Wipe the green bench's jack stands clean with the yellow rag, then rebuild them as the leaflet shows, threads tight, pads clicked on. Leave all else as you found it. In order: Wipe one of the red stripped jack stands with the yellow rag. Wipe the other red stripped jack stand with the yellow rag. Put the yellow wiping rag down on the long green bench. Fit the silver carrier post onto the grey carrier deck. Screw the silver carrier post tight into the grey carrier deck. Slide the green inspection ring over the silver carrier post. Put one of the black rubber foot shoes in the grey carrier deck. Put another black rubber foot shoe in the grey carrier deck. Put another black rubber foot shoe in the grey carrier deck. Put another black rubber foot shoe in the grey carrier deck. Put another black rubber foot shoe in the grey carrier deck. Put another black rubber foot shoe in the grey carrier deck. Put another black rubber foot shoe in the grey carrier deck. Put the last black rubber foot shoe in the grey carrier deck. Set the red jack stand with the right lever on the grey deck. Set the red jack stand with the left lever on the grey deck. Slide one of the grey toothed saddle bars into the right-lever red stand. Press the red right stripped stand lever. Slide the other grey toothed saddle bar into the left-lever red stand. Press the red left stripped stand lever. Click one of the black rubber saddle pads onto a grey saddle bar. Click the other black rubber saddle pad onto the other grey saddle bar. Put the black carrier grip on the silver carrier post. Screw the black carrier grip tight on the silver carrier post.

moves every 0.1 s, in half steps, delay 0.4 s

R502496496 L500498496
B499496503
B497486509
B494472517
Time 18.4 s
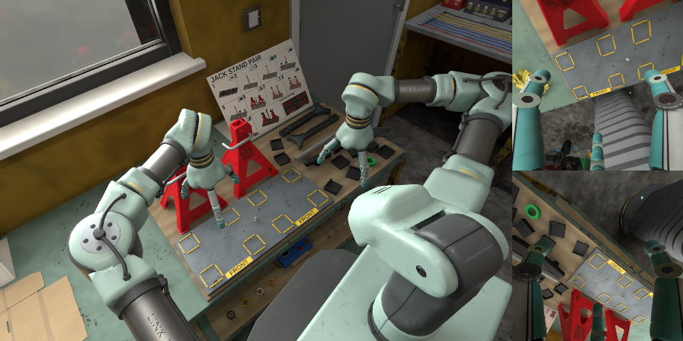C548 R550669406500600500433500426142t500418647i571541647m429541647e619613396 L455663375500600500567500574142t500582647i571459647m429459647e432604308

B491460525
B490452530
R512502504 L510496504 B489450531
B490453529
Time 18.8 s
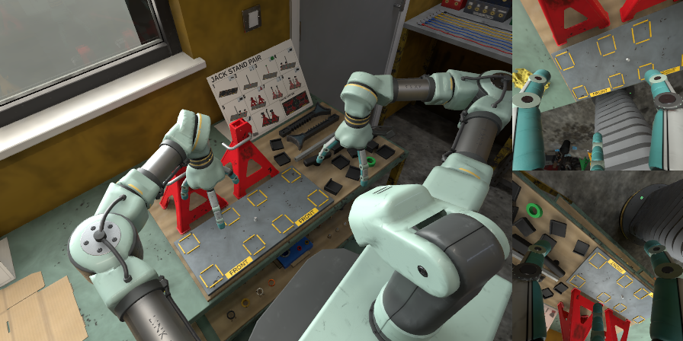C548 R550669407501600500434501425142t500418647i571541647m429541647e620613398 L455663375501600500566500575142t500582647i571459647m429459647e433604309

B492462524
B495474517
B497488508
hold
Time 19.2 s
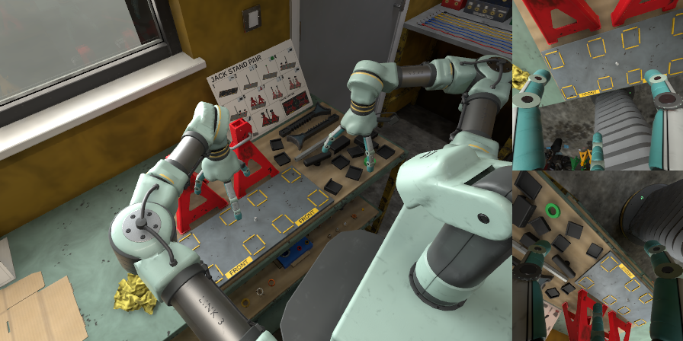C548 R556669421500600499441500420142t500418647i571541647m429541647e625614415 L465663381500600500560501580142t500582647i571459647m429459647e446603312

hold
hold
hold
hold
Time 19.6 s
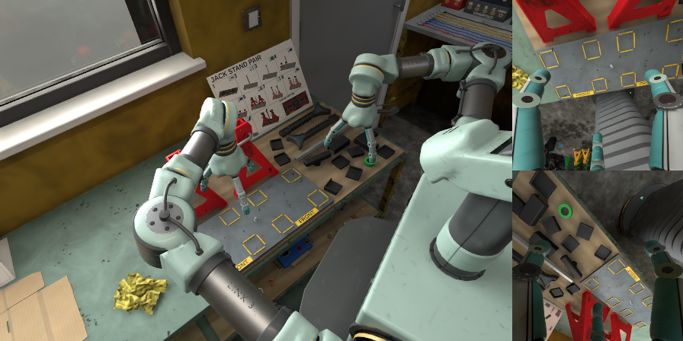C548 R558669427500600500444500417142t500418647i571541647m429541647e627612426 L468663384500600500556500583142t500582647i571459647m429459647e453604313

hold
hold
hold
hold
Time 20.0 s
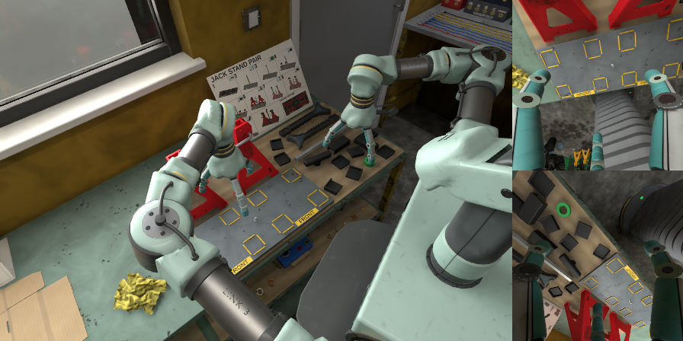C548 R557669426500600500444500417142t500418647i571541647m429541647e627613426 L468663383500600500556500583142t500582647i571459647m429459647e454604314

hold
hold
hold
Rt500508500i493496500m507496500 L472512479500498500500t500492500i493504500m507504500
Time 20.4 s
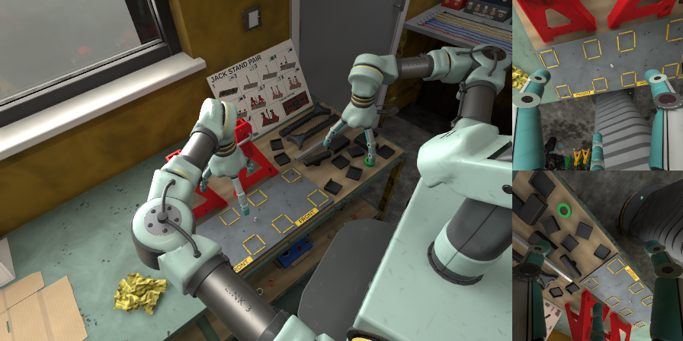C548 R557669426500600500444500417142t500418647i571541647m429541647e627613426 L468663383500600500556500583142t500582647i571459647m429459647e454603314

Rt500512500i490494500m510494500 L441530461500494500500t500488500i489506500m511506500
Rt500511500i491495500m509495500 L403550440500490500500t500489500i490506500m510506500
Rt500508499i491495499m509495499 L387560430500490500500t500492500i491505500m509505500
Rt500506500i491495500m509495500 L378564425500490500500t500494500i490506500m510506500
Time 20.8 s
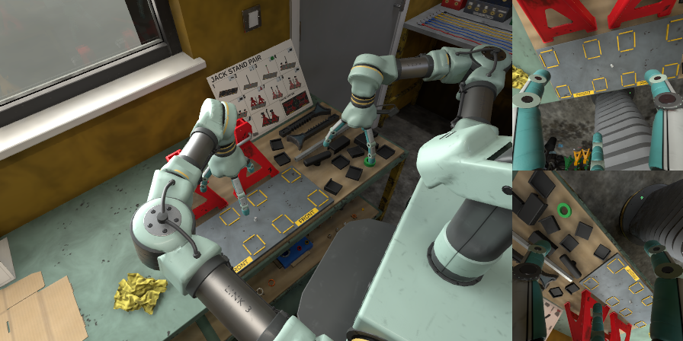C548 R557669427500600500444500417142t500419647i570541647m430541647e627613426 L468663383500600500556500583142t500582647i571459647m429459647e454603314

Rt500505500i491495500m509495500 L378564423500490500500t500495500i490506500m510506500
Rt500506500i490494500m510494500 L378564425500488500500t500494500i491505500m509505500
Rt500507500i490494500m510494500 L378566423500488500500t500493500i490506500m510506500
Rt500508500i490494500m510494500 L378566423502488502500t500492500i496502500m504502500
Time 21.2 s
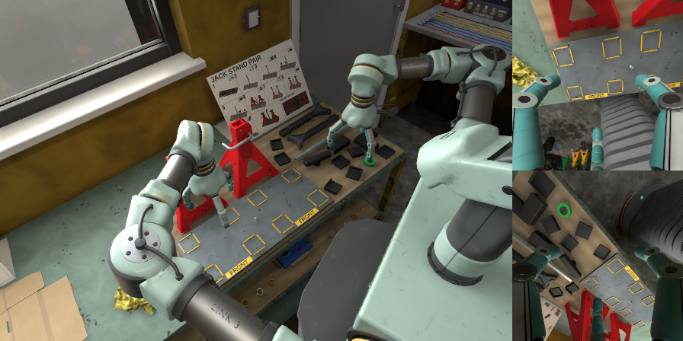C548 R557669426500600500444500417117t500433647i557533647m443533647e627613426 L452671374500600500552500585117t500567647i557467647m443467647e446608305

Rt500508500i490494500m510494500 L378566423502488502500t500492500i496502500m504502500
Rt500508500i490494500m510494500 L376564423500490502500t500491500i497502500m503502500
Rt500508500i490494500m510494500 L376566425500490500500t500500499i495503500m505503500
Rt500508500i490494500m510494500 L378566423500490500500t500486498i477513495m523513495
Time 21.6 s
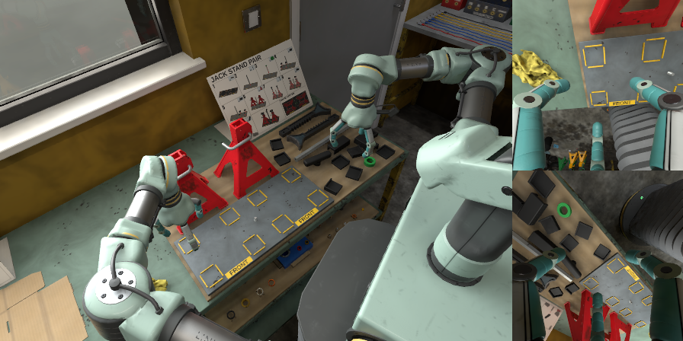C548 R557669426500600500444500417093t500441647i545526647m455526647e627613426 L432683361501600500546500589093t500559647i545474647m455474647e439615292

Rt500511500i495497500m505497500 L381564428500488502500t500496500i499500500m501500500
Rt500512500i496498500m504498500 L401552436500490502500i505497500m495497500
Rt500512500 L425538452500492502500
Rt500504499i492495498m508495498 L459520471t500502500
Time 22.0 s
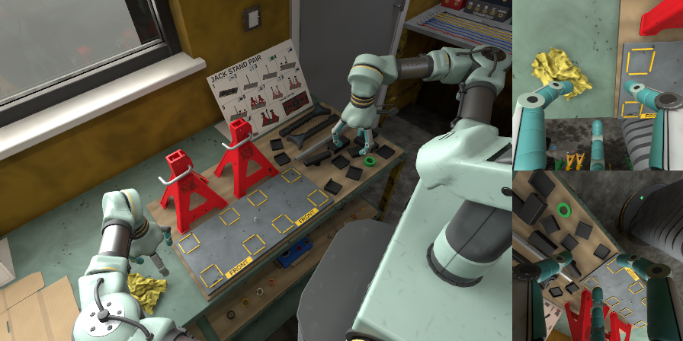C548 R557669426500600500444500417068t500451647i534519647m466519647e627613426 L410694348500600500541500591081t500552647i540477647m460477647e435622283

Rt500514495i479488491m521488491 L482508486
Rt500504499i496498499m504498499
Rt500500501i507504502m493504502
hold
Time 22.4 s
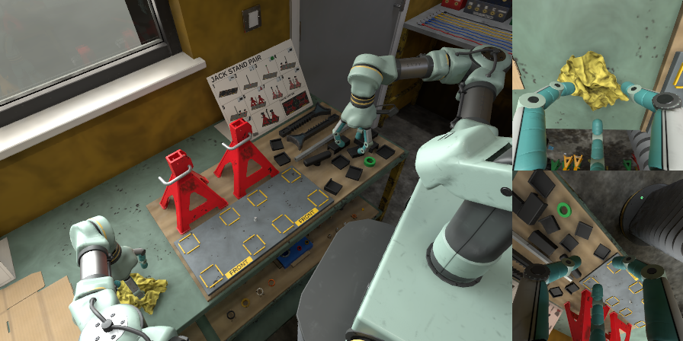C548 R557669426500600500444500417051t500465647i528516647m472516647e627613426 L394703338500600500535500594077t500547647i540477646m460477646e434629281

Ri507504502m493504502
hold
R504496496
R506494494 L504496496
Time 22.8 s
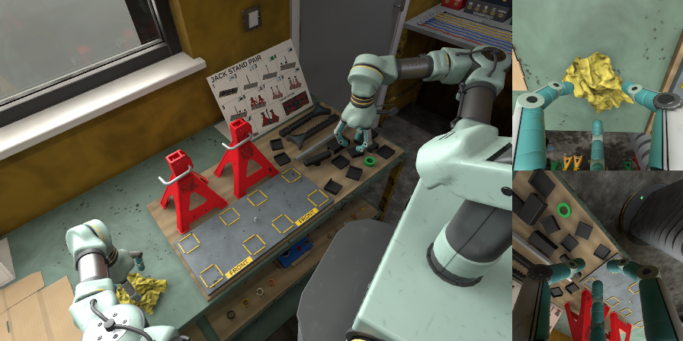C548 R557669426500600500444500417040t500470646i523513645m477513645e628613426 L393704337500600500535500594079t500548647i541476646m459476646e434630282

L504494494
hold
R504496496
hold
hold
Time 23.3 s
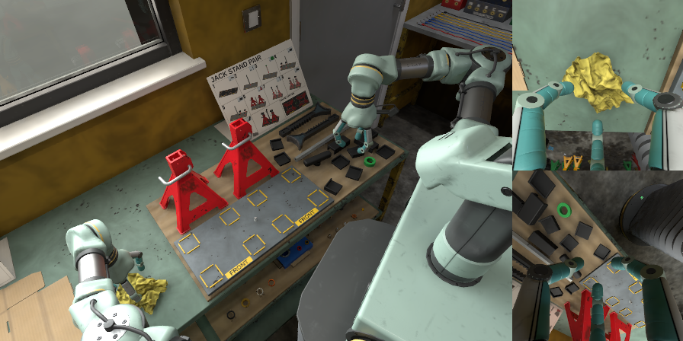C548 R557669426500600500444500417047t500468646i527516647m473516647e628614426 L393704337500600500535500594079t500548647i541476646m459476646e434630282

L500524500
L500550502
L500570502
L500566502502500500500
L500552500
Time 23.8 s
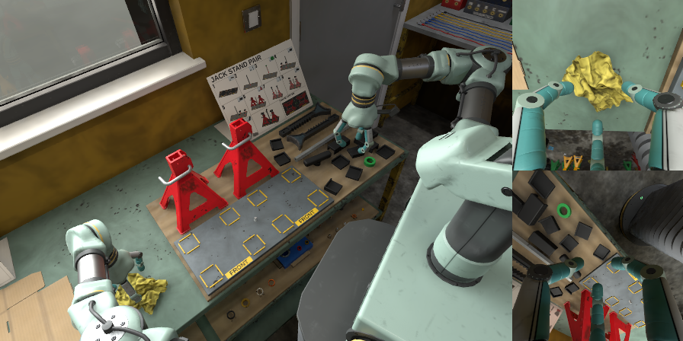C548 R557669426500600500444500417047t500468646i527516647m473516647e628614426 L393704337500600500535500594079t500548647i541476646m459476646e434630281

L502538498502500500500
L502522496
hold
hold
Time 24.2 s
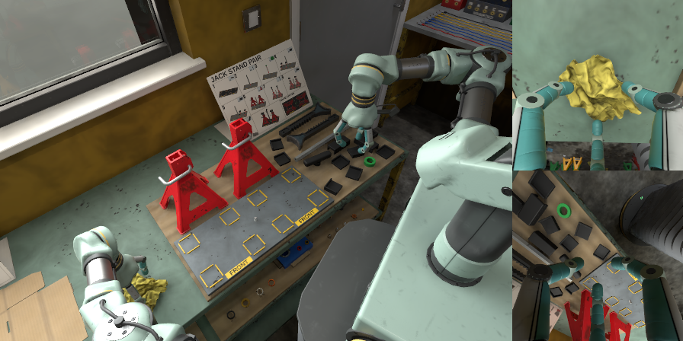C548 R557669426500600500444500417047t500468646i527516647m473516647e628614426 L393713338500600500535500594079t500548647i541476646m459476646e436636284

Lt500496500i497502500m503502500
Lt500495500i496503500m504503500
Lt500495500
Lt500495500i496502500m504503500
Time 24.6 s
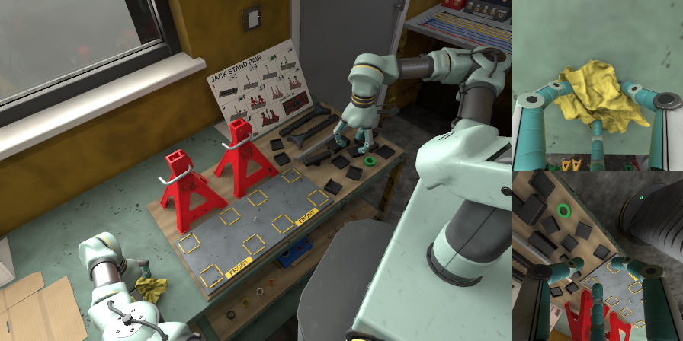C548 R557669426500600500444500417047t500468646i527516647m473516647e628614426 L392718338500600500535500594080t500548647i541476646m459476646e437640286

Lt500495500i496502501m504502501
Lt500495500m504502501
Lt500495500i496502500m504502500
L502500496t500495500i495503500m504502500
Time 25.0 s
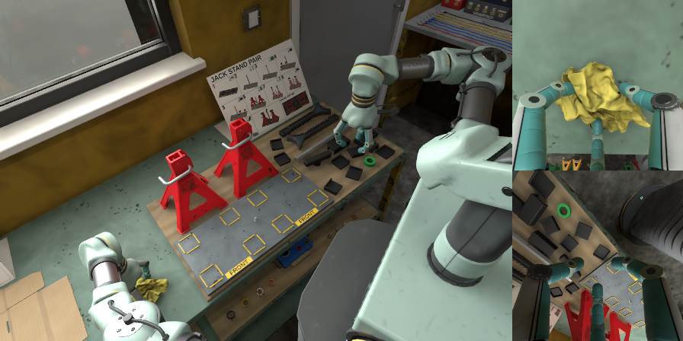C548 R557669426500600500444500417047t500468646i527516647m473516647e628614426 L392719338500600500535500594072t500544647i538478646m461478646e437640286

Lt500495500i495503500m504502500
Lt500495500i496503500m504502500
Lt500495500i496503500m504502500
Lt500495500i496503500m504502500
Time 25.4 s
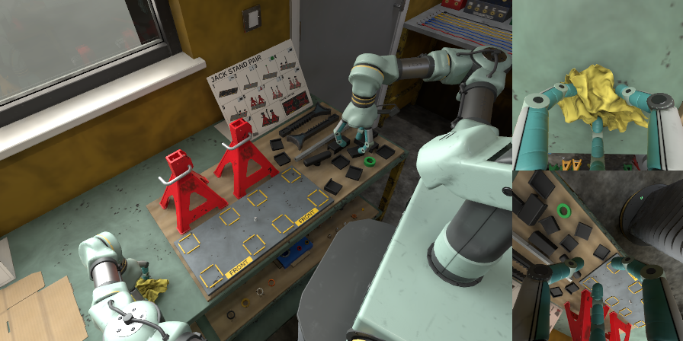C548 R557669426500600500444500417047t500468646i527516647m473516647e628614426 L392718338500600500535500594062t500538647i534480647m465480647e437640286

Lt500495500i495502500m504502500
Lt500495500i495502500m503502500
Lt500495500i496502500m503502500
Lt500495500i496503500m503502501
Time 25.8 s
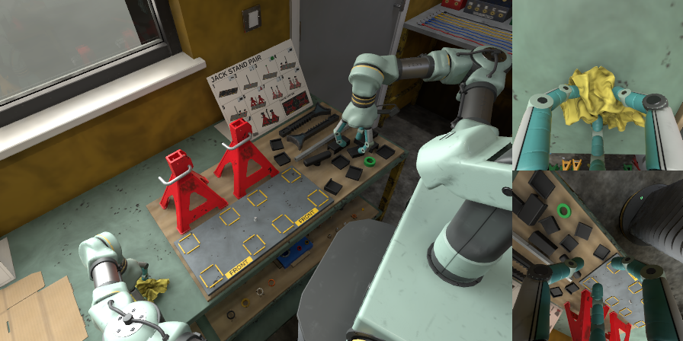C548 R557669426500600500444500417047t500468646i527516647m473516647e628614426 L392718338500600500535500594051t500531647i529483647m469482646e437640286

Lt500495500i496503500m503502501
Lt500495500i496502500m503502500
Lt500495500i496502500m504503500
Lt500495500i496502500m504503500
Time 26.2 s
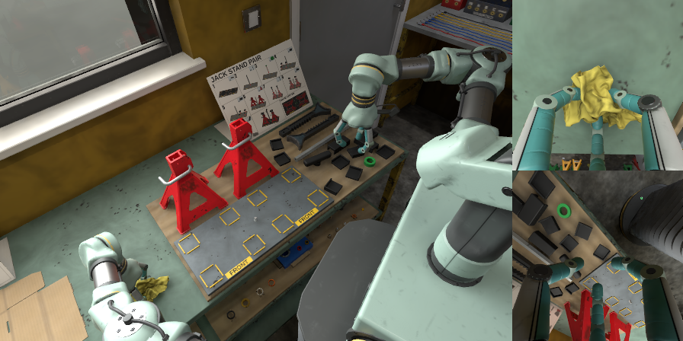C548 R557669426500600500444500417047t500468646i527516647m473516647e628614426 L392719338500600500535500594039t500525647i524486647m473484646e437640286

Lt500495500i496502500
Lt500495500i496502500m504502500
Lt500495500i496502500
Lt500495500i496502500m503502501
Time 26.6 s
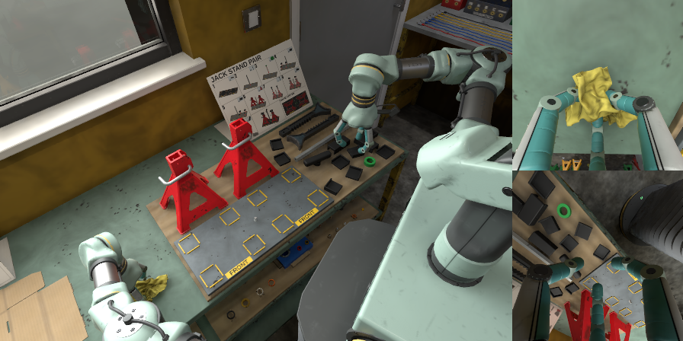C548 R557669426500600500444500417047t500468646i527516647m473516647e628614426 L392719338500600500535500594029t500518647i519489646m477487646e437640286

Lt500495500i496502500m503502501
Lt500495500i496502500m503502500
Lt500495500i496503500m504502500
Lt500494500i496503500m504502500
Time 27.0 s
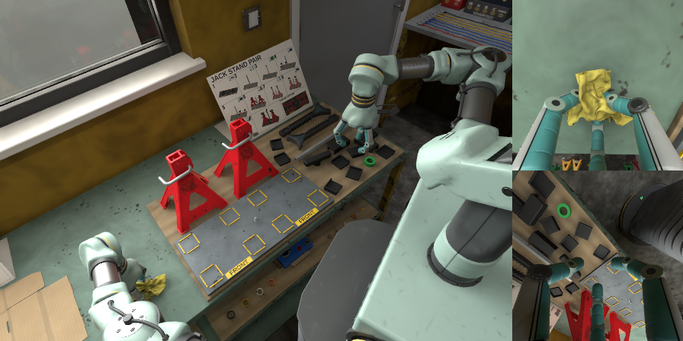C548 R557669426500600500444500417047t500468646i527516647m473516647e628614426 L392719338500600500535500594018t500512647i515491646m482489646e437640286

Lt500494499i495503500m504502500
Lt500494499i494504499m504503500
Lt500497498i499502498m505503499
Li499502498m506504499
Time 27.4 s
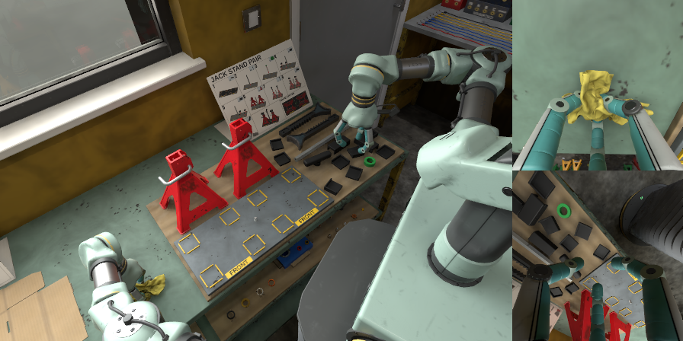C548 R557669426500600500444500417047t500468646i527516647m473516647e628614426 L392718338500600500535500594008t500507647i511493647m485491646e437640286

Lt500488494i488508493m510506494
Lt500474483i470518477m527516479
Lt500462470i458525457m539523460
Lt500460464i456527449m542525453
Lt500460465i457526450m541525454
hold
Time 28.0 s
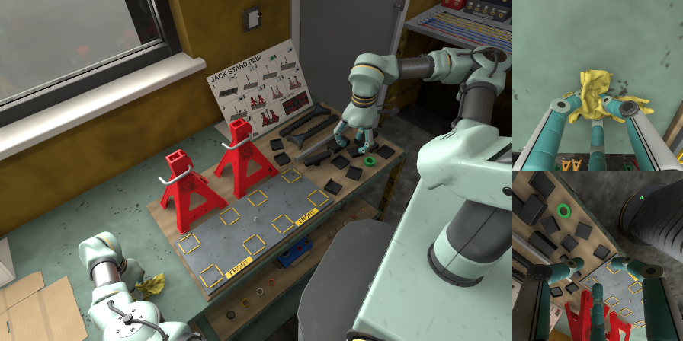C548 R557669426500600500444500417047t500468646i527516647m473516647e628614426 L392718338500600500535500594005t500506648i510493647m488493647e437640286

L502494496
L502464496
L502428496
L502398496
L502388496
L502388496
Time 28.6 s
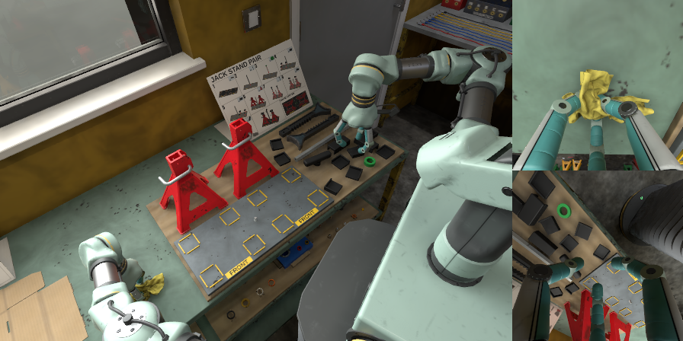C548 R557669426500600500444500417047t500468646i527516647m473516647e628614426 L392719338500600500535500594002t500504647i509493647m490492646e437640286

L502394496
L502426496
L502460496
hold
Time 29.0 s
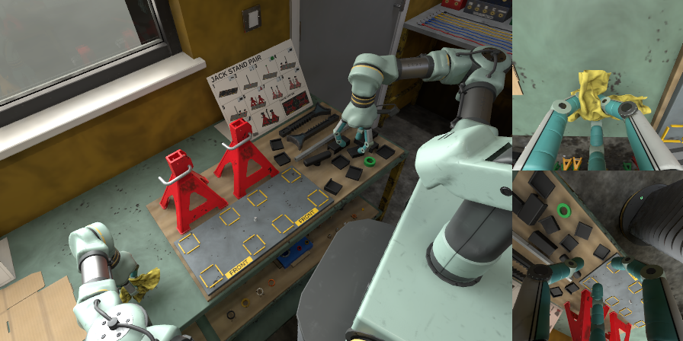C548 R557669426500600500444500417047t500468646i527516647m473516647e628614426 L392705338500600500535500594002t500504647i508493647m490492646e435631282

hold
L502498498
hold
hold
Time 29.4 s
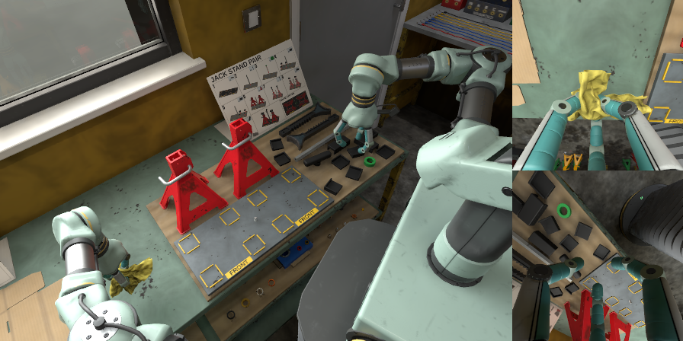C548 R557669426500600500444500417047t500468646i527516647m473516647e628614426 L393691338500600500535500594002t500503647i508492647m490492646e434622281

hold
hold
hold
hold
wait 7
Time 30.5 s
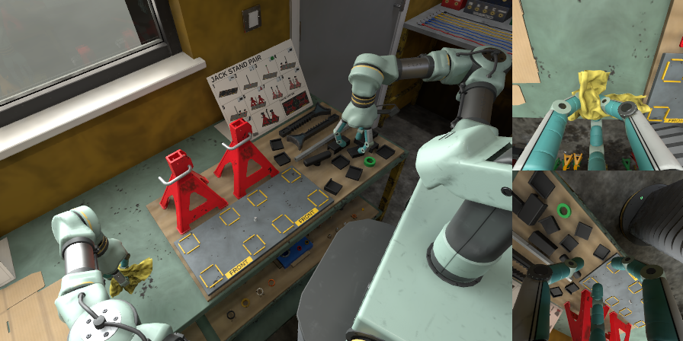C548 R557669426500600500444500417047t500468646i527516647m473516647e628614426 L393691338500600500535500594002t500503647i508492647m490492646e434622281

hold
hold
hold
hold
hold
hold
Li458528450
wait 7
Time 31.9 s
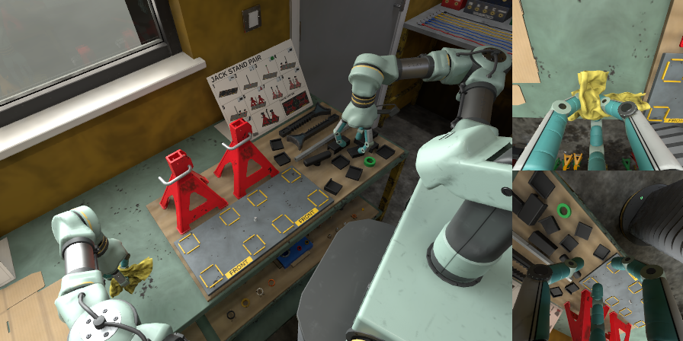C548 R557669426500600500444500417047t500468646i527516647m473516647e628614426 L393691338500600500535500594002t500503647i508492647m490492646e434622281

hold
hold
hold
hold
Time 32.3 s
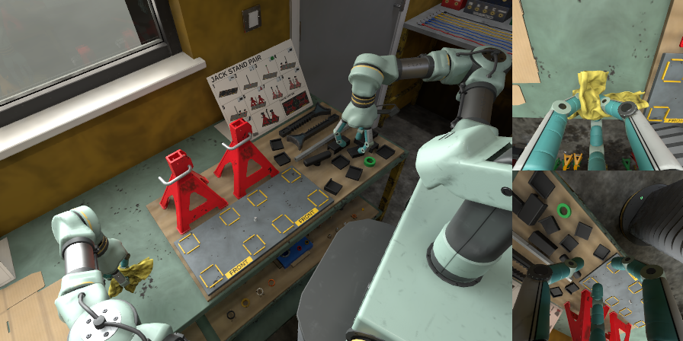C548 R557669426500600500444500417047t500468646i527516647m473516647e628614426 L393691338500600500535500594002t500503647i507492647m490492646e434622281

hold
hold
hold
hold
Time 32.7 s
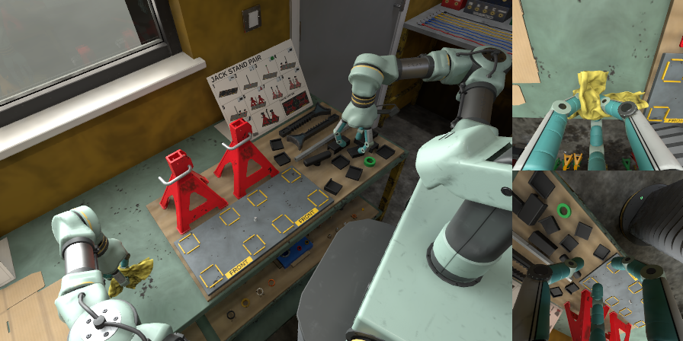C548 R557669426500600500444500417047t500468646i527516647m473516647e628614426 L393691338500600500535500594002t500503647i507492647m490492646e434622281

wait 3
L524494518512500500500e494514488
L547490543524500502500e491518470
L573486568540500503500e487524452
L584482582548500503500
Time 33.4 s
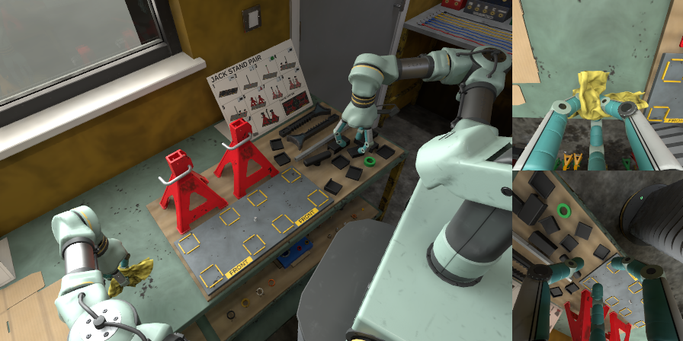C548 R557669426500600500444500417047t500468646i527516647m473516647e628614426 L393691338500600500535500594002t500503647i507492647m490492646e434622281

L594480590552500503500
L596478594554500503500
L596480594554500501500
L596480594554500501500
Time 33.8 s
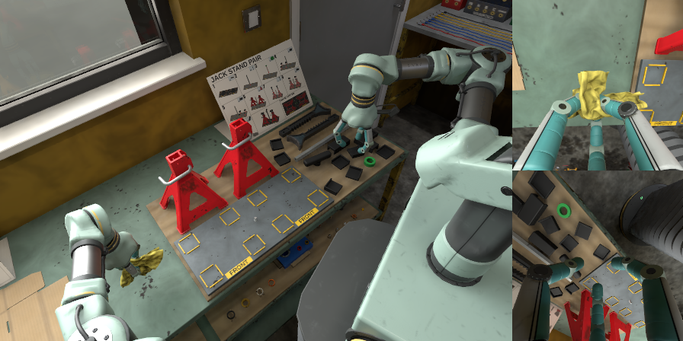C548 R557669426500600500444500417047t500468646i527516647m473516647e628614426 L400690346499599514535487593002t500503647i507492647m490492646e433624276

L596482594554500501500m540526455
L596482594554500503500
L596482594554500503500
L594482590554500503500
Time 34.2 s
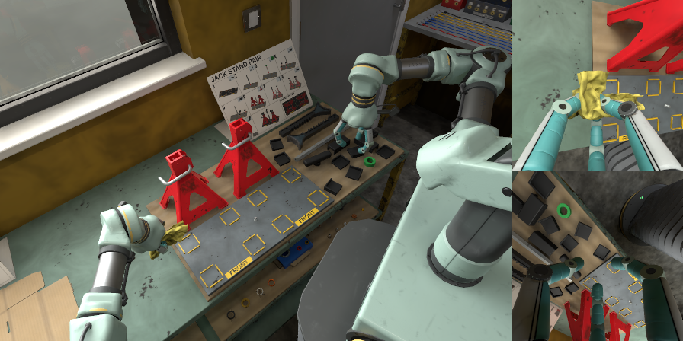C548 R557669426500600500444500417047t500468646i527516647m473516647e628614426 L416687364496590544536460584002t500503647i507492647m490492646e432630269

L580486576546500501500
L561488555534500501500
L535492533520500500500
Lm540526456
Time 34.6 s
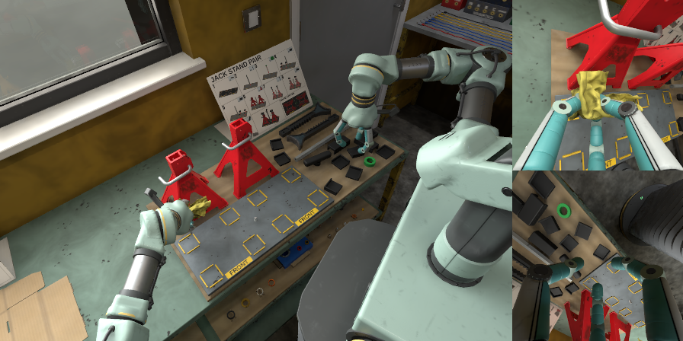C548 R557669426500600500444500417047t500468646i527516647m473516647e628614426 L431684381494572569537438569002t500504647i507492647m490491646e433641270

hold
hold
hold
hold
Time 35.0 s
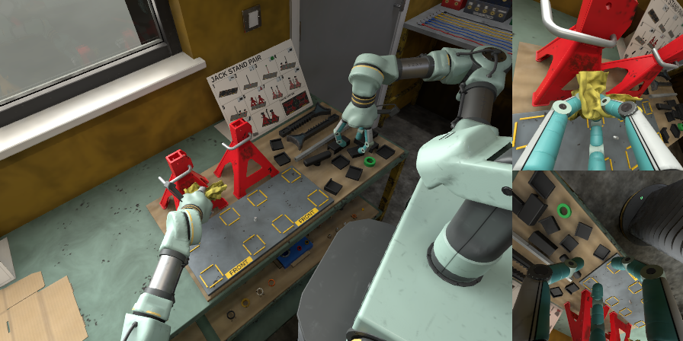C548 R557669426500600500444500417047t500468646i527516647m473516647e628614426 L441682392494558581538426556002t500504647i507492647m490492645e436651274

L498498496
hold
hold
hold
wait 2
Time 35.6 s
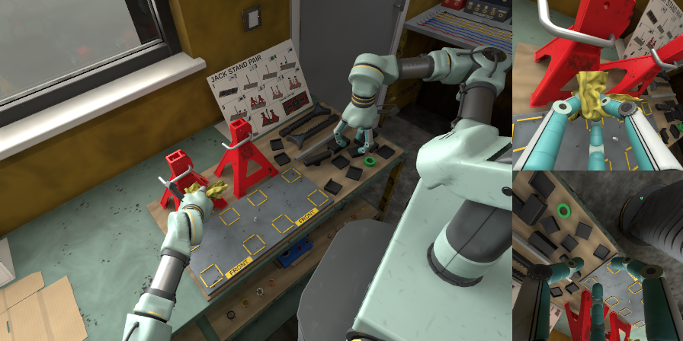C548 R557669426500600500444500417047t500468646i527516647m473516647e628614426 L441682392494558581538426556002t500504647i507492647m490492645e437652274

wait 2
L488496520
L473496543
L463496561
L461498563
L465502551
L473504537
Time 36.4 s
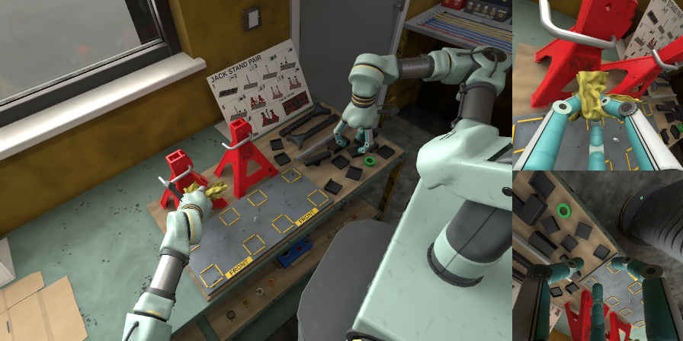C548 R557669426500600500444500417047t500468646i527516647m473516647e628614426 L440682393494558581538426556002t500504647i507492647m490492646e437652274

L484504518
hold
L498498498502500502500
hold
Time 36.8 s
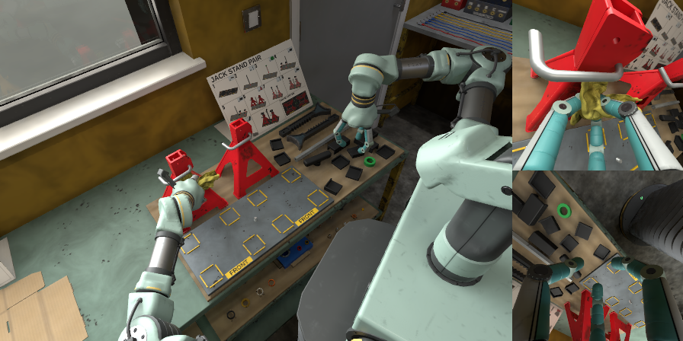C548 R557669426500600500444500417047t500468646i527516647m473516647e628614426 L433682404494558581538426556002t500504647i507492647m490492646e439650284

hold
hold
hold
L502498498
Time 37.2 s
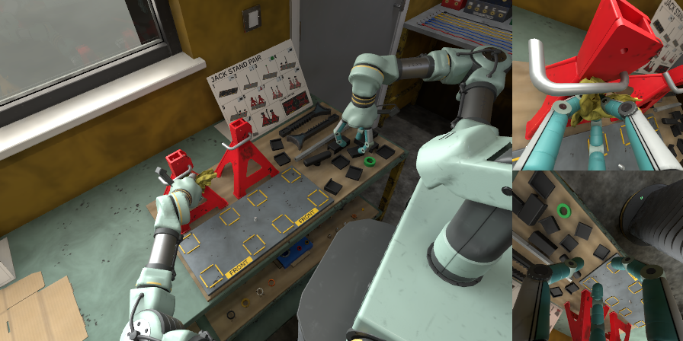C548 R557669426500600500444500417047t500468646i527516647m473516647e628614426 L431683406494558582538426555002t500504647i507492647m490492646e440650287

L504498500
L508498504
L516498510
hold
L494498496
L472498479
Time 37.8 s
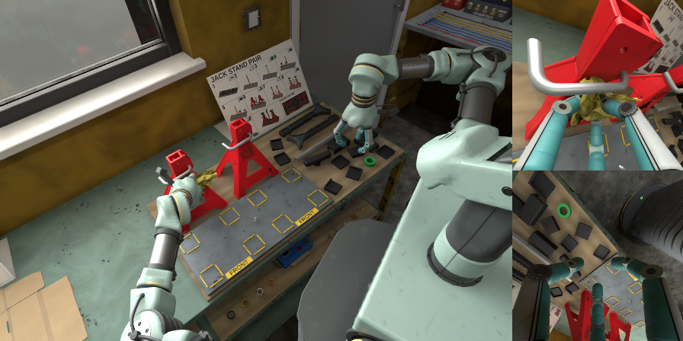C548 R557669426500600500444500417047t500468646i527516647m473516647e628614426 L432683406493557582539426555002t500504647i507492647m490492646e440650287

L459498469
hold
L498502496
L526504517
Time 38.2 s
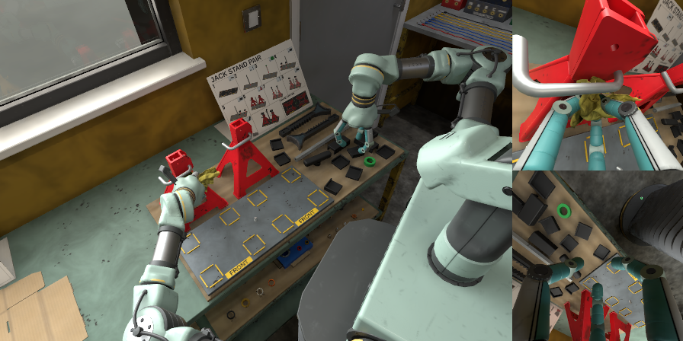C548 R558669426500600500444500417047t500468646i527516647m473516647e628614426 L433683407494558582539426555002t500504647i507492647m490491646e440650288

L541506527
L532504521
L504502500
L476500482
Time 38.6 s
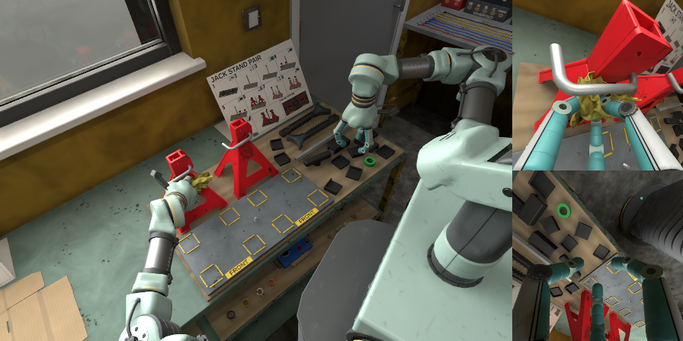C548 R557669426500600500444500417047t500468646i527516647m473516647e628614426 L429683404493557582538426555002t500504647i507492647m490491646e439650285

L459500469
L467500475
L494502494
L524502514
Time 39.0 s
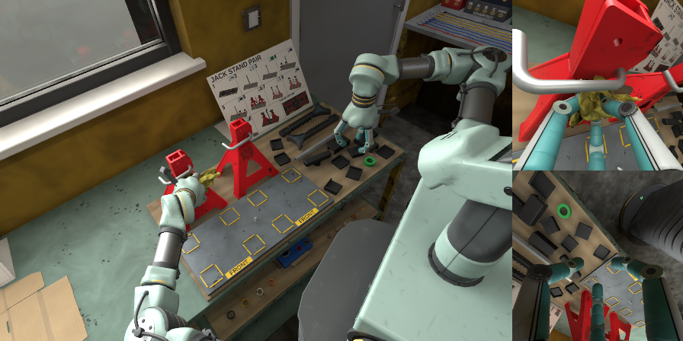C548 R558669426500600500444500417047t500468646i527516647m473516647e628614426 L433684407493557582539426555002t500504647i507492647m490491646e441651288

L543504529
L535504525
L506502504
L478502482
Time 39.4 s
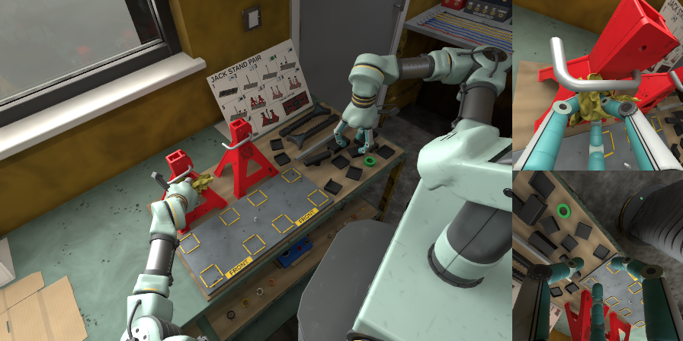C548 R557669426500600500444500417047t500468646i527516647m473516647e628613426 L429684403493557582538426555002t500504647i507492647m490491646e439651285

L461500469
L469502475
L496502496
L524502516
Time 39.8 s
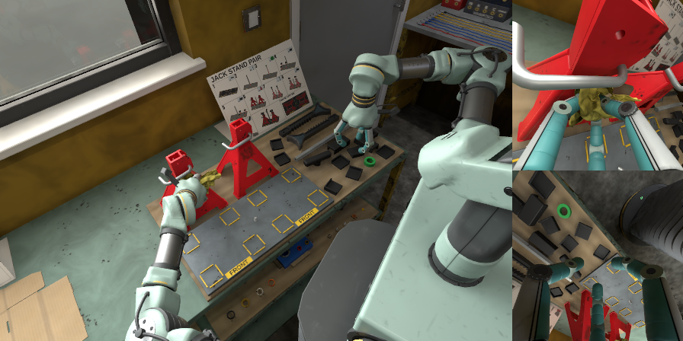C548 R558669426500600500444500417047t500468646i527516647m473516647e628614426 L433685407493557582539426555002t500504647i506492647m490492646e441652288

L541504527
L534504521
L506504502
L476502482
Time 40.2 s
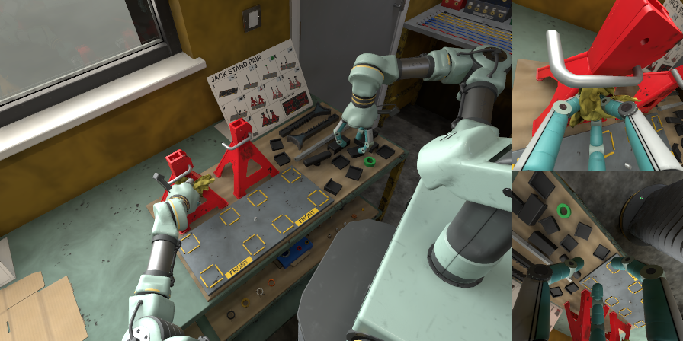C548 R557669426500600500444500417047t500468646i527516647m473516647e628613426 L430686403493557582538426555002t500504647i506492647m490491646e439652285

L459500467
L465500473
L494500494
L524502516
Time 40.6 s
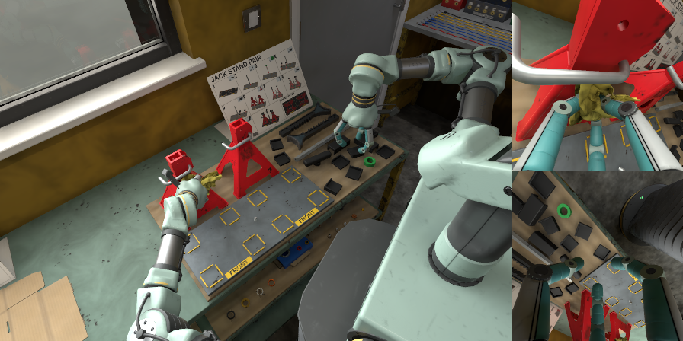C548 R558669426500600500444500417047t500468646i527516647m473516647e628614426 L434686407493557582539426555002t500504647i506492647m490492646e441653288

L543504529
L535504525
L508502504
L484500488
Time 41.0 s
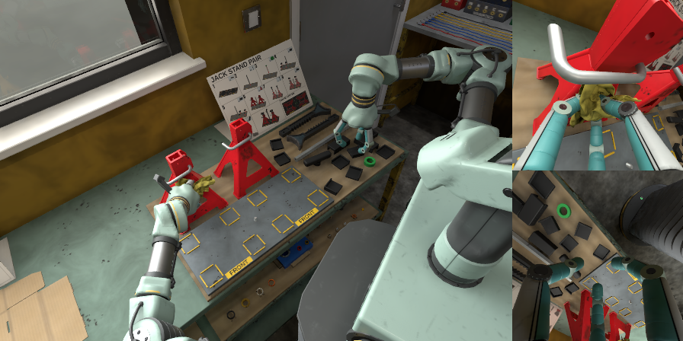C548 R557669426500600500444500417047t500468646i527516647m473516647e628613426 L430687403493557582538426555002t500504647i506492647m490492646e440652284

L478500484
hold
hold
hold
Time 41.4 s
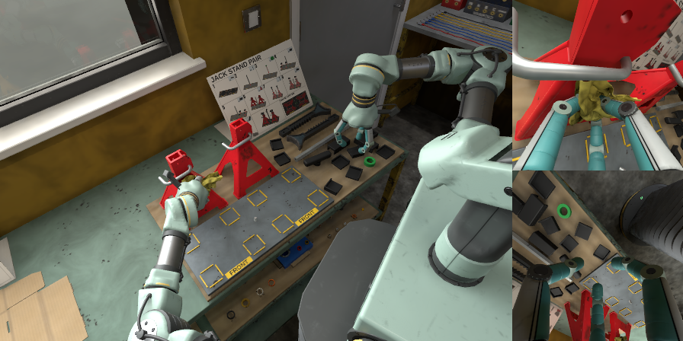C548 R558669426500600500444500417047t500468646i527516647m473516647e628614426 L434687406493557582539426555002t500504647i506492646m490492646e441653288

hold
hold
L519494472
L537490447
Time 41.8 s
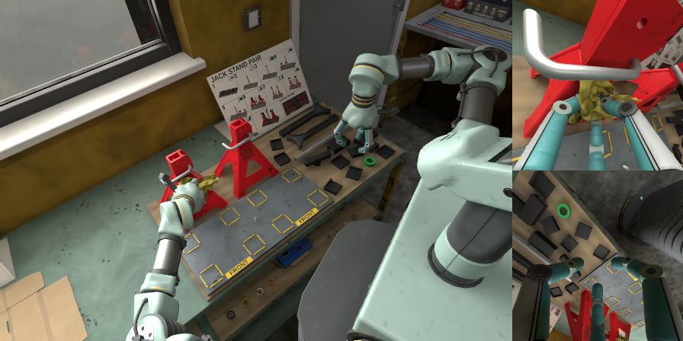C548 R557669426500600500444500417047t500468646i527516647m473516647e628613426 L432687405494557582538426555002t500504647i506492647m490492646e440653286

L554486423500500498500
L556484421
L541488441
hold
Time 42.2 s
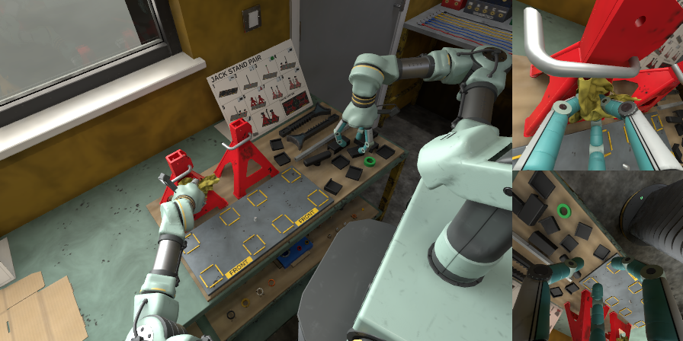C548 R557669426500600500444500417047t500468646i527516647m473516647e628614426 L433687403493557582539426555002t500504647i506492647m490492646e440653286

hold
hold
hold
hold
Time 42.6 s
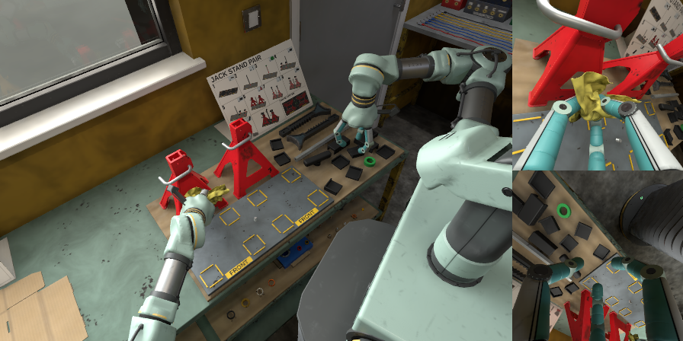C548 R557669426500600500444500417047t500468646i527516647m473516647e628614426 L442685392493557582538426555002t500504647i506492647m490492646e438655274

hold
hold
hold
L502496498
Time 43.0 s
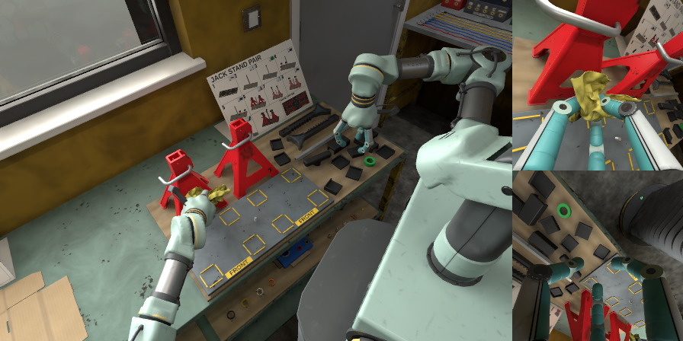C548 R557669426500600500444500417047t500468646i527516647m473516647e628614426 L442686392494558581538426555002t500504647i506492647m490492646e438655274

hold
hold
hold
hold
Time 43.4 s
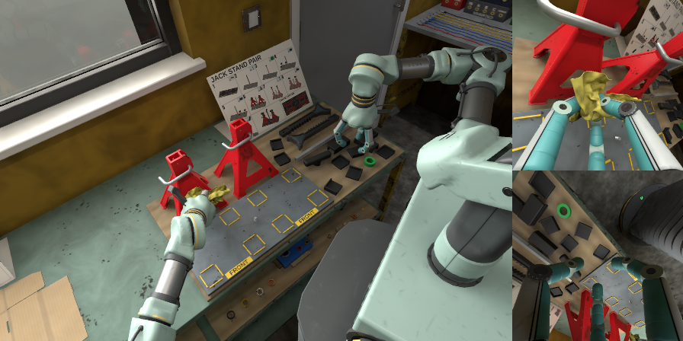C548 R557669426500600500444500417047t500468646i527516647m473516647e628614426 L442686391494558581538426555002t500504647i506492647m490492646e438655273

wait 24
L526488523500504500500
L553480547500506500500
L588476576500508500500
L608480588500508500500
L622486593500508502500
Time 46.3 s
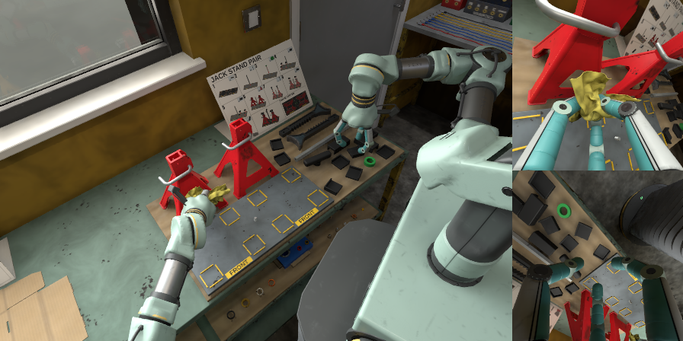C548 R557669426500600500444500417047t500468646i527516647m473516647e628614426 L442685392494558581538426555002t500504647i506492647m490492646e438655274

L628490591500510502500
L632494585502510502500
L628494579502510500500
L611494564502508500500
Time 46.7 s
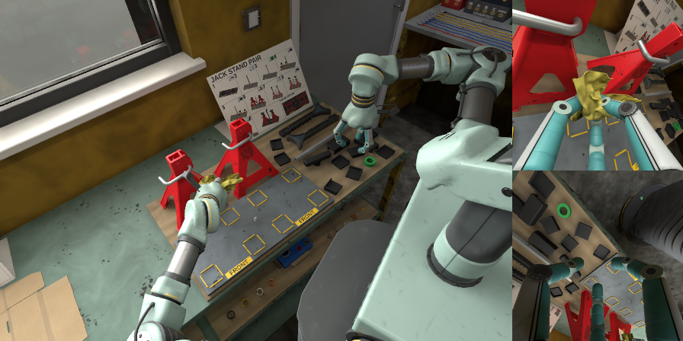C548 R557669426500600500444500417047t500468646i527516647m473516647e628614426 L454683402497558582540426554002t500504647i506492647m490492646e441655286

L585494546
L549496525
L522496508500502500500
hold
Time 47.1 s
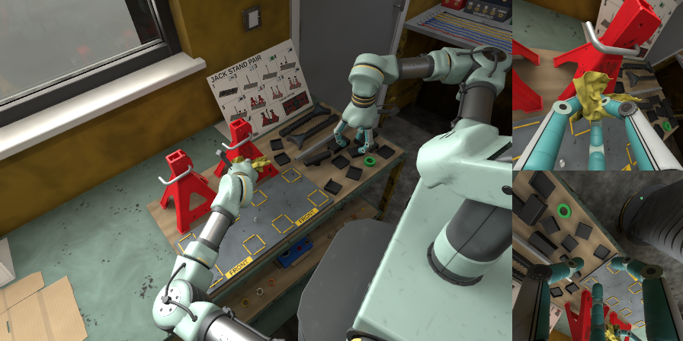C548 R557669426500600500444500417047t500468646i527516647m473516647e628613426 L475682419502558582543426551002t500504647i506492647m490492646e450656304

hold
hold
hold
hold
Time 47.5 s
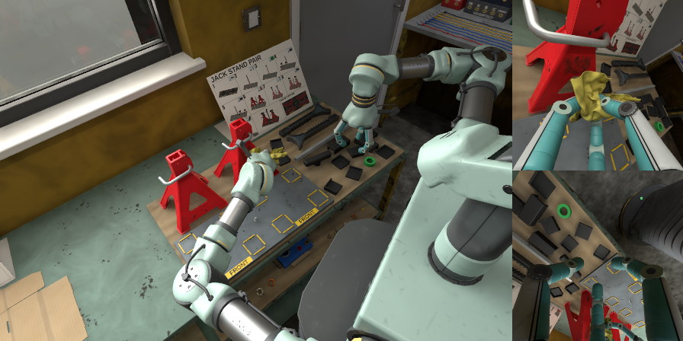C548 R558669426500600500444500417047t500468646i527516647m473516647e628613426 L486682425503558582545426550002t500504647i506492647m490492646e457656313

L486496520
L471498541
L461498559
L461498559
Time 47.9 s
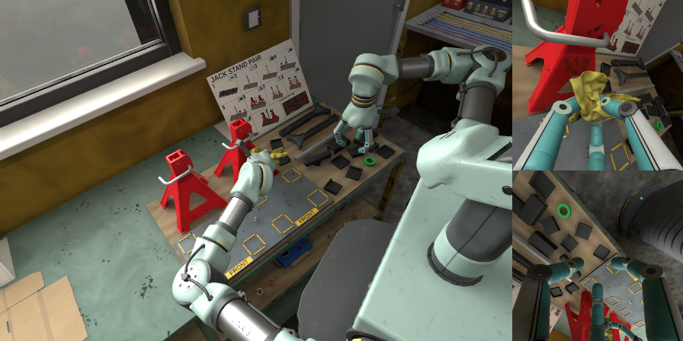C548 R557669426500600500444500417047t500468646i527516647m473516647e628613426 L486681425504558582545426550002t500504647i506492647m490492646e457655313

L467500549
L473504535
L486504518
hold
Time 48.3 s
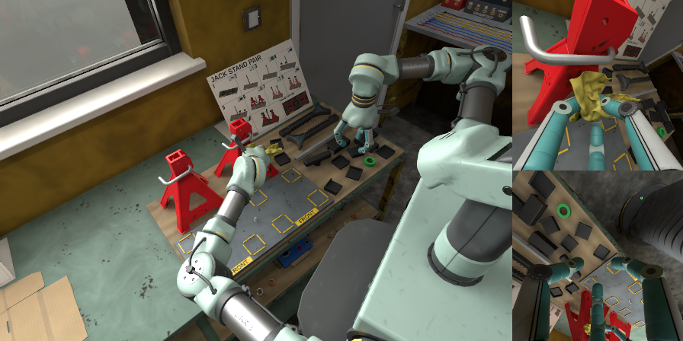C548 R557669426500600500444500417047t500468646i527516647m473516647e628613426 L481682432504558581545426550002t500504647i506492647m490492646e459654316

L498498498
hold
hold
hold
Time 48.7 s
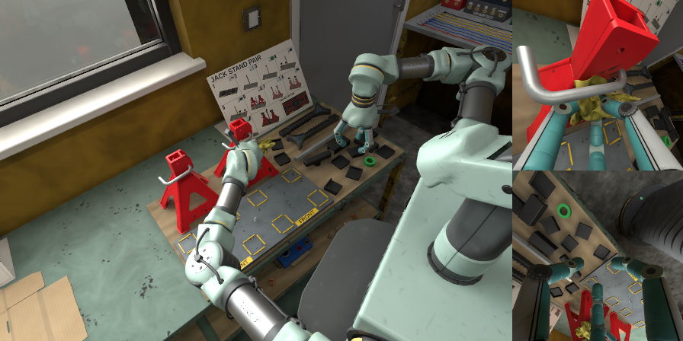C548 R558669426500600500444500417047t500468646i527516647m473516647e628613426 L477683439504558581545426550002t500504647i506492647m490492646e463652321

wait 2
L502498500
L506498504
L516498510
L514498510
L496498498
L474498481
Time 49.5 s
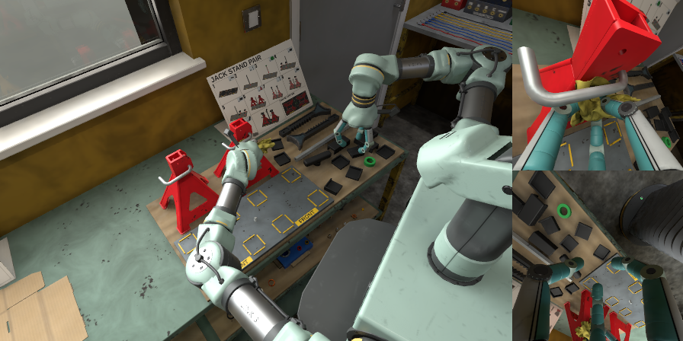C548 R557669426500600500444500417047t500468646i527516647m473516647e628613426 L477683439504558582545426550002t500504647i506492647m490492646e463652321

L459498469
L467500473
L492502494
L522504514
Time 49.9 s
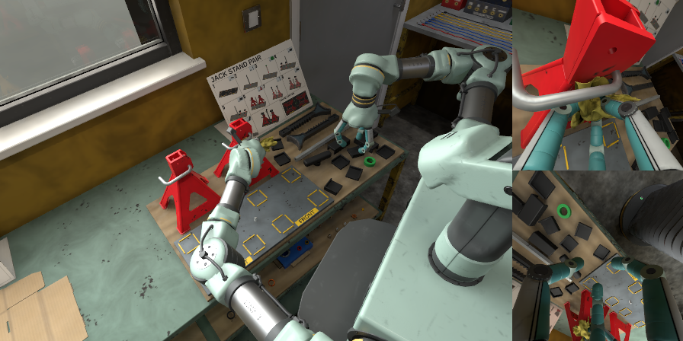C548 R558669426500600500444500417047t500468646i527516647m473516647e628613426 L478683440504558582545426550002t500504647i506492647m490492646e465652323

L539504527
L534506521i460528451
L506504502
L476502482
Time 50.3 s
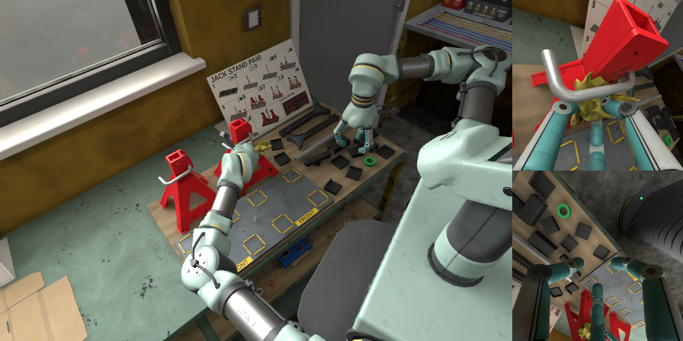C548 R557669426500600500444500417047t500468646i527516647m473516647e628613426 L474683437504558582545426550002t500504647i506492646m490492646e461652319

L457500467
L461500471
L488502490
L520504512
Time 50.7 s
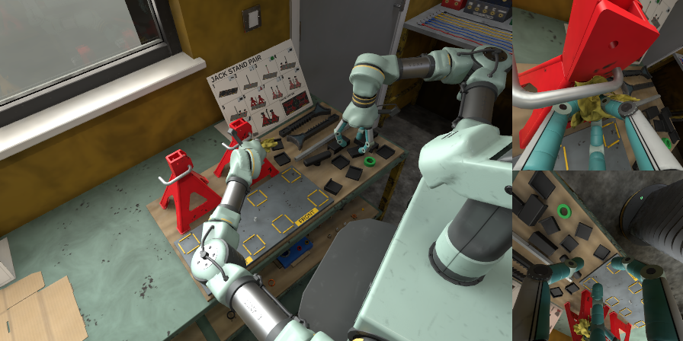C548 R558669426500600500444500417047t500468646i527516647m473516647e628613426 L479684440504558582545426550002t500504647i506492646m490492646e465652323

L539506527
L535506525
L508504504
L478502484
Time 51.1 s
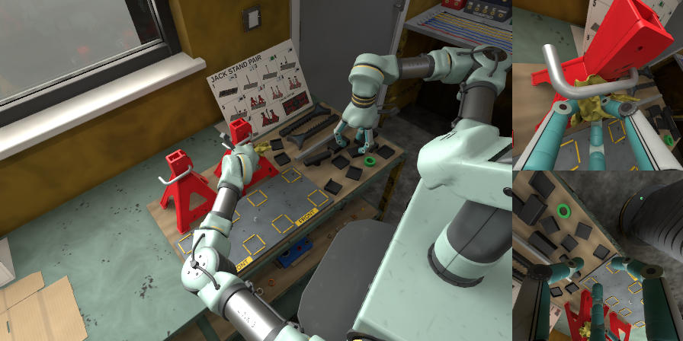C548 R557669426500600500444500417047t500468646i527516647m473516647e628613426 L474684437504557582545426550002t500504647i506492646m490492646e461653319

L461500469
L467500473
L492502494
L522504514
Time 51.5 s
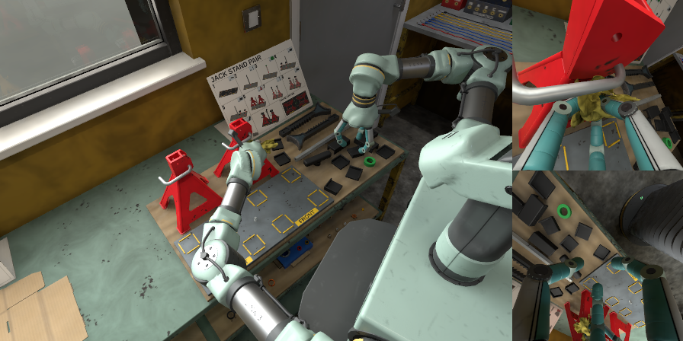C548 R558669426500600500444500417047t500468646i527516647m473516647e628613426 L479685440504558582545426550002t500504647i506492646m490492646e465653322

L539506527
L534506521
L506504502
L474500481
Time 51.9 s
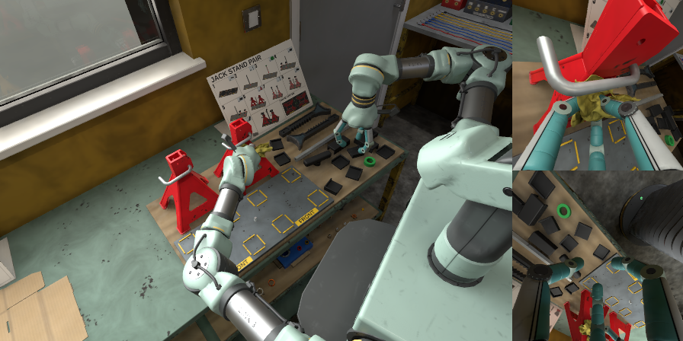C548 R557669426500600500444500417047t500468646i527516647m473516647e628613426 L475685437504558582545426550002t500504647i506492646m490492646e461654319

L457500467
L461498471
L488500492
L520502514
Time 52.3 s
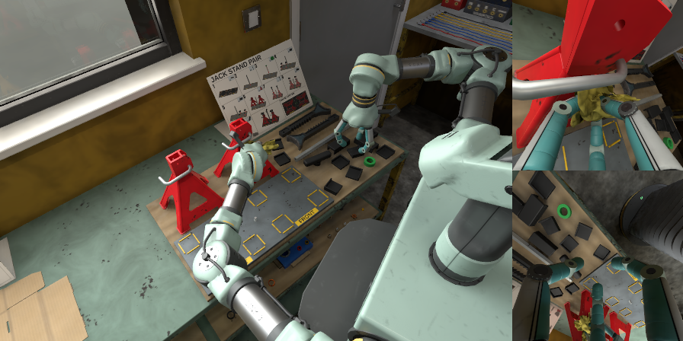C548 R558669426500600500444500417047t500468646i527516647m473516647e628613426 L480686440504558582545426550002t500504647i506492646m490492646e466654322

L539504529
L535504525
L508502504
L482500486
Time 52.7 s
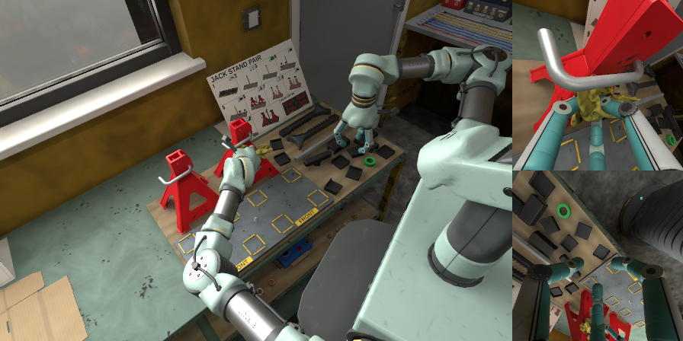C548 R557669426500600500444500417047t500468646i527516647m473516647e628613426 L475686436504558582545426550002t500504647i506492646m490492646e461655318

L476500482
hold
hold
hold
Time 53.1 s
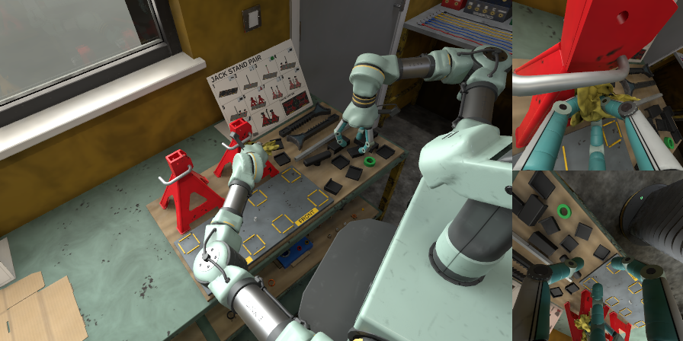C548 R558669426500600500444500417047t500468646i527516647m473516647e628613426 L480687440504558582545426550002t500504647i506492646m490492646e466655322

hold
L517494472
L535490447
L554488423
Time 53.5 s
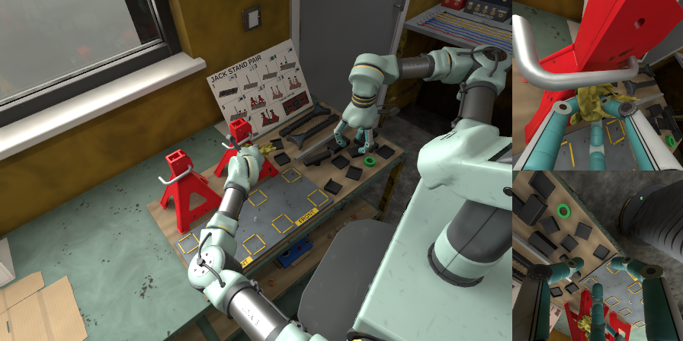C548 R557669426500600500444500417047t500468646i527516647m473516647e628613426 L478687438504558582545426550002t500504647i506492646m490492646e464655320

L554486421
L541488441
hold
L508496490500500500500
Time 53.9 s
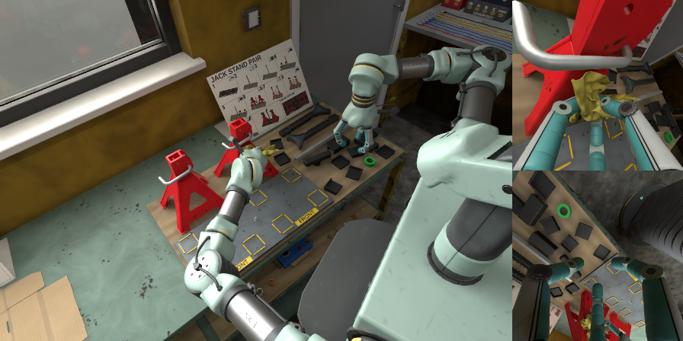C548 R557669426500600500444500417047t500468646i527516647m473516647e628613426 L481687434504558582545426550002t500504647i506492646m490492646e462656318

L500498498
hold
hold
hold
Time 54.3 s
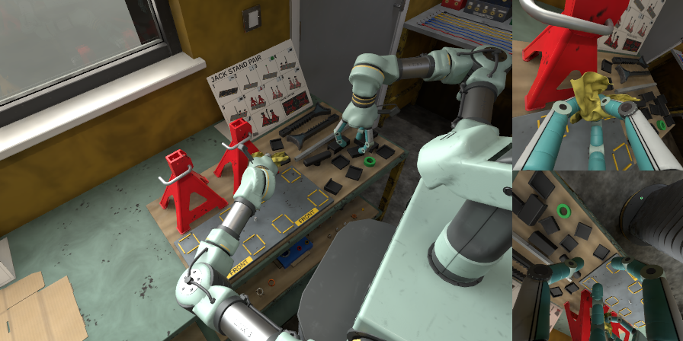C548 R558669426500600500444500417047t500468646i527516647m473516647e628613426 L488685425504557582545426550002t500504647i506492646m490492646e458658312

hold
hold
hold
hold
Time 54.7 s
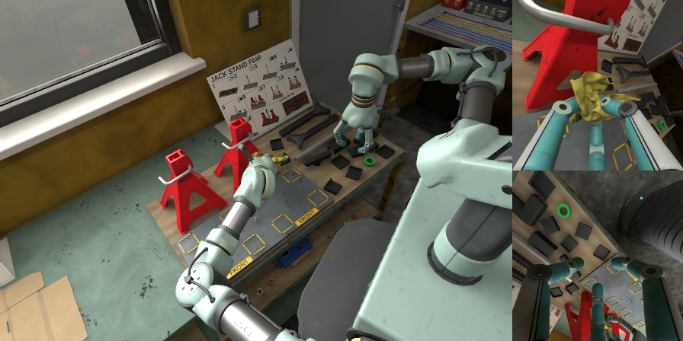C548 R557669426500600500444500417047t500468646i527516647m473516647e628613426 L487686425504558582545426550002t500504647i506492646m490492646e458658312

L477500476492498500500
L447506451484498500500
L416510424476498500500
L400512410472498499500
L392514402470498499500
L390514400468498499500
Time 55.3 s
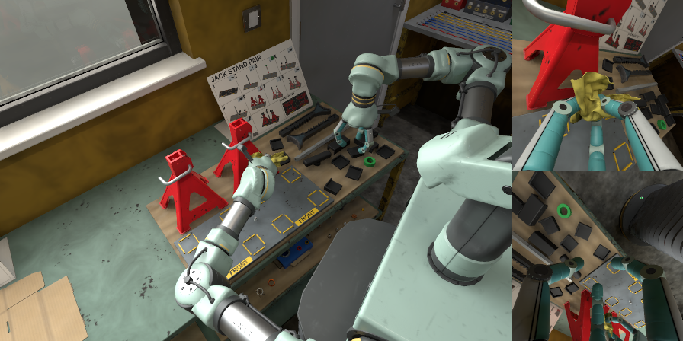C548 R558669426500600500444500417047t500468646i527516647m473516647e628613426 L486686423503559580544427552002t500504647i506492646m490492646e457658312

L390516400468498499500
L390514402466498499500
L390516402466496499500
L390514402466496499500
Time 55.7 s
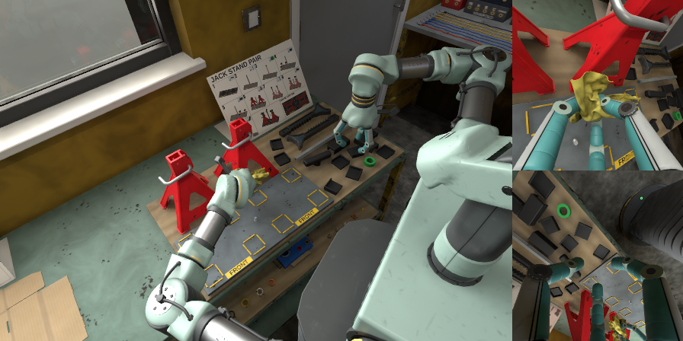C548 R557669426500600500444500417047t500468646i527516647m473516647e628613426 L469689408502571570543436564002t500504647i506491646m490492646e447652301

L390516402468496499500
L388516402468496499500
L390516402468496501500
L390516402468496501500
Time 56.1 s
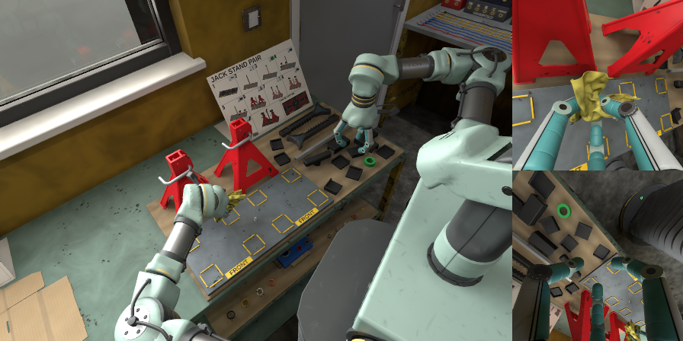C548 R557669426500600500444500417047t500468646i527516647m473516647e628614426 L450692391502583555542449575002t500504647i506491646m490492646e439644290

L390514402468496501500
L388516402468496501500
L388516402468496501500
L390516402466496501500
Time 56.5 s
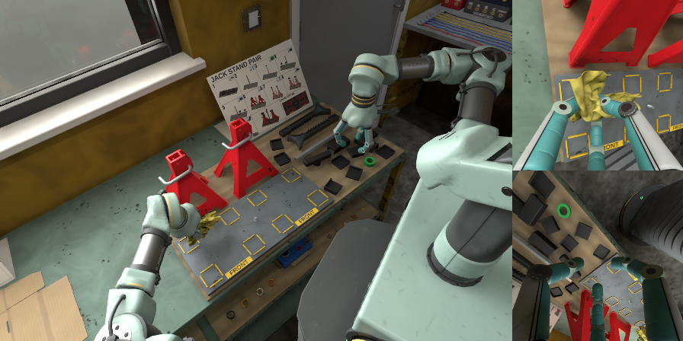C548 R557669426500600500444500417047t500468646i527516647m473516647e628614426 L432696374501592539539464585002t500504647i506491646m490492646e435638281

L390516402466496501500m541526455
L394516404468496501500
L410512420474496503500
L433512439480498502500
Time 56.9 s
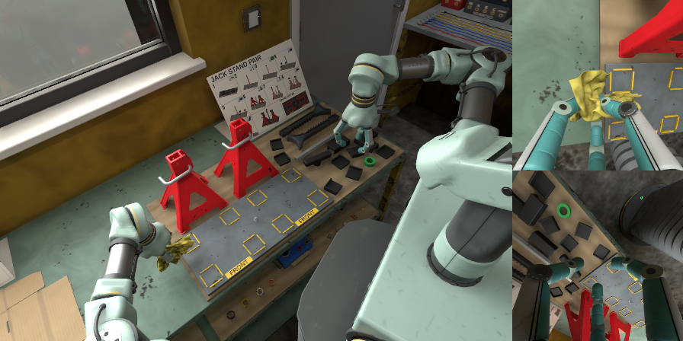C548 R557669426500600500444500417047t500468646i527516647m473516647e628614426 L413699357501598521538480591002t500504647i506491646m490492646e433633277

L463528463
L484548482494500502500
L498566492
L502566496t500462466i461528452m540526455
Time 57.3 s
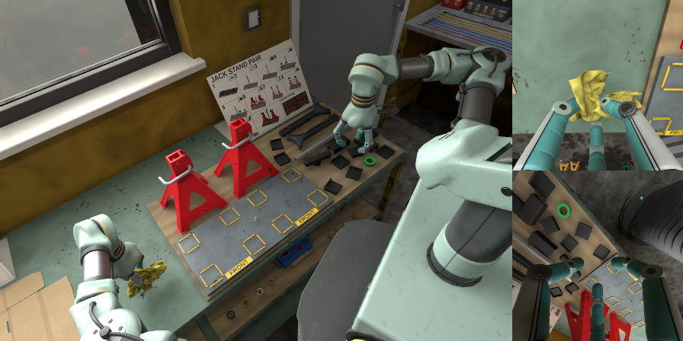C548 R557669426500600500444500417047t500468646i527516647m473516647e628614426 L396702341500600504535497593002t500504647i506491646m490492646e434630280

L502548496t500476480i471522470m530520472
Lt500505495i500505494m503504494
Lt500528499i524491500m480490500
Lt500532500i528487501m476487501
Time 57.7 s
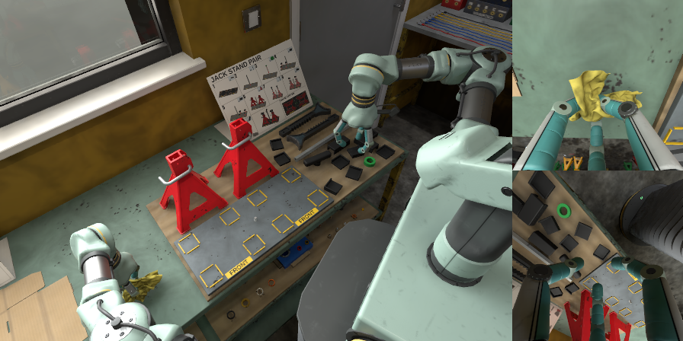C548 R557669426500600500444500417047t500468646i527516647m473516647e628614426 L392711338500600499535501594002t500504647i506491646m490492646e435634284

Lt500528501i526486502m477486502
Lt500511500i512494501m490494501
Li503499500
L502492496m501500501
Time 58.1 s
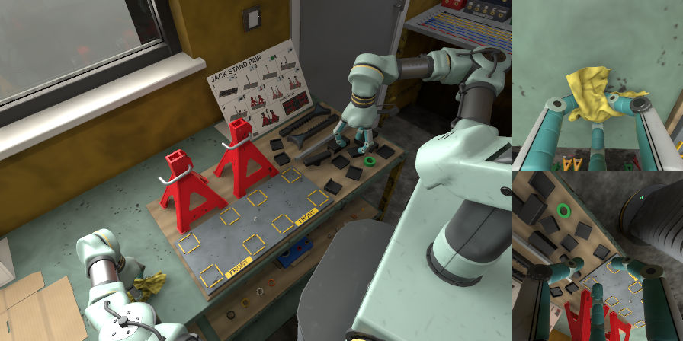C548 R557669426500600500444500417047t500468646i527516647m473516647e628614426 L392715338500600499535501594025t500521646i516490645m482489645e436638285

L502466496m501501500
L502434496i499500500
L502408498
L504400496
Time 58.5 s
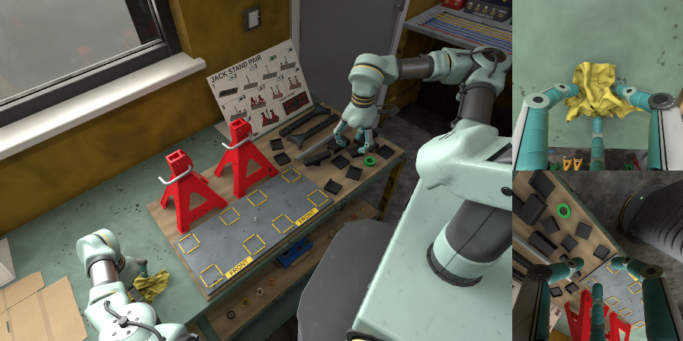C548 R557669426500600500444500417047t500468646i527516647m473516647e628614426 L392715338499600499535501594062t500539646i534481646m466480646e436638285

L504400496
L502406496
L502432498
hold
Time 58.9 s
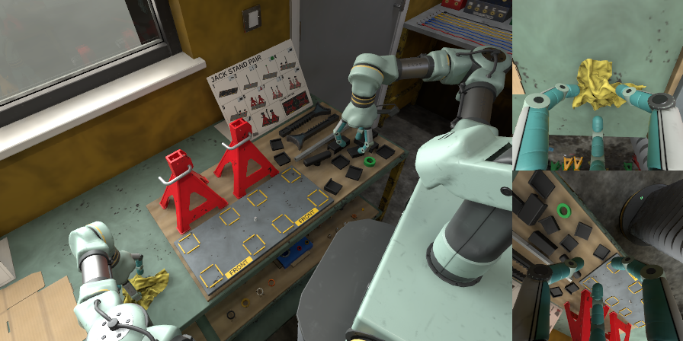C548 R557669426500600500444500417047t500468646i527516647m473516647e628614426 L392705338499600500535501594061t500539646i533481646m467481646e435633283

L502488496
hold
hold
R496528488500478500500 L520474480t500496500i496502500m504502500
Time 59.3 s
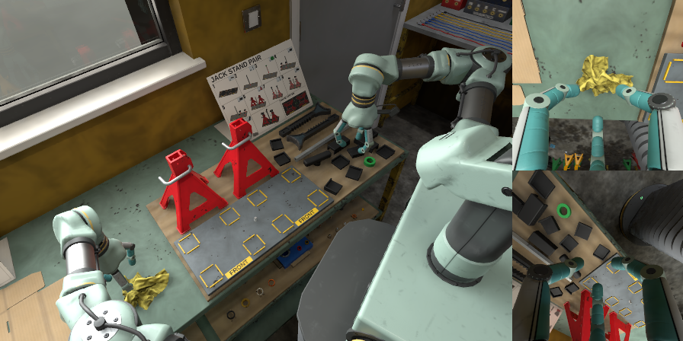C548 R557669426500600500444500417047t500468646i527516647m473516647e628614426 L392691338499600500535501594061t500539646i533481646m467481646e434623281

R488560478500454500500 L543448461e485470436
R475584473498430498500e448432515 L565418441t500496500i496502500m504502500e484452402
R461584475494418496500e410400522 L577406430t500496500i496502500m504502500
R442568485490410494500 L584398424t500496500i496502500
R428552497486406494500 L586396422t500501500i500501500m501500500
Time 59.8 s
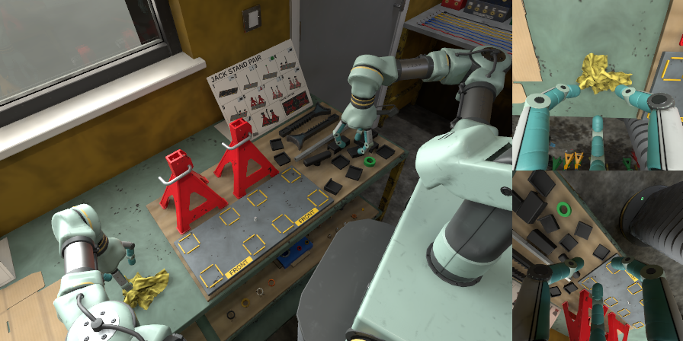C548 R557671426500600500449500414047t500468646i527516647m473516647e628614426 L394689337499600499535501594057t500537646i531482646m469482646e434622280

R412530514484404496500 L586394424t500493498i491506497m509505497
R403512530484402498500 L588392424t500498500i499501500m501501500
R393496548482402500500 L590392424500500496500t500494499i492504498m508505498
R389484560482406502500 L590392422t500502502i503498502m497498502
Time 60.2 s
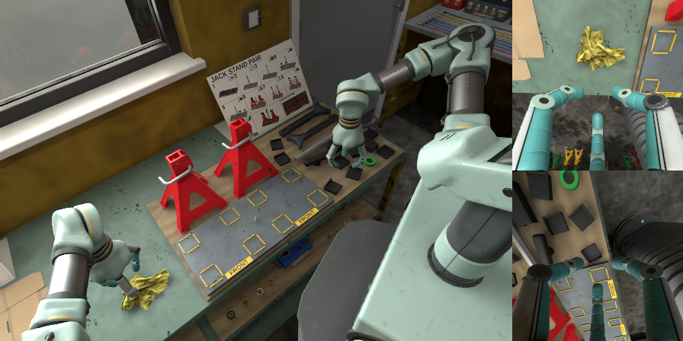C548 R550685422505600497494497400047t500468646i527516647m473516647e615601429 L407673326499600500535500594047t500532646i527484646m473484646e432612262

R401478560482422502500 L590392422t500502501
R423480550486440502500 L590390422
R455486531492464502500 L590390424m498499500
R482492516 L590392424
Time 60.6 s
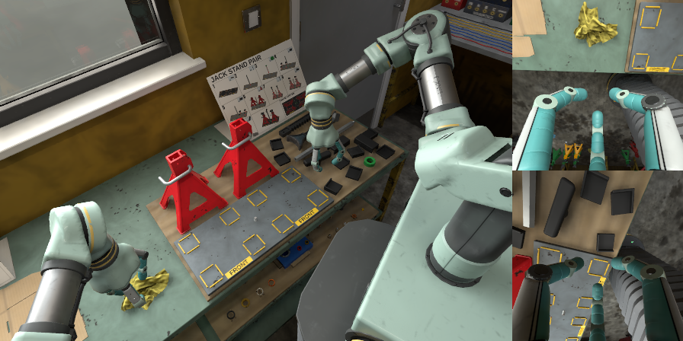C548 R534688427511599491548487413047t500468646i527516647m473516647e591593432 L421655314499600500535500594036t500528645i522488645m478488645e434602246

R496494504500494502500 L577408436
L561428449
L535458471
L516480486
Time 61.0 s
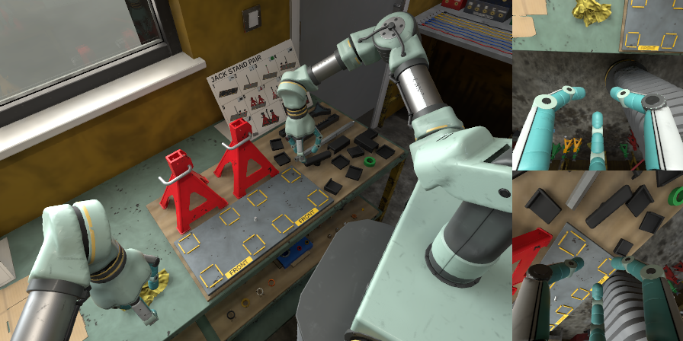C548 R521685435515598487574481435047t500468646i527516647m473516647e573592431 L436638301500600501535500593043t500530646i525485647m474485647e440593233

hold
hold
hold
hold
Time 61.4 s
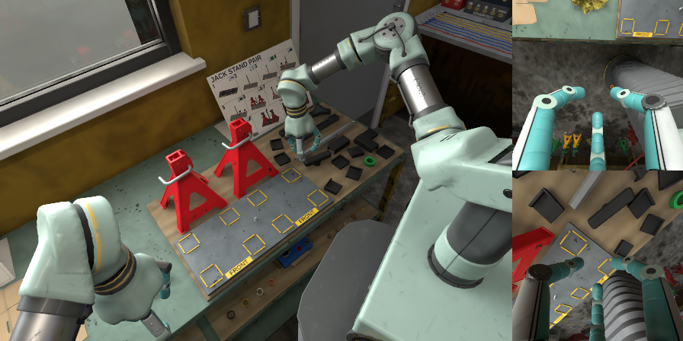C548 R521685435514598488575481436047t500468646i527516647m473516647e573592431 L446626293500600501535500594044t500530646i525485647m474485646e445588226

hold
L504496500
R502498498 L504496500
hold
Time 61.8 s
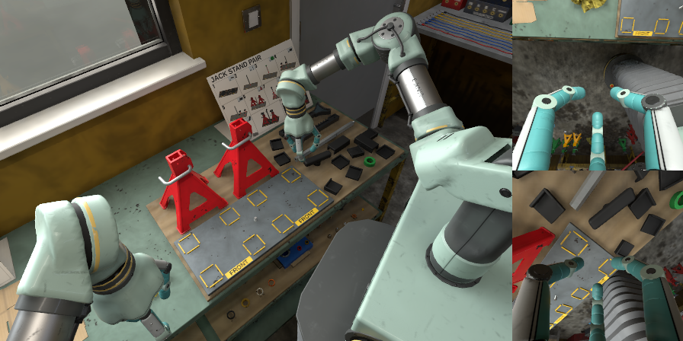C548 R520685436514598488575481436047t500468646i527516647m473516647e573592431 L446626293500600500535500594044t500530646i525485647m474485646e445587225

hold
hold
B499492491
B498479476
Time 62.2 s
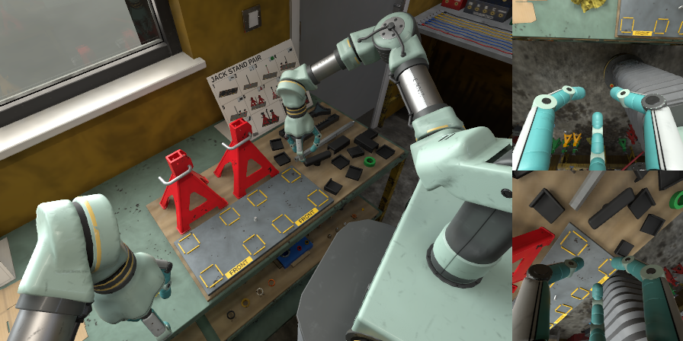C548 R520685436514598488575481436047t500468646i527516647m473516647e573592431 L446626293500600500535500594044t500530646i525485647m474485646e445587226

B495463458
R514504512 B494453447
B493450444
B494455450
B496467463
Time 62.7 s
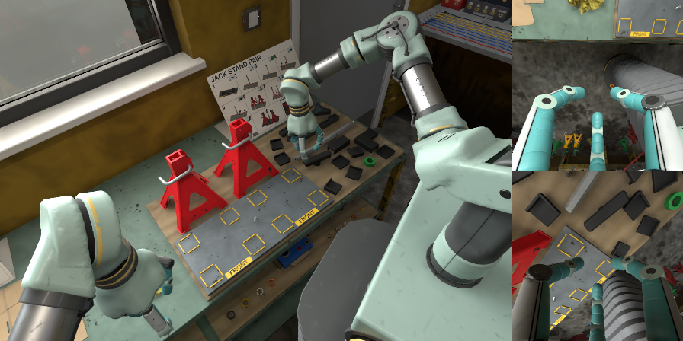C548 R525684437515598488573481434047t500468646i527516647m473516647e579592433 L447627297501600501538499593044t500530646i525485647m474485646e445587231

B498484481
hold
hold
hold
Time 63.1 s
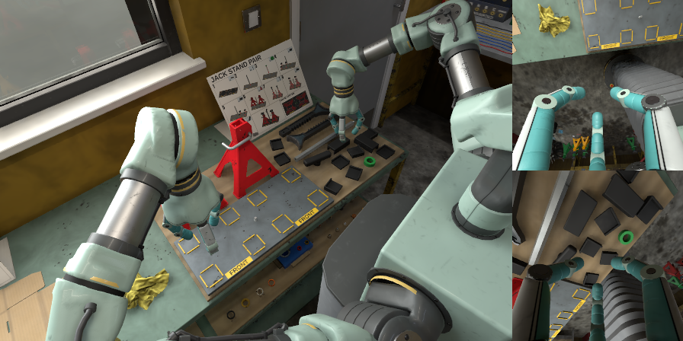C548 R562686458511598485563481424047t500468646i527516647m473516647e612592443 L465625331500600499551501586044t500530646i526485647m474485646e450587263

hold
hold
hold
hold
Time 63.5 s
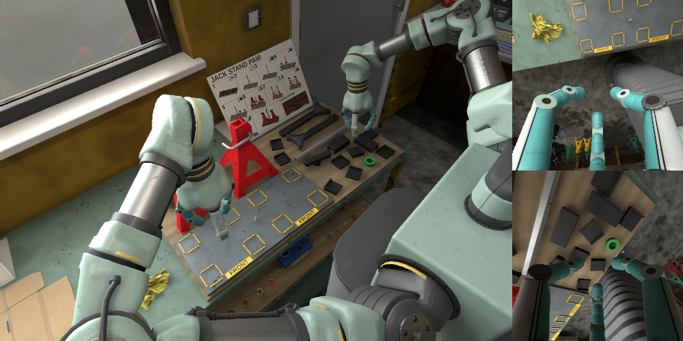C548 R568684458512598486560481422047t500468646i527516647m473516647e618591444 L466626334501600500554499584044t500530646i526485647m474485646e452588268

hold
hold
hold
hold
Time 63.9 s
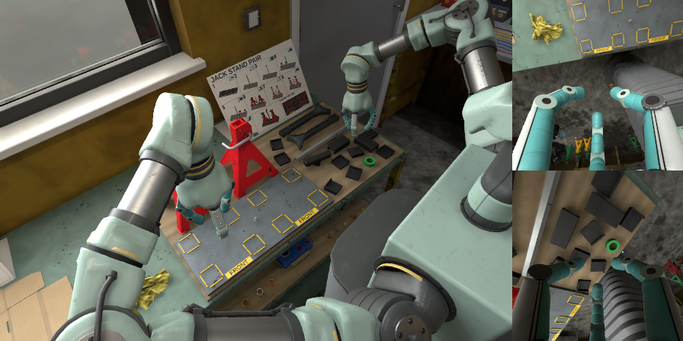C548 R569685460511598485560481422047t500468646i527516647m473516647e619592444 L467626336500600500554500584044t500530646i526485647m474485646e452587270

hold
R504460498
R502420498
R500386498
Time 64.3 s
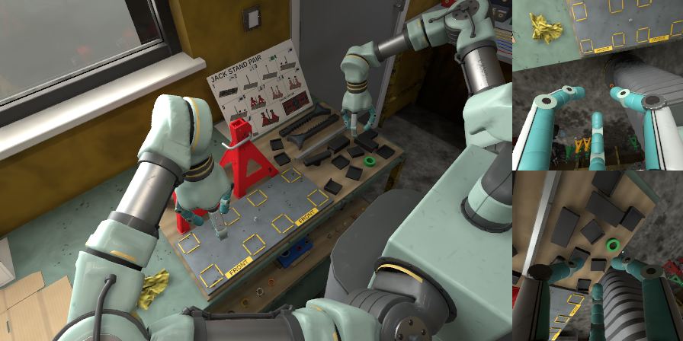C548 R568685459512598485560481422047t500468646i527516647m473516647e619592444 L466626335501600500554500584044t500530646i526485647m474485646e452587269

R500378496
R500378496
R500380498e501448470
R502382498e497450470
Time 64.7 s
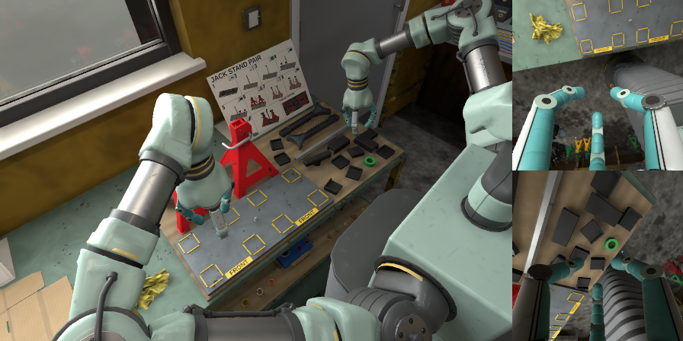C548 R569680459511598485560481422047t500468646i527516647m473516647e620589443 L467626335500600500554500584044t500530646i526485647m474485646e452587269

R502382498e495452470
R502380498e493458472
R500386496e492466478
R500418496e492480488
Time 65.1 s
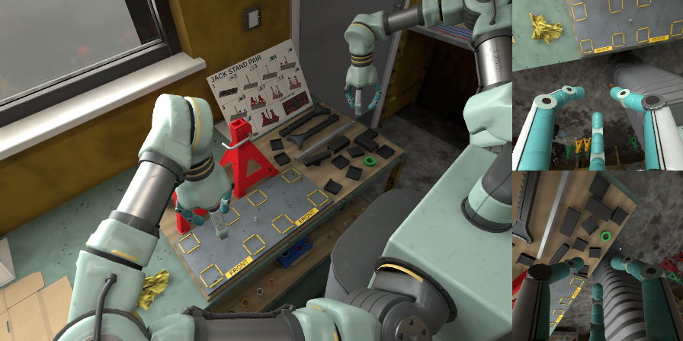C548 R568660459511598485560482422047t500468646i527516647m473516647e622578437 L467626335500600500554500584044t500530646i526485647m474485646e452587269

R500456496
hold
hold
hold
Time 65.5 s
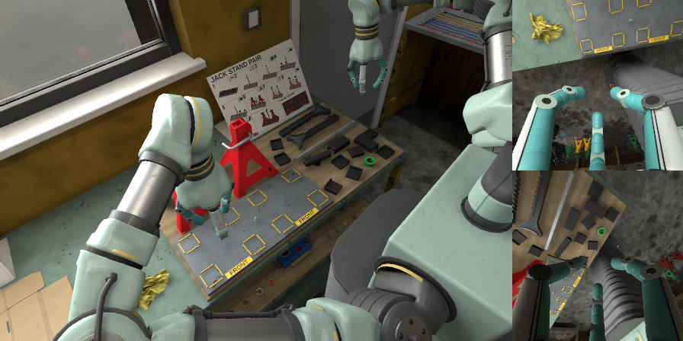C548 R569640459511598485560481422047t500468646i527516647m473516647e623571432 L467626335500600500554500584044t500530646i526485647m474485646e452587269

hold
hold
hold
R506496500
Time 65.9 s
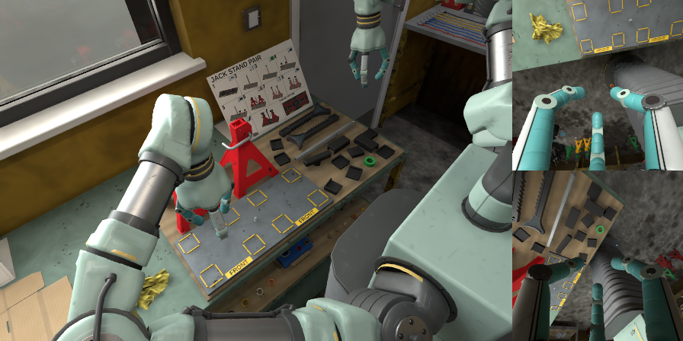C548 R568635459512598485560481422047t500468646i527516647m473516647e622570432 L467626335500600500554500584044t500530646i526485647m474485646e452587269

R512494502500504502500
R520490506500506504500
R530486509500510506500
R538484513500512508500e530500493
R548482515500516510500e538500489
R554480517498518512500e544502489
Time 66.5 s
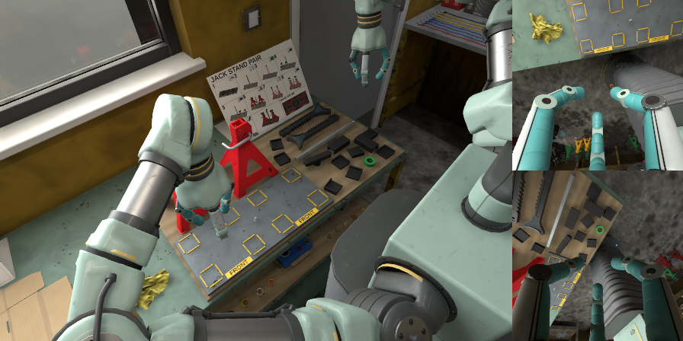C548 R569634460511598485559481422047t500468646i527516647m473516647e623570431 L467626335500600500554500584044t500530646i526485647m474485646e452587269

R562480519498522514500e554506487
R568480519496524516500e560510487
R574484520496524518500e566514483
R580488518496526520500e572522483
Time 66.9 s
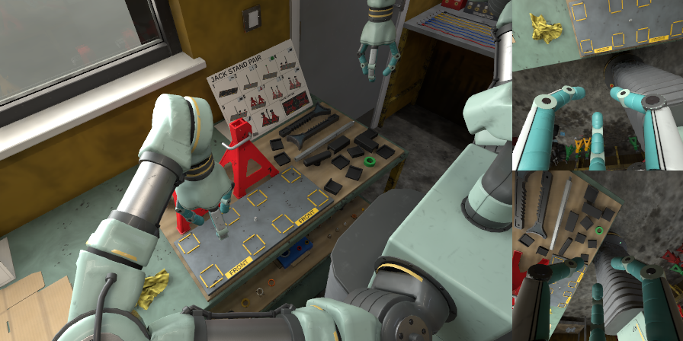C548 R575632462505599484554484418047t500468646i527516647m473516647e629570430 L467626335500600500554500584044t500530646i526485647m474485646e452587269

R584492516494526524500e578528482
R584498512491528526500e580536482
R584506510489528528500e580544482
R580516508487526530500e578554484
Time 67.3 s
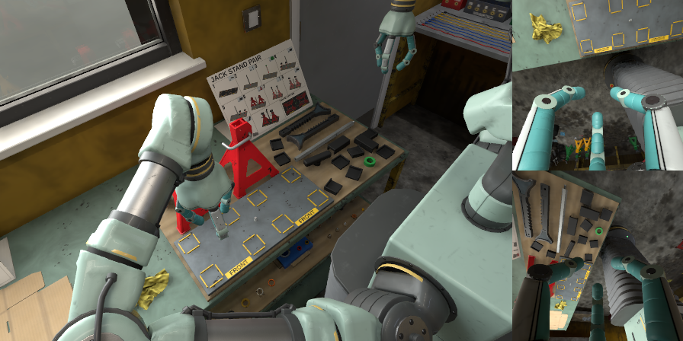C548 R586629466493598482544486411047t500468646i527516647m473516647e640571428 L467626335500600500554500584044t500530646i526485647m474485646e452587269

R574524506485526534500e576564486
R564532503483524536500e570574491
R552540501481522538500e564584493
R540550499479518538500e554590499
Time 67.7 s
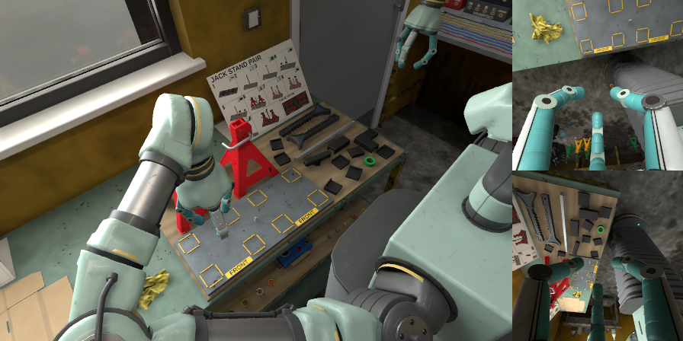C548 R600630469475594479531487406047t500468646i527516647m473516647e655577424 L467626335500600500554500584044t500530646i526485647m474485646e452587269

R524556498477516540500
R508560496477512540500
R488562496475508541500e520610516
R468562493475504541500e508612520
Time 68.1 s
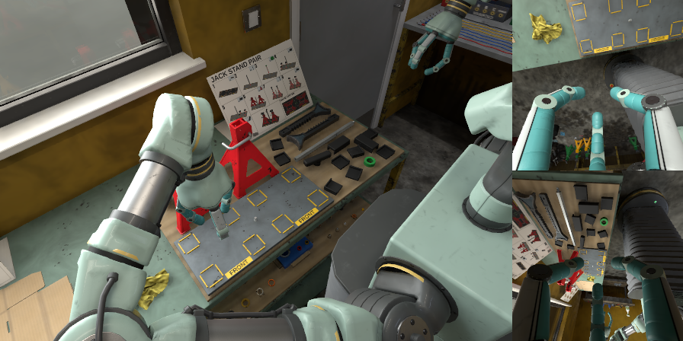C548 R610635470452584475520483404047t500468646i527516647m473516647e668589422 L467626335500600500554500584044t500530646i526485647m474485646e452587269

R446560493475498541500e491616530
R428554493477494540500
R410544490477490538500e459606545
R394534488477486534500e443596549
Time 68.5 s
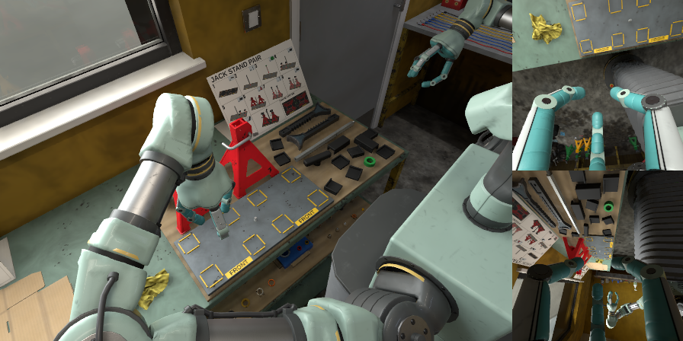C548 R610645470432566468519473405047t500468646i527516647m473516647e675606422 L467626335500600500554500584044t500530646i526485647m474485646e452587269

R380524486481482532500e429586551
R370514481485478528500e415570556
R364508477492472524500e401556558
R363502473498468518500e389538560
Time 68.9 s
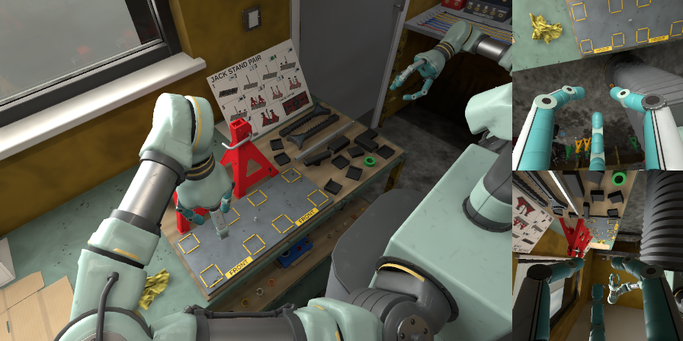C548 R598654469420543457529465411047t500468646i527516647m473516647e673625428 L467626335500600500554500584044t500530646i526485647m474485646e452587269

R361498467508462512500e377520559
R365496463516460504500e369506557
R371494463526456499500e361490551
R381492466532456493500e357476545
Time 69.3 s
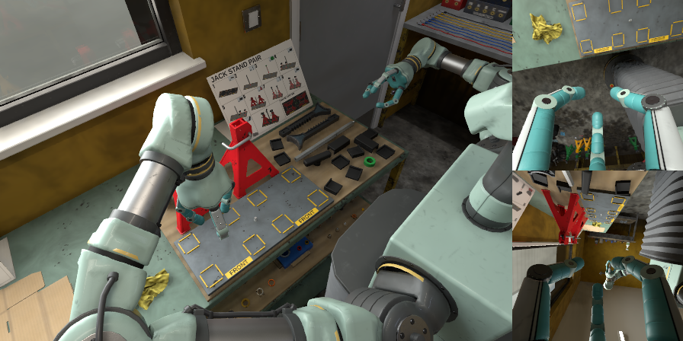C548 R576657465422526443547463419047t500468646i527516647m473516647e660637436 L467626335500600500554500584044t500530646i526485647m474485646e452587269

R393488470540456487500e359456537
R403484474544458483500e363440527
R414476480548462479500e372430517
R424468486548466479500
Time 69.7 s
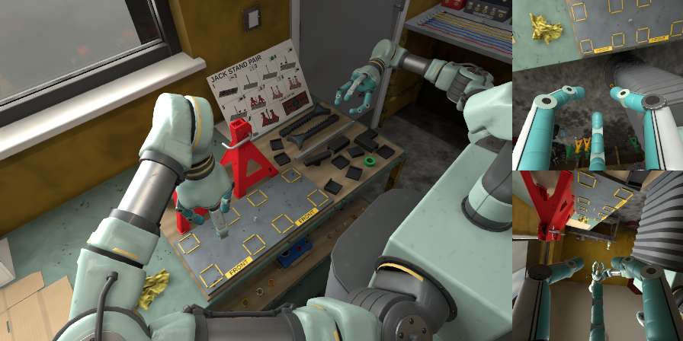C548 R554657459437530428566472430047t500468646i527516647m473516647e638639445 L467626335500600500554500584044t500530646i526485647m474485646e452587269

R436460493548470477500
R450458501549476473500
R470462515551484467500
R493468532549496463500
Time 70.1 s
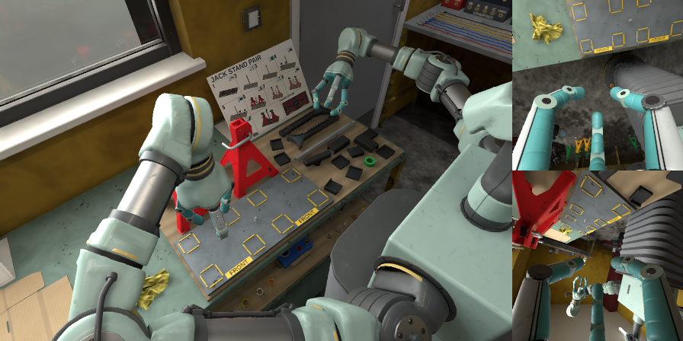C548 R538656455459554426580481443047t500468646i527516647m473516647e616631450 L467626335500600500554500584044t500530646i526485647m474485646e452587269

R517476546547506459500
R537482557543514459500e466448485
R549488561541520461500
R555490561535522465500
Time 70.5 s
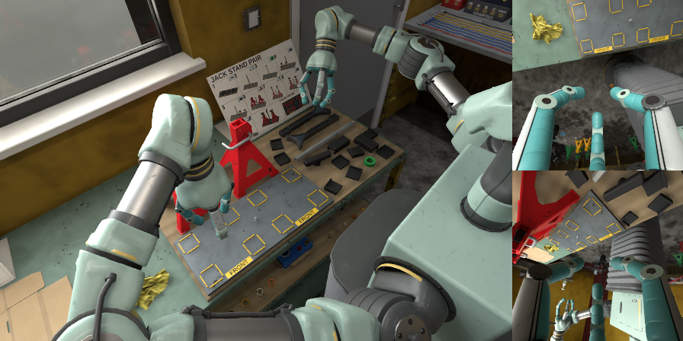C548 R530650457480578441584484449047t500468646i527516647m473516647e599616449 L467626335500600500554500584044t500530646i526485647m474485646e452587269

R555488557533522469500
R551486549527520473500
R545486541524516477500
R537486533518514482500
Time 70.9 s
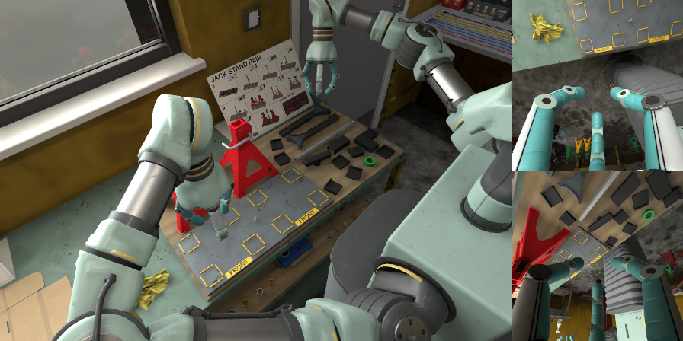C548 R536648468496593464575479438047t500468646i527516647m473516647e594606447 L467626335500600500554500584044t500530646i526485647m474485646e452587269

R529488525514510486500
R522490514510508492500
R514494506506504494500
hold
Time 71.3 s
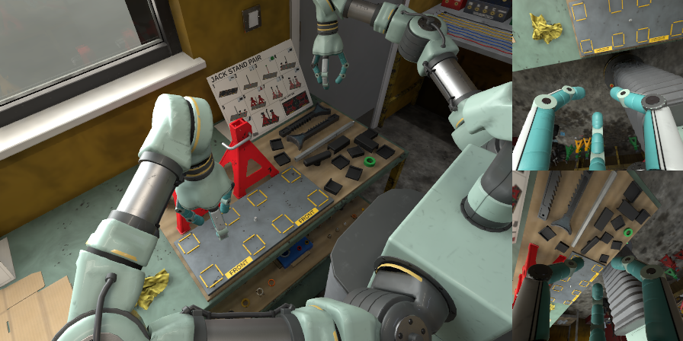C548 R544646477507598479564479426047t500468646i527516647m473516647e595600446 L467626335500600500554500584044t500530646i526485647m474485646e452587269

hold
hold
R500530498
R500564498
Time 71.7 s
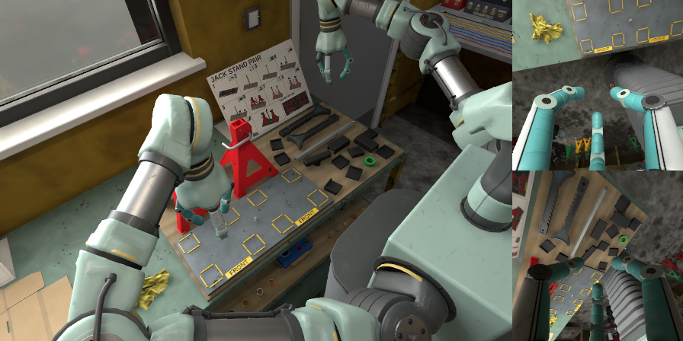C548 R548645480512598485560481422047t500468646i527516647m473516647e595598445 L467626335500600500554500584044t500530646i526485647m474485646e452587269

R500604500
R500622502
R500632502e506594516
R498634502
R500634502
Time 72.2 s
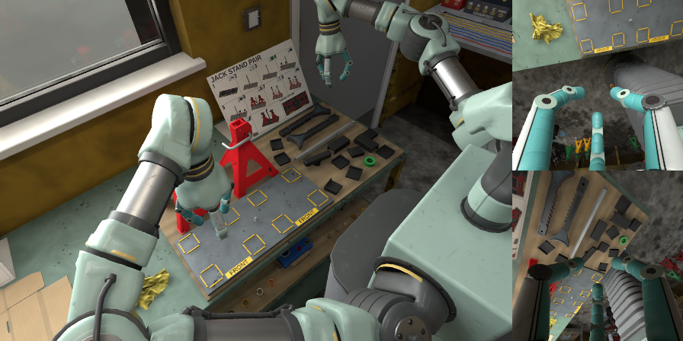C548 R547649480512598485560481422047t500468646i527516647m473516647e596601446 L467626335500600500554500584044t500530646i526485647m474485646e452587269

R498634502502500502500
R498634500
R498632500
R500610500
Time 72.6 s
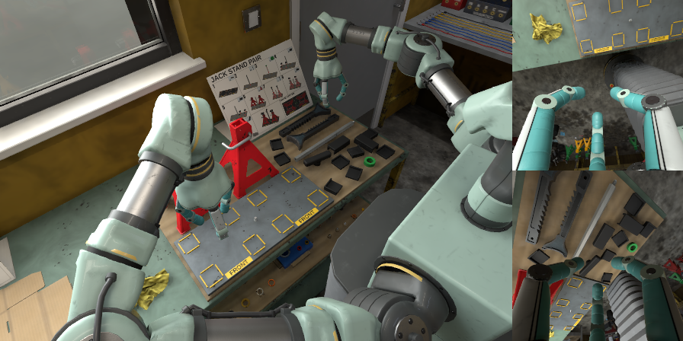C548 R547671481512598484560480422047t500468646i527516647m473516647e598615449 L467626335500600500554500584044t500530646i526485647m474485646e452587269

R500582500
R502544500
hold
R502502498
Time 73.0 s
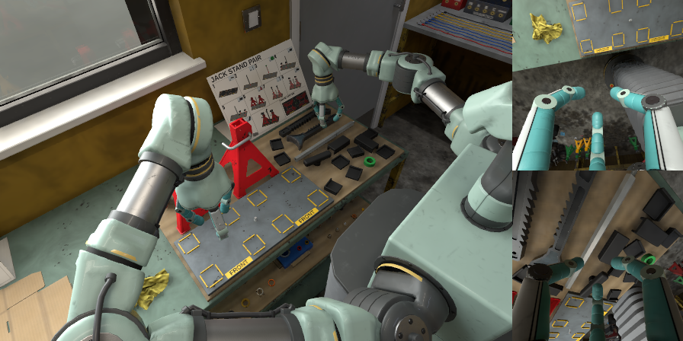C548 R546694482512598485560481422047t500468646i527516647m473516647e597629449 L467626335500600500554500584044t500530646i526485647m474485646e452587269

hold
hold
R506530492
R512558486
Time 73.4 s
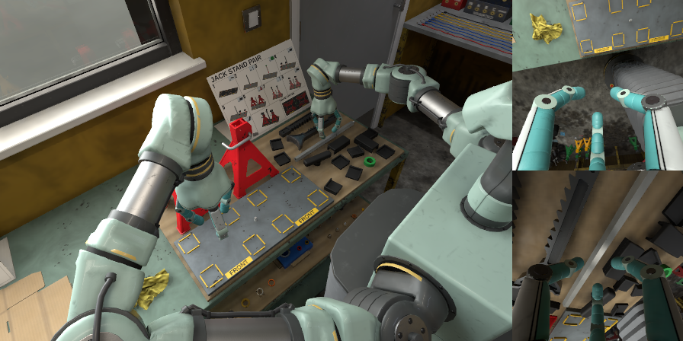C548 R546705482512598485560481422047t500468646i527516647m473516647e595636448 L467626335500600500554500584044t500530646i526485647m474485646e452587269

R514568484
R512550490
R506526494
hold
Rt500502501i497498500m503498500
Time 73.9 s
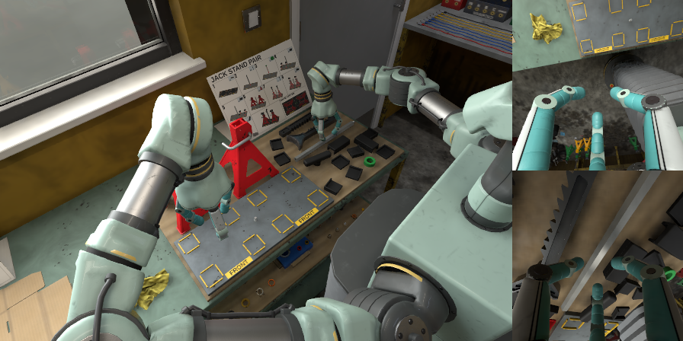C548 R547710481512598485560481422047t500468646i527516647m473516647e596638448 L467626335500600500554500584044t500530646i526485647m474485646e452587269

Ri496498500m504498500
Rt500502501i496498500m504498500
Rt500503501i496498500m504498500
Ri496498500m504498500
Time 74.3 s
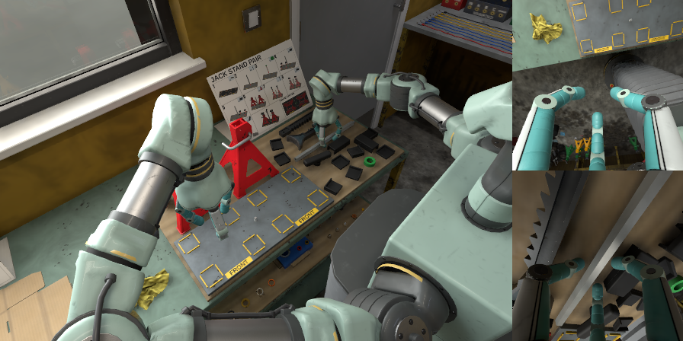C548 R548715481511598486560482422046t500470645i527516647m473516647e597642448 L467626335500600500554500584044t500530646i526485647m474485646e452587269

Rt500503501i496497500m504497500
Rt500503501i496497500m504497500
Rt500503501i496497500m504497500
Rt500503501i495497500m505497500
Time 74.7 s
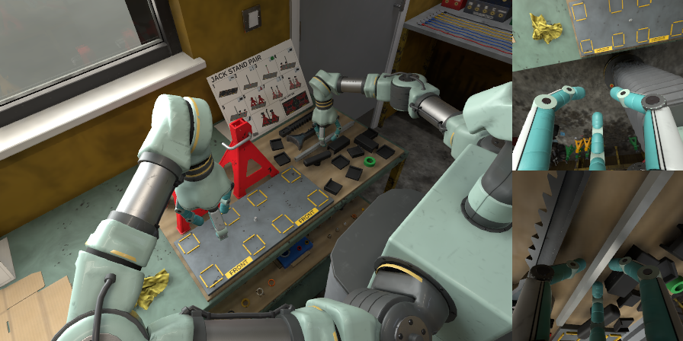C548 R547715481510599487560483422038t500472646i523514647m477514647e597642448 L466626335501600500554500584044t500530646i526485647m474485646e452587269

Rt500498501i495497500m505497500
Ri495496499m505496499
Rt500498500i494496499m506496499
Ri494496499m506496499
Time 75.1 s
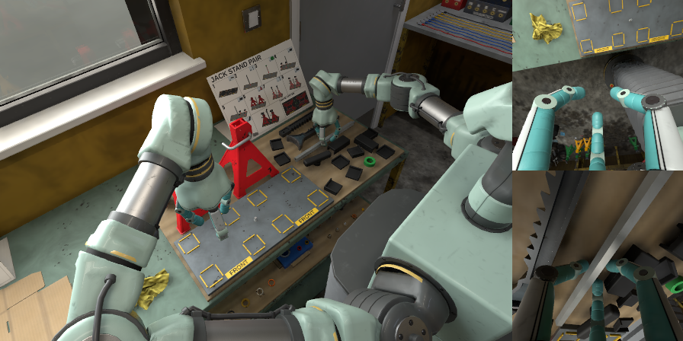C548 R548715481510599486560483422029t500477646i519511647m481511647e597642448 L467626335500600500554500584044t500530646i526485647m474485646e452587269

Ri495496499m505496499
Rt500499501i495495499m505495499
Ri495495499m505495499
Rt500499501i494495499m506495499
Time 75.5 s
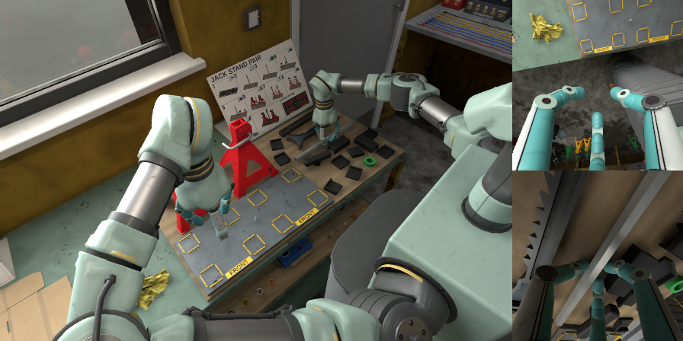C548 R548715480510598486560483422024t500476646i515510647m485510647e597642448 L467626335500600500554500584044t500530646i526485647m474485646e452587269

Ri494494499m506494499
Ri493494498m507494498
Ri497495498m503495498
Rt500509497i486489490m514489490
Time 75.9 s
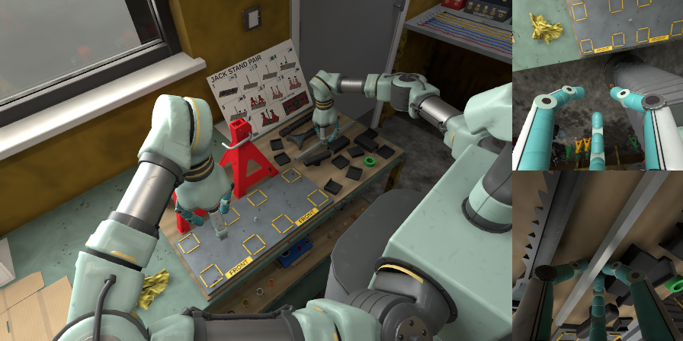C548 R548715480511598486560482422020t500475646i512509648m488509648e597642448 L467626335500600500554500584044t500530646i526485647m474485646e452587269

Rt500519492i476483480m524483480
R504506498t500525487i470480472m530480472
R506500496i472481475m528481475
R506488496
R504462496t500524488
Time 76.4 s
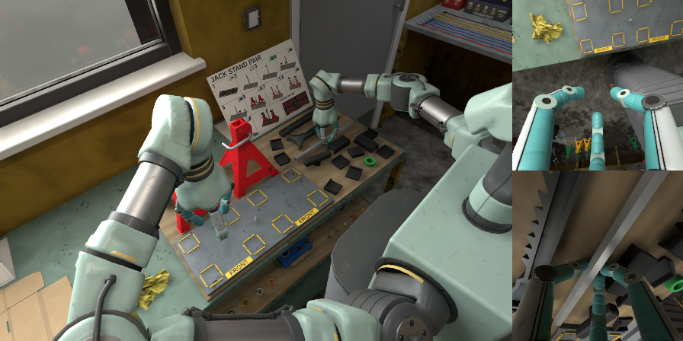C548 R548715480511598486560482422014t500475646i507507647m493507647e597642448 L467626335500600500554500584044t500530646i526485647m474485646e451587269

R504432498
R502408498t500522490i474483477m526483477
R502404496t500517493i478486482m522486482
R500428496t500513495i483488487m517488487
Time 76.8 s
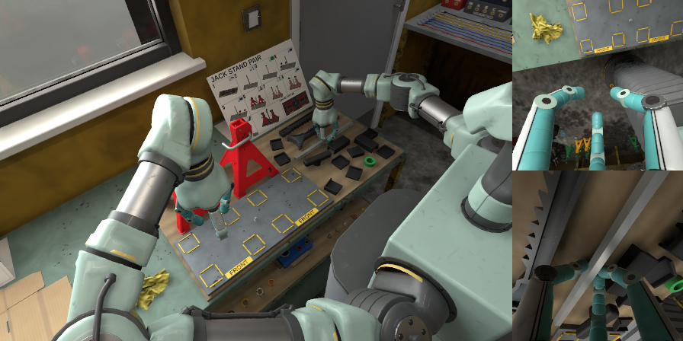C548 R548715480511598485560482422010t500476645i505506645m495506646e597642448 L466626335501600500554500584044t500530646i526485647m474485646e452587269

R502460496t500509497i488491491m512491491
Rt500505499i493494496m507494496
Rt500503499i495496497m505496497
R500494498
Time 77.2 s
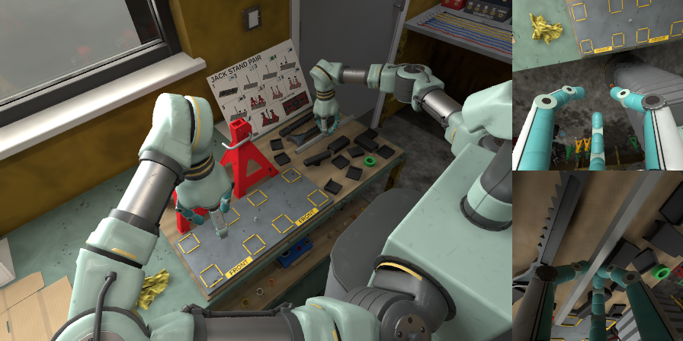C548 R548703480511598485560482422008t500478645i505505646m495505645e600635449 L467626335500600500554500584044t500530646i526485647m474485646e452587269

hold
R502498496t500503499i493497496m507497496
R502502498t500499502i498501501m502501501
R502502498t500501502i498501501m503501501
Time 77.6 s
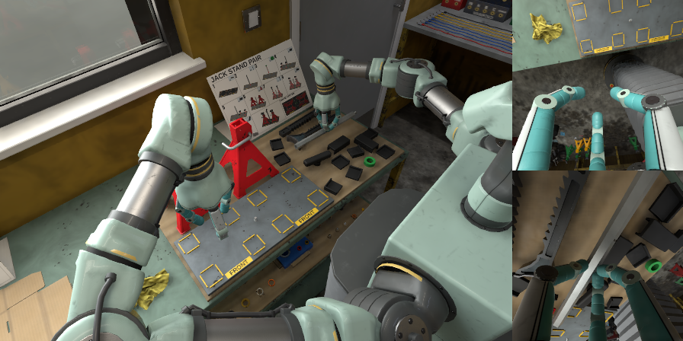C548 R548699480511598485560481422010t500476646i506504646m494504646e600632449 L467626335500600500554500584044t500530646i526485647m474485646e452587269

Rt500501502i497501501
Rt500504501
Rt500505500
Rt500506500
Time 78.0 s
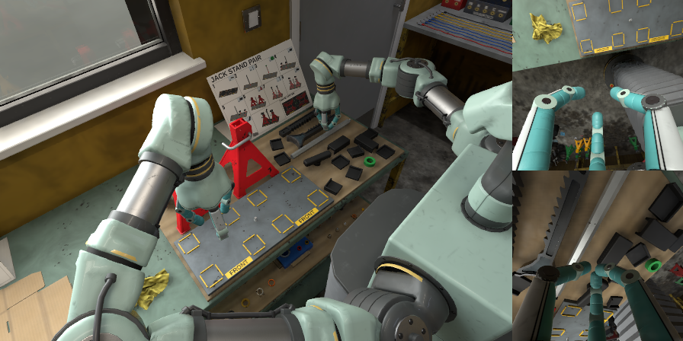C548 R548699480511598485560481422006t500480645i506501646m494501646e600632450 L467626335500600500554500584044t500530646i526485647m474485646e452587269

Rt500506500
Ri501502499m499502499
R498510502508500506500t500493500i510507499m490507499
R492526508518502512500t500484500i517511499m483511499
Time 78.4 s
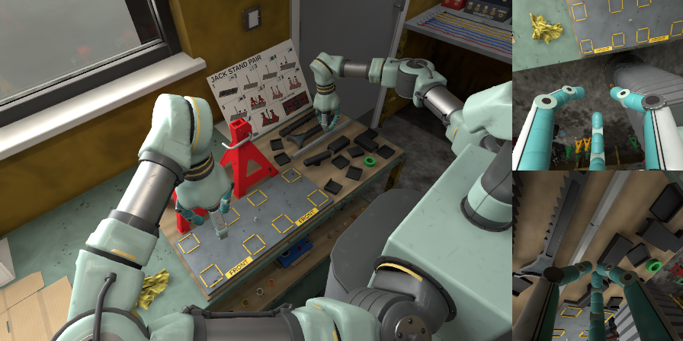C548 R548699480511598485560481422005t500483647i507503648m493503648e600632449 L467626335500600500554500584044t500530646i526485647m474485646e452587269

R488536512524502516500t500483500i517510500m483510500
R488536512524502518500i512507500
R492524508518502514500
hold
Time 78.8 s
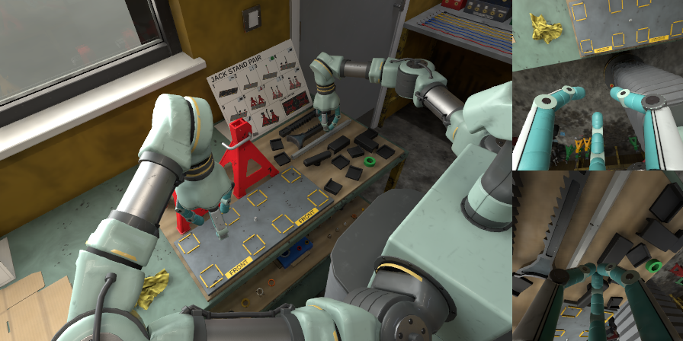C548 R548699480511598486560482422006t500487647i508505647m491505647e600632450 L467626335500600500554500584044t500530646i526485647m474485646e452587269

R498502500
hold
hold
R502532496500498500500
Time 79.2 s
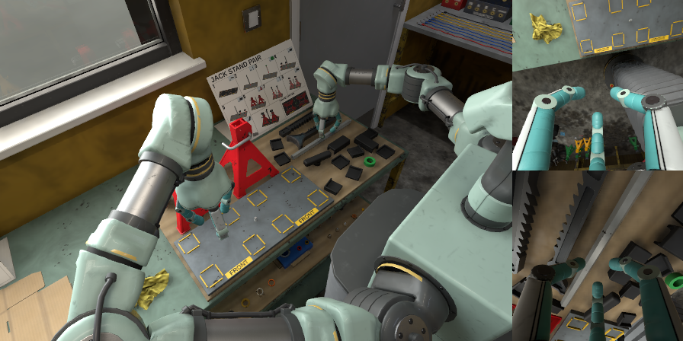C548 R546706483501600498560498420042t500470647i525514647m475514647e606637449 L467626335500600500554500584044t500530646i526485647m474485646e452587269

R504562496500498498500
R504572496
R504552498
R502524498
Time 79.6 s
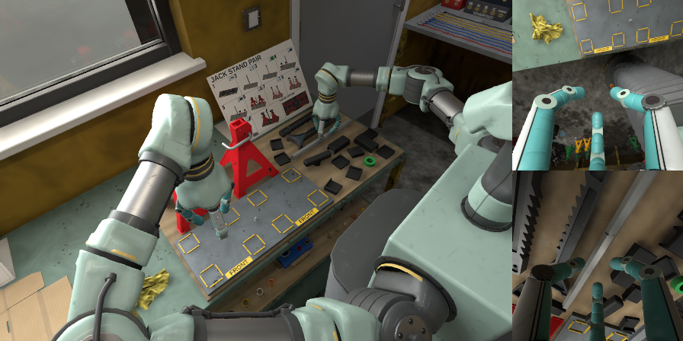C548 R545706483500600500560500420044t500470647i526515647m474515647e607638449 L467626335500600500554500584044t500530646i526485647m474485646e452587269

hold
Rt500505500i496497500m504497500
R502510498i496498500
Rt500506500
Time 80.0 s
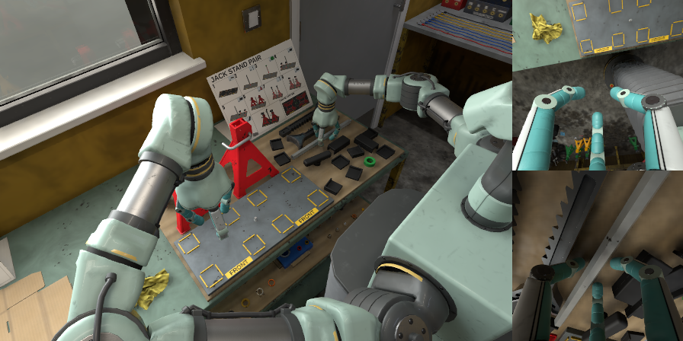C548 R545716483501600500561499421043t500470647i526515647m475515647e605643448 L467626335500600500554500584044t500530646i526485647m474485646e452587269

Rt500506500i496498500m504497500
Ri496498500m504498500
Rt500506500i496497500m504497500
Rt500501500i501500500m504497500
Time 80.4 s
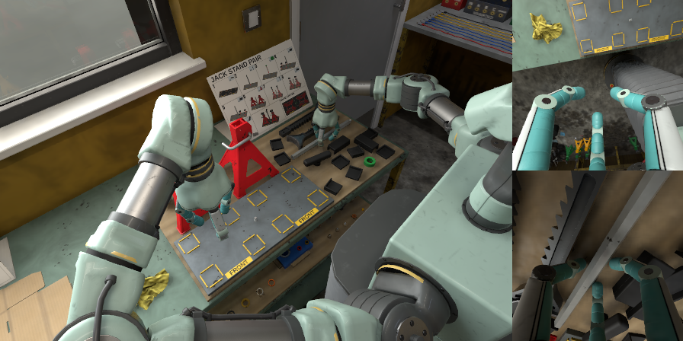C548 R545716483500600500561500420039t500473647i524514646m476514647e605644448 L467626335500600500554500584044t500530646i526485647m474485646e452587269

Rm505497500
Rt500501499m505496500
hold
Rm505496499
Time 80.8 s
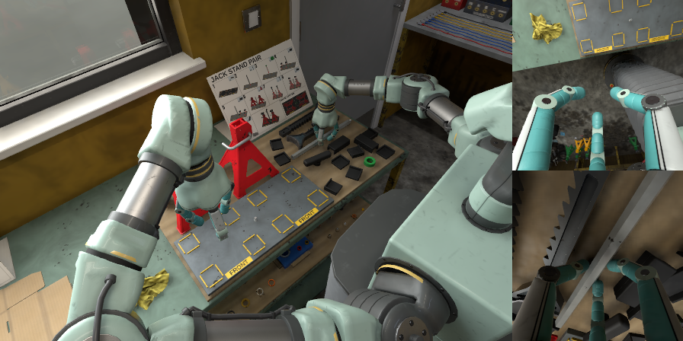C548 R545716483500600501561501421032t500477647i521513647m479513647e605644448 L467626335500600500554500584044t500530646i526485647m474485646e451587269

Rm505496500
hold
Rm505496500
Rm506496499
hold
Rm506496499
hold
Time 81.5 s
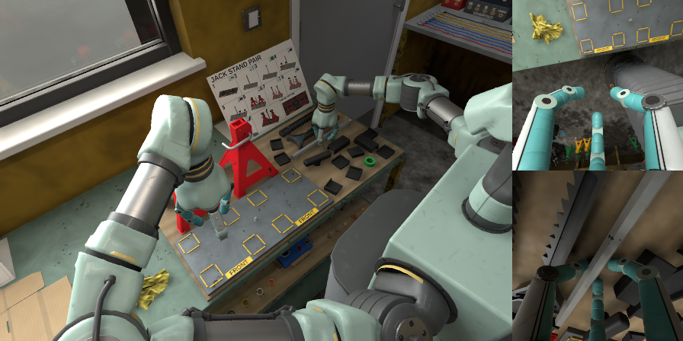C548 R545716483500600499561500421031t500476647i523513647m482511647e605644448 L466626335501600500554500584044t500530646i526485647m474485646e452587269

hold
Rm506496499
Rt500506498i494497498m508495497
Rt500517493i481489491m520488488
Rt500526486i471483481m531481477
Rt500528485i473483480m530480475
R510504498i482485485m520481481
R510498498500500498500i483486487
R510490498m519482483
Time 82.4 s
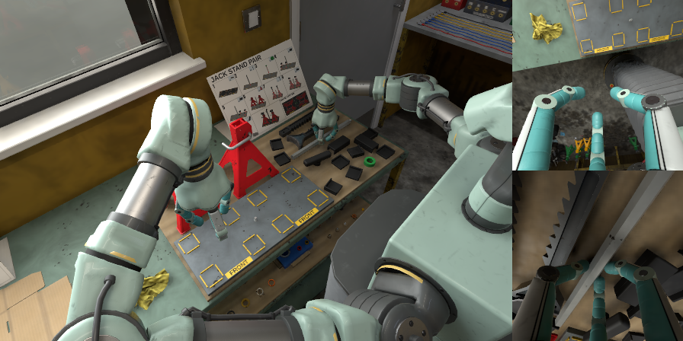C548 R544716483500600500561500421018t500478646i513510643m492510644e605644448 L466626335501600500554500584044t500530646i526485647m474485646e451587269

R508482498
R504478498
hold
hold
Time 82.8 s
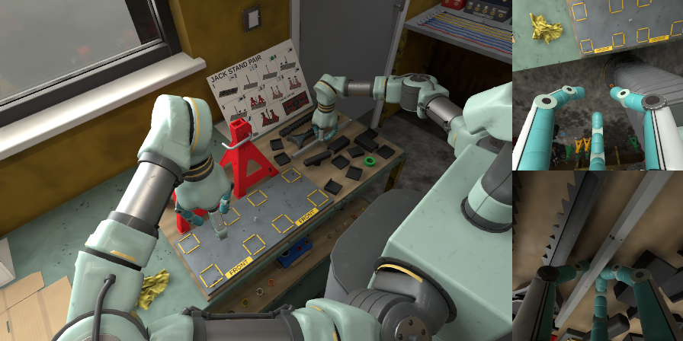C548 R545716483500600500561500421012t500478646i508508640m497508641e605644448 L466626335501600500554500584044t500530646i526485647m474485646e452587269

R500488498
hold
hold
R502468498
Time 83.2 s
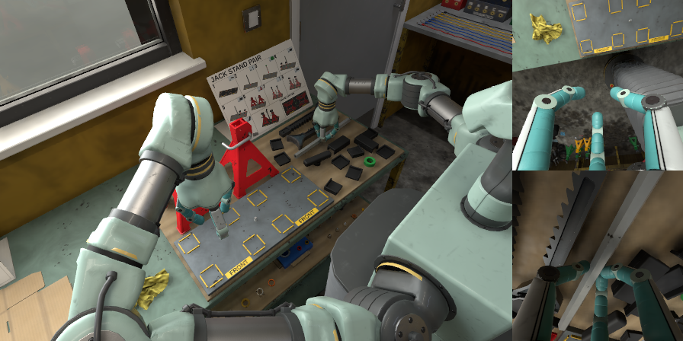C548 R546714483501600500561500421012t500479646i509508641m498509642e606642449 L467626335500600500554500584044t500530646i526485647m474485646e452587269

R502442498
R502418498
R502418496
R500440496
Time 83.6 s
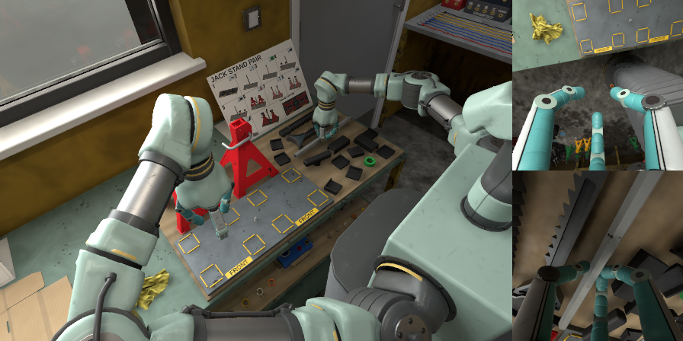C548 R545714483501600500561500421012t500479646i509508641m498509642e606642449 L467626335500600500554500584044t500530646i526485647m474485646e452587269

hold
hold
hold
hold
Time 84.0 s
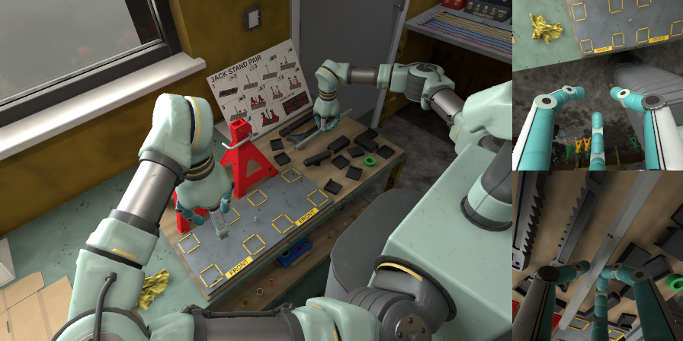C548 R546702483500600500561500421012t500479646i509508641m498509642e608636450 L467626335500600500554500584044t500530646i526485647m474485646e452587269

hold
R502494496
L504496502500488500500
L506496516500468500500
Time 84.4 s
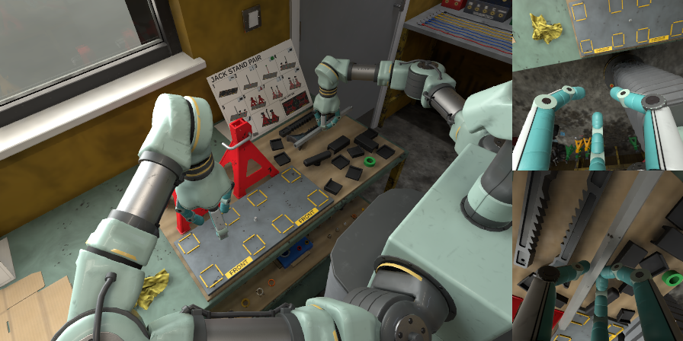C548 R545700483501600500561500421012t500479646i509508641m498509642e608634450 L467626335500600500554500584044t500530646i526485647m474485646e452587269

R510486492496508502500 L509494530500444500500
R524474482488524506500 L511494542500424500500
R539456467478542508500 L513494548500412500500
R545444453468556507500 L515492552500408500500
R539440439462562505500 L517492550500408502500
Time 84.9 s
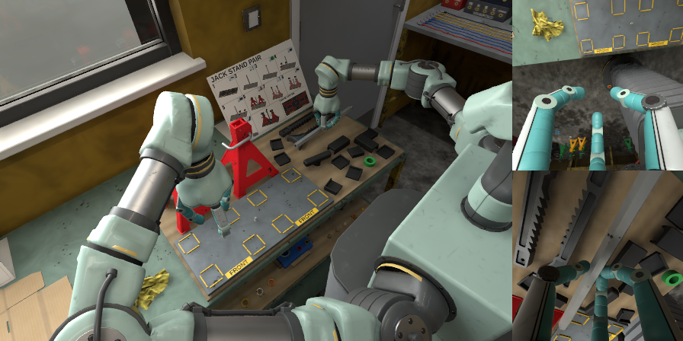C548 R546700483501600500561500421012t500479646i509508641m498509642e608634450 L467626337501600500545500589044t500530646i526485647m474485646e451587270

R529440431458566503500 L515492550500406502500
R516444424456566499500 L513494550500406502500
R502448420454566497500 L511494550500406500500
R488452416452564493500 L511494550502406500500
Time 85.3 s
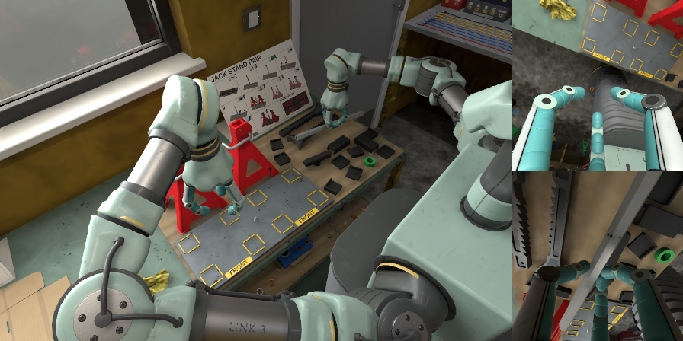C548 R551694478495599487540490409012t500479646i509508641m498509641e615633450 L469625346501600500496500600044t500530646i526485647m474485646e451586279

R478456410450562489500 L513494550502406500500
R466458405448558485500 L513492550502406500500
R456460403446558481500 L513492550500406500500
R444464403446556479500 L513492550500406500500
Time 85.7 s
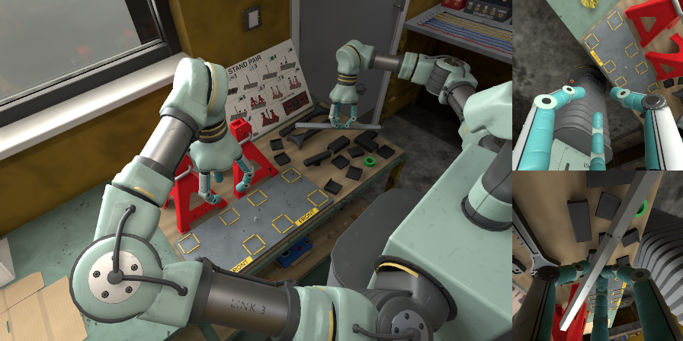C548 R554685465486593466503466406012t500479646i509508641m499509641e623633450 L471624355500600499445501583044t500530646i526485647m474485646e451586289

R436468403444554477500 L513494550500408500500
R428472402445550473500 L513494550500408500500
R420474400443546471500 L513492550500406502500
R414476400443544467500e434568487 L513494550500406500500
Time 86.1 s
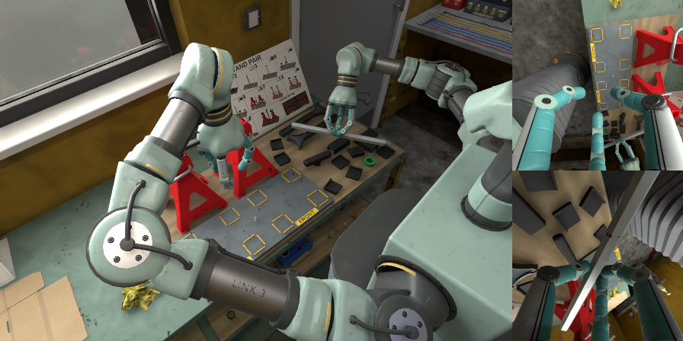C548 R548679448479581446468442425012t500479646i509508641m499509641e624637449 L473623364500600500409500542044t500530646i526485647m474485646e452586299

R406480402441542465500e426570482 L513492550502406500500
R400484406439538463500e418572476 L513492550502406500500
R396486410439536461500 L513492548500406502500
R392488414439532461500 L513494550500408502500
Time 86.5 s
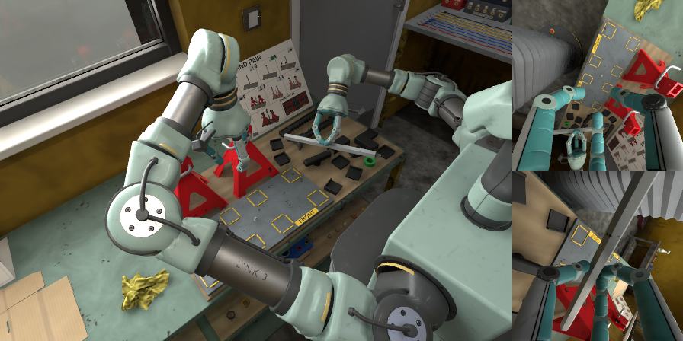C548 R535674432472565429440431460012t500479646i509508641m499508641e618645448 L475622373500600499401500488044t500530646i526485647m474485646e454586309

R388490418439528459500 L513494550500408500500
R384494422437524457500 L513494544502416500500
R379496427437520457500 L509494534502432500500
R377500433435516455500 L508496522502454500500
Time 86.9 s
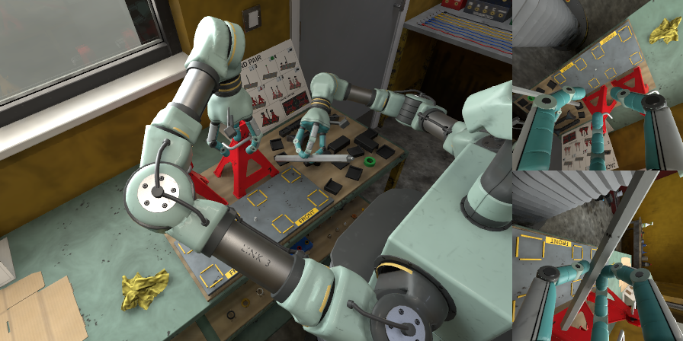C548 R518671415467545417420440499012t500479646i509508641m499508641e605657444 L477621383500600499422500437044t500530646i526485647m474485646e458587318

R377502439435512455500 L504496510500476500500
R389504450441508459500
R411502462455504467500
R442500477470502477500
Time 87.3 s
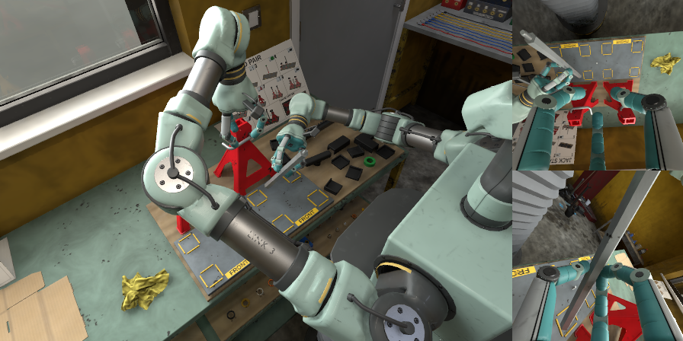C548 R498670402464522409410467528012t500479646i509508641m499509641e589667437 L478621391500600500459500409044t500530646i526485647m474485646e461588327

R472496487
R492496494494502496500
hold
R504496498
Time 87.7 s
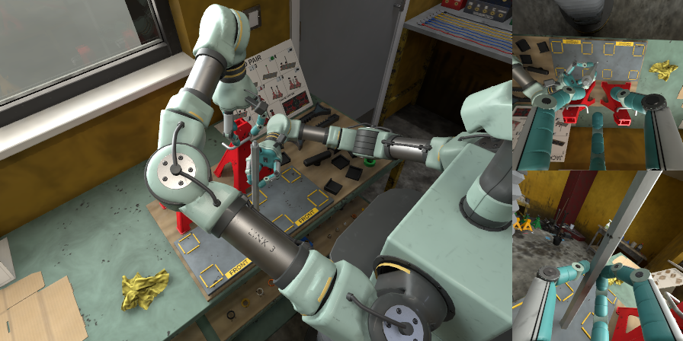C548 R480671394463501407407500537012t500479646i509508641m498509642e570671426 L478621392500600499465500406044t500530646i526485647m474485646e463588329

hold
hold
hold
R504494500
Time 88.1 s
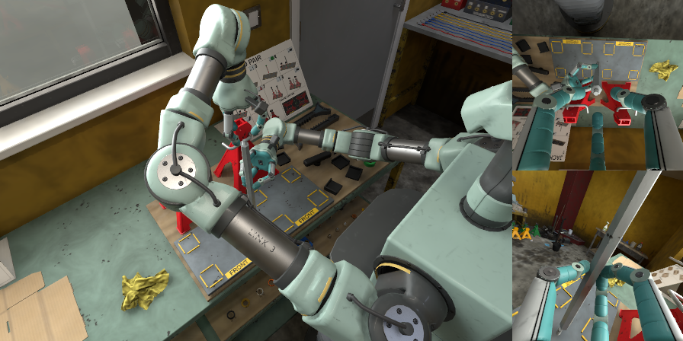C548 R477671393462498407407505538012t500479646i509508641m498509642e566671424 L478621392500600499465500406044t500530646i526485647m474485646e463588328

hold
hold
hold
hold
R502494494500500498500 L502506498502490502500
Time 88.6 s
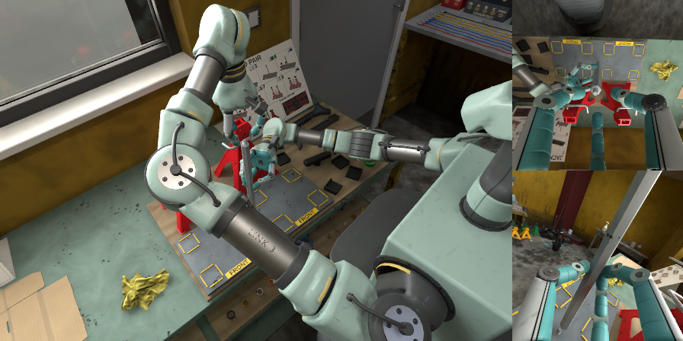C548 R477671393462498407408505538012t500479646i509508641m498509642e566671424 L478621392500600499465500406044t500530646i526485647m474485646e463588328

R502496492500500496500t500525487i483487487m516483484 L500518498502482502500
L500538498502482502500
R502496494500500496500t500524487i484488488m515483485 L500552498
Rt500524488 L502560498
Ri485488489m514483486 L502558498
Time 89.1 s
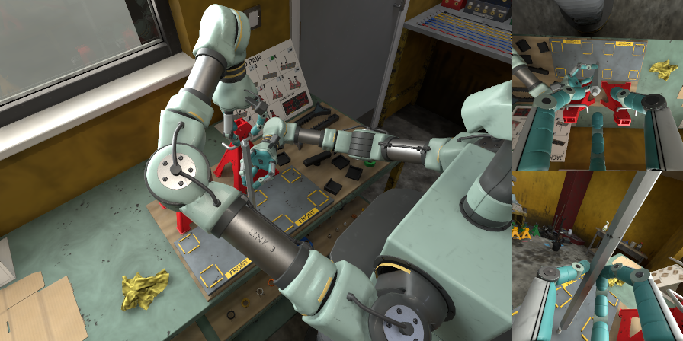C548 R477671394462498407408505538012t500479646i509508641m498509642e566671424 L478621392500600500466500406044t500530646i526485647m474485646e462588328

Rt500523488 L502546498
R504496498 L504532498
L504516498
hold
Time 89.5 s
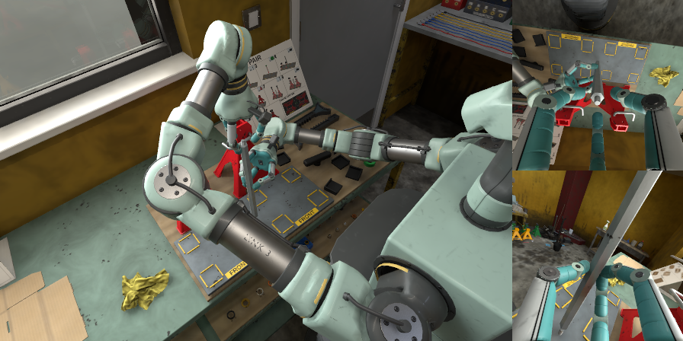C548 R477671393462499407408507538012t500479646i509508641m498509642e567671424 L478629392499600500473500404044t500530646i526485647m474485646e459595329

hold
Lt500496500i496502500m503502500
Lt500488500i489506500m510506500
Lt500488500i489506500
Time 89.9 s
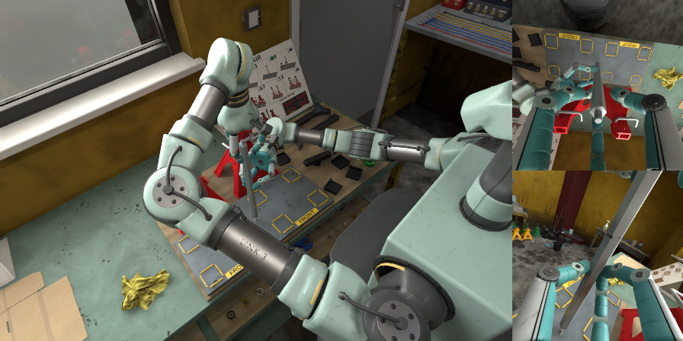C548 R477671393462499407408508538012t500479646i509508641m498509642e567671424 L478636392499600500473500404044t500530646i526485647m474485646e458600329

Lt500488500i489507499m510506500
Lt500492500i494503499m510506500
Li495503500m504503500
Lt500496498i494504497m505503497
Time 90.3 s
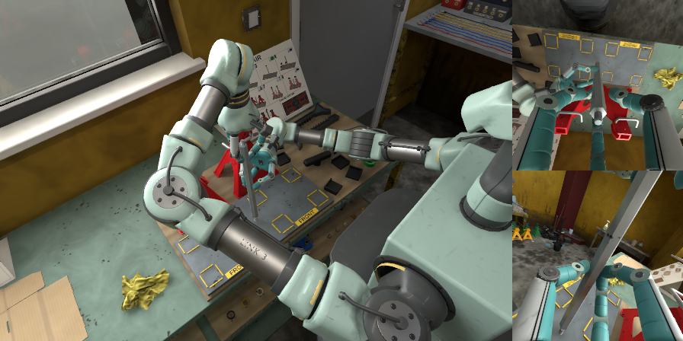C548 R477671393462499407408508538012t500479646i509508641m498509642e567671424 L478636392499600500473500404035t500525647i522487647m477487647e458601329

Lt500488493i483510490m515509490
Lt500483490i478513485m521512486
Li479512486
Rt500518492i489491492m512489490
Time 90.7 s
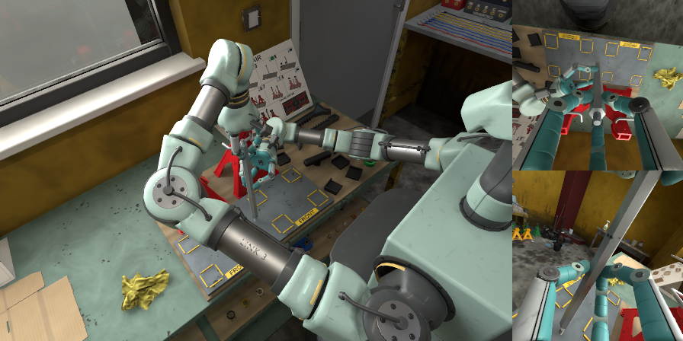C548 R477671393462499407408508538012t500479646i509508641m498509642e567671424 L478636392499600500473500404016t500515648i514492648m486492648e458601329

Rt500506498i496497498m504496497
Rt500499500i501500500m499500500
Rt500498500i502501500m498501500
Rt500497500i503501500m498501500
Rt500497499i503502500m497501499
Rt500490500i511505503m481507503
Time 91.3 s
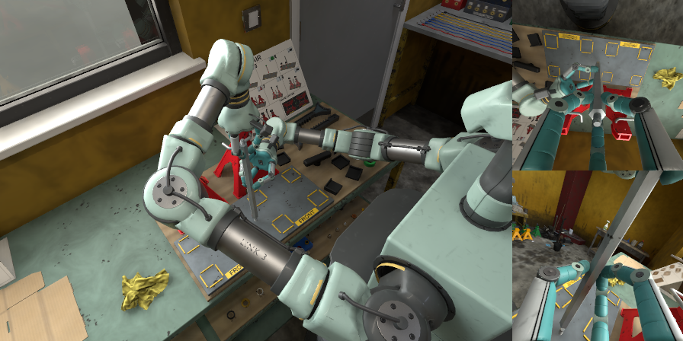C548 R477671393462499407408508538013t500478646i509509641m498509642e567671424 L478636392499600500473500404013t500514646i512493647m487492646e458601329

Rt500493500i512505504m480506504
Rt500497500i511504503m483504503
Ri507502502m491501502
R504498502t500501500
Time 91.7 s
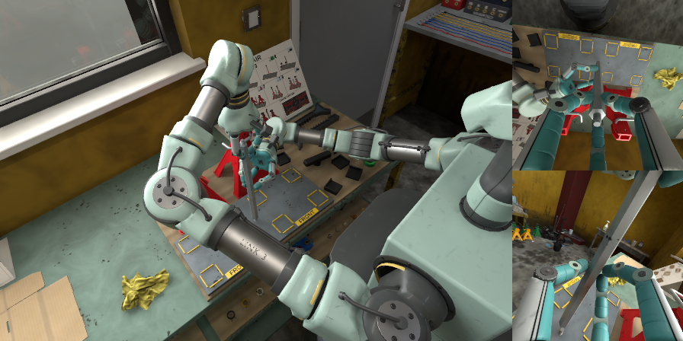C548 R477671393462499407408508538019t500474646i512510642m495511642e567671424 L478636392499600500473500404013t500514646i512492647m487492646e457601329

R515498528i503501501
R529498559m499500500
R540498583m499500500
R542496585
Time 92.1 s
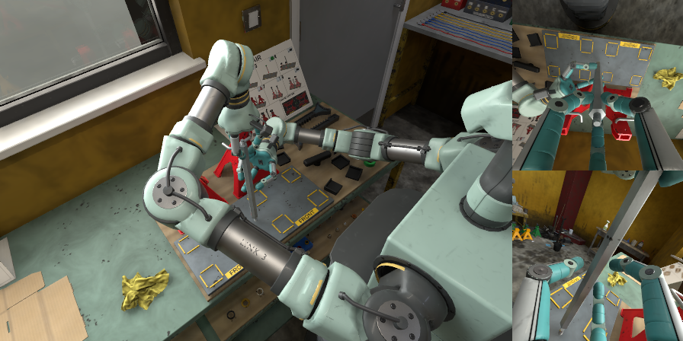C548 R477671393462499407408508538044t500468646i524515645m475516646e567671424 L478636392499600500473500404013t500514646i512492647m487492646e457601329

R533496561 L502496498
hold
hold
Lt500485492i480513486m520511487
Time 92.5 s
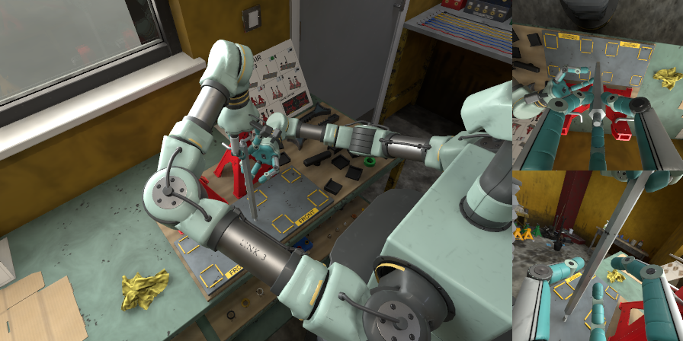C548 R480671401462499408408508538046t500469646i527516646m473516647e568667427 L478636392499600500473500404013t500514646i512492647m487492646e457601329

R502496494
hold
hold
L502494498
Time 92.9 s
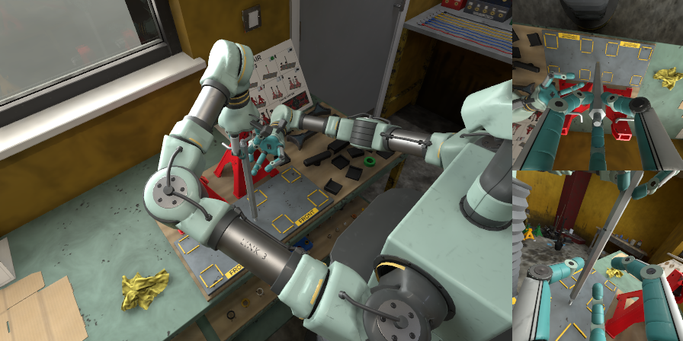C548 R484671410462499408408508538047t500469646i527516646m473516647e568664429 L478636392499600500473500404013t500514646i512492647m487492646e457601329

L502492498
hold
hold
hold
L504500500
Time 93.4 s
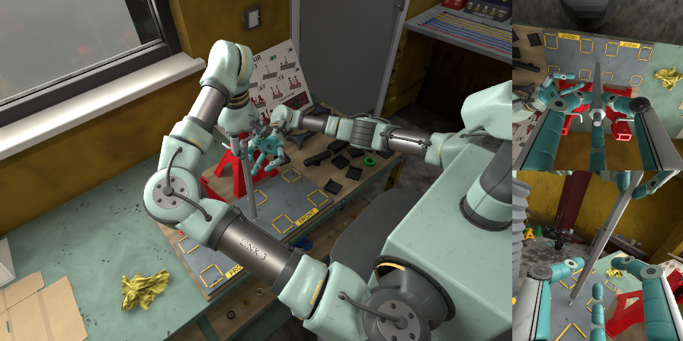C548 R484671409462499407408508538047t500469646i527516646m473516647e568664429 L478636392499600500473500404013t500514646i512493647m487492646e457601329

L506502500
L506506500
L506506500
L504506498
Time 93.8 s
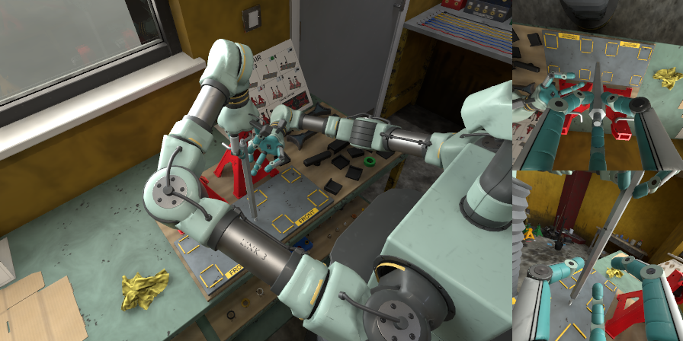C548 R484671409462499407408508538047t500469646i527516646m473516647e568664429 L478636392499600500473500404013t500514646i512493647m487492646e458601329

L502506498
L502506496
L502506498
hold
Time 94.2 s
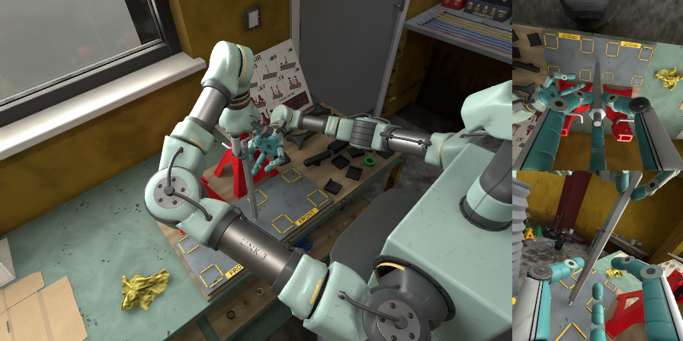C548 R484671409462499407408508538047t500469646i527516646m473516647e568664429 L478637392499600500473500404013t500514646i512493647m487492646e457602329

L502500498
hold
hold
hold
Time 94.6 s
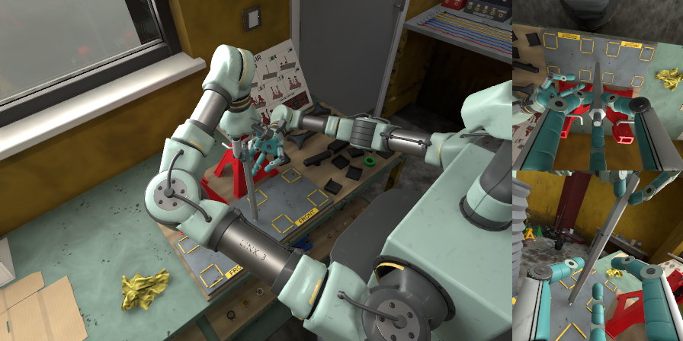C548 R484671409462499407408508538047t500469646i527516646m473516647e568664429 L478639392499600500473500404013t500514646i512493647m487492646e457603329

L502490496
L500488496
L500490496
L500496496
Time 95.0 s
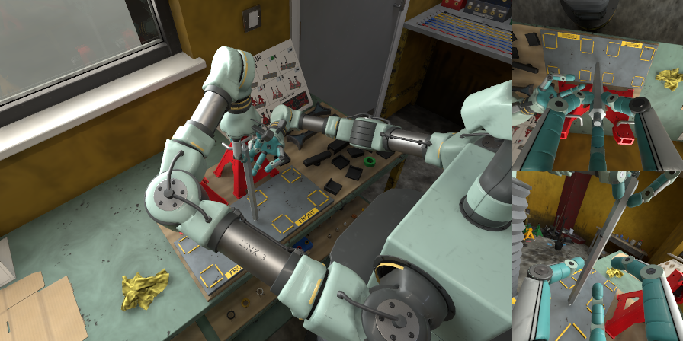C548 R484671409462499407408508538047t500469646i527516646m473516647e568664429 L478640392499600500473500404013t500514646i512493647m487492646e457604329

hold
hold
hold
hold
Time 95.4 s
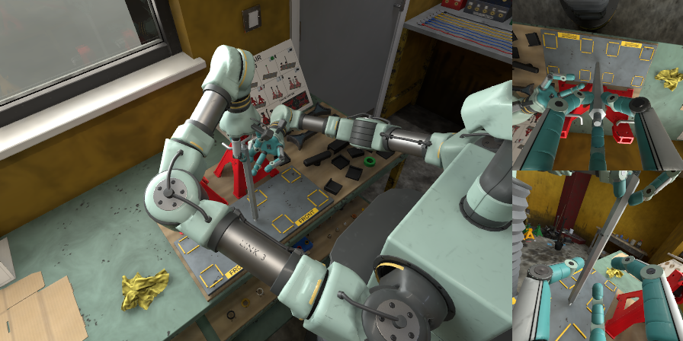C548 R484671409462499407408508538047t500469646i527516646m473516647e568664429 L478639392499600500473500404013t500514646i512493647m487492646e457603329

L504494498
L504492500
L504494500
L502498498
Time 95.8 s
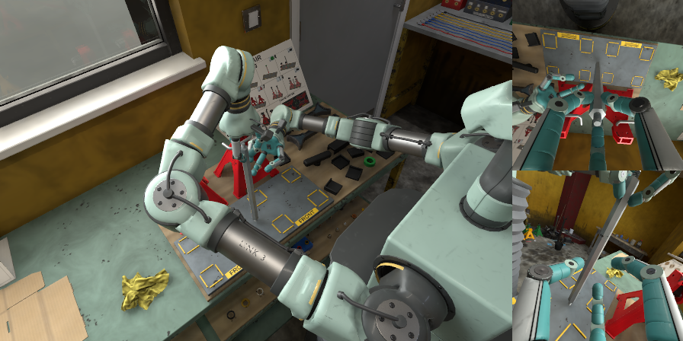C548 R484671409462499407408508538047t500469646i527516646m473516647e568664429 L478639392499600500473500404013t500514646i512493647m487492646e457603329

hold
hold
L502496498
hold
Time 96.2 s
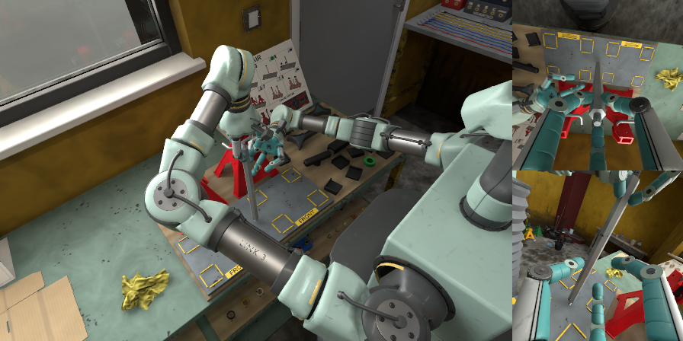C548 R484671409462499407408508538047t500469646i527516646m473516647e568664429 L478639392499600500473500404013t500514646i512493647m487492646e457603329

hold
L502498498
L502502498
L502506496
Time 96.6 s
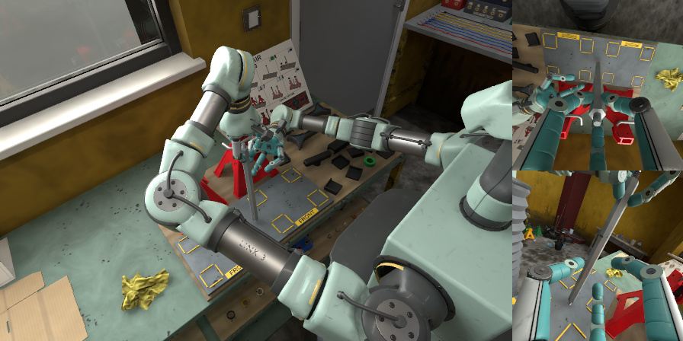C548 R484671409462499407408508538047t500469646i527516646m473516647e568664429 L478640392499600500473500404013t500514646i512493647m487492646e457604329

L502506496
L502506496
L502508498
L502508498
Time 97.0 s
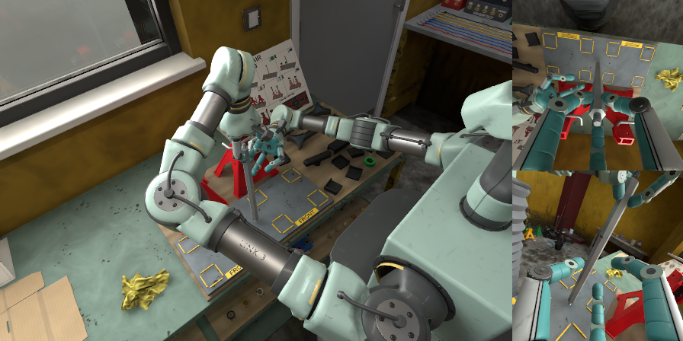C548 R484671409462499407408508538047t500469646i527516646m473516647e568664429 L478640392499600500473500404013t500514646i512493647m487492646e457604329

L502510498
L502498498500500500500t500483491m518509488
Lt500481490i477513484m521511486
hold
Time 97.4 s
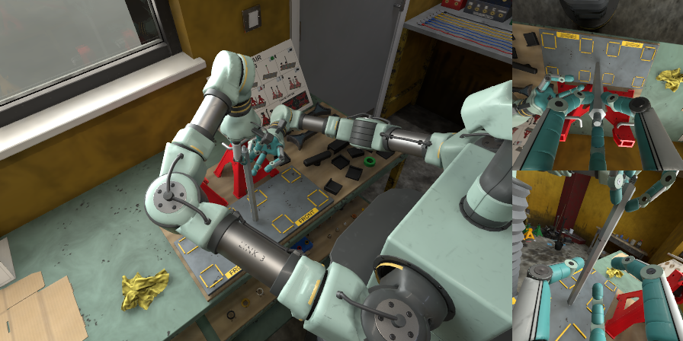C548 R484671409462499407408508538047t500469646i527516646m473516647e568664429 L478642392499600500473500404013t500514646i512493647m487492646e456605329

hold
hold
hold
R506498498504500500500t500499500i501501500m499501500 Lt501480489i477514483m522512485
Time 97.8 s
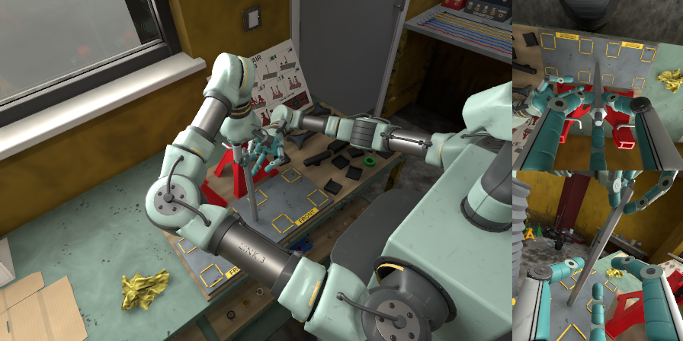C548 R484671409462499407408508538047t500469646i527516646m473516647e568664429 L478643392500600500474500404013t500515646i512494646m487493646e456606329

R512506500518500504500t500496500i503502500m497502500 L502496500i476514482m522513484
R522516502538498509500 L500496502500508500500i476514483m522512485
R532528505556496513500i502501500 L500496502500544500500t501481490i478513484m521512486
R540536507570492513500 L500496500502586500500t501482491i479513485m520511487
R542538507576488514500 L500496500502618500500m519511488
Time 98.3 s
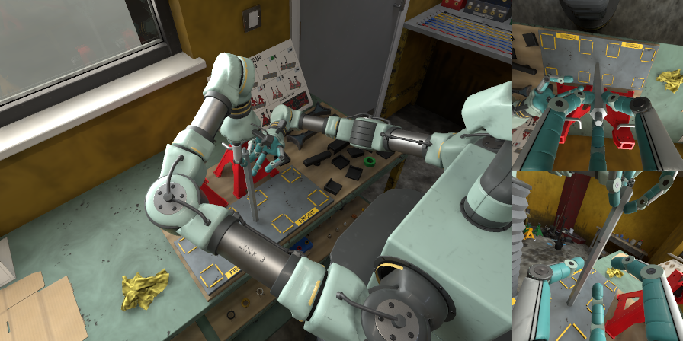C548 R484671409462500407408507538048t500468646i528516646m472516647e568664429 L478643392500600500474500404013t500515646i512494646m487493646e456606329

R542540507578484514500 L500496500502630500500t501483491i479512486m518510488
R540540507576480514500 L500496502500634500500t501483491i480512486
R540542507576476512500 L500496502500636500500t501483491m518510489
R540542507576472508500 L500496502500636500500
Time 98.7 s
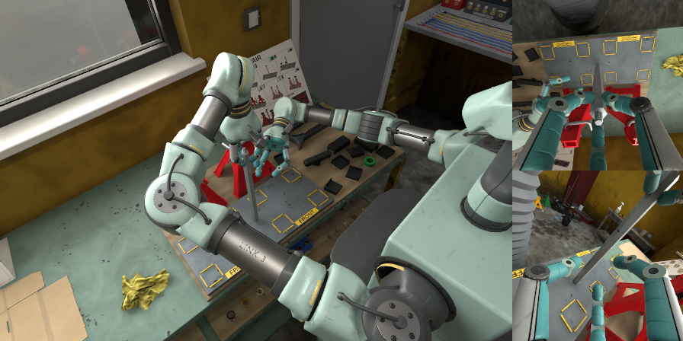C548 R489677411464527411407488534054t500465646i530518646m470518647e574661434 L478643392500600500447500415013t500515647i512494646m487493646e456605329

R540542507574468506500 L500496502502636500500
R540542505572464501500 L500496502502634500500t501483491m516511489e504484498
R540544505570462497500 L500496502502636500500
R540544505570460495500 L500496502500636500500
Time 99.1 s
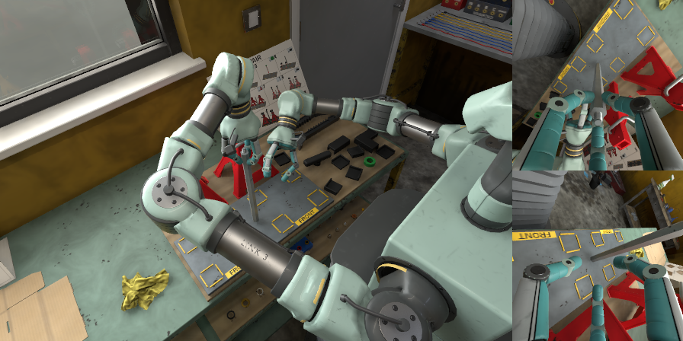C548 R496686412470561427406469513054t500465646i530518646m470518647e582656440 L478643392500600499403500477013t500515646i513494646m488493646e457600327

R540544505568458491500 L500496502500636500500
R540544505566456487500 L502496502500634500500t501485492
R538544505562456485500 L502496502502634500500
R532538503552462485500 L502496502502636500500
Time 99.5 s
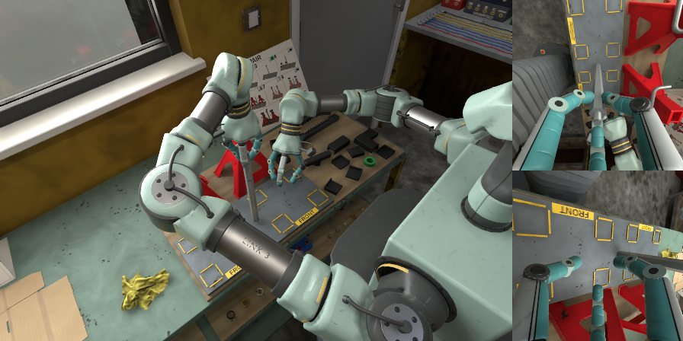C548 R502694414481586453407469480054t500465646i530518646m470518647e584648443 L478643392500600500415500552013t500515646i513493646m488492646e457596326

R526532503538472487500 L502494502502636500500
R516536500522484490500 L502496502500636500500
R508546500 L502494502500636500500
R504544498 L502494502500636500500e506492504
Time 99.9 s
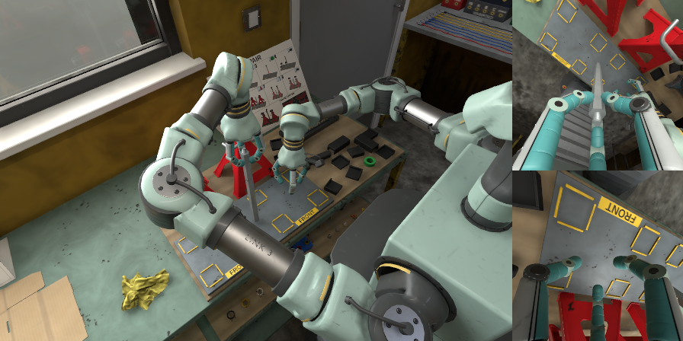C548 R509703417495599486415488448054t500465646i530518646m470518647e581641444 L478643392500600499476501597013t500514646i512493646m487492646e458593325

R502532500 L502494502500636500500
R502518498 L502494500500634500500
R502514498 L502494500500634500500t501485492i482514487m519511488
L502494500500634500500
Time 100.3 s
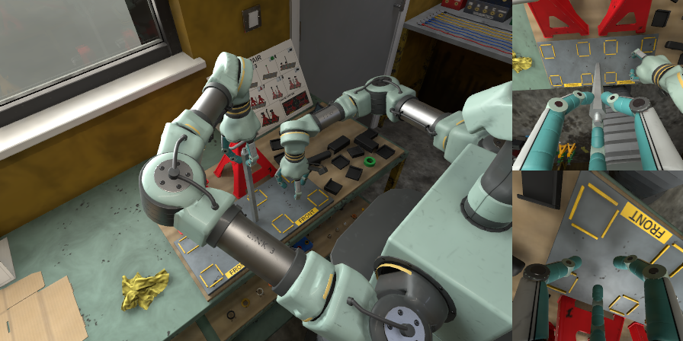C548 R512710417500600500421500439054t500465646i530518646m470518647e577639442 L478643392500600499552501585013t500514646i512492646m486493646e460590325

L502494500500636500500
L502494500500634500500
Rm499500501 L502494500500634498500
L502494500500634498500
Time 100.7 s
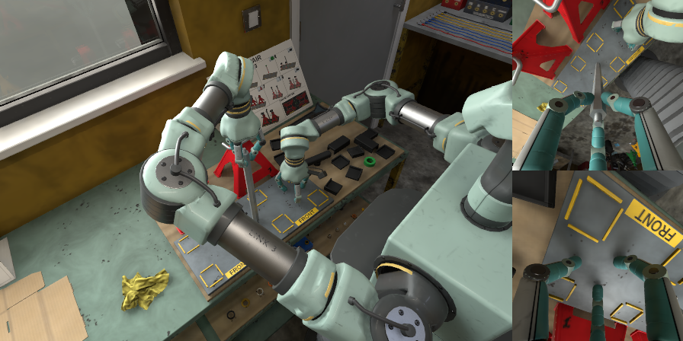C548 R512713417500600500421500439054t500465646i530517646m470517646e577642442 L478643392499600499597501523013t500515646i511492646m486493646e460588325

Rt500501501 L502494500500628500500t501488494i487511491m515507492
Rm499501501 L500494500500590500500t500496499i495504498m505503498
Ri500500501 L500494500500548500500t500501500i500499500m499500500
R502506498500500500500 Lt500501500i501498500m498499500
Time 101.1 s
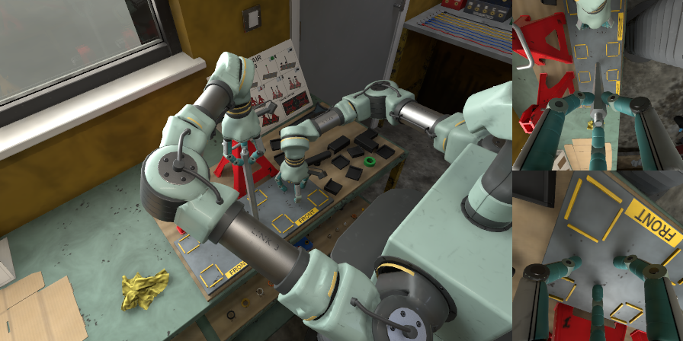C548 R512713417500600500421500439054t500465646i530517646m470517646e577642442 L478643392499600499585500447013t500515646i511493646m486494646e461586324

Rm498501501 Lt500502499i503498499m497498499
R502506498 Lt500503499i504498500m497497500
Lt500506499i507497500m496496500
hold
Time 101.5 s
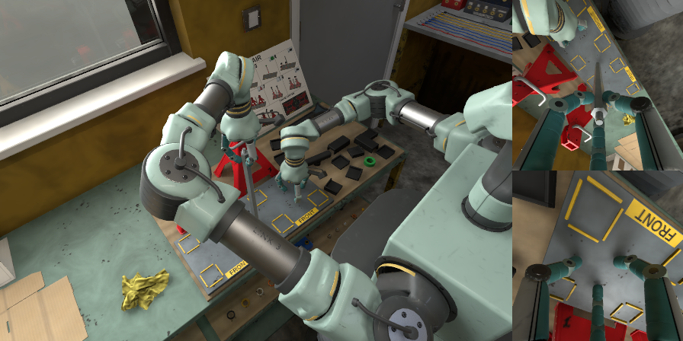C548 R512713417500600500421500439053t500465647i530518647m470517647e577642442 L478643392499600500550500413017t500518647i512492647m484494646e462584324

Lt500503500i504498500m498497500
Rt500500499
Rm497501500 L502498498500492500500
Ri501500500 L502498498500456500500i501500500
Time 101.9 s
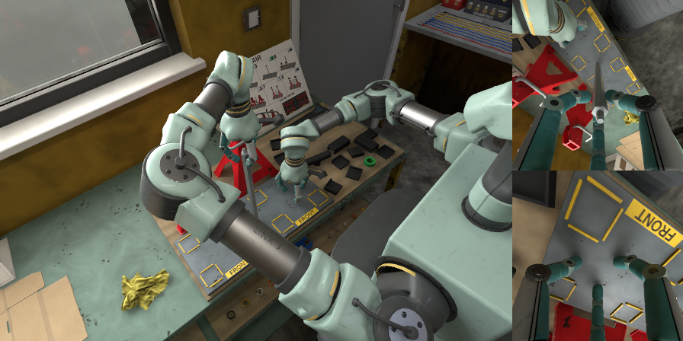C548 R512713417500600500421500439053t500465647i530517647m470517647e577642442 L478643392499600500549500413027t500523646i517490646m481490646e462584324

L502498498500412500500
Ri501501500 L502498498500378500500
L502498498500366502500e494520504
Rt500500501 L500498498500364502500
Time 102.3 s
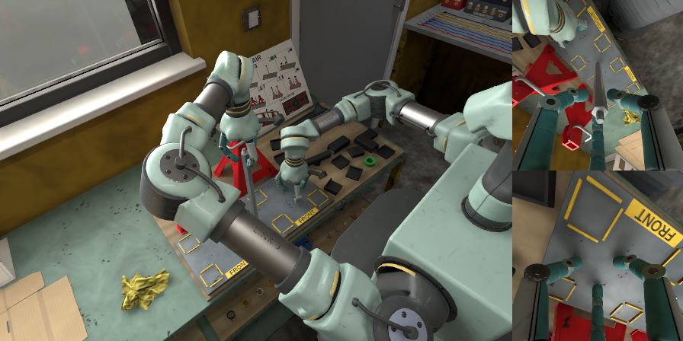C548 R512713417500600500421500439053t500465646i530517646m470517646e577642442 L478643392499600500551500414032t500525646i520488646m479488646e462584324

Ri501501501m497502501 L500500498502364502500
Rt500499501 L500498498502362500500
Rm498501502 L502498498502362500500
L502498498500362500500
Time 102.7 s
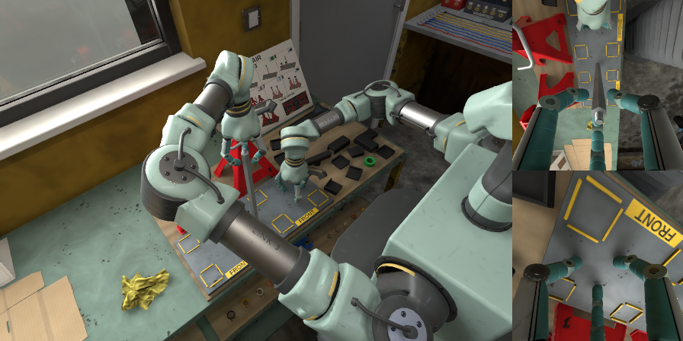C548 R512713417500600500421500439053t500465646i530517646m470517646e577642442 L478643392499600499594500465032t500525646i521488646m479488646e461585324

L500498500500364500500
Ri501501501 L502498498500364500500
L500498498500362500500
L502498498500362500500
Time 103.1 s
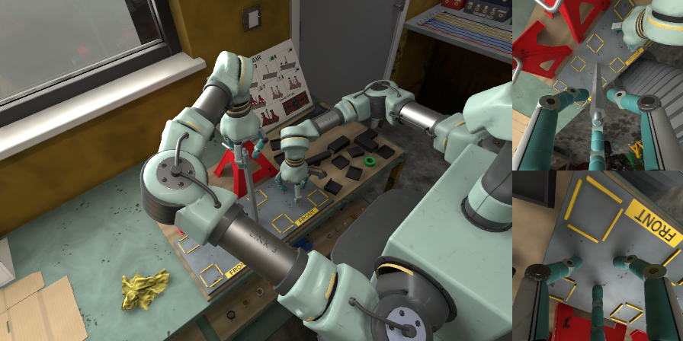C548 R512713417500600500421500439053t500466647i530517646m469517646e577642442 L478643392500600499590500543032t500525646i521488646m479488646e460588325

L502498498500362500500
Ri501502501m497502501 L502498498500364502500
L502498498500364502500
Rt500499500 L500498498500362500500e494526508
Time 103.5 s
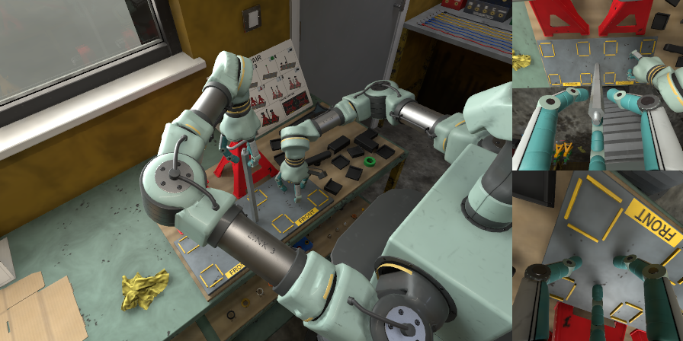C548 R512713417499600500421500439053t500465647i530517647m470517647e577642442 L478643392500600499531500595032t500525646i521488646m479488646e459590325

L500498498502362500500
L500498498500362500500
Rt500499500m497502500 L502500498500364500500
L502498500500364500500
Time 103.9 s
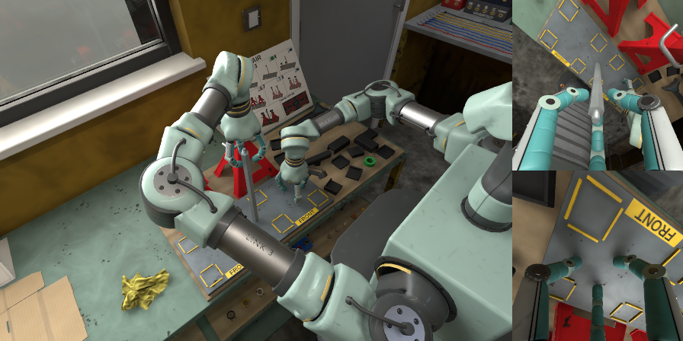C548 R512713417499600500421499439053t500465647i530517647m470517647e577642442 L478643392500600500453500588032t500525646i521488646m479488646e459592325

L502500500500362500500
L502498498500362500500
L500498498500362500500e498530514
Rm499501500 L500498498500364500500
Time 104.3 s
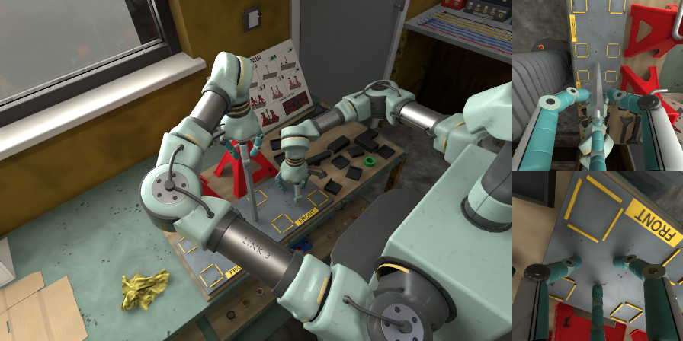C548 R512713417499600500421499439054t500465647i530517647m469518647e577642442 L478643392500600500404500527032t500525646i521488646m479488646e457596326

Rm499501501 L500498500500370500500t500496500i497501500m503502500
Rm500501501 L502498500500408500500i496502500
Ri502502500 L502498498500450502500t500496500m503502500
Lt500496500i496502500m503502500
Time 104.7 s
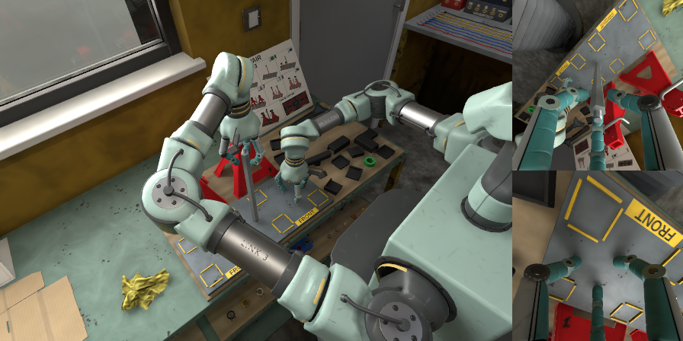C548 R512713417500600500421499439055t500465647i530517647m468518646e577642442 L478643392500600500414500449032t500525646i521488646m479488646e457600327

L502498498t500496500i496502500m503502500
Lt500496500i496502500m503502500
Rt500500501i501502501m500500501 Lt500501500i496502500m504502500
Lt500501500i501500500
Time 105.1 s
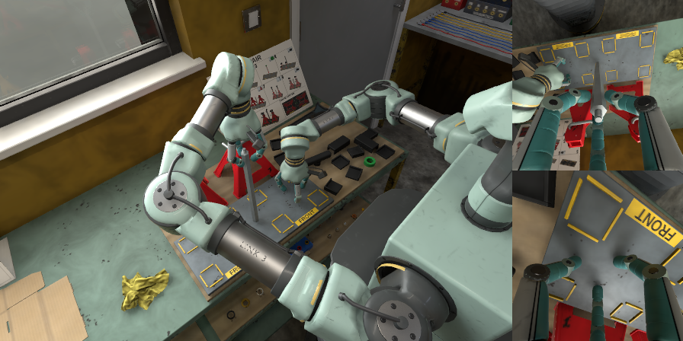C548 R512713417499600500421499439055t500464647i531517647m469518647e577642442 L478643392499600500449500414024t500520646i517490646m482490646e456604328

Li501500500m504502501
Lm504502500
Ri500501501m501500500 Lt500499499i499501499m501500499
Rt500500499 Lt500494498i493504497m506503496
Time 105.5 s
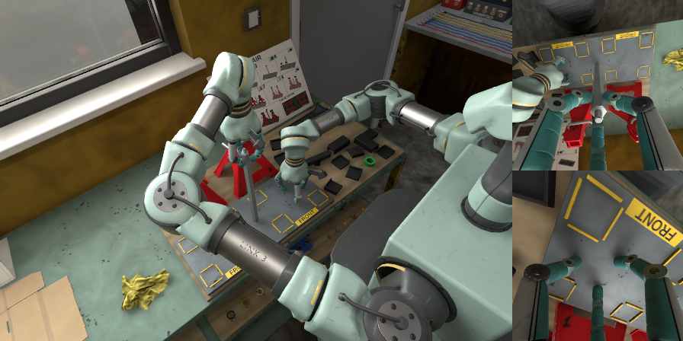C548 R512713417499600500421500439055t500465647i531518646m469518647e577642442 L478643392499600500450500414018t500519647i514492647m486492646e457604329

Rm501499500 Lt500491497i490506495m509505495
Ri500501500 Lt500491496i489506494m511506494
R504506498 Lt500490495i487507493m512507492
Lt500489495i487508493m513508492
Lt500490495
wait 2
Ri499501501
Rm502499500
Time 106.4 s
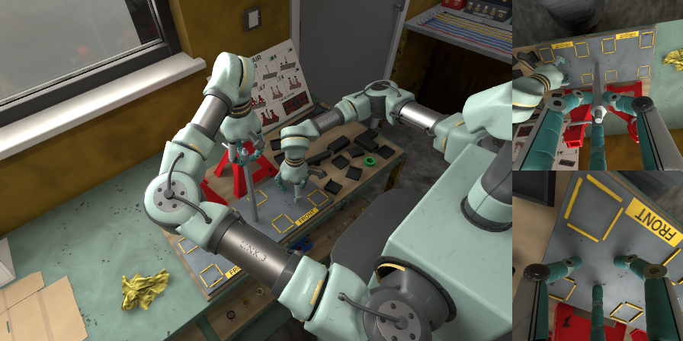C548 R511713417499600500421499439055t500465646i531518646m469518647e577642442 L478643392499600500450500414014t500517646i513492646m489493646e457604329

L500498498
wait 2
L500498498500544500500
L500498498500590500500
L500498500500626500500
Ri499500500 L500498500500636500500t500489495i486509492m513508492
L500498500500636500500t500488494i484510490m515509490
L500498498500638500500t500486493i482511489m517511489
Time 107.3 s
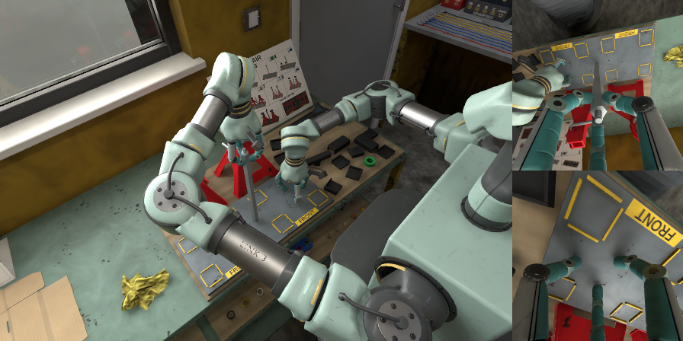C548 R512713417499600500421499439054t500465646i531518647m469518647e577642442 L478643392499600500440500420014t500517646i513492646m489493646e456603328

L498498500500638500500t500485493i481512488m518511489
L498498500500638500500t500486493e504484496
L498498500500636500500m518511488
Rm502500499 L498498500500636500500
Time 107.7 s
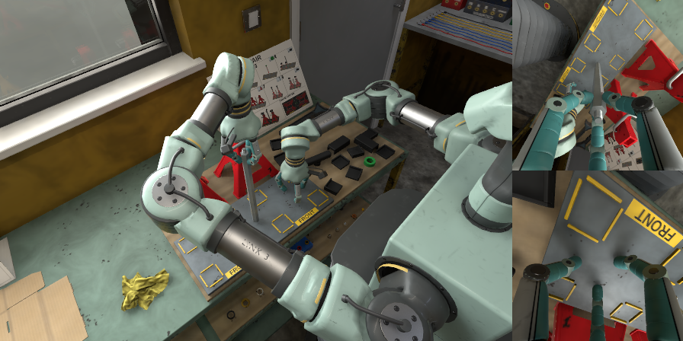C548 R512713417499600500421499439054t500465646i530518647m470517647e577642442 L478643392500600500401500486014t500517646i513492646m489493646e457599327

L498496502500636500500
L498496502500638500500
Rm499500501 L498498502500638500500
Rt500500501i500499501 L498496502502638500500
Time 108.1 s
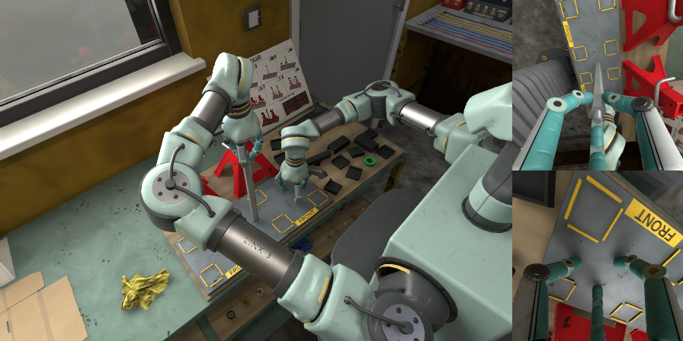C548 R512713417499600500421499439054t500465646i530518646m470517647e577642442 L478643392501600500421501562013t500516645i513492646m489493646e458596326

L500496502502638500500
Ri501499501m498500501 L500496504502638500500
L500496504502638500500
Rm498501500 L500496504500638500500e506494504
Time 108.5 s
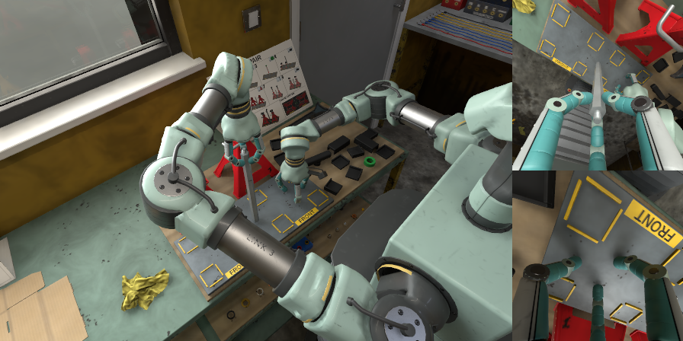C548 R512713417500600500421500439053t500465646i530518646m471517646e577642442 L478643392501600499490501599013t500515645i512491646m489493646e459592325

L500496504500638500500
Rm497501500 L502496504500638500500
L502496504502638500500
Ri502500501 L502496502502638500500
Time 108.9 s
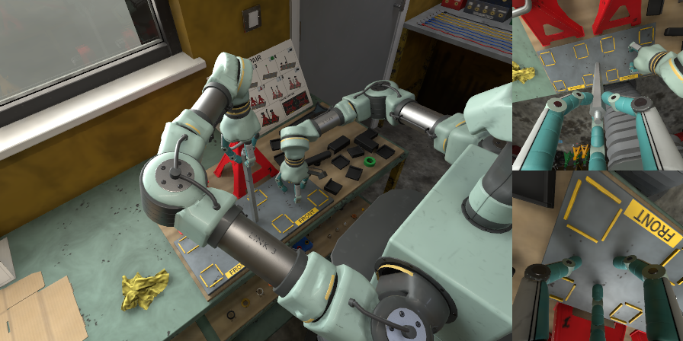C548 R512713417500600500421500439053t500465647i530517647m471517647e577642442 L478643392500600499565500576013t500516645i512491646m488493646e460589325

Rt500501500 L504496502502638500500
L504496502500638500500
L504496502500636500500
Rm500500501 L504496502500630500500t500489495i487510492m515508491
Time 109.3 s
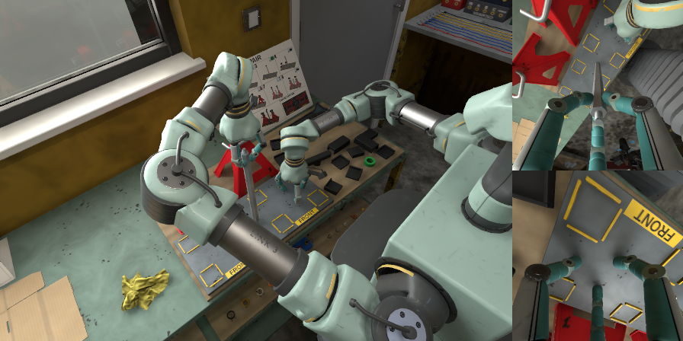C548 R512713417500600500421500439054t500465647i530517647m469518646e577642442 L478643392500600499600500506013t500516646i511492646m488494646e461587325

L504496502500592500500t500496499i495503498m505503498
Ri502500500 L504496500500550500500t500501500i500499500m499500500
Lt500502500i501499500m498499500
Rt500500499 Lt500503499i503499499m498498499
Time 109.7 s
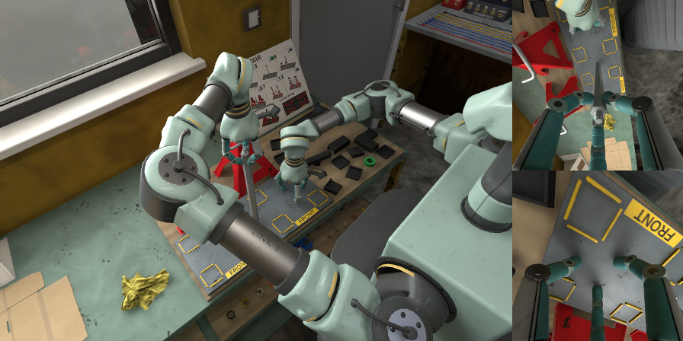C548 R512713417500600500421500439054t500465647i530518647m469518646e577642442 L478643392499600500574500433013t500517646i512492646m488494646e461585324

Lt500503499i504498499m497497499
Lt500507500i508496500m492494500
Rt500499500 Lt500504501i507497501m493495501
Lm496497501
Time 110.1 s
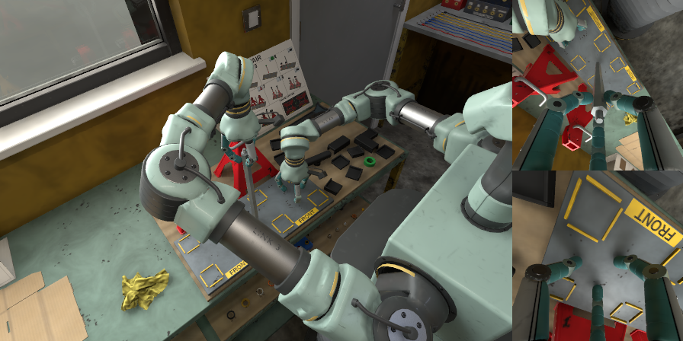C548 R512713417500600500421500439054t500466647i531518647m469518647e577642442 L478643392499600500549500413018t500519646i513491646m485493647e462585324

Rt500500501
L500498498500492500500i502500500
L500498498500456500500t500501500
L502498498500412500500
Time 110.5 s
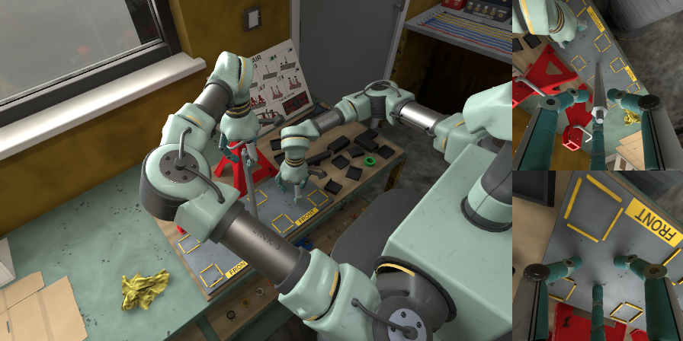C548 R511713417499600500421499439054t500465646i531518646m470518647e577642442 L478643392499600500549500413033t500525646i520488646m479488646e462584324

Ri500499501 L502498500500378500500
L502498500500366500500
L502498498500364500500
L502498498500364502500e496518510
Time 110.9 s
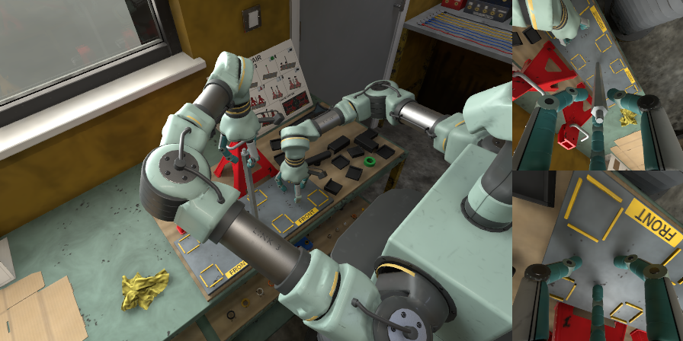C548 R512713417499600500421500439054t500465647i531518646m470518647e577642442 L478643392499600500560500420034t500525647i522488646m478488647e462585324

L502498498500362502500
L502498498500362500500
L500498498502362500500
L500500498502364500500
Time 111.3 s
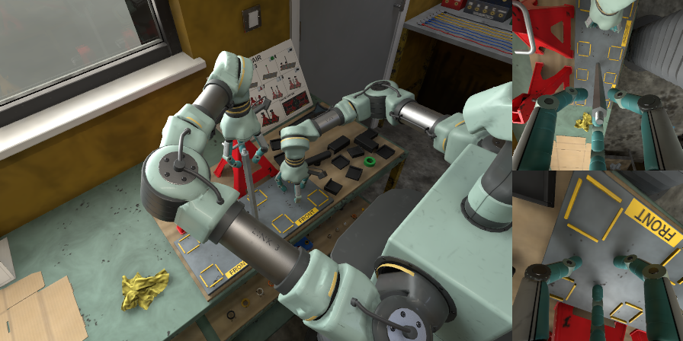C548 R512713417499600500421499439054t500465647i531517647m469518647e577642442 L478643392500600499599500484035t500526647i522488646m478488647e461586324

Rt500499500 L502498498500364502500
Rm500500499 L502498498500362500500
L502498498500362500500
L502498500500362500500
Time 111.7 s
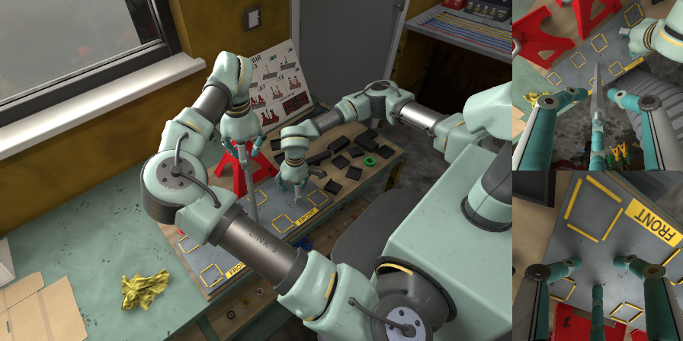C548 R512713417499600500421499439054t500465647i531517647m469518647e577642442 L478643392500600499580500561035t500526647i522488646m478488647e460588325

L502498498500364500500
Rm500500501 L502498500500362500500e494524508
L502498498500364500500
L502500498500362500500
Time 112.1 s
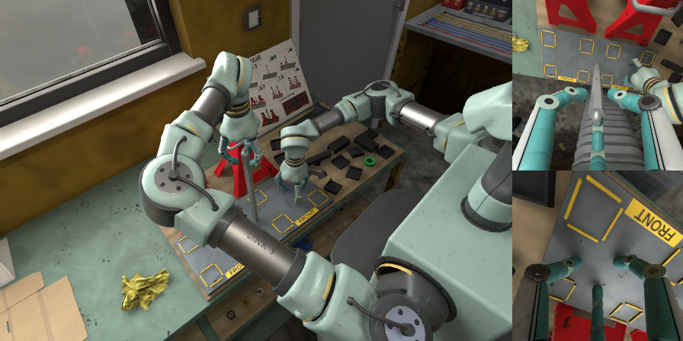C548 R512713417500600500421499439054t500465647i530517647m470517646e577642442 L478643392500600500511500599035t500526647i522488646m478488647e459590325

Ri501500500 L500498498500362502500
Ri500501500 L502498498500362502500
L502498500500364500500
L502498500500364500500
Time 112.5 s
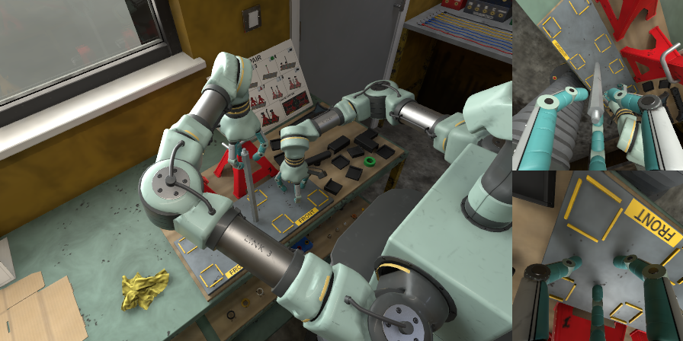C548 R511713417500600499421499439054t500465647i530517647m469517647e577642442 L478643392501600500436500577035t500526647i522488646m478488647e458594325

L502498500500364500500e498530512
L502498498500362500500
L502498498500362500500
L502498498500370500500
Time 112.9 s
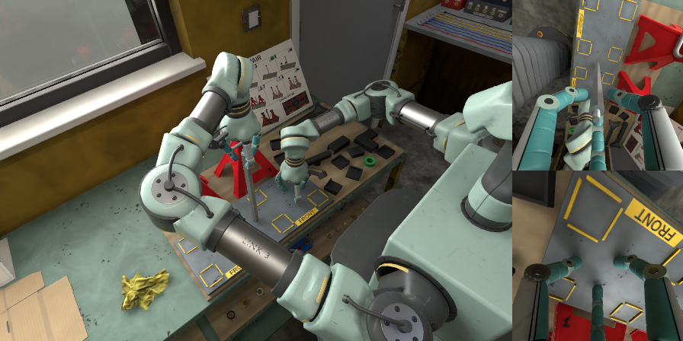C548 R512713417499600500421500439054t500465647i531517646m469518647e577642442 L478643392500600500400500508035t500526647i522488646m478488647e457597326

L502498498500408500500
L502498498500450500500
hold
Rm501500500 Lt500495500i497501501m504502500
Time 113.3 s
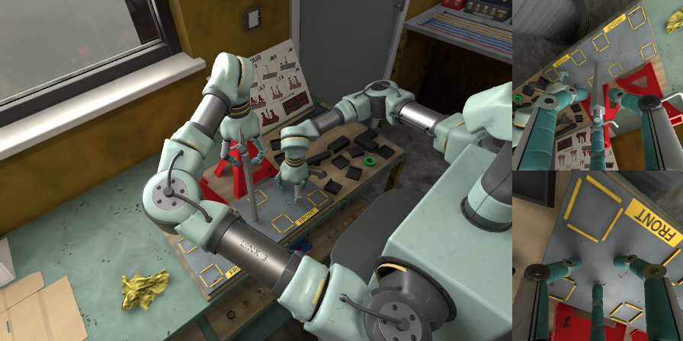C548 R512713417499600500421500439054t500465647i531517646m469518647e577642442 L478643392500600500426500433035t500526647i522488646m478488647e457601327

Lm505502500
Ri500500501 Lt500495500i496502500m505503500
Lt500495500i495503500m505503500
Lt500495500i495503500m505503500
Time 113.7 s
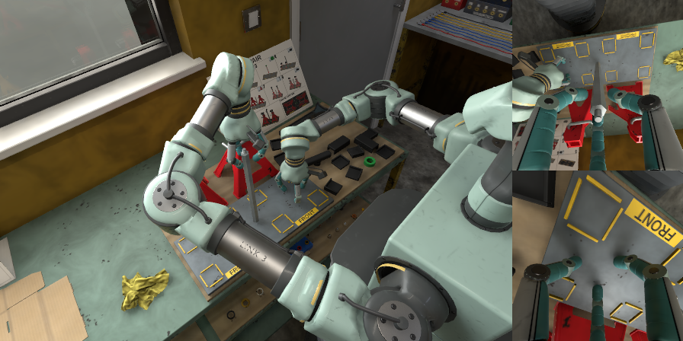C548 R512713417499600500421500439054t500465647i531517646m469518647e577642442 L478643392500600500450500413035t500526647i522488646m478488647e456603328

Lt500495500i495503500m505503500
Lt500500499i495503500m505503500
Li495503499m505503499
Lt500492497i492504496m508504496
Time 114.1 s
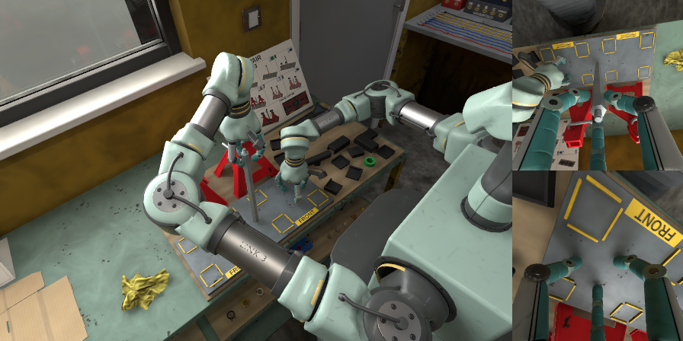C548 R512713417500600500421500439054t500465647i530517647m470518647e577642442 L478643392500600500450500414022t500519647i517490647m484491647e456603328

Lt500485494i486508491m514508491
Li486508491m514508491
Lm514508491
L502498500
Li486509492
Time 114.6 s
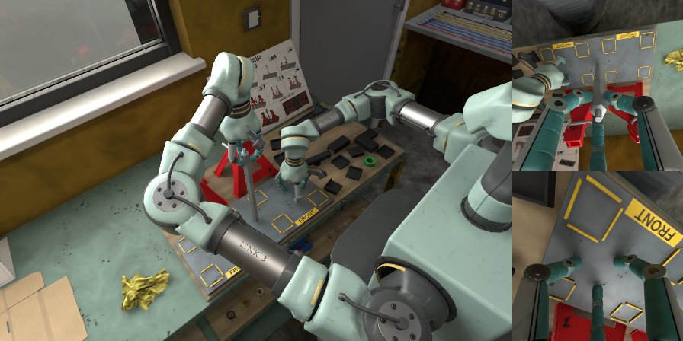C548 R512713417500600500421499439054t500465647i530517647m470518647e577642442 L478643392500600500450500414016t500518646i514492647m488493647e456603328

hold
hold
L502498500500546500500
L502498500500590500500
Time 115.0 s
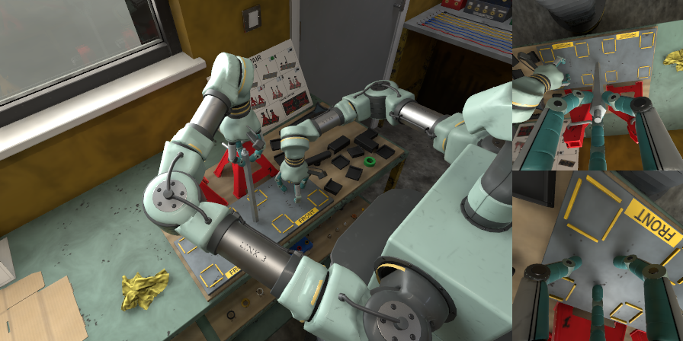C548 R512713417500600500421499439054t500465647i530517647m470517647e577642442 L478643392500600500450500414014t500516646i513492647m488493647e456603328

Ri500501500 L502498500500626500500
Rt500500499 L502498500500634500500i485509491m514509491
L500498498500636500500t500486493i483510489m516510489
Rt500501500 L500498498500638500500t500484492i481512488m518511488
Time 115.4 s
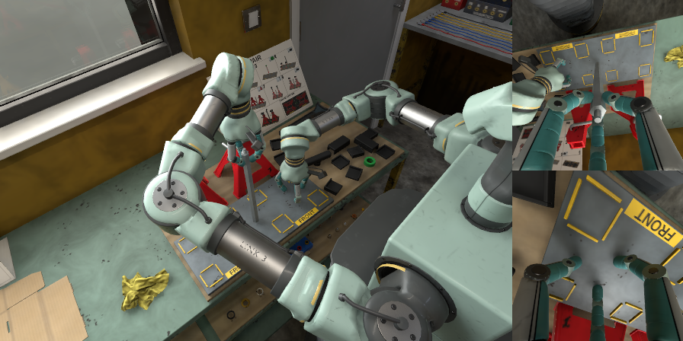C548 R512713417500600500421499439054t500465647i530517647m470517647e577642442 L478643392500600500440500420014t500516646i513492647m488493647e457603328

Rt500500501i499501501 L500498500500638500500i480512487m519512487e504486498
L500496500500638500500t500484492
L500496500500638500500
L500496500500638500500
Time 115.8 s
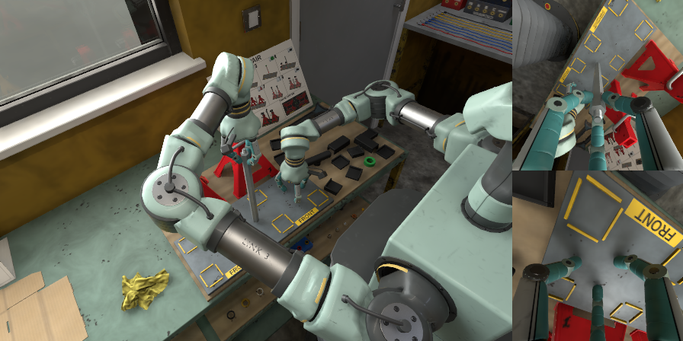C548 R512713417499600500421499439054t500465646i531518646m470518646e577642442 L478643392500600500401500486014t500516646i513492647m489493646e457598327

L500496500500636500500
Rt500499500 L500496500500636500500
L498496500500636498500
L498496502500638498500
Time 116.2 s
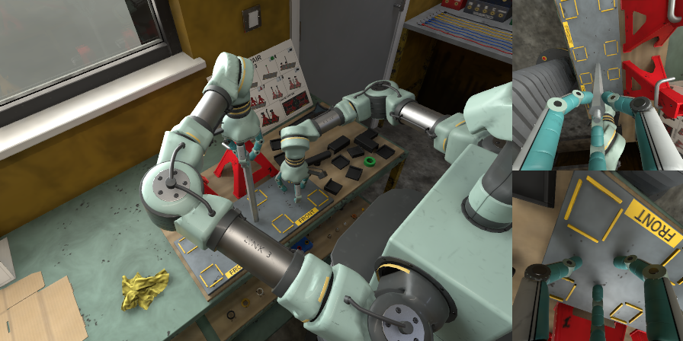C548 R512713417500600500421499439054t500466647i530518647m470518646e577642442 L478643392500600500421500562013t500515646i513492647m489493646e458595326

L498496502500638500500
Ri500500501 L500496502502638500500t500485493i481514487
L500496502502638500500
Ri501500500 L500496502502638500500
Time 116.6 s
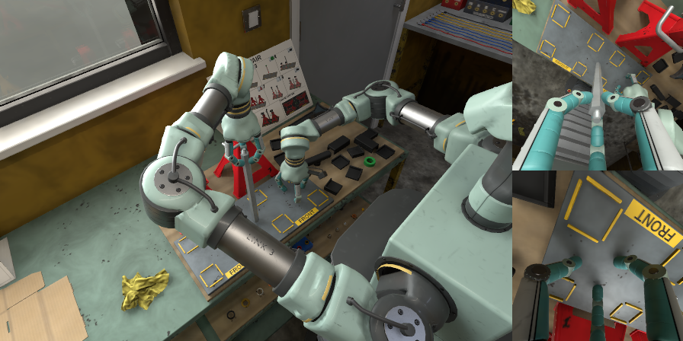C548 R512713417500600500421499439054t500465646i530518647m470518646e577642442 L478643392500600499489501599013t500515646i513491646m488493647e459592325

Rm501500501 L500496502500638500500
L500496502500638500500
Rm500500501 L500496502500638500500i482514487m520513486
L500496504500638500500e504498504
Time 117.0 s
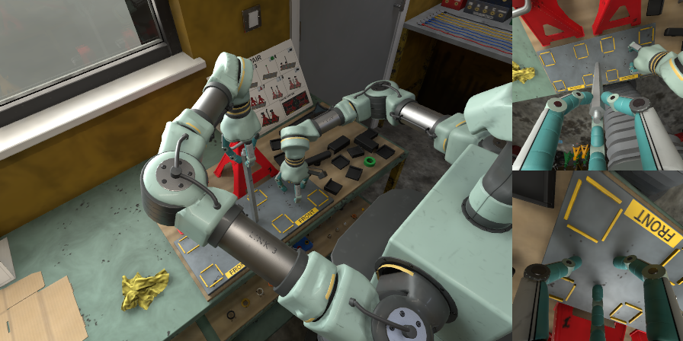C548 R512713417500600500421499439054t500465647i530517647m470517646e577642442 L478643392500600499565501576013t500515646i513491646m488493647e460589325

L502496502502638500500
Ri500501501 L502496502500636500500
L502496502500636500500
Rm499501501 L502496502500630500500t500488494i486511491m516509490
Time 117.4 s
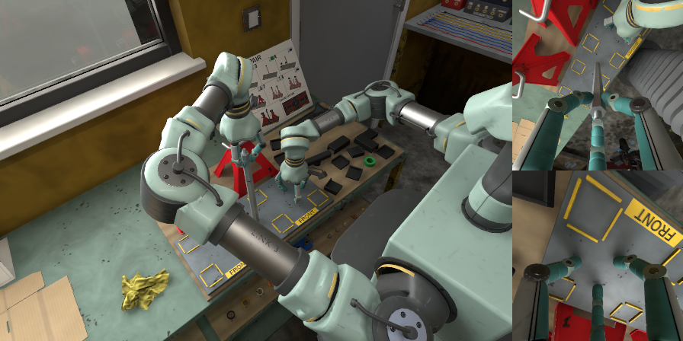C548 R511713417499600500421499439053t500465646i530517646m471517647e577642442 L478643392500600499600500506013t500515647i512492646m488493647e461586324

L502496502502594500500t500496498i495504497m505503497
Lt500501500i500499500m499500500
Rm498501500 Lt500501500i501498500m498499500
Lt500502500i503498500m498498500
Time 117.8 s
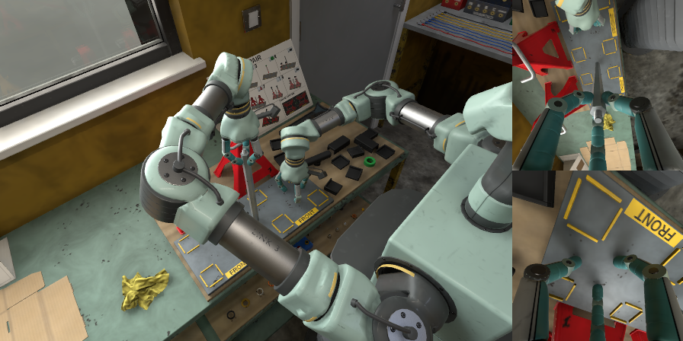C548 R511713417499600500421499439053t500465647i530517647m471517647e577642442 L478643392500600499574500433013t500516647i513492646m488494646e461586324

L502498500500500502500t500503500i504498500m497497500
Lt500506499i506497500m494495500
hold
Lt500503500
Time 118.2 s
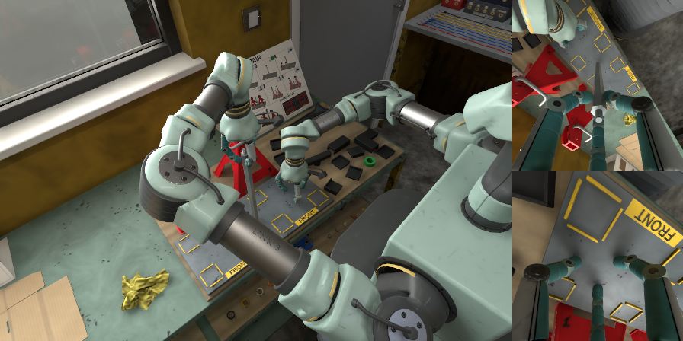C548 R512713417499600500421499439054t500465647i530517647m470517647e577642442 L478643392500600500550500413018t500519647i514491647m485493647e461585324

hold
Rm498500501 L502498498500494500500t500499500i501500500
Ri501500501 L502498498500458500500
Rt500500501 L502498498500418500500
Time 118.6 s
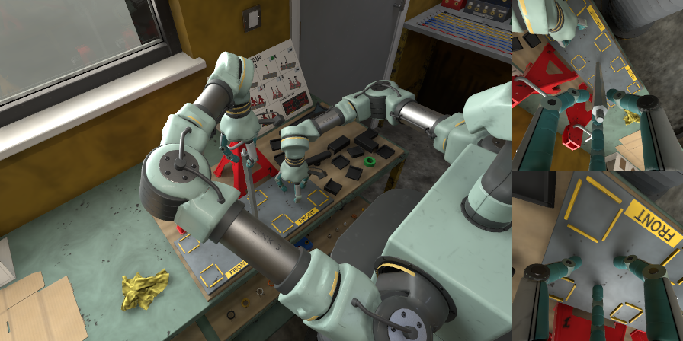C548 R512713417500600499421499439054t500465646i530518647m470518646e577642442 L478643392499600500550501413031t500524647i519488646m480489647e462585324

L502498498500386500500
Rt500501500 L502498498500374500500
Ri501500500m498501500 L502498500500370500500
L502498500502370500500
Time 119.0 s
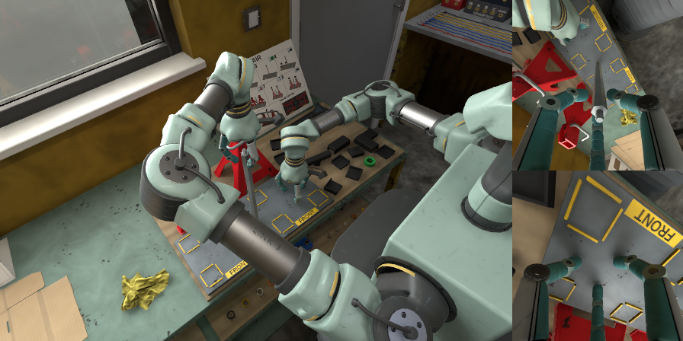C548 R512713417500600500421499439054t500465647i530518647m470517647e577642442 L478643392499600500559501420032t500524647i520488647m479488647e462585324

L502498500502370500500
L502498498502370500500
Rm497500501 L500498498500370500500
L500498498500370500500e494520506
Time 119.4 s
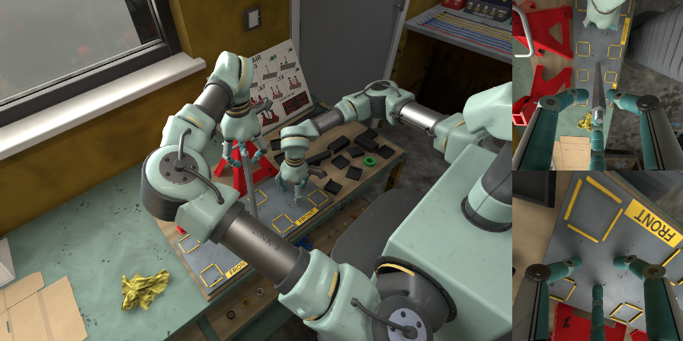C548 R512713417500600500421500439054t500465647i530518647m470518647e577642442 L478643392499600499598500480032t500524647i520488647m479488647e461586324

Rt500499500 L500498498500370500500
Ri502500501 L502498498500370500500
L502498498500370500500
L502498498500370500500
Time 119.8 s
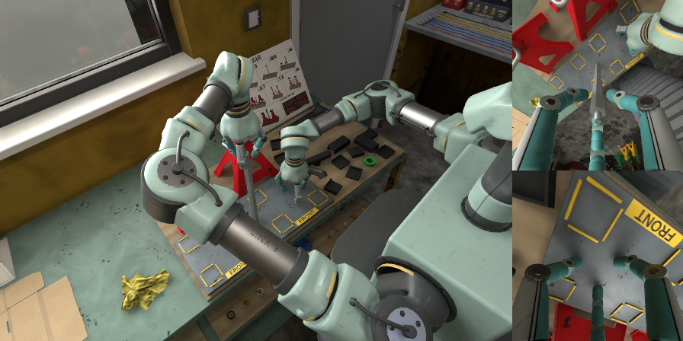C548 R512713417500600500421500439054t500465647i530518646m470518646e577642442 L478643392500600499585500553032t500524647i520488647m479488647e461587325

L502498498500370500500
L502498498500370502500
L500498498500370502500
L502498498500372500500e494524508
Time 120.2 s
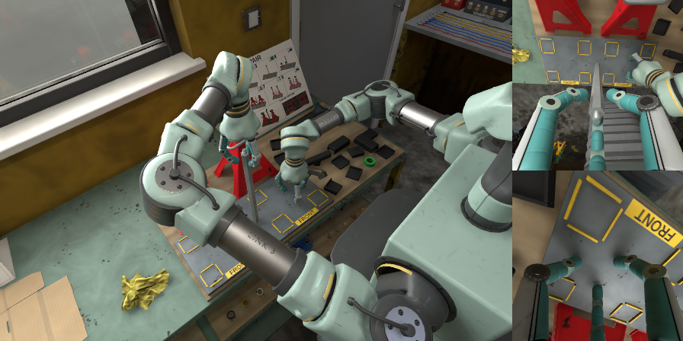C548 R512713417500600500421500439054t500465646i530518646m470517646e577642442 L478643392500600499525500597032t500524647i520488647m479488647e460590325

L500498498500370500500
Rm498501501 L502498500500370500500
L502498500500370500500
L502500498500378500500
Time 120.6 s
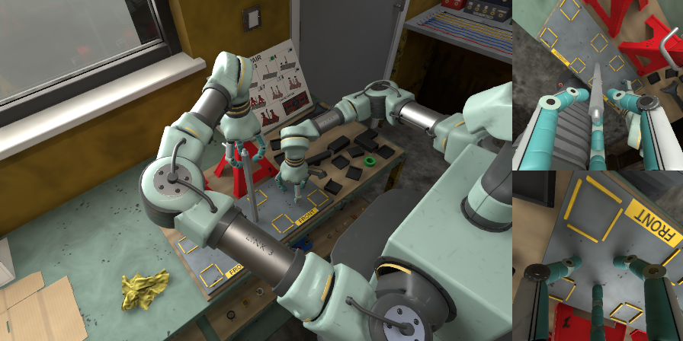C548 R512713417500600500421499439054t500465646i530518646m470517646e577642442 L478643392500600500451500587032t500524647i520488647m479488647e459592325

L502498498500414500500
L502498498500454500500
hold
Ri502500501 Lt500496500i497502500m504503500
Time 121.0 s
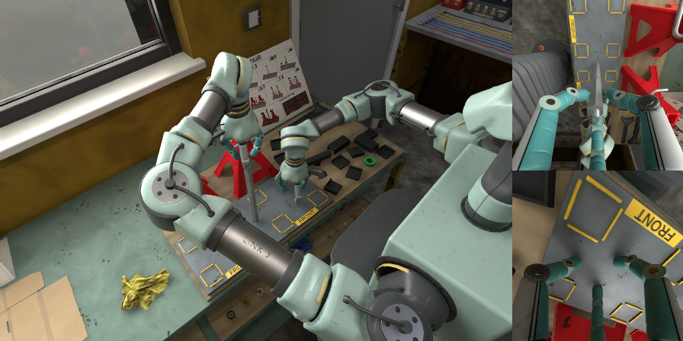C548 R512713417500600500421499439054t500465646i530517646m470517646e577642442 L478643392500600500404500529032t500524647i520488647m479488647e458596326

Lt500495500i496503500m505503500
Rt500500501 Lt500495500i496503500m505503500
L500498498t500495500i496503500m505503500
Lt500495500i495502500m505503500
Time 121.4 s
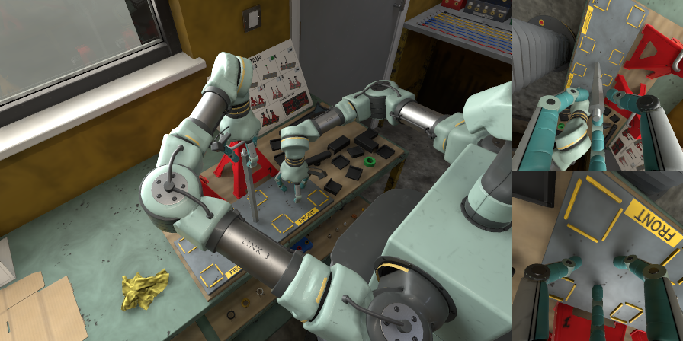C548 R512713417499600500421499439054t500465646i530517647m470517647e577642442 L478643392500600500400500501031t500524647i520488647m479488647e457597326

Lt500495500i499500500m505503500
Rt500499500 Lt500501500m505503500
Lt500494496i491506495m508505495
Lt500489494i484510491m513508491
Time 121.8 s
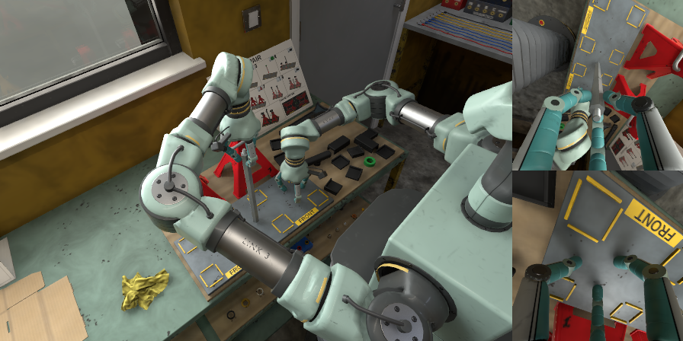C548 R512713417500600500421500439054t500465647i530518647m469518647e577642442 L478643392500600500400500501019t500517647i516491647m485492647e457597326

Lt500488494i484510491m514508490
Lm514507492
hold
Rt500499500
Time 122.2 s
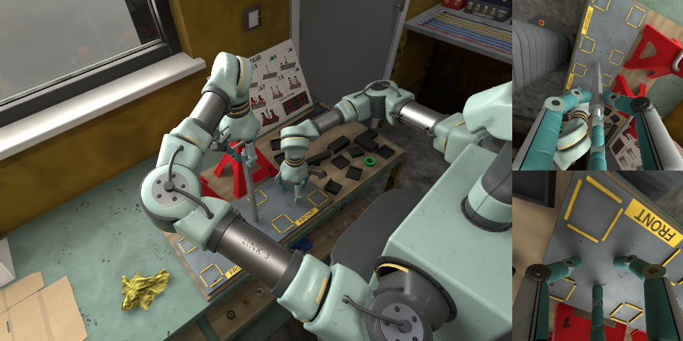C548 R512713417500600500421500439054t500465647i530518647m469517647e577642442 L478643392500600500400500501015t500516646i515491647m488494647e457597326

hold
Ri502500500
hold
L502498498500506500500t500487494i483512490m517509490
L502498498500544500500t500480489i474516482m525513482
L502498498500590500500t500478487i472518479m527515479
L502496500500624500500t500478487m527515479
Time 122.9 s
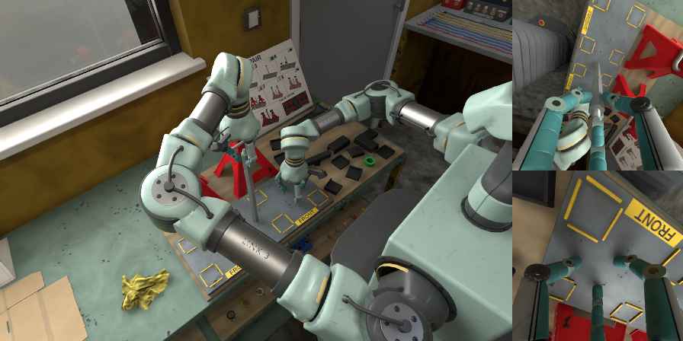C548 R512713417499600500421499439054t500465647i530517647m470517647e577642442 L478643392500600500400500501014t500515646i515491646m488494646e457597326

L502496500500636500500
L500496500500640500500t500475485i469519475m530517475
L500496498500640500500t500473482i466521470m533518470
L500496498500640500500t500470480i463523466m536520466e506488500
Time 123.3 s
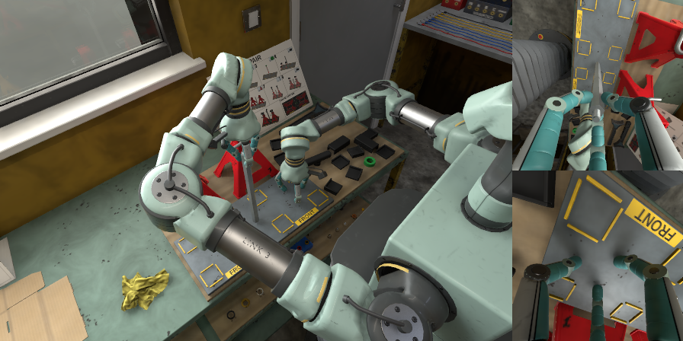C548 R512713417499600500421500439054t500465647i531518646m470517647e577642442 L478643392501600500405501531013t500514646i514492646m489494646e457596326

Ri501500501 L500496498502640500500t500471480
L498496500502640500500
L498496500502640500500
L498496500500640500500
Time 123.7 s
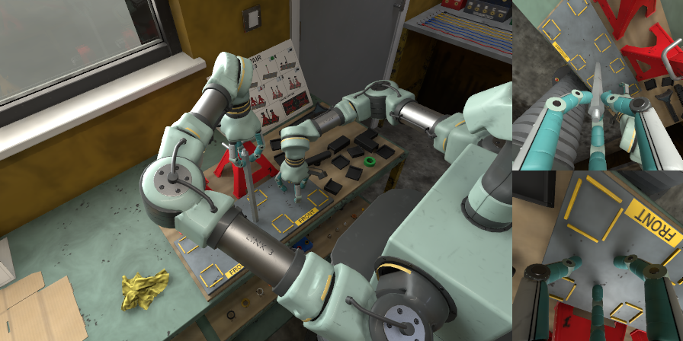C548 R512713417499600500421500439054t500465647i531518646m470518647e577642442 L478643392501600499457501590012t500514645i514491646m489493646e459592326

L498496502500636500500
L498496502500612500500
L498496502502584500500
L498496502502564500500
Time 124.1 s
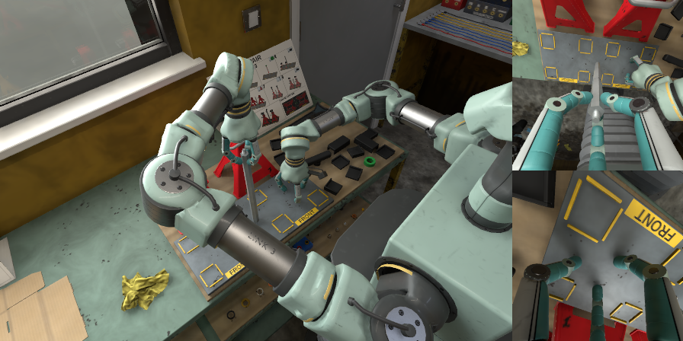C548 R512713417499600500421499439054t500465647i530517647m469517647e577642442 L478643392500600499537501593012t500513645i513491646m489494646e459590325

Rm499502500 L498496502502556500500
L498496504500554500500
L498496504500552500500
L500496504500552502500i466524467m538519465
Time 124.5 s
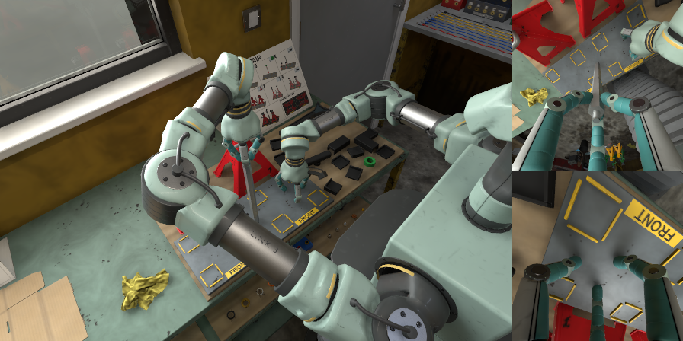C548 R512713417499600500421499439054t500465647i530517647m469517647e577642442 L478643392500600499585500553012t500514645i513491646m488494646e460588325

Rt500501500m500501501 L500496502502554502500
Rt500501500 L500496502502554500500
Rt500501500 L500494502502554500500
Rt500499500 L500494502500554500500i468526468m539516465
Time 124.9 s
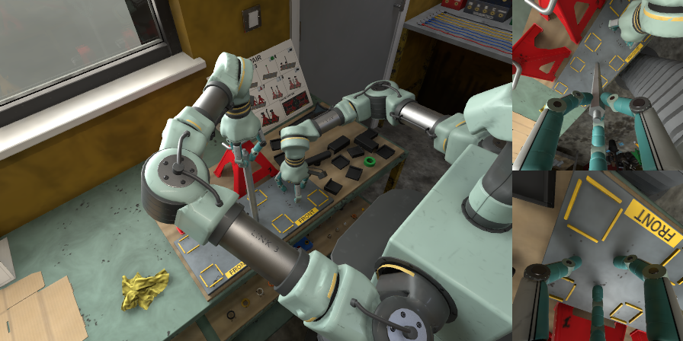C548 R512713417500600500421500439055t500465647i530517647m469518646e577642442 L478643392500600499597500524012t500514645i512491646m487495646e461587325

Rt500499500 L500494502500554500500
L500496502500554500500
Rm500501500 L500496502502552500500i470528469m541514465
L500494500502544502500
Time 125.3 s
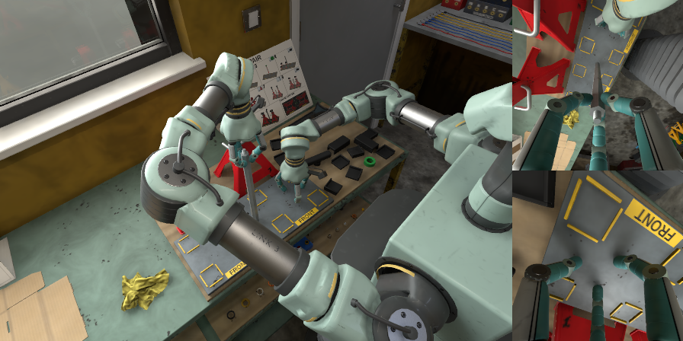C548 R512713417499600500421499439054t500466647i531517647m469518647e577642442 L478643392500600499600500493013t500514646i511490645m486496646e461586324

Rm500500501 L500494500502532502500i473530469m543511465
Rm500500501 L500494502500524502500t499470480i473532469
L500494504500518500500i473533467m541509466
Ri501501501 L502494504500518500500t499470480m541507467
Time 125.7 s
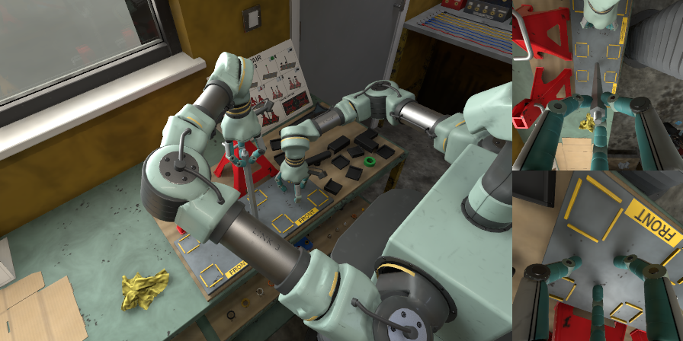C548 R512713417499600500421499439054t500465647i531517647m469518647e577642442 L478643392500600499593500464013t500514646i508488645m485498646e461586324

Rm500501500 L502494504502516500500
Ri501502501 L502494504502512500500t499470479i474535467m541505467
hold
Lt499470480i475536467m541503468
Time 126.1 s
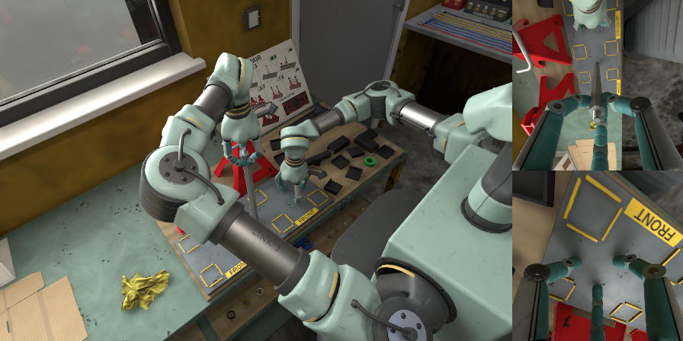C548 R511713417499600500421499439054t500465647i531517647m470517647e577642442 L478643392500600499587500451012t500514646i509488645m487500645e462585324

Lt499470479i475537466
Lt498470479m542502468
L502498500500500500500t498470479i475538466m542501468
Lt498470479i476539466
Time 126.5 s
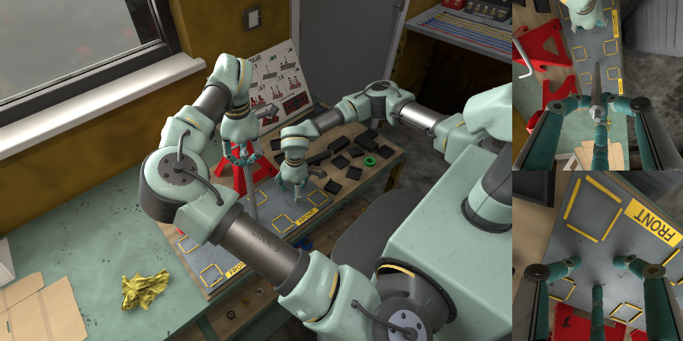C548 R512713417499600500421499439054t500465647i530517647m469518647e577642442 L478643392500600500584500445012t500514645i509488645m488501645e461585324

Lt498470479m542500468
Rm501500500 Lt498470479i476540465m542499469
Ri501502500 L502498500500500500500t498470479i476541465
Lt498470479m542498469
Lt498470480m542497469
Lt498470480
Lt498471481i475539465m542498469
R504492498 Lt499485492i482523484m525501486
R504472498i500502501m501499500 Lt500501500i499500500m500500501
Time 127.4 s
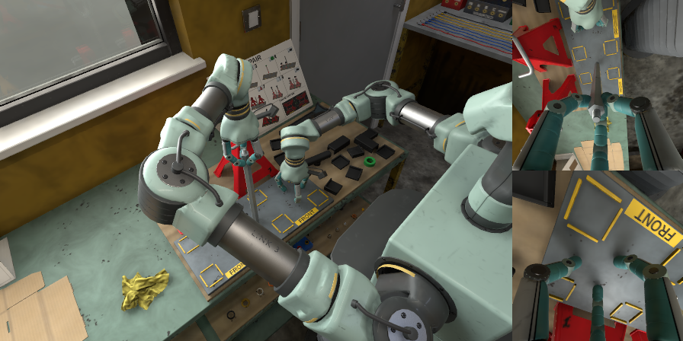C548 R512713417499600500421499439055t500465646i531518646m469518646e577642442 L478643391500600500584500446011t500514645i509487645m488501645e461585323

R522462506500498500500 L504480502500502502500t500502500i501499500m499499500
R552466521500496500500i500499500 L504454504t500502500i502499500m498498500
R589482538500494500500i499498500 L504428504t500502499i504499500m498497499
R619490550500492500500m499500500 L506414504t500504499i505500500m495493499
R633492557500492500500 L506418490t500508500i509499501m491490500
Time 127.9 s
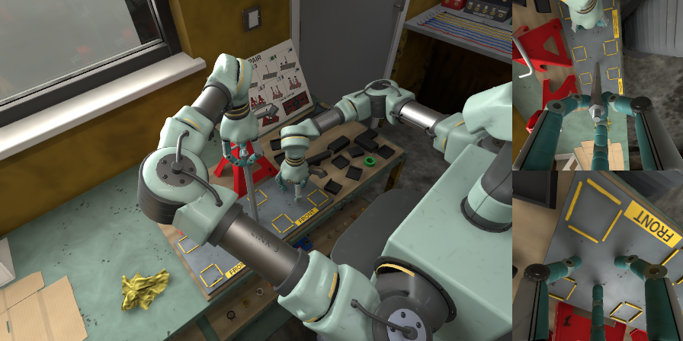C548 R512711417500600500421500439055t500465647i531519647m470518647e577642442 L478643391500600500584500446015t500516646i510486646m486501646e461585323

R639492559500490498500 L505428468t500508501i510499501m492489501
R637492559500490498500 L497446436i508500500
R637492557500490498500 L486464406i505500500
R635492557500490498500 L478484384
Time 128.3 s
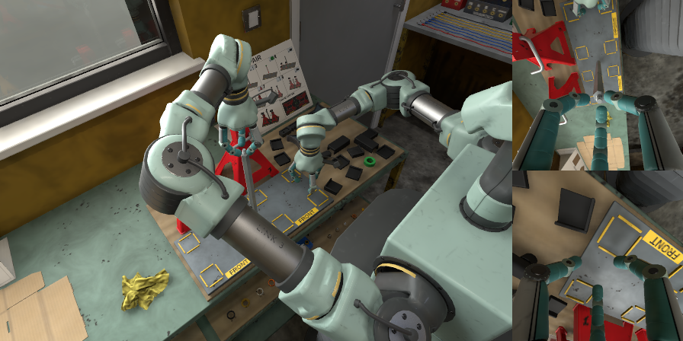C548 R526708424500600500423500436054t500465647i530518647m470517647e589638447 L478632392499600500583501445023t500521645i514486646m482496645e464580323

R637492557502492498500 L475496375t500501500i501500500m500499500
R637492557502490500500 L477498373
R637492557500490500500e629472467 L481494376
R621492551500492500500 L488484394
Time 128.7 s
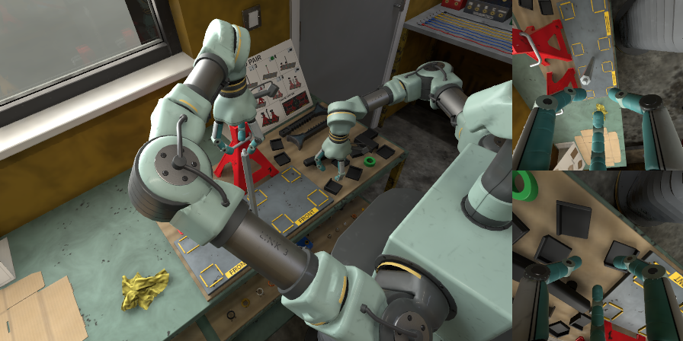C548 R550707435500600500427500432054t500465647i530518647m469517647e614635450 L477624382499600500584501445039t500527646i523486646m476487646e464574315

R597494540500494498500 L498472420
R563496525 L501472452
hold
hold
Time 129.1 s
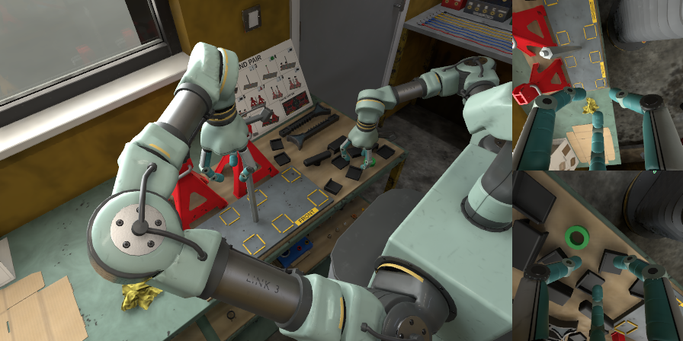C548 R573706445500600500431500428054t500465647i530518647m469517647e639632446 L474623361499600501584501445040t500528646i524486646m476487646e458574295

hold
R500496498
hold
hold
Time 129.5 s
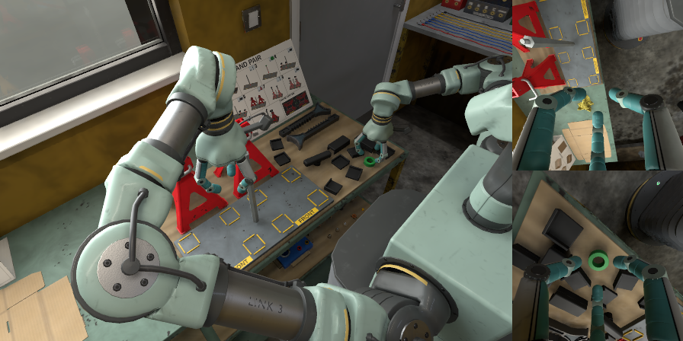C548 R583706450500600500433500426054t500465647i530518647m469517647e650629442 L474620353499600500584501445040t500528646i524486646m476487646e458573286

hold
R498496498 L502498494
hold
hold
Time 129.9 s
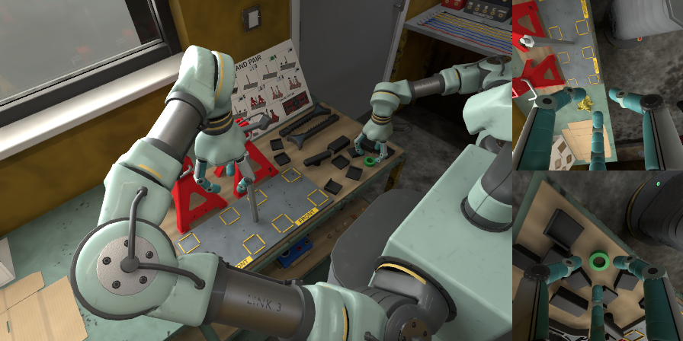C548 R583706450501600500432501426054t500465647i530518647m469517647e651629442 L474620353499600500584501445040t500528646i524486646m476487646e458573286

hold
R500502496
R500528494500498502500
R498556494
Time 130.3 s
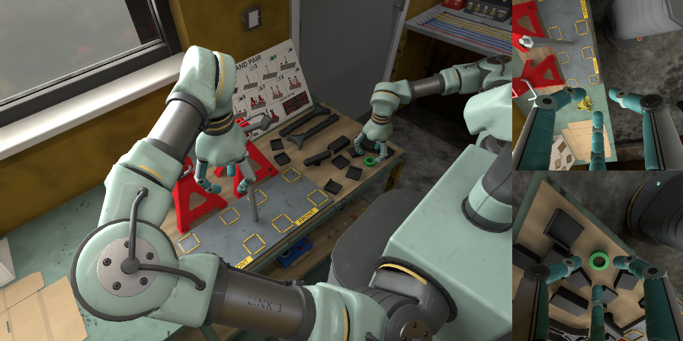C548 R583706450501600500432501426054t500465647i530518647m469517647e650629442 L474620353499600500584501445040t500528646i524486646m476487646e458573286

R500560494
R500546496
R500522496
L500498496
hold
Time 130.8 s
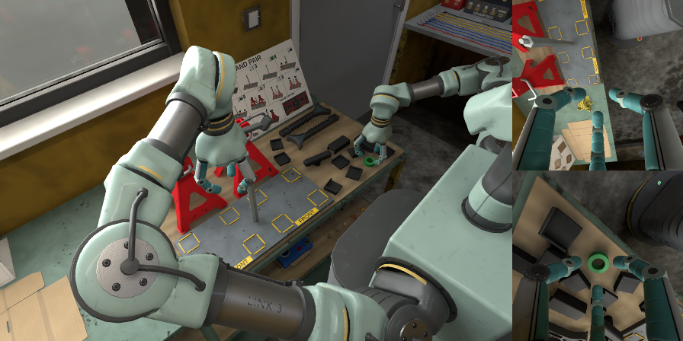C548 R583710450500600500433500426054t500465647i530518647m469517647e650631442 L474620353499600500584501445040t500528646i524486646m476487646e458573285

Rt500504500i496498500m504498500
Rt500505500i495497500
Rt500505500m504498500
Rt500505500i495497500m504498500
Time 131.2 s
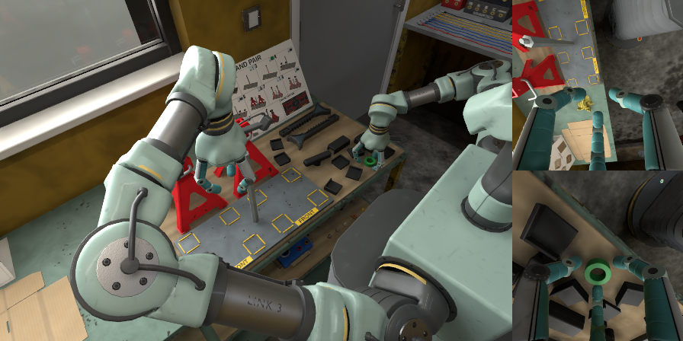C548 R583716450500600500433500426054t500465647i530517647m469517647e649633442 L474620353499600500584501445040t500528646i524486646m476487646e458573285

Rt500505500i495497500m504498500
Rt500505500i495497500m504498500
Rt500505500i495497500m504498500
Rt500505500i495497500m504498500
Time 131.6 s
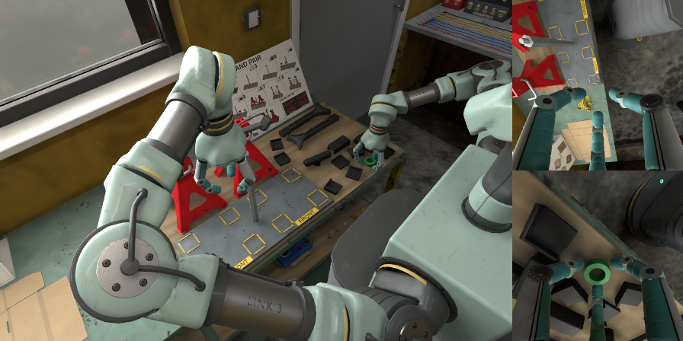C548 R583716450500600500433500426045t500469647i526515647m473516647e649633442 L474620353499600500584501445040t500528646i524486646m476487646e458573285

Rt500502499i496498498m503498499
Rt500506497i491495495m508495496
Rt500510495i486492493m513492493 L500498498
Rt500511496i486492494m514492494
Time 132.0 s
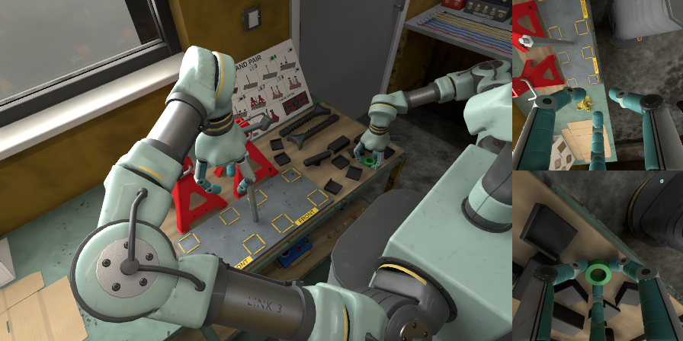C548 R583716450500600500433500426036t500475647i523513647m477514647e649633442 L474620353499600500584501445040t500528646i524486646m476487646e458573285

R500494498m513493494
R500486498i486492494
R500470498
R500440496
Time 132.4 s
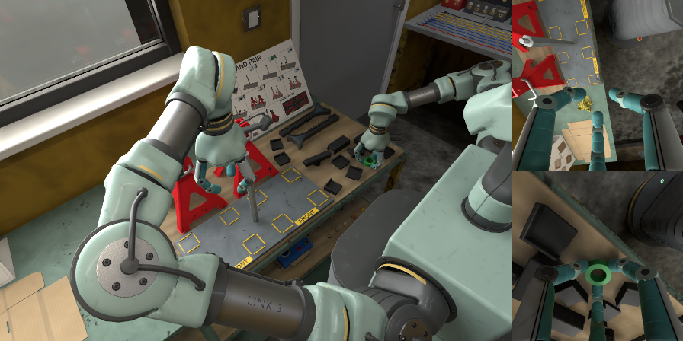C548 R583716450500600500433500426033t500476646i521512646m478512646e649633442 L474620353499600500584501445040t500528646i524486646m476487646e458573285

R500418496
R500428496
hold
hold
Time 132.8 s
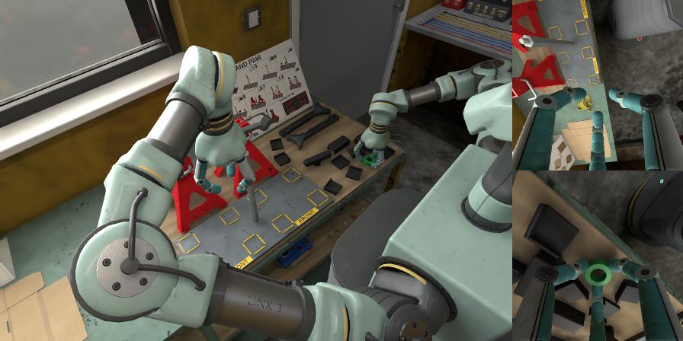C548 R583714450500600500433500426033t500476646i521512646m478512646e649633442 L474620353499600500584501445040t500528646i524486646m476487646e458573285

R500496498
hold
hold
hold
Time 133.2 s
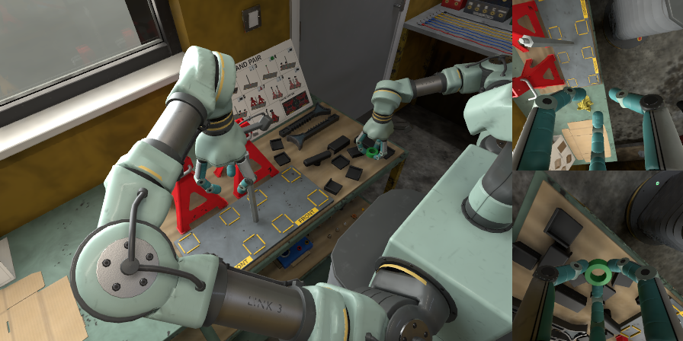C548 R583704450500600500433500426033t500476646i521512646m478512646e651629442 L474620353499600500584501445040t500528646i524486646m476487646e458573285

Rt500510496m513494495
R500498498
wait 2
R476474484 L518498478
R451448469500502500500 L535498459500500498500
R423420452 L543498447
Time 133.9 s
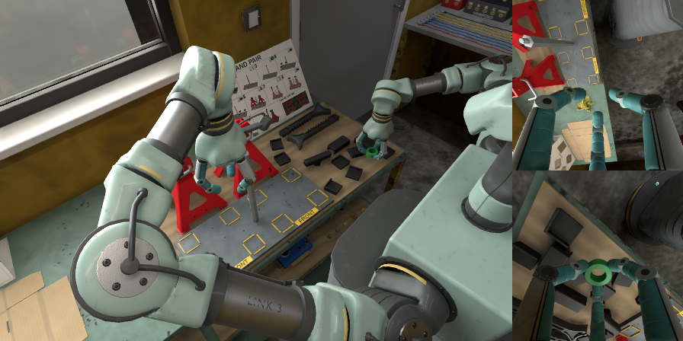C548 R583704450500600500433500426033t500476646i521512646m478512646e651629442 L474620353499600500584501445040t500528646i524486646m476487646e458573285

R411408442e415468536 L537500451
R401400438500502500500e399458534 L525500469
R399398438
R397400440500502500500
R399400438
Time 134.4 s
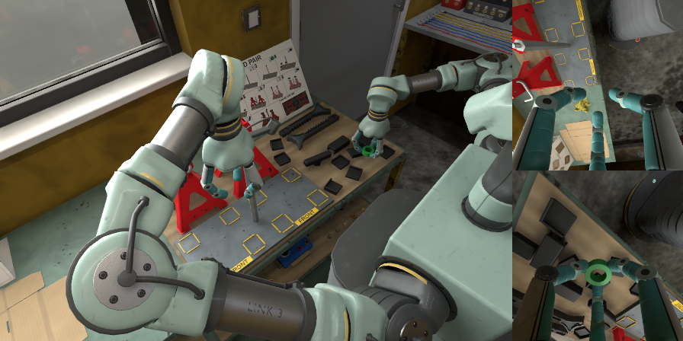C548 R576697446500600500433500426033t500476646i521512646m478512646e646628444 L478620348500600500584500445040t500528646i524486646m476487646e458574282

R397402438500502500500
R397400438
R395402438498502500500
R395402438498502500500
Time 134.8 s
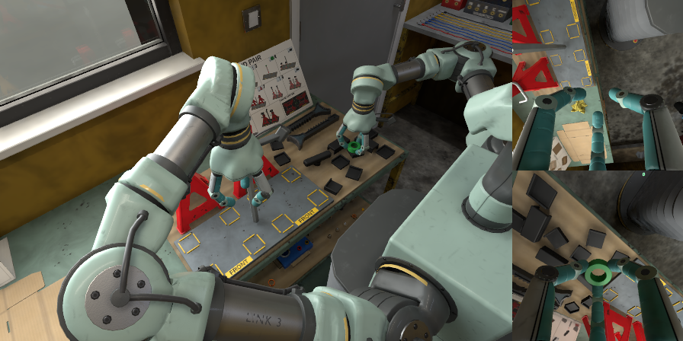C548 R559681436500600500432500427033t500476646i521512646m478512646e629620449 L481620345500600500584500445040t500528646i524486646m476487646e458574280

R395406440
R395406440500502500500
R393408440
R391410440500504502500
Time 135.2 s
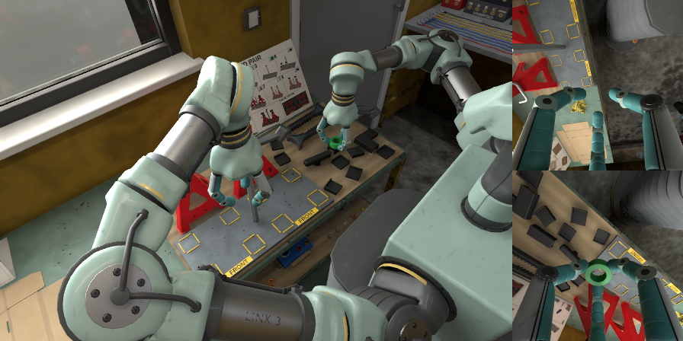C548 R542664425500600500431500428033t500476646i521512646m478512646e607611449 L481620345500600500584500445040t500528646i524486646m476487646e458574280

R389412440
R387416440500504502500
R383420438
R381428438500504500500
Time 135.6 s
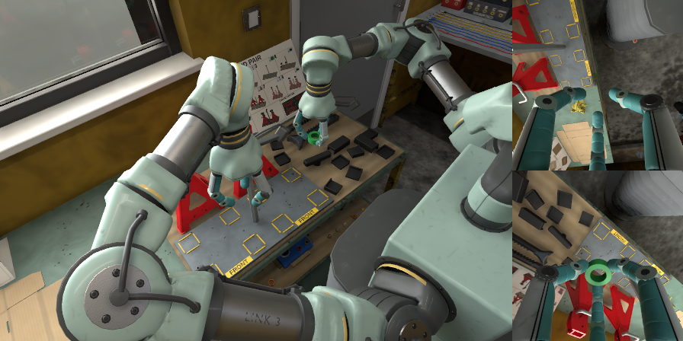C548 R524649415501600500430500428033t500476646i521512646m478512646e587600444 L481620345500600500584500445040t500528646i524486646m476487646e458574280

R377442437
R377460439500504502500
R397486452500504502500i487491494m513495495
R425508466502504502500
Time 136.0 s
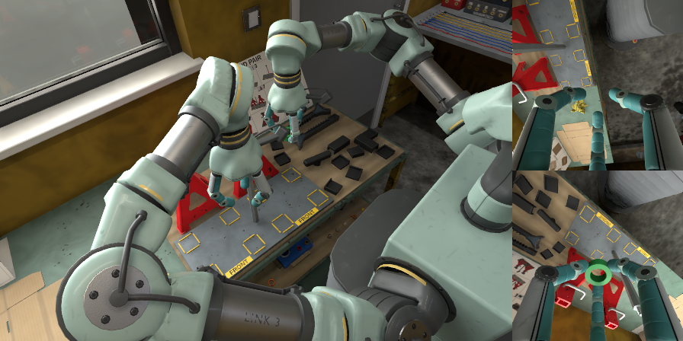C548 R504634405500600500429500430033t500476646i521512646m478512646e568589431 L481620345500600500584500445040t500528646i524486646m476487646e458574280

R460522483 L504496500
R486524494
hold
hold
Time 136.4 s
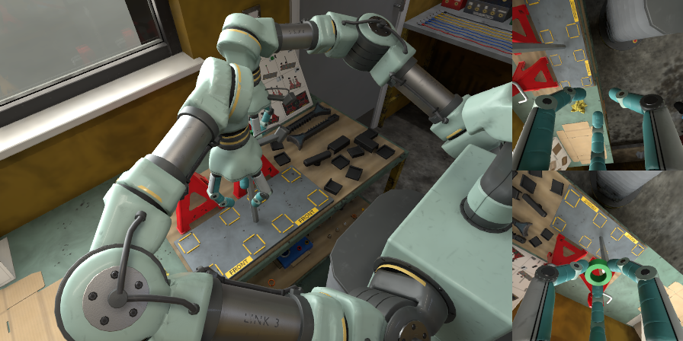C548 R483627394501600500427500431033t500476646i521512646m478513646e549584412 L481620344500600500584500445040t500528646i524486646m476487646e458574280

R504500500500500502500
hold
hold
hold
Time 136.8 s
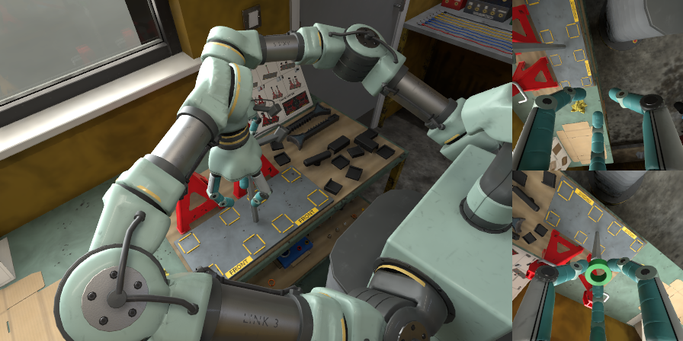C548 R478631392501600500426501432033t500476646i522512646m479513646e545586408 L481620345500600500584500445040t500528646i524486646m476487646e458574280

hold
R506498502 L506498502
R508498502 L508498504
R508498502i486493494m512494495
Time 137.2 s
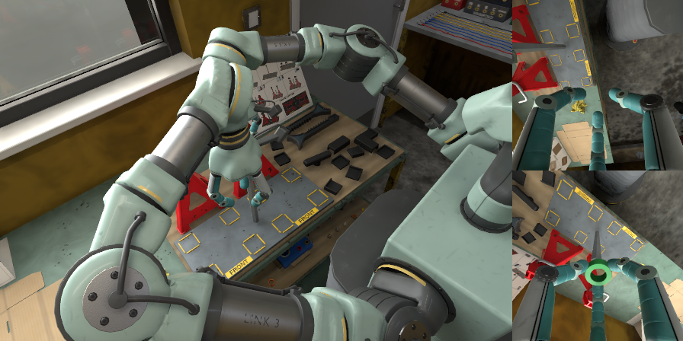C548 R478631392500600500426500432033t500476646i522512646m479513646e545586408 L481620344500600500584500445040t500528646i524486646m476487646e458574280

hold
R506498500
hold
hold
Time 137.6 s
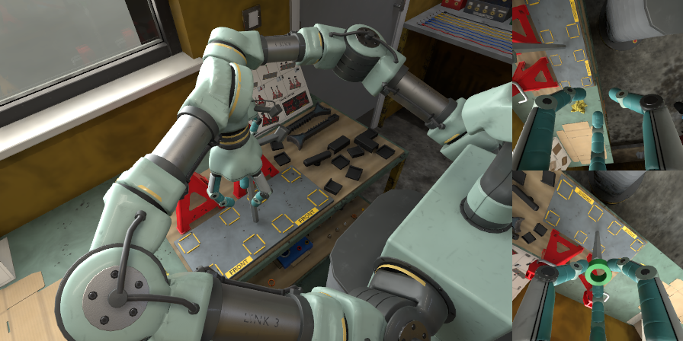C548 R478631392500600500426500432033t500476646i522512646m479513646e545586409 L481620345500600500584500445040t500528646i524486646m476487646e458574280

R504506500
R506514500t500508497i489494496m510495497
R506520500t500507497i490494496m509496497
R506518500498502500500t500506497i491495496m508496497
R504514500t500506498i491495497m508497497
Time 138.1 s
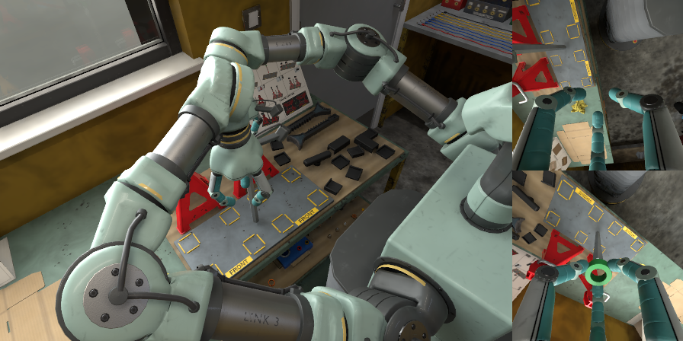C548 R478631392500600500426500432033t500477646i521512646m479513646e545586409 L481620345500600500584500445040t500528646i524486646m476487646e458574281

R504514500t500505498i492495497m507497497
R504512500
R504514500i492496497m506497498 L504498500
R504524500
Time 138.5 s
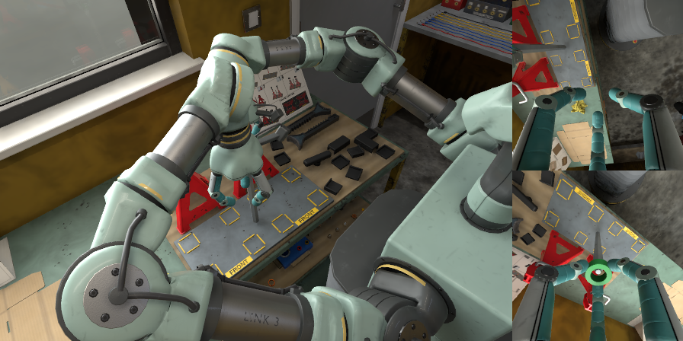C548 R478634392500600500426500433033t500476646i522512646m478513646e545588411 L481620345500600500584500445040t500528646i524486646m476487646e458574281

R504534500
R504534500498500502500
R504526500496500506500
R506516500492500510500
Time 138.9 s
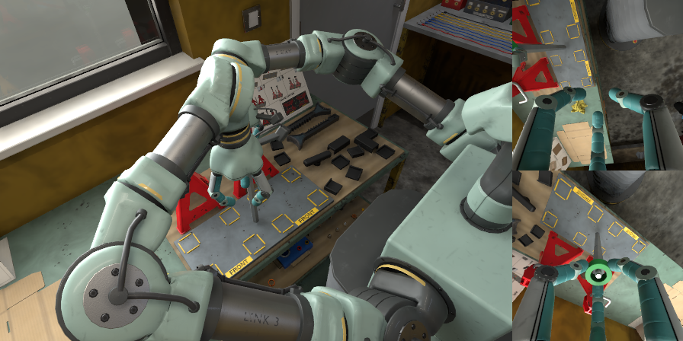C548 R478637392500600500426500433034t500476646i522513647m478513646e545590412 L481620345500600500584500445040t500528646i524486646m476487646e458574281

R508512502488500516500
R508508504482500524500 L504496500
R508508504475500529500
R510506504469500533500
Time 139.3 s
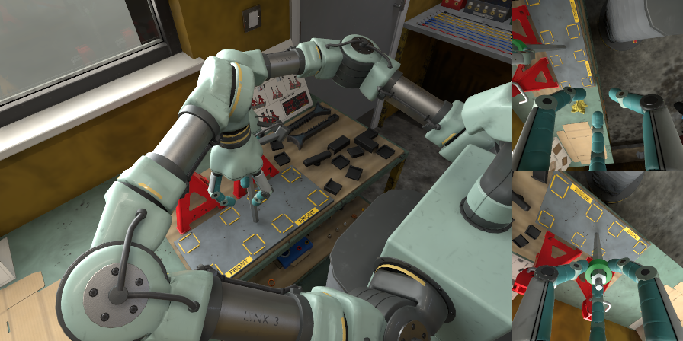C548 R478643392498600498426498433034t500476646i522513647m478513646e545594414 L481620345500600500584500445040t500528646i524486646m476487646e458574281

R510504504467500535500
R510506504467500535500
R508508504467500535500t500503499i493495497
R508510504471500533500
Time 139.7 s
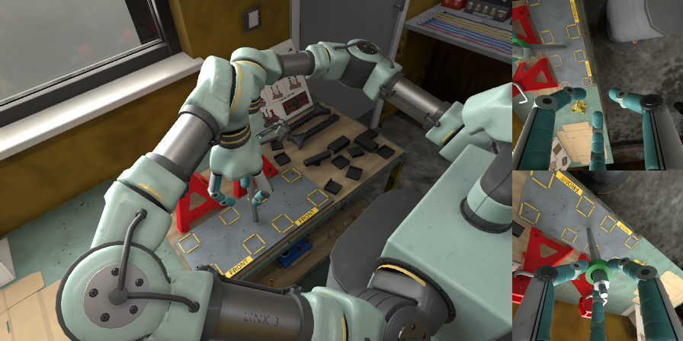C548 R479645393485598487427480434033t500476646i522513647m478513646e551601423 L481620345500600500584500445040t500528646i524486646m476487646e458574281

R508514504473500529500
R506518502480500522500
R506520502486498516500
R504534502492500510500i492496497m506496498
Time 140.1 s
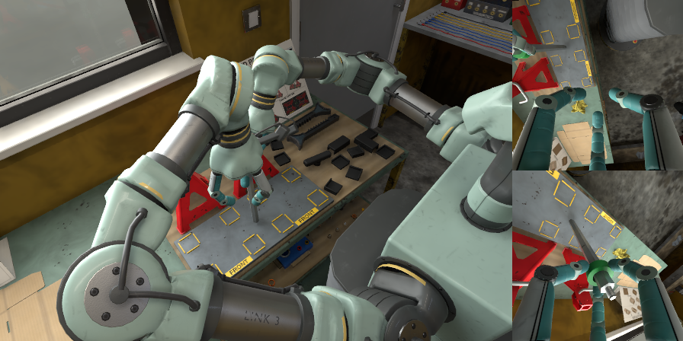C548 R479645393466589469434454440034t500477645i522514647m478514647e560615434 L481620345500600500584500445040t500528646i524486646m476487646e458574281

R504552502m506496497
R504572502
R504584502i491497497
R504592502
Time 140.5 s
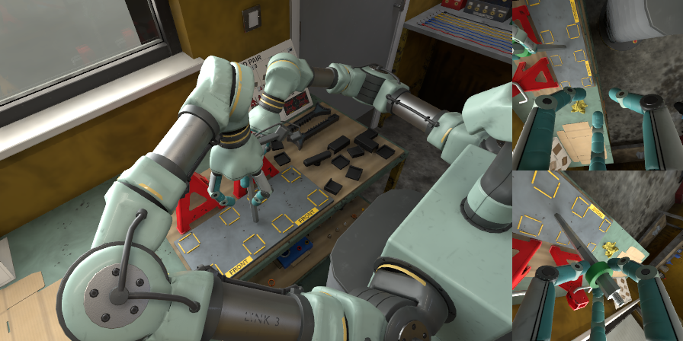C548 R479648393456580459441440446032t500479645i523512647m478513646e566627438 L481620345500600500584500445040t500528646i524486646m476487646e458574280

R504596502
R504596502
R504596502
R504594502
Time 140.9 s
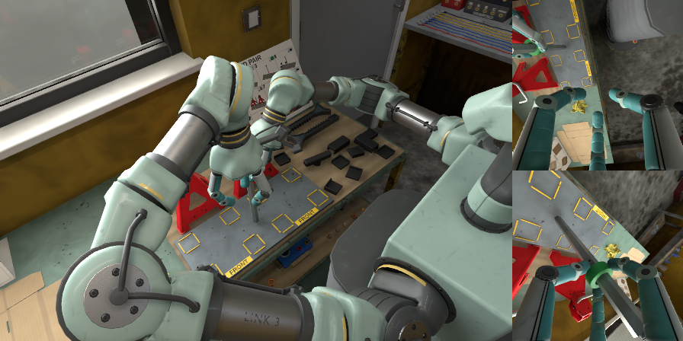C548 R479660393454578458442438447032t500479645i522512647m478513646e569636439 L481620345500600500584500445040t500528646i524486646m476487646e458574281

R504594502
R504594504
R504596504i491497497
R504596504
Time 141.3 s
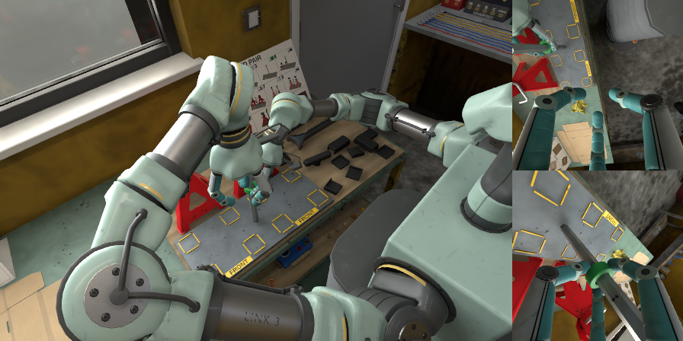C548 R479676393454578458442438447032t500479645i522512647m478513646e571646438 L481620345500600500584500445040t500528646i524486646m476487646e458574281

R504594502
R504584502
R504570502m507497498
R504554502
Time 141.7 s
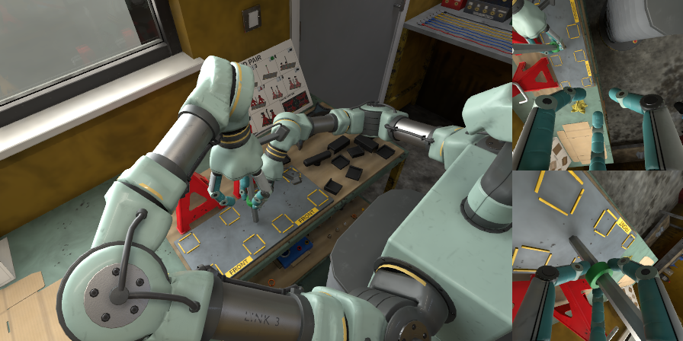C548 R479692393454578458442438447032t500479645i522512647m478513646e573656436 L481620345500600500584500445040t500528646i524486646m476487646e458574281

R504538504i493498498m505498498
R504524502i498499499m502499499
Rt500499500i501500500m499500500
Rt500497500i502501500m498500500
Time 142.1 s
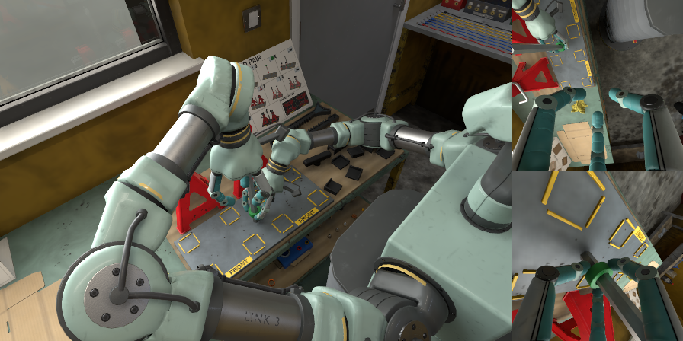C548 R479706393454578458442438447032t500479645i522512647m478513646e575664433 L481620345500600500584500445040t500528646i524486646m476487646e458574281

Rt500496500i502501500m497501500
Rt500495501i503502500m496502500
Rt500491501i506504500m493504500
Rt500489502m495502500
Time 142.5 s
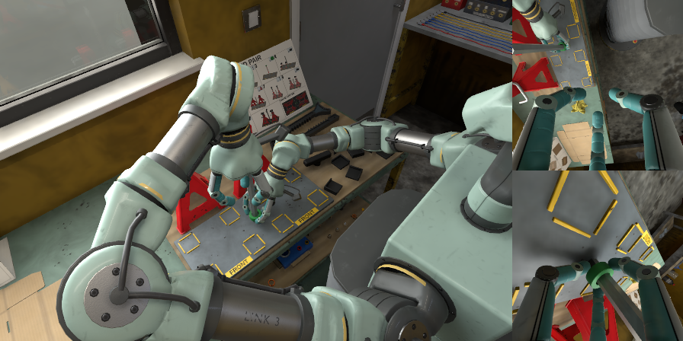C548 R479710393454578458442438447034t500479645i524513647m477514646e575667432 L481620345500600500584500445040t500528646i524486646m476487646e458574281

R502498500t500488502
Rt500488502m499500500
Rt500487502
Rt500487502
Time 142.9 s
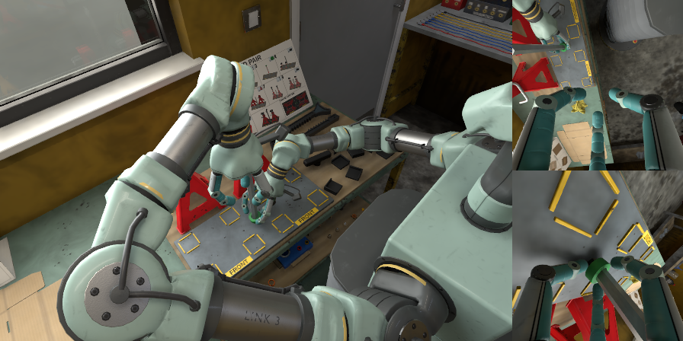C548 R479710393454579458442438447045t500474645i528516647m472517646e575667432 L481620345500600500584500445040t500528646i524486646m476487646e458574281

R506500504t500486503
R522476516t500486503
R537448531t500486503
R551424541t500488503
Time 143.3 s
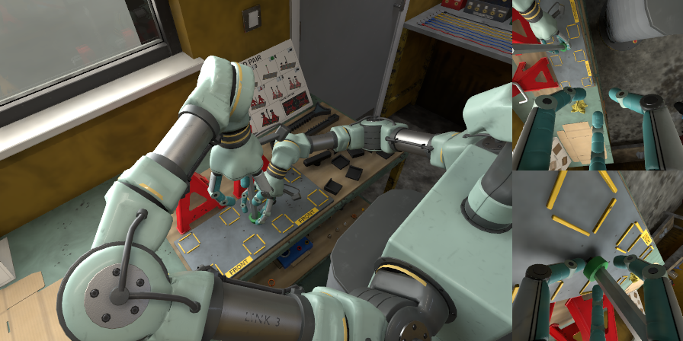C548 R479709393454578458442438447051t500470645i531517647m470517646e575667432 L481620345500600500584500445040t500528646i524486646m476487646e458574281

R551416541t500501500
R539438529t500508499
Rt500509499
R506488502
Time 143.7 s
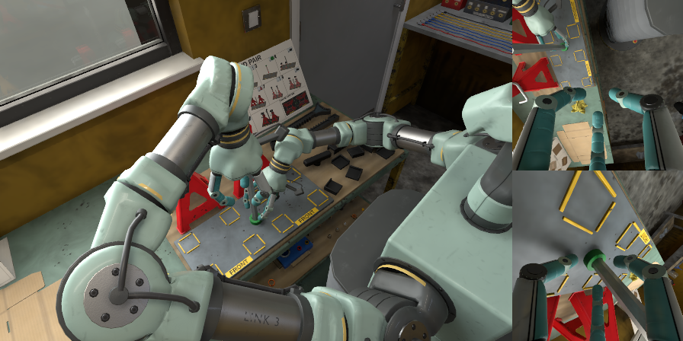C548 R482705396454579459442438447059t500457647i531517647m470517646e577665434 L481620345500600500584500445040t500528646i524486646m476487646e458574281

hold
hold
hold
hold
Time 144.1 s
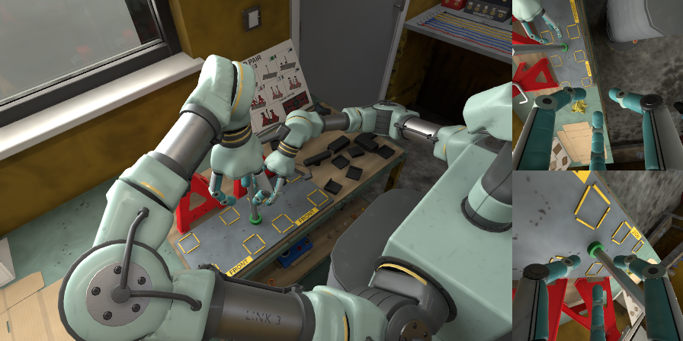C548 R488696401454579458442438447055t500464647i531517647m470517646e583659439 L482620345500600500584500445040t500528646i524486646m476487646e458574281

hold
R502498498
R500498498
hold
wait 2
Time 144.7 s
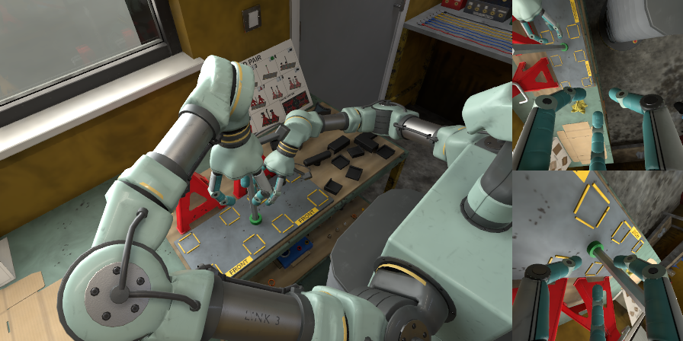C548 R488695401454579458442438447054t500465647i531517647m470517646e583659439 L481620345500600500584500445040t500528646i524486646m476487646e458574281

B500500499
B499497493
B498492482
B496485467
B494479454
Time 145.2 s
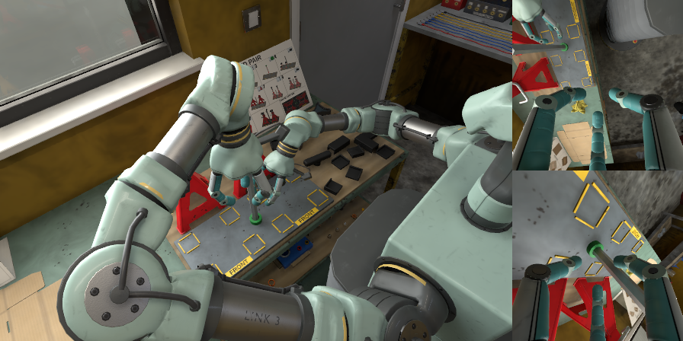C548 R487696401455579458442438447054t500465647i531517647m470517646e583659439 L481620345500600500584500445040t500528646i524486646m476487646e458574281

B492474442
B491470433
B489467425
B488466420
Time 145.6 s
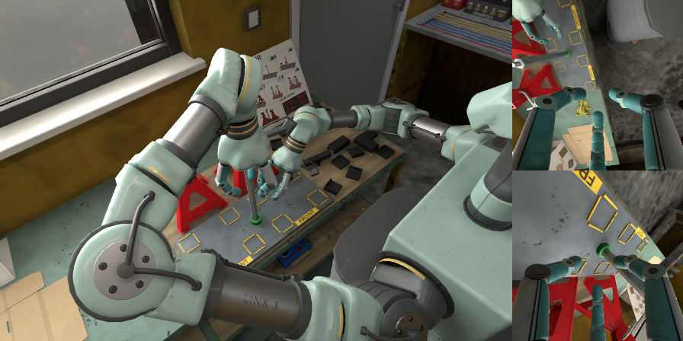C548 R496696408452579461438439451054t500465647i531517647m470517646e591659440 L486620353501600500580500440040t500528646i524486646m476487646e459574288

B488465418
B488465419
B489466423
B490469428
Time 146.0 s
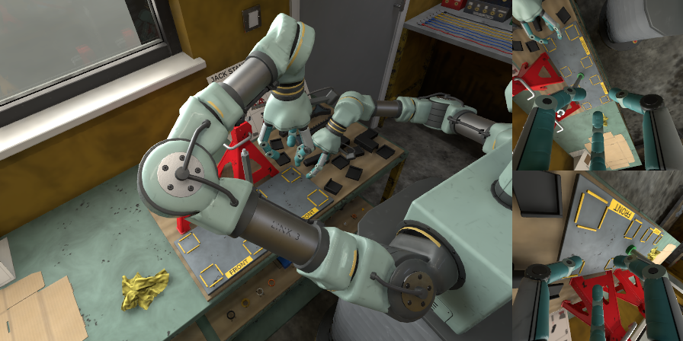C548 R528696428446579471430438464054t500465647i531517647m470517646e625659441 L508620376500600500567500426040t500528646i524486646m476487646e467574315

B492472436
B493477447
B495482460
B496488474
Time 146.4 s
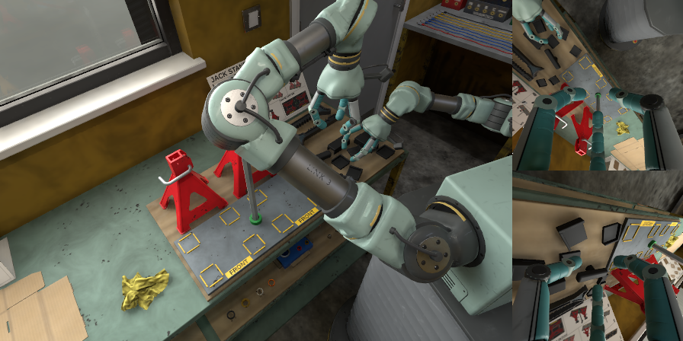C548 R568695442440579484424438480054t500465647i531517647m470517646e665659434 L537620396500600500549500413040t500528646i524486646m476487646e483574345

B498494487
hold
hold
R498498498
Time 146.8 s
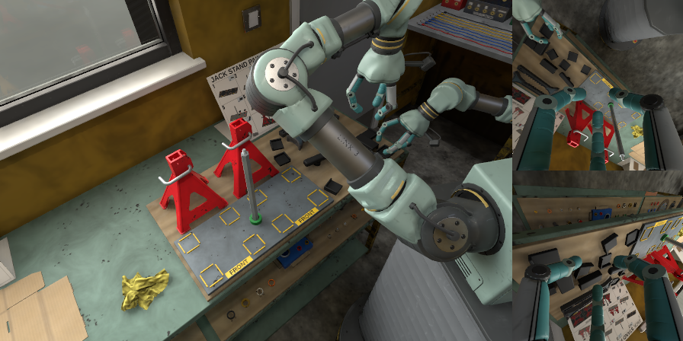C548 R594695447438578492422438491054t500465647i531517647m470517646e692659423 L557620405500600500537500407040t500528646i524486646m476487646e499574365

hold
hold
L508518504500478500500t500497500i498502500m502501500
L510544512500456500500t500490500i492505500m509505500
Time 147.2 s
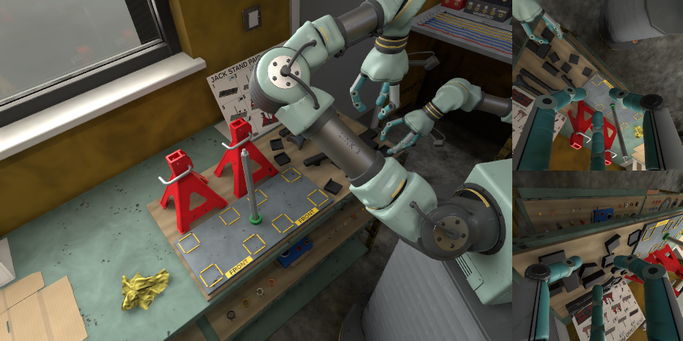C548 R596696447439579493422438492054t500465647i531517647m470517646e695659421 L558620405500600500535500406040t500528646i524486646m476487646e501574367

L510572522500430500500t500492497i490506496m510505496
L511584528500418500500t500498500i498501500m501500500
L513590532500410500500t500499500i499501500m501500500
L515592530500406500500t500487495i485509493m515509493
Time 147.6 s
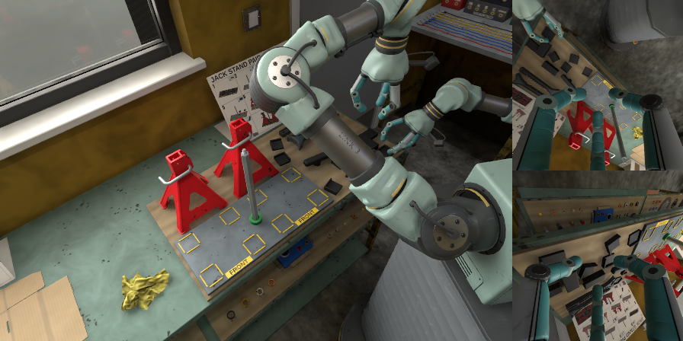C548 R596695447439579493422438492054t500465647i531517647m470517646e696659421 L559621406500600500541500409037t500526646i523487646m477487646e501574367

L517594530502406500500t500499501i499501501m500500501
L515594528502406500500t500498500i496502499m503502499
L515594528502406500500t500489495i486508492m514508492
L515592530500406500500t500498500i498501500m502501500
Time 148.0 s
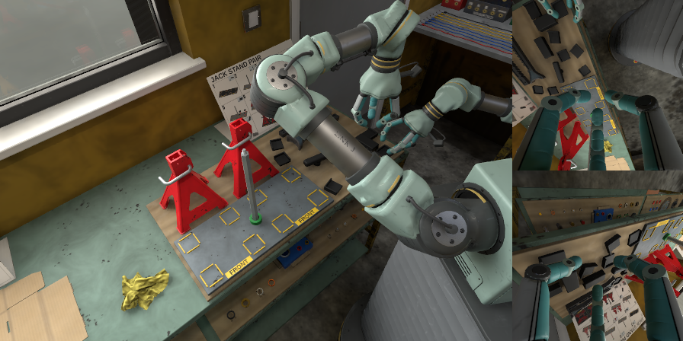C548 R596696447439579493422438492054t500465647i531517647m470517646e695659421 L560636411500600499578500437024t500520646i517490645m483490645e501581374

L515594530500406500500t500506503i508496504m493496504
L515592530500406500500m491494505
L515594530502406500500
L515592530502406500500
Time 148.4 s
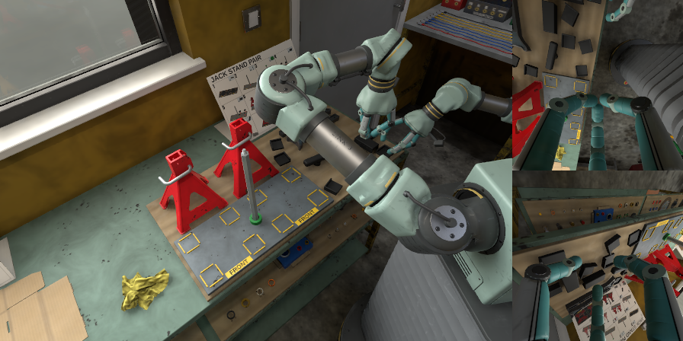C548 R596695447439579493422438492054t500465647i531517647m470517646e696659421 L563652417500600500599500488000t500509642i506497641m493497641e501591382

L515594530502406500500i501499501
L513592530500406500500
L513594530500406500500
L515592530500406500500
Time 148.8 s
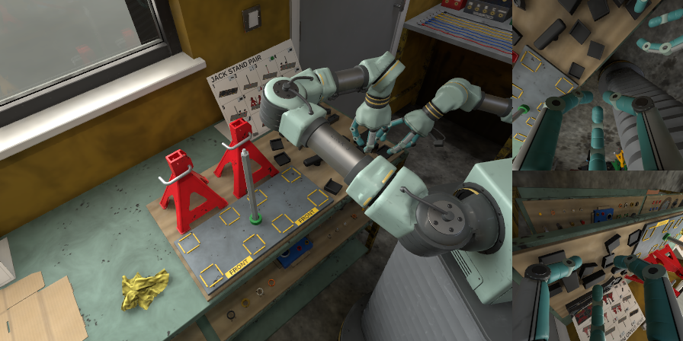C548 R596696447439579493422438492054t500465647i531517647m470517646e696659421 L565669422500600499591500541019t500518646i515492646m485491646e503602389

L515594530502406500500
L515590528502408502500
L512576524502422502500
L510556516502442500500
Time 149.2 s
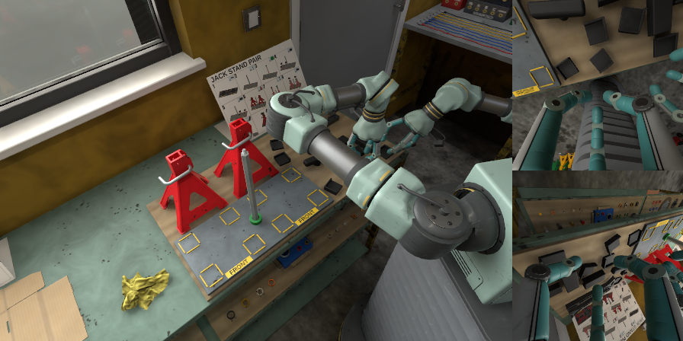C548 R596696447439579493422438492054t500465647i531517647m470517646e696659421 L567685428500600499556501583020t500518647i516491647m484491646e506615394

L506530510502466500500
hold
hold
hold
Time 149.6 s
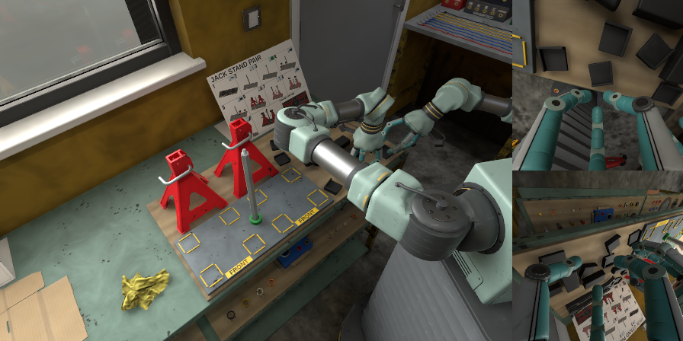C548 R596696447439579493422438492054t500465647i531517647m470517646e696659421 L569700433500600499508501600020t500518647i516491647m484491646e510628398

hold
hold
L498498498
hold
hold
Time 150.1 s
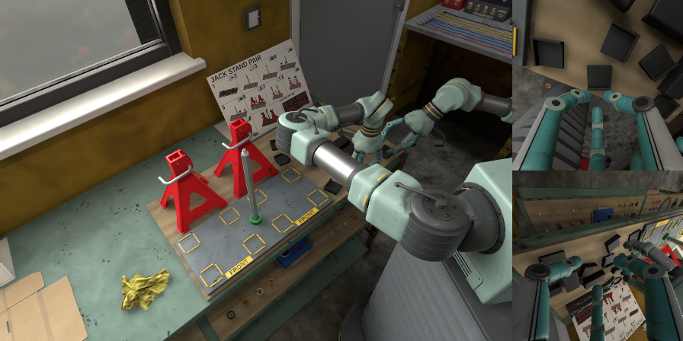C548 R596696447439579493422438492054t500465647i531517647m470517646e696659421 L570703434500600500498500600020t500518647i516491647m484491646e511631399

hold
L498530496
L496560496
L496570496500498500500
L498552498
L500526498
hold
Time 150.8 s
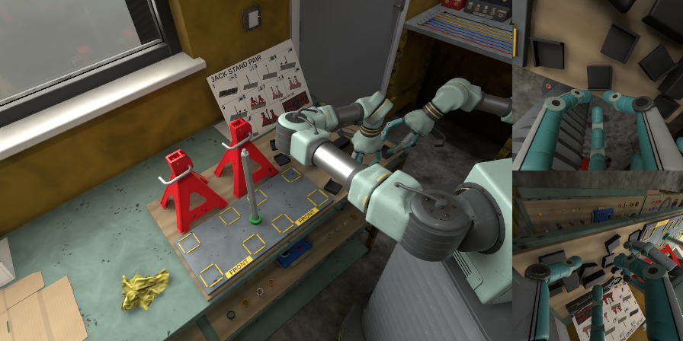C548 R596695447439579493422438492054t500465647i531517647m470517646e696659421 L570704434500600500498500600020t500518647i516491647m484491646e510632398

hold
Lt500496500i496502500m503502500
Lt500495500m504502500
Lt500495500i495502500m504502500
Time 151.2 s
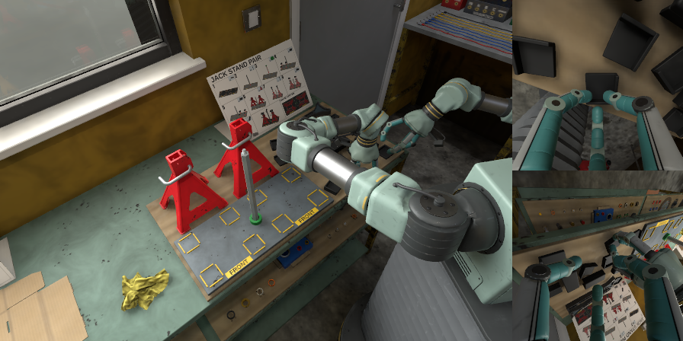C548 R596696447439579493422438492054t500465647i531517647m470517646e696659421 L569714434500600500497500600020t500518646i516491647m484491646e511638398

Lt500495500i495503499m504502500
Lt500495500i494503499m500499500
Lt500495500i494503499m499500500
Lt500495500i495503500m499500500
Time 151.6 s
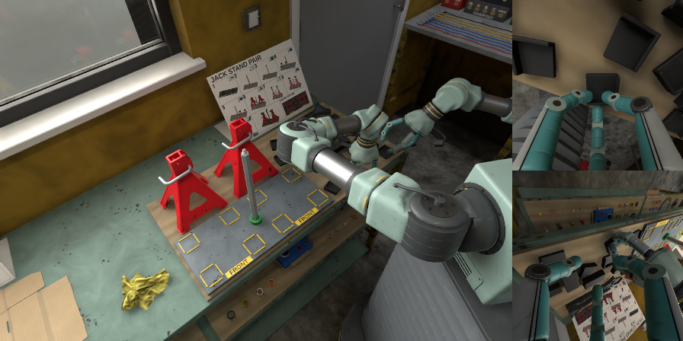C548 R596695447439579493422438492054t500465647i531517647m470517646e696659421 L569714434500600500497500600016t500515647i515492647m486492646e511638398

Lt500495500i496503500
Li496503500
Lt500497498i497502498m504503498
Lt500494496i493504495m508505496
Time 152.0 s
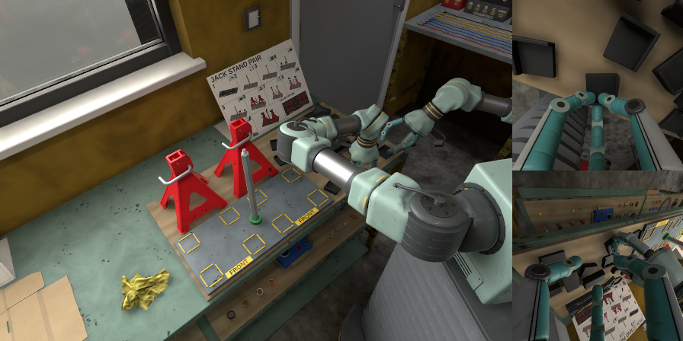C548 R596696447439579493422438492054t500465647i531517647m470517646e696659421 L569714434500600500497500600008t500509647i510494647m487492647e511638398

Lt500491494i489506492m512507493
hold
L500492496
L500480496
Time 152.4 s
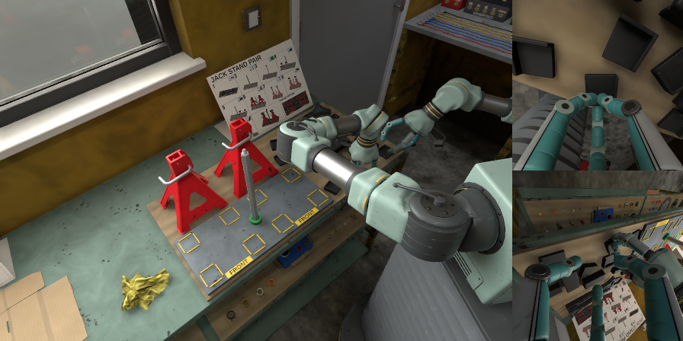C548 R596695447439579493422438492054t500465647i531517647m470517646e696659421 L569714434500600500497500600004t500507647i507496647m487493647e511638398

L500450498
L502428498
L502436498
L500462498
L500486498
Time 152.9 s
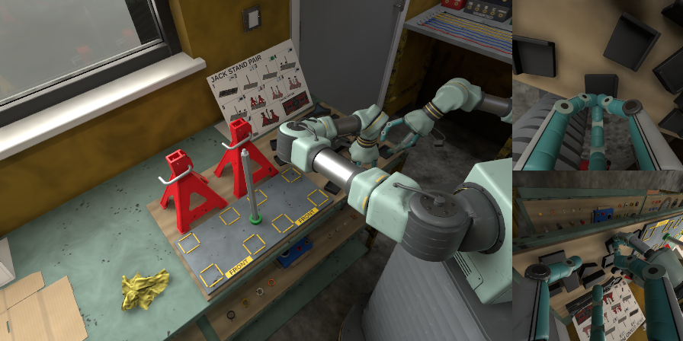C548 R596696447439579493422438492054t500465647i531517647m470517646e696659421 L569713434500600500497500600002t500506646i506496646m488493646e511638398

hold
hold
L486464492500504502500
L468430483500506502500
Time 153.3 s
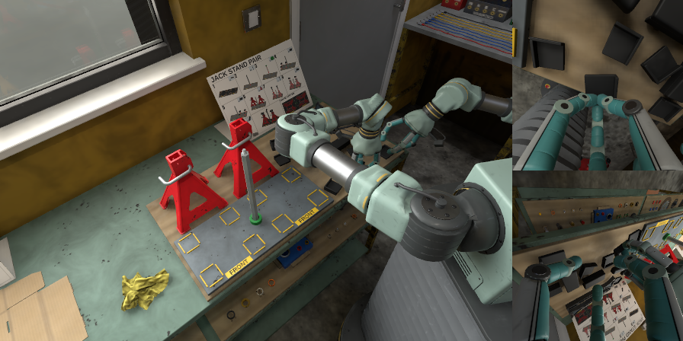C548 R596695447439579493422438492054t500465647i531517647m470517646e696659421 L569704434500600500497500600002t500506646i506496646m488493646e510632398

L443398467502510504500
L425390446502512504500
L410402424502512506500
L400420408500512506500
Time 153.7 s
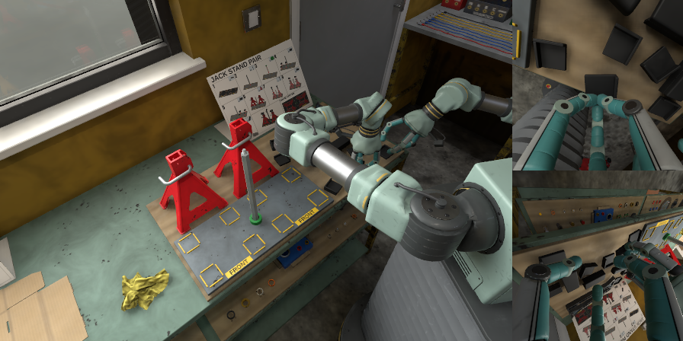C548 R596696447439579493422438492054t500465647i531517647m470517646e696659421 L568701434500600500498500600002t500506646i506496646m488493646e510631398

L394446396500512506500
L392464390500512506500
L392484386500512506500e419488366
L392498382498512508500
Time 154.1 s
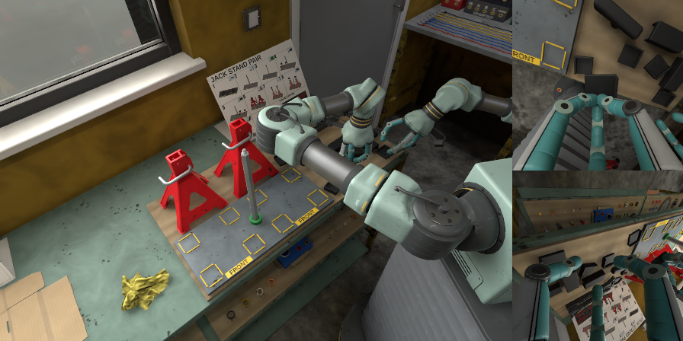C548 R596695447439579493422438492054t500465647i531517647m470517646e696659421 L555684424497600502504499600002t500506646i506496646m488493646e499619389

L392512382498512508500
L394522382500512506500
L394532384500512506500
L396538388500512506500
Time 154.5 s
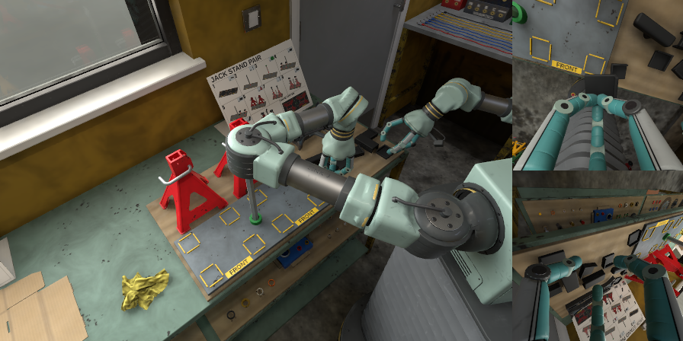C548 R596695447439579493422438492054t500465647i531517647m470517646e696659421 L537679406494600502512498599002t500506646i506496646m488493646e484615368

L396546392498512508500
L394552396500512508500
L392558402500512508500
L388564412500514508500e533540341
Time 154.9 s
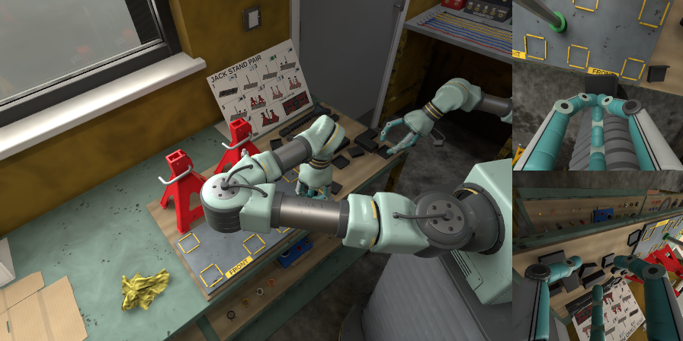C548 R596696447439579493422438492054t500465647i531517647m470517646e695659421 L519683386491600503519499598002t500506646i506496646m488493646e474619339

L383570436498518510500e532530387
L383572464498520510500
L404556502500518510500
L433536529500514508500
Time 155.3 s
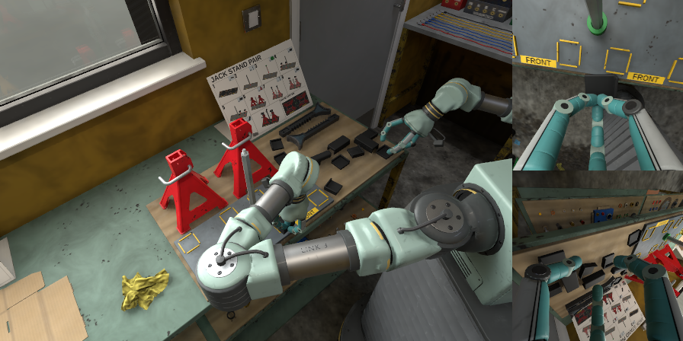C548 R596695447439579493422438492054t500465647i531517647m470517646e696659421 L500692368488599504526500597002t500506646i506496646m488493646e475629307

L467514531
L490502520500504504500
hold
hold
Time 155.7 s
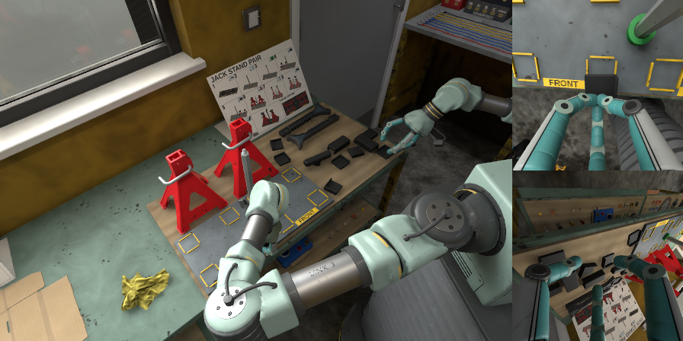C548 R596695447439579493422438492054t500465647i531517647m470517646e695658421 L482704362484599504536502593002t500506646i506496646m489493646e480632291

hold
L502506496504500504500
L504516496506500506500
L504520496
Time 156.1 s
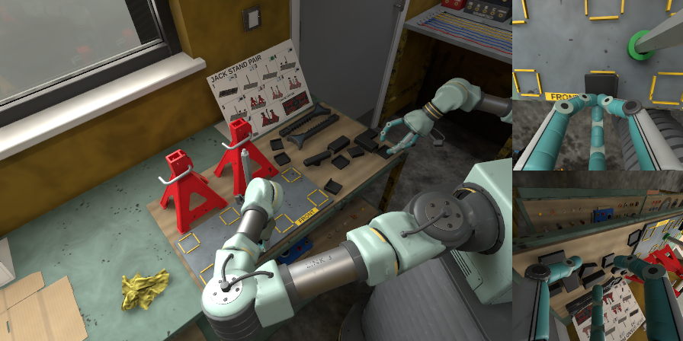C548 R596696447439579493422438492054t500465647i531517647m470517646e695658421 L479705366482598504538503592002t500506646i506496646m489493646e478632295

L506518496
L508510496
L512504496
L514498496500502498500
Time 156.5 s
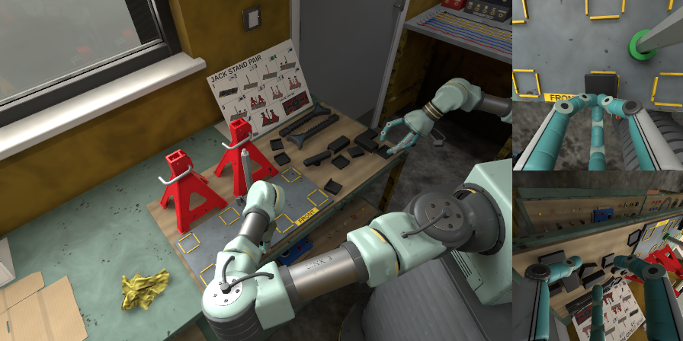C548 R596696447439579493422438492054t500465647i531517647m470517646e695658421 L479707366480598506538502592002t500506646i506496646m489493646e478632295

L514498496500502494500
L506500498498500482500
L500504498497500470500e502512500
L496506498495500468500
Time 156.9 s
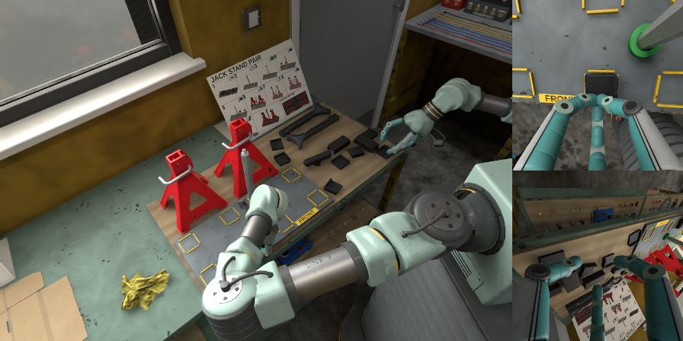C548 R596696447439579493422438492054t500465647i531517647m470517646e695658421 L480710365479598507538502592002t500506646i506496646m489493646e478632295

L496506498495500472500t500492496i490506494
L500504498496500482500t500497498i495503497m506504497
Lt500507500i504498500m499500500
Lt500514501i511494501m494497501
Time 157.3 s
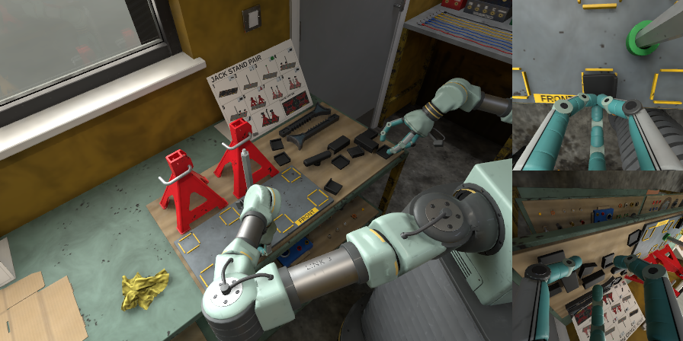C548 R596696447439579493422438492054t500465647i531517647m470517646e695658421 L480710365489599506538499592002t500506646i506496646m489493646e479632294

Lt500514501i512493501m493497500
Lt500512501i511493501
Li508495501m497499500
Lt500509502i506496502
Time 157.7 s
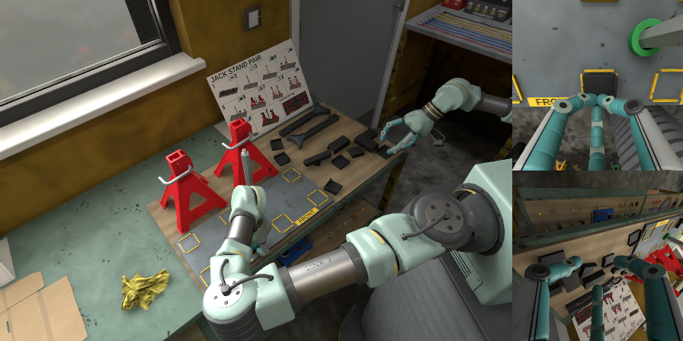C548 R596696447439579493422438492054t500465647i531517647m470517646e696659421 L479711365499600504538496592006t500509645i508496645m488492646e479633295

L504494502t500506502i503497501
L502482502t500500501i497501499m504503498
L498466502t500496499i492504497m509505496
L498438502t500495498i490506496m510506495
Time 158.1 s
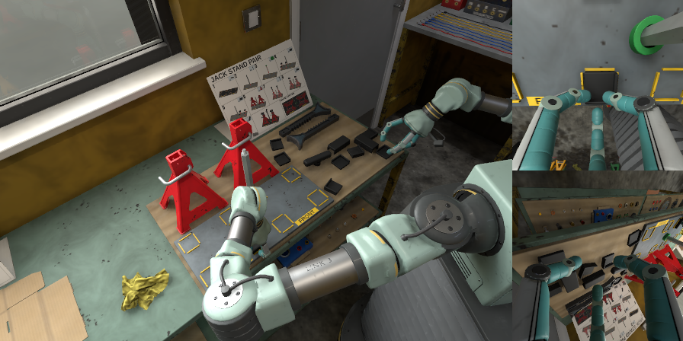C548 R596695446439579493422438492054t500465647i531517647m470517646e696659421 L479711365500600504538497592023t500518645i518490645m482490646e479633295

L498424498t500495498m507504497
L500436498t500506503i506497504m493496504
hold
L502486498
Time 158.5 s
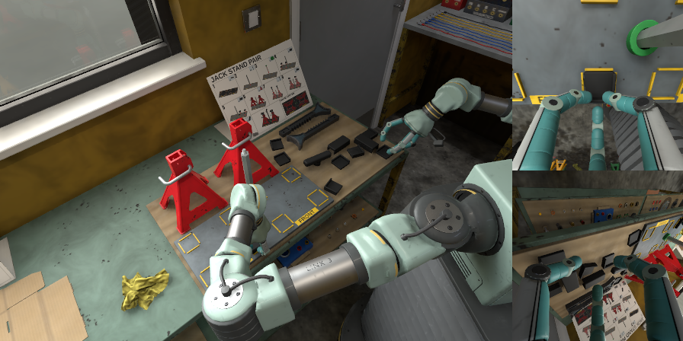C548 R596696447439579493422438492054t500465647i531517647m470517646e696659421 L479708366500600504538496592015t500516644i514492644m488493644e479633295

Li503498501
hold
L508500496t500499500i499501500m501500500
L528510477500506500500t500495498i494503498m505503498e506510484
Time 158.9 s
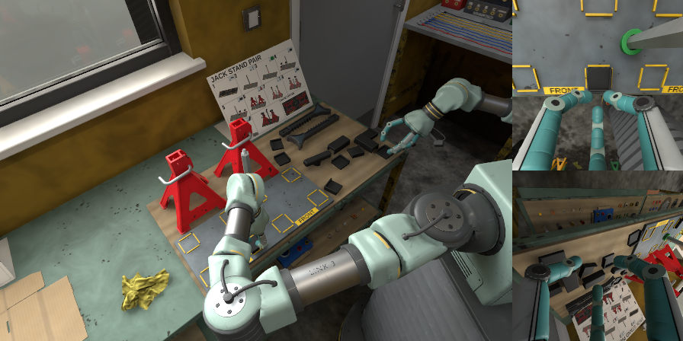C548 R596695447439579493422438492054t500465647i531517647m470517646e696659421 L479699365500600504538496592021t500520646i516491646m484491646e479631293

L557522461500512500500t500498500i498501500m502501500e513516472
L595524468500518500500t500497499i496502498m504502498
L624516495500522500500t500501501i501499501m499499501
L635500537498524500500
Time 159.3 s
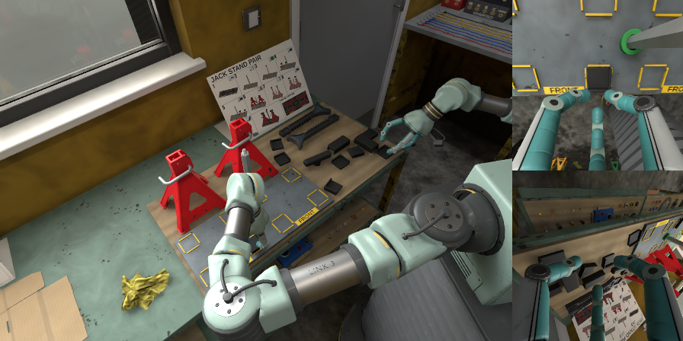C548 R596696447439579493422438492054t500465647i531517647m470517646e695659421 L479699365500600504538496592023t500520647i517490647m483490647e479631293

L629488573498524500500
L616476600498520500500
L606472612498518500500
L600470620500516500500
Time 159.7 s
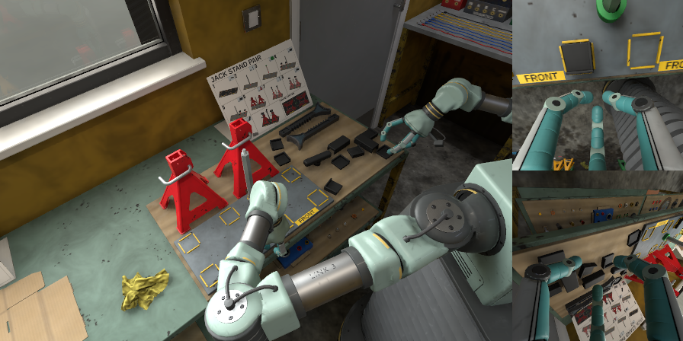C548 R596695446439579493422438492054t500465647i531517647m470517646e696658421 L495703362500600504548497588018t500518646i514492646m486492646e480633291

L594470622500516500500
L591472626500514500500
L587474628500514500500e550460679
L585478632500514498500
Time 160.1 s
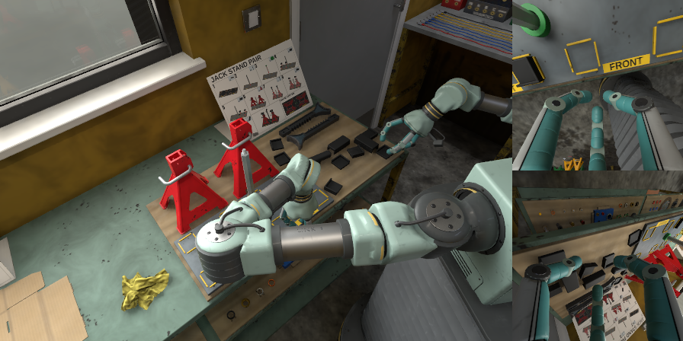C548 R596696447439579493422438492054t500465647i531517647m470517646e695658421 L514700379500600502558498581020t500518647i515491647m485491647e473627318

L583482634500514498500
L583488634500514498500
L583494632500514500500
L583502632500514500500
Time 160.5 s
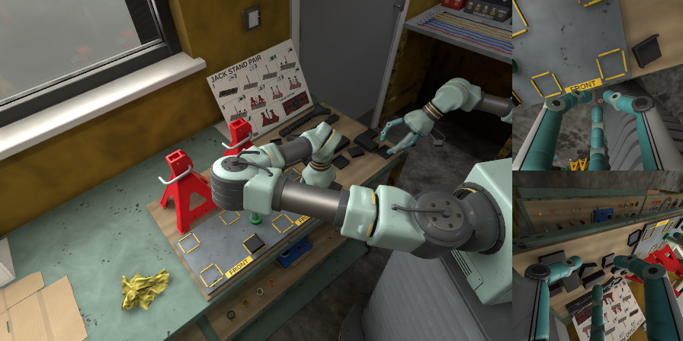C548 R596696447439579493422438492054t500465647i531517647m470517646e695658421 L529696401499600502565499576020t500518647i515491647m485491647e477619351

L585510630500516500500
L585524628500516500500
L584534620500516500500
L572538598500512500500
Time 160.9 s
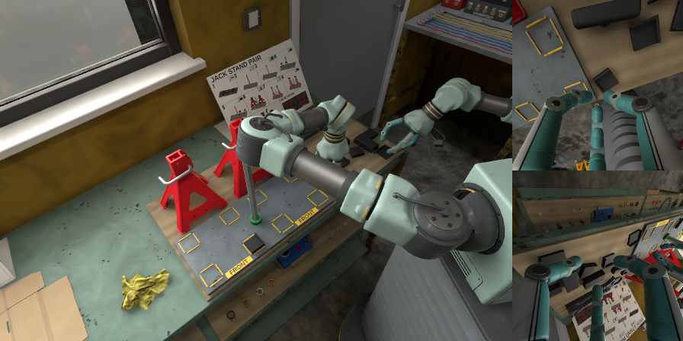C548 R596695447439579493422438492054t500465647i531517647m470517646e695659422 L542694425500600501571499570020t500518647i515491647m485491647e489616376

L555534569502510500500
L529522537502506500500
hold
hold
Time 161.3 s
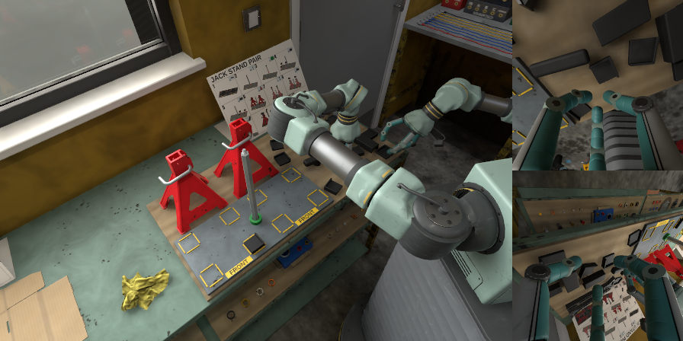C548 R596696447439579493422438492054t500465647i531517647m470517646e696659422 L556699447500600499577500564020t500518647i515491647m485491647e507618396

hold
L500498498
L500504498
L500530496
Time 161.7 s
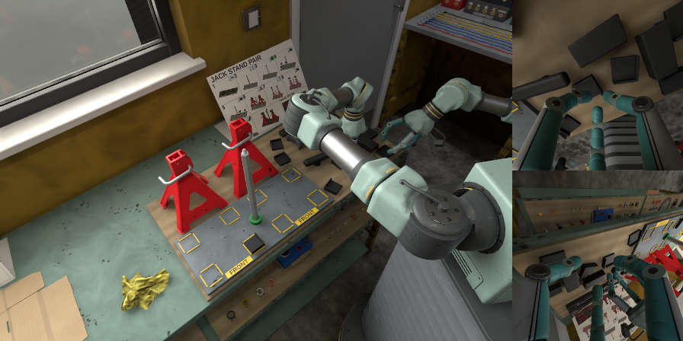C548 R596696447439579493422438492054t500465647i531517647m470517646e696659421 L561703454500600500579500561020t500518647i515491647m485491647e517622403

L498558494
L496566494
L498552496
L500526498
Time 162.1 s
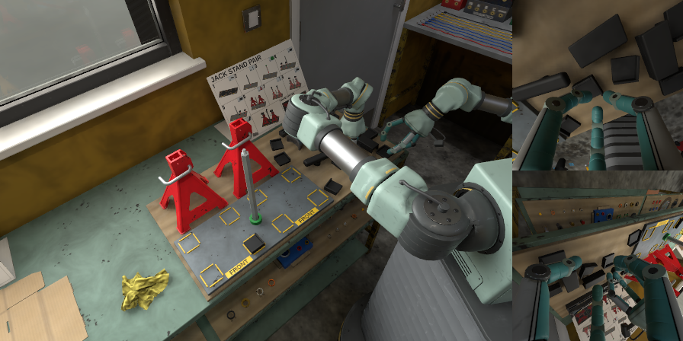C548 R596696447439579493422438492054t500465647i531517647m470517646e696659421 L561703454500600500579500561020t500518647i515491647m485491647e517622403

hold
L500502498
Lt500495500i498503501m504502500
Li497503501m504503500
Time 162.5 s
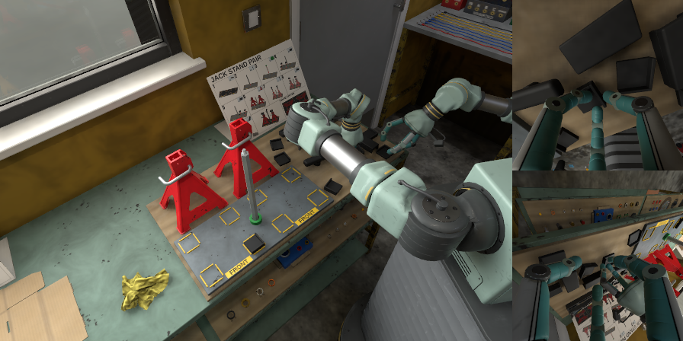C548 R596696447439579493422438492054t500465647i531517647m470517646e696659421 L561713453500600500579500561019t500518647i514491646m485491647e517628403

Lt500494500i496503500m504503500
Lt500494500i495504500m505503500
Lt500499500i495504500m505503500
L502502494500500500500t500500499m505503500
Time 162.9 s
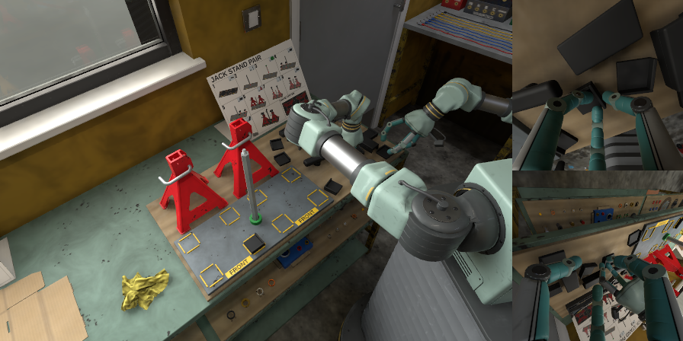C548 R596695447439579493422438492054t500465647i531517647m470517646e696659421 L561714453500600500579500561016t500516647i513492647m485492647e517629403

Li494505499m501501500
Lt500494498i496503498m503502498
Lt500490496i493504495m507504495
L502502496t500487494i490506493m511507493
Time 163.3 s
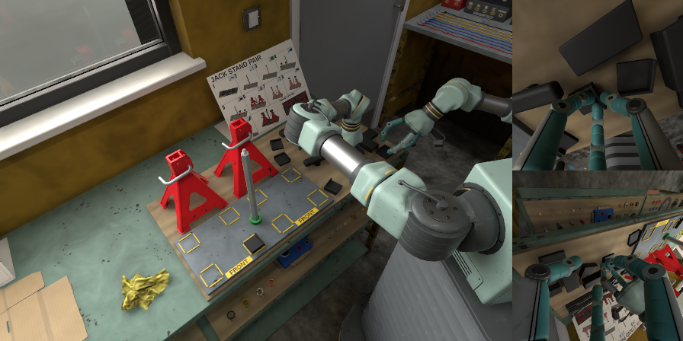C548 R596696447439579493422438492054t500465647i531517647m470517646e696659421 L560714454500600500579500561008t500513648i509493648m491495647e517629403

hold
L500492496m509507494
L500482496t500490495m508508494
L500452496
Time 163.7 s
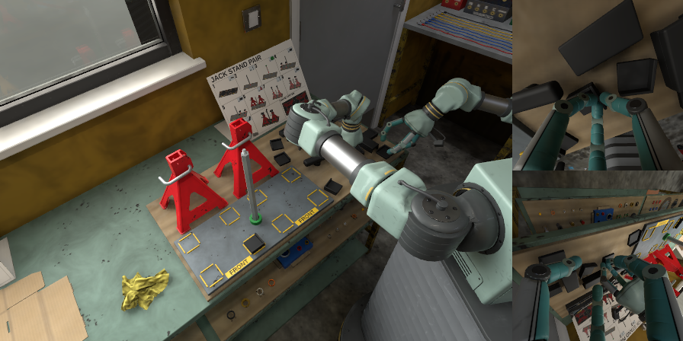C548 R596696447439579493422438492054t500465647i531517647m470517646e696659421 L560714454500600501579500561003t500512647i507495646m493495646e517629403

L500428498
L500434498
L502462496
hold
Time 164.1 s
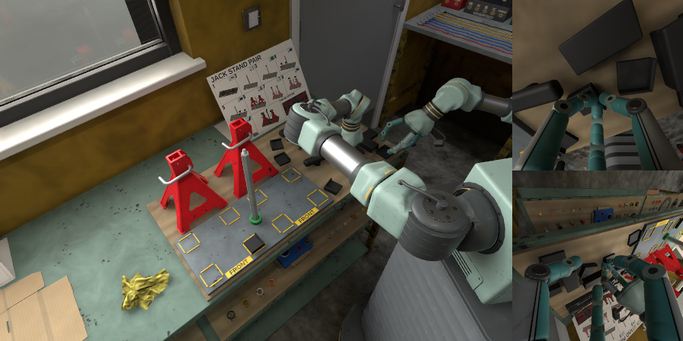C548 R596696447439579493422438492054t500465647i531517647m470517646e696659421 L560713453500600500579500561002t500511647i506495646m493495646e517629403

hold
L500496498
L496494494500498500500
L483478470500488500500i492507494m508509494
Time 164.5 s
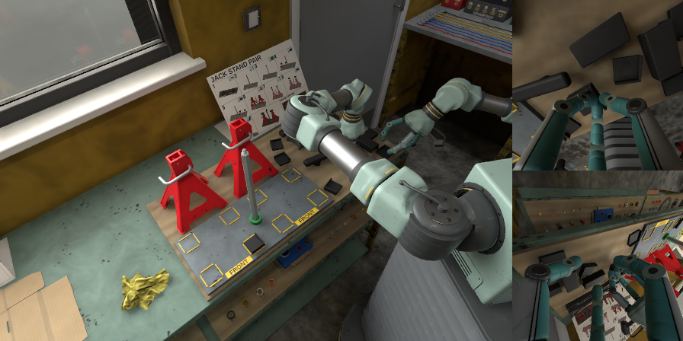C548 R596695447439579493422438492054t500465647i531517647m470517646e696659421 L560704453500600500579500561002t500511647i506495646m493495646e516623403

L465462443500474500500
L446446411500458500500
L434438393500448500500
L426436380500442500500
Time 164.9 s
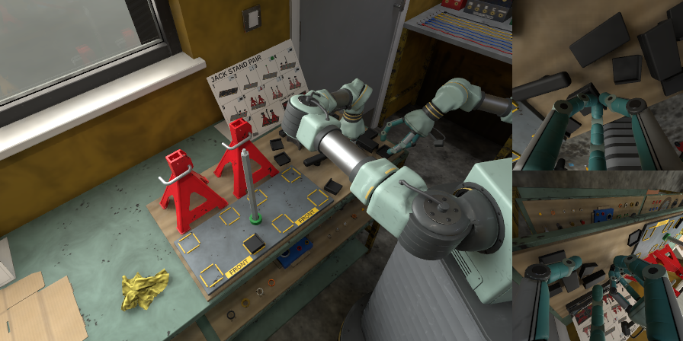C548 R596696447439579493422438492054t500465647i531517647m470517646e696659421 L560704453500600500579500561002t500511647i506495646m493495646e516623403

L423440376502438498500
L421448374502434498500
L419454374502430498500
L417460374502426498500i493507495m507510494
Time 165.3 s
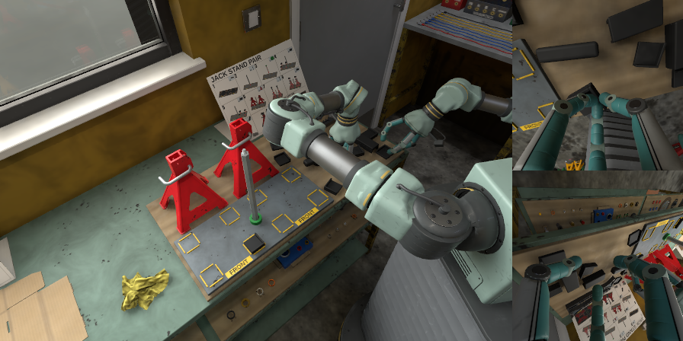C548 R596695447439579493422438492054t500465647i531517647m470517646e696659421 L552695439500600501562499578002t500511647i506495646m493496646e504618393

L415468372502422496500
L411480372502418496500
L409488374502416494500
L404498378502414494500
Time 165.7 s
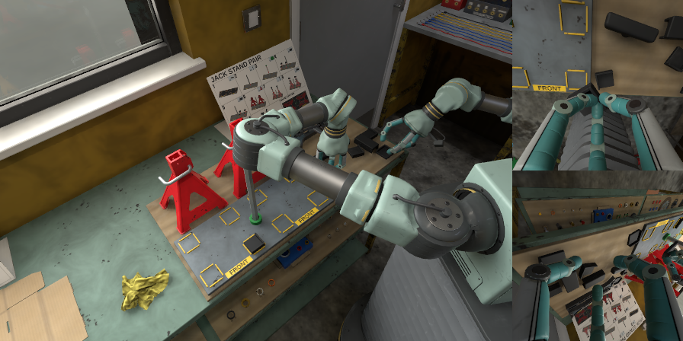C548 R596695447439579493422438492054t500465647i531517647m470517646e696659421 L538687418501600503528497596002t500511647i506495646m493496646e487615373

L402506382502412494500
L398516386502410492500
L396524392502408492500e516556318
L390532398502408490500t500489495i494506496e532558329
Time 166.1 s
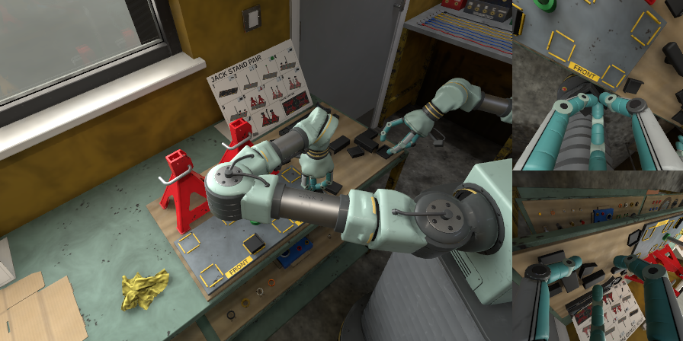C548 R596695447439579493422438492054t500465647i531517647m470517646e696659421 L523683396502600506480495598002t500512647i506495646m493496646e475618345

L388538404500408490500e541556345
L382542410500408490500e549550365
L380542415500408490500
L374542423500410490500
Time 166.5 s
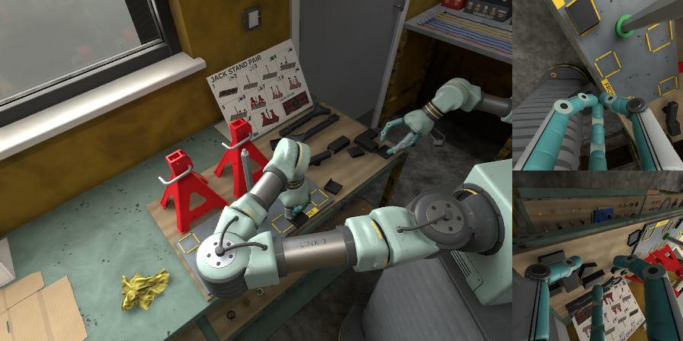C548 R596695447439579493422438492054t500465647i531517647m470517646e696659421 L506687377503600509432495574002t500512647i506495646m493496646e474627311

L371542429502412488500e537534439
L365540437502414488500e527534461
L363536441500416488500e514530484
L361530447498420488500e500522508
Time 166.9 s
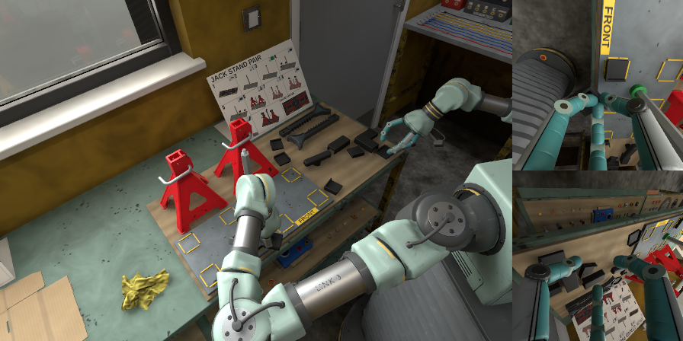C548 R596695447439579493422438492054t500465647i531517647m470517646e695658421 L486694362504599512404501528002t500512647i506495646m493496646e483637286

L363526453496426490500
L383518464496438492500
L411510474498454496500i495506497
L450502485498474498500
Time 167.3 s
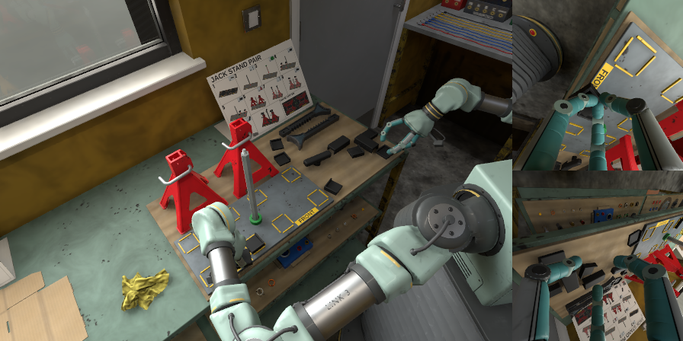C548 R596696447439579493422438492054t500465647i531517647m470517646e695659421 L463701351506599515403509478002t500512647i506495646m493496646e488642277

hold
hold
L502496498500500502500
hold
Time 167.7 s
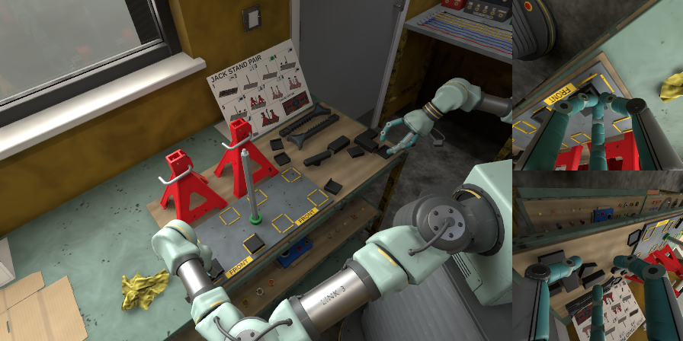C548 R596696447439579493422438492054t500465647i531517647m470517646e695659421 L443705344506599516417514445002t500512647i506495646m493496646e486643281

L502498500
L502508500504502504500
L504518500506504504500
L506522498506504504500
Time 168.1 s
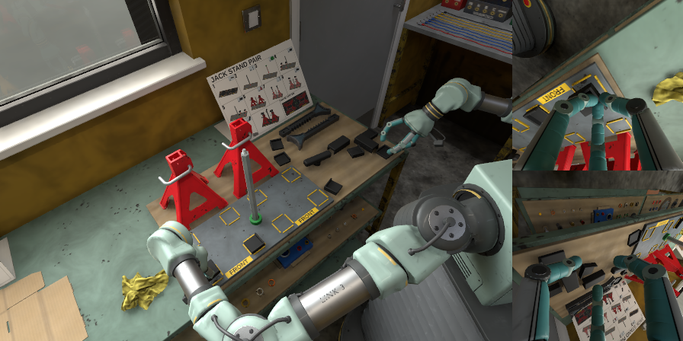C548 R596696447439579493422438492054t500465647i531517647m470517646e696659421 L442705344505599515419513443002t500512647i506495646m493496646e486643282

L504516498
L502508494e504512500
L500502490i496507496
L500500486498500500500
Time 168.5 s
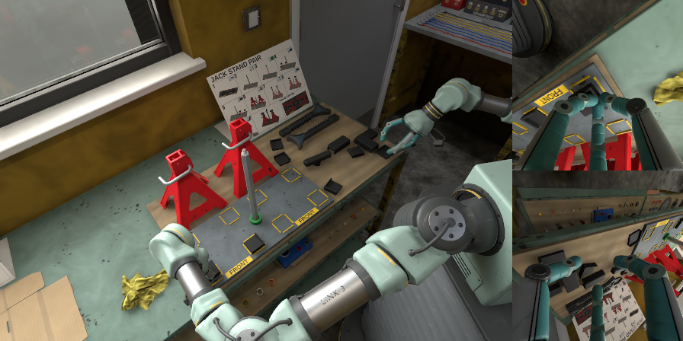C548 R596696447439579493422438492054t500465647i531517647m470517646e696659421 L442707344504598517418513444002t500512647i506495646m493496646e486644281

L500500486492500502500
L502500494482500504500
L502502500470500505500
L502504504468500505500
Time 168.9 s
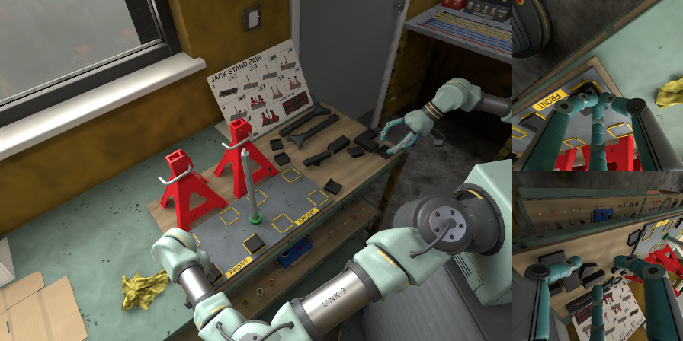C548 R596695447439579493422438492054t500465647i531517647m470517646e696659421 L442710343504598518417513445002t500512647i506495646m493496646e487646281

L502506504472500505500t500491496i497505498m506507496
L502504500482500504500t500497499i499502499m502503499
Lt500501500i501500500m499500500
Lt500502500i502499500m498499500
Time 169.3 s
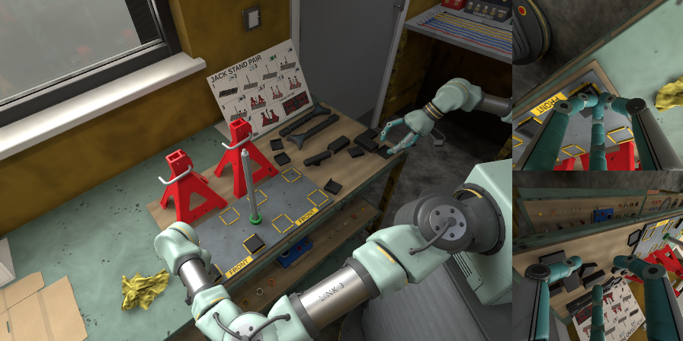C548 R596696447439579493422438492054t500465647i531517647m470517646e696659421 L442710343502600507417506444002t500512647i506495646m493496646e486644283

Lt500504500i503499500m497499500
Lt500505500i505499500m496499500
Lt500507499i512496500m490495500
Li513496500m488495500
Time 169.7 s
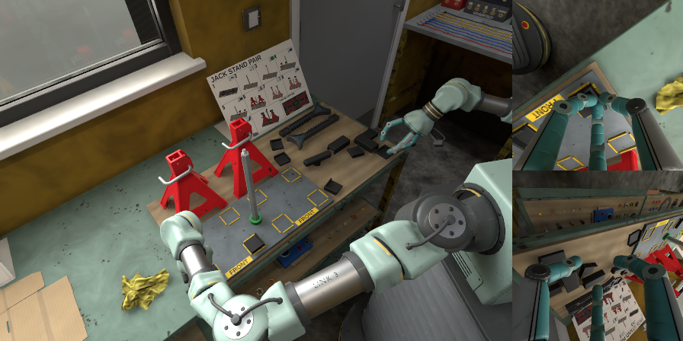C548 R596696447439579493422438492054t500465647i531517647m470517646e695659421 L442711343500600497417499444004t500513647i506494646m492495646e482640288

L502498498i514496501m488495501
Li513497502m491496501
L504496498i513498503
L506486500i512498504m497498501
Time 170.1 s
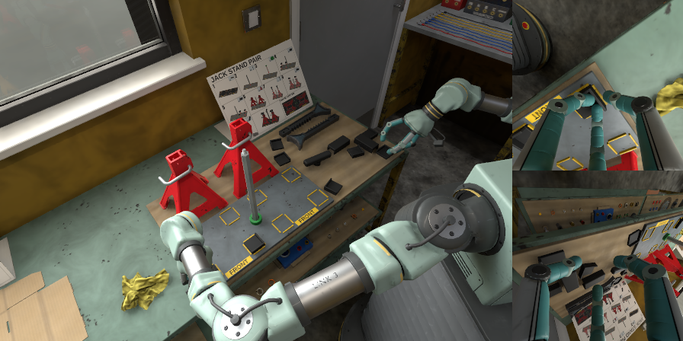C548 R596695447439579493422438492054t500465647i531517647m470517646e695659421 L442711343500600497417499444016t500519647i510491645m487492645e482640288

L506470502i512498504m499499501
L506442502i511498504m500500502e496484502
L504422500i507498503m502501501e496478500
L504434500i496500500m504502500e496482502
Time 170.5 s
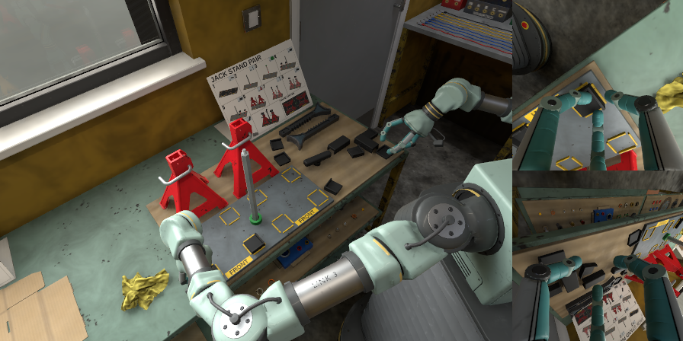C548 R596696447439579493422438492054t500465647i531517647m470517646e696659421 L442711343500600497417498444027t500521646i516490644m478488646e482639288

Li492501499e496490506
hold
Lm502501500
Li498501499
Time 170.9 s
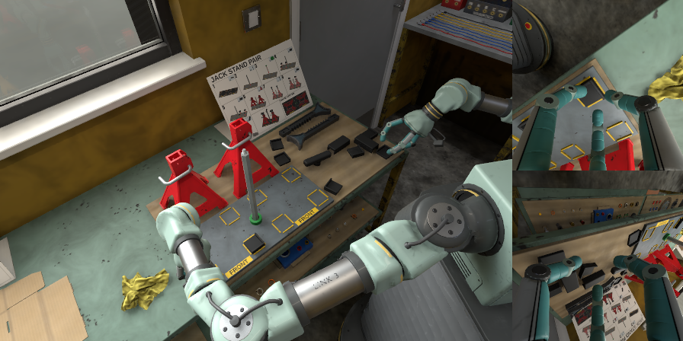C548 R596696447439579493422438492054t500465647i531517647m470517646e696659421 L442702344500600497417498444033t500521646i526488648m479488647e482637288

L508498500500502500500t500497501i497502500m503501500
L536502511500514498500t500497499i495503498m504502498
L570506523500530498500t500498500i498501500m502501500
L605506538502544498500e504506492
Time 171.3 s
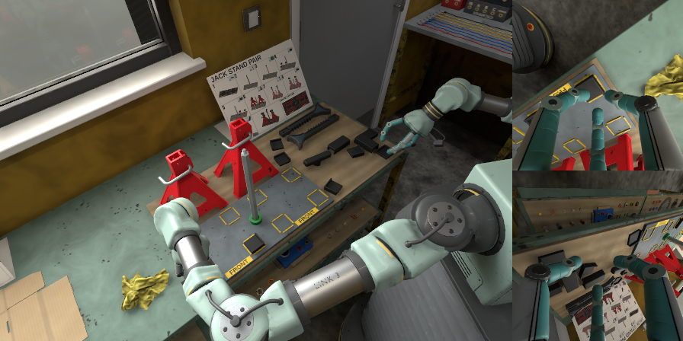C548 R596696447439579493422438492054t500465647i531517647m470517646e695659421 L442699344500600497417498444026t500521646i519489647m482490647e482636288

L629502549502552500500e500506502
L639494559502554498500e494504516
L643490565502552498500e485496534
L639486571502548498500e477488556
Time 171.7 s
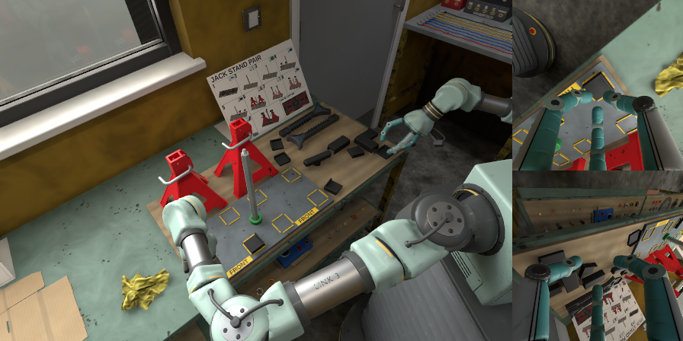C548 R596696447439579493422438492054t500465647i531517647m470517646e696659421 L449700347501600497412499453020t500518646i516491646m485491646e482636287

L636484575502544498500e471480571
L632484579502542498500e468476595
L632484583502542498500e468468617
L628486587502540498500
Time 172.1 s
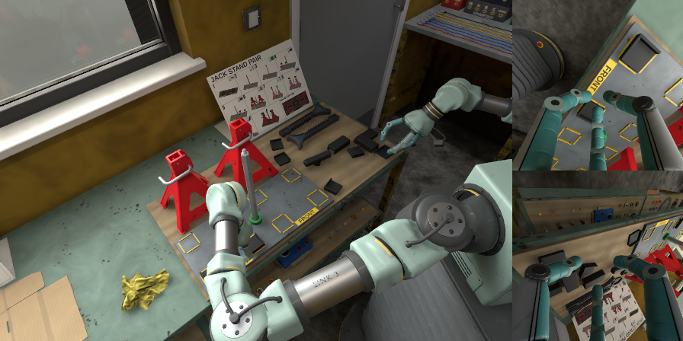C548 R596695447439579493422438492054t500465647i531517647m470517646e696659421 L471700357500600497402499482020t500518647i516491647m485491647e482637288

R502498498 L624488591502540498500
L620492595500538498500
L618494600500538498500
L616500606502536498500
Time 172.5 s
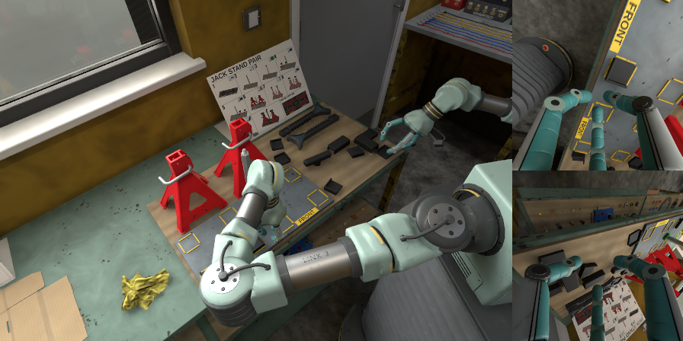C548 R596695447439579493422438492054t500465647i531517647m470517646e695659422 L493698372500600498400500507020t500518647i516491647m485491647e476633302

L612504610502534498500
L608508614502534498500
L602512618502534498500
L598516620502534498500
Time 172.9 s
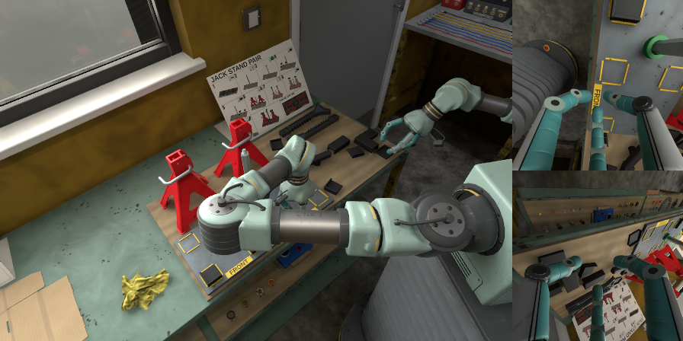C548 R596696447439579493422438492054t500465647i531517647m470517646e695659422 L513697388499600498404500529020t500518647i516491647m485491647e473623330

L590520618502532498500
L574518602502526498500
L552516577502520498500
L529508543
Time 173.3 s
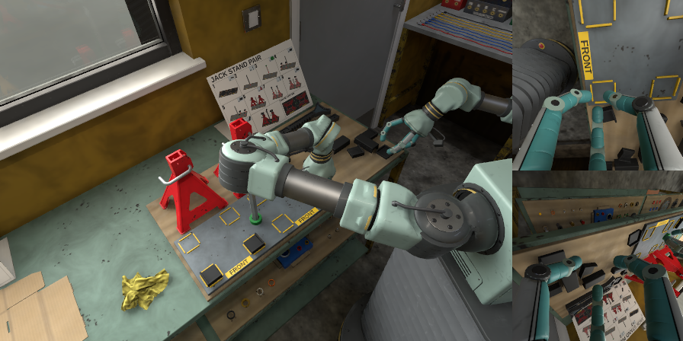C548 R596696447439579493422438492054t500465647i531517647m470517646e695659422 L530699409500600498412500548020t500518647i516491647m485491647e481617360

L514502518
hold
L502498498502500500500
hold
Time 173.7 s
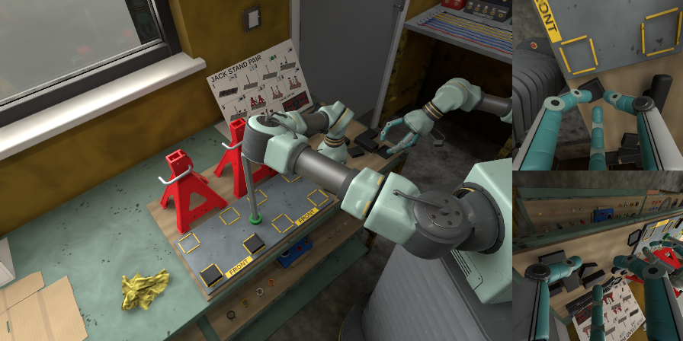C548 R596696447439579493422438492054t500465647i531517647m470517646e695659422 L542703426500600498421501561020t500518647i516491647m485491647e492619381

L500498498
hold
hold
L500530496502500502500
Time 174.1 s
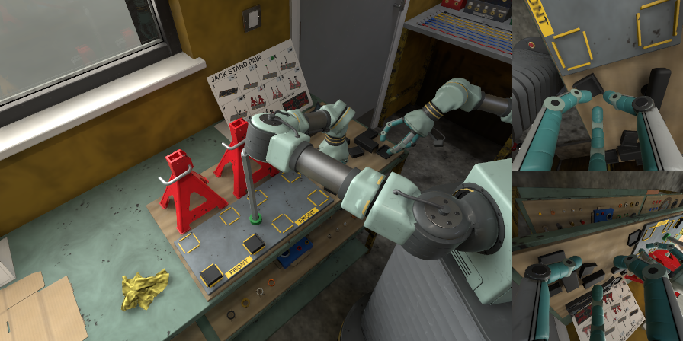C548 R596695447439579493422438492054t500465647i531517647m470517646e696659422 L543703427501600499421501562020t500518647i516491647m485491647e494619383

L500560496
L500570494
L502552498
L502526498
hold
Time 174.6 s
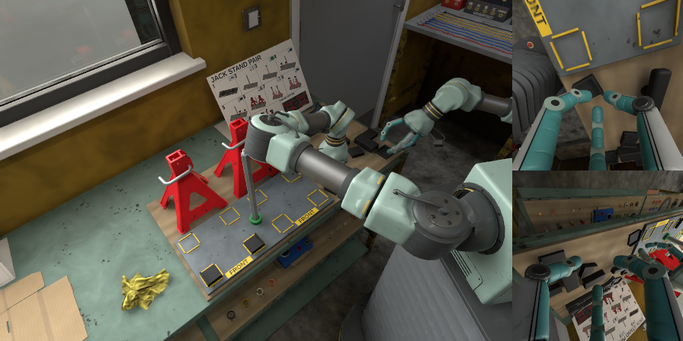C548 R596695447439579493422438492054t500465647i531517647m470517646e695659422 L543705427500600500421500562020t500518647i516491647m485491647e494620383

hold
Lt500496500i498502501m504502500
Lt500495500i497502501
Lt500495500i496502500m505503500
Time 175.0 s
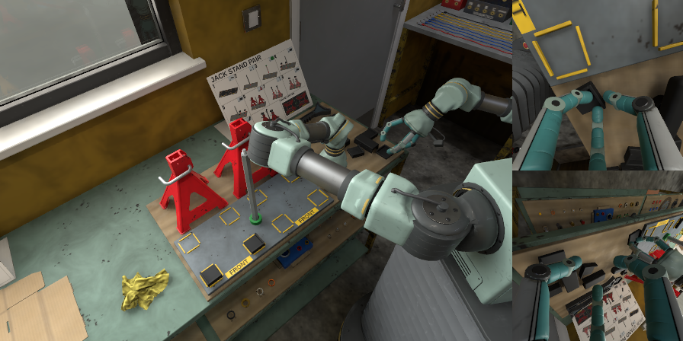C548 R596696447439579493422438492054t500465647i531517647m470517646e695659422 L543714427500600500421500562019t500518647i514491646m485491647e495626384

Lt500495500i495503500m505503500
Lt500500499i495503500m505503500
Li495503500m505503500
Lt500500499i494503499m506504499
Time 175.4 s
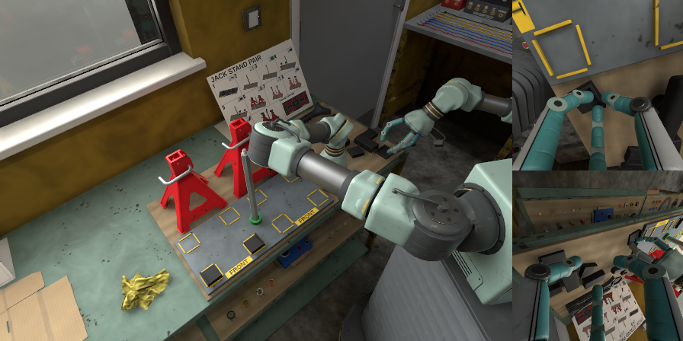C548 R596695447439579493422438492054t500465647i531517647m470517646e695659422 L543714427500600500421500562014t500514647i513492647m487492647e495626384

Lt500500501i494503499m506504499
Lt500498499i496503497m505503497
Lt500494497i493504495m508505494
Lt500491496i490506493m512507492
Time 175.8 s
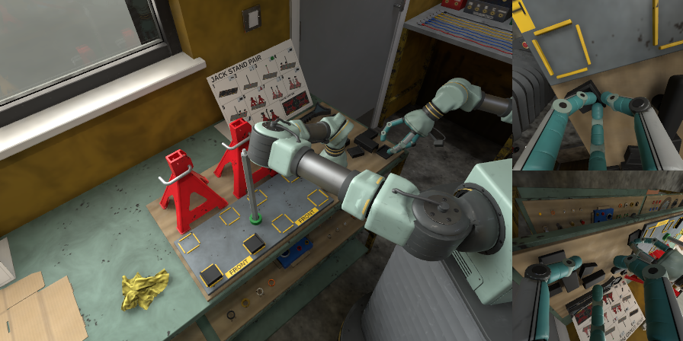C548 R596695447439579493422438492054t500465647i531517647m470517646e695659422 L543714427500600501421500562008t500515646i509495647m490494648e495626384

L498500496m511506493
hold
L500492496
L498480496
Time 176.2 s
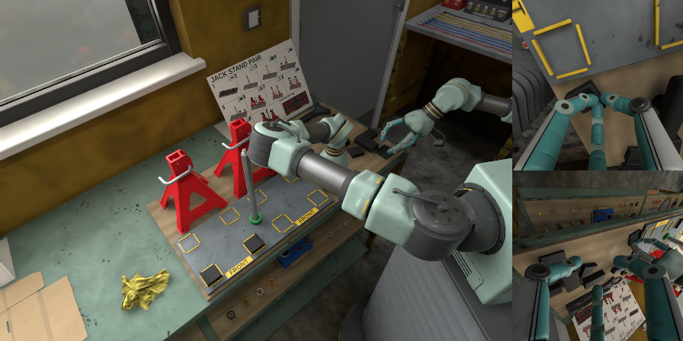C548 R596696447439579493422438492054t500465647i531517647m470517646e695659422 L543714427500600500421500562003t500513646i505496646m493496646e495626384

L500452496
L500428498
L502436498
L502462498
L502486498
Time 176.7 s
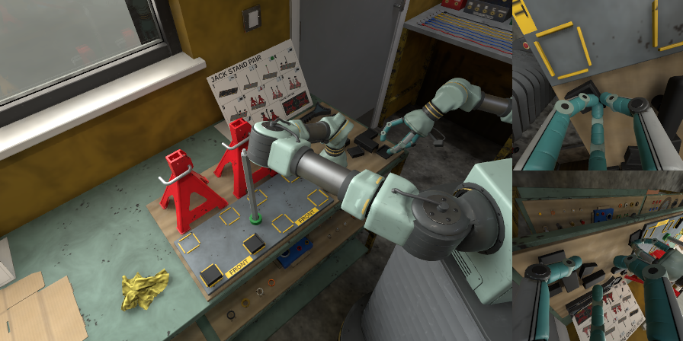C548 R596696447439579493422438492054t500465647i531517647m470517646e695659422 L542713427500600500421500562002t500513646i505496646m493496646e494625384

hold
hold
L479496470
L455494439500502498500
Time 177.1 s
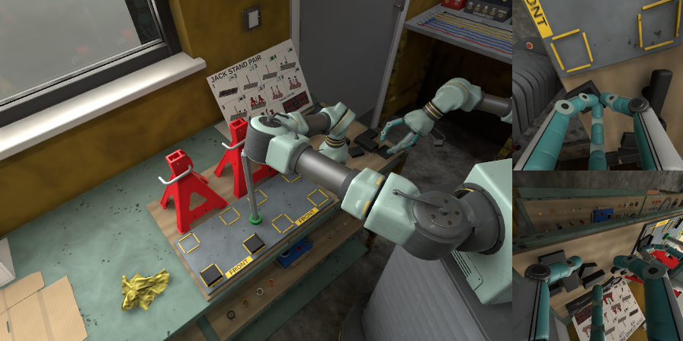C548 R596695447439579493422438492054t500465647i531517647m470517646e695659422 L542704427500600500421500562002t500513646i505496646m493496646e493620382

L428492400500504498500
L416488380498508496500e423494372
L413488368498508496500e427500356
L415486366498508494500e433504339
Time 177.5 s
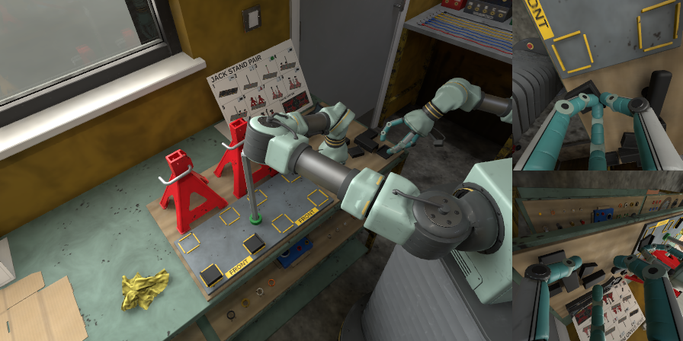C548 R596696447439579493422438492054t500465647i531517647m470517646e695659422 L541704425500600500421500562002t500513646i505496646m493496646e493620382

L419484364498508494500
L421484364498510494500
L417482366496510494500
L409484372496510494500
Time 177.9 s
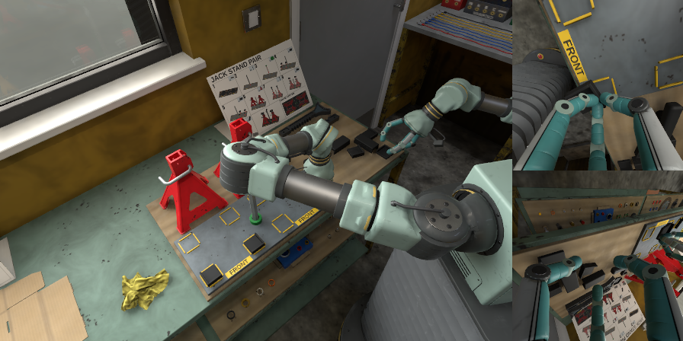C548 R596696447439579493422438492054t500465647i531517647m470517646e696659422 L527702405502600500424502565002t500513646i505496646m493496646e481620361

L392486388498512494500
L380490405498512494500
L361492433498512494500
L351496459496510494500e515508440
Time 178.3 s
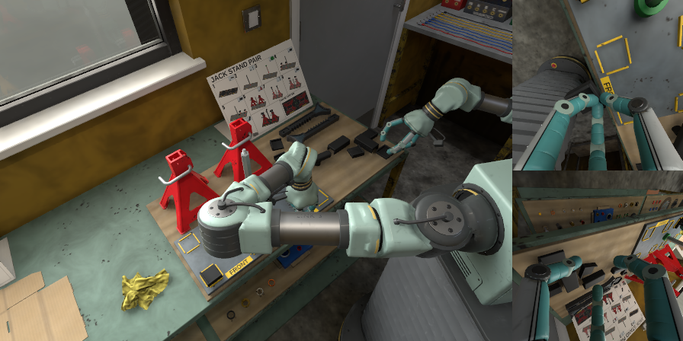C548 R596695447439579493422438492054t500465647i531517647m470517646e695659422 L513700382506600499428505569002t500513646i505496646m493496646e473624329

L344502485498510496500e504498486
L342506503498508496500e494492520
L342510517498508498500
L343510527498506498500
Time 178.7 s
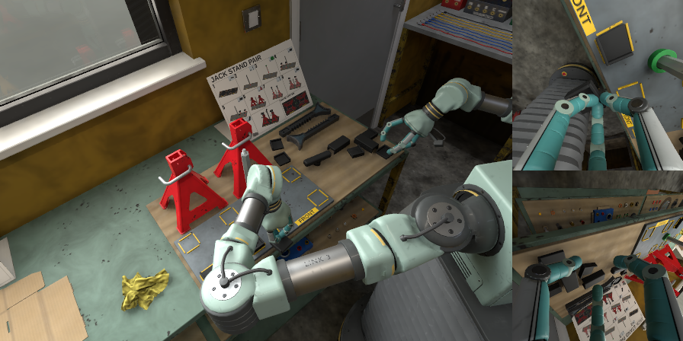C548 R596695446439579493422438492054t500465647i531517647m470517646e695659422 L493699366511599498433509574002t500513646i505496646m493496646e477633300

L347512535500506500500
L353510541500504500500
L371510539500504500500
L389506538
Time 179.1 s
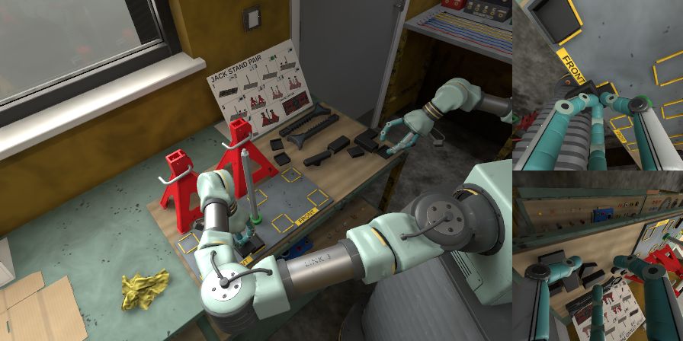C548 R596696447439579493422438492054t500465647i531517647m470517646e695659422 L466700366514599496437512577002t500513646i505496646m493496646e477632299

L405506534
L419506528500502502500
L434504523
L448504519500502500500
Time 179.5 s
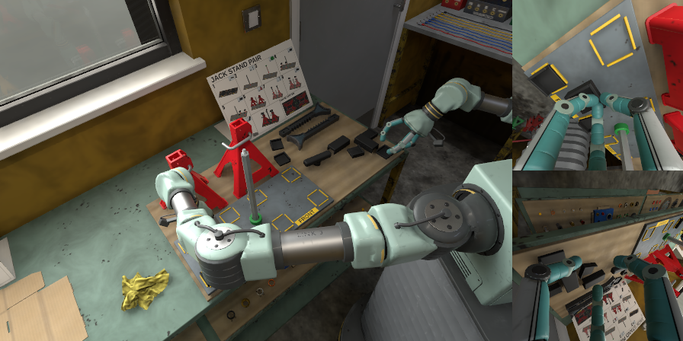C548 R596696447439579493422438492054t500465647i531517647m470517646e696659421 L442703371517599496439514578002t500513646i505496646m493496646e474627316

L466500515502502502500
L484498510
hold
hold
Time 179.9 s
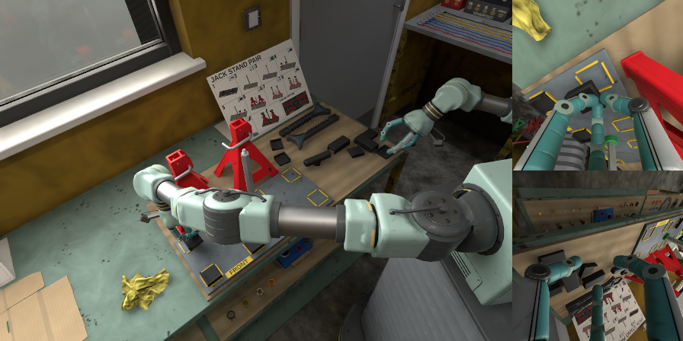C548 R596695447439579493422438492054t500465647i531517647m470517646e696659421 L428705376517598495440514579002t500513646i505496646m493496646e474627337

hold
hold
hold
L506506494498498498500e517542548
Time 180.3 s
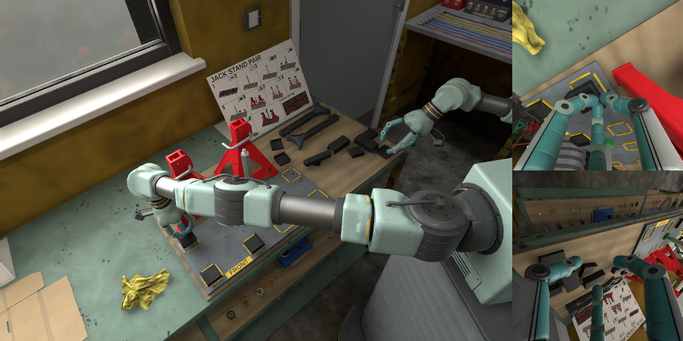C548 R596696447439579493422438492054t500465647i531517647m470517646e696659421 L424705378516599496441513579002t500513646i505496646m493496646e476631348

L508516496500500496500e536570575
L512518496e539574571
Le525548541
L508496498
hold
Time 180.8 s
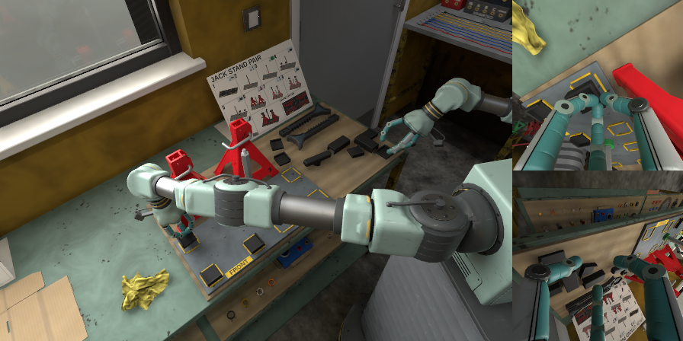C548 R596695447439579493422438492054t500465647i531517647m470517646e696659421 L424705378516599496441513579002t500513646i505496646m493496646e477632349

hold
hold
hold
hold
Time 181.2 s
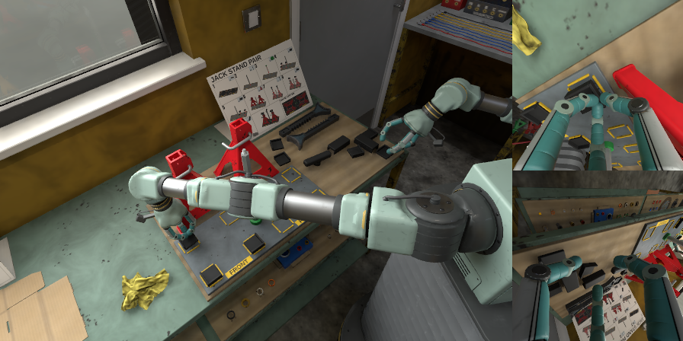C548 R596696447439579493422438492054t500465647i531517647m470517646e696659422 L424708378518598496441514579002t500513646i505496646m493496646e481642359

hold
L508494496
L510494496
hold
hold
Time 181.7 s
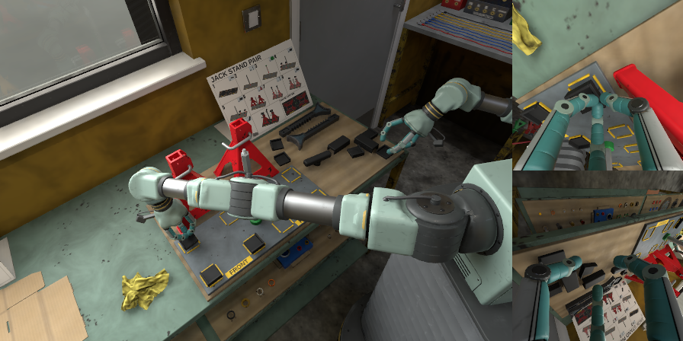C548 R596696447439579493422438492054t500465647i531517647m470517646e696659422 L425708378518598496441514579002t500513646i505496646m493496646e481642358

hold
hold
hold
hold
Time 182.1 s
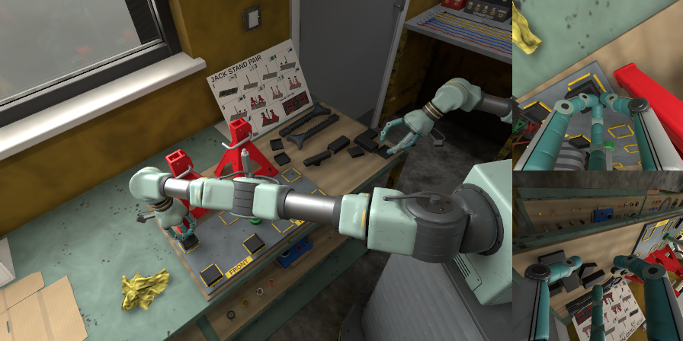C548 R596695447439579493422438492054t500465647i531517647m470517646e696659421 L425708378518598496441514579002t500513646i505496646m493496646e482644360

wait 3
L502490498
L500484498e481456474
L502476496e465426445
L514476490
L532478485
L548480483
L568478497
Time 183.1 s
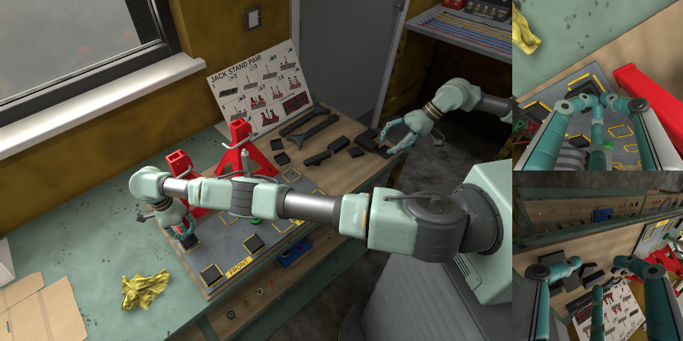C548 R596696447439579493422438492054t500465647i531517647m470517646e696659422 L424707378518598496441514579002t500513646i505496646m493496646e481641358

L582476516
L570480521
L544486513
hold
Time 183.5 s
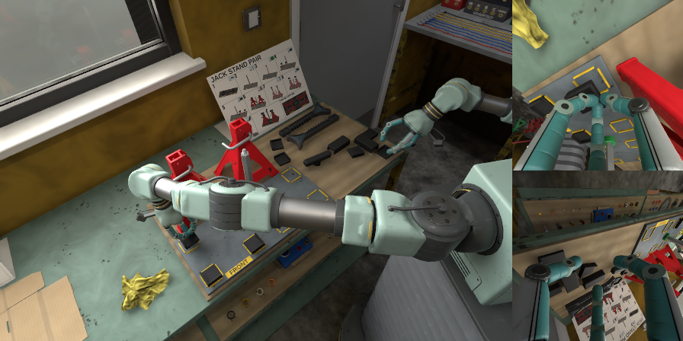C548 R596695447439579493422438492054t500465647i531517647m470517646e696659422 L427704376518598496441514579002t500513646i505496646m493496646e475627341

L506496498
hold
hold
hold
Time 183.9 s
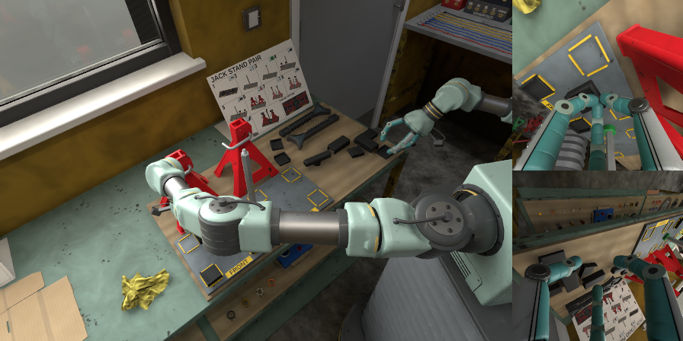C548 R596695447439579493422438492054t500465647i531517647m470517646e696659422 L438701379517598496441514579002t500513646i505496646m493496646e473625330

hold
L502496498
L500496498
hold
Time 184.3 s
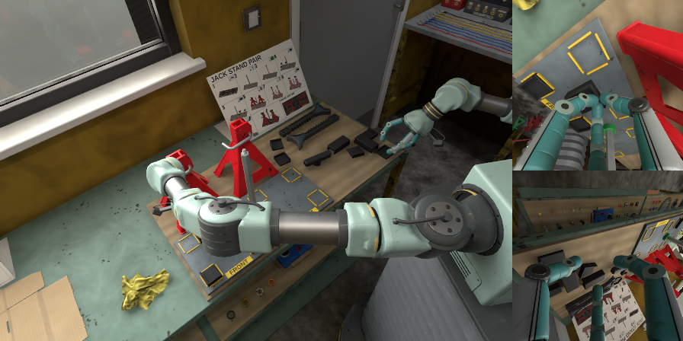C548 R596695447439579493422438492054t500465647i531517647m470517646e696659422 L438701379518598496441514579002t500513646i505496646m493496646e473625330

L502496498
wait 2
B500502500
B500512500
B501524500
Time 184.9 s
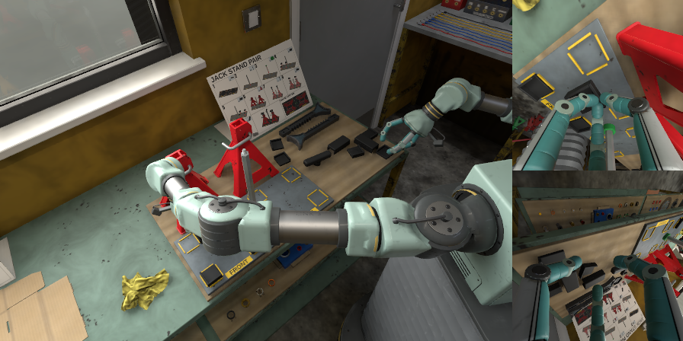C548 R596695447439579493422438492054t500465647i531517647m470517646e696659422 L438702379518598496441514579002t500513646i505496646m493496646e473625330

B501533500
B501531501
B501521501
hold
hold
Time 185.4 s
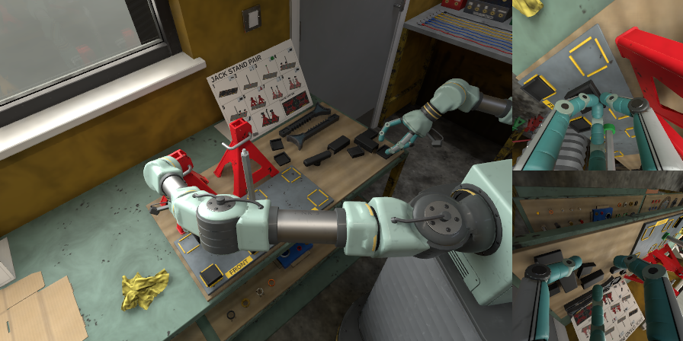C548 R593695446438578493422438492054t500465647i531517647m470517646e691659421 L435700379517598496441514579002t500513646i505496646m493496646e469625330

Lt500493496
hold
hold
hold
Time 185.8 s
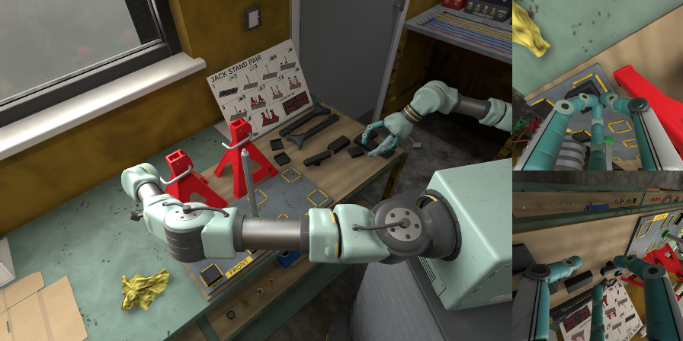C548 R580695445440579493421439491054t500465647i531517647m470517646e682659420 L422703377519598496441515579002t500513646i505496646m493496646e460625328

hold
hold
hold
hold
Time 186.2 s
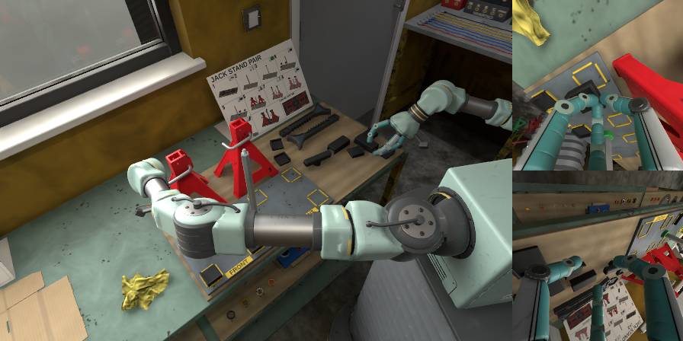C548 R584695445438578493422438492054t500465647i531517647m470517646e683659420 L426701378518598496441514579002t500513646i505496646m493496646e460625329

hold
hold
R500498498 L496512498
L496524498500498498500
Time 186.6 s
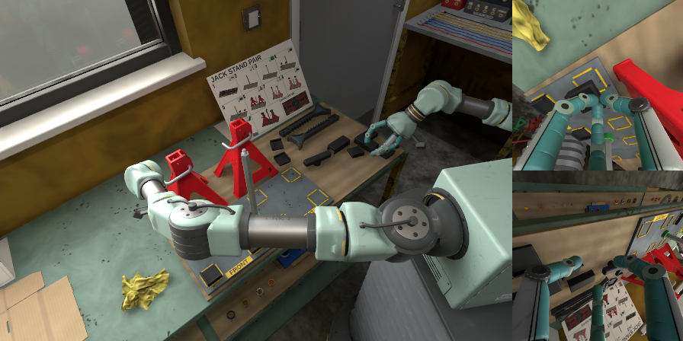C548 R583695445439579493422438491054t500465647i531517647m470517646e683659420 L425702377518598496441514579002t500513646i505496646m493496646e460625329

L498532496
L500530496
L502524496
L502516498
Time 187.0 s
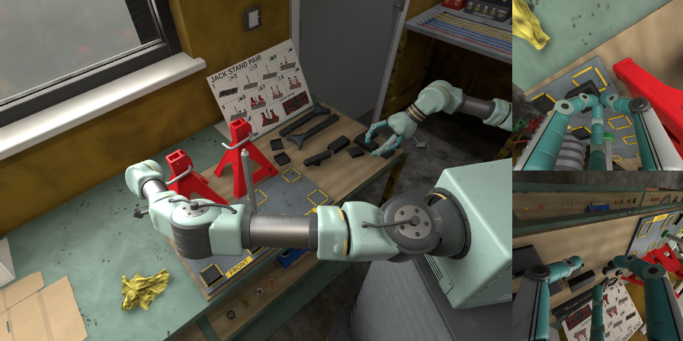C548 R583695445439579493422438492054t500465647i531517647m470517646e682659420 L425702378518598496441514579002t500513646i505496646m493496646e460625329

L498508500
L494502500500500502500
L490498500500500504500
L492498500500500508500
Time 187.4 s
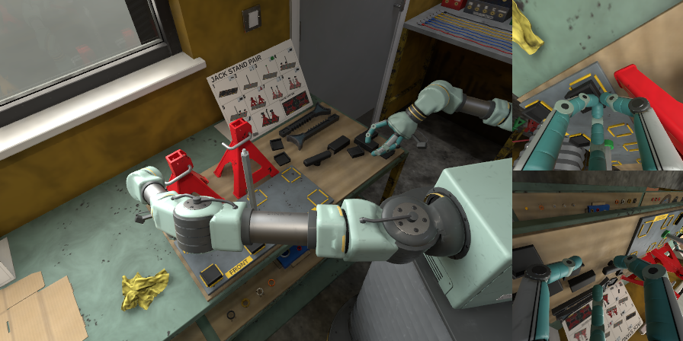C548 R583696445439579493422438492054t500465647i531517647m470517646e683659420 L424708377519598496440515579002t500513646i505496646m493496646e461626332

L498502496502500520500
L504504494503500530500t500493497i491507494
L506506494505500532500
L506506496505500528500t500495498i493505495m508505495
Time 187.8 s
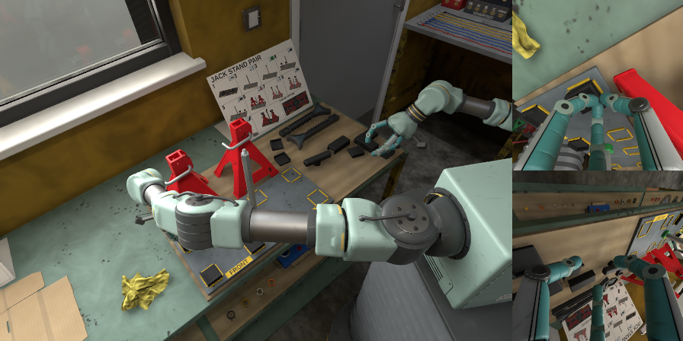C548 R583696445439579493422438492054t500465647i531517647m470517646e683659420 L423709378519598496440515579002t500513646i505496646m493496646e461627334

L504504498504500518500t500498499i498502499m503502499
Lt500501500i501500500m499500500
Lt500502500i502499500m498499500
Lt500504500i503499500m497499500
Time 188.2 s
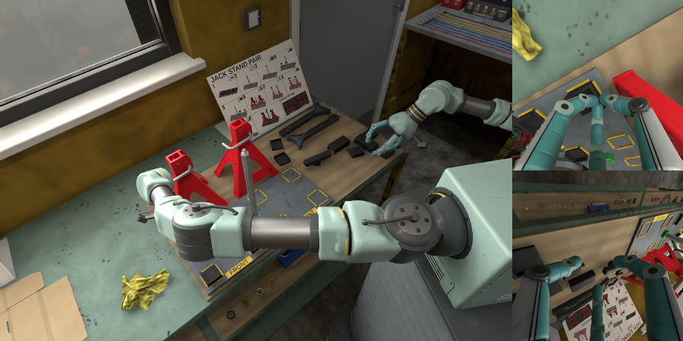C548 R583696445439579493422438492054t500465647i531517647m470517646e683659420 L424710378506600497439506579002t500512645i505495646m493495646e460626327

Lt500505500i504499500m496498500
Lt500507500i512495500m490496500
Lt500504501i514495501m488495501
Li512496501m489496501
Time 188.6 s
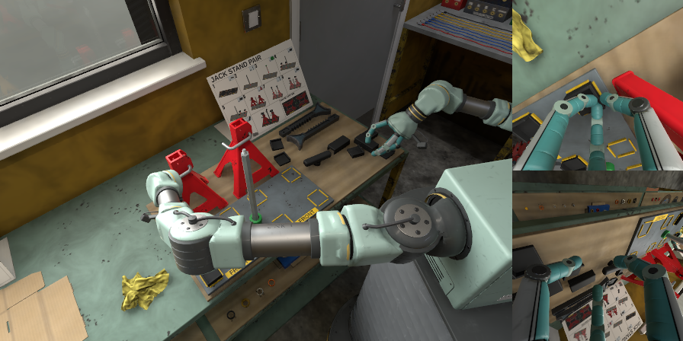C548 R583696445439579493422438491054t500465647i531517647m470517646e682659420 L424711378498600498438500579005t500513646i506494646m492494646e460627323

Li507499501m492497501
L502496496i506499501
L504484494i506499502
L506468494i505499502m503501500
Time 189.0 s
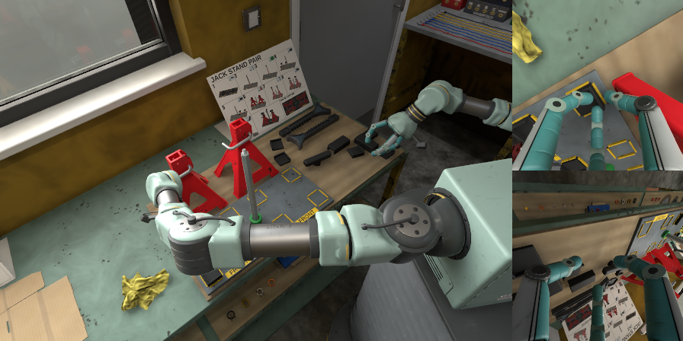C548 R583696445439579493422438491054t500465647i531517647m470517646e683659420 L423711378498600498438500579020t500520646i514490645m485490646e460627322

L506440496m504502500
L506422498i502500501m504502500
L506434498i498501500m503501500
Li497501499
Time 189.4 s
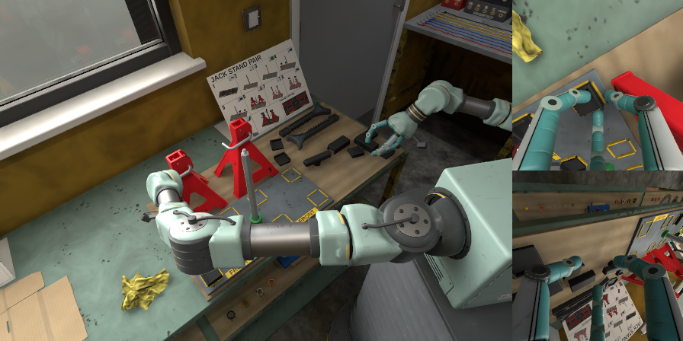C548 R583696445439579493422438492054t500465647i531517647m470517646e683659420 L424711378498600498438500579028t500520647i518490646m477488646e460627322

L504486498500500500500i497501499
hold
hold
Li499500500
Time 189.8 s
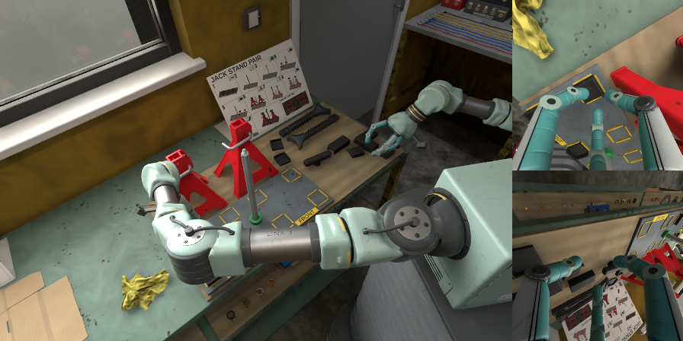C548 R583695445439579493422438491054t500465647i531517647m470517646e683659420 L424700377498600499438500579028t500520647i521489647m481489647e460627318

L502496498
R514494490502500492500t500509499i492496499m507496500 L510478502500506500500t500498499i498500499m501501499
R533488475502500476500t500513499i489494499m510494500 L524448512500518500500t500495498i494503498m506504498
R555480455505500458500t500513500i489494500m510494500 L542408523500532500500t500499500i499501500m501501500
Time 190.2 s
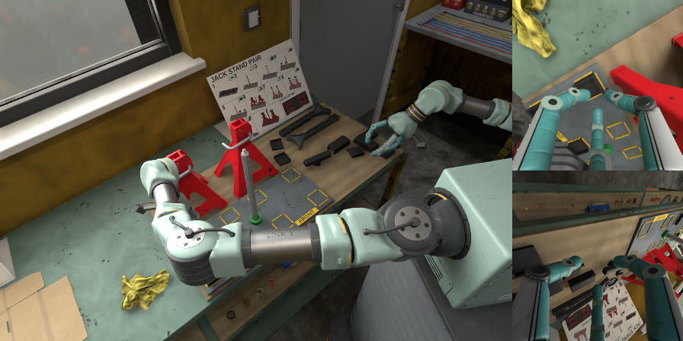C548 R583696445439579493422438492054t500465647i531517647m470517646e683659420 L424699377498600498438500579025t500520647i518490646m482490646e460627318

R571474441505500442500t500505500i495497500m505497500 L557380531500542500500t500497499i496502498m504502498
R583472434507500432500t500503499i495497498m506497498 L567364535498550500500t500501501i501500501m499499501
R587472430507500428500t500503500i497498500m503499500 L571360541498554500500t500499500i498501500m502501500
R579474436505500434500t500502500i498499500m502499500 L573362546498558498500t500496499i495503498m506503498
R565478449503500446500t500504499i495497498m505497498 L577364550498562498500t500501501i501499501m498499501
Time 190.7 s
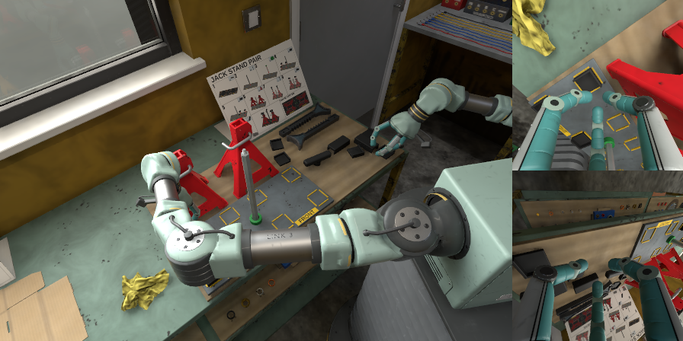C548 R587695442448585494416447491033t500477646i522513647m478512647e684654422 L427693379498600499445500584018t500517645i515491645m485492645e460626317

R545484465503500464500t500501500i499500500m500499500 L581368554498566498500t500502501m497498502
R524492481500500480500t500503499i496498499m504498499 L587370558498570498500m496498502
R510496490500500492500t500500501i500500502m500500502 L591376562498574498500
Rt500501500i499499500m502499500 L597382564498578498500e524408577
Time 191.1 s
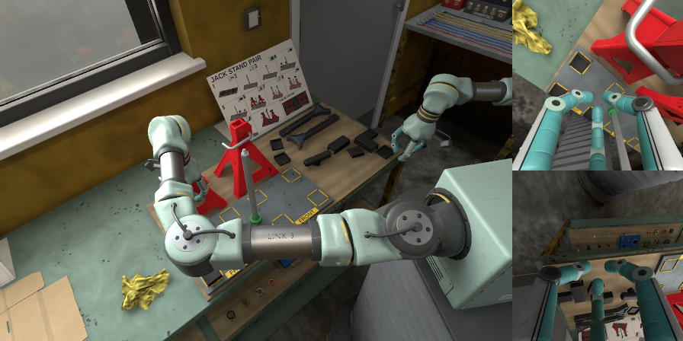C548 R602691432484599499402484489024t500480646i518510646m482510646e682637427 L438670386497600499473500596014t500516646i513493645m488493645e460623320

Rt500498501i501501501m499501501 L601394568498582498500
Rt500499500i501500500 L607406572498588498500
L614422578500594498500
L620442583500598498500
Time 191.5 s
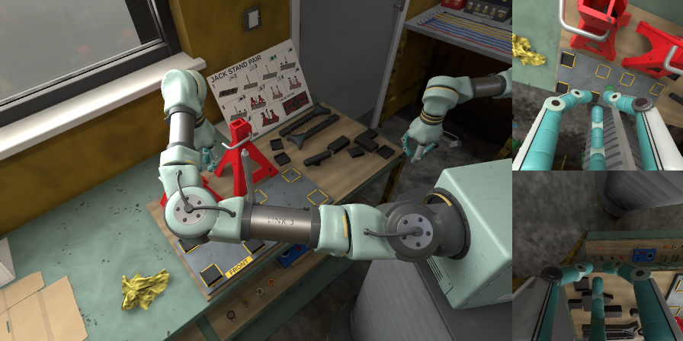C548 R608689428500600500401500489018t500483646i514509646m485508646e679630428 L452648397498600499513501599019t500518647i515491646m485491647e461613331

L626466585500598498500
L628488583500600498500
L630512581500598498500
L632532577500596498500
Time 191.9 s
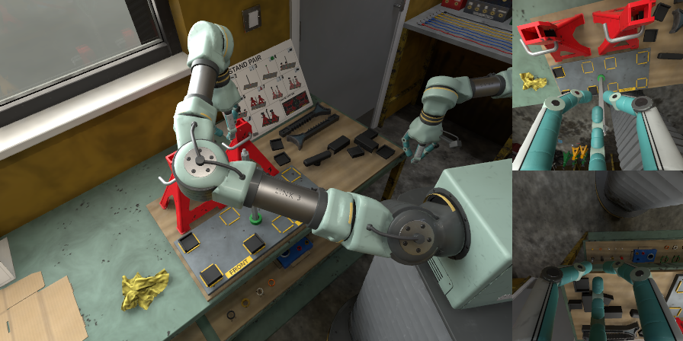C548 R608689428500600500401500489020t500482646i515509646m485509647e678630428 L469632410498600499560502580020t500518647i515491647m485491647e467598344

L631550573500592498500
L629564569500588498500
L625576563500582498500
L623586557502576498500
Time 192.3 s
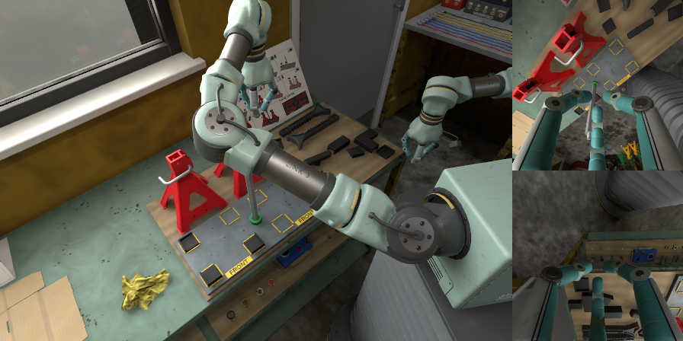C548 R608689428500600500401500489020t500482646i516509646m485509647e678630428 L490629425499600499594501533020t500518647i515491647m485491647e475591360

L621594551502572498500
L617600546502568498500
L613602542500566498500
L611606538500562498500e564566577
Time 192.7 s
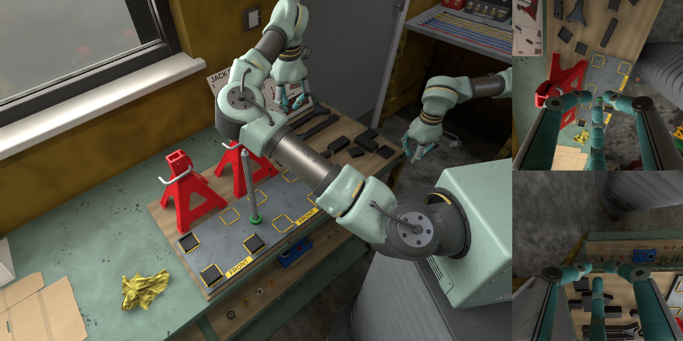C548 R608689428500600500401500489020t500482646i516509646m485509647e678630428 L511639438499600499598501481020t500518647i515491647m485491647e483593375

L609608536500560498500
L609612534502556498500
R502498498 L607614530502554498500
L605616528502552498500
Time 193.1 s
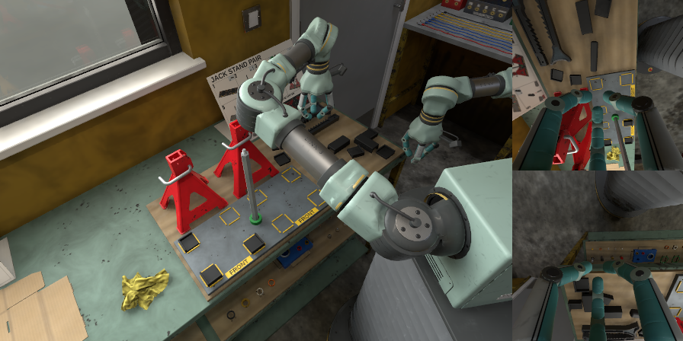C548 R608689428500600500401500489020t500482646i516509646m485509647e678630428 L531656447499600499582500443020t500518647i515491647m485491647e492601389

L603616526502550498500
L604616524502550500500
L594606518502540500500
L576586514502526500500
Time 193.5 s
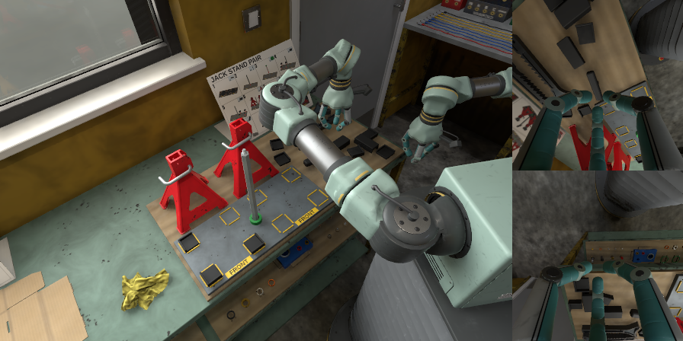C548 R608689428500600500401500489020t500482646i516509646m485509647e678630428 L549675454500600499558499419020t500518647i515491647m485491647e503612400

L550556507502512498500
L524526502
hold
L500498498500500500500
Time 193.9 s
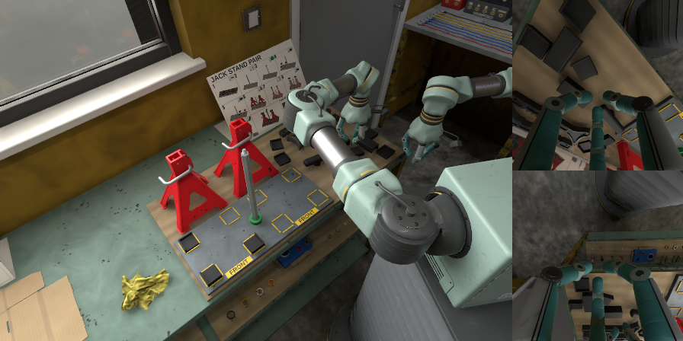C548 R608689428500600500401500489020t500482646i516509646m485509647e678630428 L567695459500600499532499405020t500518647i515491647m485491647e518624409

hold
hold
hold
hold
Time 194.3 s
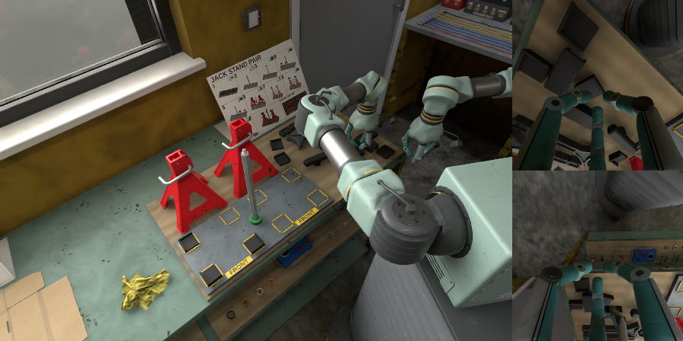C548 R608689428500600500401500489020t500482646i516509646m485509647e678630428 L573703460500600500527500404020t500518647i515491647m485491647e524629411

L498498496
R498498496 L496498496
R496498496
L496498498
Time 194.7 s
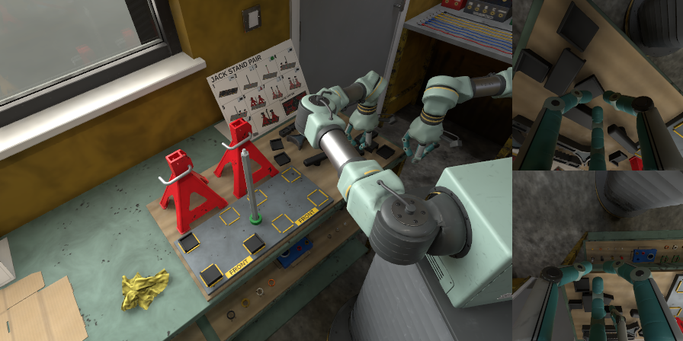C548 R608689428500600500401500489020t500482646i516509646m485509647e678630428 L573703460500600500527499404020t500518647i515491647m485491647e524629411

R498498498
hold
hold
L500530496
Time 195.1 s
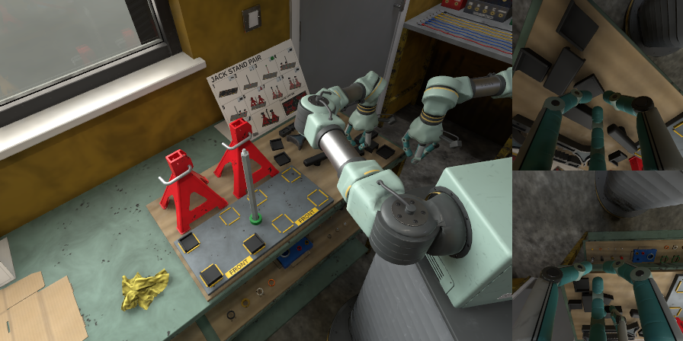C548 R608689427500600500401500489020t500482646i516509646m485509647e678630428 L573703460500600500527500404020t500518647i515491647m485491647e524629411

L500560494502498500500
L500570494
L500550496
L500524498
hold
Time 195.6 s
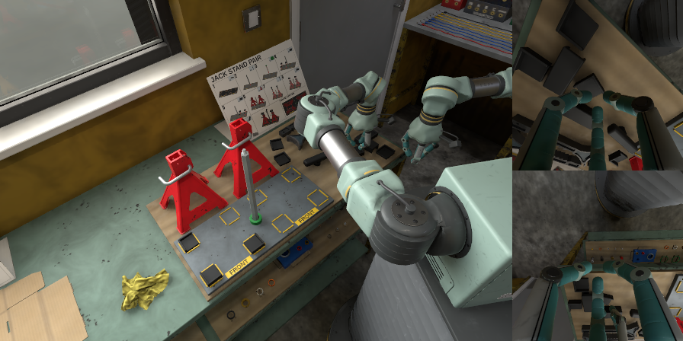C548 R608689428500600500401500489020t500482646i516509646m485509647e678630428 L572703460500600500527500404020t500518647i515491647m485491647e524629411

hold
Lt500496500i498502501m504502500
Lt500495500i497503501m504503500
Lt500495500i497503500m505503500
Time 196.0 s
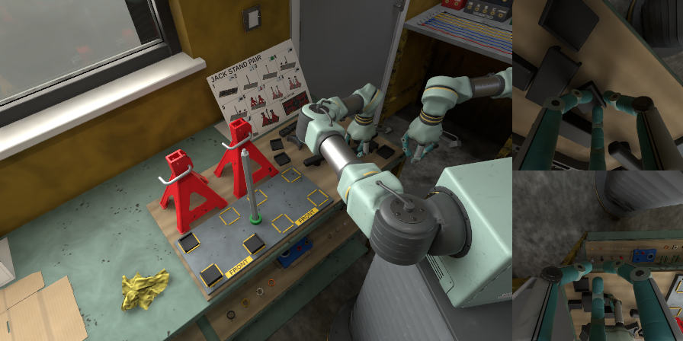C548 R608689428500600500401500489020t500482646i516509646m485509647e678630428 L572714460500600500528500404019t500518647i515491646m485491647e525636411

Lt500495500i495503500m505503500
Lt500500499i495503500m505503500
Li495503500m505503500
Lt500501499i494503499m506504499
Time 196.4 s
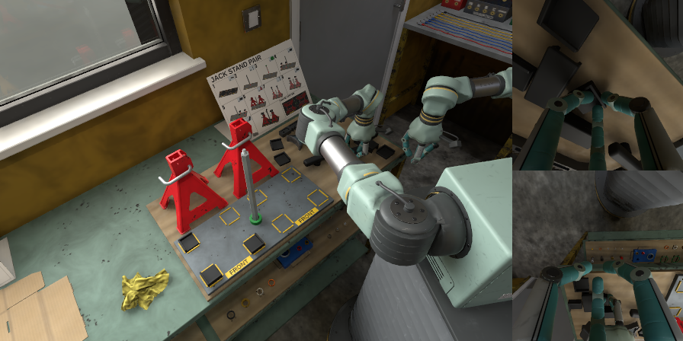C548 R608689428500600500401500489020t500482646i516509646m485509647e678630428 L572714460500600501528500404013t500514647i513492647m487493647e525636411

Lt500499500i498501499m503502499
Lt500495498i495503496m506503496
Lt500492497i492505494m510505494
Lt500491496i490507493m511506493
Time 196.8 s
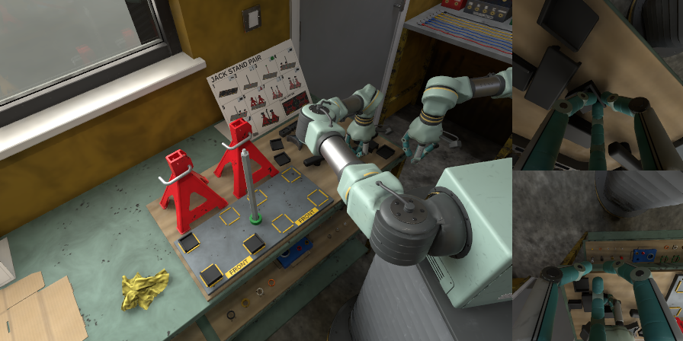C548 R608689428500600500401500489020t500482646i516509646m485509647e678630428 L572714460500600501528500404007t500515647i508495647m491495648e525636411

L500492498
L500480498e504500502
L500450498
L500426498i491506494
L500434498
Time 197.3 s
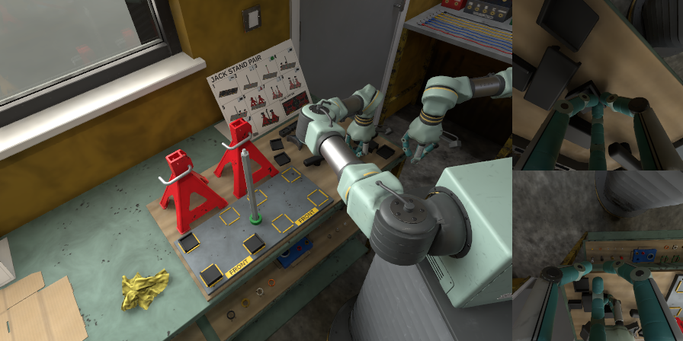C548 R608689428500600500401500489020t500482646i516509646m485509647e678630428 L572714460500600500528500404002t500513646i506496646m493496646e525636411

L500462496
hold
hold
hold
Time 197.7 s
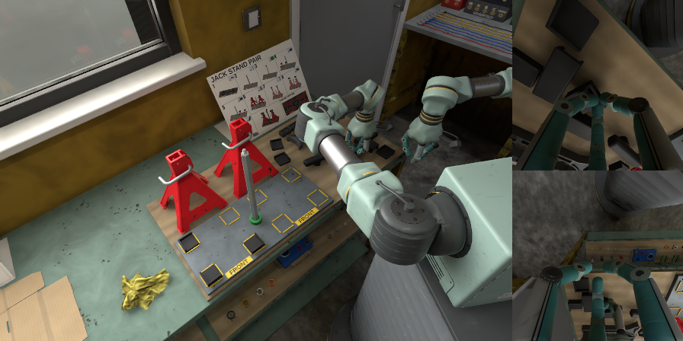C548 R608689428500600500401500489020t500482646i516509646m485509647e678630428 L573708460500600501528500404002t500513646i506496646m493496646e524633411

L478472508498500502500
L452444515496500502500
L416416516494500502500
L394410506492500500500
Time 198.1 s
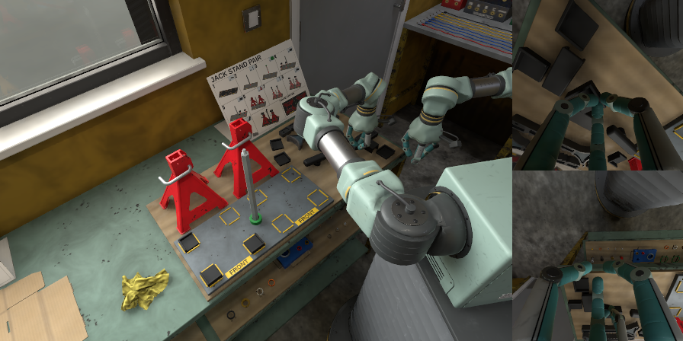C548 R608689428500600500401500489020t500482646i516509646m485509647e678630428 L573703460500600500528500404002t500513646i506496646m493496646e523630411

L376412489492500500500
L369422473492498500500t500492496i491505495
L365432457492486502500
L365442445492472504500i490506494
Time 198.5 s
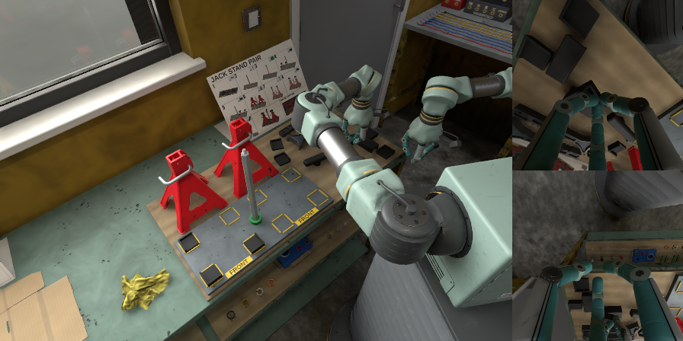C548 R608689428500600500401500489020t500482646i516509646m485509647e678630428 L566697462499600498528499404002t500513646i506496646m493496646e521625410

L365450437494458504500e407480438
L365458431494452506500t500492496e407484428
L365466427494448506500
L368470423494450508500
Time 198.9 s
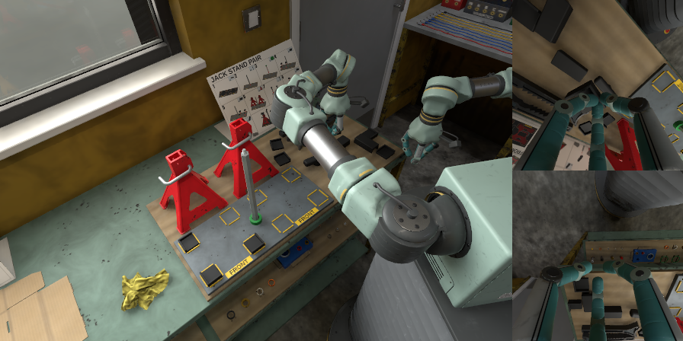C548 R608689428500600500401500489020t500482646i516509646m485509647e678630428 L544683459500600494529494405002t500513646i506496646m493496646e507615403

L370478419494450508500
L372482415494450508500
L374488411494448508500
L374492409492448508500
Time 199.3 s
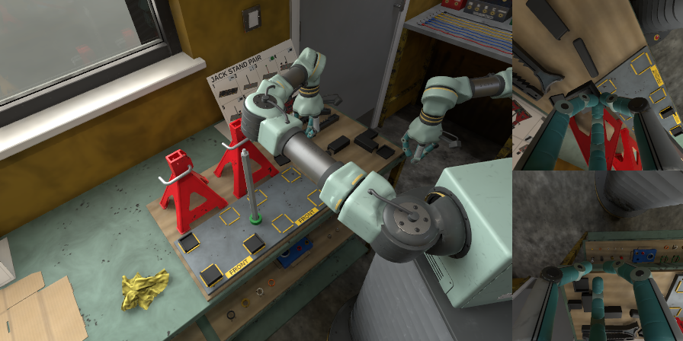C548 R608689428500600500401500489020t500482646i516509646m485509647e678630428 L521676447499600491553492416002t500513646i505496646m493496646e490611390

L376500409494448510500
L378504407494448510500
L380512405494444512500
L382518404494442512500
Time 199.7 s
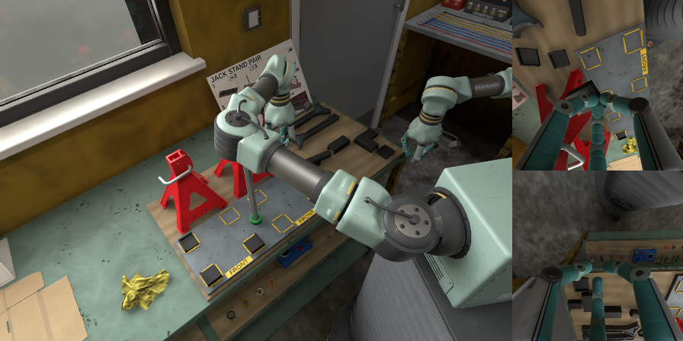C548 R608689428500600500401500489020t500482646i516509646m485509647e678630428 L499673433499599487576492435002t500513646i505496646m493496646e477610374

L386532404496436512500
L392544404498430514500
L408566412500420516500
L430584425502414518500
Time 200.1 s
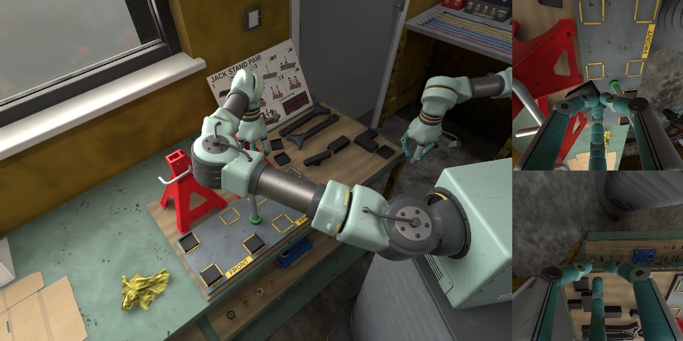C548 R608689428500600500401500489020t500482646i516509646m485509647e678630428 L478674417499599483593495462002t500513646i505496646m493496646e468611357

L471604455502410518500
L508612486502414518500
L536600511502430516500
L544574519502450512500
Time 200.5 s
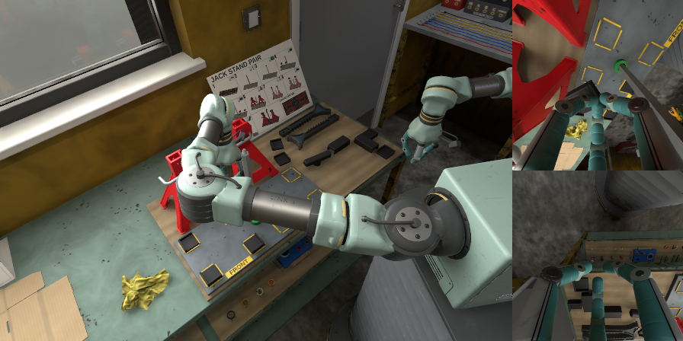C548 R608689427500600500401500489020t500482646i516509646m485509647e678630428 L459681401499598480600501502002t500513646i505496646m493496646e462617342

L532540515502472506500
hold
hold
L502496496
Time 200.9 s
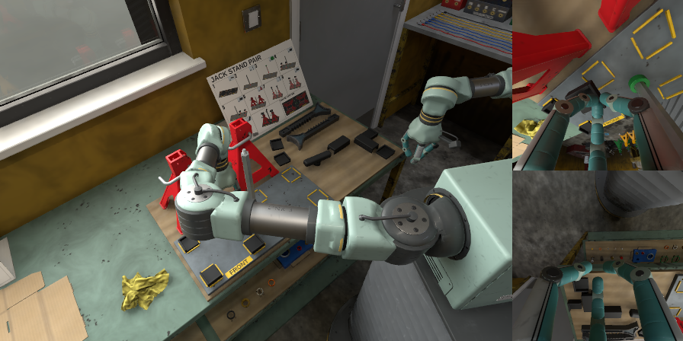C548 R608689427500600500401500489020t500482646i516509646m485509647e678630428 L457700396499598480586511550002t500513646i505496646m493496646e461624339

hold
L504498498
L506506498500502504500
L508514498500504508500
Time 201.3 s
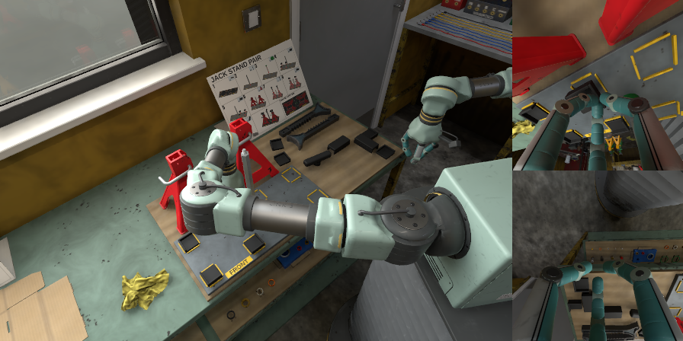C548 R608689428500600500401500489020t500482646i516509646m485509647e678630428 L461705398499598480579513560002t500513646i505496646m493496646e462626342

L506518496
L504516498
L502510502
L504502508
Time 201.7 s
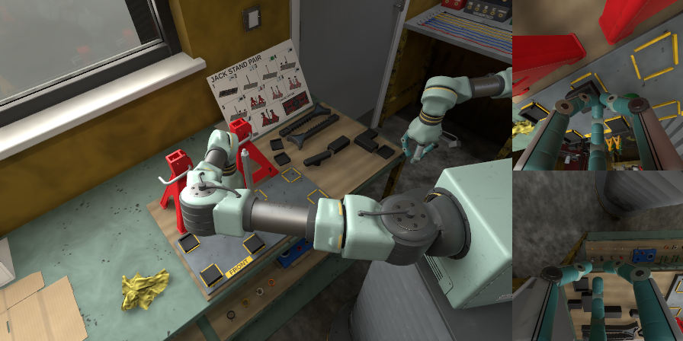C548 R608689428500600500401500489020t500482646i516509646m485509647e678630428 L461706398498598481579513560002t500513646i505496646m493496646e462626342

L504498510502500500500
L506498510508500500500
L504500502518500498500
L502504496530500497500i491507494
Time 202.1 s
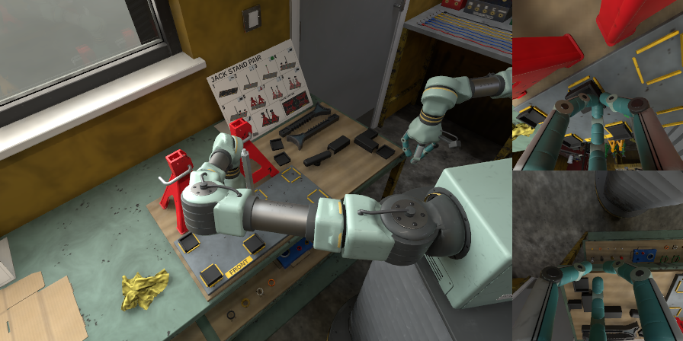C548 R608689428500600500401500489020t500482646i516509646m485509647e678630428 L461709398495598480579516559002t500513646i505496646m493496646e462627343

L500506492532500495500
L500506492528502495500t500495497i493506495m508505495
L502504496518502496500t500498499i498502498m503502498
Lt500501500i501499500m499499500
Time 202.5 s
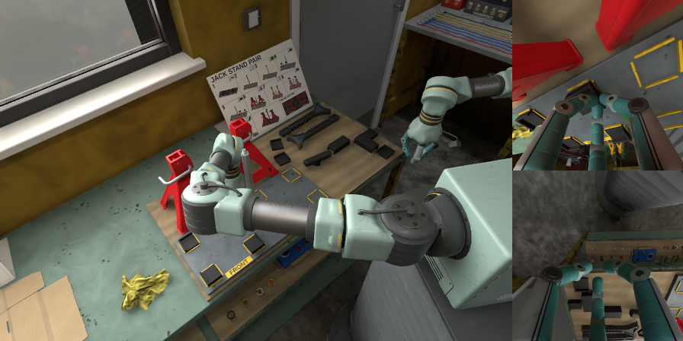C548 R608689427500600500401500489020t500482646i516509646m485509647e678630428 L461709399495599484579514559002t500512646i505495646m493495646e462628342

L504500502504500500500t500502500i502499500m498499500
Lt500504500i503499500m497499500
Lt500505500i504499500m496498500
Lt500506501i512496501m490496501
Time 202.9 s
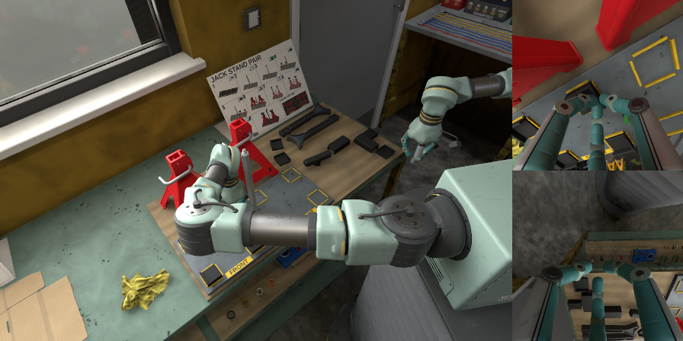C548 R608689427500600500401500489020t500482646i516509646m485509647e678630428 L461711398498600499580502560003t500512646i505495646m493495646e461628332

Li514496501m489495501
Li513497500m489496501
Li511498501m491497501
L500494498i510498502
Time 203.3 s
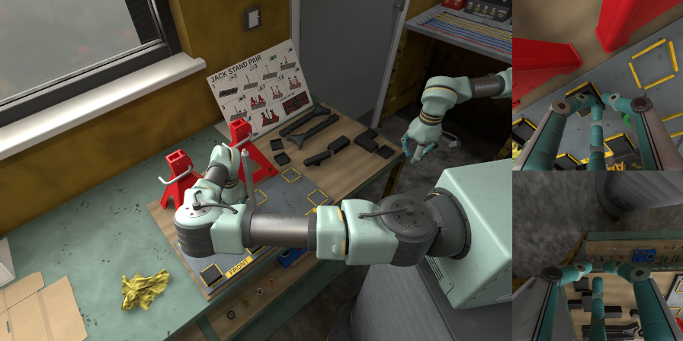C548 R608689428500600500401500489020t500482646i516509646m485509647e678630428 L461711399498600501580502560010t500516646i507492646m491493646e461628332

L498484496i509498503m496499501
L498468494i508499503m500501501
L498440494i506499502m502501500
L500422494i500500501m505502500
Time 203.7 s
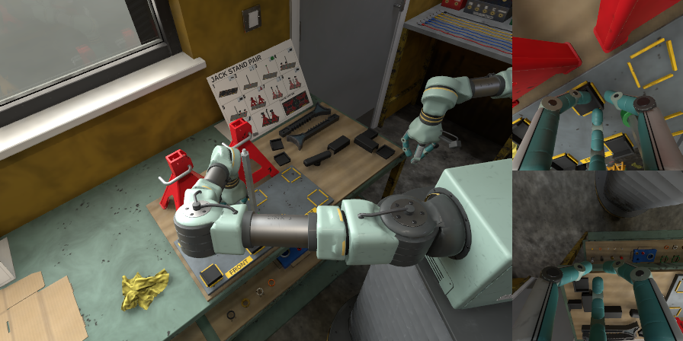C548 R608689427500600500401500489020t500482646i516509646m485509647e678630428 L462711399498600501580501560026t500520647i516489644m480488646e461628332

L502434496i495501500
L504462496i494501499
Li495501499
hold
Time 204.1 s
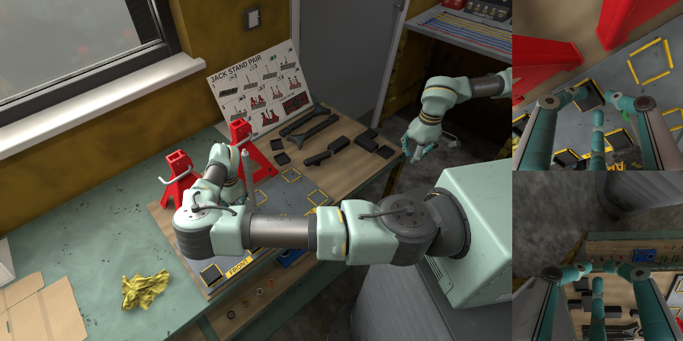C548 R608689428500600500401500489020t500482646i516509646m485509647e678630428 L461707398498600501580501560032t500520647i524489647m478488647e460627330

hold
hold
hold
L504496498
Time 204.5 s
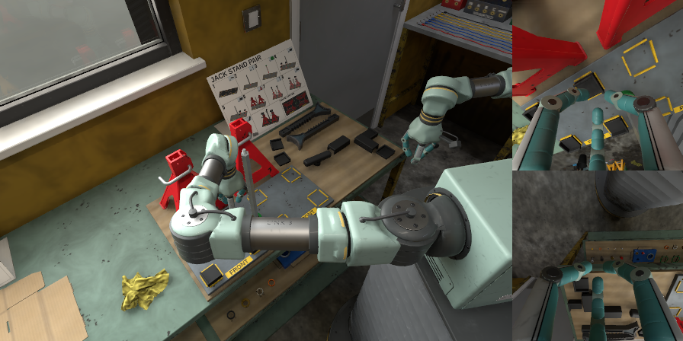C548 R608689427500600500401500489020t500482646i516509646m485509647e678630428 L461699398498600501580501560026t500520647i519489647m482490647e460626328

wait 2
L502466514t500498499i498501499m503501499
L497434532t500495498i493504497m507504497
L499398552t500499500i498501500m502501499
L505382562t500497499i496502498m504502498
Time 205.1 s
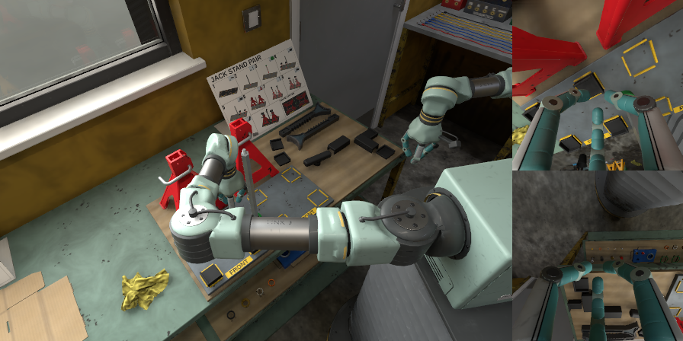C548 R608689427500600500401500489020t500482646i516509646m485509647e678630428 L461699398498600501580501560025t500520647i518490647m482490647e460626328

L521372566t500501501i501499501m498499501e513458570
L537372565t500499500i498501500m502501500e517448572
L559376555t500496499i495503498m505503498
L577384542500500500500t500501501i501499501m499499501
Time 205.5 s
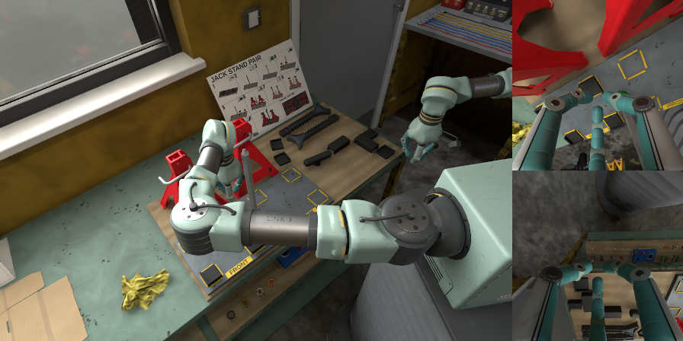C548 R608689427500600500401500489020t500482646i516509646m485509647e678630428 L461688404498600501580501560018t500517646i515492645m486492645e460625331

L598394520
L612406498500500498500i504498502
L619420468m498499501
L617428444498500498500
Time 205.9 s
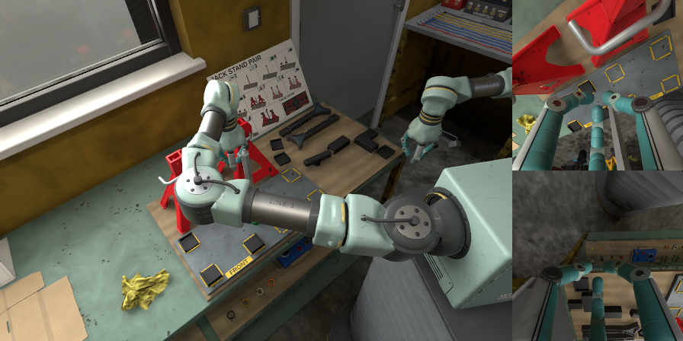C548 R608689428500600500401500489020t500482646i516509646m485509647e678630428 L467668415498600501580501560012t500515645i511493644m489493644e462617342

L606434420
L594438404498500498500
L578440390
L564442383
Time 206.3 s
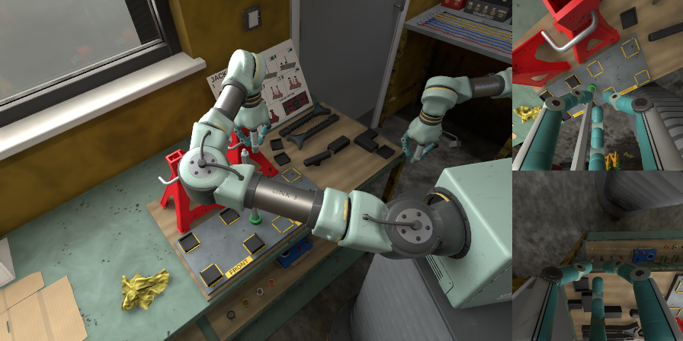C548 R608689428500600500401500489020t500482646i516509646m485509647e678630428 L485652414498600501580500560019t500518647i515491646m485491646e465610348

L546450397
L532460419
L517476452498500498500
hold
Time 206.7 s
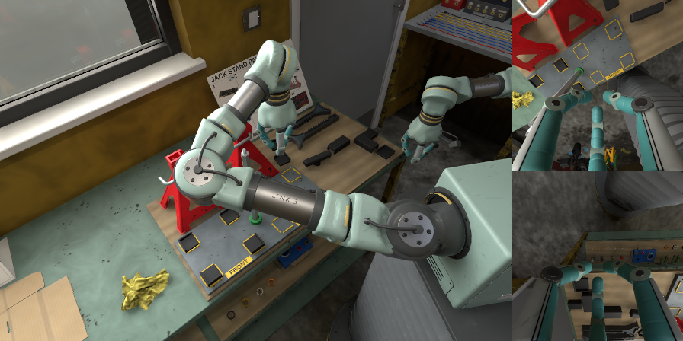C548 R608689428500600500401500489020t500482646i516509646m485509647e678630428 L501642399499600501580500560019t500518647i515491646m485491647e464606344

hold
hold
hold
hold
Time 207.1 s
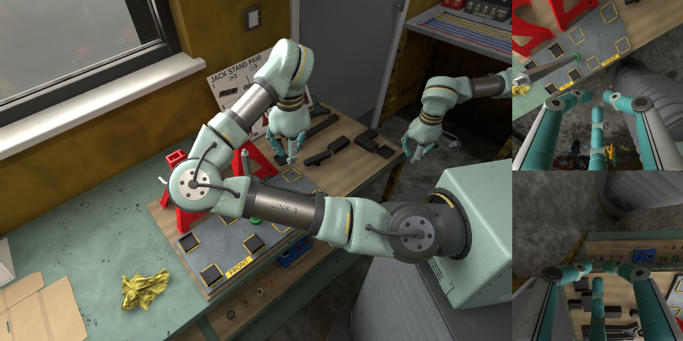C548 R608689427500600500401500489020t500482646i516509646m485509647e678630428 L506636386499600501580500560019t500518647i515491646m485491647e464605338

B501503507
B504507519
B507512533
B509517546
L494500500 B511522558
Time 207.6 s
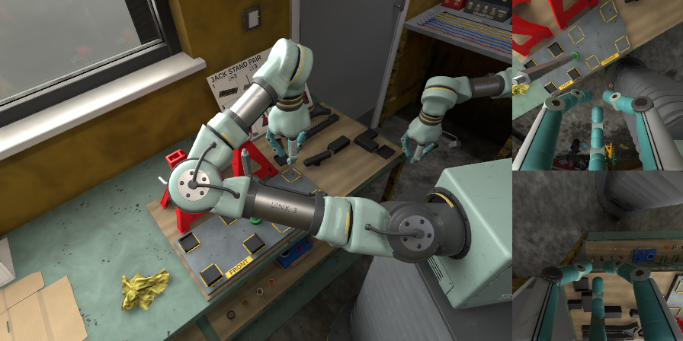C548 R608689428500600500401500489020t500482646i516509646m485509647e678630428 L506636386500600500580500560019t500518647i515491646m485491647e464605338

B513525568
B514528575
B514530579
B514530581
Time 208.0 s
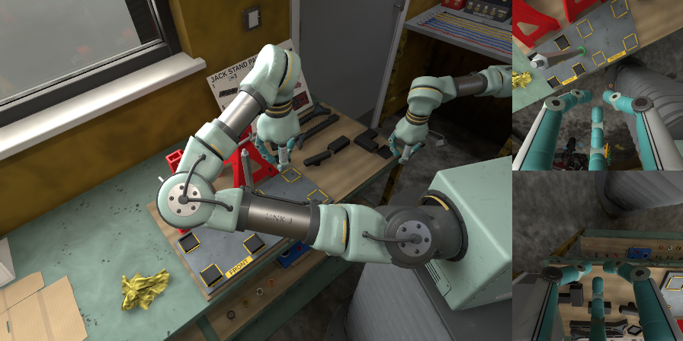C548 R595689429500600500402500481020t500482646i516509646m485509647e665630435 L497636380499600500575500567019t500518647i515491646m485491647e458605328

B514530580
B514529577
B513526571
B512522562
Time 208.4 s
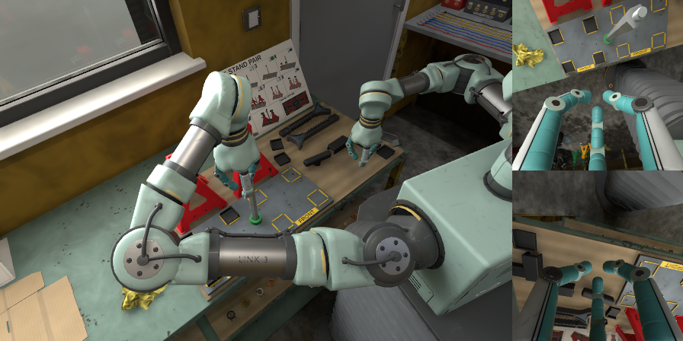C548 R562689428500600500408500462020t500482646i516509646m485509647e629630448 L475636360500600500560500580019t500518647i515491646m485491647e448605301

B510518550
B507514538
B504509524
hold
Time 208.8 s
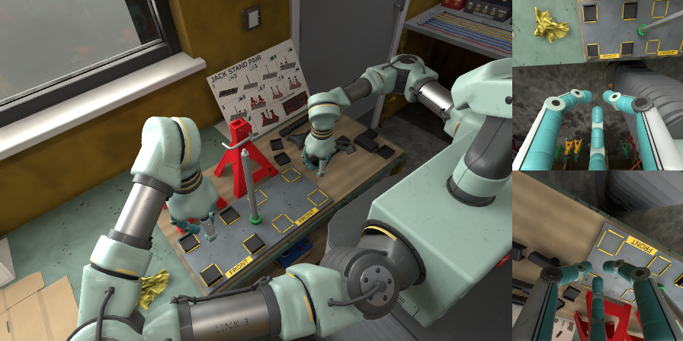C548 R527689419500600500418500443020t500482646i516509646m485509647e589630453 L457636334500600500541500591019t500518647i515491646m485491647e444605271

hold
hold
hold
hold
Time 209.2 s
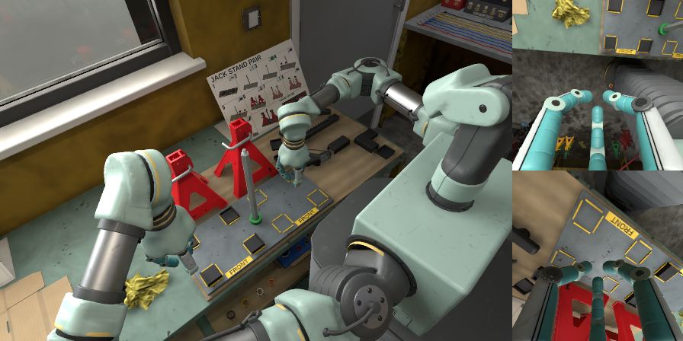C548 R510689411500600500425500434020t500482646i516509646m485509647e568630453 L451636319500600500530500595019t500518647i515491646m485491647e444605255

hold
hold
hold
hold
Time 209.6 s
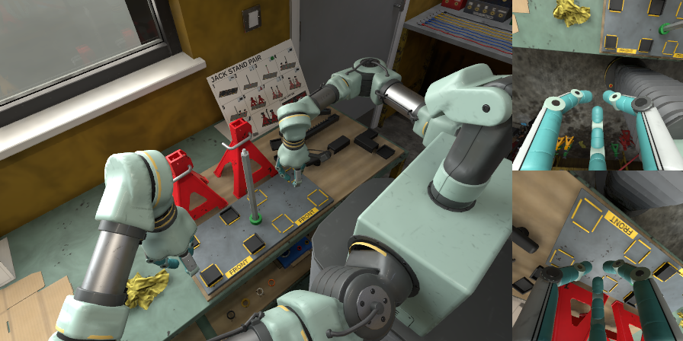C548 R510689412500600500425500434020t500482646i516509646m485509647e567630452 L451635319499600500530500595019t500518647i515491646m485491647e444605255

hold
hold
hold
R502500504500502500500
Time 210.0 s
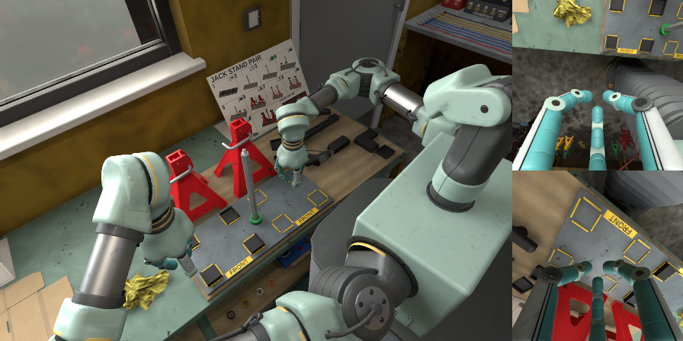C548 R510689411500600500425500434020t500482646i516509646m485509647e567630452 L451636319500600500530500595019t500518647i515491646m485491647e444605255

R497506534500514500500
R491516570500530500500
R484526608500546500500
R479532632500554500500
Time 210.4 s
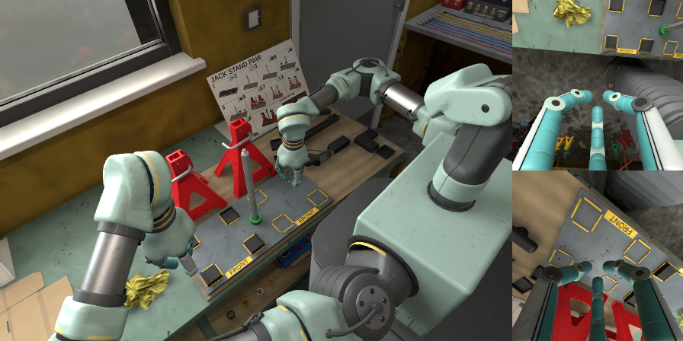C548 R510689411500600500425500434020t500482646i516509646m485509647e567630452 L451636319500600500530500595019t500518647i515491646m485491647e444605255

R477534644500560500500
R475536648500560502500
R475536648500562502500
R477536642502560502500
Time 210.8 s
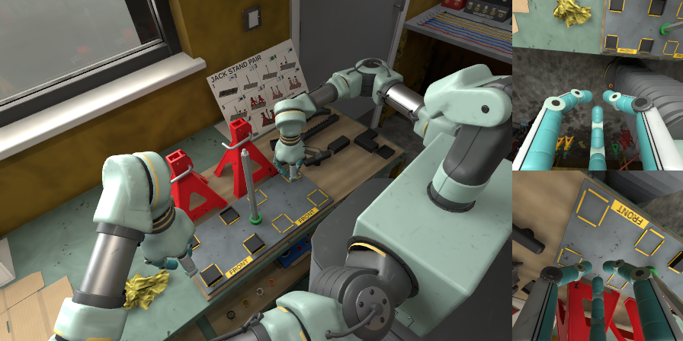C548 R508692420500600500417500444020t500482646i516509646m485509647e570631454 L451636319500600500530500595019t500518647i515491646m485491647e444605255

R482530620502550500500
R488522590502538500500
R493510552502522500500
hold
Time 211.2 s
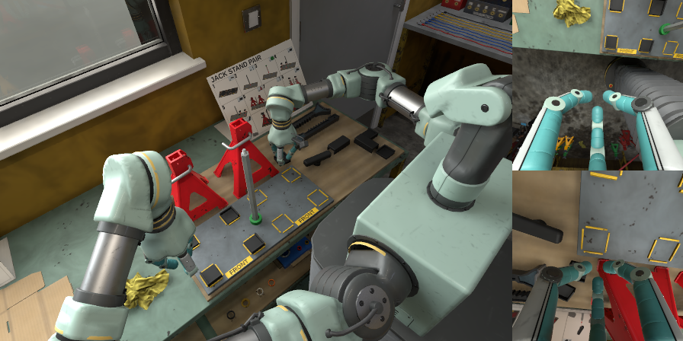C548 R503698445500600499403500477020t500482646i516509646m485509647e573635454 L451636319500600500530500595019t500518647i515491646m485491647e444605255

hold
hold
hold
hold
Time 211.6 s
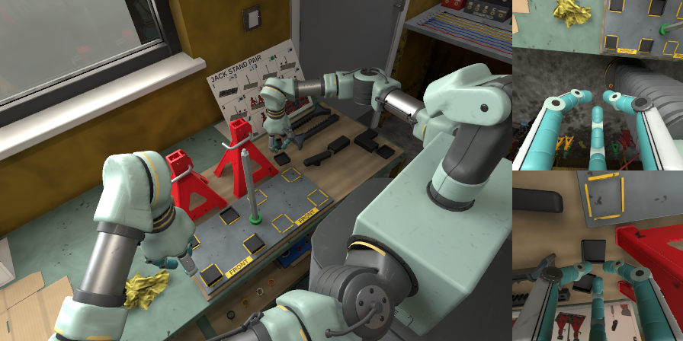C548 R500703463501600499400501502020t500482646i516509646m485509647e569638453 L451636319500600500530500595019t500518647i515491646m485491647e444605255

hold
R504498500
R504498502
hold
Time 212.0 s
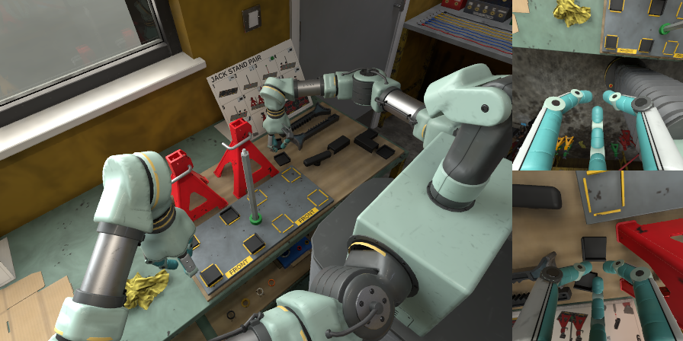C548 R500703463500600500400500503020t500482646i516509646m485509647e569638452 L451636319500600500530500595019t500518647i515491646m485491647e444605255

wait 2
R502530498
R504560498500500502500
R504570498
R504550500
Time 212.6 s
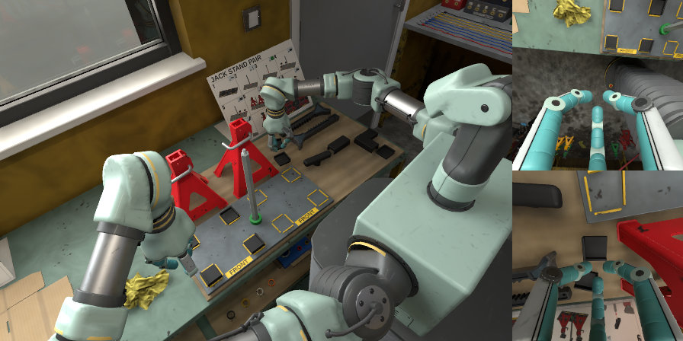C548 R500703464500600500400500503020t500482646i516509646m485509647e569638452 L451636319500600500530500595019t500518647i515491646m485491647e444605255

R502524500
hold
hold
Rt500503500i497498500m503498500
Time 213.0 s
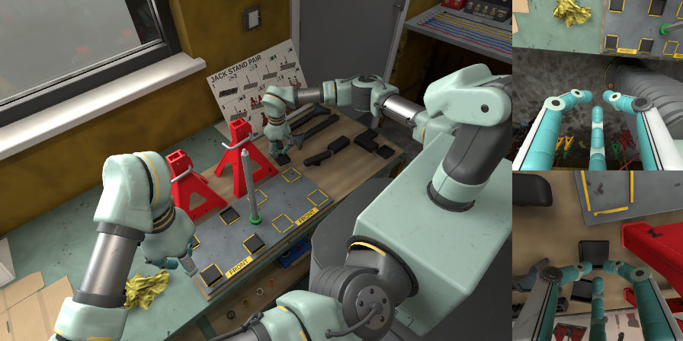C548 R500712464500600500400500503020t500482646i516509646m485509647e569643451 L451636319500600500530500595019t500518647i515491646m485491647e444605255

Rt500504500i496498500m504497500
Ri496498500m504497500
Rt500504500i496498500m505497500
Rt500504500i496498500m505497500
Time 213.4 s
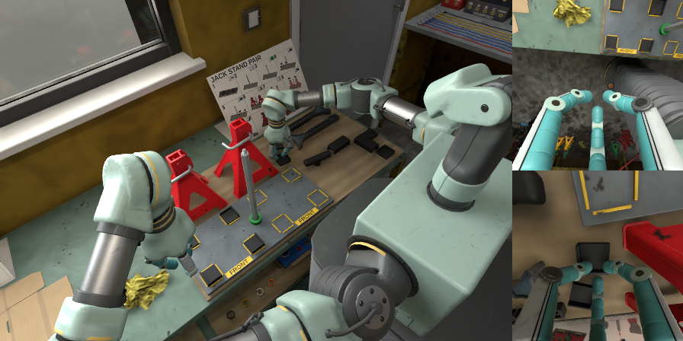C548 R500714464500600500400500503020t500482646i516509646m485509647e569645451 L451636319500600500530500595019t500518647i515491646m485491647e444605255

Rt500504501i496498500m503499500
Rt500505500i499500500m500500499
Rt500506500
Rt500507499
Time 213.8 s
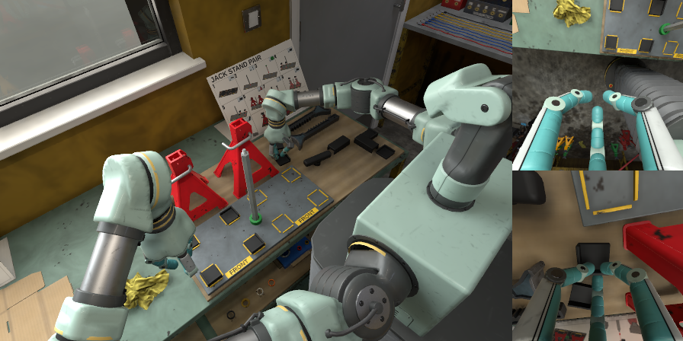C548 R500714464500600500400500503010t500487646i512506647m489506647e569645451 L451636319500600500530500595019t500518647i515491646m485491647e444605255

Rt500502499i497498499m504497499
Rt500504497i493496497m509494496
Rt500506496i490494494m513492493
Rt500509495i490495494m514492492
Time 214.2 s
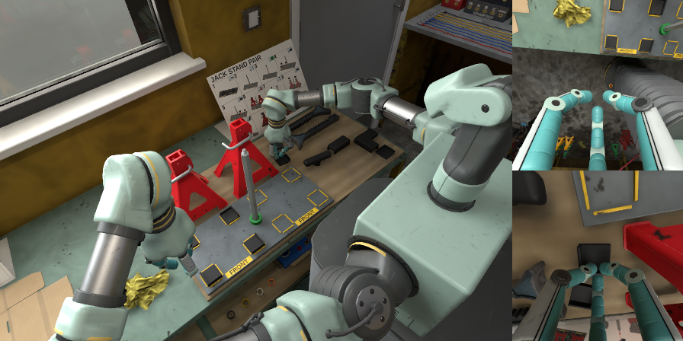C548 R500714464500600500400500503007t500491647i510506647m488507647e569645451 L451636319500600500530500595019t500518647i515491646m485491647e444605255

R504490498m513492492
R504480498t500508496i491497496
R504450500m511492493
R502428500i491498495
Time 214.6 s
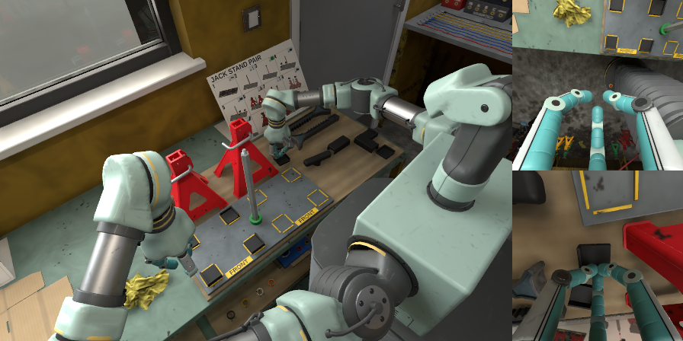C548 R500714464500600500400500503003t500492647i507503645m490507647e569645451 L451636319500600500530500595019t500518647i515491646m485491647e444605255

R502436500
R502462498
hold
hold
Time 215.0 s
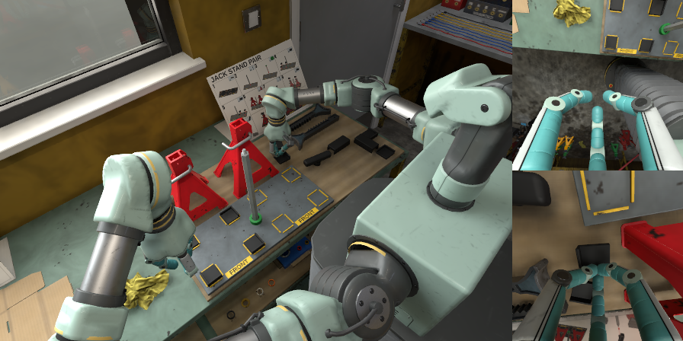C548 R500710464500600500400500503002t500492646i507503646m490507647e569643451 L451636319500600500530500595019t500518647i515491646m485491647e444605255

Rm511491493
R506498494
R515500470498498500500
R525502441494496500500i491499496
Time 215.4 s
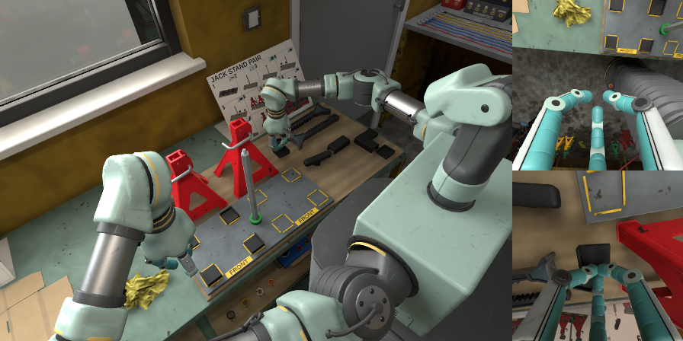C548 R500704464500600500400500503002t500492646i507503645m490507647e570638453 L451636319500600500530500595019t500518647i515491646m485491647e444605255

R534504409488492502500
R536502393482490504500
R532504403476486506500
R524504424474486505500m511490492
R513504458480490504500
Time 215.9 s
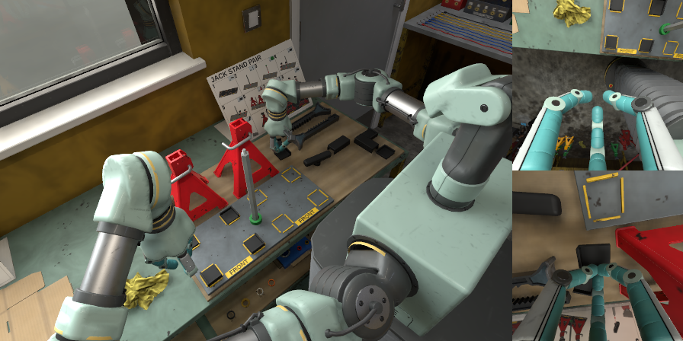C548 R501704460500600499400500502002t500492646i507503645m490507647e572639453 L451636319500600500530500595019t500518647i515491646m485491647e444605255

hold
hold
R504498498
hold
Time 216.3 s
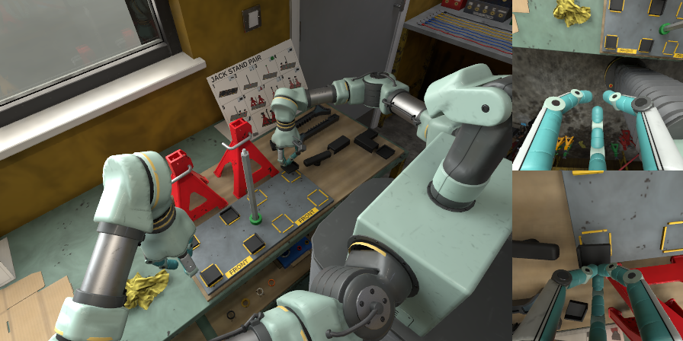C548 R507705443498599487400497495002t500492646i507503645m490506647e578643455 L451636319500600500530500595019t500518647i515491646m485491647e444605255

Ri491500496
hold
hold
R502510502498496502500
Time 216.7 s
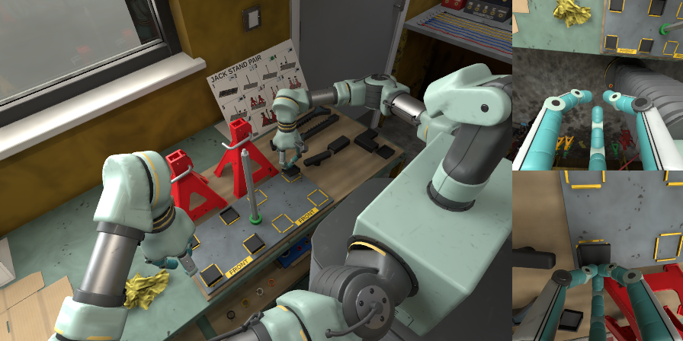C548 R507705441498598483400496493002t500492646i507503645m490506647e579644454 L451636319500600500530500595019t500518647i515491646m485491647e444605255

R502520502498494504500
R502524502
R502520502
R502510506
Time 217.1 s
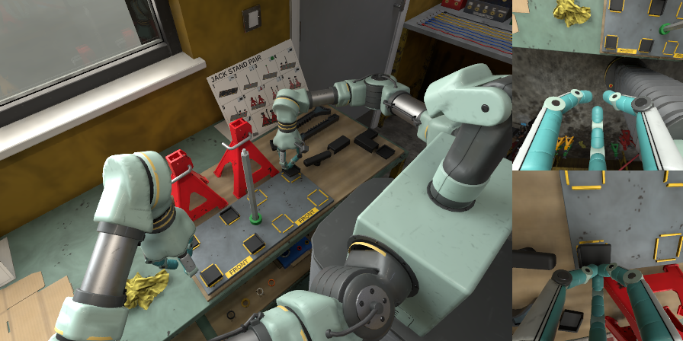C548 R507705441498598483400497493002t500493646i507504645m490506647e579644455 L451636319500600500530500595019t500518647i515491646m485491647e444605255

R504506508
R504500510502500500500
R506500510508500500500
R504500504518500498500
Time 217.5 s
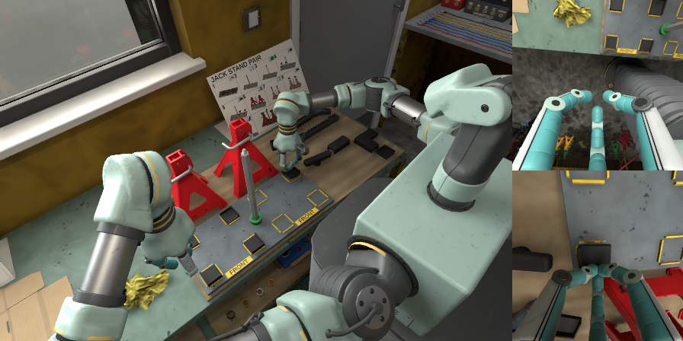C548 R507709441497598481401495491002t500493646i507504645m490506647e579647454 L451636319500600500530500595019t500518647i515491646m485491647e444605255

R502504500530500497500t499506497i492501497m512489492
R502506496532500495500
R502508496528500495500t499505497i494500497m509492494
R502508498518500496500t500502499i498500499m503497498
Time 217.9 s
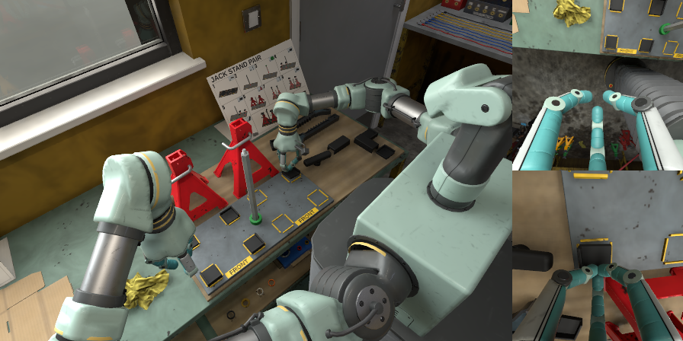C548 R507710442497598482401495491002t500493646i507504645m490506647e579647454 L451636319500600500530500595019t500518647i515491646m485491647e444605255

Rt500499500i501500500m499500500
Rt500498500i501501500m498501500
Rt500496500i502502500m497501500
Rt500495501i504503500m496502500
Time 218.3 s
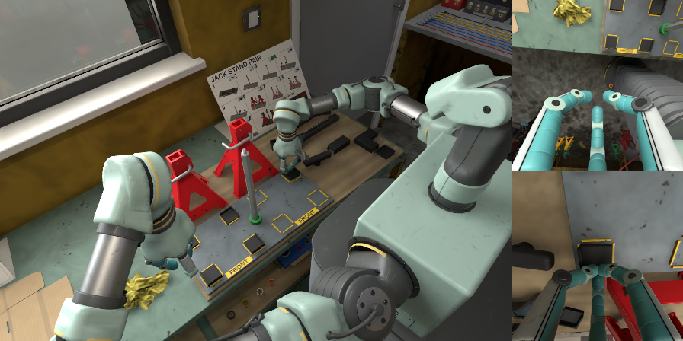C548 R507711441499600498401499490002t500493646i507504645m490507647e577645454 L451636318500600500530500595019t500518647i515491646m485491647e444605255

Rt500486501i510506501m493503500
Rt500484502i511507502m495502500
Rt500485501i510507501
Rt500487503i508506502
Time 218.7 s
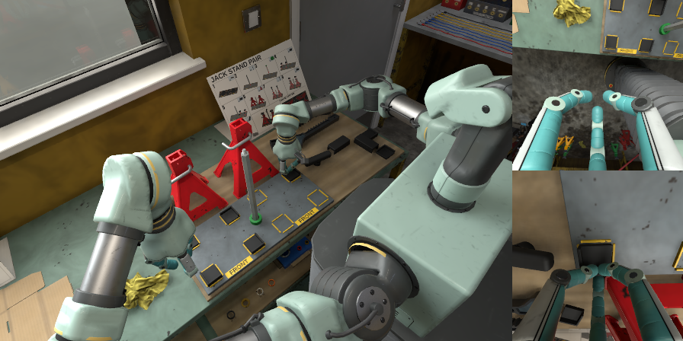C548 R507711441500600502401500490005t500492645i509504645m488508647e576645454 L451636319500600500530500595019t500518647i515491646m485491647e444605255

R508496502t500488503
R508486498t500494503i501502501m503498499
R508468496t500499501i496498499m507496497
R508442496t500503500i491495497m510494495
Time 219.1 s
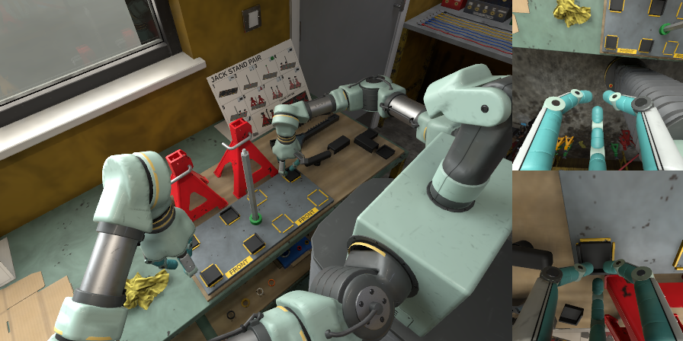C548 R506711441499600502401500490022t500483644i517509645m482511647e576645453 L451636319500600500530500595019t500518647i515491646m485491647e444605255

R504422498t500506498i490494496m509495495
R502436498t500506498
R500462498t500496502i506503503m491505504
Rt500494503
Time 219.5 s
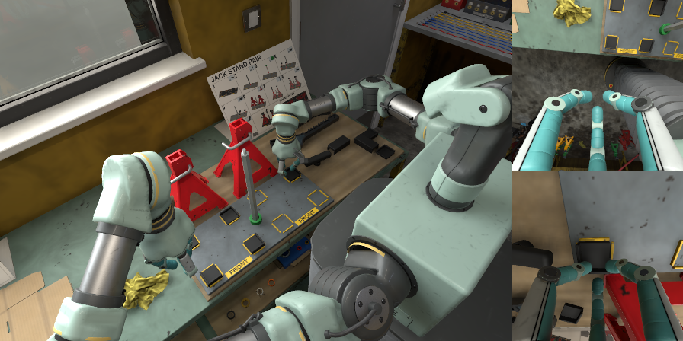C548 R507710441500600502401500490023t500480645i518511645m485509646e576644454 L451636319500600500530500595019t500518647i515491646m485491647e444605255

R502496500i507504504
hold
hold
hold
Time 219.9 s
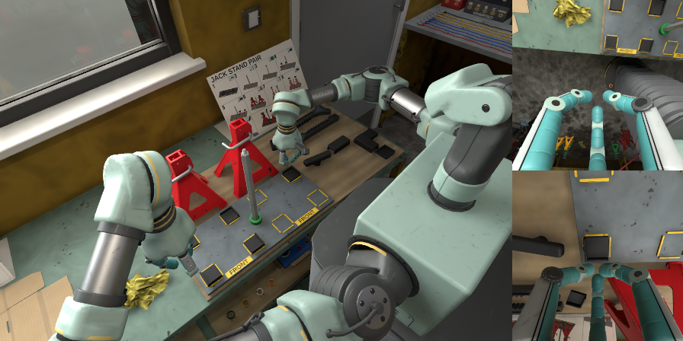C548 R507700441500600502401500490009t500485644i511506643m491505643e576638455 L451636319500600500530500595019t500518647i515491646m485491647e444605255

R496500524500478500500t500502499i497498499m502499499
R487502550500456500500t500505498i493496497m507496497
R476504580498432500500t500501499i498499499m502499499
R472506595498418500500t500503499i496498498m504498498
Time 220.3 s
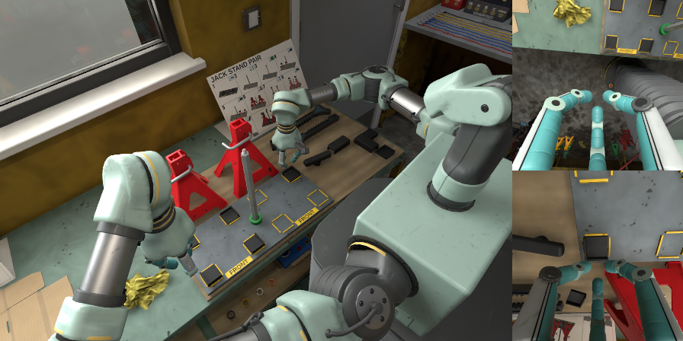C548 R507699441500600502401500490024t500480647i518510647m482510646e576638455 L451636319500600500530500595019t500518647i515491646m485491647e444605255

R470508605498410500500t500499502i502501502m498501502
R470508605500406500500t500501500i499499500m501499500
R470506605500406500500t500504499i495497498m505497498
R470506601500408500500t500499501i502501501m499501501
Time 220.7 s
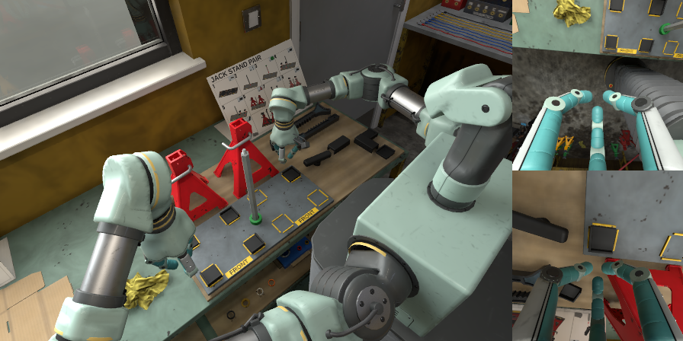C548 R505700447500600502405500470016t500483645i513508645m486508645e575636455 L451636319500600500530500595019t500518647i515491646m485491647e444605255

R476504588500424500500t500498501
R483502566500442502500t500497501m496502502
R491500538500466502500
hold
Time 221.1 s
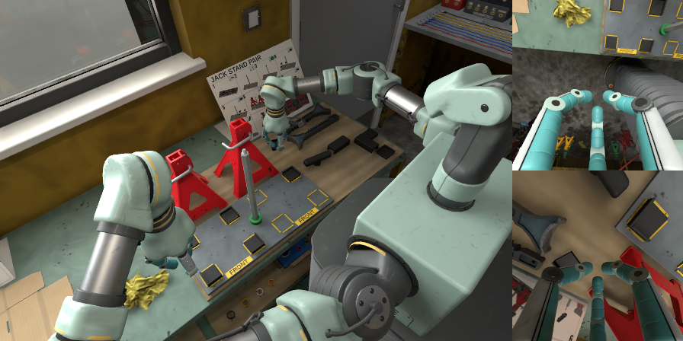C548 R499702465500600500433500426013t500484645i512507645m487507645e568633452 L451636319500600500530500595019t500518647i515491646m485491647e444605255

R502498502502494500500
hold
hold
hold
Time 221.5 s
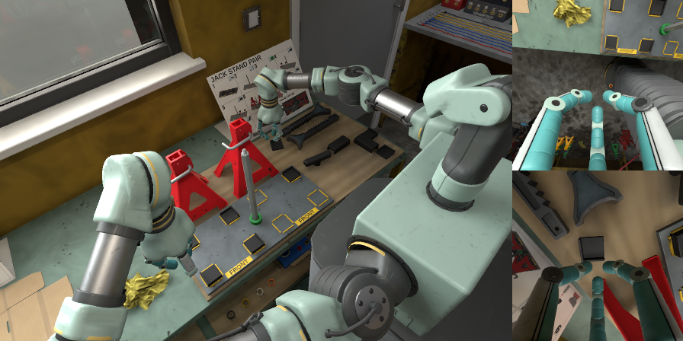C548 R494703478500600499465499406019t500482646i515509647m485509646e557633447 L451636319500600500530500595019t500518647i515491646m485491647e444605255

hold
R506498498
hold
hold
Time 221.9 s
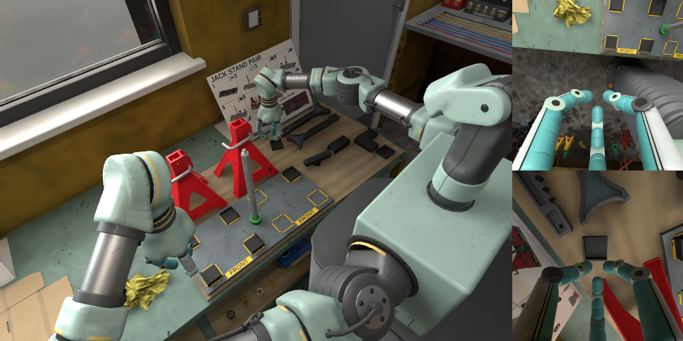C548 R494703479500600500468500405019t500482646i515509647m485509646e557633447 L451636319500600500530500595019t500518647i515491646m485491647e444605255

hold
R506530496
R506560496500498500500
R506570496
R504550498
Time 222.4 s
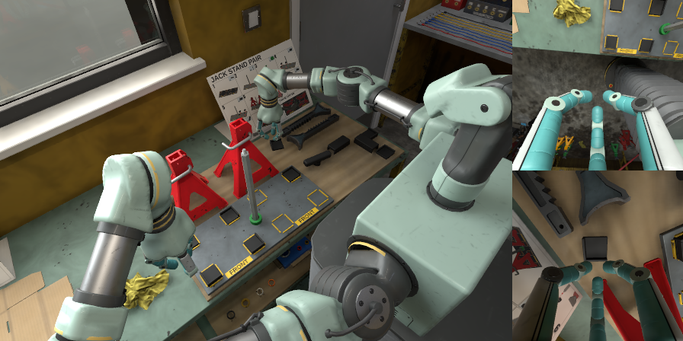C548 R494703479500600500468500405019t500482646i515509647m485509646e557633447 L451636319500600500530500595019t500518647i515491646m485491647e444605255

R504524498
hold
hold
R504498498t500504500i496498500m503498500
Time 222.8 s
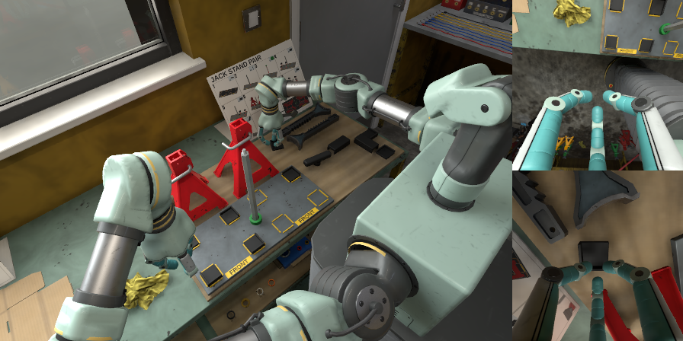C548 R495712478500600500468500405019t500482646i516509647m485509646e556637446 L451636319500600500530500595019t500518647i515491646m485491647e444605255

Rm504498500
Rt500505500i495497500m504498500
Rt500505500i495497499m504498500
Rt500505500i495497500m504498500
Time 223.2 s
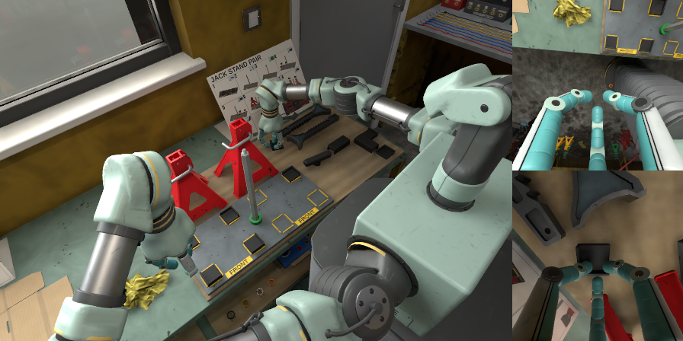C548 R495714478500600500469500405019t500482646i515509647m485509646e556639445 L451636319500600500530500595019t500518647i515491646m485491647e444605255

Rt500505500i495497500m500500499
Rt500499500i495497500m499500500
Ri494497499
Rt500504498i495498497m507496497
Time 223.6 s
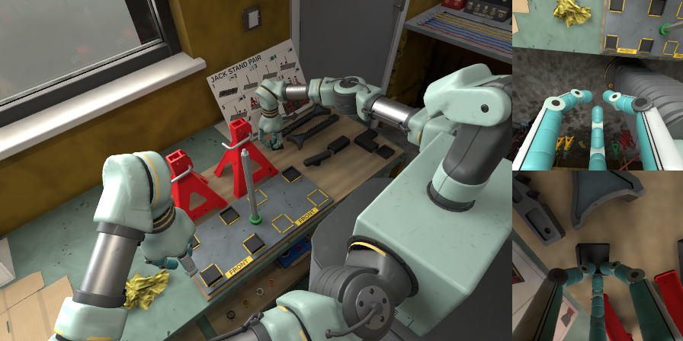C548 R495714478500600500469500405008t500488647i511506647m489507647e555640445 L451636319500600500530500595019t500518647i515491646m485491647e444605255

Rt500509497i492496494m511494495
Rt500510496i489494493m514493493
Rt500506497i493496495m509495495
Rm509495495
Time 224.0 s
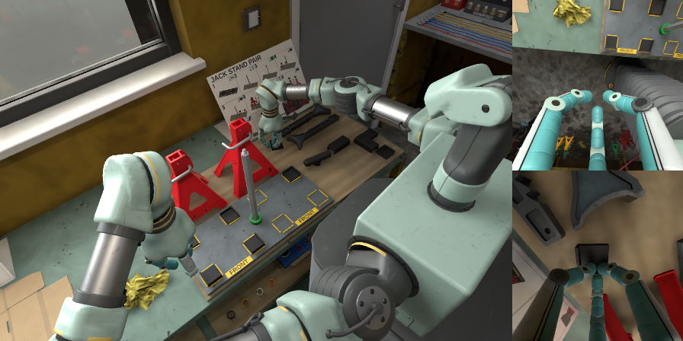C548 R495714478500600500469500405007t500489647i507504648m487507647e555639445 L451636319500600500530500595019t500518647i515491646m485491647e444605255

R504490498i493497496
R504480498
R504450498
R504428498
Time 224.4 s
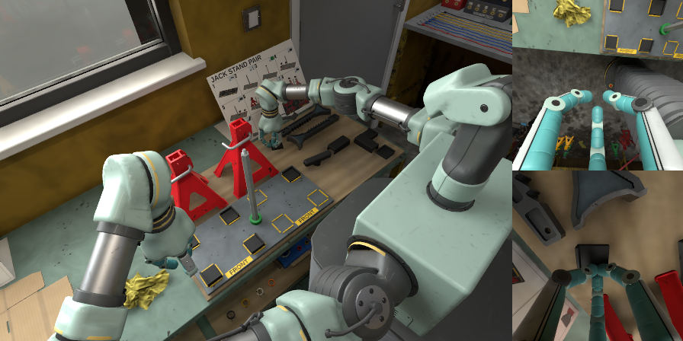C548 R495714478500600500469500405002t500492646i507503646m489506647e555640445 L451636319500600500530500595019t500518647i515491646m485491647e444605255

R504434498
R506462498
hold
hold
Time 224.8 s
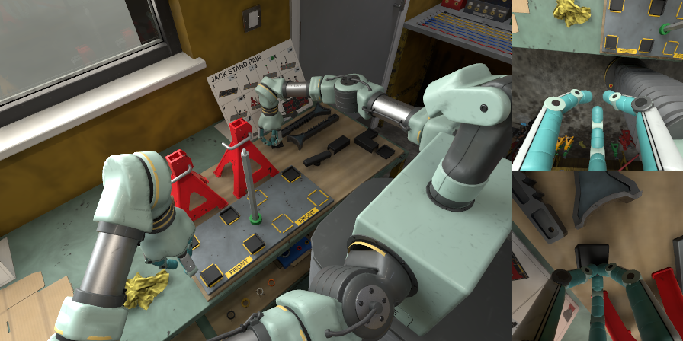C548 R495710478500600500469500405003t500492646i507503646m489506647e556638446 L451636319500600500530500595019t500518647i515491646m485491647e444605255

hold
R511486468502478500500
R519478436504458500500
R530470401506434498500
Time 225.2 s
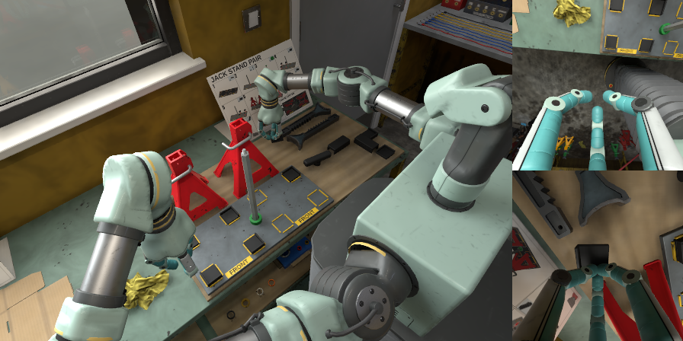C548 R495704478500600500469500405003t500492646i507503646m489506647e558633447 L451636319500600500530500595019t500518647i515491646m485491647e444605255

R537474379506424498500
R539480361506414496500t500506497i491496495m510494495
R537488351504410494500t500507496i490495494m511493494
R533496345504406492500t500508496m512493493
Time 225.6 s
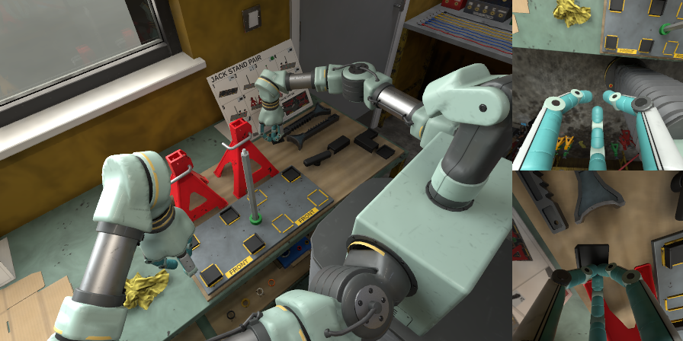C548 R496702473500600501482501402003t500492646i507503646m489506647e561631450 L451636319500600500530500595019t500518647i515491646m485491647e444605255

R529502343504406492500
R523508340504406492500
R519512342504408490500
R511516342504408488500t500505498i493497496m508495496
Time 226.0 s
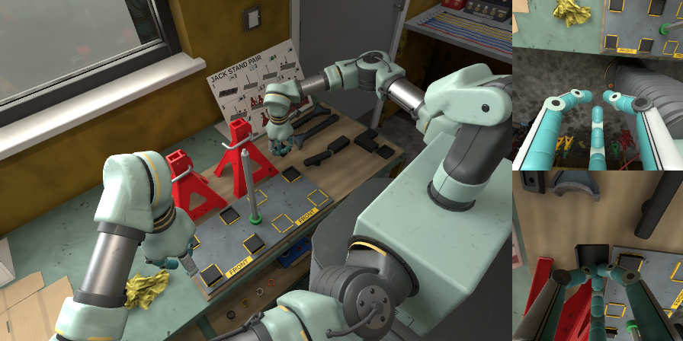C548 R503699450501600506531505405002t500492646i507503646m489506647e571626454 L451636319500600500530500595019t500518647i515491646m485491647e444605255

R505518342504406488500
R497518342504406488500
R489516344504406486500
R485512362504416486500
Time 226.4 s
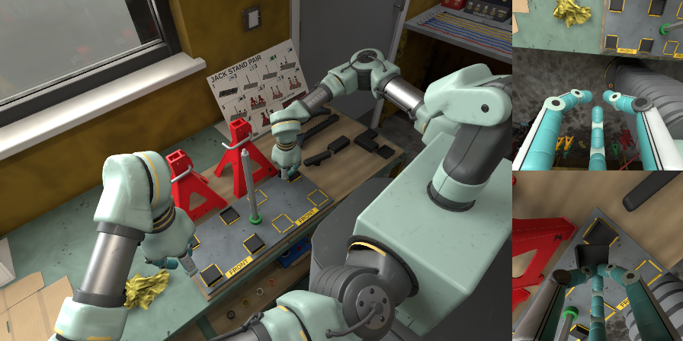C548 R507701423501600510577505436002t500492646i507503646m489506647e566623452 L451636319500600500530500595019t500518647i515491646m485491647e444605255

R482508390502432488500
R489504430500456494500
R495502466500478498500
R500500490500492500500
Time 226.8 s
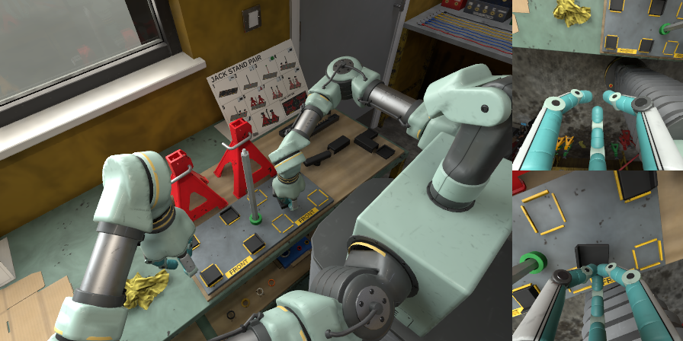C548 R506704397503599514599499486003t500492646i507503646m489506647e549622442 L451636319500600500530500595019t500518647i515491646m485491647e444605255

R502498500
hold
hold
hold
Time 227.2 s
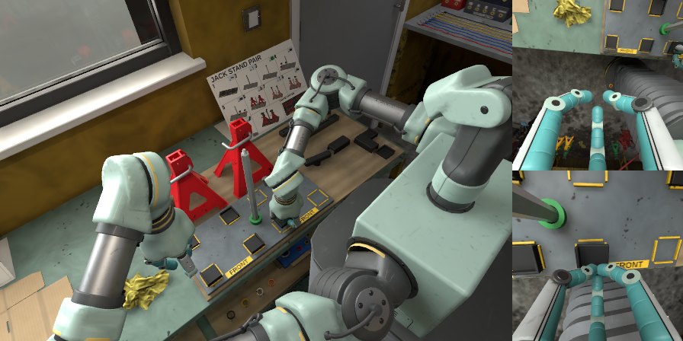C548 R504705385503599516599495512003t500492646i507503646m489506647e537621431 L451636319500600500530500595019t500518647i515491646m485491647e444605255

hold
R502498500
hold
hold
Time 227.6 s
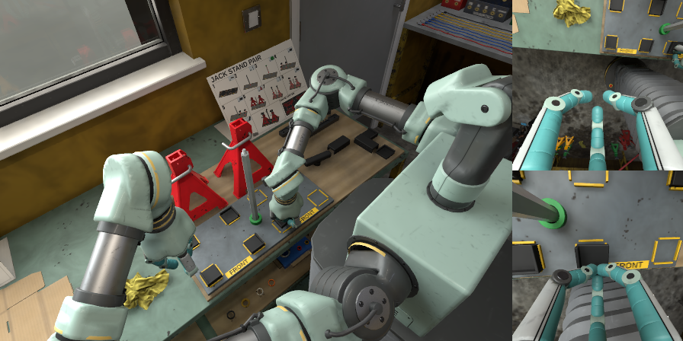C548 R504705385503599516599495513003t500492646i507503646m489506647e536621431 L451636319500600500530500595019t500518647i515491646m485491647e444605255

R502498500
R502508500504500502500
R502518498506500506500
R504522498
R504518498504500504500
R504510496
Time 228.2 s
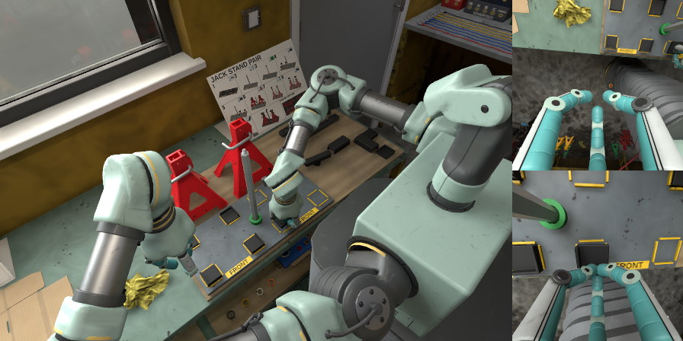C548 R504705385503599516599495512003t500492646i507503646m489506647e536621431 L451636319500600500530500595019t500518647i515491646m485491647e444605255

R502504490
R500500486498500500500
R500500488492500502500
R500502496482500504500
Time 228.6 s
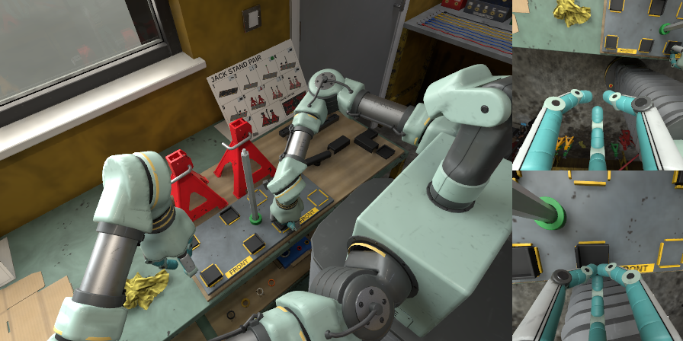C548 R504709385500598519599497512003t500492646i507503646m489506647e535623430 L451636319500600500530500595019t500518647i515491646m485491647e444605255

R502504504470500505500t500505497i492495496m510493495
R502506508468500505500t500506497i491495495m511493494
R502506506472500505500t500506496i491495494m511492493
R502506502482500504500t500502497i496498496m507495495
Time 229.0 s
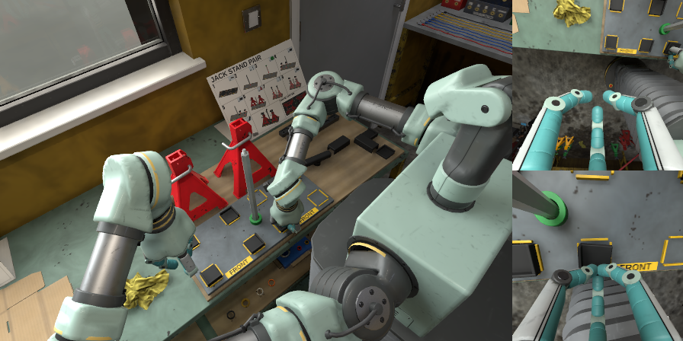C548 R503709383500598517599498512002t500493646i506504646m489507647e535624429 L451636319500600500530500595019t500518647i515491646m485491647e444605255

Rt500493500i505503499m499499498
Rt500488501i511507501m493503500
Rt500487502i511507502m492503500
Rt500491501i509506502m493503501
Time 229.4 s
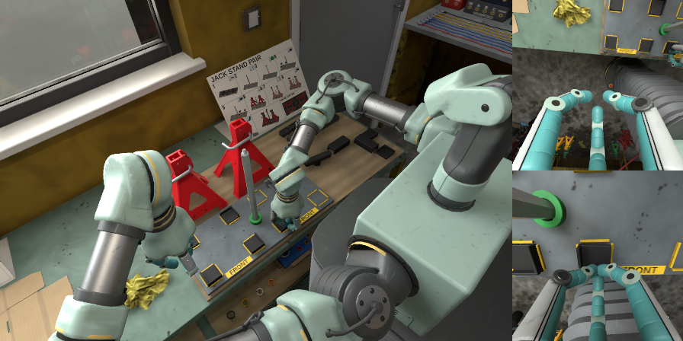C548 R504711384498600501599502512002t500493646i506503646m490507647e543629437 L451636319500600500530500595019t500518647i515491646m485491647e444605255

Rm497501501
Rt500493502
R500494500t500493502i503502501
R500482502t500493503i503503502m501500500
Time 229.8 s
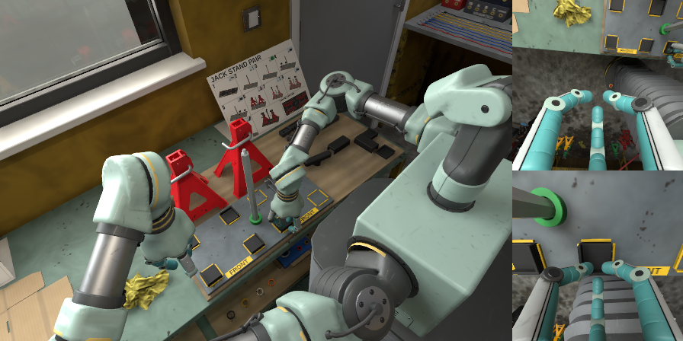C548 R503711384498600498599502512019t500484645i515508646m484510646e545631438 L451636319500600500530500595019t500518647i515491646m485491647e444605255

R500466506t500492503
R500440504
R504424504i500499500
R504436500t500502500i499499500
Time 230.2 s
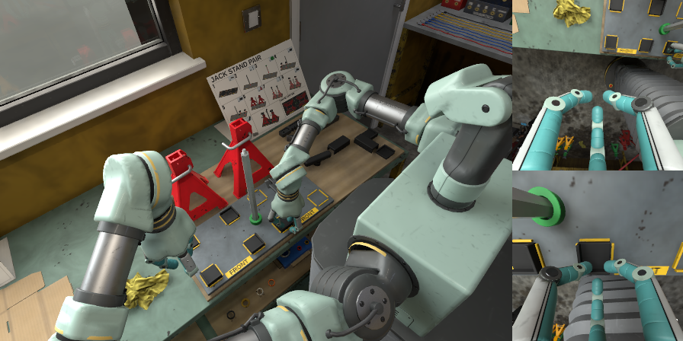C548 R504711384498600498599502512023t500482645i517510646m482510647e545631438 L451636319500600500530500595019t500518647i515491646m485491647e444605255

Rt500504499i498498499
R504488500t500504499
hold
hold
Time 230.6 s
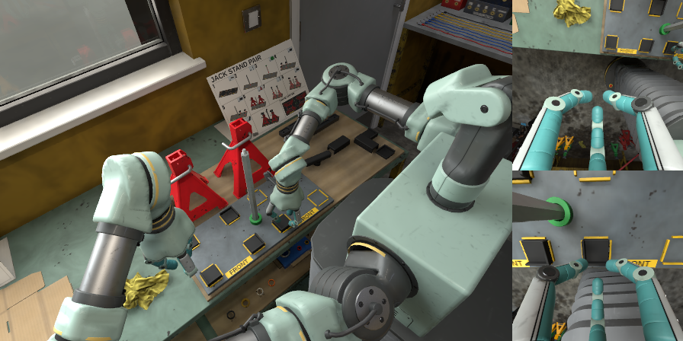C548 R503702385497600498599503512030t500475648i520511647m482510647e546625439 L451636319500600500530500595019t500518647i515491646m485491647e444605255

hold
hold
R527498527500520500500t500503499i497499499m503498499
R553500557500542498500t500506498i493496497m507495497
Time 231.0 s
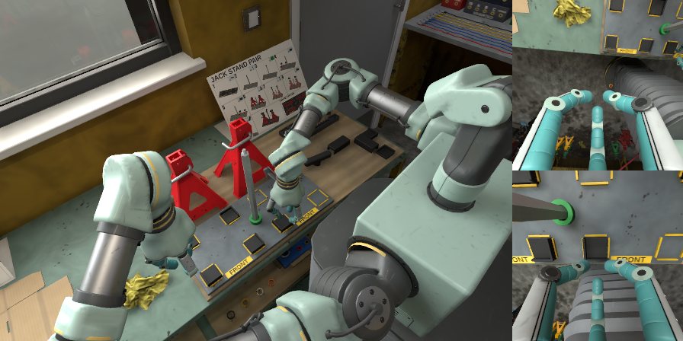C548 R503699385498600498599503512025t500479647i518510647m482510647e546622440 L451636319500600500530500595019t500518647i515491646m485491647e444605255

R584502592498566498500t500502499i498499499m502498499
R600502610498576498500t500504498i496497498m505497498
R608502618498584498500t500500501i501500500m500501500
R610502620500586498500t500503499i497498499m504498498
R608502618500588498500t500505498i493496497m507496497
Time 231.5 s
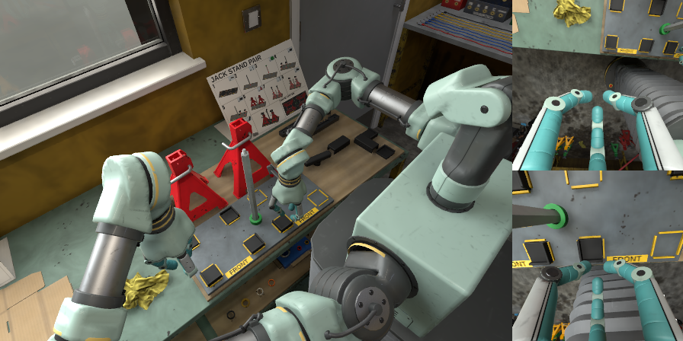C548 R506699388498600499600502502019t500482646i515509646m485509646e550623443 L451636319500600500530500595019t500518647i515491646m485491647e444605255

R608502618500586498500t500498501i503502502m496502502
R608502618500586498500i505503503
R610504620500586498500
R610504620500588498500
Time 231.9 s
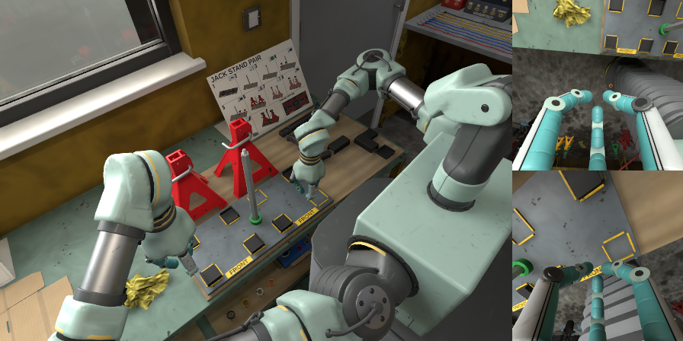C548 R523700408498600498590501457014t500484646i513507644m488507645e575625455 L451636319500600500530500595019t500518647i515491646m485491647e444605255

R609502622500588498500
R610502620500586498500e631500475
R608502620500586498500e615496470
R608502618500586498500
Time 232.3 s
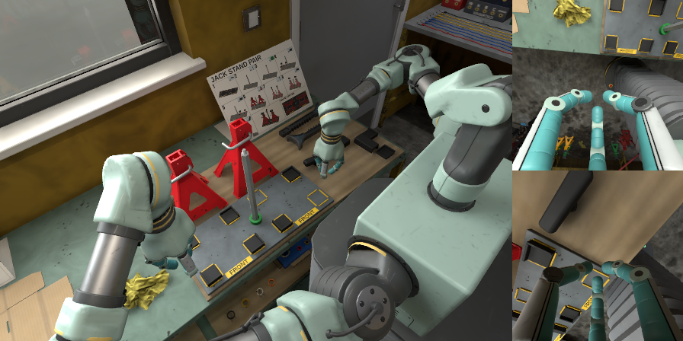C548 R541701429498600499557500418018t500483646i515508646m485508646e603627460 L451636319500600500530500595019t500518647i515491646m485491647e444605255

R608502620500588498500
R608502618500586498500
R608502618500586498500
R608502618502586498500
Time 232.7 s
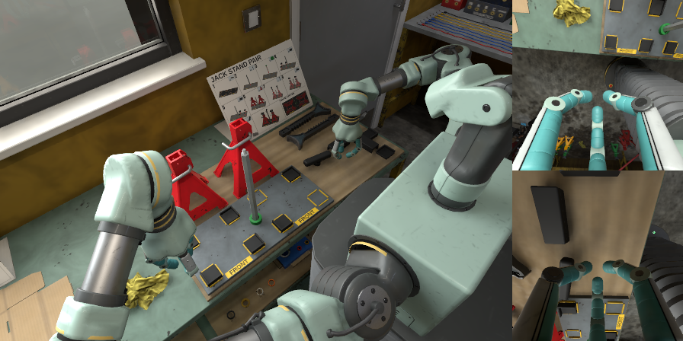C548 R559701450499600499509499400020t500482647i516509647m484509646e628628457 L451636319500600500530500595019t500518647i515491646m485491647e444605255

R604502616502584498500
R588502596502572498500
R566498573502554500500
R539498541500532500500
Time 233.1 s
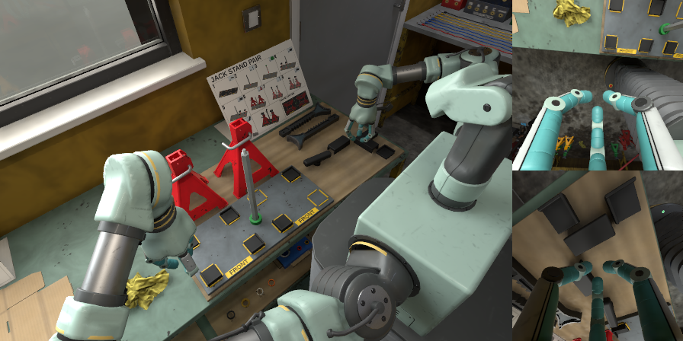C548 R576702471499600499459499409020t500482647i516509647m484509646e643628451 L451636319500600500530500595019t500518647i515491646m485491647e444605255

hold
hold
hold
hold
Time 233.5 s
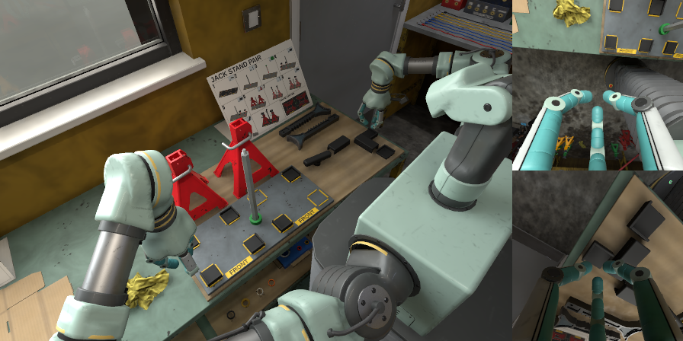C548 R592703488500600499424499435020t500482647i516509647m484509646e648628448 L451636319499600500530500595019t500518647i515491646m485491647e444605255

hold
hold
hold
R498498496
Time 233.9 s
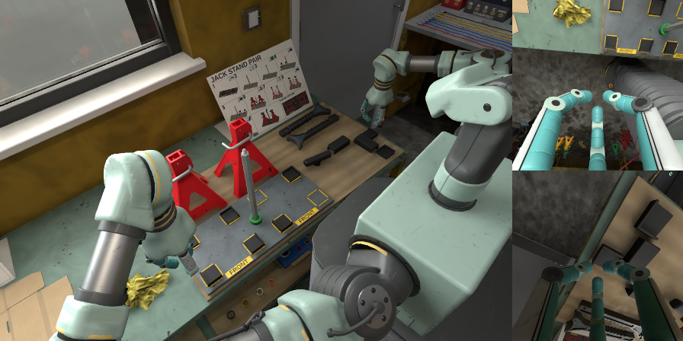C548 R594703491500600499420499440020t500482647i516509647m484509646e648629448 L451636319500600500530500595019t500518647i515491646m485491647e444605255

hold
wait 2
R502496498
R502514498502500498500
R502546498
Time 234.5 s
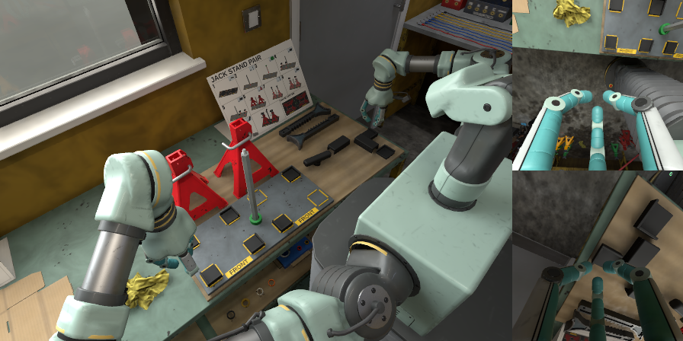C548 R594703491500600499420499440020t500482647i516509647m484509646e648629448 L451636319499600500530500595019t500518647i515491646m485491647e444605255

R502564498
R502560498
R502536498
hold
hold
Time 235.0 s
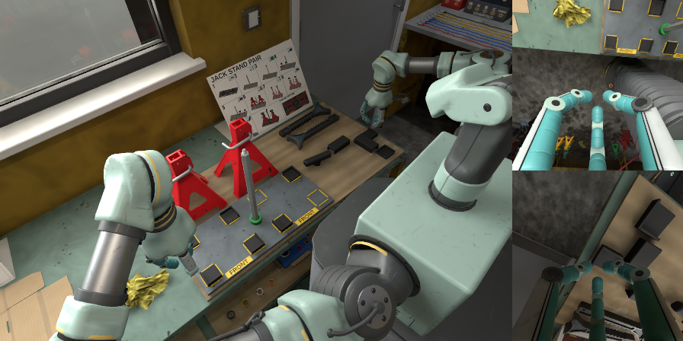C548 R594705491500600500420500440020t500482647i516509647m484509646e647629449 L451636319499600500530500595019t500518647i515491646m485491647e444605255

hold
Rt500505500i496498500m504498500
hold
Rt500505500i496498500m504498500
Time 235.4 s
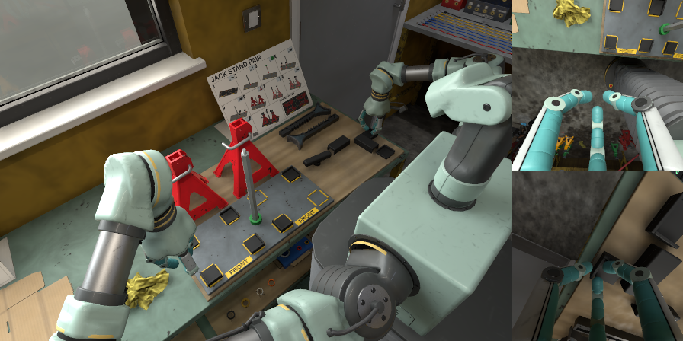C548 R594714491501600500420500440019t500482647i515509646m484509646e646632449 L451636319500600500530500595019t500518647i515491646m485491647e444605255

R500498498t500505500i496498500m504497500
Rt500505500i496497500m504497500e492494506
Rt500500499i500499500m505497500
Rt500499499m506497499
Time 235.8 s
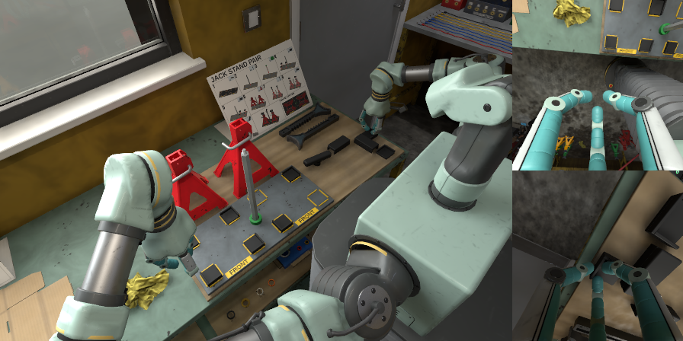C548 R594714491501600500420501440013t500486647i513507646m487508647e646632449 L451636319499600500530500595019t500518647i515491646m485491647e444605255

Rm506496499
Rt500503499i497498499m503498498
Rt500507497i492496496m506496495
Rt500511495i489494494m510494493
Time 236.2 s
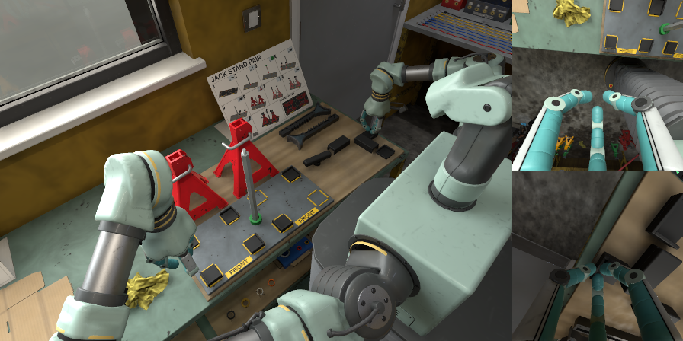C548 R594714491500600500420501440008t500488648i510506647m490506648e646631449 L451636319499600500530500595019t500518647i515491646m485491647e444605255

Ri490494494m510493493
R502494498i492494495m509493494
R500486498i491494495
R500466498m509493494
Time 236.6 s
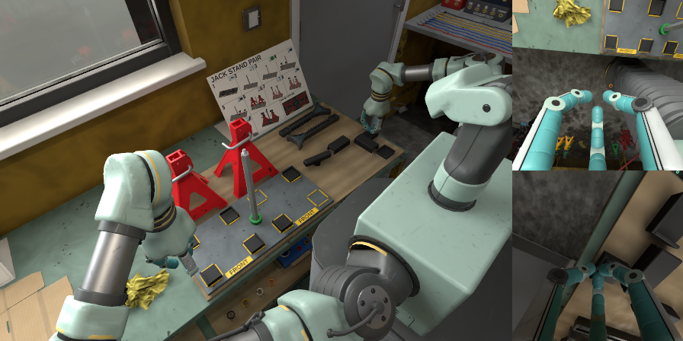C548 R594714491501600500420501440004t500488647i508505646m494505646e646631449 L451636319500600500530500595019t500518647i515491646m485491647e444605255

R500436498
R500428498
R500446498
hold
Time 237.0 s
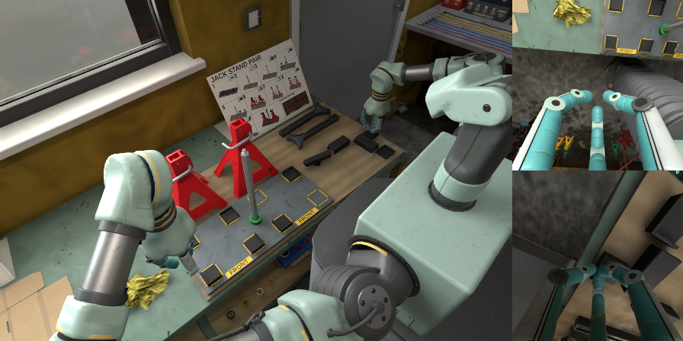C548 R594713491501600500420501440002t500489646i507505645m494505646e646631449 L451636319499600500530500595019t500518647i515491646m485491647e444605255

hold
hold
hold
R502498498
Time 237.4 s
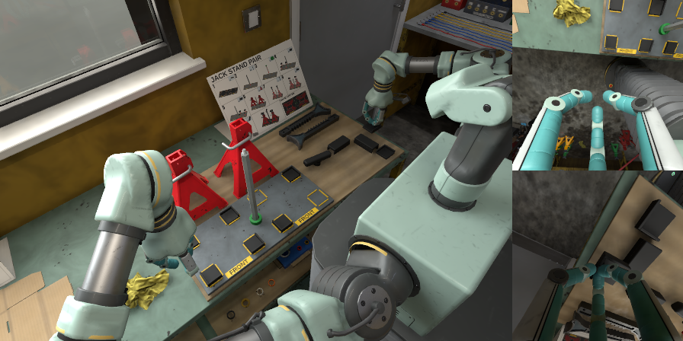C548 R594704491500600501420501440002t500489646i507505646m494505646e648628448 L451636319499600500530500595019t500518647i515491646m485491647e444605255

hold
R504498498
hold
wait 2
R475488473
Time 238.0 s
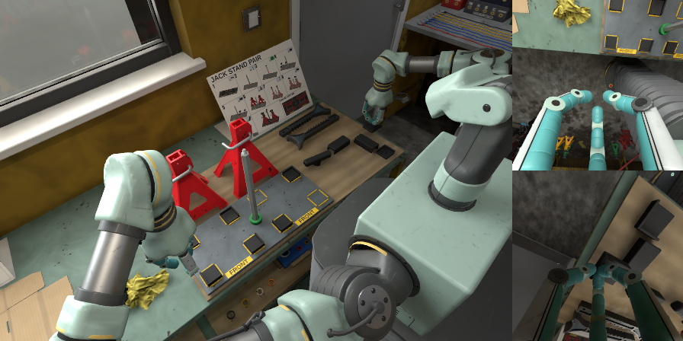C548 R594704491501600500420501440002t500489646i507505646m494505646e648628448 L451636319500600500530500595019t500518647i515491646m485491647e444605255

R447480445502500502500
R416472412502498504500
R402470394502498506500
R396474382500498508500
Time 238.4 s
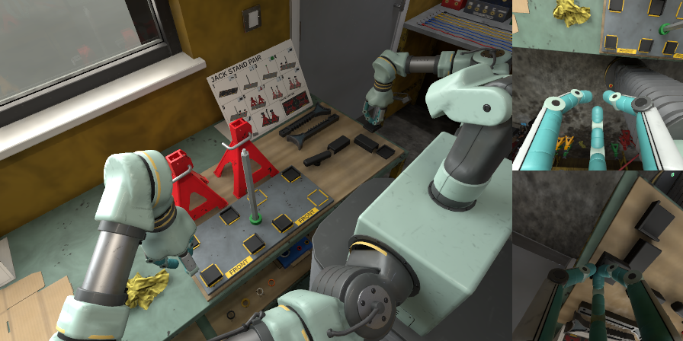C548 R594704491501600500420501440002t500489646i507505646m494505646e648628448 L451636319499600500530500595019t500518647i515491646m485491647e444605255

R397482378500500510500
R401494374500500510500e449504525
R405504372500498510500
R407514370500498510500
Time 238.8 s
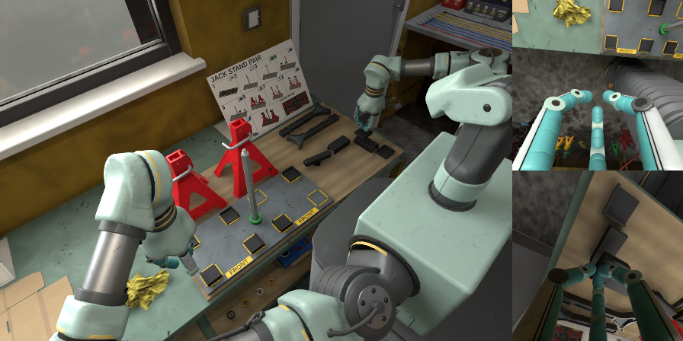C548 R581700477498600501420499439002t500489646i506505646m494505646e646628449 L451636319499600500530500595019t500518647i515491646m485491647e444605255

R409520370500498512500
R409524370500498512500
R407524370500498512500
R405520372500498510500e367540523
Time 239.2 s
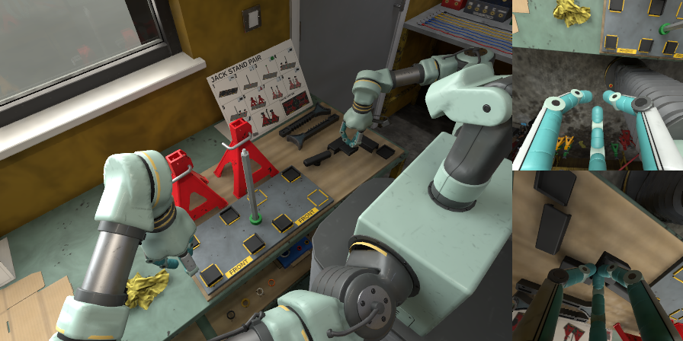C548 R564699455493600502421496439002t500489646i506505646m494505646e639629453 L451636319500600500530500595019t500518647i515491646m485491647e444605255

R405514376500500510500i492493494e352538513
R418508396
R436502423500500506500
R465500457
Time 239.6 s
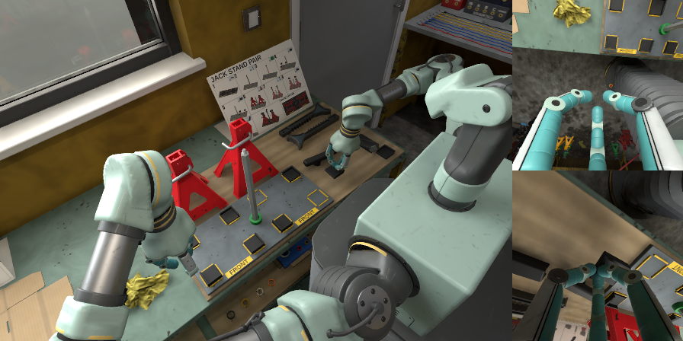C548 R548703433487599502422491438002t500489646i506505646m494505646e623635457 L451636319500600500530500595019t500518647i515491646m485491647e444605255

R486498480
hold
hold
hold
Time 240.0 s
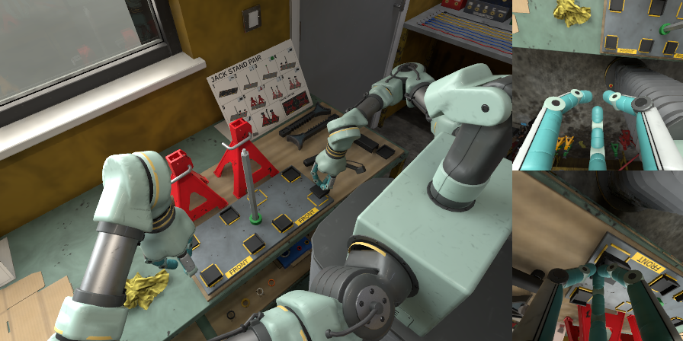C548 R534705416483599502423488438002t500489646i506505645m494505646e600640459 L451636319500600500530500595019t500518647i515491646m485491647e444605255

hold
hold
R502498502
hold
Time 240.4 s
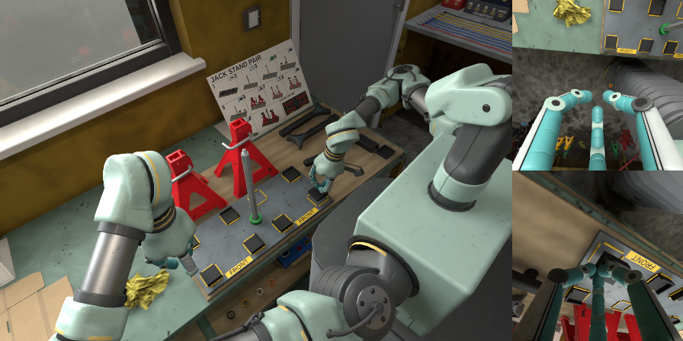C548 R533705415482598502423487438002t500489646i506505645m494505646e597641458 L451636319500600500530500595019t500518647i515491646m485491647e444605255

hold
R502498500
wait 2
R504510498502500504500
R506520498502502506500
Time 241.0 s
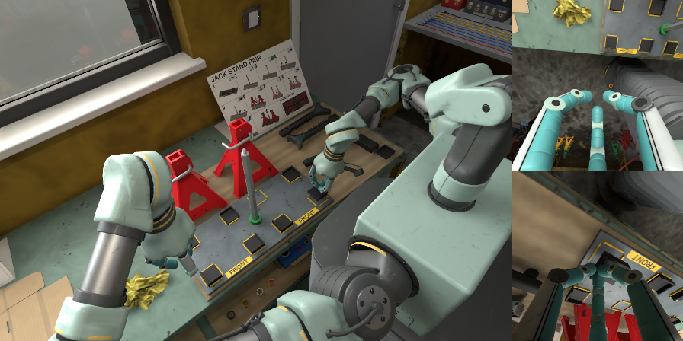C548 R533705415482598502423487438002t500489646i506505645m494505646e597641458 L451636319500600500530500595019t500518647i515491646m485491647e444605255

R508526498502502506500
R506520500
R508512498502500502500
R512504498
R514500498500500498500
R514500498498500494500
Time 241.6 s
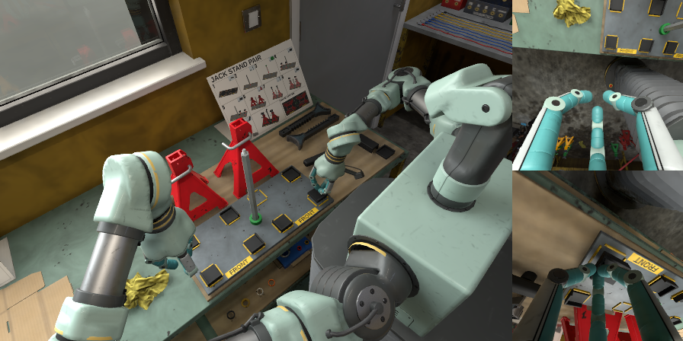C548 R533708415480598503423486438002t500489646i506505645m494505646e599643458 L451636319500600500530500595019t500518647i515491646m485491647e444605255

R506502498496500482500
R500504498497500472500
R496508500495500468500
R496508498495500472500t500507497i494495496m507495496
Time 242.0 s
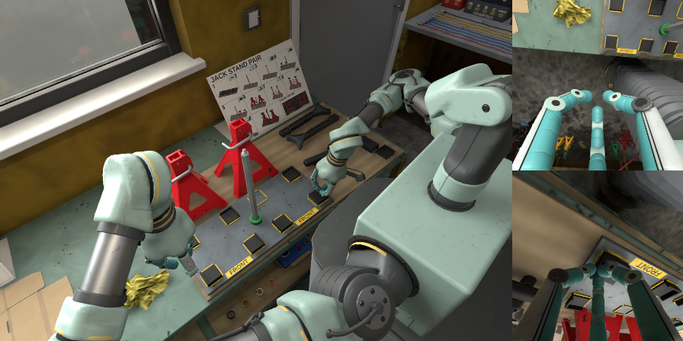C548 R535710415480598504423486438002t500489646i506505645m494505646e600645458 L451636319500600500530500595019t500518647i515491646m485491647e444605255

R500506498496500482500t500502499i498498499m502498499
Rt500499500i501500500m499500500
R506500498500500496500t500498500i502501500m498501500
Rt500497500i503501500m497502500
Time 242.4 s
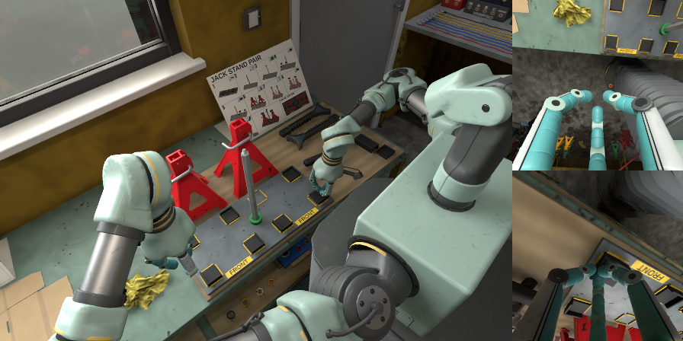C548 R534710415492600502422495438002t500489646i506505645m494505646e594643458 L451636319500600500530500595019t500518647i515491646m485491647e444605255

Rt500496500i504502500m496502500
Rt500494500i510504501m490505501
Rt500495500i512504501m489505501
Rm489504501
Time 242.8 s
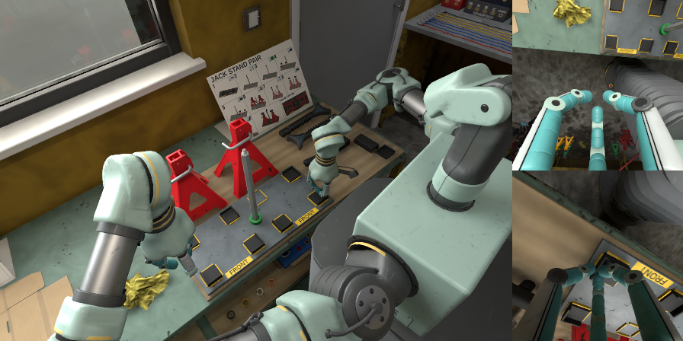C548 R534711415499600501421500438005t500487647i507506645m492506646e589642457 L451636319500600500530500595019t500518647i515491646m485491647e444605255

Ri510502502
Rm495501500
R500486498i510502503
R498470498
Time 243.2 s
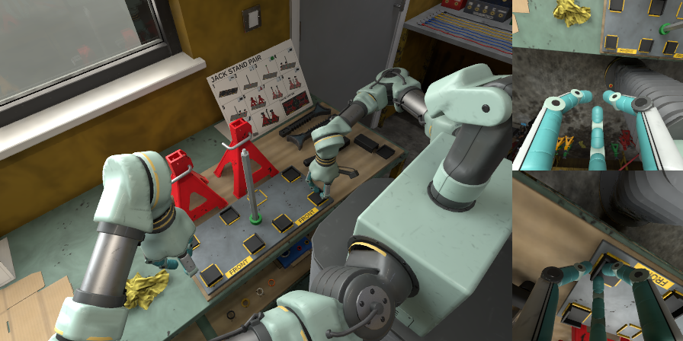C548 R534711415500600501421500438019t500481647i512509645m485510646e589643457 L451636319500600500530500595019t500518647i515491646m485491647e444605255

R498442498i509502503m501500501e492458506
R500424500m504499501
R500436500i497499500m504498500
R502464500i494499499
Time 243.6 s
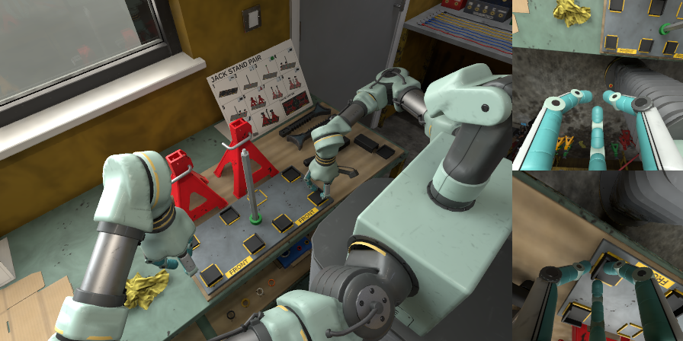C548 R534711415500600501421500438026t500480647i516510645m478512646e589642457 L451636319500600500530500595019t500518647i515491646m485491647e444605255

Rm502499500
hold
Rm501500500
R506498502500496500500t500502500i497498500m503499500
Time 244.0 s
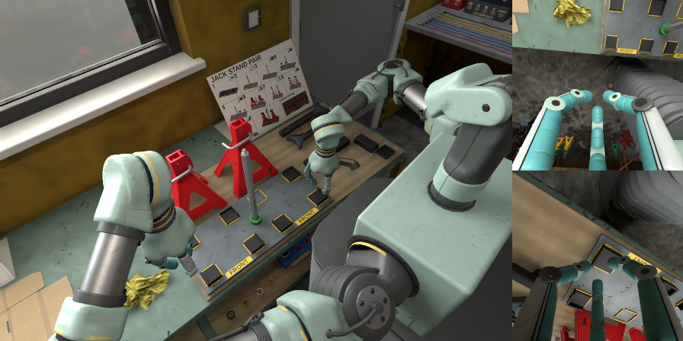C548 R534701415500600501421500438030t500480647i524512648m480511647e588635458 L451636319500600500530500595019t500518647i515491646m485491647e444605255

R530498517500476500500t500503499i495497498m505497498
R557500537500454500500t500502500i497499500m502499500
R589502558500428500500
R607504570500414500500
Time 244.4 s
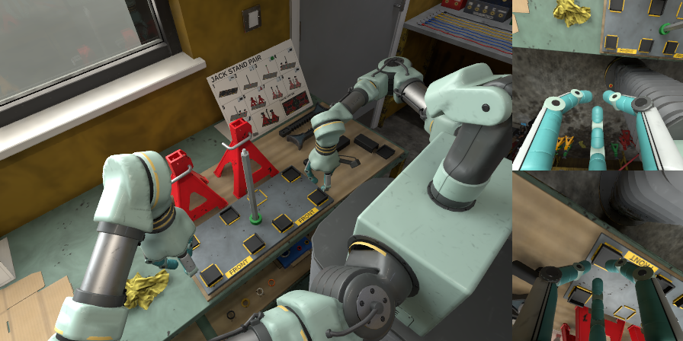C548 R534699415500600501421500438025t500480647i519511647m482510647e588634458 L451636319500600500530500595019t500518647i515491646m485491647e444605255

R618504574500404500500
R620504577500402500500
R618504576500400500500
R618504576500400498500
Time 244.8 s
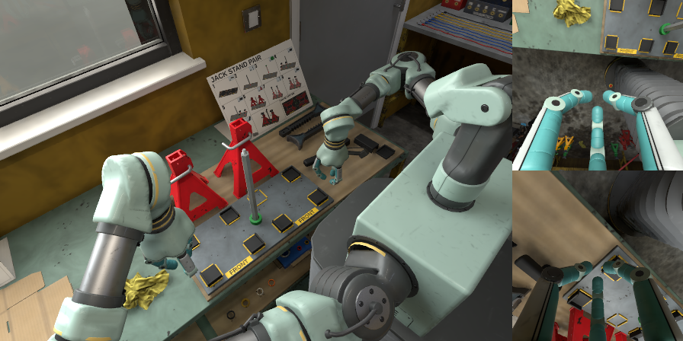C548 R543700421500600501442501419019t500482646i515509647m485509647e598632460 L451636319500600500530500595019t500518647i515491646m485491647e444605255

R618502576500400498500
R618502576500400498500
R618502576500400500500
R618504576500400500500
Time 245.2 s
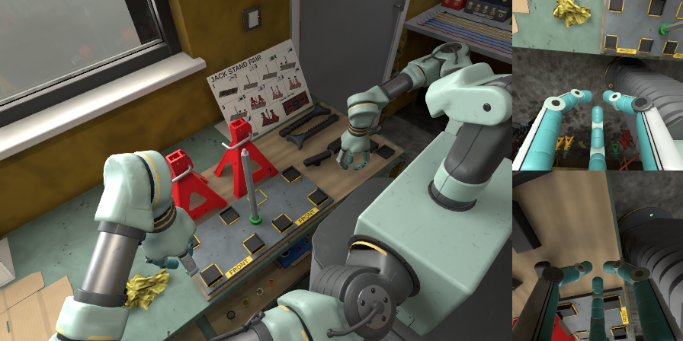C548 R563701435499600500495500400020t500482647i515509647m485509647e625626457 L451636319500600500530500595019t500518647i515491646m485491647e444605255

R616504574502402500500
R613504570502404500500
R595502560502418498500
R573500546500436498500
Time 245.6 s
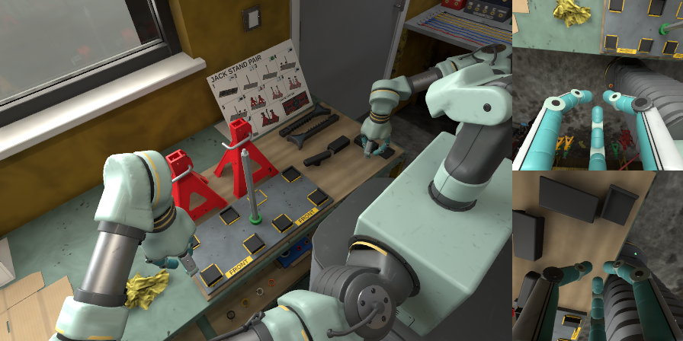C548 R582702449500600499551500414020t500482647i515509647m485509647e648625448 L451636319500600500530500595019t500518647i515491646m485491647e444605255

R543500527500460498500
hold
R506498502
hold
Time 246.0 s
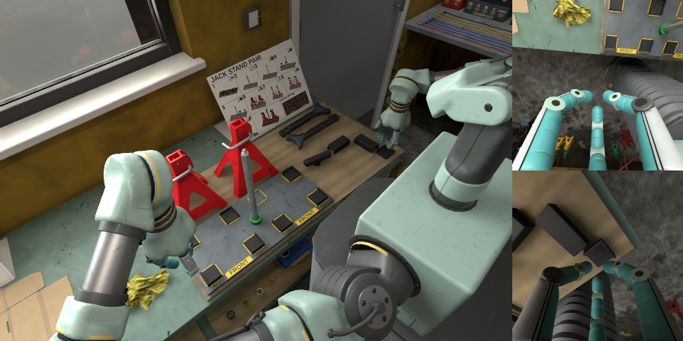C548 R600703461500600500587500451020t500482647i515509647m485509647e664627437 L451636319499600500530500595019t500518647i515491646m485491647e444605255

hold
hold
hold
hold
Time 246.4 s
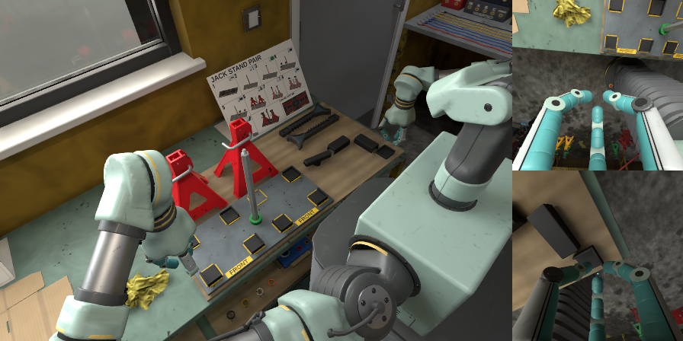C548 R604703463500600499593499462020t500482647i515509647m485509647e666627435 L451636319500600500530500595019t500518647i515491646m485491647e444605255

R500496498
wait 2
R500530496
R500560496502500502500
R500570494
R500552496
R500526498
hold
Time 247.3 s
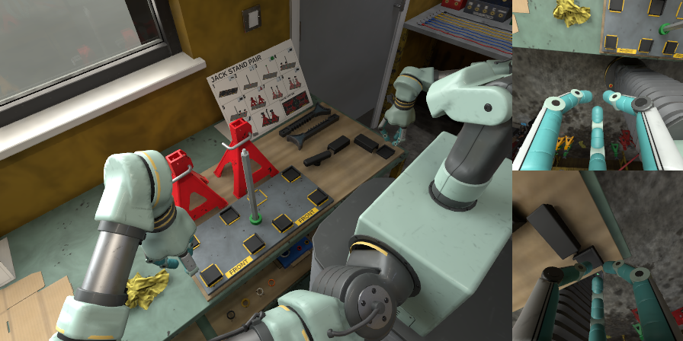C548 R604705463500600500593499462020t500482647i515509647m485509647e666627435 L451636319499600500530500595019t500518647i515491646m485491647e444605255

Rt500499500
R502498498t500504500i496497500m504498500
Rm505497500
Rt500505500i495497500
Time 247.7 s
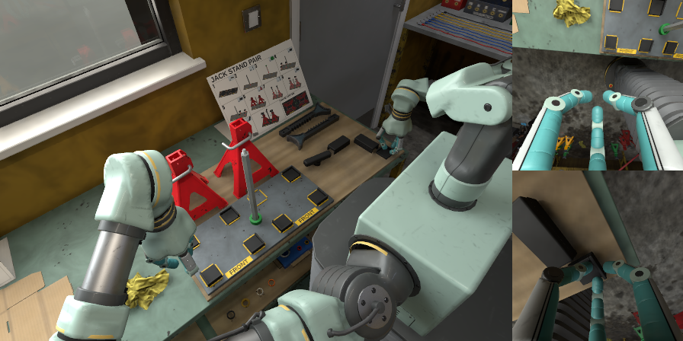C548 R604714463500600500593500462019t500483646i515509647m485509647e664628437 L451636319500600500530500595019t500518647i515491646m485491647e444605255

Rt500505500i495497499m505497499
Rt500505500i499499499m505497499
Rt500505500m505497500
Rt500506500m501500500
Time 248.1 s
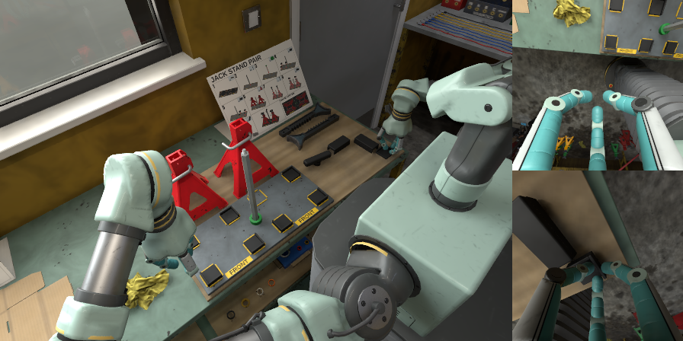C548 R604714463500600500593500462013t500486646i512507647m487508647e664628437 L451636319499600500530500595019t500518647i515491646m485491647e444605255

Rt500506500m499501500
Rt500503497i495496497m505497497
Rt500506495i490494495m509495495
R502498498t500506495i489493494m510494494
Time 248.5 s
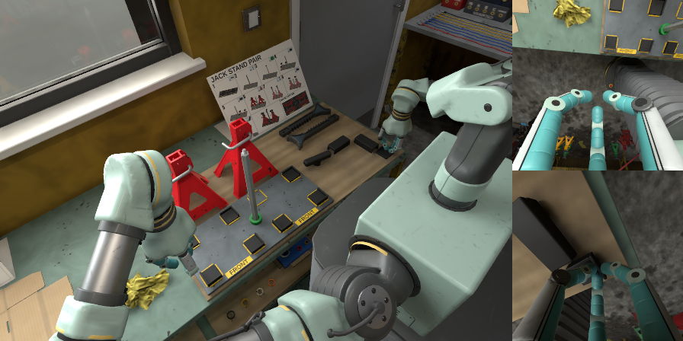C548 R604714463500600500593500462006t500490647i512507647m491505647e664628437 L451636319500600500530500595019t500518647i515491646m485491647e444605255

R500490498t500505497i492495496m507497496
R500478498m506497497
R500450498
R500428498
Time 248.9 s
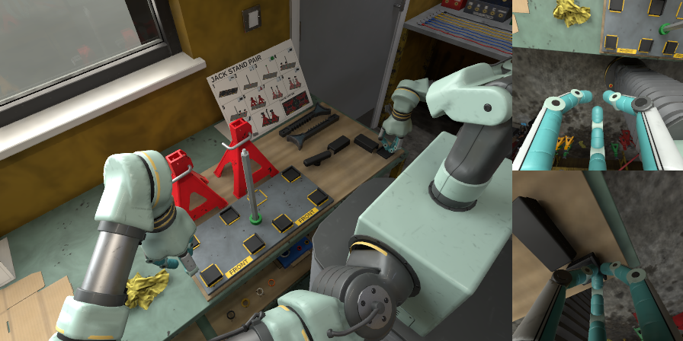C548 R604714463500600500593500462003t500492646i511507646m493503646e664628437 L451636319500600500530500595019t500518647i515491646m485491647e444605255

R500438498
R500464498
R502488498t500506497i491494495m508497496
Rt500505498i493494497m507498497
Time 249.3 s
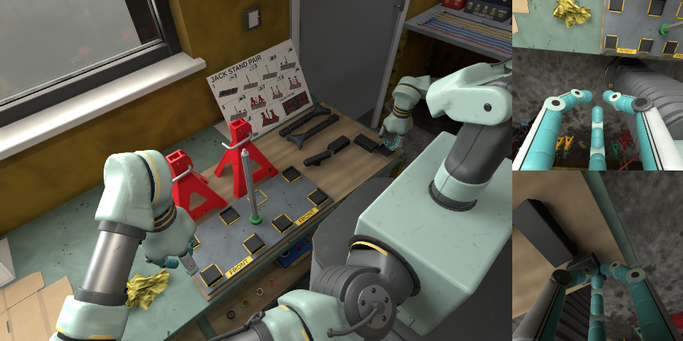C548 R604710463500600500593501462003t500492646i511507646m493503646e665628436 L451636319500600500530500595019t500518647i515491646m485491647e444605255

hold
R494496496500498500500i493495496
R466488487500488498500
R433480475498472496500
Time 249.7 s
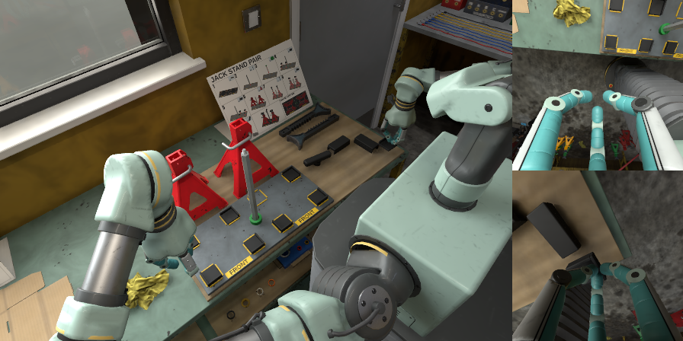C548 R604704463500600500593501462003t500492646i511506646m493503646e666627435 L451636319499600500530500595019t500518647i515491646m485491647e444605255

R395474462498456494500
R371472453498444494500
R357476447496438494500
R353480445494434494500e352476581
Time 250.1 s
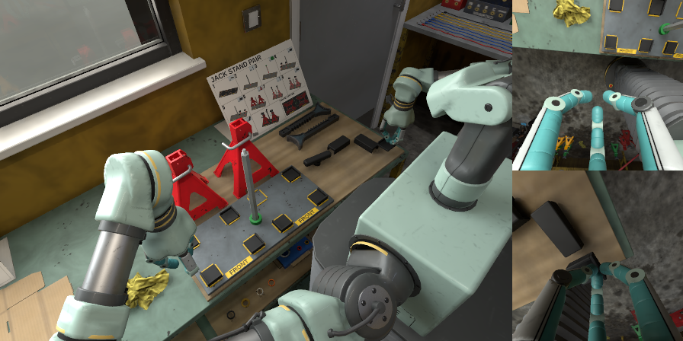C548 R601703462500600500594500465003t500492647i511506647m493503646e666627436 L451636319499600500530500595019t500518647i515491646m485491647e444605255

R353488443494434494500
R355494445494434496500i493494496m506497496
R355500445494434496500
R355504445492434496500
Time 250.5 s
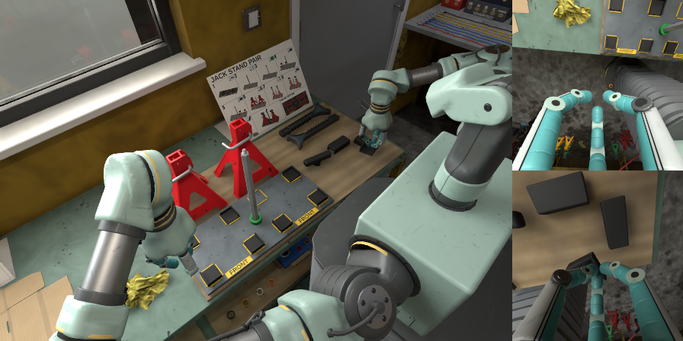C548 R580699454504600499600496497003t500492647i511506646m493503646e649625448 L451636319500600500530500595019t500518647i515491646m485491647e444605255

R353508445492436496500
R353510447492438496500
R353512449492440498500
R355512449492442498500
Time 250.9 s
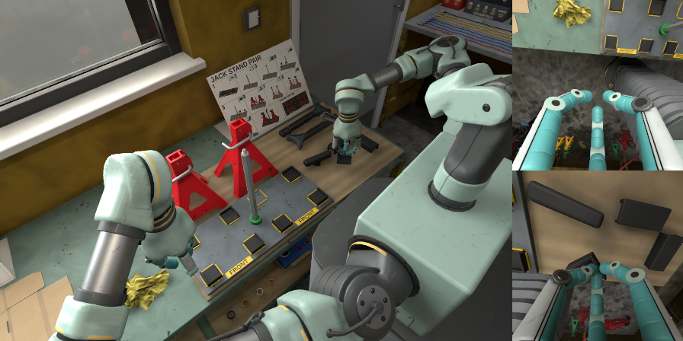C548 R555698445508600498593493536003t500492647i511506646m493503646e621622458 L451636319499600500530500595019t500518647i515491646m485491647e444605255

R355512449490444498500
R355514451490446498500
R355512453490448498500t500506497i492493495m507496496
R355512453492452498500i491493494m508496495
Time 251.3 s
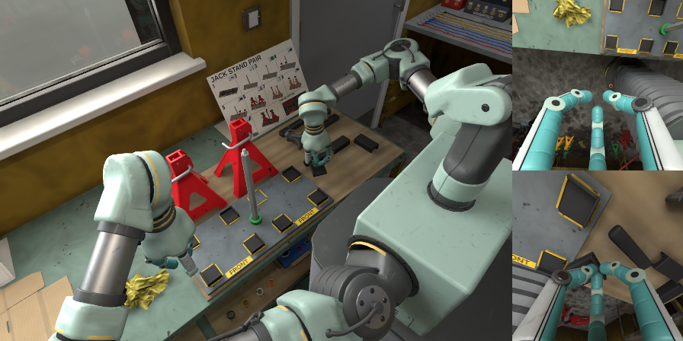C548 R530701436512599497574493567003t500492647i511506646m493503646e590621459 L451636319500600500530500595019t500518647i515491646m485491647e444605255

R355508455494464498500t500507496i489492494m509495495
R359508455494476498500i490493494m510496494
R381504464
R411502472
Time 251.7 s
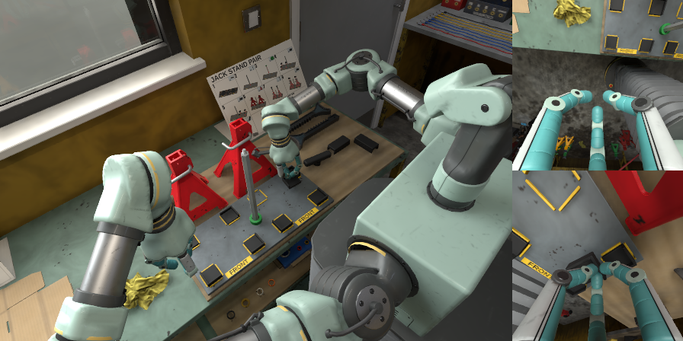C548 R505703427516599496549496587003t500492647i511506646m493503645e563623451 L451636319500600500530500595019t500518647i515491646m485491647e444605255

R450498487
Rt500506497i492494495m507496496
R500498500t500504498i493495496m506497497
R504498500
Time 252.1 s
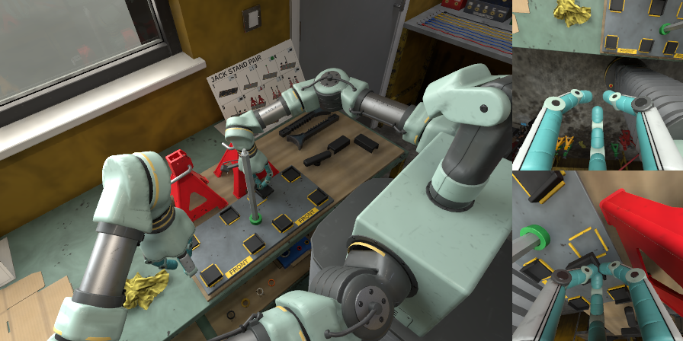C548 R482705419519598495536498593002t500492646i511505646m493502645e540626434 L451636319500600500530500595019t500518647i515491646m485491647e444605255

hold
Rt500505498m506496496
hold
hold
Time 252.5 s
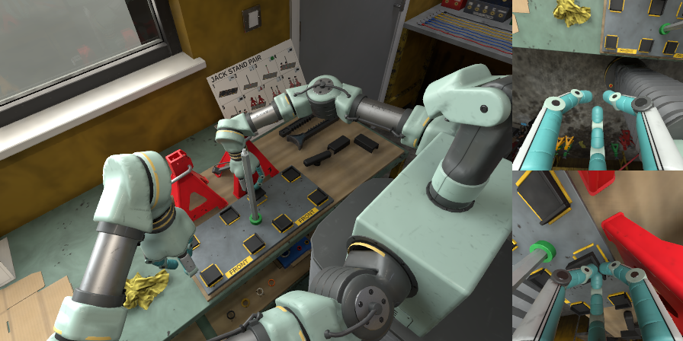C548 R477705418518598495536498593003t500491647i511505646m493502646e534627428 L451636319500600500530500595019t500518647i515491646m485491647e444605255

R506498500m507499497
hold
hold
hold
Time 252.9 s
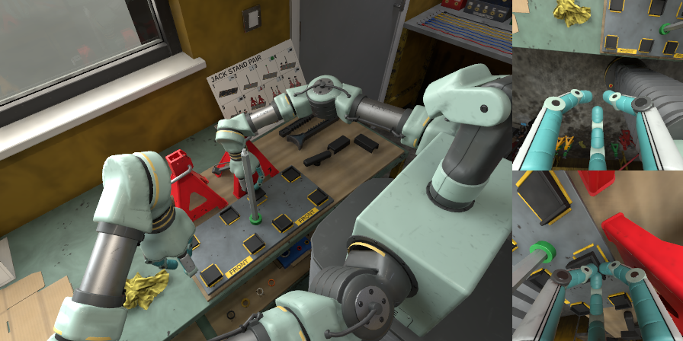C548 R477705418518598495536498593003t500491647i511505646m493501645e534627428 L451636319500600500530500595019t500518647i515491646m485491647e444605255

Rm506497496
hold
R504502500
R504514502498498498500
R504522502i493496496m506496496
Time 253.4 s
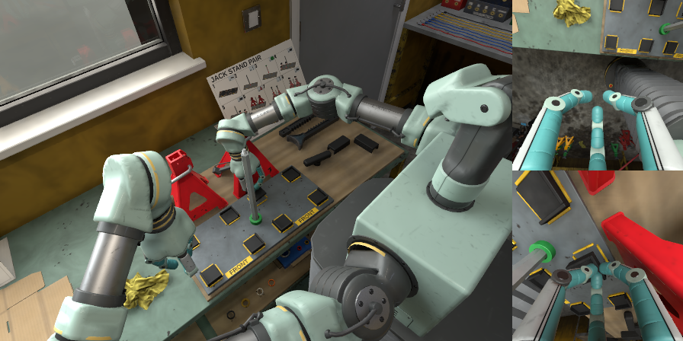C548 R477705418518598495536498593003t500491647i511505646m493502646e534627429 L451636319500600500530500595019t500518647i515491646m485491647e444605255

R504522502498498498500
R500514500
R496506502m507498497
R492504504500500502500t500506497i493495496m508498496
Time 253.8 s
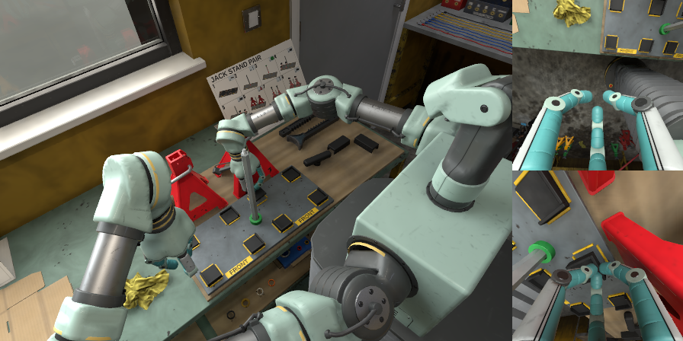C548 R477706418518598495536498593003t500491647i511505646m493502645e534628429 L451636319500600500530500595019t500518647i515491646m485491647e444605255

R488502506500500504500t500507496i492495495m510497495
R492504506502500512500i491494495m511496494
R500506504504500522500m510495494
R508508502503498530500t500506497i491493494
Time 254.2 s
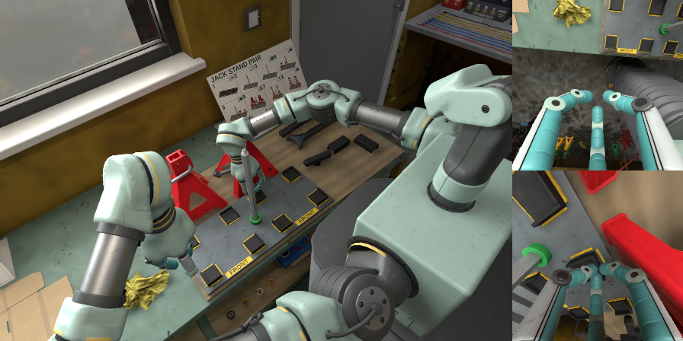C548 R477709418519598495535498594003t500491647i510506646m492501645e533630427 L451636319500600500530500595019t500518647i515491646m485491647e444605255

R512508500503500530500i491492494m510496495
R510508500502500524500t500503499i495496498m505498498
Rt500501500i500501500m500501500
Rt500499500i501501500m499501500
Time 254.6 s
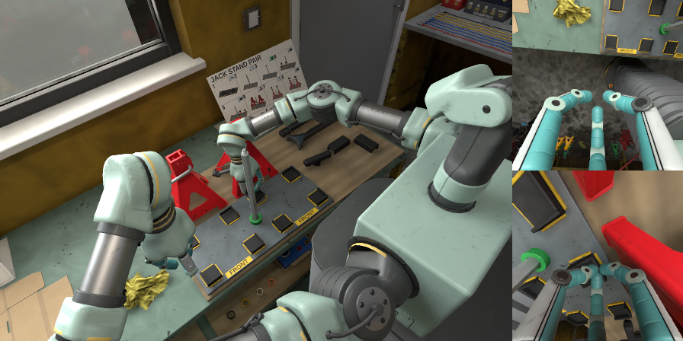C548 R476710419513599496535499594002t500492646i510506646m493502645e535630429 L451636319500600500530500595019t500518647i515491646m485491647e444605255

Rt500497500i502501500m498502500
Rt500495500i503501500m497502500
Rt500489500i507504499m492505500
Rt500487501i507503500m490508501
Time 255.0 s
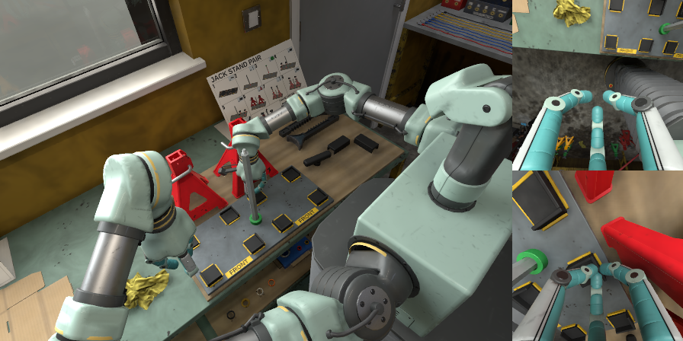C548 R477711419499600497535503594003t500492646i510507647m492502646e543631437 L451636319500600500530500595019t500518647i515491646m485491647e444605255

Rt500488501i504502500m490508501
Rt500490502m492508502
Rt500491502m493506502
R502488498t500493502i500501500m496503501
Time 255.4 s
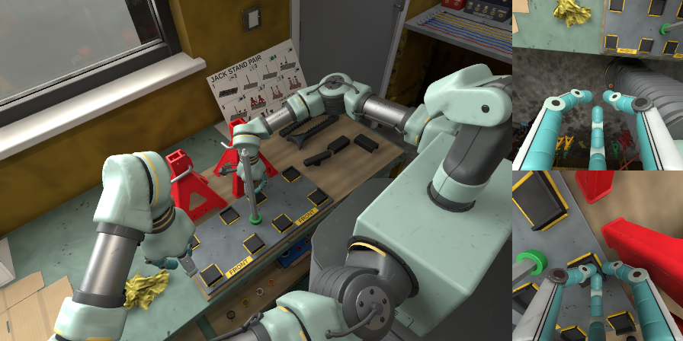C548 R477711419499600497535504594011t500487646i514509646m489504645e543631437 L451636319500600500530500595019t500518647i515491646m485491647e444605255

R504476498t500500501i496498498m503498499
R506452498t500504499i492496496m509495497
R506426496t500507498i491494496m511494496
R506426498m508495497
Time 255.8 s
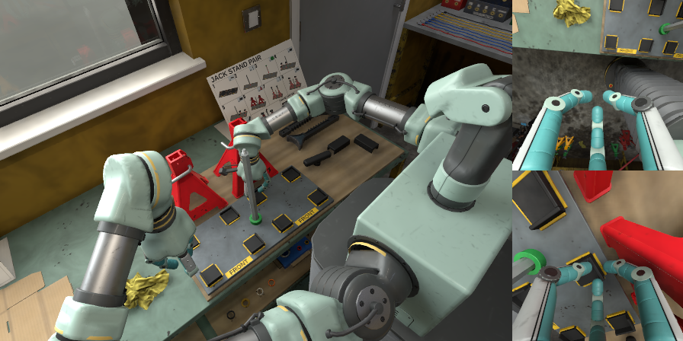C548 R477711419499600497535503594023t500482645i516509646m482511646e543631437 L451636319500600500530500595019t500518647i515491646m485491647e444605255

R504448498t500495503i508504504m494503504
R504478500500500500500t500493503m492504504
Rm493504503
hold
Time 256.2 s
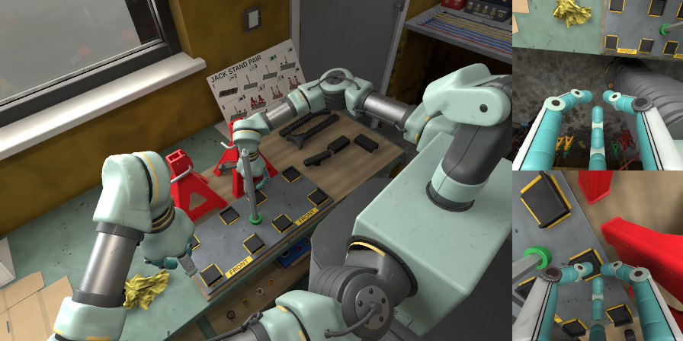C548 R477705419499600497535503594011t500485644i510506643m488507643e544627438 L451636319500600500530500595019t500518647i515491646m485491647e444605255

Ri501501500
R520492502 L492498514500490500500t500508500i507496500m493496500
R550482507502500500500 L467502539500474500500t500517500i515492500m485492500
R584470516504500500500 L438506573500454500500t500523500i520488500m479488500
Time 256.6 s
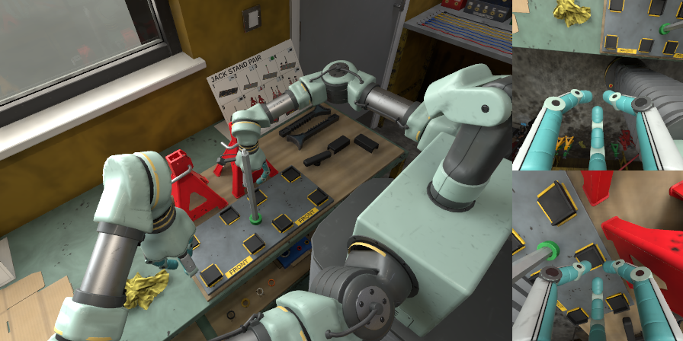C548 R477699419498600497535503594022t500480646i517509646m483509646e545623439 L451636319500600500530500595019t500518647i515491646m485491647e444605255

R612462522504500498500 L416510598500438500500t500519500i518489500m482490500
R614462522504500498500 L402512612500428500500
R598468520 L396514616500424502500i506497500
R566478511502500498500 L394514616500422502500
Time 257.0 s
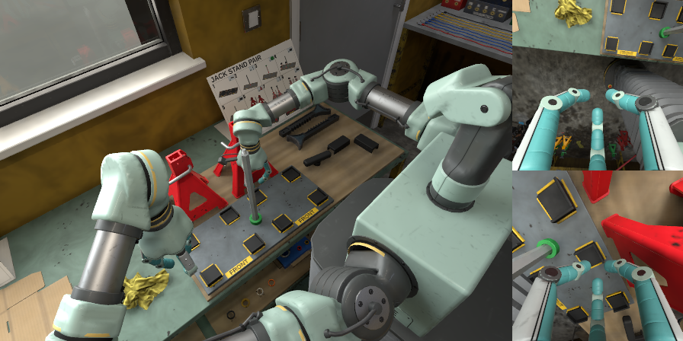C548 R480698419499600497535503594024t500480647i517510646m482510646e547622440 L449636321500600500525500597034t500526647i521488646m479488647e443604257

R536488505 L394514616502422502500m499499500
L394514616502422502500
L394514616502424502500
L406512606500430502500
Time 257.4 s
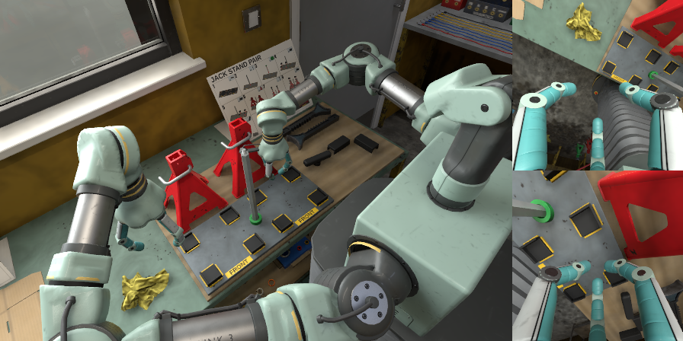C548 R497693423499600500535501594024t500480647i517510646m482510646e561616449 L433638338501600500487501599073t500545647i538478647m462478647e438603272

L424508586500444502500
L453504557500462504500
L477498528502480504500
L494496508
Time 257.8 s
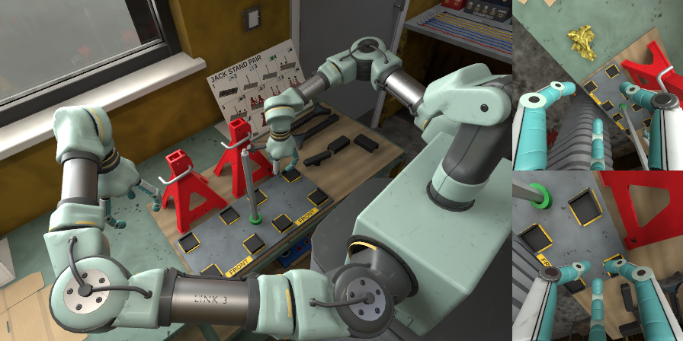C548 R501691424499600500535500594024t500480647i517510646m482510646e565614451 L414641357501600500445501583074t500545647i539477647m461477647e436602294

hold
hold
L504498500
B500498495
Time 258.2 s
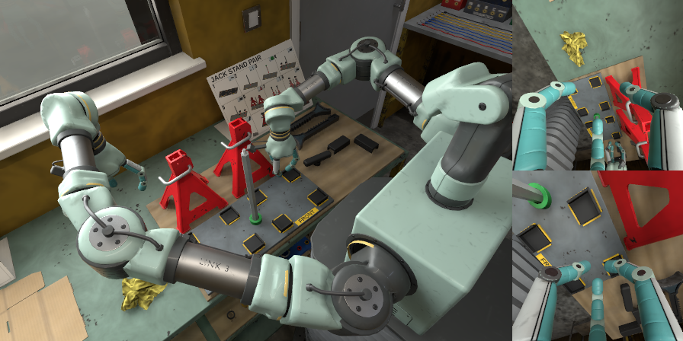C548 R501692424500600500535500594024t500480647i517510646m482510646e565614451 L403643369501600499425501566074t500545647i539477647m461477647e437602310

B500491481
B500482462
R510498504 B499475447
B499473442
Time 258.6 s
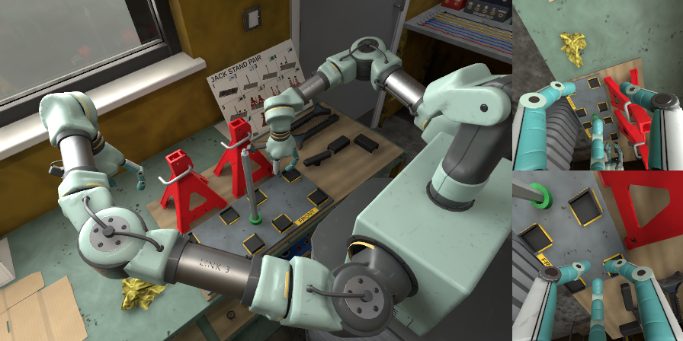C548 R501691424500600500535500594024t500480647i517510646m482510646e565614451 L402643369500600500424500565074t500545647i539477647m461477647e437602310

B499475447
B499482461
B499491481
hold
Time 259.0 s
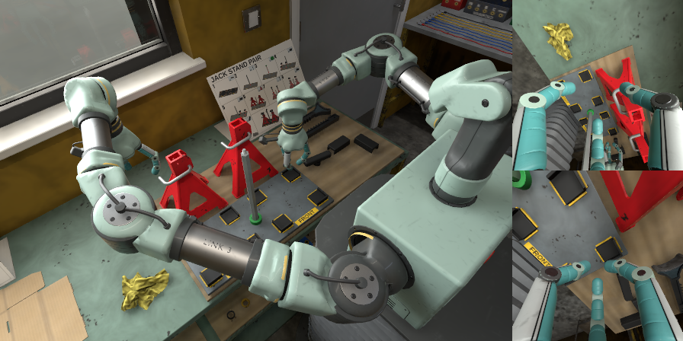C548 R514691433500600501543499590024t500480647i517510646m482510646e581614455 L411643388501600501430500572074t500545647i539477647m461477647e441602326

hold
hold
hold
hold
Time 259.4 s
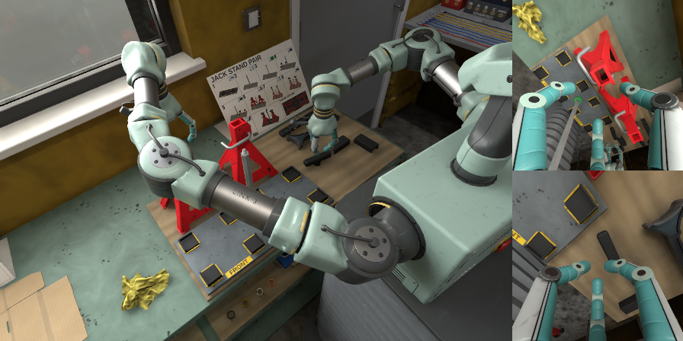C548 R536692445499600500553501585024t500480647i517510646m482510646e601614458 L428642412499600500439500579074t500545647i539477647m461477647e448602345

hold
hold
hold
hold
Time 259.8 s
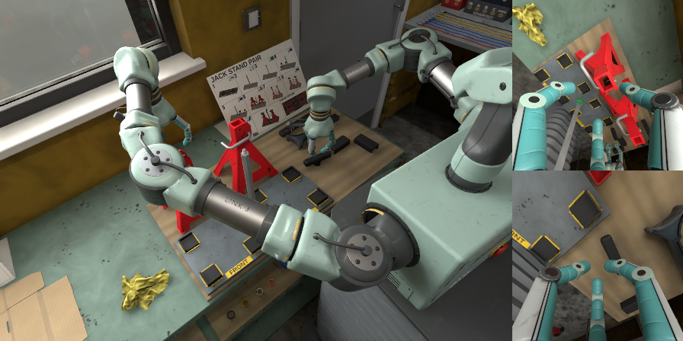C548 R533691443500600501553500585024t500480647i517510646m482510646e600614457 L425643410500600500439500579074t500545647i539477647m461477647e448602345

hold
hold
hold
L506520500
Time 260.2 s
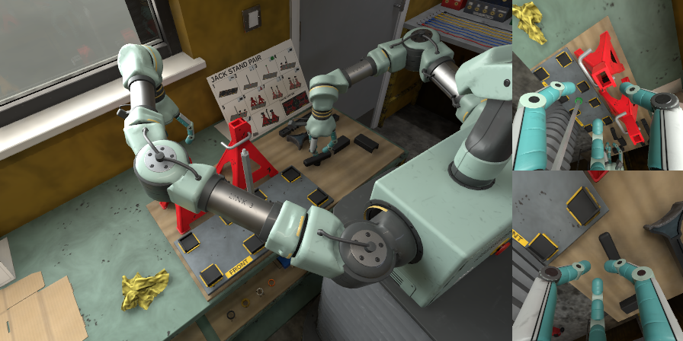C548 R534691444500600500553500585024t500480647i517510646m482510646e601614458 L426642410500600500439500579074t500545647i539477647m461477647e448602345

L506542500
L504556500
L504548500
L502528500
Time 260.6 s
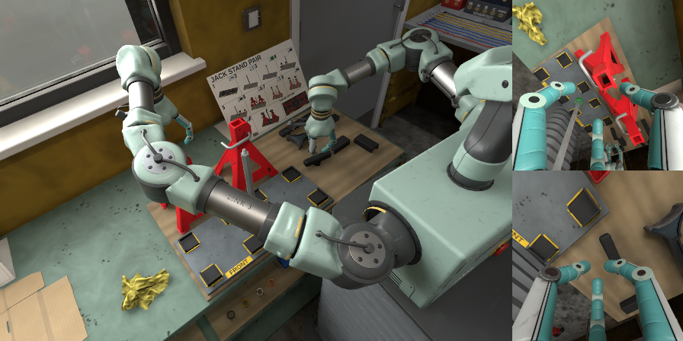C548 R533691444500600500553500585024t500480647i517510646m482510646e601614457 L426643410500600500439500579074t500545647i539477647m461477647e448602345

L504512500
hold
hold
hold
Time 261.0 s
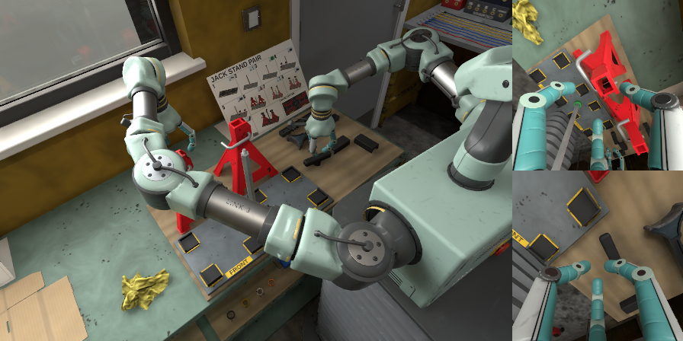C548 R533691444500600500553500585024t500480647i517510646m482510646e601614457 L426651411500600500439500579074t500545647i539477647m461477647e446607344

L502530496
L502560496
L502572494498502500500
L502552496
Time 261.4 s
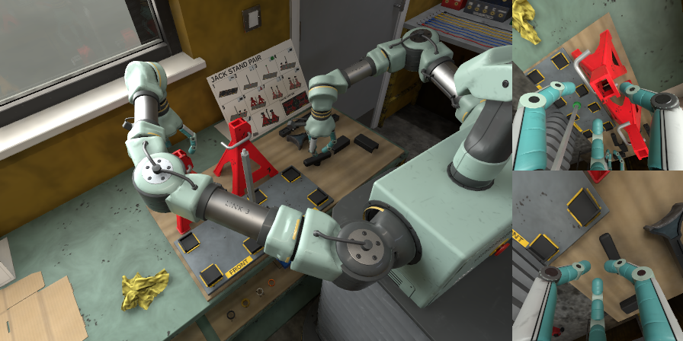C548 R534691444500600500553500585024t500480647i517510646m482510646e601614457 L426652411500600500439500579074t500545647i539477647m461477647e446608344

L502526498
L504508498
hold
Lt500495500i496502500m504502500
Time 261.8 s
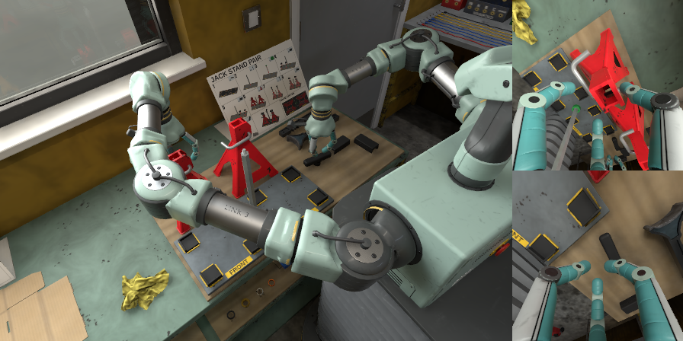C548 R534691444500600500553500585024t500480647i517510646m482510646e601614457 L426660411500600500439500579074t500545647i539477647m461477647e445613343

Lm504503500
Lt500494500i496502500m504503500
Lt500494500i496503500m504503500
Lt500500499i496503500m505502500
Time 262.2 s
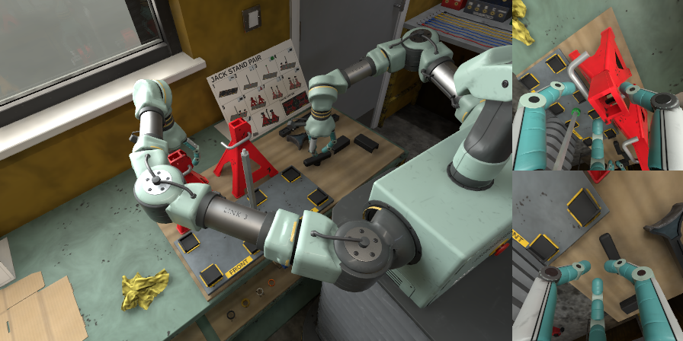C548 R533691444500600500553500585024t500480647i517510646m482510646e601614457 L426664410500600499439501580074t500545647i539477647m461477647e444615343

Li495503500m505502500
Li495502500m505502500
Li495502500m504503500
Li495503500m504503500
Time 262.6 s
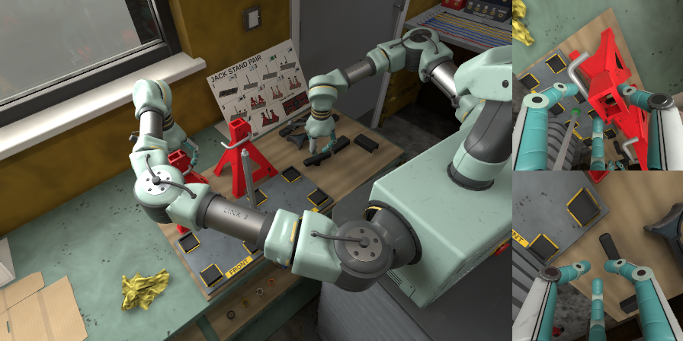C548 R533691444500600500553500585024t500480647i517510646m482510646e601614457 L425664410500600500439500580064t500540647i535480647m465480647e444615343

Lt500500501i495503500m504503500
Li495503500m505503500
Li495503500m505503500
Li495503500m505503500
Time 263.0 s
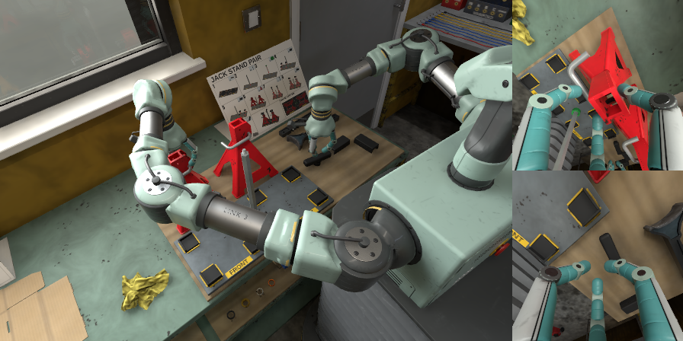C548 R533691444500600500553500585024t500480647i517510646m482510646e601614457 L426664410500600499439500580057t500541646i529483647m471483647e444615343

Li495503500m505503500
Lt500500499i495503500m505503500
Li495503500m505503500
Li495503500m505503500
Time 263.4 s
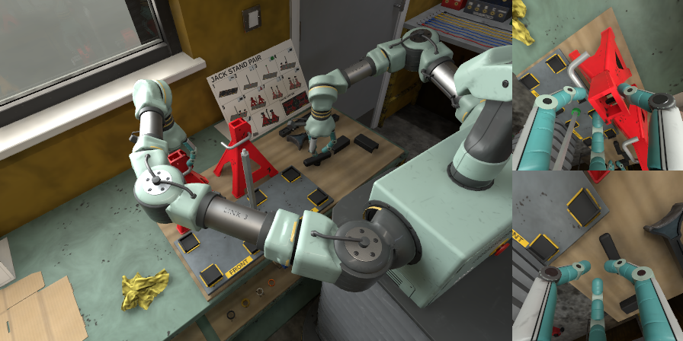C548 R533691444500600500553500585024t500480647i517510646m482510646e601614457 L426664410500600499439501580048t500542647i524486647m476486647e444615343

Li495503500m505503500
Li495503500m505503500
Li495503500m505503500
Li495503499m505503499
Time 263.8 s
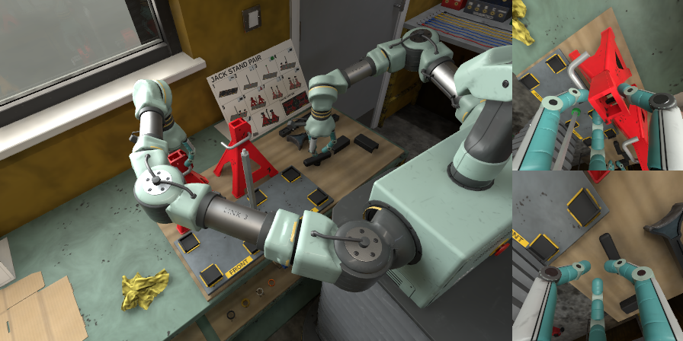C548 R533691444500600500553500585024t500480647i517510646m482510646e601614457 L426664410500600499439500580039t500542647i518490647m482490647e444615343

Li495503499m505503499
Li495503499m501500499
Li496503500
Li496503500m499500500
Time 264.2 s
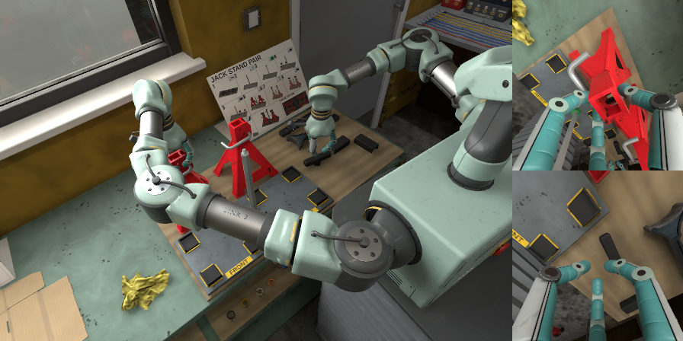C548 R533691444500600500553500585024t500480647i517510646m482510646e601614457 L426664410500600499439500580030t500542646i512493647m488493647e444615343

Lt500493499i491506494m508506495
Lt500476493i475516478m526516480
Lt500463484i464523458m537522462
Lt500460480i463523453m538522456
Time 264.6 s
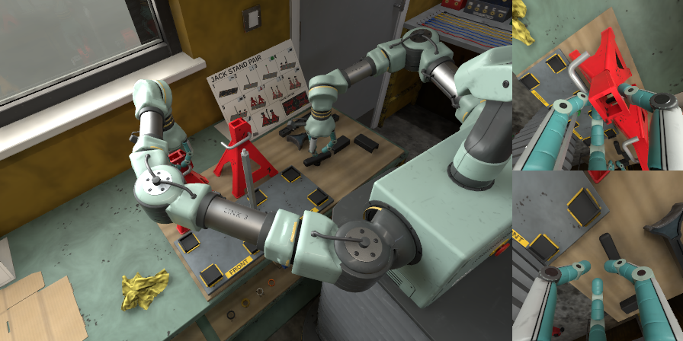C548 R533691444500600500553500585024t500480647i517510646m482510646e601614457 L426664410500600499439501580026t500542646i508495647m490494646e444615343

Lt500459480i462524453m538523456
Lt500460481m538523457
L504486498
L504474498
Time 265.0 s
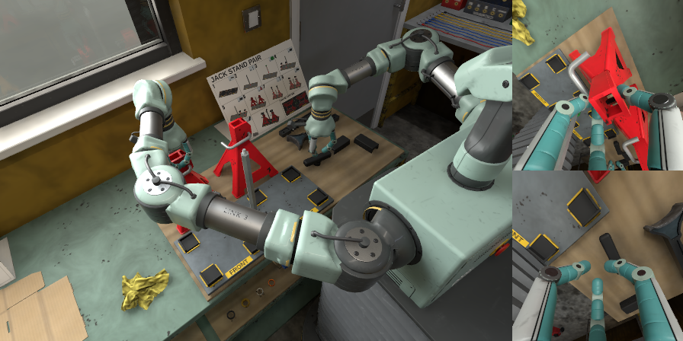C548 R533691444500600500553500585024t500480647i517510646m482510646e601614457 L426664410500600499439501580018t500539646i504496645m494496644e444615343

L504454498
L506432498
L508412498
L510400498
L508422498
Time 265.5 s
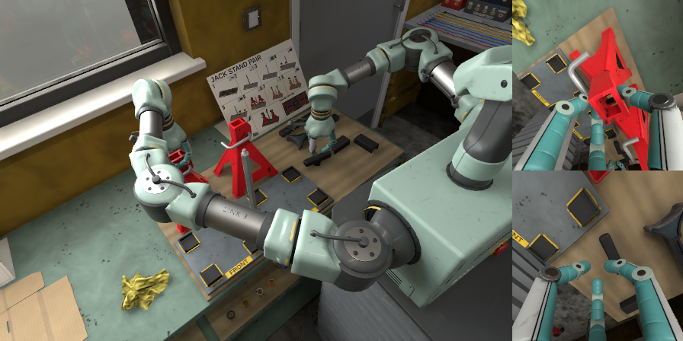C548 R533692444500600500553500585024t500480647i517510646m482510646e601614457 L425664410501600499439502580018t500538645i504496645m495496644e444615343

hold
L504476498
hold
hold
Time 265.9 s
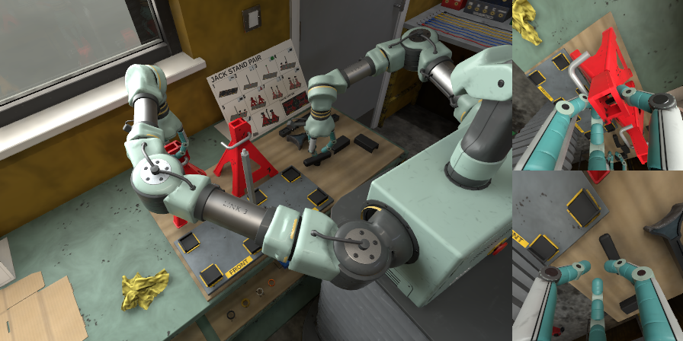C548 R533691444500600500553500585024t500480647i517510646m482510646e601614458 L425653410501600499439502580018t500538645i504496645m495496644e446608344

hold
L508482498504500504500
L512482492
L516482480
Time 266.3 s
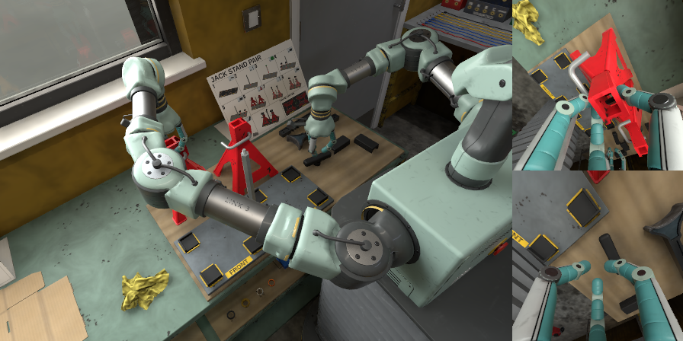C548 R533692444500600500553500585024t500480647i517510646m482510646e601614458 L425650410501600499439502580018t500538645i504496645m495496644e447606345

L521482464
L525478453
L533478439
L542476427502498500500
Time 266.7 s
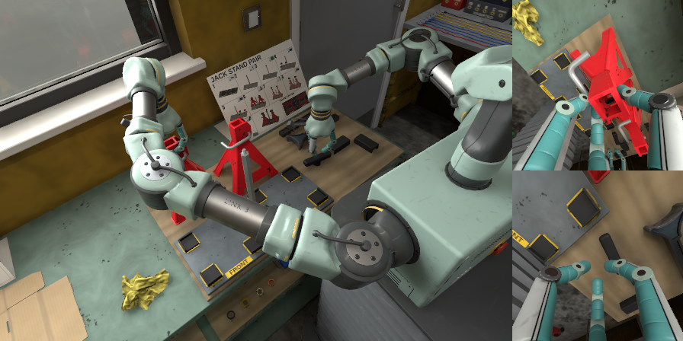C548 R533692444500600500553500585024t500480647i517510646m482510646e601614458 L426650410500600499439501580018t500538645i504496645m495496644e446606344

L552480413
L560484405m537523456e480524418
L566488401e484524418
L568492401e488526418
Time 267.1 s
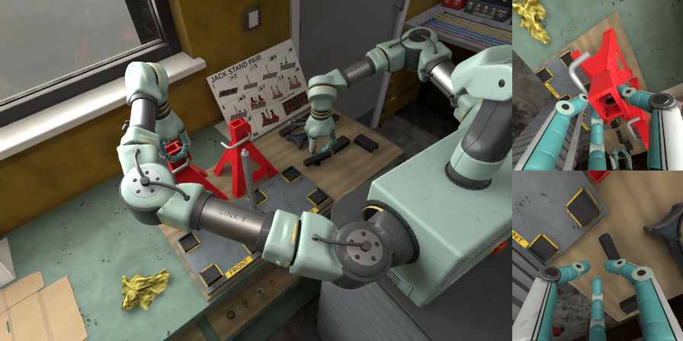C548 R533692444500600500553500585024t500480647i517510646m482510646e601614458 L429649402500600500439500580018t500538645i504496645m495496644e444606336

L568496407e492522422
L566500417e495518434
L559502429e497518446
L551502443e499514456
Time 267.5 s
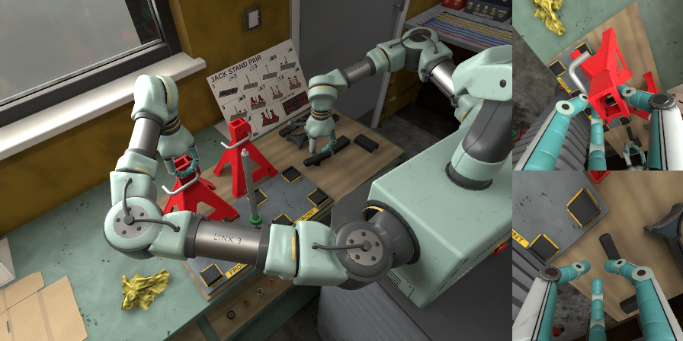C548 R533691444500600500553500585024t500480647i517510646m482510646e601614458 L439649387500600500439500579018t500538645i504496645m495496644e440609321

L541500455e501508468
L533496467e500506478
L522492478e500502486
Le500500496
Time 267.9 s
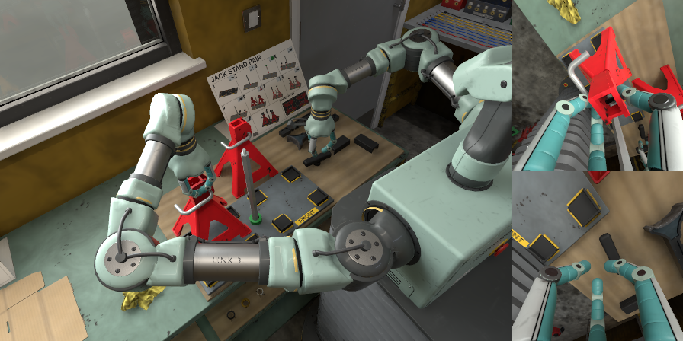C548 R533691444500600500553500585024t500480647i517510646m482510646e601614458 L449651373500600500439500579018t500538645i504496645m495496644e439613308

hold
hold
hold
hold
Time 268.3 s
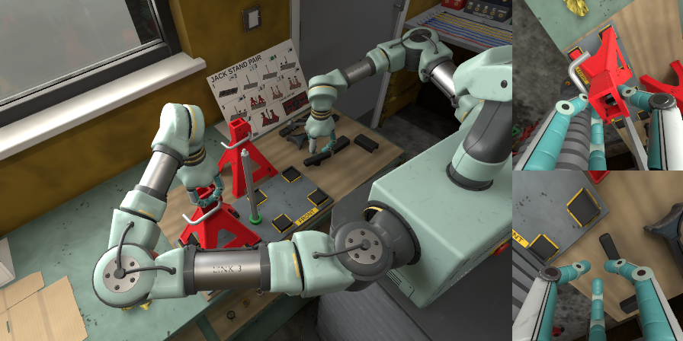C548 R533691444500600500553500585024t500480647i517510646m482510646e601614458 L454653368500600500439501579018t500538645i504496645m495496644e439615303

hold
L506484498
hold
hold
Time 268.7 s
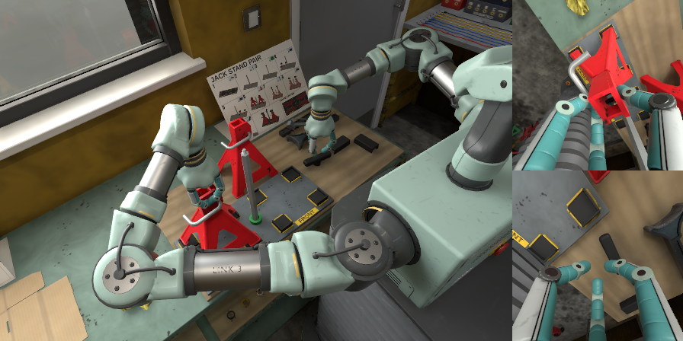C548 R533692444500600500553500585024t500480647i517510646m482510646e601614458 L454653368501600499439501579018t500538645i504496645m495496644e440615303

L506486498
L506488498
L506490498
L506492498
L506492498
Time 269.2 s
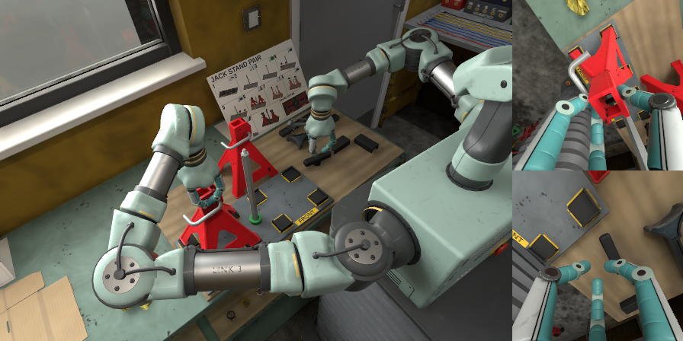C548 R533692444500600500553500585024t500480647i517510646m482510646e601614458 L454653368501600499439501579018t500538645i504496645m495496644e440615303

L506492498
L506492498
L504492498
hold
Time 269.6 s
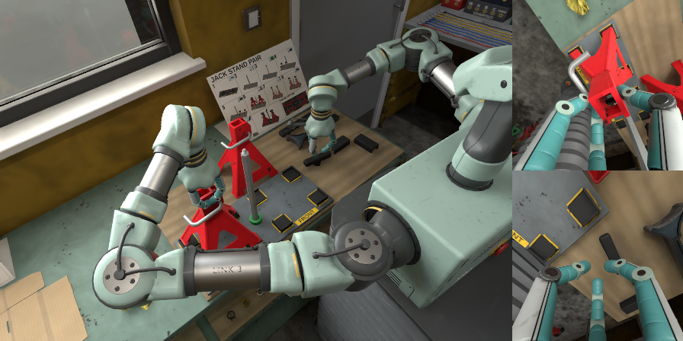C548 R533692444500600500553500585024t500480647i517510646m482510646e601614458 L454654367501600499439501579018t500538645i504496645m495496644e439615302

hold
hold
hold
hold
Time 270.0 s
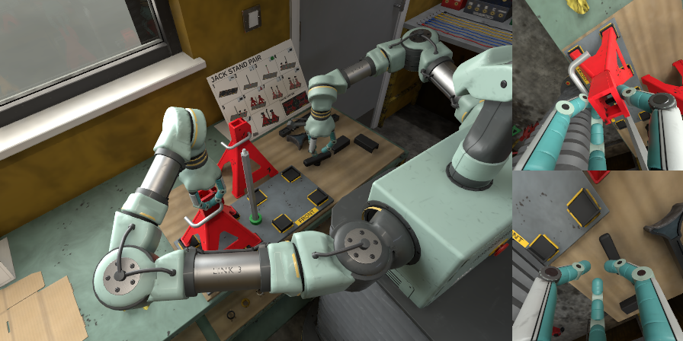C548 R533692444500600500553500585024t500480647i517510646m482510646e601614458 L455655367501600499439501579018t500538645i504496645m495496644e439616302

hold
L504486498
L504486496
hold
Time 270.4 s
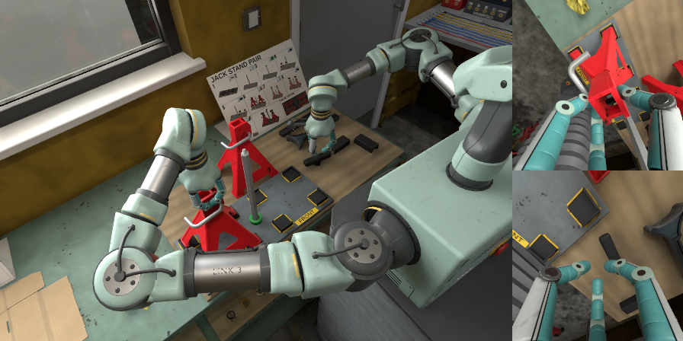C548 R533692444500600500553500585024t500480647i517510646m482510646e601614458 L454655367501600499439501579018t500538645i504496645m495496644e439616302

hold
L504484498
hold
hold
hold
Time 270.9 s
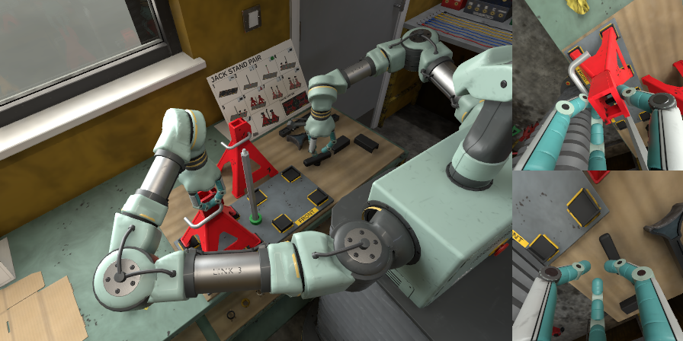C548 R533692444500600500553500585024t500480647i517510646m482510646e601614458 L454655367500600499439501579018t500538645i504496645m495496644e439616302

L504486500
L504490500
L504494500
L504498500
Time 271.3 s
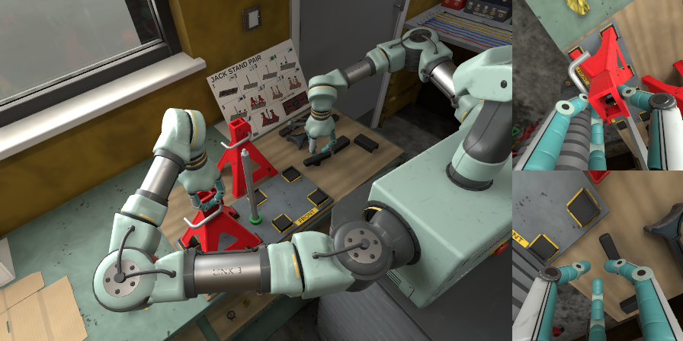C548 R533692444500600500553500585024t500480647i517510646m482510646e601614458 L454655367501600499439501579018t500538645i504496645m495496644e439616302

L504500498
L504500498
L504500498
L506498498
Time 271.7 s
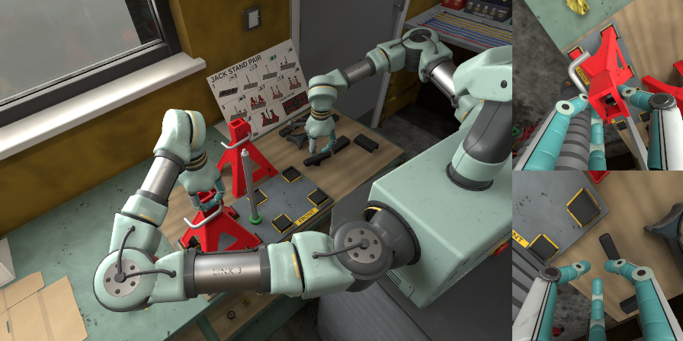C548 R533692444500600500553500585024t500480647i517510646m482510646e601614458 L454656367500600499439501579018t500538645i504496645m495496644e439617302

L506498498
hold
L504486498
hold
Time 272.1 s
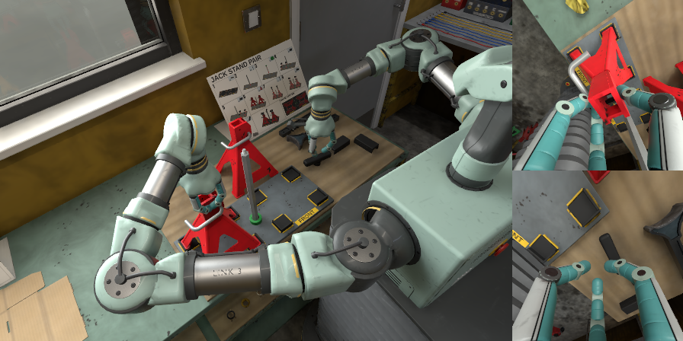C548 R533692444500600500553500585024t500480647i517510646m482510646e601614458 L454659367501600499439501579018t500538645i504496645m495496644e439618301

hold
L504486498
hold
hold
L504488500
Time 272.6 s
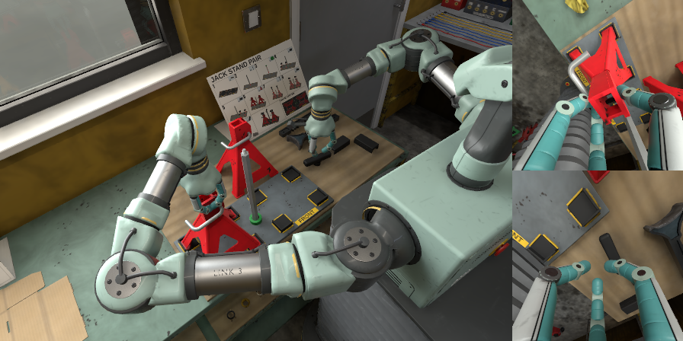C548 R533692444500600500553500585024t500480647i517510646m482510646e601614458 L454659367500600499439501579018t500538645i504496645m495496644e439618301

L506500502t500469488i468520468m531519470
L506502504t500489497i487508491m512508492
Lt500501500i500499500m499500500
L504500500500502500500t500502500i501499500m498499500
L504500500t500502500i502499500m498499500
Lt500503499i503499499m497499499
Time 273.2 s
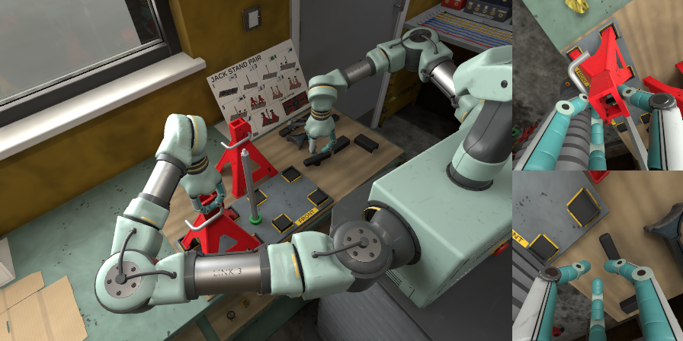C548 R533692444500600500553500585024t500480647i517510646m482510646e601614458 L454659367500600500439501579018t500538645i504496645m495496644e439618301

Lt500512501i518491500m482490501
Lt500518501i537480499m465481501
Lt500513501i532483500m470484501
Lt500503500i517491500m483491500
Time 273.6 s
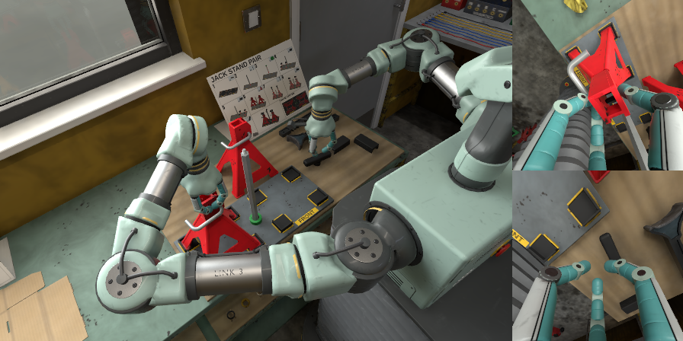C548 R534691444500600500553500585024t500480647i517510646m482510646e601614457 L454659368500600500439500579024t500542646i507494646m492494645e439618302

Lt500497500m496498500
Lt500494500
L502492500t500494500
L502474500t500493500
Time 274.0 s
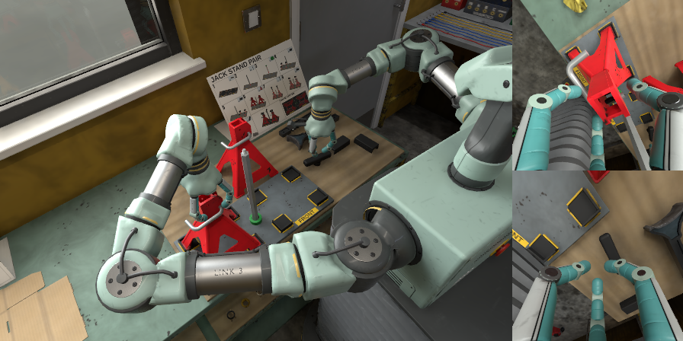C548 R533692444500600500553500585024t500480647i517510646m482510646e601614457 L454659368500600500439500579077t500558647i536479646m465479647e439618302

L504452498t500493500
L504436498
L504434498
L504452500
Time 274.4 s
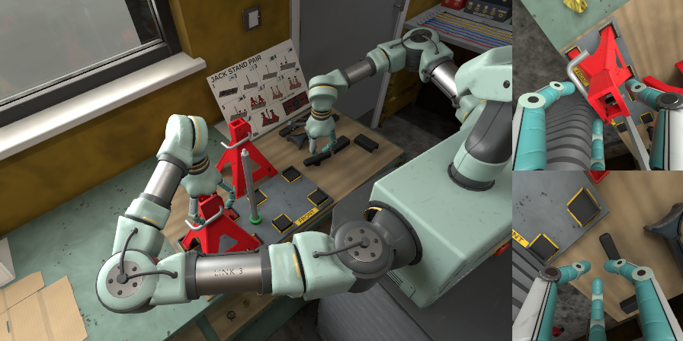C548 R533691444500600500553500585024t500480647i517510646m482510646e601614457 L454659368500600500439500579080t500553647i540477646m461477647e439618302

L504474500
hold
hold
hold
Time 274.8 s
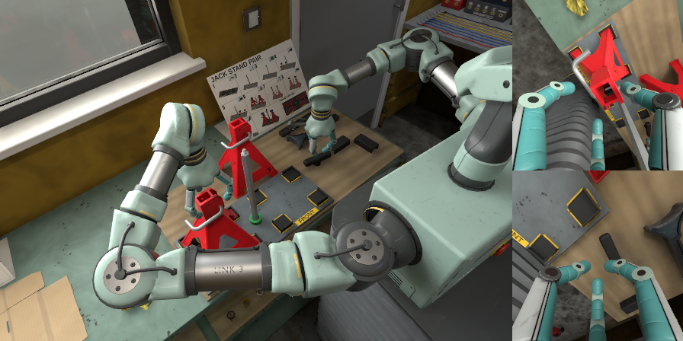C548 R533691444500600500553500585024t500480647i517510646m482510646e601614457 L454651368500600500439500579076t500546647i540477647m461477647e440614303

hold
hold
L502498500
hold
hold
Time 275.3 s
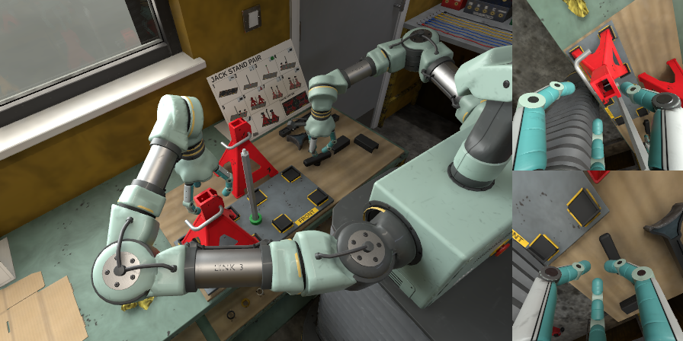C548 R533691444500600500553500585024t500480647i517510646m482510646e601614457 L454648368500600500439500579075t500546647i540477647m461477647e440613303

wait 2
L485490528
L471484561
L470480607
L487482636
L511486650
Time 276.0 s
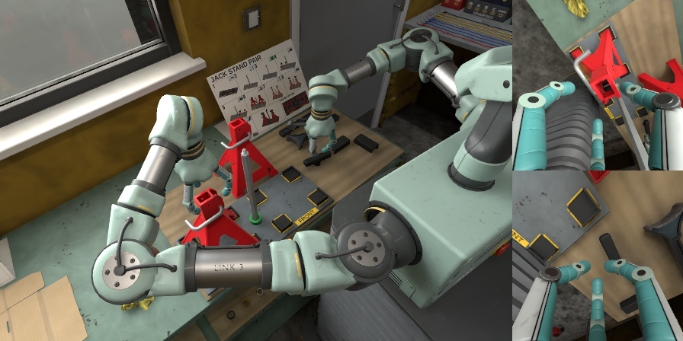C548 R533691444500600500553500585024t500480647i517510646m482510646e601614457 L454648368500600500439500579075t500546647i540477647m461477647e440613303

L531492653
L547498649
L555502647
L563508645502498502500
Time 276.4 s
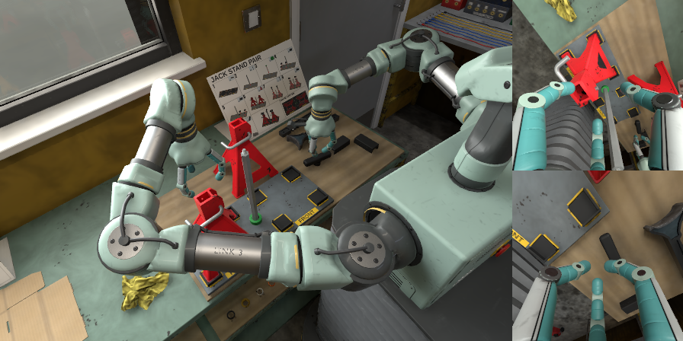C548 R533691444500600500553500585024t500480647i517510646m482510646e601614457 L449646382501600500439501579075t500546647i540477647m461477647e440609317

L567512643
L571520641
L571526634
L564528609
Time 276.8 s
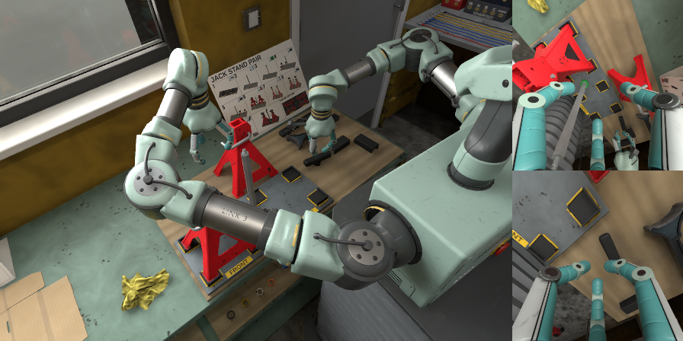C548 R534692444500600500553500585024t500480647i517510646m482510646e601614457 L455645408501600499439501579075t500546647i540477647m461477647e445606342

L548526579
L529516541
L512508514
hold
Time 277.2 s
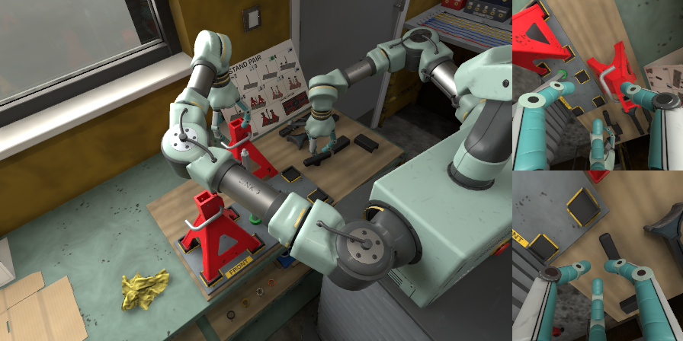C548 R534691444500600500553500585024t500480647i517510646m482510646e601614457 L465649433500600499439501579075t500546647i540477647m461477647e458606365

hold
hold
hold
hold
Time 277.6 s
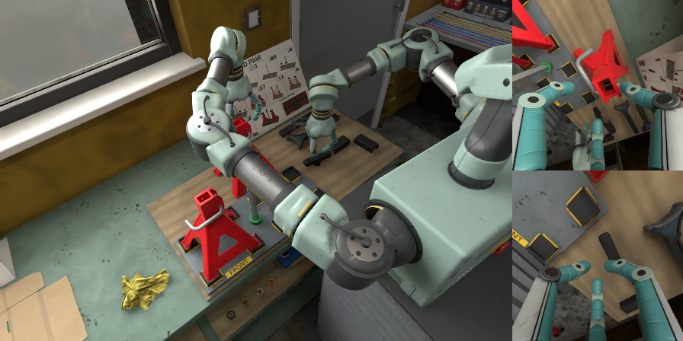C548 R534692444500600500553500585024t500480647i517510646m482510646e601614457 L471652444500600499439501579075t500546647i540477647m461477647e465608375

hold
hold
hold
L498530496500504500500e498534504
L498560498500506500500
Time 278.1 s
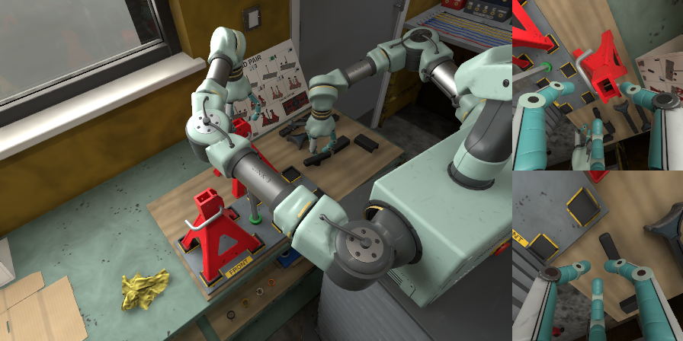C548 R534691444500600500553500585024t500480647i517510646m482510646e601614457 L471653444500600500439500579075t500546647i540477647m461477647e465608375

L498570498
L498552498
L500524496
L502508496
hold
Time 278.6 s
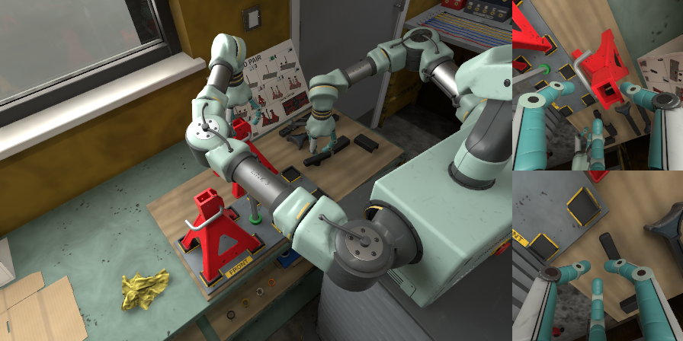C548 R534691444500600500553500585024t500480647i517510646m482510646e601614458 L471659444500600500440500580075t500546647i540477647m461477647e464612375

Lt500496500i496502500m503502500
Lt500495500i496503500m504503500
Lt500495500i496503500m504503500
Lt500495500i496503500m504503500
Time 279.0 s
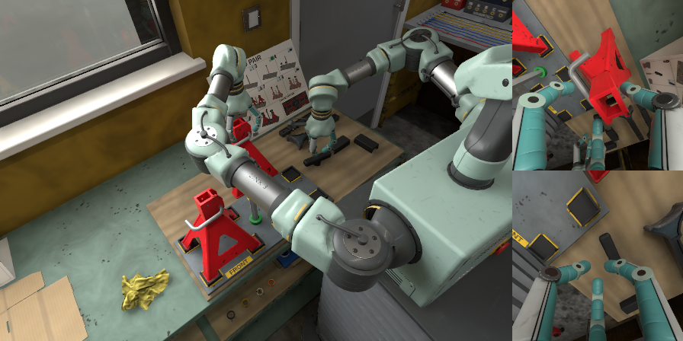C548 R534692444500600500553500585024t500480647i517510646m482510646e601614457 L470664444500600500441500581075t500546647i540477647m461477647e463617374

Lt500495500i496502500m504502500
Lt500501500i496502500m505502500
Lt500501500i495502500m505502500
Li496502500m504503500
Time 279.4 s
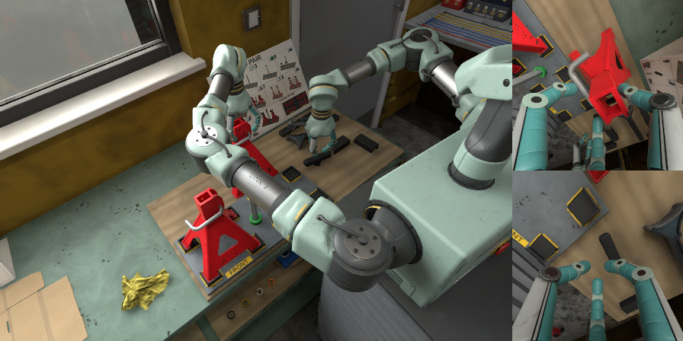C548 R534691444500600500553500585024t500480647i517510646m482510646e601614457 L470664444500600500441500581066t500541647i536480647m465480647e463617374

Li496503500m504503500
Li496503500m504503500
Li496503500m505502500
Li496502500m505502500
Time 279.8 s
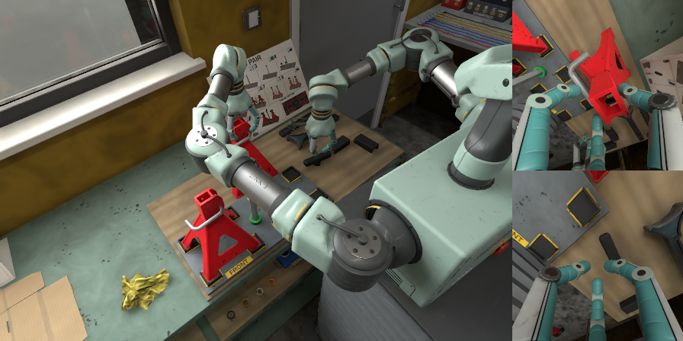C548 R534691444500600500553500585024t500480647i517510646m482510646e601614457 L470664444500600500441500581059t500541647i531482647m470482647e463617374

Li495502500m504502500
Li496502500m504503500
Li496502500m504503500
Li496503500m504503500
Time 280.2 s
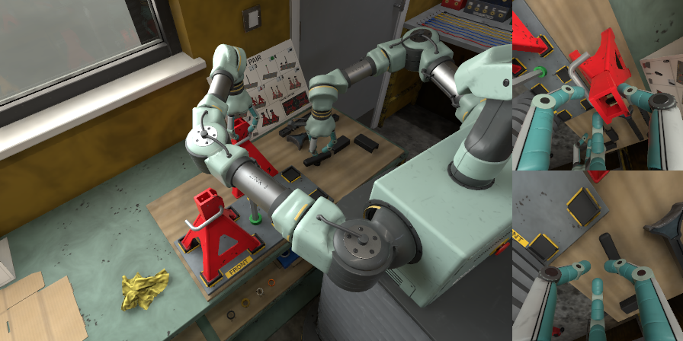C548 R534691444500600500553500585024t500480647i517510646m482510646e601614457 L470664444500600500441500581051t500541647i526485647m475485647e463617374

Li496503500m505503500
Li496503500m505502500
Li495502500m505502500
Li495502500m505503500
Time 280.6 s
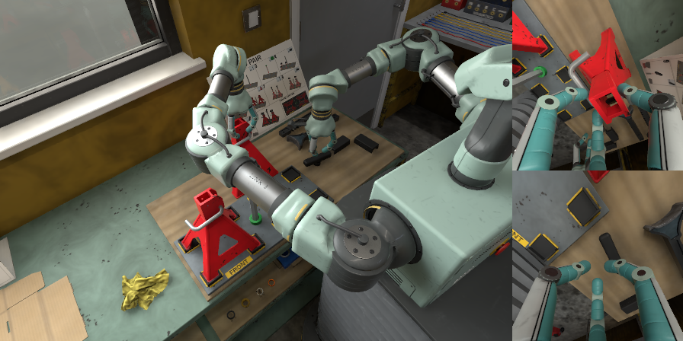C548 R534691444500600500553500585024t500480647i517510646m482510646e601614457 L470664444500600500441500581044t500541647i521488647m480488647e463617374

Li495502500m505503500
Li495503500m505503500
Li495503500m505503500
Li495503500m505503500
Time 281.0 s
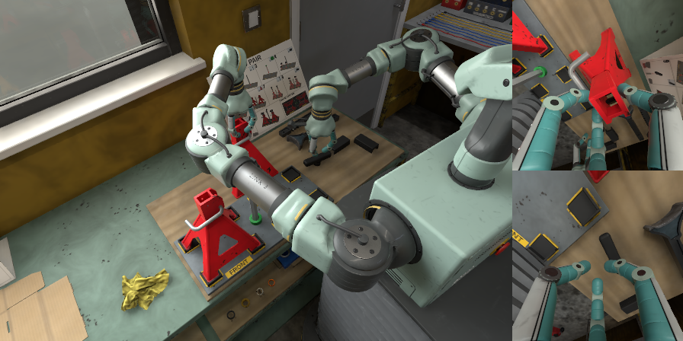C548 R534691444500600500553500585024t500480647i517510646m482510646e601614457 L470664444500600500441500581036t500541647i516491647m485491647e463617374

Li495503500m505504500
Li495503500m505504499
Lt500491498i491506494m510507493
Lt500474492i475516478m527516477
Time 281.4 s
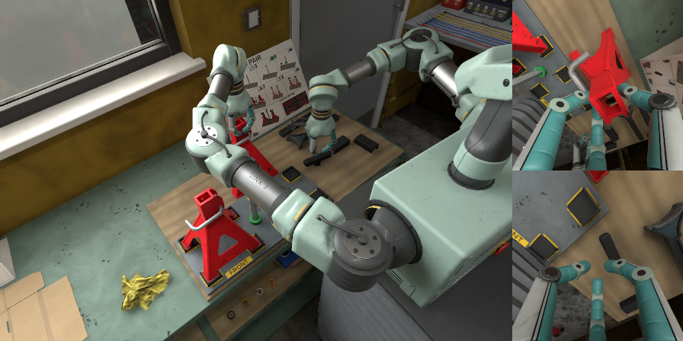C548 R534691444500600500553500585024t500480647i517510646m482510646e601614457 L470664444500600500441500581027t500541647i511494647m491494647e463617374

Lt500460482i463522458m537523457
Lt500458479i462523453m539524451
Li461523454m540524452
Lt500459480i462523454
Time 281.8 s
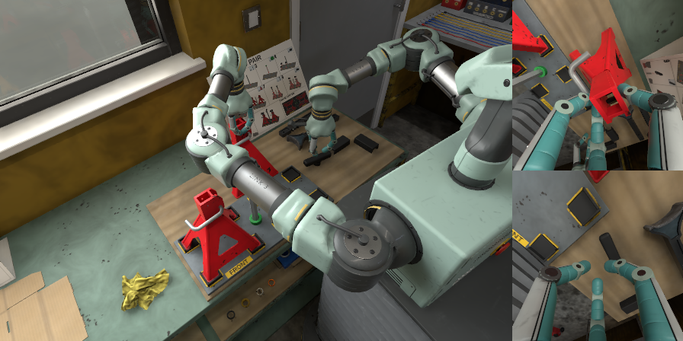C548 R534691444500600500553500585024t500480647i517510646m482510646e601614457 L470664444500600500441500581021t500540647i506496646m494496647e463617374

L502494496
L502486496
L502476496
L502454496
L502432496
L504412496m539525451
L506402496
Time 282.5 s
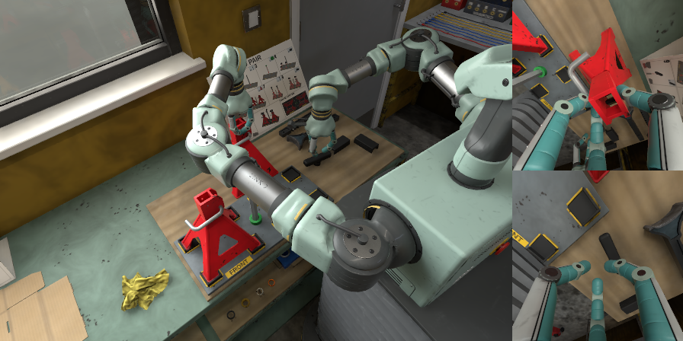C548 R534692444500600500553500585024t500480647i517510646m482510646e601614457 L470664444500600500441500581018t500538646i505496645m496496646e463617375

L506424496504500502500
hold
hold
hold
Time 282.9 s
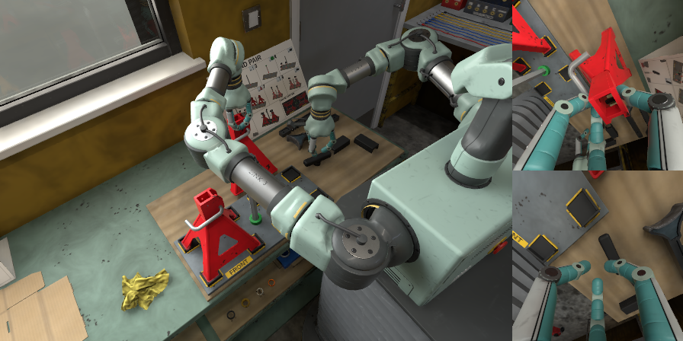C548 R533692444500600500553500585024t500480647i517510646m482510646e601614458 L470658444501600499441501580018t500538646i505496645m496496646e464612375

hold
hold
hold
L506482494
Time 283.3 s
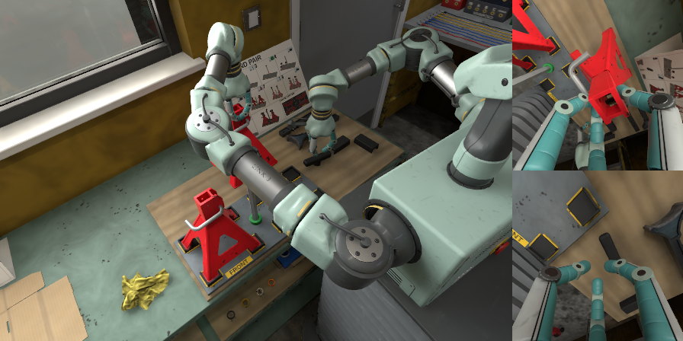C548 R534691444500600500553500585024t500480647i517510646m482510646e601614457 L470650444500600500441501580018t500538646i505496645m496496646e466607375

L506482492
L506482494
hold
hold
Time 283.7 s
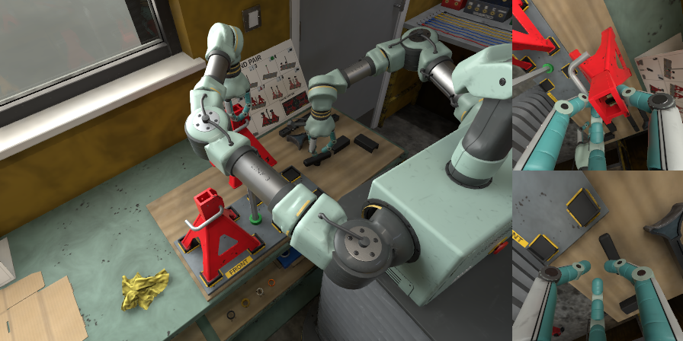C548 R533692444500600500553500585024t500480647i517510646m482510646e601614458 L470650444500600500441501580018t500538646i505496645m496496646e466607375

L504484496504500504500
hold
L510486492
L520486484
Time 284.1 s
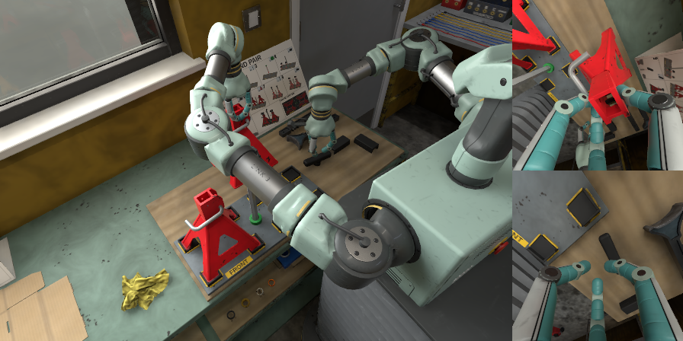C548 R533692444500600500553500585024t500480647i517510646m482510646e601614458 L470650444500600500441501580018t500538646i505496645m496496646e466606375

L534488477
L545488471
L557488463
L571486453500500500500
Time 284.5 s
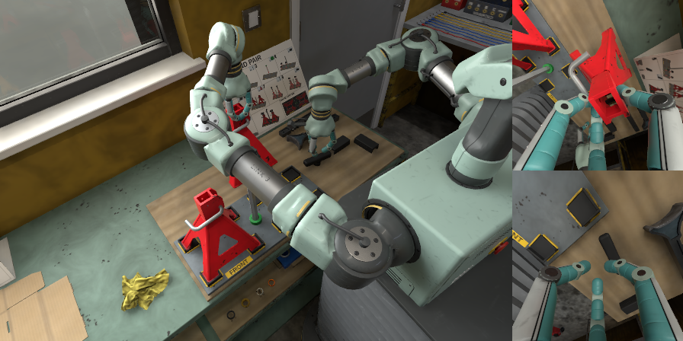C548 R533692444500600500553500585024t500480647i517510646m482510646e601614458 L470649444499600500441499581018t500538646i505496645m496496646e465606374

L583486442
L591488432500498500500e488526492
L592490424502498500500e488530494
L588492418e486530490
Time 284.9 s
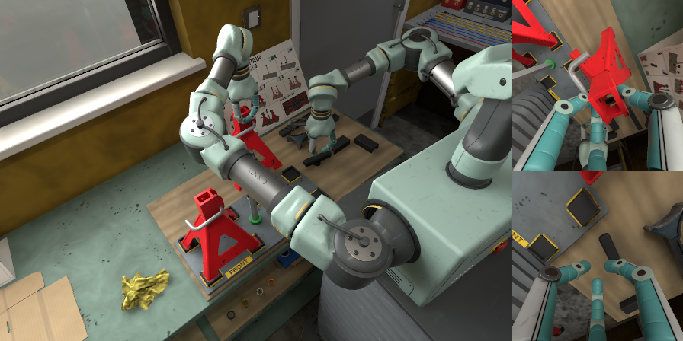C548 R533692444500600500553500585024t500480647i517510646m482510646e601614458 L477650440499600500441499580018t500538646i505496645m496496646e463608372

L578492416502498500500e488520490
L568494419e490510490
L556496425e490506490
L545496435e490504490
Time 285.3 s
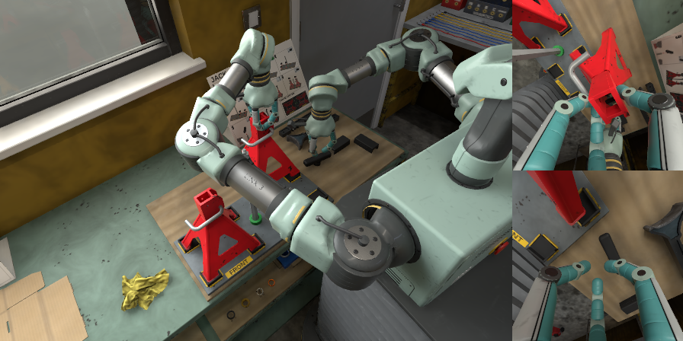C548 R534692444500600500553500585024t500480647i517510646m482510646e601614458 L491650430499600500440500580018t500538646i505496645m496496646e460612370

L533496447e492504492
L525496459e494504494
L517494472e496502496
L510490484e498498498
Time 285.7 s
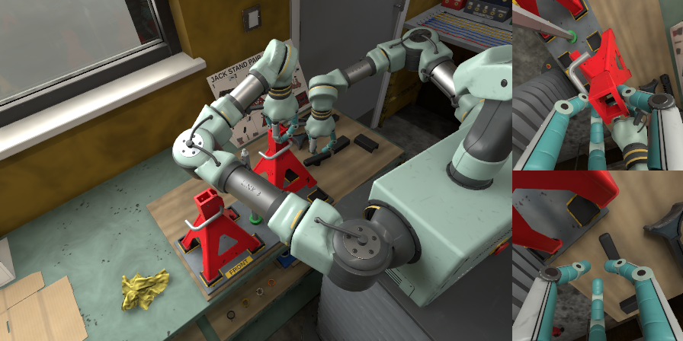C548 R534692444500600500553500585024t500480647i517510646m482510646e601614457 L503652417500600501439499580018t500538646i505496645m496496646e458615368

Le500496500
Le500494500
Le500496500
Le500496500
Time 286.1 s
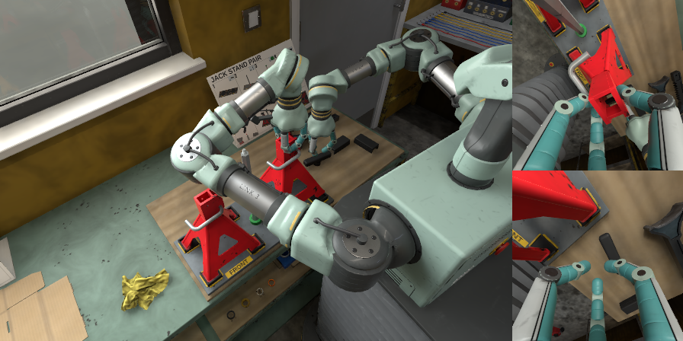C548 R534692444500600500553500585024t500480647i517510646m482510646e601614457 L508653409500600500439500580018t500538646i505496645m496496646e457617367

Le500494500
Le498492498
L502486498502498502500e498492498
Le500490498
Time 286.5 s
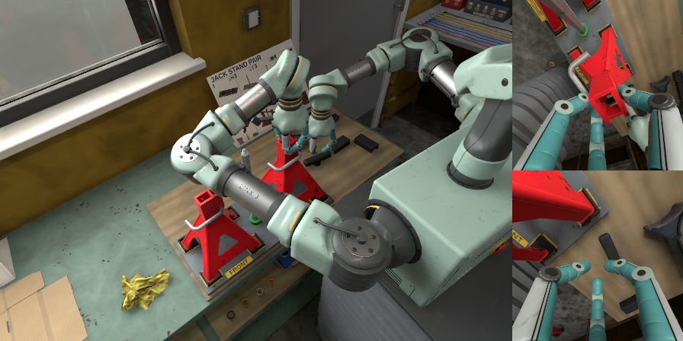C548 R533692444500600500553500585024t500480647i517510646m482510646e601614457 L508653409500600500439500580018t500538646i505496645m496496646e457617367

L502488496
L502488496
L502490496
hold
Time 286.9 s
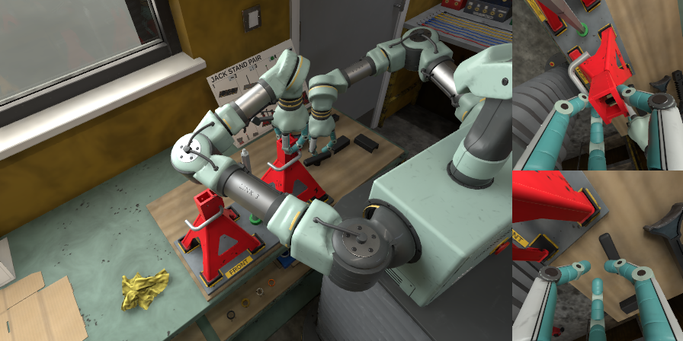C548 R534691444500600500553500585024t500480647i517510646m482510646e601614458 L508653409500600500439500579018t500538646i505496645m496496646e457617367

L502492496
L502492496
L502492496
L502492496
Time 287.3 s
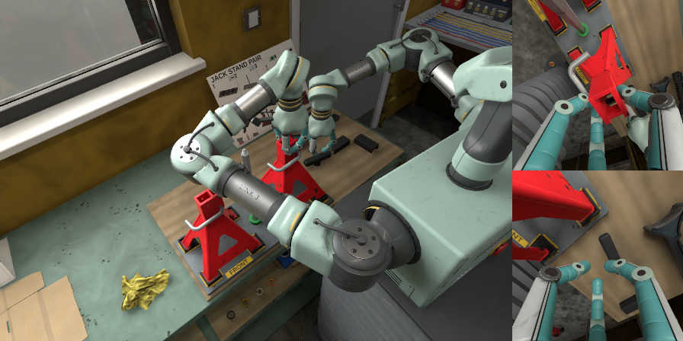C548 R533692444500600500553500585024t500480647i517510646m482510646e601614457 L508654409500600500439500579018t500538646i505496645m496496646e457617367

L502492496502498502500
hold
hold
hold
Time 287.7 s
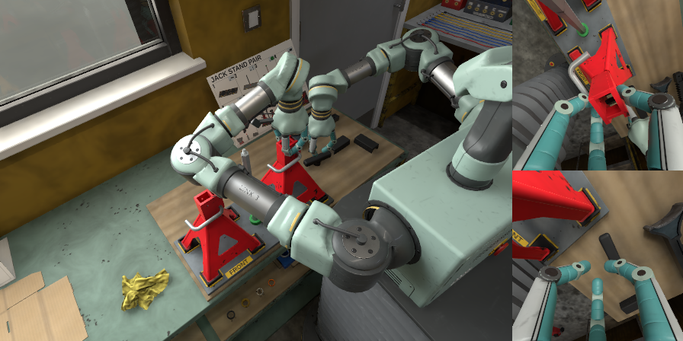C548 R534692444500600500553500585024t500480647i517510646m482510646e601614457 L508655409500600500439500579018t500538646i505496645m496496646e457618367

hold
hold
L502486498
L502486500
hold
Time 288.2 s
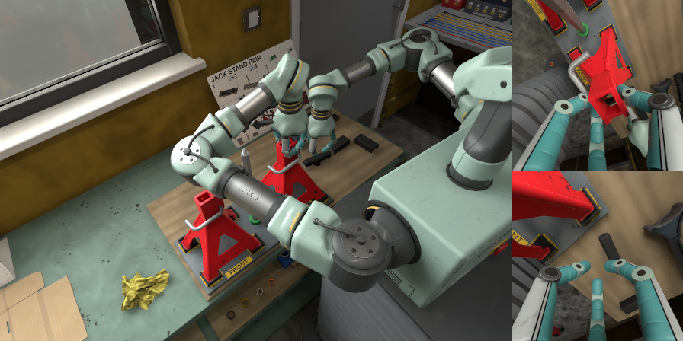C548 R534692444500600500553500585024t500480647i517510646m482510646e601614457 L508656408500600500438500579018t500538646i505496645m496496646e457619367

hold
L502486498
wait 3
L504484496502502502500
hold
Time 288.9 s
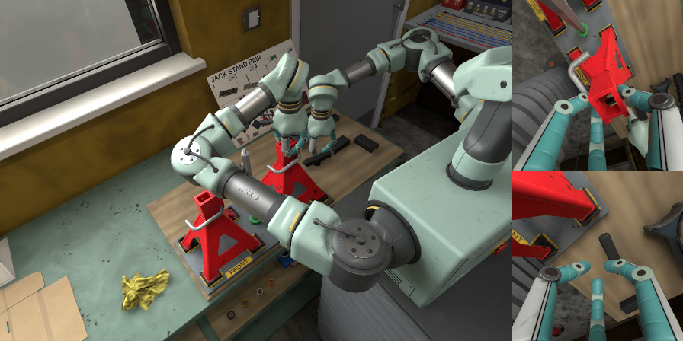C548 R533692444500600500553500585024t500480647i517510646m482510646e601614457 L508656409500600500438500579018t500538646i505496645m496496646e457619367

hold
hold
L504484496
hold
hold
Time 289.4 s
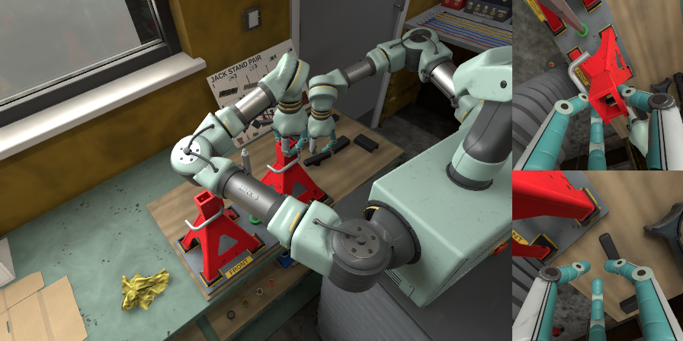C548 R533692444500600500553500585024t500480647i517510646m482510646e601614457 L508655409500600500439500579018t500538646i505496645m496496646e457618367

hold
L504488496
L504490496
L504496496
L504498496
L504500496
L502500498
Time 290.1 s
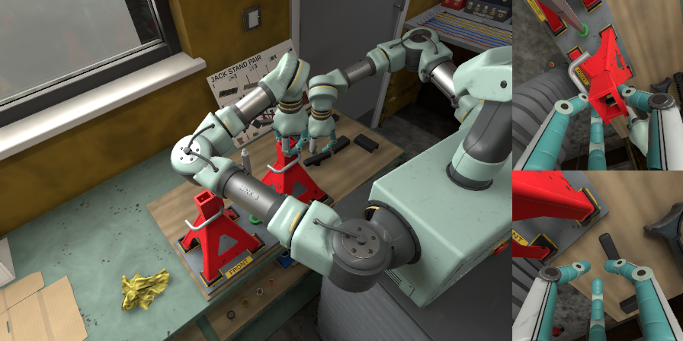C548 R534692444500600500553500585024t500480647i517510646m482510646e601614457 L508655409500600500439500579018t500538646i505496645m496496646e457618367

L502500498
L502500498
L504498496
L504496496
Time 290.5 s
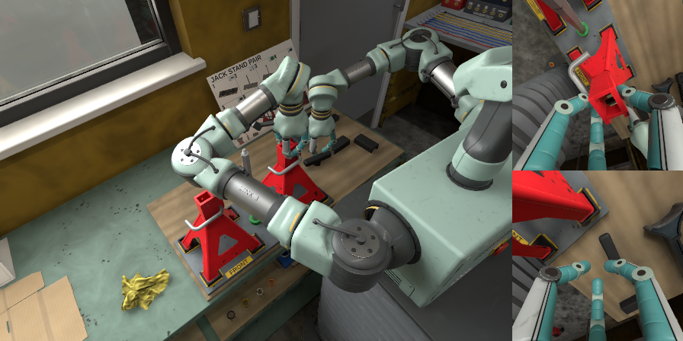C548 R534692444500600500553500585024t500480647i517510646m482510646e601614457 L508657408500600500439500579018t500538646i505496645m496496646e457620367

L502486496
Lm539524452
hold
hold
hold
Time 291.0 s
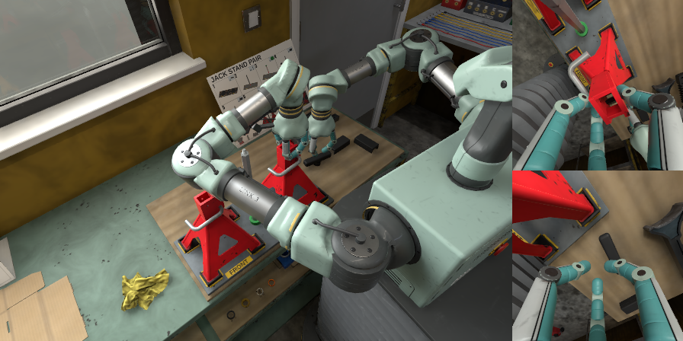C548 R534692444500600500553500585024t500480647i517510646m482510646e601614457 L508659409500600500439499579018t500538646i505496645m496496646e457621367

L504486496
hold
L504490498
L502504502500500500500t500470488i470519471m532520469
Lt500491498i490506493m511507493
Lt500501500i500499500m499500500
Lt500502500i501499500m498499500
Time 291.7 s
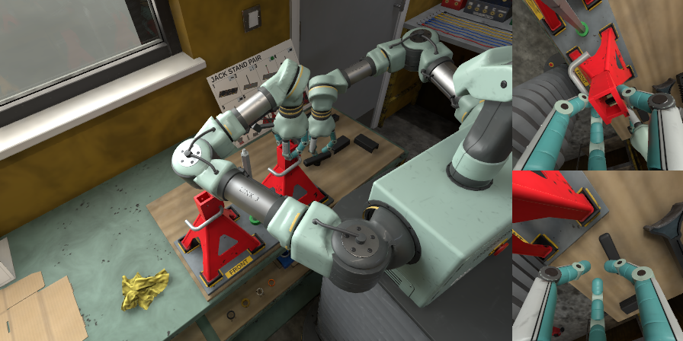C548 R534692444500600500553500585024t500480647i517510646m482510646e601614457 L508659408500600500439500579018t500538646i505496645m496496646e457621367

Lt500502500i502499500m497499500
Lt500503500i504498500m496498500
Lt500513500i519490500m481490499
Lt500519500i533482500m464481498
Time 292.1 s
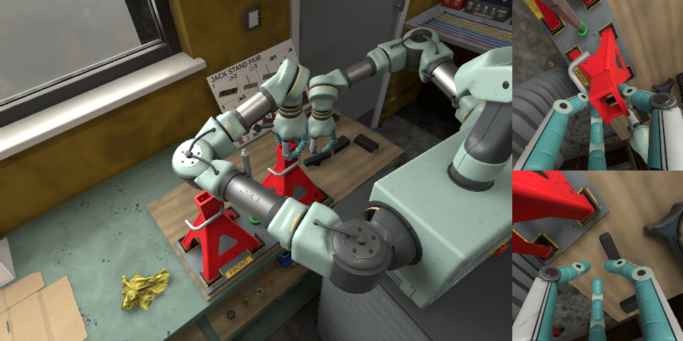C548 R534691444500600500553500585024t500480647i517510646m482510646e601614457 L508659409500600500439500579022t500541646i507495646m494495647e457621367

Lt500513500i527485500m471485499
Lt500503500i516492500m484491500
Lt500496500
Lt500494500
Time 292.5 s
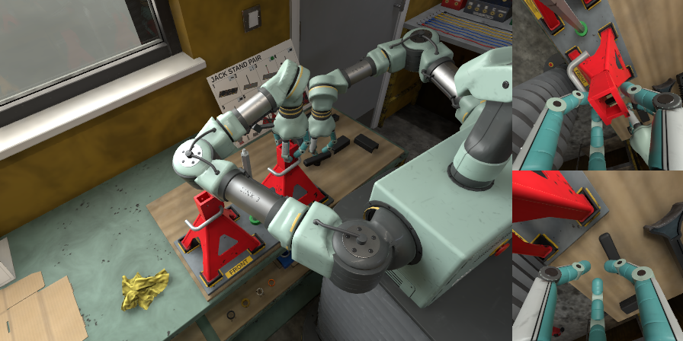C548 R534692444500600500553500585024t500480647i517510646m482510646e601615457 L508659409500600500439500579045t500550646i517489646m483489646e457621367

L502492498t500494500
L502472498t500494500m500501500
L502450498t500493500
L502434498
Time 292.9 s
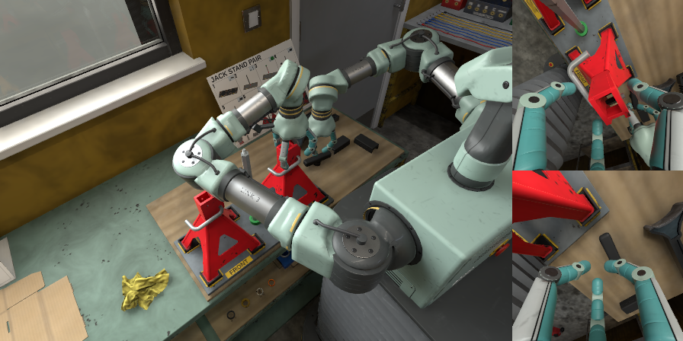C548 R534692444500600500553500585024t500480647i517510646m482510646e601615457 L508659409500600500439500579082t500556646i539478646m460477646e457621367

L502436496
L502454496
hold
hold
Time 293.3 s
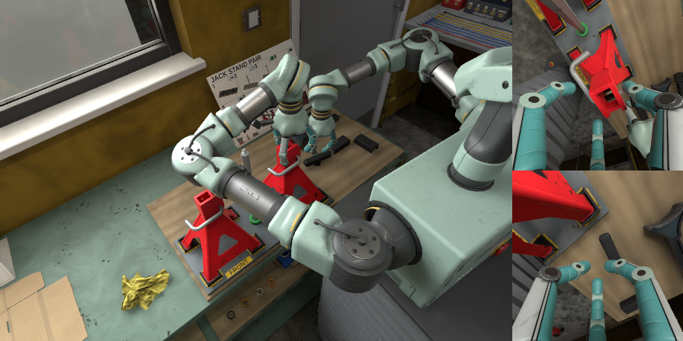C548 R534692444500600500553500585024t500480647i517510646m482510646e601615457 L508655409500600500439500579076t500548646i539478646m460477646e457619367

hold
hold
hold
L502498498
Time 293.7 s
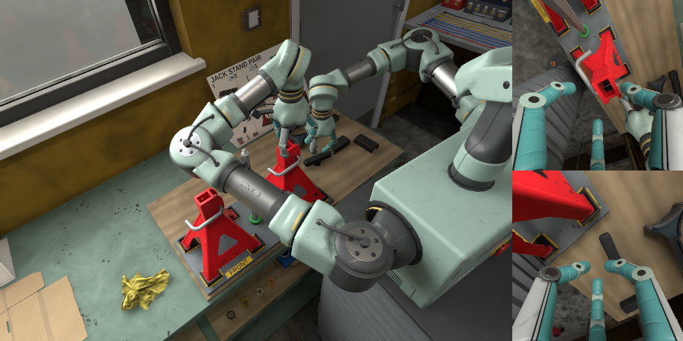C548 R534691444500600500553500585024t500480647i517510646m482510646e601615457 L508648409500600500439500579075t500546646i539478646m460477646e458612367

L502500500
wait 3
R502498504500502500500t500499500i501501500m499501500
R505506534500516500500t500491500i508505500m492505500
R509516572500534500500t500482500i515509500m485509500
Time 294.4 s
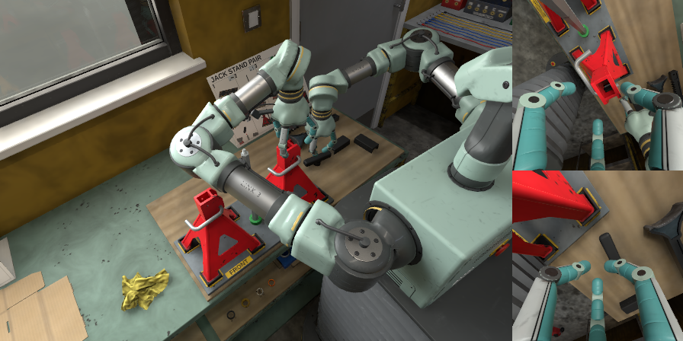C548 R534691444500600500553500585024t500480647i517510646m482510646e601615457 L508648409500600500439500579075t500546646i539478646m460477646e458612367

R514526612500552500500t500482500i516509500m484509500
R517532636500564500500
R519534650500570500500
R519534654500572500500
R517534648500570500500
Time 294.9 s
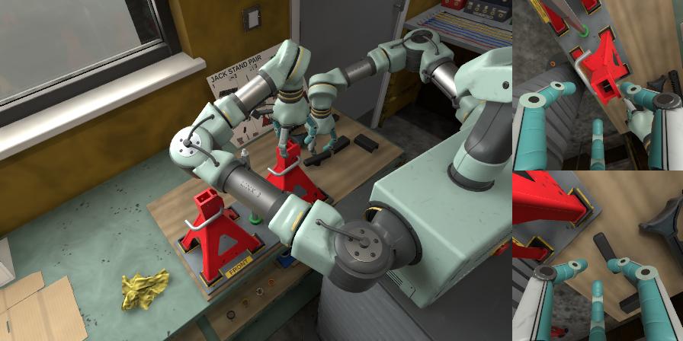C548 R534693449500600500559500581041t500470647i524514647m476514646e602616458 L508648409500600500439500579075t500546646i539478646m460477646e458612367

R517532642502566500500
R514526620502558500500
R510520594502546500500
R505510556502528500500
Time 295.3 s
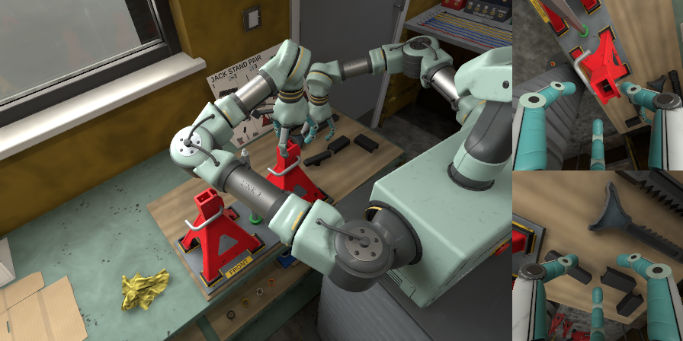C548 R536699473500600499585500552065t500459647i535520647m465520646e603622459 L508648409500600500439500579075t500546646i539478646m460477646e458612367

R503504526
hold
hold
hold
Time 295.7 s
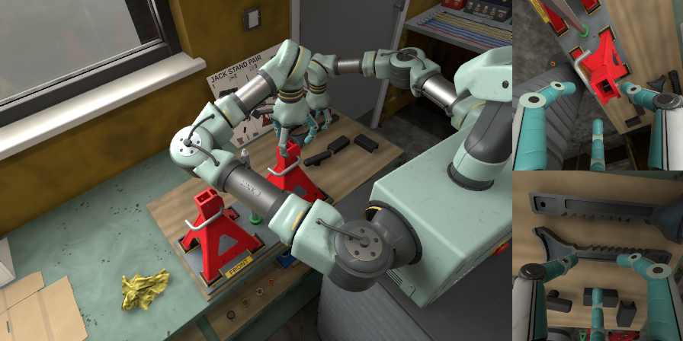C548 R538704496500600499598500519066t500459647i535520647m465520646e595629457 L508648409500600500439500579075t500546646i539478646m460477646e458612367

hold
L500498498
R500496494
R500496492
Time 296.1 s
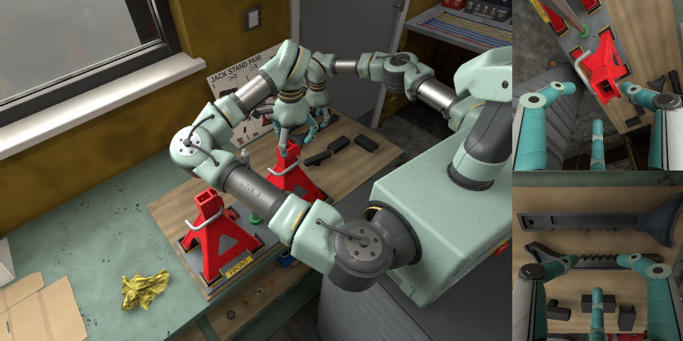C548 R539705500500600499599500513066t500459647i535520647m465520646e592630455 L508648409500600500439500579075t500546646i539478646m460477646e458612367

hold
hold
hold
R506530496
R506560498502502502500
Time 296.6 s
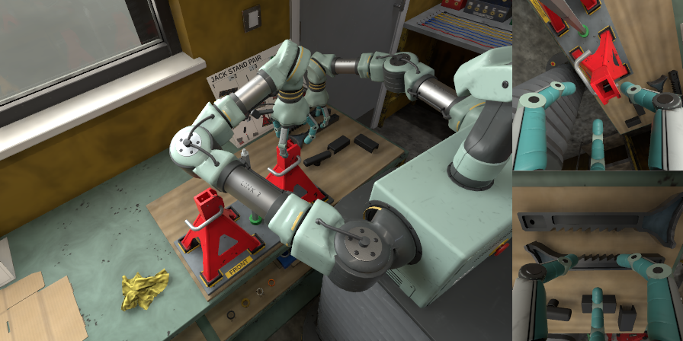C548 R538705499500600500599500513066t500459647i535520647m465520646e592630455 L508648409500600500439500579075t500546646i539478646m460477646e458612367

R506570496
R504550498
R504524498
hold
hold
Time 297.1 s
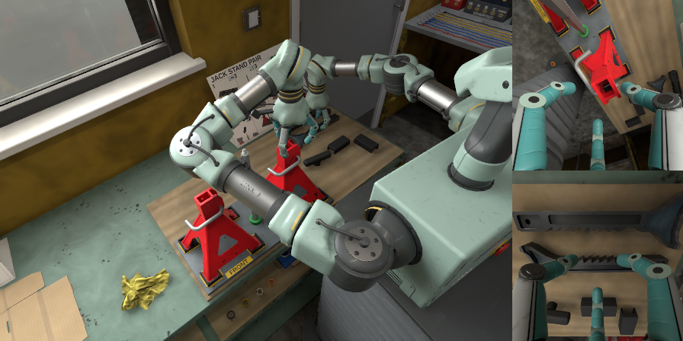C548 R539709499500600500599500513066t500459647i535520647m465520646e592633455 L508648409500600500439500579075t500546646i539478646m460477646e458612367

Rt500504500i497498500m504498500
Rt500505500i496498500
Rt500505500i496498500m504498500
Rt500505500i496498500m504498500
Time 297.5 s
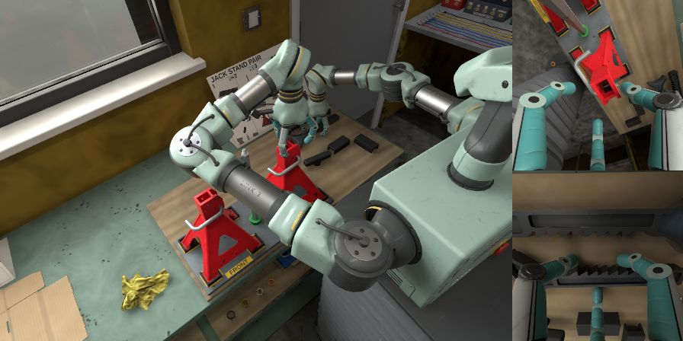C548 R539716500500600500599500512066t500459647i535520646m464520646e591637454 L508648409500600500439500579075t500546646i539478646m460477646e458612367

Rt500505500i496498500m504498500
Rt500505500i496498500m504498500
Rt500502500i496498500m504498500
Rt500499500i500499500m504498500
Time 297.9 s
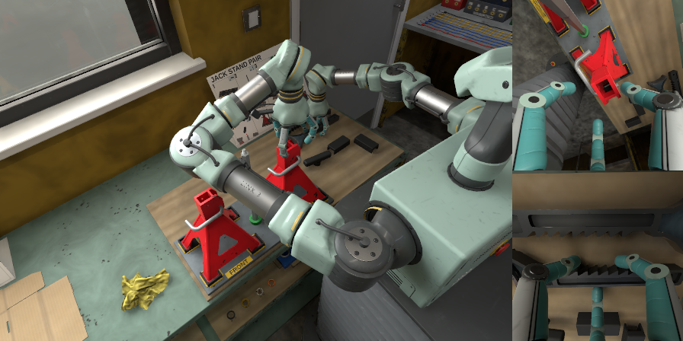C548 R539716499500600500599500513058t500464647i532519646m467519646e591637454 L508648409500600500439500579075t500546646i539478646m460477646e458612367

Ri501500500m504498500
R502498494m504498500
Rm504498500
Rm504498500
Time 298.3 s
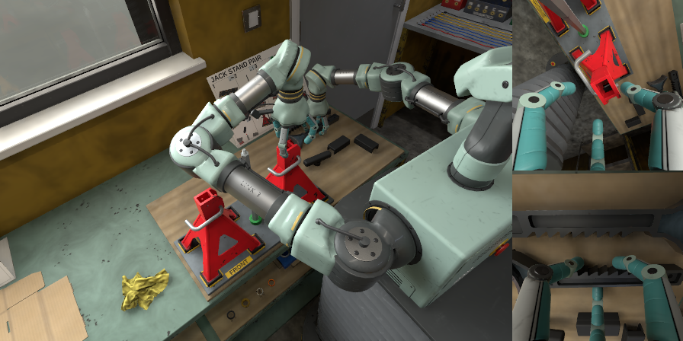C548 R539716500500600500599500513049t500468647i529517647m472517646e591637454 L508648409500600500439500579075t500546646i539478646m460477646e458612367

Rm504497500
Rm504497500
Rt500502500i499500500m501499500
Rt500512497i486493496m512493495
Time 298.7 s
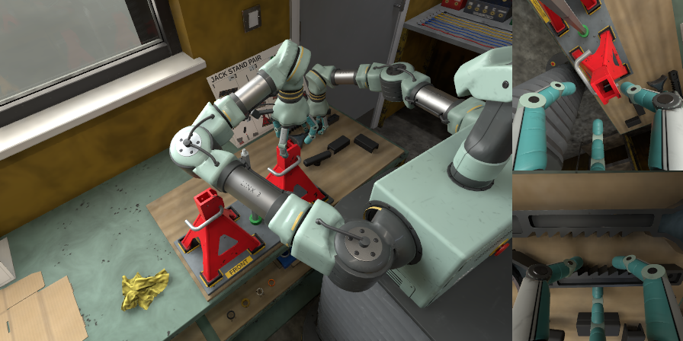C548 R539716500500600501599500513047t500467647i529516646m476514646e591637454 L508648409500600500439500579075t500546646i539478646m460477646e458612367

Rt500521492i474486489m523487487
Rt500526488i469483483m530482480
R502494496t500519490i477488486
R502488496t500518491i478489487
R502476496
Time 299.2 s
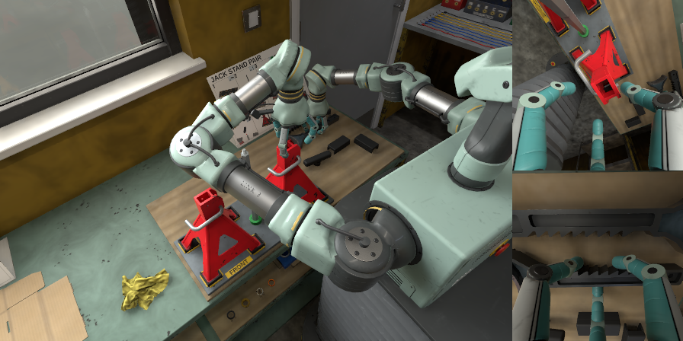C548 R539716499500600500599500513042t500469647i528515646m479513646e591637454 L508648409500600500439500579075t500546646i539478646m460477646e458612367

R502450496
R502422496t500517492i478490487
R502402496
R502398494
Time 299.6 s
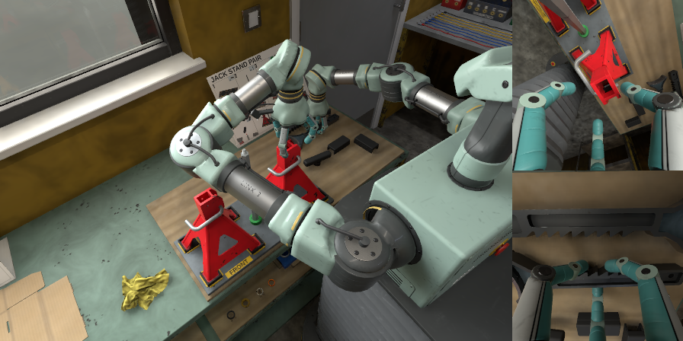C548 R539716499500600500599500512030t500476644i520509643m480512646e591637454 L508648409500600500439500579075t500546646i539478646m460477646e458612367

R502422494i477492487
hold
hold
hold
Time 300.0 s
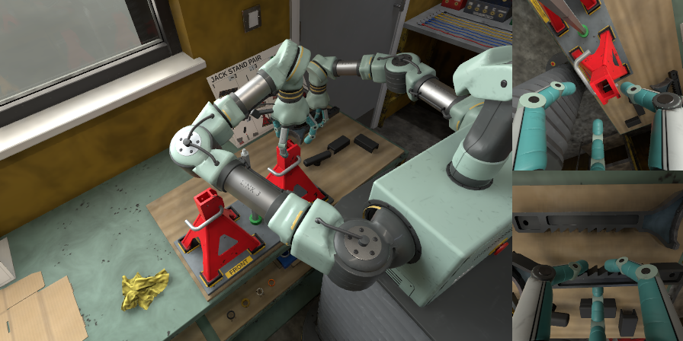C548 R539705500500600501599500513030t500476644i520509643m480512646e594631456 L508648409500600500439500579075t500546646i539478646m460477646e458612367

R500492496
hold
hold
hold
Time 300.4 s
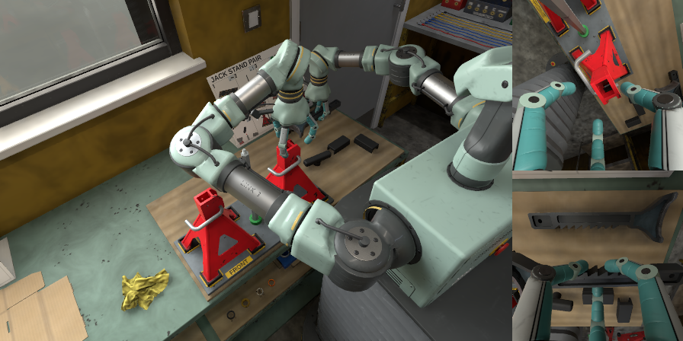C548 R539699499500600501599500513030t500476644i520509643m480512646e595626457 L508648409500600500439500579075t500546646i539478646m460477646e458612367

hold
R502480480494502514500 L518478512504482500500t500492500i493504500m507504500
R501468464489506528500 L533456531508462500500t500488500i490506500m510506500e533468531
R501452444483510546500i477493488m529482480 L551434553512440502500t500489500i491505500m510505500
R501444434479512556500 L561424567516430502500t500490498i487507497m513507497e563440549
R501440428475514559500 L562422577518424500500t500498500i498501500m502501500e573440552
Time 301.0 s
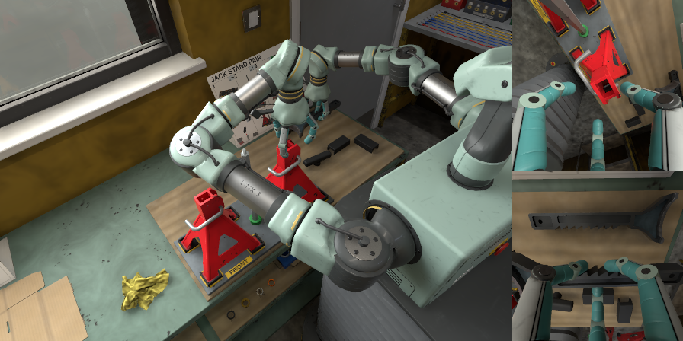C548 R539699499500600501599500513030t500476644i520509643m480512646e595626457 L508648409500600500439500579075t500546646i539478646m460477646e458612367

R499440428475514561500 L562426585520420498500t500491498i489506497m510506497e577444550
R496442426473512559500 L558434587520420494500t500502501i503498501m497499501e579448546
R494444426471512559500 L558440585522420492500m497498501
R494442426469510559500 L560448579522422492500i506497502m495497502e581462540
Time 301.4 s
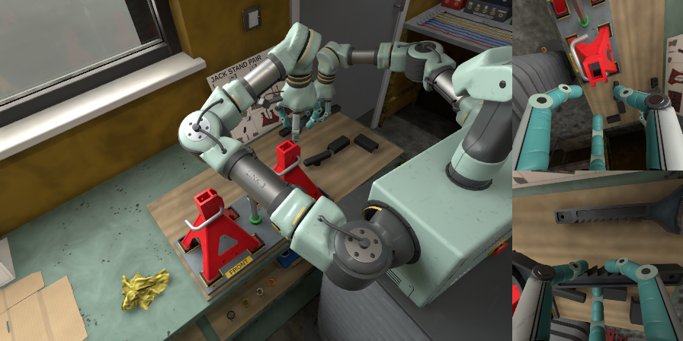C548 R538694492479597493597522507030t500476644i520509643m480512646e611626460 L514640417498600505419496559049t500533646i528484646m472484646e465605373

R494444426469510559500 L563456571522424490500e581472538
R496444426469508559500i476492487m530481479 L557468555520436492500
R494446426467508559500 L547478537516452492500
R494446426467506559500 L528488517510472494500
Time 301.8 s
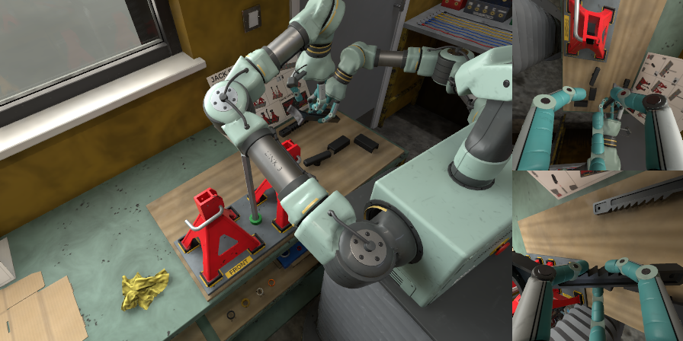C548 R537684480446582482584554494030t500477644i520510643m480512646e632633460 L525628433495599514401493515045t500532646i526485646m474485646e478595381

R492446426467506559500
R490448426467504559500
R489450428467504557500t500514494i475492487
R493456440471502547500
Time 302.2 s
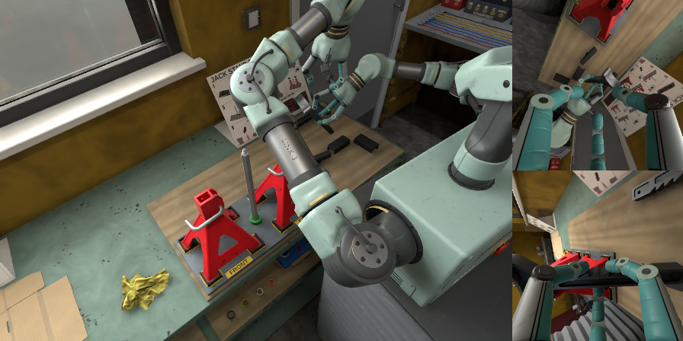C548 R535675468421555472561576478030t500477644i520510643m480513646e646644456 L534622445492597523403498475050t500533646i528484647m472484647e490591387

R495464454477500536500
R497476472488500522500
Ri474492486m529479479
hold
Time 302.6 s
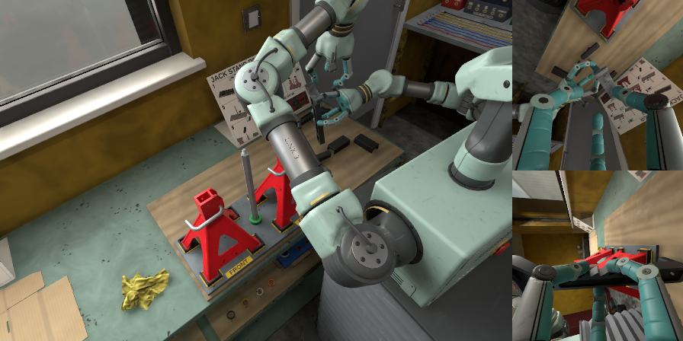C548 R533666456408520467532586460030t500478644i521511644m481514646e653659449 L536622446492597524405500470050t500533646i528484647m472484647e492591388

hold
R500494496
hold
hold
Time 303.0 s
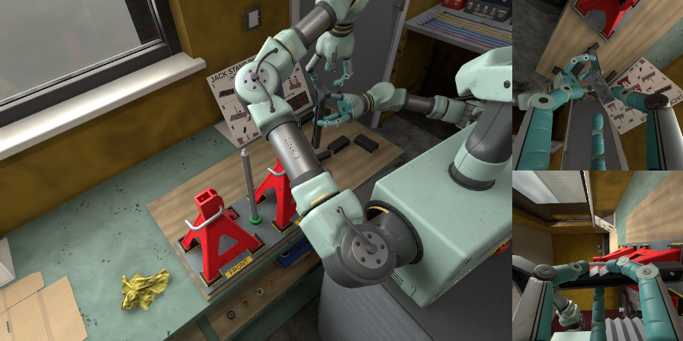C548 R533662450406501467518585451030t500478644i520511644m481514646e654667444 L536622446492597525405500470050t500533646i528484647m472484647e492591388

Ri474493486m528479479
L498496494
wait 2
L498498494
hold
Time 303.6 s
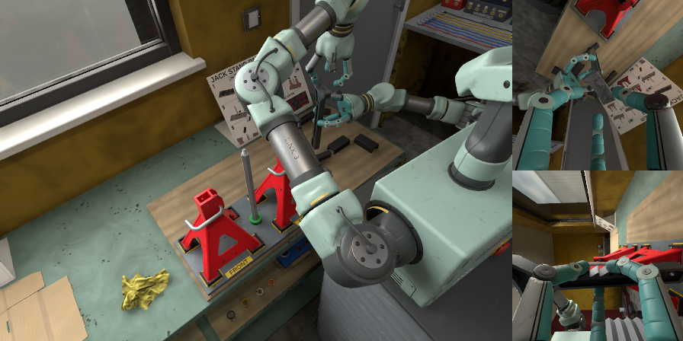C548 R533662450406501467518585451030t500478644i520511644m480514646e654668444 L536622446492597524405500470050t500533646i528484647m472484647e492591388

hold
Rt500518491i469490481m534476471 L504508498502500502500
Rt500519491i468489480m535476470 L506520502502500504500
L508536506502500506500e508512510
L504544510
Rm534476471 L498550510
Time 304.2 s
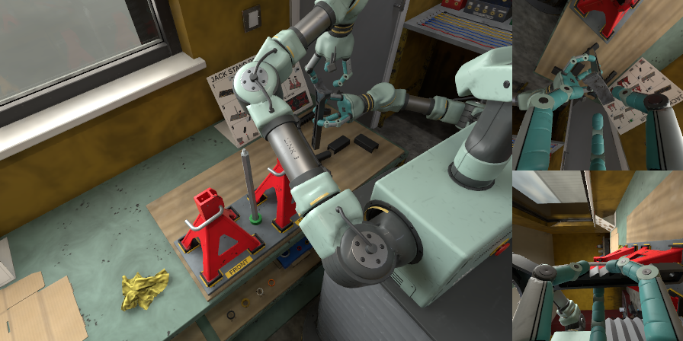C548 R533662450406501467518585451030t500478644i520511644m480514646e654668444 L535622445492597525405500470050t500533646i528484647m472484647e491591388

L496552510
L494544508
L496530504
L498514500
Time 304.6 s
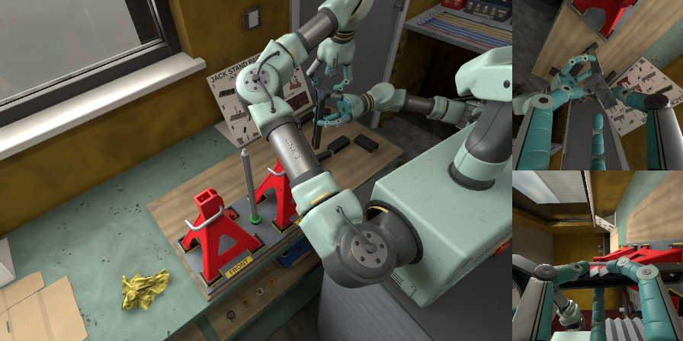C548 R533662450406501467518585451030t500478644i520511643m480514646e654668444 L536627447489596525405497470050t500533646i528484647m472484647e492593389

hold
hold
Lt500496500i496502500m504502500
L498498496
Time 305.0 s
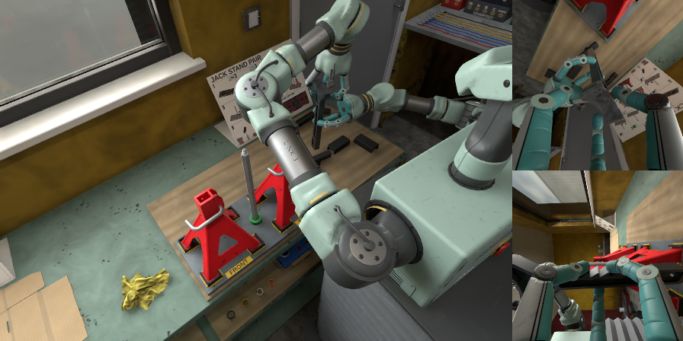C548 R533662450406501467518585451030t500478644i520511643m480514646e654668444 L536635449489596525405497470050t500533646i528484647m472484647e491599390

Lt500496500i495503500m504502500
Lt500496500i495503500m504502500
Lt500496500i495503500m504502500
Lt500496500i495503500m504503500
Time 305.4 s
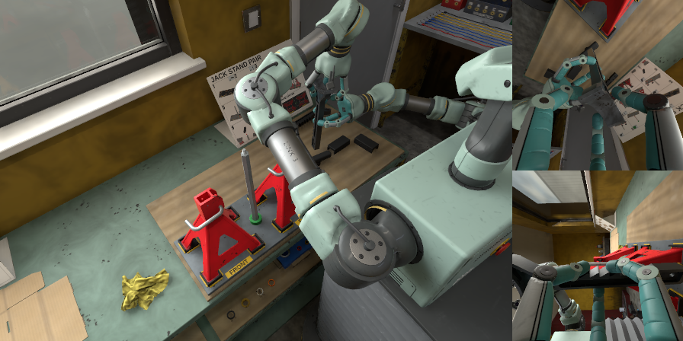C548 R533662450406501467518585451030t500478644i520511643m480514646e654668444 L536636449489596525405497470046t500531646i527485647m473485647e491599391

Rt500517492i468490480m535476471 Lt500496500i495503500m504503500
Lt500496500i495503500m504503500
Lt500501500i495503500m504502500
Li495503500m505503500
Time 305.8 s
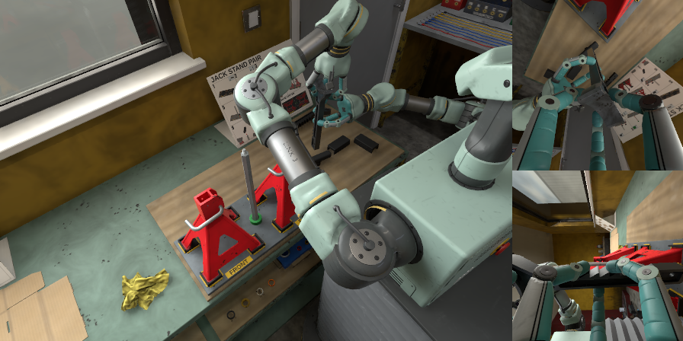C548 R533662450406501467518585451030t500478644i520511643m480514646e654668444 L535636449489596525405497470035t500526646i521488647m478487647e490599391

Li495503500m505503500
Li495503500m505503500
Li495503500m505503500
Li495503500m505504500
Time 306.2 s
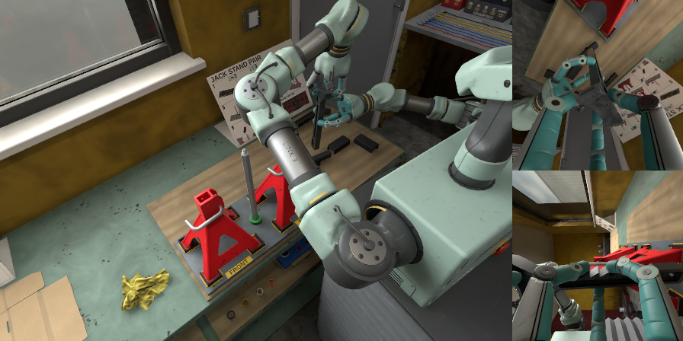C548 R533662450406501467518585451030t500478644i520512643m480514646e654668444 L535636449489596525405497470027t500525647i515491647m482489647e490599391

Li494503499m506504499
Li494504499m506504499
Lm506504499
Lm506504499
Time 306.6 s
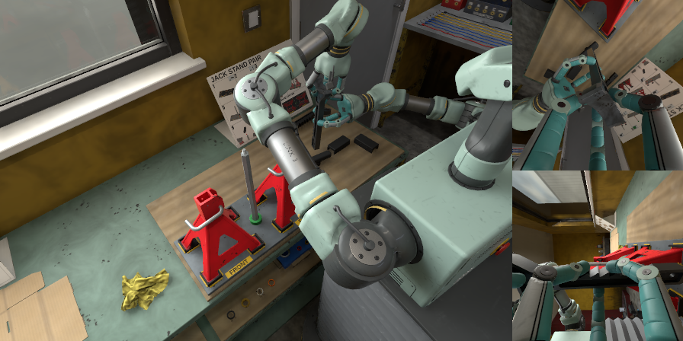C548 R533662450406501467518585451030t500478644i520512643m480514646e654668444 L535636449489596525405497470020t500527647i510494647m487492647e490599391

Lt500487495i485509489m515509490
Lt500476489i473517476m527516477
Lt500467482i465521462m534521463
Lt500469483i466520464m533520465
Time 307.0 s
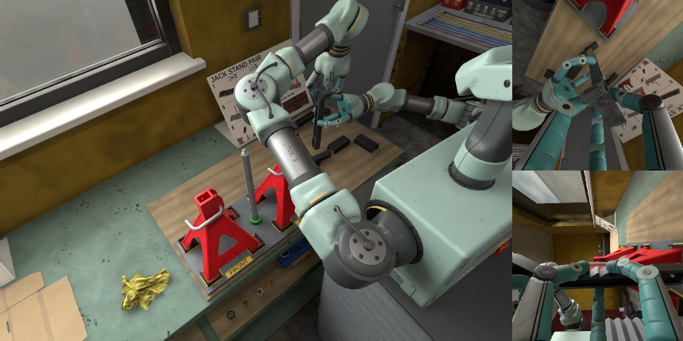C548 R533662450406501467518585451030t500478644i520512643m480514646e654667444 L536636449489596525405497470014t500528647i506496648m492495648e490599391

R500498496t500513495i477490487m528481480 Li466520465
Rt500504498i491498496m511493495 Lm533519467
Rt500499500i500501500m499500500
R500498496t500498500i501502500m498501500
Rt500497500i502502500m498501500
Rt500496500i503502500m498501500
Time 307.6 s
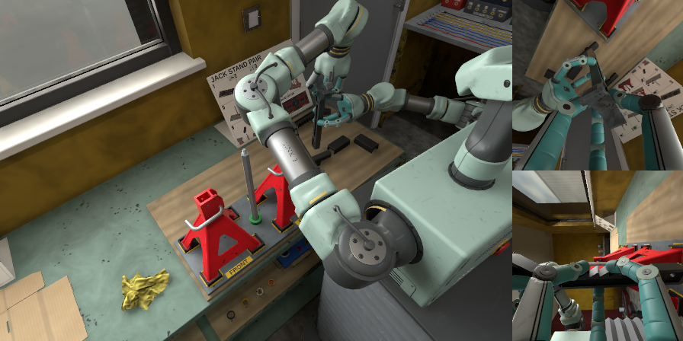C548 R533662450406501467518586451030t500477644i520511643m480513646e654667444 L535636449490596525405498470008t500525646i504497646m495497646e490600391

Rt500484502i512508502m487506500
Rt500481502i513508502m487506500
Rt500484502i509506502m490504500
Rt500496501i504503501m496501500
R504498498t500502500
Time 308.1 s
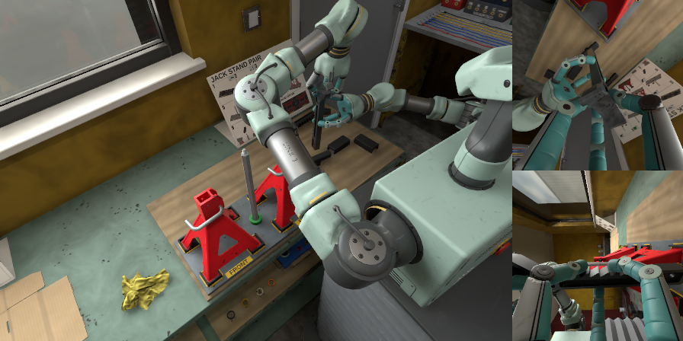C548 R533662450406501467518585451037t500474644i523513644m477516646e654668444 L535637449490596525405498470008t500525646i504497646m495496646e490600391

R532496507
R564496517
R587496526
R591496526
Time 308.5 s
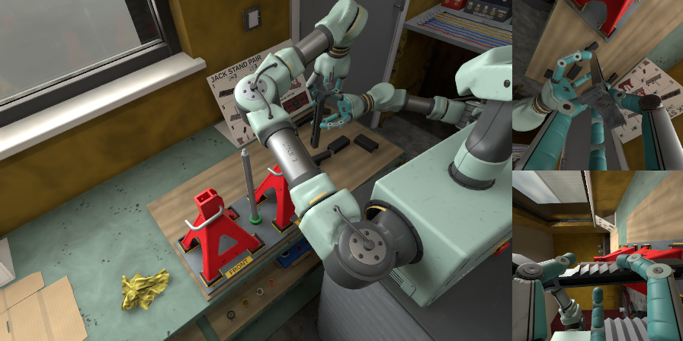C548 R533662450406501467518585451067t500456647i535520646m465521647e654668444 L535637449490596525405498470008t500525646i504497646m495496646e490600391

R566496517
hold
hold
hold
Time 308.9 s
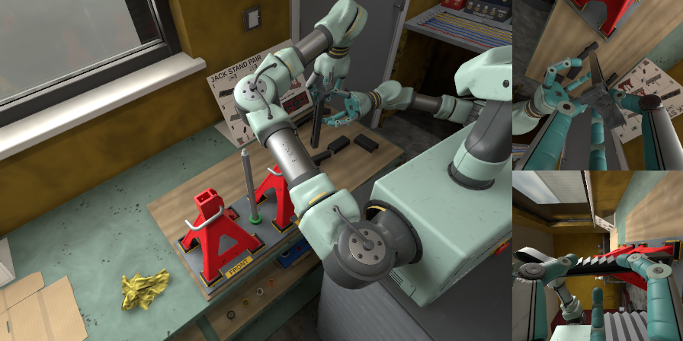C548 R541662453406501467518585451066t500459646i535520646m465521647e660666442 L535637449490596525405498470008t500525646i504497646m495496646e490600391

hold
hold
hold
B498502498
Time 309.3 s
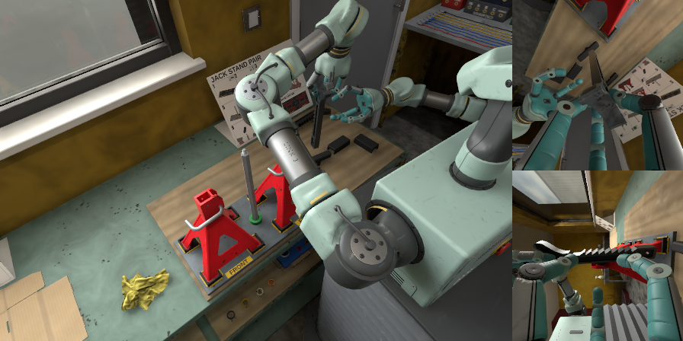C548 R549662456406501467518585451066t500459646i535521646m465521647e666664440 L536636449490596525405498470008t500525646i504497646m495496646e490600391

B493508493
B486516485
B479526477
B472534469
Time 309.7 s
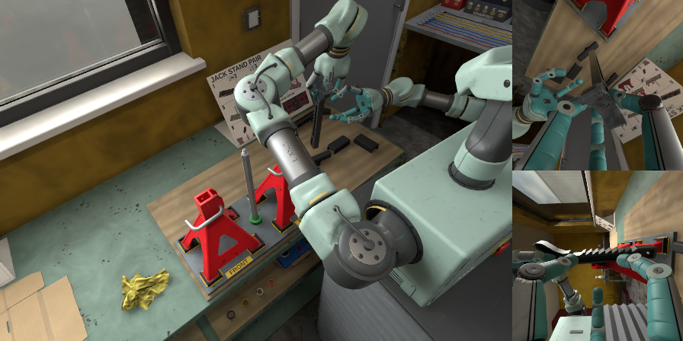C548 R549662456406501467518585451066t500459646i535521646m465521647e666665440 L535637449490596525405498470008t500525646i504497646m495496646e490600391

B466542462
B461548457
B458553453
B456555450
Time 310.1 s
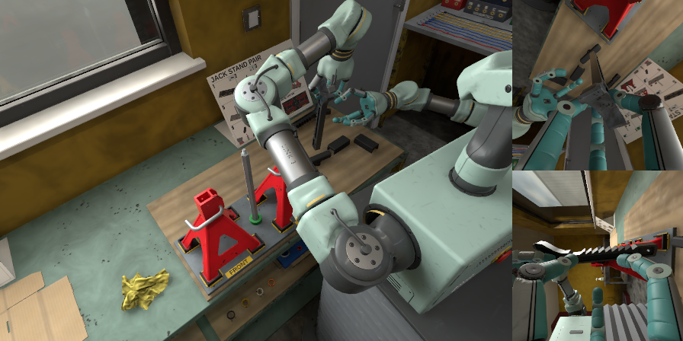C548 R552662451405501470516585450066t500459646i535521646m465521647e667664429 L538637445490596525404497473008t500525646i504497646m495496646e489600387

B456556449
B456556450
B458554452
B460550455
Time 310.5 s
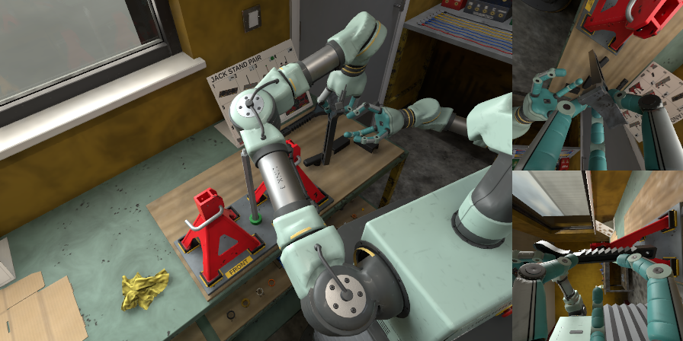C548 R557662430402501481510585449066t500459646i535521646m465521647e669664397 L542636426494596527401498485008t500525646i504497646m495496646e488600375

B464544460
B469538466
B476530473
B483521481
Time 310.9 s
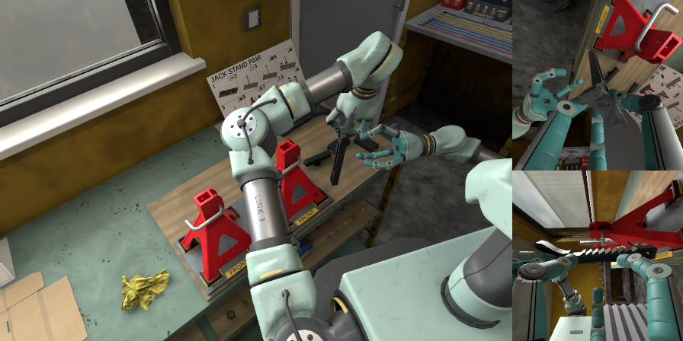C548 R560662406400501495503585448066t500459646i535521646m465521647e667665357 L545636404497596527400498499008t500525646i504497646m495496646e485600361

B491511490
hold
hold
hold
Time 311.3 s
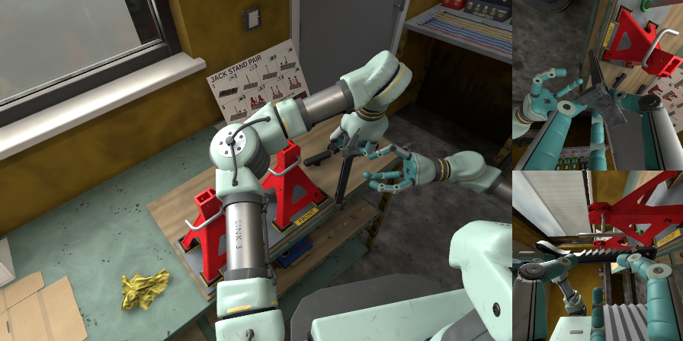C548 R560662388400501505498585448066t500459646i535521646m465521647e662665330 L545636388500596528400498509008t500525646i504497646m495496646e482600351

hold
L494488488
hold
hold
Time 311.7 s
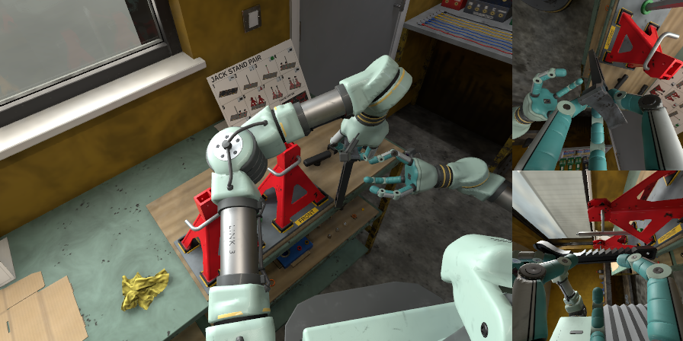C548 R560662386400501507497585448066t500459646i535521646m465521647e661665325 L545637386501596527401498510008t500525646i504497646m495496646e481600350

hold
hold
R476502488480496502500t500491500i508504500m492504500 L470484491500506500500
R449506473456494503500t500483500i515509500m485508500 L438466485500514500500
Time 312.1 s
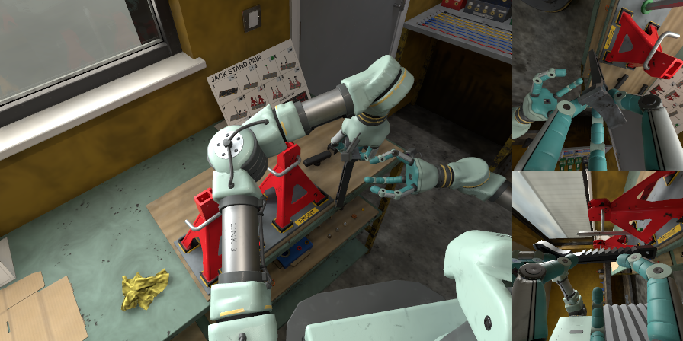C548 R560662386400501507497585448066t500459646i535521646m465521647e661664325 L545636385501596527401498510008t500525646i504497646m495496646e480600350

R419510460432490505500t500477500i521512500m479512500 L404444480498522500500
R403512454418488502500t500476500i523513500m477513500 L386430478498526500500
R397514452412486502500t500476500i522513500m478513500 L382418476498528502500
R397516452408486500500 L385416474498528502500
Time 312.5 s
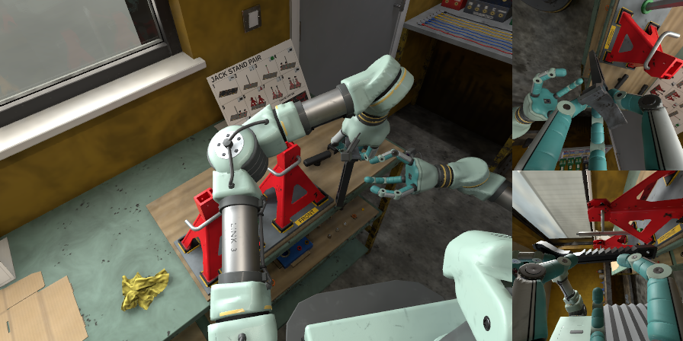C548 R560662386400501507497584446070t500457646i537521647m463521647e661665325 L545637385501596527401498511008t500525646i504497646m495496646e480600350

R397516452408486498500i507504499m494504499 L388414476498528502500
R399514452408486496500t500498500 L388416476498528502500
R399516452408486494500 L386416476500528502500
R397516452408486492500 L384418476500528500500
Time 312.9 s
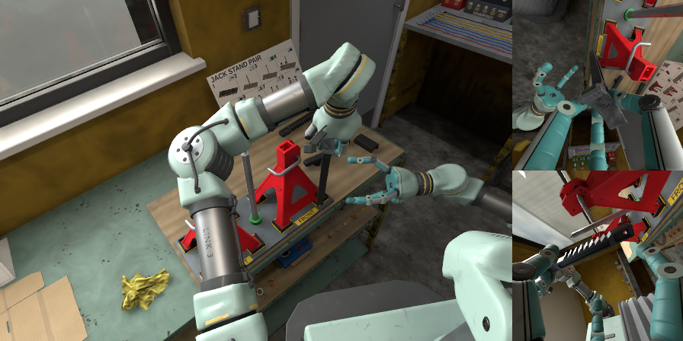C548 R546665379400501500501553415133t500426647i564537647m435537647e656665331 L528627382505596526403498525008t500525646i504497646m495496646e463595345

R395516452408486490500 L382420476500528500500
R397516452408486488500 L382424476500528500500
R397516452408486486500 L381428474500530500500
R399516452410486484500 L381432474502530500500
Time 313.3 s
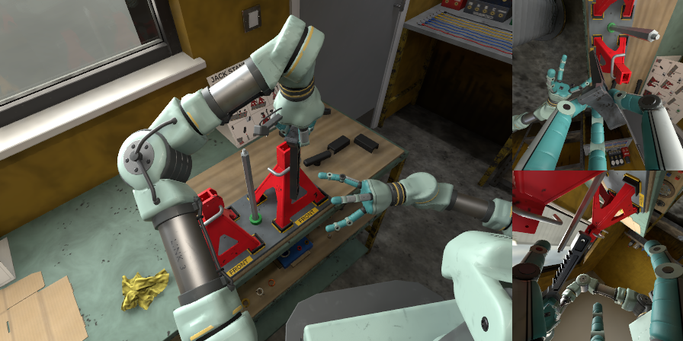C548 R529668371400500491509502400142t500418647i571541647m430541647e647666339 L509614378508597524409498540008t500525646i504497646m495496646e448587336

R399516452410486482500 L377438473502532500500
R399514452410486480500 L375446473502532502500
R399514452410488478500 L371458473502532500500
R399514452412486478500 L375470473502532500500
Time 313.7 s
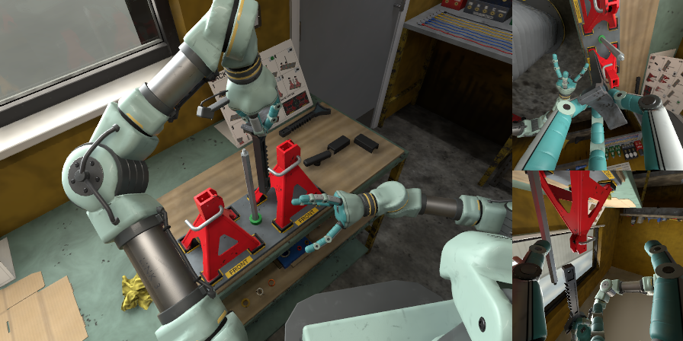C548 R511671362402500483515449415142t500418647i571541646m429541647e635666348 L489602374513597522417499555008t500525646i504497646m495496646e435580323

R401516452412486476500 L392484478502528500500
R403516454415486474500 L420492480502522500500
R419512460428490477500 L456496489
R441508469446492483500
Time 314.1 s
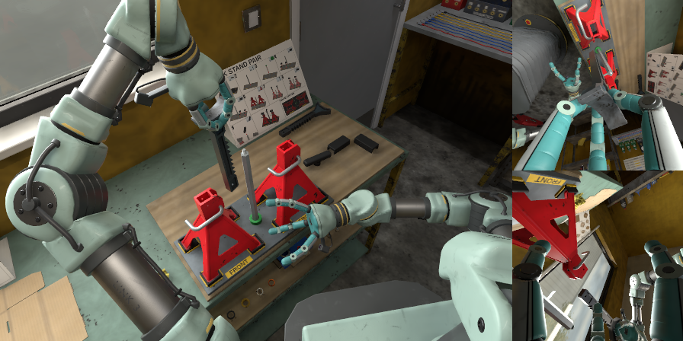C548 R494674354403500474512412454142t500418647i571541646m429541647e619665356 L468593370517597520428499570008t500525646i504497646m495496646e426576311

R468504481470496489500
L508492496502500502500
hold
R502496496500500500500
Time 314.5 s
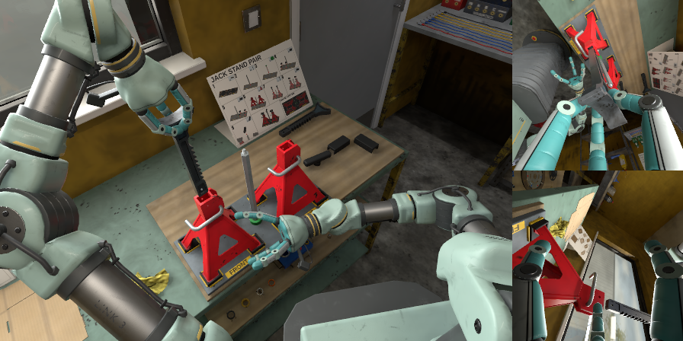C548 R477677346406500467499400503142t500418647i571541646m429541647e601664360 L452593367521596518439499579008t500525646i504497646m495496646e420577303

hold
hold
hold
R506496498 L506492496
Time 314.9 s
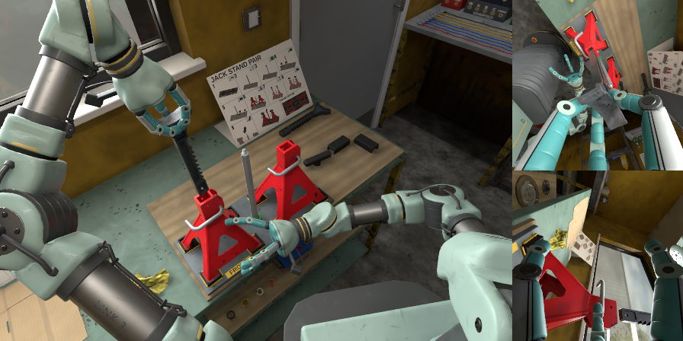C548 R472678344406500465494402516142t500418647i571541646m429541647e597664360 L452593367521596518439498579008t500525646i504497646m495496646e420577303

R506496500 L510492496
R506496500
Lt500470484
hold
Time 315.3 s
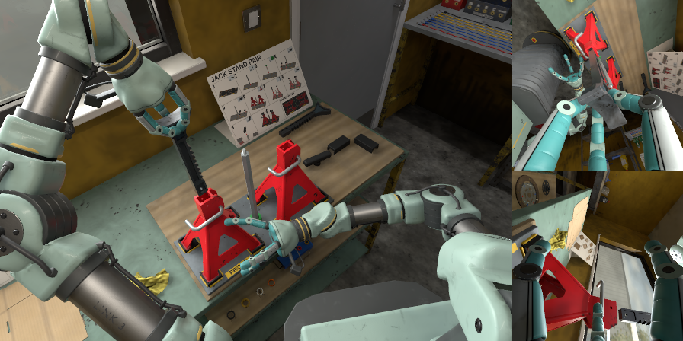C548 R472678344406500465494402517142t500418647i571541646m429541647e596664360 L451593367521596518439498579008t500525646i504497646m495496646e420577302

hold
R484498494 L500496498
R464500491 L500500498500502500500
R448500489 L498504498
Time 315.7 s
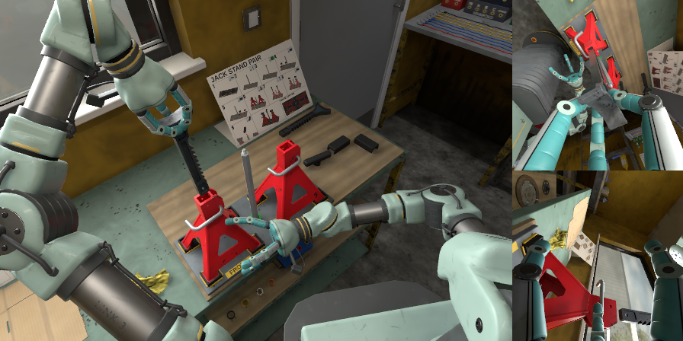C548 R473678344406500465494402516142t500418647i571541646m429541647e597663361 L452593367521596518439498579008t500525646i504497646m495496646e420577303

R444498493 L496504498500504500500
R446496493 L496504498
R452494493 L498504498498502500500
R466486495 L500500496
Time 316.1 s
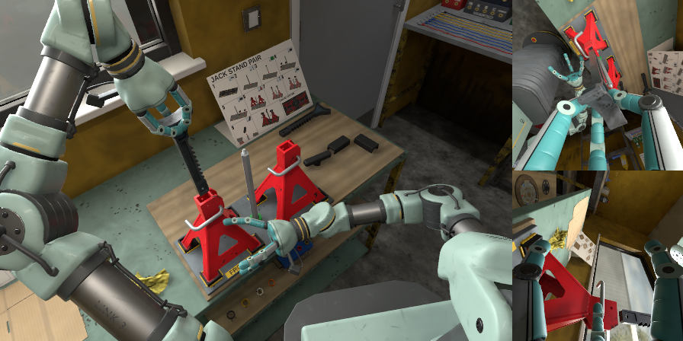C548 R470678344406500465494402516142t500418647i571541646m429541647e594664360 L452593367521596518439498579008t500525646i504497646m495496646e420577303

R482476496 L502496496
R494466498
R500462496
R502460496 Li466521464
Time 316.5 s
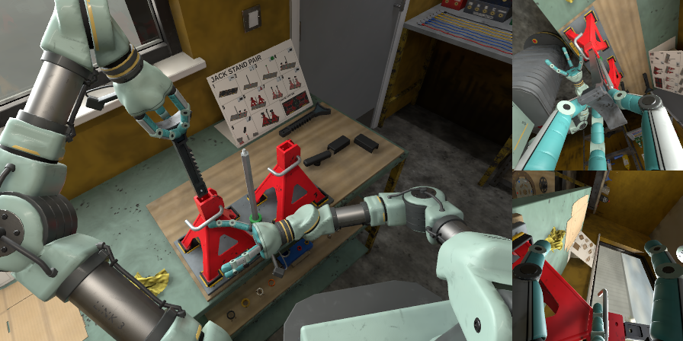C548 R460678343406500465494402516142t500418647i571541646m429541647e585664360 L451595367521596517440499580008t500525646i504497646m495496646e419578303

R502462496m500501500
R504472496
hold
R504494498m499502500
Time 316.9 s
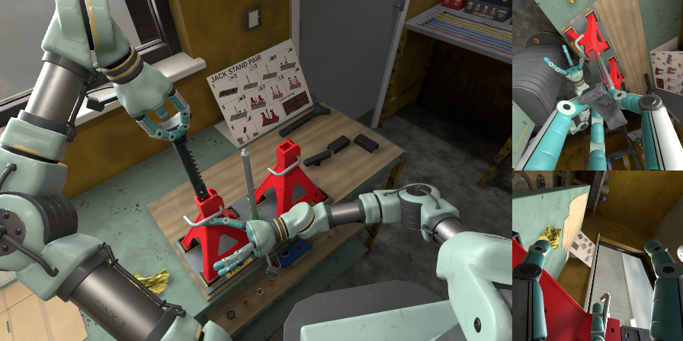C548 R458674342406500465494402517142t500418647i571541646m429540647e582662361 L451596367521596516440500580008t500525646i504497646m495496646e419578303

hold
Rm499502499
L504494496502502500500
R502496498 L504496496
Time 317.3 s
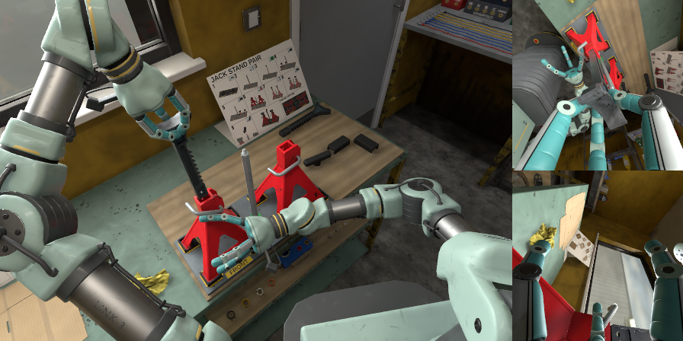C548 R458670342406500465494402517142t500418647i571541646m430540647e583658362 L451596367521596516440500580008t500525646i504497646m495496646e419578303

L506500496t500471485
L506502498500502500500i465521464
L506504498
Rm498501499 L506504498
L506506496e496518512
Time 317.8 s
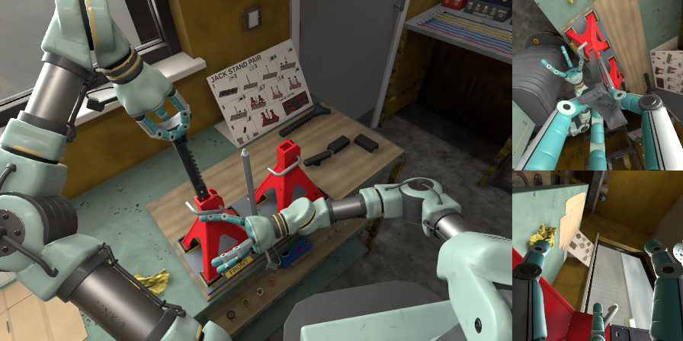C548 R458670342406500465494402516142t500418647i571541646m430541647e583658362 L451596367522596516441500581008t500525646i504497646m495496646e419579303

L504506496i465521463e496518510
L504506496e496516510
L502506496e496510504
L504506496e496510504
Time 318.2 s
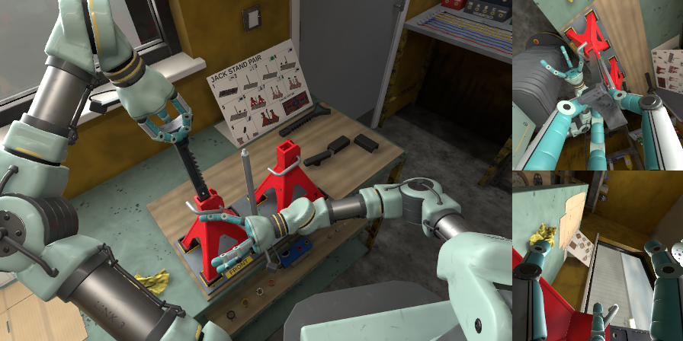C548 R458670342406500465494402516142t500418647i571541646m430541647e583658362 L451598368522596516442500581008t500525646i504497646m495497646e418580303

Rm497501499 Le498506502
hold
hold
R504496498
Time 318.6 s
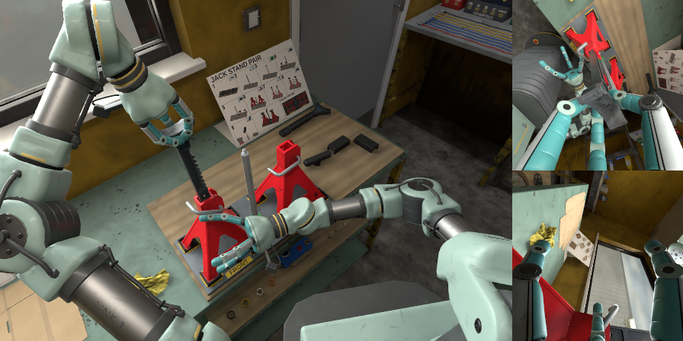C548 R458670342406500465494402516142t500418647i571541646m430541647e583658362 L451600368522596516442500581008t500525646i504497646m495497646e417583304

Rm499501499
L504494496
L506506498
L508518500i465521462
Rm499502499 L508532500
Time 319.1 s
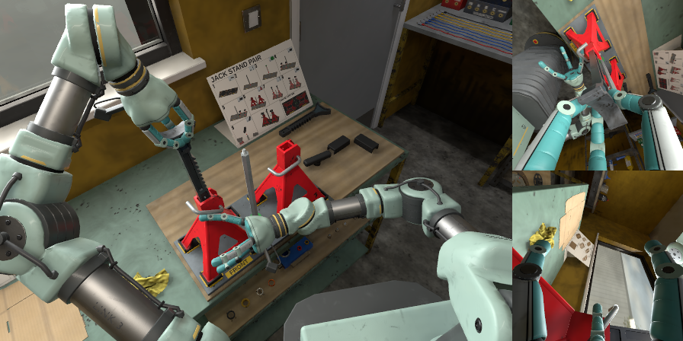C548 R458670342406500465494402516142t500418647i571541646m428541647e583658362 L451601367522596516442500581008t500525646i504497646m495497646e416584304

L508538500
L508546500502500498500i466520465
L508554500
L508568500
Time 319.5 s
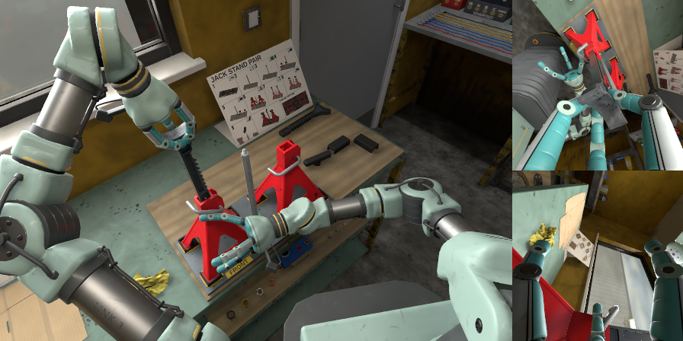C548 R458670342406500465494402516142t500418647i571541646m429541646e583658362 L452603368522596516442500581008t500525646i504497646m495497646e416585305

L508578498
L506590498
Rm499501499 L504598498
L502604498
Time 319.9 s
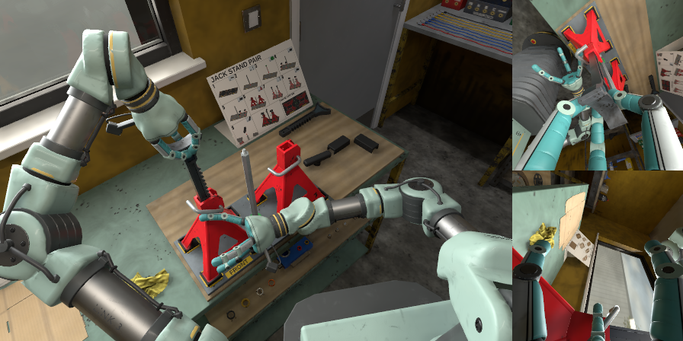C548 R458670342406500465494402516142t500418647i571541646m429541646e583658362 L452612368523596516442500581008t500525646i504497646m495497646e413591305

Rm498500499 L504602496
L504590496
Rm498501500 L504572496
L504550496
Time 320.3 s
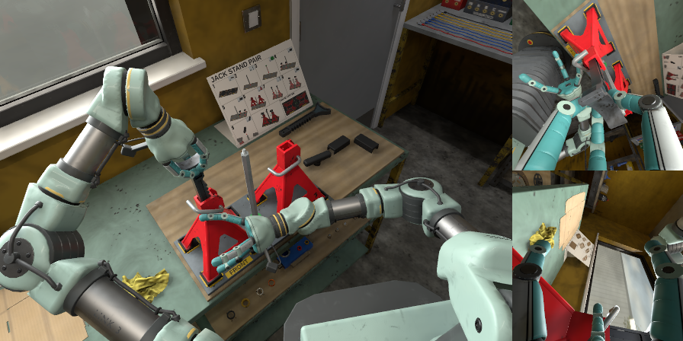C548 R458670342406500465494402516142t500418647i571541646m429541646e583658362 L453627369523596516442500581008t500525646i504497646m495496646e408602305

R504498498m499501500 L504536496500500500500t500478490i472517476m527516477
R504510498 L504518498t500492497i489506493m510506493
R504522500 L502502498t500501500i501500500m499500500
R502534500 L498478496t500502500i502499500m499499500
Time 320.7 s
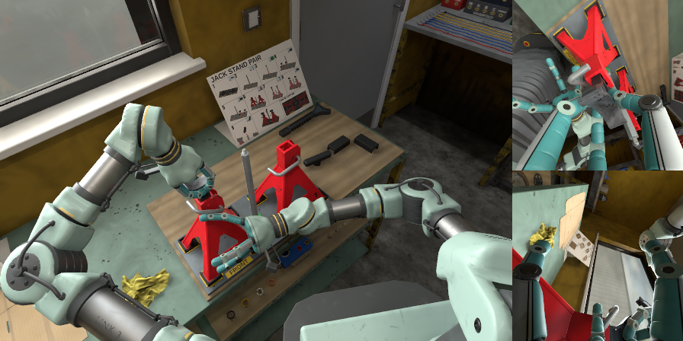C548 R458670342406500465494402516142t500418647i571541646m428541646e583658362 L453645369523596516442500581008t500525646i504497646m495496646e405612303

R504536502m500501500 L494458492t500502500i503499500m498499500
R516530500502500500500 L488438490t500503499i503499499m498499499
R534520499m500501499 L486428486t500511500i518491499m482492499
R556510497 L486426486t500513499i525489497m475489498
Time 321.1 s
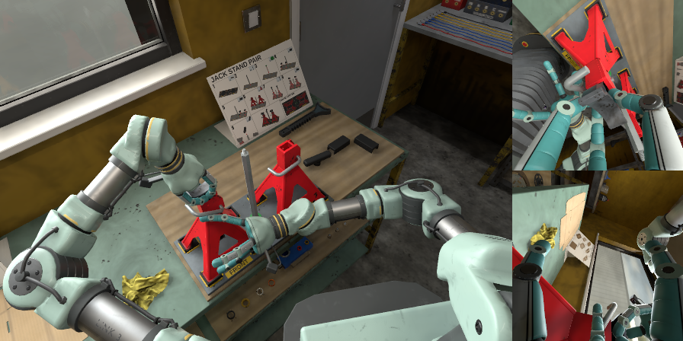C548 R458671342406500465494402516142t500418647i571541646m428541647e583659362 L453649369523596516442500581011t500526646i505496647m493496646e405614302

R572504499m501501499 L490434486t500509500i521490499m482491500
R580500502 L494454490t500500501i509495500m493496500
R578498504m500500501 Lt500494500i500500501
R554496501 L500492498t500493500i498501501
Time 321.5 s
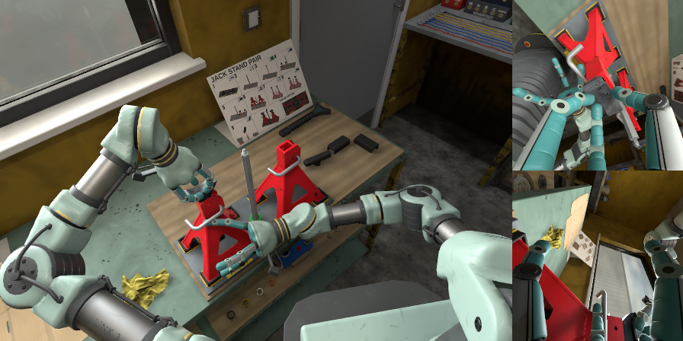C548 R460677343406500465494401516142t500418647i571541646m428541647e584663360 L451642368523596516442500581026t500534646i512492647m488492646e405610302

R528496501 Lt500493500
R508496498
hold
Rm500499500
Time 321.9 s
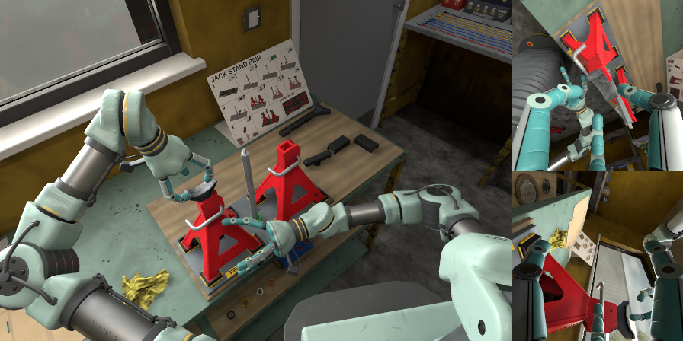C548 R472678344406500465494401516142t500418647i571541646m429542646e596663361 L450633366523596516442500581056t500540647i530483646m471483646e405606301

R506498500504500500500t500504500i496498500m504497500 L508496498
R528500515522500498500t500512500i489494500m510494499 L536492501498490502500
R551502533544498497500t500511500i490494500m509495499 L572488505498478502500
R579504554568494493500t500509499i490494499m508495499 L608484510496466504500
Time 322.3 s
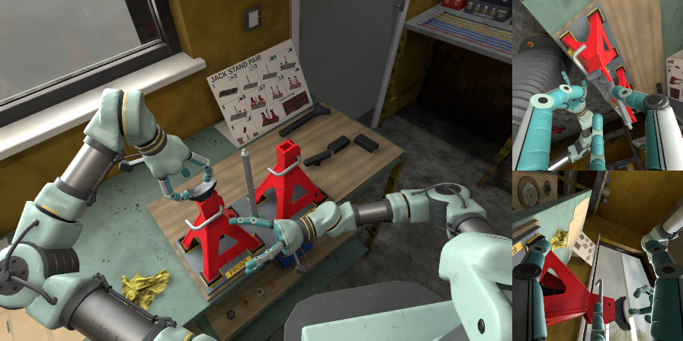C548 R475678344406500465494401516142t500418647i571541646m429542647e599663361 L449633366523596516442500581051t500533647i529484647m471483646e405606301

R595506564582490492500t500506500i490494500m510494500 L632482515496458504500
R603506570588486492500t500506500i490494500m510494500 L644482515496456504500
R603508570590480490500t500506500i489494500m510494500 L646482513496454502500
R603508572590474490500t500507500i490494500m510494500 L644482511498454502500
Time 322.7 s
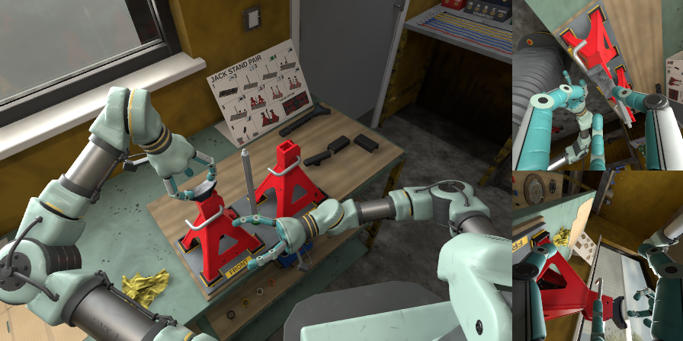C548 R478679346406505465493400505127t500428647i562536647m438536647e602660362 L453633367522596516438501578050t500533647i529484647m471483646e407605303

R601508572588470488500t500507500i490494500m510494500 L642480513498452502500
R603508572586466488500t500508500i490494500m510494500 L644480513500452502500
R603508572584462488500t500509500i496497500m509495500 L644480515500452500500
R603508570582458486500t500509500i496498500m504498500 L646482513502454500500
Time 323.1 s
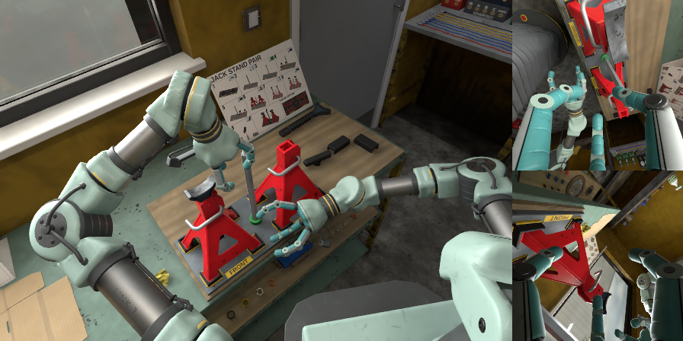C548 R495681358409525466491410457103t500436647i549529647m449529647e614644365 L476630370515597518420501561050t500533647i529484647m471483646e418601318

R601510570580454486500t500509500i497498500m503498500 L644482513502454500500
R601510570578448484500t500502500i499500500m501499500 L644482513502454500500
R599510570574444484500t500508499i488493498m513493498 L642482513502452500500
R599508570570440481500t500503500i499499500m501500500 L640480513504452500500
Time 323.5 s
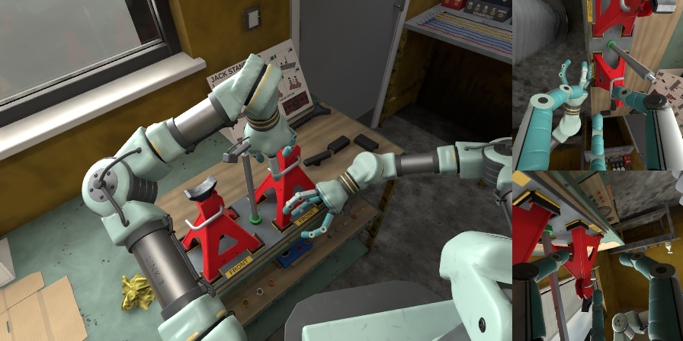C548 R512683371418547468500444417079t500446647i539522647m461522647e621631364 L500627373508598521407500536050t500533647i529484647m471483646e436595333

R599508570568438481500t500505500e496464500 L636482513506454500500
R599508570564434479500e490466502 L614484510506462498500
R597510570562432479500e486470504 L586488506504472498500
R595510570556428477500 L546492501502484498500
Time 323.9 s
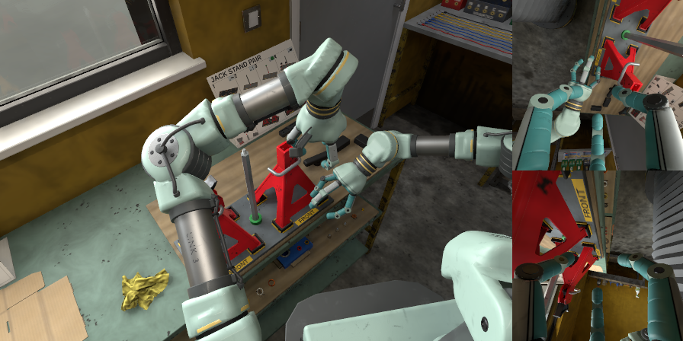C548 R529686384431567473524486404067t500454647i535520646m466519646e626623363 L524624377502597523400499509050t500533647i529484647m471483646e460589342

R593510568553426475500
R595510568549422473500 L500498498
R595510570545420471500
R597510570541418471500
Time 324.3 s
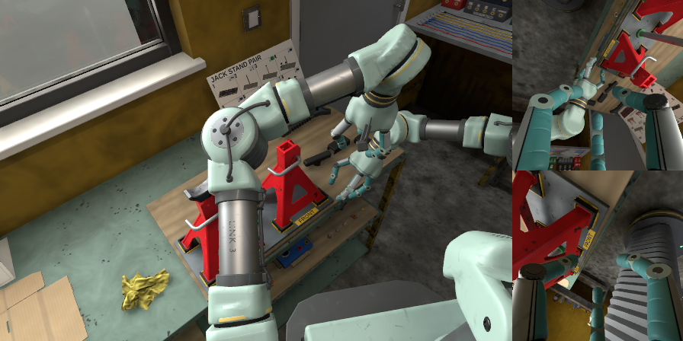C548 R547689397448583480558517420065t500459647i535520647m465520647e626617362 L545622379496597524401499485050t500533647i529484647m471483646e483585344

R599510570537418469500
R599510568531416469500
R595512566525418467500
R579510556519430470500
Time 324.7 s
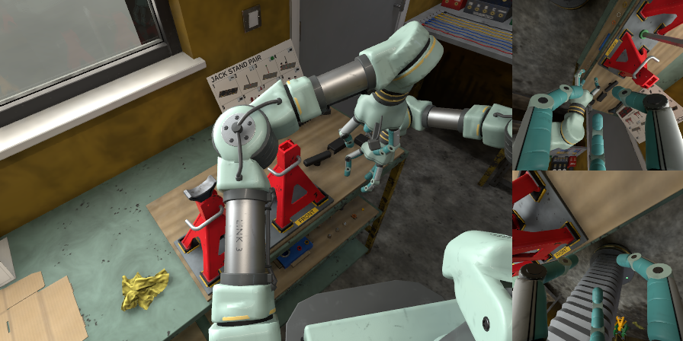C548 R564691410468594487588525461066t500459647i536520647m465521647e623614363 L547622380495597525402500482050t500533647i529484647m471483646e486585344

R557506541512448476500
R534500523508470486500
hold
R504498498502496498500
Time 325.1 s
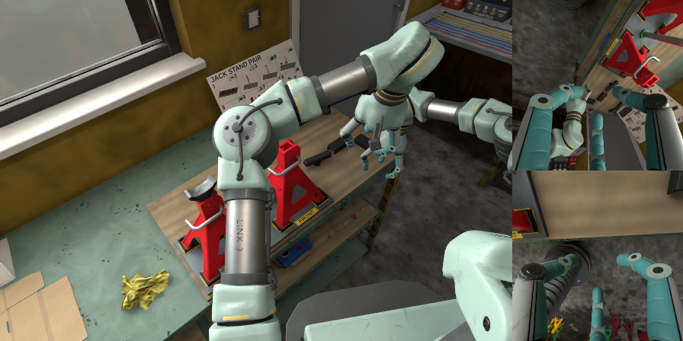C548 R581694423489599495599511511066t500459647i536520647m465521647e618614365 L548622380495597525402500482050t500533647i529484647m471483646e486585344

hold
hold
hold
hold
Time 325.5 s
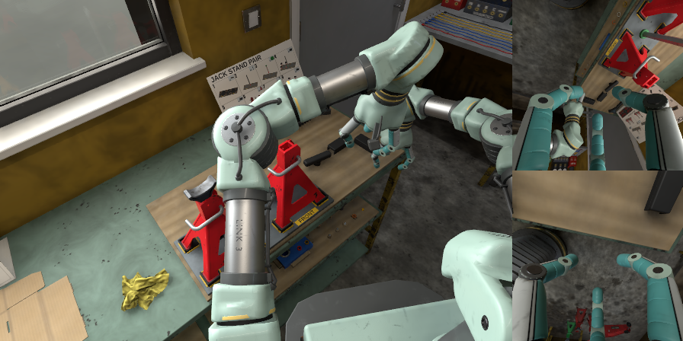C548 R590695429500600500594500534066t500459647i536520647m465521647e614615366 L547622380495597525402500482050t500533647i529484647m471483646e486585344

R496496496 L496496498
R492496496 L492496498
hold
hold
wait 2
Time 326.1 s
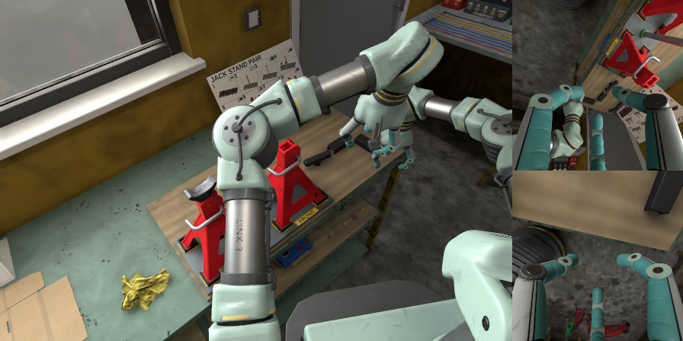C548 R590695429500600500594500535066t500459647i536520647m465521647e614615366 L547622380495597525402500482050t500533647i529484647m471483646e486585344

hold
B501497503
B504490509
B507483517
B510475524
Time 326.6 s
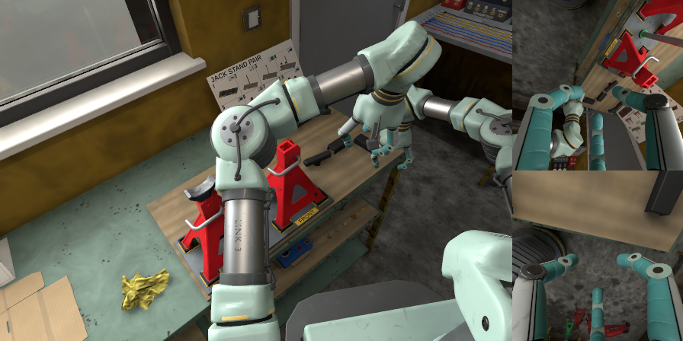C548 R589695429500600500594500535066t500459647i536520647m465521647e614615366 L547622380495597525402500482050t500533647i529484647m471483646e486585344

B512469530
L504500500 B515462536
B518456542
B521450547
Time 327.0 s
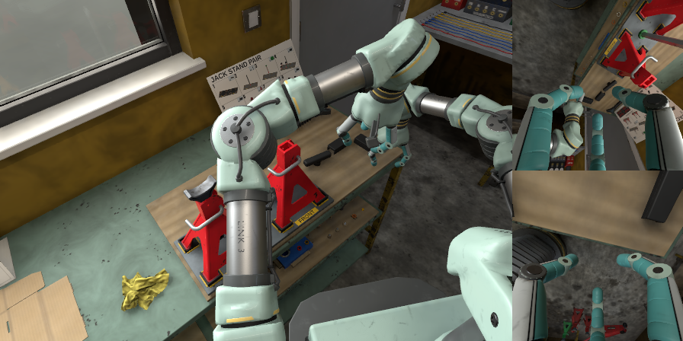C548 R587694433500600500593500537066t500459647i536520647m465521647e615615369 L546621382495597525402500479050t500533647i529484647m471483646e487585345

B524446552
B525442556
B527439560
R500498496 B528436562
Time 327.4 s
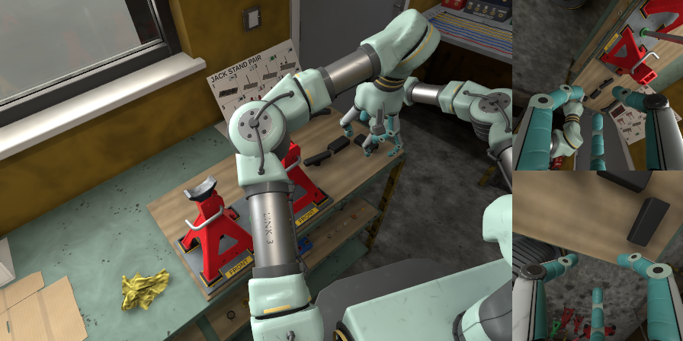C548 R584695446500600500588500547066t500459647i536520647m465521647e617615384 L549622391492597524405500469050t500533647i529484647m471483646e492585347

B530435564
B530434564
B530433565
B529433564
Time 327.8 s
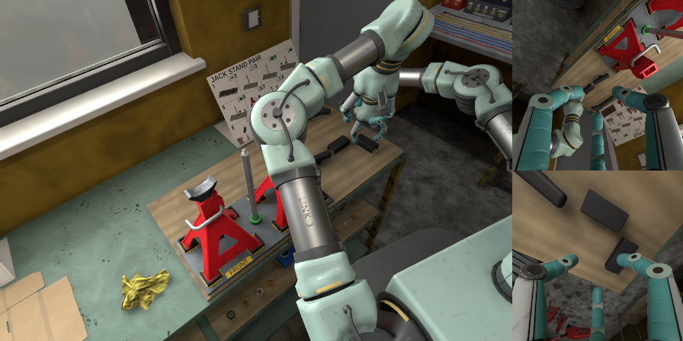C548 R575695465500600500580500560066t500459647i536520647m465521647e618615408 L549622405488597522411500454050t500533647i529484647m471483646e500585352

B528435563
B527438561
B526441558
B525444554
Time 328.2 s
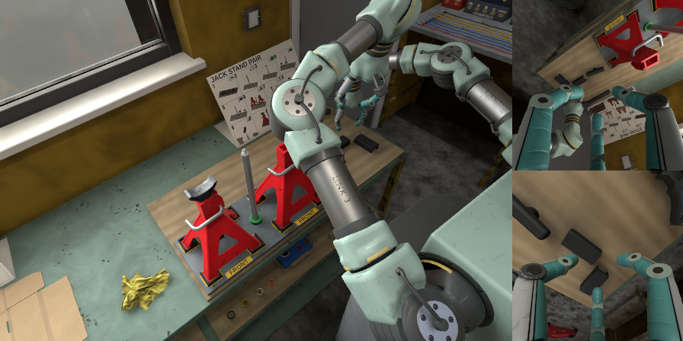C548 R562695484500600500568500574066t500459647i536520647m465521647e614615436 L547622421485597520421500439050t500533647i529484647m471483646e508585360

B522448550
B520453545
B517459539
B514466533
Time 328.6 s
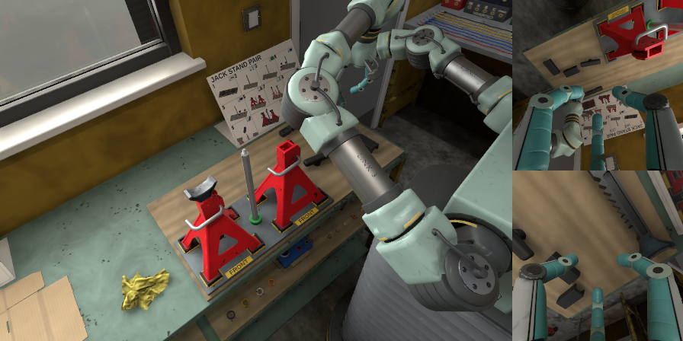C548 R547695499500600500554500584066t500459647i536520647m465521647e606615461 L543622434481597517432500427050t500533647i529484647m471483646e514585368

B511472527
B508479520
B506486513
hold
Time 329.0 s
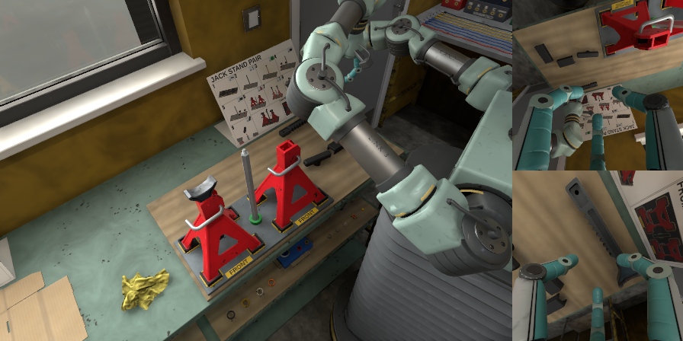C548 R534695509500600500544500590066t500459647i536520647m465521647e597615479 L538622444480597514441500419050t500533647i529484647m471483646e518585375

R502496494
hold
hold
hold
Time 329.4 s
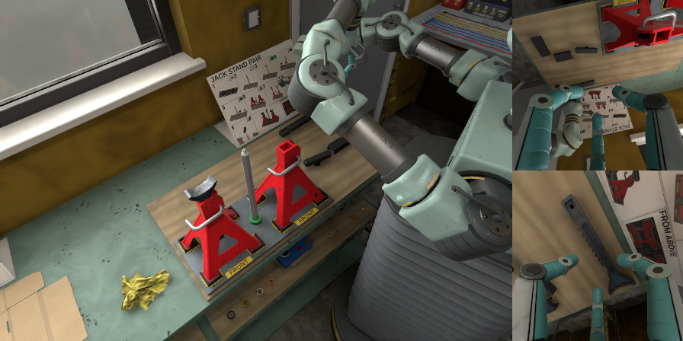C548 R528695512500600500539500592066t500459647i536520647m465521647e592615487 L536622448479597513446500416050t500533647i529484647m471483646e520585378

hold
hold
hold
hold
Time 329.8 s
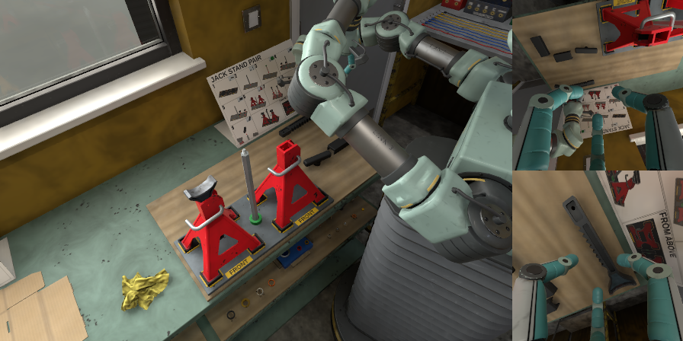C548 R528695512500600500539500592066t500459647i536520647m465521647e592615487 L536622447479597514446500416050t500533647i529484647m471483646e520585378

hold
hold
hold
hold
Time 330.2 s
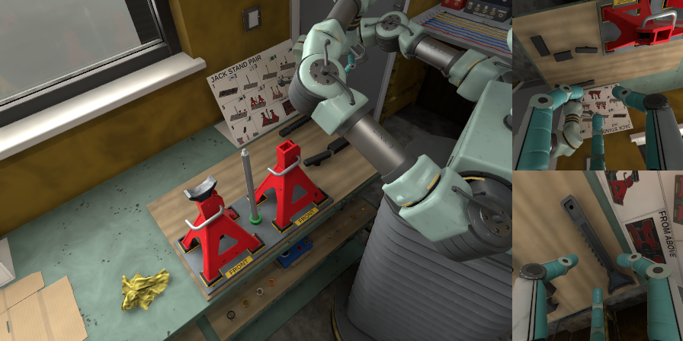C548 R528695512500600500539500592066t500459647i536520647m465521647e592615487 L536622448479597513446500416050t500533647i529484647m471483646e520585379

R502506496
R502514498
R502524498
R504530500
R504534500
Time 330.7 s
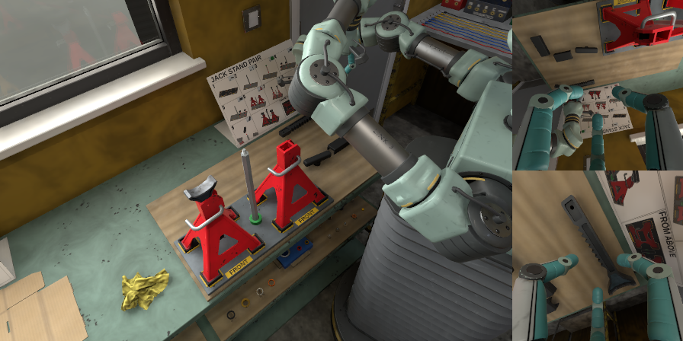C548 R528695512500600500539500592066t500459647i536520647m465521647e592615487 L536622448479597513446500416050t500533647i529484647m471483646e520585379

R504532500
R504528500
R504520498
hold
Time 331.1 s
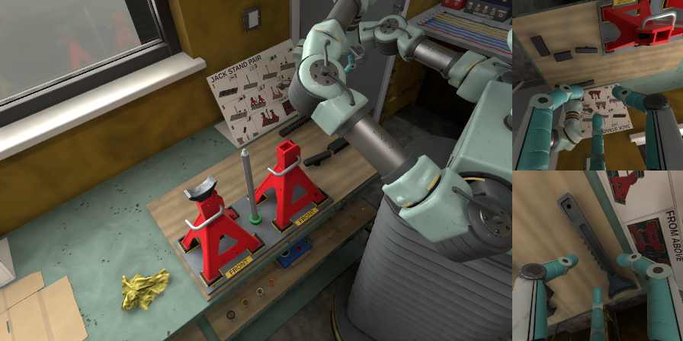C548 R528700513500600500539500592066t500459647i536520647m465521647e591617487 L536622448479597513446500416050t500533647i529484647m471483646e520585379

R502502496
hold
R502496496500498500500
hold
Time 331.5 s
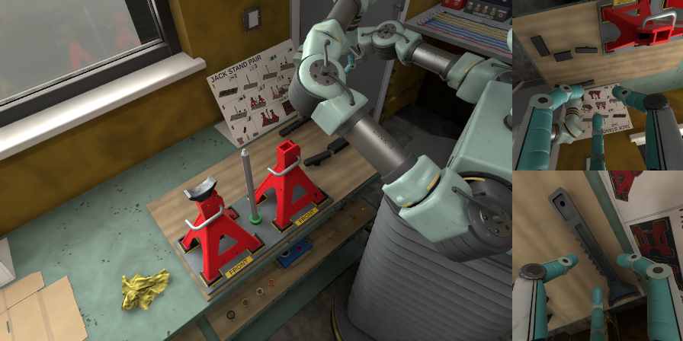C548 R529705513500600500539500592066t500459647i536520647m465521647e591621487 L536622448479597513446500416050t500533647i529484647m471483646e520585379

hold
hold
hold
hold
hold
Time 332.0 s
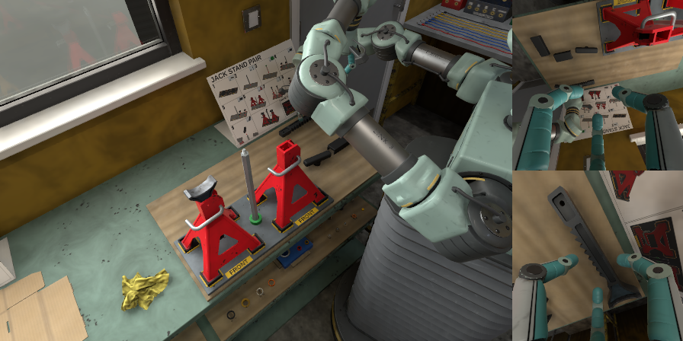C548 R529705513500600500538500592066t500459647i536520647m465521647e590622487 L536622448479597513446500416050t500533647i529484647m471483646e520585379

R504496498
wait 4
R504528496
R504558496502500502500
R504570494
R504552496
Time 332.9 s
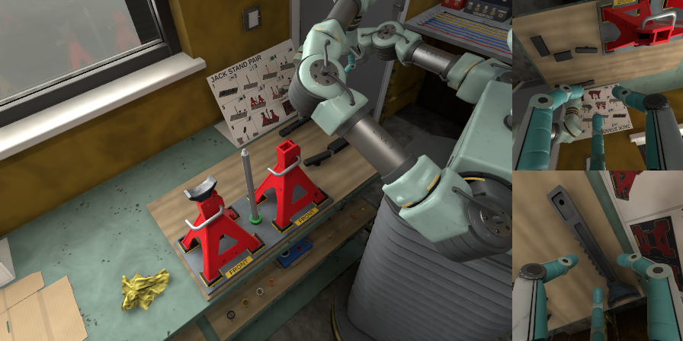C548 R529705514500600500538500592066t500459647i536520647m465521647e591622487 L536622448479597513446500416050t500533647i529484647m471483646e520585379

R502524496
hold
R502498494
Rt500504500i496498500m504498500
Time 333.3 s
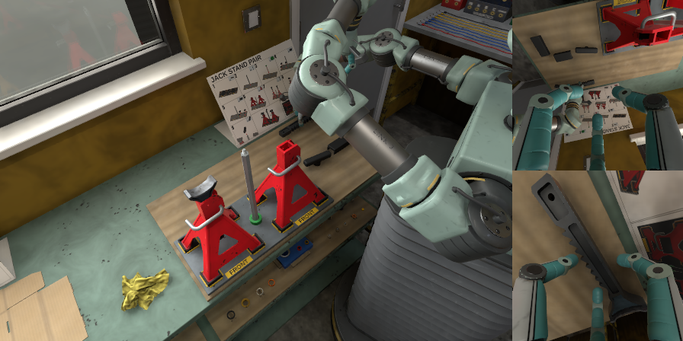C548 R529714514500600500538500592066t500459647i536520647m465521647e590627487 L536622448479597513446500416050t500533647i529484647m471483646e520585379

Rt500505500m504497500
Rt500505500i496498500m504497500
Rt500505500i496498500m504497500
Rt500505500i496498500m504497500
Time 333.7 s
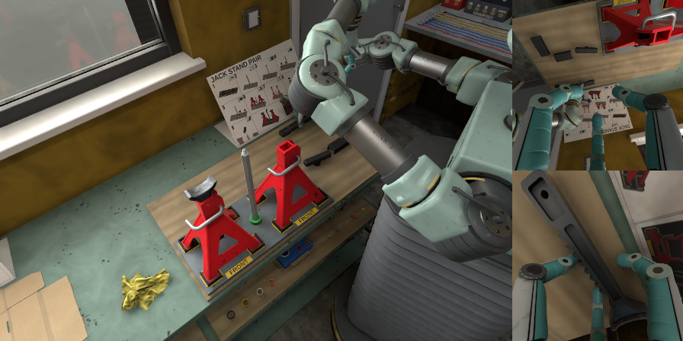C548 R529716513499600501538500592066t500459647i535520647m464521647e590629486 L536622448479597513446500416050t500533647i529484647m471483646e520585379

Rt500499500i496498500m504497500
Rt500499500i496498500m504497500
Ri496498500m505498500
Ri496498500m502500500
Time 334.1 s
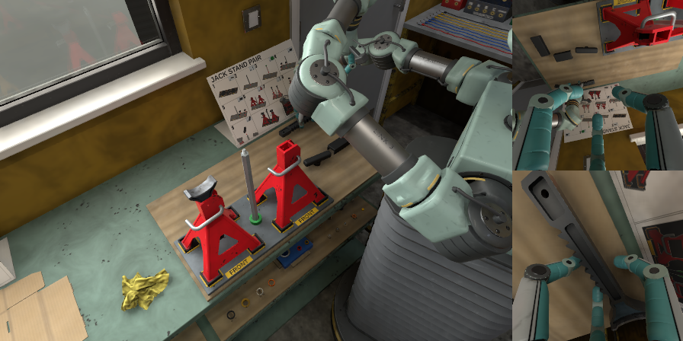C548 R529716513500600501538500592055t500465647i530517647m468518647e590629487 L536622448479597513446500416050t500533647i529484647m471483646e520585379

Ri496498500m500501500
Ri496498500
Ri496498500
Ri496497500
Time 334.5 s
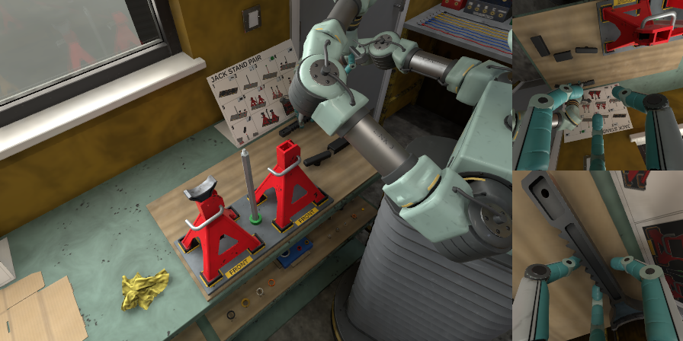C548 R530716513500600501538500592050t500465647i526515647m471516647e590629486 L536622448479597513446500416050t500533647i529484647m471483646e520585379

Ri496497500
Rt500505499i495497498m506497499
Rt500516495i483490491m518490493
Rt500525490i473484482m529484485
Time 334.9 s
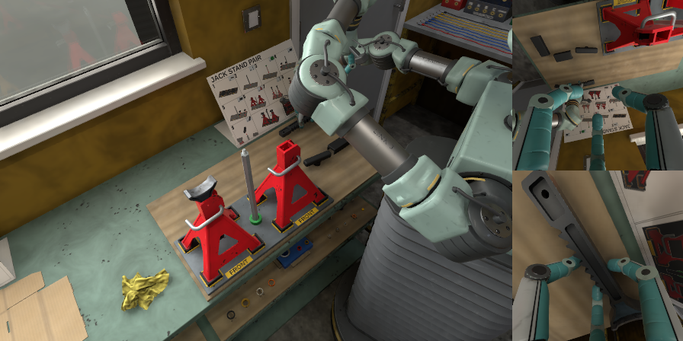C548 R529716513500600501538500592047t500465647i521512647m470517647e590629486 L536622448479597513446500416050t500533647i529484647m471483646e520585379

Rt500525489i470483479m530485483
R502494496t500518492m523491488
R502486496
R502476496
R502450496
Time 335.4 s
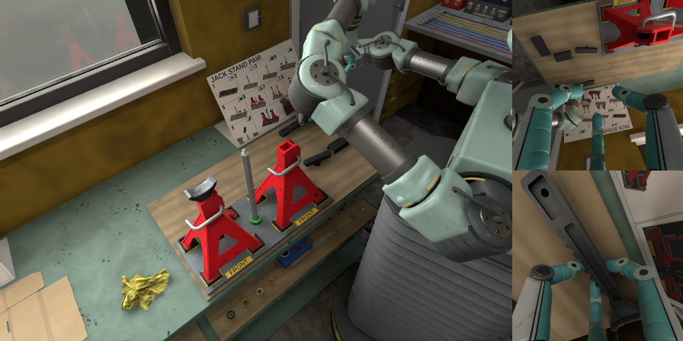C548 R529716513499600501538500593031t500475644i519511646m479508643e590629487 L536622448479597513446500416050t500533647i529484647m471483646e520585379

R502422496
R502400496i471482480m524492487
R502396494
R502422494
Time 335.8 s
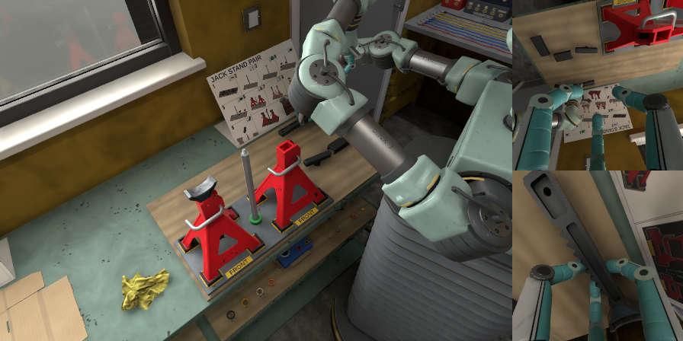C548 R529716513500600500538500593030t500475644i519512646m479507643e590629487 L535622448479597513446500416050t500533647i529484647m471483646e520585379

hold
hold
hold
hold
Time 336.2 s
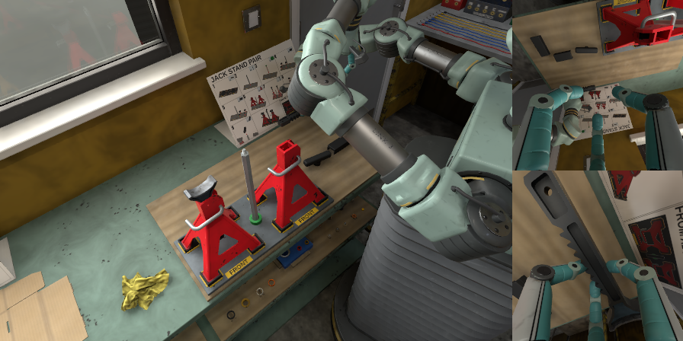C548 R529701513499600500538500592030t500475644i519512646m479508643e593620488 L536622448479597513446500416050t500533647i529484647m471483646e520585379

R502484486494514504500 L506496498
R505476474486530508500i471481480m525493487 L512496500502498502500
R505468462476546510500
R505464454470554511500
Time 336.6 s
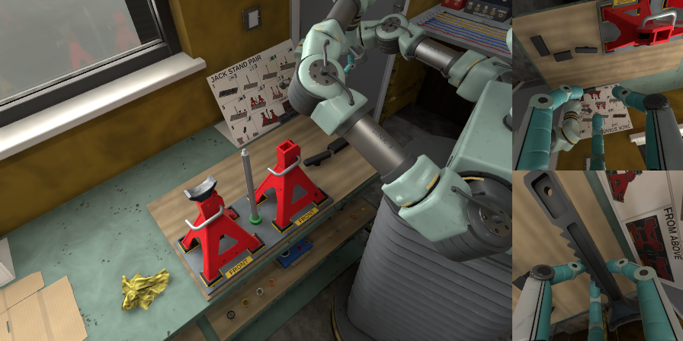C548 R529699514499600500538500592030t500475644i519512646m479508643e593617488 L535622448479597513446500416050t500533647i529484647m471483646e520585379

R505464452468558509500
R505464448466558507500
R505464448464558505500 L500498496
R505464450460558503500t500516493i470481478
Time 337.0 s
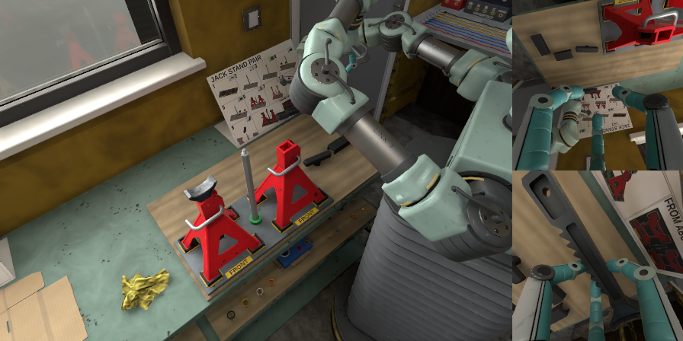C548 R529696510495600492553510584030t500475644i520511646m480508643e596616490 L537622449478597514446500416050t500533647i529484647m471483646e521585379

R505464450458556499500
R505464450456554497500
R505466450456554495500e526508511
R505466450456552493500
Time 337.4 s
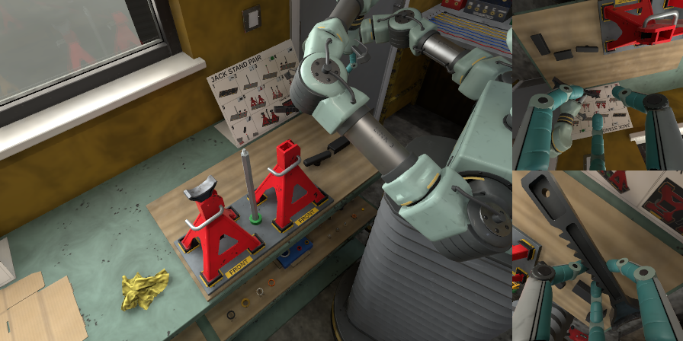C548 R530691501485596475577527557030t500476644i520512646m480509643e603616494 L537622449478597514446500416050t500533647i529484647m471483646e521585379

R505466450454550491500
R505464450452548489500
R505464450450548485500
R505466450450546483500i469482478m522491487
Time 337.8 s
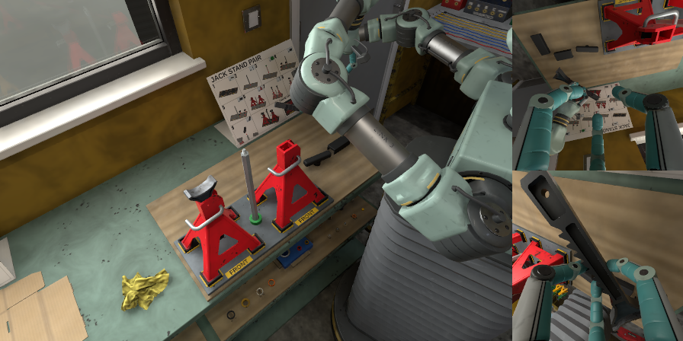C548 R530687493476587458591535521030t500476644i520511646m480509643e610617497 L537622449478597514446500416050t500533647i529484647m471483646e521585380

R505468450448544481500
R503468450448540481500
R503466450446538479500
R503468450446536477500
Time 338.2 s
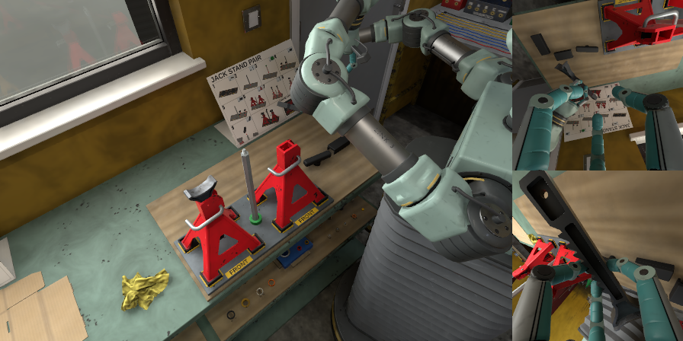C548 R530682485467576443594529484030t500476644i521511646m481509643e616619499 L537622449478597514446500416050t500533647i529484647m471483646e521585379

R505468450445534475500i468484478m521491488
R505468450445532473500
R505468448443528473500
R503468450443526471500
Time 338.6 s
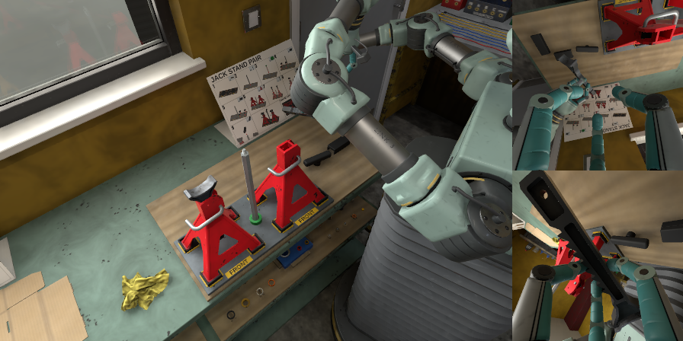C548 R530677476461561431589508456030t500475644i521511646m481509643e620623500 L537622449478597514446500416050t500533647i529484647m471483646e521585379

R503470448441522471500i467484477m521491489
R503468448441520469500e502522500
R503468448441516469500e502522498
R503468448441514467500e502524498
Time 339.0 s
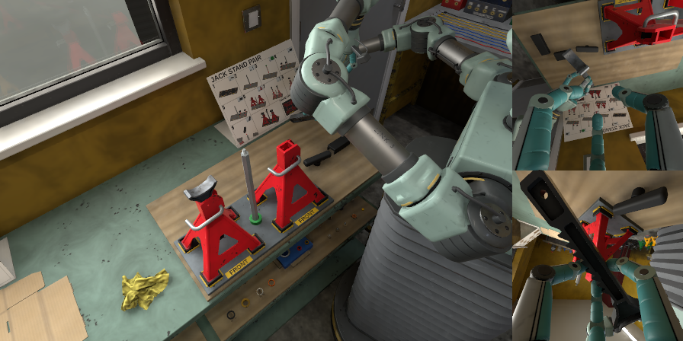C548 R531672468455543422578477442030t500475644i521511646m481509643e624626501 L537622449478597514446500416050t500533647i529484647m471483646e521585379

R503468448441510467500e496524498
R503472450441508467500e496528498
R503474456449504473500t501517492i466486477m520492489e492522498
R503478468462504479500e494518498
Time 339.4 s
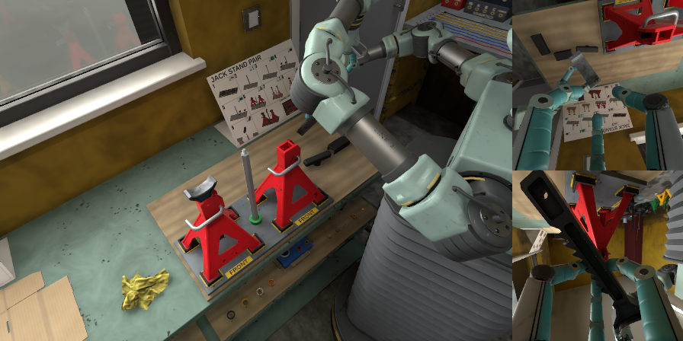C548 R531667459452524416564444448030t500475644i521510646m482508643e626630502 L537622449478597514446500416050t500533647i529484647m471483646e521585380

R502484480478502488500
hold
hold
hold
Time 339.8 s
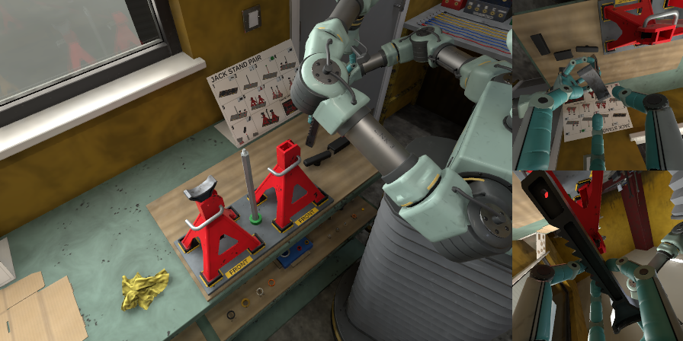C548 R531663452451505413549419468030t500474644i521510646m481507643e627634501 L537622449478597514446500416050t500533647i529484647m471483646e521585379

Rt501521490i464484475m524492487 L506508502500500504500
Rt501523489i462483472m526491485 L508520506498500508500
Rt501524488i462483471m527490484 L508536510498500510500
Rt501524488 L502544510498498508500
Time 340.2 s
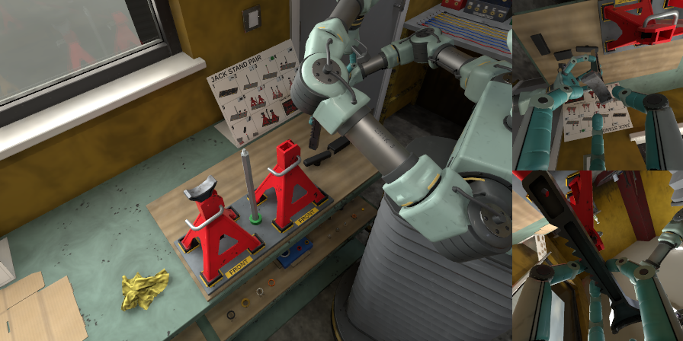C548 R532662450450501413545415473030t500474645i520510646m481507643e627635501 L537622449478597514446500416050t500533647i529484647m471483646e521585380

Rt501524488 L494552510498498506500
R500494494t501523488 L488554506
L486548502
L490532500
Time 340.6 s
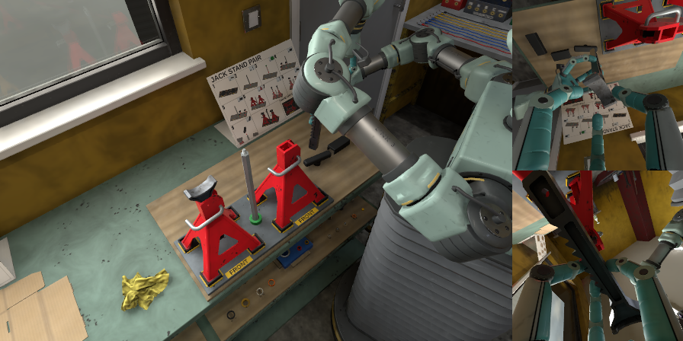C548 R532662450450501413546415473030t500474644i520510646m481507642e627635501 L537626450474596513446497416050t500533647i529484647m471483646e522586381

L496516498
hold
Rt501523488i461482470 L502500496
Lt500495500i496502500m503502501
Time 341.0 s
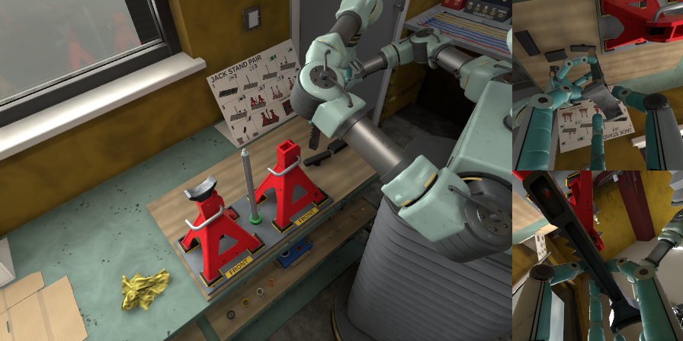C548 R531662450450501413545415473030t500474644i520510646m481507642e627635501 L535635452472595511447495415050t500533647i529484647m471483646e521592384

hold
Lt500494500i496502500m504502500
Lt500494500i496502500m505503500
Lt500499500i496502500m505503500
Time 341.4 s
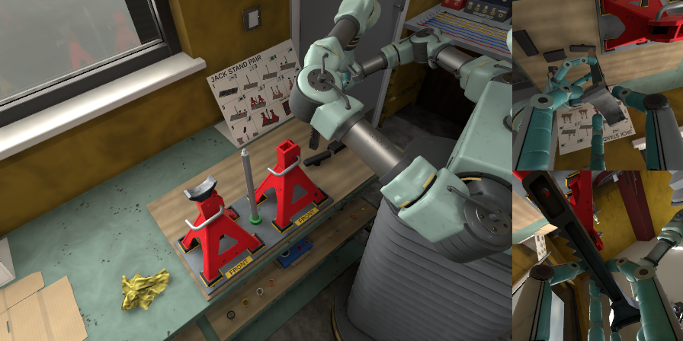C548 R532662450450501413546415473030t500474644i520510646m481507642e627635501 L535637452472595511447495415050t500533647i529484647m471483646e520593384

Li496502500m504503500
Li496503500m505503500
Rt501523489m526491485 Li496503500m505503500
Li496503500m505503500
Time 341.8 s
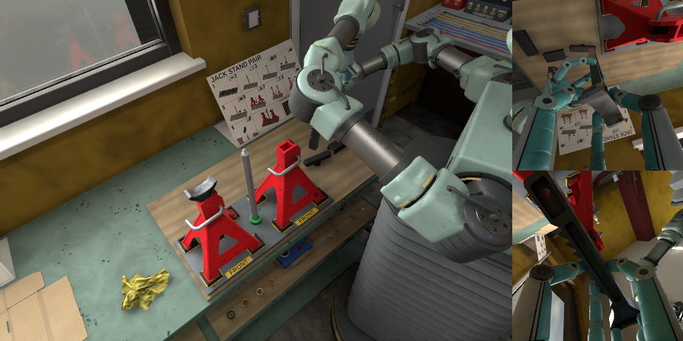C548 R531662450450501413546415473030t500474644i520510646m481507642e627635501 L535637452472595511447495415038t500526647i524486647m476486647e520593384

Li495502500m505503500
Li495502500m505503500
Li495502500m505503500
Li495503500m505503500
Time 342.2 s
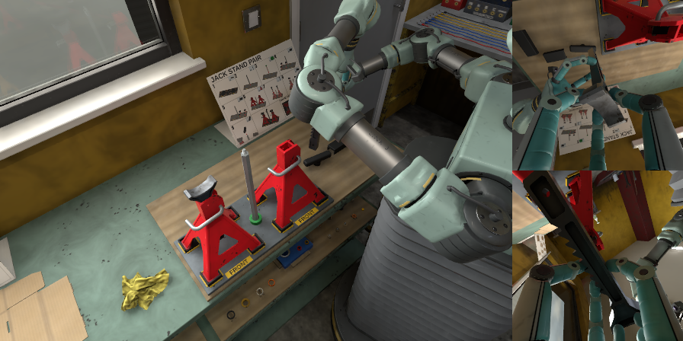C548 R532662450450501413546415473030t500474644i520510646m481507642e627635501 L535637452472595511447495415031t500528647i519489647m482490647e520593384

Li495503500m505503500
Rt501523488i461482468 Li495503500m506503500
Li495503500m506504499
Li495503500m506504499
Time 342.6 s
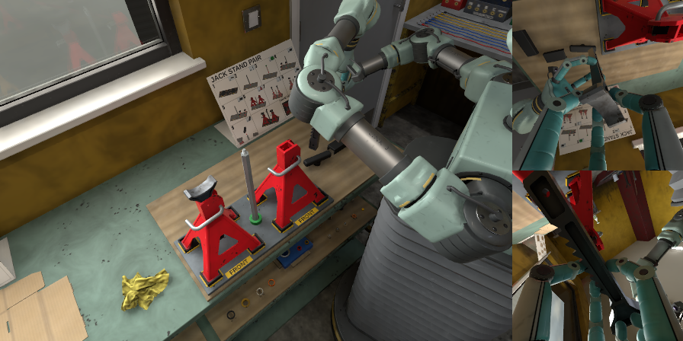C548 R532662450450501413546415473030t500474644i520510646m481507642e627635501 L535637452472595511447495415023t500528647i514492647m487493647e520593384

Rt501523489i461482470 Li495503500
Lt500487495i486508490m515510489
Lt500475489i474515477m528517476
Lt500467482i466519464m536521463
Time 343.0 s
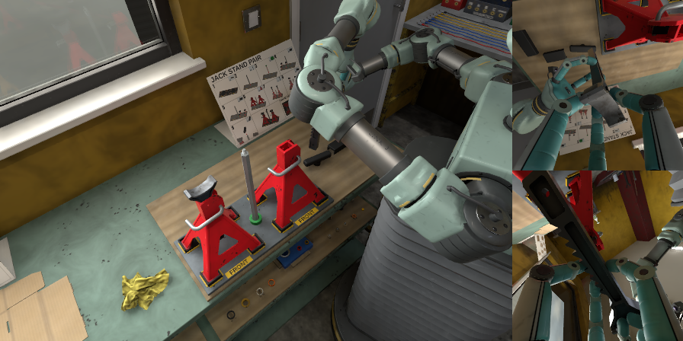C548 R532662450450501413546415473030t500474644i520510645m481507642e627635501 L535637452472595511447495415015t500528647i508495647m493495648e520593384

Li467519466m534520464
R500498496t501517492i469485479m520492490
R500498496500500500500t500506498i488495495m507497497 Lm534520465
Rt500499500i501500500m499500500
Rt500498500i501501500m499501500
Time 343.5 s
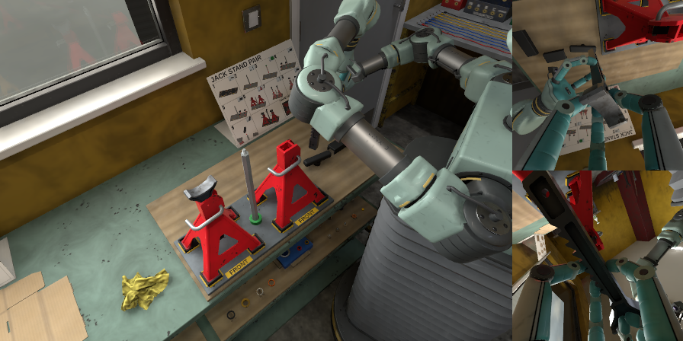C548 R532662450450501413546415473030t500474644i520510646m481507643e627635501 L535637452472595511447495415008t500525646i505497645m495497646e520594384

Rt500497500i502502500m498502500
Rt500497500i502502500m497503501
R502498496t500487501i513509500m487511503
Rt500487501i513509500m484514503
Rt500492501i509506500m486513502
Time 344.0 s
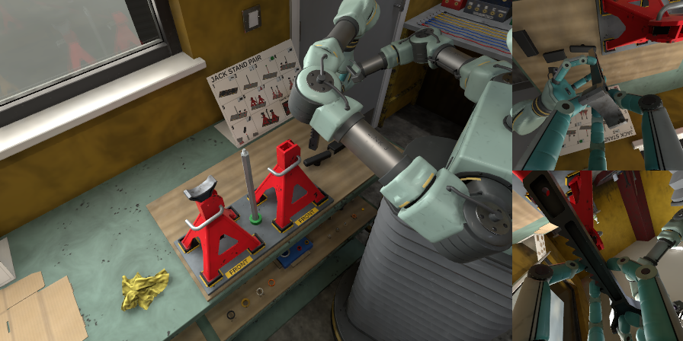C548 R531662450450501413546415473035t500471645i523511646m479507643e627636501 L535637452472595511447495415008t500525646i505497646m495497646e520594384

Rt500499501m495505501
R504498500m500500501
R519496524
R537496553m501499500
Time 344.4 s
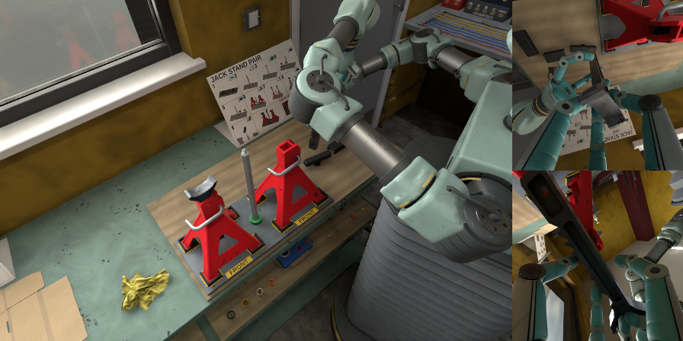C548 R531662450450501413546415473063t500459646i534519646m466518646e627635501 L535637452472595512447495415008t500525646i505497646m495497646e520594384

R550496577
R550496579t500499500
R537496555
R519496526
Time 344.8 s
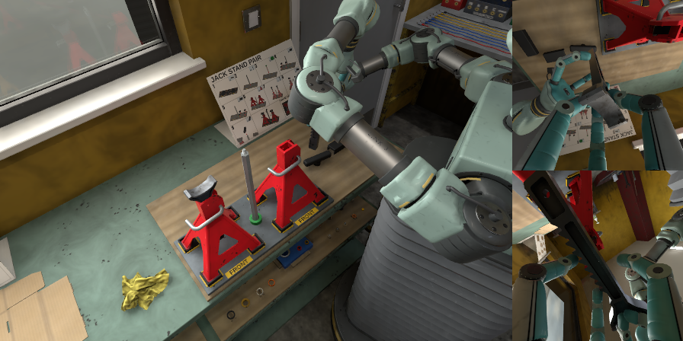C548 R533662452450501413546415473065t500460646i535520646m464521647e628635501 L535637452473595512447495415008t500525646i505497646m495497646e520594384

hold
hold
hold
hold
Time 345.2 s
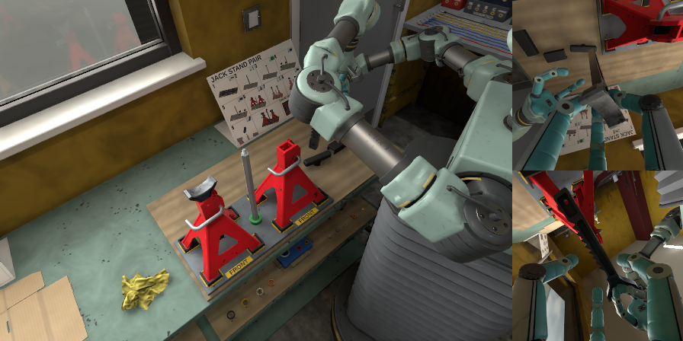C548 R540662465450501413546415473066t500459646i535520646m464520646e634635502 L535637453472595512447495415008t500525646i505497646m495497646e520594384

hold
R517510466490502486500t500492500i508505500m493504500 L496468492498518498500
R531526435481504470500t500483500i515509500m485509500 L488442486496534496500
R548544401469506451500t500477500i521512500m479512500e538504501 L478412482496554496500
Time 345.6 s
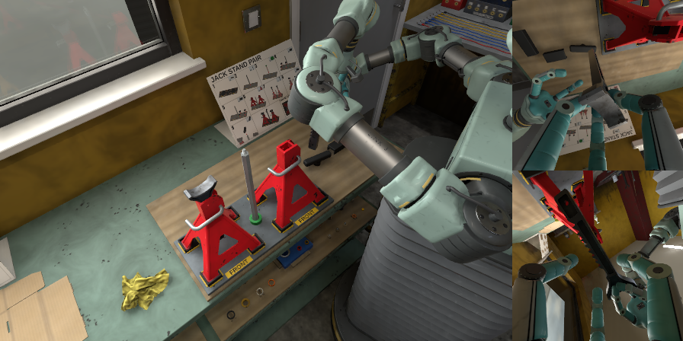C548 R540662465450501413546415473066t500459646i535520646m464520646e634635502 L535637452472595512447495415008t500525646i505497646m495497646e520594384

R558550383461506441500t500474500i523513500m477513500 L474398477494564496500
R563556373457508435500t500476500i522513500m478513500 L475384475496570496500
R563556373457508435500 L473384475496572496500
R554548393463506447500m493504499 L472384477498572498500
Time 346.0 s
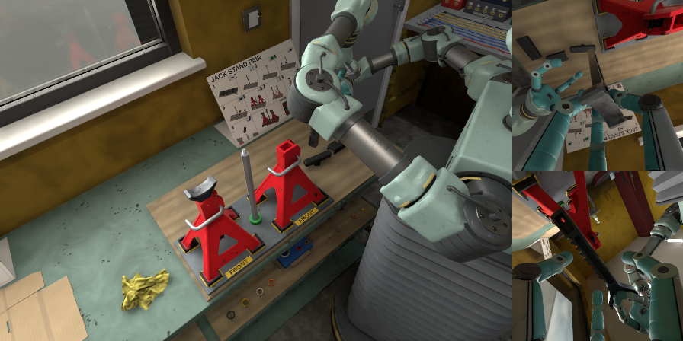C548 R543665460449501414536409478089t500447647i545526647m455526647e637635502 L534633452476596513438495422008t500525646i505497645m495497646e519592382

R542534421473504461500t500498500 L472388479500574498500
R525520455484502478500 L472388479502572500500
L472390477504572500500
L473390475508572502500
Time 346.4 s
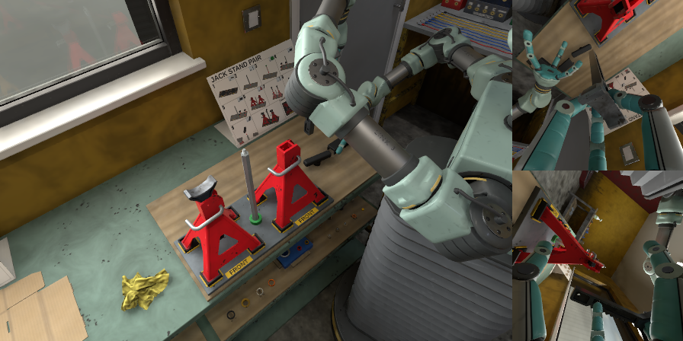C548 R554674439445500416500400500142t500419647i571541647m429541647e644637502 L529615448485597519412496453008t500525646i505497645m495497646e518582374

L473392475508572502500
L478408480508560502500
R502496496 L484430484508546502500
L494458490506526502500
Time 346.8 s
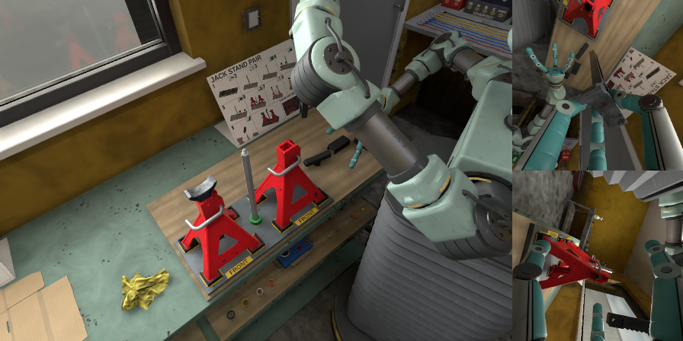C548 R558678432444499417486401510142t500418647i571541647m429541646e647641502 L525597446495597525400497493008t500525646i505497645m495497646e521572369

L498478492
hold
hold
hold
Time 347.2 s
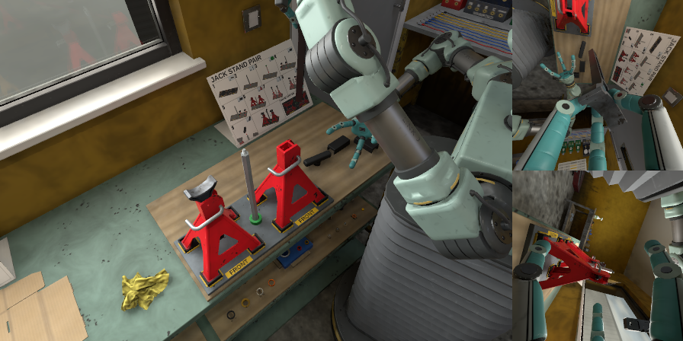C548 R558678432444499417486401510142t500418647i571541647m429541646e647640502 L521583443504596529404496527008t500525646i505497645m495497646e528565367

hold
hold
R500498496 L504496492
R498498496
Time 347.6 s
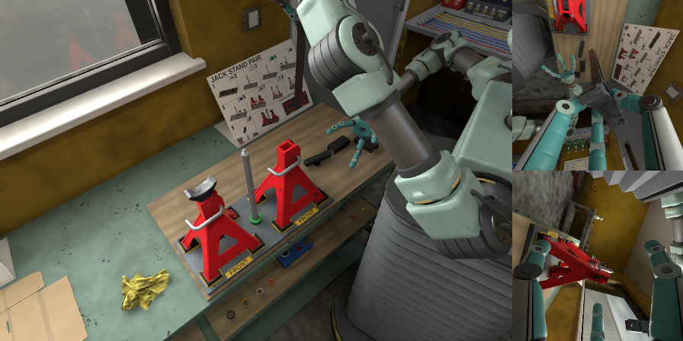C548 R558678432444500417486401510142t500418647i571541647m429541646e647640502 L521582443505595530405496529008t500525646i505497645m495497646e529564368

hold
L502496492
hold
hold
hold
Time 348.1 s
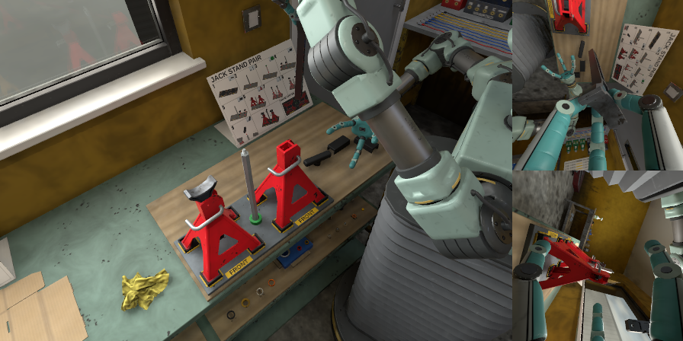C548 R558678432444499417486401510142t500418647i571541647m429541646e646641502 L521582443505595530404496529008t500525646i505497645m495497646e528564367

B499505496
B498513490
B498523481
B497532474
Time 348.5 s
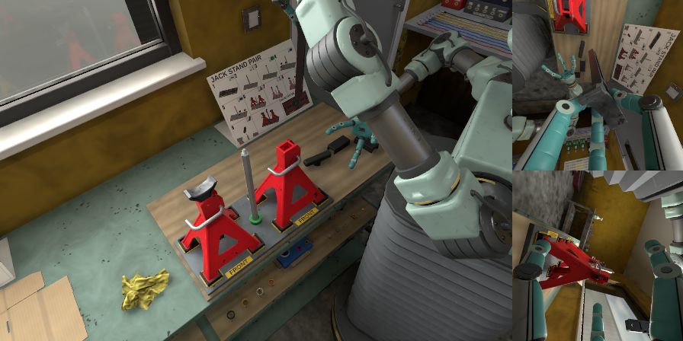C548 R558678432444500417486401510142t500418647i571541647m429541646e646641502 L521582443505595530404496529008t500525646i505497645m495497646e528564367

B496542466
B495550460
B495557454
B494563449
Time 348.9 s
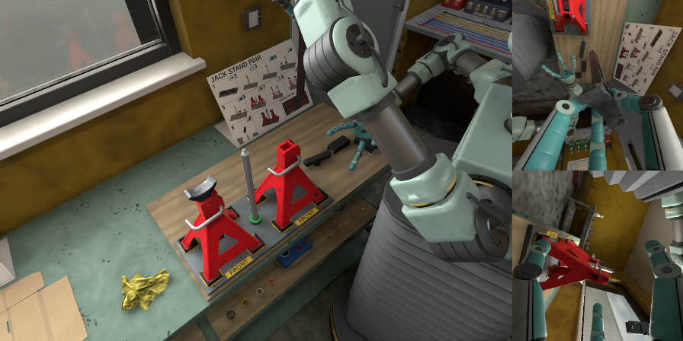C548 R558678429441499419487401511142t500418647i571541647m429541646e648641497 L522582442506596529406495533008t500525646i505497645m495497646e526564365

B494568445
B494572442
B494574441
B494575440
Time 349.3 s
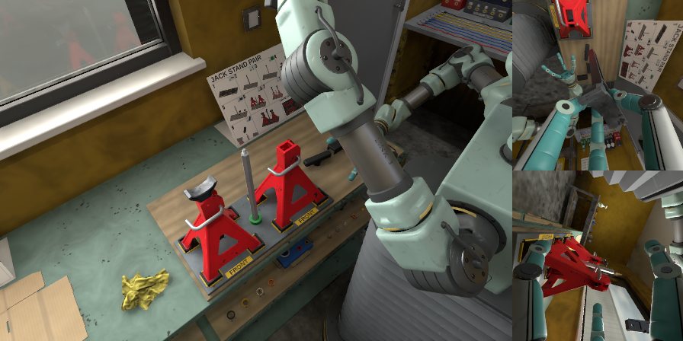C548 R555678417432500426488401512142t500418647i571541647m429541646e652641477 L520582434509595529410496543008t500525646i505497645m495497646e517564358

B495574440
B495572441
B494569444
B494565448
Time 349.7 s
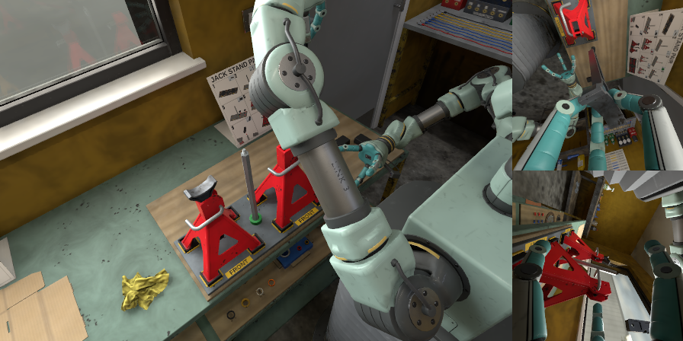C548 R549678402421500439490401514142t500418647i571541647m429541646e655641446 L518582424514595527418496557008t500525646i505497645m495497646e503565351

B495559452
B496552458
B496544464
B496536472
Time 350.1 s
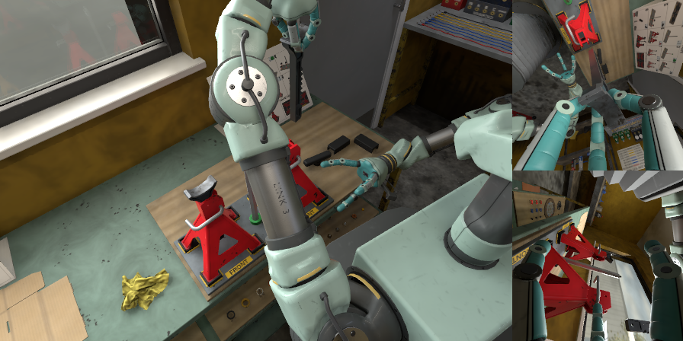C548 R542678389412500452492401515142t500418647i571541647m429541646e653641414 L514582416518595524428496570008t500525646i505497645m495497646e488565346

B497526479
B498516487
hold
hold
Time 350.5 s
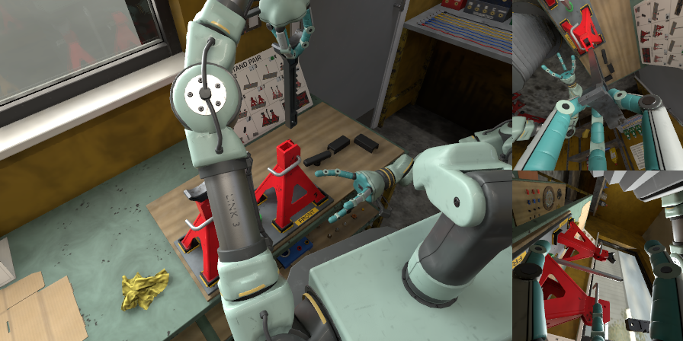C548 R535678380407500462494401516142t500418647i571541647m429541646e648641391 L510582410521595522437496577008t500525646i505497645m495497646e476565343

hold
hold
hold
hold
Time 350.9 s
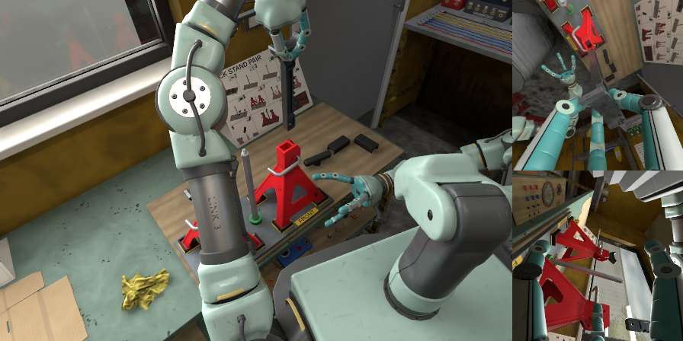C548 R532678378406500465494401516142t500418647i571541647m429541646e646641383 L509582408521595521439496579008t500525646i505497645m495497646e471565343

hold
hold
hold
R498498500 L498498494
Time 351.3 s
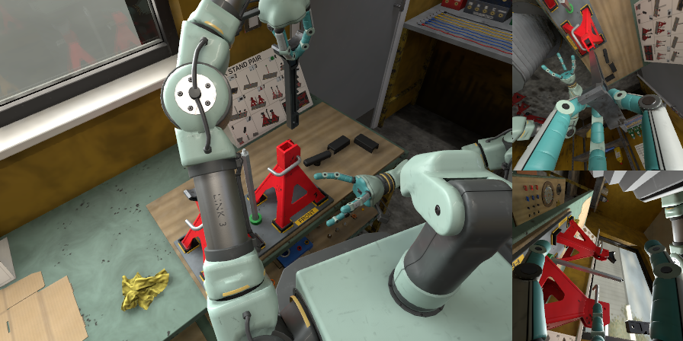C548 R533678378406499465495401516142t500418647i571541647m429541646e646641383 L510582409521595521439496579008t500525646i505497645m495497646e471564342

R484498514 L490516490
R467500527 L482538484
R459498537 L476550482
R463496535 L478546484
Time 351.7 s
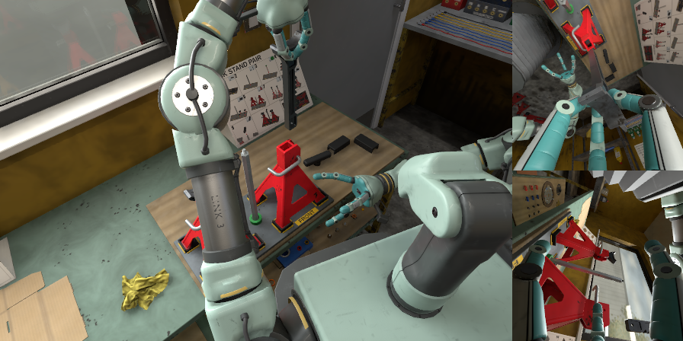C548 R533678378406499465495401516142t500418647i571541647m429541646e646641383 L510582408521595521439496579008t500525646i505497645m495497646e471564342

R478494524 L486528488
hold
hold
hold
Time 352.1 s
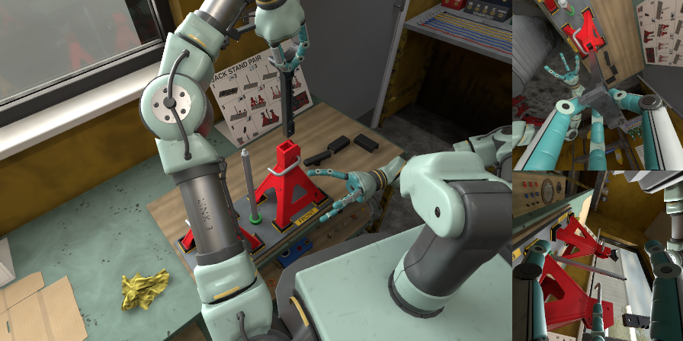C548 R528678383406500465495401516142t500418647i571541647m429541646e642641386 L508589407521595521439496579008t500525646i505497645m495497646e463568343

hold
hold
hold
R496498498 L494494496
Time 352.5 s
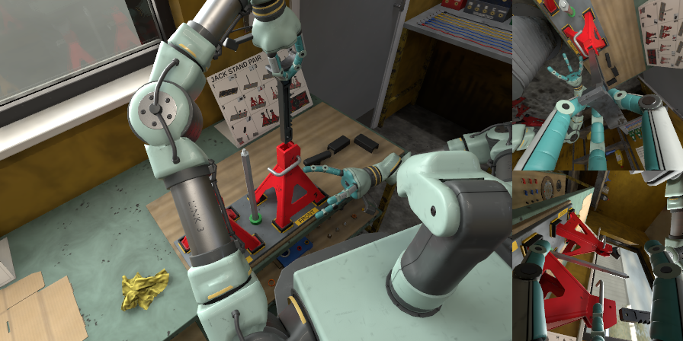C548 R527678385406499465495401516142t500418647i571541647m429541646e639641388 L507592406521595521439496579008t500525646i505497645m495497646e459571343

L496492498
hold
hold
L498492494
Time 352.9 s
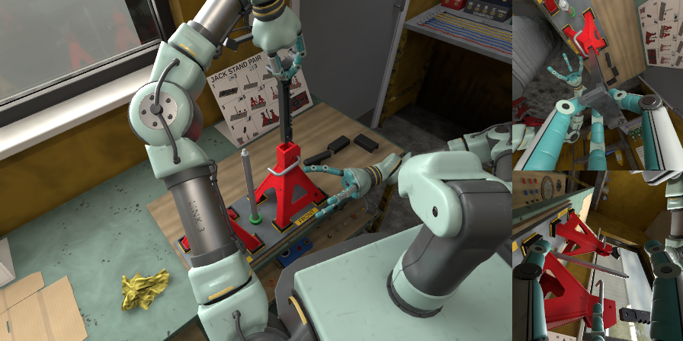C548 R526678385406500465495401516142t500418647i571541647m429541646e639641388 L507592406521595521439496579008t500525646i505497645m495497646e459571343

hold
hold
R478498494 L494496496500500500500
R460498493500500498500 L494500498
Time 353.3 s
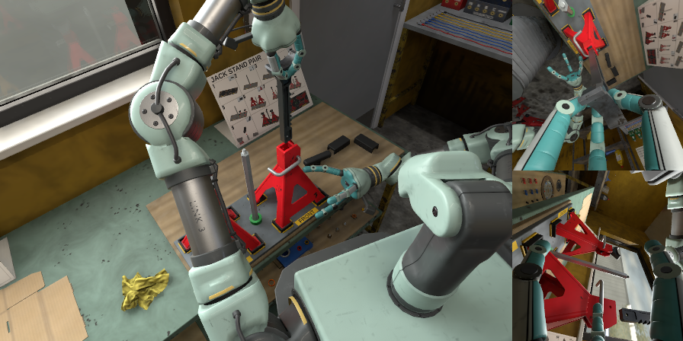C548 R526678385406499465495401516142t500418647i571541647m429541646e639641388 L506592407521595521439496579008t500525646i505497645m495497646e459571343

R444498491 L492502500498500498500
R442498493 L492504502498502498500
R442498493 L490502500498502498500
R448496493 L492502500498502498500
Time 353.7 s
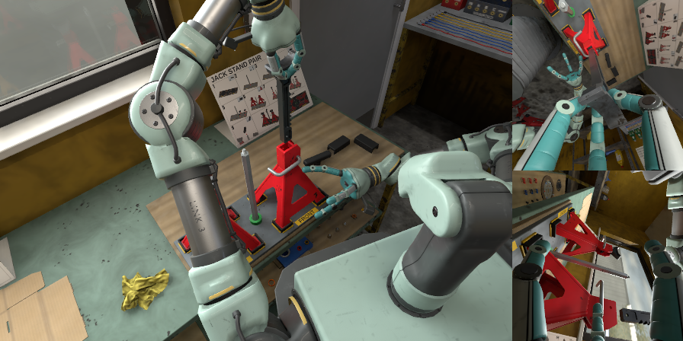C548 R525678385406500465495401516142t500418647i571541647m429541646e639642388 L506592407521595521439496579008t500525646i505497645m495497646e459570343

R462486495 L494502500498502498500
R478476496 L494502500498500498500
R490466496 L496500498498500498500
R498462496
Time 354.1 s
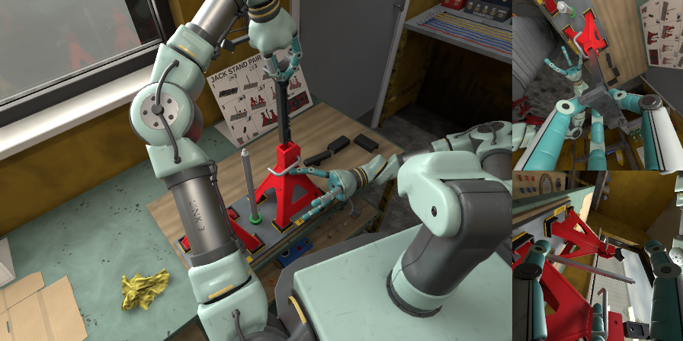C548 R515678384406500465494402516142t500418647i571541647m429541646e632644392 L505594408522596519440498580008t500525646i505497645m495497646e459572344

R500460496
R500462496
R498472496m500502500
hold
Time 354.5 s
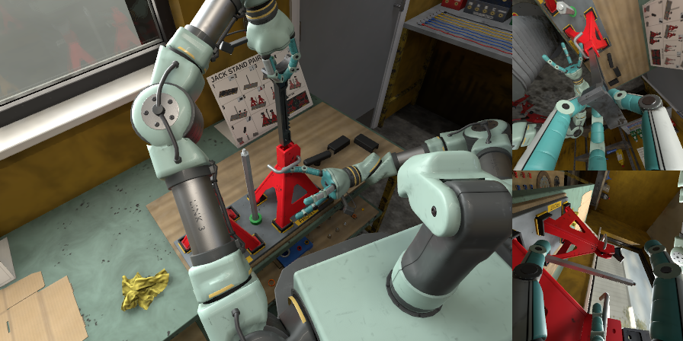C548 R511675384406500465494402516142t500418647i571541647m429540647e629644393 L504595409524596517440500580008t500525646i505497645m495497646e458573345

Rm500502500
hold
L498494494
hold
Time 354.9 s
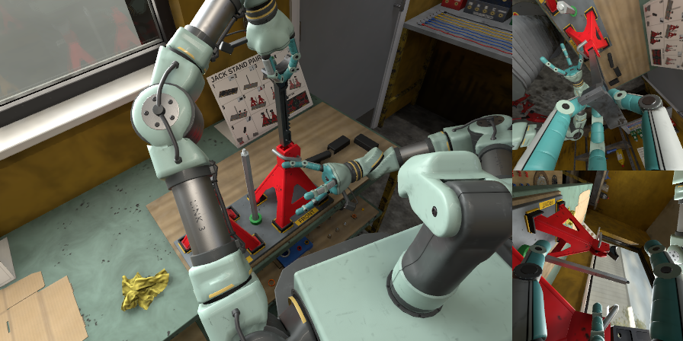C548 R511670384406500465494402516142t500418647i571541647m429540647e630640393 L504595408524596517440500580008t500525646i505497645m495497646e458573345

hold
R500496496m499501499
hold
R502496496
hold
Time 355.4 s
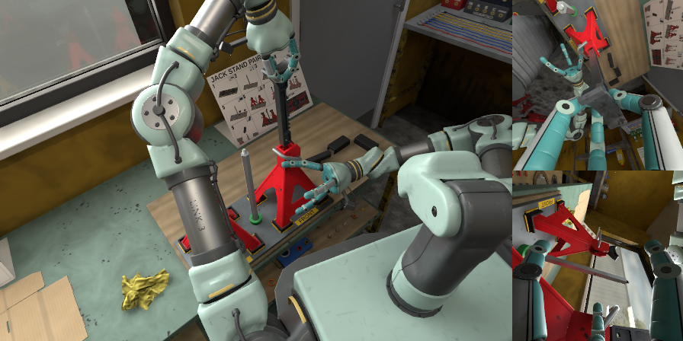C548 R511670384406500465494402516142t500418647i571541647m430541647e630640393 L504595408524596517440500580008t500525646i505497645m495497646e458573345

hold
hold
Rm498501499
L500496494500502500500
L500500496
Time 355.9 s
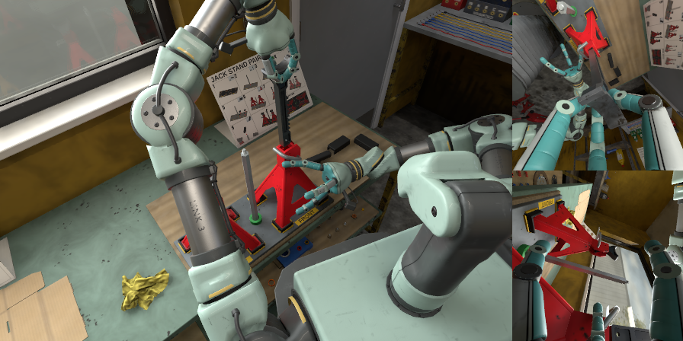C548 R512670384406500465494402516142t500418647i571541647m430541647e630640393 L504595408524596517440500580008t500525646i505497645m495497646e458573345

L500504496
L500506496
Rm498501499 L498506494502502500500
L498506494
L498506494
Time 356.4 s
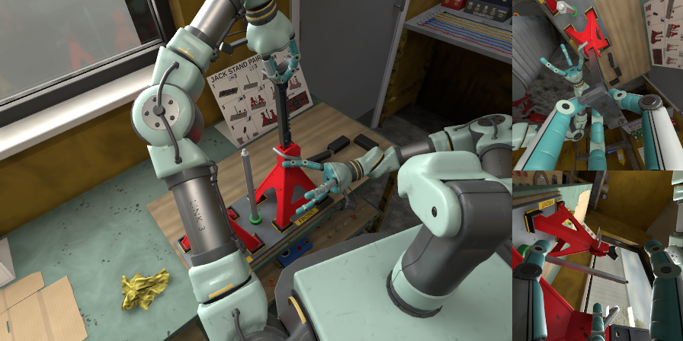C548 R512670384406500465494402516142t500418647i571541647m429541647e630640393 L504596408524596517441501581008t500525646i505497645m495497646e458573345

L498508494
L498508494
L498506496
L498502496
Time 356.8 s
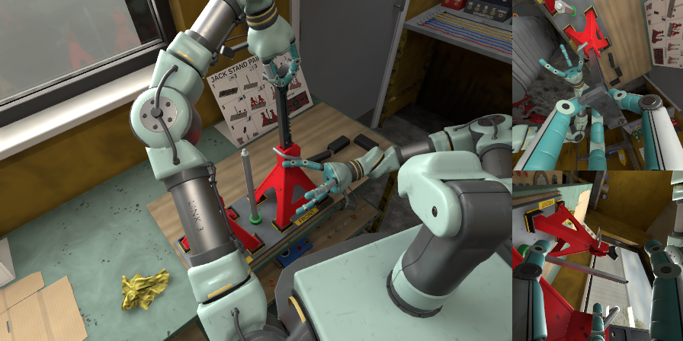C548 R512670384406500465494402516142t500418647i571541647m429541647e630640393 L505598408524596517442500581008t500525646i505497645m495497646e457574346

hold
hold
hold
hold
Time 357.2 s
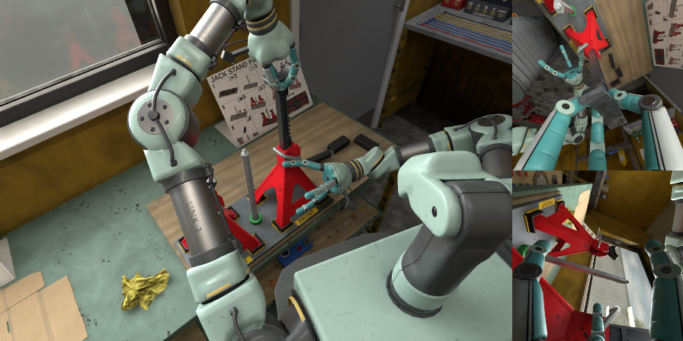C548 R512670384406500465494402516142t500418647i571541647m429541647e630640393 L505600409524596517442501581008t500525646i505497645m495497646e456576346

hold
L500492494
L502492492
hold
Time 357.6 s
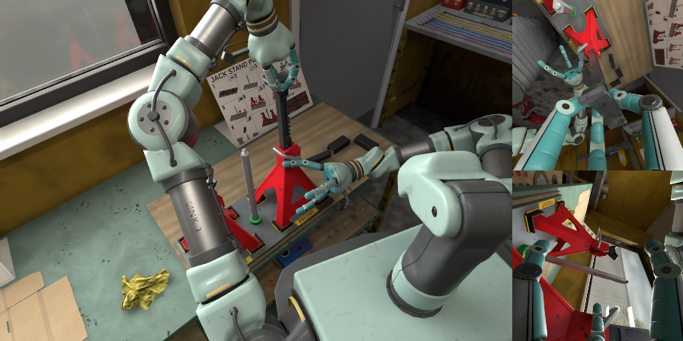C548 R512670384406500465494402516142t500418647i571541647m429541647e630640393 L505601409524596517442501581008t500525646i505497645m495497646e455576346

hold
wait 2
L500506498
L504518498
Rm498502499 L506534500
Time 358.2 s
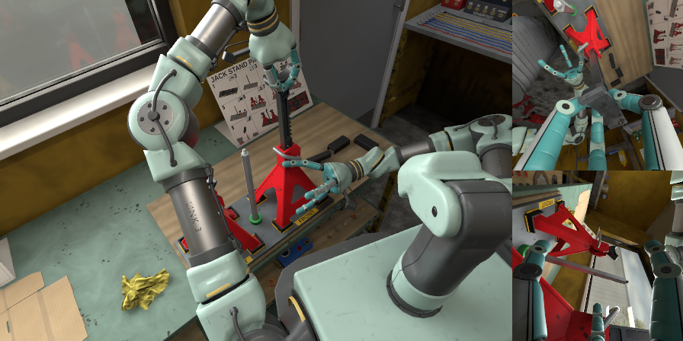C548 R512670384406500465494402516142t500418647i571541647m429541647e630640393 L505601408524596517442501581008t500525646i505497645m495497646e455576346

L506540500
L504546500
Rm499501499 L504554500
L502568498
L502580498
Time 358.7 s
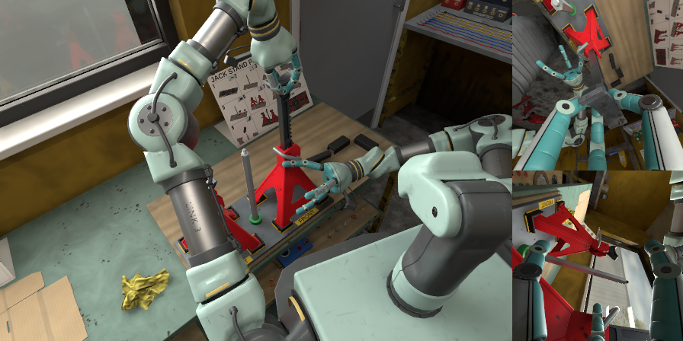C548 R512670384406500465494402516142t500418647i571541647m429541646e630640393 L506604409524596517442501581008t500525646i505497645m495497646e454578347

L500592496
L500600496
Rm499500500 L498604496e474586519
L500602496e476586516
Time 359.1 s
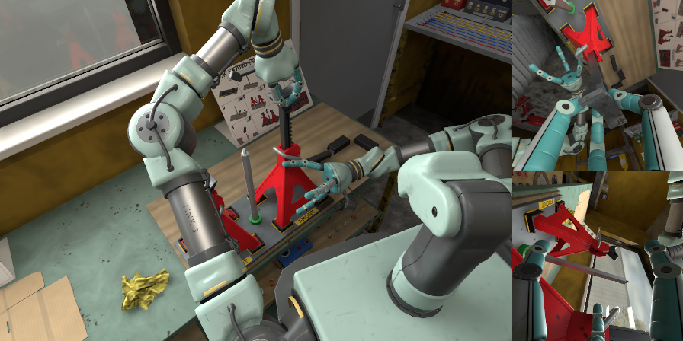C548 R512670384406500465494402516142t500418647i571541647m429541646e630640393 L507614410524596517441500581008t500525646i505497645m495497646e451585350

L500590496e484574514
L498572494e486558508
L498550494e490542504
R498498496m499501499 L500536496t500476489i474515477m528516476e494528502
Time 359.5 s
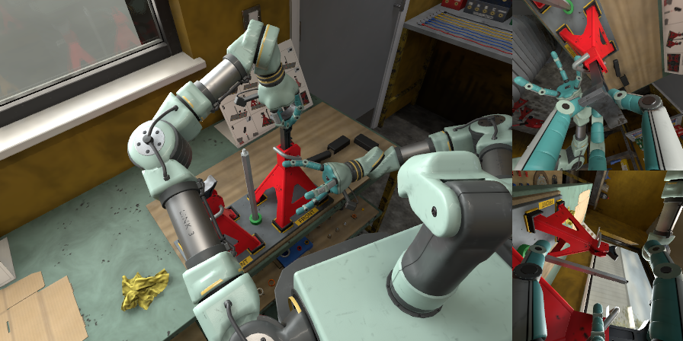C548 R512670384406500465494402516142t500418647i571541647m429541646e630640393 L507632410524596517441500581008t500525646i505497645m495497646e446597352

R498510498 L500520496t500492497i490506494m511506494
R498524498 L498504496t500501500i501500500m499500500
R498534498 L494476492t500502500i501499500m498499500
R502536498 L488454490t500502499i502499499m498499499
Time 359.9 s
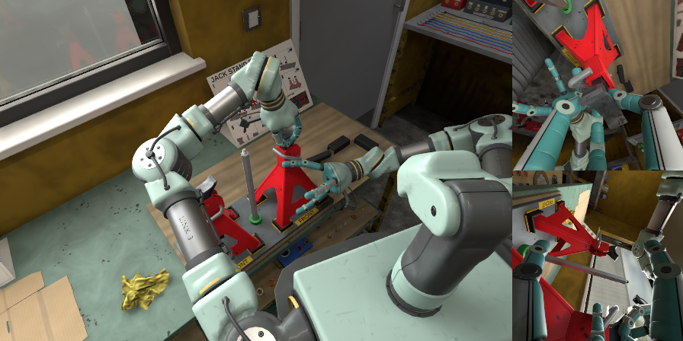C548 R512670384406500465494402516142t500418647i571541647m429541647e630640393 L507647410524596517441500581008t500525646i505497645m495497646e443609354

R512532498 L482436486t500502499i503499499m498499499
R528524499e510502494 L480428486t500509499i518491499m482493498
R550512499m499502500 L480428484t500512499i524489498m476489498
R566504501 L484436484t500508501i519490500m482491500
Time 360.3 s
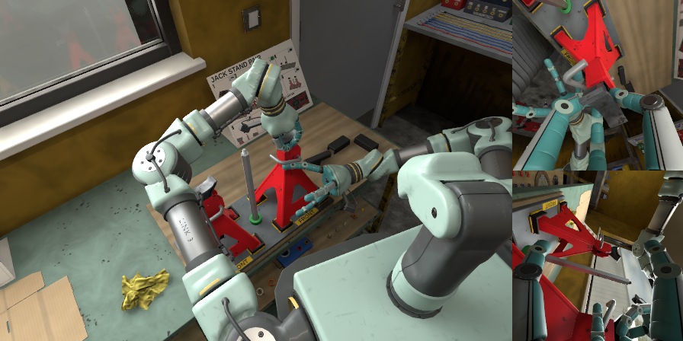C548 R512673384406500465494401516142t500418647i571541647m429541647e629642393 L507649410524596517442500581014t500528646i507496646m493495647e442610354

R578500502m501500501 L488456490t500500501i508495501m492495501
R576498502 Lt500495501i501499501
R554496499500500500500m501499500 Lt500494500
R526496499 L498498496t500494500i499501500
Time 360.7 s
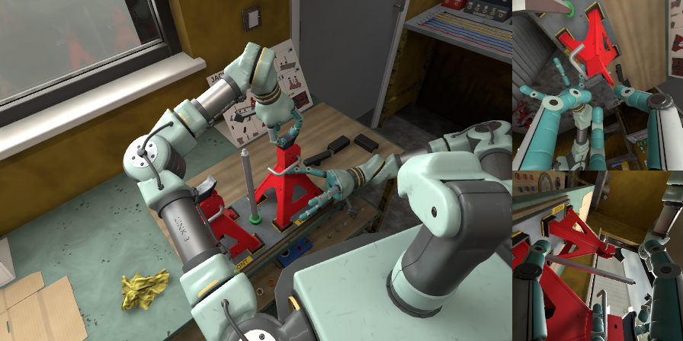C548 R516678384406500465494401516142t500418647i571541647m428542646e631643392 L504638408524595517441500581042t500539646i521488646m479488646e441602351

hold
hold
hold
hold
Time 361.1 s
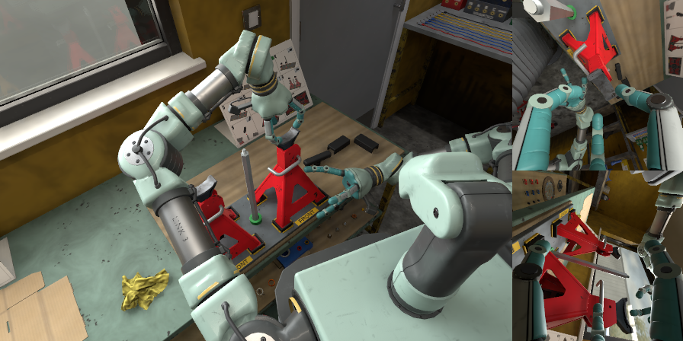C548 R528678385406500466494401516142t500418647i571541647m429542647e640641387 L503633407524596517441500581054t500537647i529483646m471483647e441599350

hold
L500498498
hold
hold
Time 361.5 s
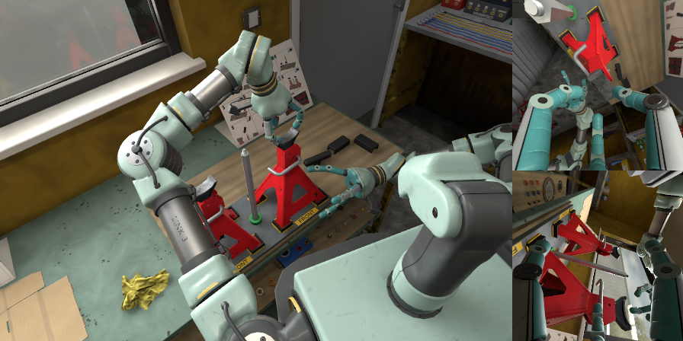C548 R529678385406500466494402516142t500418647i571541647m429541646e641640387 L503633407524596517442500581051t500533647i529484646m471483647e441599350

L498498498
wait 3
R503498466 L478476484498500502500
R507498432 L455456469496500504500
R510498394 L425438450494500508500
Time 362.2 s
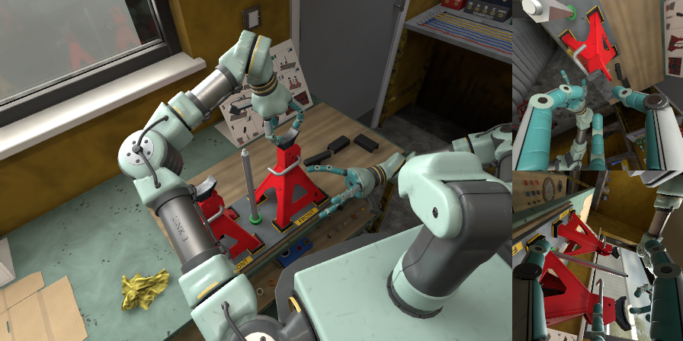C548 R529678385406500466494402516142t500418647i571541647m429541646e641640387 L503633407524596517441500581051t500533647i529484646m471483647e441599350

R513496378t500504500i496498500m504498500 L407438436492500510500
R510498388t500512500i490494500m511494500 L393450428492500514500
R510498414m510494500 L386468426490500514500
R505498452t500509499i492495499m510494499 L384488426490500514500
Rt500506500i491495500m510494500 L381502428490500514500
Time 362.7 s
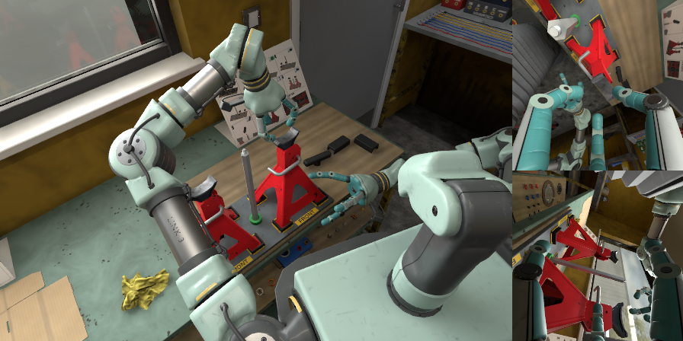C548 R530678377406500466494402516142t500418647i571541647m429541646e645642384 L497628404522596515442501581051t500533647i529484646m471483647e438594346

Rt500506500i491495500m510494500 L381512428490500516500
R498498496t500506500i490495500m511494500 L382516426490500516500
Rt500507500i491495500m510494500 L384516424490500516500
Rt500507500i491495500m510494500 L388514424490500514500
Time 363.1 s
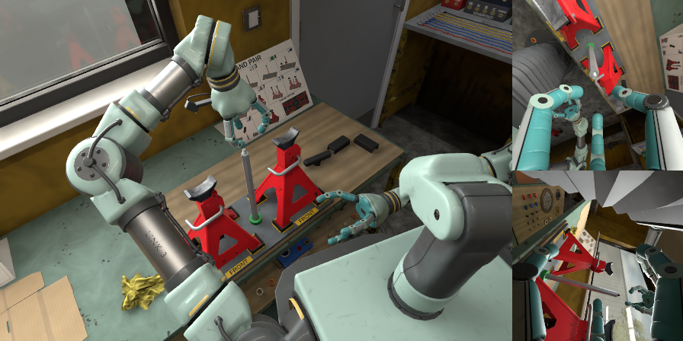C548 R532678361406500466494402516122t500430647i560535647m441534647e650645379 L479621391515598510441500581051t500533647i529484646m471483647e428588334

Rt500508500i490494500m510494500 L405506436492500512500
Rt500508500i490494500m504497500 L429502453494500510500
Rt500509500i496498500m504497500 L461498473496500506500
Rt500509500i496497500m503498500 L482496488
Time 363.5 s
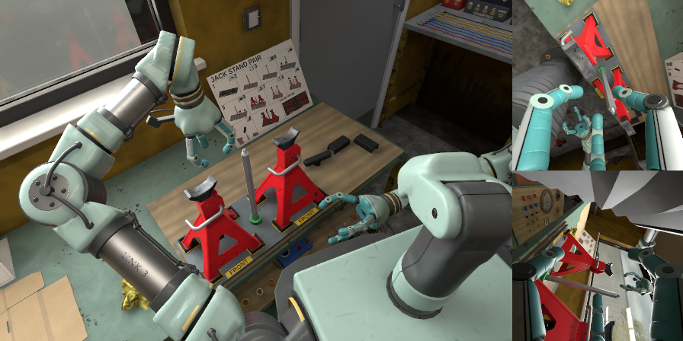C548 R532678360406500466494402516098t500438647i549528647m454527646e650645379 L459624378506600504441500581051t500533647i529484646m471483647e417587320

Rt500510500
Rt500507499i488493497m511494498
Rt500503500i498499500m501500500
Rt500501500i501501500 B501500501
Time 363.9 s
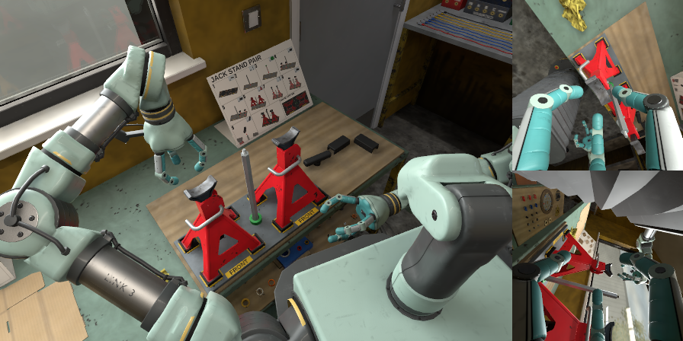C548 R532678360406500465494402516077t500449647i538522647m461522647e650645379 L445625369501600501441500581051t500533647i529484646m471483647e412587310

Rt500501500 B505502511
B512507528
B519511546
B524514557
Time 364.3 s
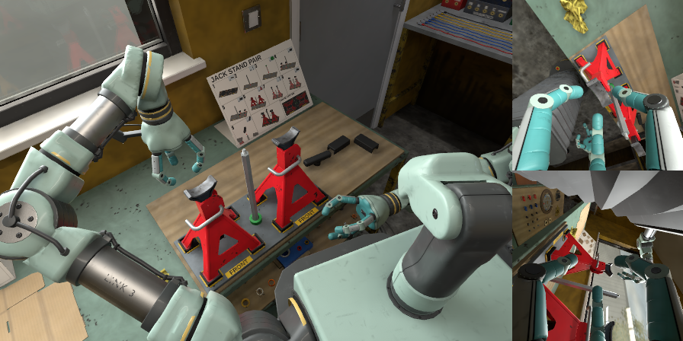C548 R532678360406500465494402516060t500458646i531518646m469518646e650645379 L444625369500600500441500581051t500533647i529484646m471483647e412586309

B525514559
B522512550
B514508532
hold
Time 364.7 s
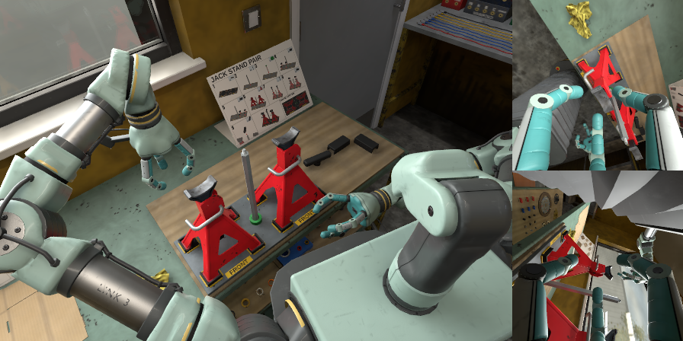C548 R525678362409500459493401516065t500459646i535520646m465520647e639645389 L437624365500600500436500577051t500533647i529484646m471483647e407586304

hold
hold
L504498502
hold
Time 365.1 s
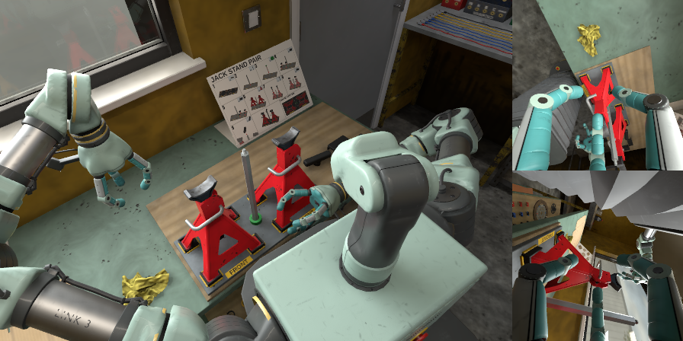C548 R504678366415501447490402515065t500459646i535520646m465520647e617645408 L416626357501600500426501567051t500533647i529484646m471483647e398586291

hold
hold
hold
hold
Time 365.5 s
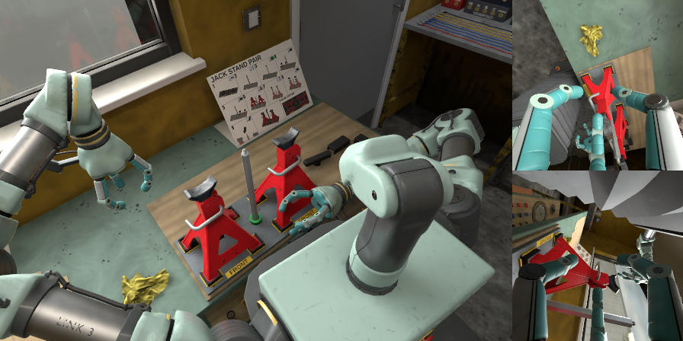C548 R506678365415500447491401514065t500459646i535520646m465520647e617645408 L419624355500600500426500567051t500533647i529484646m471483647e398586290

hold
hold
hold
hold
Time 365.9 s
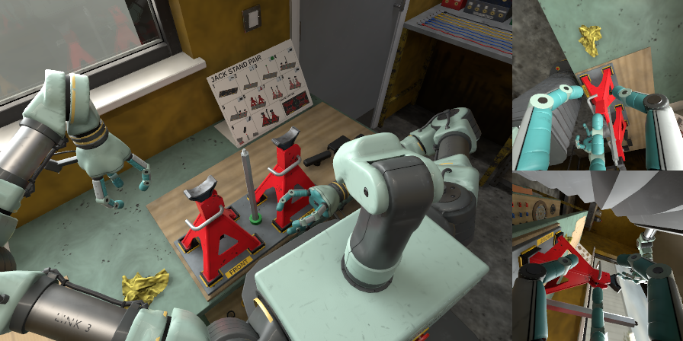C548 R505678366415500447490402515065t500459646i535520646m465520647e616645408 L417625356501600500426501567051t500533647i529484646m471483647e398586291

Re504512494
Re510520488
Re516530482
Re516532480
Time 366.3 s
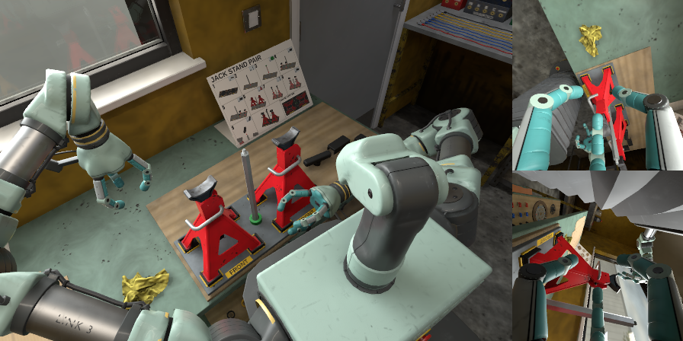C548 R505678365415500447491402515065t500459646i535520646m465520647e616645408 L417625355500600500426500567051t500533647i529484646m471483647e398586291

Re514536478
Re514534478
Re512534478
Re512534478
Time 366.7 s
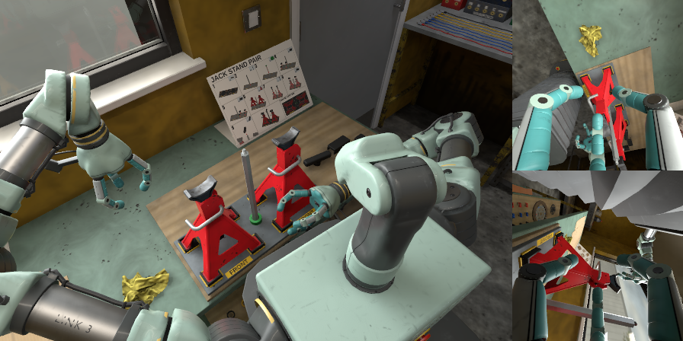C548 R505678365415500447491402515065t500459646i535520646m465520647e618648406 L417625355500600500426500567051t500533647i529484646m471483647e398586291

Re510536476
Re508536476
hold
hold
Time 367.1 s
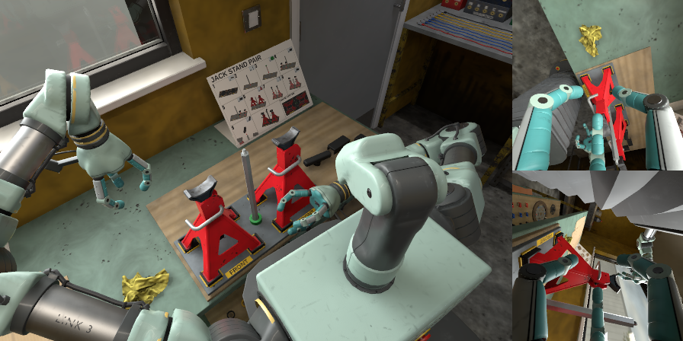C548 R505678365415500447491402515065t500459646i535520646m465520647e621653402 L417625355500600500426500567051t500533647i529484646m471483647e398586291

hold
hold
R525494525520500498500t500505500i496498500m504498500
R549488553544498499500
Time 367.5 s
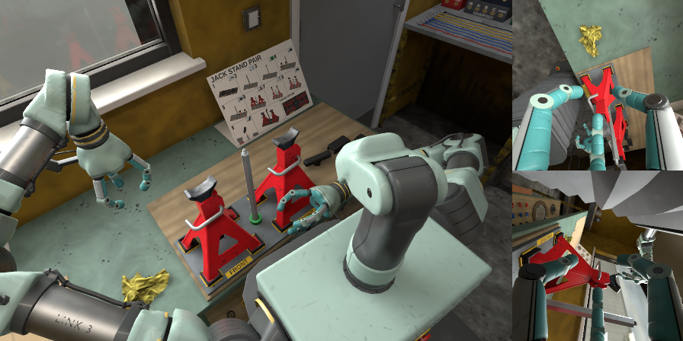C548 R505678365415500447491402515065t500459646i535520646m465520647e623659398 L417625355500600500426500567051t500533647i529484646m471483647e398586291

R574486586568494497500t500503499i496498499m504497499
R584488604582488496500t500512497i484491495m516490495
R588492616590482496500t500505499i494496499m506496499
R586498622592478494500t500498501i503502501m497502501
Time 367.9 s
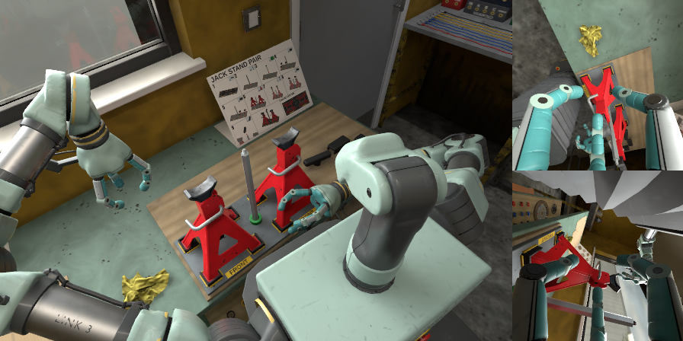C548 R507678367415503447490401510061t500462646i533519646m466520647e623658398 L417625355500600500426500567051t500533647i529484646m471483647e398586291

R579504624590472494500
R573510624588466492500i506503502
R567514623586460490500
R563518625584456488500
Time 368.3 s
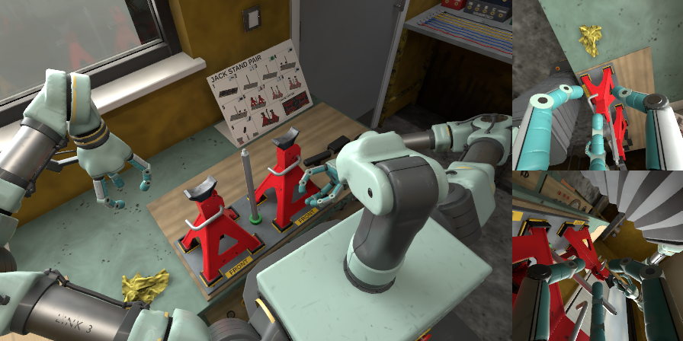C548 R521677385419529449491408462041t500470645i524514644m476513644e632642397 L418625355500600500426500567051t500533647i529484646m471483647e398586291

R557522625580450486500
R555528627576446486500
R551532625572440481500
R549536625568436479500
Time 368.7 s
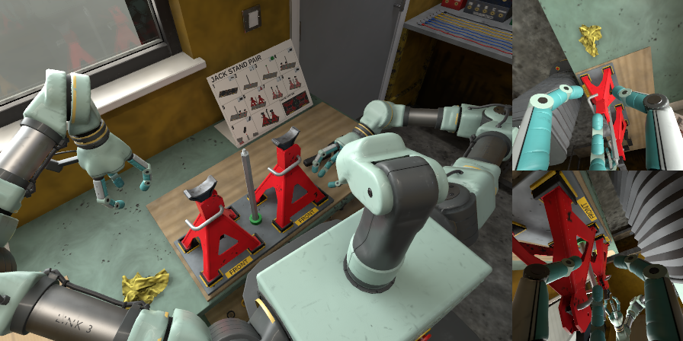C548 R533680407430557456500439421055t500464646i531518647m469518646e634635396 L417625356500600500426500567051t500533647i529484646m471483647e398586291

R547538625564432477500
R547542627561430475500
R547544627557426471500
R547546625553424467500
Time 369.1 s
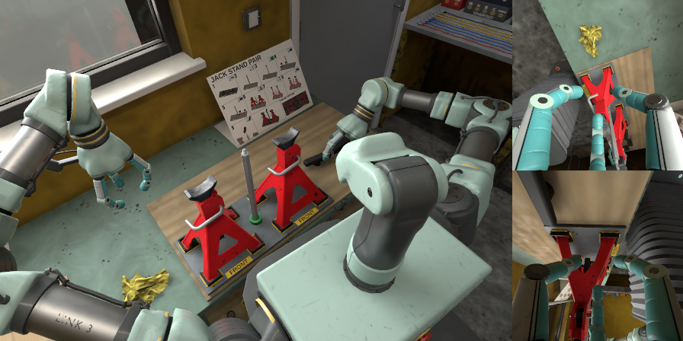C548 R543686430448579467525478406055t500464646i531518647m469518646e628634402 L417625356500600500426500567051t500533647i529484646m471483647e398586291

R547548625547422465500
R548548621541422463500
R540540603533434467500
R530530577525448473500
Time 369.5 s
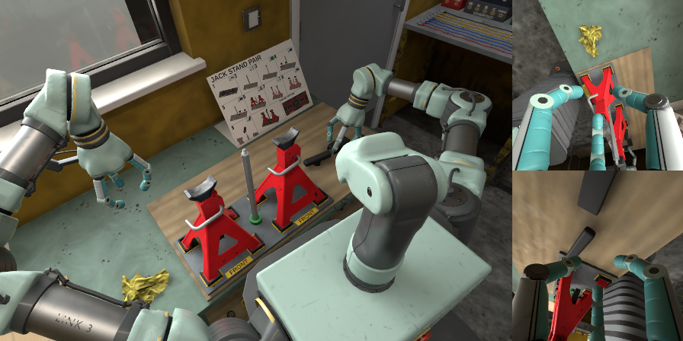C548 R552694452471594481560503420055t500464646i531518647m469518646e618633409 L417625356500600500426500567051t500533647i529484646m471483647e398586291

R517518542514470484500
hold
hold
hold
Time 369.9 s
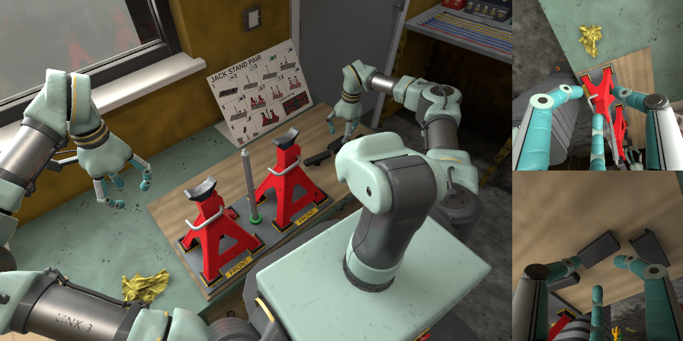C548 R561701473495600496588503453055t500464646i531518647m469518646e603632416 L417625356500600500426500567051t500533647i529484646m471483647e398586290

hold
hold
hold
R500530496500498498500
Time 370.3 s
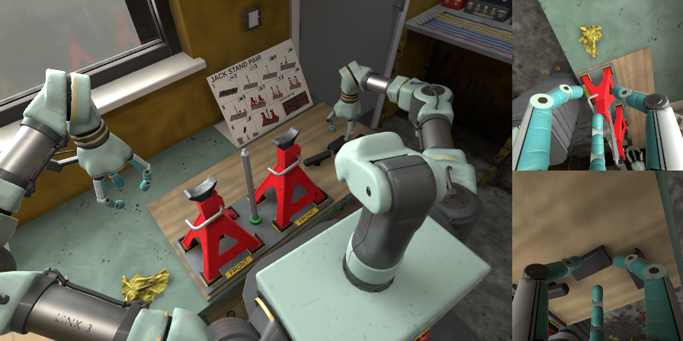C548 R562703477499600500592500461055t500464646i531518647m469518646e599632417 L418625355500600500426500567051t500533647i529484646m471483647e398586290

R502560496
R502570494
R502550496
R500524496
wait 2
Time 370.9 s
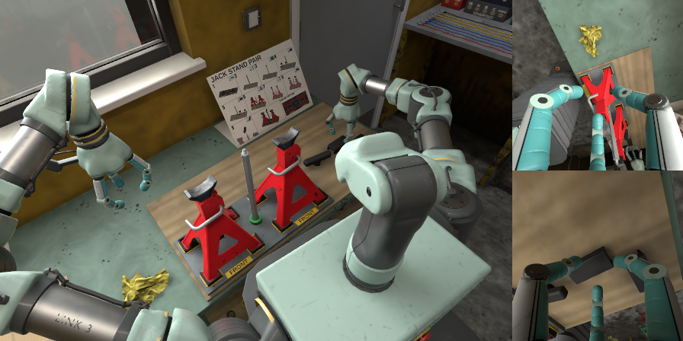C548 R562708477500600500593500462055t500464646i531518647m469518646e598634417 L417625355500600500426500567051t500533647i529484646m471483647e398586290

Rt500504501i496498500m503498501
Ri495497500
Rt500505500i495497500m504498500
Rt500506500i495497500m505497500
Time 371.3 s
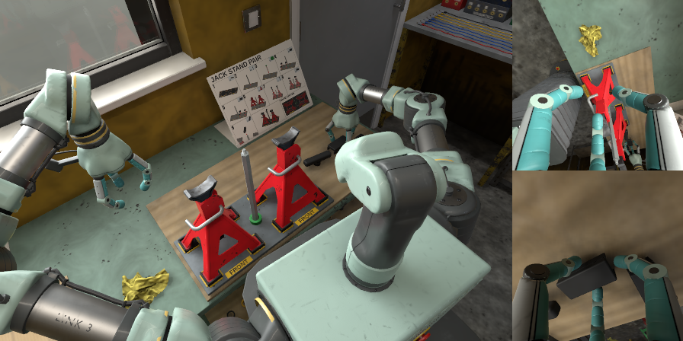C548 R563715477500600500593500462055t500464646i531518647m469518646e597638417 L417625356500600500426500567051t500533647i529484646m471483647e398586290

Rt500506500i495497500m505497500
Rt500501500i498499500m501500500
Rt500504498i495497498m505497498
Rt500507497i491495496m509494496
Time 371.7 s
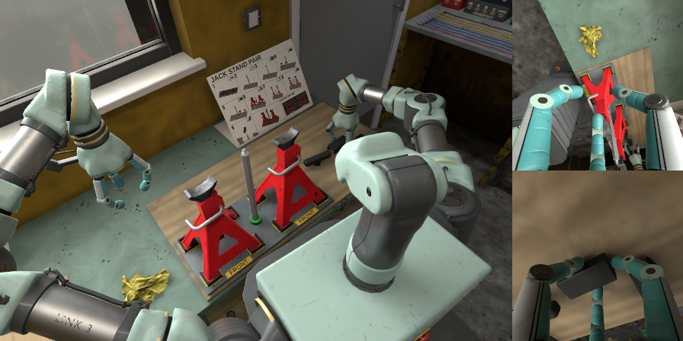C548 R563715477500600500593500462047t500468647i527515647m472516647e597638417 L417625356500600500426500567051t500533647i529484646m471483647e398586290

R500496498t500510496i488493495m512492495
R498486498
R498470496m511493496
R498438496i490495496
R500416496
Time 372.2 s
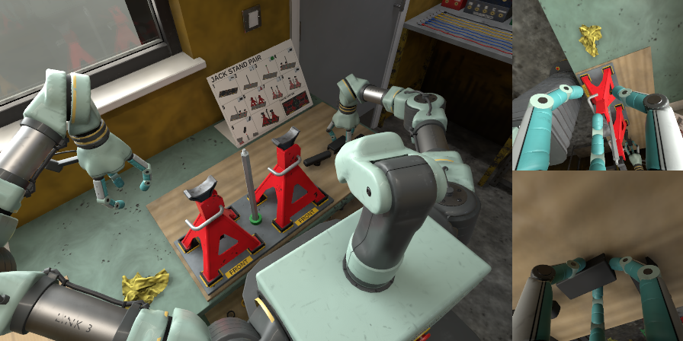C548 R563715477500600500593500462042t500471647i524514647m474515647e597638417 L417625356500600500426500567051t500533647i529484646m471483647e398586290

R500426496
hold
hold
R500496498
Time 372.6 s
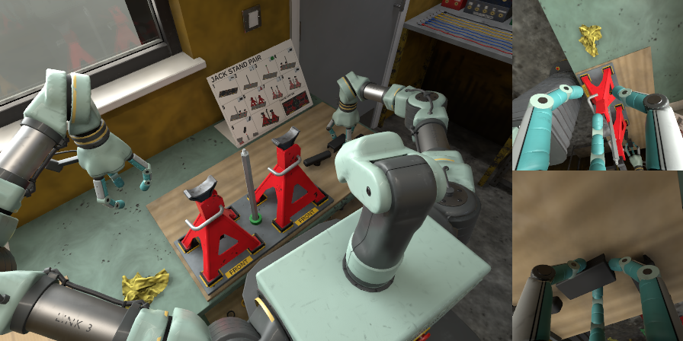C548 R563711477500600500593500462040t500472646i523513646m474515646e598636417 L417625356500600500426500567051t500533647i529484646m471483647e398586290

hold
R496492496
R472474483
R443454469500500498500
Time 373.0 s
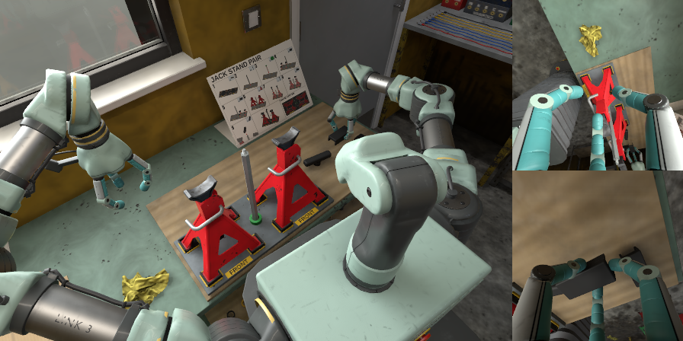C548 R563702477500600500593500462040t500472646i523514646m474515646e600631417 L417625355500600500426500567051t500533647i529484646m471483647e398586290

R411432452498500498500
R393420440
R383414434496500498500
R379414429
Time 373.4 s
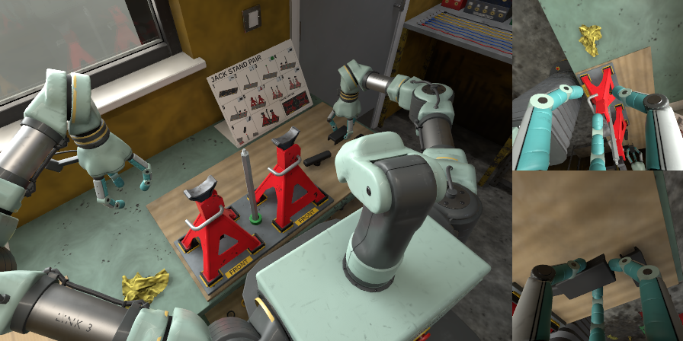C548 R562701477500600500593500462040t500472646i523514646m474515646e599631417 L417625356500600500426500567051t500533647i529484646m471483647e398586290

R379414429496500498500
R379416427
R380420425496500498500
R380422423
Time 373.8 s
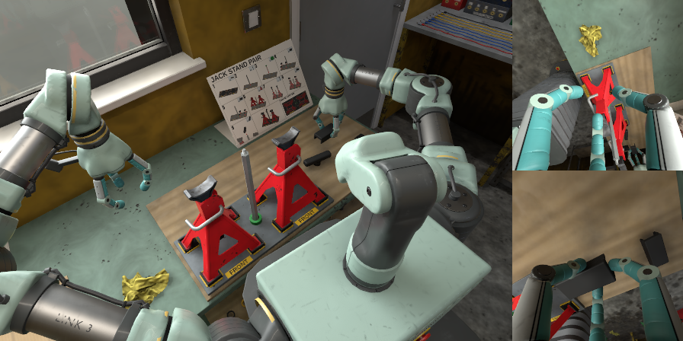C548 R546690468501600499593498462040t500472646i523514646m474515646e595625419 L417625356500600500426500567051t500533647i529484646m471483647e398586290

R378424421496500498500
R380426419
R380428417496500498500
R382430416
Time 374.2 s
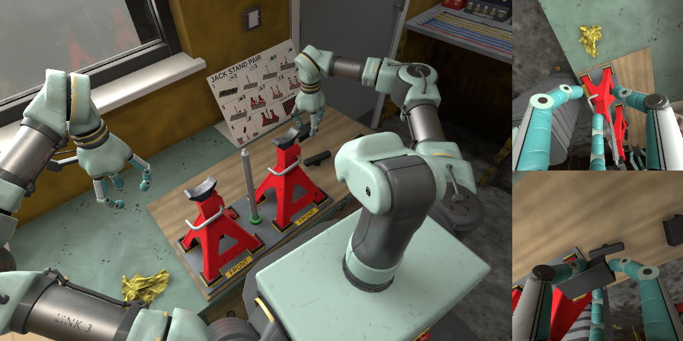C548 R525676456503600498593497462040t500472646i523514646m474515646e584617421 L417625356500600500426500567051t500533647i529484646m471483647e398586290

R382434414496500498500
R384434412m511492495
R384438408496498498500
R386436406496498498500
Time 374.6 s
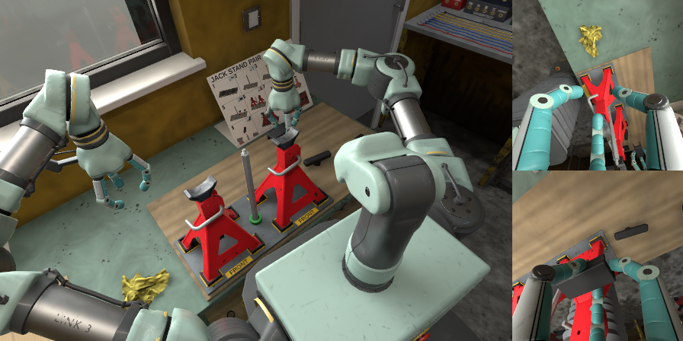C548 R504664442504600496592495462040t500472646i523514646m474515646e569610420 L417625355500600500426500567051t500533647i529484646m471483647e398586290

R390440400
R392440398496500498500
R396444394496500498500i492494497
R400444390496500498500
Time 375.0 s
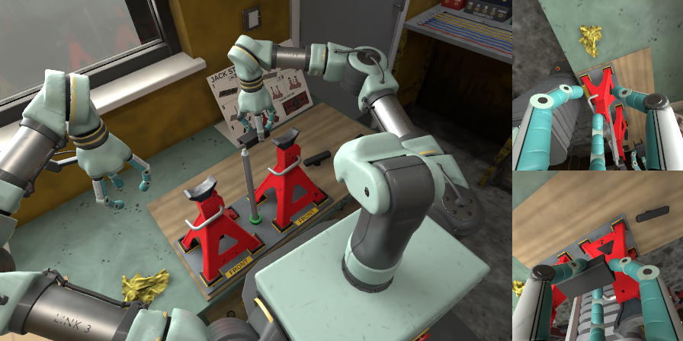C548 R484653427505600494592493463040t500472646i523513646m474515646e550602416 L417625355500600500426500567051t500533647i529484646m471483647e398586290

R406446384496500498500
R416448380496500498500
R436456395496500498500
R460468417
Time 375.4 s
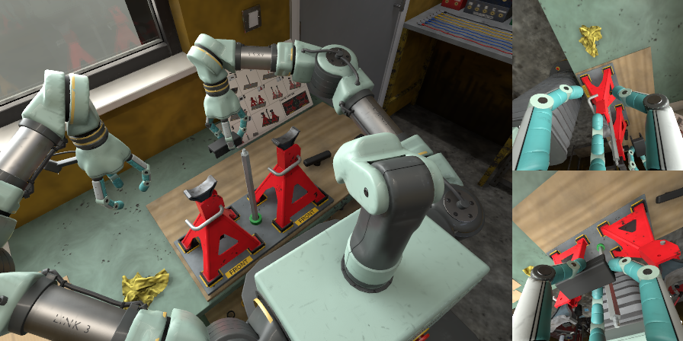C548 R465643410507599492592490463040t500472646i523513646m474515646e531595406 L417625355500600500426500567051t500533647i529484646m471483647e398586290

R483480452498500500500
R496490478
hold
hold
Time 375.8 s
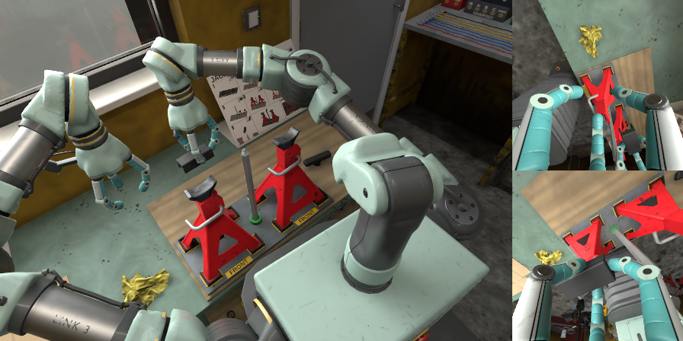C548 R450635390509599490592487464040t500472646i523513646m475514646e514590392 L417625355501600500426500567051t500533647i529484646m471483647e398586290

hold
hold
hold
R506498498
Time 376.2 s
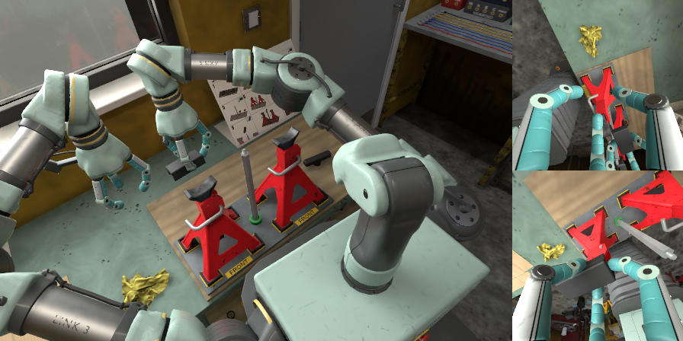C548 R447632384510599489592487464040t500472646i523513646m475514646e511588388 L417625355500600500426500567051t500533647i529484646m471483647e398586291

R510498500e496510502
hold
hold
hold
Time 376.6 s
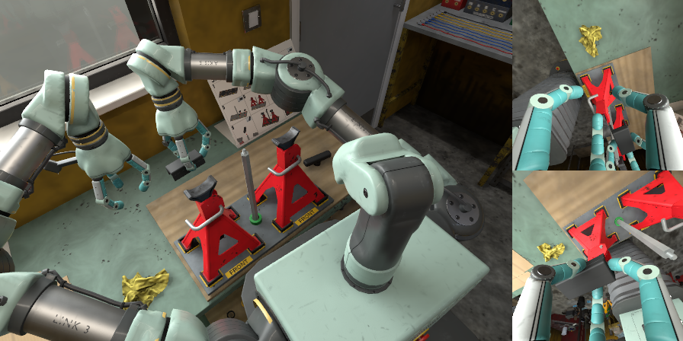C548 R447632384510599489592487464040t500472646i523513646m475514646e511588388 L417625355501600500426500567051t500533647i529484646m471483647e398586291

hold
R518504480i492496497m510491496
R533510465498500502500
R541516455
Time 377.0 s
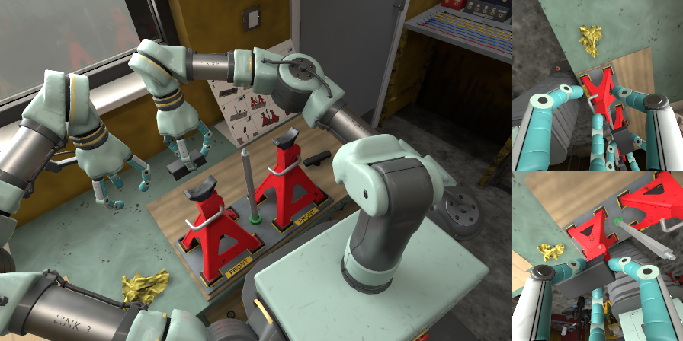C548 R448632384510599489592487464040t500472646i523513646m475514646e512589389 L417625355501600500426500567051t500533647i529484646m471483647e398586291

R537518461496500500500
R527520471
R516524480
R510520488
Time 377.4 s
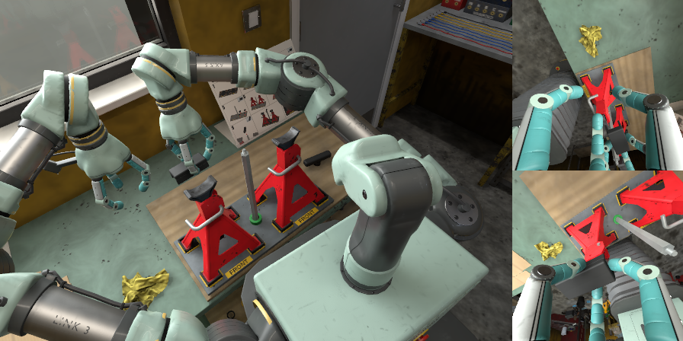C548 R451634381509599489592487464040t500472646i523513646m474514646e513590391 L417625355501600500426500567051t500533647i529484646m471483647e398586291

R506516494
R508508494
R510504492502500502500
R512502490514500510500
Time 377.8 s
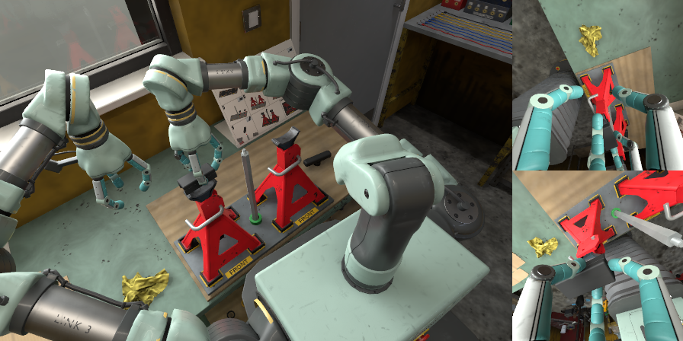C548 R455637376510599487592486464040t500472646i523513646m474514646e517593396 L417625355501600500426500567051t500533647i529484646m471483647e398586291

R512502488526500519500
R510506490526500519500
R506508492516500512500
R504510496506500506500
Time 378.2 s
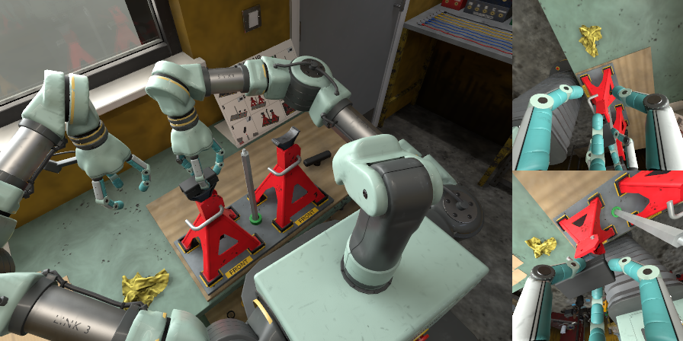C548 R455640375509599488592487464040t500472646i523513646m474514646e517595397 L417625355501600500426500567051t500533647i529484646m471483647e398586291

R502510498
Ri493496498m512492495
R504502500
hold
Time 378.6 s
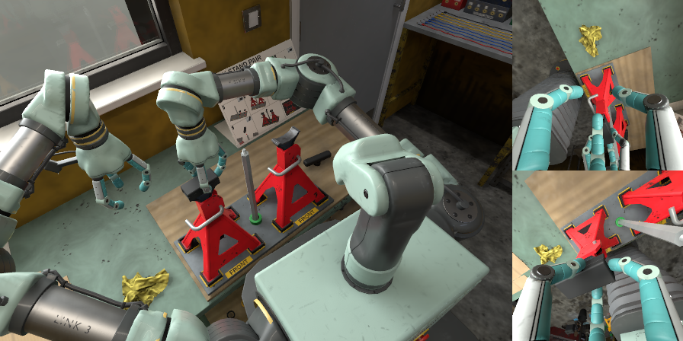C548 R456641375500600500593500463040t500471646i523513646m474514646e520596400 L417625355500600500426500567051t500533647i529484646m471483647e398586291

hold
hold
hold
R504498500
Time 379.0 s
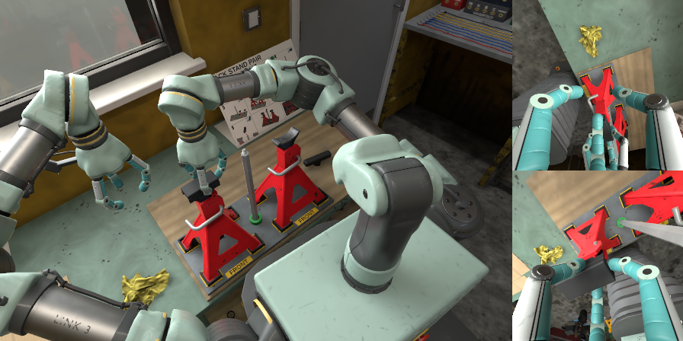C548 R456642375499600500593501463040t500471646i523513646m474514646e520597400 L417625355501600500426500567051t500533647i529484646m471483647e398586291

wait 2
R504498500500500498500t500505499i497498499m506496498
R504496500t500499500i499500500m501500500
R504488500t500499500i501501500m499501500
R504476500t500498500i503502500m498501500
R504466500t500497500i503502500m497501500
R500462496 L504496498
R486472486t500499500i502501500
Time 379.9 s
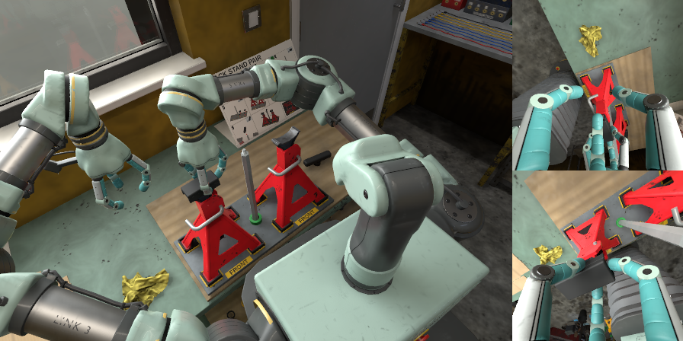C548 R456642375500600500593500463042t500471647i523513646m474515646e520597400 L417625355501600500426500567051t500533647i529484646m471483647e398586291

R473482475i502501500m501500500e465496471
R474494477i502501500m501500500
Rt500499500i502501500
R498498496
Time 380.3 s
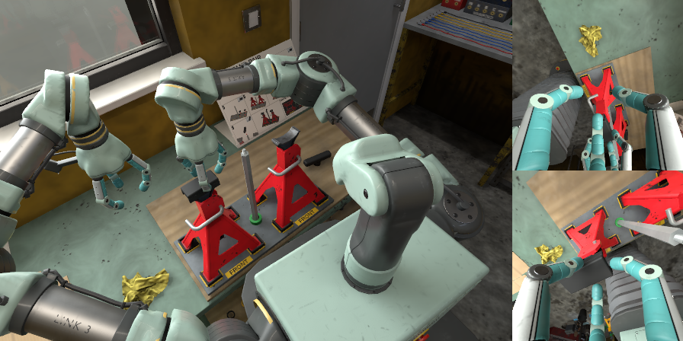C548 R456638375500600500593500463048t500467647i526515646m471516647e520593399 L417625355501600500426500567051t500533647i529484646m471483647e398586291

Rt500505500i496498500m504498500
Rt500512500i490494500m510494500
Rt500512500i490494500m510494500
R504500498t500511500i490494500m510494500
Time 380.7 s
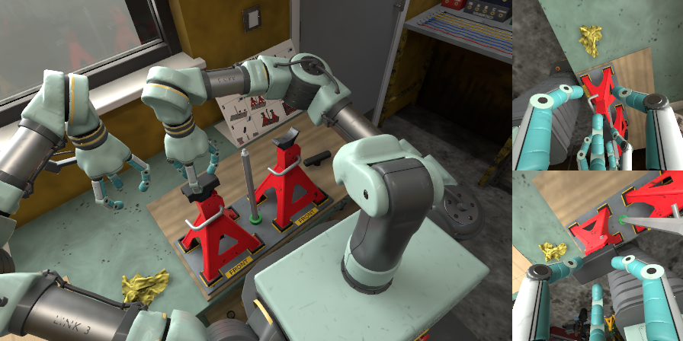C548 R451636372500600501593500463050t500467647i528516646m471516647e516593395 L417625355501600500426500567051t500533647i529484646m471483647e398586291

Rt500504498i495498498m505498498
Rt500503500i497499500m503499500
Rt500502499i497499499m503499499
Rt500506499i494496498m506496498
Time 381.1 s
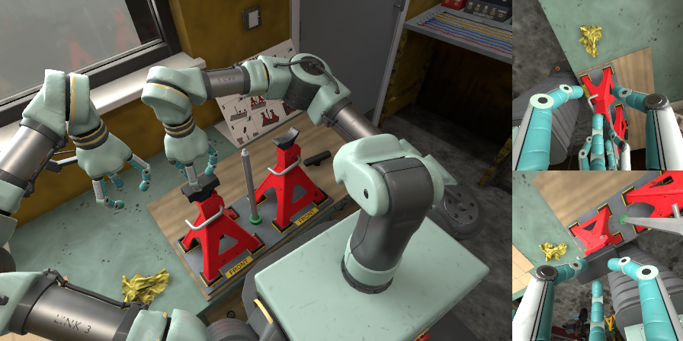C548 R452636372500600500593500463032t500477647i521512647m479512647e516593395 L417625355500600500426500567051t500533647i529484646m471483647e398586291

Rt500501500i500499500m501499500
Rt500503499i497498499m503498499
Rt500498501i502501502m498501502
Rt500498501
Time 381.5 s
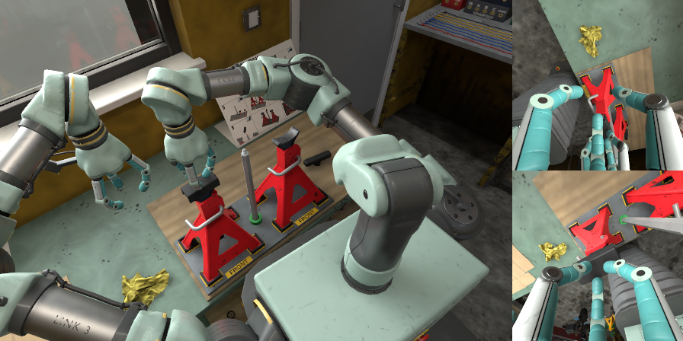C548 R451636372500600500593500463020t500482646i516509646m484509646e516593395 L417625355501600500426500567051t500533647i529484646m471483647e398586291

Rm498501501
R504504498
R504510498
R504514500
R502516500
R502520500
R502524500i500501500
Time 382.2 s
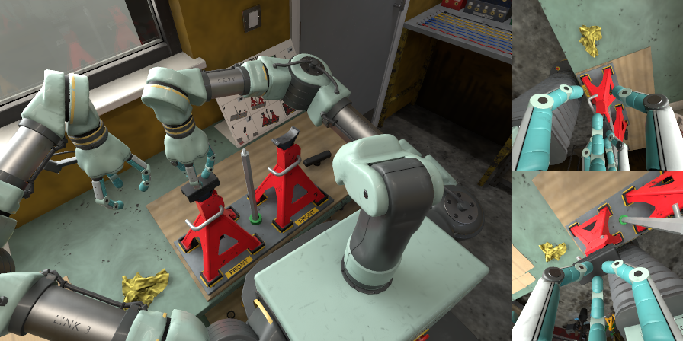C548 R452637372500600500593500463017t500483646i515508647m486508647e516593395 L417625355501600500426500567051t500533647i529484646m471483647e398586291

R502528500
R502530500
hold
R502526500t500501500i498499500m502499500
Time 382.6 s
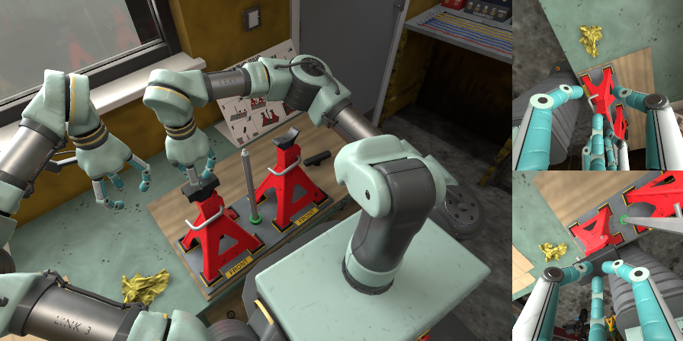C548 R452637372500600501593501463017t500483646i515508646m486508646e516594396 L417625355500600500426500567051t500533647i529484646m471483647e398586291

R502514500t500499500i500500501m500500501
R502496500t500496501i503502501m497502501
R502468500t500494501i505503501m495503501
R502442500t500493501i506504501m494503501
R506442498
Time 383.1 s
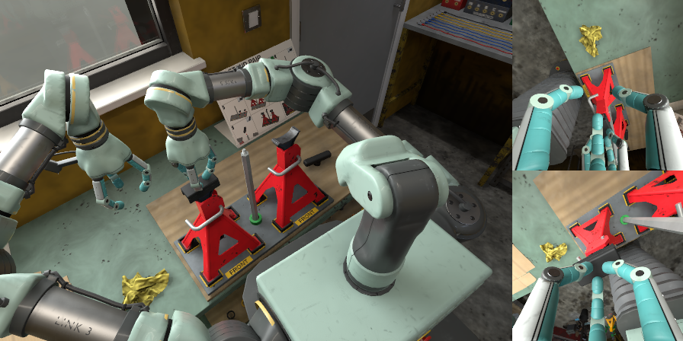C548 R452638372499600501593501463017t500483646i515508645m486508645e516594396 L417625355500600500426500567051t500533647i529484646m471483647e398586291

R508462496t500499500m498501500
hold
hold
hold
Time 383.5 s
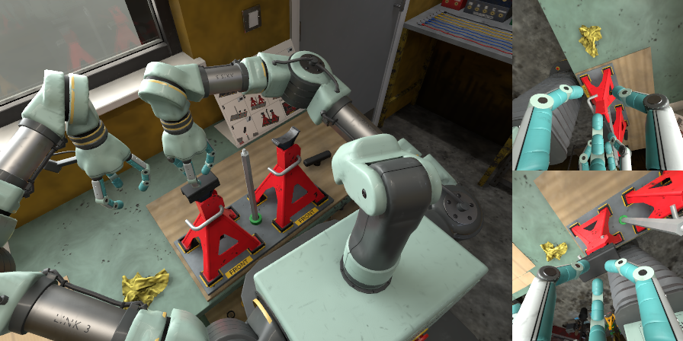C548 R451633372500600500593500463028t500477646i519511646m481511646e516591394 L417625356501600500426501567051t500533647i529484646m471483647e398586291

hold
hold
R534486515500496500500t500491500i507504500m493505500
R567476533500494500500t500487500i511506500m489506500
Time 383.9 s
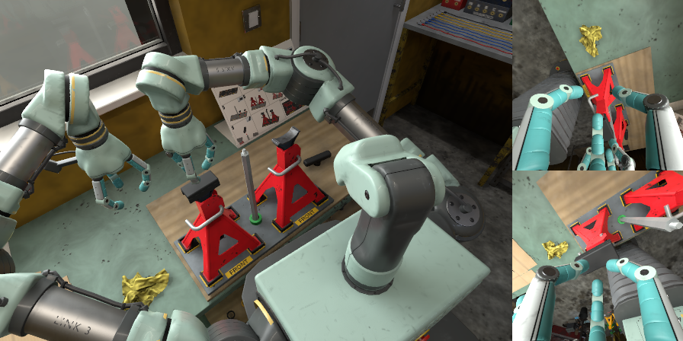C548 R452630372500600500593500463031t500477646i520512646m480511646e517588393 L417625355500600500426500567051t500533647i529484646m471483647e398586291

R605466560500490500500
R626468577500488500500e615488564
R634474587500486500500
R634486593500486500500m499501500
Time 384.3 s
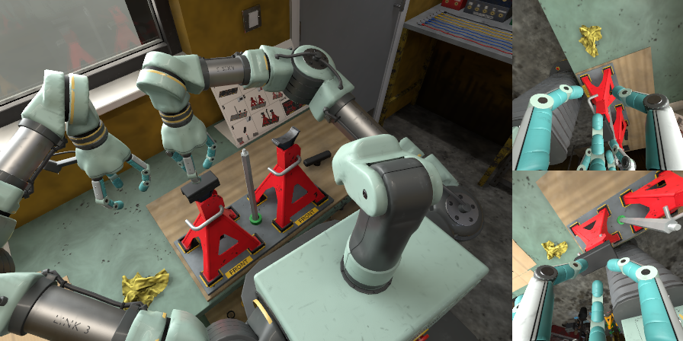C548 R453629373500600500593500464039t500472647i524514646m476514646e517588393 L417625355501600500426500567051t500533647i529484646m471483647e398586291

R630498595500486500500
R628508597500486498500
R624520599500486498500
R622530601500486498500
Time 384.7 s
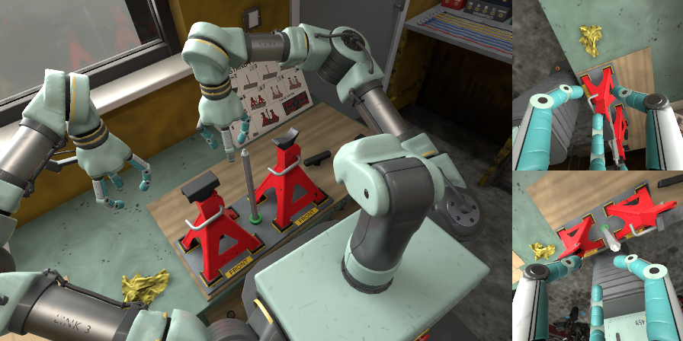C548 R473624386500600501596501471055t500464646i531518647m469517646e536585404 L417625355500600500426500567051t500533647i529484646m471483647e398586291

R620542600500486500500e620538522
R616550600500486500500e614542516
R614560598500486500500e606548512
R610564596500486500500e598548506
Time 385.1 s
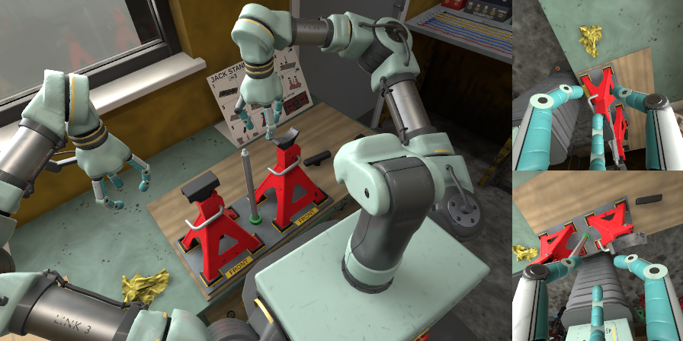C548 R494626404500600500598500479056t500464646i531518647m469518646e559586412 L417625355501600500426500567051t500533647i529484646m471483647e398586290

R608572592500486500500
R606578590502488498500
R606582586502488498500
R606586582502488498500
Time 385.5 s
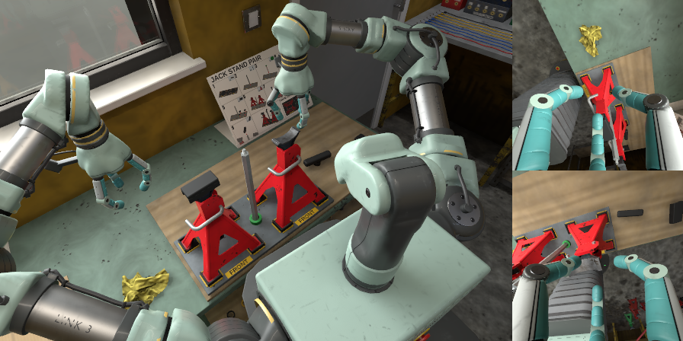C548 R514635421500600500599500487056t500464646i531518647m469518646e580592415 L417625355500600500426500567051t500533647i529484646m471483647e398586290

R604590578500488500500
R604594574500488500500
R605596570500488500500
R605598566502488500500
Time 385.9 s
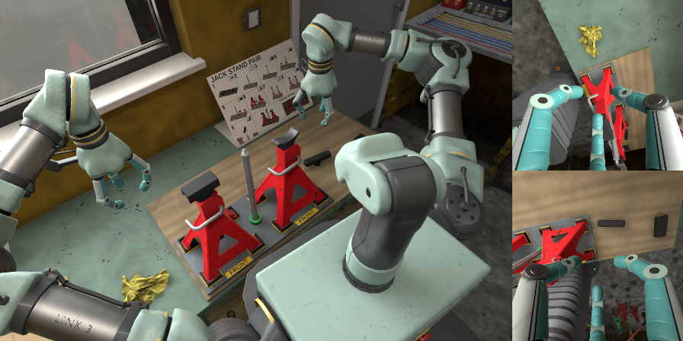C548 R531649437500600500600500495056t500464646i531518647m469518646e596601415 L417625355500600500426500567051t500533647i529484646m471483647e398586290

R607600562502488500500
R607602558502490500500
R609602554502490500500
R609604550502490500500
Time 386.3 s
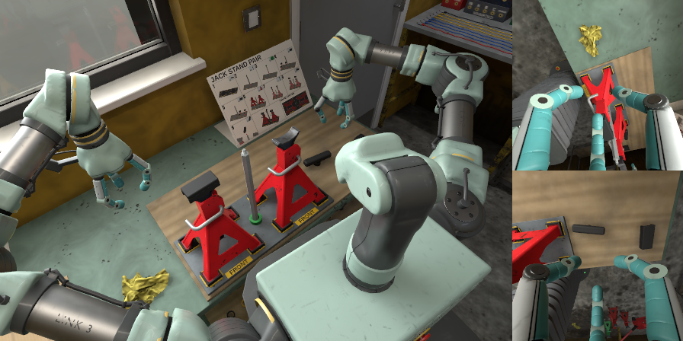C548 R549665451500600499600500502056t500464646i531518647m469518646e607610413 L417625355500600500426500567051t500533647i529484646m471483647e398586290

R611602546502490500500
R607600540500490500500
R593584530500492500500
R570562521502494500500
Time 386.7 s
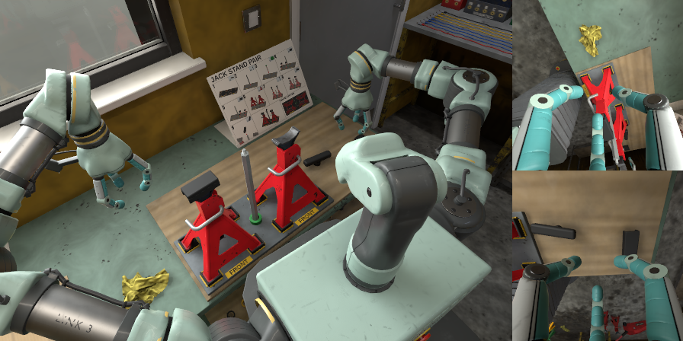C548 R567683461500600500600500508056t500464646i531518647m469518646e615619411 L417625355500600500426500567051t500533647i529484646m471483647e398586290

R540534511
hold
hold
hold
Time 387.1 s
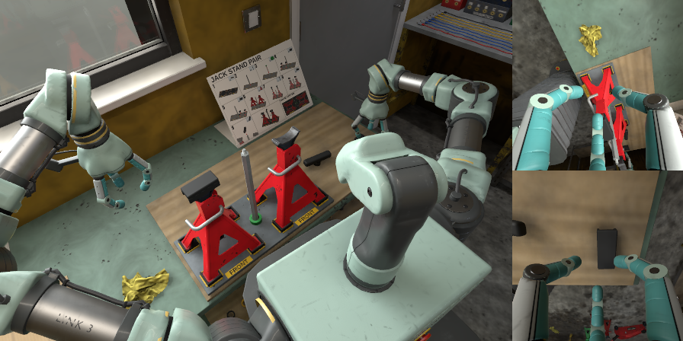C548 R584700469500600499599500514056t500464646i531518647m469518646e619626409 L418625356500600500426500567051t500533647i529484646m471483647e398586290

hold
hold
hold
R498496496
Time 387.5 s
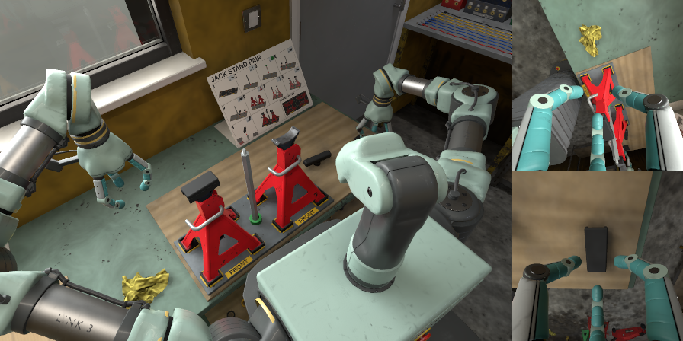C548 R588703470500600500599500515056t500464646i531518647m469518646e620628408 L418625356500600500426500567051t500533647i529484646m471483647e398586290

R494494494
hold
hold
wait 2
R502530498500498500500
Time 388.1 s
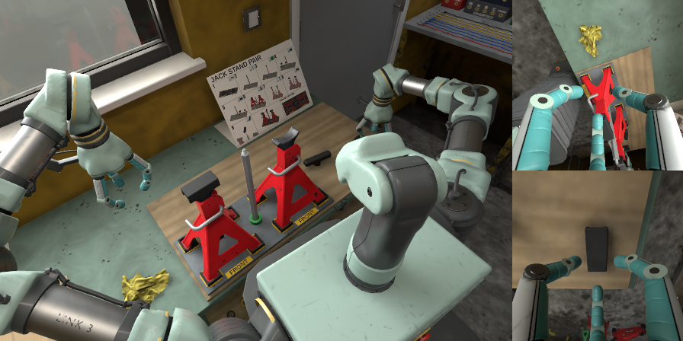C548 R588703470500600500599500515056t500464646i531518647m469518646e620628408 L418625356500600500426500567051t500533647i529484646m471483647e398586290

R504560498
R504570498
R502550498
R498524498
hold
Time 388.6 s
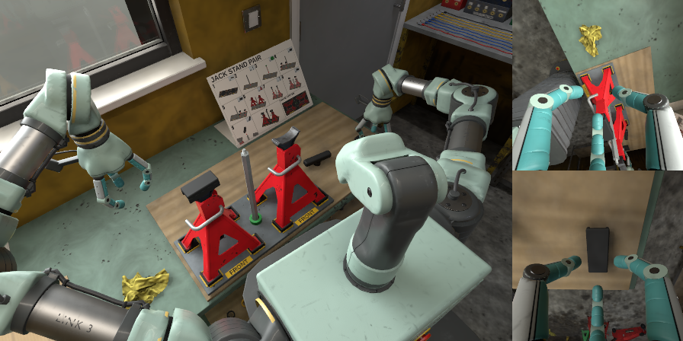C548 R588705470500600500599500515056t500464646i531518647m469518646e620628408 L418625355500600500426500567051t500533647i529484646m471483647e398586290

hold
R500496496t500504500i496498500m503498500
Rt500505500m504498500
Rt500505500i496498500m504498500
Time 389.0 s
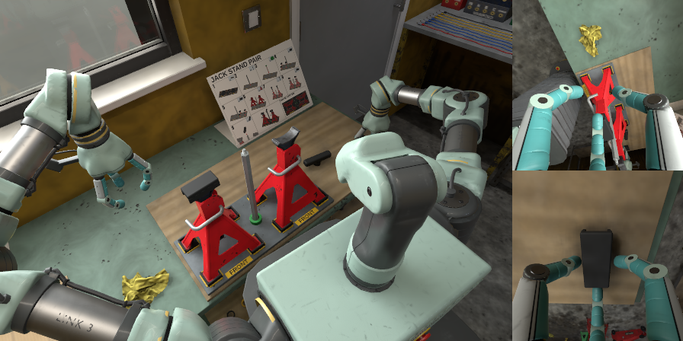C548 R588714470500600500599500515056t500464646i531518647m469518646e618633409 L418625356500600500426500567051t500533647i529484646m471483647e398586290

Rt500505500i496498500m504498500
Rt500505500i496498500m504498500
Rt500499500i496498500m500499500
Rt500503499i497498499m503498499
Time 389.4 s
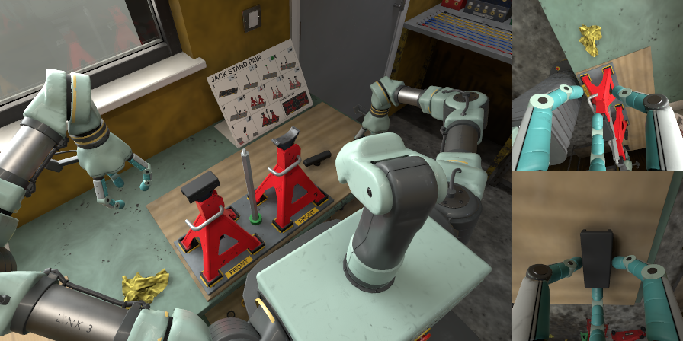C548 R588714470500600500599500515049t500468647i528516646m471516646e618633409 L418625355500600500426500567051t500533647i529484646m471483647e398586290

Rt500507497i493496497m507495497
Rt500511497i490494496m512494496
Rm511494496
Rt500508497i490493496
R498486498
R498470498
R500438498
R500414496
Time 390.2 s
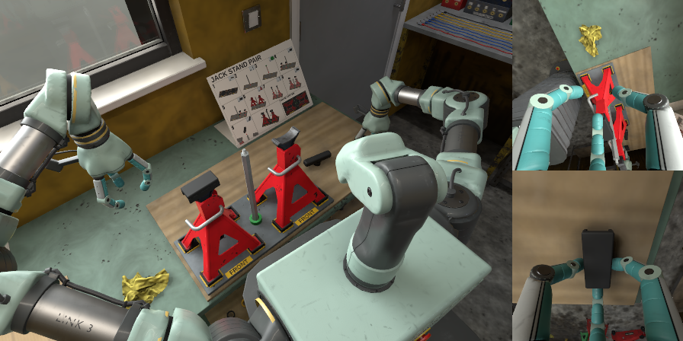C548 R588715470500600500599500515042t500472646i525515646m475515646e618633409 L418625356500600500426500567051t500533647i529484646m471483647e398586290

R500426496
hold
R500486496
hold
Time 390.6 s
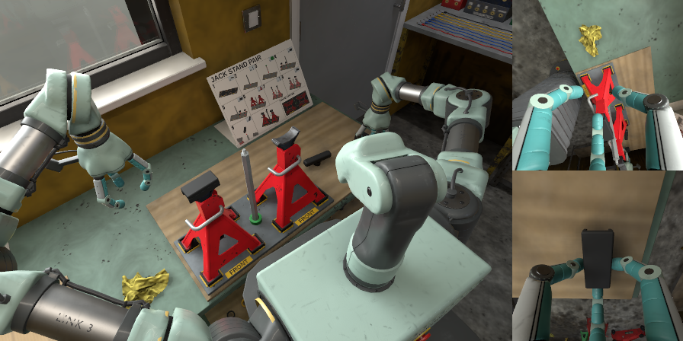C548 R588709470500600500599500515042t500471646i525515646m475515646e618631409 L418625356500600500426500567051t500533647i529484646m471483647e398586290

hold
R474474481500484500500
R449448465502470502500
R423418446504456502500
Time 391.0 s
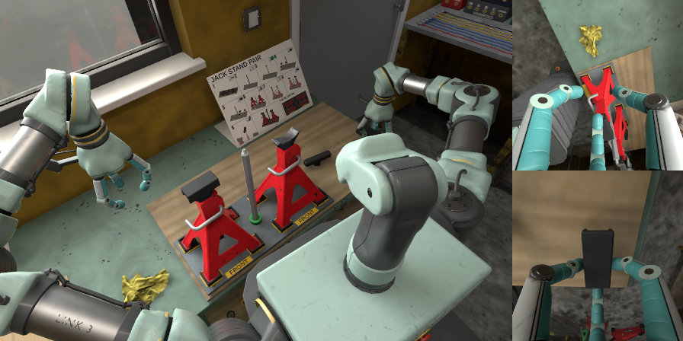C548 R588702470500600500599500515041t500471646i525515646m475515646e620628408 L418625355500600500426500567051t500533647i529484646m471483647e398586290

R413402436506450502500
R411390430506446502500
R413386428504446502500
R417382428504446502500
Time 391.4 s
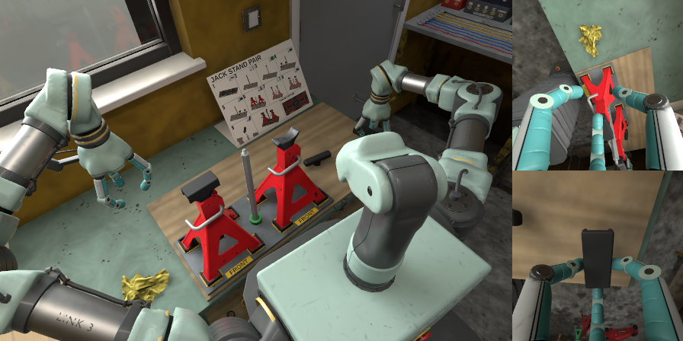C548 R583698467499600500597501525041t500471646i525515646m475515646e621626408 L418625356500600500426500567051t500533647i529484646m471483647e398586290

R420382426504448502500
R420382424504448502500
R420384422504448502500
R420384420506448500500
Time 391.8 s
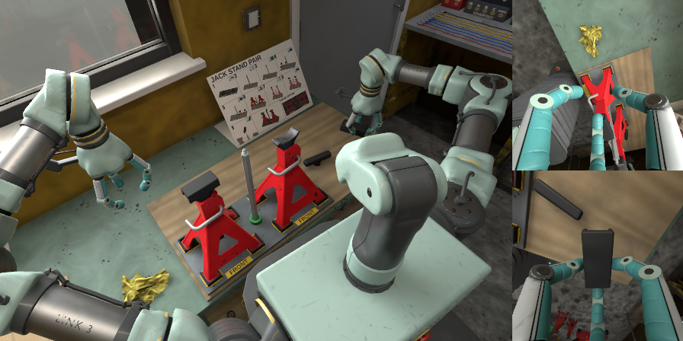C548 R568680455497600503584500554041t500471646i525515646m475515646e623620406 L417625355500600500426500567051t500533647i529484646m471483647e398586290

R420388418506448500500
R416392414506446500500e450432513
R414398410506444500500e442430513
R408408406508442500500e434430513
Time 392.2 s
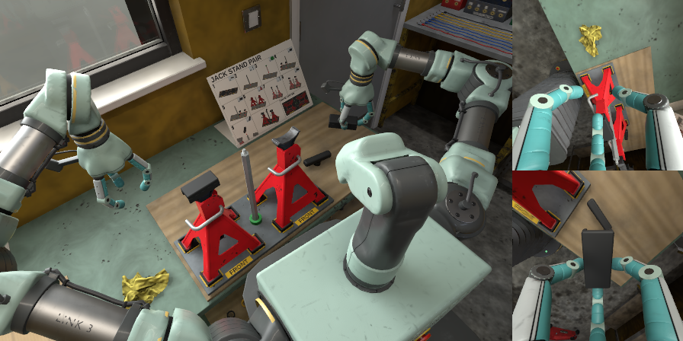C548 R555660443495600505564499577041t500471646i525515646m475514646e620612407 L418625356500600500426500567051t500533647i529484646m471483647e398586291

R404420404508440500500
R396438400510438498500
R394454402510438498500
R408476414508446498500t500508498i490492496m508494497
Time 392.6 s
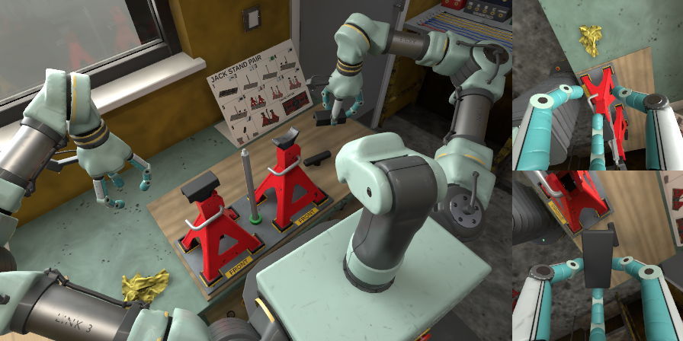C548 R541642429493599508536495593041t500471646i525515646m475514646e613601408 L417625356500600500426500567051t500533647i529484646m471483647e398586291

R429492437504460500500
R459500463502478500500
hold
hold
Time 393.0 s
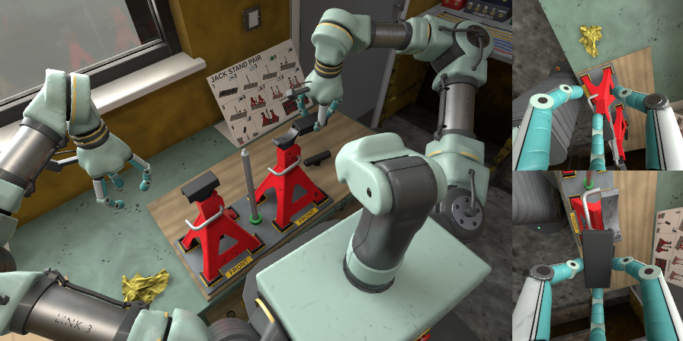C548 R523632412491599511501489599041t500471646i525515646m475514646e599590410 L417625355500600500426500567051t500533647i529484646m471483647e398586291

R504498498
hold
hold
hold
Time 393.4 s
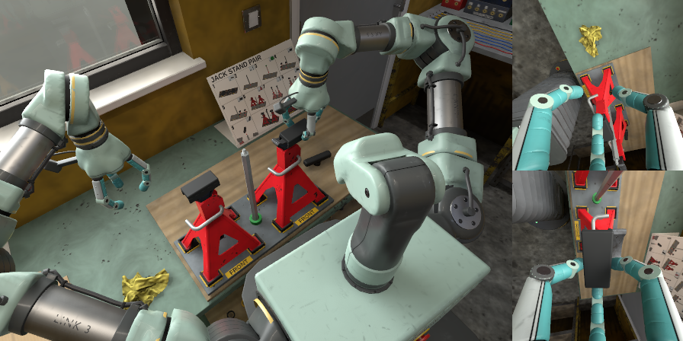C548 R516632406490599511487487598041t500471646i525514646m475514646e590588412 L417625355501600500426500567051t500533647i529484646m471483647e398586291

R502498498
hold
R504498500
hold
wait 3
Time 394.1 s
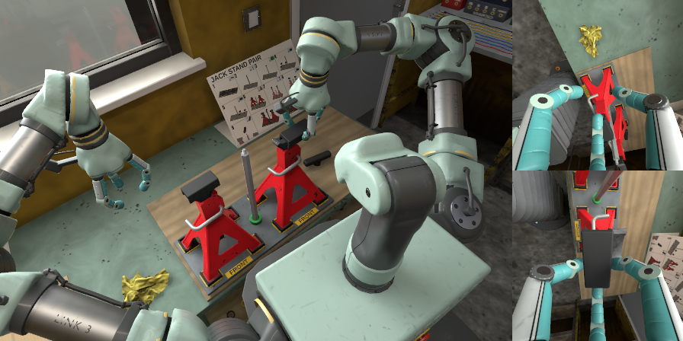C548 R516632406489599511487488598041t500471646i525514646m475514646e590588412 L417625355500600500426500567051t500533647i529484646m471483647e398586290

R490502514500498502500
R479506530500496504500t500509497i491492496m508496498
R471514541
R473518539502498504500
R479522528
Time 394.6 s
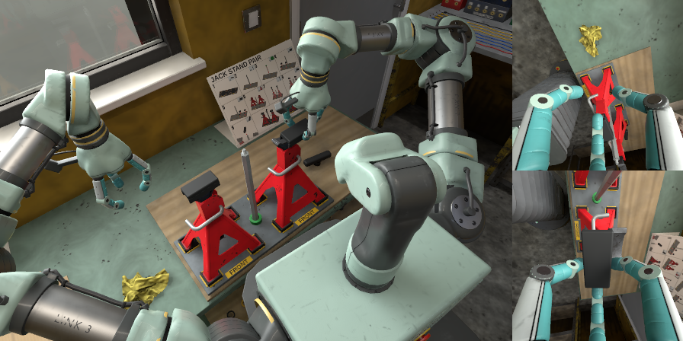C548 R516632406489599511487488598041t500471646i525514646m475514646e590588412 L417625355500600500426500567051t500533647i529484646m471483647e398586290

R488522514
R496520506
R498516502
R498508502
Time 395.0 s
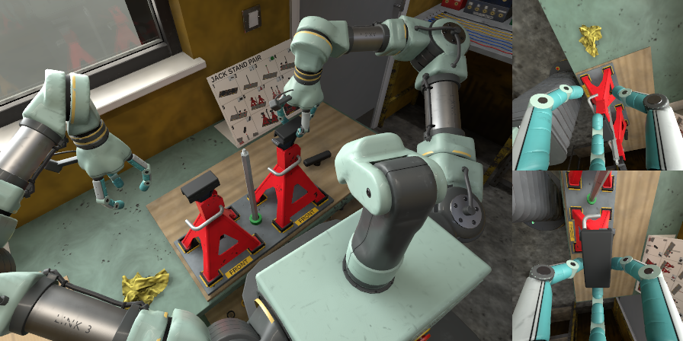C548 R512635412488599511486488598041t500471646i525513646m476514646e588590413 L417625355500600500426500567051t500533647i529484646m471483647e398586290

R496504504498502500500
R494502508486502490500
R494504510474500481500
R496506506474500481500
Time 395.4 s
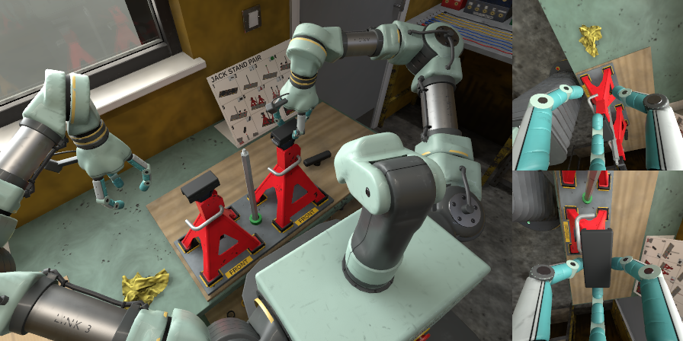C548 R510639414487598512486487598041t500471646i525514646m476514646e587592414 L417625355500600500426500567051t500533647i529484646m471483647e398586290

R498508502484500488500
R500510498
R502510498
hold
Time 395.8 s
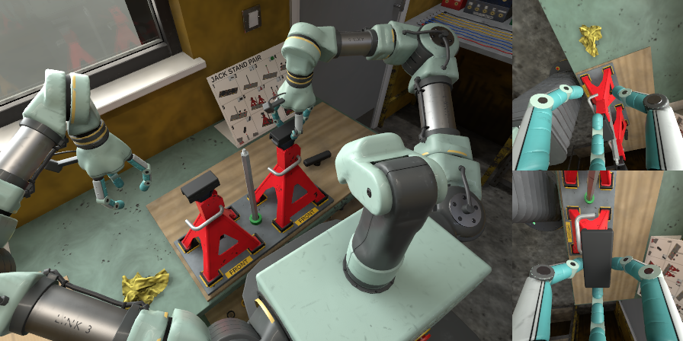C548 R509640415492599505486493599041t500471646i525514646m475514646e584592415 L417625355500600500426500567051t500533647i529484646m471483647e398586290

hold
hold
Rm507495498
R502500498498500500500
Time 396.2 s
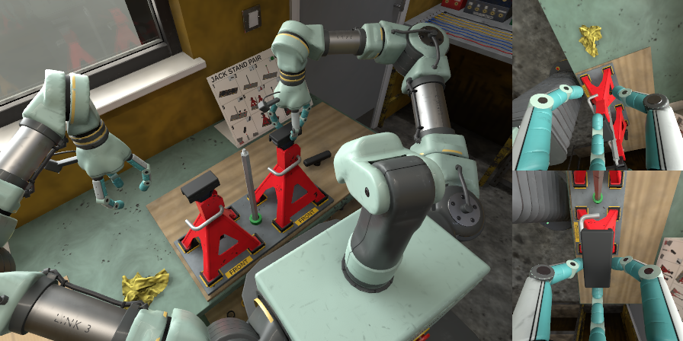C548 R509642416497600498486501599042t500471646i525514646m475514646e581592415 L417625355500600500426500567051t500533647i529484646m471483647e398586290

hold
hold
R502500496502500498500t500507498i493494497m505496498
R500498496504500496500t500502499i497498499m502499499
R500488496t500499500i501500500m499500500
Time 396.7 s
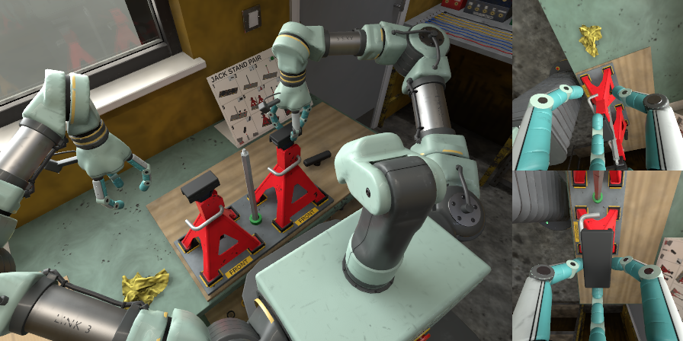C548 R509642416497600499486501599042t500471646i525514646m475514646e581592415 L417625355500600500426500567051t500533647i529484646m471483647e398586290

R500478498502500496500t500498500i502501500m498501500
R502468498t500497500i503501500m497502500
R500464494
R486472486
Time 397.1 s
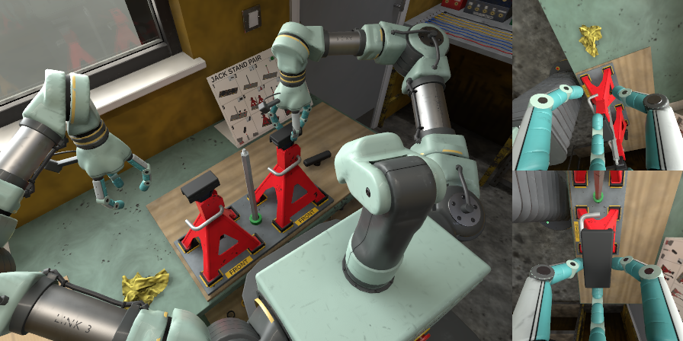C548 R509642416498600499486501599042t500470646i526514646m475514646e580592415 L417625355500600500426500567051t500533647i529484646m471483647e398586290

R474484477t500504500i496499500m503498500
R474494479t500512500i489495500m510495500
Rt500512500m510495500
Rt500511500i490494500m510494500
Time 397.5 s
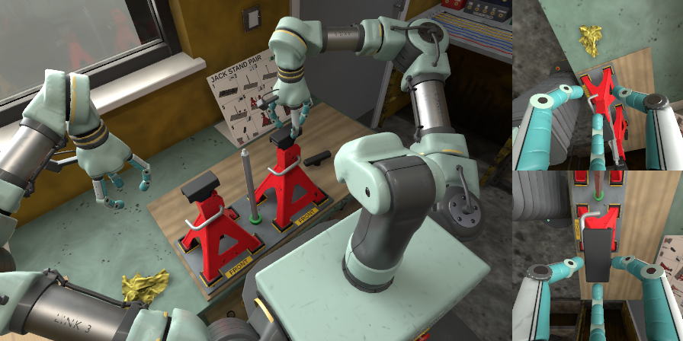C548 R509638415500600500486500599049t500467647i528516646m472516646e579589414 L417625355500600500426500567051t500533647i529484646m471483647e398586290

R502500498t500503499i496497499m504498499
R504506498t500503500i498498500m502499500
R504512498t500502499i498499499m502499499
R504516498t500505498i494497497m506496497
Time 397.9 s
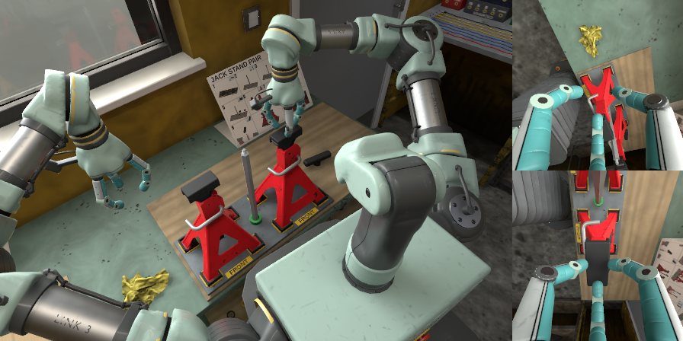C548 R505636413500600500486500599032t500477647i521512647m479512646e575587414 L417625355500600500426500567051t500533647i529484646m471483647e398586290

R502516498t500501500i499500500m501499500
R502520500t500502500i496498499m503498499
R502522502t500504499i494496498m505497498
R502526504t500505498i493495497m507496497
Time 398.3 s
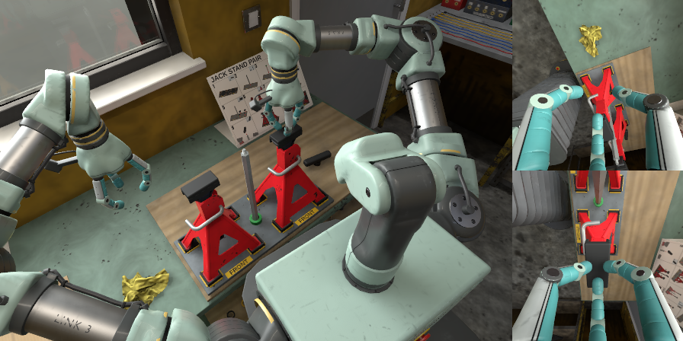C548 R505637413500600500486500599021t500482646i516509646m484510646e575588414 L417625355500600500426500567051t500533647i529484646m471483647e398586290

R502528504i494496497
hold
R502520508
R502508508t500498502i502501501m498501501
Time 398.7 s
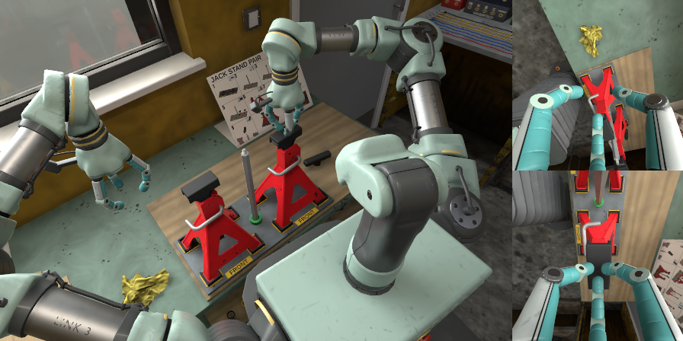C548 R505638412500600500486500599012t500485645i511507644m488507644e575589414 L417625355500600500426500567051t500533647i529484646m471483647e398586291

R502488508t500492505i509505504m492505504
R502462508t500488505i513507505m488507505
R504438504t500488504i511507504m489506504
R504440496
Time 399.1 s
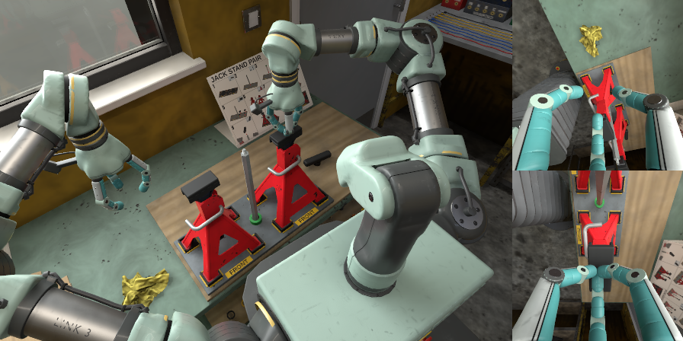C548 R505639411500600499486501599001t500490641i506504642m493504642e575589414 L417625355500600500426500567051t500533647i529484646m471483647e398586291

Rt500498501
hold
Rt500501500
hold
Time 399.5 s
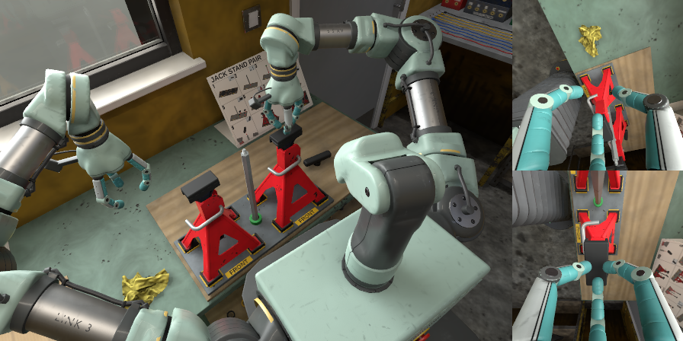C548 R505635413500600499486501599024t500479646i517510646m483510646e575586413 L417625356501600500426501567051t500533647i529484646m471483647e398586291

hold
hold
hold
R504498498
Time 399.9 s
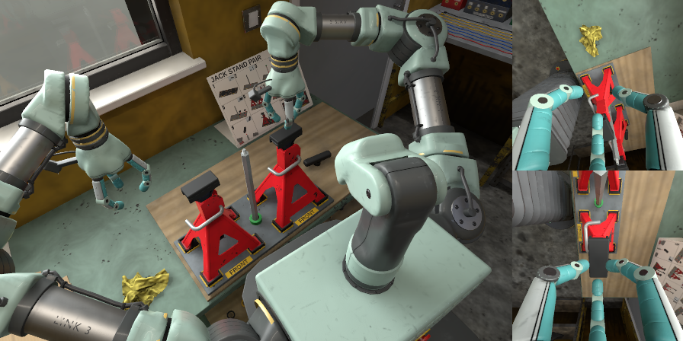C548 R505630412500600500486500599030t500477647i520512647m480511647e575583412 L417625355500600500426500567051t500533647i529484646m471483647e398586290

hold
hold
hold
R532498521500504500500t500496500i503502500m497502500
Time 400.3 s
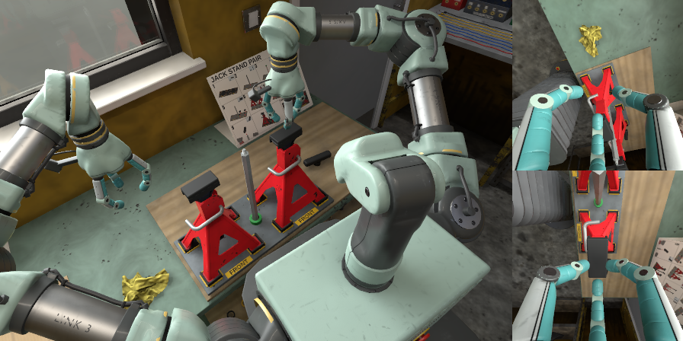C548 R505630413500600500486500599030t500477647i520512647m480511647e575583412 L417625355500600500426500567051t500533647i529484646m471483647e398586290

R561500543500508500500t500491500i508504500m492505500
R593520568500512502500
R606548578500514502500m495503500
R604580580500514500500
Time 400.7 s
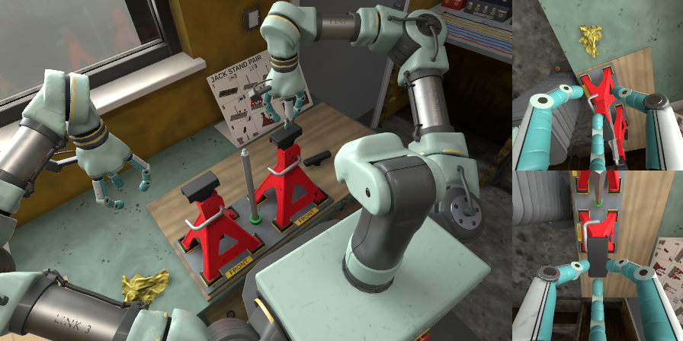C548 R506630413500600500486500599030t500477647i520512647m480511647e575583412 L417625355500600500426500567051t500533647i529484646m471483647e398586290

R594602576500514500500
R579620570500512498500
R567628563502512500500
R557634561502510500500
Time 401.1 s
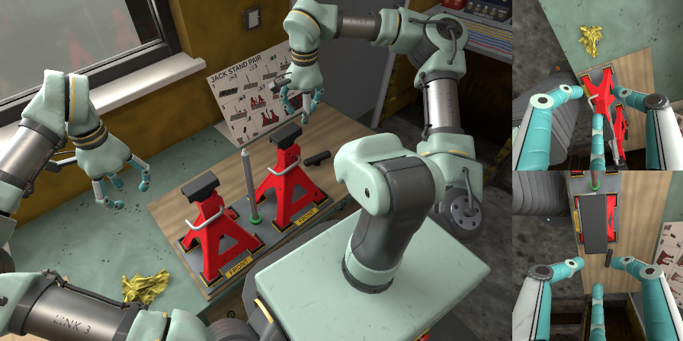C548 R520635424499600500493500600047t500468647i527515647m473516647e587587412 L417625355500600500426500567051t500533647i529484646m471483647e398586290

R551636559502510500500
R545638561502510500500
R539640561502508500500
R535640563502508500500
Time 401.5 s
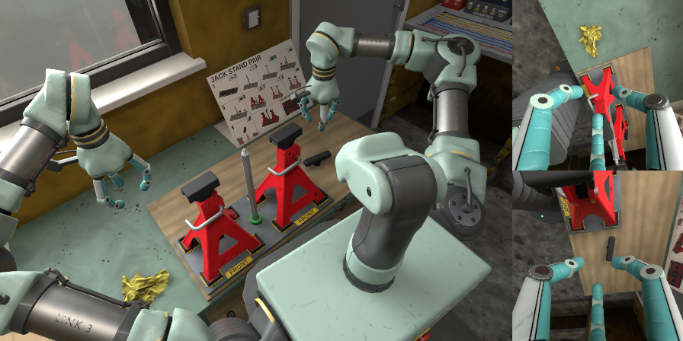C548 R533655437500600499500501600047t500468647i527516647m472516647e599599414 L417625356500600500426500567051t500533647i529484646m471483647e398586290

R531636563500506500500
R525614553
R517586540
R510548520
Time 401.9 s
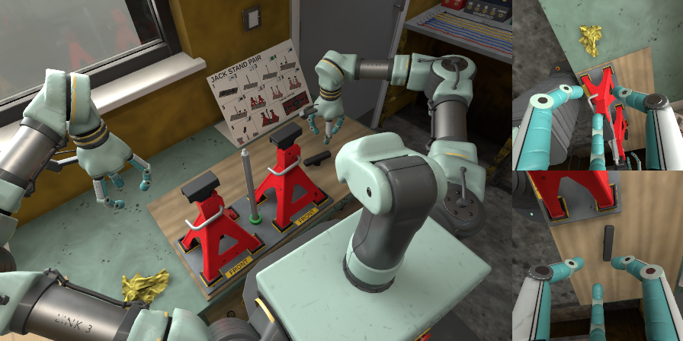C548 R540679448500600500506500600047t500468647i527516647m472516647e603612415 L417625355500600500426500567051t500533647i529484646m471483647e398586290

hold
hold
R500496498
R500496498502500500500
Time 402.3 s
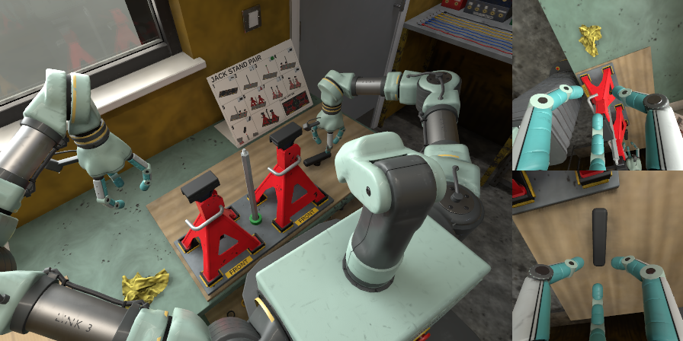C548 R544699457500600499508501600047t500468647i527516647m472516647e601623417 L417625356500600500426500567051t500533647i529484646m471483647e398586290

hold
hold
R500528498
R500558498
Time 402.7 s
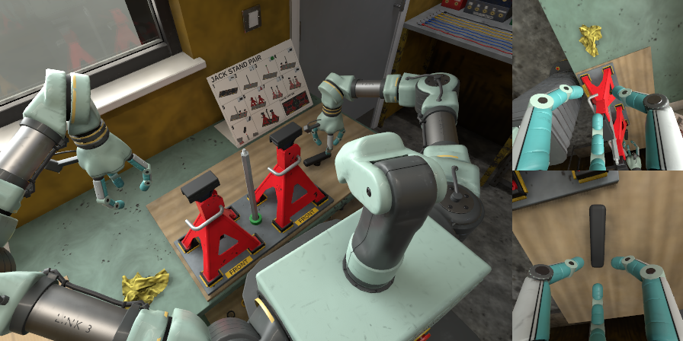C548 R544700457500600500508500600047t500468647i527516647m472516647e600624417 L417625355500600500426500567051t500533647i529484646m471483647e398586290

R500568498
R500550498
R500524498
hold
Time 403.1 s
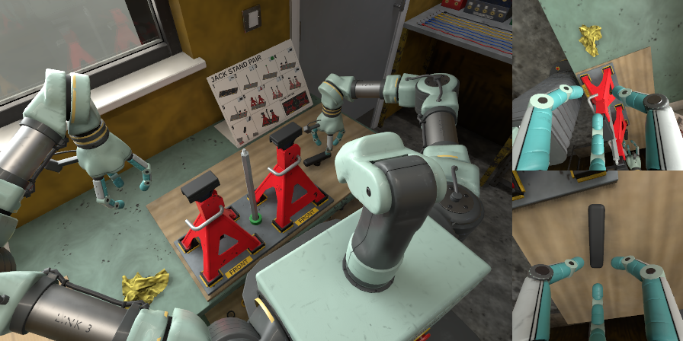C548 R544702458500600500508500600047t500468647i527516647m472516647e600624417 L417625355500600500426500567051t500533647i529484646m471483647e398586290

hold
Rt500505500i496498500m504498500
Rt500506500m505497500
Rt500506500i495497500
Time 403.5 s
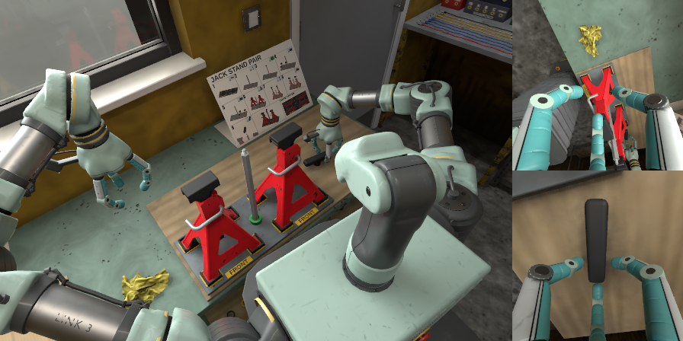C548 R544711458500600500508500600047t500468647i527516647m472516647e599630418 L417625356500600500426500567051t500533647i529484646m471483647e398586290

R500498498t500506500i495497500m505497500
Rt500506500i495497500m505497500
Rt500506500i495497500m505497500
Rt500501500i499500500m505497500
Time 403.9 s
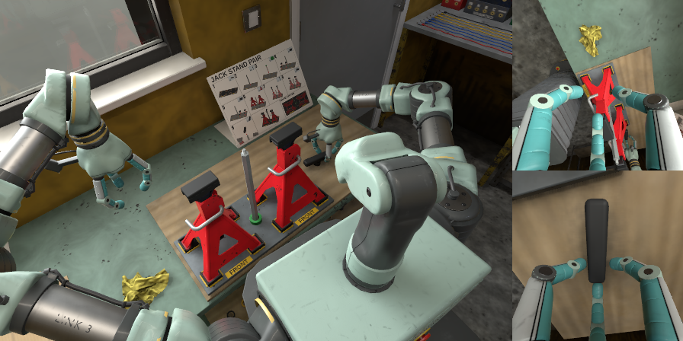C548 R544711458500600500508500600039t500473647i524514647m476514647e599630418 L417625355500600500426500567051t500533647i529484646m471483647e398586290

Rt500503499i496498499m503498499
Rt500508496i490494495m509495495
Rt500513494i484490492m514492492
R500496498t500511496i488492494m511494495
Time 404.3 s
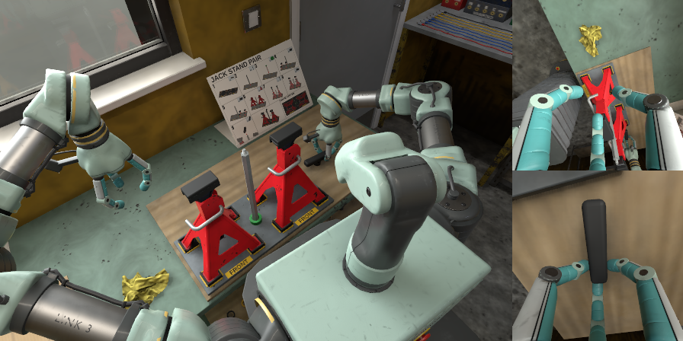C548 R544711458500600500508500600029t500479647i520512647m480511647e599630418 L417625355500600500426500567051t500533647i529484646m471483647e398586290

R500486498t500510496
R500470498
R500440498i488492494m510494495
R500416498
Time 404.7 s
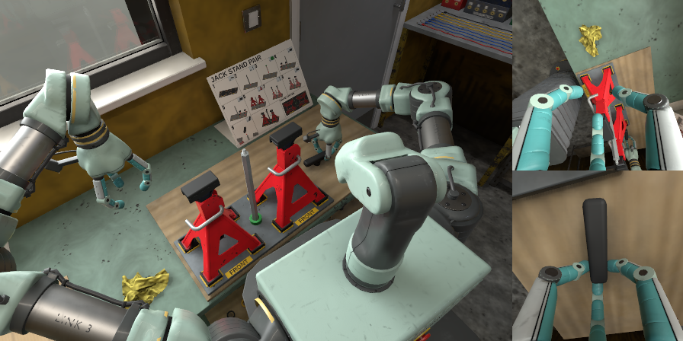C548 R544711458500600500508500600026t500480646i519511647m482510646e599630418 L417625355500600500426500567051t500533647i529484646m471483647e398586290

R500426496t500511495i487491493m511494494
Rt500512495i485490492m513493494
Rt500513494i483489491m514492493
hold
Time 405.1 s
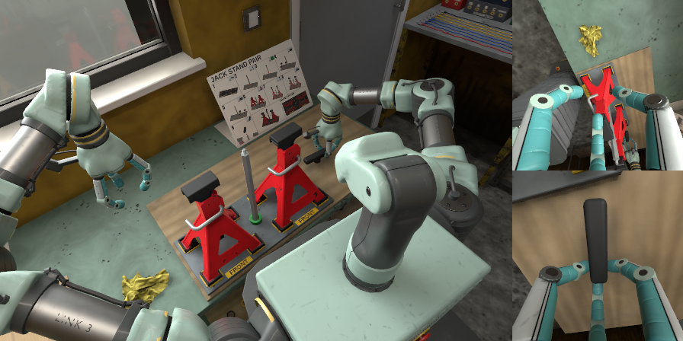C548 R544706458500600500508500600026t500480647i519512647m482510646e599628418 L417625356500600500426500567051t500533647i529484646m471483647e398586290

Rm514493493
hold
hold
R500494496
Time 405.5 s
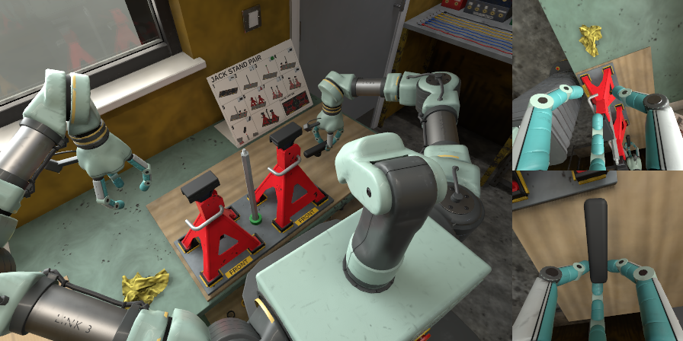C548 R544699458500600500508500600025t500480646i519511646m483510646e601623417 L417625355500600500426500567051t500533647i529484646m471483647e398586290

R500494496
hold
R500496496t500513494i484488491
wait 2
R474472495500510500500 L534490493506516494500
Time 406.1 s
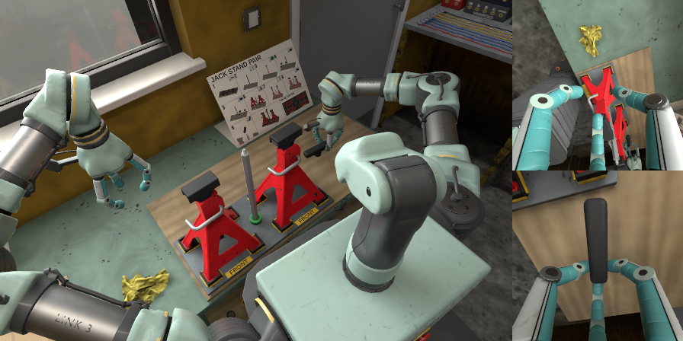C548 R544699458500600500508500600025t500480646i519511646m483510645e601623417 L417625355500600500426500567051t500533647i529484646m471483647e398586290

R446446491500520500500 L570480489512532488500
R414414486502530500500 L610470486520550484500
R400398480502534500500 L630466483524558482500
R395388472500538500500 L642464481528562483500
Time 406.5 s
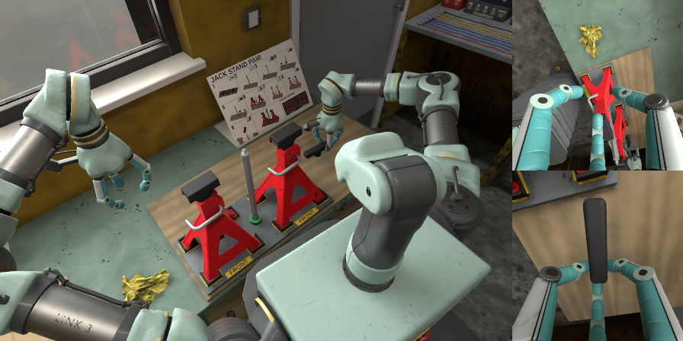C548 R544699457500600500508500600025t500480646i519511646m483510645e601623417 L417625355500600500426500567051t500533647i529484646m471483647e398586290

R397384464500540502500 L642464481530562483500
R401384456500542502500 L622470485528554485500
R405382448500542502500 L592476488522540488500
R409384440500544500500i484488491m513493494 L554486493512524492500
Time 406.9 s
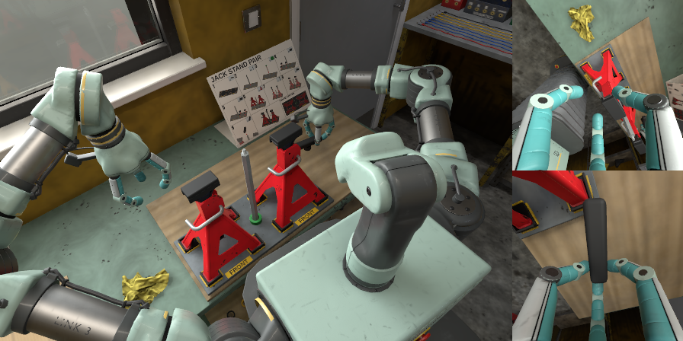C548 R533688456500600501522499598025t500480646i519511646m483510645e593618419 L433621355508599508444498583051t500533647i529484646m471483647e398587291

R413384432500546500500 L526492495
R418386424500548502500
R424386416500548502500e432448485
R430390407500550502500e436448481
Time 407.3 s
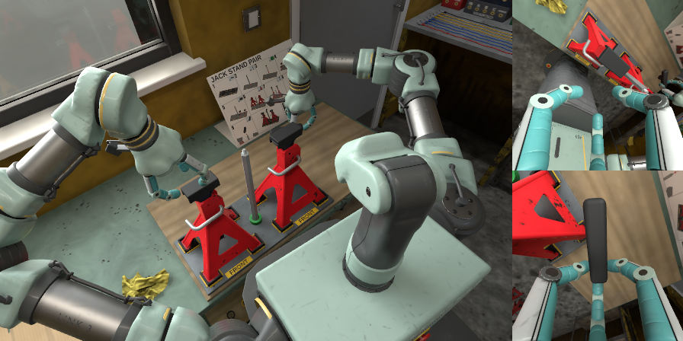C548 R515668449499600501545499589025t500480646i519511646m483510645e581608420 L454616353520596520472486595051t500533647i529484646m471483647e398589295

R436394399500552502500
R442402391500554502500
R448408385500556502500
R455418375500560502500
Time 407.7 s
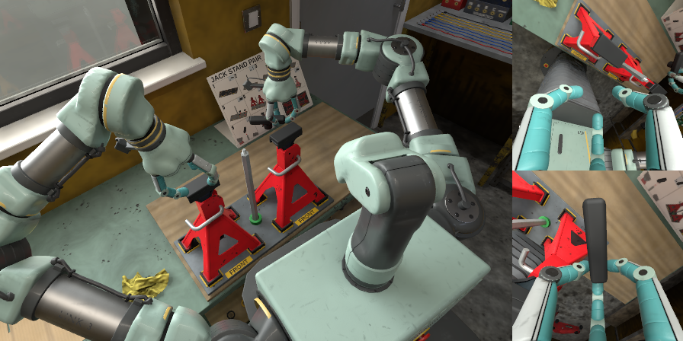C548 R501649437499600501568500574025t500480646i519511646m483510645e570597418 L457615353523595521476485596051t500533647i529484646m471483647e398589296

R459428365500564502500
R467448355500560502500
R475466355500552502500t501514494i483487490m512493495
R487488376500536502500e452504491
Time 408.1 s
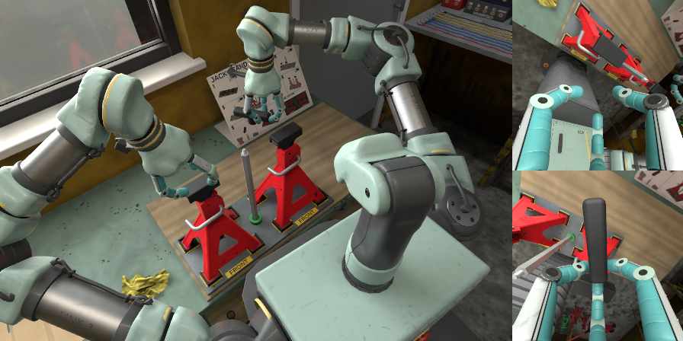C548 R491632419499600502587500549025t500480646i519511646m483510645e560588413 L457615353523595521476485596051t500533647i529484646m471483647e399589296

R494502406e460514497
R499514446
R502516476
R504512494
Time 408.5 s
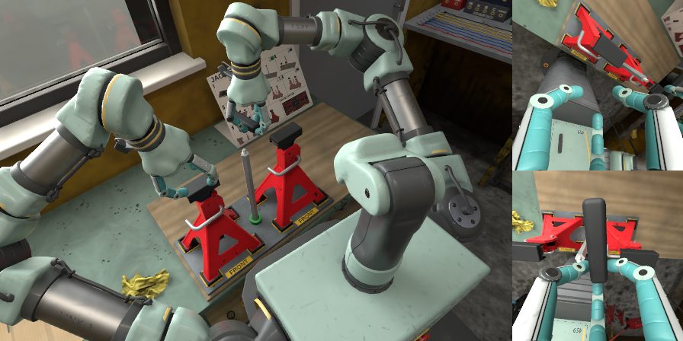C548 R484623396498600503599501517025t500480646i519511646m483510646e552582408 L457615353523595521476485596051t500533647i529484646m471483647e399589296

hold
hold
R502498498
hold
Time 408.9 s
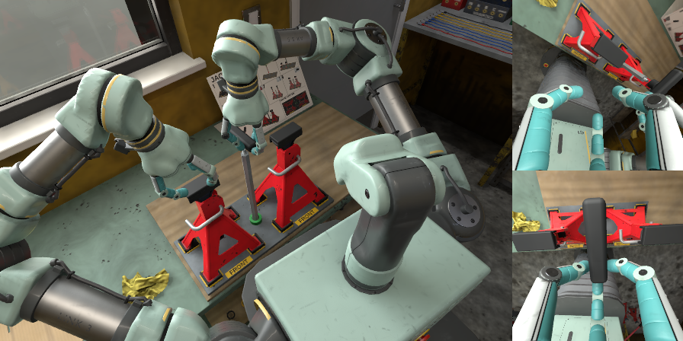C548 R483624384498600503600501508025t500480647i519511646m483510646e546584408 L457615353523595521476485596051t500533647i529484646m471483647e398589296

hold
hold
R504498500 L504498502
R506498502
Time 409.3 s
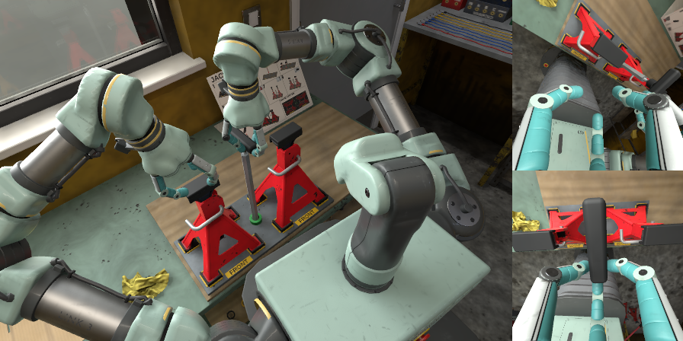C548 R483625383498600503600502508025t500480647i519511646m483510646e546585409 L457615353523595521476485596051t500533647i529484646m471483647e398589296

L506498502
hold
R504498498
hold
Rt501514494m511494495
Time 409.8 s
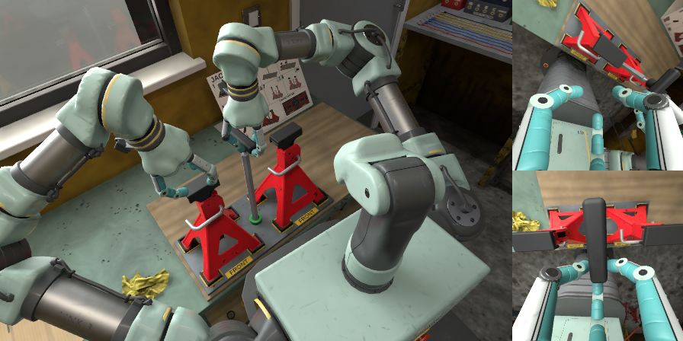C548 R483625384498600503600502508025t500480647i519511646m483510646e546585409 L457615353523595521476485596051t500533647i529484646m471483647e399589297

R504500498
R506504496502502500500
R506506496
hold
hold
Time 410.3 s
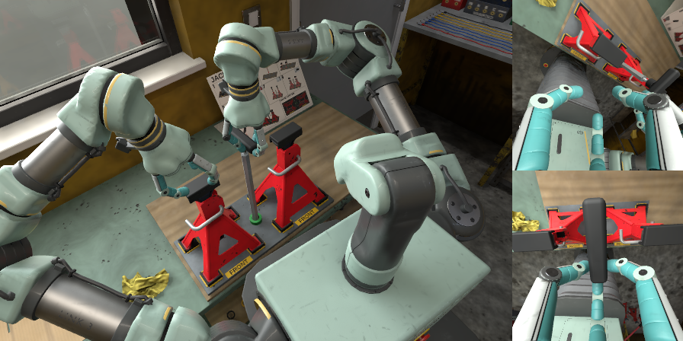C548 R484625384498600503600502508025t500480647i519511646m483510646e547585409 L457615353523595521476485596051t500533647i529484646m471483647e399589297

hold
R504500498
R504502498498500502500
R504506500
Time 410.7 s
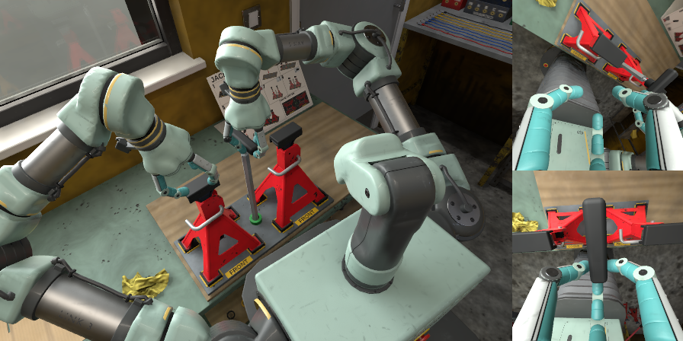C548 R484626384498600504600501508025t500480647i519511646m483510646e547586409 L457615353523595521476485596051t500533647i529484646m471483647e399589297

R504508500
R502510500
R502510498t501514493m510494495
R502510498
R502510498
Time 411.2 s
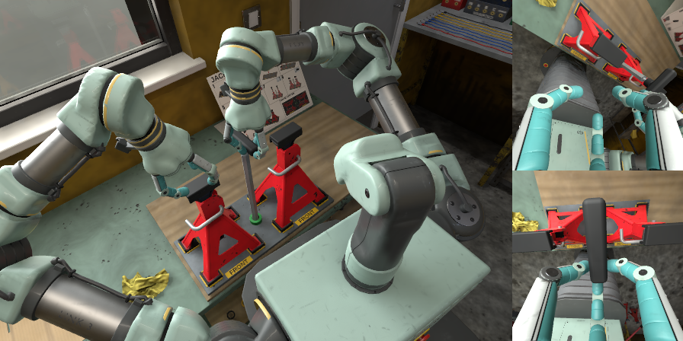C548 R484627384498600503600502507025t500480647i519511646m483510646e547587410 L457615353523595521476485596051t500533647i529484646m471483647e399589297

R504510498
R504506498
Rt501513494m510494496
R502498498
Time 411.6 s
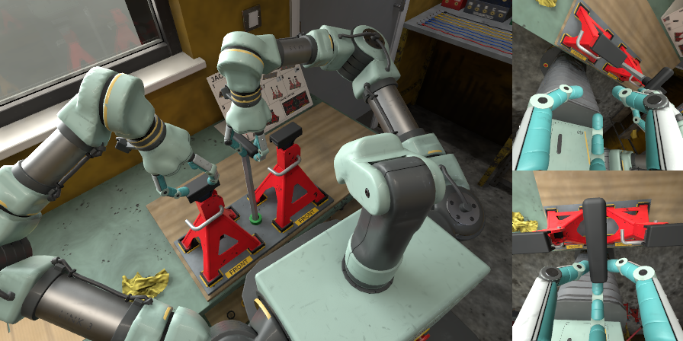C548 R484629384498600503600502508025t500480646i519511646m483510646e547588410 L457615353523595521476485596051t500533647i529484646m471483647e399589297

hold
hold
hold
R504498498
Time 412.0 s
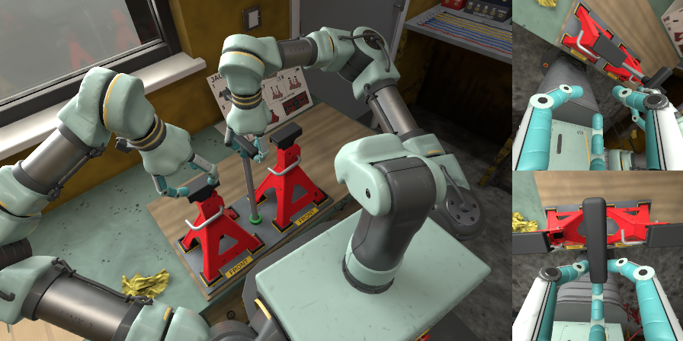C548 R484630384497600503600502507025t500480646i519511646m483510646e547589411 L458615353523595521476485596051t500533647i529484646m471483647e399589297

Rt501514494
R502498498500506500500 L502498494498500504500
R494498494500530500500t501514494 L496502476486500518500
R484498490500556500500t501514494 L491506458473500531500
R478498488500574500500t501514494 L489506450467500539500
R474498489500580500500 L491506456469500535500
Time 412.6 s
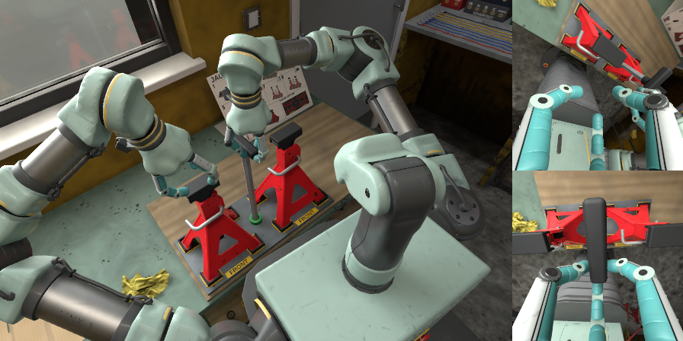C548 R484630384498600503600502508025t500480646i519511646m483510646e547589410 L457615353523595521476485596051t500533647i529484646m471483647e399589297

R474500493500580500500 L495502472480500524500
R472500497500582500500
R472498501500582500500
R472498503500582500500e466516493
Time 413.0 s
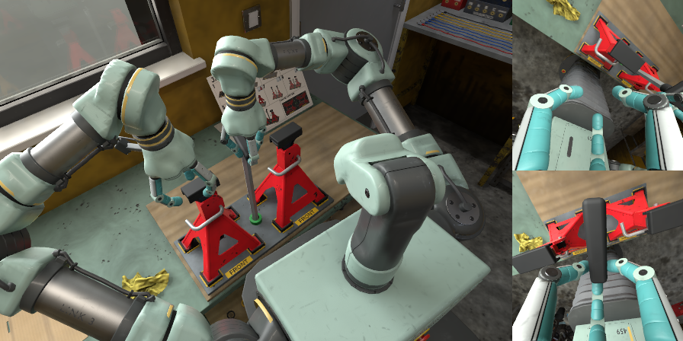C548 R481630382499600503597502477025t500480646i519511646m483510646e544589410 L455617346507600507478495597051t500533647i529484646m471483647e402583298

R474498507500580500500t501514494
R476500512502580500500t501514493
R478500516502580500500t501514493
R480498518502580500500t501514493
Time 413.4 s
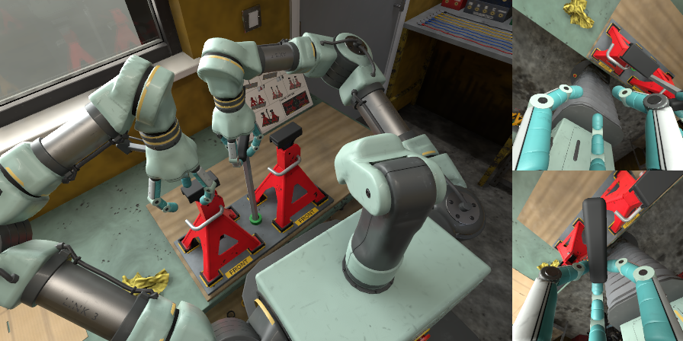C548 R476630382501600503575502434025t500480646i519511646m483510646e538590408 L454617344500600500478500598051t500533647i529484646m471483647e405578299

R484498520500580500500t501514494m510495496
R486500520500574500500t501510496i488490494m507497497
R492500514500552500500t500503499i496497498m502499499
Rt500499500i501500500m499500500
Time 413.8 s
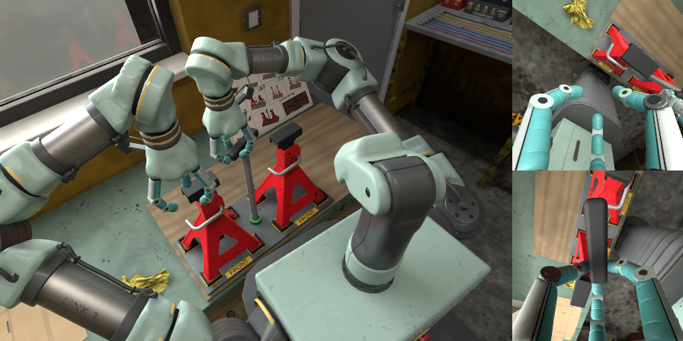C548 R472630384502600503537502407025t500480646i519511646m483510646e533592406 L454617344500600500478500598051t500533647i529484646m471483647e405578299

Rt500498500i502501500m498501500
Rt500497500i502501500m497501500
Rt500495500i503502500m496502500
Rt500495500i504502500m495503500
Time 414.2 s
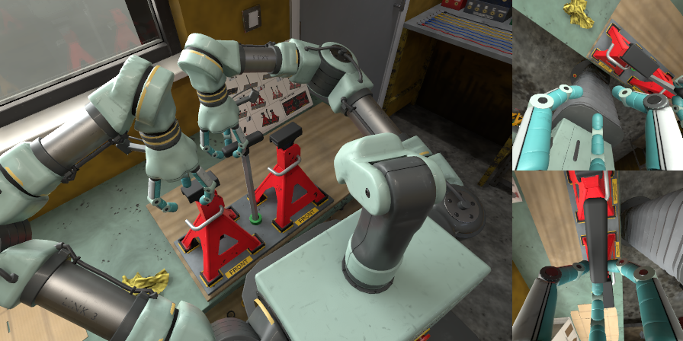C548 R469630387503600501498502400027t500479647i520512647m482510646e531593406 L454617344500600500478500598051t500533647i529484646m471483647e405578299

Ri502501500
hold
Rt500499500
R504494498
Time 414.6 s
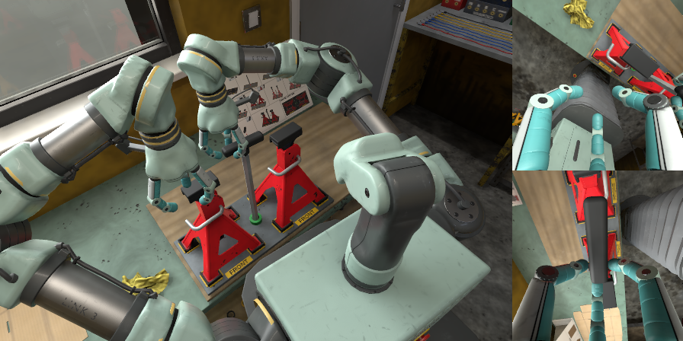C548 R469630387503600502497502400035t500475647i523513647m479512646e531594406 L454617344500600500478500598051t500533647i529484646m471483647e405578299

R504480500
R504466500
R504450498
R504448496
R504458496
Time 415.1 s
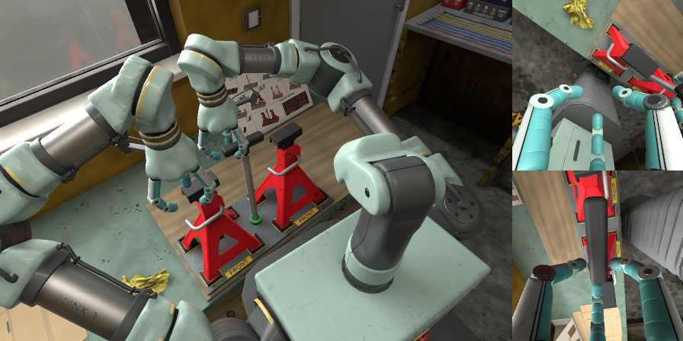C548 R469630387503600502497502400040t500472647i525514647m476514646e531593406 L454617344500600500478500598051t500533647i529484646m471483647e405578299

hold
hold
hold
R506498500500494502500t500501500i499499500
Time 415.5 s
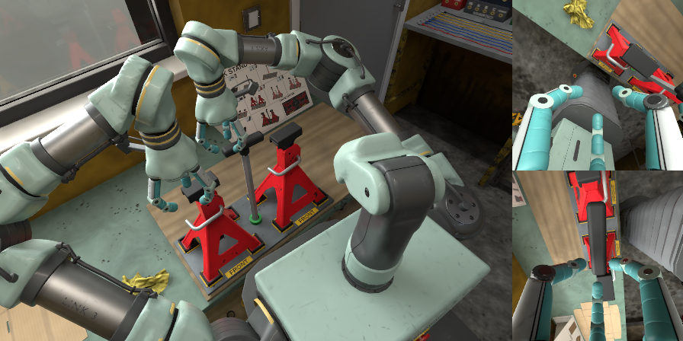C548 R469624387503600502497502400040t500472647i525514647m476514646e531588403 L454617344500600500478500598051t500533647i529484646m471483647e405578299

R518498494498464504500t500509500i492495500m507496501e514512512
R532498489496428508500t500512500i489494500m510495501
R544498485494398506500t500512500i489494500m510494500
R548498485496388504500t500504500i497498499m504498499
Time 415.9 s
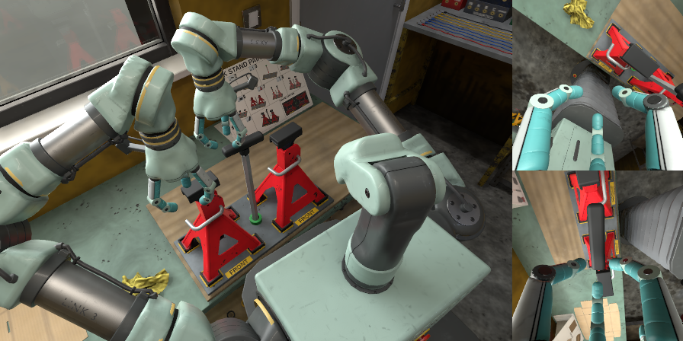C548 R469621387503600502497502400040t500472647i525514647m476514646e531586402 L454617344500600500478500598051t500533647i529484646m471483647e405578299

R548498485498386500500t500505498i493496497m507496497
R546498483500386500500t500504500i497498500m503498500
R546498483500386500500i497498501m503498501e538490509
R544500483500392500500t500500501i500500501m501500501e534496511
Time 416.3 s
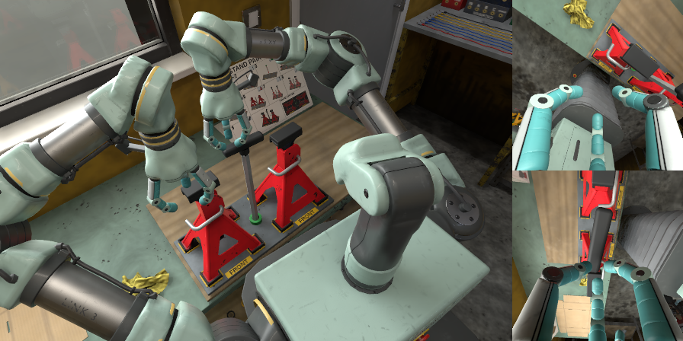C548 R473621386500600500529500404019t500483647i515509647m484509647e535587405 L454617344500600500478500598051t500533647i529484646m471483647e405578299

R532514489500424500500t500505498i493496497m507496497
R518528494500460500500t500501500i499499500m502499500
R508542498
R496542498t500498501
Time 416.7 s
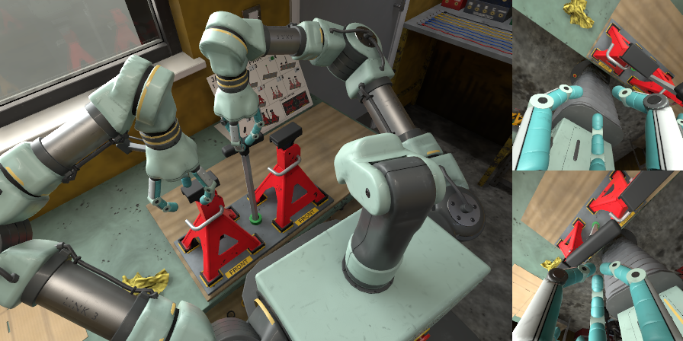C548 R480621383500600500583500444009t500488646i511506646m488507647e542585407 L454617344500600500478500598051t500533647i529484646m471483647e405578299

R466530493500500500500
R434514493
R414502510
R413498536
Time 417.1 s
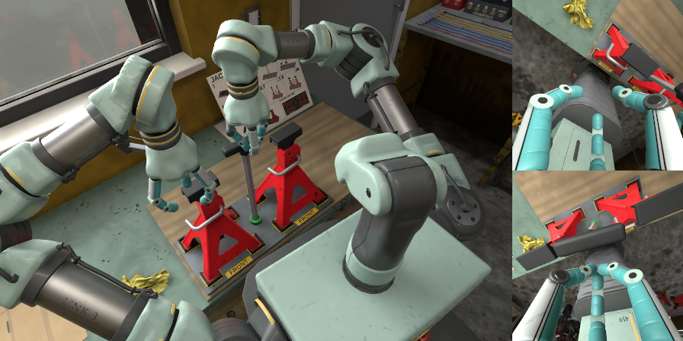C548 R484625382500600500597500475004t500490646i509505646m491505646e545587409 L454617344500600500478500598051t500533647i529484646m471483647e405578299

R437498569
R466500593
R508502602i504498501
R546500595i504500501
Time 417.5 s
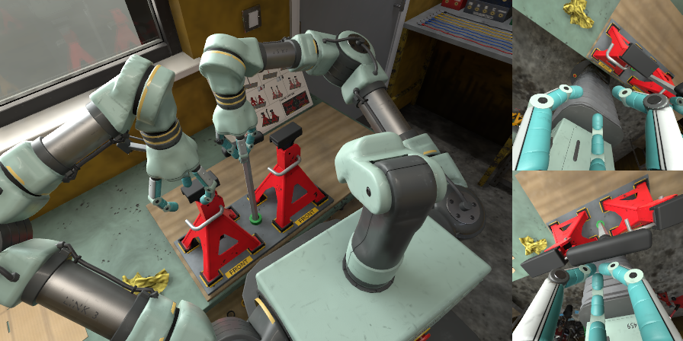C548 R476629382500600499597499475005t500489647i509505647m491506647e538589407 L454617344500600500478500598051t500533647i529484646m471483647e405578299

R579498566
R595496532e585512536
R600496490
R593498456i499501500
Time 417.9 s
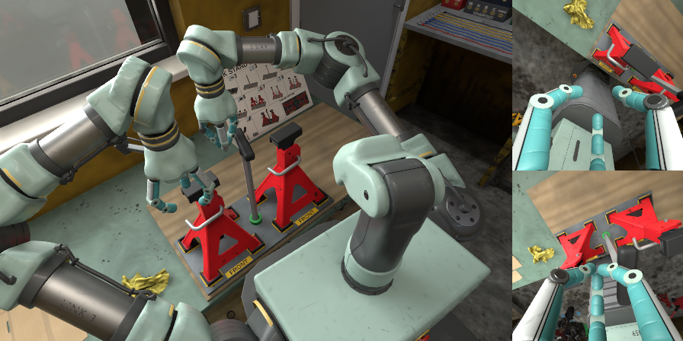C548 R467629395501600499597499475005t500489647i508504646m491506647e534587405 L454617344500600500478500598051t500533647i529484646m471483647e405578299

R570498427m499503501
R538498409m498503501
R496498402
R462500407m497501501
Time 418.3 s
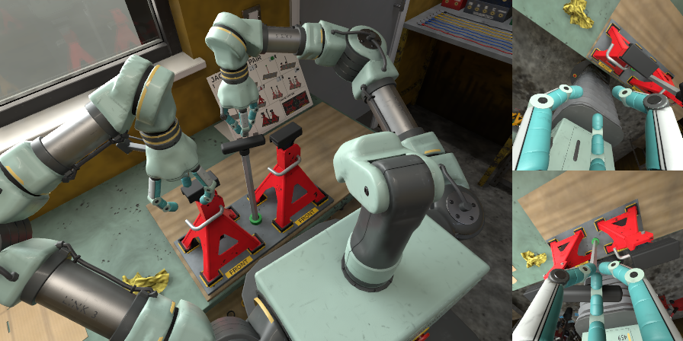C548 R480629404500600500597500475005t500489647i511505647m492503646e548589411 L454617344500600500478500598051t500533647i529484646m471483647e405578299

R429500431m498500500
R409500460m500499500
R404498500
R411498536
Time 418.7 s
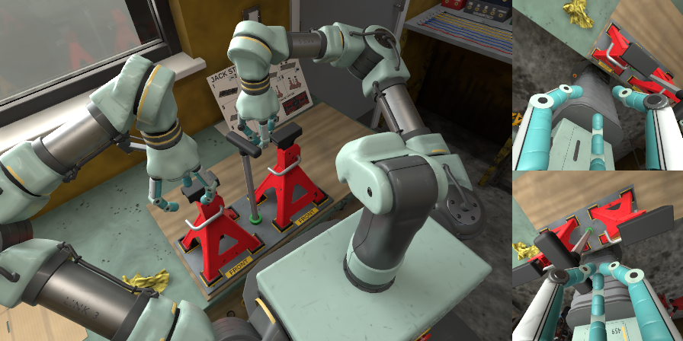C548 R489629390500600500597500475006t500489647i510506647m491507647e553590413 L455617344500600500478500598051t500533647i529484646m471483647e405578299

R437498571
R466500593
R508502600i504498501e520508512
R544500593i504499501
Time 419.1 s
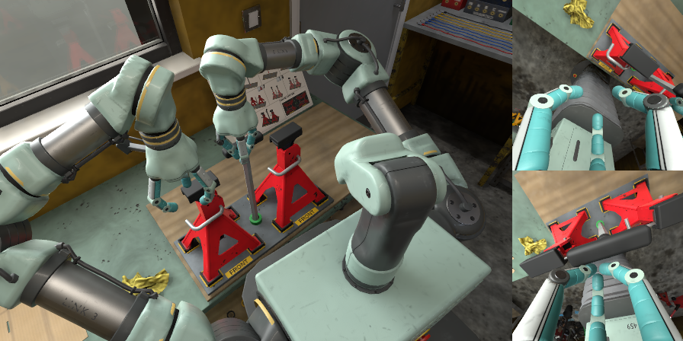C548 R475630382501600500597499475006t500490646i510506647m490506647e538589407 L454617344500600500478500598051t500533647i529484646m471483647e405578299

R577498566
R595496536
R600496494
R595498460i500501500
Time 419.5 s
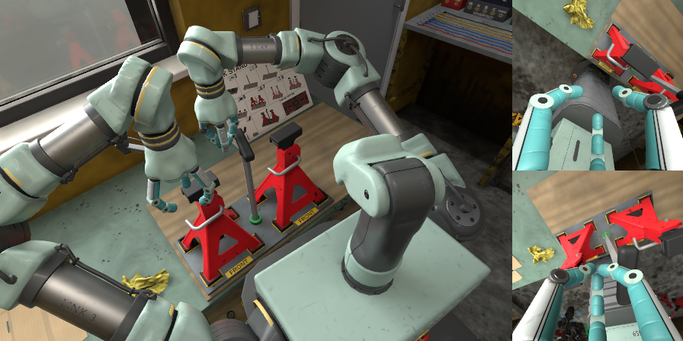C548 R467630395501600499597499475005t500489647i508505646m490506647e534587405 L454617344500600500478500598051t500533647i529484646m471483647e405578299

R570498427i499501500
R540500407m498502501
R498500402
R464500407e432508487
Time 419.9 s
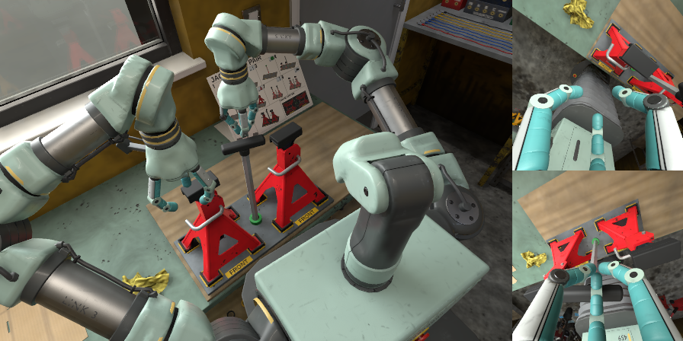C548 R480630404500600500597500474005t500489647i511505647m491504646e548588411 L454617344500600500478500598051t500533647i529484646m471483647e405578299

R429498431
R411498458
R404498500m500499500
R411500534
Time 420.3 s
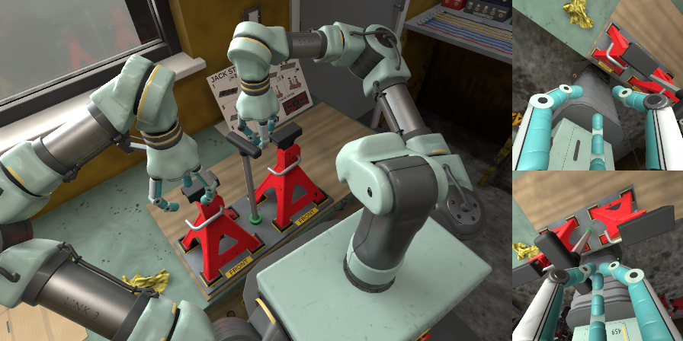C548 R489630391500600500597500475006t500489647i510506647m491506647e553589412 L455617344500600500478500598051t500533647i529484646m471483647e405578299

R437498569
R464500591
R506500600i504498501
R540500595i504499501
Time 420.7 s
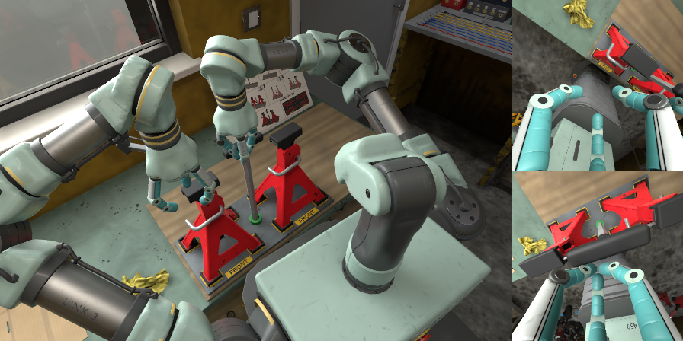C548 R476630382501600500597499475006t500490646i510506647m490506647e538589407 L454617344500600500478500598051t500533647i529484646m471483647e405578299

R575498568
R589498540i503501501
R572498515e561512525
R540496503t500496500i503503500m497505500
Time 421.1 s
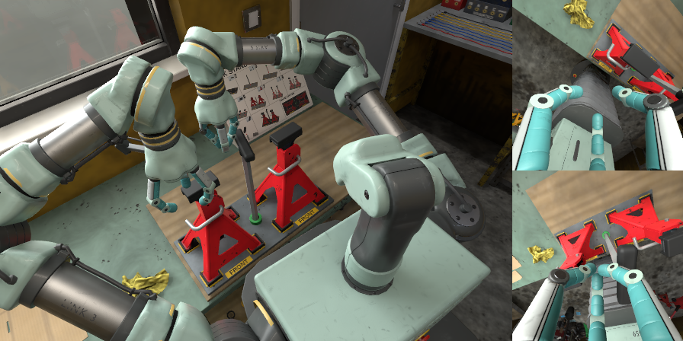C548 R467630394501600499597499475005t500489647i508505646m490505647e534587405 L454617344500600500478500598051t500533647i529484646m471483647e405578299

R496486498t500487500i509507500m487510500
R470474497t500480500i516511500m477516499
R468456497m476515499
R482444492m484509499
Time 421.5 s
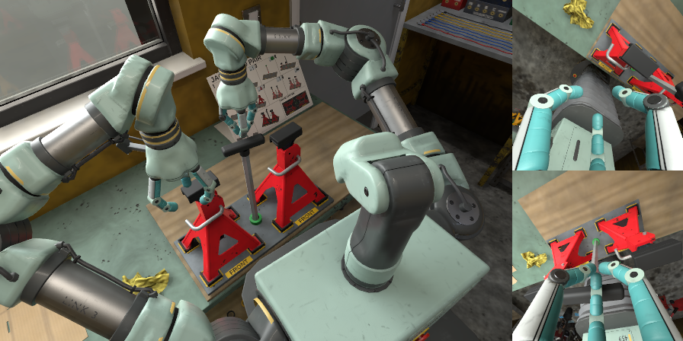C548 R479630404500600500597500474006t500489647i511505647m491503646e547588410 L454617344500600500478500598051t500533647i529484646m471483647e405578299

R503452456m493503500
R516470424m503498501
R517488428m505496502
R511496458m505497501
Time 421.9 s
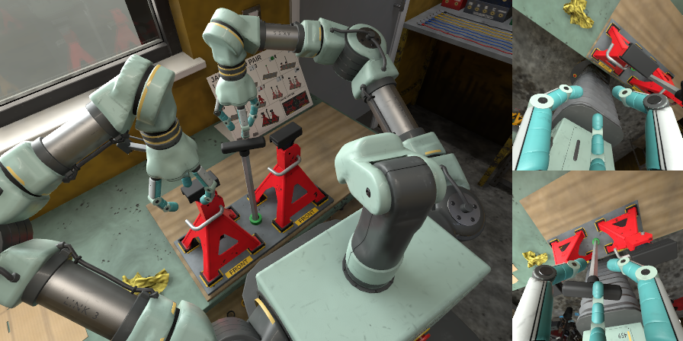C548 R477627405500600499597500475043t500471647i524514647m473517645e544586408 L454617344500600500478500598051t500533647i529484646m471483647e405578299

R504498488
hold
Rm501499500
R504502498500502500500
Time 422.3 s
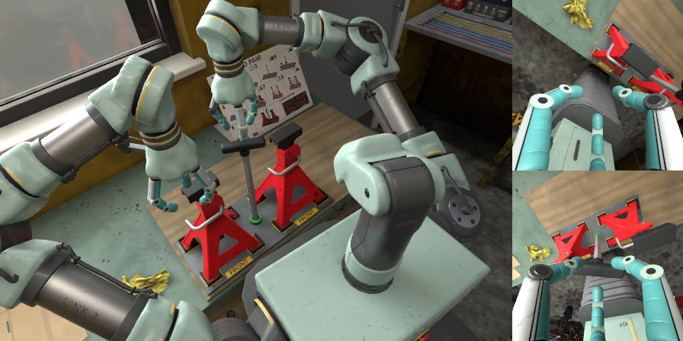C548 R477621395500600500597500475050t500468647i528516647m469518646e544582406 L454617344500600500478500598051t500533647i529484646m471483647e405578299

R506526496500512500500
R506552496500522500500
R506558498500520500500
R504546500
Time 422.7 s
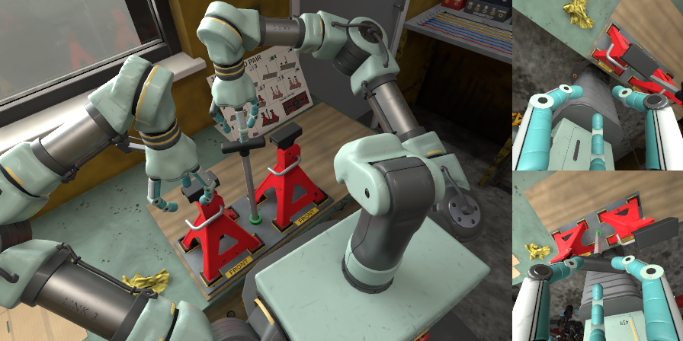C548 R477621394500600500597500475048t500468647i528516647m472516647e544582406 L454617344500600500478500598051t500533647i529484646m471483647e405578299

R504522500
hold
hold
Rt500504500i496498500m503498500
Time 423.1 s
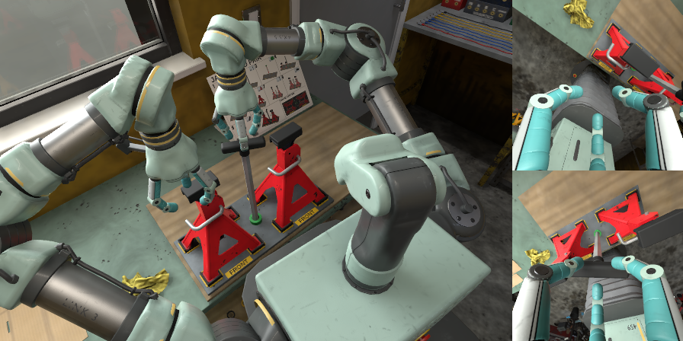C548 R478628394500600500594500466048t500468647i528516647m472516647e544587409 L454617344500600500478500598051t500533647i529484646m471483647e405578299

R502498498t500505500i495497500m504498500
Rt500505500m504498500
Rt500505500i495497500m504498500
Rt500505500i495497500m504498500
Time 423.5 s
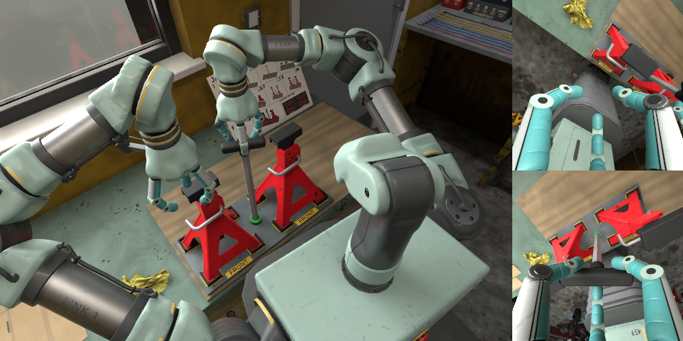C548 R478631394500600500594500465048t500468647i528516647m472516647e544589410 L454617344500600500478500598051t500533647i529484646m471483647e405578299

Rt500505500i495497500m500499500
Rt500506500i499500500
Rt500506499m500500499
Rt500507499
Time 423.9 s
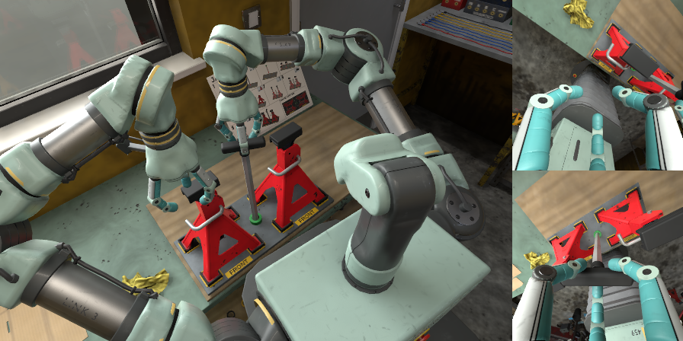C548 R478631394500600500594500465037t500474647i523513647m476514647e544589410 L454617344500600500478500598051t500533647i529484646m471483647e405578299

Rt500507499
Rt500507499
Rt500509496i491494496m508494497
Rt500523487i472484483m527483485
Rt500535475i460478466m541476468
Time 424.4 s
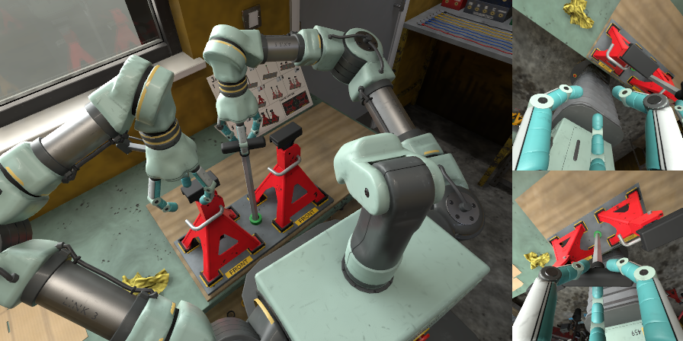C548 R478631394500600500594500465033t500479647i521512647m475515647e544589410 L454617344500600500478500598051t500533647i529484646m471483647e405578299

Rt500536472i463483467m545473460
Rt500532475i471495479m545470457
Rt500531477i473499483m542466458
Ri472501483m538464459
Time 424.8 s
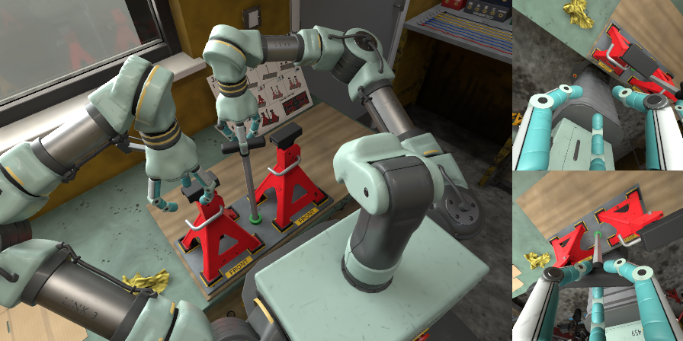C548 R478631394500600500594500465024t500483646i515506644m477514646e544589410 L454617344500600500478500598051t500533647i529484646m471483647e405578299

Ri471502483m536463461
hold
R508494496500506502500t500531476i471504483m535462461
R510494496500530500500i471506483m535462460
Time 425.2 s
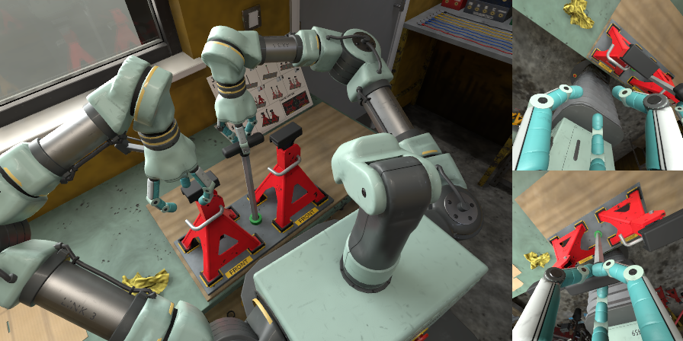C548 R477631394500600499594499465015t500489643i508495638m483520645e544589410 L454617344500600500478500598051t500533647i529484646m471483647e405578299

R510494496500556500500i471507484m535461460e496516506
R512494496502578500500i471508485m535461459
R512494496502584500500i471510485m535461458
R510494494502574500500i471511486m535460458
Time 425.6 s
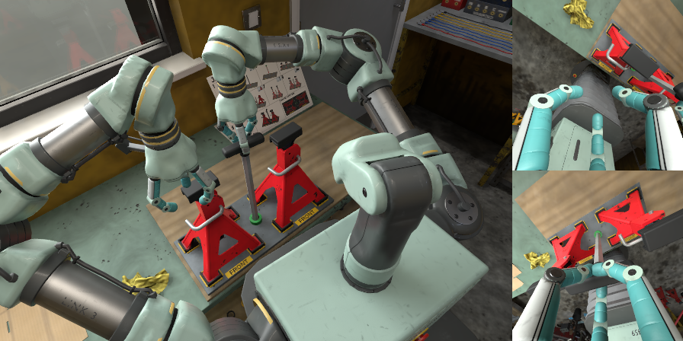C548 R477631394500600499593500464015t500488644i507495639m482518645e544589410 L454617344500600500478500598051t500533647i529484646m471483647e405578299

R508494494500560500500
R506494492500550500500
R504494492500546500500
R502494492500544500500
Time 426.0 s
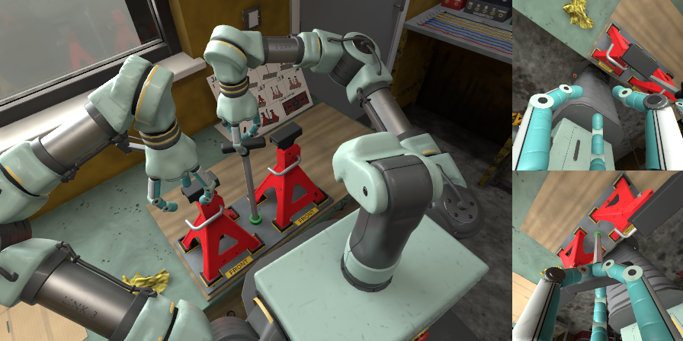C548 R478631394500600500574500433015t500488644i507495639m480517645e544592411 L454617344500600500478500598051t500533647i529484646m471483647e405578299

R500494492502544500500t499531476i473511487m540464457
R500494492502544500500
R500494492502544500500
R500494492500546500500
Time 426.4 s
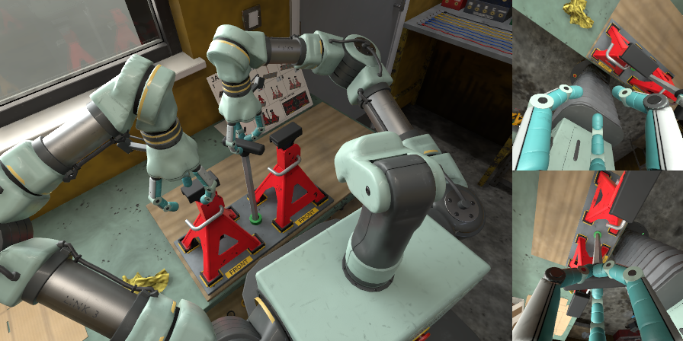C548 R480631394500600499548500412015t500488644i506496639m475514646e544593411 L455617344500600500478500598051t500533647i529484646m471483647e405578299

R498494494500546500500
R498494494500546500500t499531476i474511488m540464456
R498494494502544500500t499531476
R498494494502536500500t498531476
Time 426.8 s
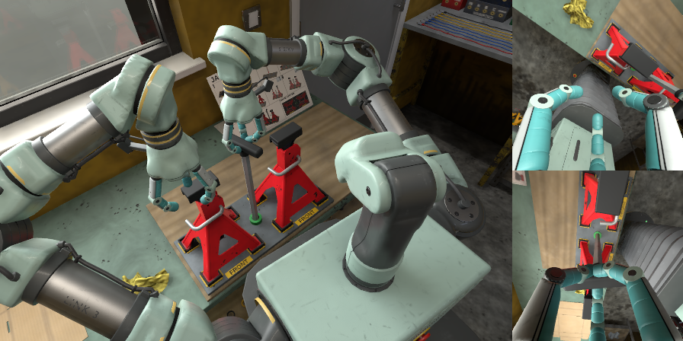C548 R480631394500600500525500403015t500489644i506496639m476514646e544594412 L455617344500600500478500598051t500533647i529484646m471483647e405578299

R498494494502528500500t498531476
R498494494500520500500t498531476i475511489e492508500
R498494494500518502500t498531476
R498494494500518502500t498531476
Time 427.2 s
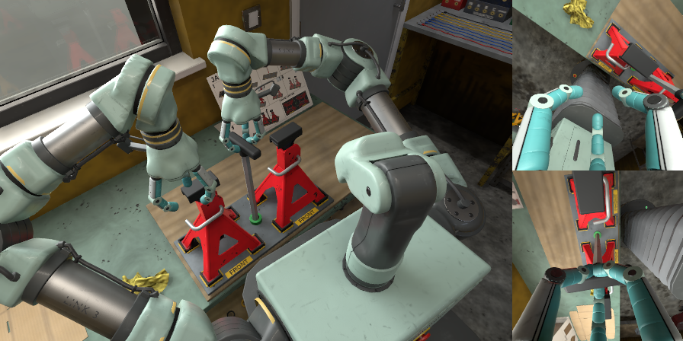C548 R480631394500600499500499400015t500489643i507496639m478516645e543596412 L455617344500600500478500598051t500533647i529484646m471483647e405578299

R498494494502518500500t498531476i475512489
R498494494502516500500t498531476
R498494494502516500500t498531476m537461457
R500494494500516500500t498531476
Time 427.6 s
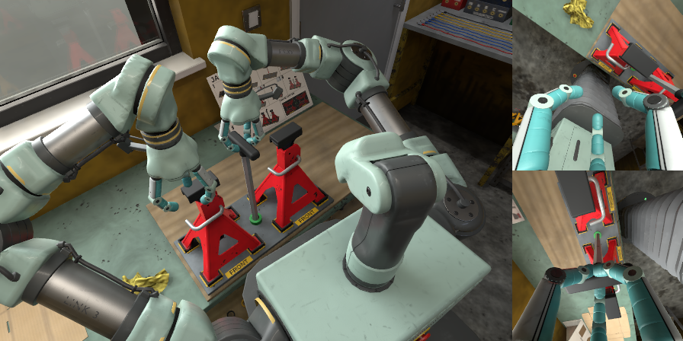C548 R480631393500600500487500401015t500489643i507496639m479517645e542597412 L455617344500600500478500598051t500533647i529484646m471483647e405578299

R500494494500518500500t498531476i475512490
R500494494500518500500t498530476e498494498
R498494494500518500500t497530476i476512490
R502498496500500500500t498530476e498502500
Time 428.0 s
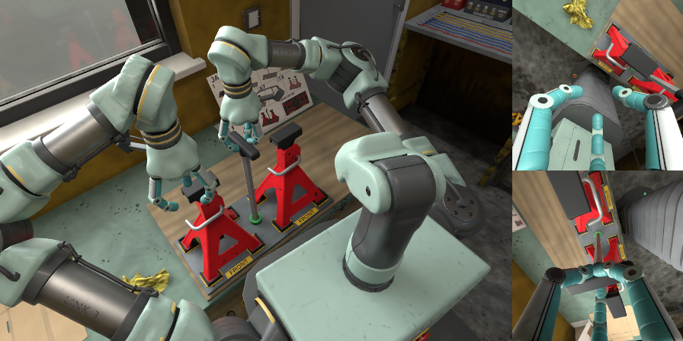C548 R480631393500600500478500402015t500489643i507495639m480518645e542597412 L455617344500600500478500598051t500533647i529484646m471483647e405578299

Rt498530476
Rt498530476
Rt498530476
Rt498530476
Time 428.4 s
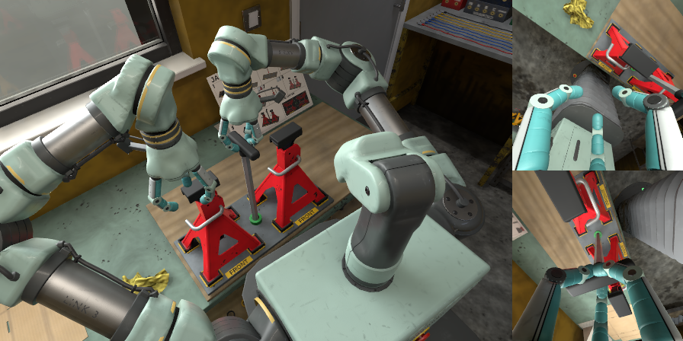C548 R480631393500600500470500404015t500490643i507495639m482520645e542597412 L454617344500600500478500598051t500533647i529484646m471483647e405578299

R502498498500500500500t498530476m535459458
Rt498530476
Rt498530476
Rt498530476
R502498498500500500500t498530476i475512489
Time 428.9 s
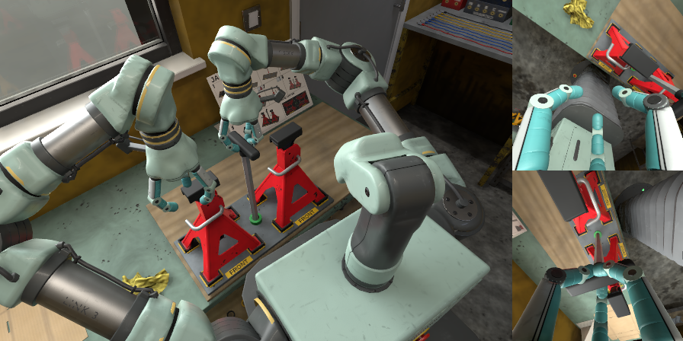C548 R480631393500600499473499404014t500490643i507495639m482520645e543598413 L454617344500600500478500598051t500533647i529484646m471483647e405578299

Rt498530476
Rt498530476
Rt500529476i476513490
hold
Rt500517488i487507495m529471476
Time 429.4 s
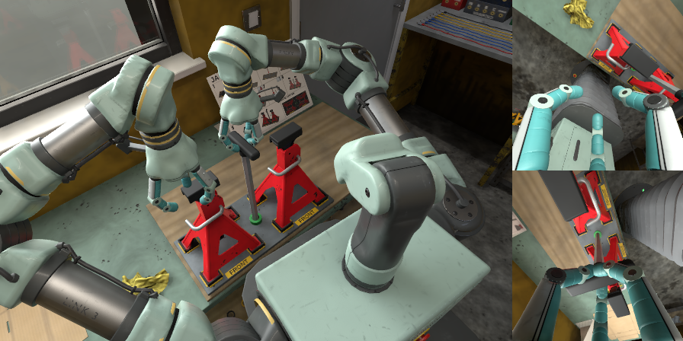C548 R480631393500600499474499403014t500490643i507496639m481519645e543598413 L454617344500600500478500598051t500533647i529484646m471483647e405578299

Rt500500499i500503500m503497499
Rt500496500i503503500m499500500
Rt500495500i504504501m498500500
Rt500496500i504505501m497500500
Rt500491501i510510504m493500500
Rt500490502i513516507m492500501
Rt500491502i515517508m492497501
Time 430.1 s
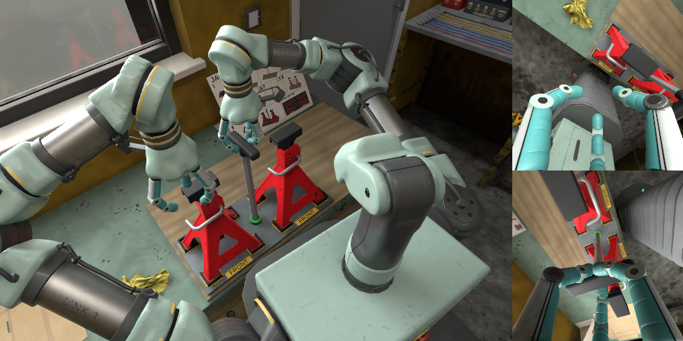C548 R480631393500600499474499403020t500486643i510495638m480522645e543598413 L454617344500600500478500598051t500533647i529484646m471483647e405578299

R502492496t500494502i512517506m497496501
R500480494502502500500i509514504m501495500
R500462494502504500500i505512503m504496500
R500440494i500510501m505496500
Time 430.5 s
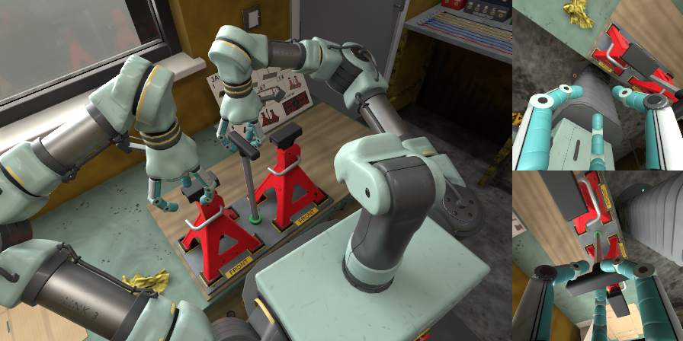C548 R480631393500600499474499403037t500476645i521505643m473521646e543598413 L454617344500600500478500598051t500533647i529484646m471483647e405578299

R514432496t500490500i506514499m495502500
R542440501t500485501i509516498m488506500e540450491
R576456506t500488500i507508498m489506500e572464503
R606464514t500494500i501497499m494503500
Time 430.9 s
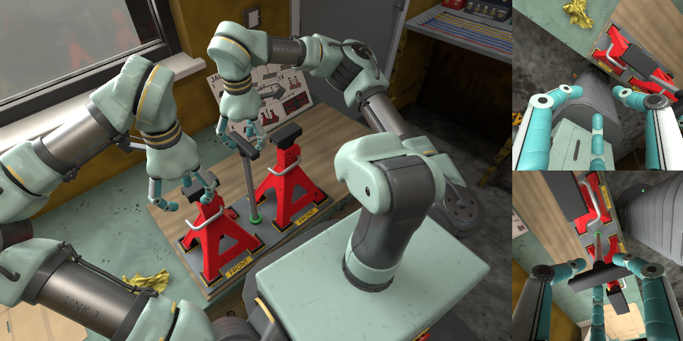C548 R480628394500600500473500404049t500472646i534515649m472517647e543596412 L454617344500600500478500598051t500533647i529484646m471483647e405578299

R626464519i497493500m499501500e618472508
R634462519i497494500e626470501
R634462517
R632464515
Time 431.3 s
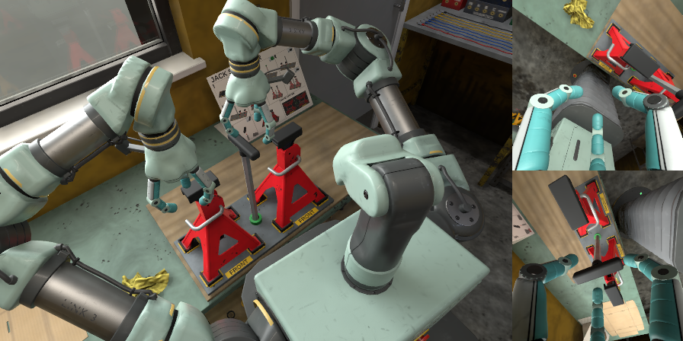C548 R487619394500600500473500404074t500458647i541529647m463521647e548588410 L454617344500600500478500598051t500533647i529484646m471483647e405578299

R618466512i499499500e619472476
R596472510
R566480505
R534490503
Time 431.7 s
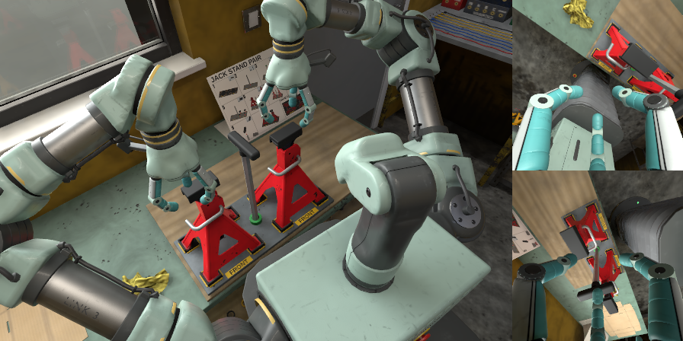C548 R509613398499600500472500404070t500457647i538522647m463522647e569583411 L455617344500600500478500598051t500533647i529484646m471483647e405578299

R512494500
hold
hold
hold
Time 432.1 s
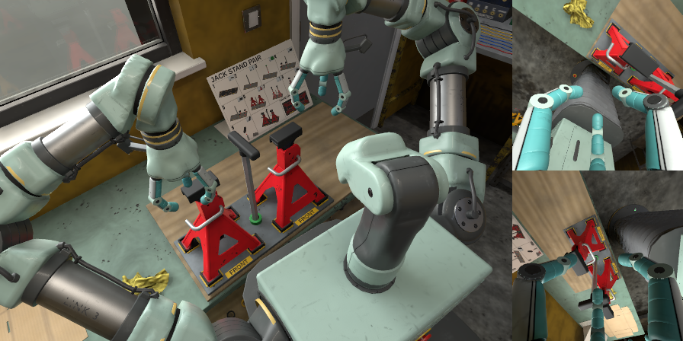C548 R525609400499600500472500404070t500457647i537522647m463522647e587579408 L455617344500600500478500598051t500533647i529484646m471483647e405578299

hold
hold
R500498496
hold
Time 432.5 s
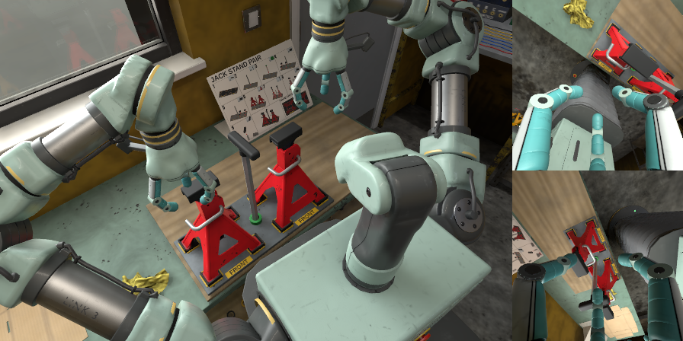C548 R525609400500600500472500404070t500457647i537522647m463522647e589579408 L454617344500600500478500598051t500533647i529484646m471483647e405578299

R500498496
hold
hold
hold
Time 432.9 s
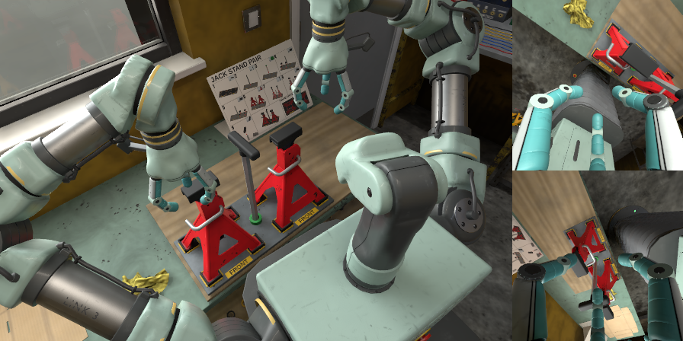C548 R526609400500600500472500404070t500457647i537522647m463522647e589579408 L455617344500600500478500598051t500533647i529484646m471483647e405578299

hold
hold
hold
hold
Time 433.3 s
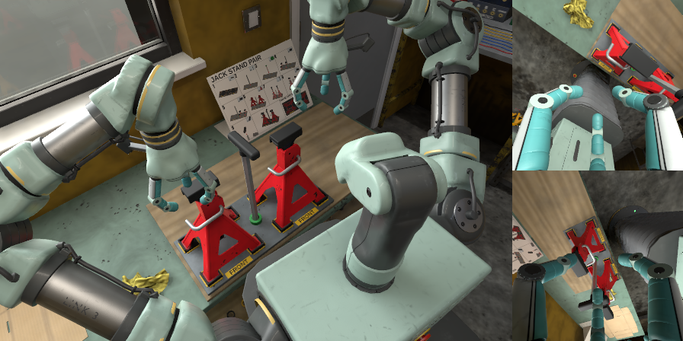C548 R525609400500600500472500404070t500457647i537522647m463522647e589579408 L454617344500600500478500598051t500533647i529484646m471483647e405578299

hold
hold
hold
hold
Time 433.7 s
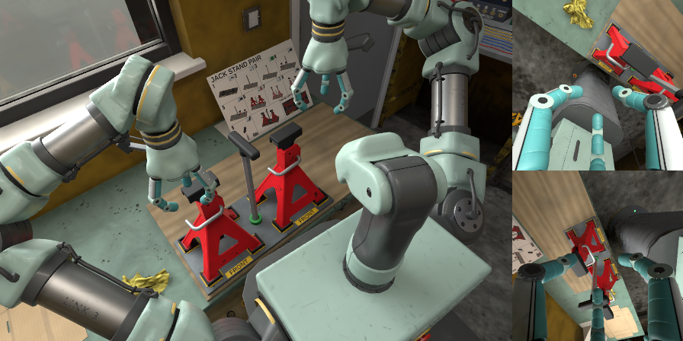C548 R525609400500600500472500404070t500457647i537522647m463522647e589579408 L454617344500600500478500598051t500533647i529484646m471483647e405578299

done
